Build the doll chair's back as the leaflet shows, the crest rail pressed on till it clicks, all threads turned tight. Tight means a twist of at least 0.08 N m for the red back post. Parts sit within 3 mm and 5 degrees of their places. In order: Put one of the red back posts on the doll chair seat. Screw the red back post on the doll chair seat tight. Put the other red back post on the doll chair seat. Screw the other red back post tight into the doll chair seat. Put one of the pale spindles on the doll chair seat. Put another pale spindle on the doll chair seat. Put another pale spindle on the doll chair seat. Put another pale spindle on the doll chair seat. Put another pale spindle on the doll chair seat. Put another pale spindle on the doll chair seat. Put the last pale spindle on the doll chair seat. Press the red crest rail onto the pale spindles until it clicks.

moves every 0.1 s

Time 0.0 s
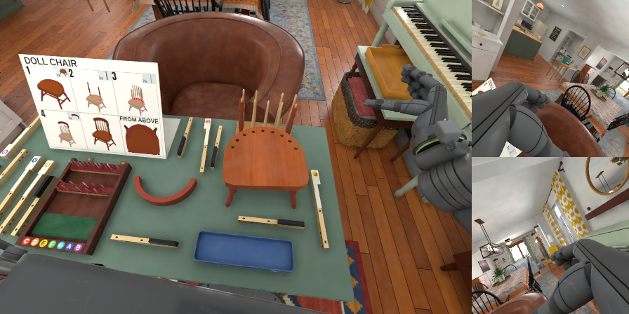C555 R574565341446518583576467556081t513490603i518589604m503590605r489590602l476588586e623588235 L459517360546530583588495453080t513510603i518411604m503411605r489410602l476412586e400497268

R500501499 L500501499
R500499499 L500499499
R500494499e501491502 L500494499e501492499
R500487499e501484502 L499487499e500485499
R500479498e501476501 L499480498e500477499
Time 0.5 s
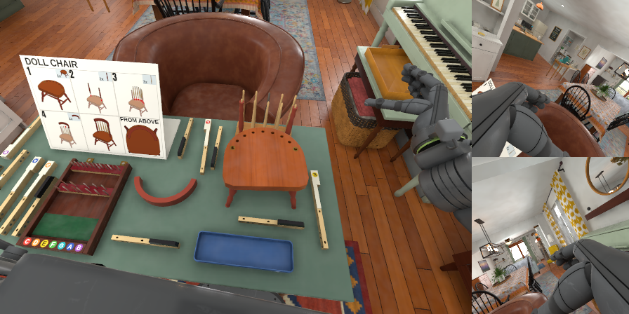C555 R574564341446518583576467556081t513490603i518589604m503590605r489590602l476588586e623588235 L459516360546531583588495453080t513510603i518411604m503411605r489410602l476412586e400497268

R499473498e502470502 L499473498e501473498
R499468498e503467504 L500468498e502471497
R500469499e503468504 L500469499e502471498
R500471499e502470503 L500471499e501472498
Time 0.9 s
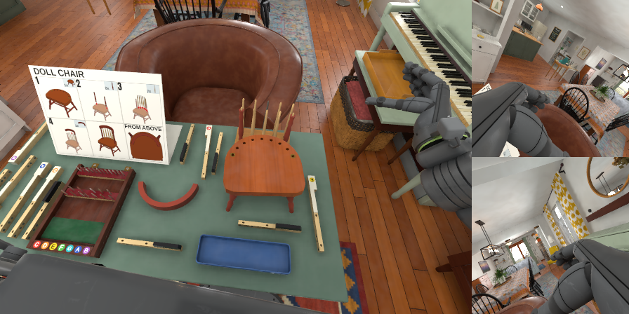C555 R574563341447518583576467556081t513490603i518589604m503590605r489590602l476588586e624587236 L459515360546531583588495453080t513510603i518411604m503411605r489410602l476412586e401497267

R500475499e501471502 L499475499e501473499
R500475499e501472502 L499475499e501473499
R500476499e501472501 L499476499e500473499
R500475499e501472502 L499475499e501473500
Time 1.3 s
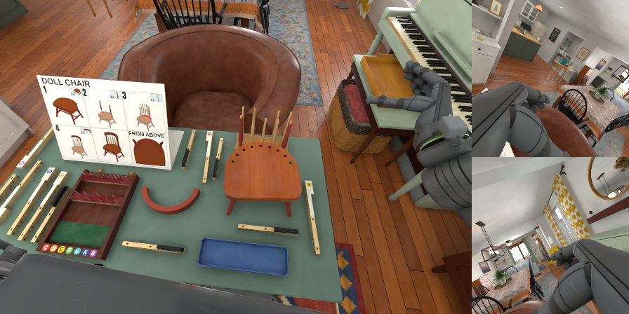C555 R574563341446518583576467556081t513490603i518589604m503590605r489590602l476588586e624587236 L459515360546531583588495453080t513510603i518411604m503411605r489410602l476412586e401497267

R500475499e501471502 L500474498e501473500
R499475499e501471502 L500475498e501473499
R499475498e501472501 L500475498e501473499
R499475498e501472501 L499476499e501473499
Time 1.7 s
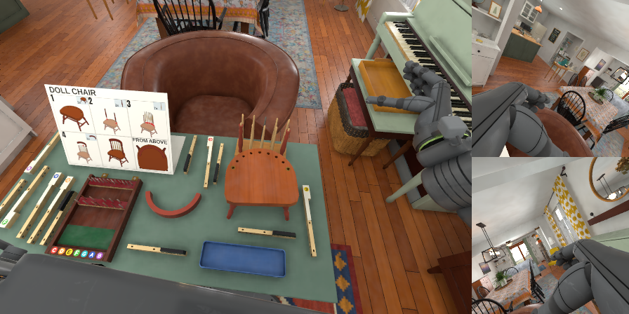C555 R574563341447518583576467556081t513490603i518589604m503590605r489590602l476588586e624586236 L459515360546531583588495453080t513510603i518411604m503411605r489410602l476412586e400496267

R500475498e501472501 L499475499e501473500
R500475499e501471501 L499475499e501472500
R500478499e500472500 L499477499e500472501
R500483499e500476500 L500483499e500476501
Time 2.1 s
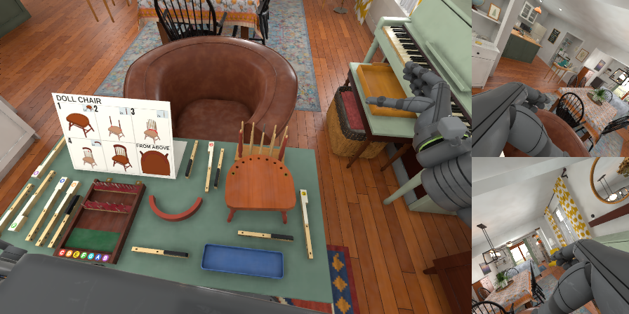C555 R574563341446518583576467556081t513490603i518589604m503590605r489590602l476588586e624587236 L459515360546531583588495453080t513510603i518411604m503411605r489410602l476412586e400496267

Re500485500 Le500484501
L500497498
hold
hold
hold
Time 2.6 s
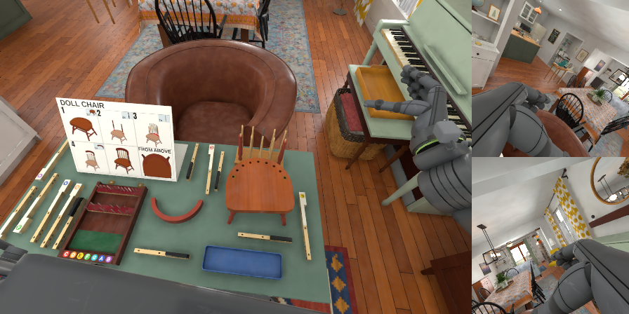C555 R574565341447518583576467556081t513490603i518589604m503590605r489590602l476588586e623589235 L459517360546531583588495453080t513510603i518411604m503411605r489410602l476412586e400497268

B498500507
B494499522
B489499539
B485498553
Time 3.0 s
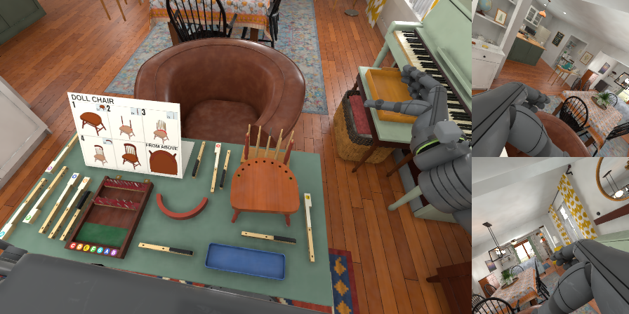C555 R574565341446518582576468556081t513490603i518589604m503590605r489590602l476588586e623588234 L459517360546531583588495453080t513510603i518411604m503411605r489410602l476412586e400497267

R498499496 B482498563
B480498570
B479498572
B480497569
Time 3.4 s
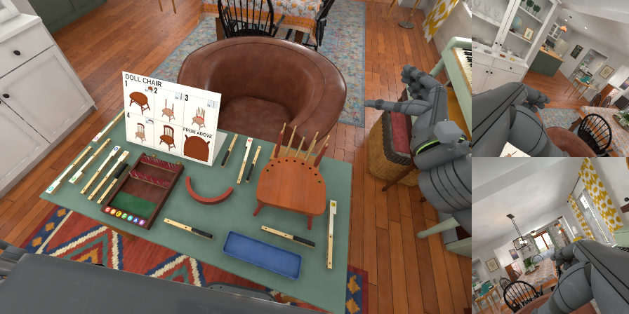C555 R574564341447518583576467556081t513490603i518589604m503590605r489590602l476588586e624588235 L459517360546530583588495453080t513510603i518411604m503411605r489410602l476412586e400498268

B482497562
B485498551
B490499536
B495500519
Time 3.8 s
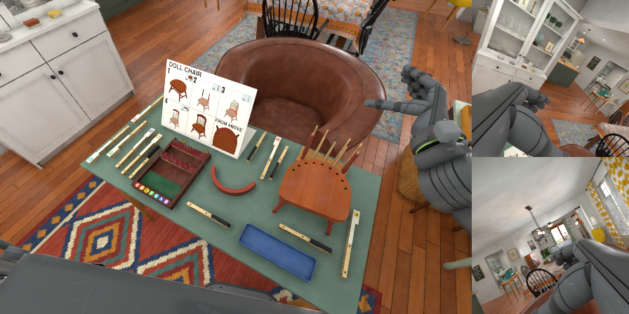C555 R575564342447518583576467556081t513490603i518589604m503590605r489590602l476588586e623589236 L459516360547530583588495453080t513510603i518411604m503411605r489410602l476412586e401497269

hold
hold
hold
hold
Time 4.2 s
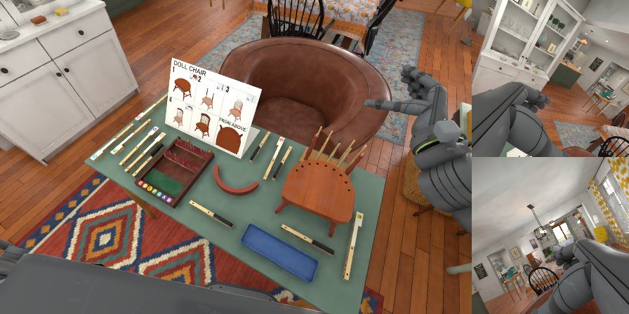C555 R574565341447518583576468556081t513490603i518589604m503590605r489590602l476588586e623589235 L459517360546531583588495453080t513510603i518411604m503411605r489410602l476412586e400497267

hold
hold
hold
hold
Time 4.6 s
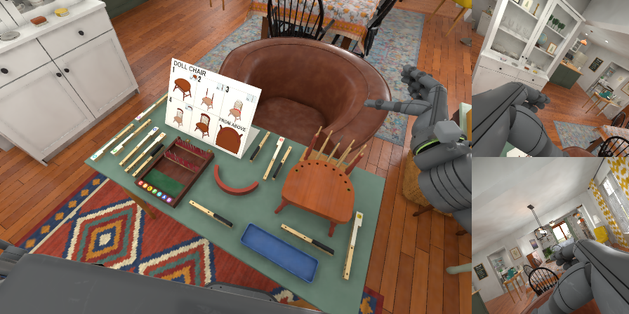C555 R574565341447518583576467556081t513490603i518589604m503590605r489590602l476588586e623588235 L459517360546530583588495453080t513510603i518411604m503411605r489410602l476412586e400497268

hold
hold
hold
hold
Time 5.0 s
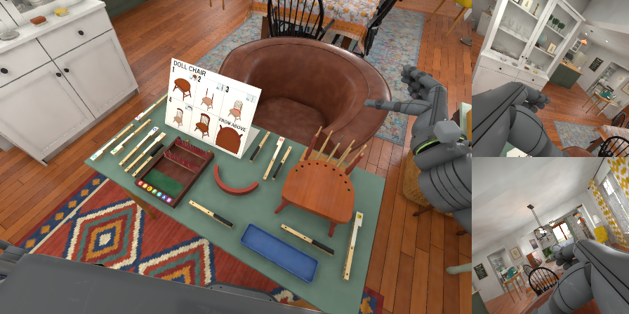C555 R574565341446518583576467556081t513490603i518589604m503590605r489590602l476588586e623588235 L459517360546531583588495453080t513510603i518411604m503411605r489410602l476412586e400497268

Lt506497501i500497499m500499500
Lt531478501i501492497m500492499r500497499
Lt548452489i503479488m500481496r499490496l498496498
Lt542431472i504474481m500470487r497477487l495492494
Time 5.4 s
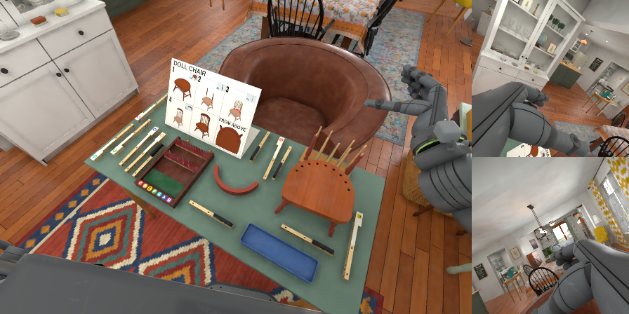C555 R574565341447518583576467556081t513490603i518589604m503590605r489590602l476588586e623588235 L459517360546531583588495453076t543491604i519402600m503401604r489406601l476411585e400497268

Lt509426460i504477481m500472483r496474483l492487488
Lt489447468i502488488m500485489r497484489l492488488
Lm500492493r499492493
Lt492490493i500497496m501496497r499496495
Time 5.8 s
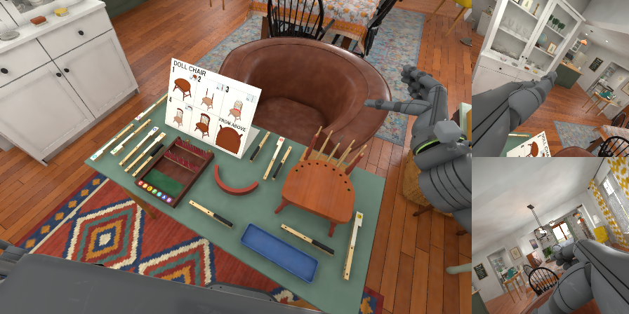C555 R574565341446518583576467556081t513490603i518589604m503590605r489590602l476588586e623588235 L459517360546530583588495453026t553417564i522382585m503375589r486382586l468400576e400497268

Lt494496498m501496497
L499502499500500499500t495497500m500498498
L497505500499499493500t496499501r500499499
L493511502497497484500t498499500
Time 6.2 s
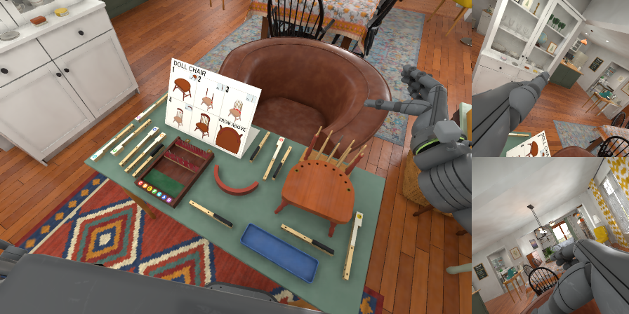C555 R574565341446518583576467556081t513490603i518589604m503590605r489590602l476588586e623588235 L458517360547530583588494453023t547413563i522382585m504372587r485379582l467399575e400498268

L488518504494495471500m500501500
L482527506491492458500e476532511
L475536507487488446500m500501500e469545513
L470547507484482435500m500497496e465558513
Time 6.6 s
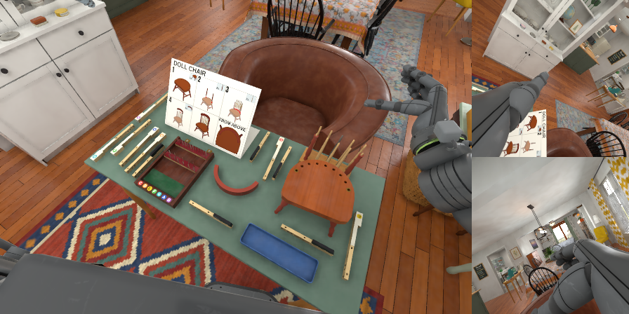C555 R574565341446518583576467556081t513490603i518589604m503590605r489590602l476588586e623588235 L454524362550517585581455462021t546413562i522382585m504375591r485378581l467399574e393507271

L465557506480476426500m500496495e465567509
L462568502476470419500e466579503
L461576496471464414500e470588496
L461584489466458411500
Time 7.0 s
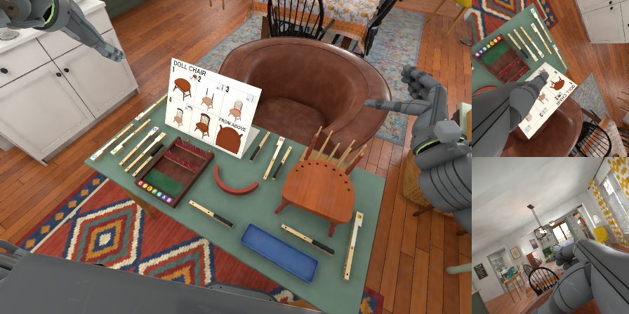C555 R574565341446518582576467556081t513490603i518589604m503590605r489590602l476588586e623588235 L441544364528502596518402497022t546413562i522382585m504374589r485378581l467399574e381533273

L464588480461453411500
L469590472458449412500e493592467
L475588464455448415500e501587457
L480582459453448419500e509579450
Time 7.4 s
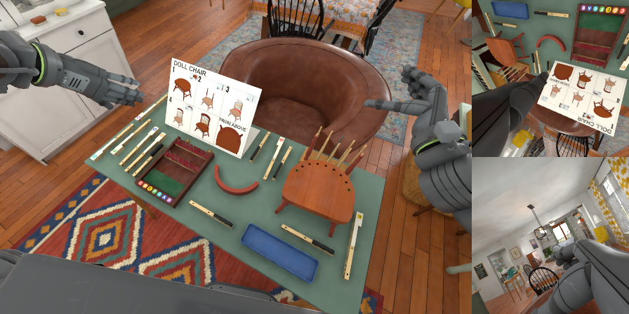C555 R575565341446518582576467556081t513490603i518589604m503590605r489590602l476588586e624588235 L429574356491538592421441517022t546413562i522382585m504374589r485378581l467399574e377565263

L485573456454451424500e516570445
L489562455455454431500e521560444
L492552457459459438500
L494541461463464447500
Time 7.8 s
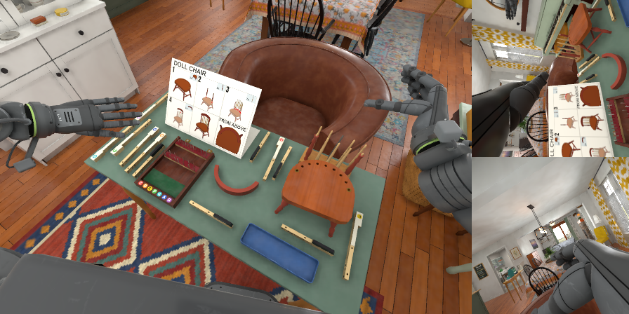C555 R575565341446518582576467556081t513490603i518589604m503590605r489590602l476588586e624588235 L425597341502582557405519475022t546413562i522382585m504374589r485378581l467399574e384587244

L496532467469470456500
L497523474476477465500
L497515481483484476500
L498509489491491486500
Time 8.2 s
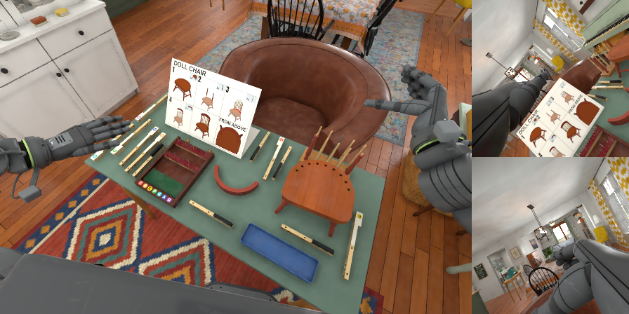C555 R575565341446518583576467556081t513490603i518589604m503590605r489590602l476588586e623589235 L425606331528590535433544440022t546413562i522382585m504374589r485378581l467399574e391596232

hold
hold
hold
hold
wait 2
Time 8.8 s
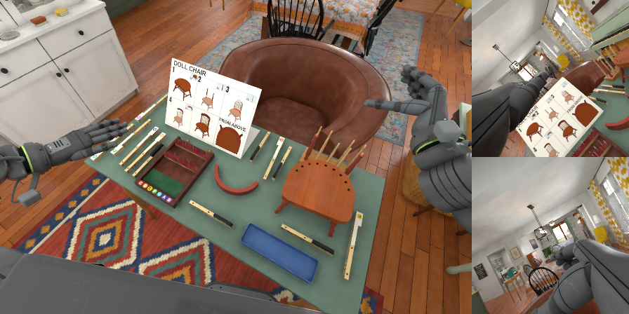C555 R575565341446518583576467556081t513490603i518589604m503590605r489590602l476588586e623589235 L425607330532589532438545436022t546413562i522382585m504374589r485378581l467399574e392597231

L500501498
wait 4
Ri499500500m500494500r500499500
Ri497500500m500472495r500483501l501493503
Ri496500500m501453477r501456489l503469505
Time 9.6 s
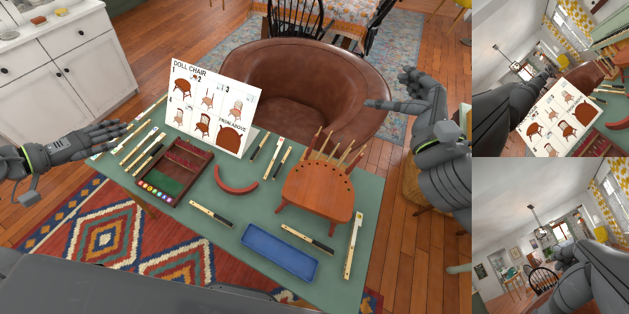C555 R575565341447518583576467556081t513490603i517589604m503580605r489585603l477586587e623589235 L425607330532589532437545436022t546413562i522382585m504374589r485378581l467399574e393597231

Ri496500500m502457464r502447464l506449488
Rm502477467r502465456l505455464
Rm501493481r501487469l505478461
Rm500498493
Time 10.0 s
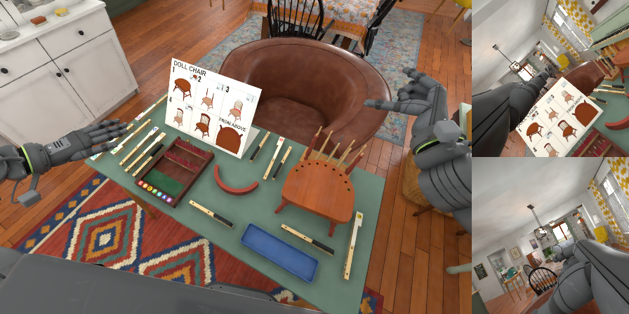C555 R575565341447518583576467556061t513489603i513589604m505537566r491533560l483532554e623589235 L425607330531589532437545436022t546413562i522382585m504374589r485378581l467399574e393597231

Rm500499495r500500498
R500503499t500502501i500493502r500501496l500500498 L502501500
R500511504497503499500t500508501i500487501l500500499 L512504503
R499521509494506498500t500511501i500485501 L524508508
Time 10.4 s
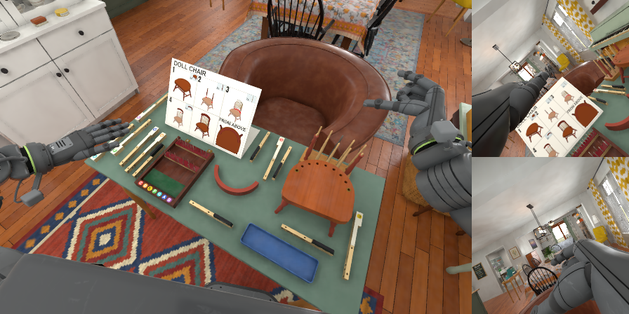C555 R575566342448519583577468556052t513493604i513578606m505536562r491534556l482533551e623589236 L426608330531589532437545436022t546413562i522382585m504374589r485378581l467399574e392597231

R499533515490510496500t500512501i500489500 L540513514500501500500
R498542520487513495500i500489500 L551517519
R498548523484515495500t500505499i500488500e478525533 L558519520500502500500
R497550525483516496500t500503498i500489500e475525536 L562520519500502499500
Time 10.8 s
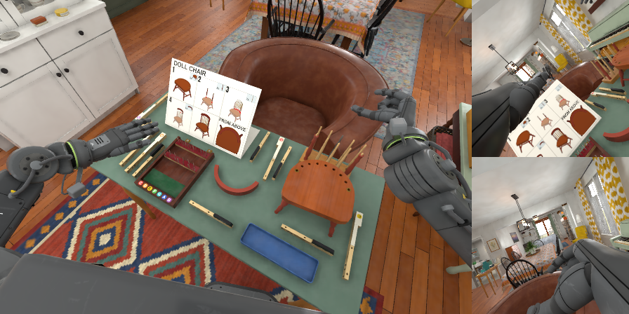C555 R574578348459532586582471550034t513504605i513566606m505536562r491534556l482533550e617597243 L440612336531590532437544437022t546413562i522382585m504374589r485378581l467399574e391597239

R497551525483516497500t500507499i500495500e472523536 L563521516500503499500e508515539
R497550524483515498500t500510500i500495500e469522536 L564522513501503499500e517524538
R497551524483515499500t500511500e468520535 L565523509501504499500e528532533
R497550524483515500500t500505500i500498500e461523533 L565524506501505500500e542541526
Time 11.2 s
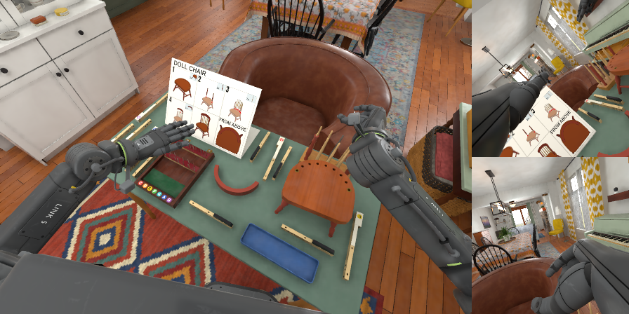C555 R574597357477551583590478538020t513515605i513558606m505536562r491534556l482533550e608605253 L463621341533590530434545439022t546413562i522382585m504374589r485378581l467399574e395603251

R498550525483516500500t500511498i501487496m500500499r500500499l500500499e449528530 L565525502501506500500e551543520
R498550525483516501500t500501500i500499500m500501500e437531527 L566525498501507499500e559544513
R498551526483516502500t500504500e430530526 L565526494500508499500e556537510
R498552525483516504500t501512498i501492498m500501500e429522526 L565526491500508499500e551529509
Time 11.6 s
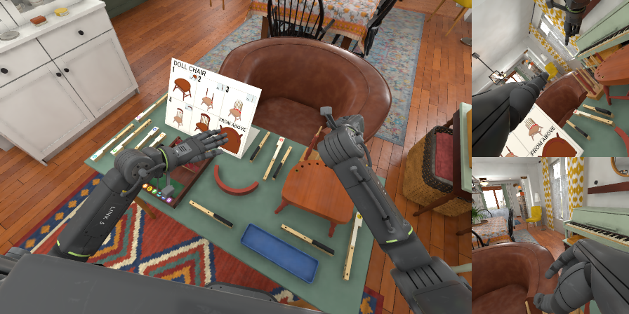C555 R574612365489564576595484527014t513519604i513555605m505537562r491534555l482533549e589614262 L481628341535589528431545444022t546413562i522382585m504374589r485378581l467399574e412617255

R498553525483516505500t500501500i500502500m500500501r500500501l500500501e436511529 L564527489500508500500e544521509
R498552525484516505500t499499500e444500532 L564527488501509500500
R498551525484516506500t499495501e454491536 L564528487500509500500
R499549524485515506500i499503501 L563528487500509500500
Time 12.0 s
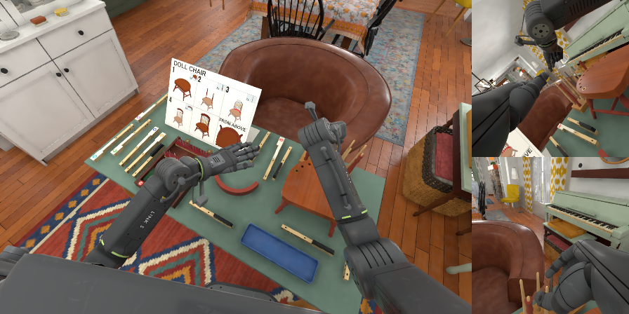C555 R573631375498579562599494510012t513522604i513557605m505537563r491534556l482533550e570617271 L505638338537590524425545451022t546413562i522382585m504374589r485378581l467399574e426624258

R499541520488513506500 L563528487500509500500
R500532515491510505500 L563528487500509499500
R500520508495506503500 L564528487500509499500e537505515
R501510503 L564528486500508499500e536503517
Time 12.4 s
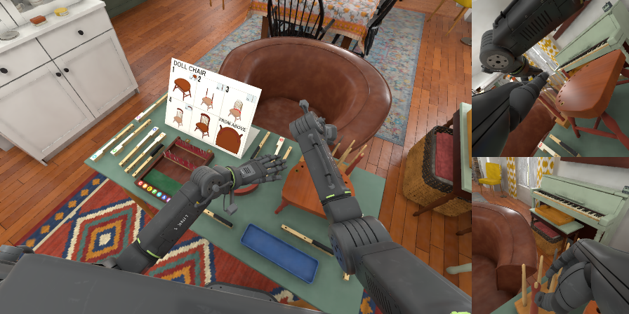C555 R573641379500584553600500499013t512521604i513558606m505537563r491534556l482533550e562612280 L525647334540589520421545459022t546413562i522382585m504374589r485378581l467399574e439627261

L563528488501508500500e537501518
L561527489501508500500e540499517
L556526493500507500500e540497518
L550525497500505500500e538495518
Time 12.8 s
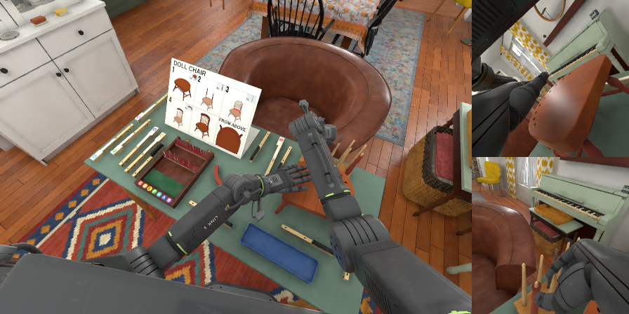C555 R573642379500585553600500499013t512521604i513558606m505537563r491534556l482533550e562611281 L545656331541590517417545466022t546413562i522382585m504374589r485378581l467399574e451627267

L543524502500503500500
L538522504
L532519506e525490521
L526516506e518489524
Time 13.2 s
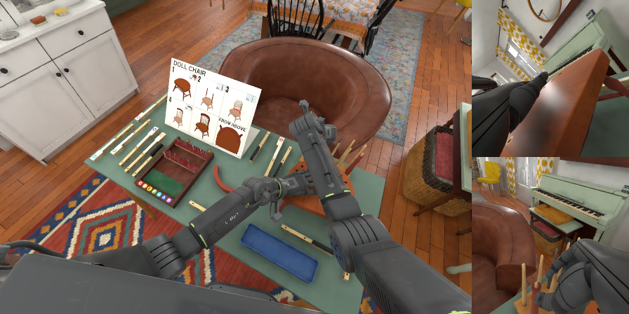C555 R573642379500585553600500499013t512521604i513558606m505537563r491534556l482533550e562611281 L557663333542590516417545467022t546413562i522382585m504374589r485378581l467399574e462625273

L516511505e510492519
Le505495511
hold
hold
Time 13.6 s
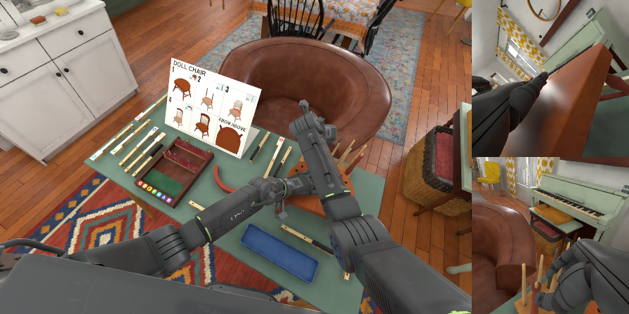C555 R573642379500585553600500499013t512521604i513558606m505537563r491534556l482533550e562611281 L560665334542590516417545467022t546413562i522382585m504374589r485378581l467399574e464623277

R499500499
hold
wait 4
L500509499
R499501499 L500517499e498495513
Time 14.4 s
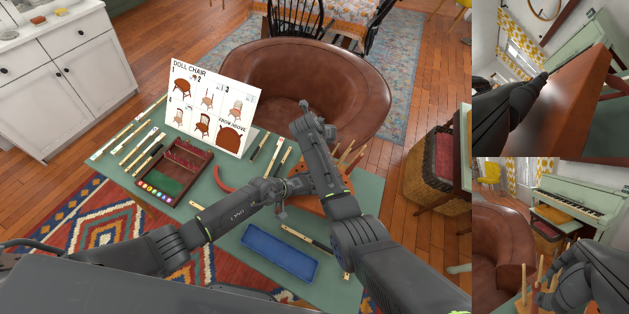C555 R573642379500585553600500499013t512521604i513558606m505537563r491534556l482533550e562611281 L560665334542589516417545467022t546413562i522382585m504374589r485378581l467399574e464622277

L500517500e497495514
Le497496511
hold
Lm500498497
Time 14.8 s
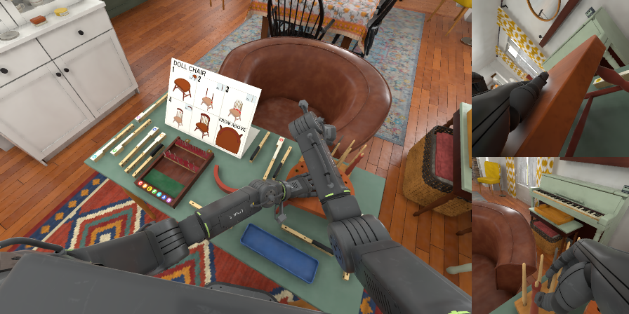C555 R573642379500585553600500499013t512521604i513558606m505537563r491534556l482533550e562611281 L560669334542589516417545468023t546413562i522381583m504373588r485378581l467399574e463621281

Li500498497
Lm500498497l500498498
L499504500i500498497m499498496
L499507499i500498497m499498496l500498498
L499509499i500498496m499499496l499498498
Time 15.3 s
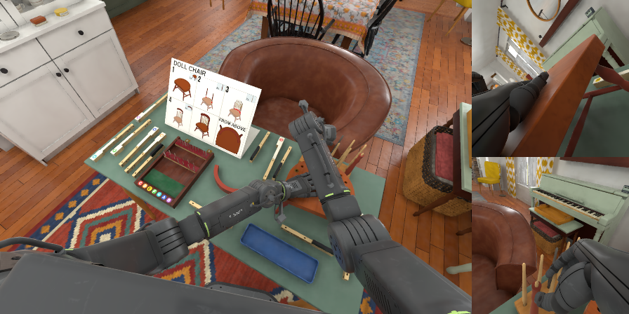C555 R573642379500585553600500499013t512521604i513558606m505537563r491534556l482533550e562611281 L560669334542589516417545468024t546413562i522380582m504371586r485378581l467397572e463621281

L499511500i500499497m499499497
L499513500i501500497m500501499l499499498
L499513500t501501501l500500499
L499513500500501501500m500501502r500500501l500501500
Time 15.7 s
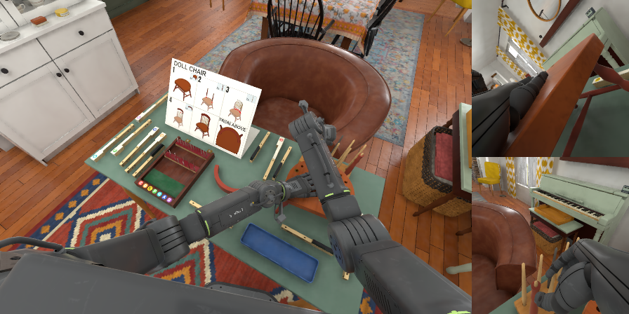C555 R573642380501585553600500499013t512521604i513558606m505537563r491534556l482533550e562611282 L561670335543589516417546467025t546412561i523378580m503371583r485378581l466396571e464621283

Li500498496
Li500498499r500502502l500500499
Lm500501502r500501501
Lt501502502i499502505m500500501
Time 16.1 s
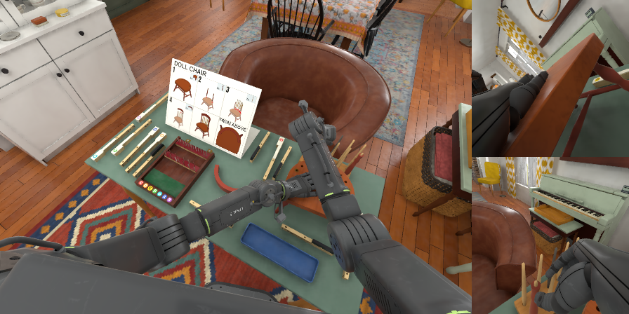C555 R573642380501584553600500499013t512521604i513558606m505537563r491534556l482533550e562611283 L561670335543589516417545468026t547412561i523377577m503370584r485377580l467397571e464620284

Li499502503m500501502r500502503l499500499
R501502502 Lt500502503i500502503m500502503l499500499
R503508503499500500500 L499514498t500501503m500501502r500503503l499500499
R506514506 Li500501502r500504504l499500499
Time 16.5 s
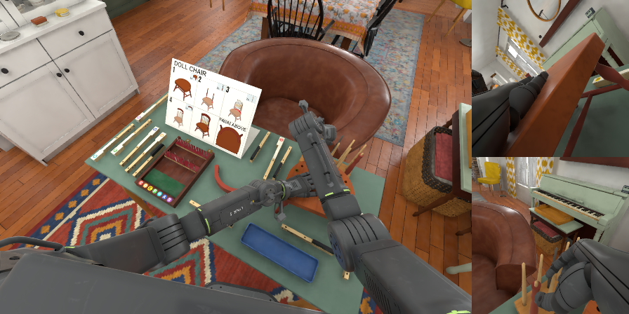C555 R573642380501585553600500499013t512521604i513558606m505537563r491534556l482533550e562611283 L561670335543589516417545468026t547412562i523378580m504370584r485377581l467396571e464620284

R506518508 L499513498t500502503i500502502m500503503l498500498
R505520511 Lr500503503l499500497
R503519511 L499512499i500502502m501502502l499499497
R501516509 Lm501503503l499498496
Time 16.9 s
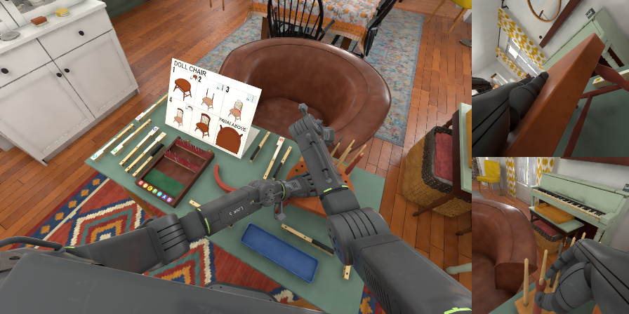C555 R575648383501585553600500499013t512521604i513558606m505537563r491534556l482533550e561609285 L561670335543589516417546468025t546413562i523379580m504371585r485378581l466397570e464620284

R501510506 Lt499501503m501502501l500500501
Li499502502m500503502l501501502
Lt500501502i499502502m501502501l501502503
L499513499m501503502
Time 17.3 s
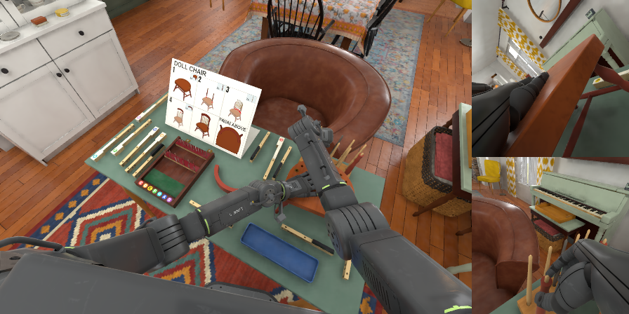C555 R575650384501585553600500499013t512521604i513558606m505537563r491534556l482533550e561607287 L561670335543589516417546468025t546413563i522379581m503371586r485378582l466396571e464620284

R500502501 Li500502502m502502500r501502503
Li500502503m502503501
L499514499m502501499
Lm501501499r501503503l500501501
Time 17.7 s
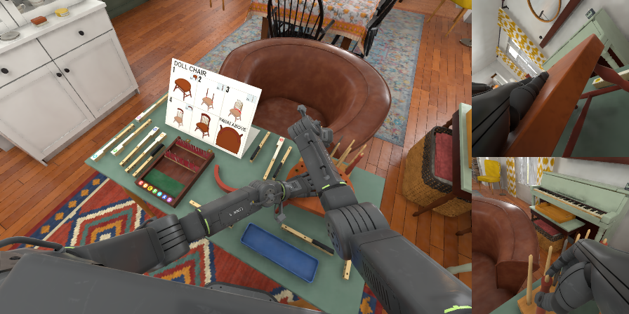C555 R575650384501585553600500499013t512521604i513558606m505537563r491534556l482533550e561607287 L561670335543589516417546468025t546413562i522379581m504371584r485378582l466397571e464620284

R502503502 Li500502502m501499497
Li500501502m500502502
Lm499499501l501501502
Li500502503m499498500
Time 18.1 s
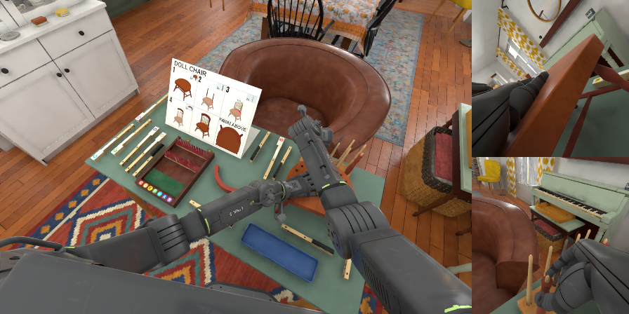C555 R575650385501585553600500499013t512521604i513558606m505537563r491534556l482533550e561607287 L561670335543589516417546468025t547412562i522379581m505371584r485378581l466397571e464620284

L499513499i500503503m499501502l500501501
Li500504504m500501502
Lm500501502
Li500503503m500500501
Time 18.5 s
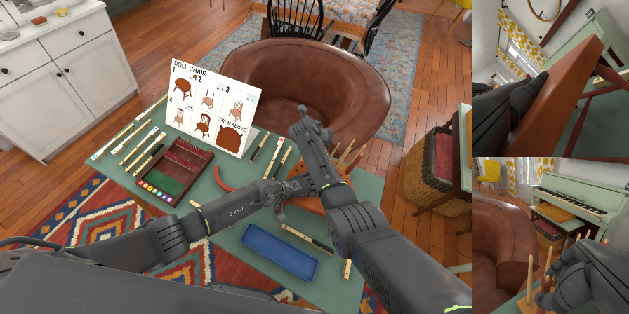C555 R575650385501585553600500499013t512521604i513558606m505537563r491534556l482533550e561607287 L561670335543589516417546468025t547413562i523379581m504370584r485378581l467397571e464620284

Lm500501502r501503504
R500502500 Lt500502503l500501502
Lm499500500r501504504
Lm500502502l500501501
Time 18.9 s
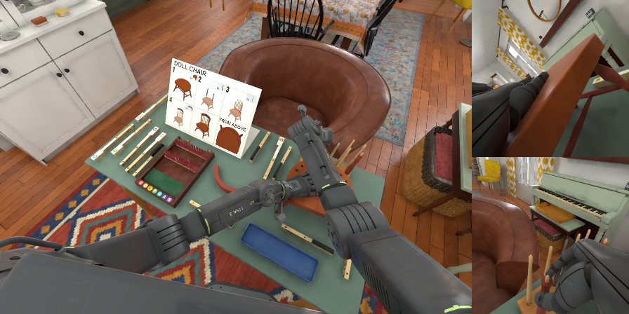C555 R575650384501585553600500499013t512521604i513558606m505537563r491534556l482533550e561607287 L561670335543589516417546468025t547413563i523379581m504370585r486378582l467397572e464620284

Ll500501501
Lm500502502l499500500
Lm500501500r500503504l500501501
Li499503503m500502501l499500500
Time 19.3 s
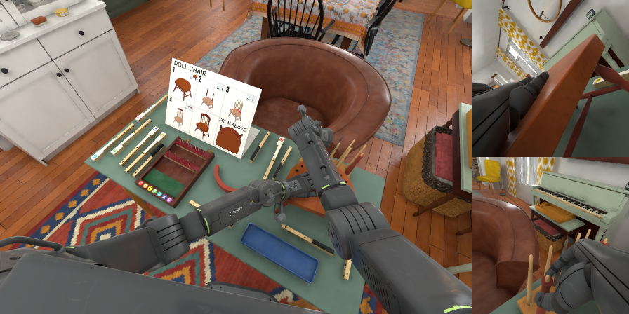C555 R575650384501585553600500499013t512521604i513558606m505537563r491534556l482533550e561607287 L561670335544589516417546468025t547413563i523379581m504371586r486378582l466397572e464620284

Lm499501500l500501500
R500501500 Lm500502501r500502502l501500500
Li499503504m500501500l501500500
Lt501501502m500502501l500501501
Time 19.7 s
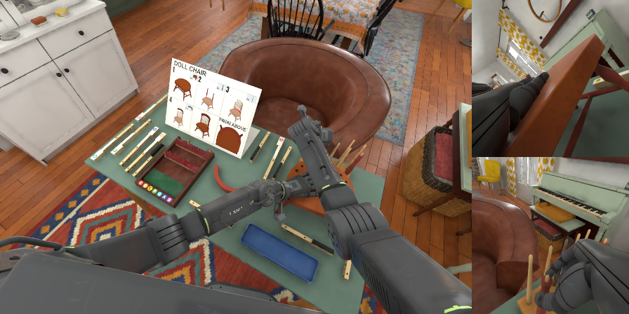C555 R575650384501585553600500499013t512521604i513558606m505537563r491534556l482533550e561607287 L561670335544589516417546468025t546413563i522380581m504371586r485378582l467396571e464620284

Lm500501499r500503503l500501501
Lm500502500
Lt501502502i500503503m500500498r500503503
Lt500501502i500502502m500499497
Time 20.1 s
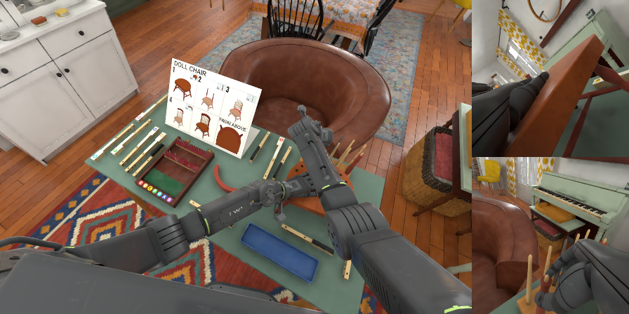C555 R575650384501585553600500499013t512521604i513558606m505537563r491534556l482533550e561607287 L561670335543589516417546468025t547413563i522379581m503371585r485378582l467397571e464620284

Rt500505500i500494500 Lm500499497
Li500503503m500500501
Ri501493499
R501502501t500504500i501493499 Lt501502502r501504504
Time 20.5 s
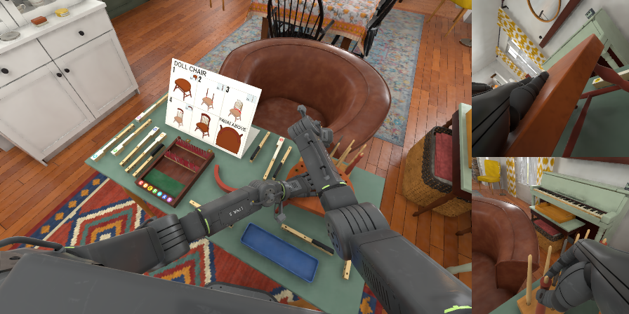C555 R575650384501585553600500499007t513525604i513552606m505537563r491534556l482533550e561607287 L561670335543589516417546468025t547413562i522379581m503370584r485378581l467397571e464620284

Rt500499500i500496500 Lm500501502
Rt501504499i501495499m500500499r500500499l501500499
Rt501509497i501492497m500500497r500500497l501500498 Li500503504r500504505
Rt501513496i502490496 Lt500501502
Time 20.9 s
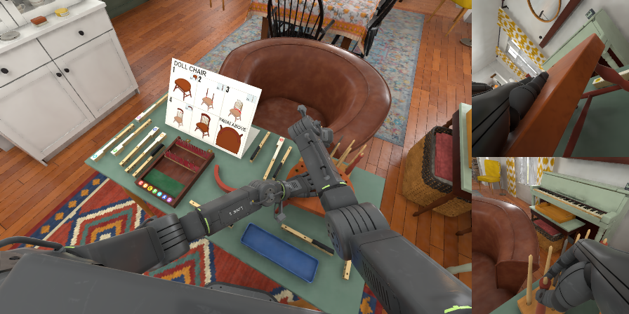C555 R575650384501585553600500499006t513525604i513549605m505537562r492534555l482533549e561607286 L561670335543589515417546468025t546413562i523379581m503370584r486378581l467397571e464620284

Rm500500497l501500498 Lm501502502l499500501
Rt501512496i502489496m500500497r500500498l501500498 Li500503503
Rt501512497r500500498 Lt501502502i500502502
Rm500500497r500500498l500500498 Li500503503l500501501
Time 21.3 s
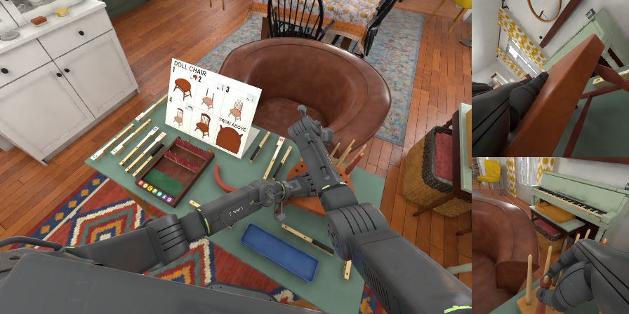C555 R575650384501585553600500499004t513526604i514550605m505537558r492534553l483533547e561607287 L561670335543589516417546468025t546413562i523379581m504371585r485378582l466396571e464620284

Li500504504m500502502l500502502
Rm500500498r500500498l500500498 Lt500501502i499504504l500501501
Rm500500498r500500498l501499500 Lm500502503l499500500
Ll500501500
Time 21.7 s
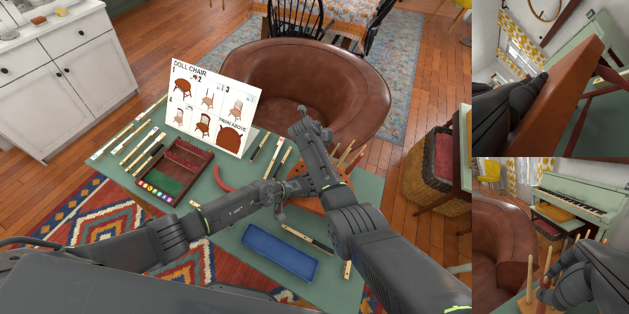C555 R575650384501585553600500499004t513526604i514550605m505537555r492533550l482533545e561607286 L561670335543589516417546468025t546413562i523380581m504371585r485378582l466397571e464620284

Lt501502502l500501500
Lm500502502r500504504
Lm500503503l501501501
L499514498t500501502l501501502
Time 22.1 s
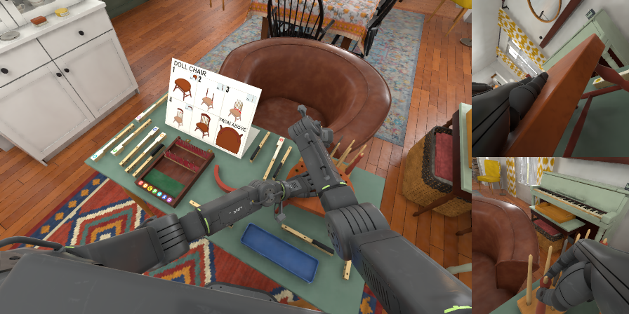C555 R575650384501585553600500499004t513526604i514550605m505537555r492533550l483532546e561607286 L561670335543589515417546468025t546413563i523380581m504371585r485378582l467397571e464620284

hold
hold
Lt502502502l500500501
L499514499
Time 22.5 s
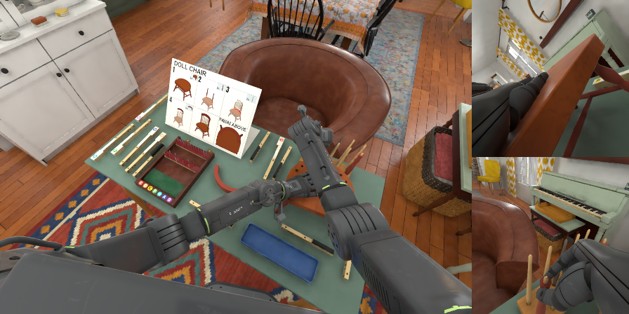C555 R575650384501585553600500499004t513526604i514550605m505537555r492533550l483532546e561607287 L561670335544589516417546468025t546413563i522380581m503371585r485378582l467397572e464620284

hold
Lt502502502l500502502
Ll500503503
Ll500502502
Lm501503503l500501500
Re505498502 Ll500500499
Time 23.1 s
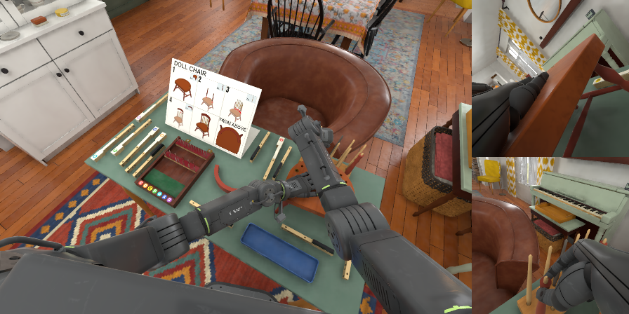C555 R575650384501585553600500499004t513526604i514550605m505537555r492533550l483532546e561607287 L561670335544589516417546468025t546413563i522380581m504371585r485378582l467397572e464620284

Re515494504 Li499503504
Re523491506 Lt502502501
Re528487508 Ll500499499
Re528485510
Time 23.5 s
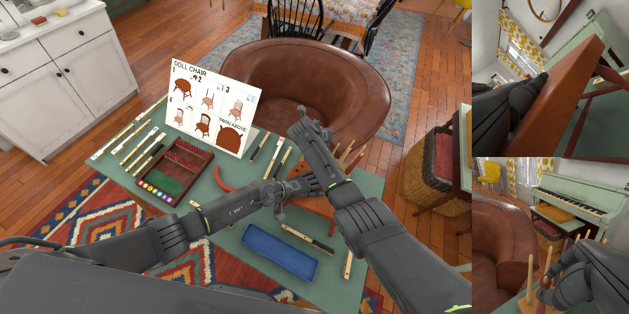C555 R575650384501585553600499499004t513526604i514550605m505537555r492533550l483532546e566605288 L561670335544589516417546468025t546413562i523379581m504371585r486378582l467397571e464620284

R501502500e527482511 Lt502501501i500502503r499504504l500500501
Re525479512 Lm500503504
Re522477513 Lt503502501
R501502500e519475513 Lt502502501i499504504m500503504
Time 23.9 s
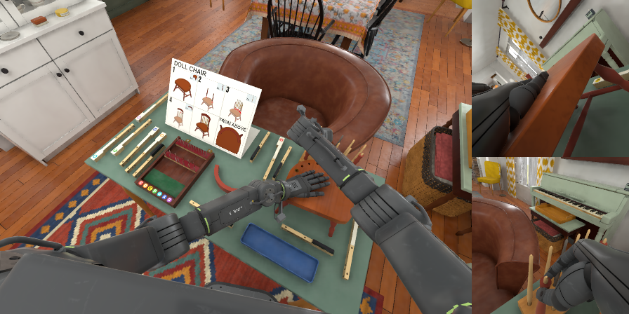C555 R574650384501585553600499499004t513526604i514550605m505537555r492533550l483532546e574599292 L561670335543589515417546468025t547413562i523379581m504371585r485378581l466396571e464620284

R501497500e519476511 Li499503503
R502486500499499500500e520480507 Lt504503502i499503504r499504505
R500470500499496501500e526481503 Lt505503502i499503503m499504504
R499453501500493501500e537461508
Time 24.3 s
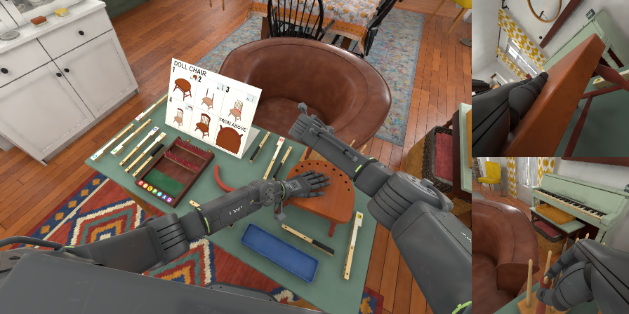C555 R575646384501585553600499500004t513526604i514549605m505537555r492533550l483532546e580593294 L561670335543589515417546468025t546413562i523379581m504371585r485378582l467396571e464620284

R496444498500489501500e544446508 Lm499503503r499504504
R494444492499484500500e547445502
R490452485498479501500e545458492 Lt503502501
R486463482499476501500e540472485 Lt502502501
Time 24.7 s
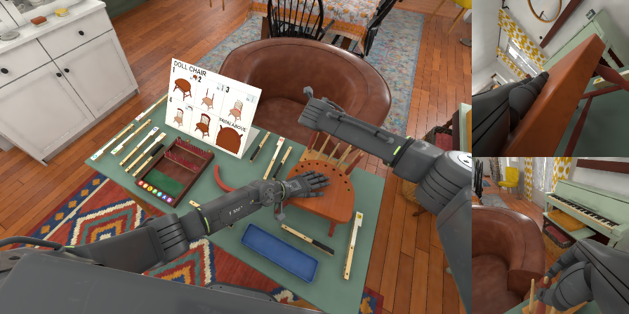C555 R572628382492585553599500516004t513526604i514549605m505537555r492533550l483532546e594578295 L561670335544589515417546468025t547413562i523379581m504371585r485378582l467396571e464620284

R484472481499475501500 Lt501501501l500501500
R482478481500474501500 Li499504504m499504504
R482480481500474501500 Lt501501501
R482480481500473501500 Lt500500501r499504505l500501501
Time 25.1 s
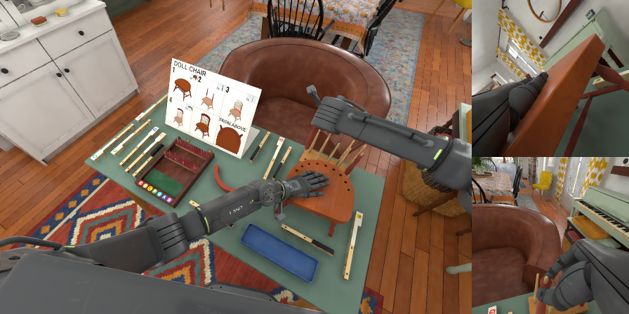C555 R567621376479585548592500539004t513526604i514549605m505537555r492533550l483532546e605573289 L561670335544589515417546468025t546413562i522380581m504371585r485378582l467397571e464620284

R482480481500473501500 Lt499500500
R481481481500473501500e522483483 Lt498500500
R481483481500474501500 Lt496499500r500506506
R481485481500474501500 Lt499500501r500507506
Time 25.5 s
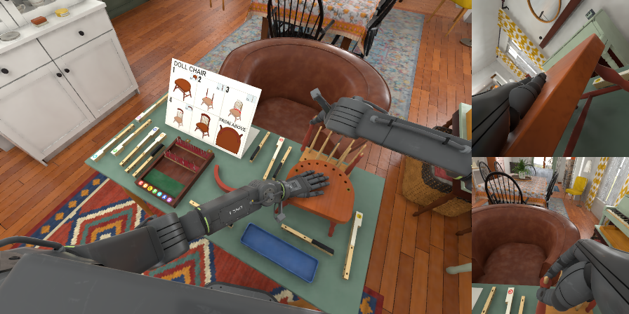C555 R560613369464585539574501567004t513526604i514549605m505537555r492533550l483532546e612568283 L561670335544589515417546468023t543411561i522380581m503371585r485378582l466397571e464620284

R480488481500474501500 Lt501501501r500506506
R480490481500475501500 Lt500500501i500504505r500504504
R481493480500475501500 Lm500504505
R484497477500476501500 Li501504504
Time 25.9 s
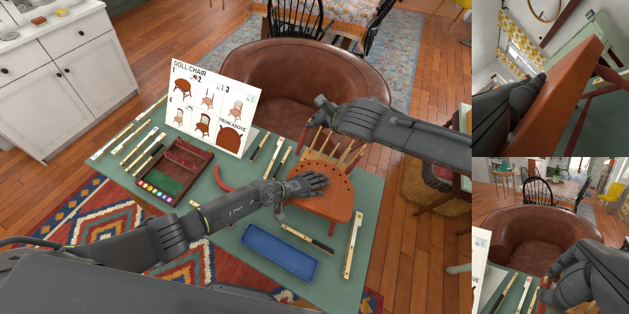C555 R553610362454585527553502585004t513526604i514549605m505537555r492533550l483532546e616566279 L561670335543589516417546468024t544411562i522379581m503371585r484378582l466397571e464620284

R492501476500480501500 Lt499501501i501504504
R504505476500486501500 Lt498500501m501504504
R510506480 Lm501503504
R510505487 Lt498500501
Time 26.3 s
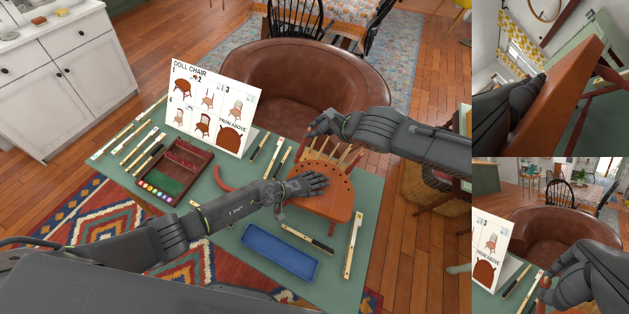C555 R553610353449584518537502593004t513526604i514549605m505537555r492533550l483532546e621565272 L561670335543589516417546468023t543411562i522380581m503371585r485378582l467397571e464620284

Lr501504504
Lm501507506
Lm501507507l500500501
Lm501506505
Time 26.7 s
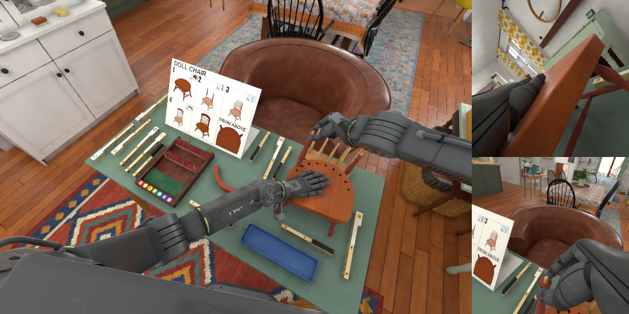C555 R554611352449584517536502593004t513526604i514549605m505537555r492533550l483532546e622565271 L561670335543589516417546468023t542411562i522380581m504371586r485378582l467397571e464620284

Lm500504504
R500504501 Li501504504
R500506501500500499500 Lr501504505l500500499
R500508501 Ll500499499
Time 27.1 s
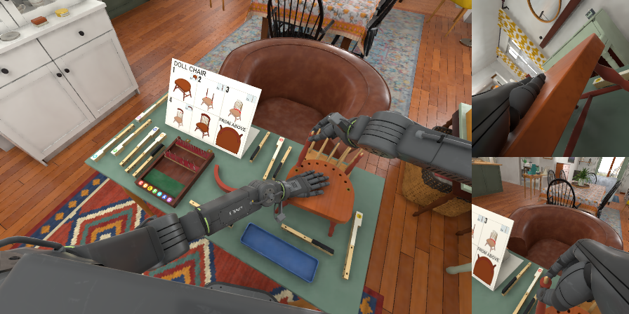C555 R554611352449584517536502593004t513526604i514549605m505537555r492533550l483532546e622565271 L561670335543589516417546468023t542411562i522380581m504371585r485378582l466397571e464620284

R501509501 Ll500500501
R501509501 Li501504505r501504504
R501509501501500500500 Ll500501501
R500509501 Ll500499499
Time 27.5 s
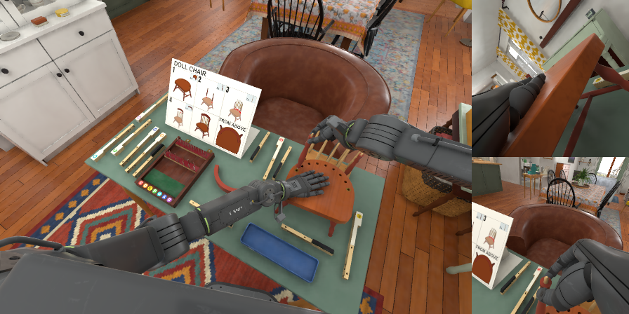C555 R554614352450585518536502593004t513526604i514549605m505537555r492533550l483532546e622566271 L561670335543589516417546468023t542411562i523379581m504371585r485378582l466396571e464620284

R500509501 Li501504504
R500509501500500499500 Ll500501500
R501509501 Ll500501500
R501510501 Lm500504505l500501501
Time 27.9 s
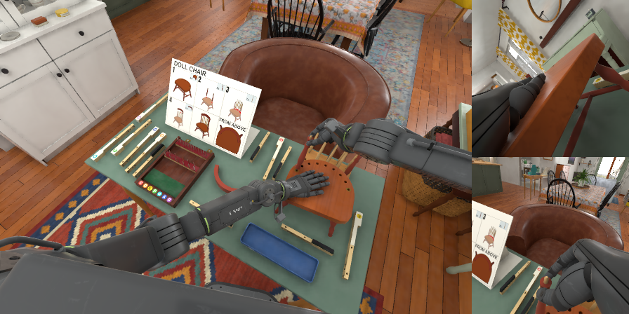C555 R554616352450585518536501593004t513526604i514549605m505537555r492533550l483532546e621567271 L561670335543589516417546468023t542411562i523379581m504371585r485378582l467397571e464620284

R501510501
R500509501
R500509501
R500509501
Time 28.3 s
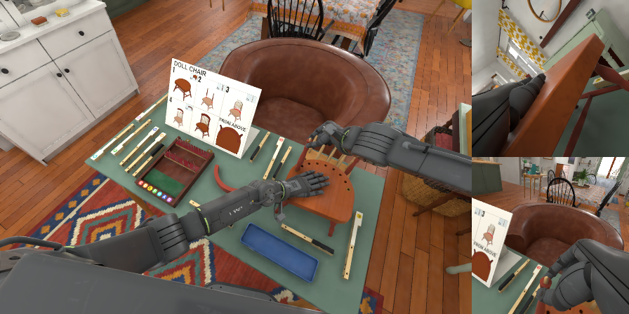C555 R554618352451585518536501593004t513526604i514549605m505537555r492533550l483532546e621569271 L561670335543589516417546468023t542411562i523379581m504371585r485378582l467397571e464620284

R500508501 Lm500504504r500505505
Li500504505
hold
R500502501 Lm500504505
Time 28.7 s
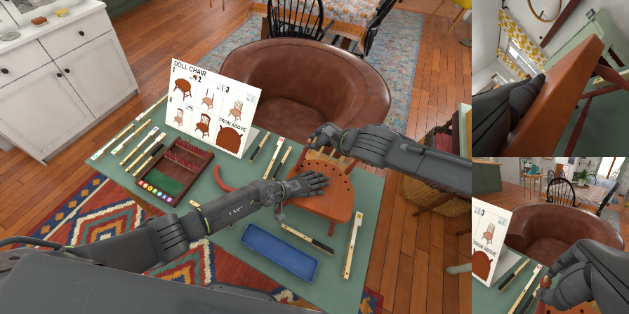C555 R554620352450585518536501593004t513526604i514549605m505537555r492533550l483532546e621569271 L561670335543589516417546468023t541411562i522379581m504371585r485378582l466397571e464620285

Li501503504
Li501504504m500505505
Lm500504504
hold
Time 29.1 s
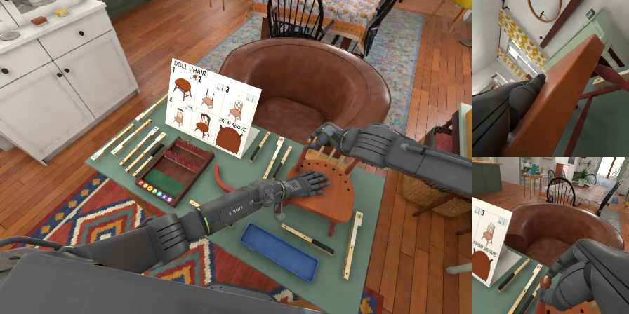C555 R554619352451585518536501593004t513526604i514549605m505537555r492533550l483532546e621569271 L561670335544589516417546468023t541411562i522380582m504371586r485379582l466397571e464620285

Lm500504504r501504505
R500502500500501500500 Li501503503
R500502500500506500500
R500502499500512500500 Lr501504504
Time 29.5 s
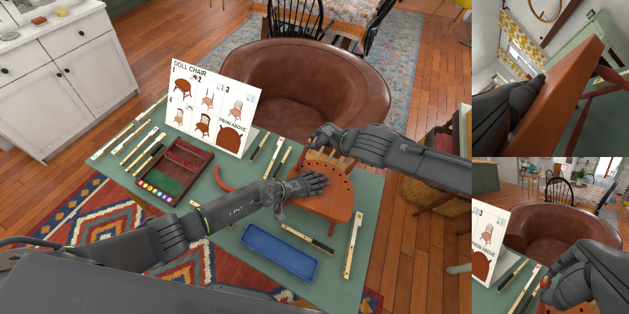C555 R554619352451585520539501592004t513526604i514549605m505537555r492533550l483532546e621569271 L561670335544588516418547468023t541411562i522380582m504371586r485378582l466397571e464620284

R500502499500518500500 Li501503502r501503503
R499502499500521500500 Li501503502
R499502499500523500500 Li500503502r501504504
R499502499500524500500 Li501503501
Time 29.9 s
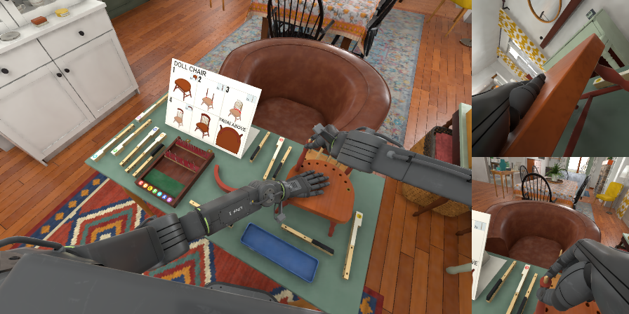C555 R554619352457585530559501581004t513527604i514550605m505537555r492533550l483532546e619573273 L561670335544589516418547468023t541411562i522380582m504371586r485379582l466397571e464620284

R499502499500524500500 Li501502500
R499502499500522500500e487507515 Li501501499
R500502499500515500500
R500502500500508500500 Li500499498
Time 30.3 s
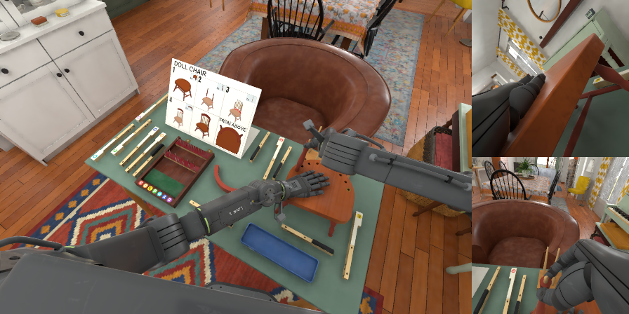C555 R555620352465585539576501566004t513527604i514550605m505537555r492533550l483532546e615576277 L561670335543589516417546468023t541411562i523380580m504371585r485378582l466397571e464620284

Li500502502
hold
Li500498499
Li499500502r500504505
Rt501506498i501494498 Lm500505505
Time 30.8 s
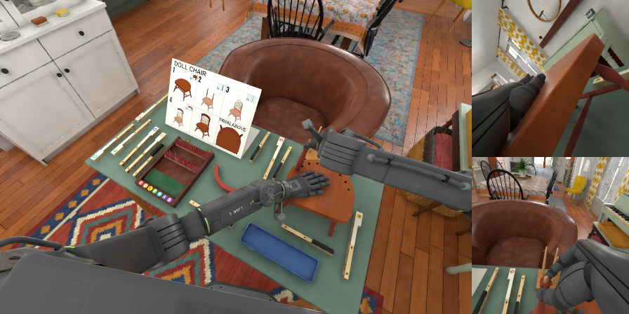C555 R554620352465585540576501565004t513527604i514550605m505537555r492533550l483532546e614577278 L561670335543589516417546468024t541411562i523378579m504371585r485378581l466397571e464620284

Rt501500500i500499500
Rt500499500i500501500
Rt500498500i500501500 Lm500505506r501505505l500501501
Rt500498500i500502500
Rt500497500i500503500
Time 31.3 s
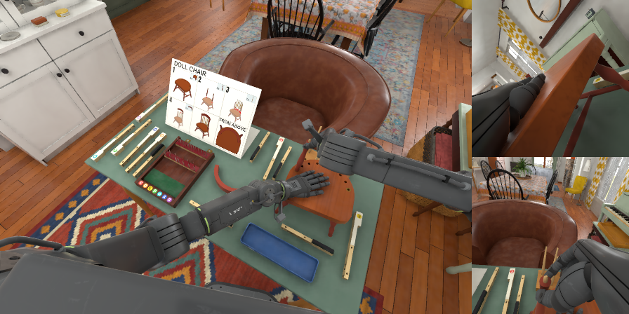C555 R554620352465585540576501565008t513524604i514552606m505537555r492533550l483532546e614577278 L561670335543589516417546468024t541411562i523379580m504371585r485378582l466397571e464620285

Rt500496500i499506500m500499502r500500502l500500501 Li500502502r500504504
Rt500497500m500498503
Ri499503500m500500506r500501504l500501503
hold
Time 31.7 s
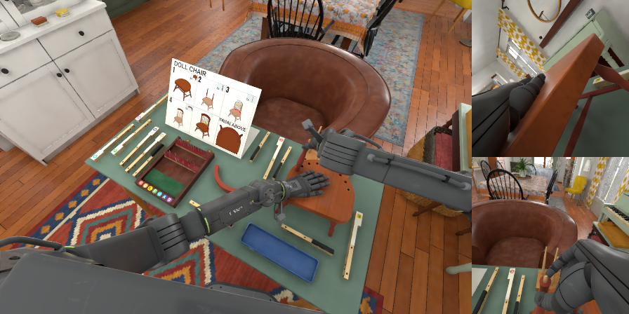C555 R554620352465585540576501565013t513521604i513558606m505536559r492534553l482532548e614577278 L561670335543589516417546468023t541411562i523379581m504371585r485378582l466397571e464620284

Rr500501503l500500502
Rm500500502r500500502l500500501
R501502502497497499500l500500501 Li500502503
R501502503491490498500
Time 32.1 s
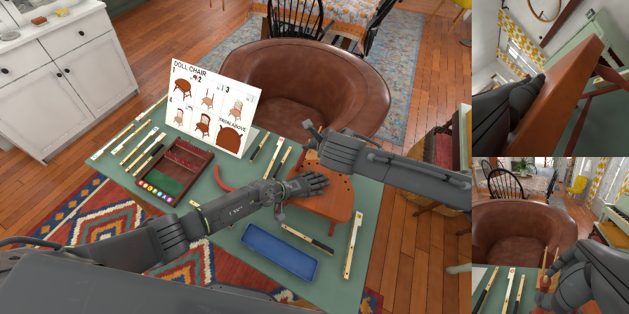C555 R554620352465586538575502566014t513521604i513558606m505536561r492534555l482533549e614576278 L561670335543589516417546468023t541411562i523379581m504371585r485378582l466397571e464620285

R501502504485481496500m500500501 Lr501504505
R500501505481473495500
R499500505478467492500
R499500506477462490500e496472516 Li499503503r501503503
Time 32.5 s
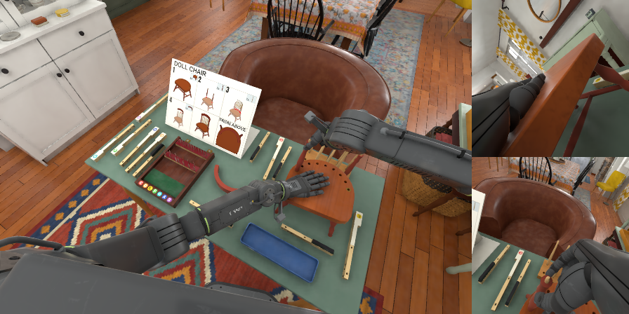C555 R554620352465593508553513584014t513521604i513558606m505536562r492534555l482533550e615571279 L561670335543589516417546468023t541411562i523379581m504371586r485378582l466397571e464620285

R498501506478458487500 Lm500505505
R497501505480455485500
R496501504483453484500 Li500502502r501504504
R496501503486450483500
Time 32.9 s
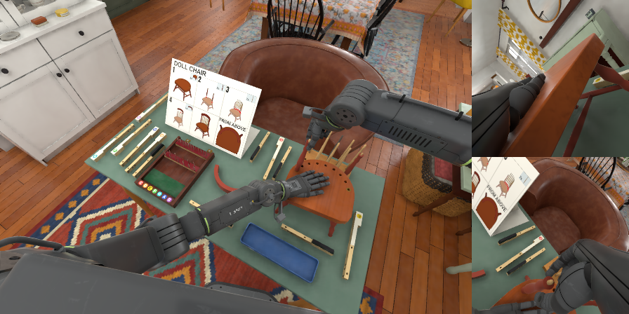C555 R554620352483596477516526595014t513521604i513558606m505536562r492534555l482533550e611564286 L561670335543589516417546468023t541411562i522379581m504371585r485378582l466397571e464620284

R496501502491446486500
R496501501496441491500 Lt499500502r501504504
R497501500499437496500e495495505
R498502499500434499500 Li500503503m501505505
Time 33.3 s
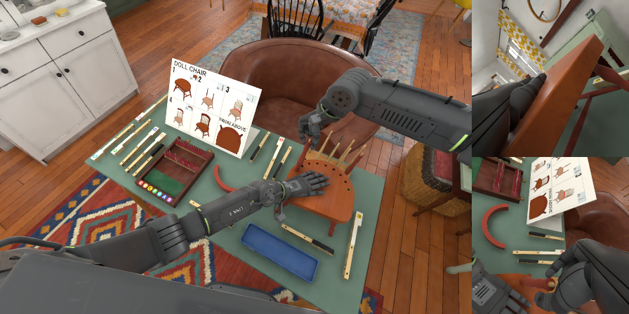C555 R554620352514594468460534585014t513521604i513558606m505536562r492534555l482533550e606563291 L561670335543589516417546468023t543411562i522379581m503371585r485378582l466397571e464620284

R499502499500433500500 Lt498501501r501505505
R498502499500433500500 Ll501501501
R498502498501433500500e489494511 Lt500501501i500503503
R499502497501433500500e488484512 Lt504502502m500505506r500505505
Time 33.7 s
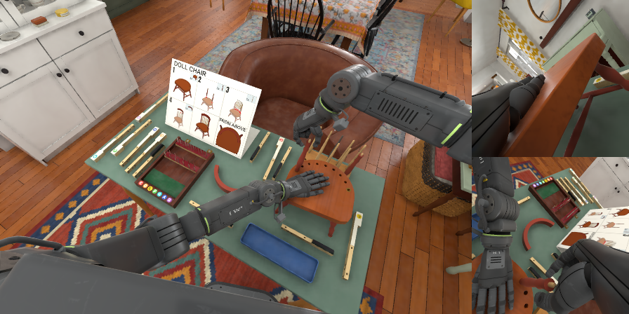C555 R553620352532594487413535535014t513521604i513558606m505536562r492534555l482533550e603563293 L561670335543589516417546468023t540411562i523380581m504371586r486379582l467397572e464620284

R500501497500433500500e485472515 Li499503504
R501501497500433500500e481465517
R501501498500433500500e477463516 Lt503502501m500505505r500505506
R502501498500433500500e475461516 Li499503503m500504504r500505506l500501501
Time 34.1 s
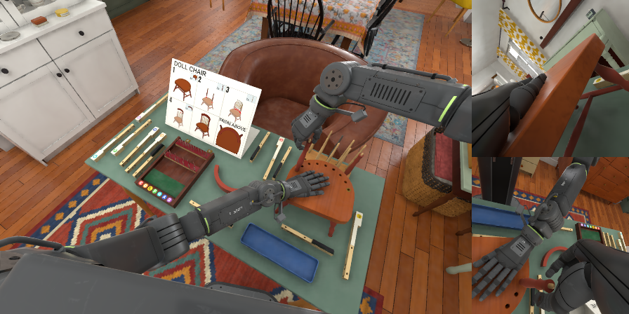C555 R553620352531594516417535457014t513521604i513558606m505536562r492534555l482533550e598554298 L561670335544589516418547468023t542411563i523380582m504371586r486379582l467397572e464620284

R503501498500433500500e475466514 Lt504503501r500505505
R504501498499434500500e476473512 Lt502502501m500505505r499504504l499501501
R504501499499434500500e479479509 Lt502501501
R504501499500433500500e482480507 Ll499500501
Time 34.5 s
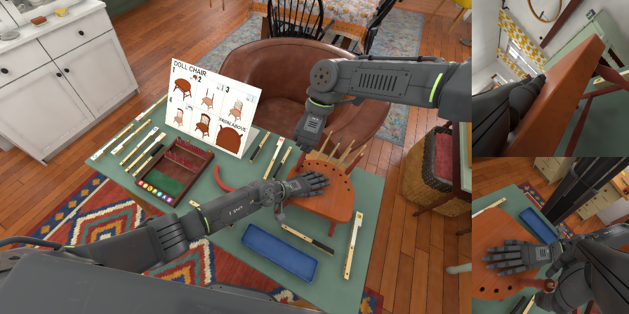C555 R554620351511594532469534411014t513521604i513558606m505536562r492534555l482533550e590545302 L561670335544589516417546468023t542412563i523380581m504371586r486379582l467397572e464620284

R503501500500444500500e485482505 Ll499501501
R502501500500464500500 Lt501501500l500501501
Ll499500500
Ll500500501
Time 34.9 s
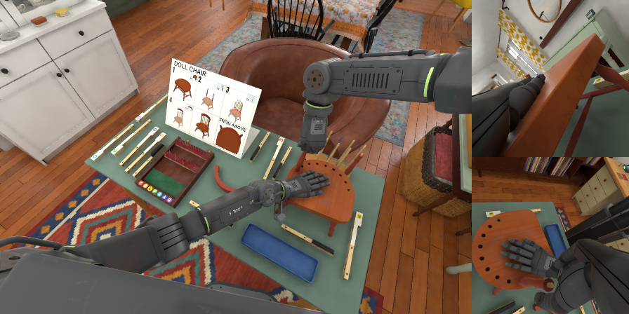C555 R554620351497594535506535406014t513521604i513558606m505536562r492534555l482533550e587541303 L561670335544589516417546468023t541411562i522380581m504371586r485379582l466397572e464620284

Lt502501500m499504505
Lt502500500r499504504l501502502
Li499502503l501503503
Lt501500501m499505505l501500500
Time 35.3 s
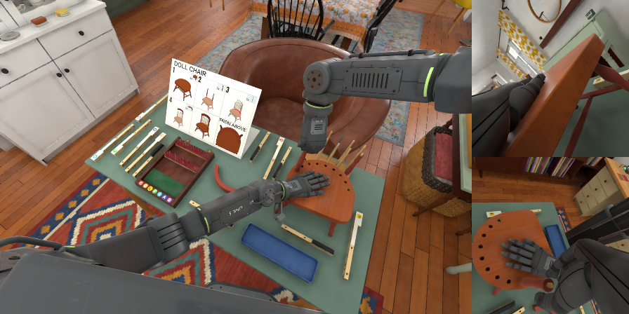C555 R554620351497594534507535406014t513521604i513558606m505536562r492534555l482533550e587541303 L561670335544589516417546468023t541411562i522379581m504371586r485379582l466398573e464620284

Rt500505500i500494500 Lm500506505
Li499503504m500505505l501500499
Ri501493499 Lt500501501i499504504m500504504l501500499
Rt500504500i501493500 Lt501501501i500505505r499503504l500500499
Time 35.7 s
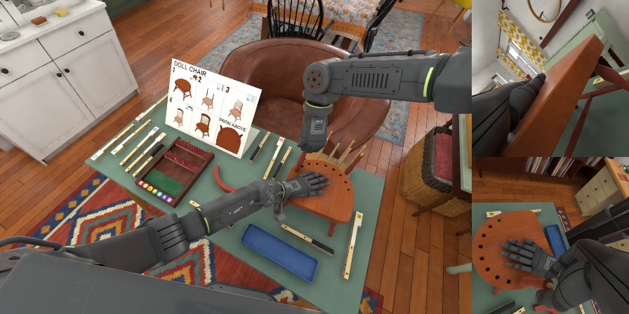C555 R554620351497594534507535406008t513524605i513553606m505536562r492534555l482533550e587541303 L561670335544589516417547468023t541411562i522380582m503371586r485379582l467397572e464620284

Rt500505499i501493498 Li500502502l500500498
Rt502516494i503483493m500500498r500500498l500500499 Lt501501500l500500498
Rt503526488i505474486m500500497l500500498 Lr500504504l500500498
Rt503528487i505473485r500500497l501500498 Li500502501r500505505l500500497
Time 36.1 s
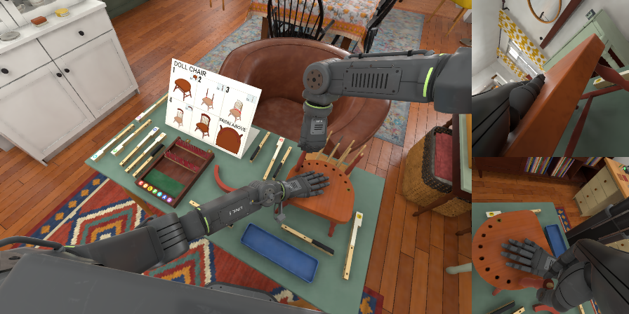C555 R554620351497594534507534406004t512526604i514550605m505536560r492534554l482533548e587541303 L561670335544588516417547468023t540411562i522380582m504372586r485379583l467397572e464620284

R500501501500506500500i505473486m500500497l501500498 Li500502501m500504504r500504504l500499497
R499501501500518500500t504527488m500500497r500500498l501500498 Lt502501501i500502501r500503503l500500498
R498501501500532500500r500500498l500500498e502499499 Lt501500501i500502500l500499499
R498501501500545500500m500500497r500500498l500500498
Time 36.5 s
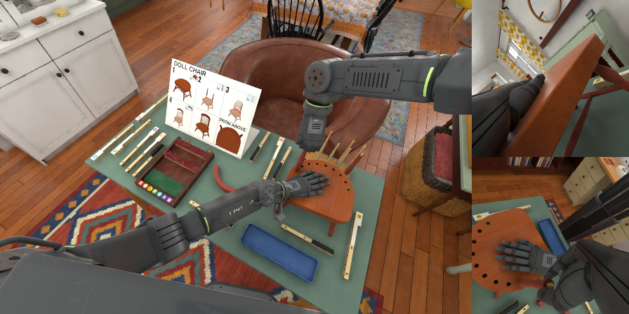C555 R554620351505594533486534407004t512526604i513550605m506536557r492534551l483533546e587542303 L561670335544589516417546468023t541411562i522379581m503371585r485378582l466396570e464620284

R498501502500556500500e506494496 Li500504502l500500501
R498501503500566500500m500500497r500500498l500501498 Li500501500l500501502
R498501504500572500500e517499491 Lt501501501i500502501
R498501504500574500500e522501488 Li500499498
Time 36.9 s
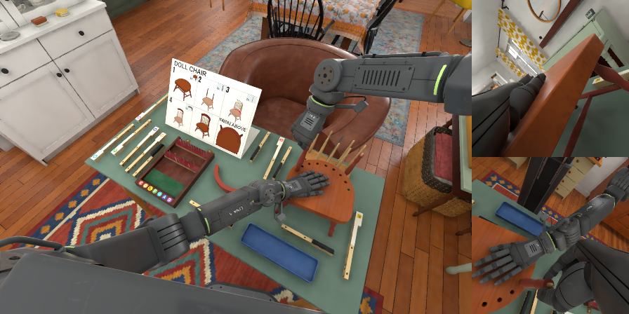C555 R554620352527594521427534440004t512526604i513550605m506537554r492534549l482534544e589541302 L561670335543589516417546468023t542411562i522380580m503371585r485378581l467397571e464620284

R499501504501575500500t505527488m500501499r499501499l500501499e524499486 Lt502502501i500502502m501505505
R500501504501575500500e522495486 Li500502503
R501501504501576500500e519491487 Lt503502501i500499500m500505506
R502501504501575501500r500501499l500501499e518492487 Lt502501501i500501502
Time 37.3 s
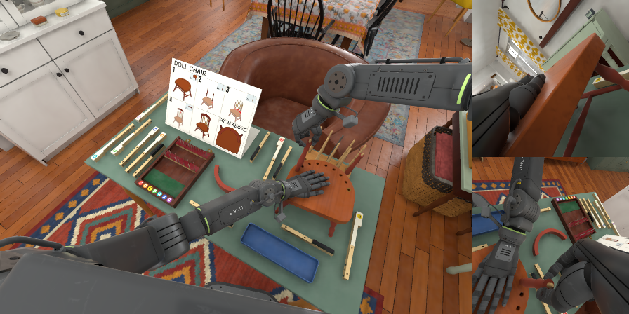C555 R553620352535594497406535506005t513526604i513550605m506537553r491535548l482534543e596541298 L561670335543589516417546468023t541411562i523380580m504371585r486378581l467397571e464620284

R503501504501575501500e515493489
R504501503501575500500e513495490 Lt501501501
R504501502500575500500e509496493 Li499501503
R504501501500576500500e504494496
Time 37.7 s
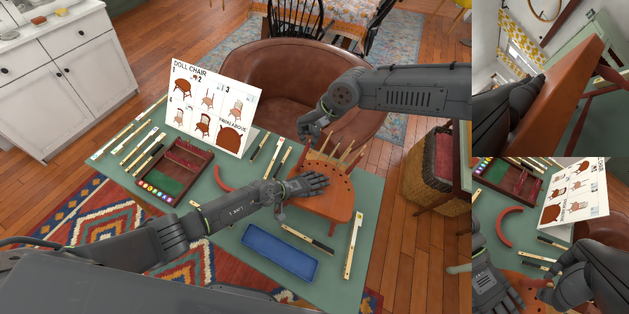C555 R554620352517594470451535580005t513527604i513550605m506538553r492535547l482535543e600540295 L561670335543589516417546468024t541411562i522379580m504371585r486378581l467397571e464620284

R504501501500576500500e502497498 Lt501501501l500501501
R504501500501576499500e496495502 Lr499504505
R504501499500575499500e491494505 Lt502501501i500504504
R504501498500575499500e486492508 Lt501501501r499504504l500501502
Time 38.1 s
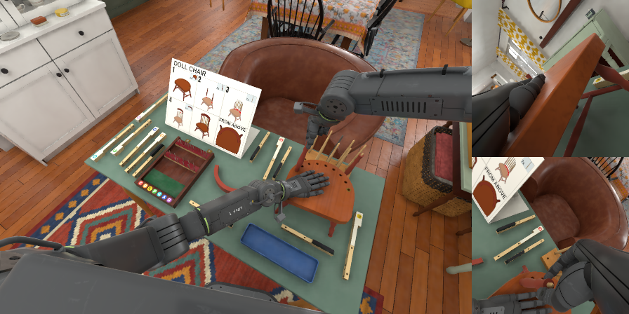C555 R554620352488594468529534589005t513527604i513550605m506538553r492535547l482535543e600539295 L561670335543589516417546468023t541411562i522379581m504371586r485378582l467397571e464620284

R504501497500575499500e483493510 Li500503503r499504504
R503501497499576499500e480492511 Li500502502m499505505l500501501
R502501496499576499500e478493512 Lt502501501r499504504l499500500
R501501496499575499500e478496512 Lt502501501l500501501
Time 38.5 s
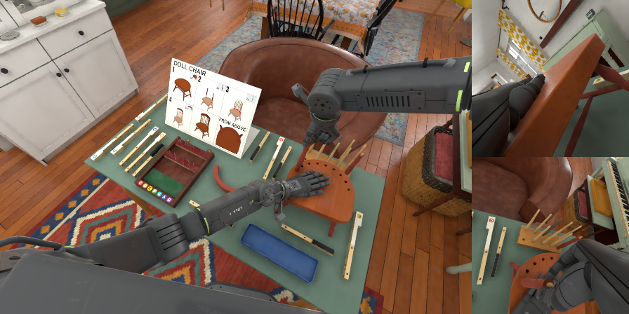C555 R554620352468594488587535536005t513526604i513550605m506538553r492535547l482535543e594538298 L561670335544589516417546468023t541411562i522379581m504371586r485378582l466397572e464620284

R500502496499573499500e477493511
R500502496499568499500e478493510 Li501502502l499500500
R499501497499560499500e479491508 Ll499500500
R499501497499550500500e481491507
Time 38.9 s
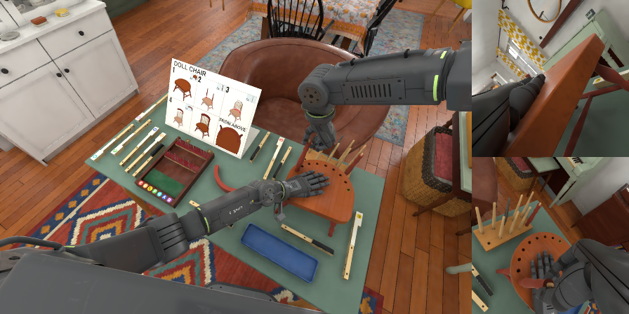C555 R554620352469594513588534467005t513526604i513550605m506538553r492535547l482535543e587536302 L561670335543589516417546468023t541411562i522379581m504371585r485378582l466396571e464620284

R499501498499536500500 Li501502503l500501500
R499501499500521500500 Ll501501501
R500501500 Ll501500500
Lt501501500i500503503l501500500
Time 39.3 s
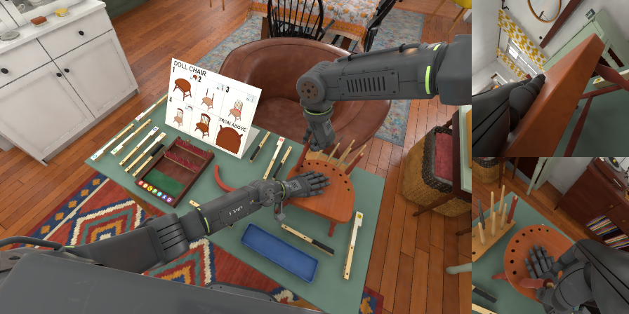C555 R554620351473594520577534446005t513526604i513550605m506538553r492535547l482535543e584535303 L561670335543589516417546468023t541411562i523379581m504371586r485378582l466397572e464620284

Li500504504m499505506r500504504
Li500503503l500500499
Rt503521491i504480491 Lt502500501i500502502l500500499
Rt501508498i501493498 Lt504501501m499506506l500500499
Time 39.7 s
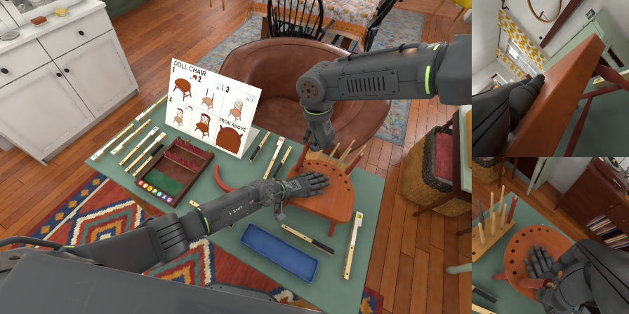C555 R554620351473594520577533446005t513526604i513550605m506538553r492535547l482535543e584535303 L561670335544589516417546468023t541411562i523379581m504371586r485378582l466397572e464620284

Rt500499500i500501500 Lt502501501l500500499
Rt500499500i500501500 Lt501501500l501500498
Rt500498500i500501500 Lm499505505r500504505l500499497
Rt500498500i500501500 Lt501501501i500503503l500499496
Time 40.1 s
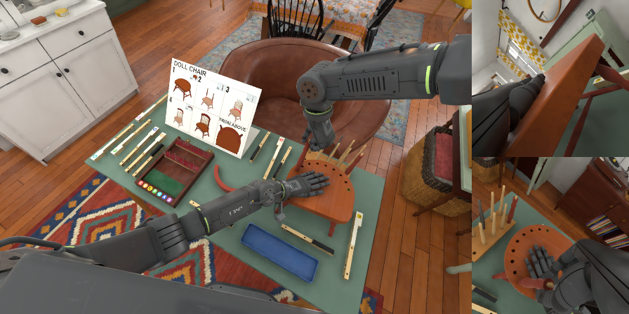C555 R554620352473594520577534446009t513524604i513553606m506538553r492535547l482535543e584535303 L561670335543589516417546468023t541411562i523379581m504371586r485378582l467397572e464620284

Rt500496500i500504500m500500501r500500501l500499501 Ll500498496
Ri500505499m500499504r500499504 Lt502501501r500504504
Rt500498500i500504500m500499503r500499503l500498504 Lt501501501l500501501
Rm500499506r500499506l500499503 Ll500500502
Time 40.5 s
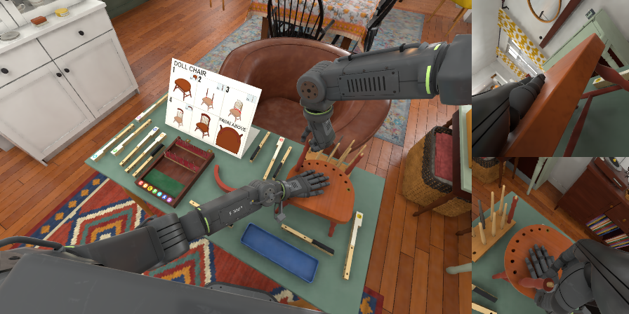C555 R554620352473594520577534446013t513521604i513557605m506537556r492534550l482534544e584535303 L561670335543589516417546468023t541411562i523379581m504371585r485378582l467395569e464620284

Rm500500505l501499505
Ri500499500m500500505 Ll500501502
R501502500500498500500m500500502r500500502l501500503 Lt503501501i500503504l500501501
R501502501500488500500m500500502 Lt502501501l500501501
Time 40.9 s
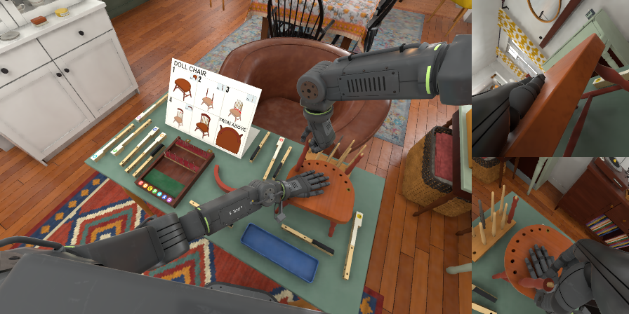C555 R554620352473594520578534447014t513521604i513558605m506536562r492534555l482533549e584535303 L561670335543589516417546468023t541411562i523379581m503371585r485378582l467396571e464620284

R501502501500476500500l500500501 Ll500500499
R501501502499461500500e505493496 Li500503503l500501501
R502501503499450500500 Li500502503
R501501504500439500500 Li500503503
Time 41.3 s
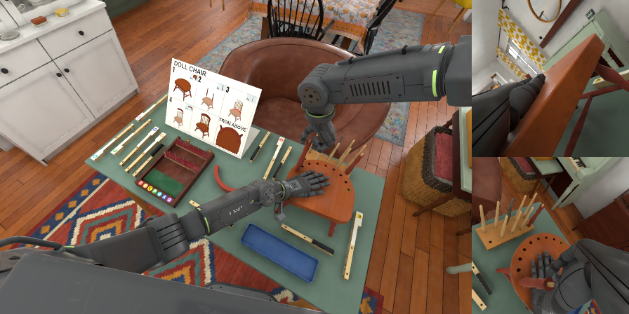C555 R554620352467594505593534485013t513521604i513558605m506536563r492534556l482533550e586534302 L561670335543589516417546468023t541411562i523379581m503371585r485378582l467397571e464620284

R501501504500432501500
R499501504500428501500e525503488 Li500504504
R499502503500426500500e530511486 Li500503503r500505505
R498502503501425500500 Lm500506506
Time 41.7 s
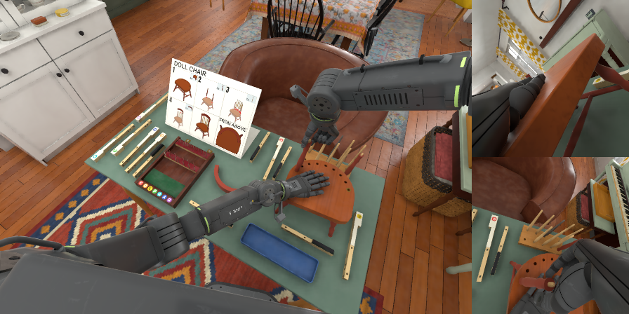C555 R554620352473594479574534557013t513521604i513558605m506536563r492534556l482533550e592535299 L561670335544589516417546468023t541411562i523379581m503371586r485378582l467397571e464620284

R498502502501425500500 Lt501501500
R498501502501425500500
R497501501500425500500e516506490
R497501501500425501500
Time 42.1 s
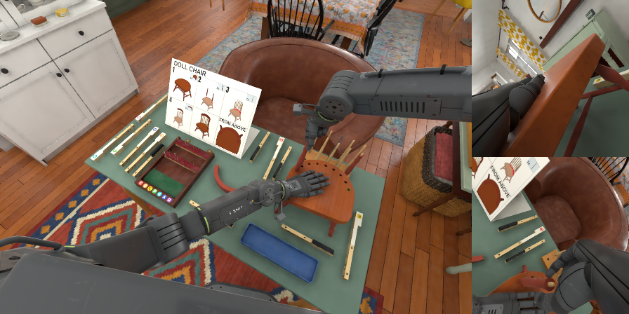C555 R554620352499594466506534594013t513521604i513558605m506536563r492534556l482533550e599539295 L561670335544589516417546468023t539411562i523380581m504371586r485379582l467397571e464620284

R497501500500425501500 Lt504501501
R497502499500425501500 Lt503501501i499503503
R498502498500426501500e504517499 Lt503501501r500504505
R498502498500425501500
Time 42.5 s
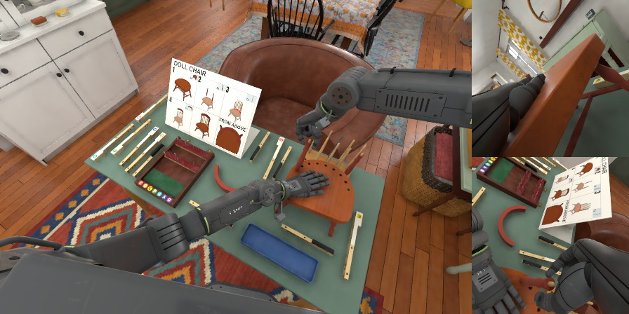C555 R554620352525594475434535566013t513521604i513558605m506536563r492534556l482533550e602545294 L561670335544589516417546468023t541411562i522380581m504371586r485378582l467397571e464620284

R498502498500425501500 Lt501501501i499503504
R498502497500424501500e492517507 Li499504504r500503504
R500502497500425501500e487509509 Li500503504
R500501497500425501500
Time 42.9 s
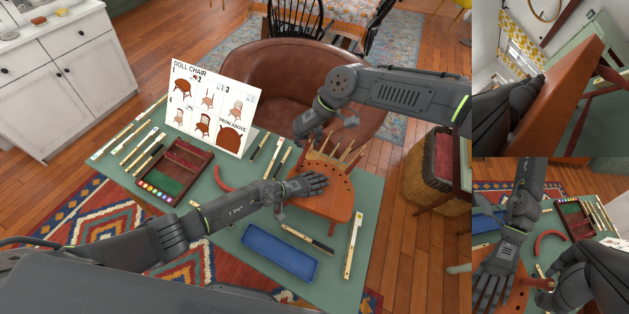C555 R554621352534594502406534493013t513521604i513558605m506536563r492534556l482533550e600551296 L561670335544589516417546468023t540411562i522379581m504371586r485378582l467397571e464620284

R501501497500425501500e480495513 Lr500504504
R501501497500424500500e476483514 Li500503503m499505506
R502502497500425500500e474473513 Lt502501500i500502503
R503501498500429500500e475474512 Lr499503503
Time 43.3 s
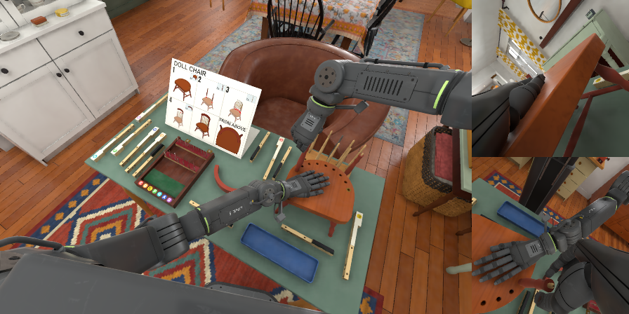C555 R553620351520594527443534425013t513521604i513558605m506536563r492534556l482533550e593548301 L561670335544589516417546468023t540411562i523379581m504371586r485378582l467397571e464620284

R504501499500435499500e479478509 Lm499504505r499504503
R504501500500445499500e486485505 Li499505505m499504504
R503501500500456499500e489488504 Lt503501501m499505505
R502501500499472500500 Lr500505505
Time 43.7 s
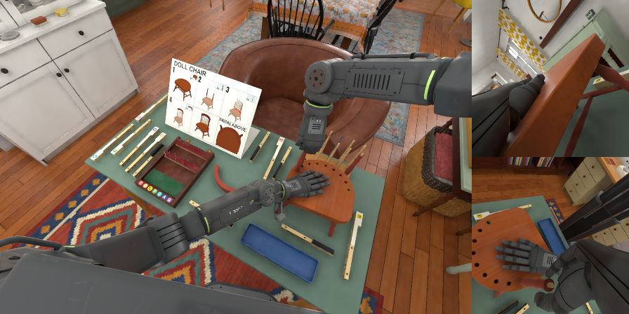C555 R554621351501594534497534406013t513521604i513558605m506536563r492534556l482533550e588543303 L561670335544589516417546468023t541411562i522380582m503371586r485379582l467397571e464620284

Li499503503m499506506
Lm499505505
Lt501501501i500503503m500504504l500501501
hold
Lm500504503
Rt500504500i500495500 Lm500504503
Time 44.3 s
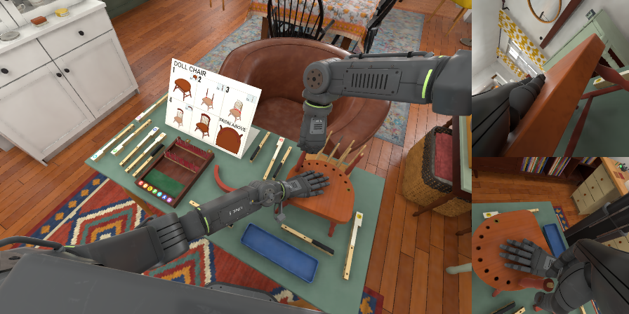C555 R554620351499594533504533406013t513521604i513557605m506536563r492534556l482533550e587542303 L561670335544588516417547468023t541411562i522380581m503371586r485379582l467397572e464620284

Lm500503502
Rt500504500i500495500 Li500503503m500503501
Rt500503500i501494500 Lm500502500r501504505
Rt500503500 Lm500501499
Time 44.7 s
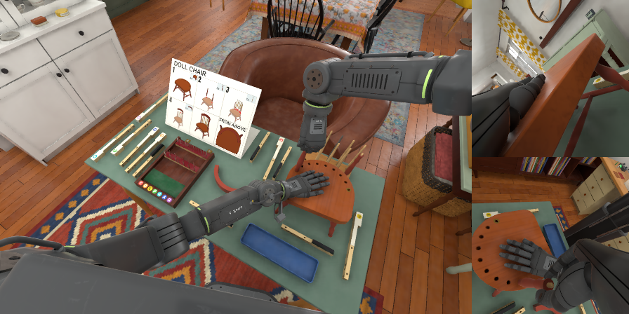C555 R554620351499594533504534406007t513524604i513552606m506536563r492534556l482533550e587542303 L561670335543589516417546468023t541411562i522380581m503371585r485379582l467397572e464620284

Rt500505499i501494498m500500499
Rt501516495i502484493m500500498r500500498l500500498 Lm500499498r500503504l500500501
R501502501t503526489i505475487m500500497 Lt501500500m500502502
R500502501501506500500t503528487i505474486r500500497l501500498
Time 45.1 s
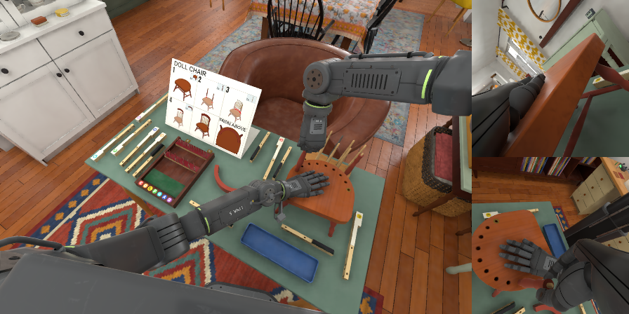C555 R554621351499594533504533406004t513526604i513550605m506536561r492534554l482533548e587543303 L561670335543589516417546468023t541411562i523379581m503371583r485378581l466396571e464620284

R500501501501517500500t503528487i505474486m500500497l501500498 Lm500498499r500503504l500502502
R499501502501531499500i505474487r500500498e502496498 Lt501501501i500504504m500501502r500503503l500503503
R498501502501544500500m500500497r500500498l500500498 Lm500501503r501503504l500502502
R497501502501556500500t505527488m500500497r500500498l500500498e506494497 Li500504505m500501502r501504505l499500500
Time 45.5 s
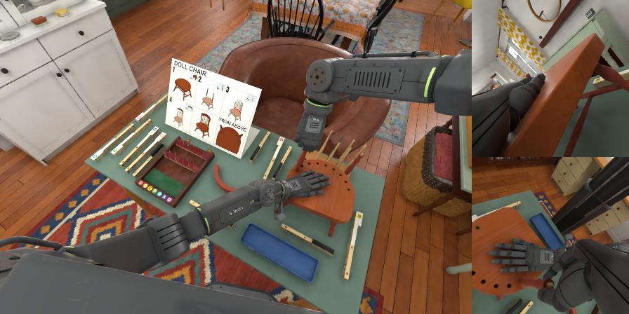C555 R554620352511594532471534411004t511527604i514550605m506536557r492534551l483533546e587542303 L561670335543589516417546468023t541411562i523380581m503370584r485378582l466397572e464620284

R498501503501565500500 Li500504505r501504504
R498501504500571500500i505473486m500500497r500500498l500500498 Lm500501502
R498501504500574500500e519500490 Lt501501501r500503503l500500499
R499501504501575500500 Lr500504504l501500500
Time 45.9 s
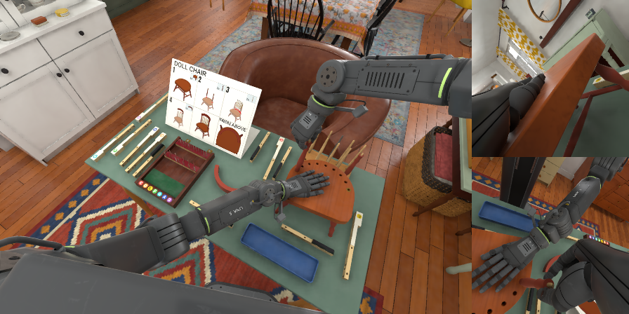C555 R553620352532594514416535458004t512527604i513550605m506537554r492534549l482533544e591542301 L561670335543589516417546468024t541411562i523379581m503370585r485378582l466396571e464620284

R500501505501576500500m500501499r500501498l500501499e521496487 Lr500503503
R501501505501575500500e519493487 Ll501501501
R502501505501575501500e517492488 Ll500501501
R503501504501575501500e515493489 Li499504504r500503502
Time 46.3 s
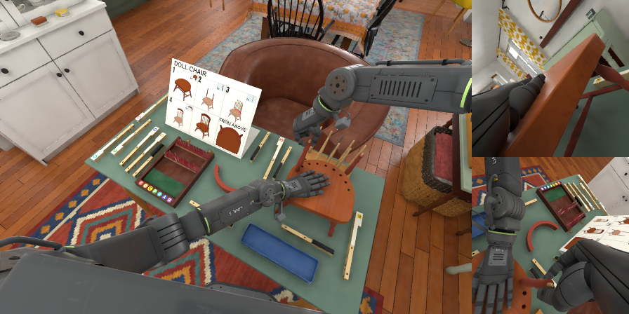C555 R553621352532594486413535536004t512527604i513550605m506537553r492534548l482534543e597542298 L561670335543589516417546468024t541411562i523379581m503370585r485378582l467397571e464620284

R503501503501576500500e512492490 Lr500503502
R504501503501576500500t505527487m500500499r499501499l500501500e508493493 Lm501502501r500503501
R504501502500575500500e504494496 Lr500502500
R504501501500575500500e500494499 Lm501501500r499501499
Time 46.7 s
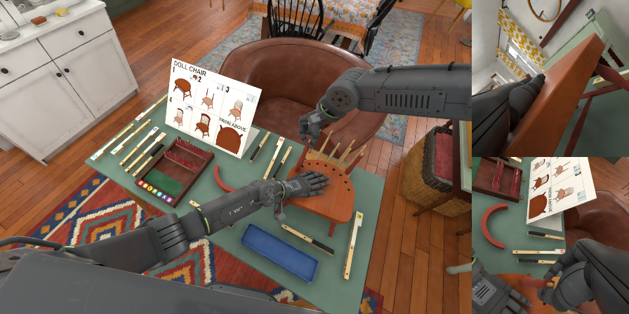C555 R554620352510594466470535589004t512527604i513550605m506537552r491535547l482535543e600540295 L561670335543589516417546468023t541411562i522379581m504371584r485378581l466397571e464620284

R504501500500575500500e495492502 Lm500502502
R504501500500576499500e493496504 Lm500501501r500502502
R504501499500576499500e491500506 Lr500502502
R504502498500575499500e488500508 Ll500501501
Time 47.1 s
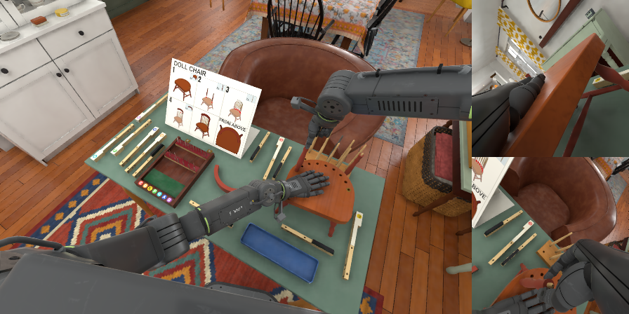C555 R554620352481594471548535581004t512527604i513550605m506537552r491535547l482535543e599539296 L561670335543589515417546468024t541411562i522379581m504370584r485378580l466396571e464620284

R503502497499575499500e483495510 Li499504505r500502503
R502501496499575499500 Lm500503503
R501501496499575499500e478494512 Ll500501502
R501502496499573499500t506527488i505474487r500501500e477492511 Li500504505m500503504
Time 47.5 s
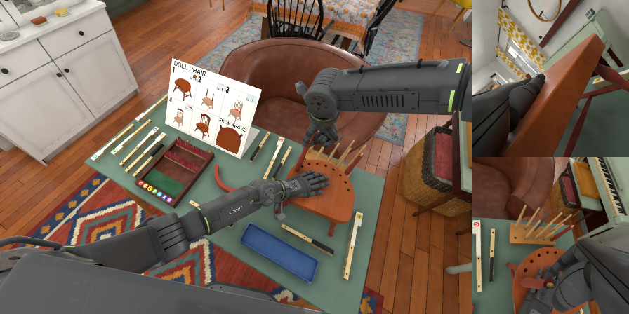C555 R554621352466594495592535518004t512527604i513550605m506537552r491535547l482535543e593539299 L561670335543589515417546468023t541411562i522379581m504371584r485378581l466396571e464620284

R500502496499568500500e476488510 Li500505505m500501501r500501501
R499501497499560500500e478488508 Li500506506m500501502l501503503
R499501498499550500500 Lm500502503r500501502l501503504
R499501499499536500500 Lt501501502i500504505r500501502l501503503
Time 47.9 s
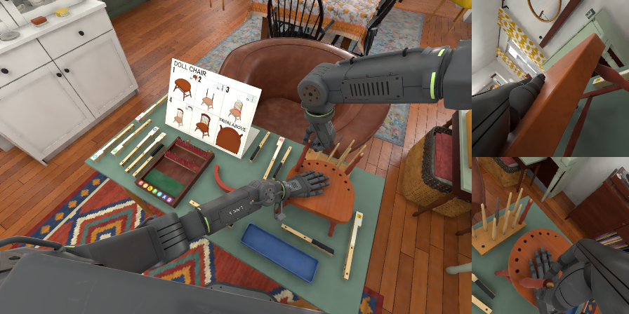C555 R554621352470594517583534457004t512527604i514550605m506537552r491536547l482535543e586536302 L561670335543589515417546468023t541411562i523379581m504370585r485378581l467397572e464620284

R499501500499521500500 Li499505505m500503504r500502503l500502501
Li499504504m500504504r500504504l500501500
R500502501500503501500 Lt501501501i500504504
Li500505504r500503504
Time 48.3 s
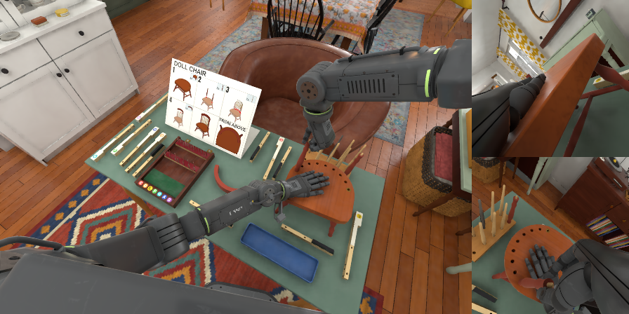C555 R554621352473594520577534446004t512527604i514550605m506537552r491536547l482535543e585537303 L561670335543589516417546468023t541411562i522380581m504371585r485379582l466397572e464620284

hold
Rt505521491i503479491 Lm500503504l500500499
R500501501t502508498i501493498 Li500504504l500500499
Rt500499500i499500500 Li500503504r501502503l500500499
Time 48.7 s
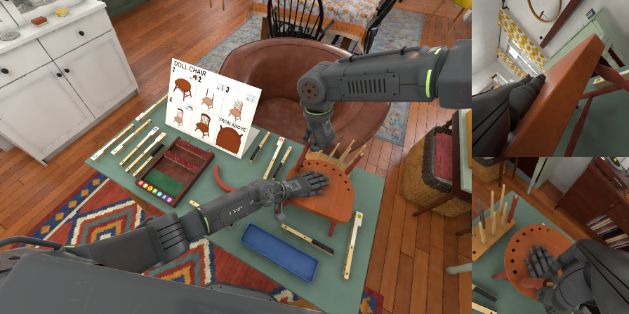C555 R554621352472594520577534446006t513526604i514551606m506537552r491536547l482535543e585537303 L561670335543589516417546468023t541411562i522380581m504371586r485378582l466397572e464620285

Ri499501500 Ll500501498
Rt500498500i500501500 Lm500503503l500500498
Rt500498500i500501500 Li500505505l500500498
Rt500495500i500504499m500500502r500499501l500500501 Lt501501500i500504505r500503503l500500499
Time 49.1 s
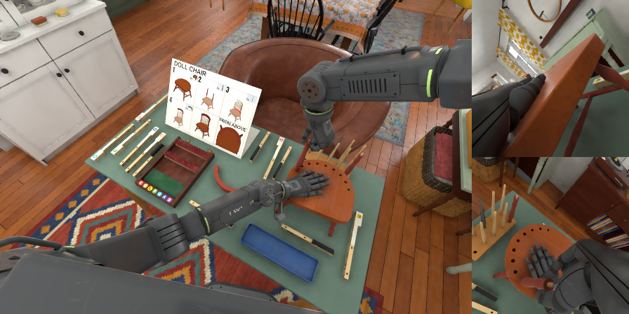C555 R554620352472594520577535446009t512524604i513554606m506537552r491536547l482535543e585537303 L561670335543589516417546468023t541411562i522380581m504371585r485378582l466397570e464620284

Rt500496500i499504499m500499505r500500503l500499503 Ll500501501
Rt500498500i499504499m499499507r500500504 Lr500503502l500500502
Ri499502500m499499506r500499502l501498504 Lt503501501i500504504m499504504l500500501
Rm500500505r500498504l501499503 Lt502501501i499505505r500504503l500500501
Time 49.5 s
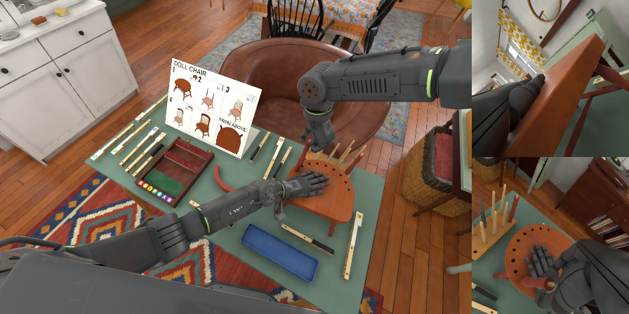C555 R554621352472594520577535446014t512521604i513558605m505536560r491535551l482533547e585537303 L561670335543589515417546468023t541411562i523379581m504371585r485378581l466397571e464620284

Rm500500502l500500502 Lt503501501r500503503
R501502500500498500500m500500502r500499504l500500501 Lt501501501l500501501
R501502501500489500500m500501501r500500502l500500501 Lm499504505r500502502l500501501
R501502501500476500500e501493498 Lr500502503
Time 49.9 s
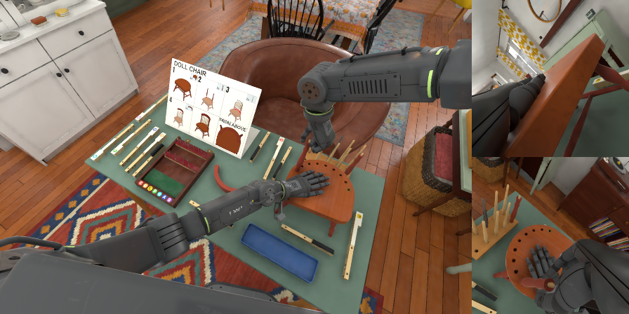C555 R554621352471594518580535451014t512521604i512559605m505536562r491534555l482533549e586537303 L561670335543589515417546468023t541411562i522379581m504371585r485378581l466397571e464620284

R501501502500461500500l500500501 Ll501501502
R501501503500449500500
R501501504500439500500e511492493 Lm499504504r500504505
R501502504500432500500l501500501e515493491 Ll500500501
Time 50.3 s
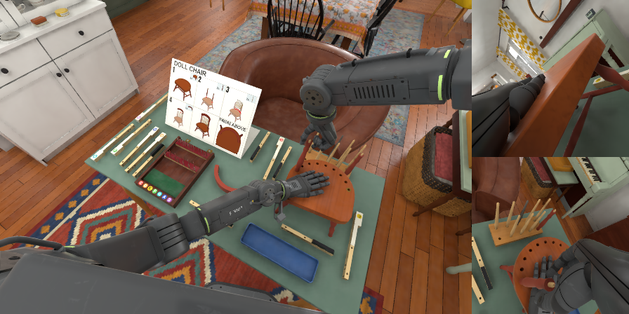C555 R554621352465594499594535503014t512521604i512558605m505537562r491534555l482533550e588535301 L561670335543589516417546468023t541411562i522380581m504371585r485378582l467397572e464620284

R500502504500428500500e522502489
R499501503500426500500e529511486 Lr500504504
R498501503500425500500 Li500504504
R498501502501425500500
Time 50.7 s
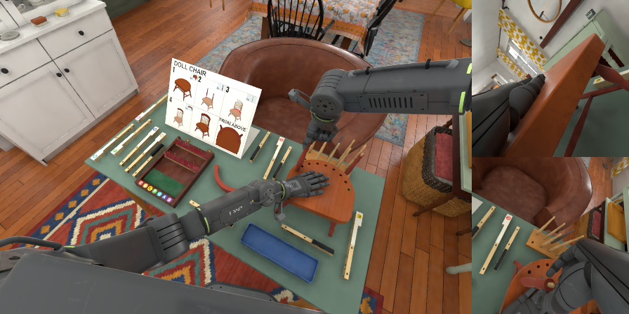C555 R554620352478594473560535572014t512521604i512558605m505537562r491534555l482533550e595537298 L561670335544589516417546468023t541411562i522380581m504371585r485378582l467397572e464620284

R497501502501425501500
R497502501500425501500
R497502501500425501500e514512492 Lm500504504
R497502500500425501500 Ll500500499
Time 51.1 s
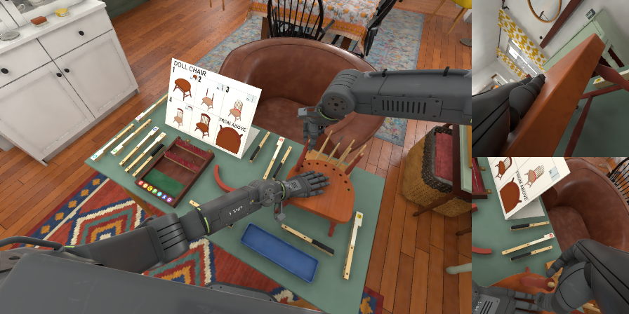C555 R554621352502593465495536593014t512521604i512558605m505537562r491534555l482533550e601542295 L561670335544589516417546468023t541411562i522380581m504371585r485378582l467397572e464620284

R497501500501425501500
R498502498501425501500e503517500 Lt501500500
R498502498500425501500 Lt502501500m499504505l499500499
R498501497500425501500 Lt501500500l499500499
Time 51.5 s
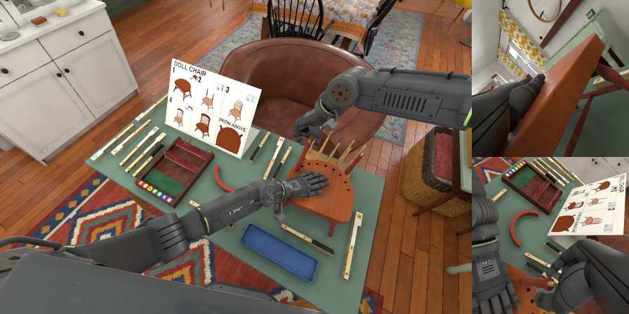C555 R554621352530594481421535550014t512521604i512558605m505537562r491534555l482533550e602548295 L561670335544589516417546468023t541411562i522380581m504371586r485378582l467397572e464620284

R498501497500425501500e489513508 Lt501501501l499500498
R499501497500425501500e486507510 Ll499500498
R501502497500424500500 Lm500503504l499499497
R501502497500424500500e479493513 Ll499499496
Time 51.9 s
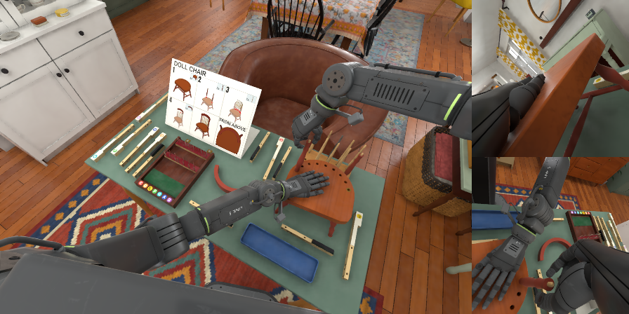C555 R554621352534594510410535473014t512521604i512558605m505537562r491534555l482533550e598552298 L561670335544589516417546468023t540411562i522380581m504371586r485378582l466397572e464620284

R502502497500424500500e476481514 Lm500503503r500503504l499498495
R502501498500426500500e474471513 Lt502501501m500504504
R503501498500430500500e476473511 Li500503504m500504505l501501502
R504501499500436500500e481479508 Lm500503503r500504504l501501503
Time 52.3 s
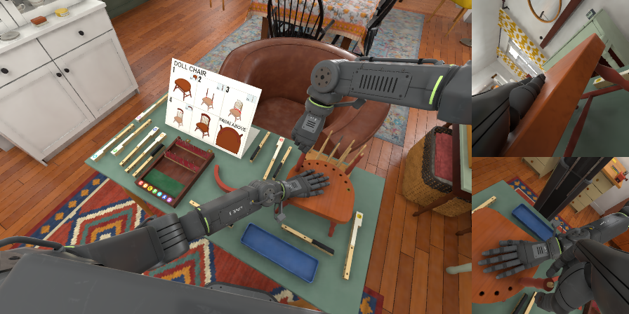C555 R554621352515594531459535416014t512521604i512558605m505537562r491534555l482533550e591546302 L561670335544589516417546468023t541411562i522379581m504371586r485378582l466396569e464620284

R504501499500445499500e485481505 Lm500504504r500505505
R503501500500456499500e488486504 Lm500503503
R502501500500472499500 Li500504505r500503503l500501501
Lm500504503
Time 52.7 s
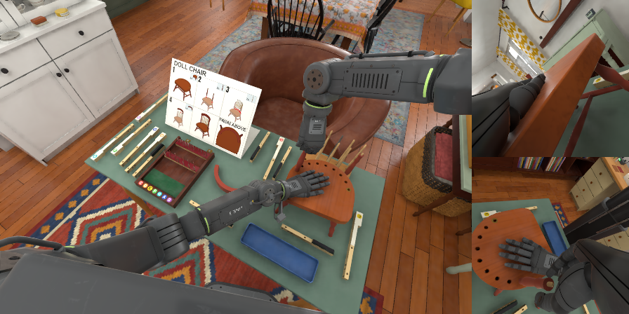C555 R554620352500594535502535406014t512521604i512558605m505537562r491534555l482533550e587542303 L561670335543589516417546468024t541411562i523379581m504371585r485378582l466397571e464620284

R502501500500495500500 Li500505505
Li500504504r500504504l500501501
R501502501 Li500506506m500505504l500500501
Li500504504
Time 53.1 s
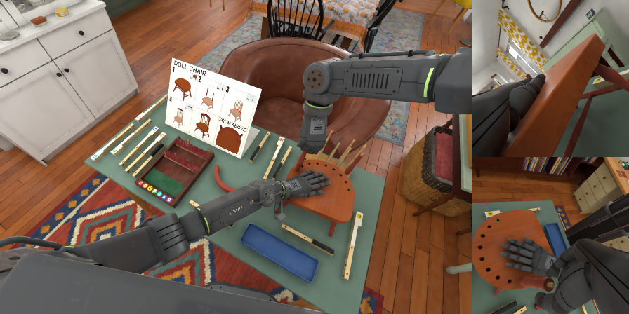C555 R554620352499594535504535406014t512521604i512558605m505537562r491534555l482533550e587541303 L561670335543589516417546468023t541411562i522380581m504372585r485378582l466396571e464620284

Li500503503m500505505
Rt500504500i500496500 Lm500504504
hold
Ri500496500 Lm499504505
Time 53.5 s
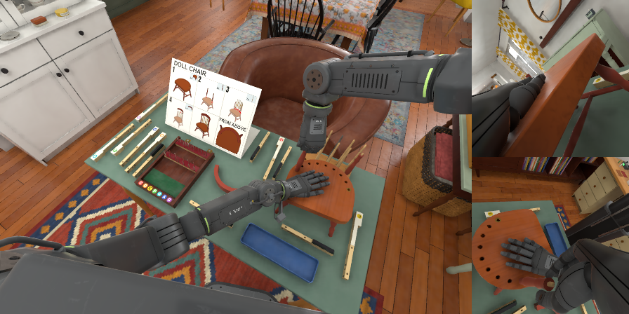C555 R554620352499594535504535406009t512524604i513555605m505537562r491534555l482533550e587542303 L561670335543589516417546468023t541411562i522379581m504372585r485378581l466396571e464620284

Rt500503500i500496500
Rt500503500i500496500 Li500504504
Rt500503500i500498500
Rt501504499i501495499 Lm500505506r500504505l501500500
Rt502514495i503485494m500500498r500500498l500500498
Rt503524490i505475489m500500497 Ll500501500
Rt503526488i505473487r500500497 Lm500504505r500504504l500500499
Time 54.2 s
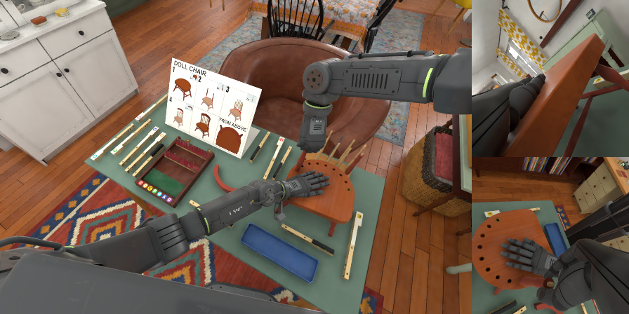C555 R554620352499594535504535406004t513527604i513552605m506537560r492534554l482533549e587542303 L561670335543589516417546468023t541411562i523380581m504371586r485378582l467397572e464620284

R500501500499506500500t503526488m500500497l501500498 Li500504505l500501499
R499501501499517500500r500500498 Lr500503503l500500498
R498501501499531500500t503526488m500500497r500500498l501500498e501498499 Li500504504r500504504l500500498
R498501501500545500500r500500498l500500498 Lt501500500m500504504l500500498
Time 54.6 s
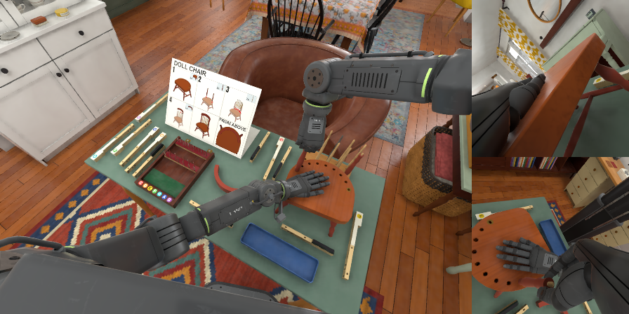C555 R554621352504594534490534406004t513528604i513551605m506537557r492534551l483533547e587542303 L561670335544589516417546468023t541411562i523380582m504371586r485378582l467397572e464620284

R498501501500556500500e507494496 Lm500503504l499499497
R498501502501565501500m500500498r500500498l500500498 Ll499498496
R498501503501571501500e518498491 Lt501501501l499498495
R498501504500574501500e522501488 Li500504505l499498496
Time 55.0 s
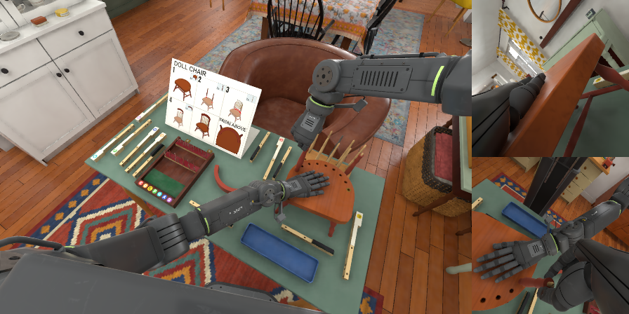C555 R553621352522594526440534428004t512528604i513551605m506537555r492533550l482533545e590542302 L561670335543589516417546468023t542411562i522380581m504371586r485378582l466396571e464620284

R499501504500575501500m500500498r500501499l500501499
R499501504500575500500e519494488 Lm500504504l500499498
R500501504500575500500e518493488 Lt501501501i500504504l500499499
R501501504500575500500e516491488 Li500503504
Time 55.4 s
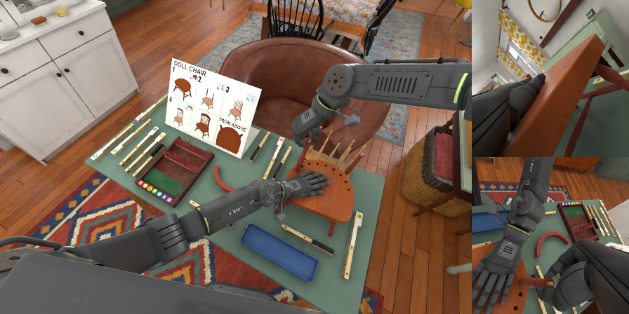C555 R553621352535594501406535497004t512528604i513551605m506537553r492534548l482534544e596542298 L561670335543589516417546468023t542411562i522379581m504371586r485378582l466396571e464620284

R502501504501575501500m500501500r500501499l500501499e515493489 Lm500503503
R502501503501575500500e512495491 Lm500504504
R502501503501575500500e509497493 Li500506506
R503501502500576500500 Li500507507
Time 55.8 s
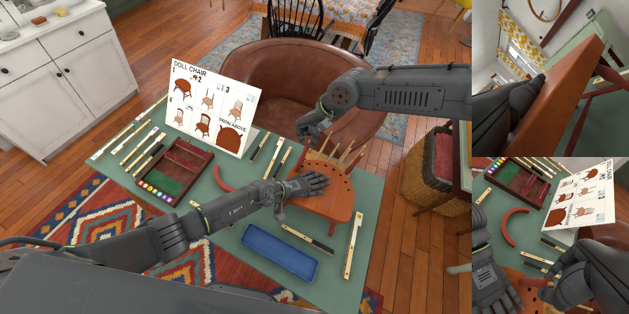C555 R554621352521594473444534575004t512528604i513551605m506538553r492535547l482535543e600541295 L561670335543589516417546468023t541411562i522379582m504371585r485378582l466395570e464620284

R503501502500576500500e500496499 Li500506506
R503501501500576500500 Li500504503m500504504
R504501500500575500500 Li500503503
R504501499500575499500t506526488r499501499
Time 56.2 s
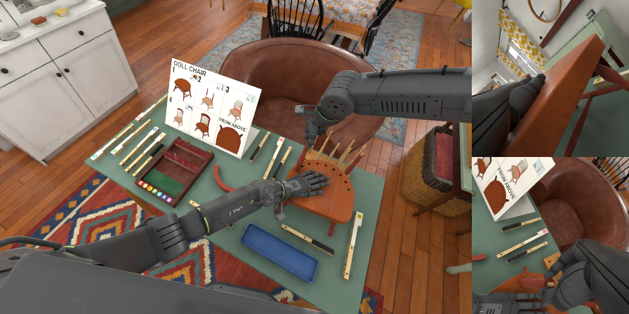C555 R554621352492594467519534592004t511528604i513551605m506538553r492535547l482535543e599540296 L561670335544589516417546468023t541411562i523380581m504371585r485378582l466395570e464620284

R503501499500576499500 Li500504504m500505505r501504505
R503501498500576499500e479492512 Li500504504
R502501497499576499500
R501501497499575500500e477493512 Lr500503504
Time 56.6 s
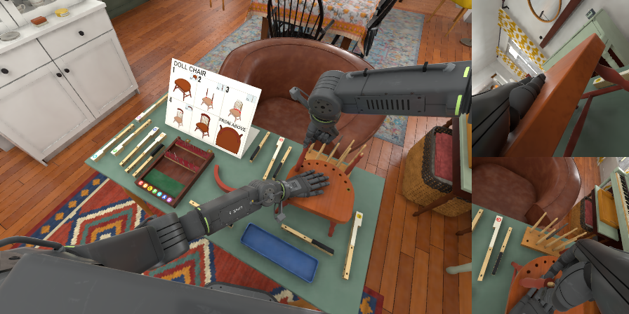C555 R554621352470594484582534546004t511528604i513551605m506538553r491536547l482535543e594539299 L561670335543589516417546468023t541411562i523380581m504371585r485378582l466395570e464620284

R500501497499573500500e476491511 Lm500506506r500504504
R500501497499569500500e477491510 Li500504505r500505505
R499501497499560500500e478488508 Lr501506506
R499501498499550500500 Lr500503504
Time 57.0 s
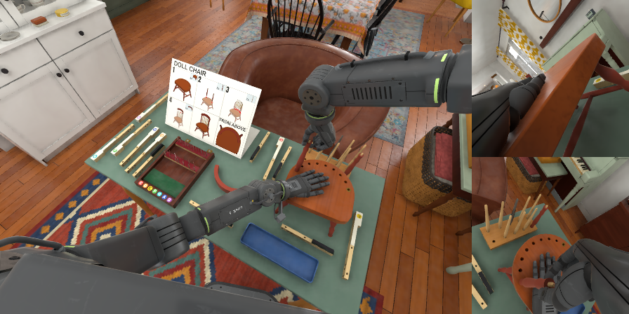C555 R554621352467594511590534474004t511528604i513551605m506538553r491536547l482535543e587537302 L561670335544589516417546468023t541411562i523379581m504371585r485378582l466395570e464620284

R499501498499536500500e488494504 Lm500506506r500504504
R499501499499522500500t507527487i505475488 Li500504504m500506507r500503503
Lr500503504
Lm500506506r500504504
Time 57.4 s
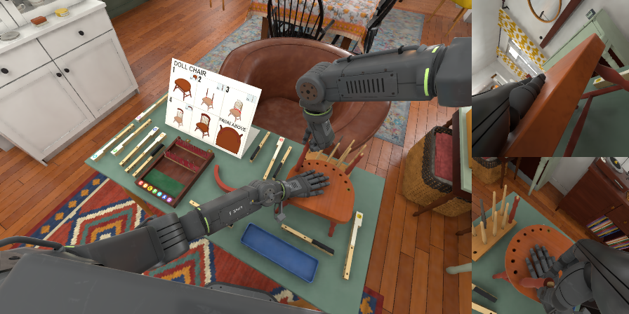C555 R554621352473594520578534447004t512528604i513551605m506538553r491536547l482535543e584536303 L561670335544589516417546468023t541411562i523380581m504371586r485378582l466395570e464620284

Lm500505506r500504504
Lr500503503
Rt504520492i504480492 Lr500504504
Rt501507498i501493498 Lm500506507
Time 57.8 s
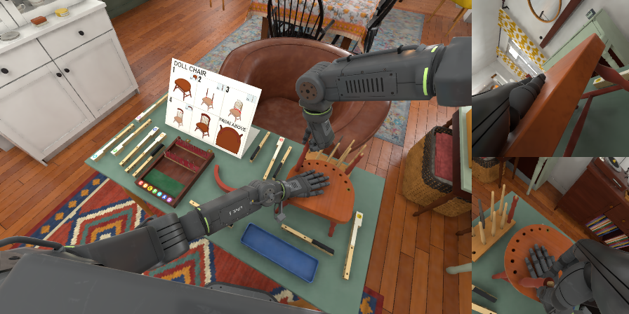C555 R554621352473594520577533446004t513528604i513552605m506538553r491536547l482535543e584536303 L561670335543589516417546468023t541411562i523380581m504371586r485378582l466395570e464620284

Rt500499500i500501500 Li499504504m500507507
Rt500499500i500501500 Lm500508508
Rt500498500i500501500
Rt500498500i500501500 Lm500506505
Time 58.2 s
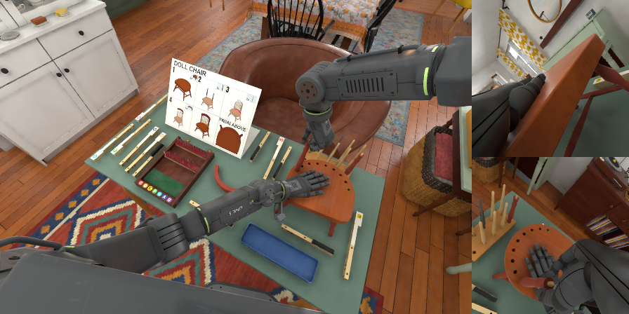C555 R554621352473594520577534446008t513526604i513554605m506538553r491536547l482535543e584536303 L561670335544589516417546468023t541411562i522380581m504371586r485378582l466395570e464620284

Rt500497500i500503500 Lm500505505
Li500504504
Lm500505505
Rt500498500m500499504r500499503l500499503
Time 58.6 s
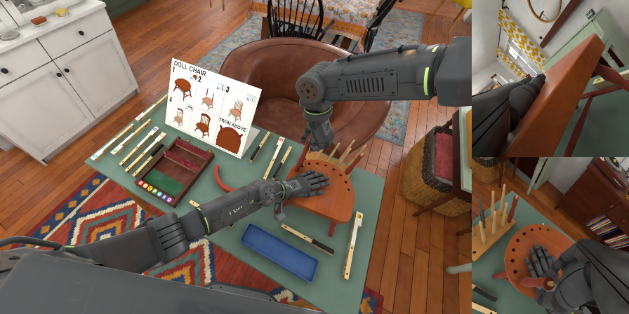C555 R554621352473594520577534446012t513523604i513557605m506538553r491536547l482535543e584536303 L561670335543589516417546468023t541411562i522380581m504371585r485378582l466395570e464620284

Rm500500505 Li500504505
Rm500500505r500498506l501498505
R501502500500498500500m500500503r500499503l500500503
R501502501500488500500l500500502
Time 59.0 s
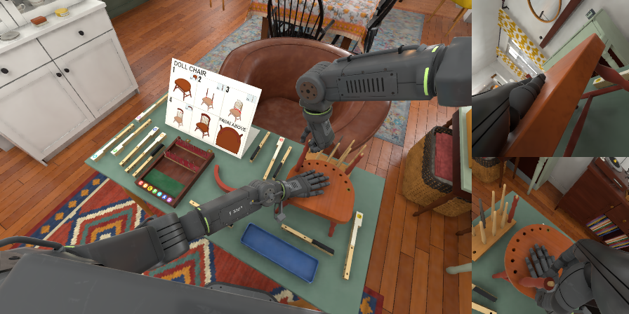C555 R554621352472594519578534447013t513522604i513557605m506537559r491534552l481534548e584536303 L561670335543589516417546468023t541411562i522379581m504371585r485378582l466395570e464620284

R502502502500476500500m499500502r500500502l500500501 Li500504504
R502501503500461500500r500499502 Lm500506506
R501501503500450500500m500500502r500500502l501500501e509492494
R501501503500439500500r500500502
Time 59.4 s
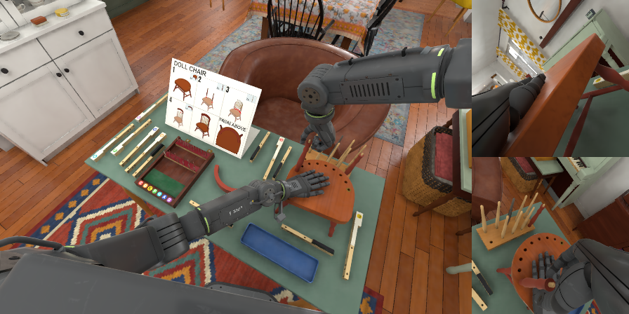C555 R554621352467594506593534485013t513522604i513557605m505537561r491533554l482534549e586535302 L561670335544589516417546468023t541411562i522380581m504371585r485378582l466395570e464620284

R500502503500432500500l500500501
R500502503500428500500m500500501 Lm500506507
R499501503500426500500e529512487 Lr500504505
R498501503500425500500
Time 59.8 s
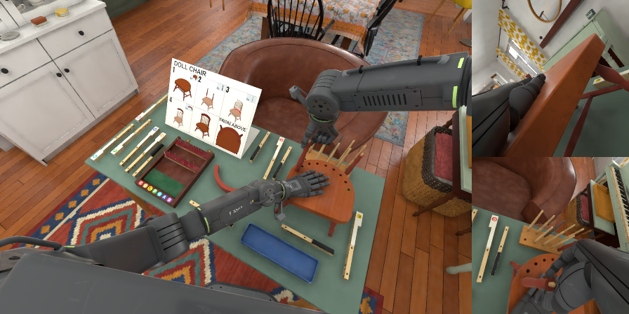C555 R554621352471594482580534549013t513522604i513557605m506537562r491534555l481533549e592536299 L561670335544589516417546468023t541411562i522380581m504371586r485378582l466395570e464620284

R498501503500425500500m500499501 Lt501500500m500506506
R498501503501425500500
R497502501500425501500e516506490
R497502500500425501500 Lt501501501
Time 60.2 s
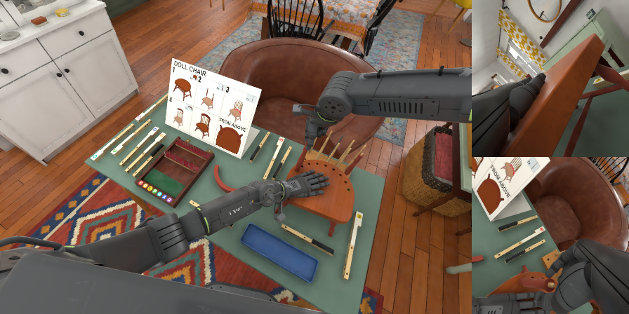C555 R554621352499594466505534594012t513522604i513557605m506536562r491534555l481533549e599540296 L561670335544589516417546468023t542411562i522380581m504371586r485378582l466395570e464620284

R497502500500425501500
R497501500501425501500 Lr501505505
R497501499501425501500
R498501498500425501500e500517501 Lr501504504
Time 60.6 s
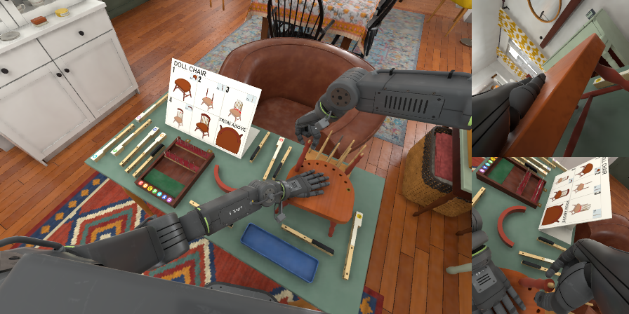C555 R553621352525594476433534566012t513522604i513557605m506536562r491534555l481533549e602546294 L561670335544589516417546468023t542411562i522380581m504371586r485378582l466395570e464620284

R498502497500425501500
R499502497500425501500
R499502497500425501500e487510510 Lr500504504
R501501497500425500500 Lt500501501
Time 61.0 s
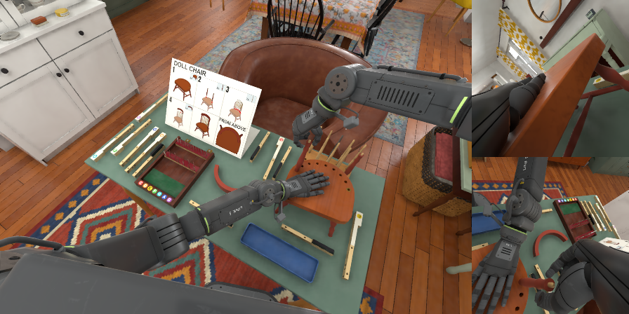C555 R553621352534594502406534493012t513522604i513557605m506536562r491534555l481533549e600552296 L561670335544589516417546468023t542411562i522380581m504371586r485378582l466395570e464620284

R501501497500424500500e478493514
R502502497500424500500e475482515
R502501498500425500500e473475515
R503501498500430500500e474473513 Lt502501501
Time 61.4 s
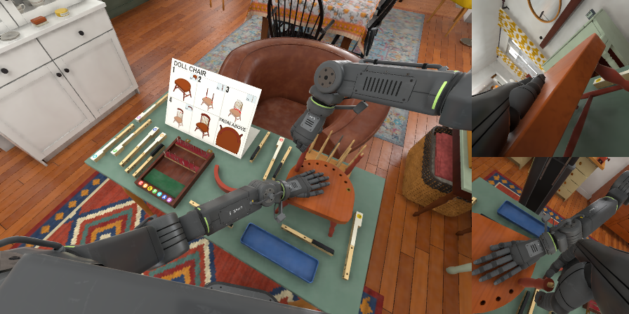C555 R553621352520594527444534425012t513522604i513557605m506536562r491534555l481533549e593549301 L561670335544589516417546468023t541411562i523380581m504371586r485378582l466395570e464620284

R504501499500436500500e480480509 Lt501500501
R504501500500445499500e484483506 Lt502501501
R503501500500456499500e487485504
R502501501500472499500
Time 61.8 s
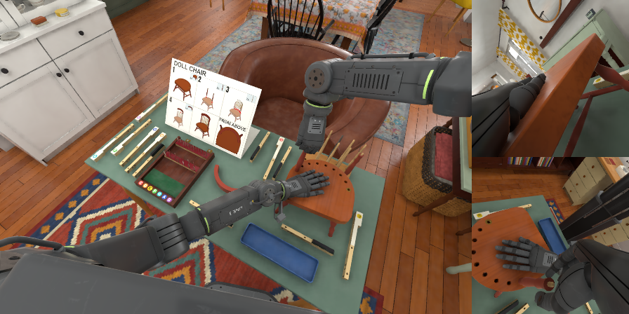C555 R554621352501594534497534406012t513522604i513557605m506536562r491534555l481533549e587543303 L561670335544589516417546468023t542411562i522380581m504371586r485378582l466395570e464620284

hold
Lm500505506
R501501500500499500500
Lt501500500
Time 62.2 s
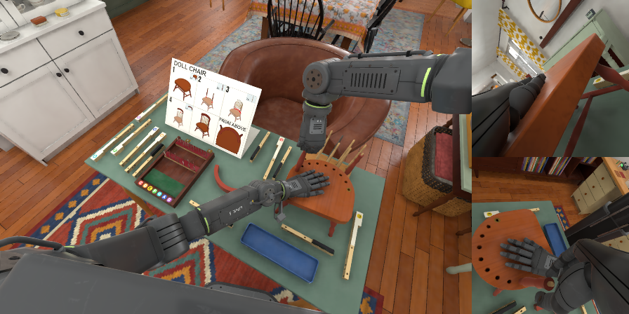C555 R554621352499594534504534406012t513522604i513557605m506536562r491534555l481533549e586542303 L561670335544589516417546468023t542411562i523380581m504371586r485378582l466395570e464620284

Lm500504505
R500502500t500504500i500495500l501499501 Lm500505505
Lt500501501m500506506
Ri500495500 Lt500501501m500505505
Rt500503500i500495500
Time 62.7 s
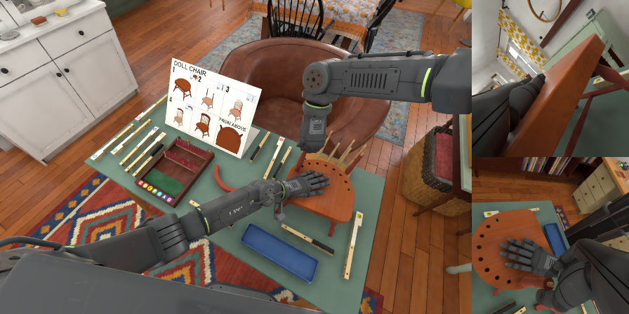C555 R554621352499594534504534406007t513525604i513553606m506536562r491534556l482533550e586542303 L561670335543589516417546468023t541411562i523380581m504371586r485378582l466395570e464620284

Ri500500499 Lm500505505
Rt500505499i501493498l500500499 Lm500506505
Rt501515495i503483494m500500498r500500498l500500498
Rt503525489i505473488m500500497
R500501500500506500500t503526488i505473486r500500497l501500498 Lm500505505
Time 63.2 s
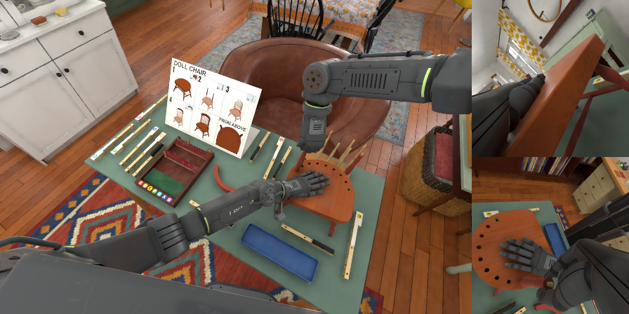C555 R554621351499594534504534406005t513527604i513551605m506536561r491533555l482533549e586542303 L561670335543589516417546468023t541411562i523380581m504372585r485378582l466395570e464620284

R500500500500516500500t503527488i505473486m500500497l501501498 Lm500504505
R499500501500531500500m500500497r500500498e503496498 Lr500504505
R498500501500544500500r500500498l500500498
R498501502500556500500m500500497r500500498l500500498e507493495 Li499504504m500506506
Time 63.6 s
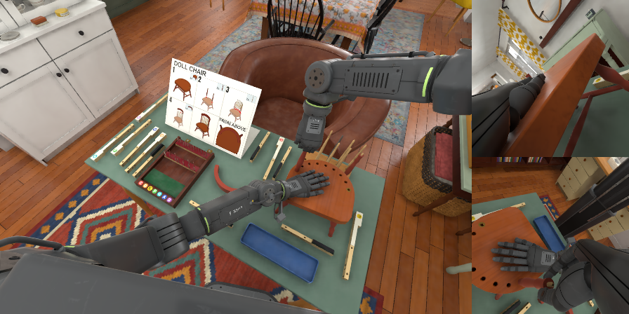C555 R553621351508594533478534408003t511527604i514551605m506536557r492533552l482533547e587542303 L561670335543589516417546468023t541411562i523379581m504371585r485378582l466395570e464620284

R497501502501565500500
R498501503501571500500t505519493i502480492m500500497r500500498l500501498e519500490
R498501503501574500500t506516494i502484494r500501498 Lm500506507
R499501503500575501500t507519493i500481492m500501498l500501498e523499487 Lt501501501i500504505
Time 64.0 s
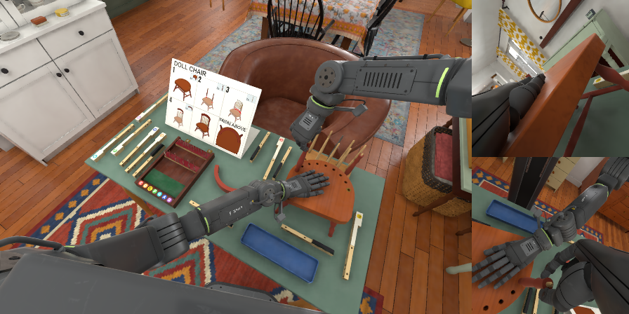C555 R553621352530594518421535450003t509528604i519550605m506536554r492534549l482534544e591542301 L561670335544589516417546468023t541411562i522380581m504371585r485378582l466395570e464620284

R500501503500575501500t508522491i498479489r500501498e521496487
R501501504501575501500t510524489i501476488l500501499e519492487 Lt502501501
R501501504501575500500t511527487i502474486r500501499e516491488 Lt501501501i499503504m499505506
R502501503501575500500i503475487e514491489 Lt502501501
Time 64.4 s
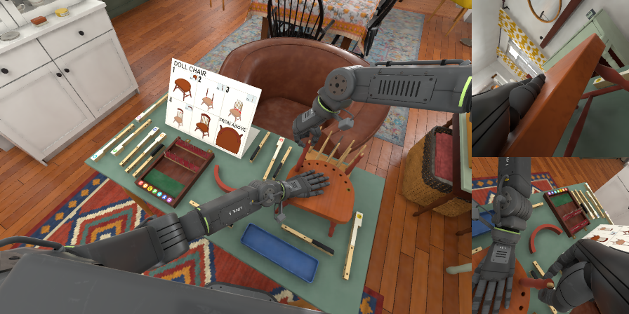C555 R553621352533594490410535527004t512527604i513550605m506537553r492535547l482535543e597541297 L561670335544589516417546468023t541411562i523379582m504371586r485378582l466395570e464620284

R502501503501575500500i505475488r500501499e511493491 Lt501501501i499505505m499505505
R503501502501575500500t506528487r500501499e510497492 Li499506507m500506506
R503501501501575500500 Li499506506m500505505r500505504
R503501500500575500500e501498499 Li500504504
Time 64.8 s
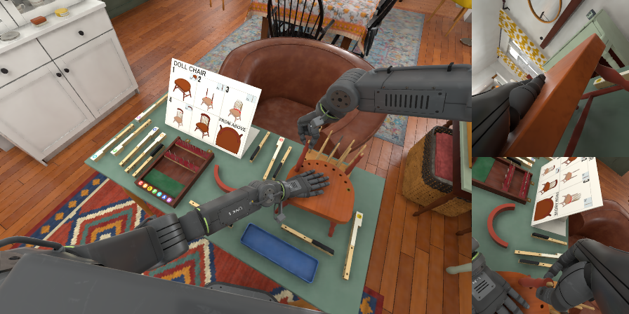C555 R554621352514594469461534586004t514527604i513550605m506537553r492536547l482535543e600540295 L561670335544588516418547468023t541411562i522380582m504372587r485379583l466395570e463620284

R503501500500575500500 Li500505505r500503503
R503501499500575499500 Li500503503r500504504
R502501498500575499500 Lt502501500i500502502m500504504
R502501498500575499500e483494510 Lt501500500m500504503r500503503
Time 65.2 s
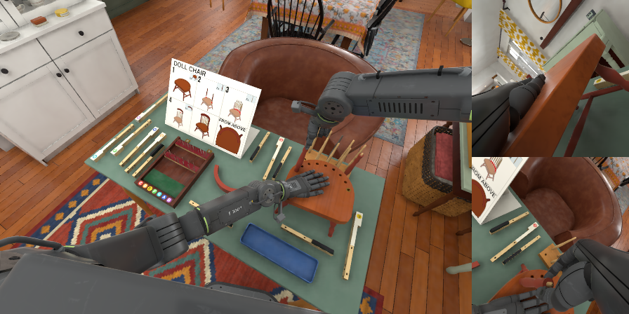C555 R554621352485594469539534585004t514527604i513551605m506537553r492536547l482535543e598540296 L561670335544588516418547468023t540411562i522380582m503372587r485379582l466395570e463620284

R501501498500575499500e479493512 Lt502501500m500504503r501504504
R501501497499575499500e476492513 Lt501500500m500504502r500503503
R500501497499575499500 Lt501501501m500503501
R500501497499572499500e477494511 Lt502501501m500502501
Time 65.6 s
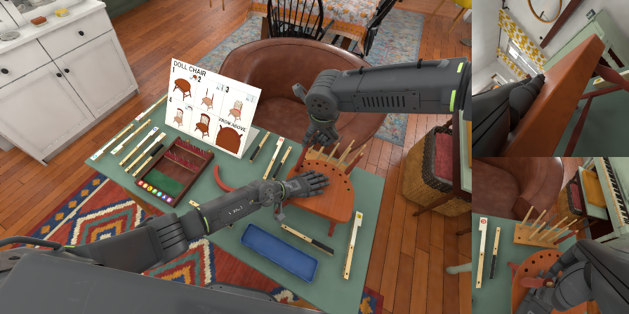C555 R554621352467594491590535527004t514527604i513551605m506537553r492536547l482535543e592538300 L561670335544589516417546468023t541411562i522379581m503371585r485378581l466395570e463620285

R499501497499568499500e478494510 Lm500503501
R499501498499559500500e479492509 Li500503503m500501500
R499501498499550500500e482490506
R499501499499536500500 Lm500503504
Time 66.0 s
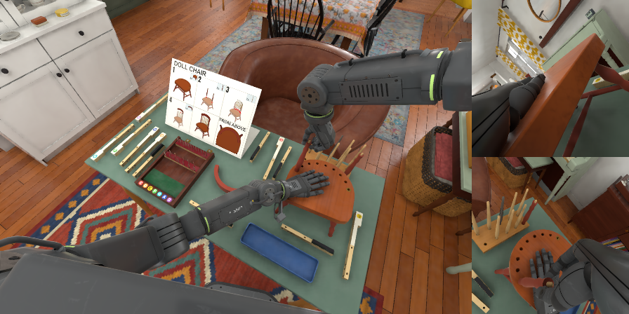C555 R554621352469594514586534462004t514527604i513551605m506537553r492536547l482535543e586537303 L561670335543589515417546468023t541411562i522379581m503371583r485378581l466395570e464620285

R499501500500521500500 Lr501504505
hold
Li500504504m501503504r501505506
Rt503527488i505474487 Lm501501501
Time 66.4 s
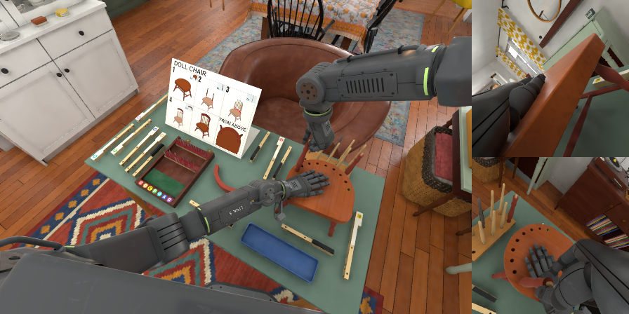C555 R554621352473594520577534446004t515527604i513551605m506537553r492536547l482535543e584536303 L561670335543589515417546468023t541411562i522379581m504371584r485378581l466395570e464620285

Lm500501502
Rt502521491i504480491 Li500504505m500502503
Rt501507498i501493498 Lm500502503r500505505
Rt500499500i500501500 Lm500503504
Rt500498500 Lm500504505
Rt501498500i500501500 Lm500505506
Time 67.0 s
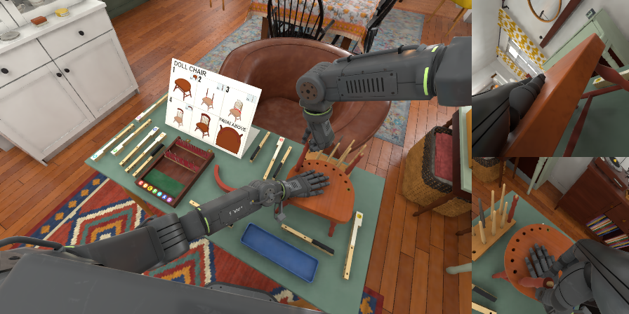C555 R554621352472594520577534446007t514526604i513553606m506537553r492536547l482535543e584536303 L561670335543589516417546468023t541411562i523379581m504371585r485378582l466395570e464620284

Rt501498500i500501500 Lm500504505
Rt500496500i500504500m500500501r500499501l500500501
Rt499496500m500499504r500497503l500500502
Rt498497500i500503499m500500505r500499505l500499503
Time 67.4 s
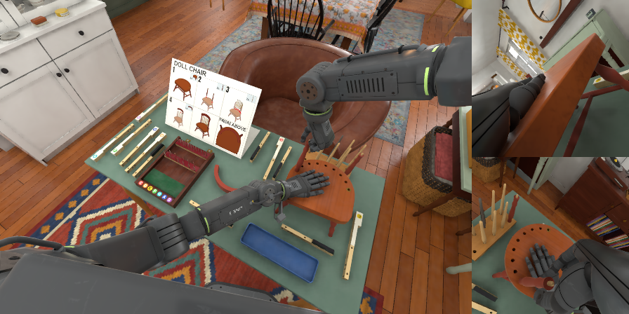C555 R554621352472594520577534447013t514521604i513557606m506537555r492534549l481535544e584536303 L561670335543589516417546468023t541411562i523379581m504371586r485378582l466395570e464620284

Rm500500505r500499504l501498505
Rm499500505l500499503
Rm499500504r500501503l500500502
R501501500499498500500i500499501m500500503r500501503l500500501 Lr500504505
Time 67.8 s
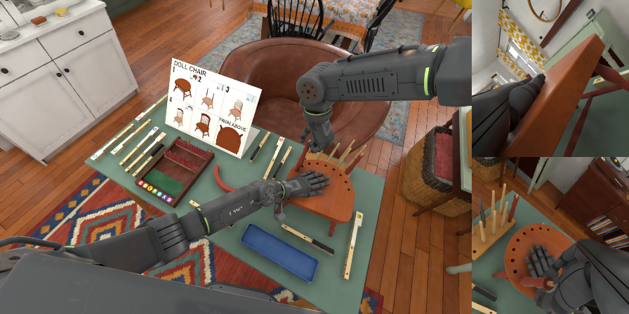C555 R554621352472594520577534447014t513521604i513558605m505537561r492534553l481534548e584536303 L561670335543589516417546468023t541411562i523379581m504371586r485378582l466395570e464620284

R501499501499490500500
R501497502500480500500m500500501l500500501 Lm500504504
R502494502500465500500r500499501e505488495 Lr499504504
R502491503500452500500e509485492
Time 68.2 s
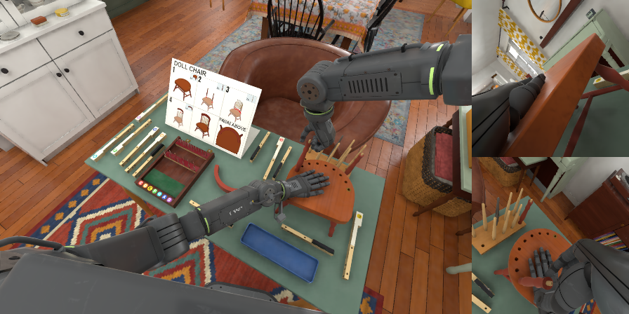C555 R554619352468594512588534468014t513521604i513557606m505537562r492534555l481534549e585535303 L561670335543589516417546468023t541411562i523379581m504371585r485378582l466395570e464620284

R502488503500441500500l501499501e513484490
R501486504500435500500e516485488 Lr500505505
R500486503500433500500e518487487
R499487503500436500500e522494486 Li499505504
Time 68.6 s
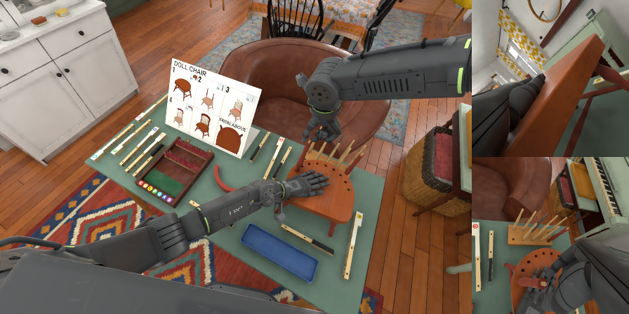C555 R554615352469594487588534535014t513521604i513557606m505536562r492534555l482533550e589531299 L561670335544589516417546468023t541411562i523379581m504371585r485378582l466395570e464620284

R499490502500446500500e523502487
R499492502500457500500
R500496501500473500500 Li500505505m500504504
Li500505504
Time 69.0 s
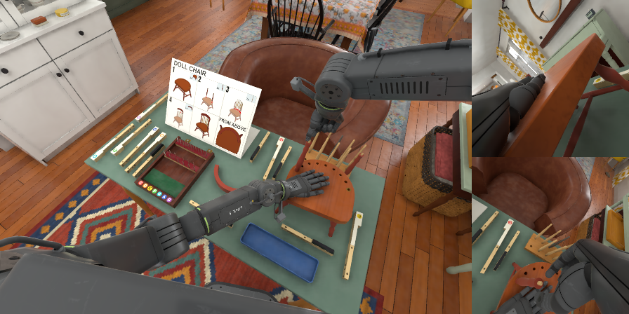C555 R554611352478594475563534570014t513521604i513557606m505536562r492534555l482533550e595531296 L561670335544589516417546468023t541411562i522380581m504371585r485378582l466395570e464620284

hold
Li500504504
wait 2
Ri500502500m500500501 Li500504505
Rt499493502i501510502m500501510
Rt499482502i501519501m499510527
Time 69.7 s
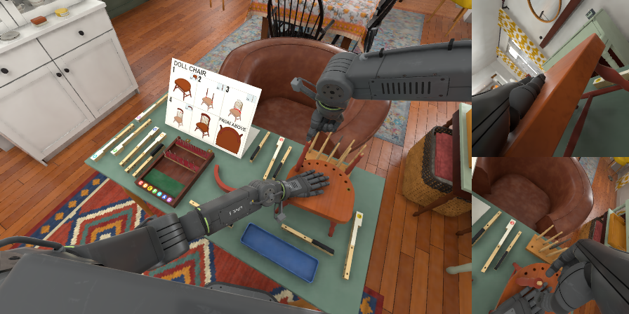C555 R554611352478594474561534571017t513519605i513561606m505536565r492534555l482533550e596531296 L561670335543589516417546468023t541411562i522380581m504371585r485378582l466395570e464620284

Rt500474500i504524499m498535539 Li500505506m500505505
Rt500476497i505522497m500546532
Ri506513497m501539515 Lr500504505
Rt500493498m502524502 Li500504505
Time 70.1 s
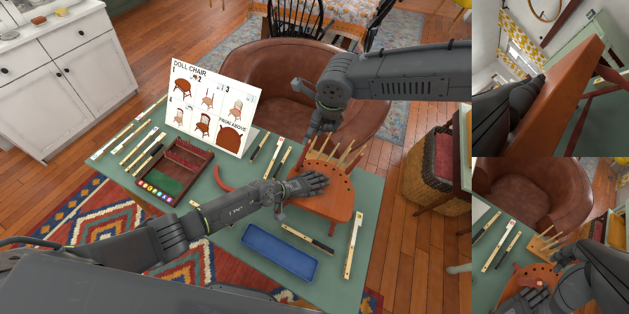C555 R554611352478594474562534571073t512494604i517586605m504574606r492534555l482533550e596531296 L561670335544589516417546468023t541411562i522380582m504371585r485378582l466395570e464620284

Lm500505506
Li500504504r500505506
Lr500506506
Lm500505505r500507507
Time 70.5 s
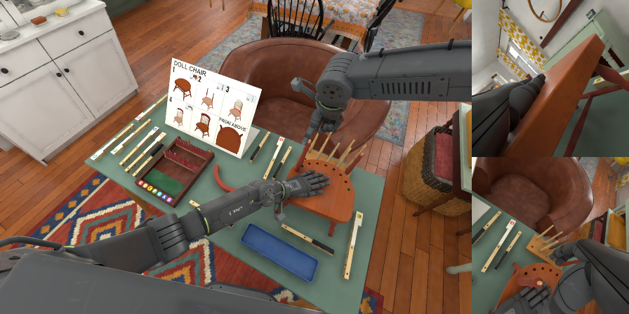C555 R554611352478594474562534571081t512489603i520589604m506589605r492534555l482533550e596531296 L561670335544589516418546468023t541411562i522380582m504371586r485378582l466395570e464620284

hold
R500502501500498500500t500507501i500494501m500497500 Lr500505505
R500504501500489500500t500513501i500487501m500492500 Lr500504504
R499507501500476500500t500515501i500485501m500488500 Lr500503503
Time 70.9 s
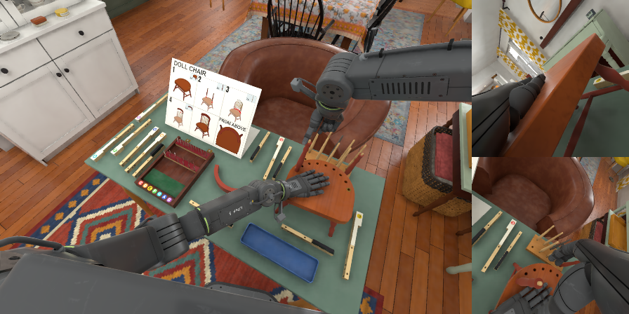C555 R554612352479594473559534573076t513496604i520582605m505586605r492534555l482533550e596532296 L561670335544589516418547468023t541411562i522380582m504371586r485378582l466395570e464620284

R499510501500461501500t500513500i500487500m500488500 Lr500504504
R498511501500450501500t500513500i500487500m500488500e511508495
R498511501500439501500t500514500i500488500m500488500e513511494
R497511501500432500500t500513500i500488500m500488500e511512495 Lt501500500
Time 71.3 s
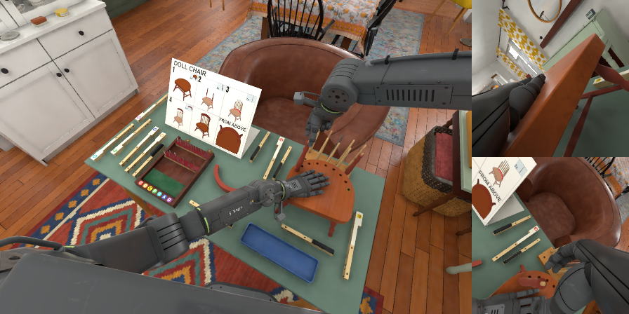C555 R553615352494594466516535592042t512513604i520565605m505570605r492534555l482533550e599535295 L561670335544589516417546468023t541411562i522380581m504371586r485378582l466395570e464620284

R497510500501427500500t500504500i500495500m500488500
R497511499501426500500t500503500i500496500m500495500
R498511499501425501500t500502500m500495500 Lt501501501
R498511498500425501500t501506499i499496500m500498499e501526503 Lr500504504
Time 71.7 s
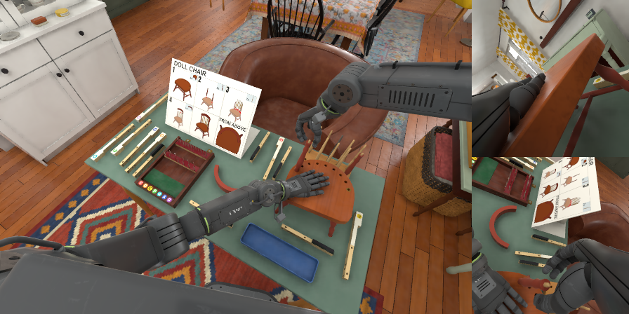C555 R553618352522594473443535574027t512519605i520558605m505560605r492534555l482533550e602543294 L561670335544589516417546468023t542411562i522380581m504371586r485378582l466395570e464620284

R499511498500425501500t500501500i500499500m500498500e496523505
R499511497500425501500t500506499i499497499m500496499e491520508
R499508497500429501500t500499500i500501500m500499500e489517509
R500505497500435500500e488512509 Lm500504505
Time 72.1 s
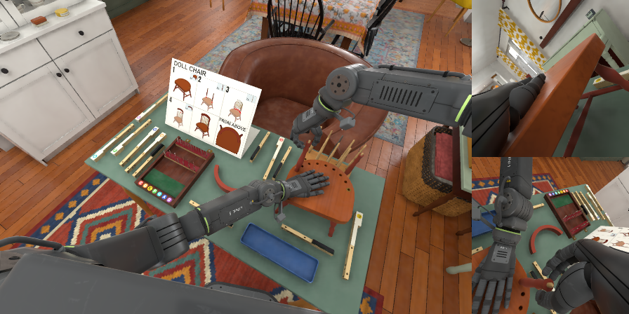C555 R553621352534594497406534506020t513524604i519555605m505557605r492534555l482533550e600550296 L561670335544589516417546468023t541411562i522380581m504371586r485378582l466395570e464620284

R500503498500445500500e488507508
R501502499500456500500
R501502499500472500500
Lm500505505
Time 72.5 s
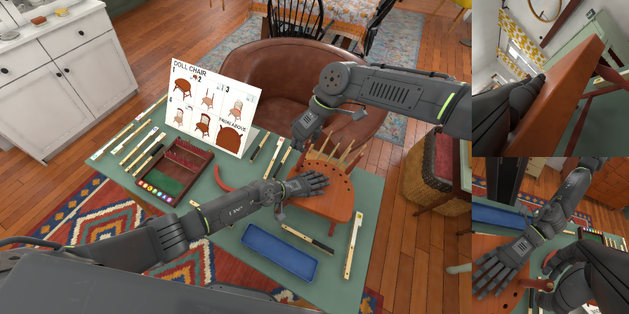C555 R553621352530594516416534457023t513521604i520557605m505557605r492534555l482533550e597553299 L561670335543589516417546468023t541411562i522380581m504371586r485378582l466395570e464620284

R501501500500495500500
Li501503504
hold
hold
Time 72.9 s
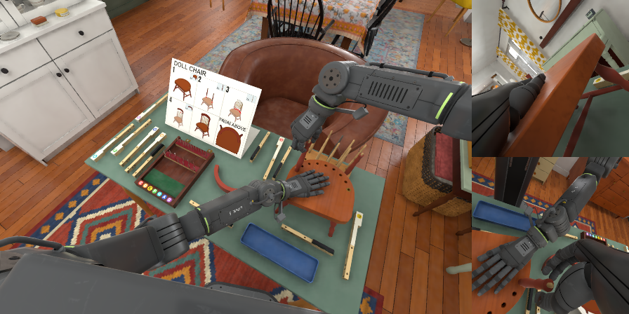C555 R553621352529594517418534453023t513521604i520557605m505557605r492534555l482533550e597553299 L561670335543589516417546468023t541411562i523379581m504371585r485378582l466395570e464620284

Rt500504500i500495500m500496500 Li500503503r500504505
Li500504504
Ri500495500m500496500 Li500503503
Rt500503500i500495500m500496500 Lr500504504
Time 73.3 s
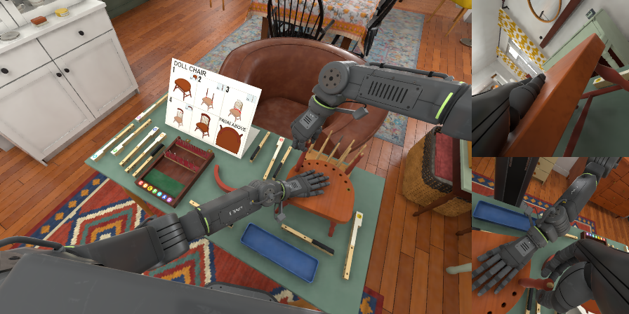C555 R553621352530594517418534453016t513524604i520552605m505554605r492534555l482533550e597553299 L561670335543589516417546468023t541411562i523379581m504371585r485378582l466395570e464620284

Rt500498500i500495500m500496500 Li500504503r500503503
Rt500498500i500495500m500496500
Ri500500499m500495500 Lr500504504
Rt500501500i500498499m500499500 Li500504505
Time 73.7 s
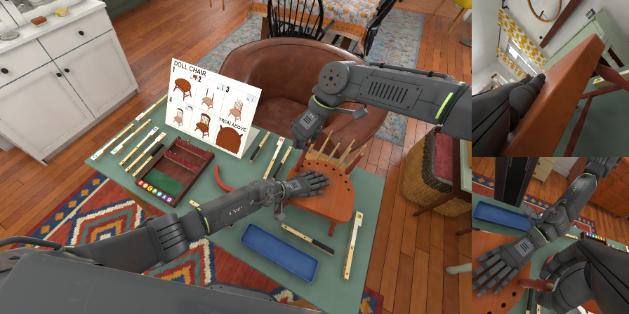C555 R553621352529594517418534453014t513523604i520549606m506550606r492534555l482533550e597553299 L561670335543589516417546468023t541411562i523380581m504371585r485378582l466395570e464620284

R501502501t501511498i499494498m499496498r500500499l500500499 Li500503504r500504505
Rt502521493i498489496m499491495r500500498l500500498 Li500504505
Rt502521493i498488496m499490495r500500497 Li500504504
Rm500489494l501500498 Lr500505505
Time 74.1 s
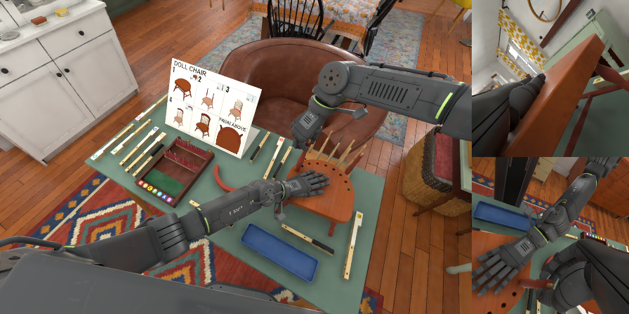C555 R553621352529594517418534453010t513526604i520547605m505550605r492533554l482533548e597553299 L561670335543589516417546468023t541411562i523380581m504371585r485378582l466395570e464620284

R500502501500505500500t502521492m500488494r500500498l501500498 Li500503504r501506506
R500502502500514500500i497490496r500500498 Li500504505
R500502503500526500500t502522491r500500498l500500498 Li500503504r500504504
R501502503500537499500t502523491r500500498l500500498e508491495
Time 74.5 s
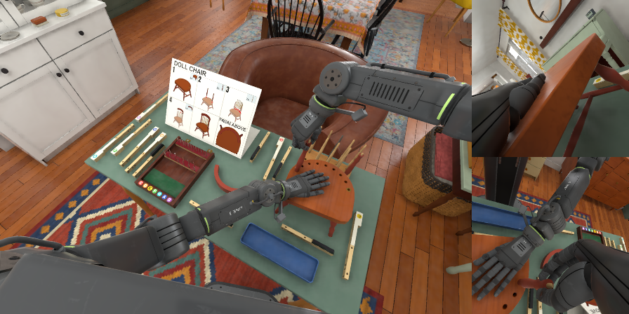C555 R553621352531594513413534464010t513526604i521546605m506550605r492533551l483533546e597553298 L561670335544589516417546468023t541411562i523379581m504371586r485378582l466395570e464620284

R501502504500544499500t502524490i496489495m498487493r500500498
R501502504500548499500t503526488i496487494m498485492r500500498l500501498 Li499504504m500505505
R501502504500549500500e509487493
R501502504501550500500m501487494r499501499e508485494 Lt501501501
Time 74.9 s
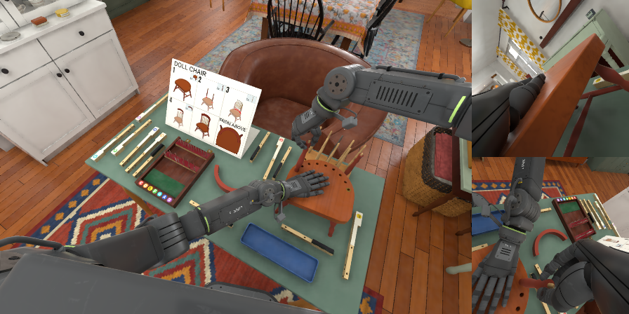C555 R553621352534594495407534512008t513527604i519547605m502548604r492533549l482534544e600551297 L561670335544589516417546468023t541411562i522379581m503371585r485378582l466395570e464620285

R501502504501550500500e506483495 Li500503503
R502502504501550500500t503525489i497485493m503490495r500501499l500501499e504482496
R502502504500550500500e502483497 Lt501501501
R502502503500549500500e499482499
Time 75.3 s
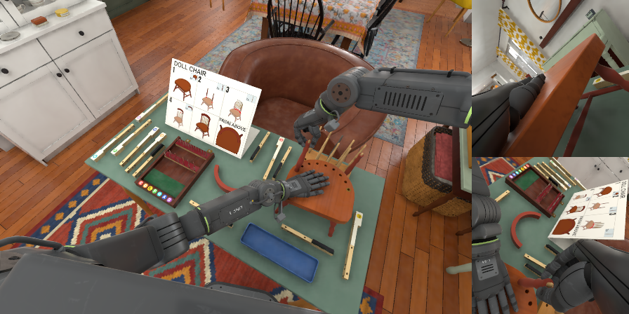C555 R553621353526594479428534560009t514526604i517550606m504547604r492534548l482535543e602546295 L561670335544589516417546468023t541411562i522379581m503371585r485378582l466395570e464620285

R502502502499549500500t500525489i500481492m501491495r500501499
R502501501500549500500
R502501500499550500500t498526489m500493496r499501500e494484502
R502501500499550500500
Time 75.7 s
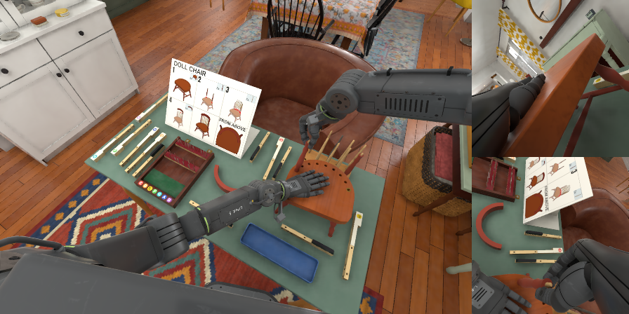C555 R554621353510594468470534589010t514526604i514549605m504546604r492535547l482535543e601541295 L561670335544589516417546468023t541411562i523380581m504371585r485378582l466395570e464620284

R502501500499550500500e496495502
R502502499500550500500 Lr501504505
R502502499500546500500
R501502499499540499500t501527488r500501499
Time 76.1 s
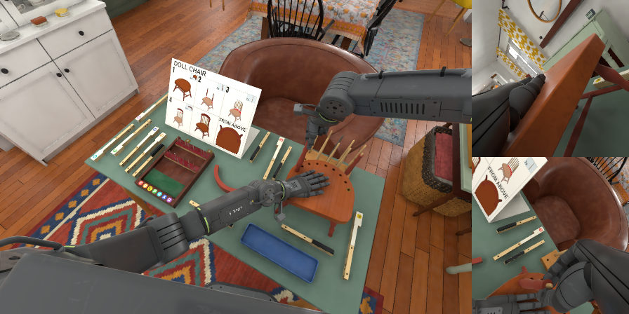C555 R554621353491594468522533592010t511525604i514549605m504547604r491535547l482535543e600540296 L561670335544589516417546468023t541411562i523379581m504371585r485378582l466395570e464620284

R501502499499529500500 Li499503504r501505505
R500502499499517500500 Lr501506506
Lm500505506r500506505
Li500503503r500504504
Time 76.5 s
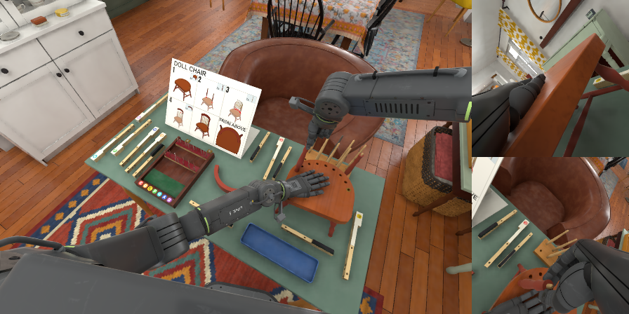C555 R554621353484594471545533583010t509526604i514549605m504548604r491536547l482535543e598540296 L561670335544589516417546468023t541411562i522379581m504371586r485378582l466395570e464620284

Lr500504504
Rt503526489i502481492 Lm500504505r500505504
Li499504504m500504504r500504504
Lr500505505
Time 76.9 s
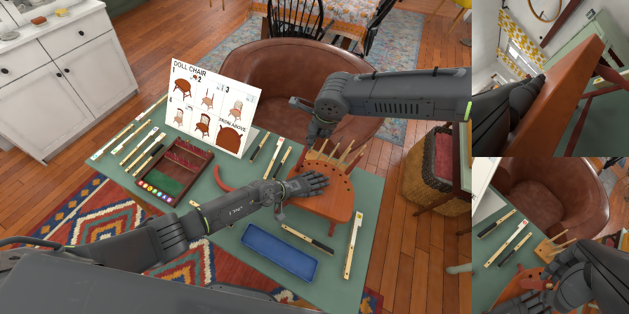C555 R554621353484594471546533583008t507526603i519548605m504548604r491536547l482535543e598540296 L561670335544589516417546468024t541411562i523379581m504371586r485379581l466395570e464620284

R499501500t507526489i496485494m500489496 Lr500503504
Rt510524491i495488495 Lm500505506r500504504
Rt509518494i496491496m500491497 Lt501500500m500505505r500504505
Rt503505499i498496499m501498499 Li500503503m500504504r500505505
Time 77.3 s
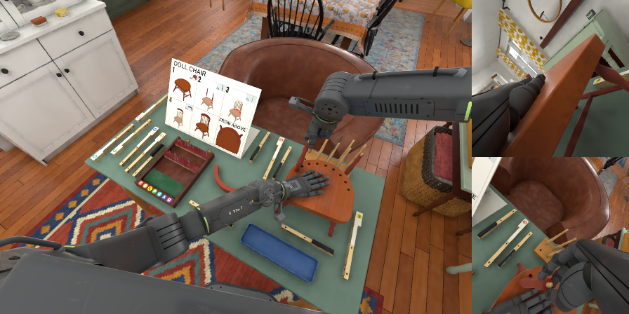C555 R554621353484594471546533583002t503532602i522546605m503546605r491536547l482535543e598540297 L561670335544589516418547468023t541411562i522380581m503371586r485379582l466395570e463620285

R499501501499500500500t500498500i500499499m501502499
Rt500497500i500500499m500503499 Lm501504504r501504505
Rt501497500i500501499m500503500 Lt501501501m501504503r501504505
Rt501497500i500502499m500503500 Li500503504m501504503
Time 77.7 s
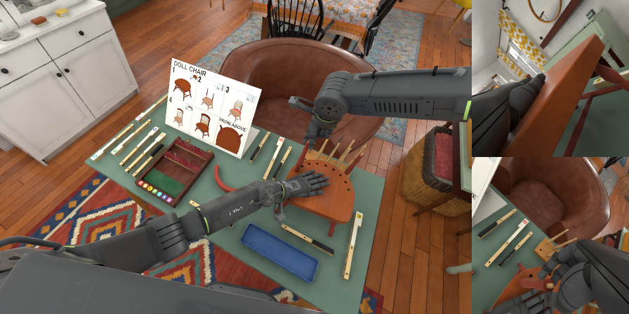C555 R554621353484594470546534582007t502528602i523547605m503549604r491536547l482535543e598540297 L561670335544588516418547468023t541411562i522380581m503371586r485378582l466395570e464620284

Rt503494501i501507500m500506501r500499501l500500501 Lm501504503r501503504
Rt507491502i500510501m501507501l500499501 Lm500503502
Rt508493502i498508501r500498505l500499503 Li500503503m500502501
Rt506498501m501503500r500499504l501498504 Lm500502500r500504504
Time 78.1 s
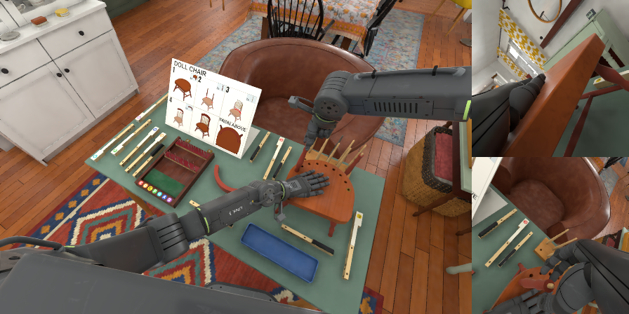C555 R554621353484594470546534582024t510519604i522557605m504556605r492534550l482534545e598540297 L561670335544589516418547468023t541411562i522380582m504371586r486378582l466395570e464620284

Rt504501501l501499505 Lm500501499
Ri499501500m501501500r500500502 Lm500500498
R500502500500498500500l500500503 Lm500500498r500503503
R500502501500490500500r500500502 Lm500498497r500504503
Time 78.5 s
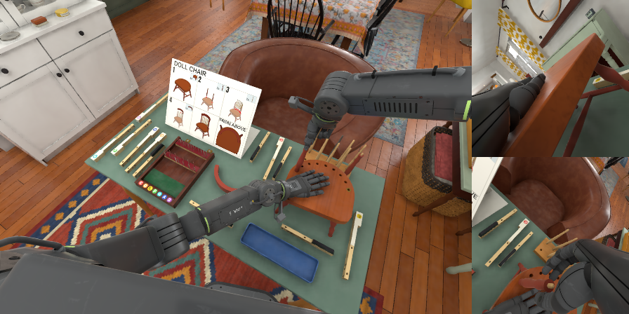C555 R554621353484594470545534583024t512521605i520558606m505557605r492534553l482533549e598540297 L561670335543589515417546468023t541411562i523379581m504371583r485378581l466395570e464620284

R500502501500479500500e503496497 Lm500500501r500505504
R499502501500465500500r500500502 Lm500499501
R498502501500455500500 Li500504504r500505505
R498502501500445500500 Lm500502503r500506506
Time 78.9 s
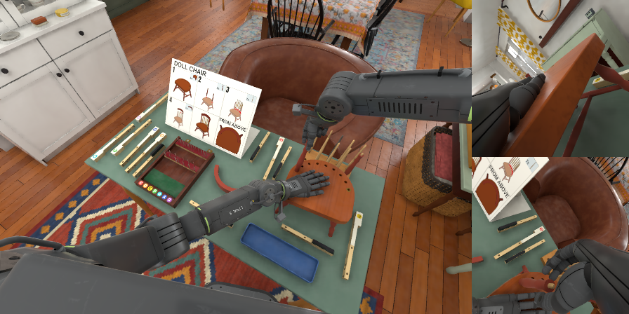C555 R554621353494594466517534593024t512521605i520558606m505557605r492534555l482533550e600541296 L561670335543589515417546468024t541411562i523379581m504369583r485378581l466395570e464620285

R498502500500440500500r500500501
R498501500500439500500e507509496
R498502499500443501500 Li500504505
R498501500500451501500 Li500505505r500506507
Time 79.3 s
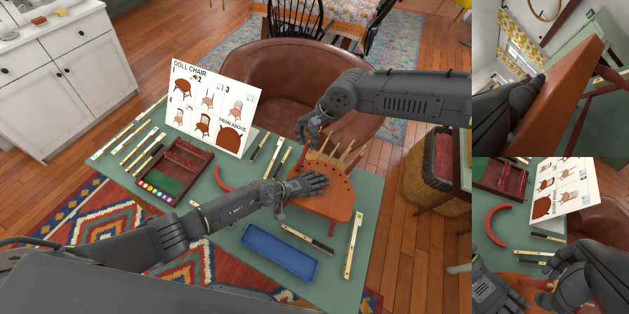C555 R553621352519594471450535579024t512521605i520558606m505557605r492534555l482533550e602545295 L561670335543589515417546468024t541411562i523379581m504370584r485378581l466395570e464620284

R499502499500461501500 Li500504505m500502502
R500501500501475500500 Lr500505506
R500502500500487500500 Lm500502503
hold
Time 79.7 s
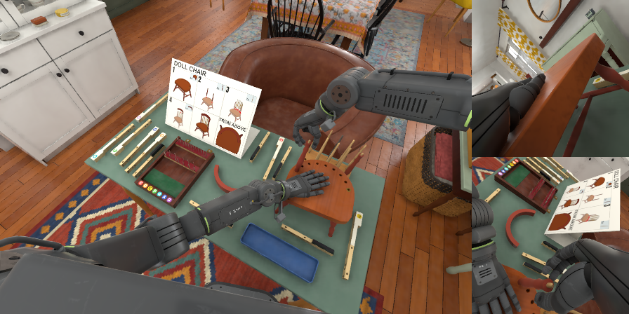C555 R553621353526594478429534562024t512521605i520558606m505557605r492534555l482533550e602548295 L561670335543589516417546468024t541411562i523379581m504370585r485378582l466395570e464620284

Li500504504
Lm500501502
Lm500501501
Rt500506500i500494500m500495500 Li500504504m500502502
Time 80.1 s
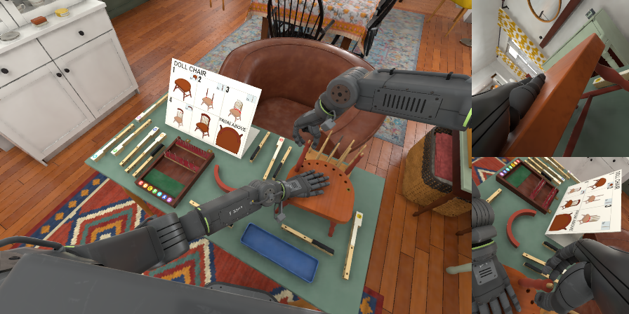C555 R553621353526594477429534561024t512521605i520558606m505557605r492534555l482533550e602548295 L561670335543589516417546468023t541411562i523379581m504370585r485378582l466395570e464620284

Lm500503503
Ri500494500m500495500 Lm500502502r500505506
Rt500501500i500494500m500495500 Lm500503503
Ri500494500m500495500 Li500504504m500502501
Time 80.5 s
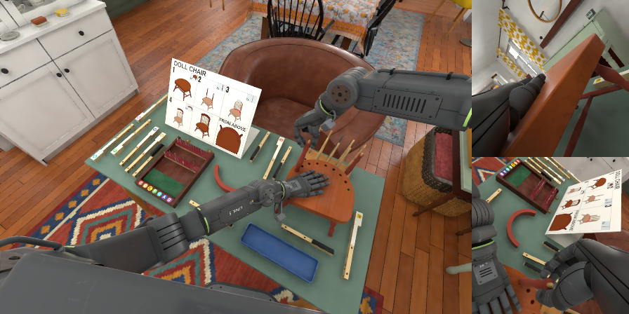C555 R553621353526594477429534562013t512524605i521550606m505551605r492534555l482533550e602548295 L561670335544589516417546468023t541411562i523380581m504371586r485378582l466395570e464620284

Ri499493499m500495500 Lm500503502r500506506
Rt501504499i499498499m500499500 Li500504505m500502501
R501501500t502515496i498494498m500496498r500500499l500500499 Lm500503502
Rt503526490i498489495m499491494r500500497l500500498 Lm500502500r500505505
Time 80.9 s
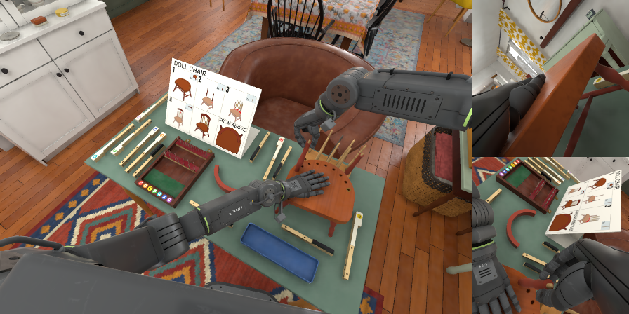C555 R553621352526594477429534562011t512525605i520548606m506550606r492534555l482533549e602548295 L561670335544589516418547468023t541411562i523380582m504371586r485379582l466395570e464620284

Rt504531486i497485493m499486492l501500498 Li499504504m500503501
R501501500500504500500l501500498 Lm499501499
R501501500500510500500m499484492r500500498l501501498e500490499 Lr500505505
R502501499500516500500r500500498 Lm500499497
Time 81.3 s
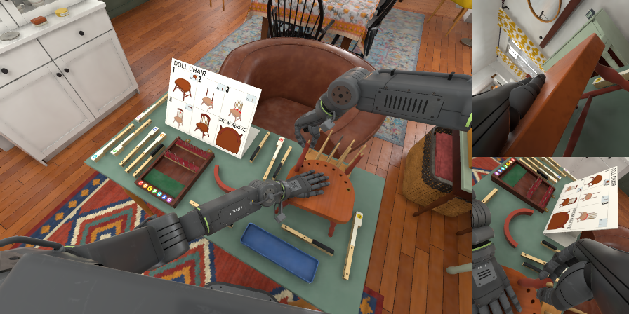C555 R553621352524594477433534566010t512527604i521547605m507551605r492534552l483533547e603547294 L561670335543589516417546468023t541411562i522379581m503371584r485378582l466395570e464620284

R502501499500519500500r500500498l500500498 Li500504504m500499498
R501501499499517500500 Lm500500501
R501501499499512500500i496486494r500500498l500500498 Lm500498500
Lm500499501
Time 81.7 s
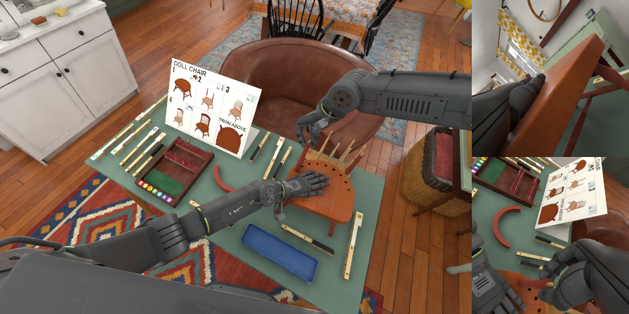C555 R554621352519594473445533577009t510527604i521547605m508551606r492534550l482533545e603545294 L561670335543589516417546468024t541411562i523379581m503369583r485378581l466395570e464620284

R500501499499502499500 Lm500502503
Rt508528487m496482490r500501498l500501499 Lm500502503
hold
hold
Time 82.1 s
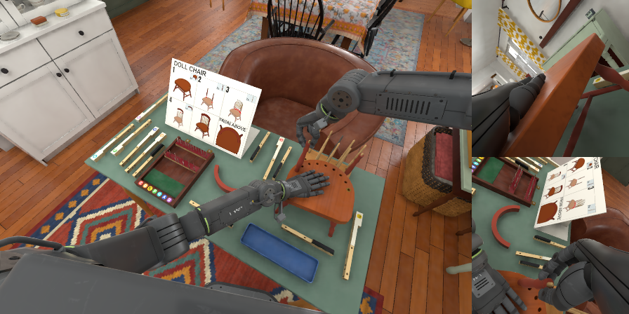C555 R554621352519594473446533577009t510527604i522547605m507551605r492535548l482534544e603545294 L561670335543589516417546468024t541411562i523379581m503370584r485378582l466395570e464620284

R502501500499519500500 Li499504505
R502501500499535500500
R502501500499535500500t509529487m497481490r500501499l500501499
R502501500499522499500 Lm501501501
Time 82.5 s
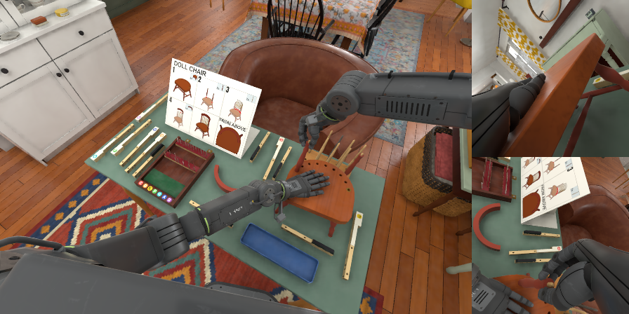C555 R554621352510594468471533590008t511527604i521547605m505550605r492535547l482535543e603544294 L561670335543589516417546468024t541411562i522379581m503370584r485378582l466395570e464620284

R501501500 Li500505505
Ri495485493m501487493r499501500 Lm501502502
Ri494482492m502494497
hold
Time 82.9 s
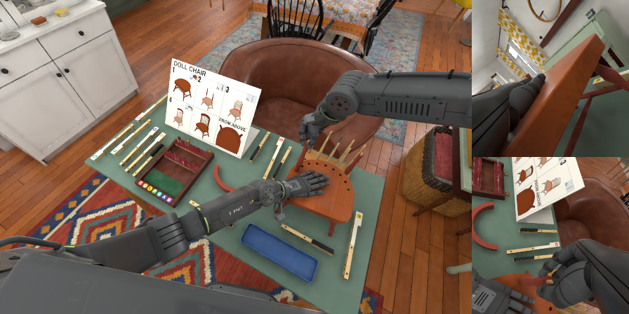C555 R554621352509594468476534591004t514529604i522550606m504542602r491536547l482536543e602543294 L561670335543589516417546468023t541411562i522379581m504370585r485378582l466395570e464620285

Lm500502502r500506506
Lm500502503
Rt501527487i491487495m499494497
Lm500503503
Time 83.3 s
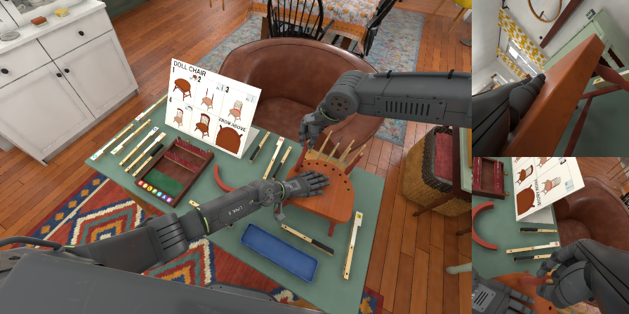C555 R554621352509594467476534591003t515530604i524549606m504542602r491536547l482536543e602543294 L561670335544589516417546468023t541411562i522380581m504370585r485378582l466395570e463620285

R498501501500510500500t503533482i491482492m500491495e497493501 Lr500505506
R500502501500529500500t504533480i493478490m501490494
R502502502500536500500t504535479i493476489m501489493 Lt501501501
R502501502500528500500m502490494
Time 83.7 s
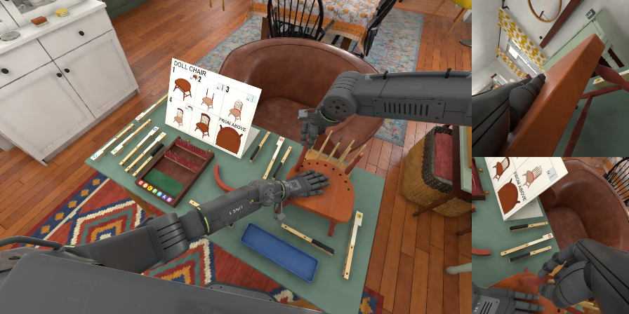C555 R554621352499594467501533594001t514531604i523549606m504541602r491536547l482536543e601541295 L561670336543589516417546468023t541411562i522380581m504371585r485378582l466395570e464620285

Lr500506506
hold
R499502503 Lm500503504
Lr500505505
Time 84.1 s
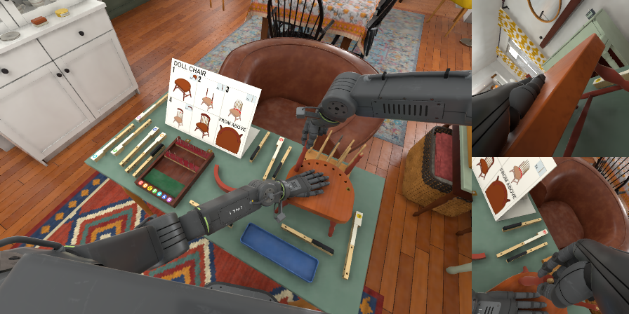C555 R554621352497594467508533594002t515531604i524550607m504541602r491536547l482536543e601541295 L561670336543589516417546468023t541411562i522380581m504371585r485378582l466395570e464620285

hold
hold
R500502502499520500500e494492503 Li500504504m500503503
R501502502499536500500
R501501502499535500500
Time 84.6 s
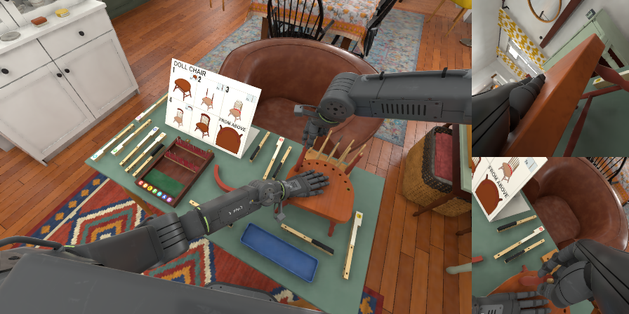C555 R554621352494594467517533593002t515531604i524550607m504541602r491536547l482536543e600540296 L561670336544589516417546468023t541411562i522380581m504371585r485378582l466395570e463620285

Lr501505505
R500501503499509499500
hold
hold
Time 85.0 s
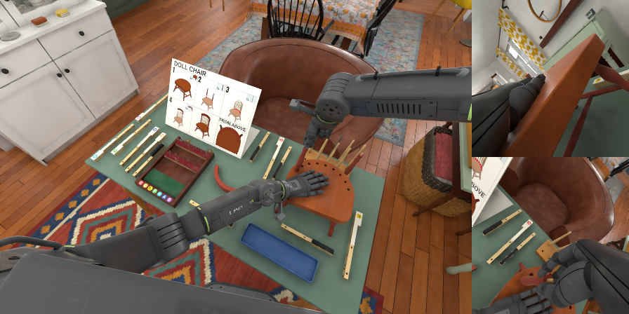C555 R554621352486594470539534586002t515531604i524550607m504541602r491536547l482536543e599540297 L561670336543589516417546468023t541411562i522380581m504371585r485378582l466395570e464620285

Lm501504504
Li500504505
Lr500505506
Lm500504504
Li500504504m500504505
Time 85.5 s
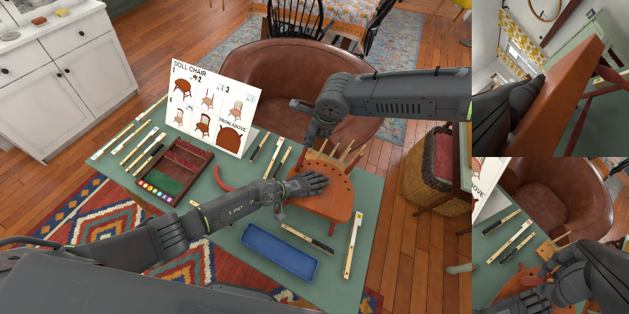C555 R554621352486594470540533585002t515531604i524550607m504541602r491536547l482536543e598540297 L561670336543589516417546468023t541411562i522379581m504371585r485378582l466395570e464620285

R501502502500510500500 Li500503503r500504505
R501502502499529500500
R502502502499536500500 Li500504504r500505505
R501502502499528500500 Lm500504504
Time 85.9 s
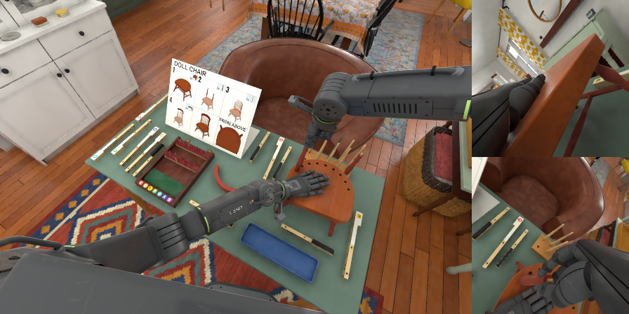C555 R554621352479594473558534574002t515531604i524549606m504541602r491536547l482536543e597540298 L561670336543589516417546468023t541411562i522379581m504371585r485378582l466395570e464620285

hold
Lr500504504
Lr500505505
hold
Lm500504505
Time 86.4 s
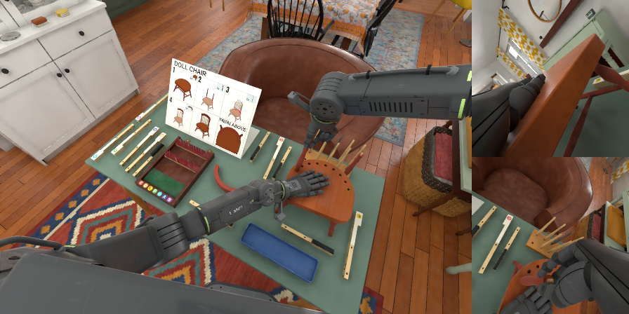C555 R554621352477594476566533567002t514531604i524549606m504541602r491536547l482536543e597540298 L561670336543589516417546468023t541411562i522380581m504371585r485378582l466395570e464620285

hold
hold
R502502502500520501500e495495502 Lm500503504
R502502501500536501500 Lm500503503
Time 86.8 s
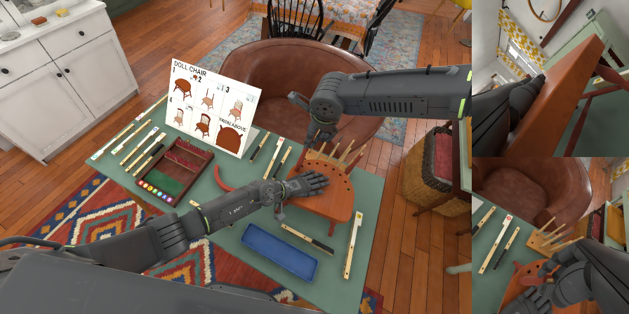C555 R554621352476594477569533565002t514531604i524549606m504541602r491536547l482536543e596540298 L561670336543589516417546468023t541411562i522380581m504371585r485378582l466395570e464620285

R502502501500536500500 Lt501500500m500504504
R502502502499522500500 Lm500505505
Lm500504504
Lt501501501m500505505r501505505
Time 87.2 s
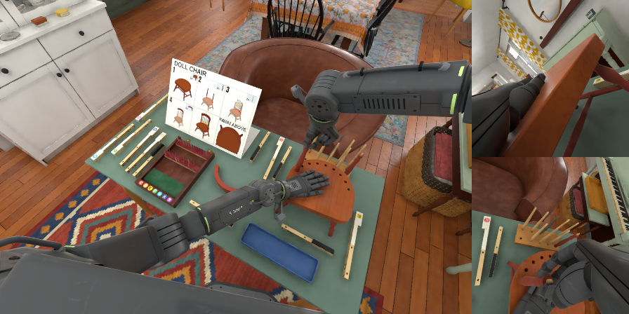C555 R554621352470594486585533541002t512531604i524549606m504542602r491536547l482536543e594539300 L561670336544589516417546468023t541411562i522380581m504371586r485379582l466395570e464620285

Lm500504503
Lm500504503
Lm500504502
hold
Lm500503501
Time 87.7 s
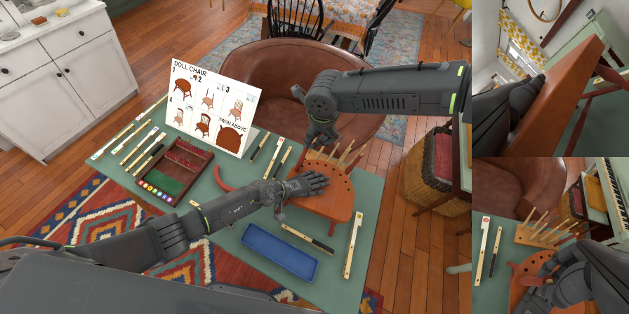C555 R554621352470594486585533541002t512531604i524549606m504542602r491536547l482536543e594540300 L561670336543589516417546468023t541411562i522380581m504371585r485379582l466395570e464620285

hold
R501502501500500500500 Lm500501500
Lm500503503
Lm500500499
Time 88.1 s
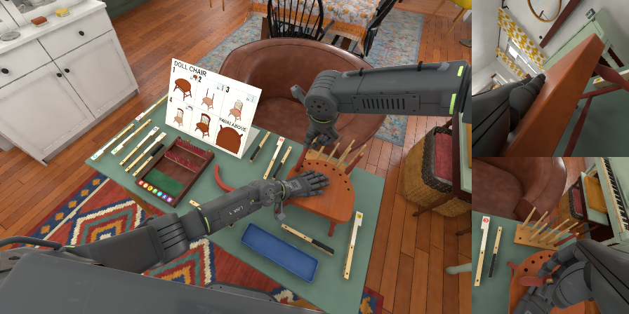C555 R554621352470594486585533541002t512531604i524549606m504543602r491536547l482536543e594539300 L561670336543589516417546468023t541411562i522379581m504372584r485378582l466395570e464620285

Lm500503504
R501502501500500500500 Lm500503505
Li500504505
Lm500501502
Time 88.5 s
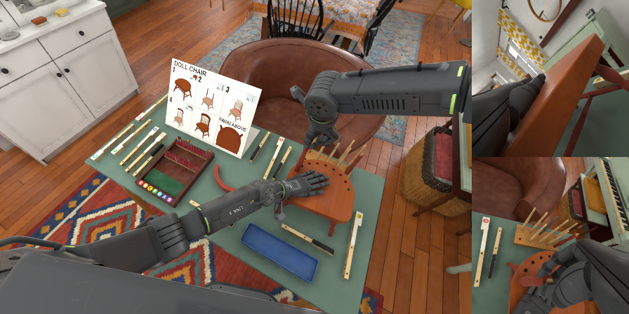C555 R554621352471595486585532541002t512531604i524549607m504543602r491536547l482536543e594539299 L561670336543589516417546468023t541411562i523379581m504371585r485378582l466395570e464620285

Lm500503504
Rt504526487i493483493m500491495 Li500503504m500504504
R502502502499501501500t501508498i498495499m500497499 L499514498m500505505r500505506
R502502503498501502500t500499500i500501500m500501500 Lm500504505
Rt500499500i500501500m500502500 Li500504504m500505506
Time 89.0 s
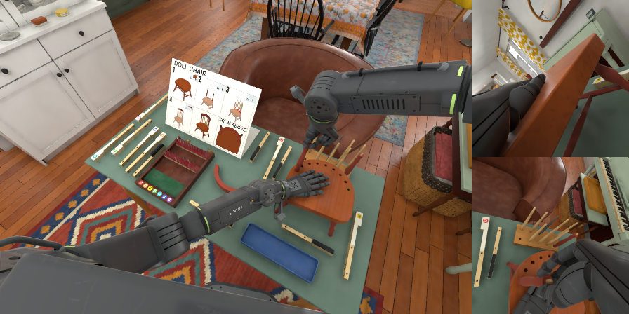C555 R554621352470595486585533541005t513529604i525550607m504542602r491536547l482536543e594539299 L561670336543589516417546468023t541411562i523379581m504371585r485378582l466395570e464620285

Rt500499499i499502499m500503500 Li500503504m500505505r500504505
Rt500500499i500502499m500504500 Lm500504505r500505505
Rt500496499i500507499m500509502r500500501l500500501 Li500503503r500506506
Rt500492500i498509499m500515503r500498503l500499503 Li500504504r500507507
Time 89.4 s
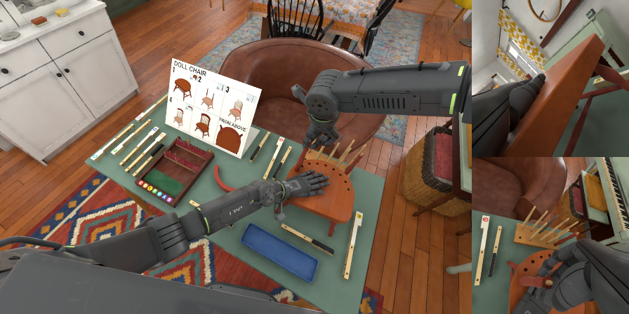C555 R554621352469594485585534540011t512526604i524554606m504546602r491536547l481536543e594540299 L561670336543589516417546468023t541411562i523379581m504371586r485378582l466395570e464620285

Rt500492500i497506499m501517503r500499503l501498504 Lm500506506r500504504
Rt500496501i497501500m501508502r500499505l501497504 Lm500507507
Rt500500501i498499500m501501500l501499504 Lm500506506r500505504
Rm500497500 Lm500504503
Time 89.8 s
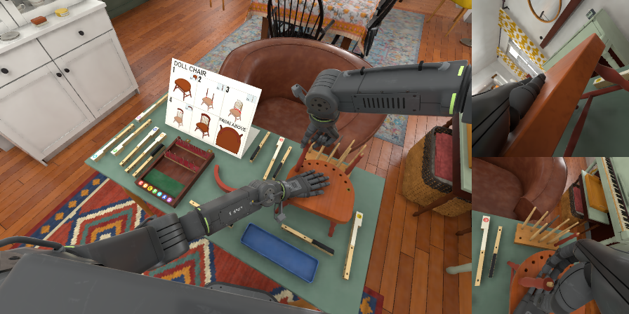C555 R554621352469594485585534540028t512519604i521559605m505560605r491534552l482533547e594540299 L561670335544589516417546468023t541411562i523380581m504371586r485378582l466395570e464620284

R501499501t500502500i499499500m500498500r500500502l500500501
R500490501l500500501 Lm500504504r500504504
R500480500 Lm500505505r499503504
R500471500r500500501
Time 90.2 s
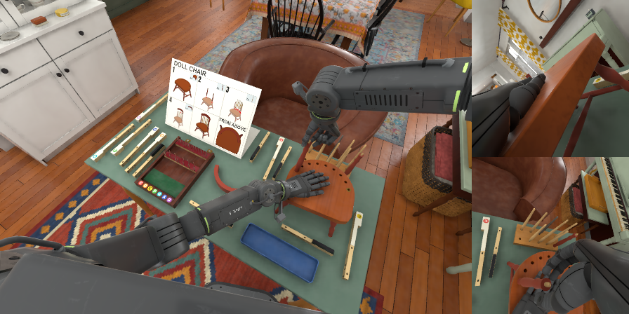C555 R554618352469594485585534540024t512521605i520558605m505558605r491534554l482533549e595538299 L561670335543589516417546468023t541411562i523379581m504371585r485378581l466395570e464620284

R500469500e501476493 Lr500504505
R501478500e499479495 Lm500505506r500505505
Rr500499501
Lr500505505
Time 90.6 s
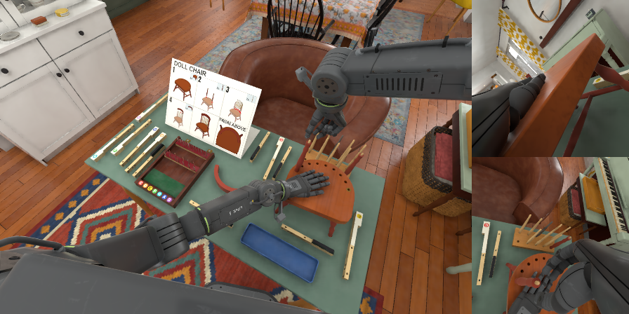C555 R554610352469594485585534540024t512521605i520558605m505558605r491534555l482533550e595533297 L561670335543589516417546468023t541411562i523379581m504371585r485378582l466395570e464620284

Lm500505505
Lr500505506
hold
Rt500499500i500502500m500499500
Rt500491501i499510502m500492495 Lr500505505
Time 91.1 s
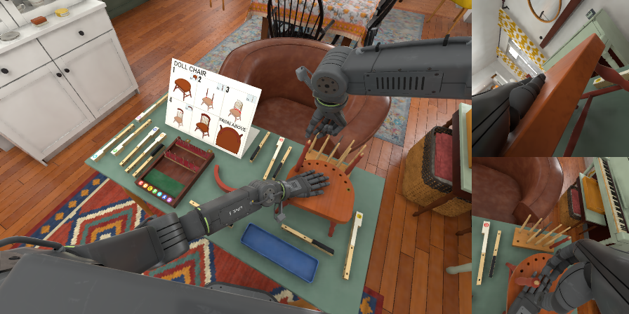C555 R554610352469594485585534540024t512521605i520558605m505558605r491533556l482533550e595532297 L561670335544589516417546468023t541411562i523379581m504371585r485378582l466395570e464620284

Rt500480501i497521501m499480479 Lm500505506r500504504
Rt500473499i493526498m500481467
Rt500477498i495521497m500489469 Li499504504r500505505
Ri496511497m501497481
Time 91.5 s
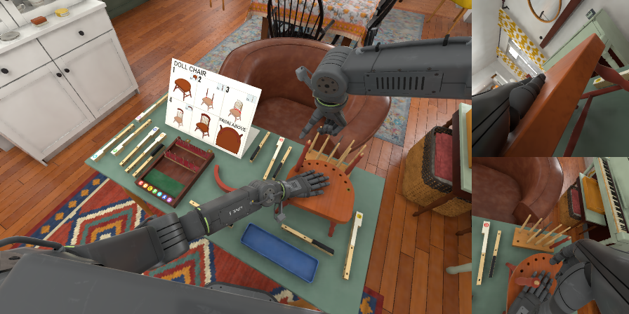C555 R554610352469594485585534540053t512495605i515585605m505537573r491533556l482533550e595532297 L561670335544589516417546468023t541411562i523379581m504371586r485378582l466395570e464620284

Rm501499492 Lm501504505
Rm500500495
Li500504504m501504504
Lm500505505
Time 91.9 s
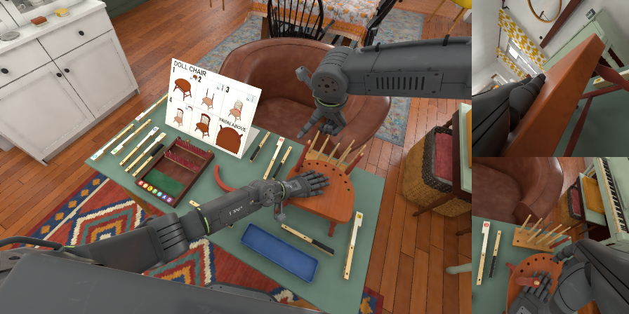C555 R554610352469594485585534540060t512490603i513589604m505537563r491533556l482533550e595532297 L561670335544589516417546468023t541411562i522380581m504371586r485379582l466395570e464620284

Rm500500499
Lm500504504
Li500504504r500504505
hold
Lm500504503
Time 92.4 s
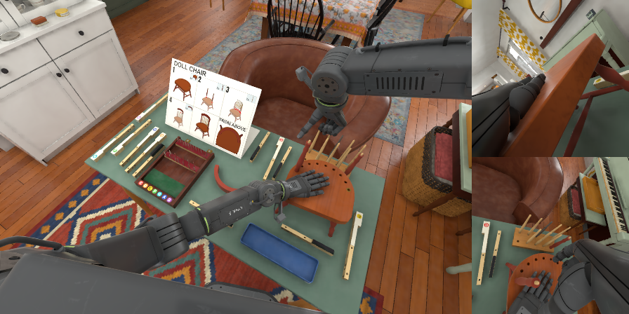C555 R554610352469594485585534540060t512490603i513589604m505536563r491533556l482533550e595532297 L561670335544588516418547468023t541411562i522380581m504371586r485378582l466395570e464620284

Lm500504503r500505505
R503503501501501500500t500508501i499490502 Lm500504503
R513509501505502500500t500514501i499484502 Lm500504502
R526516501510503499500t500515501i500484501 Lm500503501r500504504
R540524501515504499500t500512500i500488500 Lm500502501
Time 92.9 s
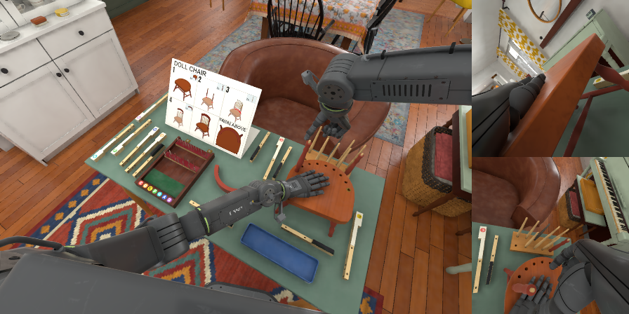C555 R559612352470595492586531540038t512504605i512572605m505536563r491533556l482533550e597533296 L561670335544589516417546468023t541411562i522380581m504372585r485378582l466395570e464620284

R549530501518505499500t500512500i500489500e535516477 Lm500502501
R554534501520505499500t500513500i500488500e542530471 Lm500501500
R557536501521506499500t500511500i500493500e543539467
R558536502522506498500t500508500i500494500e541545464 Lm500503503
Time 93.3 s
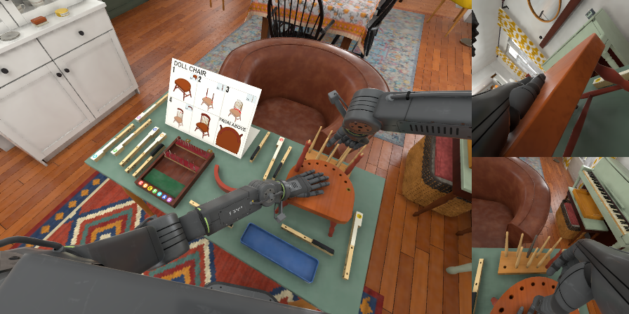C555 R576622354471594515589521541018t512518605i513561605m505536563r491533556l482533550e610541288 L561670335543589516417546468023t541411562i523380581m504371584r485378582l466395570e464620284

R558536502522507498500t501503499i501492499r500500499e535546461 Li500504505m500503504
R558536502523507497500t500499500i500499500r500501500e530543461
R558536502523507498500t500503499i500496499e523541464 Li499505506m500503504
R557536502522506497500t501517496i502485495m500500498r500500498l500500499e518537466 Lm500500501
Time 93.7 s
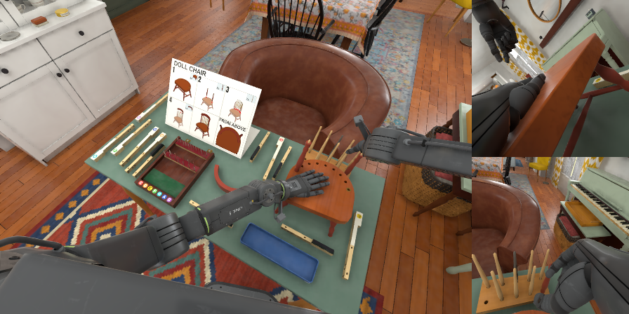C555 R593632356474589537592511539015t513519604i513557605m505536563r491534556l482533550e620556276 L561670335543589516417546468023t541411562i522379581m504371585r485378582l466395570e464620285

R553534501520506498500t500502500i500501500m500501500r501500500l500500501e513536469 Lm500501502
R544529501517505498500t500497501m500500501e508530476 Li500504505m500502503
R534522500513504498500m500500501r500500501e505521482
R520513500i499503501 Li500504504m500503504
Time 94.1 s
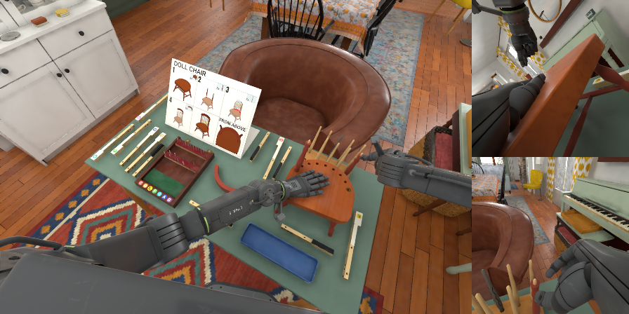C555 R608642357478581555594502535012t513522604i513557605m505537563r492534555l482533550e623567268 L561670335543589515417546468023t541411562i522379581m504371585r485378582l466395570e463620285

Li500504505m500504505
R503503501 Li500505505
Li500504504
Lr501505505
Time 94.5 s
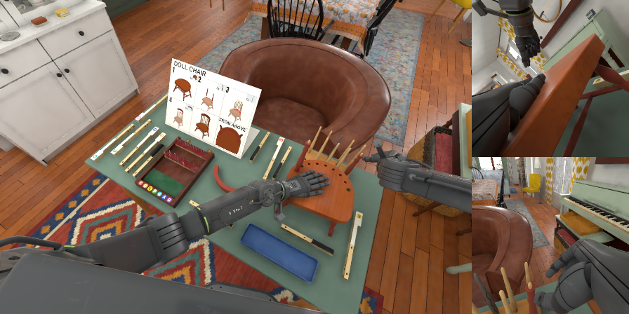C555 R611643357479579558594500534013t513521604i513558606m505537562r492534555l482533551e623569267 L561670335544589516417546468023t541411562i522379581m504371585r485378582l466395570e464620285

Li500503503
R499505503 Li500504504
R497510507e497509501
R496515511501500500500
R496518513
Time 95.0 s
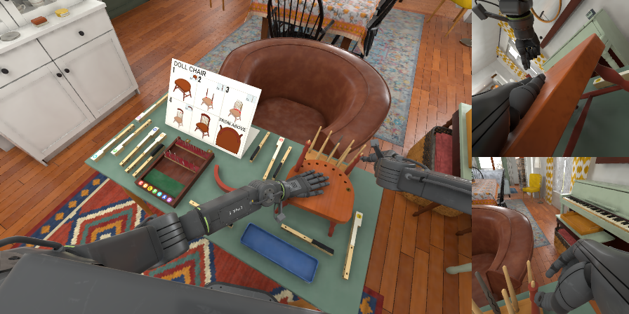C555 R610645358479579558594500534013t513521604i513558606m505537562r492534555l482533551e622571268 L561670335544589516417546468023t541411562i522380581m504371585r485378582l466395570e464620285

R496518513e491516507
R496517512e491515507
R497513508
R498508505
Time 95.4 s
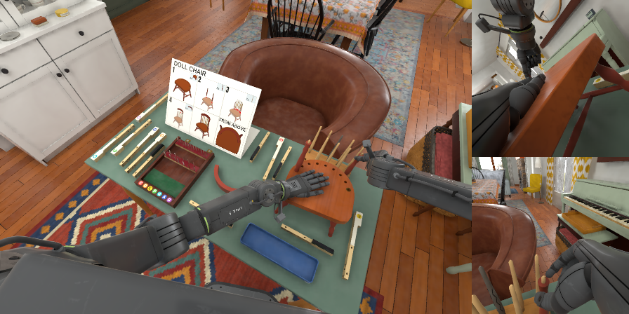C555 R609650362479579558594500534013t513521604i513558606m505537562r492534555l482533551e618577271 L561670335544589516417546468023t541411562i522380581m504371585r485378582l466395570e464620285

Lm500505504
hold
hold
R501502500 Lm500505505
hold
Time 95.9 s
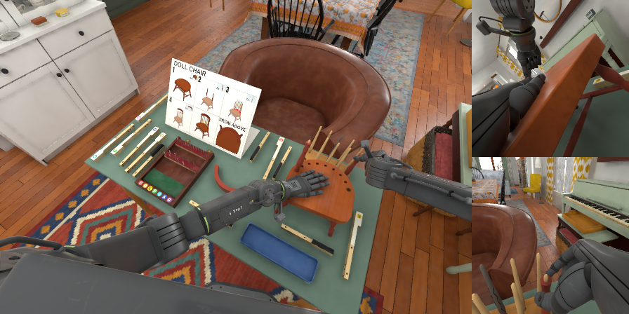C555 R609651363479579558594500534013t513521604i513558606m505537562r492534555l482533551e618577271 L561670335544589516417546468023t541411562i522380581m504372585r485378582l466395570e464620285

Lr500504505
R500502500
hold
Lm500504505r500504504
hold
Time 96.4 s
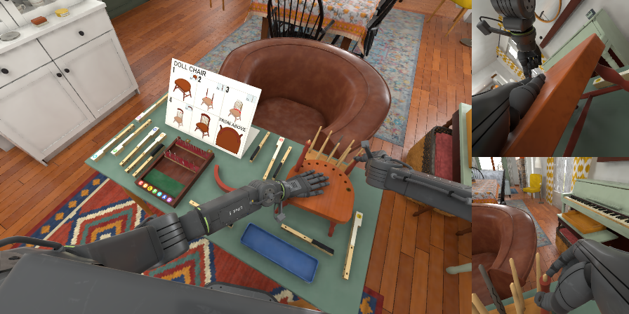C555 R609651362479578558594500534013t513521604i513558606m505537562r492534555l482533551e618577271 L561670335544589516417546468023t541411562i522380581m504371585r485378582l466395570e464620285

Lm500505506
Rt500505500i500494500 Lm500505506r500505505
Lm500504505
Rt500505500i501494500
Rt500504500i501494500
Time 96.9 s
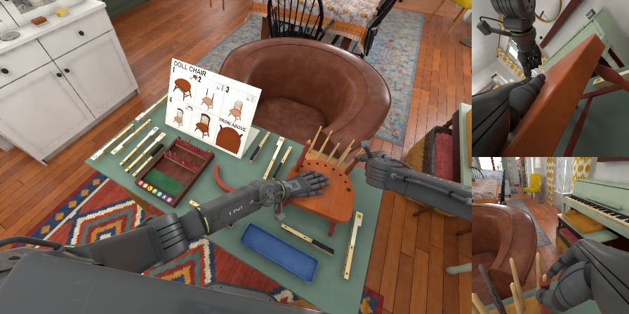C555 R609651362479579558594500534006t513525604i513552606m505536562r492534555l482533551e618577271 L561670335544589516417546468023t541411562i522380581m504371586r485378582l466395570e464620285

Rt500502500 Lm500504504
Rt500504499i500495498l501500499 Lm500504505
Rt501509497i501491496m500500498r500500498l500500498 Lm500504504
Rt501513496i502489495m500500497l501500498
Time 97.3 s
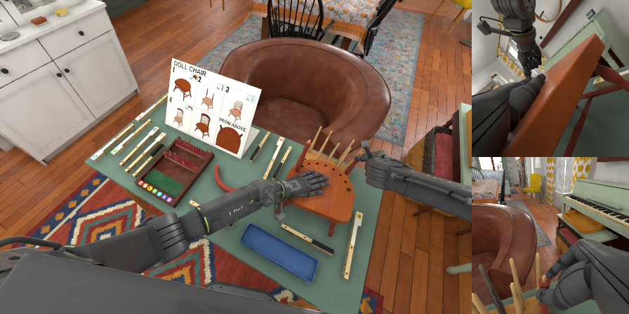C555 R609651362479579558594500534005t513526605i513550606m505537562r492534555l482533550e618577271 L561670335544589516417546468023t541411562i522380581m504371585r485378582l466395570e464620285

Rt501512496r500500497l501500498
Rt501512496i502489496m500500497l501500498
Rr500500498
Rm500500497r500500498l500500498 Lm499504505
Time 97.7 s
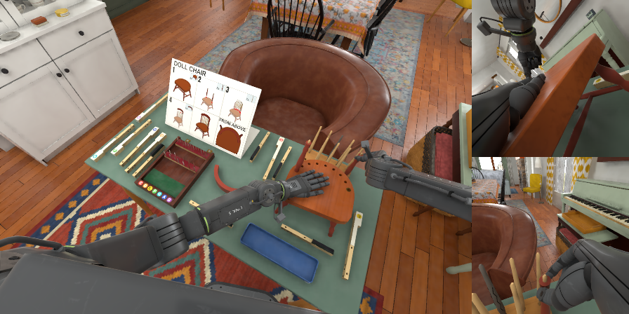C555 R609651362479579558594500534004t513527604i513550605m505537558r492534552l483533547e618577271 L561670335544589516418547468023t541411562i522380581m504371586r485379582l466395570e463620285

Lm499503503
Rm500500497r500500498l500500498
Rr500500498l501499499 Lm500504503r501504505
Rl501499500 Lm500504503
Lm500504502
Lm500504503
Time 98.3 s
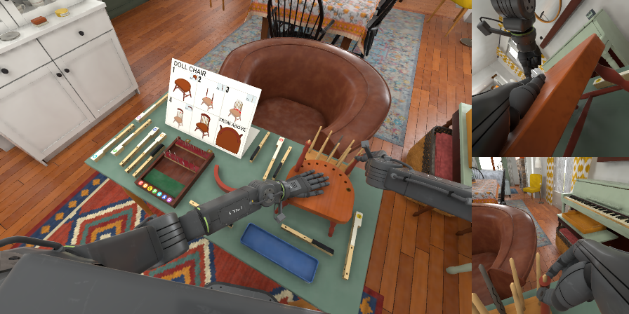C555 R609651362479579558594500534004t513527604i513550605m505537555r492533549l483532545e618577271 L561670335544589516418546468023t541411562i522380581m504371586r485378582l466395570e463620285

Lm500503501
Lm500504502
Li501504504m500503502
Lr500505505
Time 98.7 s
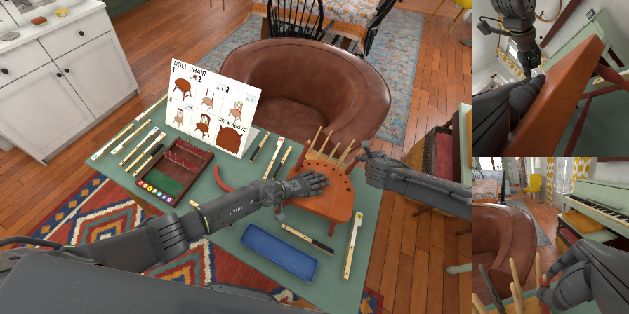C555 R609651363479579558594500534004t513527604i513550605m505537555r492533549l483532545e618577271 L561670335543589516417546468023t541411562i523380581m504372584r485378582l466395570e464620285

Lm500503503
hold
Li500504505m500502502r500504504
Lm500503504
hold
Li500504504
Lm500503504
R500496500500499500500 Lm500504505
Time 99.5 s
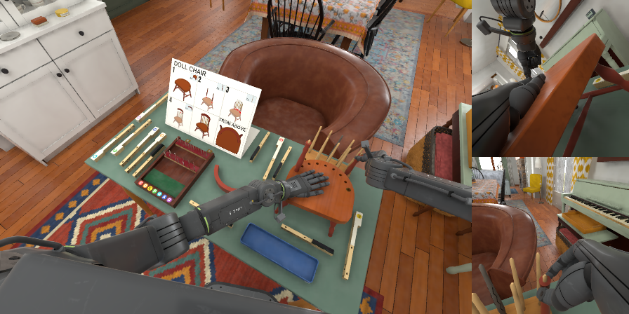C555 R609651363479579558594500534004t513527604i513550605m505537555r492533549l483532545e618577271 L561670335543589516417546468023t541411562i523379581m504372585r485378581l466395570e464620285

R500486500
R500470500500498500500 Lm500504505r500505505
R499455501500496500500
R498443499500494500500
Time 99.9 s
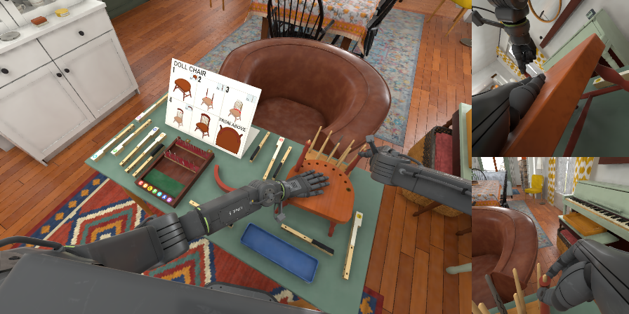C555 R609643362478579558593499536004t513527604i513550605m505537555r492533549l483532545e621573269 L561670335544589516417546468023t541411562i523379581m504371585r485378582l466395570e464620285

R496437495500492501500e519464479
R493437488500488501500
R489440481499484501500
R485449473499481501500
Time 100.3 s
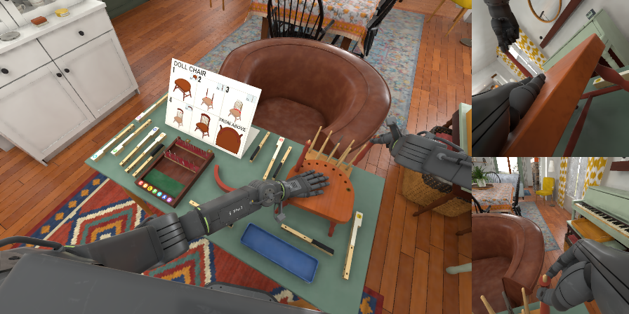C555 R607624360473578556590500544004t513527604i514550605m505537555r492533549l483532545e627562260 L561670335544589516417546468023t541411562i523380581m504371585r485378582l466395570e464620285

R483460468499478501500 Lm500504505
R481472464500477501500
R481481463500476501500 Li500504505r500505506
R481488462499477501500
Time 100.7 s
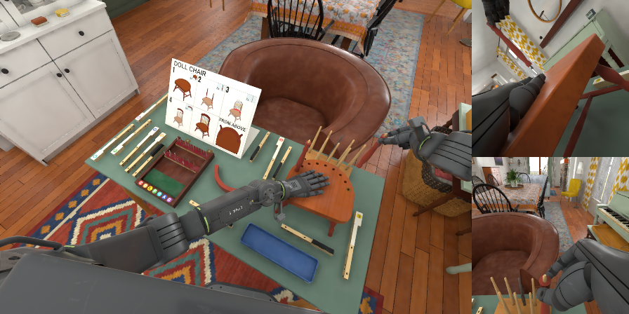C555 R601610348459579546575501566004t513527604i514550605m505537555r492533549l483532545e631557247 L561670335544589516417546468023t541411562i523379581m504371585r485378582l466395570e464620285

R481491463499477501500
R482498467499479501500 Li500503503m500504504r500504505
R486508475499483501500 Li500503504r500504504
R491514484500489501500
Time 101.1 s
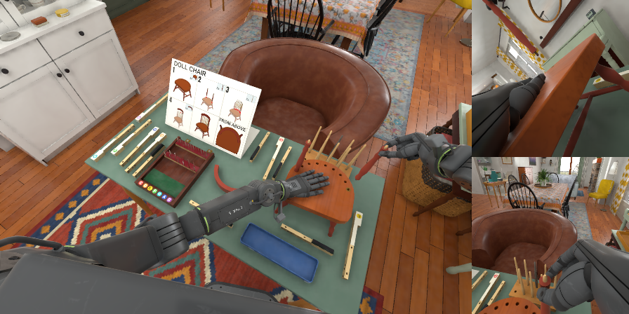C555 R595608337450579536559502580004t513527604i514550605m505537555r492533549l483532545e633555236 L561670335544589516417546468023t541411562i523379581m504371585r485378582l466395570e464620285

R495512492 Li500503503m500504505
hold
Lr500504504
Li500504504m500505505
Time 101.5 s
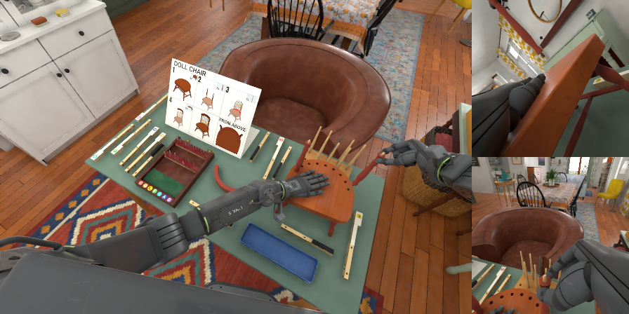C555 R593611334447578532554502584004t513527604i514550605m505537555r492533549l483532545e633555234 L561670335544589516418547468023t541411562i523380581m504371586r485379582l466395570e463620285

Lm500505506
R500503501 Lm500505505r500504503
R499505501 Lm500504505r500504503
R499507501 Lm500506506r500504503
R499508500 Lm500505505r500503502
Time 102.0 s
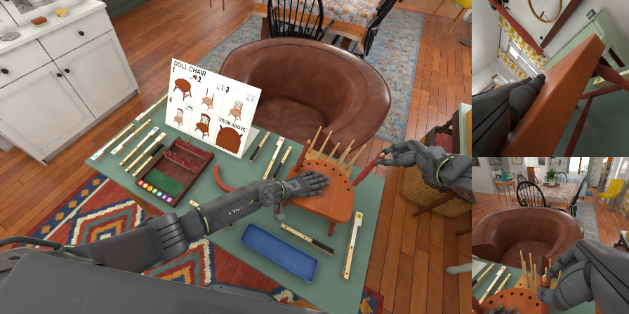C555 R593611334447578532553502584004t513527604i513550605m505537555r492533549l483532545e633556235 L561670335544588516418547468023t541411562i522380582m504371586r485379583l466395570e463620285

R499509500 Lm500506506r500503501
R498509500 Lm500504504r500502500
R498509501 Lm500503503r500501499
R498509501 Li499503503
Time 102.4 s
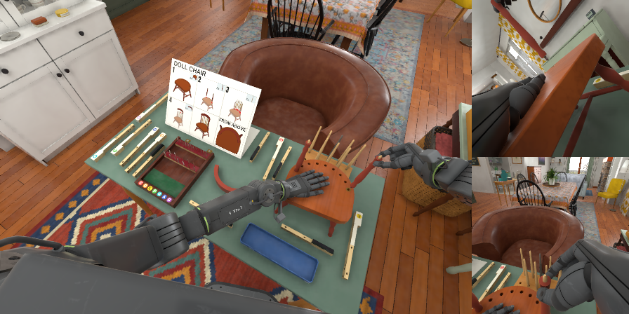C555 R593614334447578532554502584004t513527604i514550605m505537555r492533549l483532545e633556235 L561670335544589516417546468023t541411562i522380581m504371586r485379581l466395570e463620285

R499509501 Lm500504504r500499498
R499510500499500500500
R500510500 Li500504504r500502503
R500510501 Lr500500501
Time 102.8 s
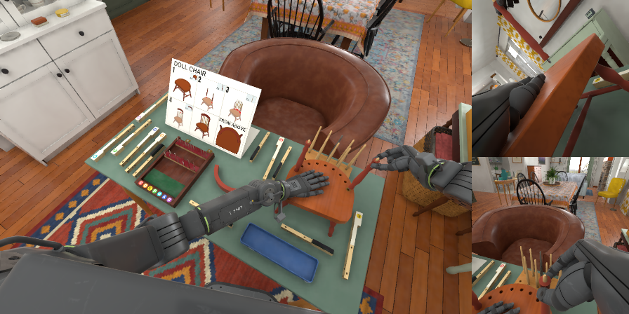C555 R593616334447579531553502585004t513527604i514550605m505537555r492533549l483532545e633557236 L561670336543589515417546468023t541411562i522379581m504371585r485378579l466395570e464620285

R500509501500500500500 Li500504505r500499500
R499509501 Lm500505505r500499500
R499509501 Lr500502503
R499510501 Lr500502503
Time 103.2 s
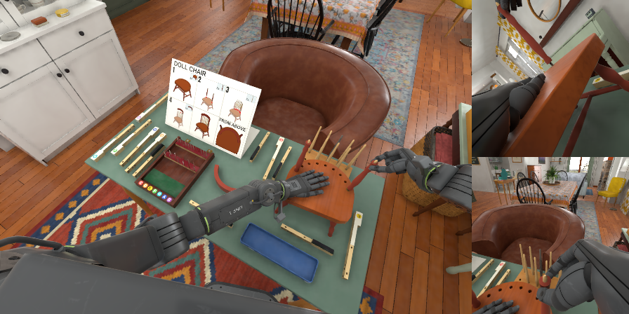C555 R593619334447579531553502585004t512527604i514550605m505537555r492533549l483532545e632557237 L561670336543589515417546468023t541411562i522379581m504371585r485377580l466395570e464620285

R499509501 Lm500505506r500501502
Lm500506506r500501502
hold
Lr500501501
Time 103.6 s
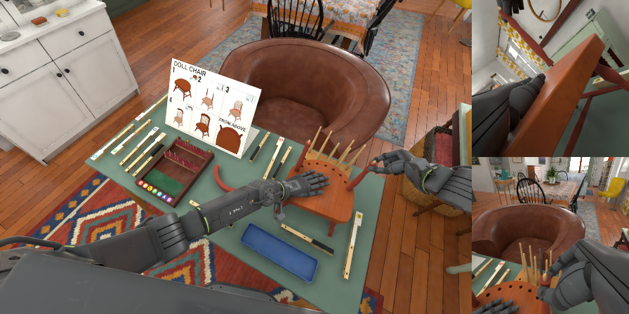C555 R593620334447578532553502585003t513528604i513551605m505537555r492533549l483532545e632558238 L561670335543589515417546468023t541411562i523379581m504371585r485377581l466395570e464620285

Lm500506507
Lr500502501
Lr500502502
R499504500499505500500 Lr500501501
R499504499499511500500 Lr500502501
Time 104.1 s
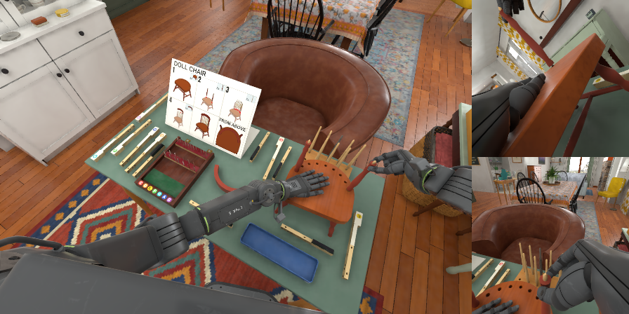C555 R593620334447578532554502584003t513528604i513551605m505537555r492533549l483532545e632558238 L561670335544589516417546468023t541411562i523379581m504371586r485378582l466395570e463620285

R498504499499517500500 Lr500501500
R498504499500521500500 Lr500502501
R498503499500523500500e499503510 Lr500501500
R498503499500524500500 Lr500502501
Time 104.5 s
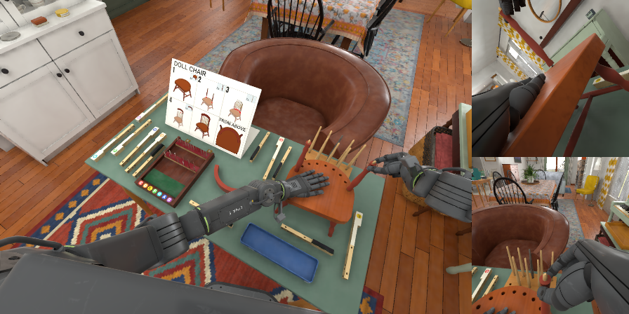C555 R593620334455579542570502571003t513528604i514551605m505537555r492533549l483532545e632559239 L561670335544589516417546468023t541411562i523379581m504371586r485378582l466395570e464620285

R498503499500524500500 Lr500501499
R498503499500523500500 Lm499506506r500501499
R498503499500517500500 Li500504504r500500497
R499503499500510500500 Lr500500498
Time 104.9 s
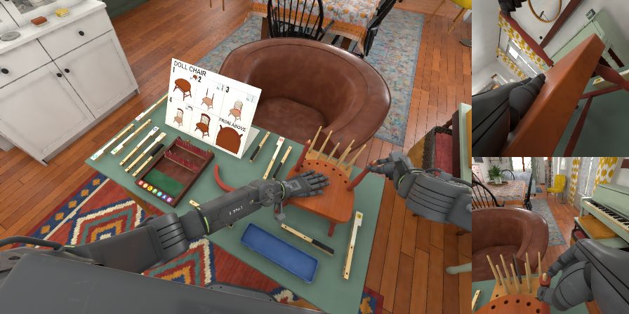C555 R593620333466578552586502551003t513528604i514551605m505537555r492533549l483532545e632561244 L561670335543589516417546468023t541411562i523379581m504371586r485377581l466395570e464620285

R499503500 Lr500499496
Lr500499497
Lr500499500
Lr500499500
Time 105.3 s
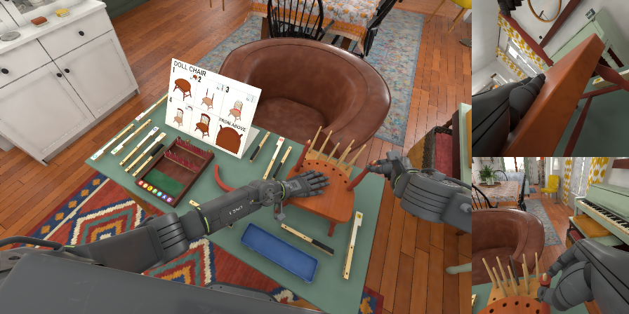C555 R593620334468578554588502548003t513528604i514551605m505537555r492533549l483532545e631561245 L561670335543589515417546468023t541411562i523379581m504371585r485377578l466395570e464620285

Rt501506498i501493498 Li499505504r500502504
Rt500501500i500499500
Rt500499500i500501500
Rt500498500i500501500 Li500503503
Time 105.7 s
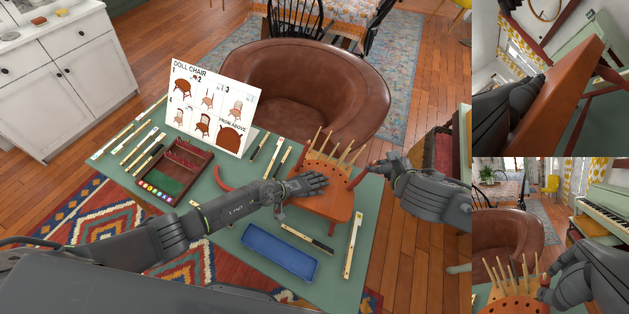C555 R593620333468578554588502548005t513527604i514553606m505537555r492533549l483532545e631561245 L561670335543589515417546468023t541411562i522380581m504371585r485378580l466395570e464620285

Rt500498500i500501500 Li500502503
Rt500497500i500502500 Lr500501502
Ri500503499 Li500503504
R500502501 Li500504505
Rt500498500i499502500m500500503r500500502l500500501 Li499505506r500501501
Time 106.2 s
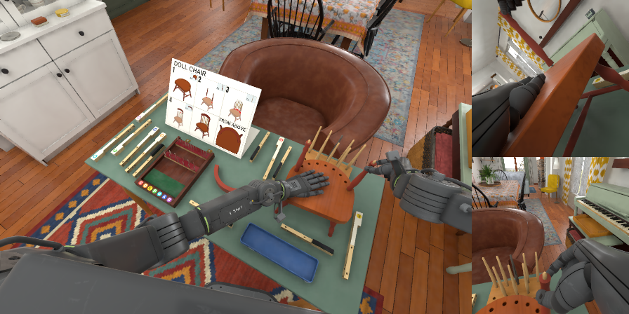C555 R593620333468578554588502548010t513524604i514556605m505537555r492533549l483532545e631561245 L561670335543589515417546468023t541411562i522379581m504371585r485377581l466395570e464620285

Rm500500505l500500503 Lm500507507
Rt500498500i499501500m500500505r500501504l500500502
Rt500498501m500500502 Li500505505r500502502
R500501501498498500500m500500502r500501503l500500501
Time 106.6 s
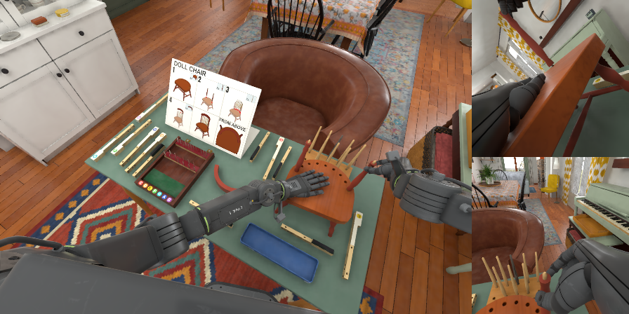C555 R593621333468578554588502548012t513522604i513557605m505537560r492534553l482532548e631561245 L561670335543589515417546468023t541411562i522379581m504371585r485377581l466395570e464620285

R500501502493492499500m500500502r500500502 Lt501501501r500502503
R501501503487484498500l500500501
R502501504482475497500m500500502l500500501
R501500505480469495500e501485503
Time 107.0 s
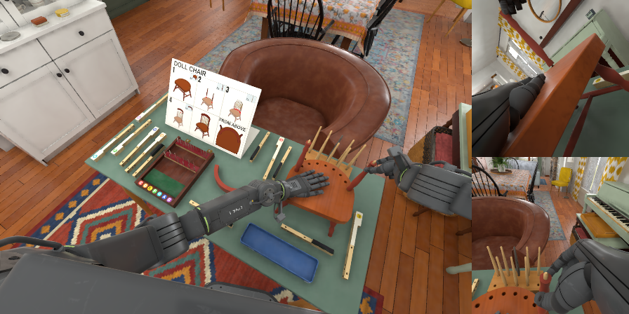C555 R593621333463585539580507560013t512521605i513558605m505536562r492534555l482532549e632559245 L561670335544589516417546468023t541411562i522380581m504371586r485378582l466395570e464620285

R501499506479464493500 Lt501501501
R499498507479460491500l500501501
R498498507479457488500
R497498506480454486500
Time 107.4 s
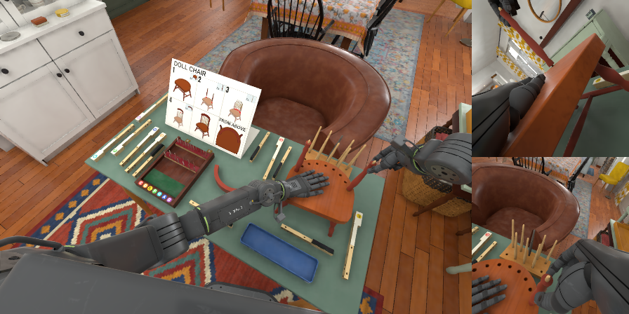C555 R593621334462592506555517582013t512521605i513558605m505536562r492534555l482533550e631556249 L561670335544589516417546468023t541411562i522380581m504371586r485378582l466395570e463620285

R496499505482451484500 Lr500502502
R495500504485449483500
R494500503489447482500e491492530 Lr500503502
R495500502493445484500e493492524 Lm499506507r500502501
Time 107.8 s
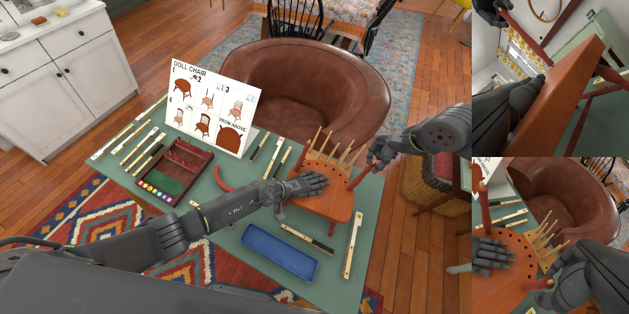C555 R593620334491595471502530595013t512521605i513558605m505536563r492534555l482533550e628554260 L561670335544589516417546468023t541411562i522380582m504371586r485378582l466395570e463620285

R496501501497441490500e494494517 Lr500502500
R497502500499438495500e496498511 Lr500501499
R497502499500435499500 Lr500501499
R497501498500434500500 Li500504505r500501499
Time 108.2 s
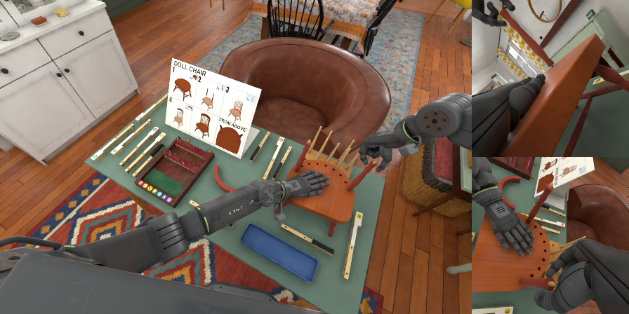C555 R592620334517594471452534581013t512521605i513558605m505536563r492534555l482533550e626553264 L561670335544589516417546468023t541411562i522380581m504371586r485378581l466395570e464620285

R498501498500434500500 Lr500498497
R498501498501434500500e494501513 Lr500501501
R499502498501435500500 Li500503504r500499500
R500502497500435500500e492497516 Lr500499501
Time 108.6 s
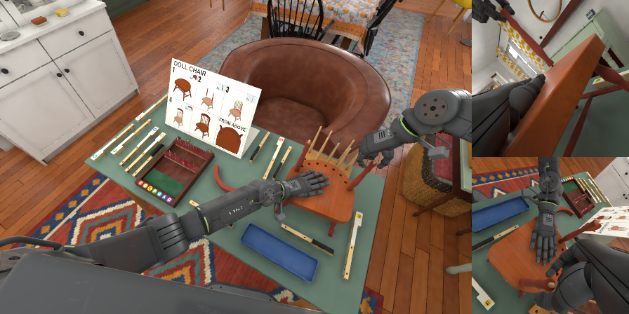C555 R592620334534594494408534518013t512521605i513558605m505536563r492534555l482533550e624554268 L561670335544589515417546468023t541411562i523379581m504371586r485378580l466395570e464620285

R500502497500434500500e491489519 Li499504505r500500501
R500502498500434500500e487477521 Lr500501502
R501501498500434500500e486471522 Lt501500500i500504504m500507507
R502501498500435500500e486470519
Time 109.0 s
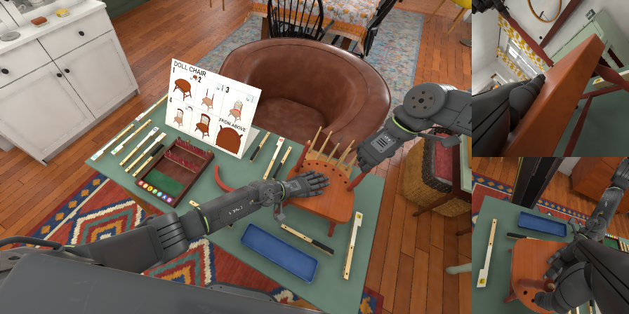C555 R592621334528594519420534450013t512521605i513558605m505536563r492534555l482533550e621550275 L561670335544589515417546468023t541411562i522379581m504371586r485377581l466395570e464620285

R503500498500435499500e486472517 Lm500507506r500501502
R504501499500435499500e488479514 Lt501501501i500504503m500506505
R504501500499434499500e491484509 Li500504504m500506506
R503501500499442499500e494490506 Lm500507507r500501501
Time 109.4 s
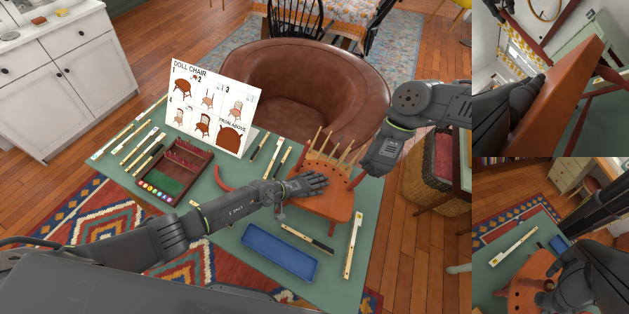C555 R593620333509594533475535410013t512521605i513558605m505536563r492534555l482533550e617542280 L561670335543589515417546468023t541411562i522379581m504371585r485377581l466395570e464620285

R502501500499461500500 Li500504504m500506506
Li500505505m500507507r500502501
R500502501500494500500 Lr500502502
Li499506505m500506507r500501501
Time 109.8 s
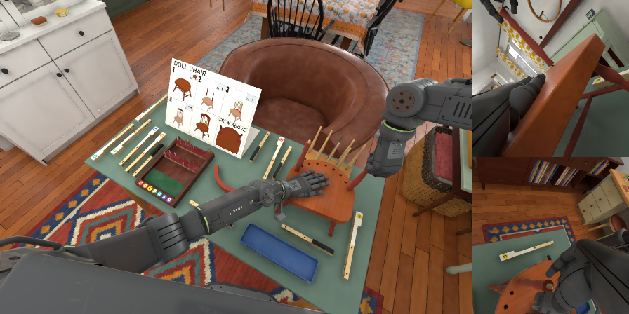C555 R593620333497594534506534406013t512521605i513558605m505536563r492534555l482533550e616541280 L561670335543589516417546468023t541411562i523380581m504371585r485378582l466395570e464620285

Li499506506r500502501
Lm499507507r500501500
R500501500 Li500505505m499506507r500502501
Lr500501500
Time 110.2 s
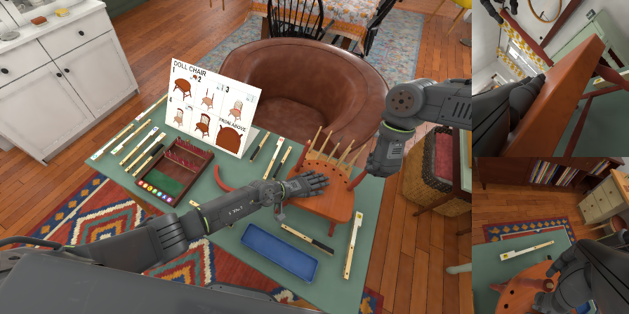C555 R593620333497594534507534406013t512521605i513558605m505536563r492534555l482533550e616541280 L561670335544589516417546468023t541411562i522380581m504371586r485378582l466395570e463620285

Li500505506r500502501
R500501500 Lr500502500
Lm500506506r500500498
R500501500 Li500504505r500500497
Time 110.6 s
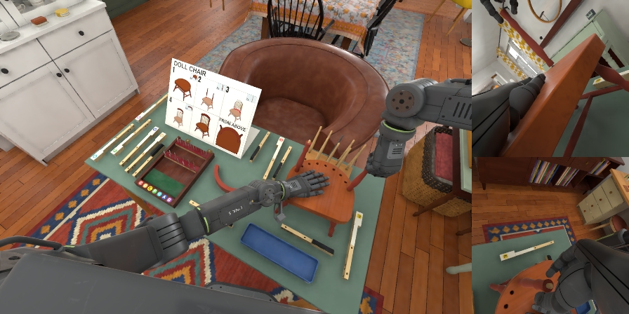C555 R593620333497594534507534406013t512521605i513558605m505536563r492534555l482533550e616541280 L561670335544589516417546468023t541411562i522380582m504371586r485378580l466395570e463620285

Lm500505505
Li500504504r500499500
Rt500503500 Lm500506505r500498500
Rt500506500i500496501 Lm500506506r500500501
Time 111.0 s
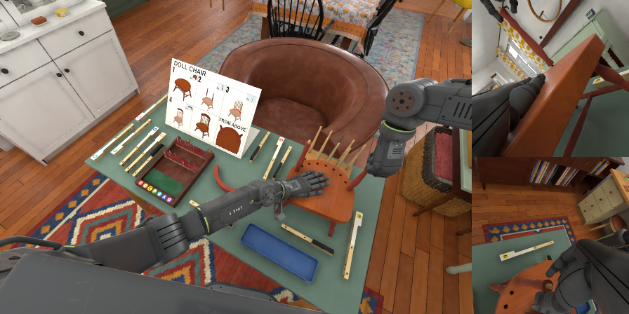C555 R593620333497594534507534406013t512522605i513558605m505536563r492534555l482533550e616541280 L561670335543589515417546468023t541411562i523379581m504371585r485376579l466395570e464620285

Lm500507506r500502503
Ri500495500
Rt500500499i501492499 Lm499507507r500501501
Lm499505506r500501502
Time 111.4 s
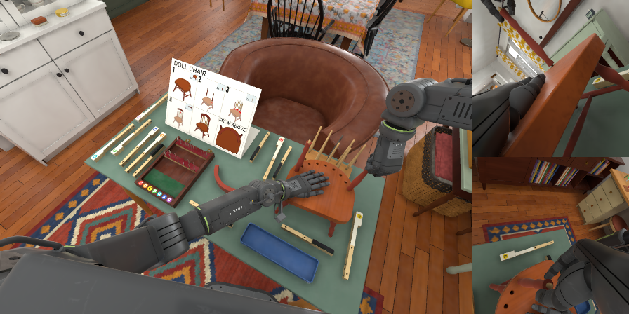C555 R593620333497594534507534406007t512524605i513551606m505536563r492534555l482533550e616541280 L561670335543589515417546468023t541411562i523379581m504371585r485377581l466395570e464620285

Rt500505499i500497499
Rt502517495i502488495m500500498r500500499l500500499 Lm500506507r500502502
Rt503528490i504479490m500500497r500500497l500500498 Li499505505m500507507r500501501
Rt503531486i505473486l501500498
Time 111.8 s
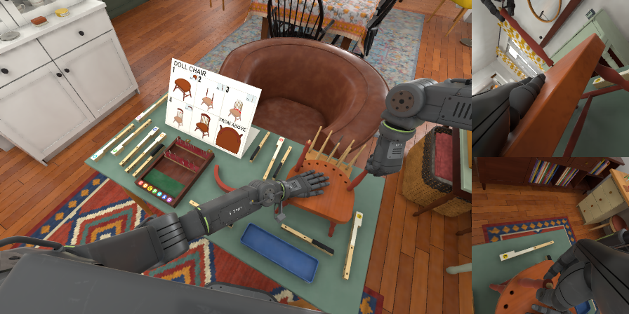C555 R593620333497594534506534406005t513526604i513550605m505536561r492534554l482533549e616541280 L561670335543589515417546468023t541411562i523379581m504371585r485377581l466395570e464620285

Rm500500497l501500498 Lr500502502
R499501500500509500500m500500497r499500498l501500498
R498502501500521499500r499500498l500500498
R497502501500537499500t504529487m500500497r500500498l500500498 Lm499507507r500502502
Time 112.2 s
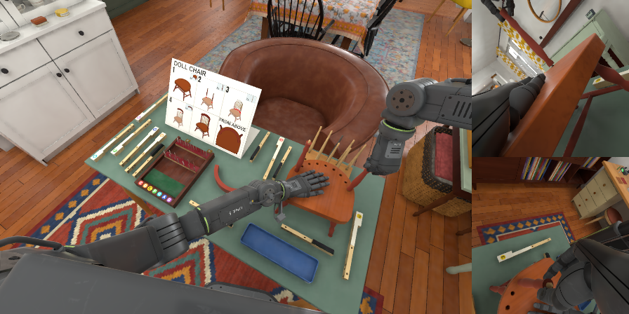C555 R592620333502594533494534406004t511527604i514550605m505537557r491534551l482533546e616542280 L561670335544589516417546468023t541411562i522380581m504371585r485378581l466395570e464620285

R497502502501549500500e502498497 Li500505505
R497502502501560500500m500500497r500501498l500500498
R497502503501568500500 Lr500502503
R497502503500574500500e508498488 Li500505506
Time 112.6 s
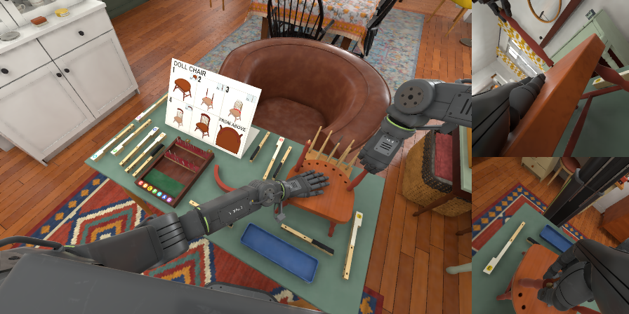C555 R592620334524594525437534430004t511527604i514550605m506537554r492535549l482533544e617542279 L561670335544589515417546468023t541411562i522380581m503371585r485378581l466395570e464620285

R498502504500576500500t506529486m500501498r500501498l500501499e512501482 Lm500507508
R499502504500577500500e514507480 Lr500502502
R500502504501577500500 Li500505505r500501501
R501502504501577500500t508529487r500501499l500501499 Li500504504m500506507r500502501
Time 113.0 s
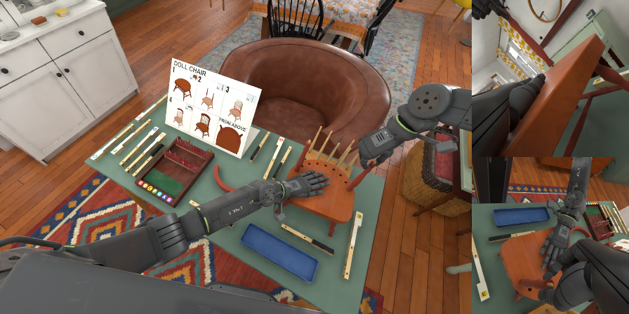C555 R592620334535594501406535494004t510527604i514550605m506538553r492535547l482534544e621544274 L561670335544589516417546468023t541411562i522380582m504371586r485378581l466395570e464620285

R501502504501576500500e513502477 Lm500507507r501503503
R502502504501576500500e511503480 Li500504505m500509508
R503502503501576500500e510503481 Lm500509509
R503502502501577500500 Lm500506506
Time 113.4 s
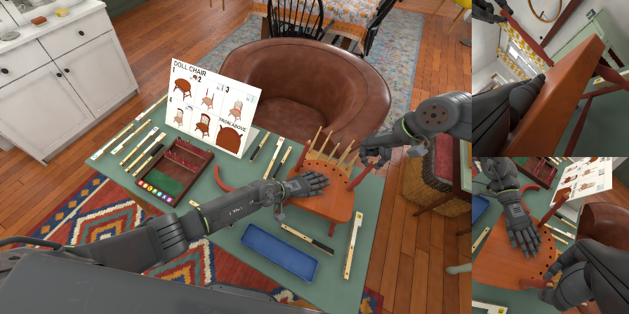C555 R592620334524594474435535567004t511527604i514550605m506538552r492536547l482535543e624545268 L561670335544589516417546468023t541411562i523379582m504371586r485378581l466395570e463620285

R503502501501577500500 Li499507507m499507506
R504502500500577499500t509529486i504474487e503501494 Li499508507r500503503
R504502499500576499500e501501498 Li500504504
R504502499500577499500e498499504 Li500504504r500503504
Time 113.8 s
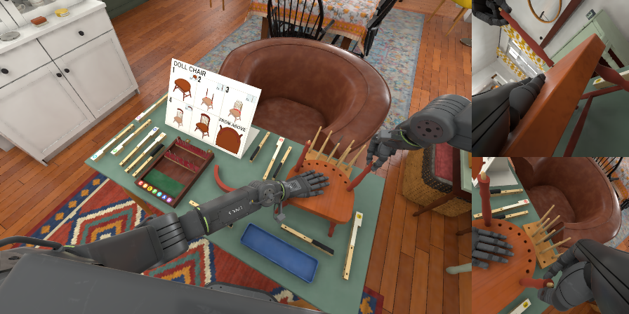C555 R592620334492594466520535592004t512527604i514550605m506538552r492536547l482535543e625546265 L561670335544589516417547468023t541411562i522380582m503372586r485378582l466395570e463620285

R503502498500577499500e495497510 Li500504504m500506506
R502502497499577499500e492494515
R501502497499577499500 Lr500503503
R500502496499576499500e487490522 Lr500502503
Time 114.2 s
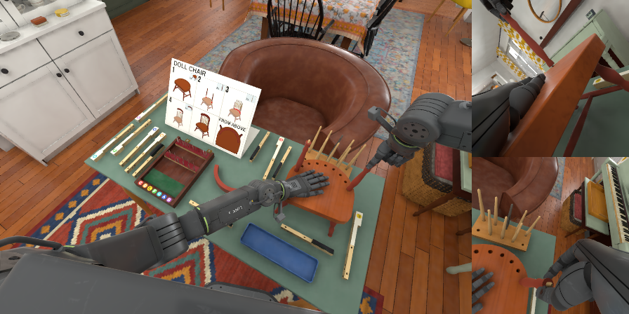C555 R593620334470594482578535552004t514527604i513550605m506538552r492536547l482535543e624545269 L560670335544589516417546468023t541411562i522380581m503372585r485378582l466395570e463620285

R499502496499576499500e485485523
R499502496499572499500e484480522 Lm500506507
R498502497499568500500e482479522
R498502498499558500500
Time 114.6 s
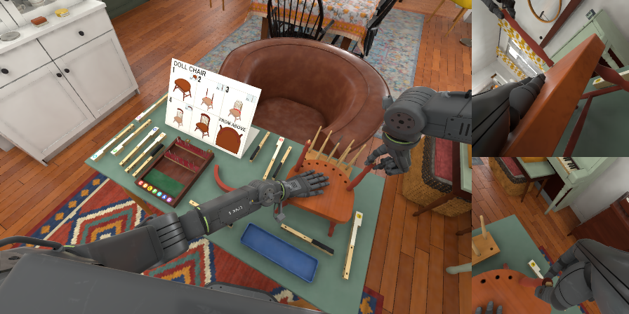C555 R593620334467594509591535478004t516527604i513550605m506538552r492536547l482535543e619540276 L561670335544589515417546468023t541411562i522380581m504371586r485378582l466395570e463620285

R498502499499548500500t503528487e489488512
R499502500499532500500 Lm500507507
Lr500503503
hold
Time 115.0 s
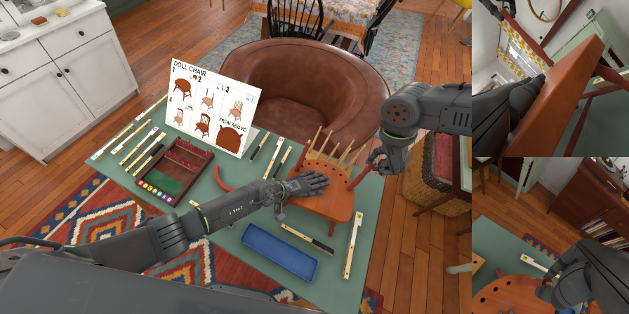C555 R593620334474594522573534440004t516527604i513550605m506538552r492536547l482535543e616538280 L561670335544589516417546468023t541411562i522380581m504371586r485378582l466395570e464620285

Lr500503502
hold
Lr500504503
Rt501518493i503483493 Lr500503503
Rt500503499i500497499 Lr500502502
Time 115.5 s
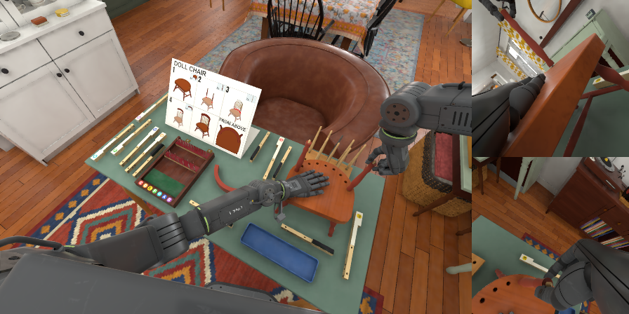C555 R593620334474594522572534440005t516527604i513550605m506538552r492536547l482535543e616538280 L561670335544589516417546468023t541411562i522380581m504371586r485379581l466395570e464620285

Rt500499500i500501500
Rt500499500i500501500
Rt501499500i500501500
Rt501498500i500502500
Rt500495500i500505500m500499502r500499502l500499502
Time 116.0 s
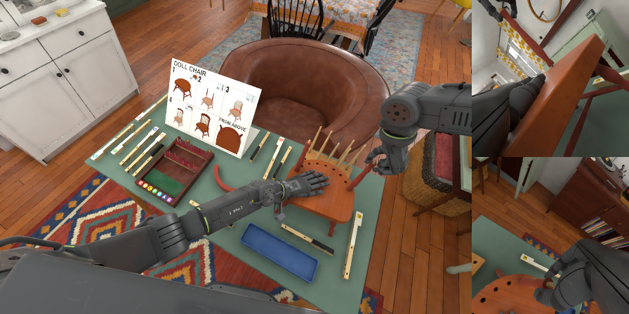C555 R593620334474594522572534440008t516525604i513553605m506538552r492536547l482535543e616538280 L561670335544589516417546468023t541411562i522380581m504371586r485378581l466395570e464620285

Rt498496500i500505500m500499503r500499503l500499503 Lm500506507
Rt497498500i500503500m500499507r500498506l501498503
Rm500500507l501499504
R500501500r500500503 Lm500505506r500502503
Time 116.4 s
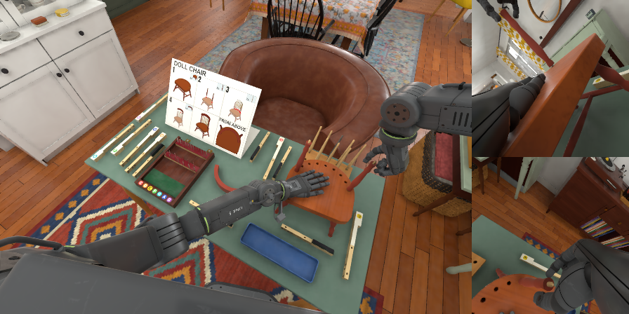C555 R593620334474594522572534440014t513521604i513558605m506536559r492534552l482533546e616538280 L561670335544589516417546468023t541411562i522380581m504371586r485378581l466395570e464620285

Rr500500502l500500503 Lm500506507
R500501501500496500500m500500502r500500502 Lm500506506r501503504
R500501501500485500500 Lr501504505
R501502502500472500500r500500501l500500501 Li500504504m500507507
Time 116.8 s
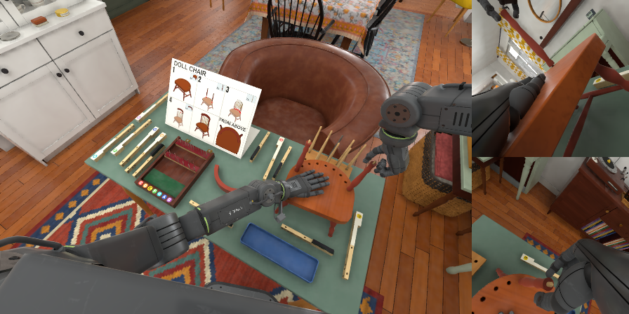C555 R593620334473594521575534444014t513521604i513558605m506536562r492534554l482533549e616538279 L561670335544589516418546468023t541411562i523380581m504371586r485378582l466395570e464620285

R501502502500457500500r500500501 Lm500506506
R501502503500445500500e507497489 Li500503504
R501501504500435500500 Li500503504m500505505
R500501504500429500500
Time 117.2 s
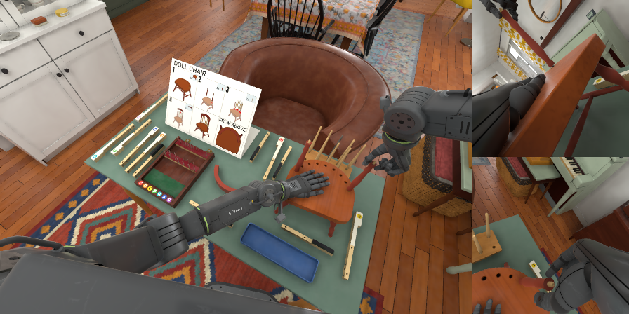C555 R593620334466594503594534492014t513521604i513558605m506536562r492534555l482533550e618538276 L561670335544588516418547468023t541411562i523380582m504372586r485379582l466395570e463620285

R499501504500426500500e516510477 Li500503503r500503504
R498501503500424500500e518518474 Lm500505505
R498502503501424500500e517523475 Lm500505504r500504504
R498502503501424500500 Lm500505504r500507506
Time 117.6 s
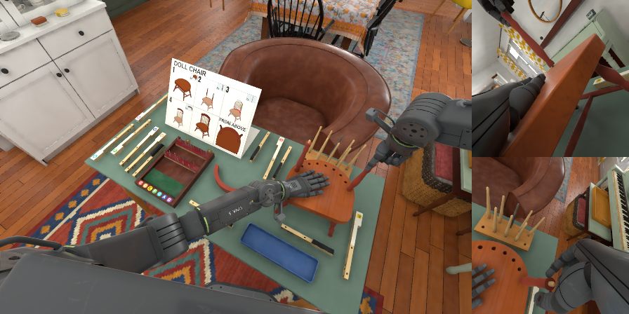C555 R592620334473594478574535557014t513521604i513558605m506536562r492534555l482533550e623542269 L561670335544588516418547468023t541411562i523380582m504372586r485378582l466395570e463620285

R497501502501424500500 Lm499504503r500503503
R497501501501424500500 Lm500503502
R496501501501424501500e503503494 Lm500503501
R496501500500424501500e500502500 Lm500502500r500503503
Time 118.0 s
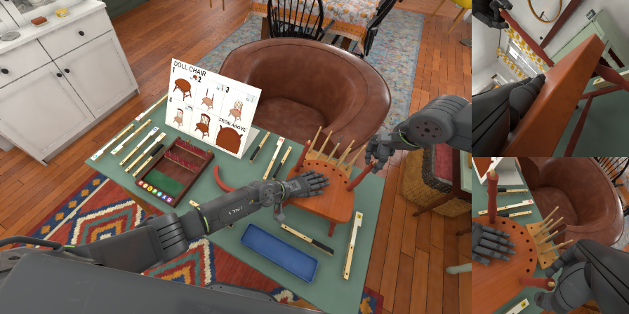C555 R592620334503594465494535594014t513521604i513558605m506536562r492534555l482533550e626546266 L561670335544589516418547468023t541411562i522380581m504371586r485378582l466395570e463620285

R497502499500424501500e498501504 Lm500501500
R497501499500424501500 Lm500501500
R497501499501424501500 Lm500500499
R497501498500423501500 Li499503504
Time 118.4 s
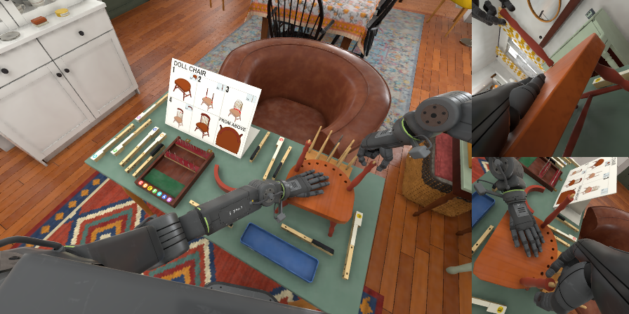C555 R592620334528594479425535556014t513521604i513558605m506536562r492534555l482533550e625547268 L561670335543589515417546468023t541411562i523379581m504371584r485378581l466395570e464620285

R498502497500423501500e492504516 Lm500503503r500504504
R499502497500423500500e490499518 Lm500501502
R500502498500423500500 Lm500501503
R501502498500423500500e488492519 Lr500505505
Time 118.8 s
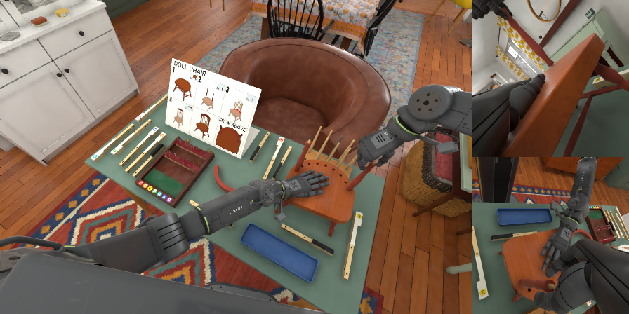C555 R592620334534594508409535479014t513521604i513558605m506536562r492534555l482533550e622549273 L561670335543589515417546468024t541411562i522379581m504371584r485378581l466395570e464620285

R502501498499423500500e486484520 Lm500502503
R502501498499425500500e486478518 Li500504504
R503501499500430499500e488482515 Lm500503503r500504505
R503501499500438499500e490481510
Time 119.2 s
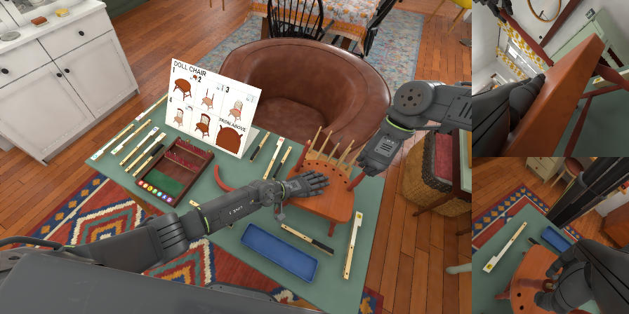C555 R592620334516594530456534417014t513521604i513558605m506536562r492534555l482533550e618545279 L561670335543589516417546468024t541411562i522379581m504371585r485378581l466395570e464620285

R503501500500448499500e492483507 Li500504503m500503504r500505506
R503501500499460500500 Li500504504m500502503
R502502501499476500500 Lm500503504
R501502501
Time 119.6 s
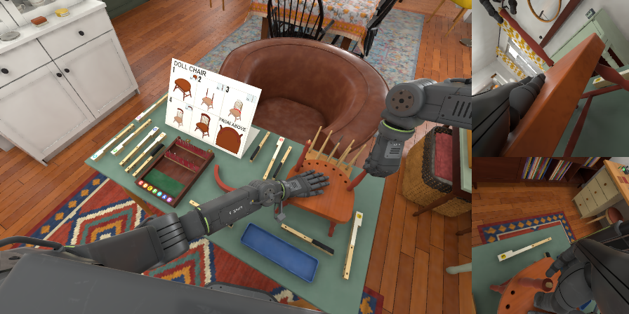C555 R592620334499594534501534406014t513521604i513558605m506536562r492534555l482533550e616541281 L561670335543589516417546468023t541411562i523379581m504370585r485378582l466395570e464620285

Li499505505r500505505
hold
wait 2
Rt500502500i500498500 Li500505505
Rt500505500i500495500 Lm500504504
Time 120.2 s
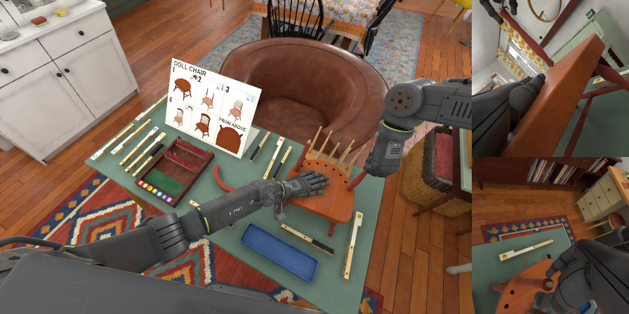C555 R592620334499594534504534406013t513521604i513558605m506536562r492534555l482533550e616541281 L561670335543589516417546468023t541411562i522380581m504371585r485378582l466395570e464620285

Ri500495500 Li500505506
Rt499504500i500495500 Lt501501502
Rt499504500i500494500
Rt500503499i500496499 Li500504505
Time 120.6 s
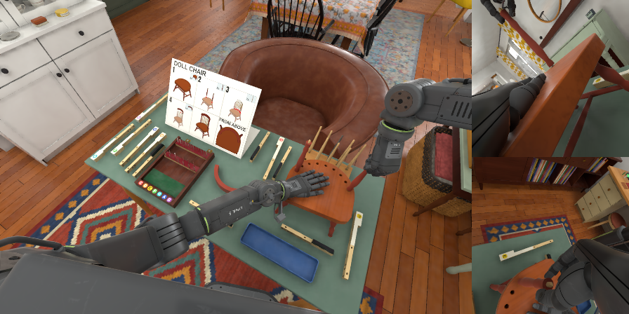C555 R592620334499594534504534406007t513525605i513553606m506536562r492534555l482533550e616541281 L561670335544589516417546468023t542411562i522380582m503371585r485378582l466395570e464620285

Rt501514495i502486495m500500498r500500498l500500499 Lt500501501r500505505
Rt503525490i505477489m500500497l501500498 Lt500501501i500504504
Rt504528487i506473486r500500497 Li500506506
R500501501500509500500m500500497l501500498
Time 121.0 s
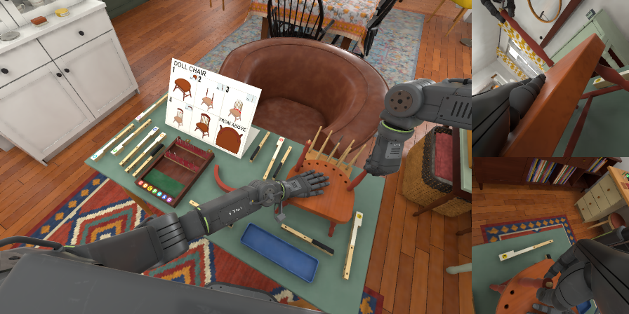C555 R592620333499594534504534406004t513527604i513550605m506537560r492534553l482533548e616541281 L561670335544589516417546468023t541411562i522380582m503371585r485379582l466395570e464620285

R500501501501521500500t503528487m500500497r500500498l500500498 Li500504504
R499501501501536500500t503528487r500500498l500500498e502498497
R499501501501549500500m500500497r500500498l500500498 Lm501504504
R498501502500560500500
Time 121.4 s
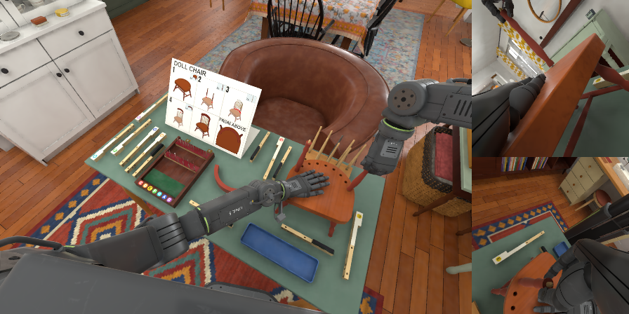C555 R592620334510594533474534410003t511527604i513550605m506537557r492534551l482533546e616541280 L561670335544589516417546468023t541411562i522380581m504371585r485379582l466395570e464620285

R498501503500569500500t506528487m500500497r500500498l500501498e506497491 Lt501501500
R498501503500574500500 Lm500504505
R498501504500576500500e513505482 Lt501500500
R499501504501577500500t508528487m500501499r499501498l500501499e516509478
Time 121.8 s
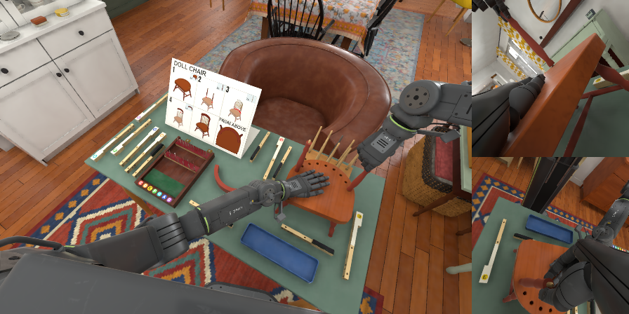C555 R592620334531594515417535455003t510527604i513550605m506537554r492534549l482534544e618542277 L561670335544589516417546468023t541411562i523380581m504371585r485378582l466395570e464620284

R500501504501577500500e517511475 Lt503501501
R501501504501577500500 Lt501501501r500505506
R501501504501577501500e513502477
R502501503501577501500e511499479
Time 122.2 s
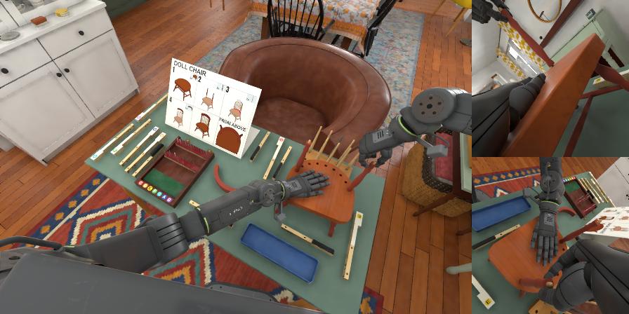C555 R592620334533594487413535534004t510527604i513550605m506538553r491535547l482535543e623545271 L561670335544589516417546468023t542411562i523380581m504371586r485378582l466395570e464620284

R502501503501577500500 Lr499504505
R503501502500577500500e507501486 Lr499505505
R503501501500577500500t509528487r500501499 Lt501501501r500506506
R503501500501577500500 Lr500507507
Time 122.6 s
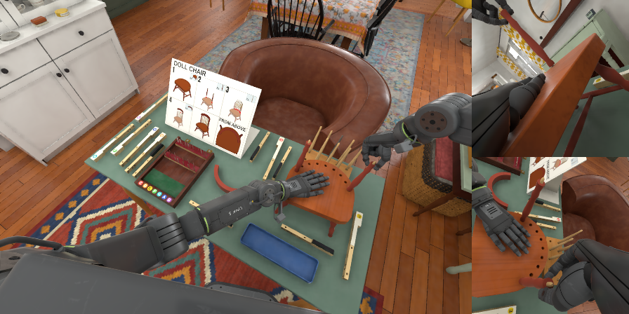C555 R593620334511594467470535589004t511527604i513551605m506538553r491535547l482535543e625545266 L561670335544589516417546468023t541411562i523380581m504371586r485378582l466395570e463620284

R503501500501577499500 Lr500505505
R502501499500577499500e498495504 Lr499504504
R502501499500577500500
R501501498500577500500e491492516 Lm500504504
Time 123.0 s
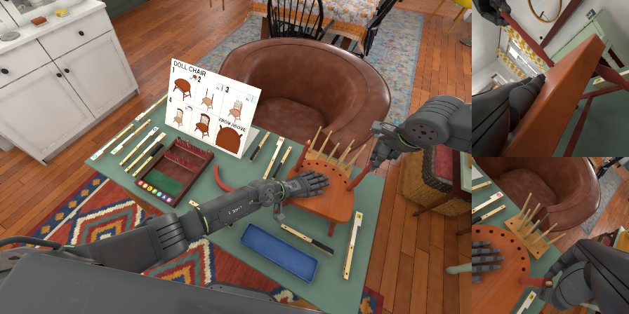C555 R593621334482594470548535580004t513527604i513550605m506538553r491536547l482535543e625545267 L560670335544589516417546468023t541411562i522380581m504371586r485378582l466395570e463620285

R500501498500577499500
R500501498499577499500e488490520 Lr500504505
R499501498499577500500e486489522
R499501498499573500500e484483522 Lr500504504
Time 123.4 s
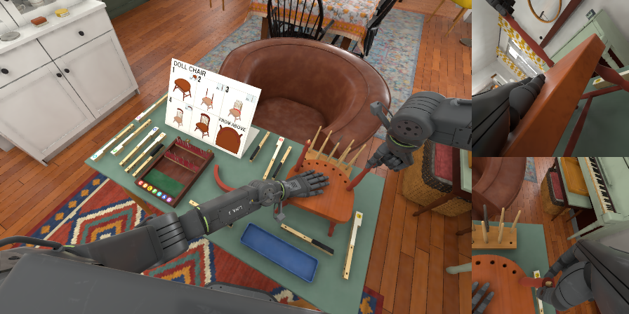C555 R593620334466594495593535515004t513527604i513550605m506538553r491536547l482535543e621543273 L561670335544589515417546468023t541411562i522380581m503371585r485378582l466395570e463620285

R498501498499568500500e485483519 Lr500507507
R498501499499558499500e486486517 Lr500506506
R498501500499548499500e487486514 Lr500504504
R499501501500533500500
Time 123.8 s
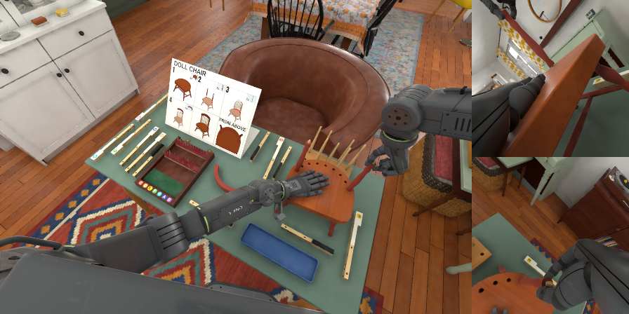C555 R593621334470594516584534457004t513527604i513550605m506538553r491536547l482535543e617539279 L561670335544589516417546468023t541411562i522380581m503371585r485378582l466395570e464620285

hold
hold
Lm501504505
hold
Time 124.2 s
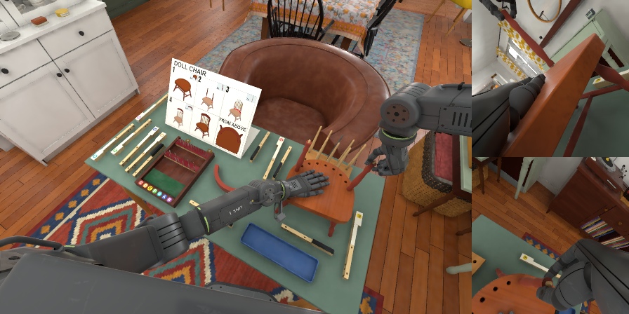C555 R593620334474594522573534440004t513527604i513550605m506538553r491536547l482535543e616538280 L561670336543589516417546468023t541411562i522380581m504371585r485378582l466395570e464620285

hold
R500502501500500500500
Li500503504m500505505
hold
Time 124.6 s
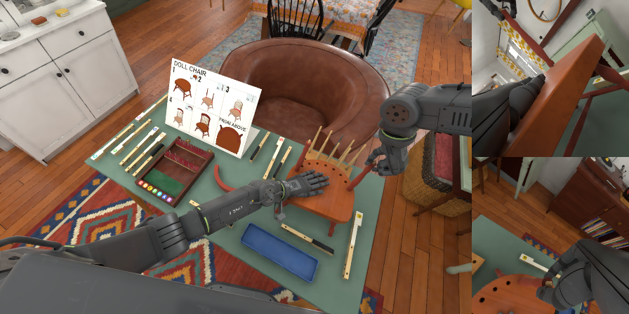C555 R593620334474594522573534440004t514527604i513550605m506538553r491536547l482535543e616538280 L561670336543589516417546468023t541411562i523379581m504371586r485378582l466395570e464620285

hold
R500502501500500500500 Li500503503
hold
Lr500505505
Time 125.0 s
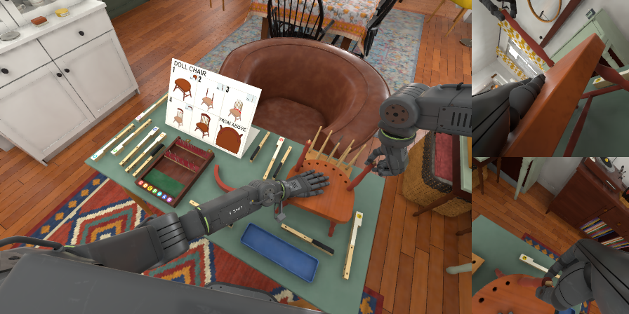C555 R593621333474594522573533440004t515527604i513550605m506538553r491536547l482535543e616538280 L561670335543589516417546468023t541411562i523379581m504371585r485378582l466395570e464620285

Lt501500500
Rt503523490i504479491 Lt502501500i499504504
R501501502t501509497i501492497 Lt501500501
R501501503t500499500i500501500 Lt501501501
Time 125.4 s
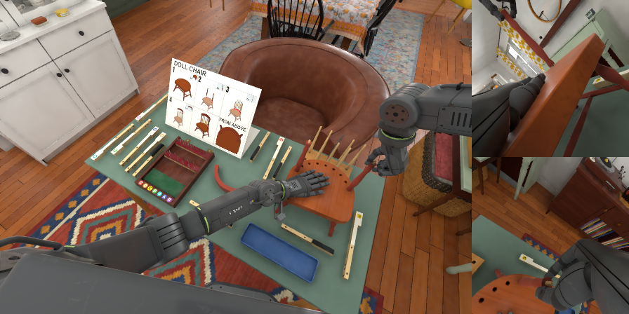C555 R593620333475594522573533440005t514527604i513551605m506538553r491536547l482535543e616538280 L561670335543589516417546468023t542411562i522379581m504371585r485378582l466395570e464620285

Rt500499500i500501500
R501501502t501499500i500501500 Li500504504
Rt501498500i500501500
Rt501495500i500503500m500500501r500500501l500500501
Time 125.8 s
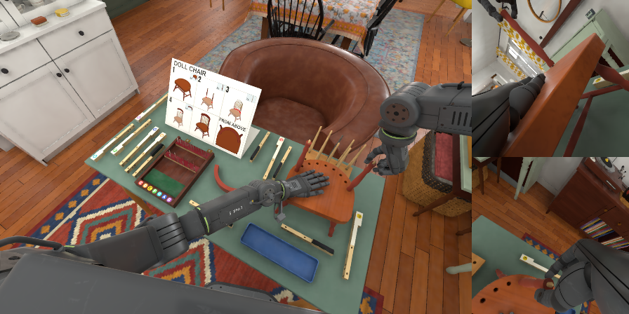C555 R593620334474594522573534440009t515524604i513554605m506538553r491536547l482535543e616538280 L561670335543589516417546468023t541411562i522380581m504371585r485378582l466395570e464620285

Rt499496500i500505500m500500502r500500503
Ri500504500m500499506r500499503l500498505 Li500504505
Rt498500500i500502500m499499506r500498505l500499503
Rm499499506r500500503 Lm500505505
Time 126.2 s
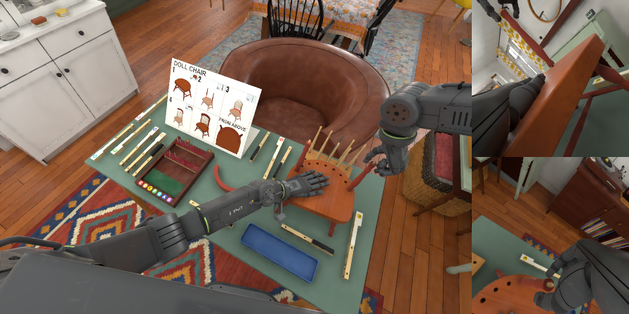C555 R593620334474594522573534440014t513521604i513558605m505536559r492534552l481533547e616538280 L561670335544589516417546468023t541411562i522379581m504371586r485378582l466395570e464620285

Rm500500502r500500503l501500501 Li500504504
R500501501500499501500m500500502r500500502
R500501501500490501500l500500501
R501502502500478500500m500500502r500500502l500500501
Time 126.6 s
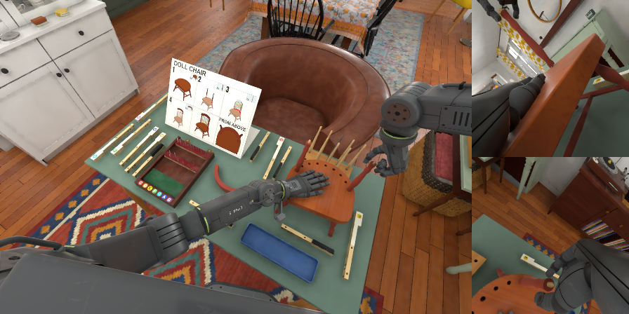C555 R593620334472594520576534444013t513521604i513558605m505536561r492534554l482533548e616538280 L561670335544589516417546468023t541411562i523380581m504371585r485378582l466395570e464620285

R501502502500462500500l500500501
R501502503500450500500r500500501l500500501e506495490 Lr501504505
R500501503500439500500
R500501503500431500500l500500501
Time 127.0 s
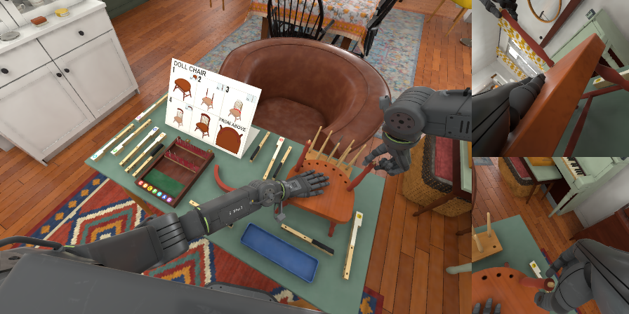C555 R593620334466594505593534485013t513521604i513558605m505536562r492534555l482533549e618537277 L561670335544589516417546468023t541411562i523380581m504371585r485378582l466395570e464620285

R499502504500427500500e516510478
R499502504501425500500e518517475
R498502504501424500500e518522474
R498501503501424500500 Lr500504505
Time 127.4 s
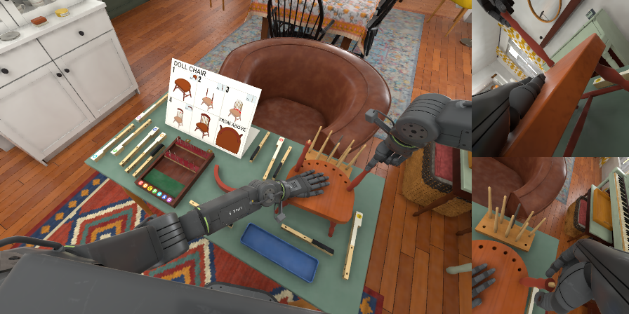C555 R592621334476594475566535567013t513521604i513558605m505536562r492534555l482533550e623542270 L561670335544589516417546468023t541411562i523380581m504371585r486378582l466395570e463620285

R498501502501424500500
R497501501500424500500 Lr500505505
R497501501500424501500 Lt501501501r500504504
R496501501500424501500e501502498 Lr500507506
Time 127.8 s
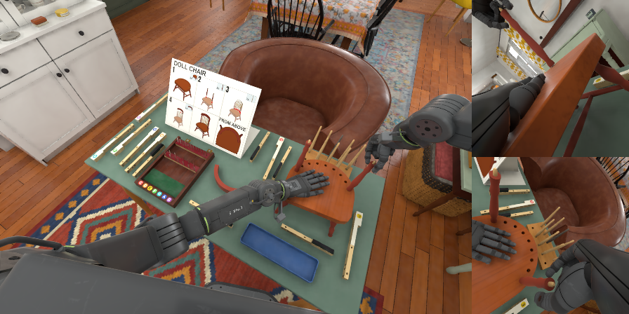C555 R592620334500594465502535594013t513521604i513558605m505536562r492534555l482533550e625545266 L561670335544589516417546468023t541411562i523380581m504371585r485378582l466395570e463620285

R497501500501424501500e499503503 Lr500504504
R496501499501424501500
R497502498501423501500 Lt502501501i499504504
R497502498500423501500 Lt501501501
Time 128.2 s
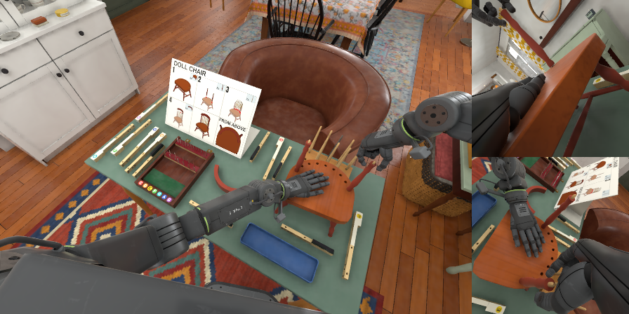C555 R592620334526594477430535563013t513521604i513558605m505536562r492534555l482533550e625547268 L561670335544589516417546468023t541411562i523380581m504371585r485378582l466395570e463620285

R498502497500423501500e492505516 Lt502501501
R499501497500423500500e490500519 Lt501501501m500505506
R499501497500423500500 Li500504505
R500501497500423500500e488492519
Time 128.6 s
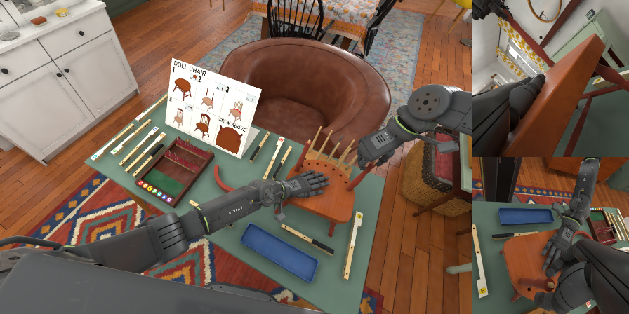C555 R592620334534594509409535477013t513521604i513558605m505536562r492534555l482533550e622549273 L561670335544589516417546468023t541411562i522379581m504371586r485378582l466395570e463620285

R501502497500424500500e487486519 Lm500505505
R502501498500424500500e487481517 Li500504504
R503501498500428499500e488482515 Lt502501501i500503504m500504505
R504501499499433499500e490484511 Lt501501501m500505505
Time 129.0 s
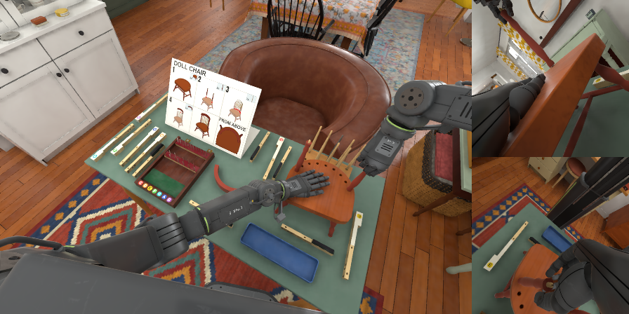C555 R592620334518594530449535421013t513521604i513558605m505536562r492534555l482533550e618545278 L561670335544589516417546468024t541411562i523379581m504371585r485378582l466395570e463620285

R504501499499443499500e491484509 Lt502501501m500505505
R503501500499454499500e493485506 Lt501501501i499506506m500506506
R502502500500470499500 Li499504504m500505505
Li499506506
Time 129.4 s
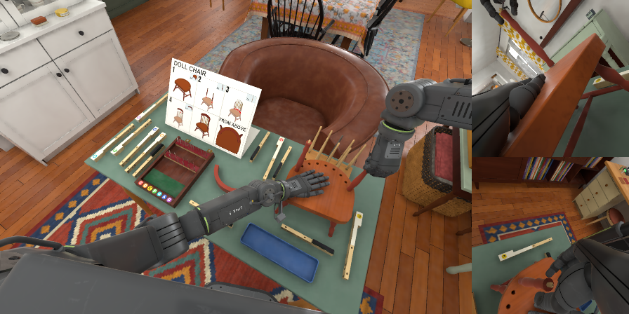C555 R592620334499594535502535406013t513521604i513558605m505536562r492534555l482533550e616541281 L561670335544589516417546468023t541411562i522379581m504371586r485378582l466395570e464620285

Li500504503
Li500503503r499504505
R500501501
Li500504504
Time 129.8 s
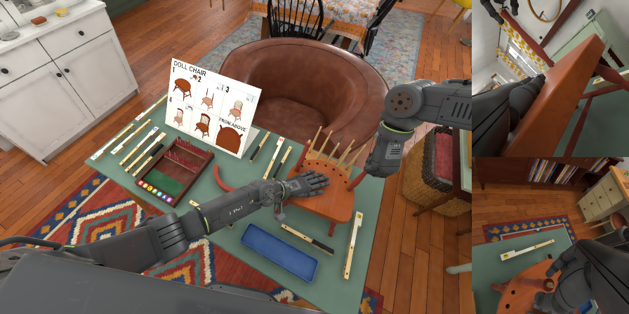C555 R593620334499594535505535406013t513521604i513558605m505536562r492534555l482533550e616541281 L561670335543589516417546468023t541411562i522379581m504371585r485378582l466395570e463620285

Rt500505500i500495500 Lt501500500i500504504r500506506
Lt502501500r500507506
Rt500505500i500495500 Lt501500500r500506505
Rt500504500i500495500 Li500504505r500504504
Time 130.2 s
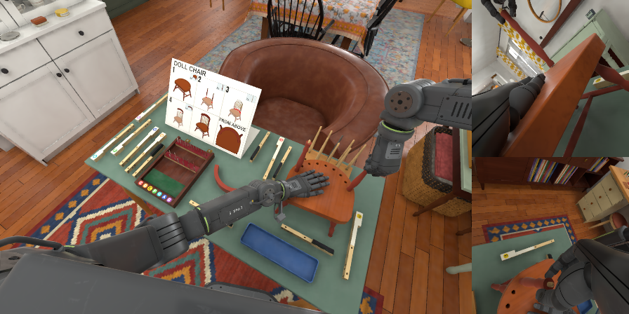C555 R593620334499594535505535406007t513526605i513554606m505536562r492534555l482533550e615541281 L561670335544589516417546468023t541411562i522380581m504371585r485379582l466395570e464620285

Rt500501500i500499500 Lt502501501i500504504r500505504
Rt501510497i502490497m500500499 Lt501501501r500505505
Rt502521492i504480492m500500497r500500497l501500498 Lm500505506
Rt503528487i505473486 Li500504505
R500501500499505500500m500500497 Li500505505
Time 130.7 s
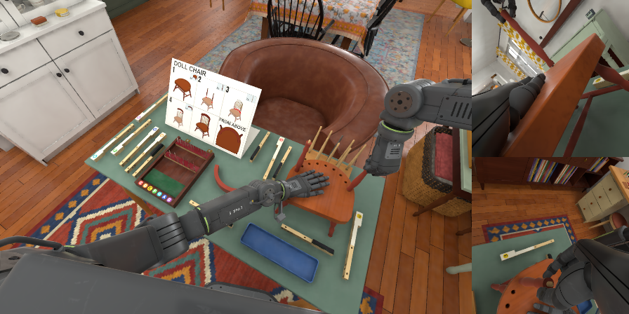C555 R592620334499594535504535406004t513527604i516552605m505536561r492534554l482533549e615541281 L561670335543589516417546468023t541411562i522380581m504371585r485379581l466395570e464620285

R499501501499516501500t504528487i503473486m500500497r500500498l501500498 Li500504505m500504505
R498500501500530501500i504474487r500500498e500498500 Lm500505505r500505506
R497500501500544501500t506528487m500500497r500500498l500500498 Lm500506506
R496500502501556500500 Lm500507507
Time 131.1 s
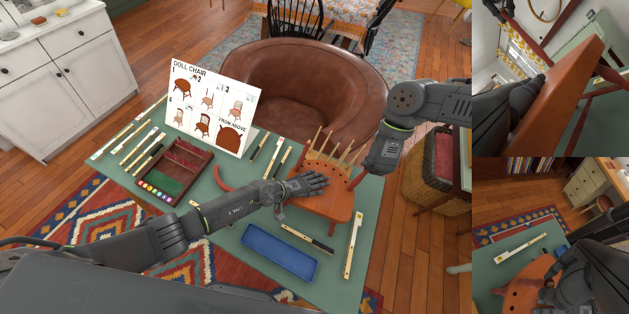C555 R592620334508594533479534408003t511528604i513551605m506536557r492534551l483533546e615541281 L561670335544589516417546468023t541411562i522379582m504371586r485378582l466395570e463620285

R496500502500566500500m500500497r500500498l500500498e506497491 Lt501501501i500504504m500504505r500504505
R496501503500572500500e509499487 Li500503504m500505505
R497501504500575501500e512504484 Lr500504504
R498501504501576501500m500501499r500501498l500501499e516510479 Lt501501501i500503503m500506506
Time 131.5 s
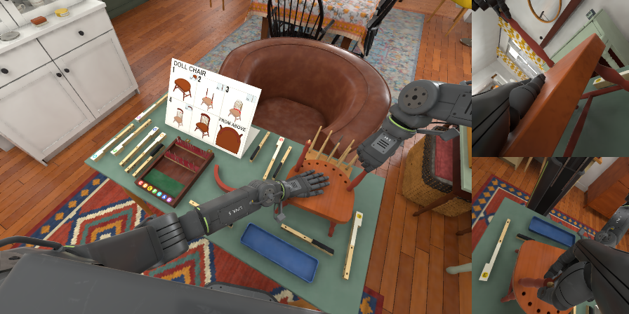C555 R592620334527594521427534441003t512528604i513551605m506536554r492534549l482533544e618542278 L561670335544589516417546468023t541411562i522379581m504371586r485378582l466395570e463620285

R499500504501576500500e517512476 Li499506506m500505505
R500500504501576500500 Li499507507
R500501504500576500500 Lt502501501i500503503r501504504
R501501504501576500500e510499481 Lt501501501i500503502
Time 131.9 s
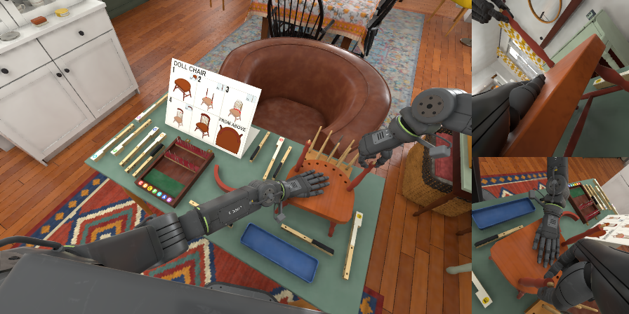C555 R592621334533594490410534528004t512528604i513551605m506537553r492535548l482534544e623545271 L561670335544588516418547468023t541411562i522380582m503372586r485379582l466395570e463620285

R501501504500576500500e509499482 Lt502501500i500503502
R502500503501576500500e508502484 Lt501500500i500503502m501504504
R503500503501577500500 Li500503502
R503501502501577500500 Lt502501501i500503501
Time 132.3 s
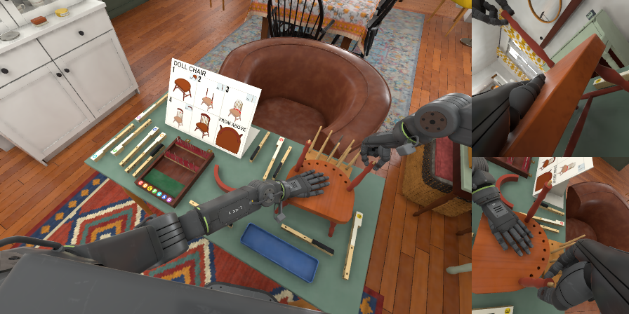C555 R592620334514594469463534586004t512528604i513551605m506537553r492535548l482534544e625546266 L561670335544588516418547468023t541411562i522380582m504371586r485379582l466395570e463620285

R503501501500577500500e499494501
R503501500500577500500t507528486m500501499r500501499l500501499 Li500503500
R503501500500577500500 Li500502500
R503501499500577500500e493495513 Li500502502
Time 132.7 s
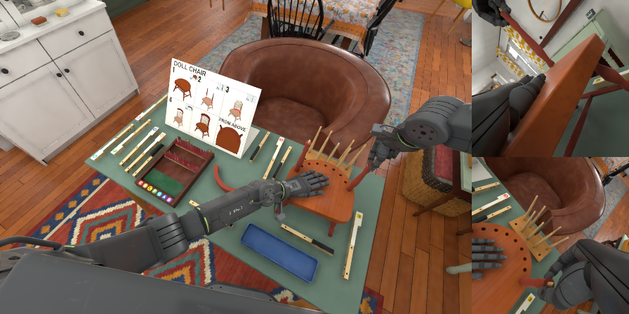C555 R593621334488594468532534588004t512528604i513551605m506538553r492535547l482535543e625545267 L561670335543589516417546468023t542411562i522380580m504371585r485378582l466395570e463620285

R502501498500577500500e490491517
R501501498499577499500
R500501497499576499500e486488522 Lr500504505
R500501497498574500500e484486523 Li500502503m500505505
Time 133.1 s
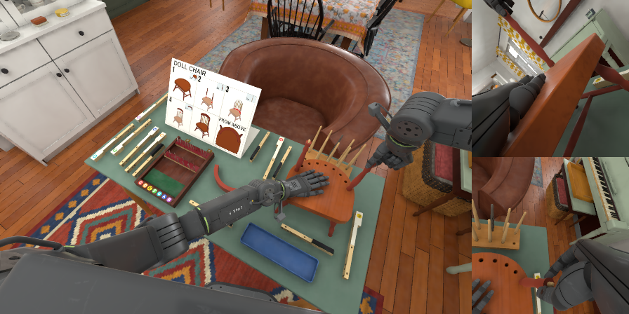C555 R593620334467594493591534523004t513528604i513551605m506538553r492536547l482535543e622543273 L561670336543589516417546468023t542411562i522380580m504371585r485378581l466395570e463620285

R499501497499570500500e484481520
R499501498499562500500 Lm500505506r500504504
R498501498499552500500e487486514 Li500502504r500504505
R499501499499539501500e489487511 Li500501502
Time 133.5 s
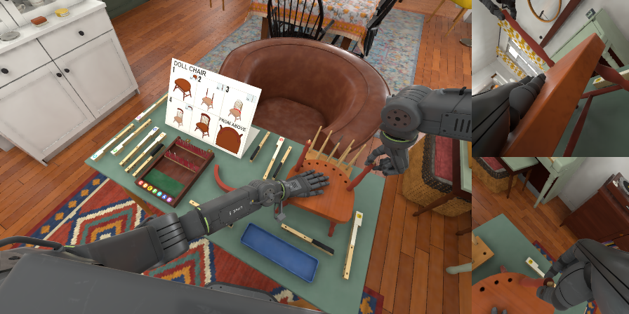C555 R593621334471594517583534456004t514528604i513551605m506538553r492536547l482535543e617539279 L561670335543589516417546468023t542411562i522379581m504371585r485378582l466395570e464620285

R499501500499523501500 Li500502503r500504504
R499500501499511501500 Lt501500500i500503503
hold
R500501501t504527487 Li500503503
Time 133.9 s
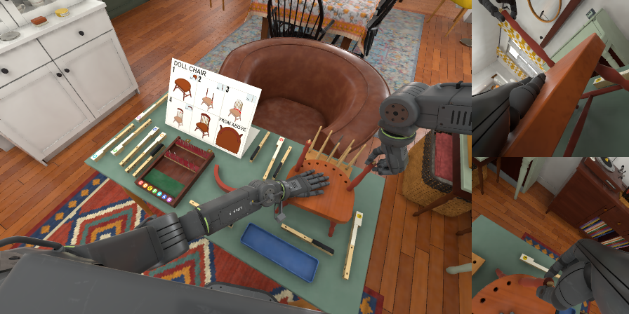C555 R593621334474594522572534440004t514528604i513551605m506538553r492536547l482535543e615537281 L561670335543589516417546468023t542411562i523380581m504371586r485378582l466395570e464620285

Lt500501501m499504505
Rt503522491i504478491 Li500503504
Rt501509497i501491497 Lm500505505r500503503
Rt500499500i500501500 Lm500508508
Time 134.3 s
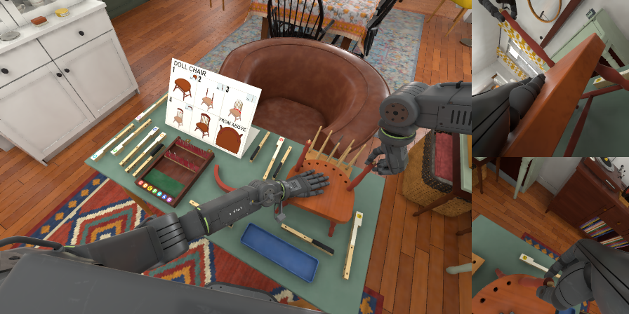C555 R593621334474594521572534440004t514528604i513552605m506538553r492536547l482535543e615537281 L561670335544589516417546468023t541411562i522379581m504371586r485378582l466395570e464620285

Rt500499500 Li500502503m500507507r500503502
Rt500499500i500501500 Li500503503m499505504r500503502
Rt501498500i500501500 Li500504504r500502501
Rt501496500i500503500 Lt502501501m499504504r499502500
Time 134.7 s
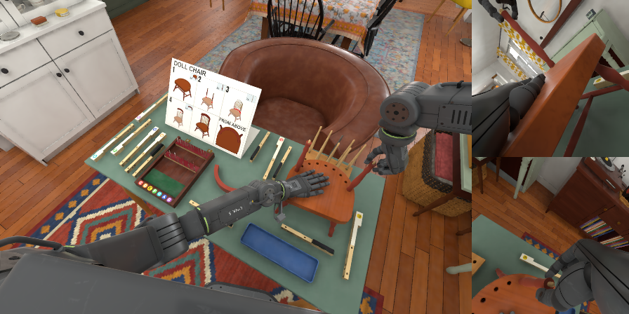C555 R593620334474594522572534440008t513526604i513554605m506538553r492536547l482535543e615537280 L561670335544588516418547468023t541411562i522380582m504372586r485379582l466395570e463620285

Ri500504500 Lt501501501i500502502m500505505r499501499
Ri500503500 Lt502501501i500503503r499500498
Rt499498500i500501500m500499504r500500503l500499503 Lt501501501i500503503m500505505r500500498
Rm500500505r500499503 Lr500499497
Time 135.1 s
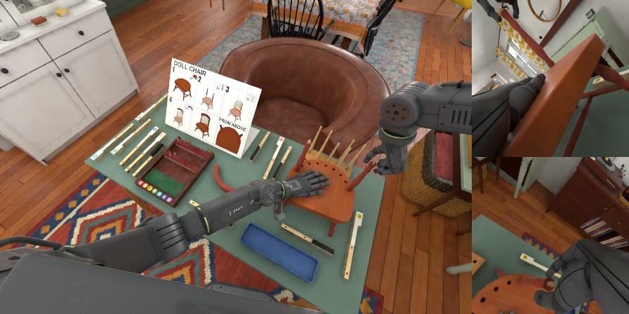C555 R593620334474594522572534440013t514522604i513558605m506538553r492536547l482535543e615537280 L561670335543589515417546468023t541411562i522379581m504371585r485378580l466395570e464620285

Rm500500505r500498506l501498505 Lr500500501
R500501501500499500500m500500505r500500503l500500503 Lm500505505r500498500
R500501501500490500500t499500500m500500502r500500503l500500501 Lt502501501
R501501502500477500500m500500502l500500501 Lt501501501r501502503
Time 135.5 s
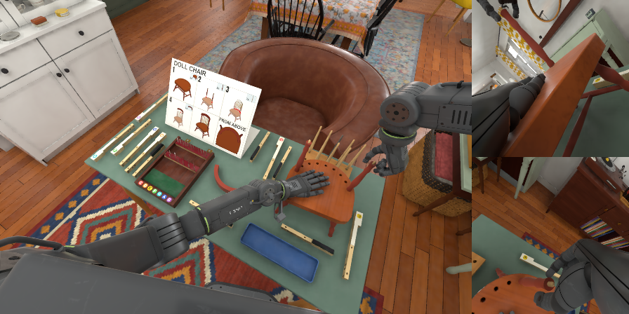C555 R593620334473594521574534441014t513521604i513558605m506538560r492535552l482534547e615537280 L561670335543589515417546467024t541411562i523379581m504371585r485376579l466395570e464620285

R501502502500462500500m500500502r500499503 Li500504504m500504505
R501502503500450500500l501499503e506495490
R501502503500439500500l500500501 Lm500505506
R500501504500431500500m500499501l500500501 Lt502501501i500504505m500506507
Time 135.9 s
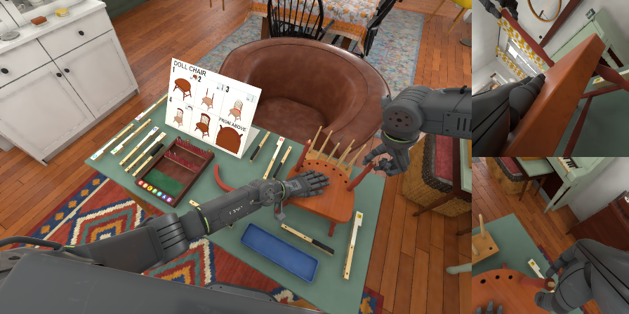C555 R593621334467594508591534476014t513521604i513558605m506538561r492534555l482533549e617536278 L561670335543589515417546467024t541411562i523379581m504371585r485377580l466395570e464620285

R499501504500426500500e518511476 Lt501501501r500502502
R498501504501425500500e521520472 Lt502501501
R498501503501424500500e521525471 Lt501501501r500502503
R499501503501424500500e517523474 Lm499506506
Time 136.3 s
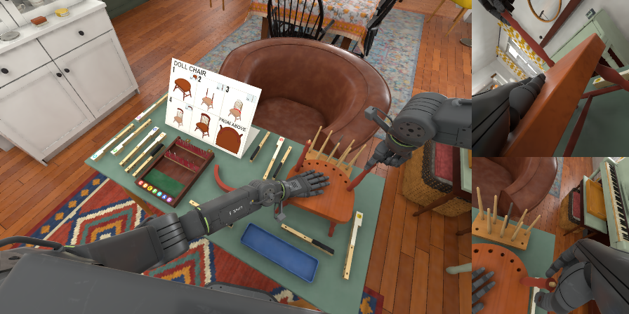C555 R592620334471594481579535551013t513521604i513558605m506537562r492534555l482533550e622542271 L561670335543589515417546468024t541411562i523379581m504371585r485378581l466395570e464620285

R498501502501424500500
R498502502501424500500
R497501501501424500500
R497502500501424501500e502503496
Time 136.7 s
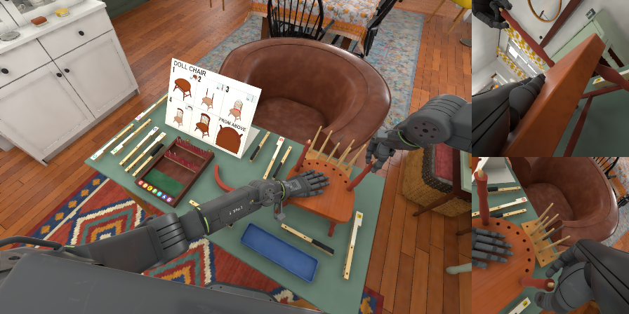C555 R592620335496594466512534593013t513521604i513558605m506537562r492534555l482533550e625546266 L561670335543589516417546468023t541411562i523379581m504371585r485378581l466395570e463620285

R496501500500424501500
R497501500500424501500 Li500505505
R497501499500424501500
R498502498500423501500e494504512 Lm500506507
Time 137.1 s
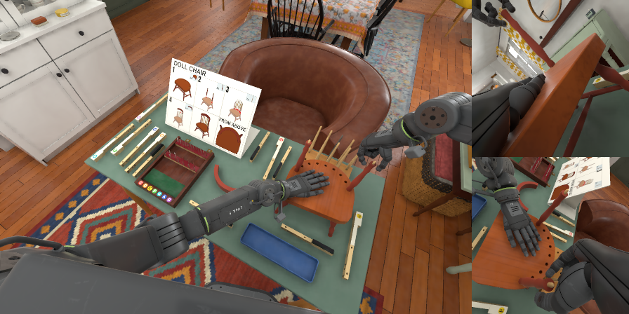C555 R592620334526594477430535563013t513521604i513558605m506537562r492534555l482533550e625548267 L561670335543589516417546468023t541411562i523380581m504371585r485378581l466395570e463620285

R498502497500423501500 Lr500503502
R498502497500423501500e491499516 Li499504505
R499501497500423500500 Lm499505505
R500501497500424500500e488491519 Lr500502502
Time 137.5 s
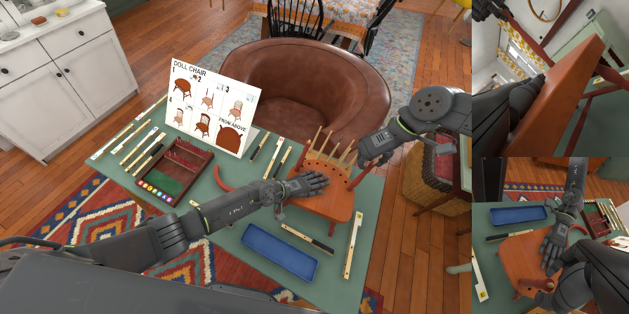C555 R592621334534594501406534497013t513521604i513558605m506537562r492534555l482533550e622550272 L561670335543589516417546468023t541411562i523379581m504371586r485378581l466395570e463620285

R501501498500424500500e486485521 Li500504504r500501501
R502501498500424500500e485477520 Lm500506506
R503501498500428500500e487479516 Lr500500501
R504501499500433499500 Li500505505
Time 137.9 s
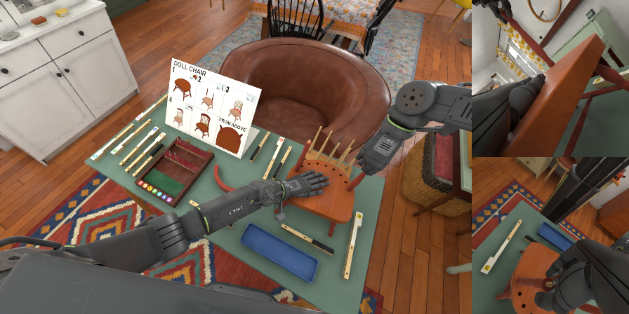C555 R592621334518594529449534421013t513521604i513558605m506537562r492534555l482533550e618545278 L561670335543589515417546468023t541411562i522379581m504371585r485378580l466395570e464620285

R504501499499443499500e492487508 Lr500501502
R503501500499454499500e494489506 Lr500503504
R502502500499470499500
hold
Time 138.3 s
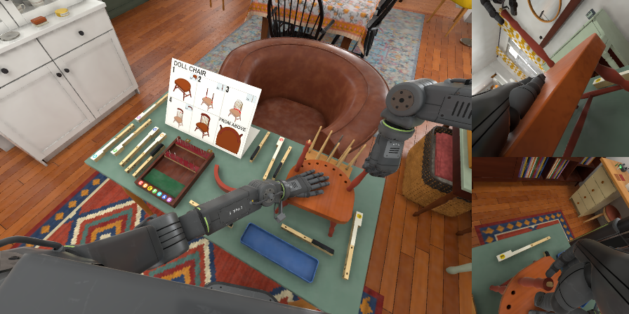C555 R592620334501594534496534406013t513521604i513558605m506537562r492534555l482533550e616542281 L561670335543589515417546468023t541411562i523380581m504371585r485378581l466395570e464620285

R500502500500494500500 Lr500503503
Lr500504504
R500501501 Lr500503503
hold
Rt500505500i500495500
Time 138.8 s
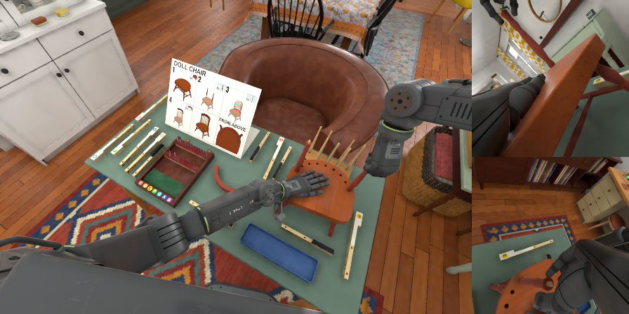C555 R592621334498594534505534406013t513521604i513558605m506537562r492534555l482533550e616542281 L561670335544589515417546468023t541411562i523380581m504371585r485378581l466395570e463620285

hold
Ri500495500 Lm499506507
Rt500504500i500495500 Lt502501501i499504505
Rt500504500i500499500 Lt501500501r501503504
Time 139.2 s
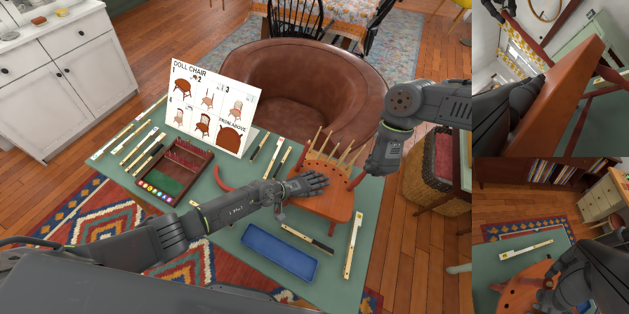C555 R592621334498594534505534406007t513525604i513554606m506537562r492534555l482533550e616542281 L561670335544589515417546468023t541411562i523380581m504371586r485378581l466395570e463620285

Rt500506498i501492497 Lt502501501m500505505
Rt502513495i503484494m500500498r500500498l500500498 Lt501501501i500503504m500506506
Rt502520492i504478491m500500497 Li500504504m500505505r501505505
R500501501500506500500t502520492r500500497l501500498 Lm500506506r501506505
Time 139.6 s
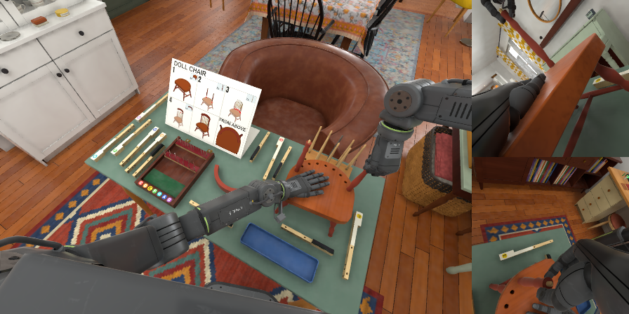C555 R592621334498594534504534406004t513527604i513552605m506537560r492534554l482533548e616542281 L561670335544589516417546468023t542411562i522379581m503371586r485378582l466395570e464620285

R500501501501517499500t502522491i504477490m500500497l501501498 Lr501505504
R500501501501531499500t503524489i504475488r500500498e501497498 Lr501503503
R499501501501545500500t504526488i505473487m500500497r500500498l500500498 Li500505504m500506506
R498501502500556500500r500500498l500500498
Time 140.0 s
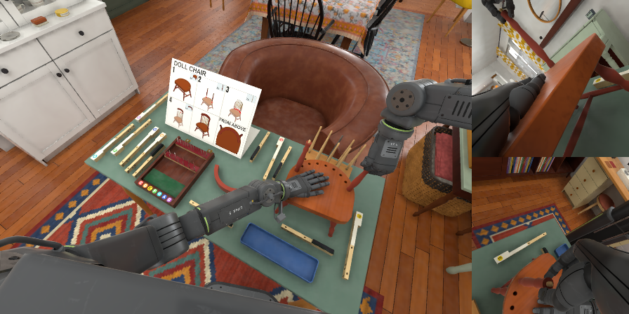C555 R592621334508594533479534408003t511528604i513551605m506537557r492534551l482534546e616542281 L561670335544589516417546468023t541411562i522380581m503371586r485378581l466395570e464620285

R497501503500566500500t506526488m500500497r500500498e506498491 Lr501504504
R498501504500572500500 Li500504504
R498501504501575500500m500500498r499501498l500500498 Li500503503
R499501504501577500500e515509480
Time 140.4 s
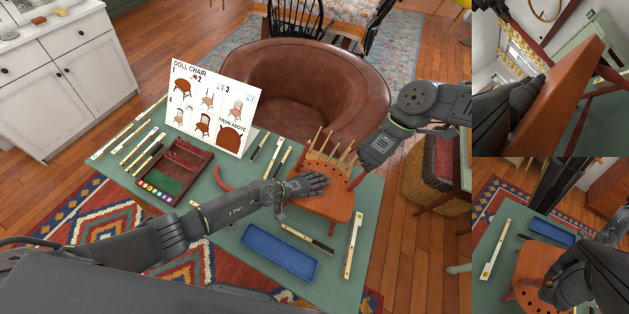C555 R592621334527594521427534441003t511528604i513551605m506537555r492534550l482534545e618542278 L561670335544589516417546468023t542411562i522380581m503371586r485379582l466395570e464620285

R499501504501577500500t506526488m500501498l500501499e515506478 Lt501500500r500503504
R501501504501577501500e515507477 Li500502503m500506506
R501501504501577501500i505474487r500501499e513502478 Lr500504505
R502501503501577501500e512501478 Lt500501501i500503504
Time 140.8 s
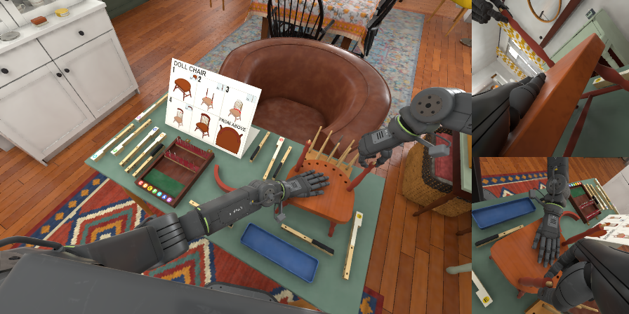C555 R592621334534594493408535517004t512528604i513551605m506538553r491534548l482535543e622545272 L561670335543589516417546468023t542411562i522379581m503371585r485378582l466395570e463620285

R502501503500577500500 Lt500501501i500505505
R502501502500577500500e507500486 Li500504505
R502501502500577500500 Lr500504504
R503501501501577500500 Lt501501501
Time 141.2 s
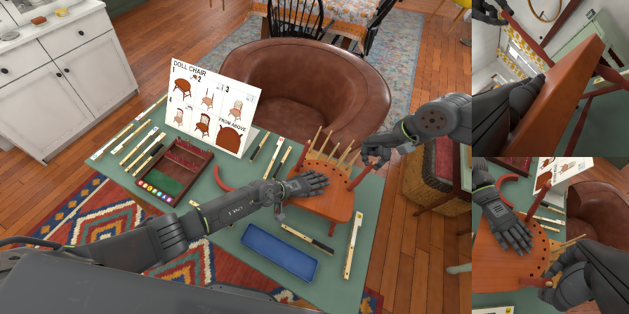C555 R593621334514594467463535586004t511528604i514551605m506538552r491535548l482535543e625545267 L561670335544589516417546468023t541411562i522379581m504371586r485378582l466395570e463620285

R503501501501577500500 Lm501506507
R502501500501577499500
R502501500500577499500t507527487r500501499
R501501499500577499500e494497512 Lt502501501m500506506
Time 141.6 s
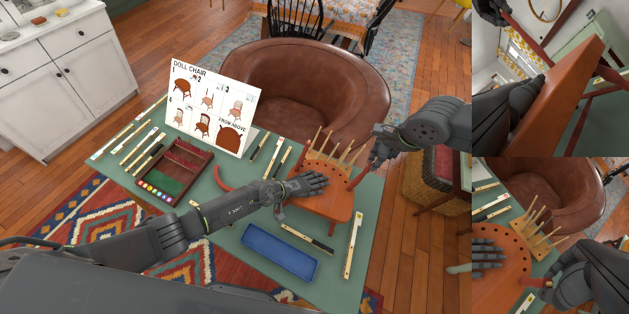C555 R593621334484594469542535584004t511528604i514551605m506538552r491535547l482535543e625545267 L561670335544589516418546468023t541411562i522379582m504371586r485378582l466395570e463620285

R501501499500577500500e491492516 Lt501501501
R501501498500577500500 Lt502501501
R500501498499577500500e486488522 Lt501501501i501504504
R499502498499575500500e484484523
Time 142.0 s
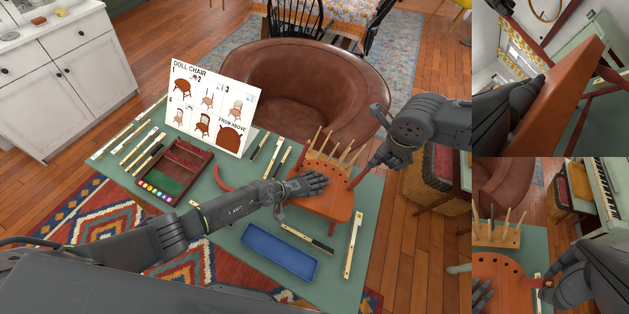C555 R593621334466594492591535523004t511528604i514551605m506538552r492536547l482535543e622544272 L561670335544589516418546468023t541411562i522380582m503371586r485378582l466395570e463620285

R499501498499571499500e484482521 Li501504503m501506506
R499501499499563499500t509527487e485486519
R498501500499552500500e486486516
R499501501499539500500 Lt502501500i500504505
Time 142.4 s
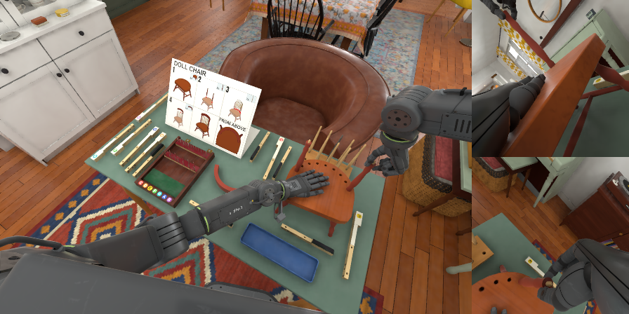C555 R593621334470594517583534455004t512528604i513551605m506538552r492536547l482535543e617539279 L561670336544589516417546468023t541411562i523380581m504371586r485378582l466395570e464620285

R500501501500523500500 Lt501500500i500504504
R500501502500511500500 Lt502501500i500504505
Lt501500501i500504504
Lt501501501i500504505
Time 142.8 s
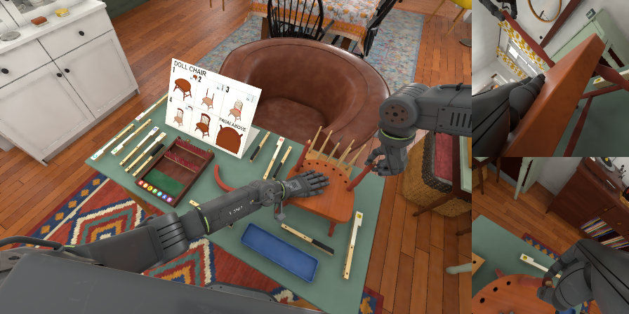C555 R593621334474594522573534440004t513528604i513551605m506538552r492536547l482535543e616538280 L561670336543589516417546468023t541411562i523380581m504371586r485378582l466395570e464620285

Li500504504
R500502501500500500500 Lt501501501
Lt501501501
hold
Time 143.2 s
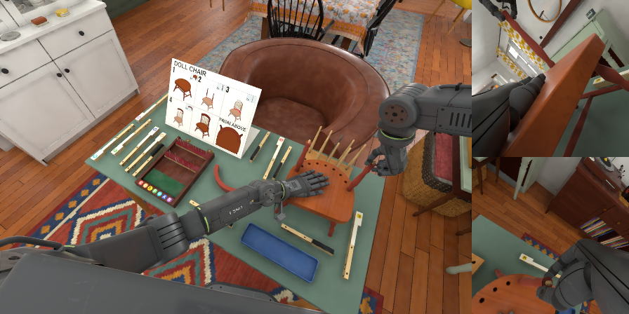C555 R593621334475594522572533440004t514528604i513551605m506538552r492536547l482535543e616538280 L561670336543589516417546468023t541411562i522380581m504371586r485378582l466395570e464620285

Li500504505
Rt504524489i504477489
R501501503t502511496i502489496 Li500504504
R502501503t499500500i500501500
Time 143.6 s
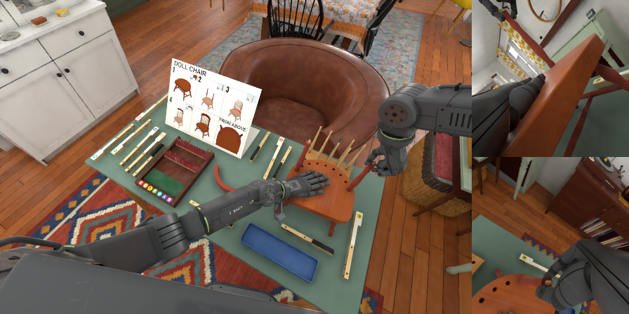C555 R593621334475594522572533440004t515528604i513551605m506538552r492536547l482535543e616538280 L561670336543589516417546468023t541411562i523379581m504371586r485378582l466395570e464620285

R502501503501500501500t500499500
Rt501498500i500501500 Lr501504505
Rt501498500i500501500 Li500504505
Rt501497500i500503500
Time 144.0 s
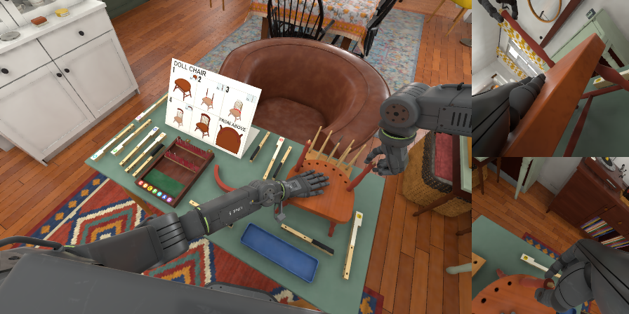C555 R593621334474594522572534440009t515525604i513554605m506538552r492536547l482535543e616538280 L561670335543589516417546468023t541411562i523380581m504371586r486378582l466395570e463620285

Rt499496500i500504500m500499504r500499504l500499501 Lr500503503
Rm500499505r500499503l500498505 Lr500503504
Rt498498500m499500506r500498506l500499503 Li500504504m500505506
Rm499500505r500500503 Li500503504r500503503
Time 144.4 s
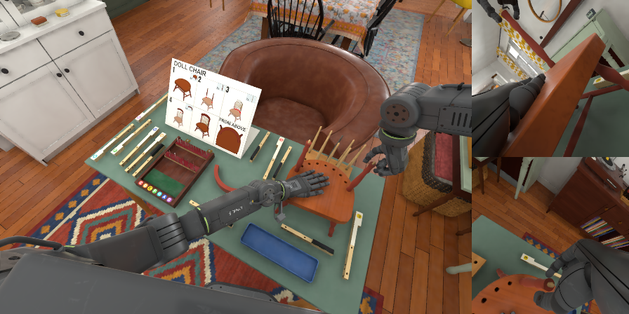C555 R593621334474594522572534440014t514521604i513558605m506537557r492535551l482533547e616538280 L561670335543589516417546468023t541411562i523380582m504371586r486378582l466395570e464620285

Rm500500505r500500503l500500501 Lt501500500
Rm500500502r500500502 Lm500505505
R500500501500494500500m500500502 Li499506506r500504504
R500498502500484500500l500500501 Lt501501501i500504504
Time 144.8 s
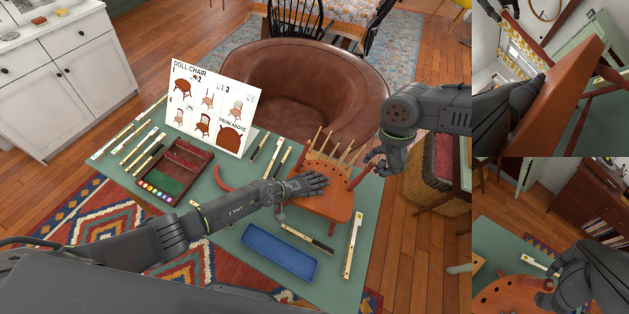C555 R593621334474594522573534441014t513521604i513558605m505537561r492534554l482533548e616538280 L561670335543589516417546468023t542411561i523379581m504371586r485378582l466395570e464620285

R501495503500469500500r500500501l500500501 Li500506506m500506506
R501492503500455500500l500500501e506492489 Li500504503r500504504
R501489503500443500500l501500501e508490485 Lt500501501
R501487504500436500500e510490481
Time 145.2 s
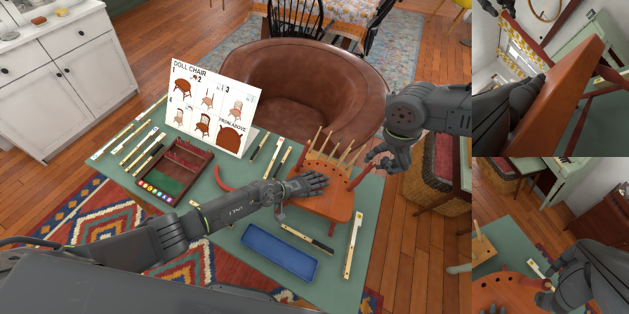C555 R593618334467594509591535477014t513521604i513558605m505537562r492534555l482533549e618537277 L561670335544589516417546468023t542411562i523380581m504371586r485378582l466395570e464620285

R500486504500433500500e511492479
R499487503500435500500l500500501e511495479 Lt502501501i500502503
R498488503500443500500e512500479 Lt501501501
R499491502500453500500e511506482 Lt502501501r500505505
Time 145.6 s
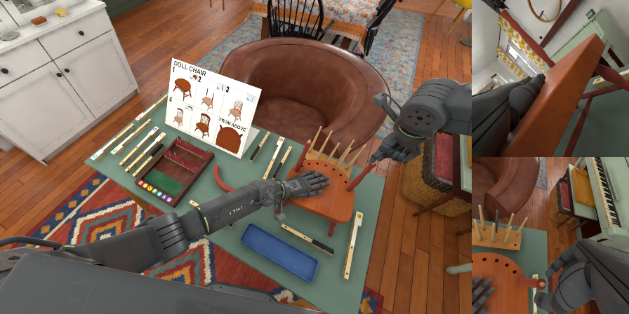C555 R593614335468594486586535537014t513521604i513558605m505537562r492534555l482533549e621535271 L561670335543589516417546468023t541411562i523379581m504371585r485378582l466395570e463620285

R499494502500468500500e508507488 Lt501501501i500504504
R500498501 Lt502501501
Lt501501501
Li499504505r500505506
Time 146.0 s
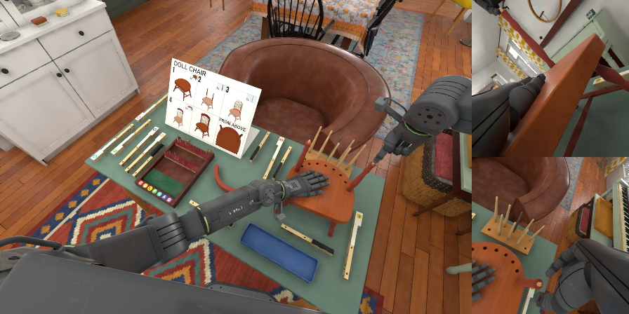C555 R593611335475594476568534565014t513521604i513558605m505537562r492534555l482533550e623537268 L561670335544589516417546468023t541411562i523380581m504371586r485379582l466395570e463620285

Li499504504
Lt502501501r500505505
Lt501500501i500504504
Rt500495501i500506501m500500506 Lt502501501i500504505
Rt499485502i500517501m499507523 Li500503504
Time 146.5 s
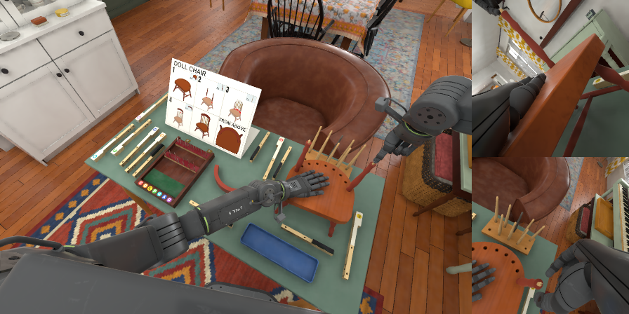C555 R593611335475594476568535565015t513520604i513560606m505536564r492534555l482533550e623537268 L561670335544589516417546468023t542411562i522380581m503371586r485379582l466395570e463620285

Rt500475500i503523500m498529538 Lr500505506
Rt500475498i505523498m500548535 Li500504504
Rt500482497i503514498m501539520 Lr500505505
Rt500491498i504507498m501525503
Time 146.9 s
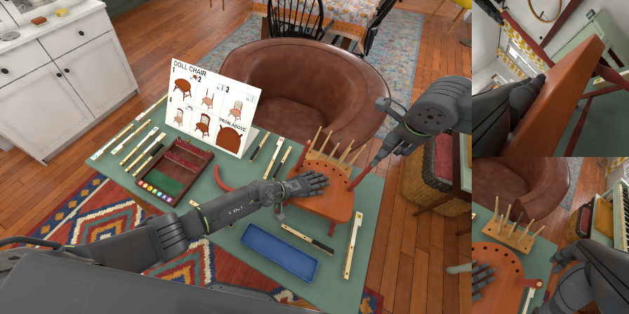C555 R593611335475594476568535565070t512495605i517585605m504571605r492534555l482533550e623537268 L561670335544589516417546468023t542411562i522380581m503371586r485378582l466395570e463620285

Rm501512499
Lt501500500
Ri501503499 Lr501505505
hold
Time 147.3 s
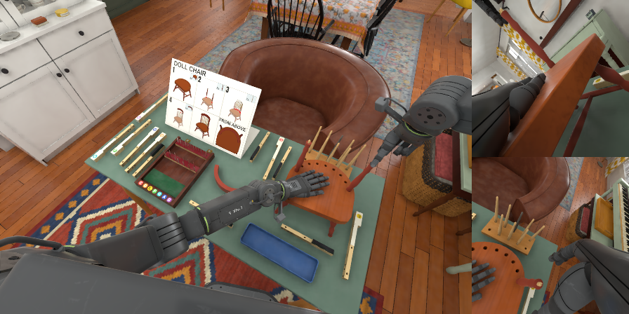C555 R593611335475594476568535565081t512489603i519586605m505589605r492534555l482533550e623537268 L561670335544589516417546468023t542411562i522380581m503371586r485379582l466395570e463620285

Lt501501501r501505506
Rt500502501i501500500m500499500
R500503501500494500500t500511501i500494500m500493500 Li501504504
R499506501500484500500t500516501i500488500m500488500e504508495 Lt500501501
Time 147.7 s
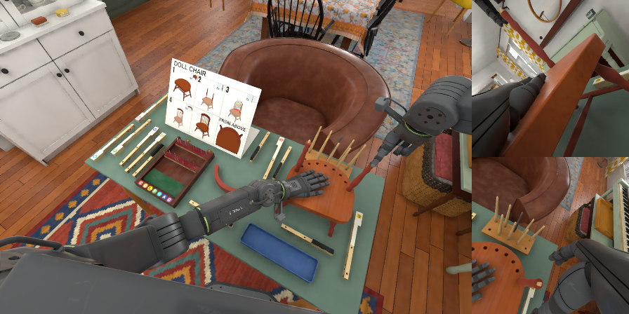C555 R593611335475594476567535566081t512492604i520585606m505587605r492534555l482533550e623537268 L561670335544589516417546468023t542411562i522380581m503371586r485378582l466395570e463620285

R499509502500471500500t500511501i500489500m500487501 Lr500504504
R498511502500460500500i500489499m500487500
R498511502500449500500t501501499i500488500m500488500
R497511501501442500500t500502498i500488500m500488500 Li500504505
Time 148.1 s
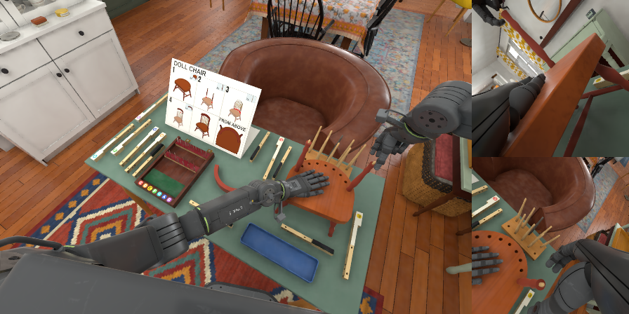C555 R593614335487594468536535586054t513504605i520570605m505571605r492534555l482533550e625541266 L561670335544589516417546468023t541411562i523380581m504371586r485378582l466395570e463620285

R497511501501437500500t500507499i500488500m500488500
R497511500501435500500t500510500i500495500m500495500e501505499 Li500504504
R497511500500434500500t500511500i500496500m500495500 Li500503504
R497511499500434500500t500511500i500498500m500497500
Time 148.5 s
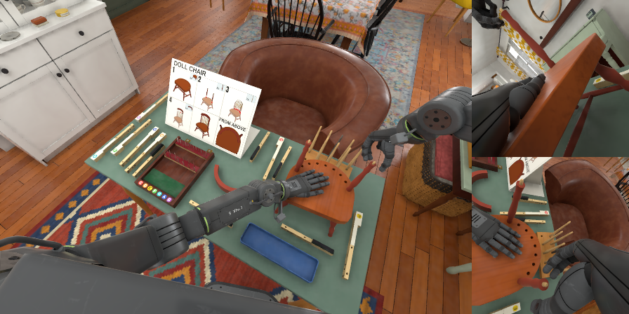C555 R592617335511594467470535589034t513513605i520560605m505561605r492534555l482533550e625544266 L561670335544589516417546468023t541411562i523379581m504371586r485378582l466395570e463620285

R497511499500434500500t500503499i500497499m500496499 Lm500505506
R497511498501434501500t501512497i499492498m500492497r500500498l500500498e496509510
R498509498500436501500t500501500i500501500m500499500r500499500l500499500e495507511 Li499504504
R499506498500440501500t501510498i500498500m500497499r500500499l500500499e494504512 Li499503503m500504504
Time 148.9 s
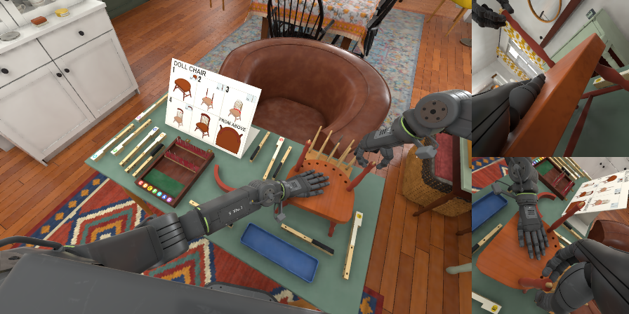C555 R592620334530594483418535545018t513523603i519554604m505554604r492534554l482533549e624547269 L561670335544589516417546468023t541411562i523379582m504371586r485378582l466395570e463620285

R499503499500448500500t499498501i501504501m500504501r500500501l500500501 Lm500504505
R499502499500457500500t500506499i500498500m500498500 Lm500504504
R499501499500470500500t499496501i500502501m500503501r500500501 Lr500505505
R500502499500483500500 Lt501500500i500504504m500505505
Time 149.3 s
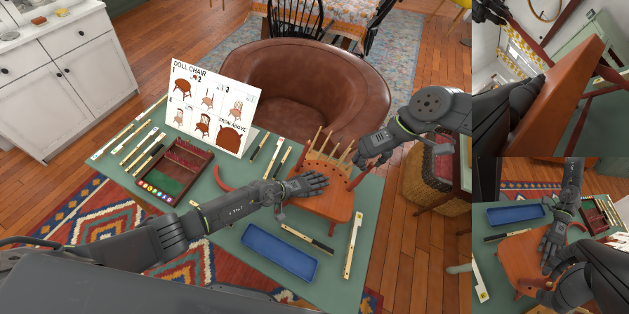C555 R592621334534594500406534501018t513525603i520556605m505555604r492534555l482533550e622549272 L561670335543589516417546468024t541411562i522379581m504371586r485378582l466395570e463620285

R500502500 Lt502501500
Lt501500501m500506505
Lt501501501
hold
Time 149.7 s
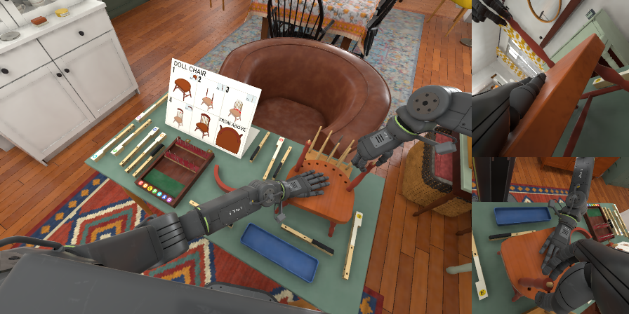C555 R592621334534594503406534491024t512521604i520557605m505557605r492534555l482533550e622549273 L561670335544589516417546468023t543411562i522379581m503371585r485378582l466395570e463620285

Rt500503500i500496500m500497500 Lm501506506
Rt500505500i500494500m500496500 Lt499500501
Rm500496500
Rt500504500i500494500m500496500
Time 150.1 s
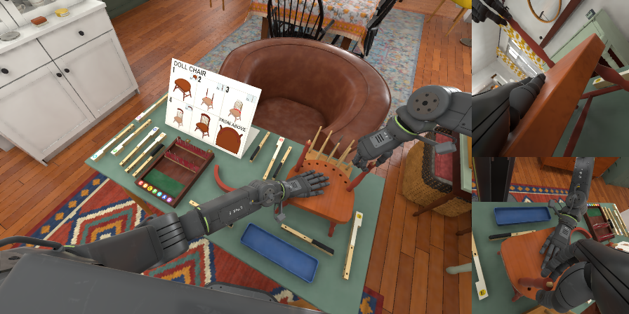C555 R592621334534594503406534492016t512525604i520552606m505554605r492534555l482533550e622549273 L561670335544589516417546468023t542411562i522380581m504372585r485378582l466395570e463620285

Rt500499500i500494500m500496500
Ri500499499m500496500
Ri500500499m500495500
Rm500495500
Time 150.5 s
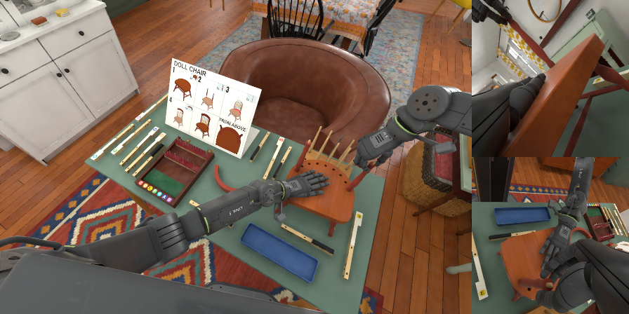C555 R592621334534594503406534492014t512523604i520551605m505550605r492534555l482533550e622549273 L561670335543589516417546468023t542411562i522379581m504372585r485378582l466395570e464620285

Rt501506499i499496499m500498499 Lr501504505
Rt502517495i498491497m499493496r500500498l501500499 Lt500501501m501505507
Rt503527489i498486495m499488493l501500498
Rt502520493i498490497m499490495r500500497 Lm500505506
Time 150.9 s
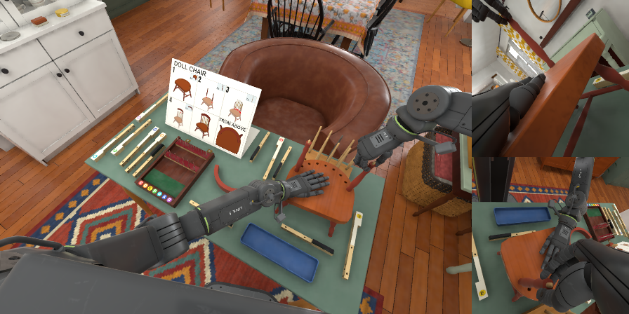C555 R592621334534594503406534492010t513526604i520548605m505549605r492534554l482533548e622549273 L561670335543589516417546468023t541411562i523379581m504371586r485378582l466395570e464620285

R500501501500502500500l501500498 Lt500500501m500505505
R501501501500510500500t502518493r500500498l500500498
R501501502500520500500i498490496r500500498 Lt499500501m500505506
R501501503500531500500i499490496r500500498l500500498e504494492 Lt500501501m500504505r501505505
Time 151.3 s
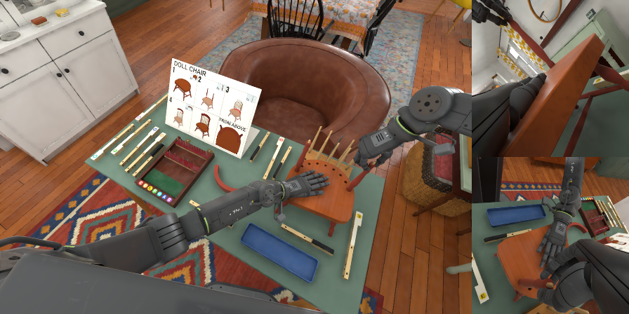C555 R592621334534594498406534504010t512526604i519549605m504549605r492534551l482533546e622549272 L561670335544588516418547468023t542411562i522380581m503371586r485378582l466395570e464620285

R501501503500540499500t502519493i499489496r500500498 Lt501501501
R501501503500546499500t503522491i498488495m500489494r500500498l500501498 Lt500501501m500504504r501504504
R501501502500548500500t502519493i497489496m501491496r500500498 Lt502501501m500504504
R501501503500548500500t504522492i497488495m501490495r500501498l500501498e504492491
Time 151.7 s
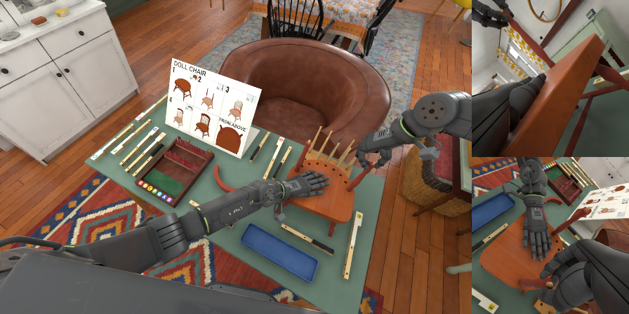C555 R592621335529594482420534549009t511527604i520549605m504548605r492534549l482534544e624548269 L561670335544589516418547468023t543411562i523380581m504371586r485378582l466395570e463620285

R501501503500548500500t504524490i497486494m501489494 Lt501501501
R501501502500548500500t504525489i497485493m500488494l500501499 Lm500504503
R501501501500549500500r499501499 Li500503504m500504503
R501501501500549500500 Lt501501501m500504503
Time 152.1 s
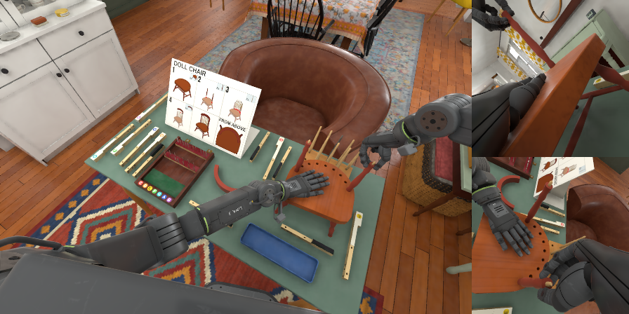C555 R592621335515594470457534584009t511527604i521548605m505548605r492535547l482535543e625546266 L561670335544588516418547468023t542411562i523380582m504371586r485379582l466395570e463620285

R501501500500549500500 Lm500504502
R501501500499548500500 Lm500503501
R501501500499548500500 Li500504504m500502500r500504504
R501501500499548500500 Lt501501500
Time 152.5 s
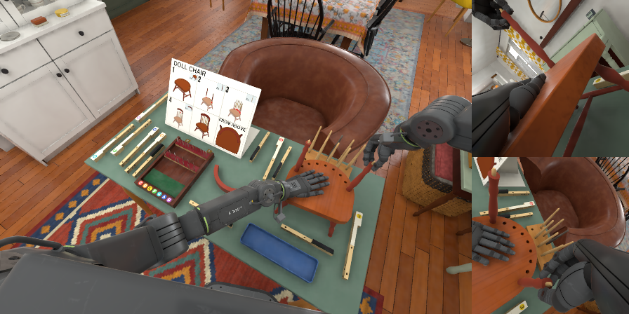C555 R593621335497594466507534594009t511527604i521548605m505548605r491535547l482535543e625545266 L560670335544589516417546468023t542411562i523379581m504371584r485378582l466395570e463620285

R501501500499547500500 Lm500500499
R500501500499542500500t505526489r500501500 Li500503503m500503503
R500501500499534500500 Lm500499499
R499501500499521500500 Lt502501501m500503504
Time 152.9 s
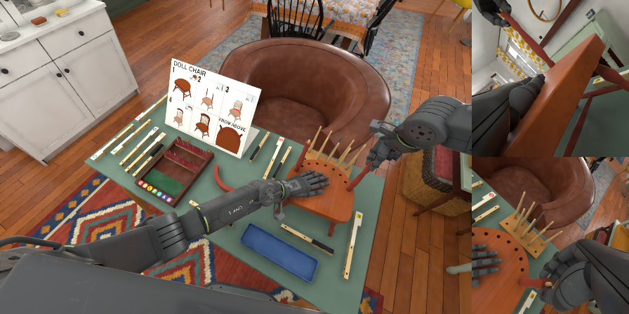C555 R593621335483594470545534582009t511527604i521548605m505548605r491536547l482535543e625546267 L560670335543589515417546468023t540411562i523379581m504371584r485378581l466395570e463620285

Lt503501501i499504504
Lt502501501
Lm500503504
Lm500501502
Lt501501501i499504505
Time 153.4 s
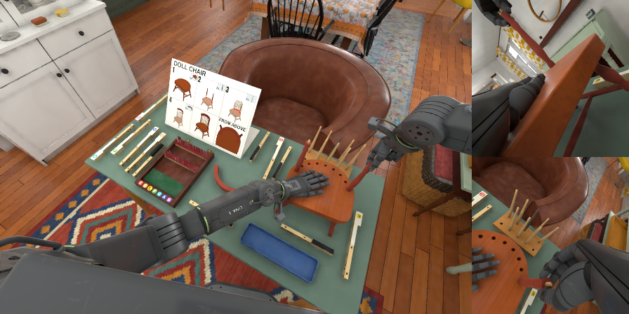C555 R593621335481594472553534578009t511527604i521548605m505548605r491536547l482535543e625546267 L560670335543589515417546468023t541411562i522379581m504371584r485378581l466395570e463620285

Rt506526488i496485493m499489494 Lm500502503
Lm500503504
Lm500504505
R499501501500500500500t506523490i497486494m501490495 Li500504504r500505505
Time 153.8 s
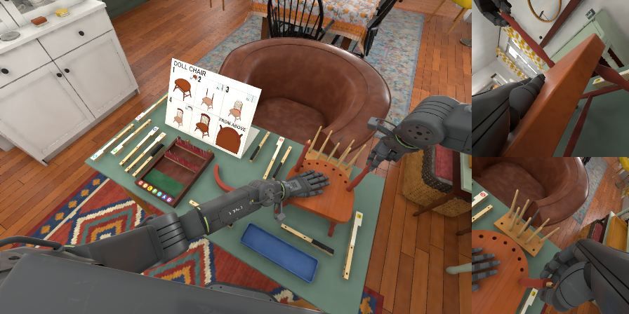C555 R593621335481594472552534578008t511527604i520548605m504548605r491536547l482535543e625546267 L561670335543589515417546468023t541411562i522379581m504371585r485378581l466395570e463620285

R499501501500507500500t507532483i496481490m500486492
R500501500500518500500t507533482i496480490m500485492
R499501501499521501500t506534481 Lr500505506
R498501501499516501500
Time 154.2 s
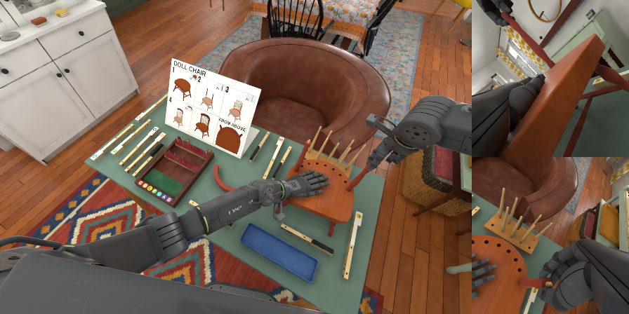C555 R593621335477594475563533570008t512527604i521548605m505548605r491536547l482535543e624546268 L560670335544589515417546468023t540411562i522380581m504371585r485378582l466395570e463620285

hold
R499501501
Lr501504505
Lm500504505
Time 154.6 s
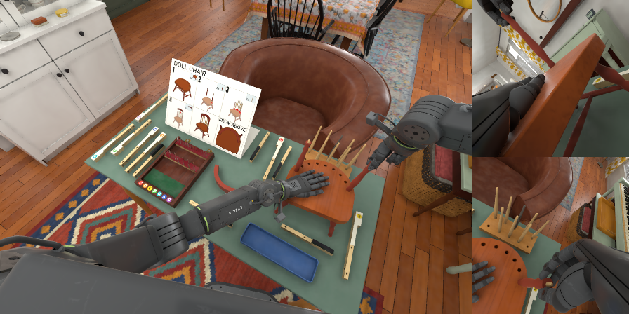C555 R593621335476594477568534565008t511527604i521548605m504548605r491536547l482535543e624546268 L561670335543589516417546468023t540411562i523379581m504371585r485378582l466395570e463620285

Lr500504504
Lr500505505
Lm499504504r500504504
Li499504504m499504504
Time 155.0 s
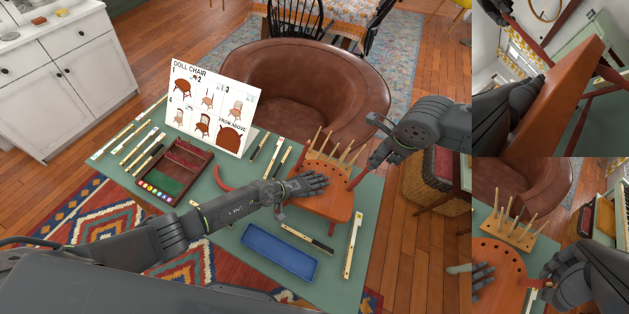C555 R593621335476594477568534565008t511527604i521548605m504548605r491536547l482535543e624546268 L561670335544589516418546468023t540411562i523380581m504371586r485379582l466395570e463620285

R499501501499503500500t509534481i495480489
R499501501499513500500e498494503
R500501500499521500500 Lm500504504r500504503
R500501500499519501500 Li500504504r500504503
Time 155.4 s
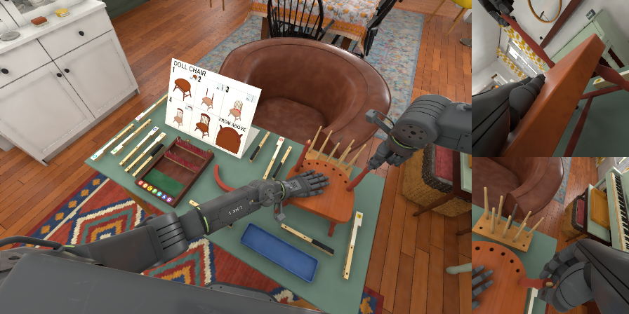C555 R593621334473594481577533555008t511527604i520548605m504548605r491536547l482535543e624545269 L561670335544589516418547468023t540411562i522380581m503371586r485379582l466395570e463620285

Lr500504503
R499501501 Li500504505r500504502
Lr500503502
Li500504504r500502501
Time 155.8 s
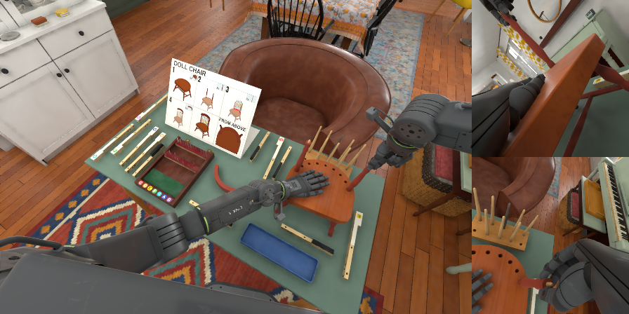C555 R593621334472594482580534550008t510527604i520548605m504548605r491536547l482535543e623545270 L561670335543589516417546468023t540411562i522379581m504371585r485378581l466395570e463620285

Li500504504r500504502
hold
hold
R499501501500512501500 Lr500502502
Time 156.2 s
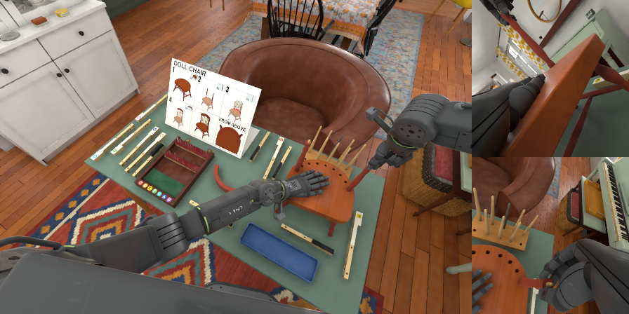C555 R593621334472594482580534550008t510527604i520548605m504548605r491536547l482535543e623545270 L561670335543589515417546468023t541411562i523379581m504371585r485379581l466395570e463620285

R500501500500522501500 Li499504505r500502503
R500501500499521501500t511534481i496479489 Lm500505505
R499501501499513501500
R499501501 Lt502501501r500503504
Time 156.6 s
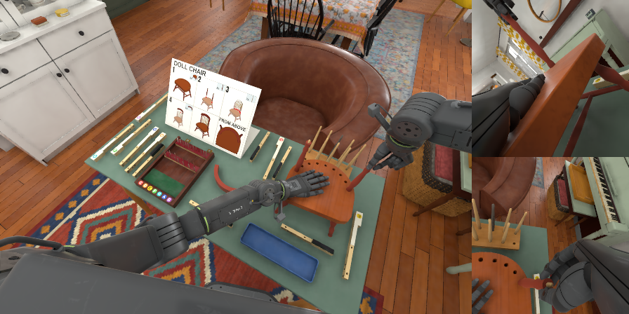C555 R593621334469594488588534534008t510527604i520548605m504549605r491536547l482535543e623546271 L561670335543589515417546468023t540411562i522379581m504371585r485379581l466395570e463620285

hold
hold
Rt509527487i497484492m500489494 Lt501501500i500505505m500505506r501504505
Rt503510497i499494498m500496498
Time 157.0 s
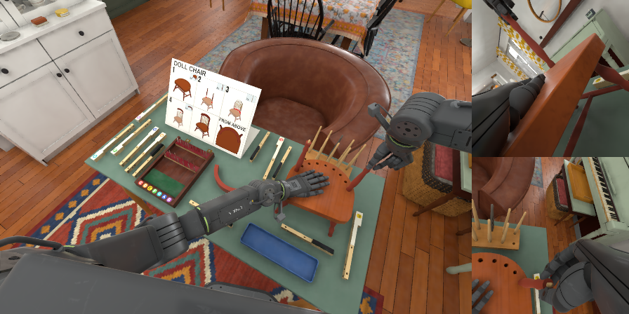C555 R593621334468594489588534533009t509527604i518549605m503549605r491536547l482535543e623546271 L561670335543589516417546468023t540411562i523379581m504371585r485379581l466395570e463620285

Rt500499500i501500500m500501500
Rt501499500i501501500 Li499504504
Rt501498500i500502500m500502500 Lt504501501
Rt501498500i500502500m500503500 Lt503501501m499505505r500504504
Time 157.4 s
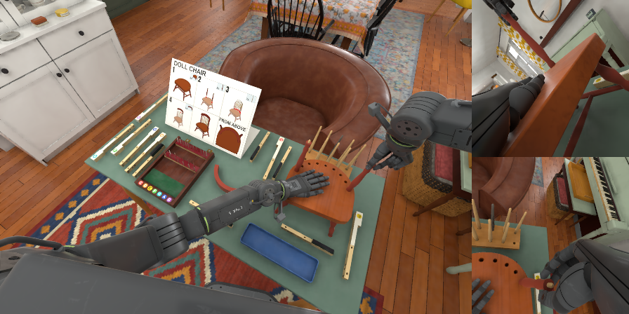C555 R593621334468594488588534532013t509525604i520551605m504550605r491536547l482535543e623546271 L561670335543589516417546468023t541411562i523380581m504371586r486379582l466395570e463620285

Rt501495500i500506500m500506500r500499501l500499501 Lt503501501
Rt502495501i500508500m501508501r500499504l500500502 Lr499504505
Ri500506500r500499503l500498504 Lt501501501
Rt502499500m501503500r500499506l500499502
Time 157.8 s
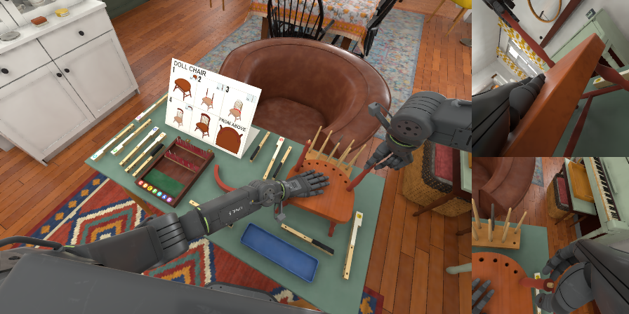C555 R593621335467594488588535532026t511520605i520558605m504558605r491535550l481534546e623546271 L561670335543589516417546468023t541411562i522380581m504371586r485378582l466395570e463620285

Rm501501500r500499504l501499504 Lr500503504
Rt501500500r500499504
Rr500500502l501499503 Lr500504504
Rl500500501 Lt502501501r500506507
R500500501l500500501 L499512498r500506506
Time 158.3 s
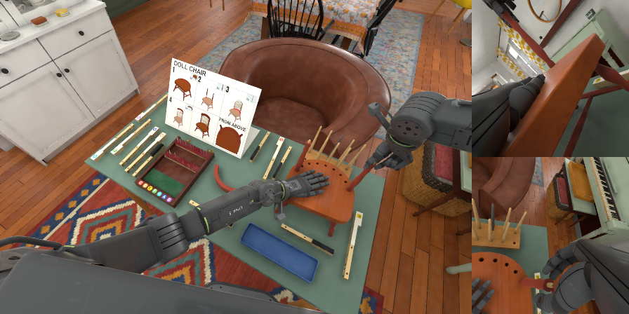C555 R593621334467594488588535532026t512520604i520558605m505559605r492534555l482533549e623546271 L561670335543589516417546468023t540411562i522380581m504371585r485378582l466395570e463620285

R503491501e500491498 L498501498r500504504
R506480502e500483496 L497486497r500505505
R508468502501500499500e501477492 L492467495r500503503
R508462501503500499500e503479488 L485449494t502500500r501502502
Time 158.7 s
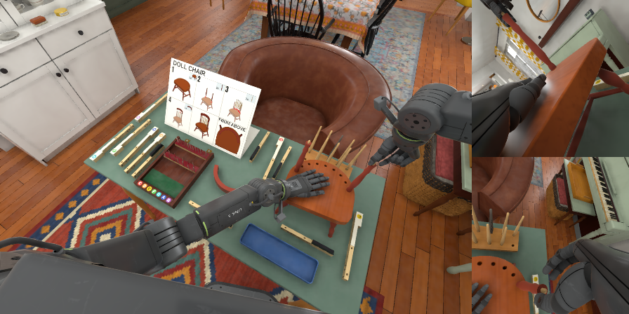C555 R594615334467594488588535532026t512520604i520558605m505559605r492534555l482533550e622542268 L560666333542589515417545468020t542412563i522383585m503375590r485382586l466395570e461622280

R505462502512498498500e507485480 L477439492t503500500i501498498m501498498r500498497
R503467505522497497500 L473437491t504501500i501497496m501496496r500497496
R501473508531495497500 L473439490i501497497r500497497e479504492
R501477509535495497500 L474442490i500498498m500498497e482501496
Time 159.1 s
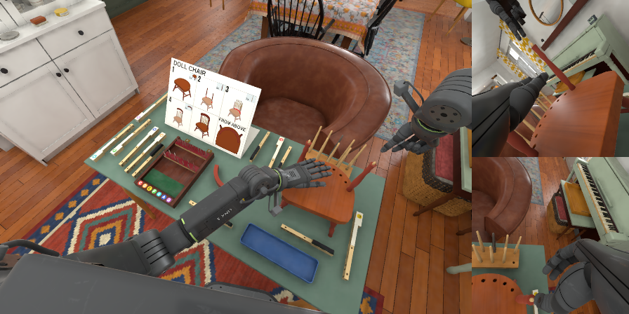C555 R596604337470595506588525541026t512520604i520558605m505559605r492534555l482533550e626539261 L553646331542589516417545468023t546413563i523381582m504372587r485379582l466395570e455624275

R500479508535495498500 L478451492e485499500
R499481508534495500500 L482462493m500499499e490499502
R498484506529496501500 L488477495e494499503
R498488504523497501500
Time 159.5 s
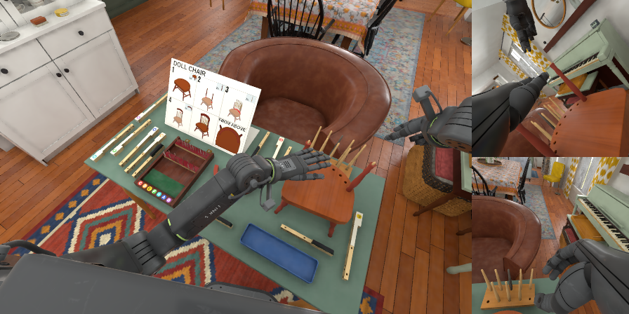C555 R597597341470587539585506552026t512520604i520558605m505559605r492534555l482533550e630544249 L546632329542589516417545468025t546413563i522379581m504371585r485378582l466395570e450625275

R499493502514498501500
hold
R499500500
hold
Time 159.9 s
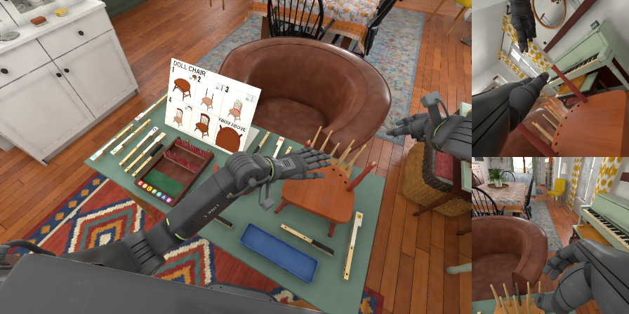C555 R597595342468581549584501554026t512520604i520558605m505559605r492534555l482533550e631546246 L546631329542589516416545468025t546413563i522379581m504371585r485378582l466395570e450625275

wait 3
R498501498 L498501500
hold
hold
R498501499
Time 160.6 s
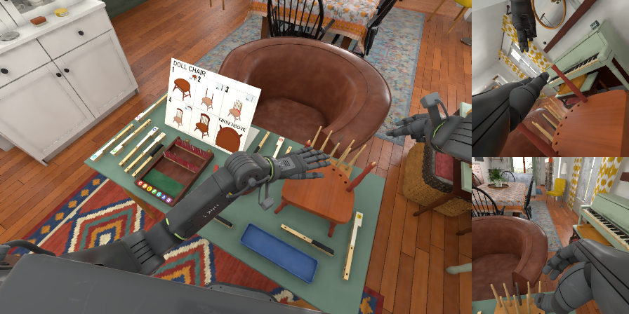C555 R596595342468581549584501554026t512520604i520558605m505559605r492534555l482533550e631546246 L546631329542589516416545468025t546413563i522379581m504371585r485378582l466395570e450625275

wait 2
Lt503501500i499501501m500501501
Lt516516509i497508508m499516512r500507507l500501502
Lt518540525i493517515m499560518r502538519l502517514
Lt500564537i492523518m501585491r505575505l510553515
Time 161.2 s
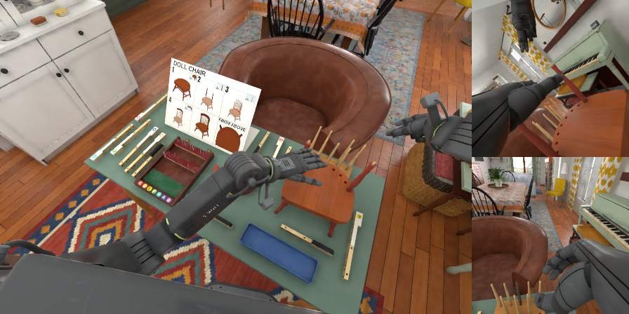C555 R596595342468581549584501554026t512520604i520558605m505559605r492534555l482533550e631546246 L546631329542589516416545468024t561427572i519387589m503393600r486390592l466399574e450625275

Lt464576534i494522514m502570466r506576471l515568488
Lt454561518i497516508m503533463r504547458l512550468
Li499509504l509519467
Lt484518497m500502494l504502484
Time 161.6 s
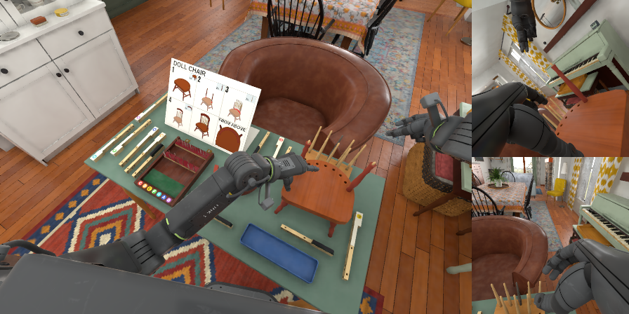C555 R596595342468581549584501554026t512520604i520558605m505559605r492534555l482533550e631546246 L546631329542589516416545468056t521506605i513410603m505463566r491466560l481467554e450625275

Lt493508498m500500496r500501495l502500495
Lt494503499m500500497r500500496l501500498
L499500499
L502497497500501498500t497500500
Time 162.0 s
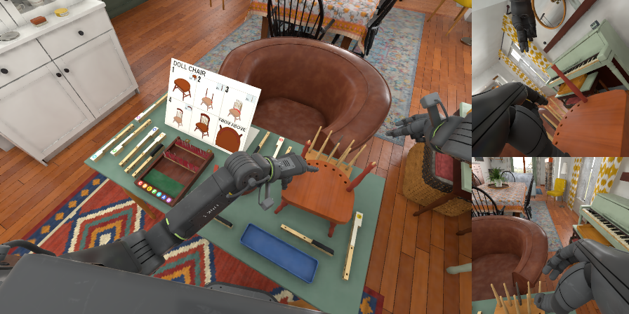C555 R596595342468581549584501554026t512520604i520558605m505559605r492534555l482533550e631546246 L546631329542589516416545468060t514510603i513411604m505463563r491466556l482467550e450625275

L506491494501504495500e498497508
L511484490501508491500e495494515
L515477485501511488500e492491522
L517470481500514485500e490488527
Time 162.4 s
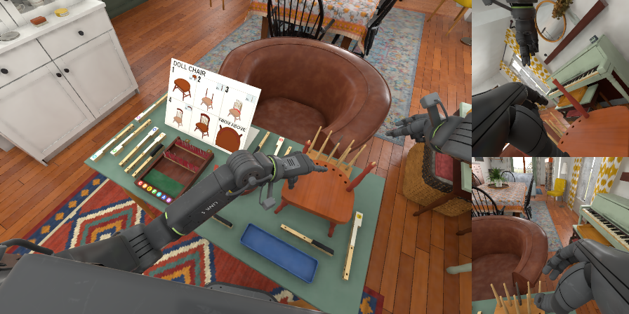C555 R596595342468581549584501554026t512520604i520558605m505559605r492534555l482533550e631546246 L549626326550586514418551474061t513511603i513411604m505463563r491466556l482467550e448623278

L517464477498516482500e488485532
L514460475496517479500e485481536
L510458475493516478500e482476539
L505458478489514478500e479471542
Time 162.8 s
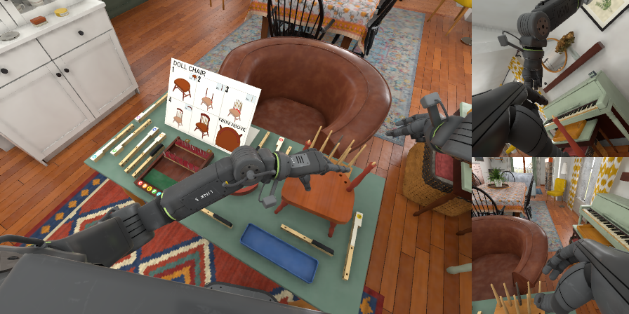C555 R596595342468581549584501554026t512520604i520558605m505559605r492534555l482533550e631546246 L556613318568573501427567486061t513511603i513411604m505463563r491466556l482467550e443618288

L499459485485511479500e477466543
L493463496480506482500e475461543
L487469510477499485500e474456541
L482477525474492490500e472453537
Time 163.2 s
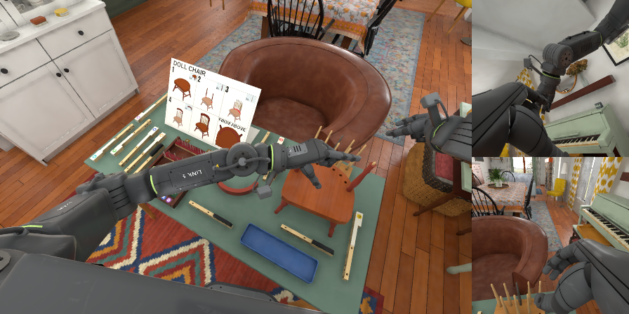C555 R596595342468581549584501554026t512520604i520558605m505559605r492534555l482533550e631546245 L555599316582553481443578475061t513511603i513411604m505463563r491466556l482467550e435607301

L477487541472484495500e471451533
L471498555471477500500e471449528
L463510567471470505500e470447524
L453520574472465510500e469446519
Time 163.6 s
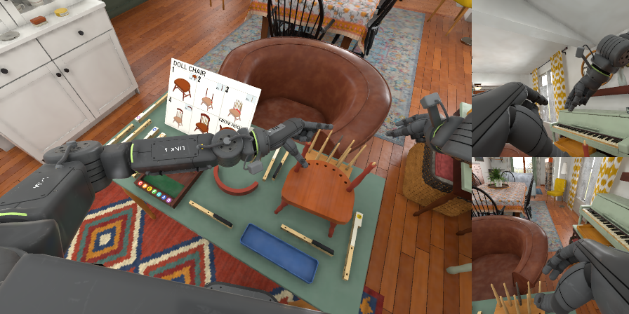C555 R596595342468581549584501554026t512520604i520558605m505559605r492534555l482533550e631546245 L546597334587548487456565438061t513511603i513411604m505463563r491466556l482467550e426592310

L442528576473462514500e470446515
L432534573474460518500e471447510
L424537565475460520500e473450506
L419537555477461521500e475454502
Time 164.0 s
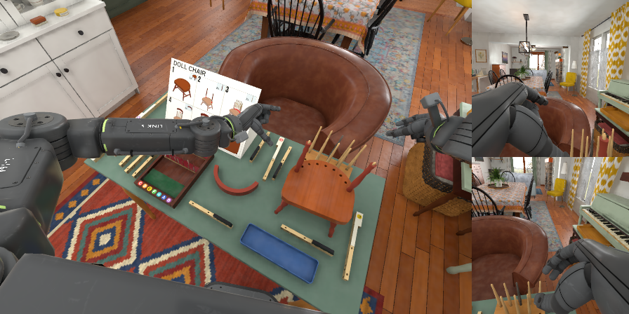C555 R596595342468581549584501554026t512520604i520558605m505559605r492534555l482533550e631546245 L527607356580560506477539411061t513511603i513411604m505463563r491466556l482467550e416576313

L418535542478465520500e478460499
L422531530480469519500e481466497
L430526520482473517500e483470496
L441520512485478514500e487476496
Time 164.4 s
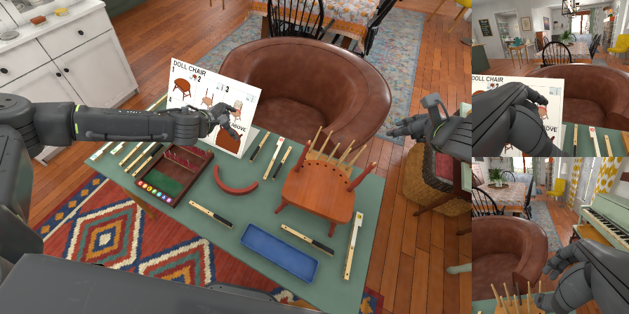C555 R596595342468581549584501554026t512520604i520558605m505559605r492534555l482533550e631546245 L498619369559579516510513401061t513511603i513411604m505463563r491466556l482467550e409565312

L455515506488483511500e491482497
L470510502492489508500e494487498
L484506500e498492500
hold
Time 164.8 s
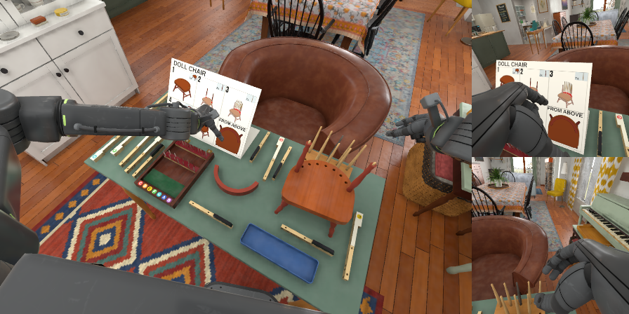C555 R596595342468581549584501554026t512520604i520558605m505559605r492534555l482533550e631546245 L488622370550585515522505403061t513511603i513411604m505463563r491466556l482467550e406561311

L498501499
L499500499500499500500
hold
hold
L500501498t500496501i500503501
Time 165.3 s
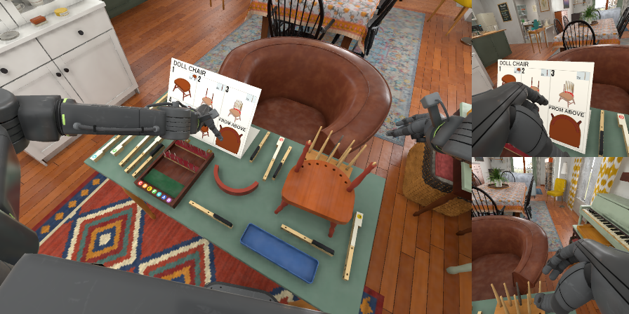C555 R596595342468581549584501554026t512520604i520558605m505559605r492534555l482533550e631546245 L487622370550585516523505403061t513511603i513411604m505463563r491466556l482467550e406561311

Lt500491501i500509501
Lt500489501i500511501
Lt500487500i500511500
Lt500488500i500512500
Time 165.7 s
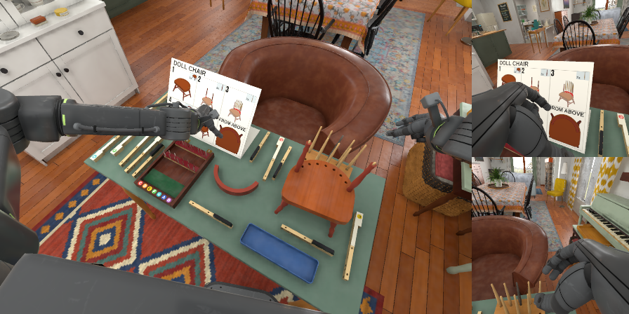C555 R596595342468581549584501554026t512520604i520558605m505559605r492534555l482533550e631546245 L488622370550585516523505403043t513499605i513423605m505463563r491466556l482467550e406561311

Lt500488500i500513500
Lt500486500i500513500
Lt500488500i500512500
Li500510500
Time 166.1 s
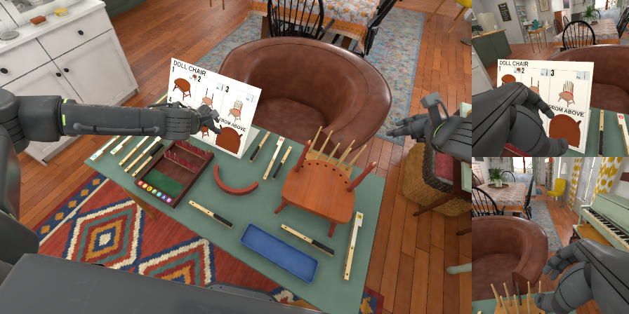C555 R596595342468581549584501554026t512520604i520558605m505559605r492534555l482533550e631546245 L488622370550585516523505403017t513482605i513440605m505463563r491466556l482467550e406561311

Lt500493500i500505500
Lt500498500i500504500
Lt500497500
Lt500494498i500508498m500500499
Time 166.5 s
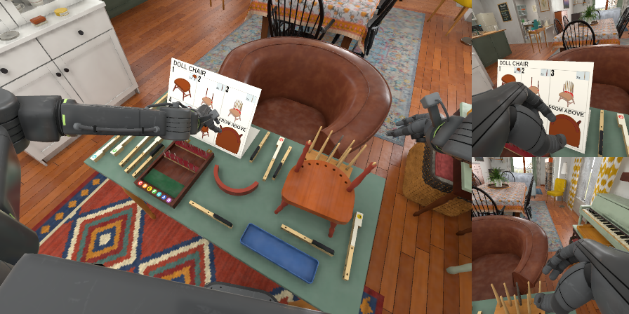C555 R596595342468581549584501554026t512520604i520558605m505559605r492534555l482533550e631546245 L488622370550585516523505403010t513478605i513445605m505463563r491466556l482467550e406561311

Lt499500500i499500500m500500499
Lt500495499i500505499
Lt501486496i502513495m500500498r500500498l500500498
Lt500501500i500498500m500500501r501500500l500500499
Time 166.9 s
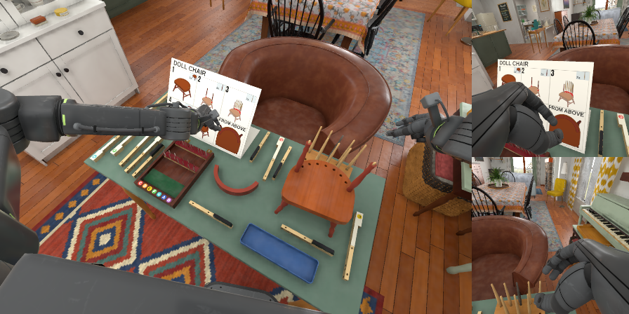C555 R596595342468581549584501554026t512520604i520558605m505559605r492534555l482533550e631546245 L488622370550585516523505403000t513468602i514456602m505463561r491466555l482467549e406561311

Li499493502r500500501l500500501
L499500499r500500501l500500501
hold
Lt500501501
hold
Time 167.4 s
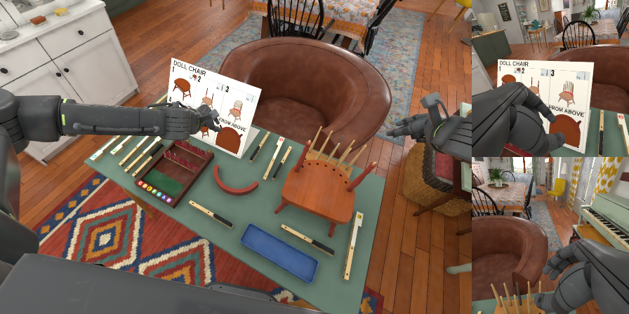C555 R596595342468581549584501554026t512520604i520558605m505559605r492534555l482533550e631546245 L487622370550585516523505403009t513476604i513446605m505463563r492466556l482467550e406561311

hold
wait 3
L498504500
L496514501500498499500
L493525504499495498500
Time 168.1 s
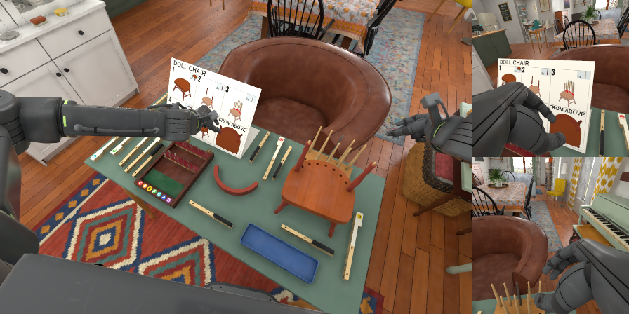C555 R596595342468581549584501554026t512520604i520558605m505559605r492534555l482533550e631546245 L487623370550585516523505403009t513476605i513446605m505463563r492466556l482467550e406562311

L489537506498493496500
L486540509498491495500e505520499
L484535509499490495500e503516498
L484524509499490496500
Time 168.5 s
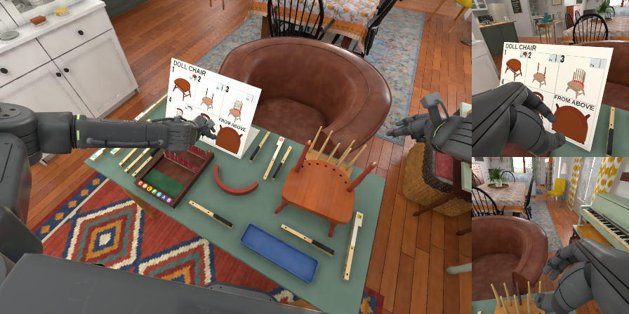C555 R596595342468581549584501554026t512520604i520558605m505559605r492534555l482533550e631546245 L483636373553583519533501406009t513476605i513446605m505463563r492466556l482467550e407568310

L489513505
L494506502
hold
hold
hold
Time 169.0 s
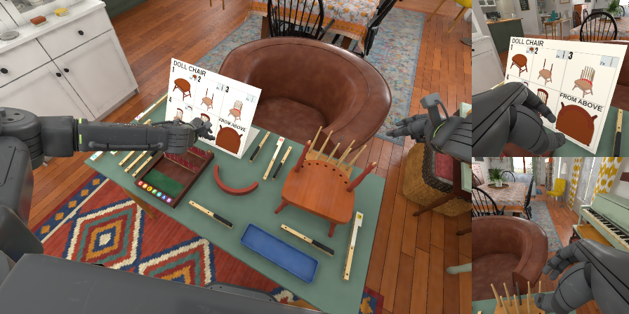C555 R596595342468581549584501554026t512520604i520558605m505559605r492534555l482533550e631546245 L481638374553582521537500407009t513476605i513446605m505463563r492466556l482467550e407570310

B500501498
B503504490
B507509476
B511515460
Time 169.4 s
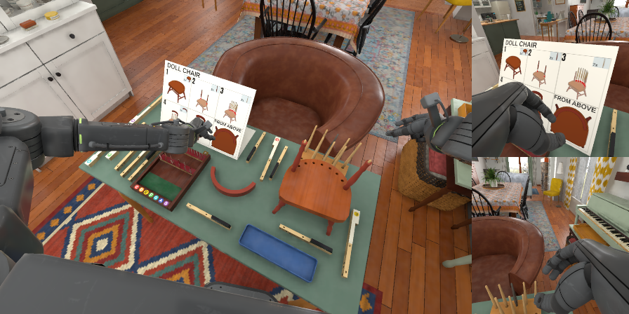C555 R596595342468581549584501554026t512520604i520558605m505559605r492534555l482533550e631546248 L480638375553582521537500407009t513476605i513446605m505463563r492466556l482467550e406570309

B515520446
B519523435
B521525428
B521527425
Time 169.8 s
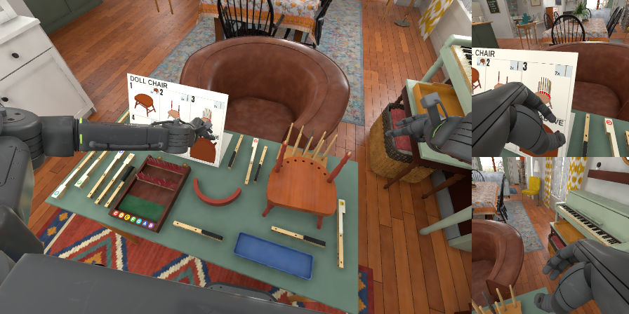C555 R597595342468581549584501554026t512520604i520558605m505559605r492534555l482533550e632546248 L481638374553582521537500407009t513476605i513446605m505463563r492466556l482467550e407570306

B521527426
B520525431
B518522439
B514518450
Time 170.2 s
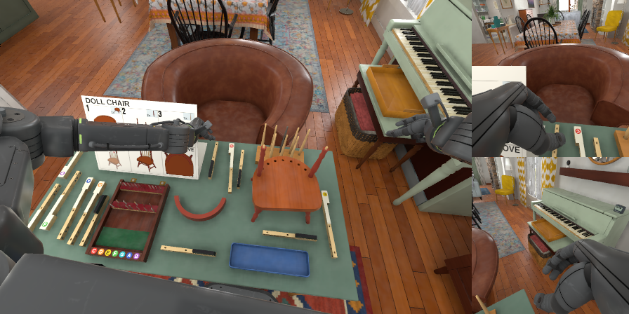C555 R597595342468581549584501554026t512520604i520558605m505559605r492534555l482533550e632546245 L481638374553582521537500407009t513476605i513446605m505463563r492466556l482467550e408570310

B510513464
B505507480
B502504490
B501506486
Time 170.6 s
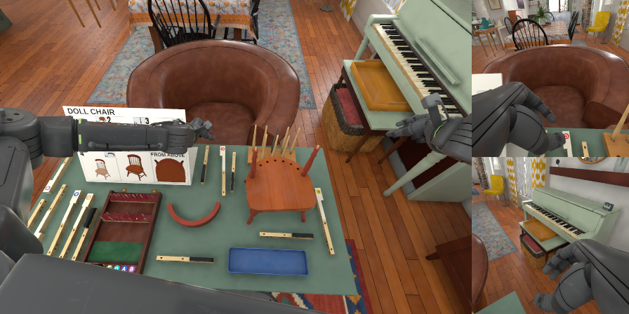C555 R596595341468581549584501554026t512520604i520558605m505559605r492534555l482533550e631546245 L481638374553582521537500407009t513476605i513446605m505463563r492466556l482467550e407570309

B502513472
B503521455
L497502501500500499500 B504527442
B506531433
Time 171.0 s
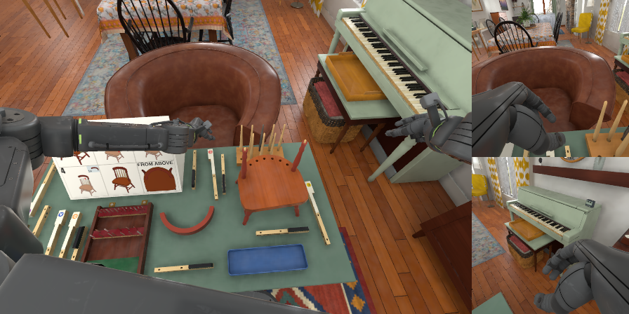C555 R596595342468581549584501554026t512520604i520558605m505559605r492534555l482533550e630546246 L480638374553582521537500407009t513476605i513446605m505463563r492466556l482467550e406570310

B507533428
B507534426
B506533427
B505530433
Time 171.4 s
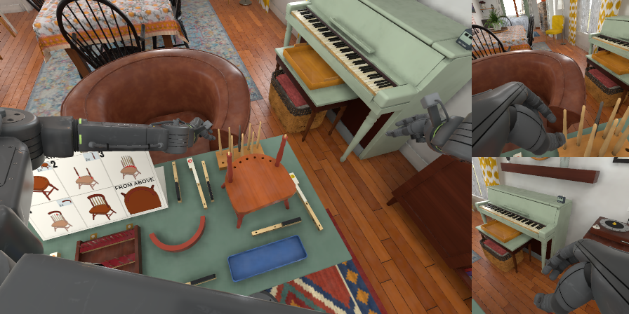C555 R597595342468581549584501554026t512520604i520558605m505559605r492534555l482533550e632546248 L481638374554582521537500407009t513476605i513446605m505463563r492466556l482467550e407570307

B505526443
B504520456
B502514470
B500506486
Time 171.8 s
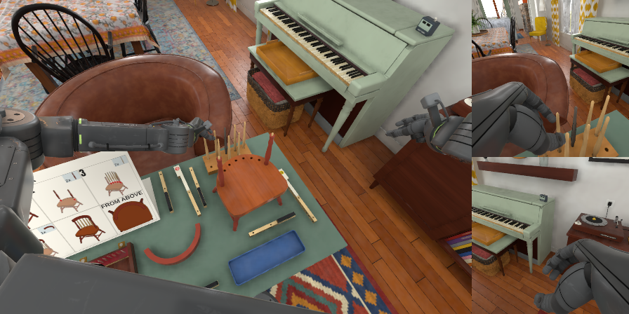C555 R597595342468581549584501554026t512520604i520558605m505559605r492534555l482533550e632546245 L481638374554582521537500407009t513476605i513446605m505463563r492466556l482467550e408570309

hold
hold
hold
hold
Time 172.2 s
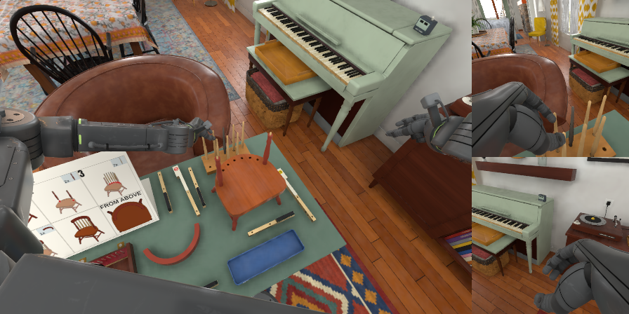C555 R596595342468581549584501554026t512520604i520558605m505559605r492534555l482533550e631546245 L480638374553582521537500407009t513476605i513446605m505463563r492466556l482467550e407570310

hold
hold
hold
hold
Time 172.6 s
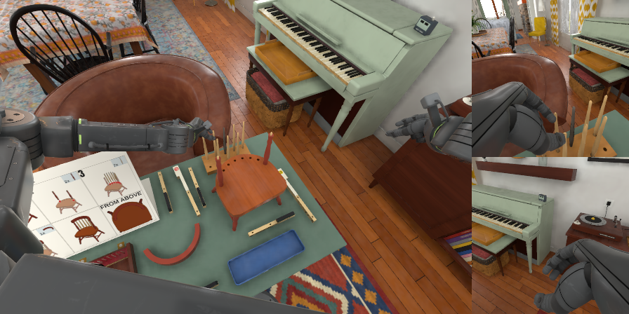C555 R596595342468581549584501554026t512520604i520558605m505559605r492534555l482533550e631546245 L481638374554582521537500407009t513476605i513446605m505463563r492466556l482467550e407570309

L504504501500501500500
L507507502500502500500
L506507502
hold
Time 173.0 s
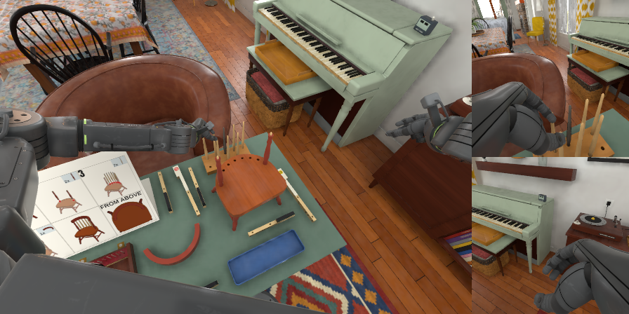C555 R596595342468581549584501554026t512520604i520558605m505559605r492534555l482533550e631546245 L482639375554582520536500407009t513476605i513446605m505463563r492466556l482467550e409571310

hold
hold
L494505497
L489509495501500500500
L488509495
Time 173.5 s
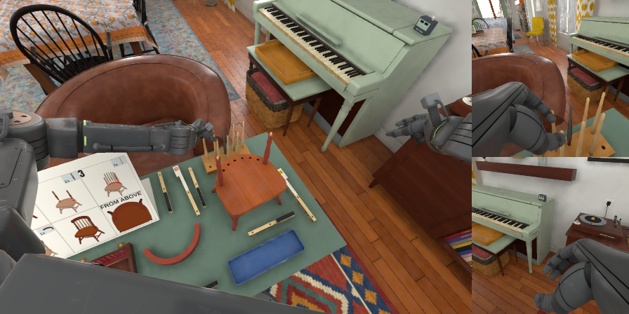C555 R596595342468581549584501554026t512520604i520558605m505559605r492534555l482533550e631546245 L481641375554582521536500407009t513476605i513446605m505463563r492466556l482467550e408572310

hold
hold
L499501499
hold
hold
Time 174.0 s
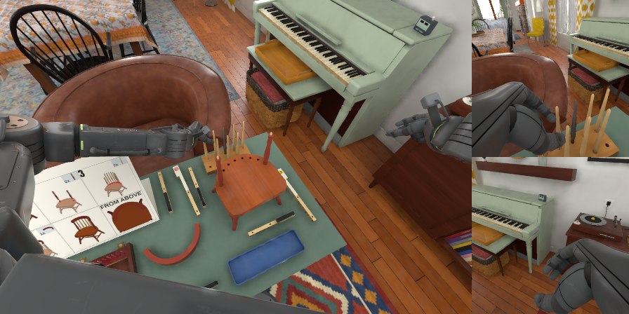C555 R596595342468581549584501554026t512520604i520558605m505559605r492534555l482533550e631546245 L479642374554582521536501407009t513476605i513446605m505463563r492466556l482467550e407573309

hold
L504509503
L509517507500499499500
L512522508
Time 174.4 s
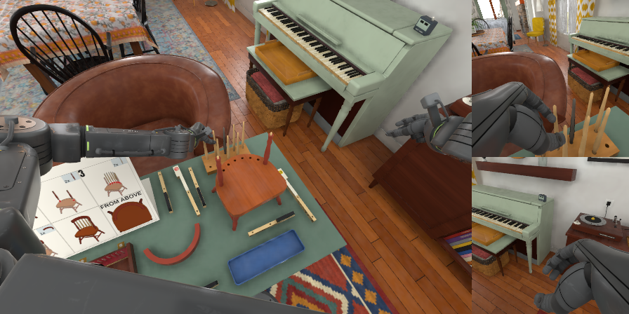C555 R596595342468581549584501554026t512520604i520558605m505559605r492534555l482533550e631546245 L481645375554581521536500407009t513476605i513446605m505463563r492466556l482467550e409574309

L512520506
L509514503500500500500
hold
hold
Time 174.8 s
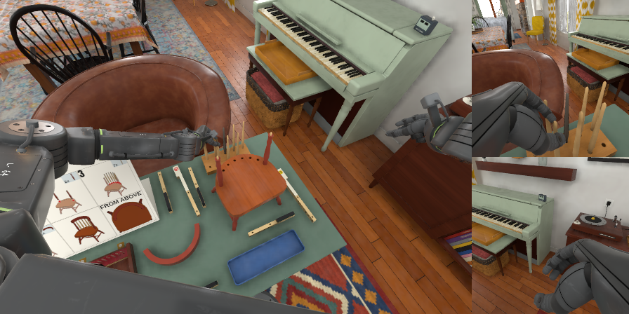C555 R596595342468581549584501554026t512520604i520558605m505559605r492534555l482533550e631546245 L484649377554581521536500407009t513476605i513446605m505463563r492466556l482467550e413578311

hold
L498500499
hold
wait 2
L499501498t500496500i500503500
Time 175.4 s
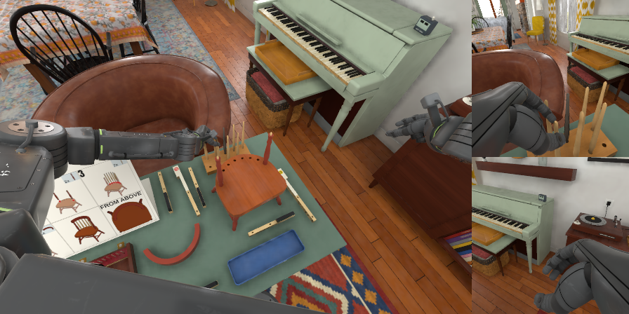C555 R596595342468581549584501554026t512520604i520558605m505559605r492534555l482533550e631546245 L484649377554581521536500407009t513476605i513446606m505463563r492466556l482467550e413578311

Lt500494500i501506500
Lt500494500
Lt500494500i501506500
Lt500494500i500506500
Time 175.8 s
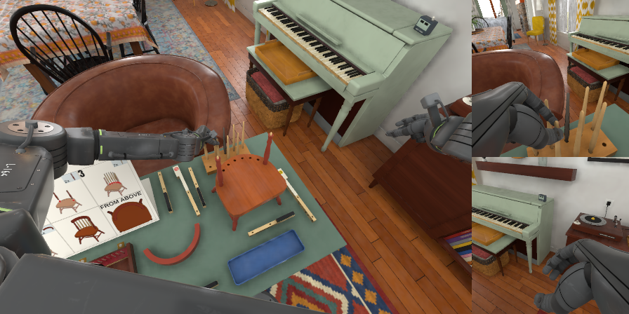C555 R596595342468581549584501554026t512520604i520558605m505559605r492534555l482533550e631546245 L484649376554581521536500407000t513470605i514452606m505463563r492466556l482467550e413578311

Lt500495500i500506500
Lt500497498i500504498
Lt500494497i501506497m500500498r500500498l500500498
Lm500500497
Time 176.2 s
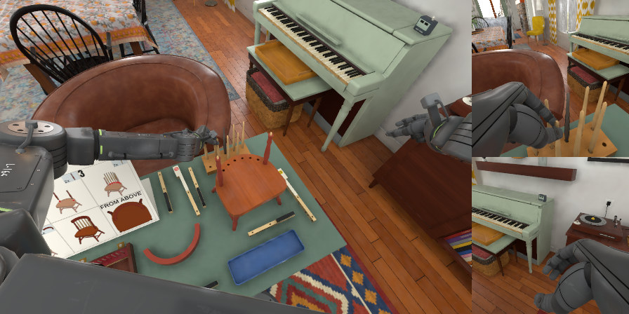C555 R596595342468581549584501554026t512520604i520558605m505559605r492534555l482533550e631546245 L484649376554581521536500407000t513468604i514454605m505463562r492466555l482467549e413578311

Lt500492498i501507498r500500497l501500498
Lm500500497l501500498
hold
Lt501493498i501508498m500500497r500499498l500499498
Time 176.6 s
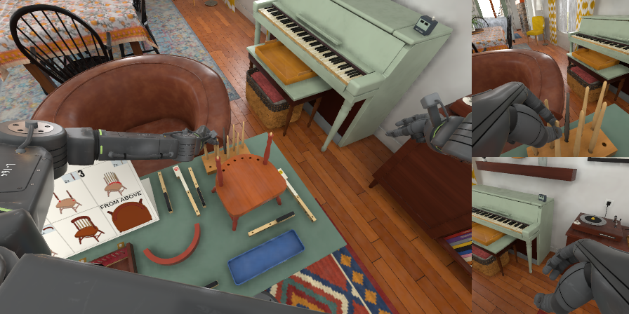C555 R596595342468581549584501554026t512520604i520558605m505559605r492534555l482533550e631546245 L484649376554581521536500407000t512468605i513454606m505463558r492467552l482467547e413578311

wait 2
Li501506498l501501500
Lt501494499
hold
Lt501494498
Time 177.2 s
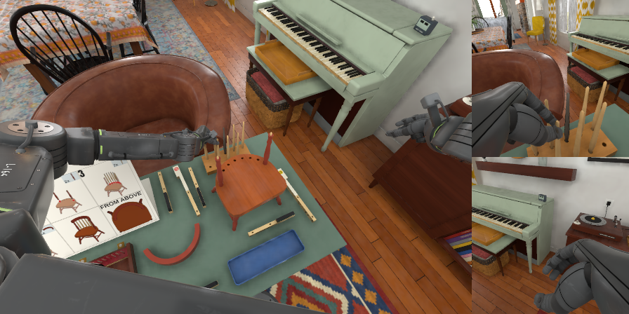C555 R596595342468581549584501554026t512520604i520558605m505559605r492534555l482533550e631546245 L484649376554581521536500407000t512468605i513454606m505463557r492466551l483467546e413578311

Ll501501500
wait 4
L500490499e498487504
L500478499
L501461499500501500500
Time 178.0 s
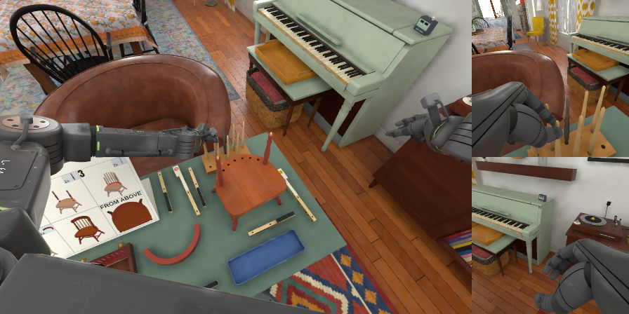C555 R596595342468581549584501554026t512520604i520558605m505559605r491534555l482533550e631546245 L484645376554581521536500407000t512468605i513454606m505463557r492466551l483468546e412576311

L502449498
L507441496500502500500e488465502
L514438493500503500500e493464504
L523439490500505500500e500465507
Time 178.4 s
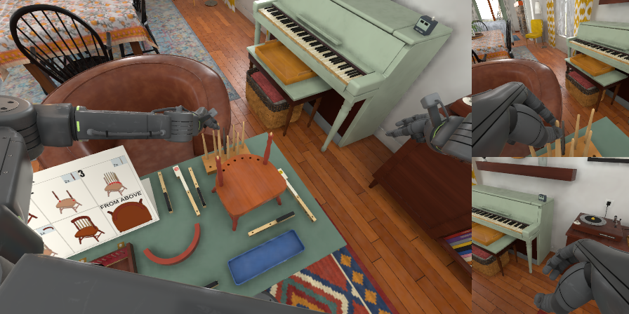C555 R596595342468581549584501554026t512520604i520558605m505559605r492534555l482533550e631546245 L487626375555581520534500406000t512468605i513454606m505463557r492466551l483468546e408566312

L532442487499507500500e505466509
L539448484499507499500e511471511
L544454482499508499500e517475513
L549462480499508499500e526480516
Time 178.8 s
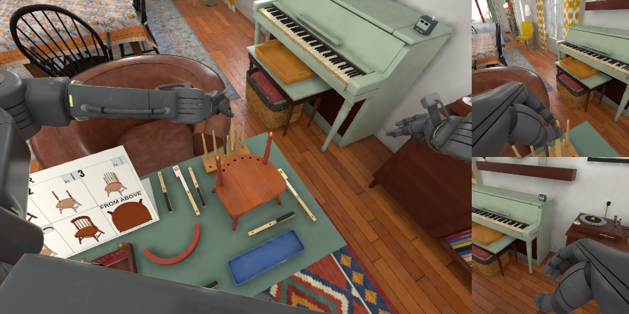C555 R596595342468581549584501554026t512520604i520558605m505559605r492534555l482533550e631546245 L499609371557581515527499404000t512468605i513454606m505463557r492466551l483468546e411557315

L553470478499508499500e530483517
L555483478500507500500e536490518
L553494478500507499500e539496517
L541508483e531505512
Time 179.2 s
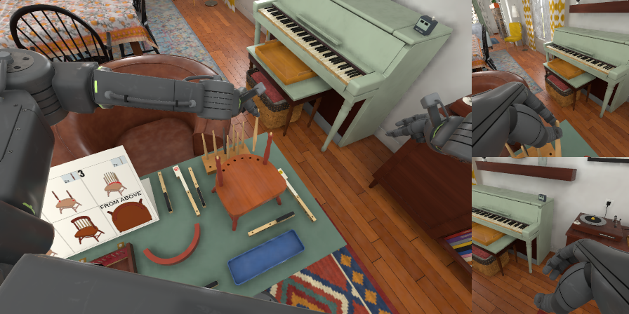C555 R596595342468581549584501554026t512520604i520558605m505559605r492534555l482533550e631545245 L517603364558581510519499402000t512468605i513454606m505463557r492466551l483468546e422553321

L527516488500504499500
L513516493
L504511496
hold
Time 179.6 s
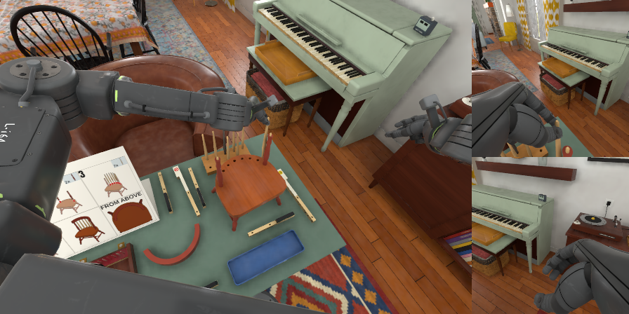C555 R596596342468581549584501554026t512520604i520558605m505559605r492534555l482533550e631546245 L522608362559581508516498401000t512468605i513454606m505463557r492466551l483468546e428558322

hold
hold
L494509500502500500500
L489516501503500500500
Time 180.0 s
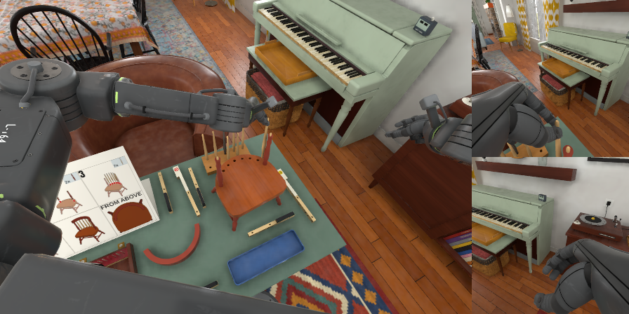C555 R596596342468581549584501554026t512520604i520558605m505559605r492534555l482533550e631546245 L522609362559581509516499401000t512468605i513454606m505463557r492466551l483468546e427558322

L488516501
L492510500
L496504499501499499500
hold
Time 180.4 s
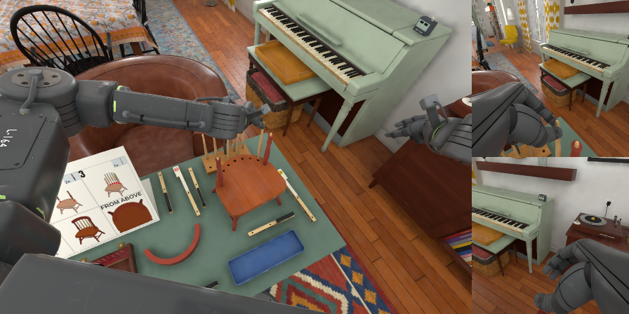C555 R596595342468581549584501554026t512520604i520558605m505559605r492534555l482533550e631546245 L520612362559580511517501401000t512468605i513454606m505463557r492466551l483468546e426561321

hold
hold
L499505500
L498509501
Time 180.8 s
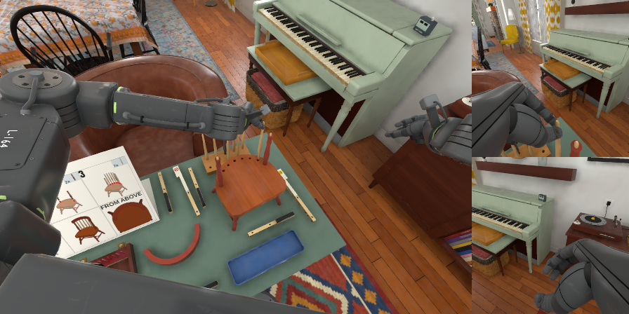C555 R596595342468581549584501554026t512520604i520558605m505559605r492534555l482533550e631546245 L520613362559580511517501401000t512468605i513454606m505463557r492466551l483468546e425561321

L498512501
L498512500
hold
L499505499
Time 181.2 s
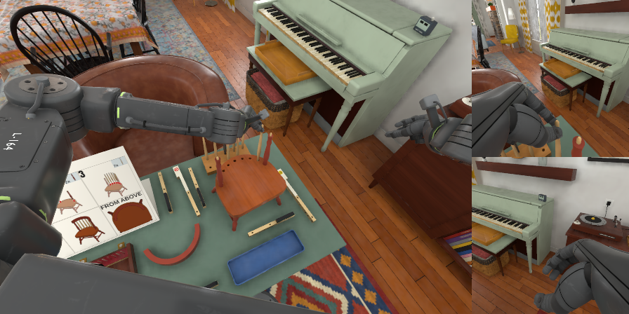C555 R596595342468581549584501554026t512520604i520558605m505559605r492534555l482533550e631546245 L519616363559580511517501401000t512468605i513454606m505463557r492466551l483468546e426564321

hold
hold
hold
L499504499e503496502
L499508499
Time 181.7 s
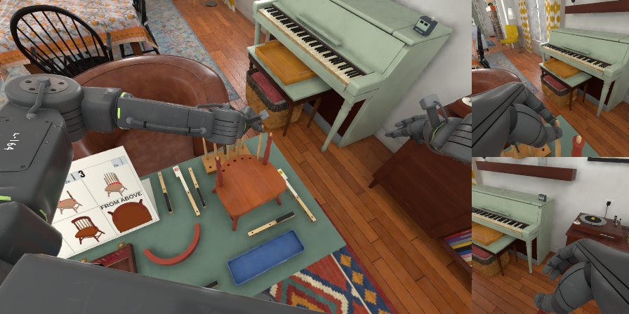C555 R596595342468581549584501554026t512520604i520558605m505559605r492534555l482533550e631546245 L520617363559580511517501401000t512468605i513454606m505463557r492466551l483468546e426564321

L499511499
L499511499
L499508499
hold
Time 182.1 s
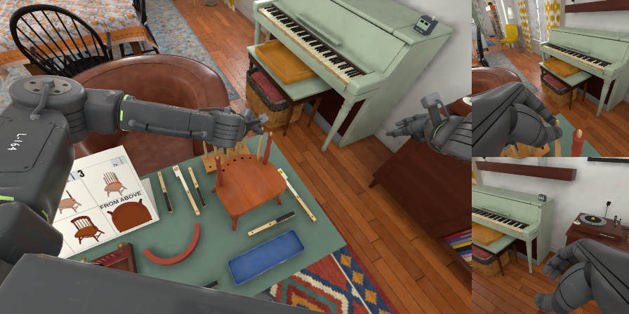C555 R596595342468581549584501554026t512520604i520558605m505559605r492534555l482533550e631546245 L520619363559580511517501401000t513468605i513454606m505463557r492466551l483468546e426564321

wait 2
Lt500497499i500503499
Lt499500500i500501500
Lt500501500i500499500
Lt500502500i500498500
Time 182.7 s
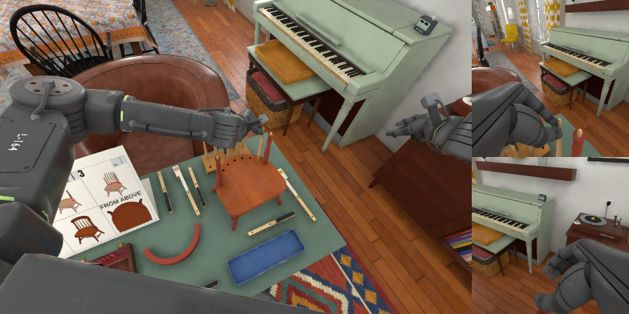C555 R596595342468581549584501554026t512520604i520558605m505559605r492534555l482533550e631546245 L520619363559580511517501401000t512468605i513453606m505463557r492466551l483468546e426565321

Lt501503500i500497500
Lt500503500i499496500
Lt500507500i499492500m500500502r500500502l500500501
Lm500501503r500501502
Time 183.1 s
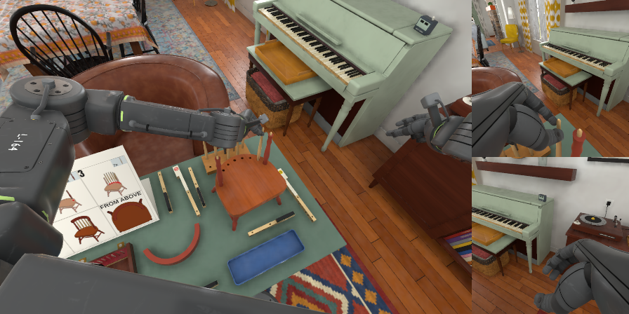C555 R596595342468581549584501554026t512520604i520558605m505559605r492534555l482533550e631546245 L520619363559580511517501401003t513472605i513449606m505463557r492466551l483468546e427565321

Lt500504500i500496500m500501503r500501502l500500501
Lm500501503r500500502l500500501
Li500500499m500500502r500500502l500500501
Ll500500501
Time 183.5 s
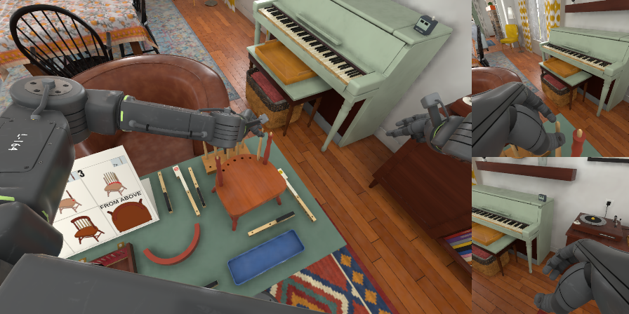C555 R596595342468581549584501554026t512520604i520558605m505559605r492534555l482533550e631546245 L520619363559580511517501401008t513476605i513446605m505464561r492466554l483468548e427565321

Lm500499501r500500501l500500501
Lm500499501
hold
Ll500499501
L496495499
L491485498
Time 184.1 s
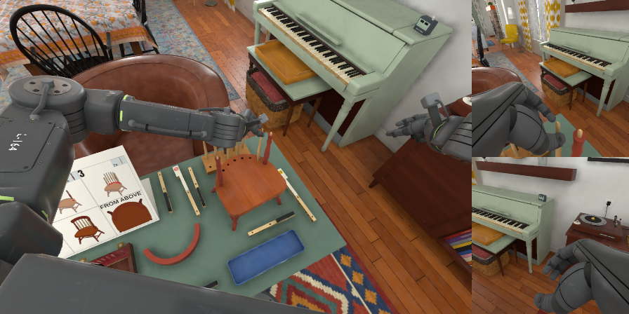C555 R596595342468581549584501554026t512520604i520558605m505559605r492534555l482533550e631546245 L519619363559580511517501401009t513476605i513445605m505463562r492466555l482467549e426565321

L482485501l500500501
L471497507500499501500e479490493
L463516515499498501500e478498491
L460531521499498501500e482505491
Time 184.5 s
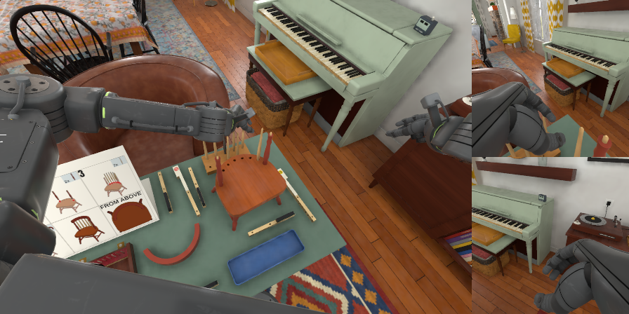C555 R596595342468581549584501554026t512520604i520558605m505559605r492534555l482533550e631546245 L510618366558580512518501402009t513476605i513445605m505463562r492466555l482467550e420562319

L460541523499497501500
L461545524
L461545523500497501500
L463543522500497501500
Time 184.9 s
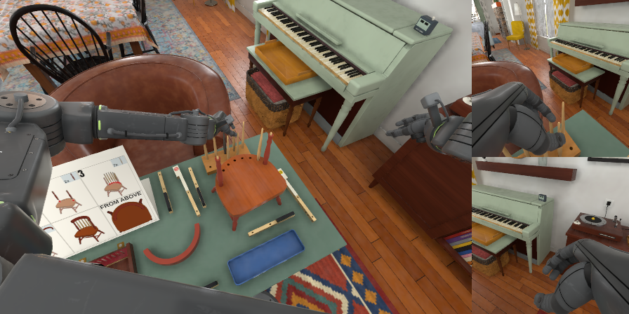C555 R596595342468581549584501554026t512520604i520558605m505559605r492534555l482533550e631546245 L498633374557581512521500402009t513476605i513445605m505463562r492466555l482467550e416568316

L466538519e496511495
L472531516499498501500e498506497
L481522510
L489512505500499501500
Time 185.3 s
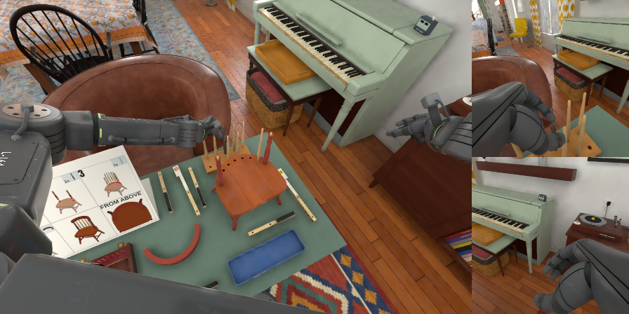C555 R596595342468581549584501554026t512520604i520558605m505559605r492534555l482533550e631546245 L489642379556582513523499403009t513476605i513445605m505463562r492466555l482467550e415572314

hold
L498502500
hold
L500501499
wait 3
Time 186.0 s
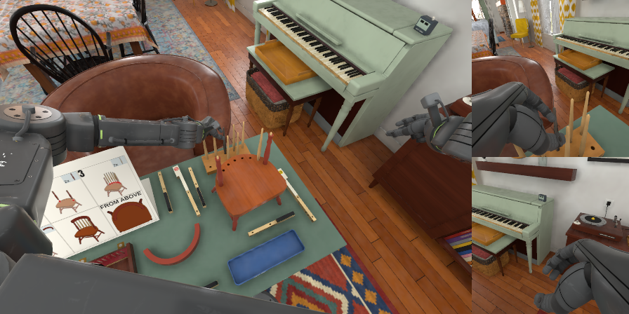C555 R596595342468581549584501554026t512520604i520558605m505559605r492534555l482533550e631546245 L488643379556582513523500403009t513476605i513445605m505463562r492466555l482467550e415572314

L501500499
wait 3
L499501499
hold
L500502499
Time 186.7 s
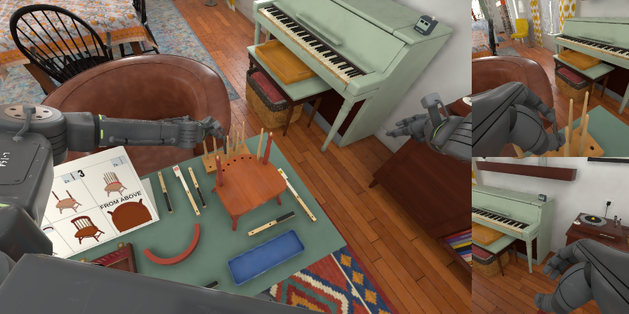C555 R596595342468581549584501554026t512520604i520558605m505559605r492534555l482533550e631546245 L489643379556582513523500403009t513476605i513445605m505463562r492466555l482467550e415572314

L503507500
L508513501
L510518502
L511518503
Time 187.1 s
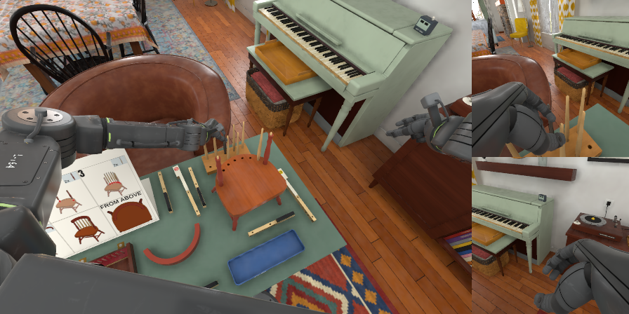C555 R596595342468581549584501554026t512520604i520558605m505559605r492534555l482533550e631546245 L491647380556582513523500403009t513476605i513445605m505463562r492466555l482467550e417575315

L507513502
L504507500
hold
hold
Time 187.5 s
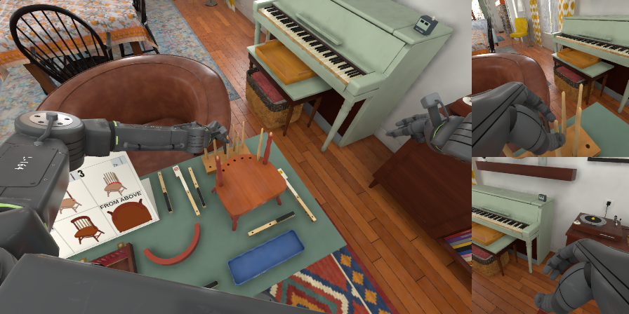C555 R596595342468581549584501554026t512520604i520558605m505559605r492534555l482533550e631546245 L493649380556582513523500403009t513476605i513445605m505463562r492466555l482467550e420577315

hold
hold
L500501500
L500500500
hold
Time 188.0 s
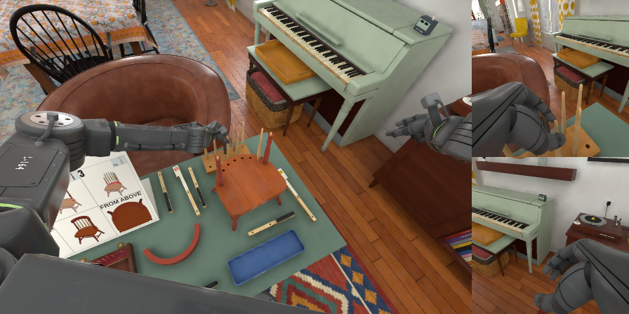C555 R596595342468581549584501554026t512520604i520558605m505559605r492534555l482533550e631546245 L493649380556582513523500403009t513476605i513445605m505463562r492466555l482467550e420577315

hold
hold
Lt500496500i500502500
Lt500494500i500504500
Lt500494500
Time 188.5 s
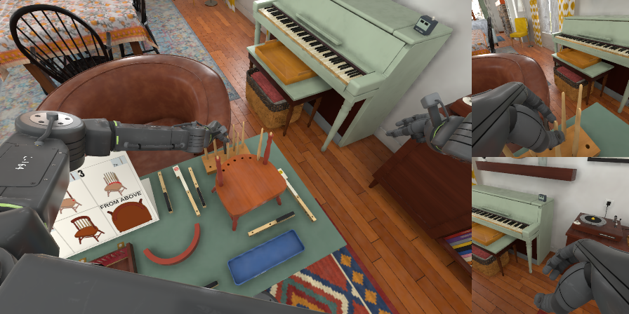C555 R596595342468581549584501554026t512520604i520558605m505559605r492534555l482533550e631546245 L493649380556582513523500403004t513472605i513448605m505463562r492466555l482467550e420577315

Lt500494500i500504500
Lt500495500i501504500
Lt500495499i501504500
Lt500495499i501504500
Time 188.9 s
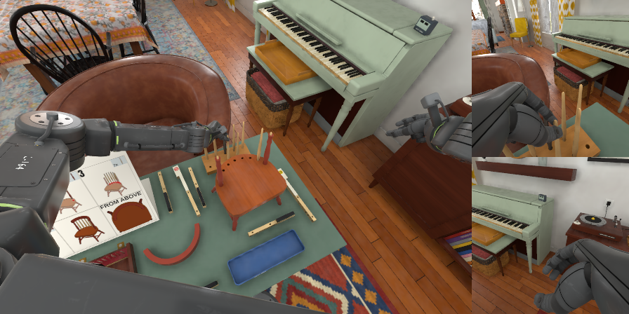C555 R596595342468581549584501554026t512520604i520558605m505559605r492534555l482533550e631546245 L493649380556582513523500403000t513467605i514451606m505463562r492466555l482467550e420577315

Lt500497499i500502499
Lt500495498i500505498m500500498r500500498l500500498
Lm500500497
Lt501494498i501506498r500500497l501500498
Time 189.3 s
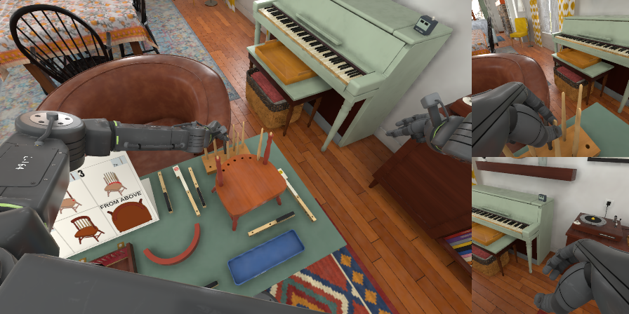C555 R596595342468581549584501554026t512520604i520558605m505559605r492534555l482533550e631546245 L493649380556582513523500403000t512466604i513452605m505463560r492466553l482467549e420577315

Lm500500497l501500498
Lr500500498
hold
hold
Lm500500499r499499499
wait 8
L499491499
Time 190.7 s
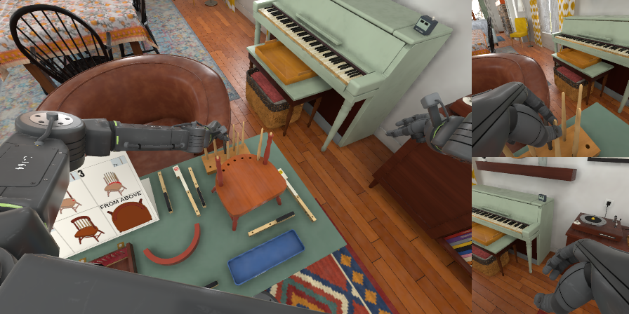C555 R596595342468581549584501554026t512520604i520558605m505559605r492534555l482533550e631546245 L493649380556582513523500403000t513466604i514452605m505463557r491466551l483467547e420577315

L499480499500499500500e495482504
L500464499e491472505
L501453498e488465504
L507445495500499500500e491463505
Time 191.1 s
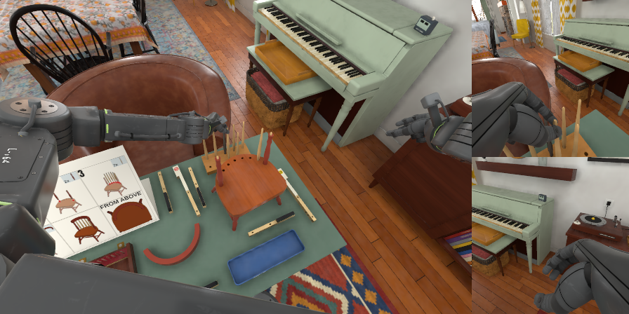C555 R596595342468581549584501554026t512520604i520558605m505559605r492534555l482533550e631546245 L493639380556582514524500403000t513466604i514452605m505463557r491466551l483467547e417571316

L514443492500498500500e495465505
L524446487500497500500e505470508
L531450484500496500500e513475510
L537455481500496500500e520478512
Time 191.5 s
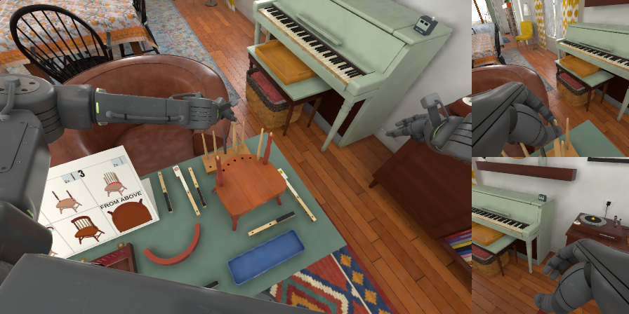C555 R596595342468581549584501554026t512520604i520558605m505559605r492534555l482533550e631546245 L501619377555582517528500404000t513466604i514452605m505463557r491466551l483467547e417561318

L539459479500495500500e525479513
L536469475500496500500
L529480471500496500500
L517494470
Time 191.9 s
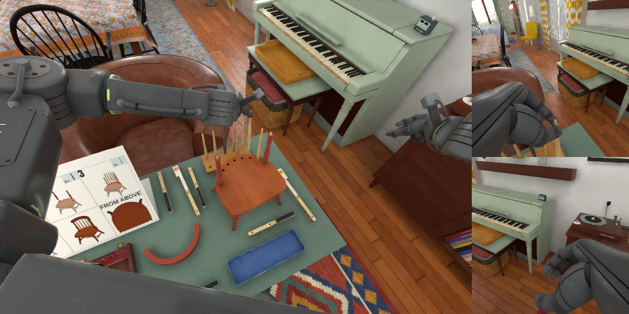C555 R596595342468581549584501554026t512520604i520558605m505559605r492534555l482533550e631546245 L512609369554582519533500406000t513466604i514452605m505463557r491466551l483467547e424557321

L508503473
L501507481
hold
hold
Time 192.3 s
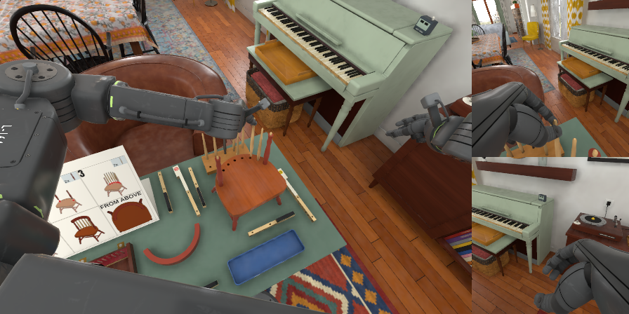C555 R596595342468581549584501554026t512520604i520558605m505559605r492534555l482533550e631546245 L514611364554582520534500406000t513466604i514452605m505463557r491466551l483467547e426558322

hold
hold
L499504500
L498507501
L498510501
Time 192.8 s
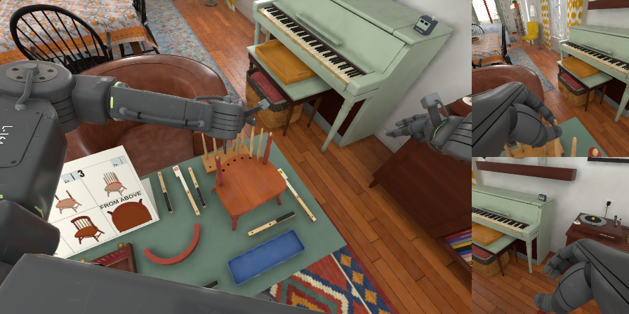C555 R596595342468581549584501554026t512520604i520558605m505559605r492534555l482533550e631546245 L514611363554582519533500406000t513466604i514452605m505463557r491466551l483467547e425559322

L498510501
L499510500
L499509500e502498501
L499507499e502497501
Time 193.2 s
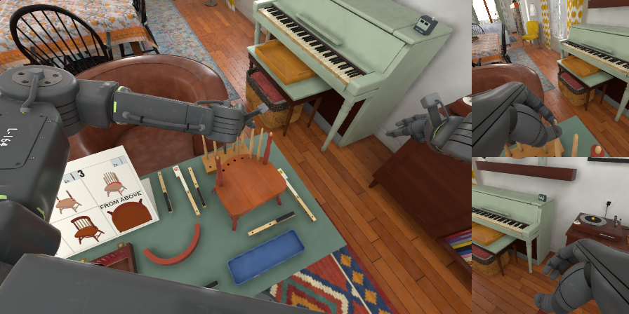C555 R596595342468581549584501554026t512520604i520558605m505559605r492534555l482533550e631546245 L514615364554582519533500406000t513466604i514452605m505463557r491466551l483467547e426560322

Le502496501
hold
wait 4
L498500499
hold
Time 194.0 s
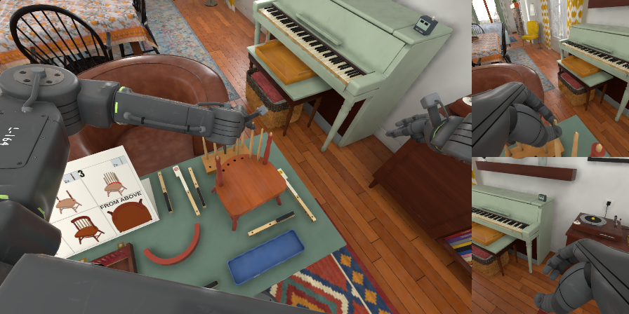C555 R596595342468581549584501554026t512520604i520558605m505559605r492534555l482533550e631546245 L513616364554582519533500406000t513466604i514452605m505463557r491466551l483467547e426560322

hold
hold
L499505499
L499508499
L499511499
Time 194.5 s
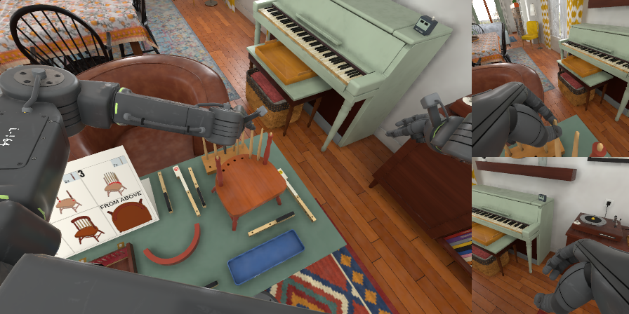C555 R596595342468581549584501554026t512520604i520558605m505559605r492534555l482533550e631546245 L513617364554582519533500406000t513466604i514452605m505463557r491466551l483467547e426561322

L499511499
hold
L499505499
hold
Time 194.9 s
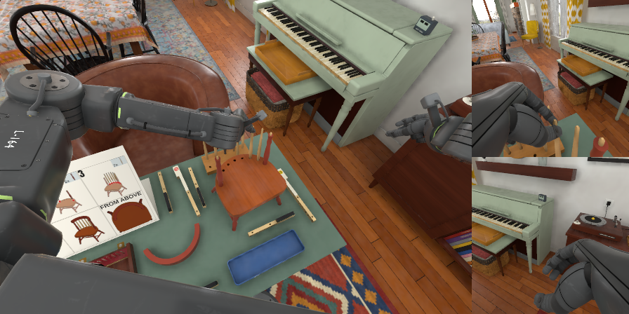C555 R596595342468581549584501554026t512520604i520558605m505559605r492534555l482533550e631546245 L513619364554582519533500406000t513466604i514452605m505463557r491466551l483467547e426562322

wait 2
Lt500497499i500503499
Lt499500500i500501500
Lt500501500i500499500
Lt500502500i500498500
Lt500502500i500497500
Lt500503500
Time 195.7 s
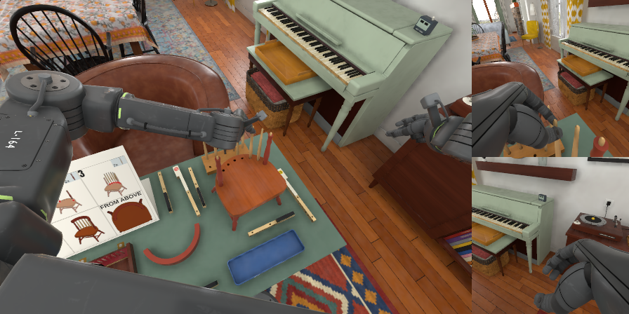C555 R596595342468581549584501554026t512520604i520558605m505559605r492534555l482533550e631546245 L513619364554582519533500406000t513469604i513450605m505463557r491466551l483467547e426563322

Lt500507500i499495500m500500502r500500502l500500501
Li499497500r500501502
Lr500501503l500500501
Lm500500502r500500502l500500501
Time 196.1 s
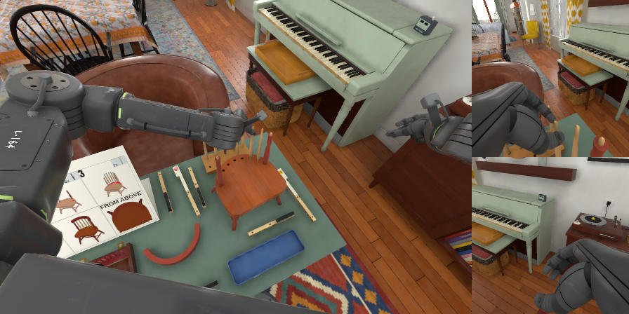C555 R596595342468581549584501554026t512520604i520558605m505559605r492534555l482533550e631546245 L513619364554582519533500406008t513475604i513446605m505463559r491467553l482467548e427563322

Lt500501500r500500502l500500501
Lm500500502l500500502
L495494499m500500502r500500502
L490483497500501500500
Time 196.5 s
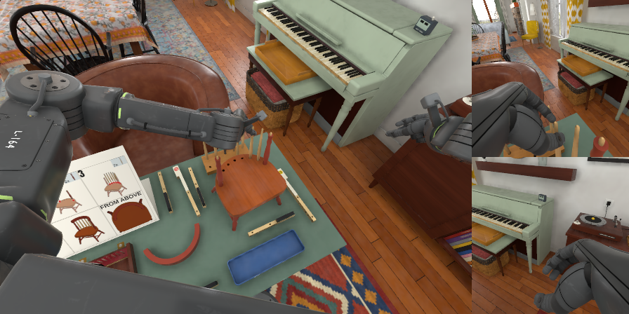C555 R596595342468581549584501554026t512520604i520558605m505559605r492534555l482533550e631546245 L513619364554582519533500406008t513476604i513446605m506463561r492467555l482467550e426562322

L483487503500503500500
L479506514500507500500
L476530527500510500500e484503493
L476546534500512500500
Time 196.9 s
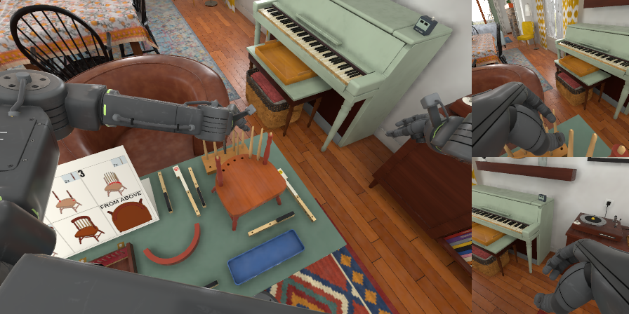C555 R596595342468581549584501554026t512520604i520558605m505559605r492534555l482533550e631546245 L508619368555582516528500404008t513476604i513446605m506463562r492466556l482467550e421561320

L477553536500512500500
L478554536500512500500
L480549531500511500500
L483541525500509500500
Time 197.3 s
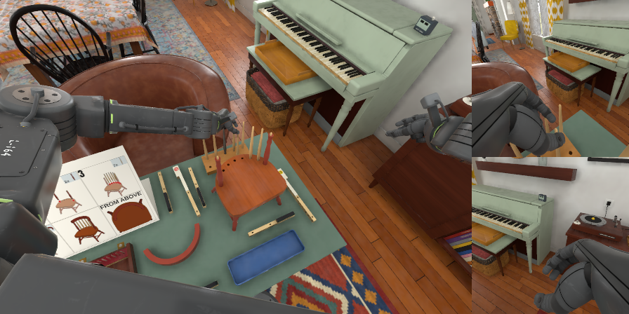C555 R596595342468581549584501554026t512520604i520558605m505559605r492534555l482533550e631546245 L502634378556582509516500401008t513476604i513446605m506463562r492466556l482467550e421568318

L488528517501506500500
L493516510
hold
hold
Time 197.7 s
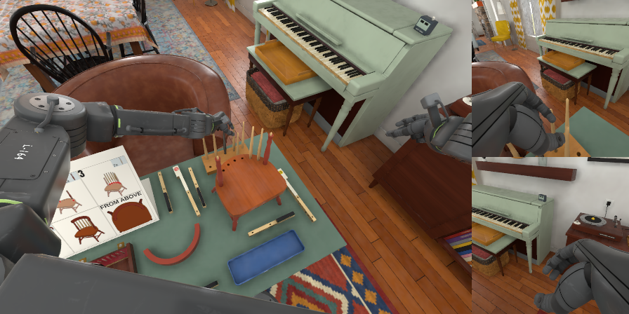C555 R596595342468581549584501554026t512520604i520558605m505559605r492534555l482533550e631546245 L498643383557582505509500400008t513476604i513446605m506463562r492466556l482467550e423571318

hold
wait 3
L500501499
Le503493503
hold
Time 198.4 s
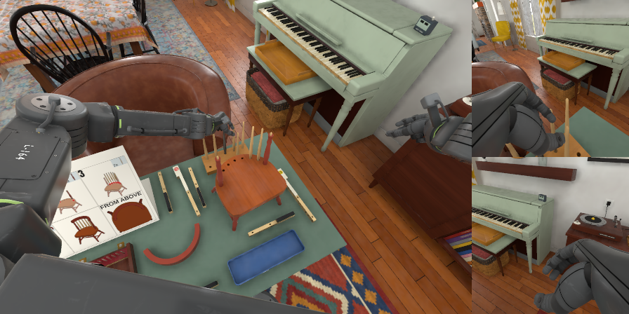C555 R596595342468581549584501554026t512520604i520558605m505559605r492534555l482533550e631546245 L498643384557582505509500400008t513476604i513446605m506463562r492466556l482467550e423571318

hold
hold
hold
L504507499
L508513500
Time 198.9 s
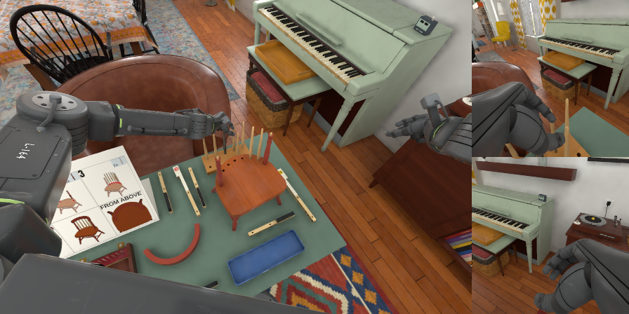C555 R596595342468581549584501554026t512520604i520558605m505559605r492534555l482533550e631546245 L498643384557582505509500400008t513476604i513446605m506463562r492466556l482467550e424571319

L512518500
L512518501
L508514500
hold
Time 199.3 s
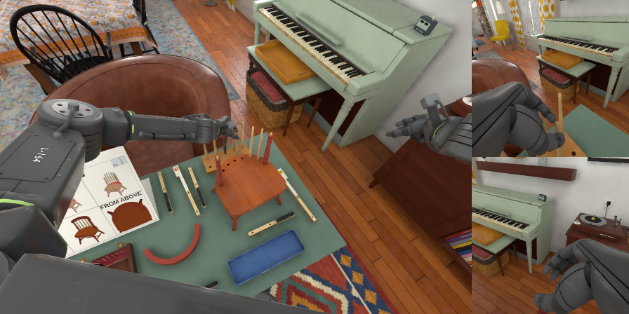C555 R596595342468581549584501554026t512520604i520558605m505559605r492534555l482533550e631546245 L502648384557582505509500400008t513476604i513446605m506463562r492466556l482467550e428575319

hold
hold
hold
hold
Lt500495500i500505500
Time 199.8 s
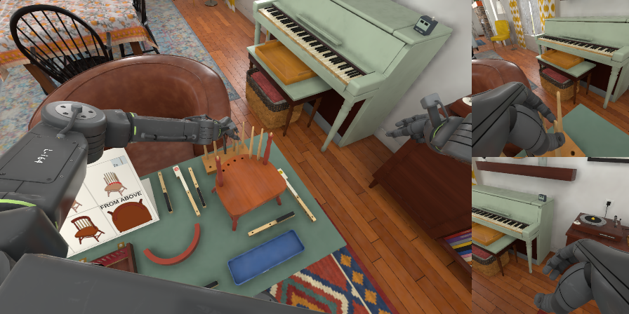C555 R596595342468581549584501554026t512520604i520558605m505559605r492534555l482533550e631546245 L502649384557582505509500400008t513476604i513446605m506463562r492466556l482467550e429576319

hold
Lt500495500i501505500
Lt500495500i501505500
Lt500496500i501505500
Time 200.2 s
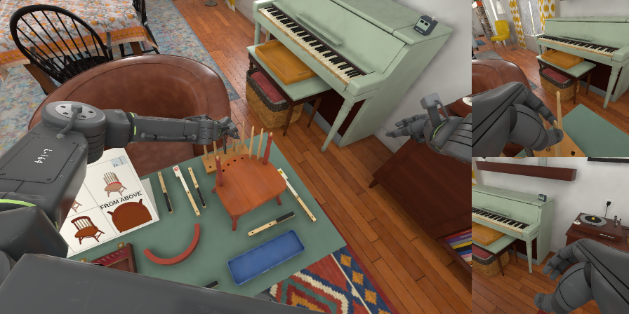C555 R596595342468581549584501554026t512520604i520558605m505559605r492534555l482533550e631546245 L502649384557582505509500400000t513470604i514452606m506463562r492466556l482467550e429576319

Lt500496500i500505500
Lt500498499i500503499
Lt501495498i501506498m500500498r500500498l501500499
Lm500500497l501500498
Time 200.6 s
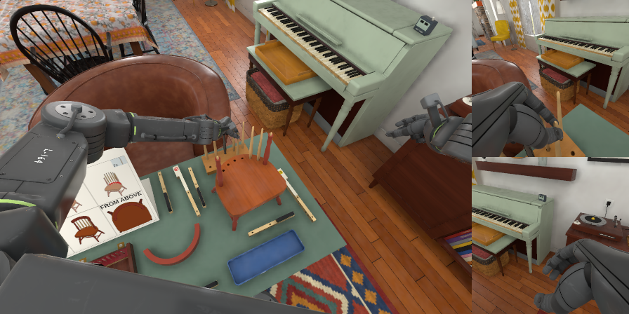C555 R596595342468581549584501554026t512520604i520558605m505559605r492534555l482533550e631546245 L502649384557582505509500400000t513469605i513454606m506463562r492466556l482467550e429576319

Lt501492498i501506498r500500497
Lt500493498m500500497l500500498
Lr500500498l500500498
hold
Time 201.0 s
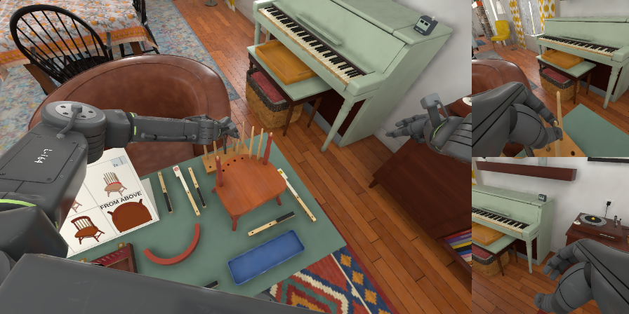C555 R596595342468581549584501554026t512520604i520558605m505559605r492534555l482533550e631546245 L502649384557582505509500400000t512468604i514454606m506463558r492467553l482467547e429576319

hold
Lm500500499r500499499
hold
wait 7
L500490499500499500500
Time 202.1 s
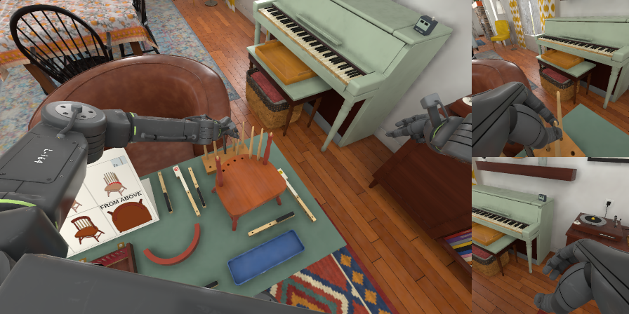C555 R596595342468581549584501554026t512520604i520558605m505559605r492534555l482533550e631546245 L502649384557582505509500400000t512468604i514454606m506463557r492466551l482467546e429576319

L500477499
L499459498500498500500
L499447495500496500500e487458506
L501439489499494500500
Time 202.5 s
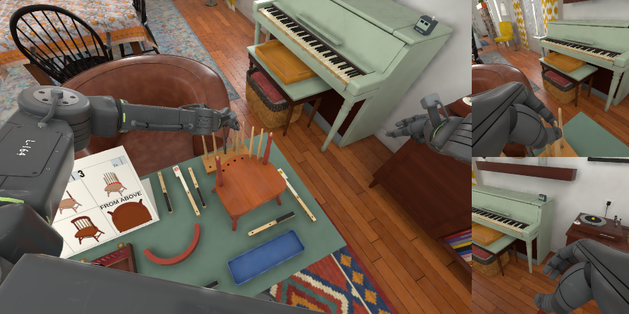C555 R596595342468581549584501554026t512520604i520558605m505559605r492534555l482533550e631546245 L502636384556582508512501401000t512468604i514454606m506463557r492466551l482467546e425569320

L502436483499491500500
L504438475499487500500
L505442468500484500500e491468499
L506453462500484500500
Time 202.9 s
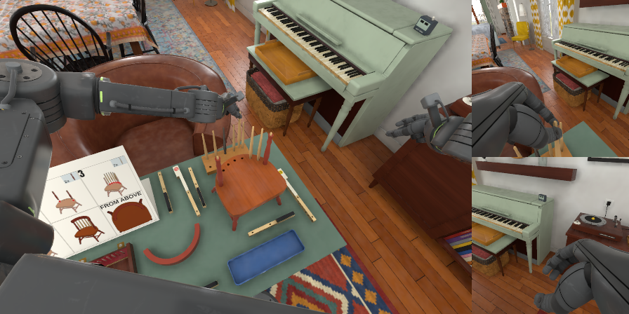C555 R596595342468581549584501554026t512520604i520558605m505559605r492534555l482533550e631546245 L504616376555582515527500404000t512468604i514454606m506463557r492466551l482467546e421557320

L507466459500486500500
L507485462499490500500
L506499467
L504506478
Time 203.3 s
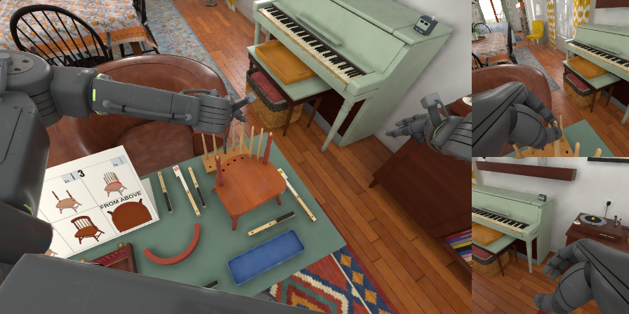C555 R596595342468581549584501554026t512520604i520558605m505559605r492534555l482533550e631546245 L506610366553582521537500407000t512468604i514454606m506463557r492466551l482467546e421554320

hold
hold
hold
hold
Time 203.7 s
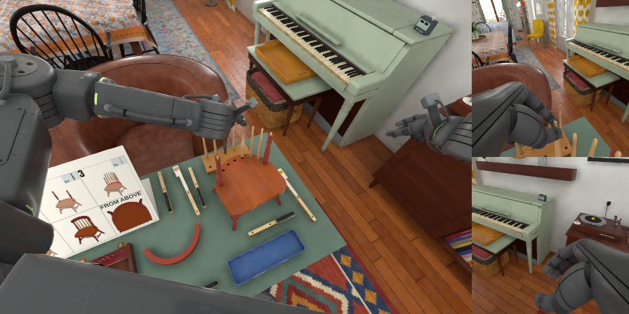C555 R596595342468581549584501554026t512520604i520558605m505559605r492534555l482533550e631546245 L507611363553582521538499407000t512468604i514454606m506463557r492466551l482467546e421555320

L500504500
L500507501
L500509501
L499510500e503501501
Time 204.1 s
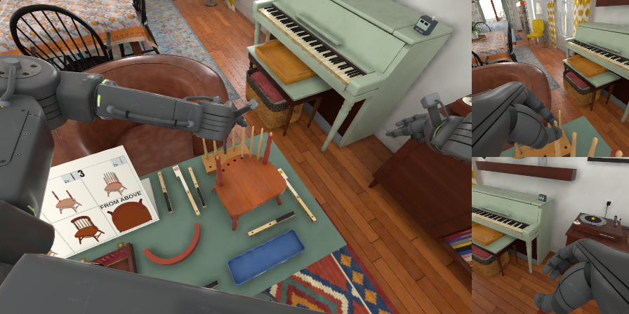C555 R596595342468581549584501554026t512520604i520558605m505559605r492534555l482533550e631546245 L507613364553582521537499407000t512468604i514454606m506463557r492466551l482467546e422556320

L499510499e502499501
L499509499
L499507499
hold
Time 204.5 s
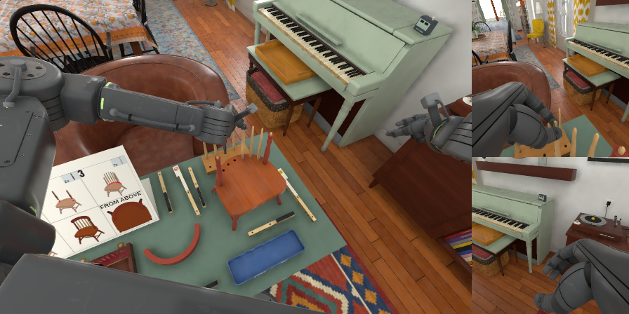C555 R596595342468581549584501554026t512520604i520558605m505559605r492534555l482533550e631546245 L507615364553582521537499407000t512468604i514454606m506463557r492466551l482467546e422556321

hold
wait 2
L499504499
L499508499
L499511499
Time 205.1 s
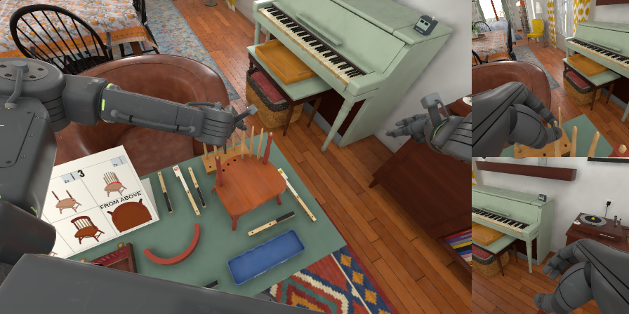C555 R596595342468581549584501554026t512520604i520558605m505559605r492534555l482533550e631546245 L507616364553582521537499407000t512468604i514454606m506463557r492466551l482467546e422557321

L499511499
L499508499
hold
hold
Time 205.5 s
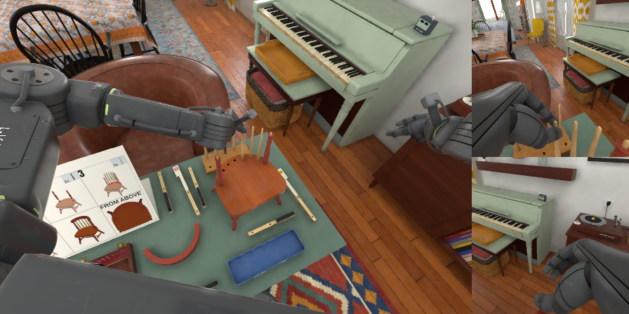C555 R596595342468581549584501554026t512520604i520558605m505559605r492534555l482533550e631546245 L507619364553582521537499407000t512468604i514454606m506463557r492466551l482467546e423559321

hold
Lt501495499i501505499l500501500
Lt500498500i500502500l500501500
Lt500501500i500500499l500499500
Lt500502500i500499500l500499500
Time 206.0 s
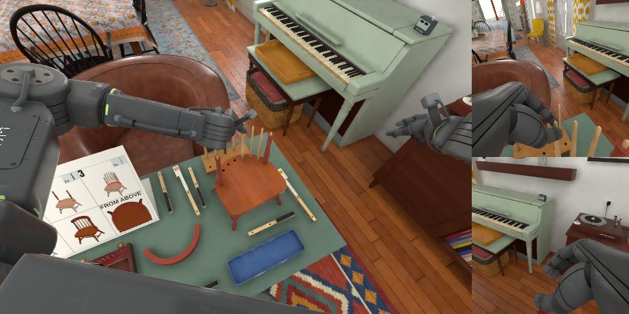C555 R596595342468581549584501554026t512520604i520558605m505559605r492534555l482533550e631546245 L507619364553582521537499407000t512469605i513453606m506463557r492466551l482467546e423559321

Li500498499
Lt500502500i500497500
Lt500505500i499494500m500500501r500500501
Lt500506500i499493500m500500502r500500502l500500501
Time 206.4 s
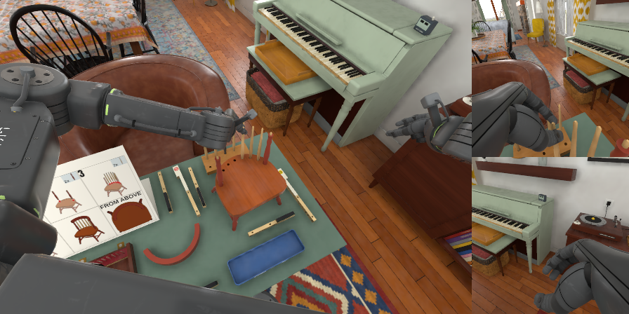C555 R596595342468581549584501554026t512520604i520558605m505559605r492534555l482533550e631546245 L507619364553582521537499407004t512473605i513449606m506463557r492466552l482467546e423559321

Lm500499503l500500502
Lt501502500i500498500r500500502
Lm500500502r500500502
Ll501500501
Lm500500501l501500501
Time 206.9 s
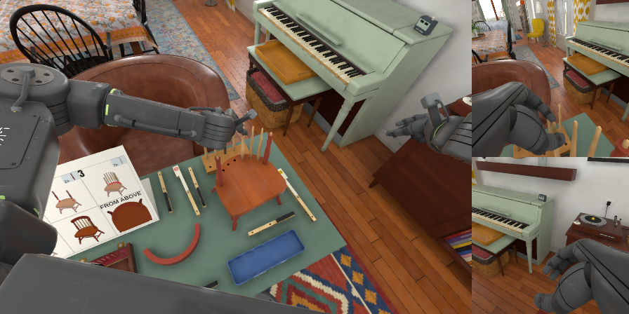C555 R596595342468581549584501554026t512520604i520558605m505559605r492534555l482533550e631546245 L507619364553582521537499407009t513476605i513445606m506463560r492466554l482467549e423559321

Lm500500501r500500501l500500501
L498499499l500500501
L493489497m499500501
L486481497500499500500
L472490503500496500500e478489491
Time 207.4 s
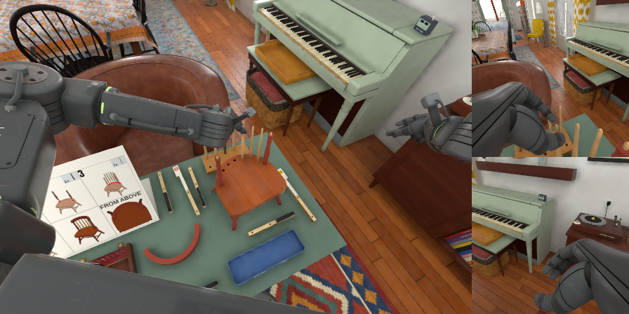C555 R596595342468581549584501554026t512520604i520558605m505559605r492534555l482533550e631546245 L505616363553582521538499407009t513476605i513445606m505463561r492466555l482467550e421557320

L460508510500493500500m500501501e477497489
L452527518500491500500e478506488
L449538521500490500500e481514488
L449544522500489500500e483518488
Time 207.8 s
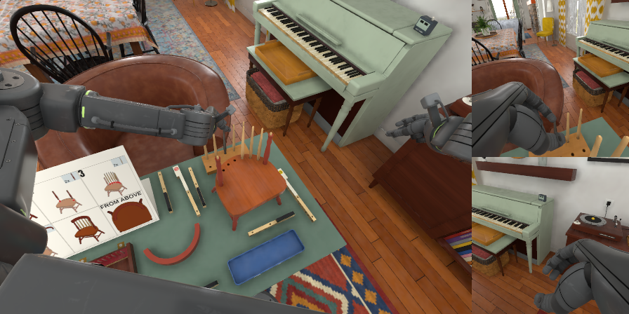C555 R596595342468581549584501554026t512520604i520558605m505559605r492534555l482533550e631546245 L492621368551582525546499411009t513476605i513445606m505464562r492466555l482467550e413559316

L450545522501489501500e486518489
L451544522501489501500e490516491
L453542521501490501500
L460536517500492500500
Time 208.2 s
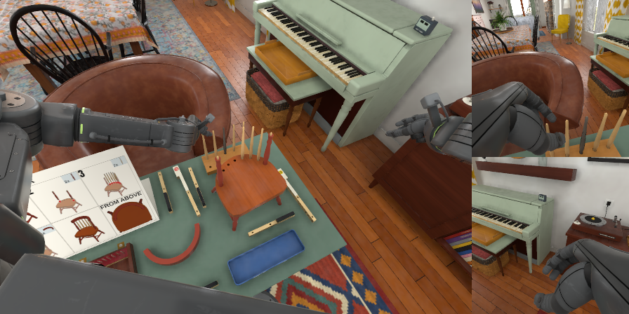C555 R596595342468581549584501554026t512520604i520558605m505559605r492534555l482533550e631546245 L476636376547583531556500417009t513476605i513445606m505464562r492466555l482467550e410565313

L469528513500493500500
L480517508
hold
hold
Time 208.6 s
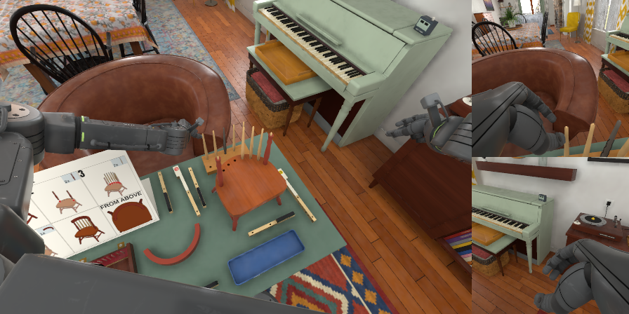C555 R596595342468581549584501554026t512520604i520558605m505559605r492534555l482533550e631546245 L468643379545583534560500420009t513476605i513445606m505464562r492466555l482467550e409569311

hold
L500501499
hold
L502505501
L505510503
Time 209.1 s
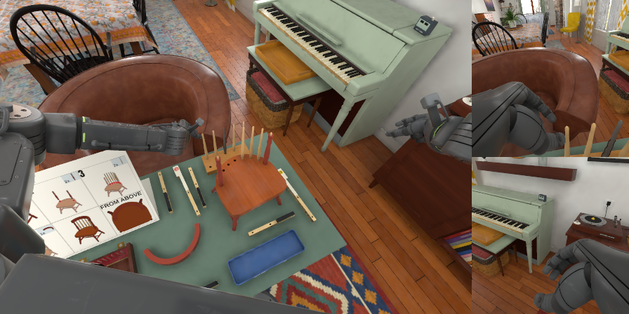C555 R596595342468581549584501554026t512520604i520558605m505559605r492534555l482533550e631546245 L468644380545583534561500421009t513476605i513445606m505464562r492466555l482467550e409569311

L509515506
L511518507
L509516506e511515502
Le505509500
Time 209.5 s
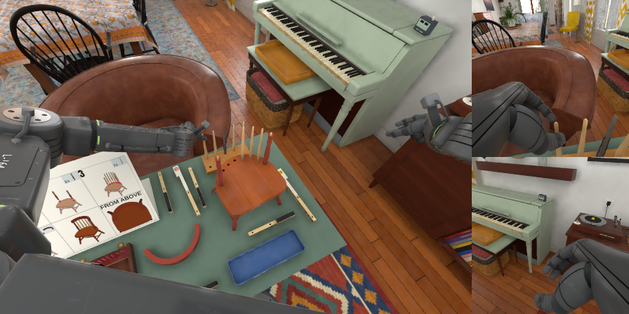C555 R596595342468581549584501554026t512520604i520558605m505559605r492534555l482533550e631546245 L471649382544583534561500421009t513476605i513445606m505464562r492466555l482467550e413573313

hold
hold
hold
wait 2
L499501499
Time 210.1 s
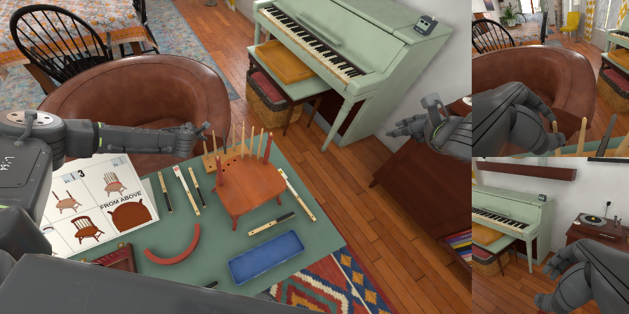C555 R596595342468581549584501554026t512520604i520558605m505559605r492534555l482533550e631546245 L471649382545583534561500421009t513476605i513445606m505464562r492466555l482467550e414574313

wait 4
L499500499
hold
hold
hold
Lt500496500i500504500
Lt500494500i500506500
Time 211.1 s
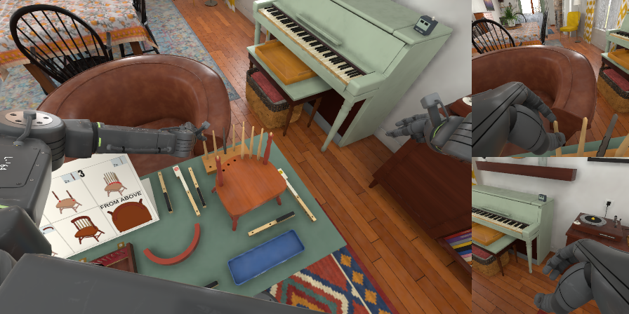C555 R596595342468581549584501554026t512520604i520558605m505559605r492534555l482533550e631546245 L471649382545583534561500421008t513475605i513446606m505464562r492466555l482467550e413574312

Li500507500
Lt500495500i501507500
Lt500495500i501507500
Lt500495500i501506499
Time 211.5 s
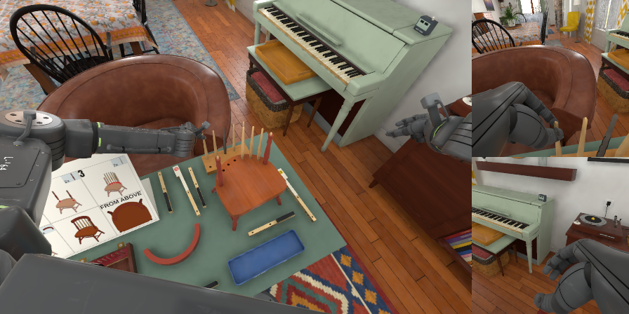C555 R596595342468581549584501554026t512520604i520558605m505559605r492534555l482533550e631546245 L471649382545583534561500421000t513469605i514453606m505464562r492466555l482467550e413574312

Lt500497499i501506498
Lt501493497i501507498m500500498r500500498l500500499
Lm500500497l501500498
Li501506498r500500498
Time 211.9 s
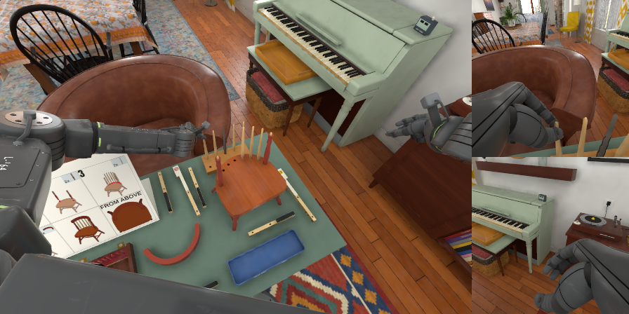C555 R596595342468581549584501554026t512520604i520558605m505559605r492534555l482533550e631546245 L471649382545583534561500421000t513469605i514455606m505464561r492466554l482467549e413574312

Lm500500497r500500498l501500498
hold
Lt501493498m500500498r500500498l500500498
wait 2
Lt501495499i500502500r500499499l501501500
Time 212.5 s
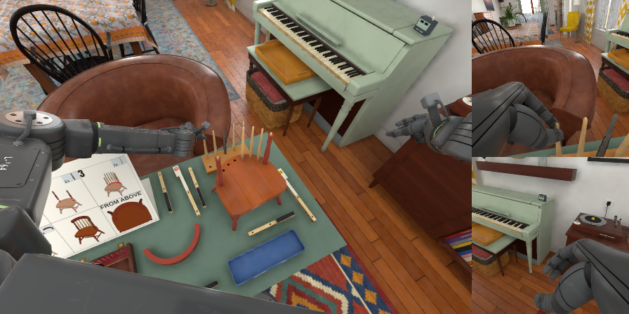C555 R596595342468581549584501554026t512520604i520558605m505559605r492534555l482533550e631546245 L471649382545583534561500421000t513471605i514457605m505464557r492466551l482467546e413574312

hold
hold
Lt500496499i500505499
Li501505498
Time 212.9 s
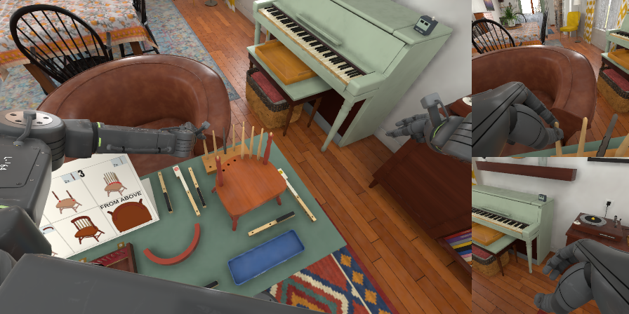C555 R596595342468581549584501554026t512520604i520558605m505559605r492534555l482533550e631546245 L471649382545583534561500421000t513470605i514455606m505464557r492465550l483468546e413574312

hold
hold
hold
hold
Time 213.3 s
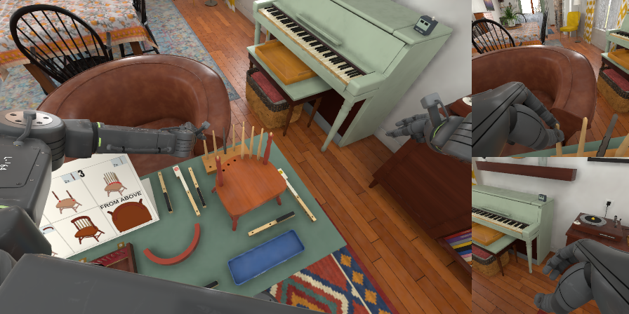C555 R596595342468581549584501554026t512520604i520558605m505559605r492534555l482533550e631546245 L471649382545583534561500421000t512472605i514458605m505464557r492465550l483468546e413574312

L500490498
L500478498500501500500
L501460498500502500500
L503447497500503500500e485468499
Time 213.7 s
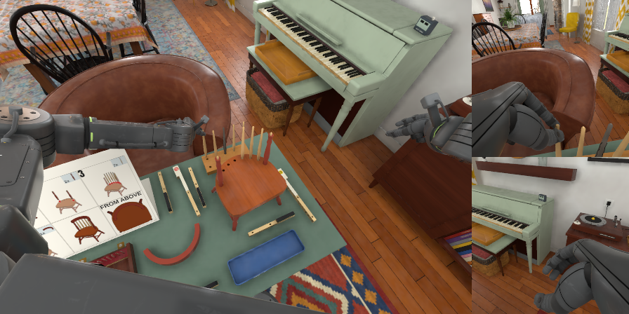C555 R596595342468581549584501554026t512520604i520558605m505559605r492534555l482533550e631546245 L471643382545583534560500420000t512472605i514458605m505464557r492465550l483468546e411571312

L511441493500506500500e486466499
L520441487500509499500e490466500
L530446482500512499500e494470501
L537452478499515499500
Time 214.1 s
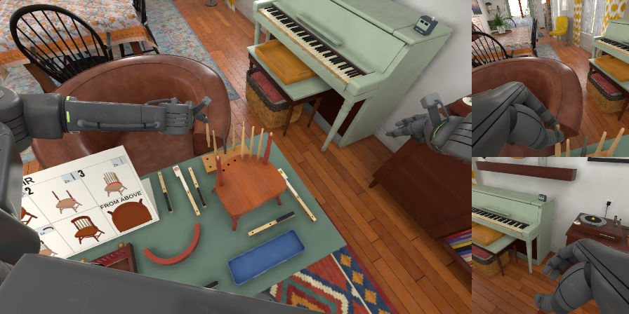C555 R596595342468581549584501554026t512520604i520558605m505559605r492534555l482533550e631546245 L476624379548582530554500416000t512472605i514458605m505464557r492465550l483468546e407561312

L542458476499516500500
L544462475499517500500
L542471472499515499500e511483508
L538482470499512499500e511486508
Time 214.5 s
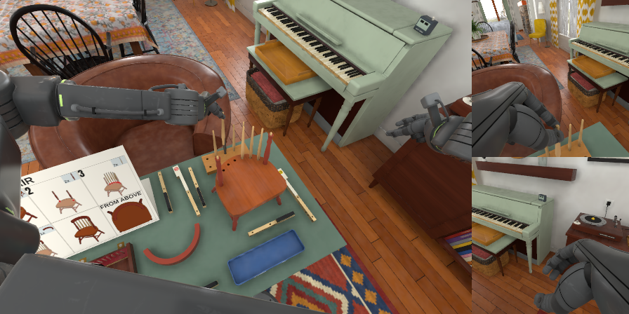C555 R596595342468581549584501554026t512520604i520558605m505559605r492534555l482533550e631546245 L492610370553583519536499407000t512472605i514458605m505464557r492465550l483468546e409555313

L530495470499508499500e510493507
L521504474e510500506
L512507482e507503504
L505506490500501500500
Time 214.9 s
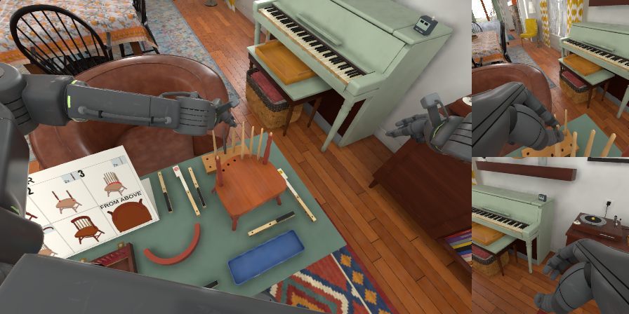C555 R596595342468581549584501554026t512520604i520558605m505559605r492534555l482533550e631546245 L500610362554582516531498405000t512472605i514458605m505464557r492465550l483468546e412554316

hold
hold
hold
L498502500496500499500
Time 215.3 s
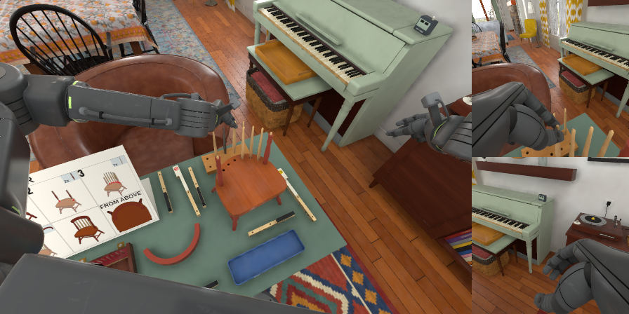C555 R596594342468581549584501554026t512520604i520558605m505559605r492534555l482533550e631546245 L500610362554582516531498405000t512472605i514458605m505464557r492465550l483468546e412555316

L498502501493500499500
L498503502491500498500
L498502501491500498500
L498502500493500498500
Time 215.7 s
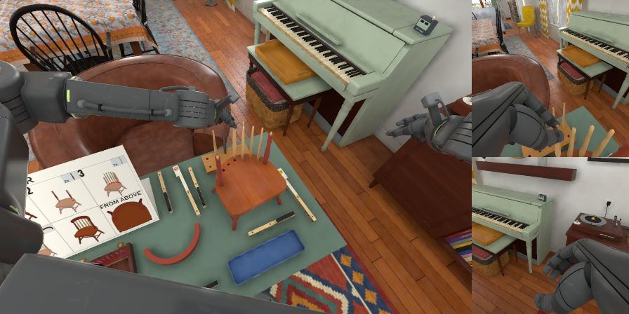C555 R596594342468581549584501554026t512520604i520558605m505559605r492534555l482533550e631546245 L499611362556583508531488406000t512472605i514458605m505464557r492465550l483468546e412554316

hold
hold
hold
hold
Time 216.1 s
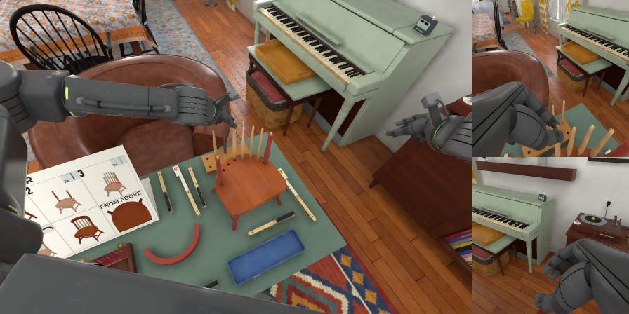C555 R596594342468581549584501554026t512520604i520558605m505559605r492534555l482533550e631546245 L499611362557582506531486406000t512472605i514458605m505464557r492465550l483468546e412553315

L500505499
L500509498
L500512498
L499512498
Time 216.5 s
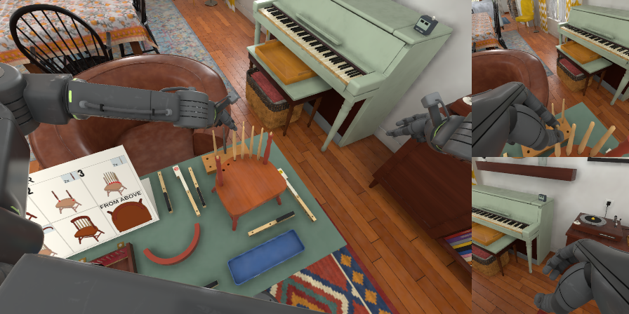C555 R596594342468581549584501554026t512520604i520558605m505559605r492534555l482533550e631546245 L499613362557582506531486406000t512472605i514458605m505464557r492465550l483468546e412555316

L499509499
hold
hold
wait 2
L499504499
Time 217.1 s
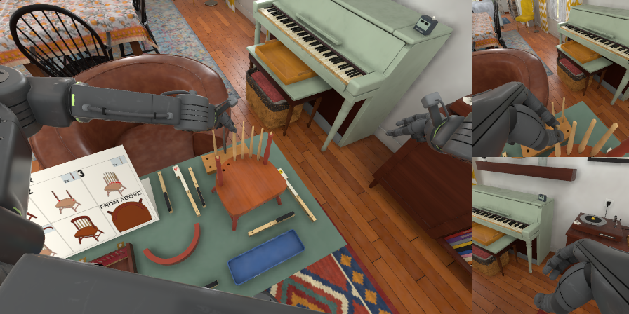C555 R596594342468581549584501554026t512520604i520558605m505559605r492534555l482533550e631546245 L499615362557582506531486406000t512472605i514458605m505464557r492465550l483468546e412556316

L499508499
L499511499
L500511499
L500508499
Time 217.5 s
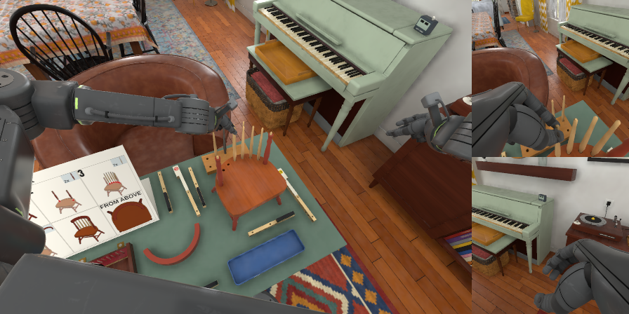C555 R596594342468581549584501554026t512520604i520558605m505559605r492534555l482533550e631546245 L499618362557582506531486406000t512472605i514458605m505464557r492465550l483468546e413558316

hold
L499502499
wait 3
Lt501496499i501504499
Lt500499500i500501500
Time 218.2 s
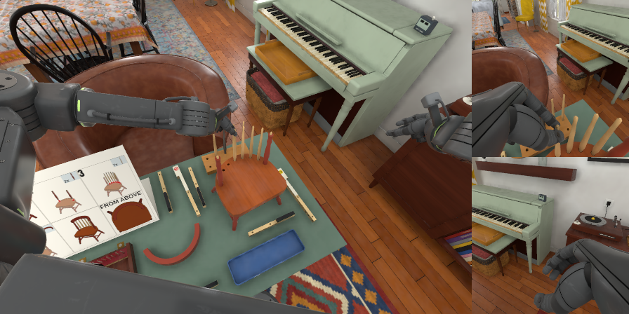C555 R596594342468581549584501554026t512520604i520558605m505559605r492534555l482533550e631546245 L499619362557582506531486406000t512473605i515458605m505464557r492465550l483468546e413558316

Lt500501500i500499500
Lt500501500i499498501
Lt500501500
Lt500502500i499497501
Lt500505500i499493501m500500501r500500501l500500501
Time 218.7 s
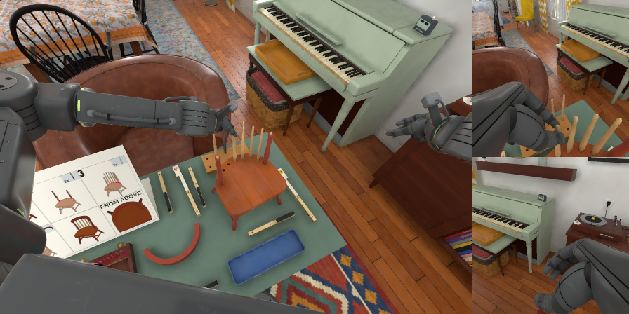C555 R596594342468581549584501554026t512520604i520558605m505559605r492534555l482533550e631546245 L499619362557582506531486406002t512475606i514456606m505464557r492465550l483468546e413558316

Lt501507499i499488500m500500503r500501502
Lt501503499i499491499m500500504r500502503l500500501
Lt500499499l500500501
Lt500497499m500500502r500500502l500500501
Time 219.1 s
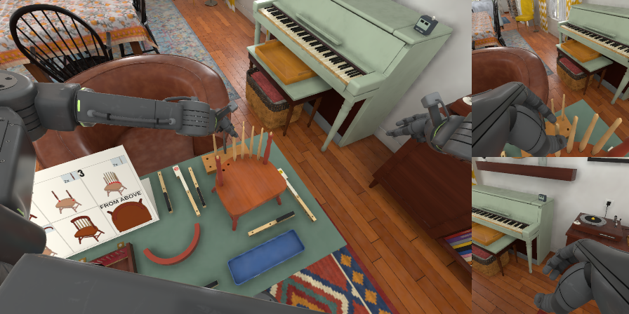C555 R596594342468581549584501554026t512520604i520558605m505559605r492534555l482533550e631546245 L499619362557582506531486406012t513479605i513446605m505464561r492467553l483468547e413558316

Lt500497500i500499500l500500501
Lm500500501r500500501l500500501
Lr500500501
L498499499
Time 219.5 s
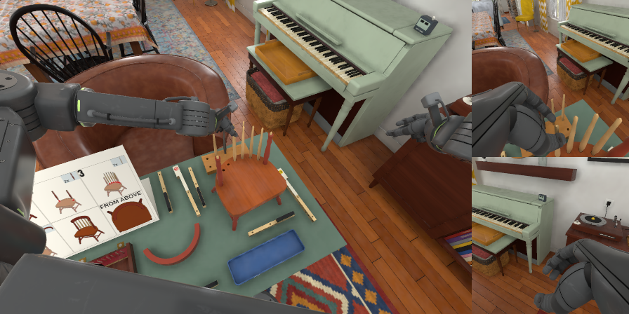C555 R596594342468581549584501554026t512520604i520558605m505559605r492534555l482533550e631546245 L499619362557582506531486406009t513476605i513445605m505464562r492467555l482468549e413558316

L494490499l500499501e495488498
L490482501501502500500
L488490512502507501500
L489507526503512501500l500500501
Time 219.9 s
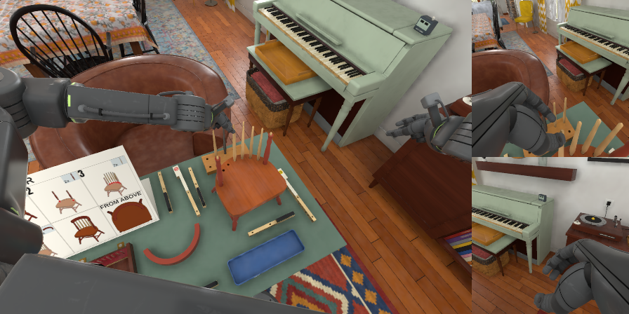C555 R596595342468581549584501554026t512520604i520558605m505559605r492534555l482533550e631546245 L497615363556582505528487405009t513476605i513445605m505464562r492466555l482467549e410555315

L492526538505516502500
L495537544505517501500e515508508
L497543546506518501500e525509513
L498545546506518501500
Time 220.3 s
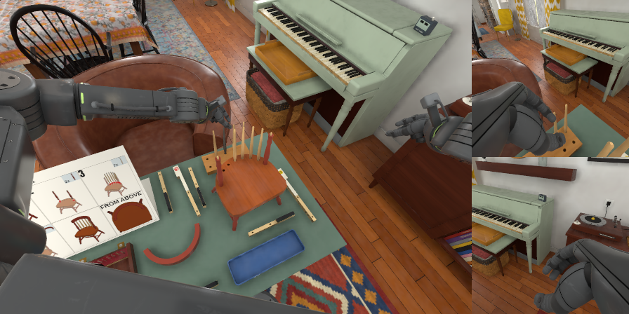C555 R596595342468581549584501554026t512520604i520558605m505559605r492534555l482533550e631546245 L495625376555583498510491401009t513476605i513445605m505464562r492466555l482468550e415558317

L498545543506517500500
L498543540506516500500
L497534536506513500500
L497523532506510500500e560493516
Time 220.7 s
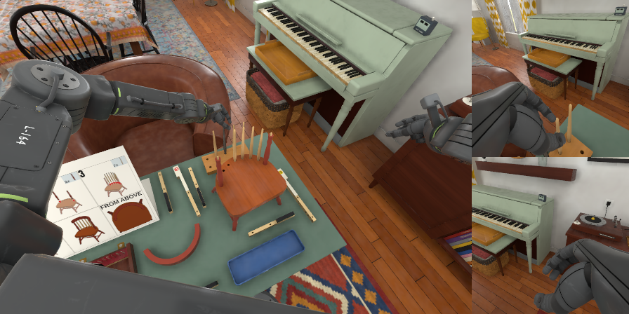C555 R596595342468581549584501554026t512520604i520558605m505559605r492534555l482533550e631546245 L495640388555583491491496401009t513476605i513445605m505464562r492466555l482468550e431559323

L498511523505506500500e539499508
Le518503503
hold
hold
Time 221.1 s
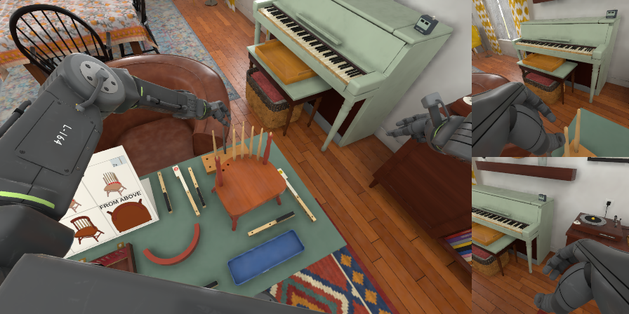C555 R596595342468581549584501554026t512520604i520558605m505559605r492534555l482533550e631546245 L494642394554584492485500401009t513476605i513445605m505464562r492466555l482468550e440559325

L498501499
hold
hold
L504507498
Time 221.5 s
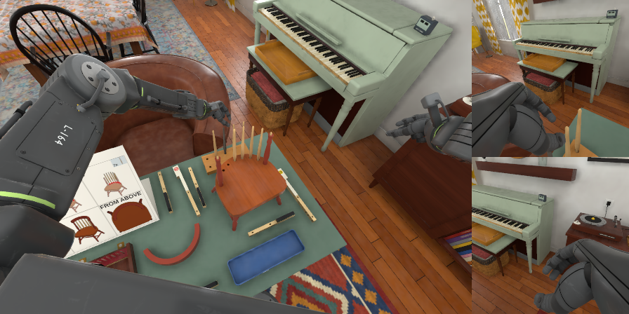C555 R596595342468581549584501554026t512520604i520558605m505559605r492534555l482533550e631546245 L494643395554584492486500401009t513476605i513445605m505464562r492466555l482468550e440559325

L508513497e506510499
L511518497e510516499
L511517498e509516498
L508513498e508511499
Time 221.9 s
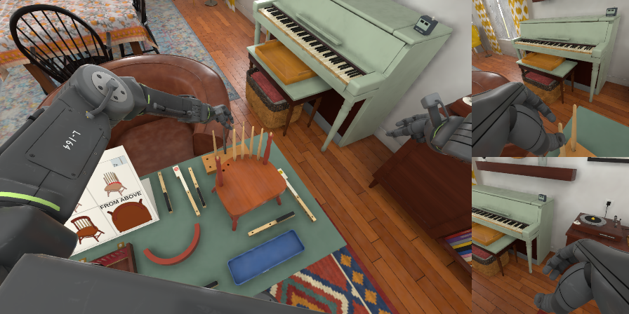C555 R596595342468581549584501554026t512520604i520558605m505559605r492534555l482533550e631546245 L497647394554584492485500401009t513476605i513445605m505464562r492466555l482468550e443564325

hold
hold
hold
hold
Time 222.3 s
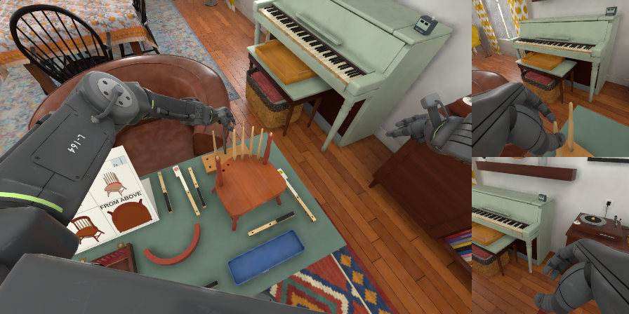C555 R596595342468581549584501554026t512520604i520558605m505559605r492534555l482533550e631546245 L498649394554584492486500401009t513476605i513445605m505464562r492466555l482468550e443566325

hold
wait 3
L498500498
hold
hold
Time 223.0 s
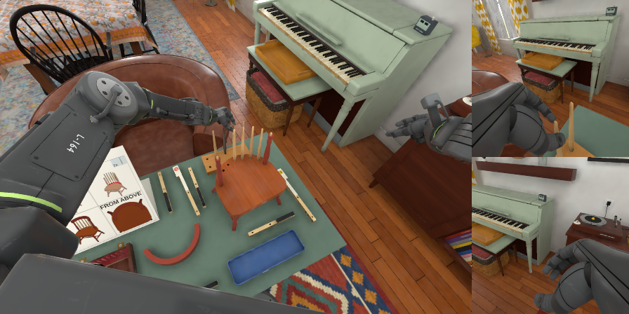C555 R596595342468581549584501554026t512520604i520558605m505559605r492534555l482533550e631546245 L498649394554584492486500401009t513476605i513445605m505464562r492466555l482468550e443566325

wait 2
Lt500495500i500505500
hold
Lt500495500i500506500
Lt500495500i501506500
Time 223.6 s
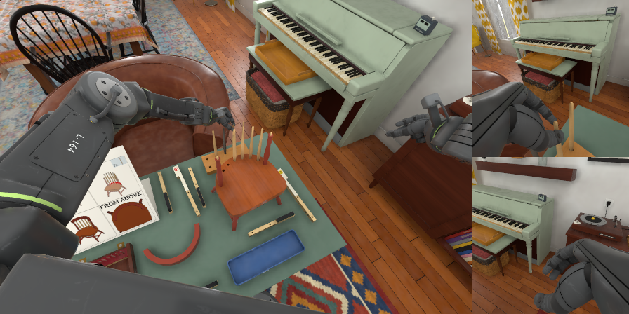C555 R596595342468581549584501554026t512520604i520558605m505559605r492534555l482533550e631546245 L498649394554584492486500401002t513472605i513450606m505464562r492466555l482468550e443566325

Lt500495500i501506500
Lt500495500i501506500
Lt500498499i500503499
Lt500494497i501506497m500500498r499500499l500499499
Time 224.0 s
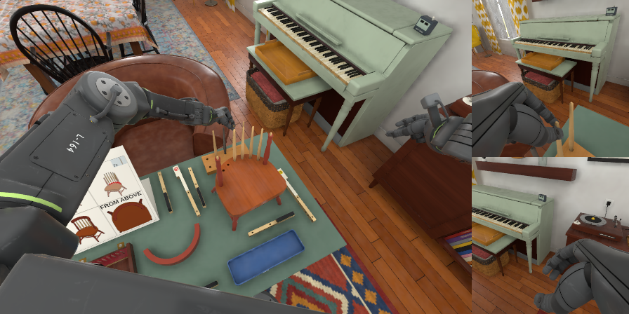C555 R596595342468581549584501554026t512520604i520558605m505559605r492534555l482533550e631546245 L498649394554584492486500401000t513469605i514454606m505464562r492466555l482468550e443566325

Lm500500497r500500498l501500498
Lt501492498i501507498r500500497l501500498
Lm500500497l500500498
Lr500500498l500500498
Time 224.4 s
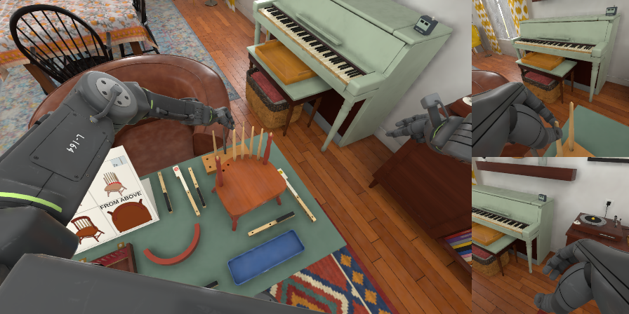C555 R596595342468581549584501554026t512520604i520558605m505559605r492534555l482533550e631546245 L498649394554584492486500401000t513468605i514454606m505464559r492467552l482467548e443566325

hold
hold
Lt501494498i501506498m500500499r500499499
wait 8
L499491498
L499480498500501500500
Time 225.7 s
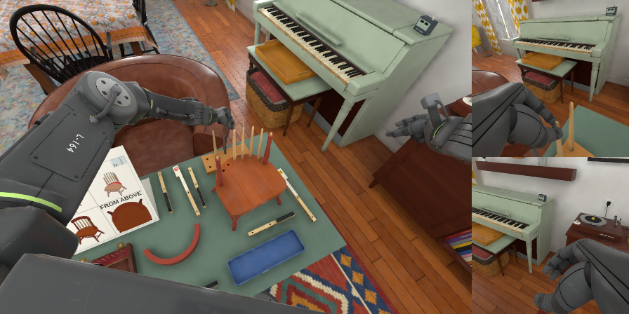C555 R596595342468581549584501554026t512520604i520558605m505559605r492534555l482533550e631546245 L498648394554584492486500401000t513468605i514454606m505463557r492466551l482467547e443566325

L499463497500502500500
L499451496500503500500
L498442491500505500500
L496439485500507500500
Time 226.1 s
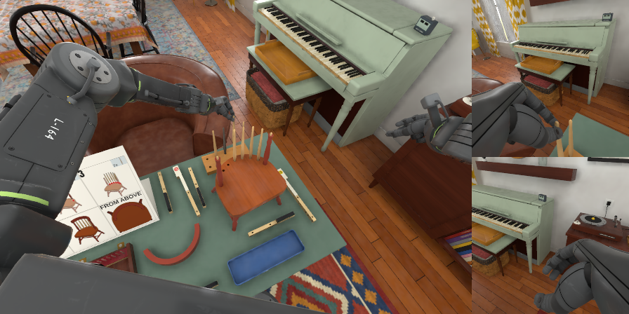C555 R596595342468581549584501554026t512520604i520558605m505559605r492534555l482533550e631546245 L498634393554584491483500401000t513468605i514454606m505463557r492466551l482467547e439552325

L494442473499511500500
L492447463499515500500
L490456454499518500500
L488463448499519500500
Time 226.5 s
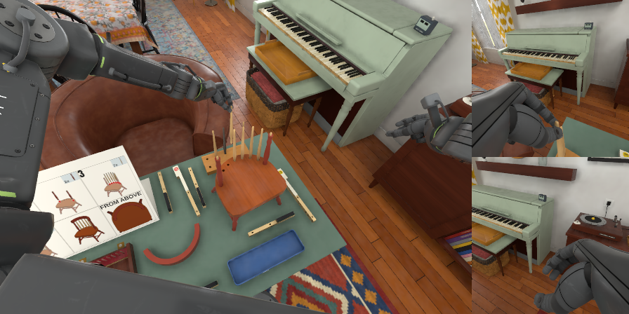C555 R596595342468581549584501554026t512520604i520558605m505559605r492534555l482533550e631546245 L496616383552584484470501405000t513468605i514454606m505463557r492466551l482467547e429536322

L488471444498519500500
L488476442498519500500e462479477
L488481440498519500500e462485476
L487485440498518500500e464490476
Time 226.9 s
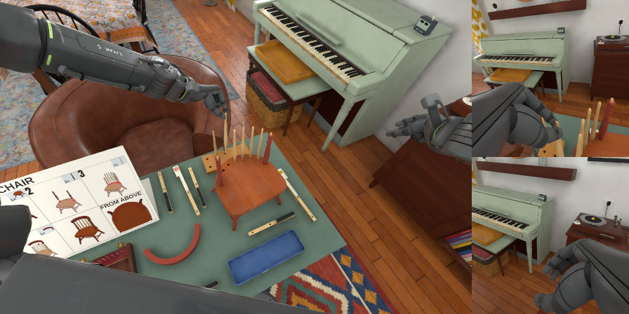C555 R596595342468581549584501554026t512520604i520558605m505559605r492534555l482533550e631546245 L493607365547584473451500413000t513468605i514454606m505463557r492466551l482467547e417529314

L488492442498517500500e469495479
L489500448499516500500e472501482
L492511461499512500500e481509490
L495519476499508500500
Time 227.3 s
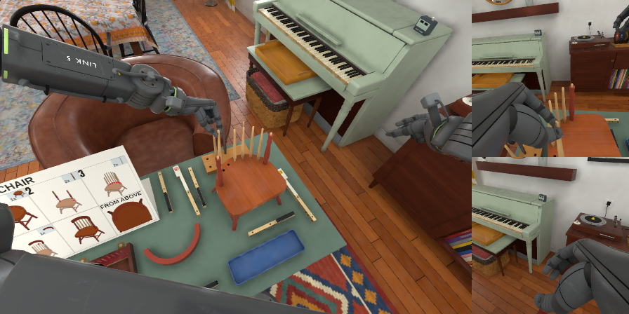C555 R596595342468581549584501554026t512520604i520558605m505559605r492534555l482533550e631546245 L489606348542584465437499422000t513468605i514454606m505463557r492466551l482467547e407529308

L497518488
hold
hold
hold
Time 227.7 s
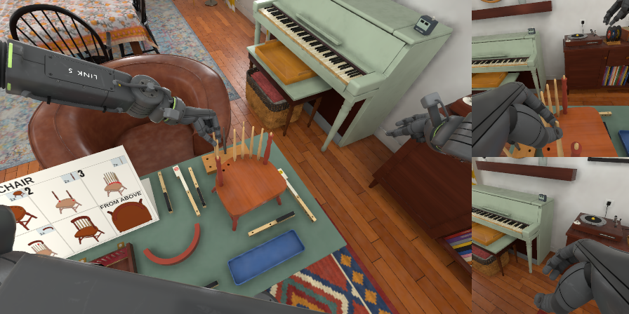C555 R596595342468581549584501554026t512520604i520558605m505559605r492534555l482533550e631546245 L489610345541583463434498425000t513468605i514454606m505463557r492466551l482467547e406532308

hold
hold
L500503499501500499500
L500504500502500498500
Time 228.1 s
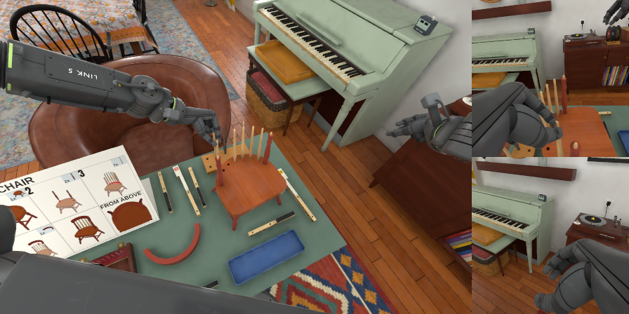C555 R596595342468581549584501554026t512520604i520558605m505559605r492534555l482533550e631546245 L489610345541583463434499425000t513468605i514454606m505463557r492466551l482467547e406532308

L500506500503500497500
L499506500503500497500
L499507499
L499508499
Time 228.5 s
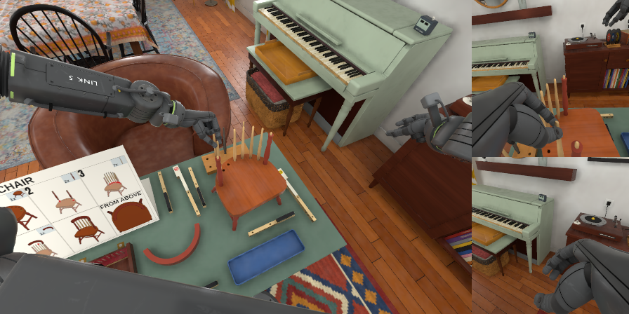C555 R596595342468581549584501554026t512520604i520558605m505559605r492534555l482533550e631546245 L489612345543583465434503425000t513468605i514454606m505463557r492466551l482467547e404536308

L500509499501500500500
L500510499
L500508499
hold
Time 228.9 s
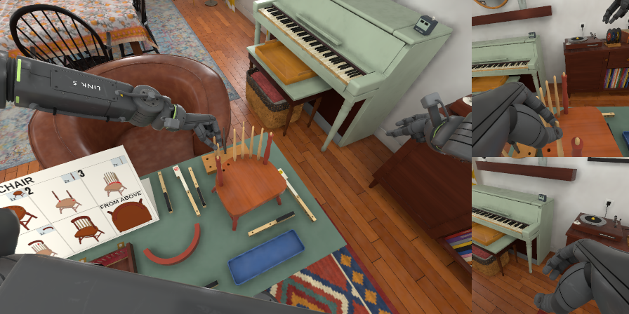C555 R596595342468581549584501554026t512520604i520558605m505559605r492534555l482533550e631546245 L489615345543583466434503425000t513468605i514454606m505463557r492466551l482467547e404538309

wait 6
L500500499
hold
hold
hold
L500505499
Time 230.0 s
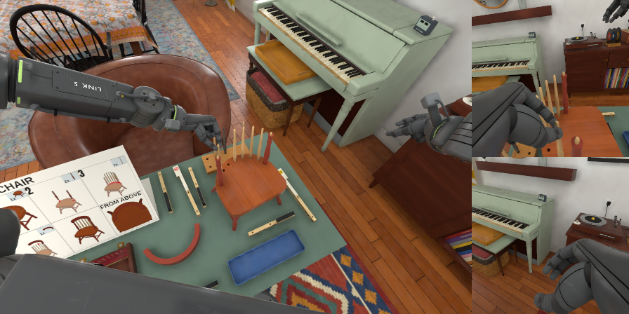C555 R596595342468581549584501554026t512520604i520558605m505559605r492534555l482533550e631546245 L489615345543583466434503425000t513468605i514454606m505463557r492466551l482467547e404538309

L500508499
L500511500
L499511500
L499509499
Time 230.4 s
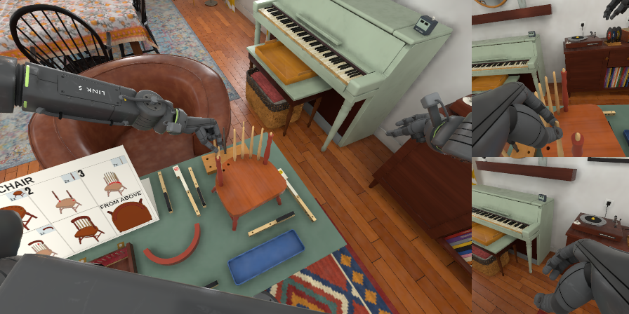C555 R596595342468581549584501554026t512520604i520558605m505559605r492534555l482533550e631546245 L489618345543583466434503425000t513468605i514454606m505463557r492466551l482467547e405540309

hold
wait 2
Lt501495499i501504499l500501500
Lt500498500i500502500l500501500
Lt500501500i500499500l500499500
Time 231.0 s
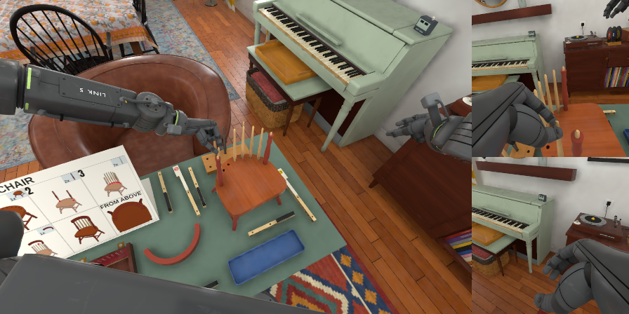C555 R596595342468581549584501554026t512520604i520558605m505559605r492534555l482533550e631546245 L489619345543583466434503425000t513468605i514453606m505463557r492466551l482468547e405541310

Lt500502500l500499500
Lt500502499i500498499
Lt500502500i499496500
Lt500505500i499490500m500500501r500500501l500500501
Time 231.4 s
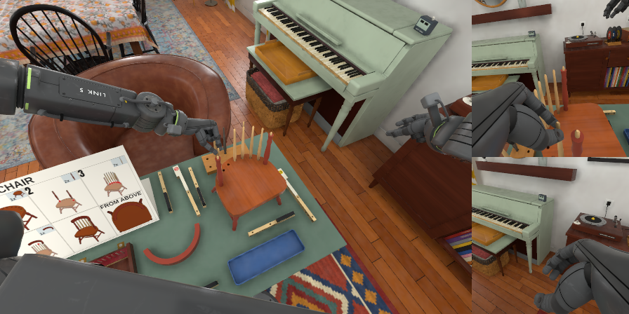C555 R596595342468581549584501554026t512520604i520558605m505559605r492534555l482533550e631546245 L489619345543583466434503425000t513471605i514455606m505464557r492466551l482467546e405541310

Lt500507500i498486499m500500503r500500502
Lt500504500i499492499m500500504r500500503l500500501
Li500497499m500500502l500500501
Lm500500502l500500501
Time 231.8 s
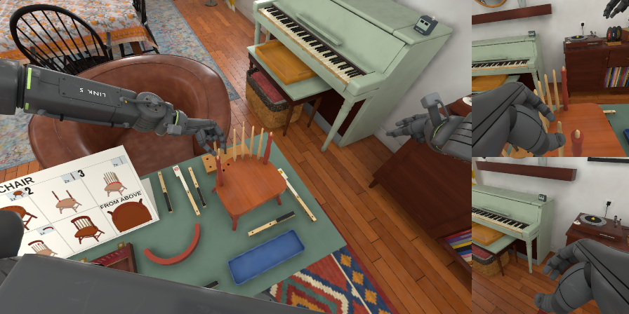C555 R596595342468581549584501554026t512520604i520558605m505559605r492534555l482533550e631546245 L489619345543583466434503425010t513477605i512444605m505464560r492466553l482467548e405541310

Lm500500502r500501502l500500502
L499499500i500501500
L496489504500499500500
L493480510500497500500
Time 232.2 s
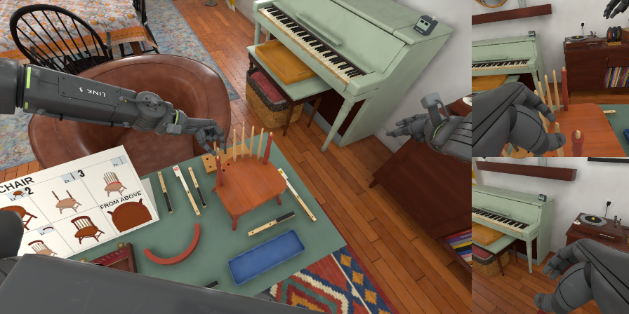C555 R596595342468581549584501554026t512520604i520558605m505559605r492534555l482533550e631546245 L489618345543583466434503425009t513477605i513445605m505464562r492467555l482467550e404540309

L497487524500491500500
L505502538500485500500
L513520549499481501500
L517530554499479501500
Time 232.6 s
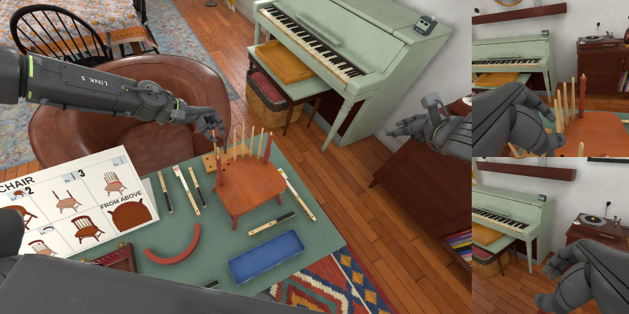C555 R597594342468581549584501554026t512520604i520558605m505559605r492534555l482533550e631546246 L490616356547583471445502417009t513477605i513445605m505464562r492467555l482467550e409539312

L519536556500478501500
L520537555500477500500
L519537554501477500500
L519537554501477500500
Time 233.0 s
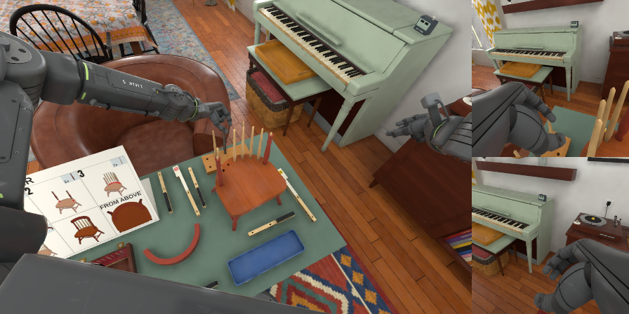C555 R596595342468581549584501554026t512520604i520558605m505559605r492534555l482533550e631546245 L496628375552583482466500406009t513477605i513445605m505464562r492467555l482467550e422547320

L519537553501477501500
L519535551500478501500
L516530543500481501500
L513523533501485500500
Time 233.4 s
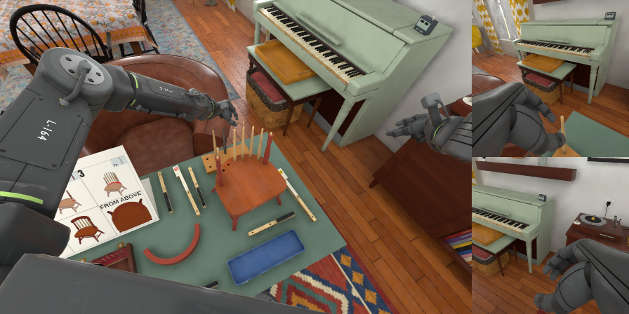C555 R596595342468581549584501554026t512520604i520558605m505559605r492534555l482533550e631546245 L502639392554584493489499401009t513477605i513445605m505464562r492467555l482467550e439558325

L508515520501490500500
hold
hold
hold
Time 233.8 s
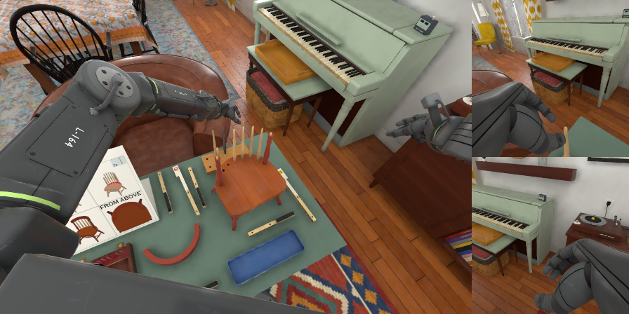C555 R596595342468581549584501554026t512520604i520558605m505559605r492534555l482533550e631546245 L504642397555584498498500400009t513477605i513445605m505464562r492467555l482467550e446562326

hold
hold
hold
L502507499
L506513499
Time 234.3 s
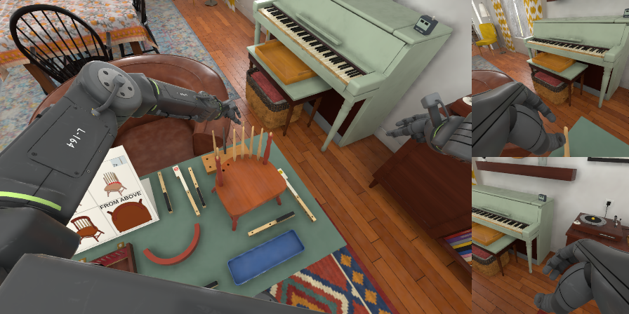C555 R596595342468581549584501554026t512520604i520558605m505559605r492534555l482533550e631546245 L504643398555584499498500400009t513477605i513445605m505464562r492467555l482467550e446562326

L509518499
L510518499
L507513499501499500500
hold
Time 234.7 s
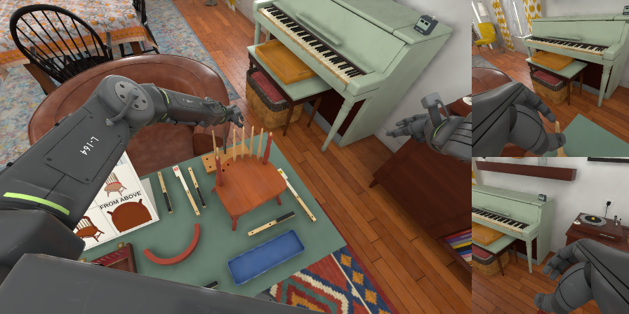C555 R596595342468581549584501554026t512520604i520558605m505559605r492534555l482533550e631546245 L507649398555584499498500400009t513477605i513445605m505464562r492467555l482467550e450568325

hold
hold
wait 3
L498501500
hold
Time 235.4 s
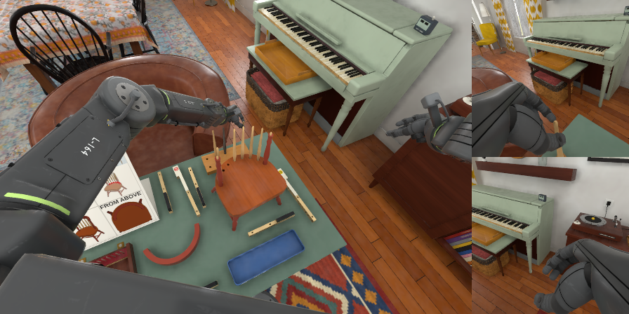C555 R596595342468581549584501554026t512520604i520558605m505559605r492534555l482533550e631546245 L507649398554584500499500400009t513477605i513445605m505464562r492467555l482467550e450568325

hold
hold
hold
L499500499
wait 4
L499501498
hold
hold
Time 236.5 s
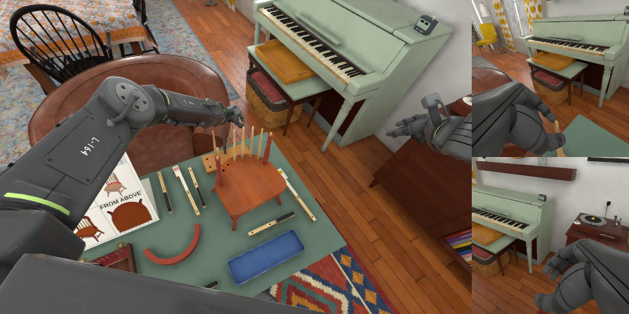C555 R596595342468581549584501554026t512520604i520558605m505559605r492534555l482533550e631546245 L507649398554584500499500400009t513477605i513445605m505464562r492467555l482467550e450568325

hold
L500501499
hold
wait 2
Lt500496500i500502500
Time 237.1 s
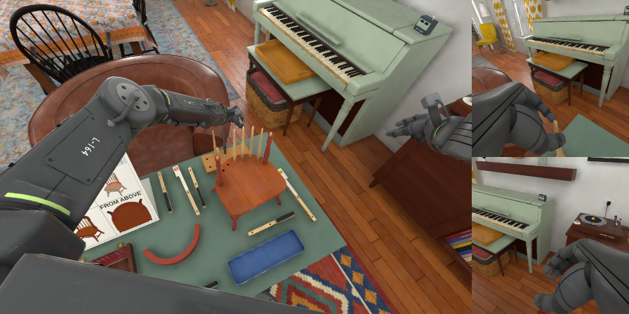C555 R596595342468581549584501554026t512520604i520558605m505559605r492534555l482533550e631546245 L507649398554584500499500400009t513477605i513445605m505464562r492467555l482467550e451568325

Lt500494500i500505500
Lt500494500
Lt500494500i501505500
Lt500494500i501505500
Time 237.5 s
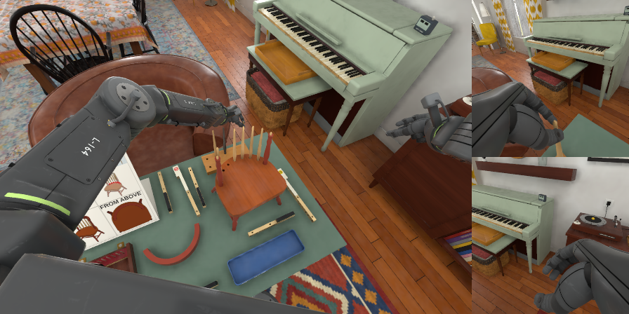C555 R596595342468581549584501554026t512520604i520558605m505559605r492534555l482533550e631546245 L507649398554584500499500400001t513470605i513450605m505464562r492467555l482467550e451568325

Lt500494499i501505500
Li500504500
Lt500495498i500505498m500500499
Lt501494498i501506497m500500498r500500498l501500498
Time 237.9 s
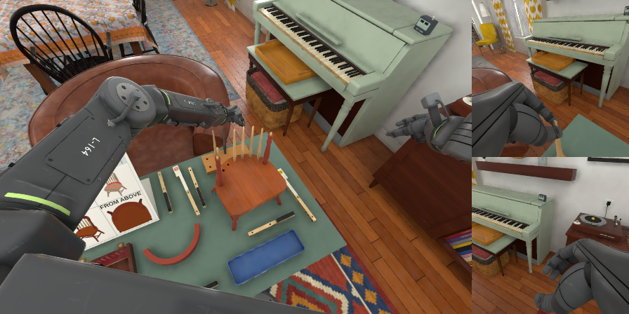C555 R596595342468581549584501554026t512520604i520558605m505559605r492534555l482533550e631546245 L507649398554584500499500400000t513467605i513452606m505464562r492467555l482467550e451568325

Lt500492498i501507497m500500497
Li501507498m500500497r500500497
L499500499t501493498m500500497l500500498
hold
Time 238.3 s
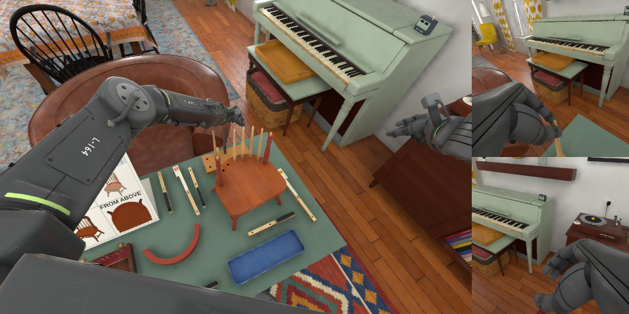C555 R596595342468581549584501554026t512520604i520558605m505559605r492534555l482533550e631546245 L507649398554584500499500400000t512467605i513452606m505463559r492467552l482467547e451568325

Lm500500498r499499498l500499499
hold
Lt501495498i501506498l501501500
Ll501501500
hold
Ll501501500
Li501505499
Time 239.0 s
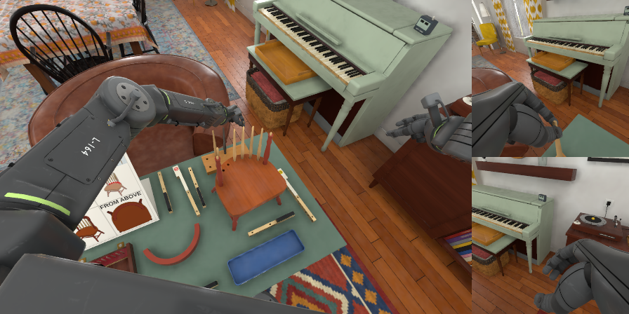C555 R596595342468581549584501554026t512520604i520558605m505559605r492534555l482533550e631546245 L508649398554584500499500400000t512467605i513453606m505463557r491466551l483467546e451568325

hold
hold
hold
hold
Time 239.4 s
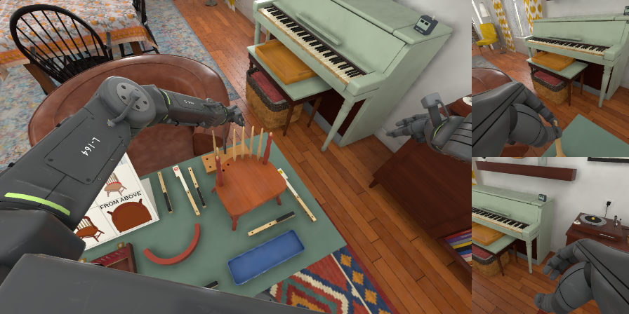C555 R596595342468581549584501554026t512520604i520558605m505559605r492534555l482533550e631546245 L508649398554584500499500400000t512467605i514453606m505463557r491466551l483468546e451568325

hold
L499489499500501500500
L498476499500502500500
L498458498500503500500
L497445494500505500500
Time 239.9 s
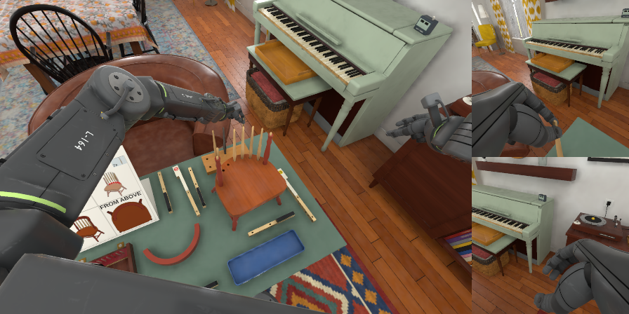C555 R596595342468581549584501554026t512520604i520558605m505559605r492534555l482533550e631546245 L507644398554584499498501400000t512467605i514453606m505463557r491466551l483468546e449562326

L494438485500509500500
L489438474499513500500
L484444461499518500500
L480452451499522500500e457449485
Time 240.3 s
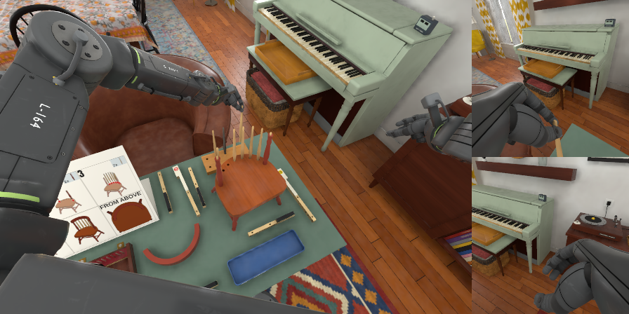C555 R596595342468581549584501554026t512520604i520558605m505559605r492534555l482533550e631546245 L506625393554584494488501401000t512467604i514453606m505463557r491466551l483468546e439543325

L478460445499524500500
L478465442499525500500
L478469440499526499500
L478474439499526500500
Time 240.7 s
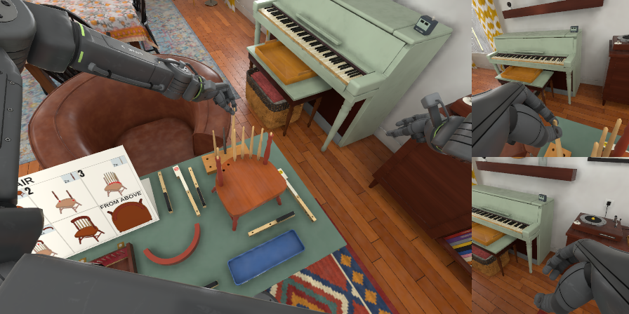C555 R596595342468581549584501554026t512520604i520558605m505559605r492534555l482533550e631546245 L499611375550584481463501407000t512467604i514453606m505463557r491466551l483468546e425530318

L477481440499525500500e457487475
L479490443499523500500e460496477
L483505457499517500500e471508486
L490518473499511500500e483515495
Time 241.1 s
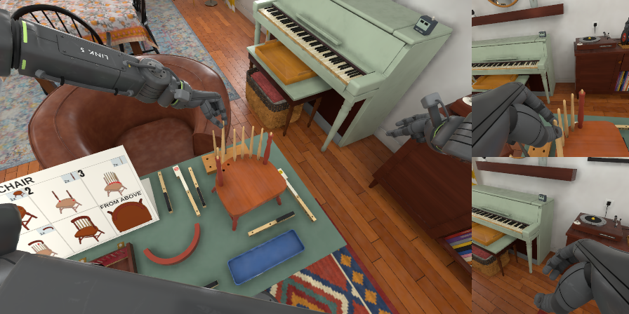C555 R596595342468581549584501554026t512520604i520558605m505559605r492534555l482533550e631546245 L492605356544584469440501420000t512467604i514453606m505463557r491466551l483468546e412528311

L495519487
hold
L499505498499501500500
hold
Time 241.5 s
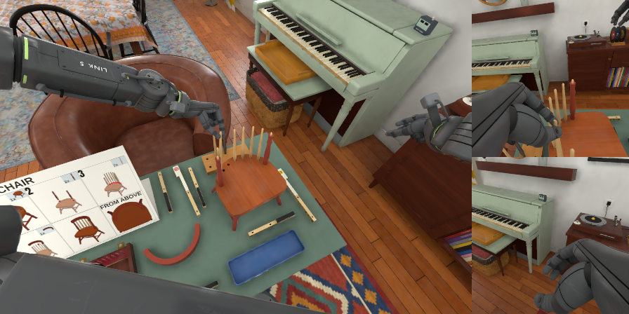C555 R596595342468581549584501554026t512520604i520558605m505559605r492534555l482533550e631546245 L491610351541584465435500424000t512467604i514453606m505463557r491466551l483468546e410532311

hold
hold
hold
hold
L501501499
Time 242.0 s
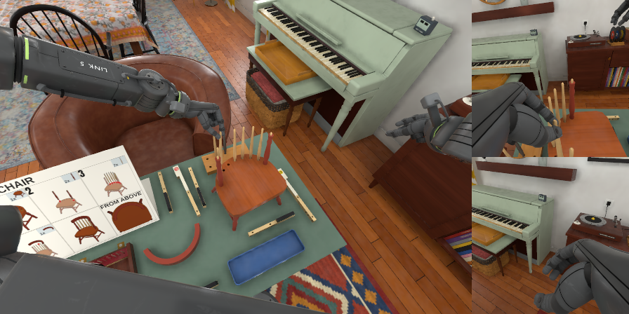C555 R596595342468581549584501554026t512520604i520558605m505559605r492534555l482533550e631546245 L491610351541584464435500424000t512467604i514453606m505463557r491466551l483468546e410532311

hold
hold
hold
hold
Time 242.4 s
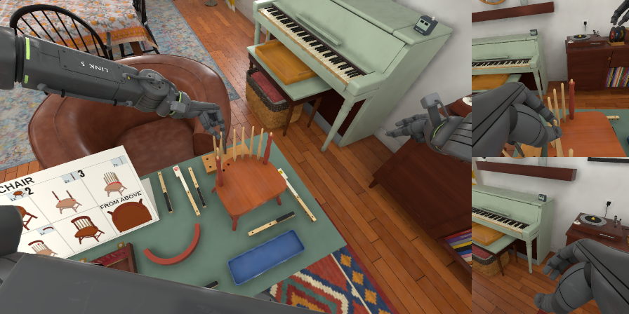C555 R596595342468581549584501554026t512520604i520558605m505559605r492534555l482533550e631546245 L491610351541584464435500424000t512467604i514453606m505463557r491466551l483468546e410532311

L499501499502500499500
L499502499504500497500
L498502499505500496500
L498502500505500496500
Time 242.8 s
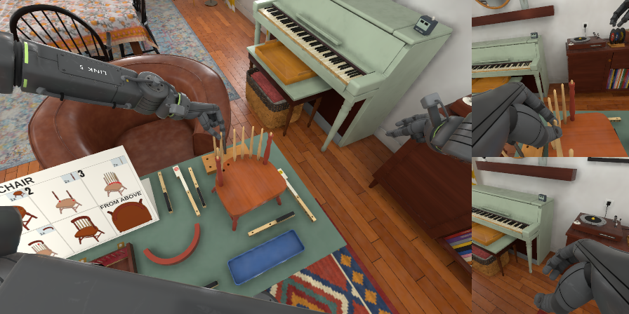C555 R596595342468581549584501554026t512520604i520558605m505559605r492534555l482533550e631546245 L491611351543584467435503424000t512467604i514453606m505463557r491466551l483468546e408534311

L498502500503500497500
hold
hold
hold
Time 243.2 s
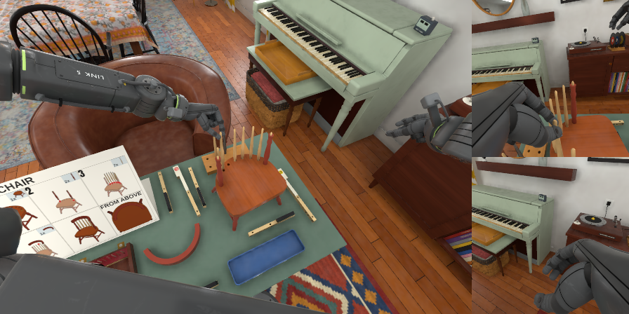C555 R596595342468581549584501554026t512520604i520558605m505559605r492534555l482533550e631546245 L491611351545584469435507424000t512467604i514453606m505463557r491466551l483468546e407537310

L500505499
L501509498
L501512498
L501512499
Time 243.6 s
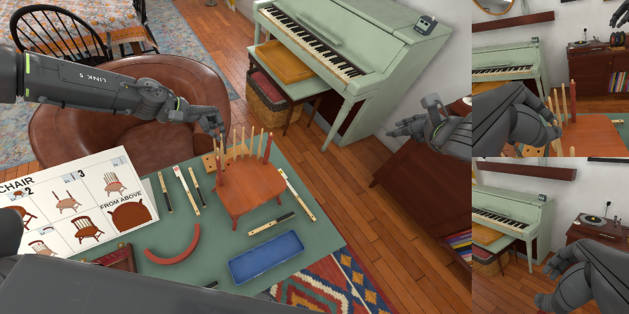C555 R596595342468581549584501554026t512520604i520558605m505559605r492534555l482533550e631546245 L491613351545584469435507424000t512467604i514453606m505463557r491466551l483468546e407538311

L500509499
hold
hold
hold
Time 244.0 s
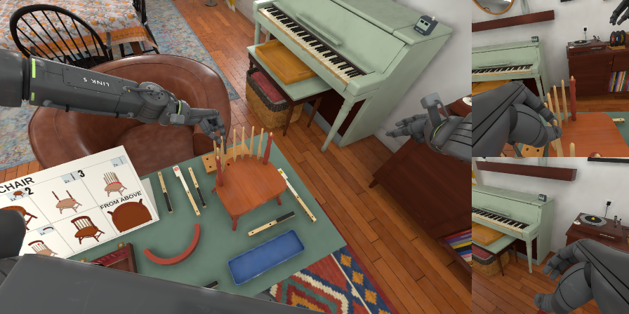C555 R596595342468581549584501554026t512520604i520558605m505559605r492534555l482533550e631546245 L491615351545584469435507424000t512467604i514453606m505463557r491466551l483468546e407540311

hold
L500505499
L500508499
L500511499
L499511499
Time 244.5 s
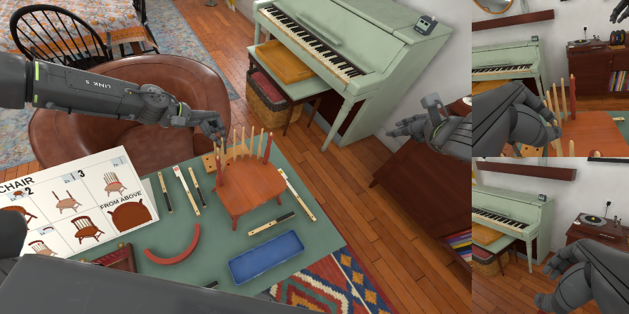C555 R596595342468581549584501554026t512520604i520558605m505559605r492534555l482533550e631546245 L491617351545584469435507424000t512467604i514453606m505463557r491466551l483468546e407541311

hold
hold
L499502499
hold
hold
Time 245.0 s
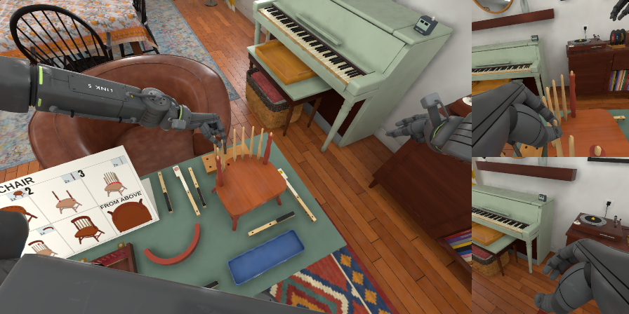C555 R596595342468581549584501554026t512520604i520558605m505559605r492534555l482533550e631546245 L491619351545584469435507424000t512467604i514453606m505463557r491466551l483468546e407543312

Lt500497499i500503499
Lt501500500i500501500
Lt500501500i500499500
Lt500502500i500498500
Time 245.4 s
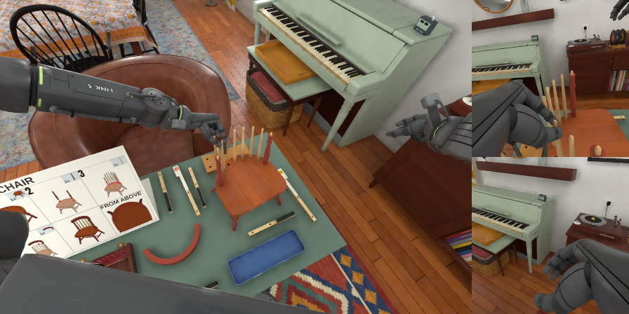C555 R596595342468581549584501554026t512520604i520558605m505559605r492534555l482533550e631546245 L491619351545584469435507424000t512468605i514452606m505463557r491466551l483468546e407543312

Lt500502500i500498500
Lt500503500i500497500
Lt500507500i499493499m500500502r500500502l500500501
Li499495499m500500504
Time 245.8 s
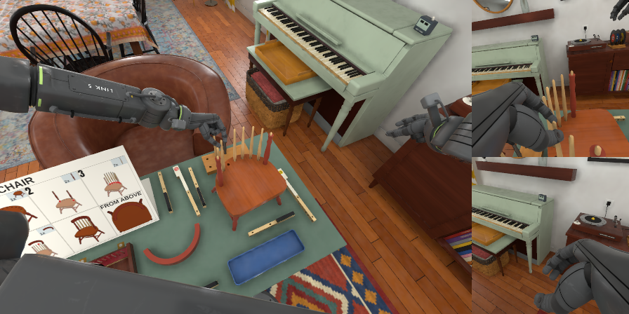C555 R596595342468581549584501554026t512520604i520558605m505559605r492534555l482533550e631546245 L491619351545584469435507424005t512473605i513447606m505463558r491466552l483468547e407543312

Lm500500504l500500501
Lr500500502l500500501
Lm500500502l500500501
Lr500500502l500500501
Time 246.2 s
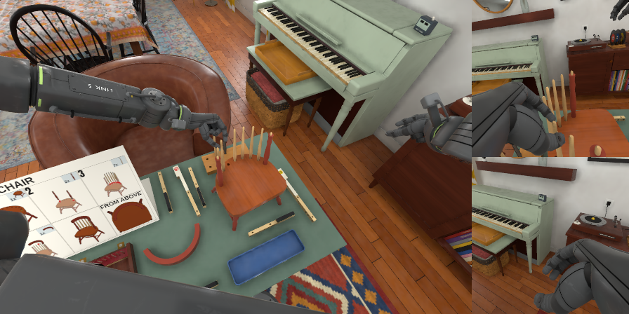C555 R596595342468581549584501554026t512520604i520558605m505559605r492534555l482533550e631546245 L491619351545584469435507424009t512476605i513445605m505464561r492466554l482468548e407543312

L498495501500499500500r500500502
L493484504500497500500l500499501
L488482511500490500500
L482491520499479500500
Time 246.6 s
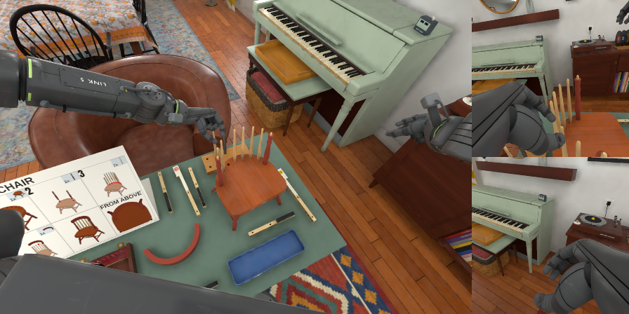C555 R596595342468581549584501554026t512520604i520558605m505559605r492534555l482533550e631546245 L489615353547584472440507420009t512476605i513445605m505464562r492466555l482467549e406540310

L480508527498468500500l500500501
L479522532498462501500
L480530534498459501500e505512506
L480533534498458501500e503523506
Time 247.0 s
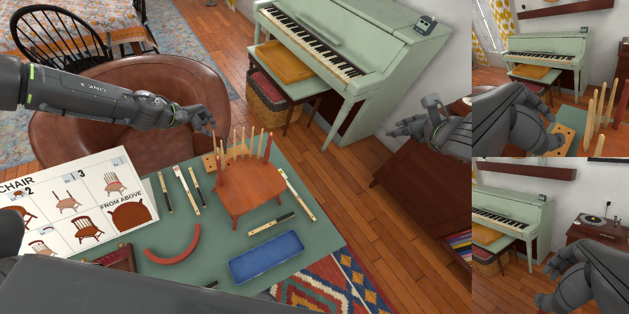C555 R596595342468581549584501554026t512520604i520558605m505559605r492534555l482533550e631546245 L483620365555583491477504403009t512476605i513445605m505464562r492466556l482468550e406540310

L481535533498457500500e501534505
L480536532498457500500e503541506
L482537531498459500500e508547506
L486538531498461500500e515548508
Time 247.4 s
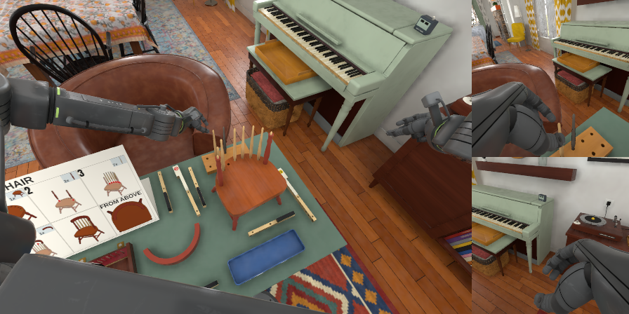C555 R596594342468581549584501554026t512520604i520558605m505559605r492534555l482533550e631546245 L477631377554583514523501403009t512476605i513445605m505464562r492466556l482468550e407552312

L492537527498468500500e519544508
L500535521499478500500e524535510
L504527513500487500500
hold
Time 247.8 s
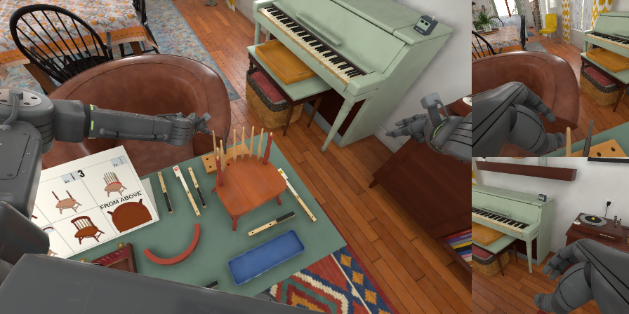C555 R596595342468581549584501554026t512520604i520558605m505559605r492534555l482533550e631546245 L476642384549584525546500411009t512476605i513445605m505464562r492466556l482468550e413565315

hold
hold
hold
hold
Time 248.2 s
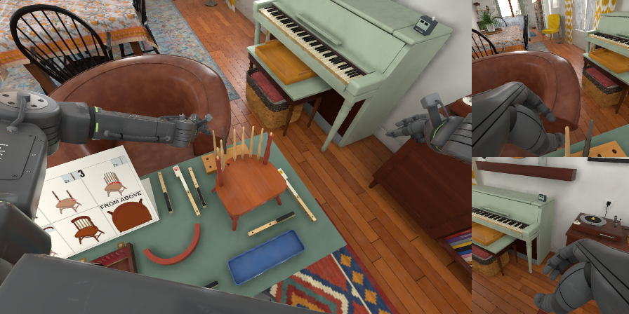C555 R596595342468581549584501554026t512520604i520558605m505559605r492534555l482533550e631546245 L476643384548583526548500412009t512476605i513445605m505464562r492466556l482468550e415567316

L504508502
L507514504
L510519505500500499500
L510518505
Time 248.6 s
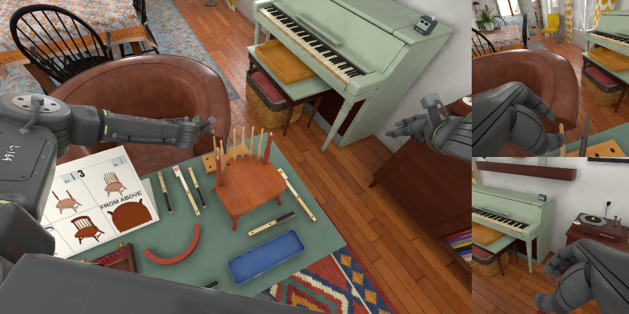C555 R596595342468581549584501554026t512520604i520558605m505559605r492534555l482533550e631546245 L478647385549583526548500412009t512476605i513445605m505464562r492466556l482468550e417569316

L507513504
hold
hold
hold
hold
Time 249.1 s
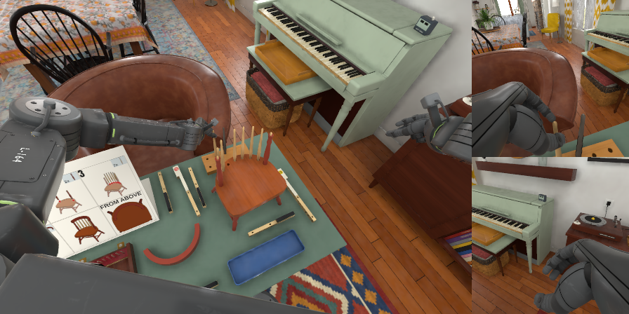C555 R596595342468581549584501554026t512520604i520558605m505559605r492534555l482533550e631546245 L480649386549583526548500412009t512476605i513445605m505464562r492466556l482468550e420572317

hold
L499501498
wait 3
Lt500497500i500503500
Lt500495500i500505500
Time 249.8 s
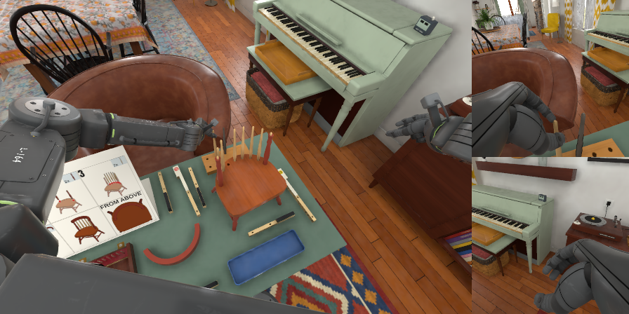C555 R596595342468581549584501554026t512520604i520558605m505559605r492534555l482533550e631546245 L480649386549583526548500412009t512476605i513445605m505464562r492466556l482468550e420572317

Lt500495500i500505500
Lt500495500i501506500
Lt500495500i501505500
Lt500495500i501506500
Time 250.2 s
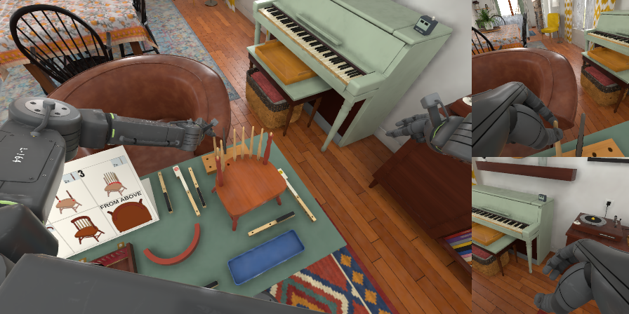C555 R596595342468581549584501554026t512520604i520558605m505559605r492534555l482533550e631546245 L480649386549583526548500412000t512469605i514452606m505464562r492466556l482468550e420572317

Lt500495500i500506500
Lt500496498i500504498
Lt501494497i501506497m500500498r500500498l501499498
Lm500500497
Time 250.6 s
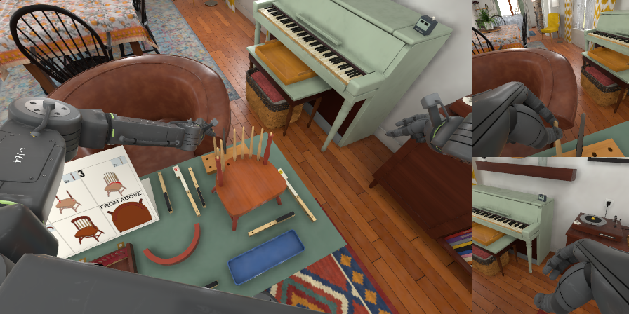C555 R596595342468581549584501554026t512520604i520558605m505559605r492534555l482533550e631546245 L480649386549583526548500412000t512468604i514454605m505463561r492466555l482467549e420572317

Li501505498r500500497
Lt501495499m500500497l500500498
hold
Lm500500498r500500498l500500498
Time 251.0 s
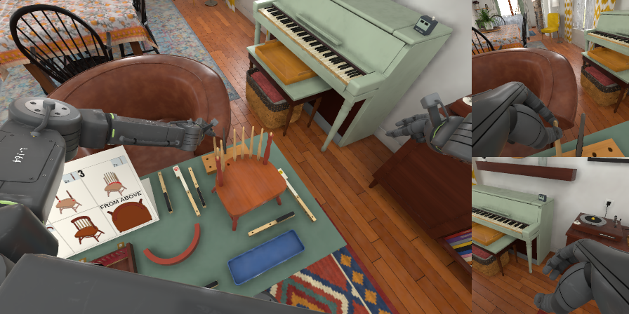C555 R596595342468581549584501554026t512520604i520558605m505559605r492534555l482533550e631546245 L480649386549583526548500412000t512468604i514454605m506463558r492466552l482467547e420572317

hold
Ll501501500
Ll501501500
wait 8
L500490499
L500478498
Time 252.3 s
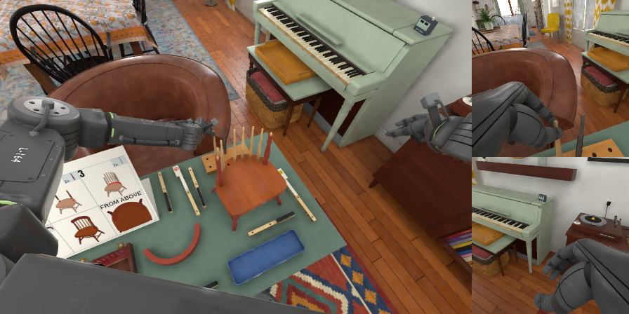C555 R596595342468581549584501554026t512520604i520558605m505559605r492534555l482533550e631546245 L480649386549583526548500412000t512468605i514453605m506463557r492466551l483467546e420572317

L500461497
L500449494
L503441488500501500500e480463496
L506440480e481462495
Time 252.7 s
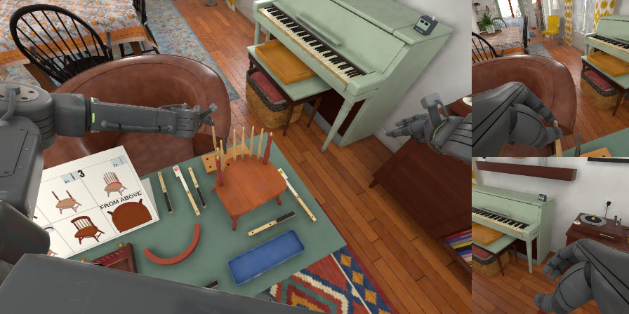C555 R596595342468581549584501554026t512520604i520558605m505559605r492534555l482533550e631546245 L480634385549583527548500412000t512468605i514454605m506463557r492466551l483467546e414563316

L510445470499502500500e483465494
L513451461499503500500e485471493
L515456456498504500500e486475493
L516460454e489478493
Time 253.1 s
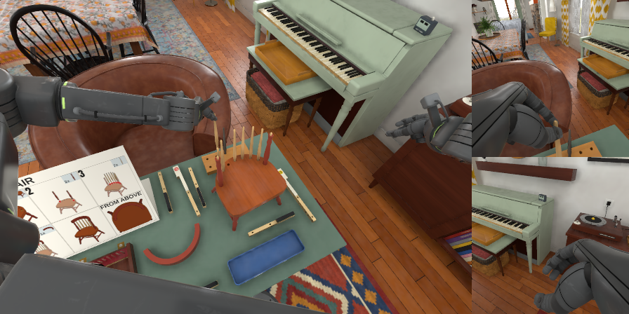C555 R596595342468581549584501554026t512520604i520558605m505559605r492534555l482533550e631546245 L485615372550583524545499411000t512468605i514454605m506463557r492466551l483467546e409554314

L519470455498503499500e495484497
L521482457e503489502
L522495464499502500500
L520505473
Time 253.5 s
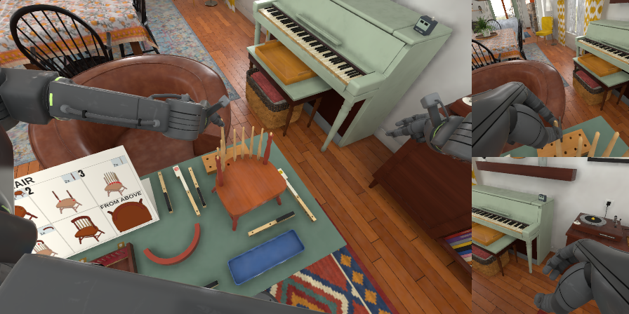C555 R596595342468581549584501554026t512520604i520558605m505559605r492534555l482533550e631546245 L491608360551583523543498410000t512468605i514454605m506463557r492466551l483467546e409550314

L513508483
hold
hold
hold
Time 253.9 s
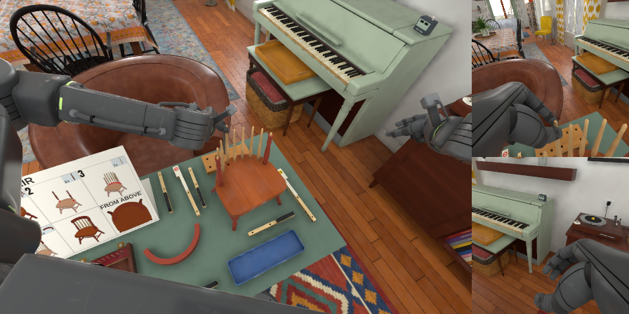C555 R596595342468581549584501554026t512520604i520558605m505559605r492534555l482533550e631546245 L494610356550584522543498410000t512468605i514454605m506463557r492466551l483467546e411552315

hold
hold
L500504500
L501507500
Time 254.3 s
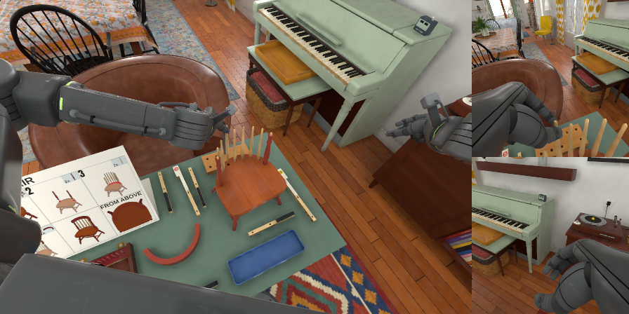C555 R596595342468581549584501554026t512520604i520558605m505559605r492534555l482533550e631546245 L495611356550584522543498410000t512468605i514454605m506463557r492466551l483467546e412552315

L501510500
L500511499
L499511499
L499509499
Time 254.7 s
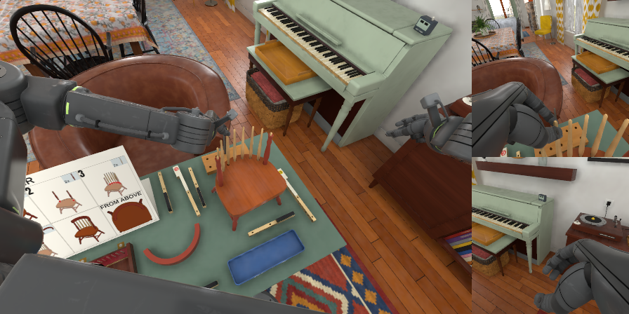C555 R596595342468581549584501554026t512520604i520558605m505559605r492534555l482533550e631546245 L495614357550584522543498410000t512468605i514454605m506463557r492466551l483467546e412554316

L499507499
hold
hold
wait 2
L500504499
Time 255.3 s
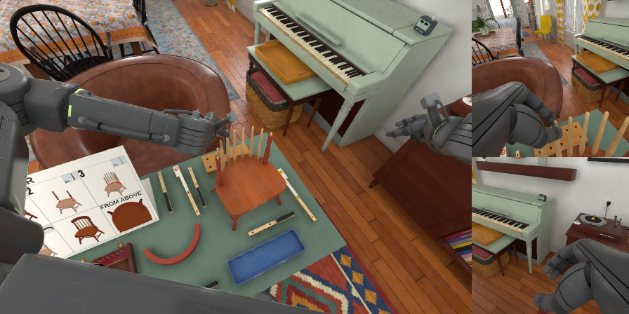C555 R596595342468581549584501554026t512520604i520558605m505559605r492534555l482533550e631546245 L495615357550584522543498410000t512468605i514454605m506463557r492466551l483467546e412555316

L500508499
L499511499e502502501
L499511499e501501501
L499508499e501499501
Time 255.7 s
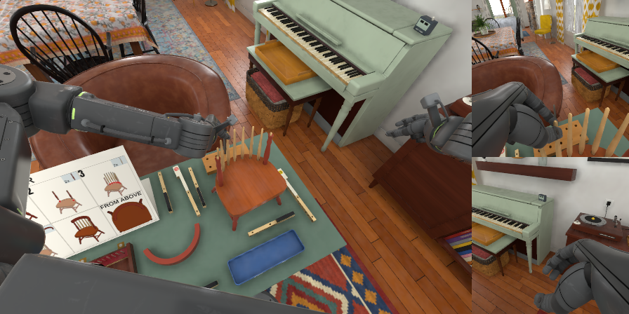C555 R596595342468581549584501554026t512520604i520558605m505559605r492534555l482533550e631546245 L495618356550584522543498410000t512468605i514454605m506463557r492466551l483467546e413556316

hold
L499502499
hold
hold
Lt500497499i500503499
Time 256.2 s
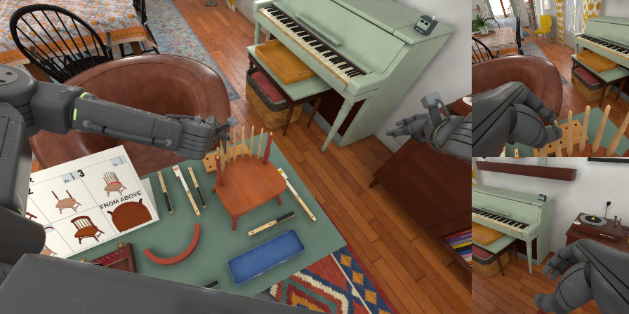C555 R596594342468581549584501554026t512520604i520558605m505559605r492534555l482533550e631546245 L495618356550584522543498410000t512468605i514454605m506463557r492466551l483467546e413556316

Lt500499500i500501500
Lt500501500i500499500
Lt500502500i500498500
Lt500503500i500498500
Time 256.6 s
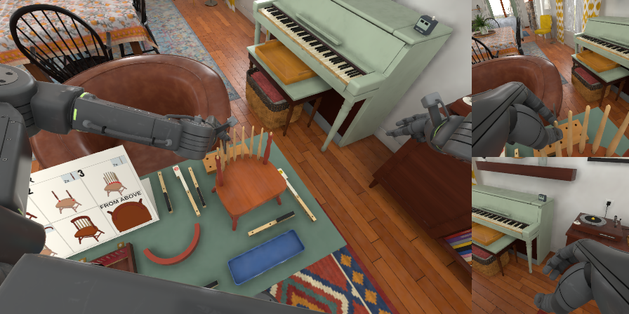C555 R596594342468581549584501554026t512520604i520558605m505559605r492534555l482533550e631546245 L495618356550584522543498410000t512470605i514452606m506463557r492466551l483467546e413556316

Li500497500
Lt500507500i499493500m500500502r500500502l500500501
Lr500500503l500500503
Lm500499503
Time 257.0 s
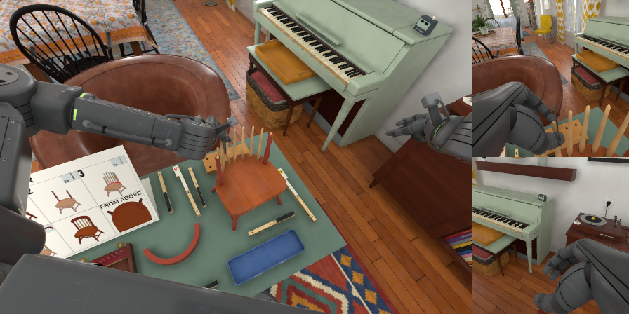C555 R596594342468581549584501554026t512520604i520558605m505559605r492534555l482533550e631546245 L495618356550584522543498410008t512475605i513446605m506463558r492466553l482468547e413556316

Lm500500502r500500502l500500502
Lm500500502r500500502l500500501
Ll500500501
Lm500500502
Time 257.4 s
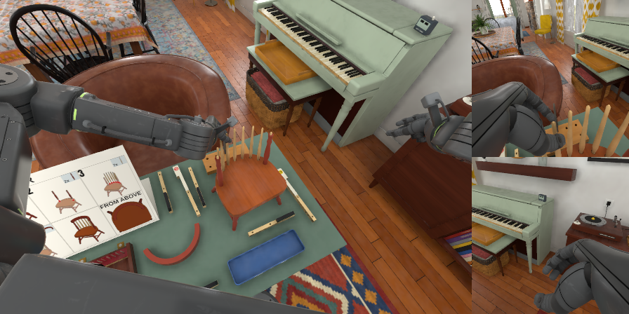C555 R596594342468581549584501554026t512520604i520558605m505559605r492534555l482533550e631546245 L495618356550584522543498410011t512477605i513444606m506463561r492466555l482468550e413556316

hold
L497496498
L494489497
L490478495
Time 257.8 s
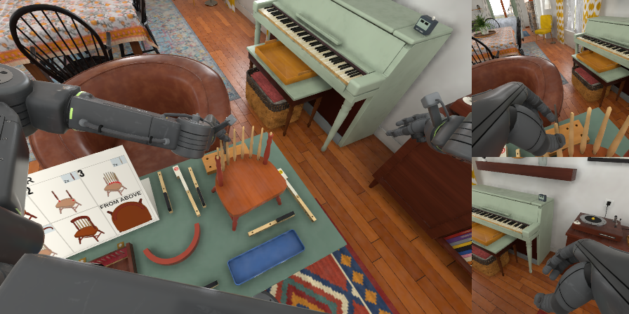C555 R596594342468581549584501554026t512520604i520558605m505559605r492534555l482533550e631546245 L494616356550584522543498410011t512477605i513444606m506463562r492466555l482468550e412555316

L487468494e482478489
L486464493e481475488
L488464494
L492472495
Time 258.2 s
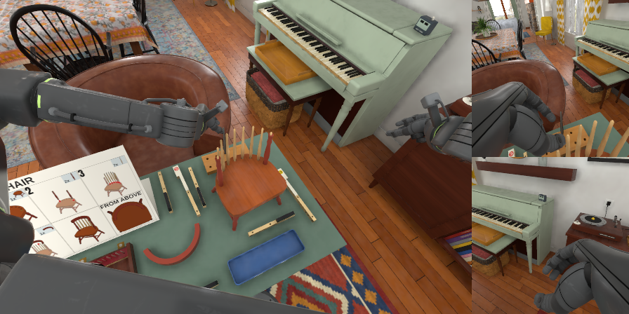C555 R596595342468581549584501554026t512520604i520558605m505559605r492534555l482533550e631546245 L490605354551583522543498410011t512477605i513444606m506463562r492466555l482468550e407549312

L495483497
hold
L499499499
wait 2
Lt501501500i500498500
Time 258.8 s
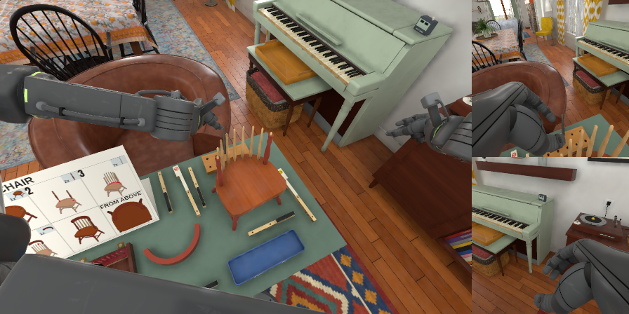C555 R596595342468581549584501554026t512520604i520558605m505559605r492534555l482533550e631546245 L489602354550584522543498410011t512477605i513444606m506463562r492466555l482468550e405547311

Lt500508502i500490502m499499510
Lt500519501i502480501m498488529
Lt500528499i505473499m498468539
Lt501525497i505478497m498452531
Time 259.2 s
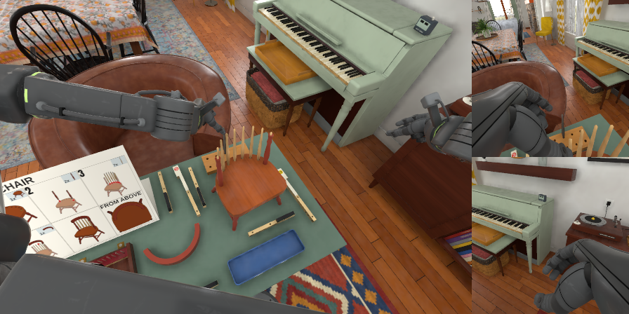C555 R596595342468581549584501554026t512520604i520558605m505559605r492534555l482533550e631546245 L489602354550584522543498410054t512499606i516420606m503444599r492466555l482468550e405547311

Li505486497m502461514
Lm502476502
hold
Li501499500
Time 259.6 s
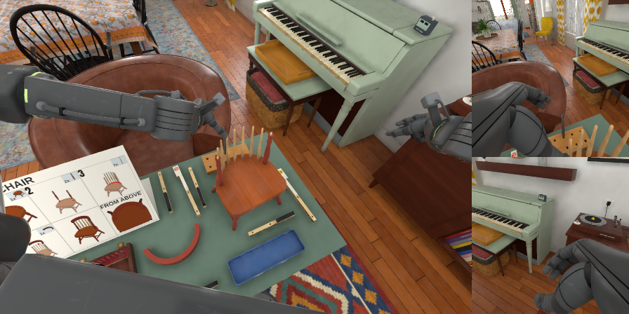C555 R596595342468581549584501554026t512520604i520558605m505559605r492534555l482533550e631546245 L489602354550584522543498410080t513510603i519411604m505411605r492466555l482468550e405547311

hold
Lm500499500
hold
Rt504502500i500504501m500501500
Rt524513498i502520500m500510502r500499504l500500501
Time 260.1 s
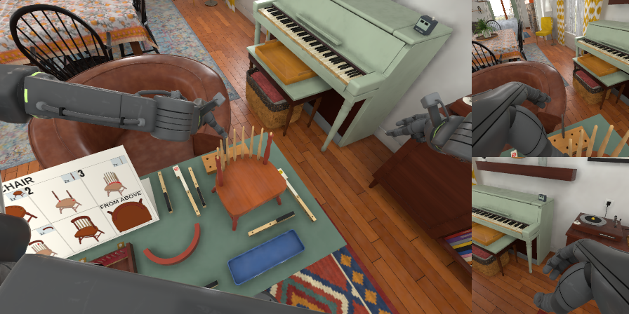C555 R596595342468581549584501554026t513520604i520559605m505559605r492534555l482533550e631546245 L489602354550584522543498410080t513510603i520411604m505410605r492466555l482468550e405547311

Rt540530487i502541492m500536501r499507529l500500514
Rt539544474i502548482m499551494r495543545l493518534
Rt517551464i501538480m498552482r494580526l485554531
Rt495542467i500522484r495579497l484564510
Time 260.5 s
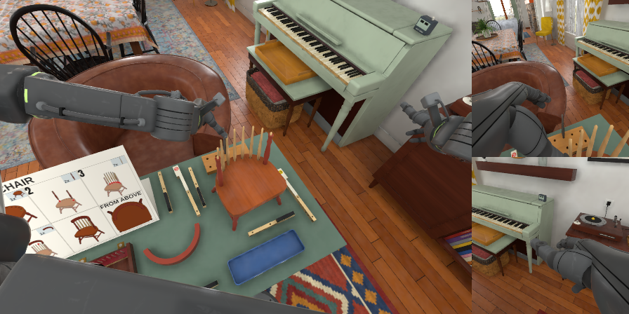C555 R596595342468581549584501554031t560571574i522613589m504616597r486591600l472566589e631546245 L489602354550584522543498410080t513510603i520411604m505410605r492466555l482468550e405547311

Rt487525481i500511490r498548481l488549490
Rt493508495m500508493l497523486
Rt495502500m500505495r500505495l500509492
R495504499500496499500t497501500m500504496 L496503493500502500500t500490501i500505501m500506500
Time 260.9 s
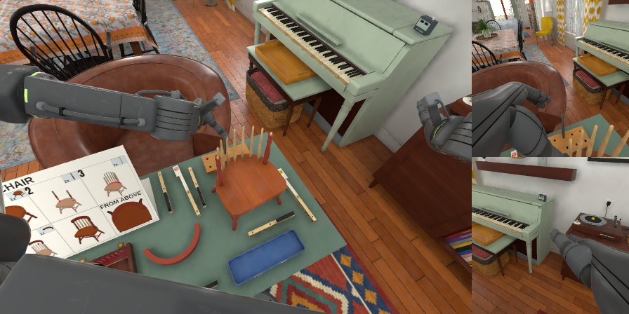C555 R596595342468581549584501554025t548586563i522620582m504628587r485621582l466602573e631546245 L489602354550584522543498410080t513510603i520411604m505411605r492466555l482468550e405547311

R488511499499489496500 L491508482500504500500t500484501i500511501m500511500
R480519498498481493500 L484515468499510501500t499485501i500513501m500512500
R471526497498473490500 L478523456499517503500t499487500i500512500m500512500e467507471
R466531497499468489500e498507511 L475529450499525505500t500488500i500511500m500512500
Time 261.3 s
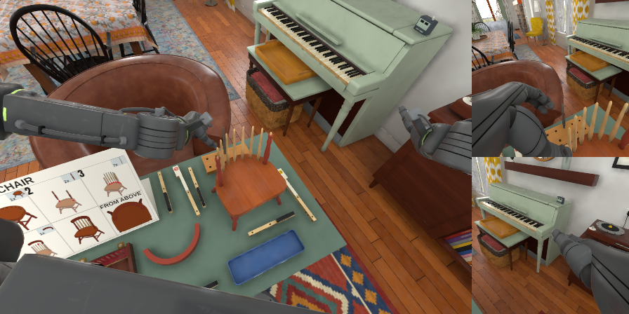C555 R590601341465585540570496571025t546587563i522620582m504629586r485622582l466603572e631546247 L484607344551585515531498405053t512491605i520426606m505425605r492466555l482468550e399549306

R463534497500465488500 L474534448499532506500t500493500i500511500m500512500
R462535497501464487500 L477536452499538507500i500499500m500501500e461512451
R462536497502463487500e496511517 L481537459500542508500t500493500i500501500m500501500r500500498l500499499e468512455
R461536497504463488500 L484536466501545508500t500498500i500505500m500504500r500499500l500499500e477510464
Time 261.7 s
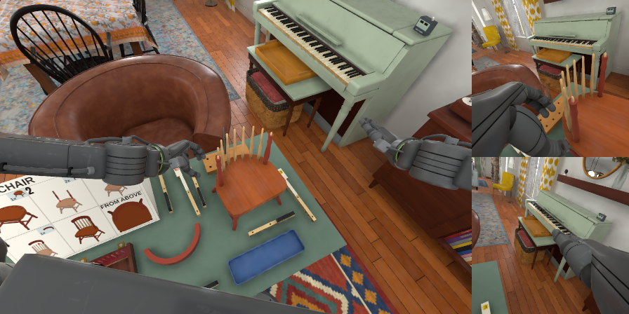C555 R578612340464590526535487593025t546587563i522620582m503629586r485622582l466603572e630549252 L477619328545589494490498401040t513484605i520431606m505431605r492466555l482467549e387554292

R461537497505463489500 L487534471502545508500i500504500m500503500r500499500e487508476
R462537497507463489500 L489533475503545507500t500501500i500501500r500500501l500500501e491505485
R462537496508463490500 L490532476504545507500i500501500m500501500e498503496
R461537495509463491500 L490532477505545506500t500495499i500504499m500503499r500500499l500500499e501502502
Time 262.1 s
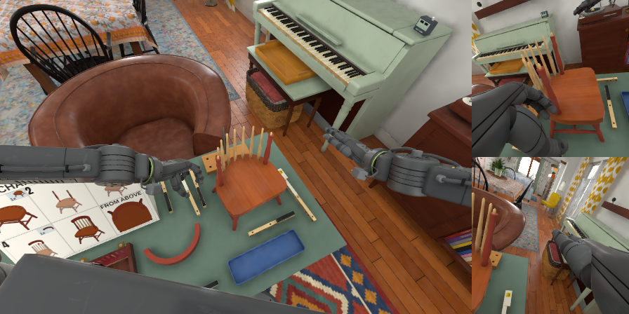C555 R565624339466592518492478597025t546587563i522620582m503629586r485622582l466603572e628554259 L473629319529593477442498418036t513484605i520435606m505435605r492466555l482467550e384556285

R461536495510463492500 L491532476506545505500t500500499i500503500m500502500r500501500l501500500e504503507
R462536495511463493500 L491532476507545504500t500501500m500502500e506509508
R462537495512463494500 L492532475507545504500r500500501
R462537495513463496500 L491532475508545503500
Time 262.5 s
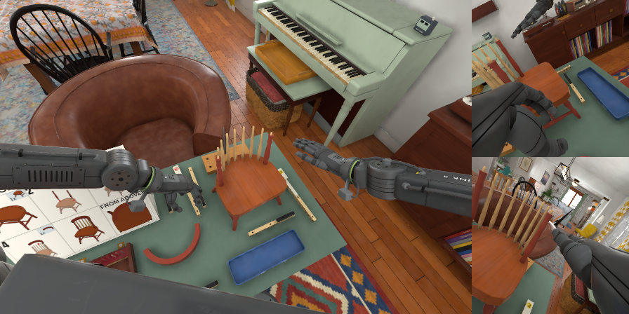C555 R553636338467593515451469582025t546587563i522620582m503629586r485622582l466603572e624562267 L469640311511596474410499457034t512484604i520438606m505437605r492467556l483467550e385559288

R462537496513464497500 L491532474508546502500
R463537496513464499500 L490532474509545501500
R463537496513464500500 L490533473509545500500
R462537497512466501500 L490532473509545499500
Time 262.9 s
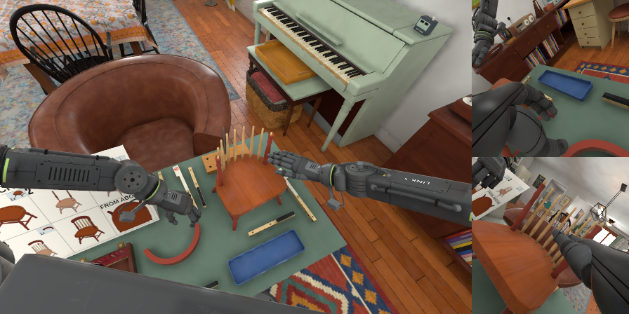C555 R540647337462591514423460550025t546587563i522620582m503629586r485622582l466603572e617575273 L466650303498598481400499506034t512484604i520438606m505438605r492466556l483467550e389563292

R460536499511471502500 L489532474508545498500e514513515
R460534502508478502500 L488532474508545497500e515513515
R463530504506486502500 L488533474507545496500
R467524506503493501500 L489532474507545495500
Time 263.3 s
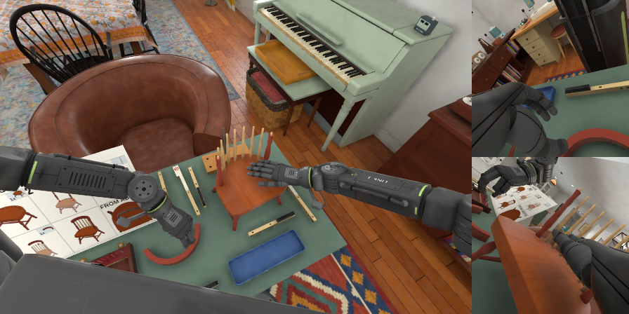C555 R527658337457589512414455526025t546587563i522620582m503629586r485622582l466603572e605587280 L462661294495600492416500554034t512484604i520438606m505438605r492466556l483467550e394568297

R471520506 L489532474506544495500
R479514505 L490528477505539495500e511518505
R488508503 L492523481504532495500
L494516487503522496500
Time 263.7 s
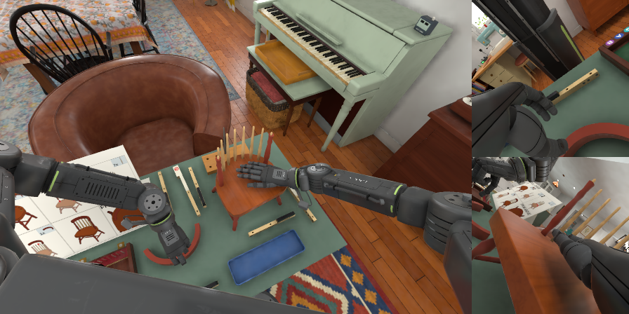C555 R521662339456589512414455524025t546587563i522620582m503629586r485622582l466603572e597592283 L459670288499600499446500584034t512484604i520438606m505438605r492466556l483467550e398575299

R499502499 L497509492501513498500
hold
L500502498
hold
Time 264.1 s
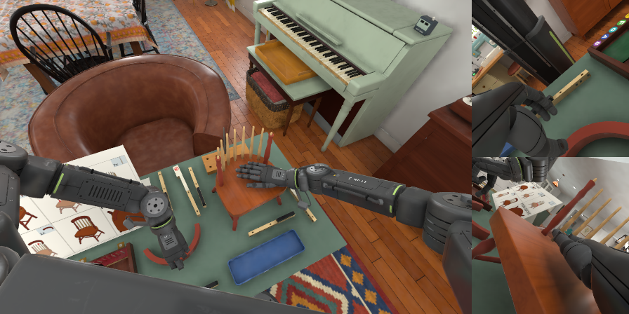C555 R520663339457589512414455524025t546587563i522620582m503629586r485622582l466603572e597592283 L458671286500600499453500588034t512484604i520438606m505438605r492466556l483467550e399576300

hold
hold
hold
R502500499 L501501499
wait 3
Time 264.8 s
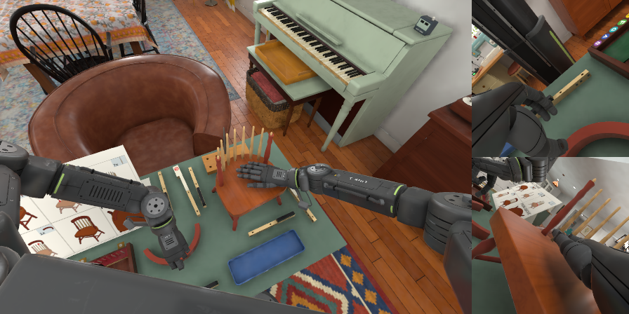C555 R521662339457589512414455524025t546587563i522620582m503629586r485622582l466603572e597592283 L458671286500600499453500588034t512484604i520438606m505438605r492466556l483467550e399576300

hold
R500510500
R500517500
R500517499
hold
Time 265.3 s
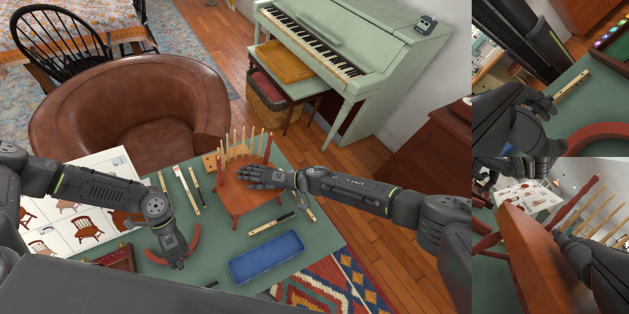C555 R521666339456589512414455524025t546587563i522620582m503629586r485622582l466603572e595594283 L458671286500600499453500588034t512484604i520438606m505438605r492466556l483467550e399576300

hold
hold
hold
R501502499
R501505500
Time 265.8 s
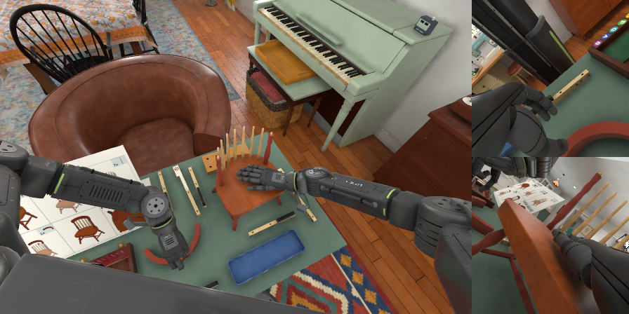C555 R521667339457589512414455524025t546587563i522620582m503629586r485622582l466603572e595595283 L458671286500600499453500588034t512484604i520438606m505438605r492466556l483467550e399576300

R500507499
R500508499
R501507499
R501507499
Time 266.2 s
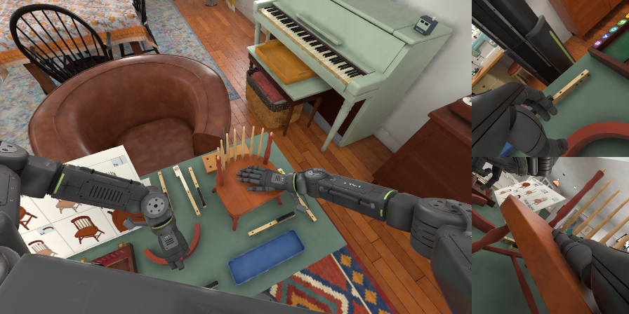C555 R521669339457589512414455524025t546587563i522620581m503629585r485622582l466603572e594596283 L458671286500600499453500588034t512484604i520438606m505438605r492466556l483467550e399576300

Rt499501500
R501506499l500501499
Rt500500501r500499501
Rl501500500
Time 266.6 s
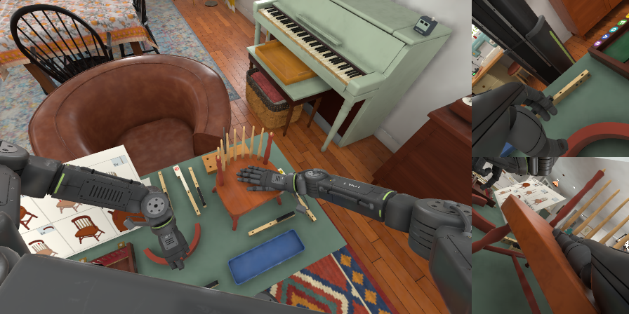C555 R521669339456589512414454525025t547588562i522621580m503630584r485622581l466604571e593597283 L459671287500600500453500588034t512484604i520438606m505438605r492466556l483467550e399577300

Rt501499501
Ri501499502
Rm501498502r500498502 L501503500t500497500i500503500m500503500
R500507499t500499501 L500512501501499500500t500495499i500503499m500502499r500500499
R500509499t499499501 L500523503t501486497i499508498m500506498r500500498l500500498
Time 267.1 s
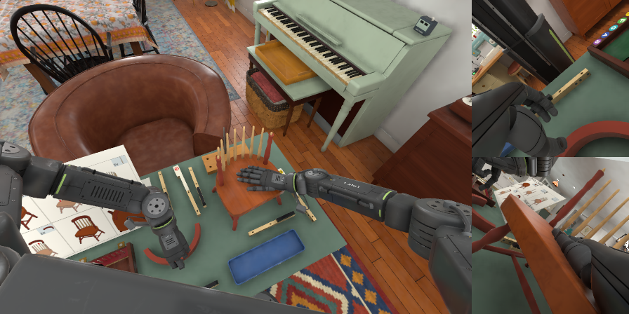C555 R521669340456589512414454525025t547588562i523621581m504630585r485622581l467604571e593597283 L459673287500600500453500588028t513480604i520441605m505440605r492466555l483467550e400577301

R501510499m500498502r500498502 L500532503t500498500i500502500m500501500r499500500l500501500
R501510499t499499501r500498503 L500535503t501491498i500505499m500505499r500500499l500500499
Rt500499502m500497503l499500500 L500533501t500506502i501497501m500498502r500500501l500500501
R501511499t502499502r499498503 L500528501m500498501
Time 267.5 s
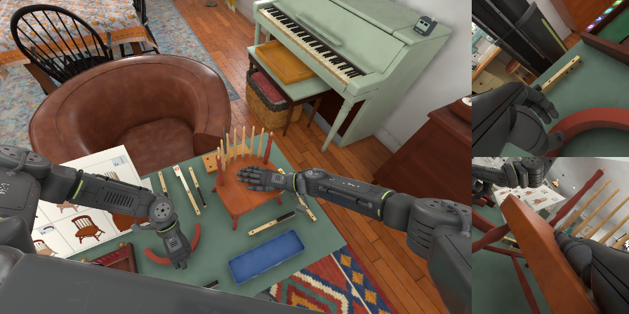C555 R521669340456589512415454525025t545588562i523621581m504629584r486623581l467604571e593597284 L458684288500600500452500588021t513476604i520443605m505442605r492466555l482467549e404584301

Ri499498501 L500518500i500496501
Rt500499502r499497503l500499501
Rt501499502i500498501m500497504
Ri500497502 L500502501
Ri500498501m500496504
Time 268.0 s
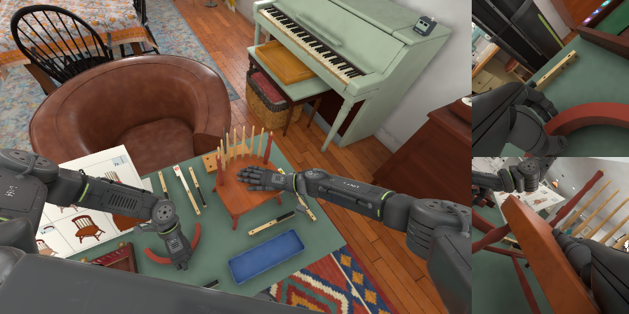C555 R521669340455589512415454525025t547587562i522621581m504629585r485622581l466604571e593597284 L458687288500600500452500588027t513481605i520441605m505440605r492466555l482467550e406587301

Rt501498502i500497501m500497504
Rt500499502i500498500m500497504
R501511499i500499499r500497503
Ri500498500 L500501502
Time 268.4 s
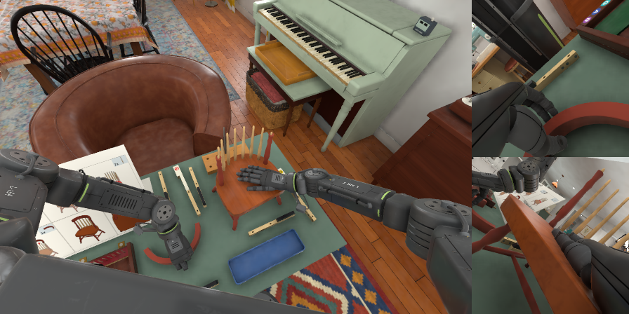C555 R521669340455589512415454525025t547587562i522620580m504630585r485622581l466604571e593597284 L458687288500600500452500588027t513481605i520441605m505440605r492466555l482467550e406587301

Rm500496504
Rt501498502r500497504
Ri500499502l501499501
hold
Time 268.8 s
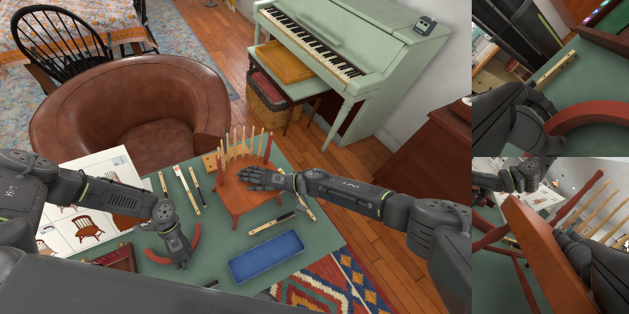C555 R521669340456589512415454525024t546588562i523620579m504629585r485622581l467604571e593597284 L458687288500600500452500588027t513481605i520441605m505440605r492466555l482467550e406587301

Rr500497503 L501501500
Rt500499502i499498502r500496504l500499501
Ri499498503m499496504 Lt501487500i498505501m498506501
hold
Rt501498502 Li499505500m498506501
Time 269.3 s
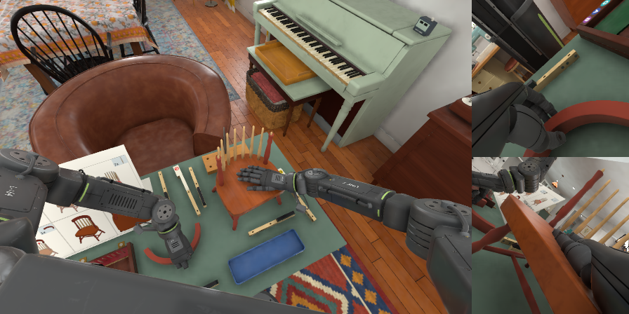C555 R521669340455589512415454524024t546588562i522620580m504629585r485622581l467603571e593597284 L458687288500600500452500588016t514472605i518444606m503444606r492466555l482467550e406587301

Ri500498503l500499501 Lt500493499i500506500m500507500
Ri500497504m499496505 Lt500491498
Rt500499502i500498503 Lt500487496m500507500
Rt502498502i500498504l500499502 Lt500486496m500508499
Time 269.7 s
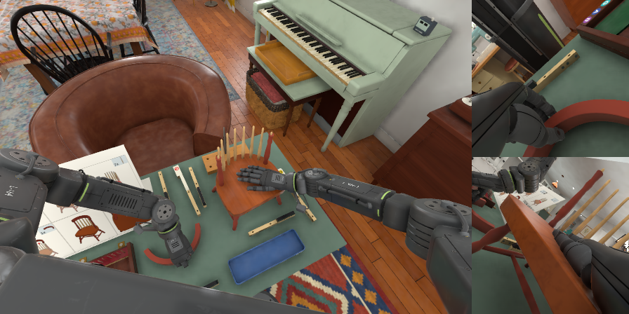C555 R521669340455589512415454524025t546587562i522620581m504629585r485622582l467603571e592597284 L458687288500600500452500588012t514471606i519446607m503446608r492466555l482467550e406587301

Lt499486495
Rt501498502i500498503m499496504l499499501 Lt498485495i500505499
Rt501499502i500497504l499500500
Rt502498502i500496505
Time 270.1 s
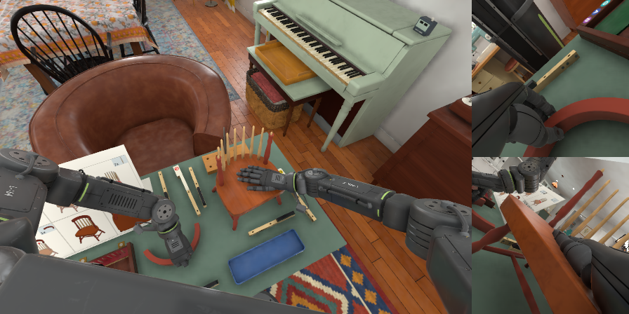C555 R521669340455589512415454524025t546587563i523621581m504629585r485622582l466603572e593597284 L458687288500600500452500588011t513470605i519445607m502446609r492466555l482467550e406586301

Rt501499502i499495505
Rt502498502i500498502m500496504l500500499
Ri500495505
Ri501499501 L500500500
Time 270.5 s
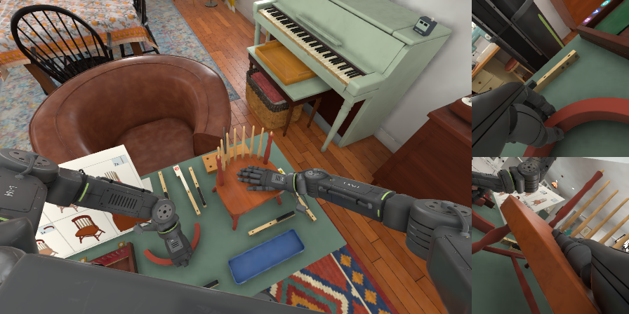C555 R521669340455588512415453525025t546587563i522620582m503629586r485621582l466603572e593597284 L458687289500600500452500588011t513470605i519445607m502446609r492466555l482467550e406587301

Rl500500499 L500491500500499500500e494488502
Rl500501499 L500478500500497500500
Rt501499501 L501461501500494500500
Ri500498500 L502447502500491500500
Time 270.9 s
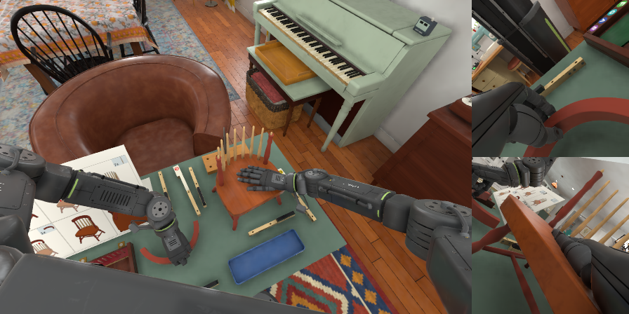C555 R521669340455588512415453524025t547587563i522621582m504629586r485621582l466604571e593598283 L458678288500600501449499586011t512469605i519445607m502446609r492466556l482467550e403582301

Rl500501498 L504442506500486500500
Ri500497502 L507444510500481500500
Ri500499500 L509455514499478500500e477470486
Ri501500499m500496505l500499501 L511465517499476500500
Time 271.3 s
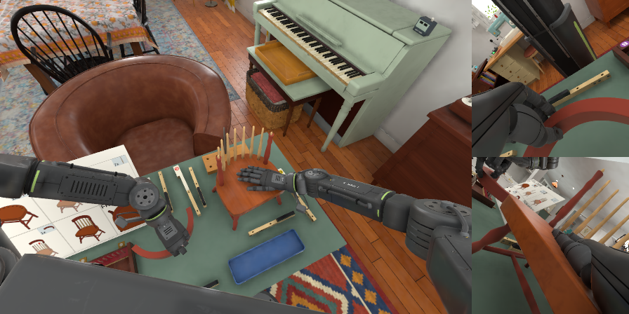C555 R521669340455589512415454525025t547587562i522620580m504629585r485622582l466603572e593597284 L460661292500600501432499573011t512469605i519445607m502446609r492466556l482467550e394571296

L512473519499475500500
Ri501501499l500500499 L512476519499474499500
Ri500500501 L512477519499474499500
Ri499501501m500496504 L512477519500475499500
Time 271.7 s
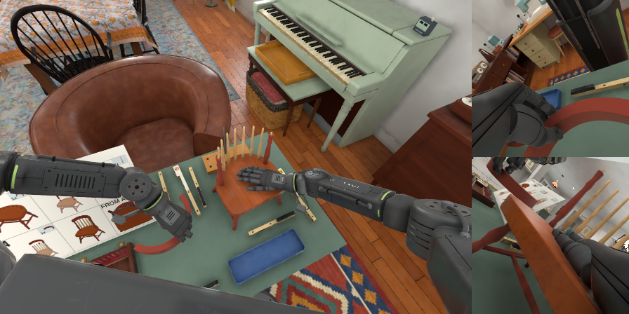C555 R521669340455589512415454524025t547587562i523621579m504629585r485622582l467603572e593597284 L464652298500600500414500551011t512469605i519445607m502446609r492466556l482467550e390567293

Ri499500502 L512477519500475500500
Ri499499502l500500498 L512477519500475500500
Rl500500498 L512477519500475500500
Rt501498502i500499501l500500498 L512477518500475499500
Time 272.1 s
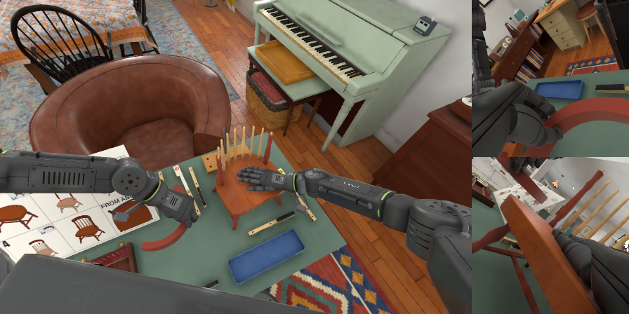C555 R521669340455589512415454524025t547587562i522621581m504629585r485622582l467603572e593597284 L468644304500600500403500524011t512469605i519445607m502446609r492466556l482467550e388564291

Rm500496505l500500498 L512477519500475499500
Ri500499501l500501497 L512477519500474499500
Rt501499502l499502496 L512477518500474500500
Rm499497503l499502495 L512477519500474500500
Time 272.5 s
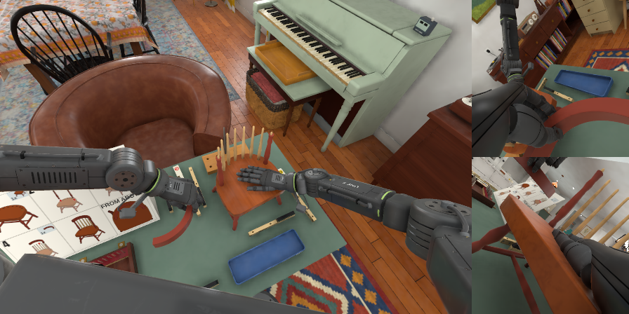C555 R521669340455589512415454524025t546587562i523621580m504629586r486622582l467604571e593597284 L471637310500600500400500499011t512469605i519445607m502446609r492466556l482467550e386562289

Ri500499502l499502495 L512477518500475500500
Rt501498502l499502497 L513478519500475499500
Ri500498502m500495505l500501499 L512478519500474499500
Ri500499501r500496505 L513478519501474499500
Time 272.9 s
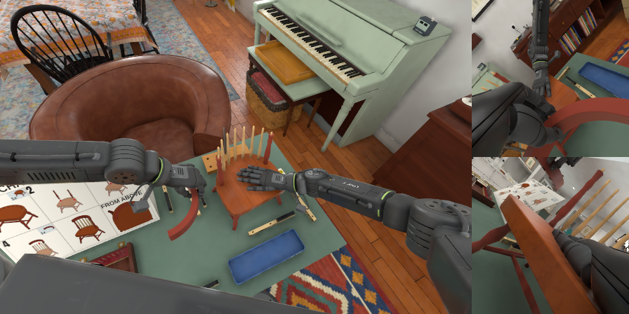C555 R521669340455589512415454525025t546587562i523621581m504629585r485622581l466605570e593597284 L475629317501600500405501467011t512469605i519445607m502446609r492466556l482467550e386561289

Rm500495505 L512477519501474500500e504494509
Rt501499502i499498502 L512477518501475500500e508496512
Rt502498502r499497503 L512477518500475500500e508495514
Rt501498501 L513477519500474500500
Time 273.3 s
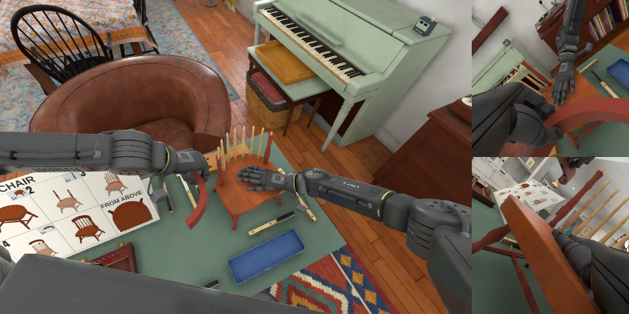C555 R521669340455589512415454525025t546587563i522621581m504629585r485622582l466605569e593597284 L478621323500600501419501442011t512469605i519445607m502446609r492466556l482467550e388560292

Rr500497503 L512477519500474499500
Rt501499501r500496504 L513477519501474499500
Rt505497502 L512477518501475500500
L512477518501475500500
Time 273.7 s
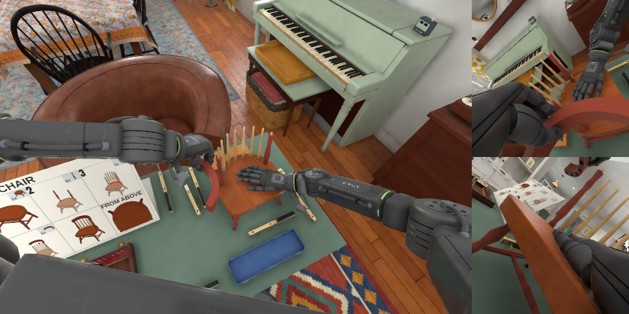C555 R521669340455589512415454525025t546587562i523621581m504629585r485622582l466605569e593597284 L482613329500600501439501421011t512469605i519445607m502446609r492466556l482467550e393560298

Rt503497502m499495506 L512477519500475500500
Ri500498503 L513478519500475500500e527486528
Rt503498502r499496505 L513480520500475500500e530478529
Rt499500501i499497503 L514483520501475500500e532471530
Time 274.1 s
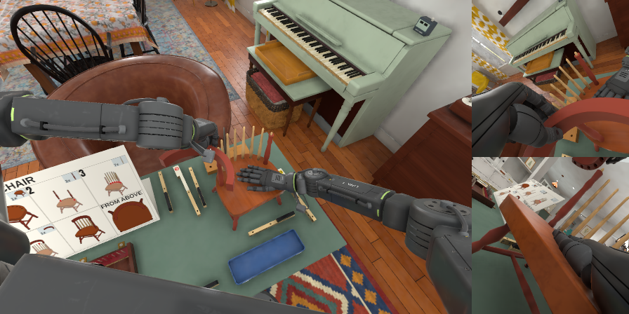C555 R521669340455589512415454525025t546587562i523621581m504629586r485622582l466605569e592597283 L486606335500600501464501407011t512469605i519445607m502446609r492466556l482467550e400557307

Rt503498501i499498502m499495505 L514486521501475501500e536466528
Rt500499501i500499501r499497503 L515488522501475501500e538457526
Rt500499501i500497502r500496504 L515491524500474501500e542450523
Rt501499501i500497503m499495505r499497503 L515493525500474500500e546448518
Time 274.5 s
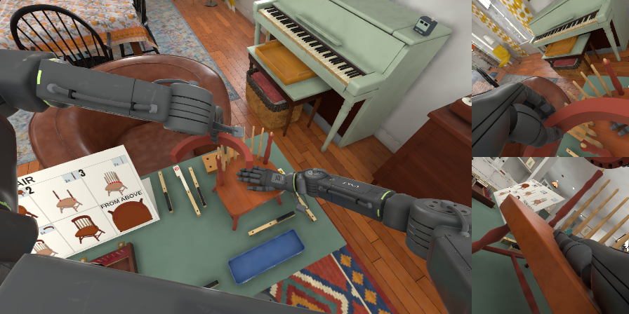C555 R521669340455589512415454524025t544588562i522621581m504629585r485622582l466605569e593597283 L491602343500600501492501400011t512469605i519445607m502446609r492466556l482467550e413545316

Rt500499501r500496504 L515496526501474500500e548454515
Rt502499501i500497504 L516498527501475500500e550462512
Rt501499501 L517500527501475501500e550468510
Rt502499501i500497503 L517502527500475501500e551472507
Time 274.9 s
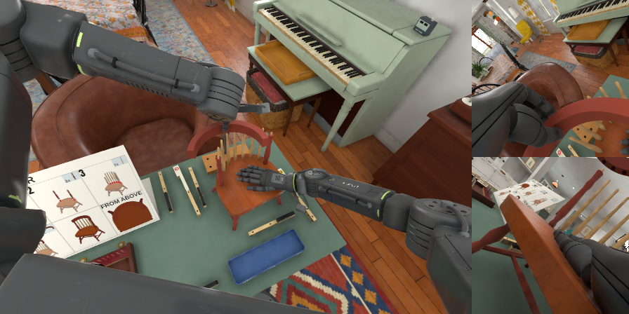C555 R521669340455589512415454524024t544588562i522621581m504629585r485622582l466605569e592597283 L496601352499600501521502402011t512469605i519445607m502446609r492466556l482467550e428532321

Rt500499501r499496505 L517505527501475501500e550478505
Rm499495506 L516508526501477500500e548485504
Ri500497504 L513515521501481500500e541492503
Rt502499501i500496504r500495505 L509521514501487500500e533496502
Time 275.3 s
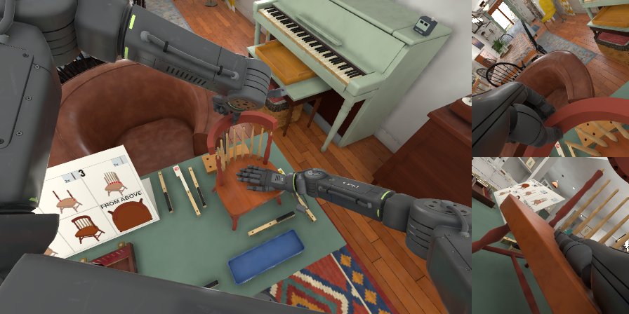C555 R520669340455589512415454524024t543588562i522621581m504629585r485622582l466605569e592597283 L500604360498600501545502411011t512469605i519445607m502446609r492466556l482467550e444527323

Rt502499501i500497504m499495505r500494506 L504519507e521499501
Rt503499501m499496504r500494505 Le510499500
Rt501499501m499496505r499496504
Ri500497503m499495505
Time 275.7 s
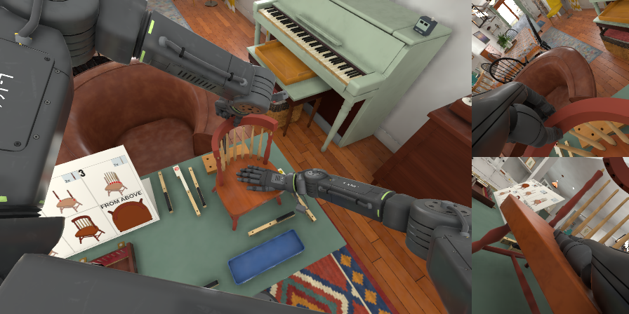C555 R520669340455589512415454524025t544588562i522621581m504629585r485622582l466605569e592597283 L501608361498600502548503412011t512469605i519445607m502446609r492466556l482467550e449528323

Rt499500501r500495505
Rt500500501m499493506r500495505
Rm499495505 L501502500
Rt499500501 L502504500500499502500e509495498
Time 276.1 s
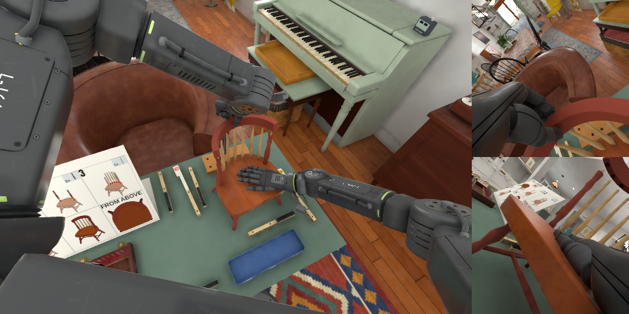C555 R521669340455589512415454524024t544588562i522621581m503629585r485622582l466605569e592597283 L501608361498600502548503412011t512469605i519445607m502446609r492466556l482467550e450528323

Ri500496504m499494506 L503506500501499504500e515494498
Ri501496504m500494506 L504508500501499504500e519493497
L503508500501499504500e516495498
Rm500494506 L502508501e511496498
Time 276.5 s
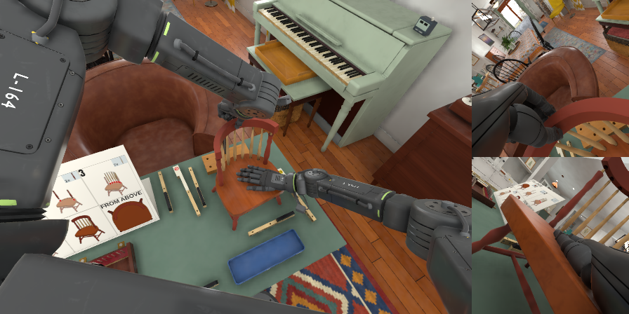C555 R520669340455589512415454524024t544588562i522620581m503629585r485622582l466605569e592597283 L502610361494600503549506413011t512469605i519445607m502446609r492466556l482467550e455527323

Rm500494507r501495506 L500508501e506500500
L500508500
Rr501495505 L500508500
L500508500
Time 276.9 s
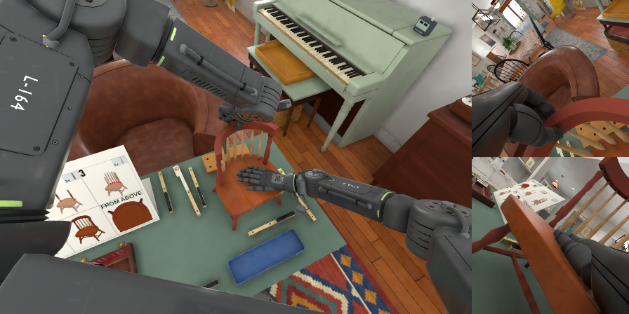C555 R521669340455589512415453524024t544588562i522620581m503629586r485622582l466605569e592598283 L502612361493600503549506413011t512469605i519445607m502446609r492466556l482467550e457528323

Ri501496505m501494506 L500508500
Rm501495505
Ri501496504r501495505
Rm500494506
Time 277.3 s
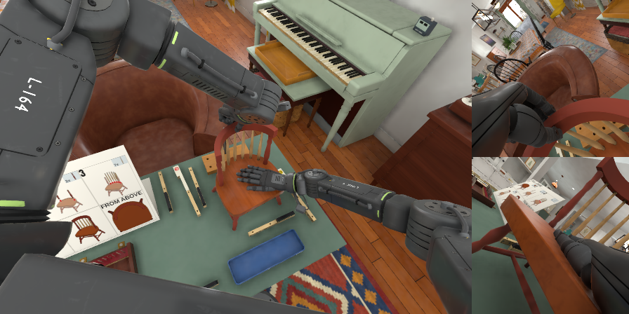C555 R521670340455588512415453524024t544588562i522620581m503629586r485621582l466605569e592598283 L502613361493600503549506413011t512469605i519445607m502445609r492466556l482467550e457529324

Rr501495506
hold
Rm501495506r501495505 Lt501494498i500510497m502511495
Rr501495505 Lt503476490i499519494m502520490r500500498l500500499
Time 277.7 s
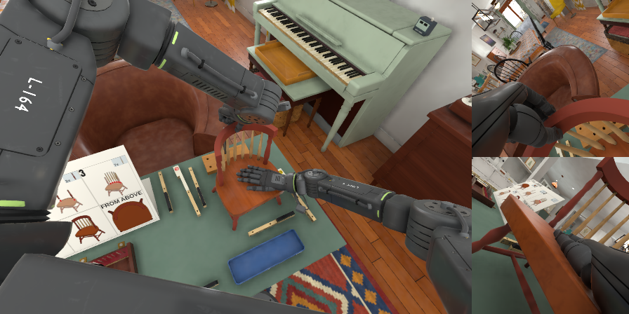C555 R521669340455588512415453524024t544588562i522620581m504629586r485621582l466605569e592598283 L502613361493600503549507413011t512470605i520446607m503446609r492466555l482467550e457529324

Ri501496505 Lt506461476i497527488m501527484l500500498
Rm501496505 L501502500t508454467i495529486m500530482r500500497
Ri501496504m501495505 Lm499529482l501500498
Rr501496505 Lr500500498l501500498
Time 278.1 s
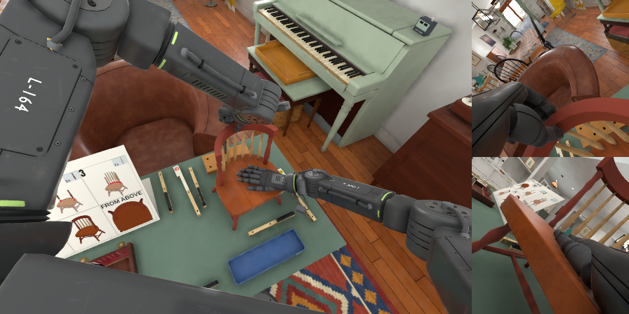C555 R521669340455588513415453525024t544588562i523620582m504629586r485621582l466605569e593598283 L502613361493600503549506413009t513469605i520447607m505447608r492466553l482467548e457529324

R501511499500499498500 Lr500500498
Rm500495504 Lr500500498l500500498
Rm500494505r501495506
Ri501496505r501494506 Lr500500498l500500498
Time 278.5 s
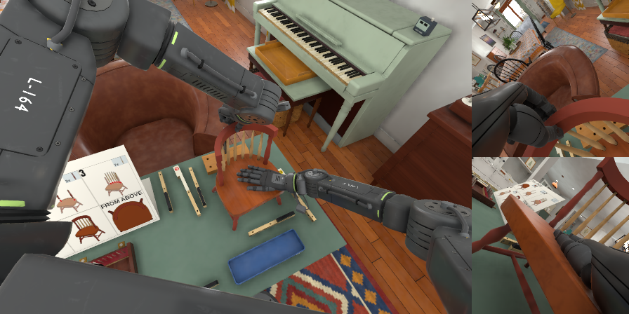C555 R521669340455589512415453524023t544588562i523620581m503628585r485622582l466605569e592598283 L502613361493600503549506413009t513469605i520447607m505447608r492467550l482467545e457529324

Rm501495505r501493507
L501503500
Ri501497504m501496505r501495504 L501506500r500499498l500499499
Ri501497503 L501508500
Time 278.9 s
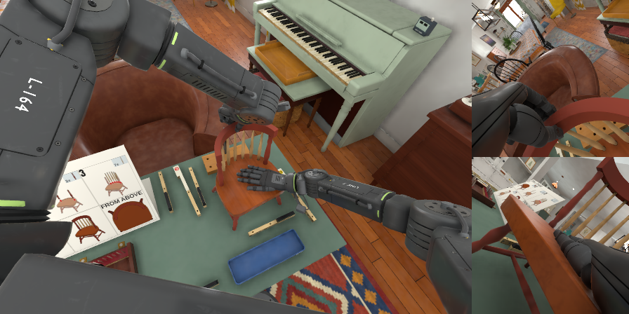C555 R521669340455588513415453524024t544588562i523621582m504628586r485621582l466605569e592598283 L502614361493600503549507413009t513469605i520447607m505447608r492466549l482467544e457529324

Rm501495505r501496503 L501510500
Rr501495504 L501511500
Rm501495505r501495505
Rr501496504 L501511500r499499499l500499499
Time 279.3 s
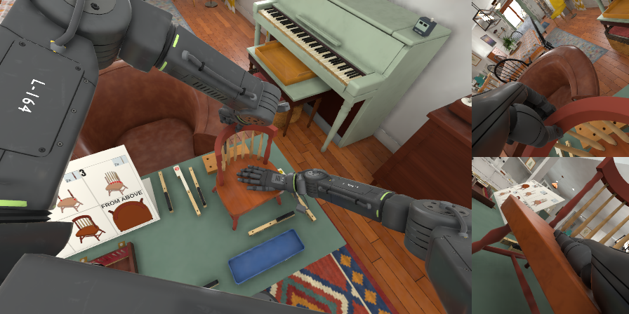C555 R521670340455588512415453524023t544588562i522620582m503628586r485621582l466605569e592598284 L502614362493600504549507413009t513469605i520447607m505447608r492466548l482466544e457530325

L501511500t507456468i494529485m498530481
hold
Ri501497502 L502512500
Ri501497502m501495506r501497504 L502512500
Ri501497502
Ri501497501r501496505 L502512500
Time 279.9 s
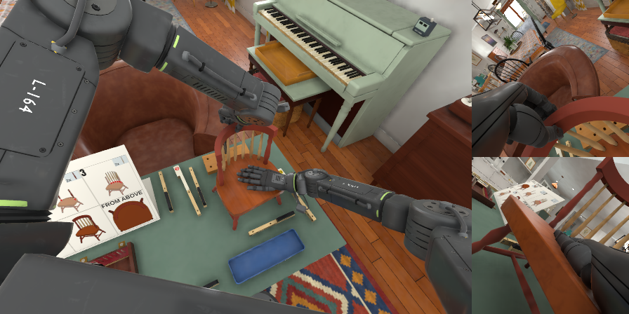C554 R521670340455588512415453524023t543588562i522620582m503629586r485621582l466605569e592598284 L502614362493600504550507414009t513469605i522448607m505448608r491465547l482465543e458530325

Ri501498501r501497504 L502513500
R501512500i501498500
Ri501497501m502495505
Ri500497501r501497503
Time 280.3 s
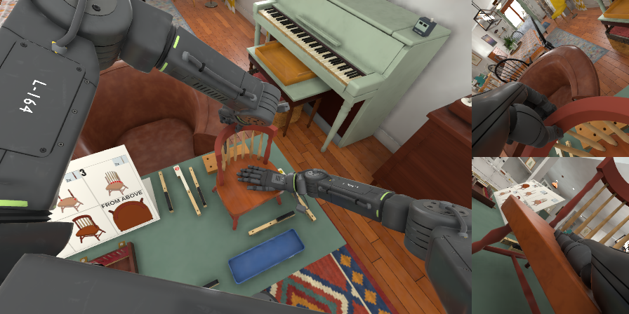C554 R521670341455588512415453524023t543588562i523620581m503629586r485622582l466605569e592598284 L502614362493600504550507414009t513469605i522448607m505448608r491465547l482465543e458530325

Ri500498501m502495505r501498503
Ri500498502
hold
Rr501495506
Ri499498503r501494506 L502510500
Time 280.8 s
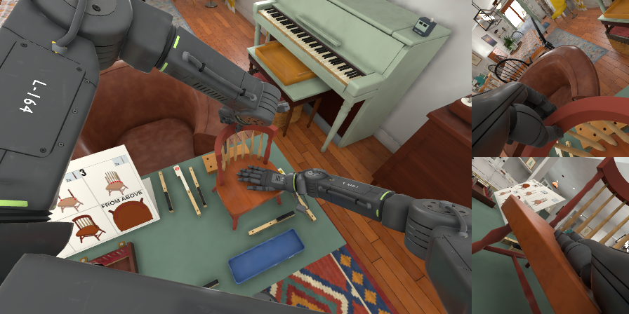C554 R521670341455589512415454524023t543589562i523619580m503629585r486622582l466605569e592598284 L502615362493600504550507414009t513469605i522448607m505448608r491465547l482465543e458530325

Rr500497503 L502507500
Ri499498503r500494505 L502504500
Ri499498504r500497503 L502502500
L502499500
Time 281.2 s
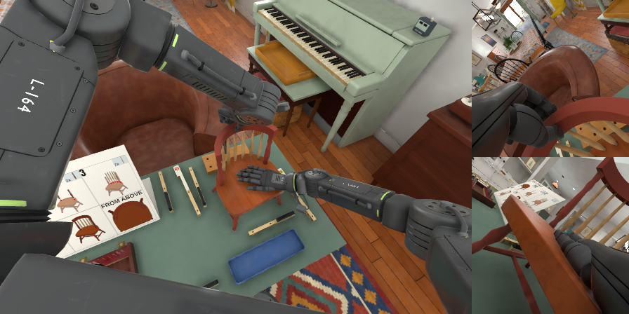C555 R521670340455589512415454524023t543589562i523620580m503629585r485622582l466605569e592598284 L502614362493600504550507413009t513469605i522448607m505448608r491465547l482465543e457530325

Ri499497504 L502496500
Rm502495506 L502494500
Ri500497504 L503493500
R501511499
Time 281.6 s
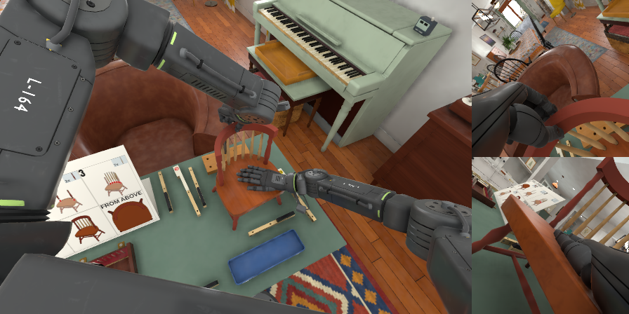C555 R521669340455589512415453524024t544588562i522621581m504629585r486622581l466605569e593597283 L502613361493600503549506413009t514470605i522448607m506448608r491465547l482465543e456529323

R501510499m502496505 L502496499
L501498499
Ri500498503m502495506
Rm502494506r500496504
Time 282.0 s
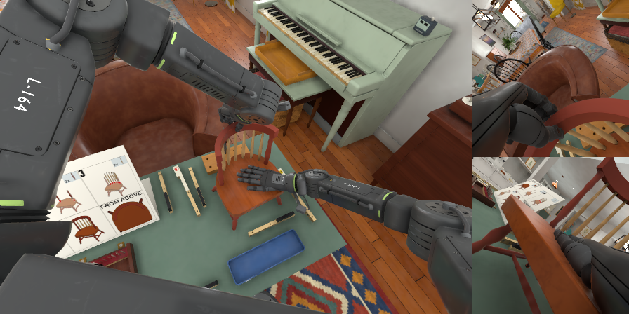C555 R521669339455588513415453524024t544588562i523621581m504630585r486622581l466605569e593597283 L502613361493600503549506413009t514470605i522448607m506448608r491465547l482465543e456529323

Ri500498502 L501499500
Ri500497503m501495505r499496504
Rm501495504
Rm501494505
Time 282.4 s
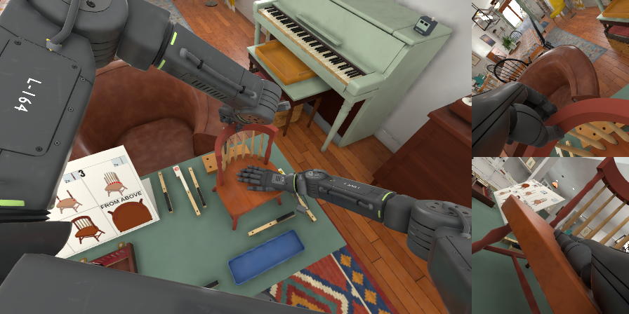C555 R521669339455589513415453524024t544588562i522621581m504629585r485622582l466605569e593597283 L502613361493600503549506413009t514470605i522448607m506448608r491465547l482465543e457529323

Ri500497504
Rm501495505
Ri500497503m501496505r500496505
L500501499
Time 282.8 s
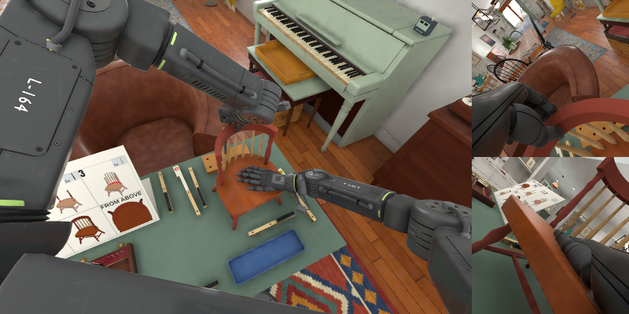C555 R521669339455589512415454524024t544588562i522621581m504629585r485622582l466605569e593597283 L502613361493600503549506413009t514470605i522448607m506448608r491465547l482465543e457529323

Ri500496504m501495505
Ri500497503m501494506r500496504
Rr500497503 L501500499
Ri500498502m501494507r500497503
R501504498 Lt502473488i496515495m499516493
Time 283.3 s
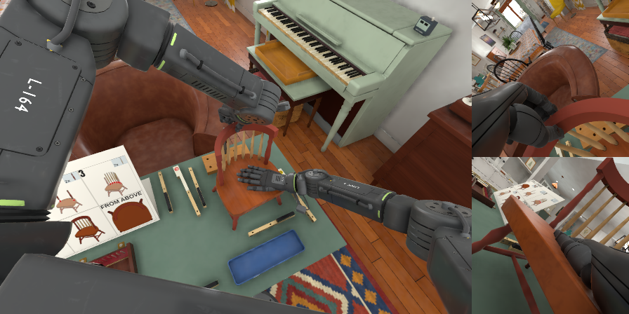C555 R521669339455588513415453524023t544588562i522620582m504628586r485621582l466605569e593597282 L502614361493600503549506413009t514470605i522448607m506448608r491465547l482465543e456529323

R503494497m500495506 L501498498t501500500i500500501m500501500
R512484495i501498501 Lt500501500i500499500m500499500
R527476491i501498500 L501498498t500501499i500499499m500499499
R541474487t503499500i501502497m500499500r500501499 L501492497t500501499i500498499m500498499
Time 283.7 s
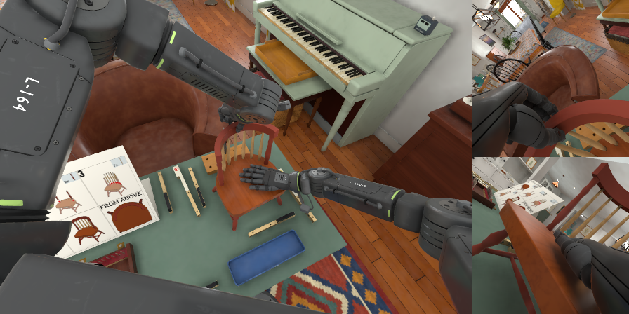C555 R524665338456589512414455524020t543588563i522617585m504624591r485619585l466605569e598593281 L502613360493600503549506413014t514473606i522446607m506446608r491465547l482465543e456529322

R550476484i500502497m500503496r500503497 L500479497t500501499i500497499m500498499
R554480483i500503497m500505494 L495469498501502497500t500507500i499494499m499495499r500500503l500501503e486474491
R554483483t502500500 L486465499503506493500t499511500i499490498m499490497r500501503e470469488
R548486485 L477470501505510488500t499515500i498487499m499488498r500501506l501502505e453472486
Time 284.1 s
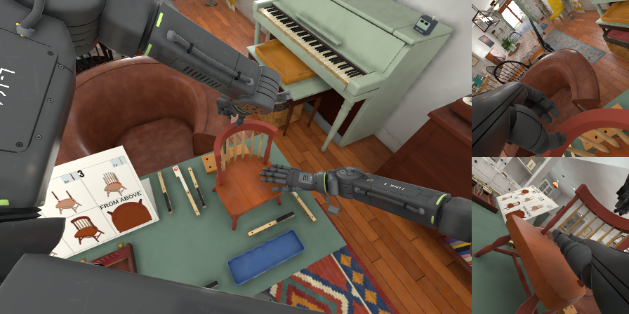C555 R541658333457589513414455524024t546587563i523620581m504628586r485622582l466605569e610586274 L500605360496600504547506412026t514478605i521440605m505440606r491465549l481466545e451522321

R538488488 L471480501506513484500i499492500l500500503e438483486
R525492491t501500500 L468489501505514481500i499497500m500497500r500500502l500500502e427499486
R513496495t499501500 L467494501504515480500r500500502l500500501e418517485
L468496501504515480500e414532481
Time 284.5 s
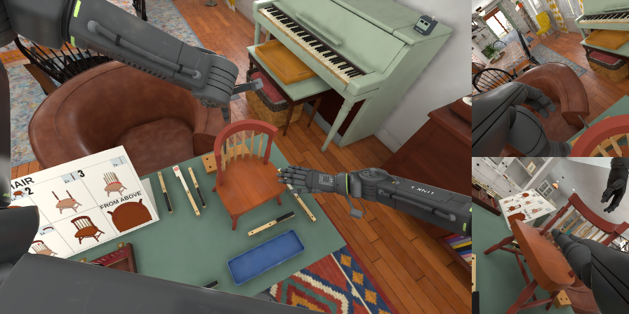C555 R551654330456589512414455524025t547587563i523621581m504628586r485622582l466605569e616582269 L493599361513599510536504407044t513489605i520432605m505432605r491466553l481466548e429520316

R501501499t501500500 L468496501504515480500l500500501e415542475
Rt500500499 L468496502503515480500r500500502e422545468
Rt501500500 L468496502502514480500l501500501e433538463
L471496502501513482500e448529464
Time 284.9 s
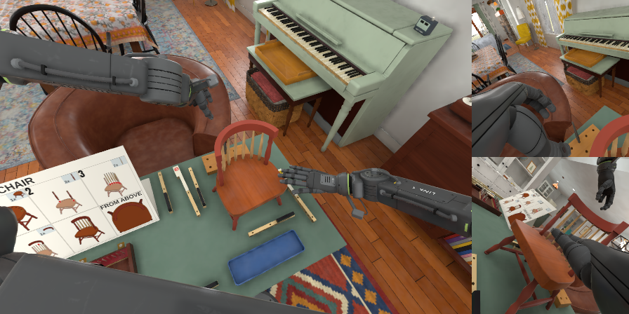C555 R552654330456589512414455524025t548587562i523621581m504628586r485622582l466605569e616582269 L483597362539592508518501402044t513489605i520432605m505432605r491466555l482466549e404534307

L476497502501511485500
L484498501501508489500l500501501
hold
Rt498501500
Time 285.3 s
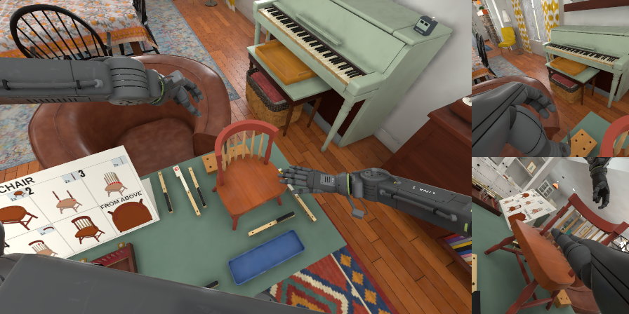C555 R552654330457589512414455524025t548587562i523621581m504628586r485622582l466605569e617582269 L477596363552585505508500400044t513489605i520432605m505432605r491466556l482467550e394540299

hold
L500501499
Rt501500500
hold
Rt499500500
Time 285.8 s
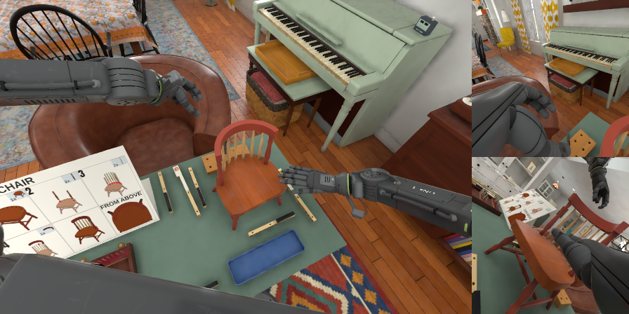C555 R552654330456589512414455524025t548587562i523621581m504628586r485622582l466605569e616582269 L476596363553585505508500400044t513489605i520432605m505432605r491466556l482468550e393540298

hold
Rt497501500
Rt498501500
Rt498501500
Rt501499500
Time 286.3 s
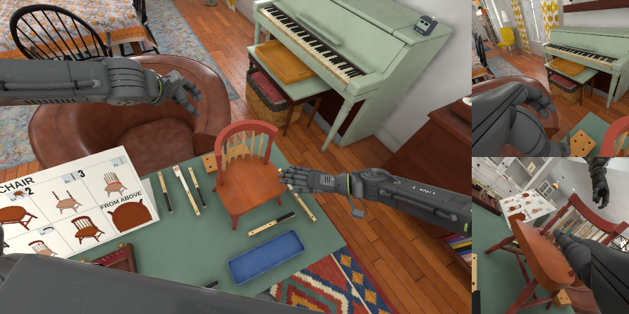C555 R552654330456589512414455524024t545588562i523621581m504628586r485622582l466605569e616582269 L476596363553585505508500400044t513489605i520432605m505432605r491466556l482468550e393540298

hold
Rt502499500
hold
hold
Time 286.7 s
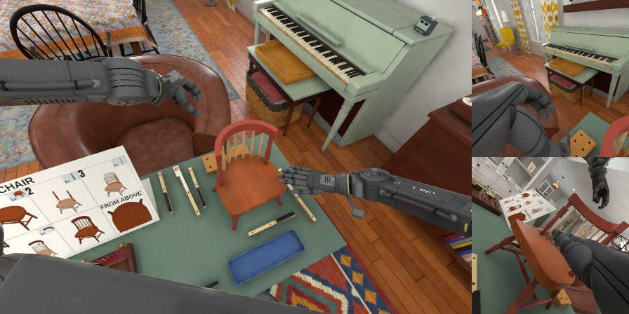C555 R552654330456589512414455524025t547587562i523621581m504628586r485622582l466605569e616582269 L476596363553585505508500400044t513489605i520432605m505432605r491466556l482468550e393540298

done
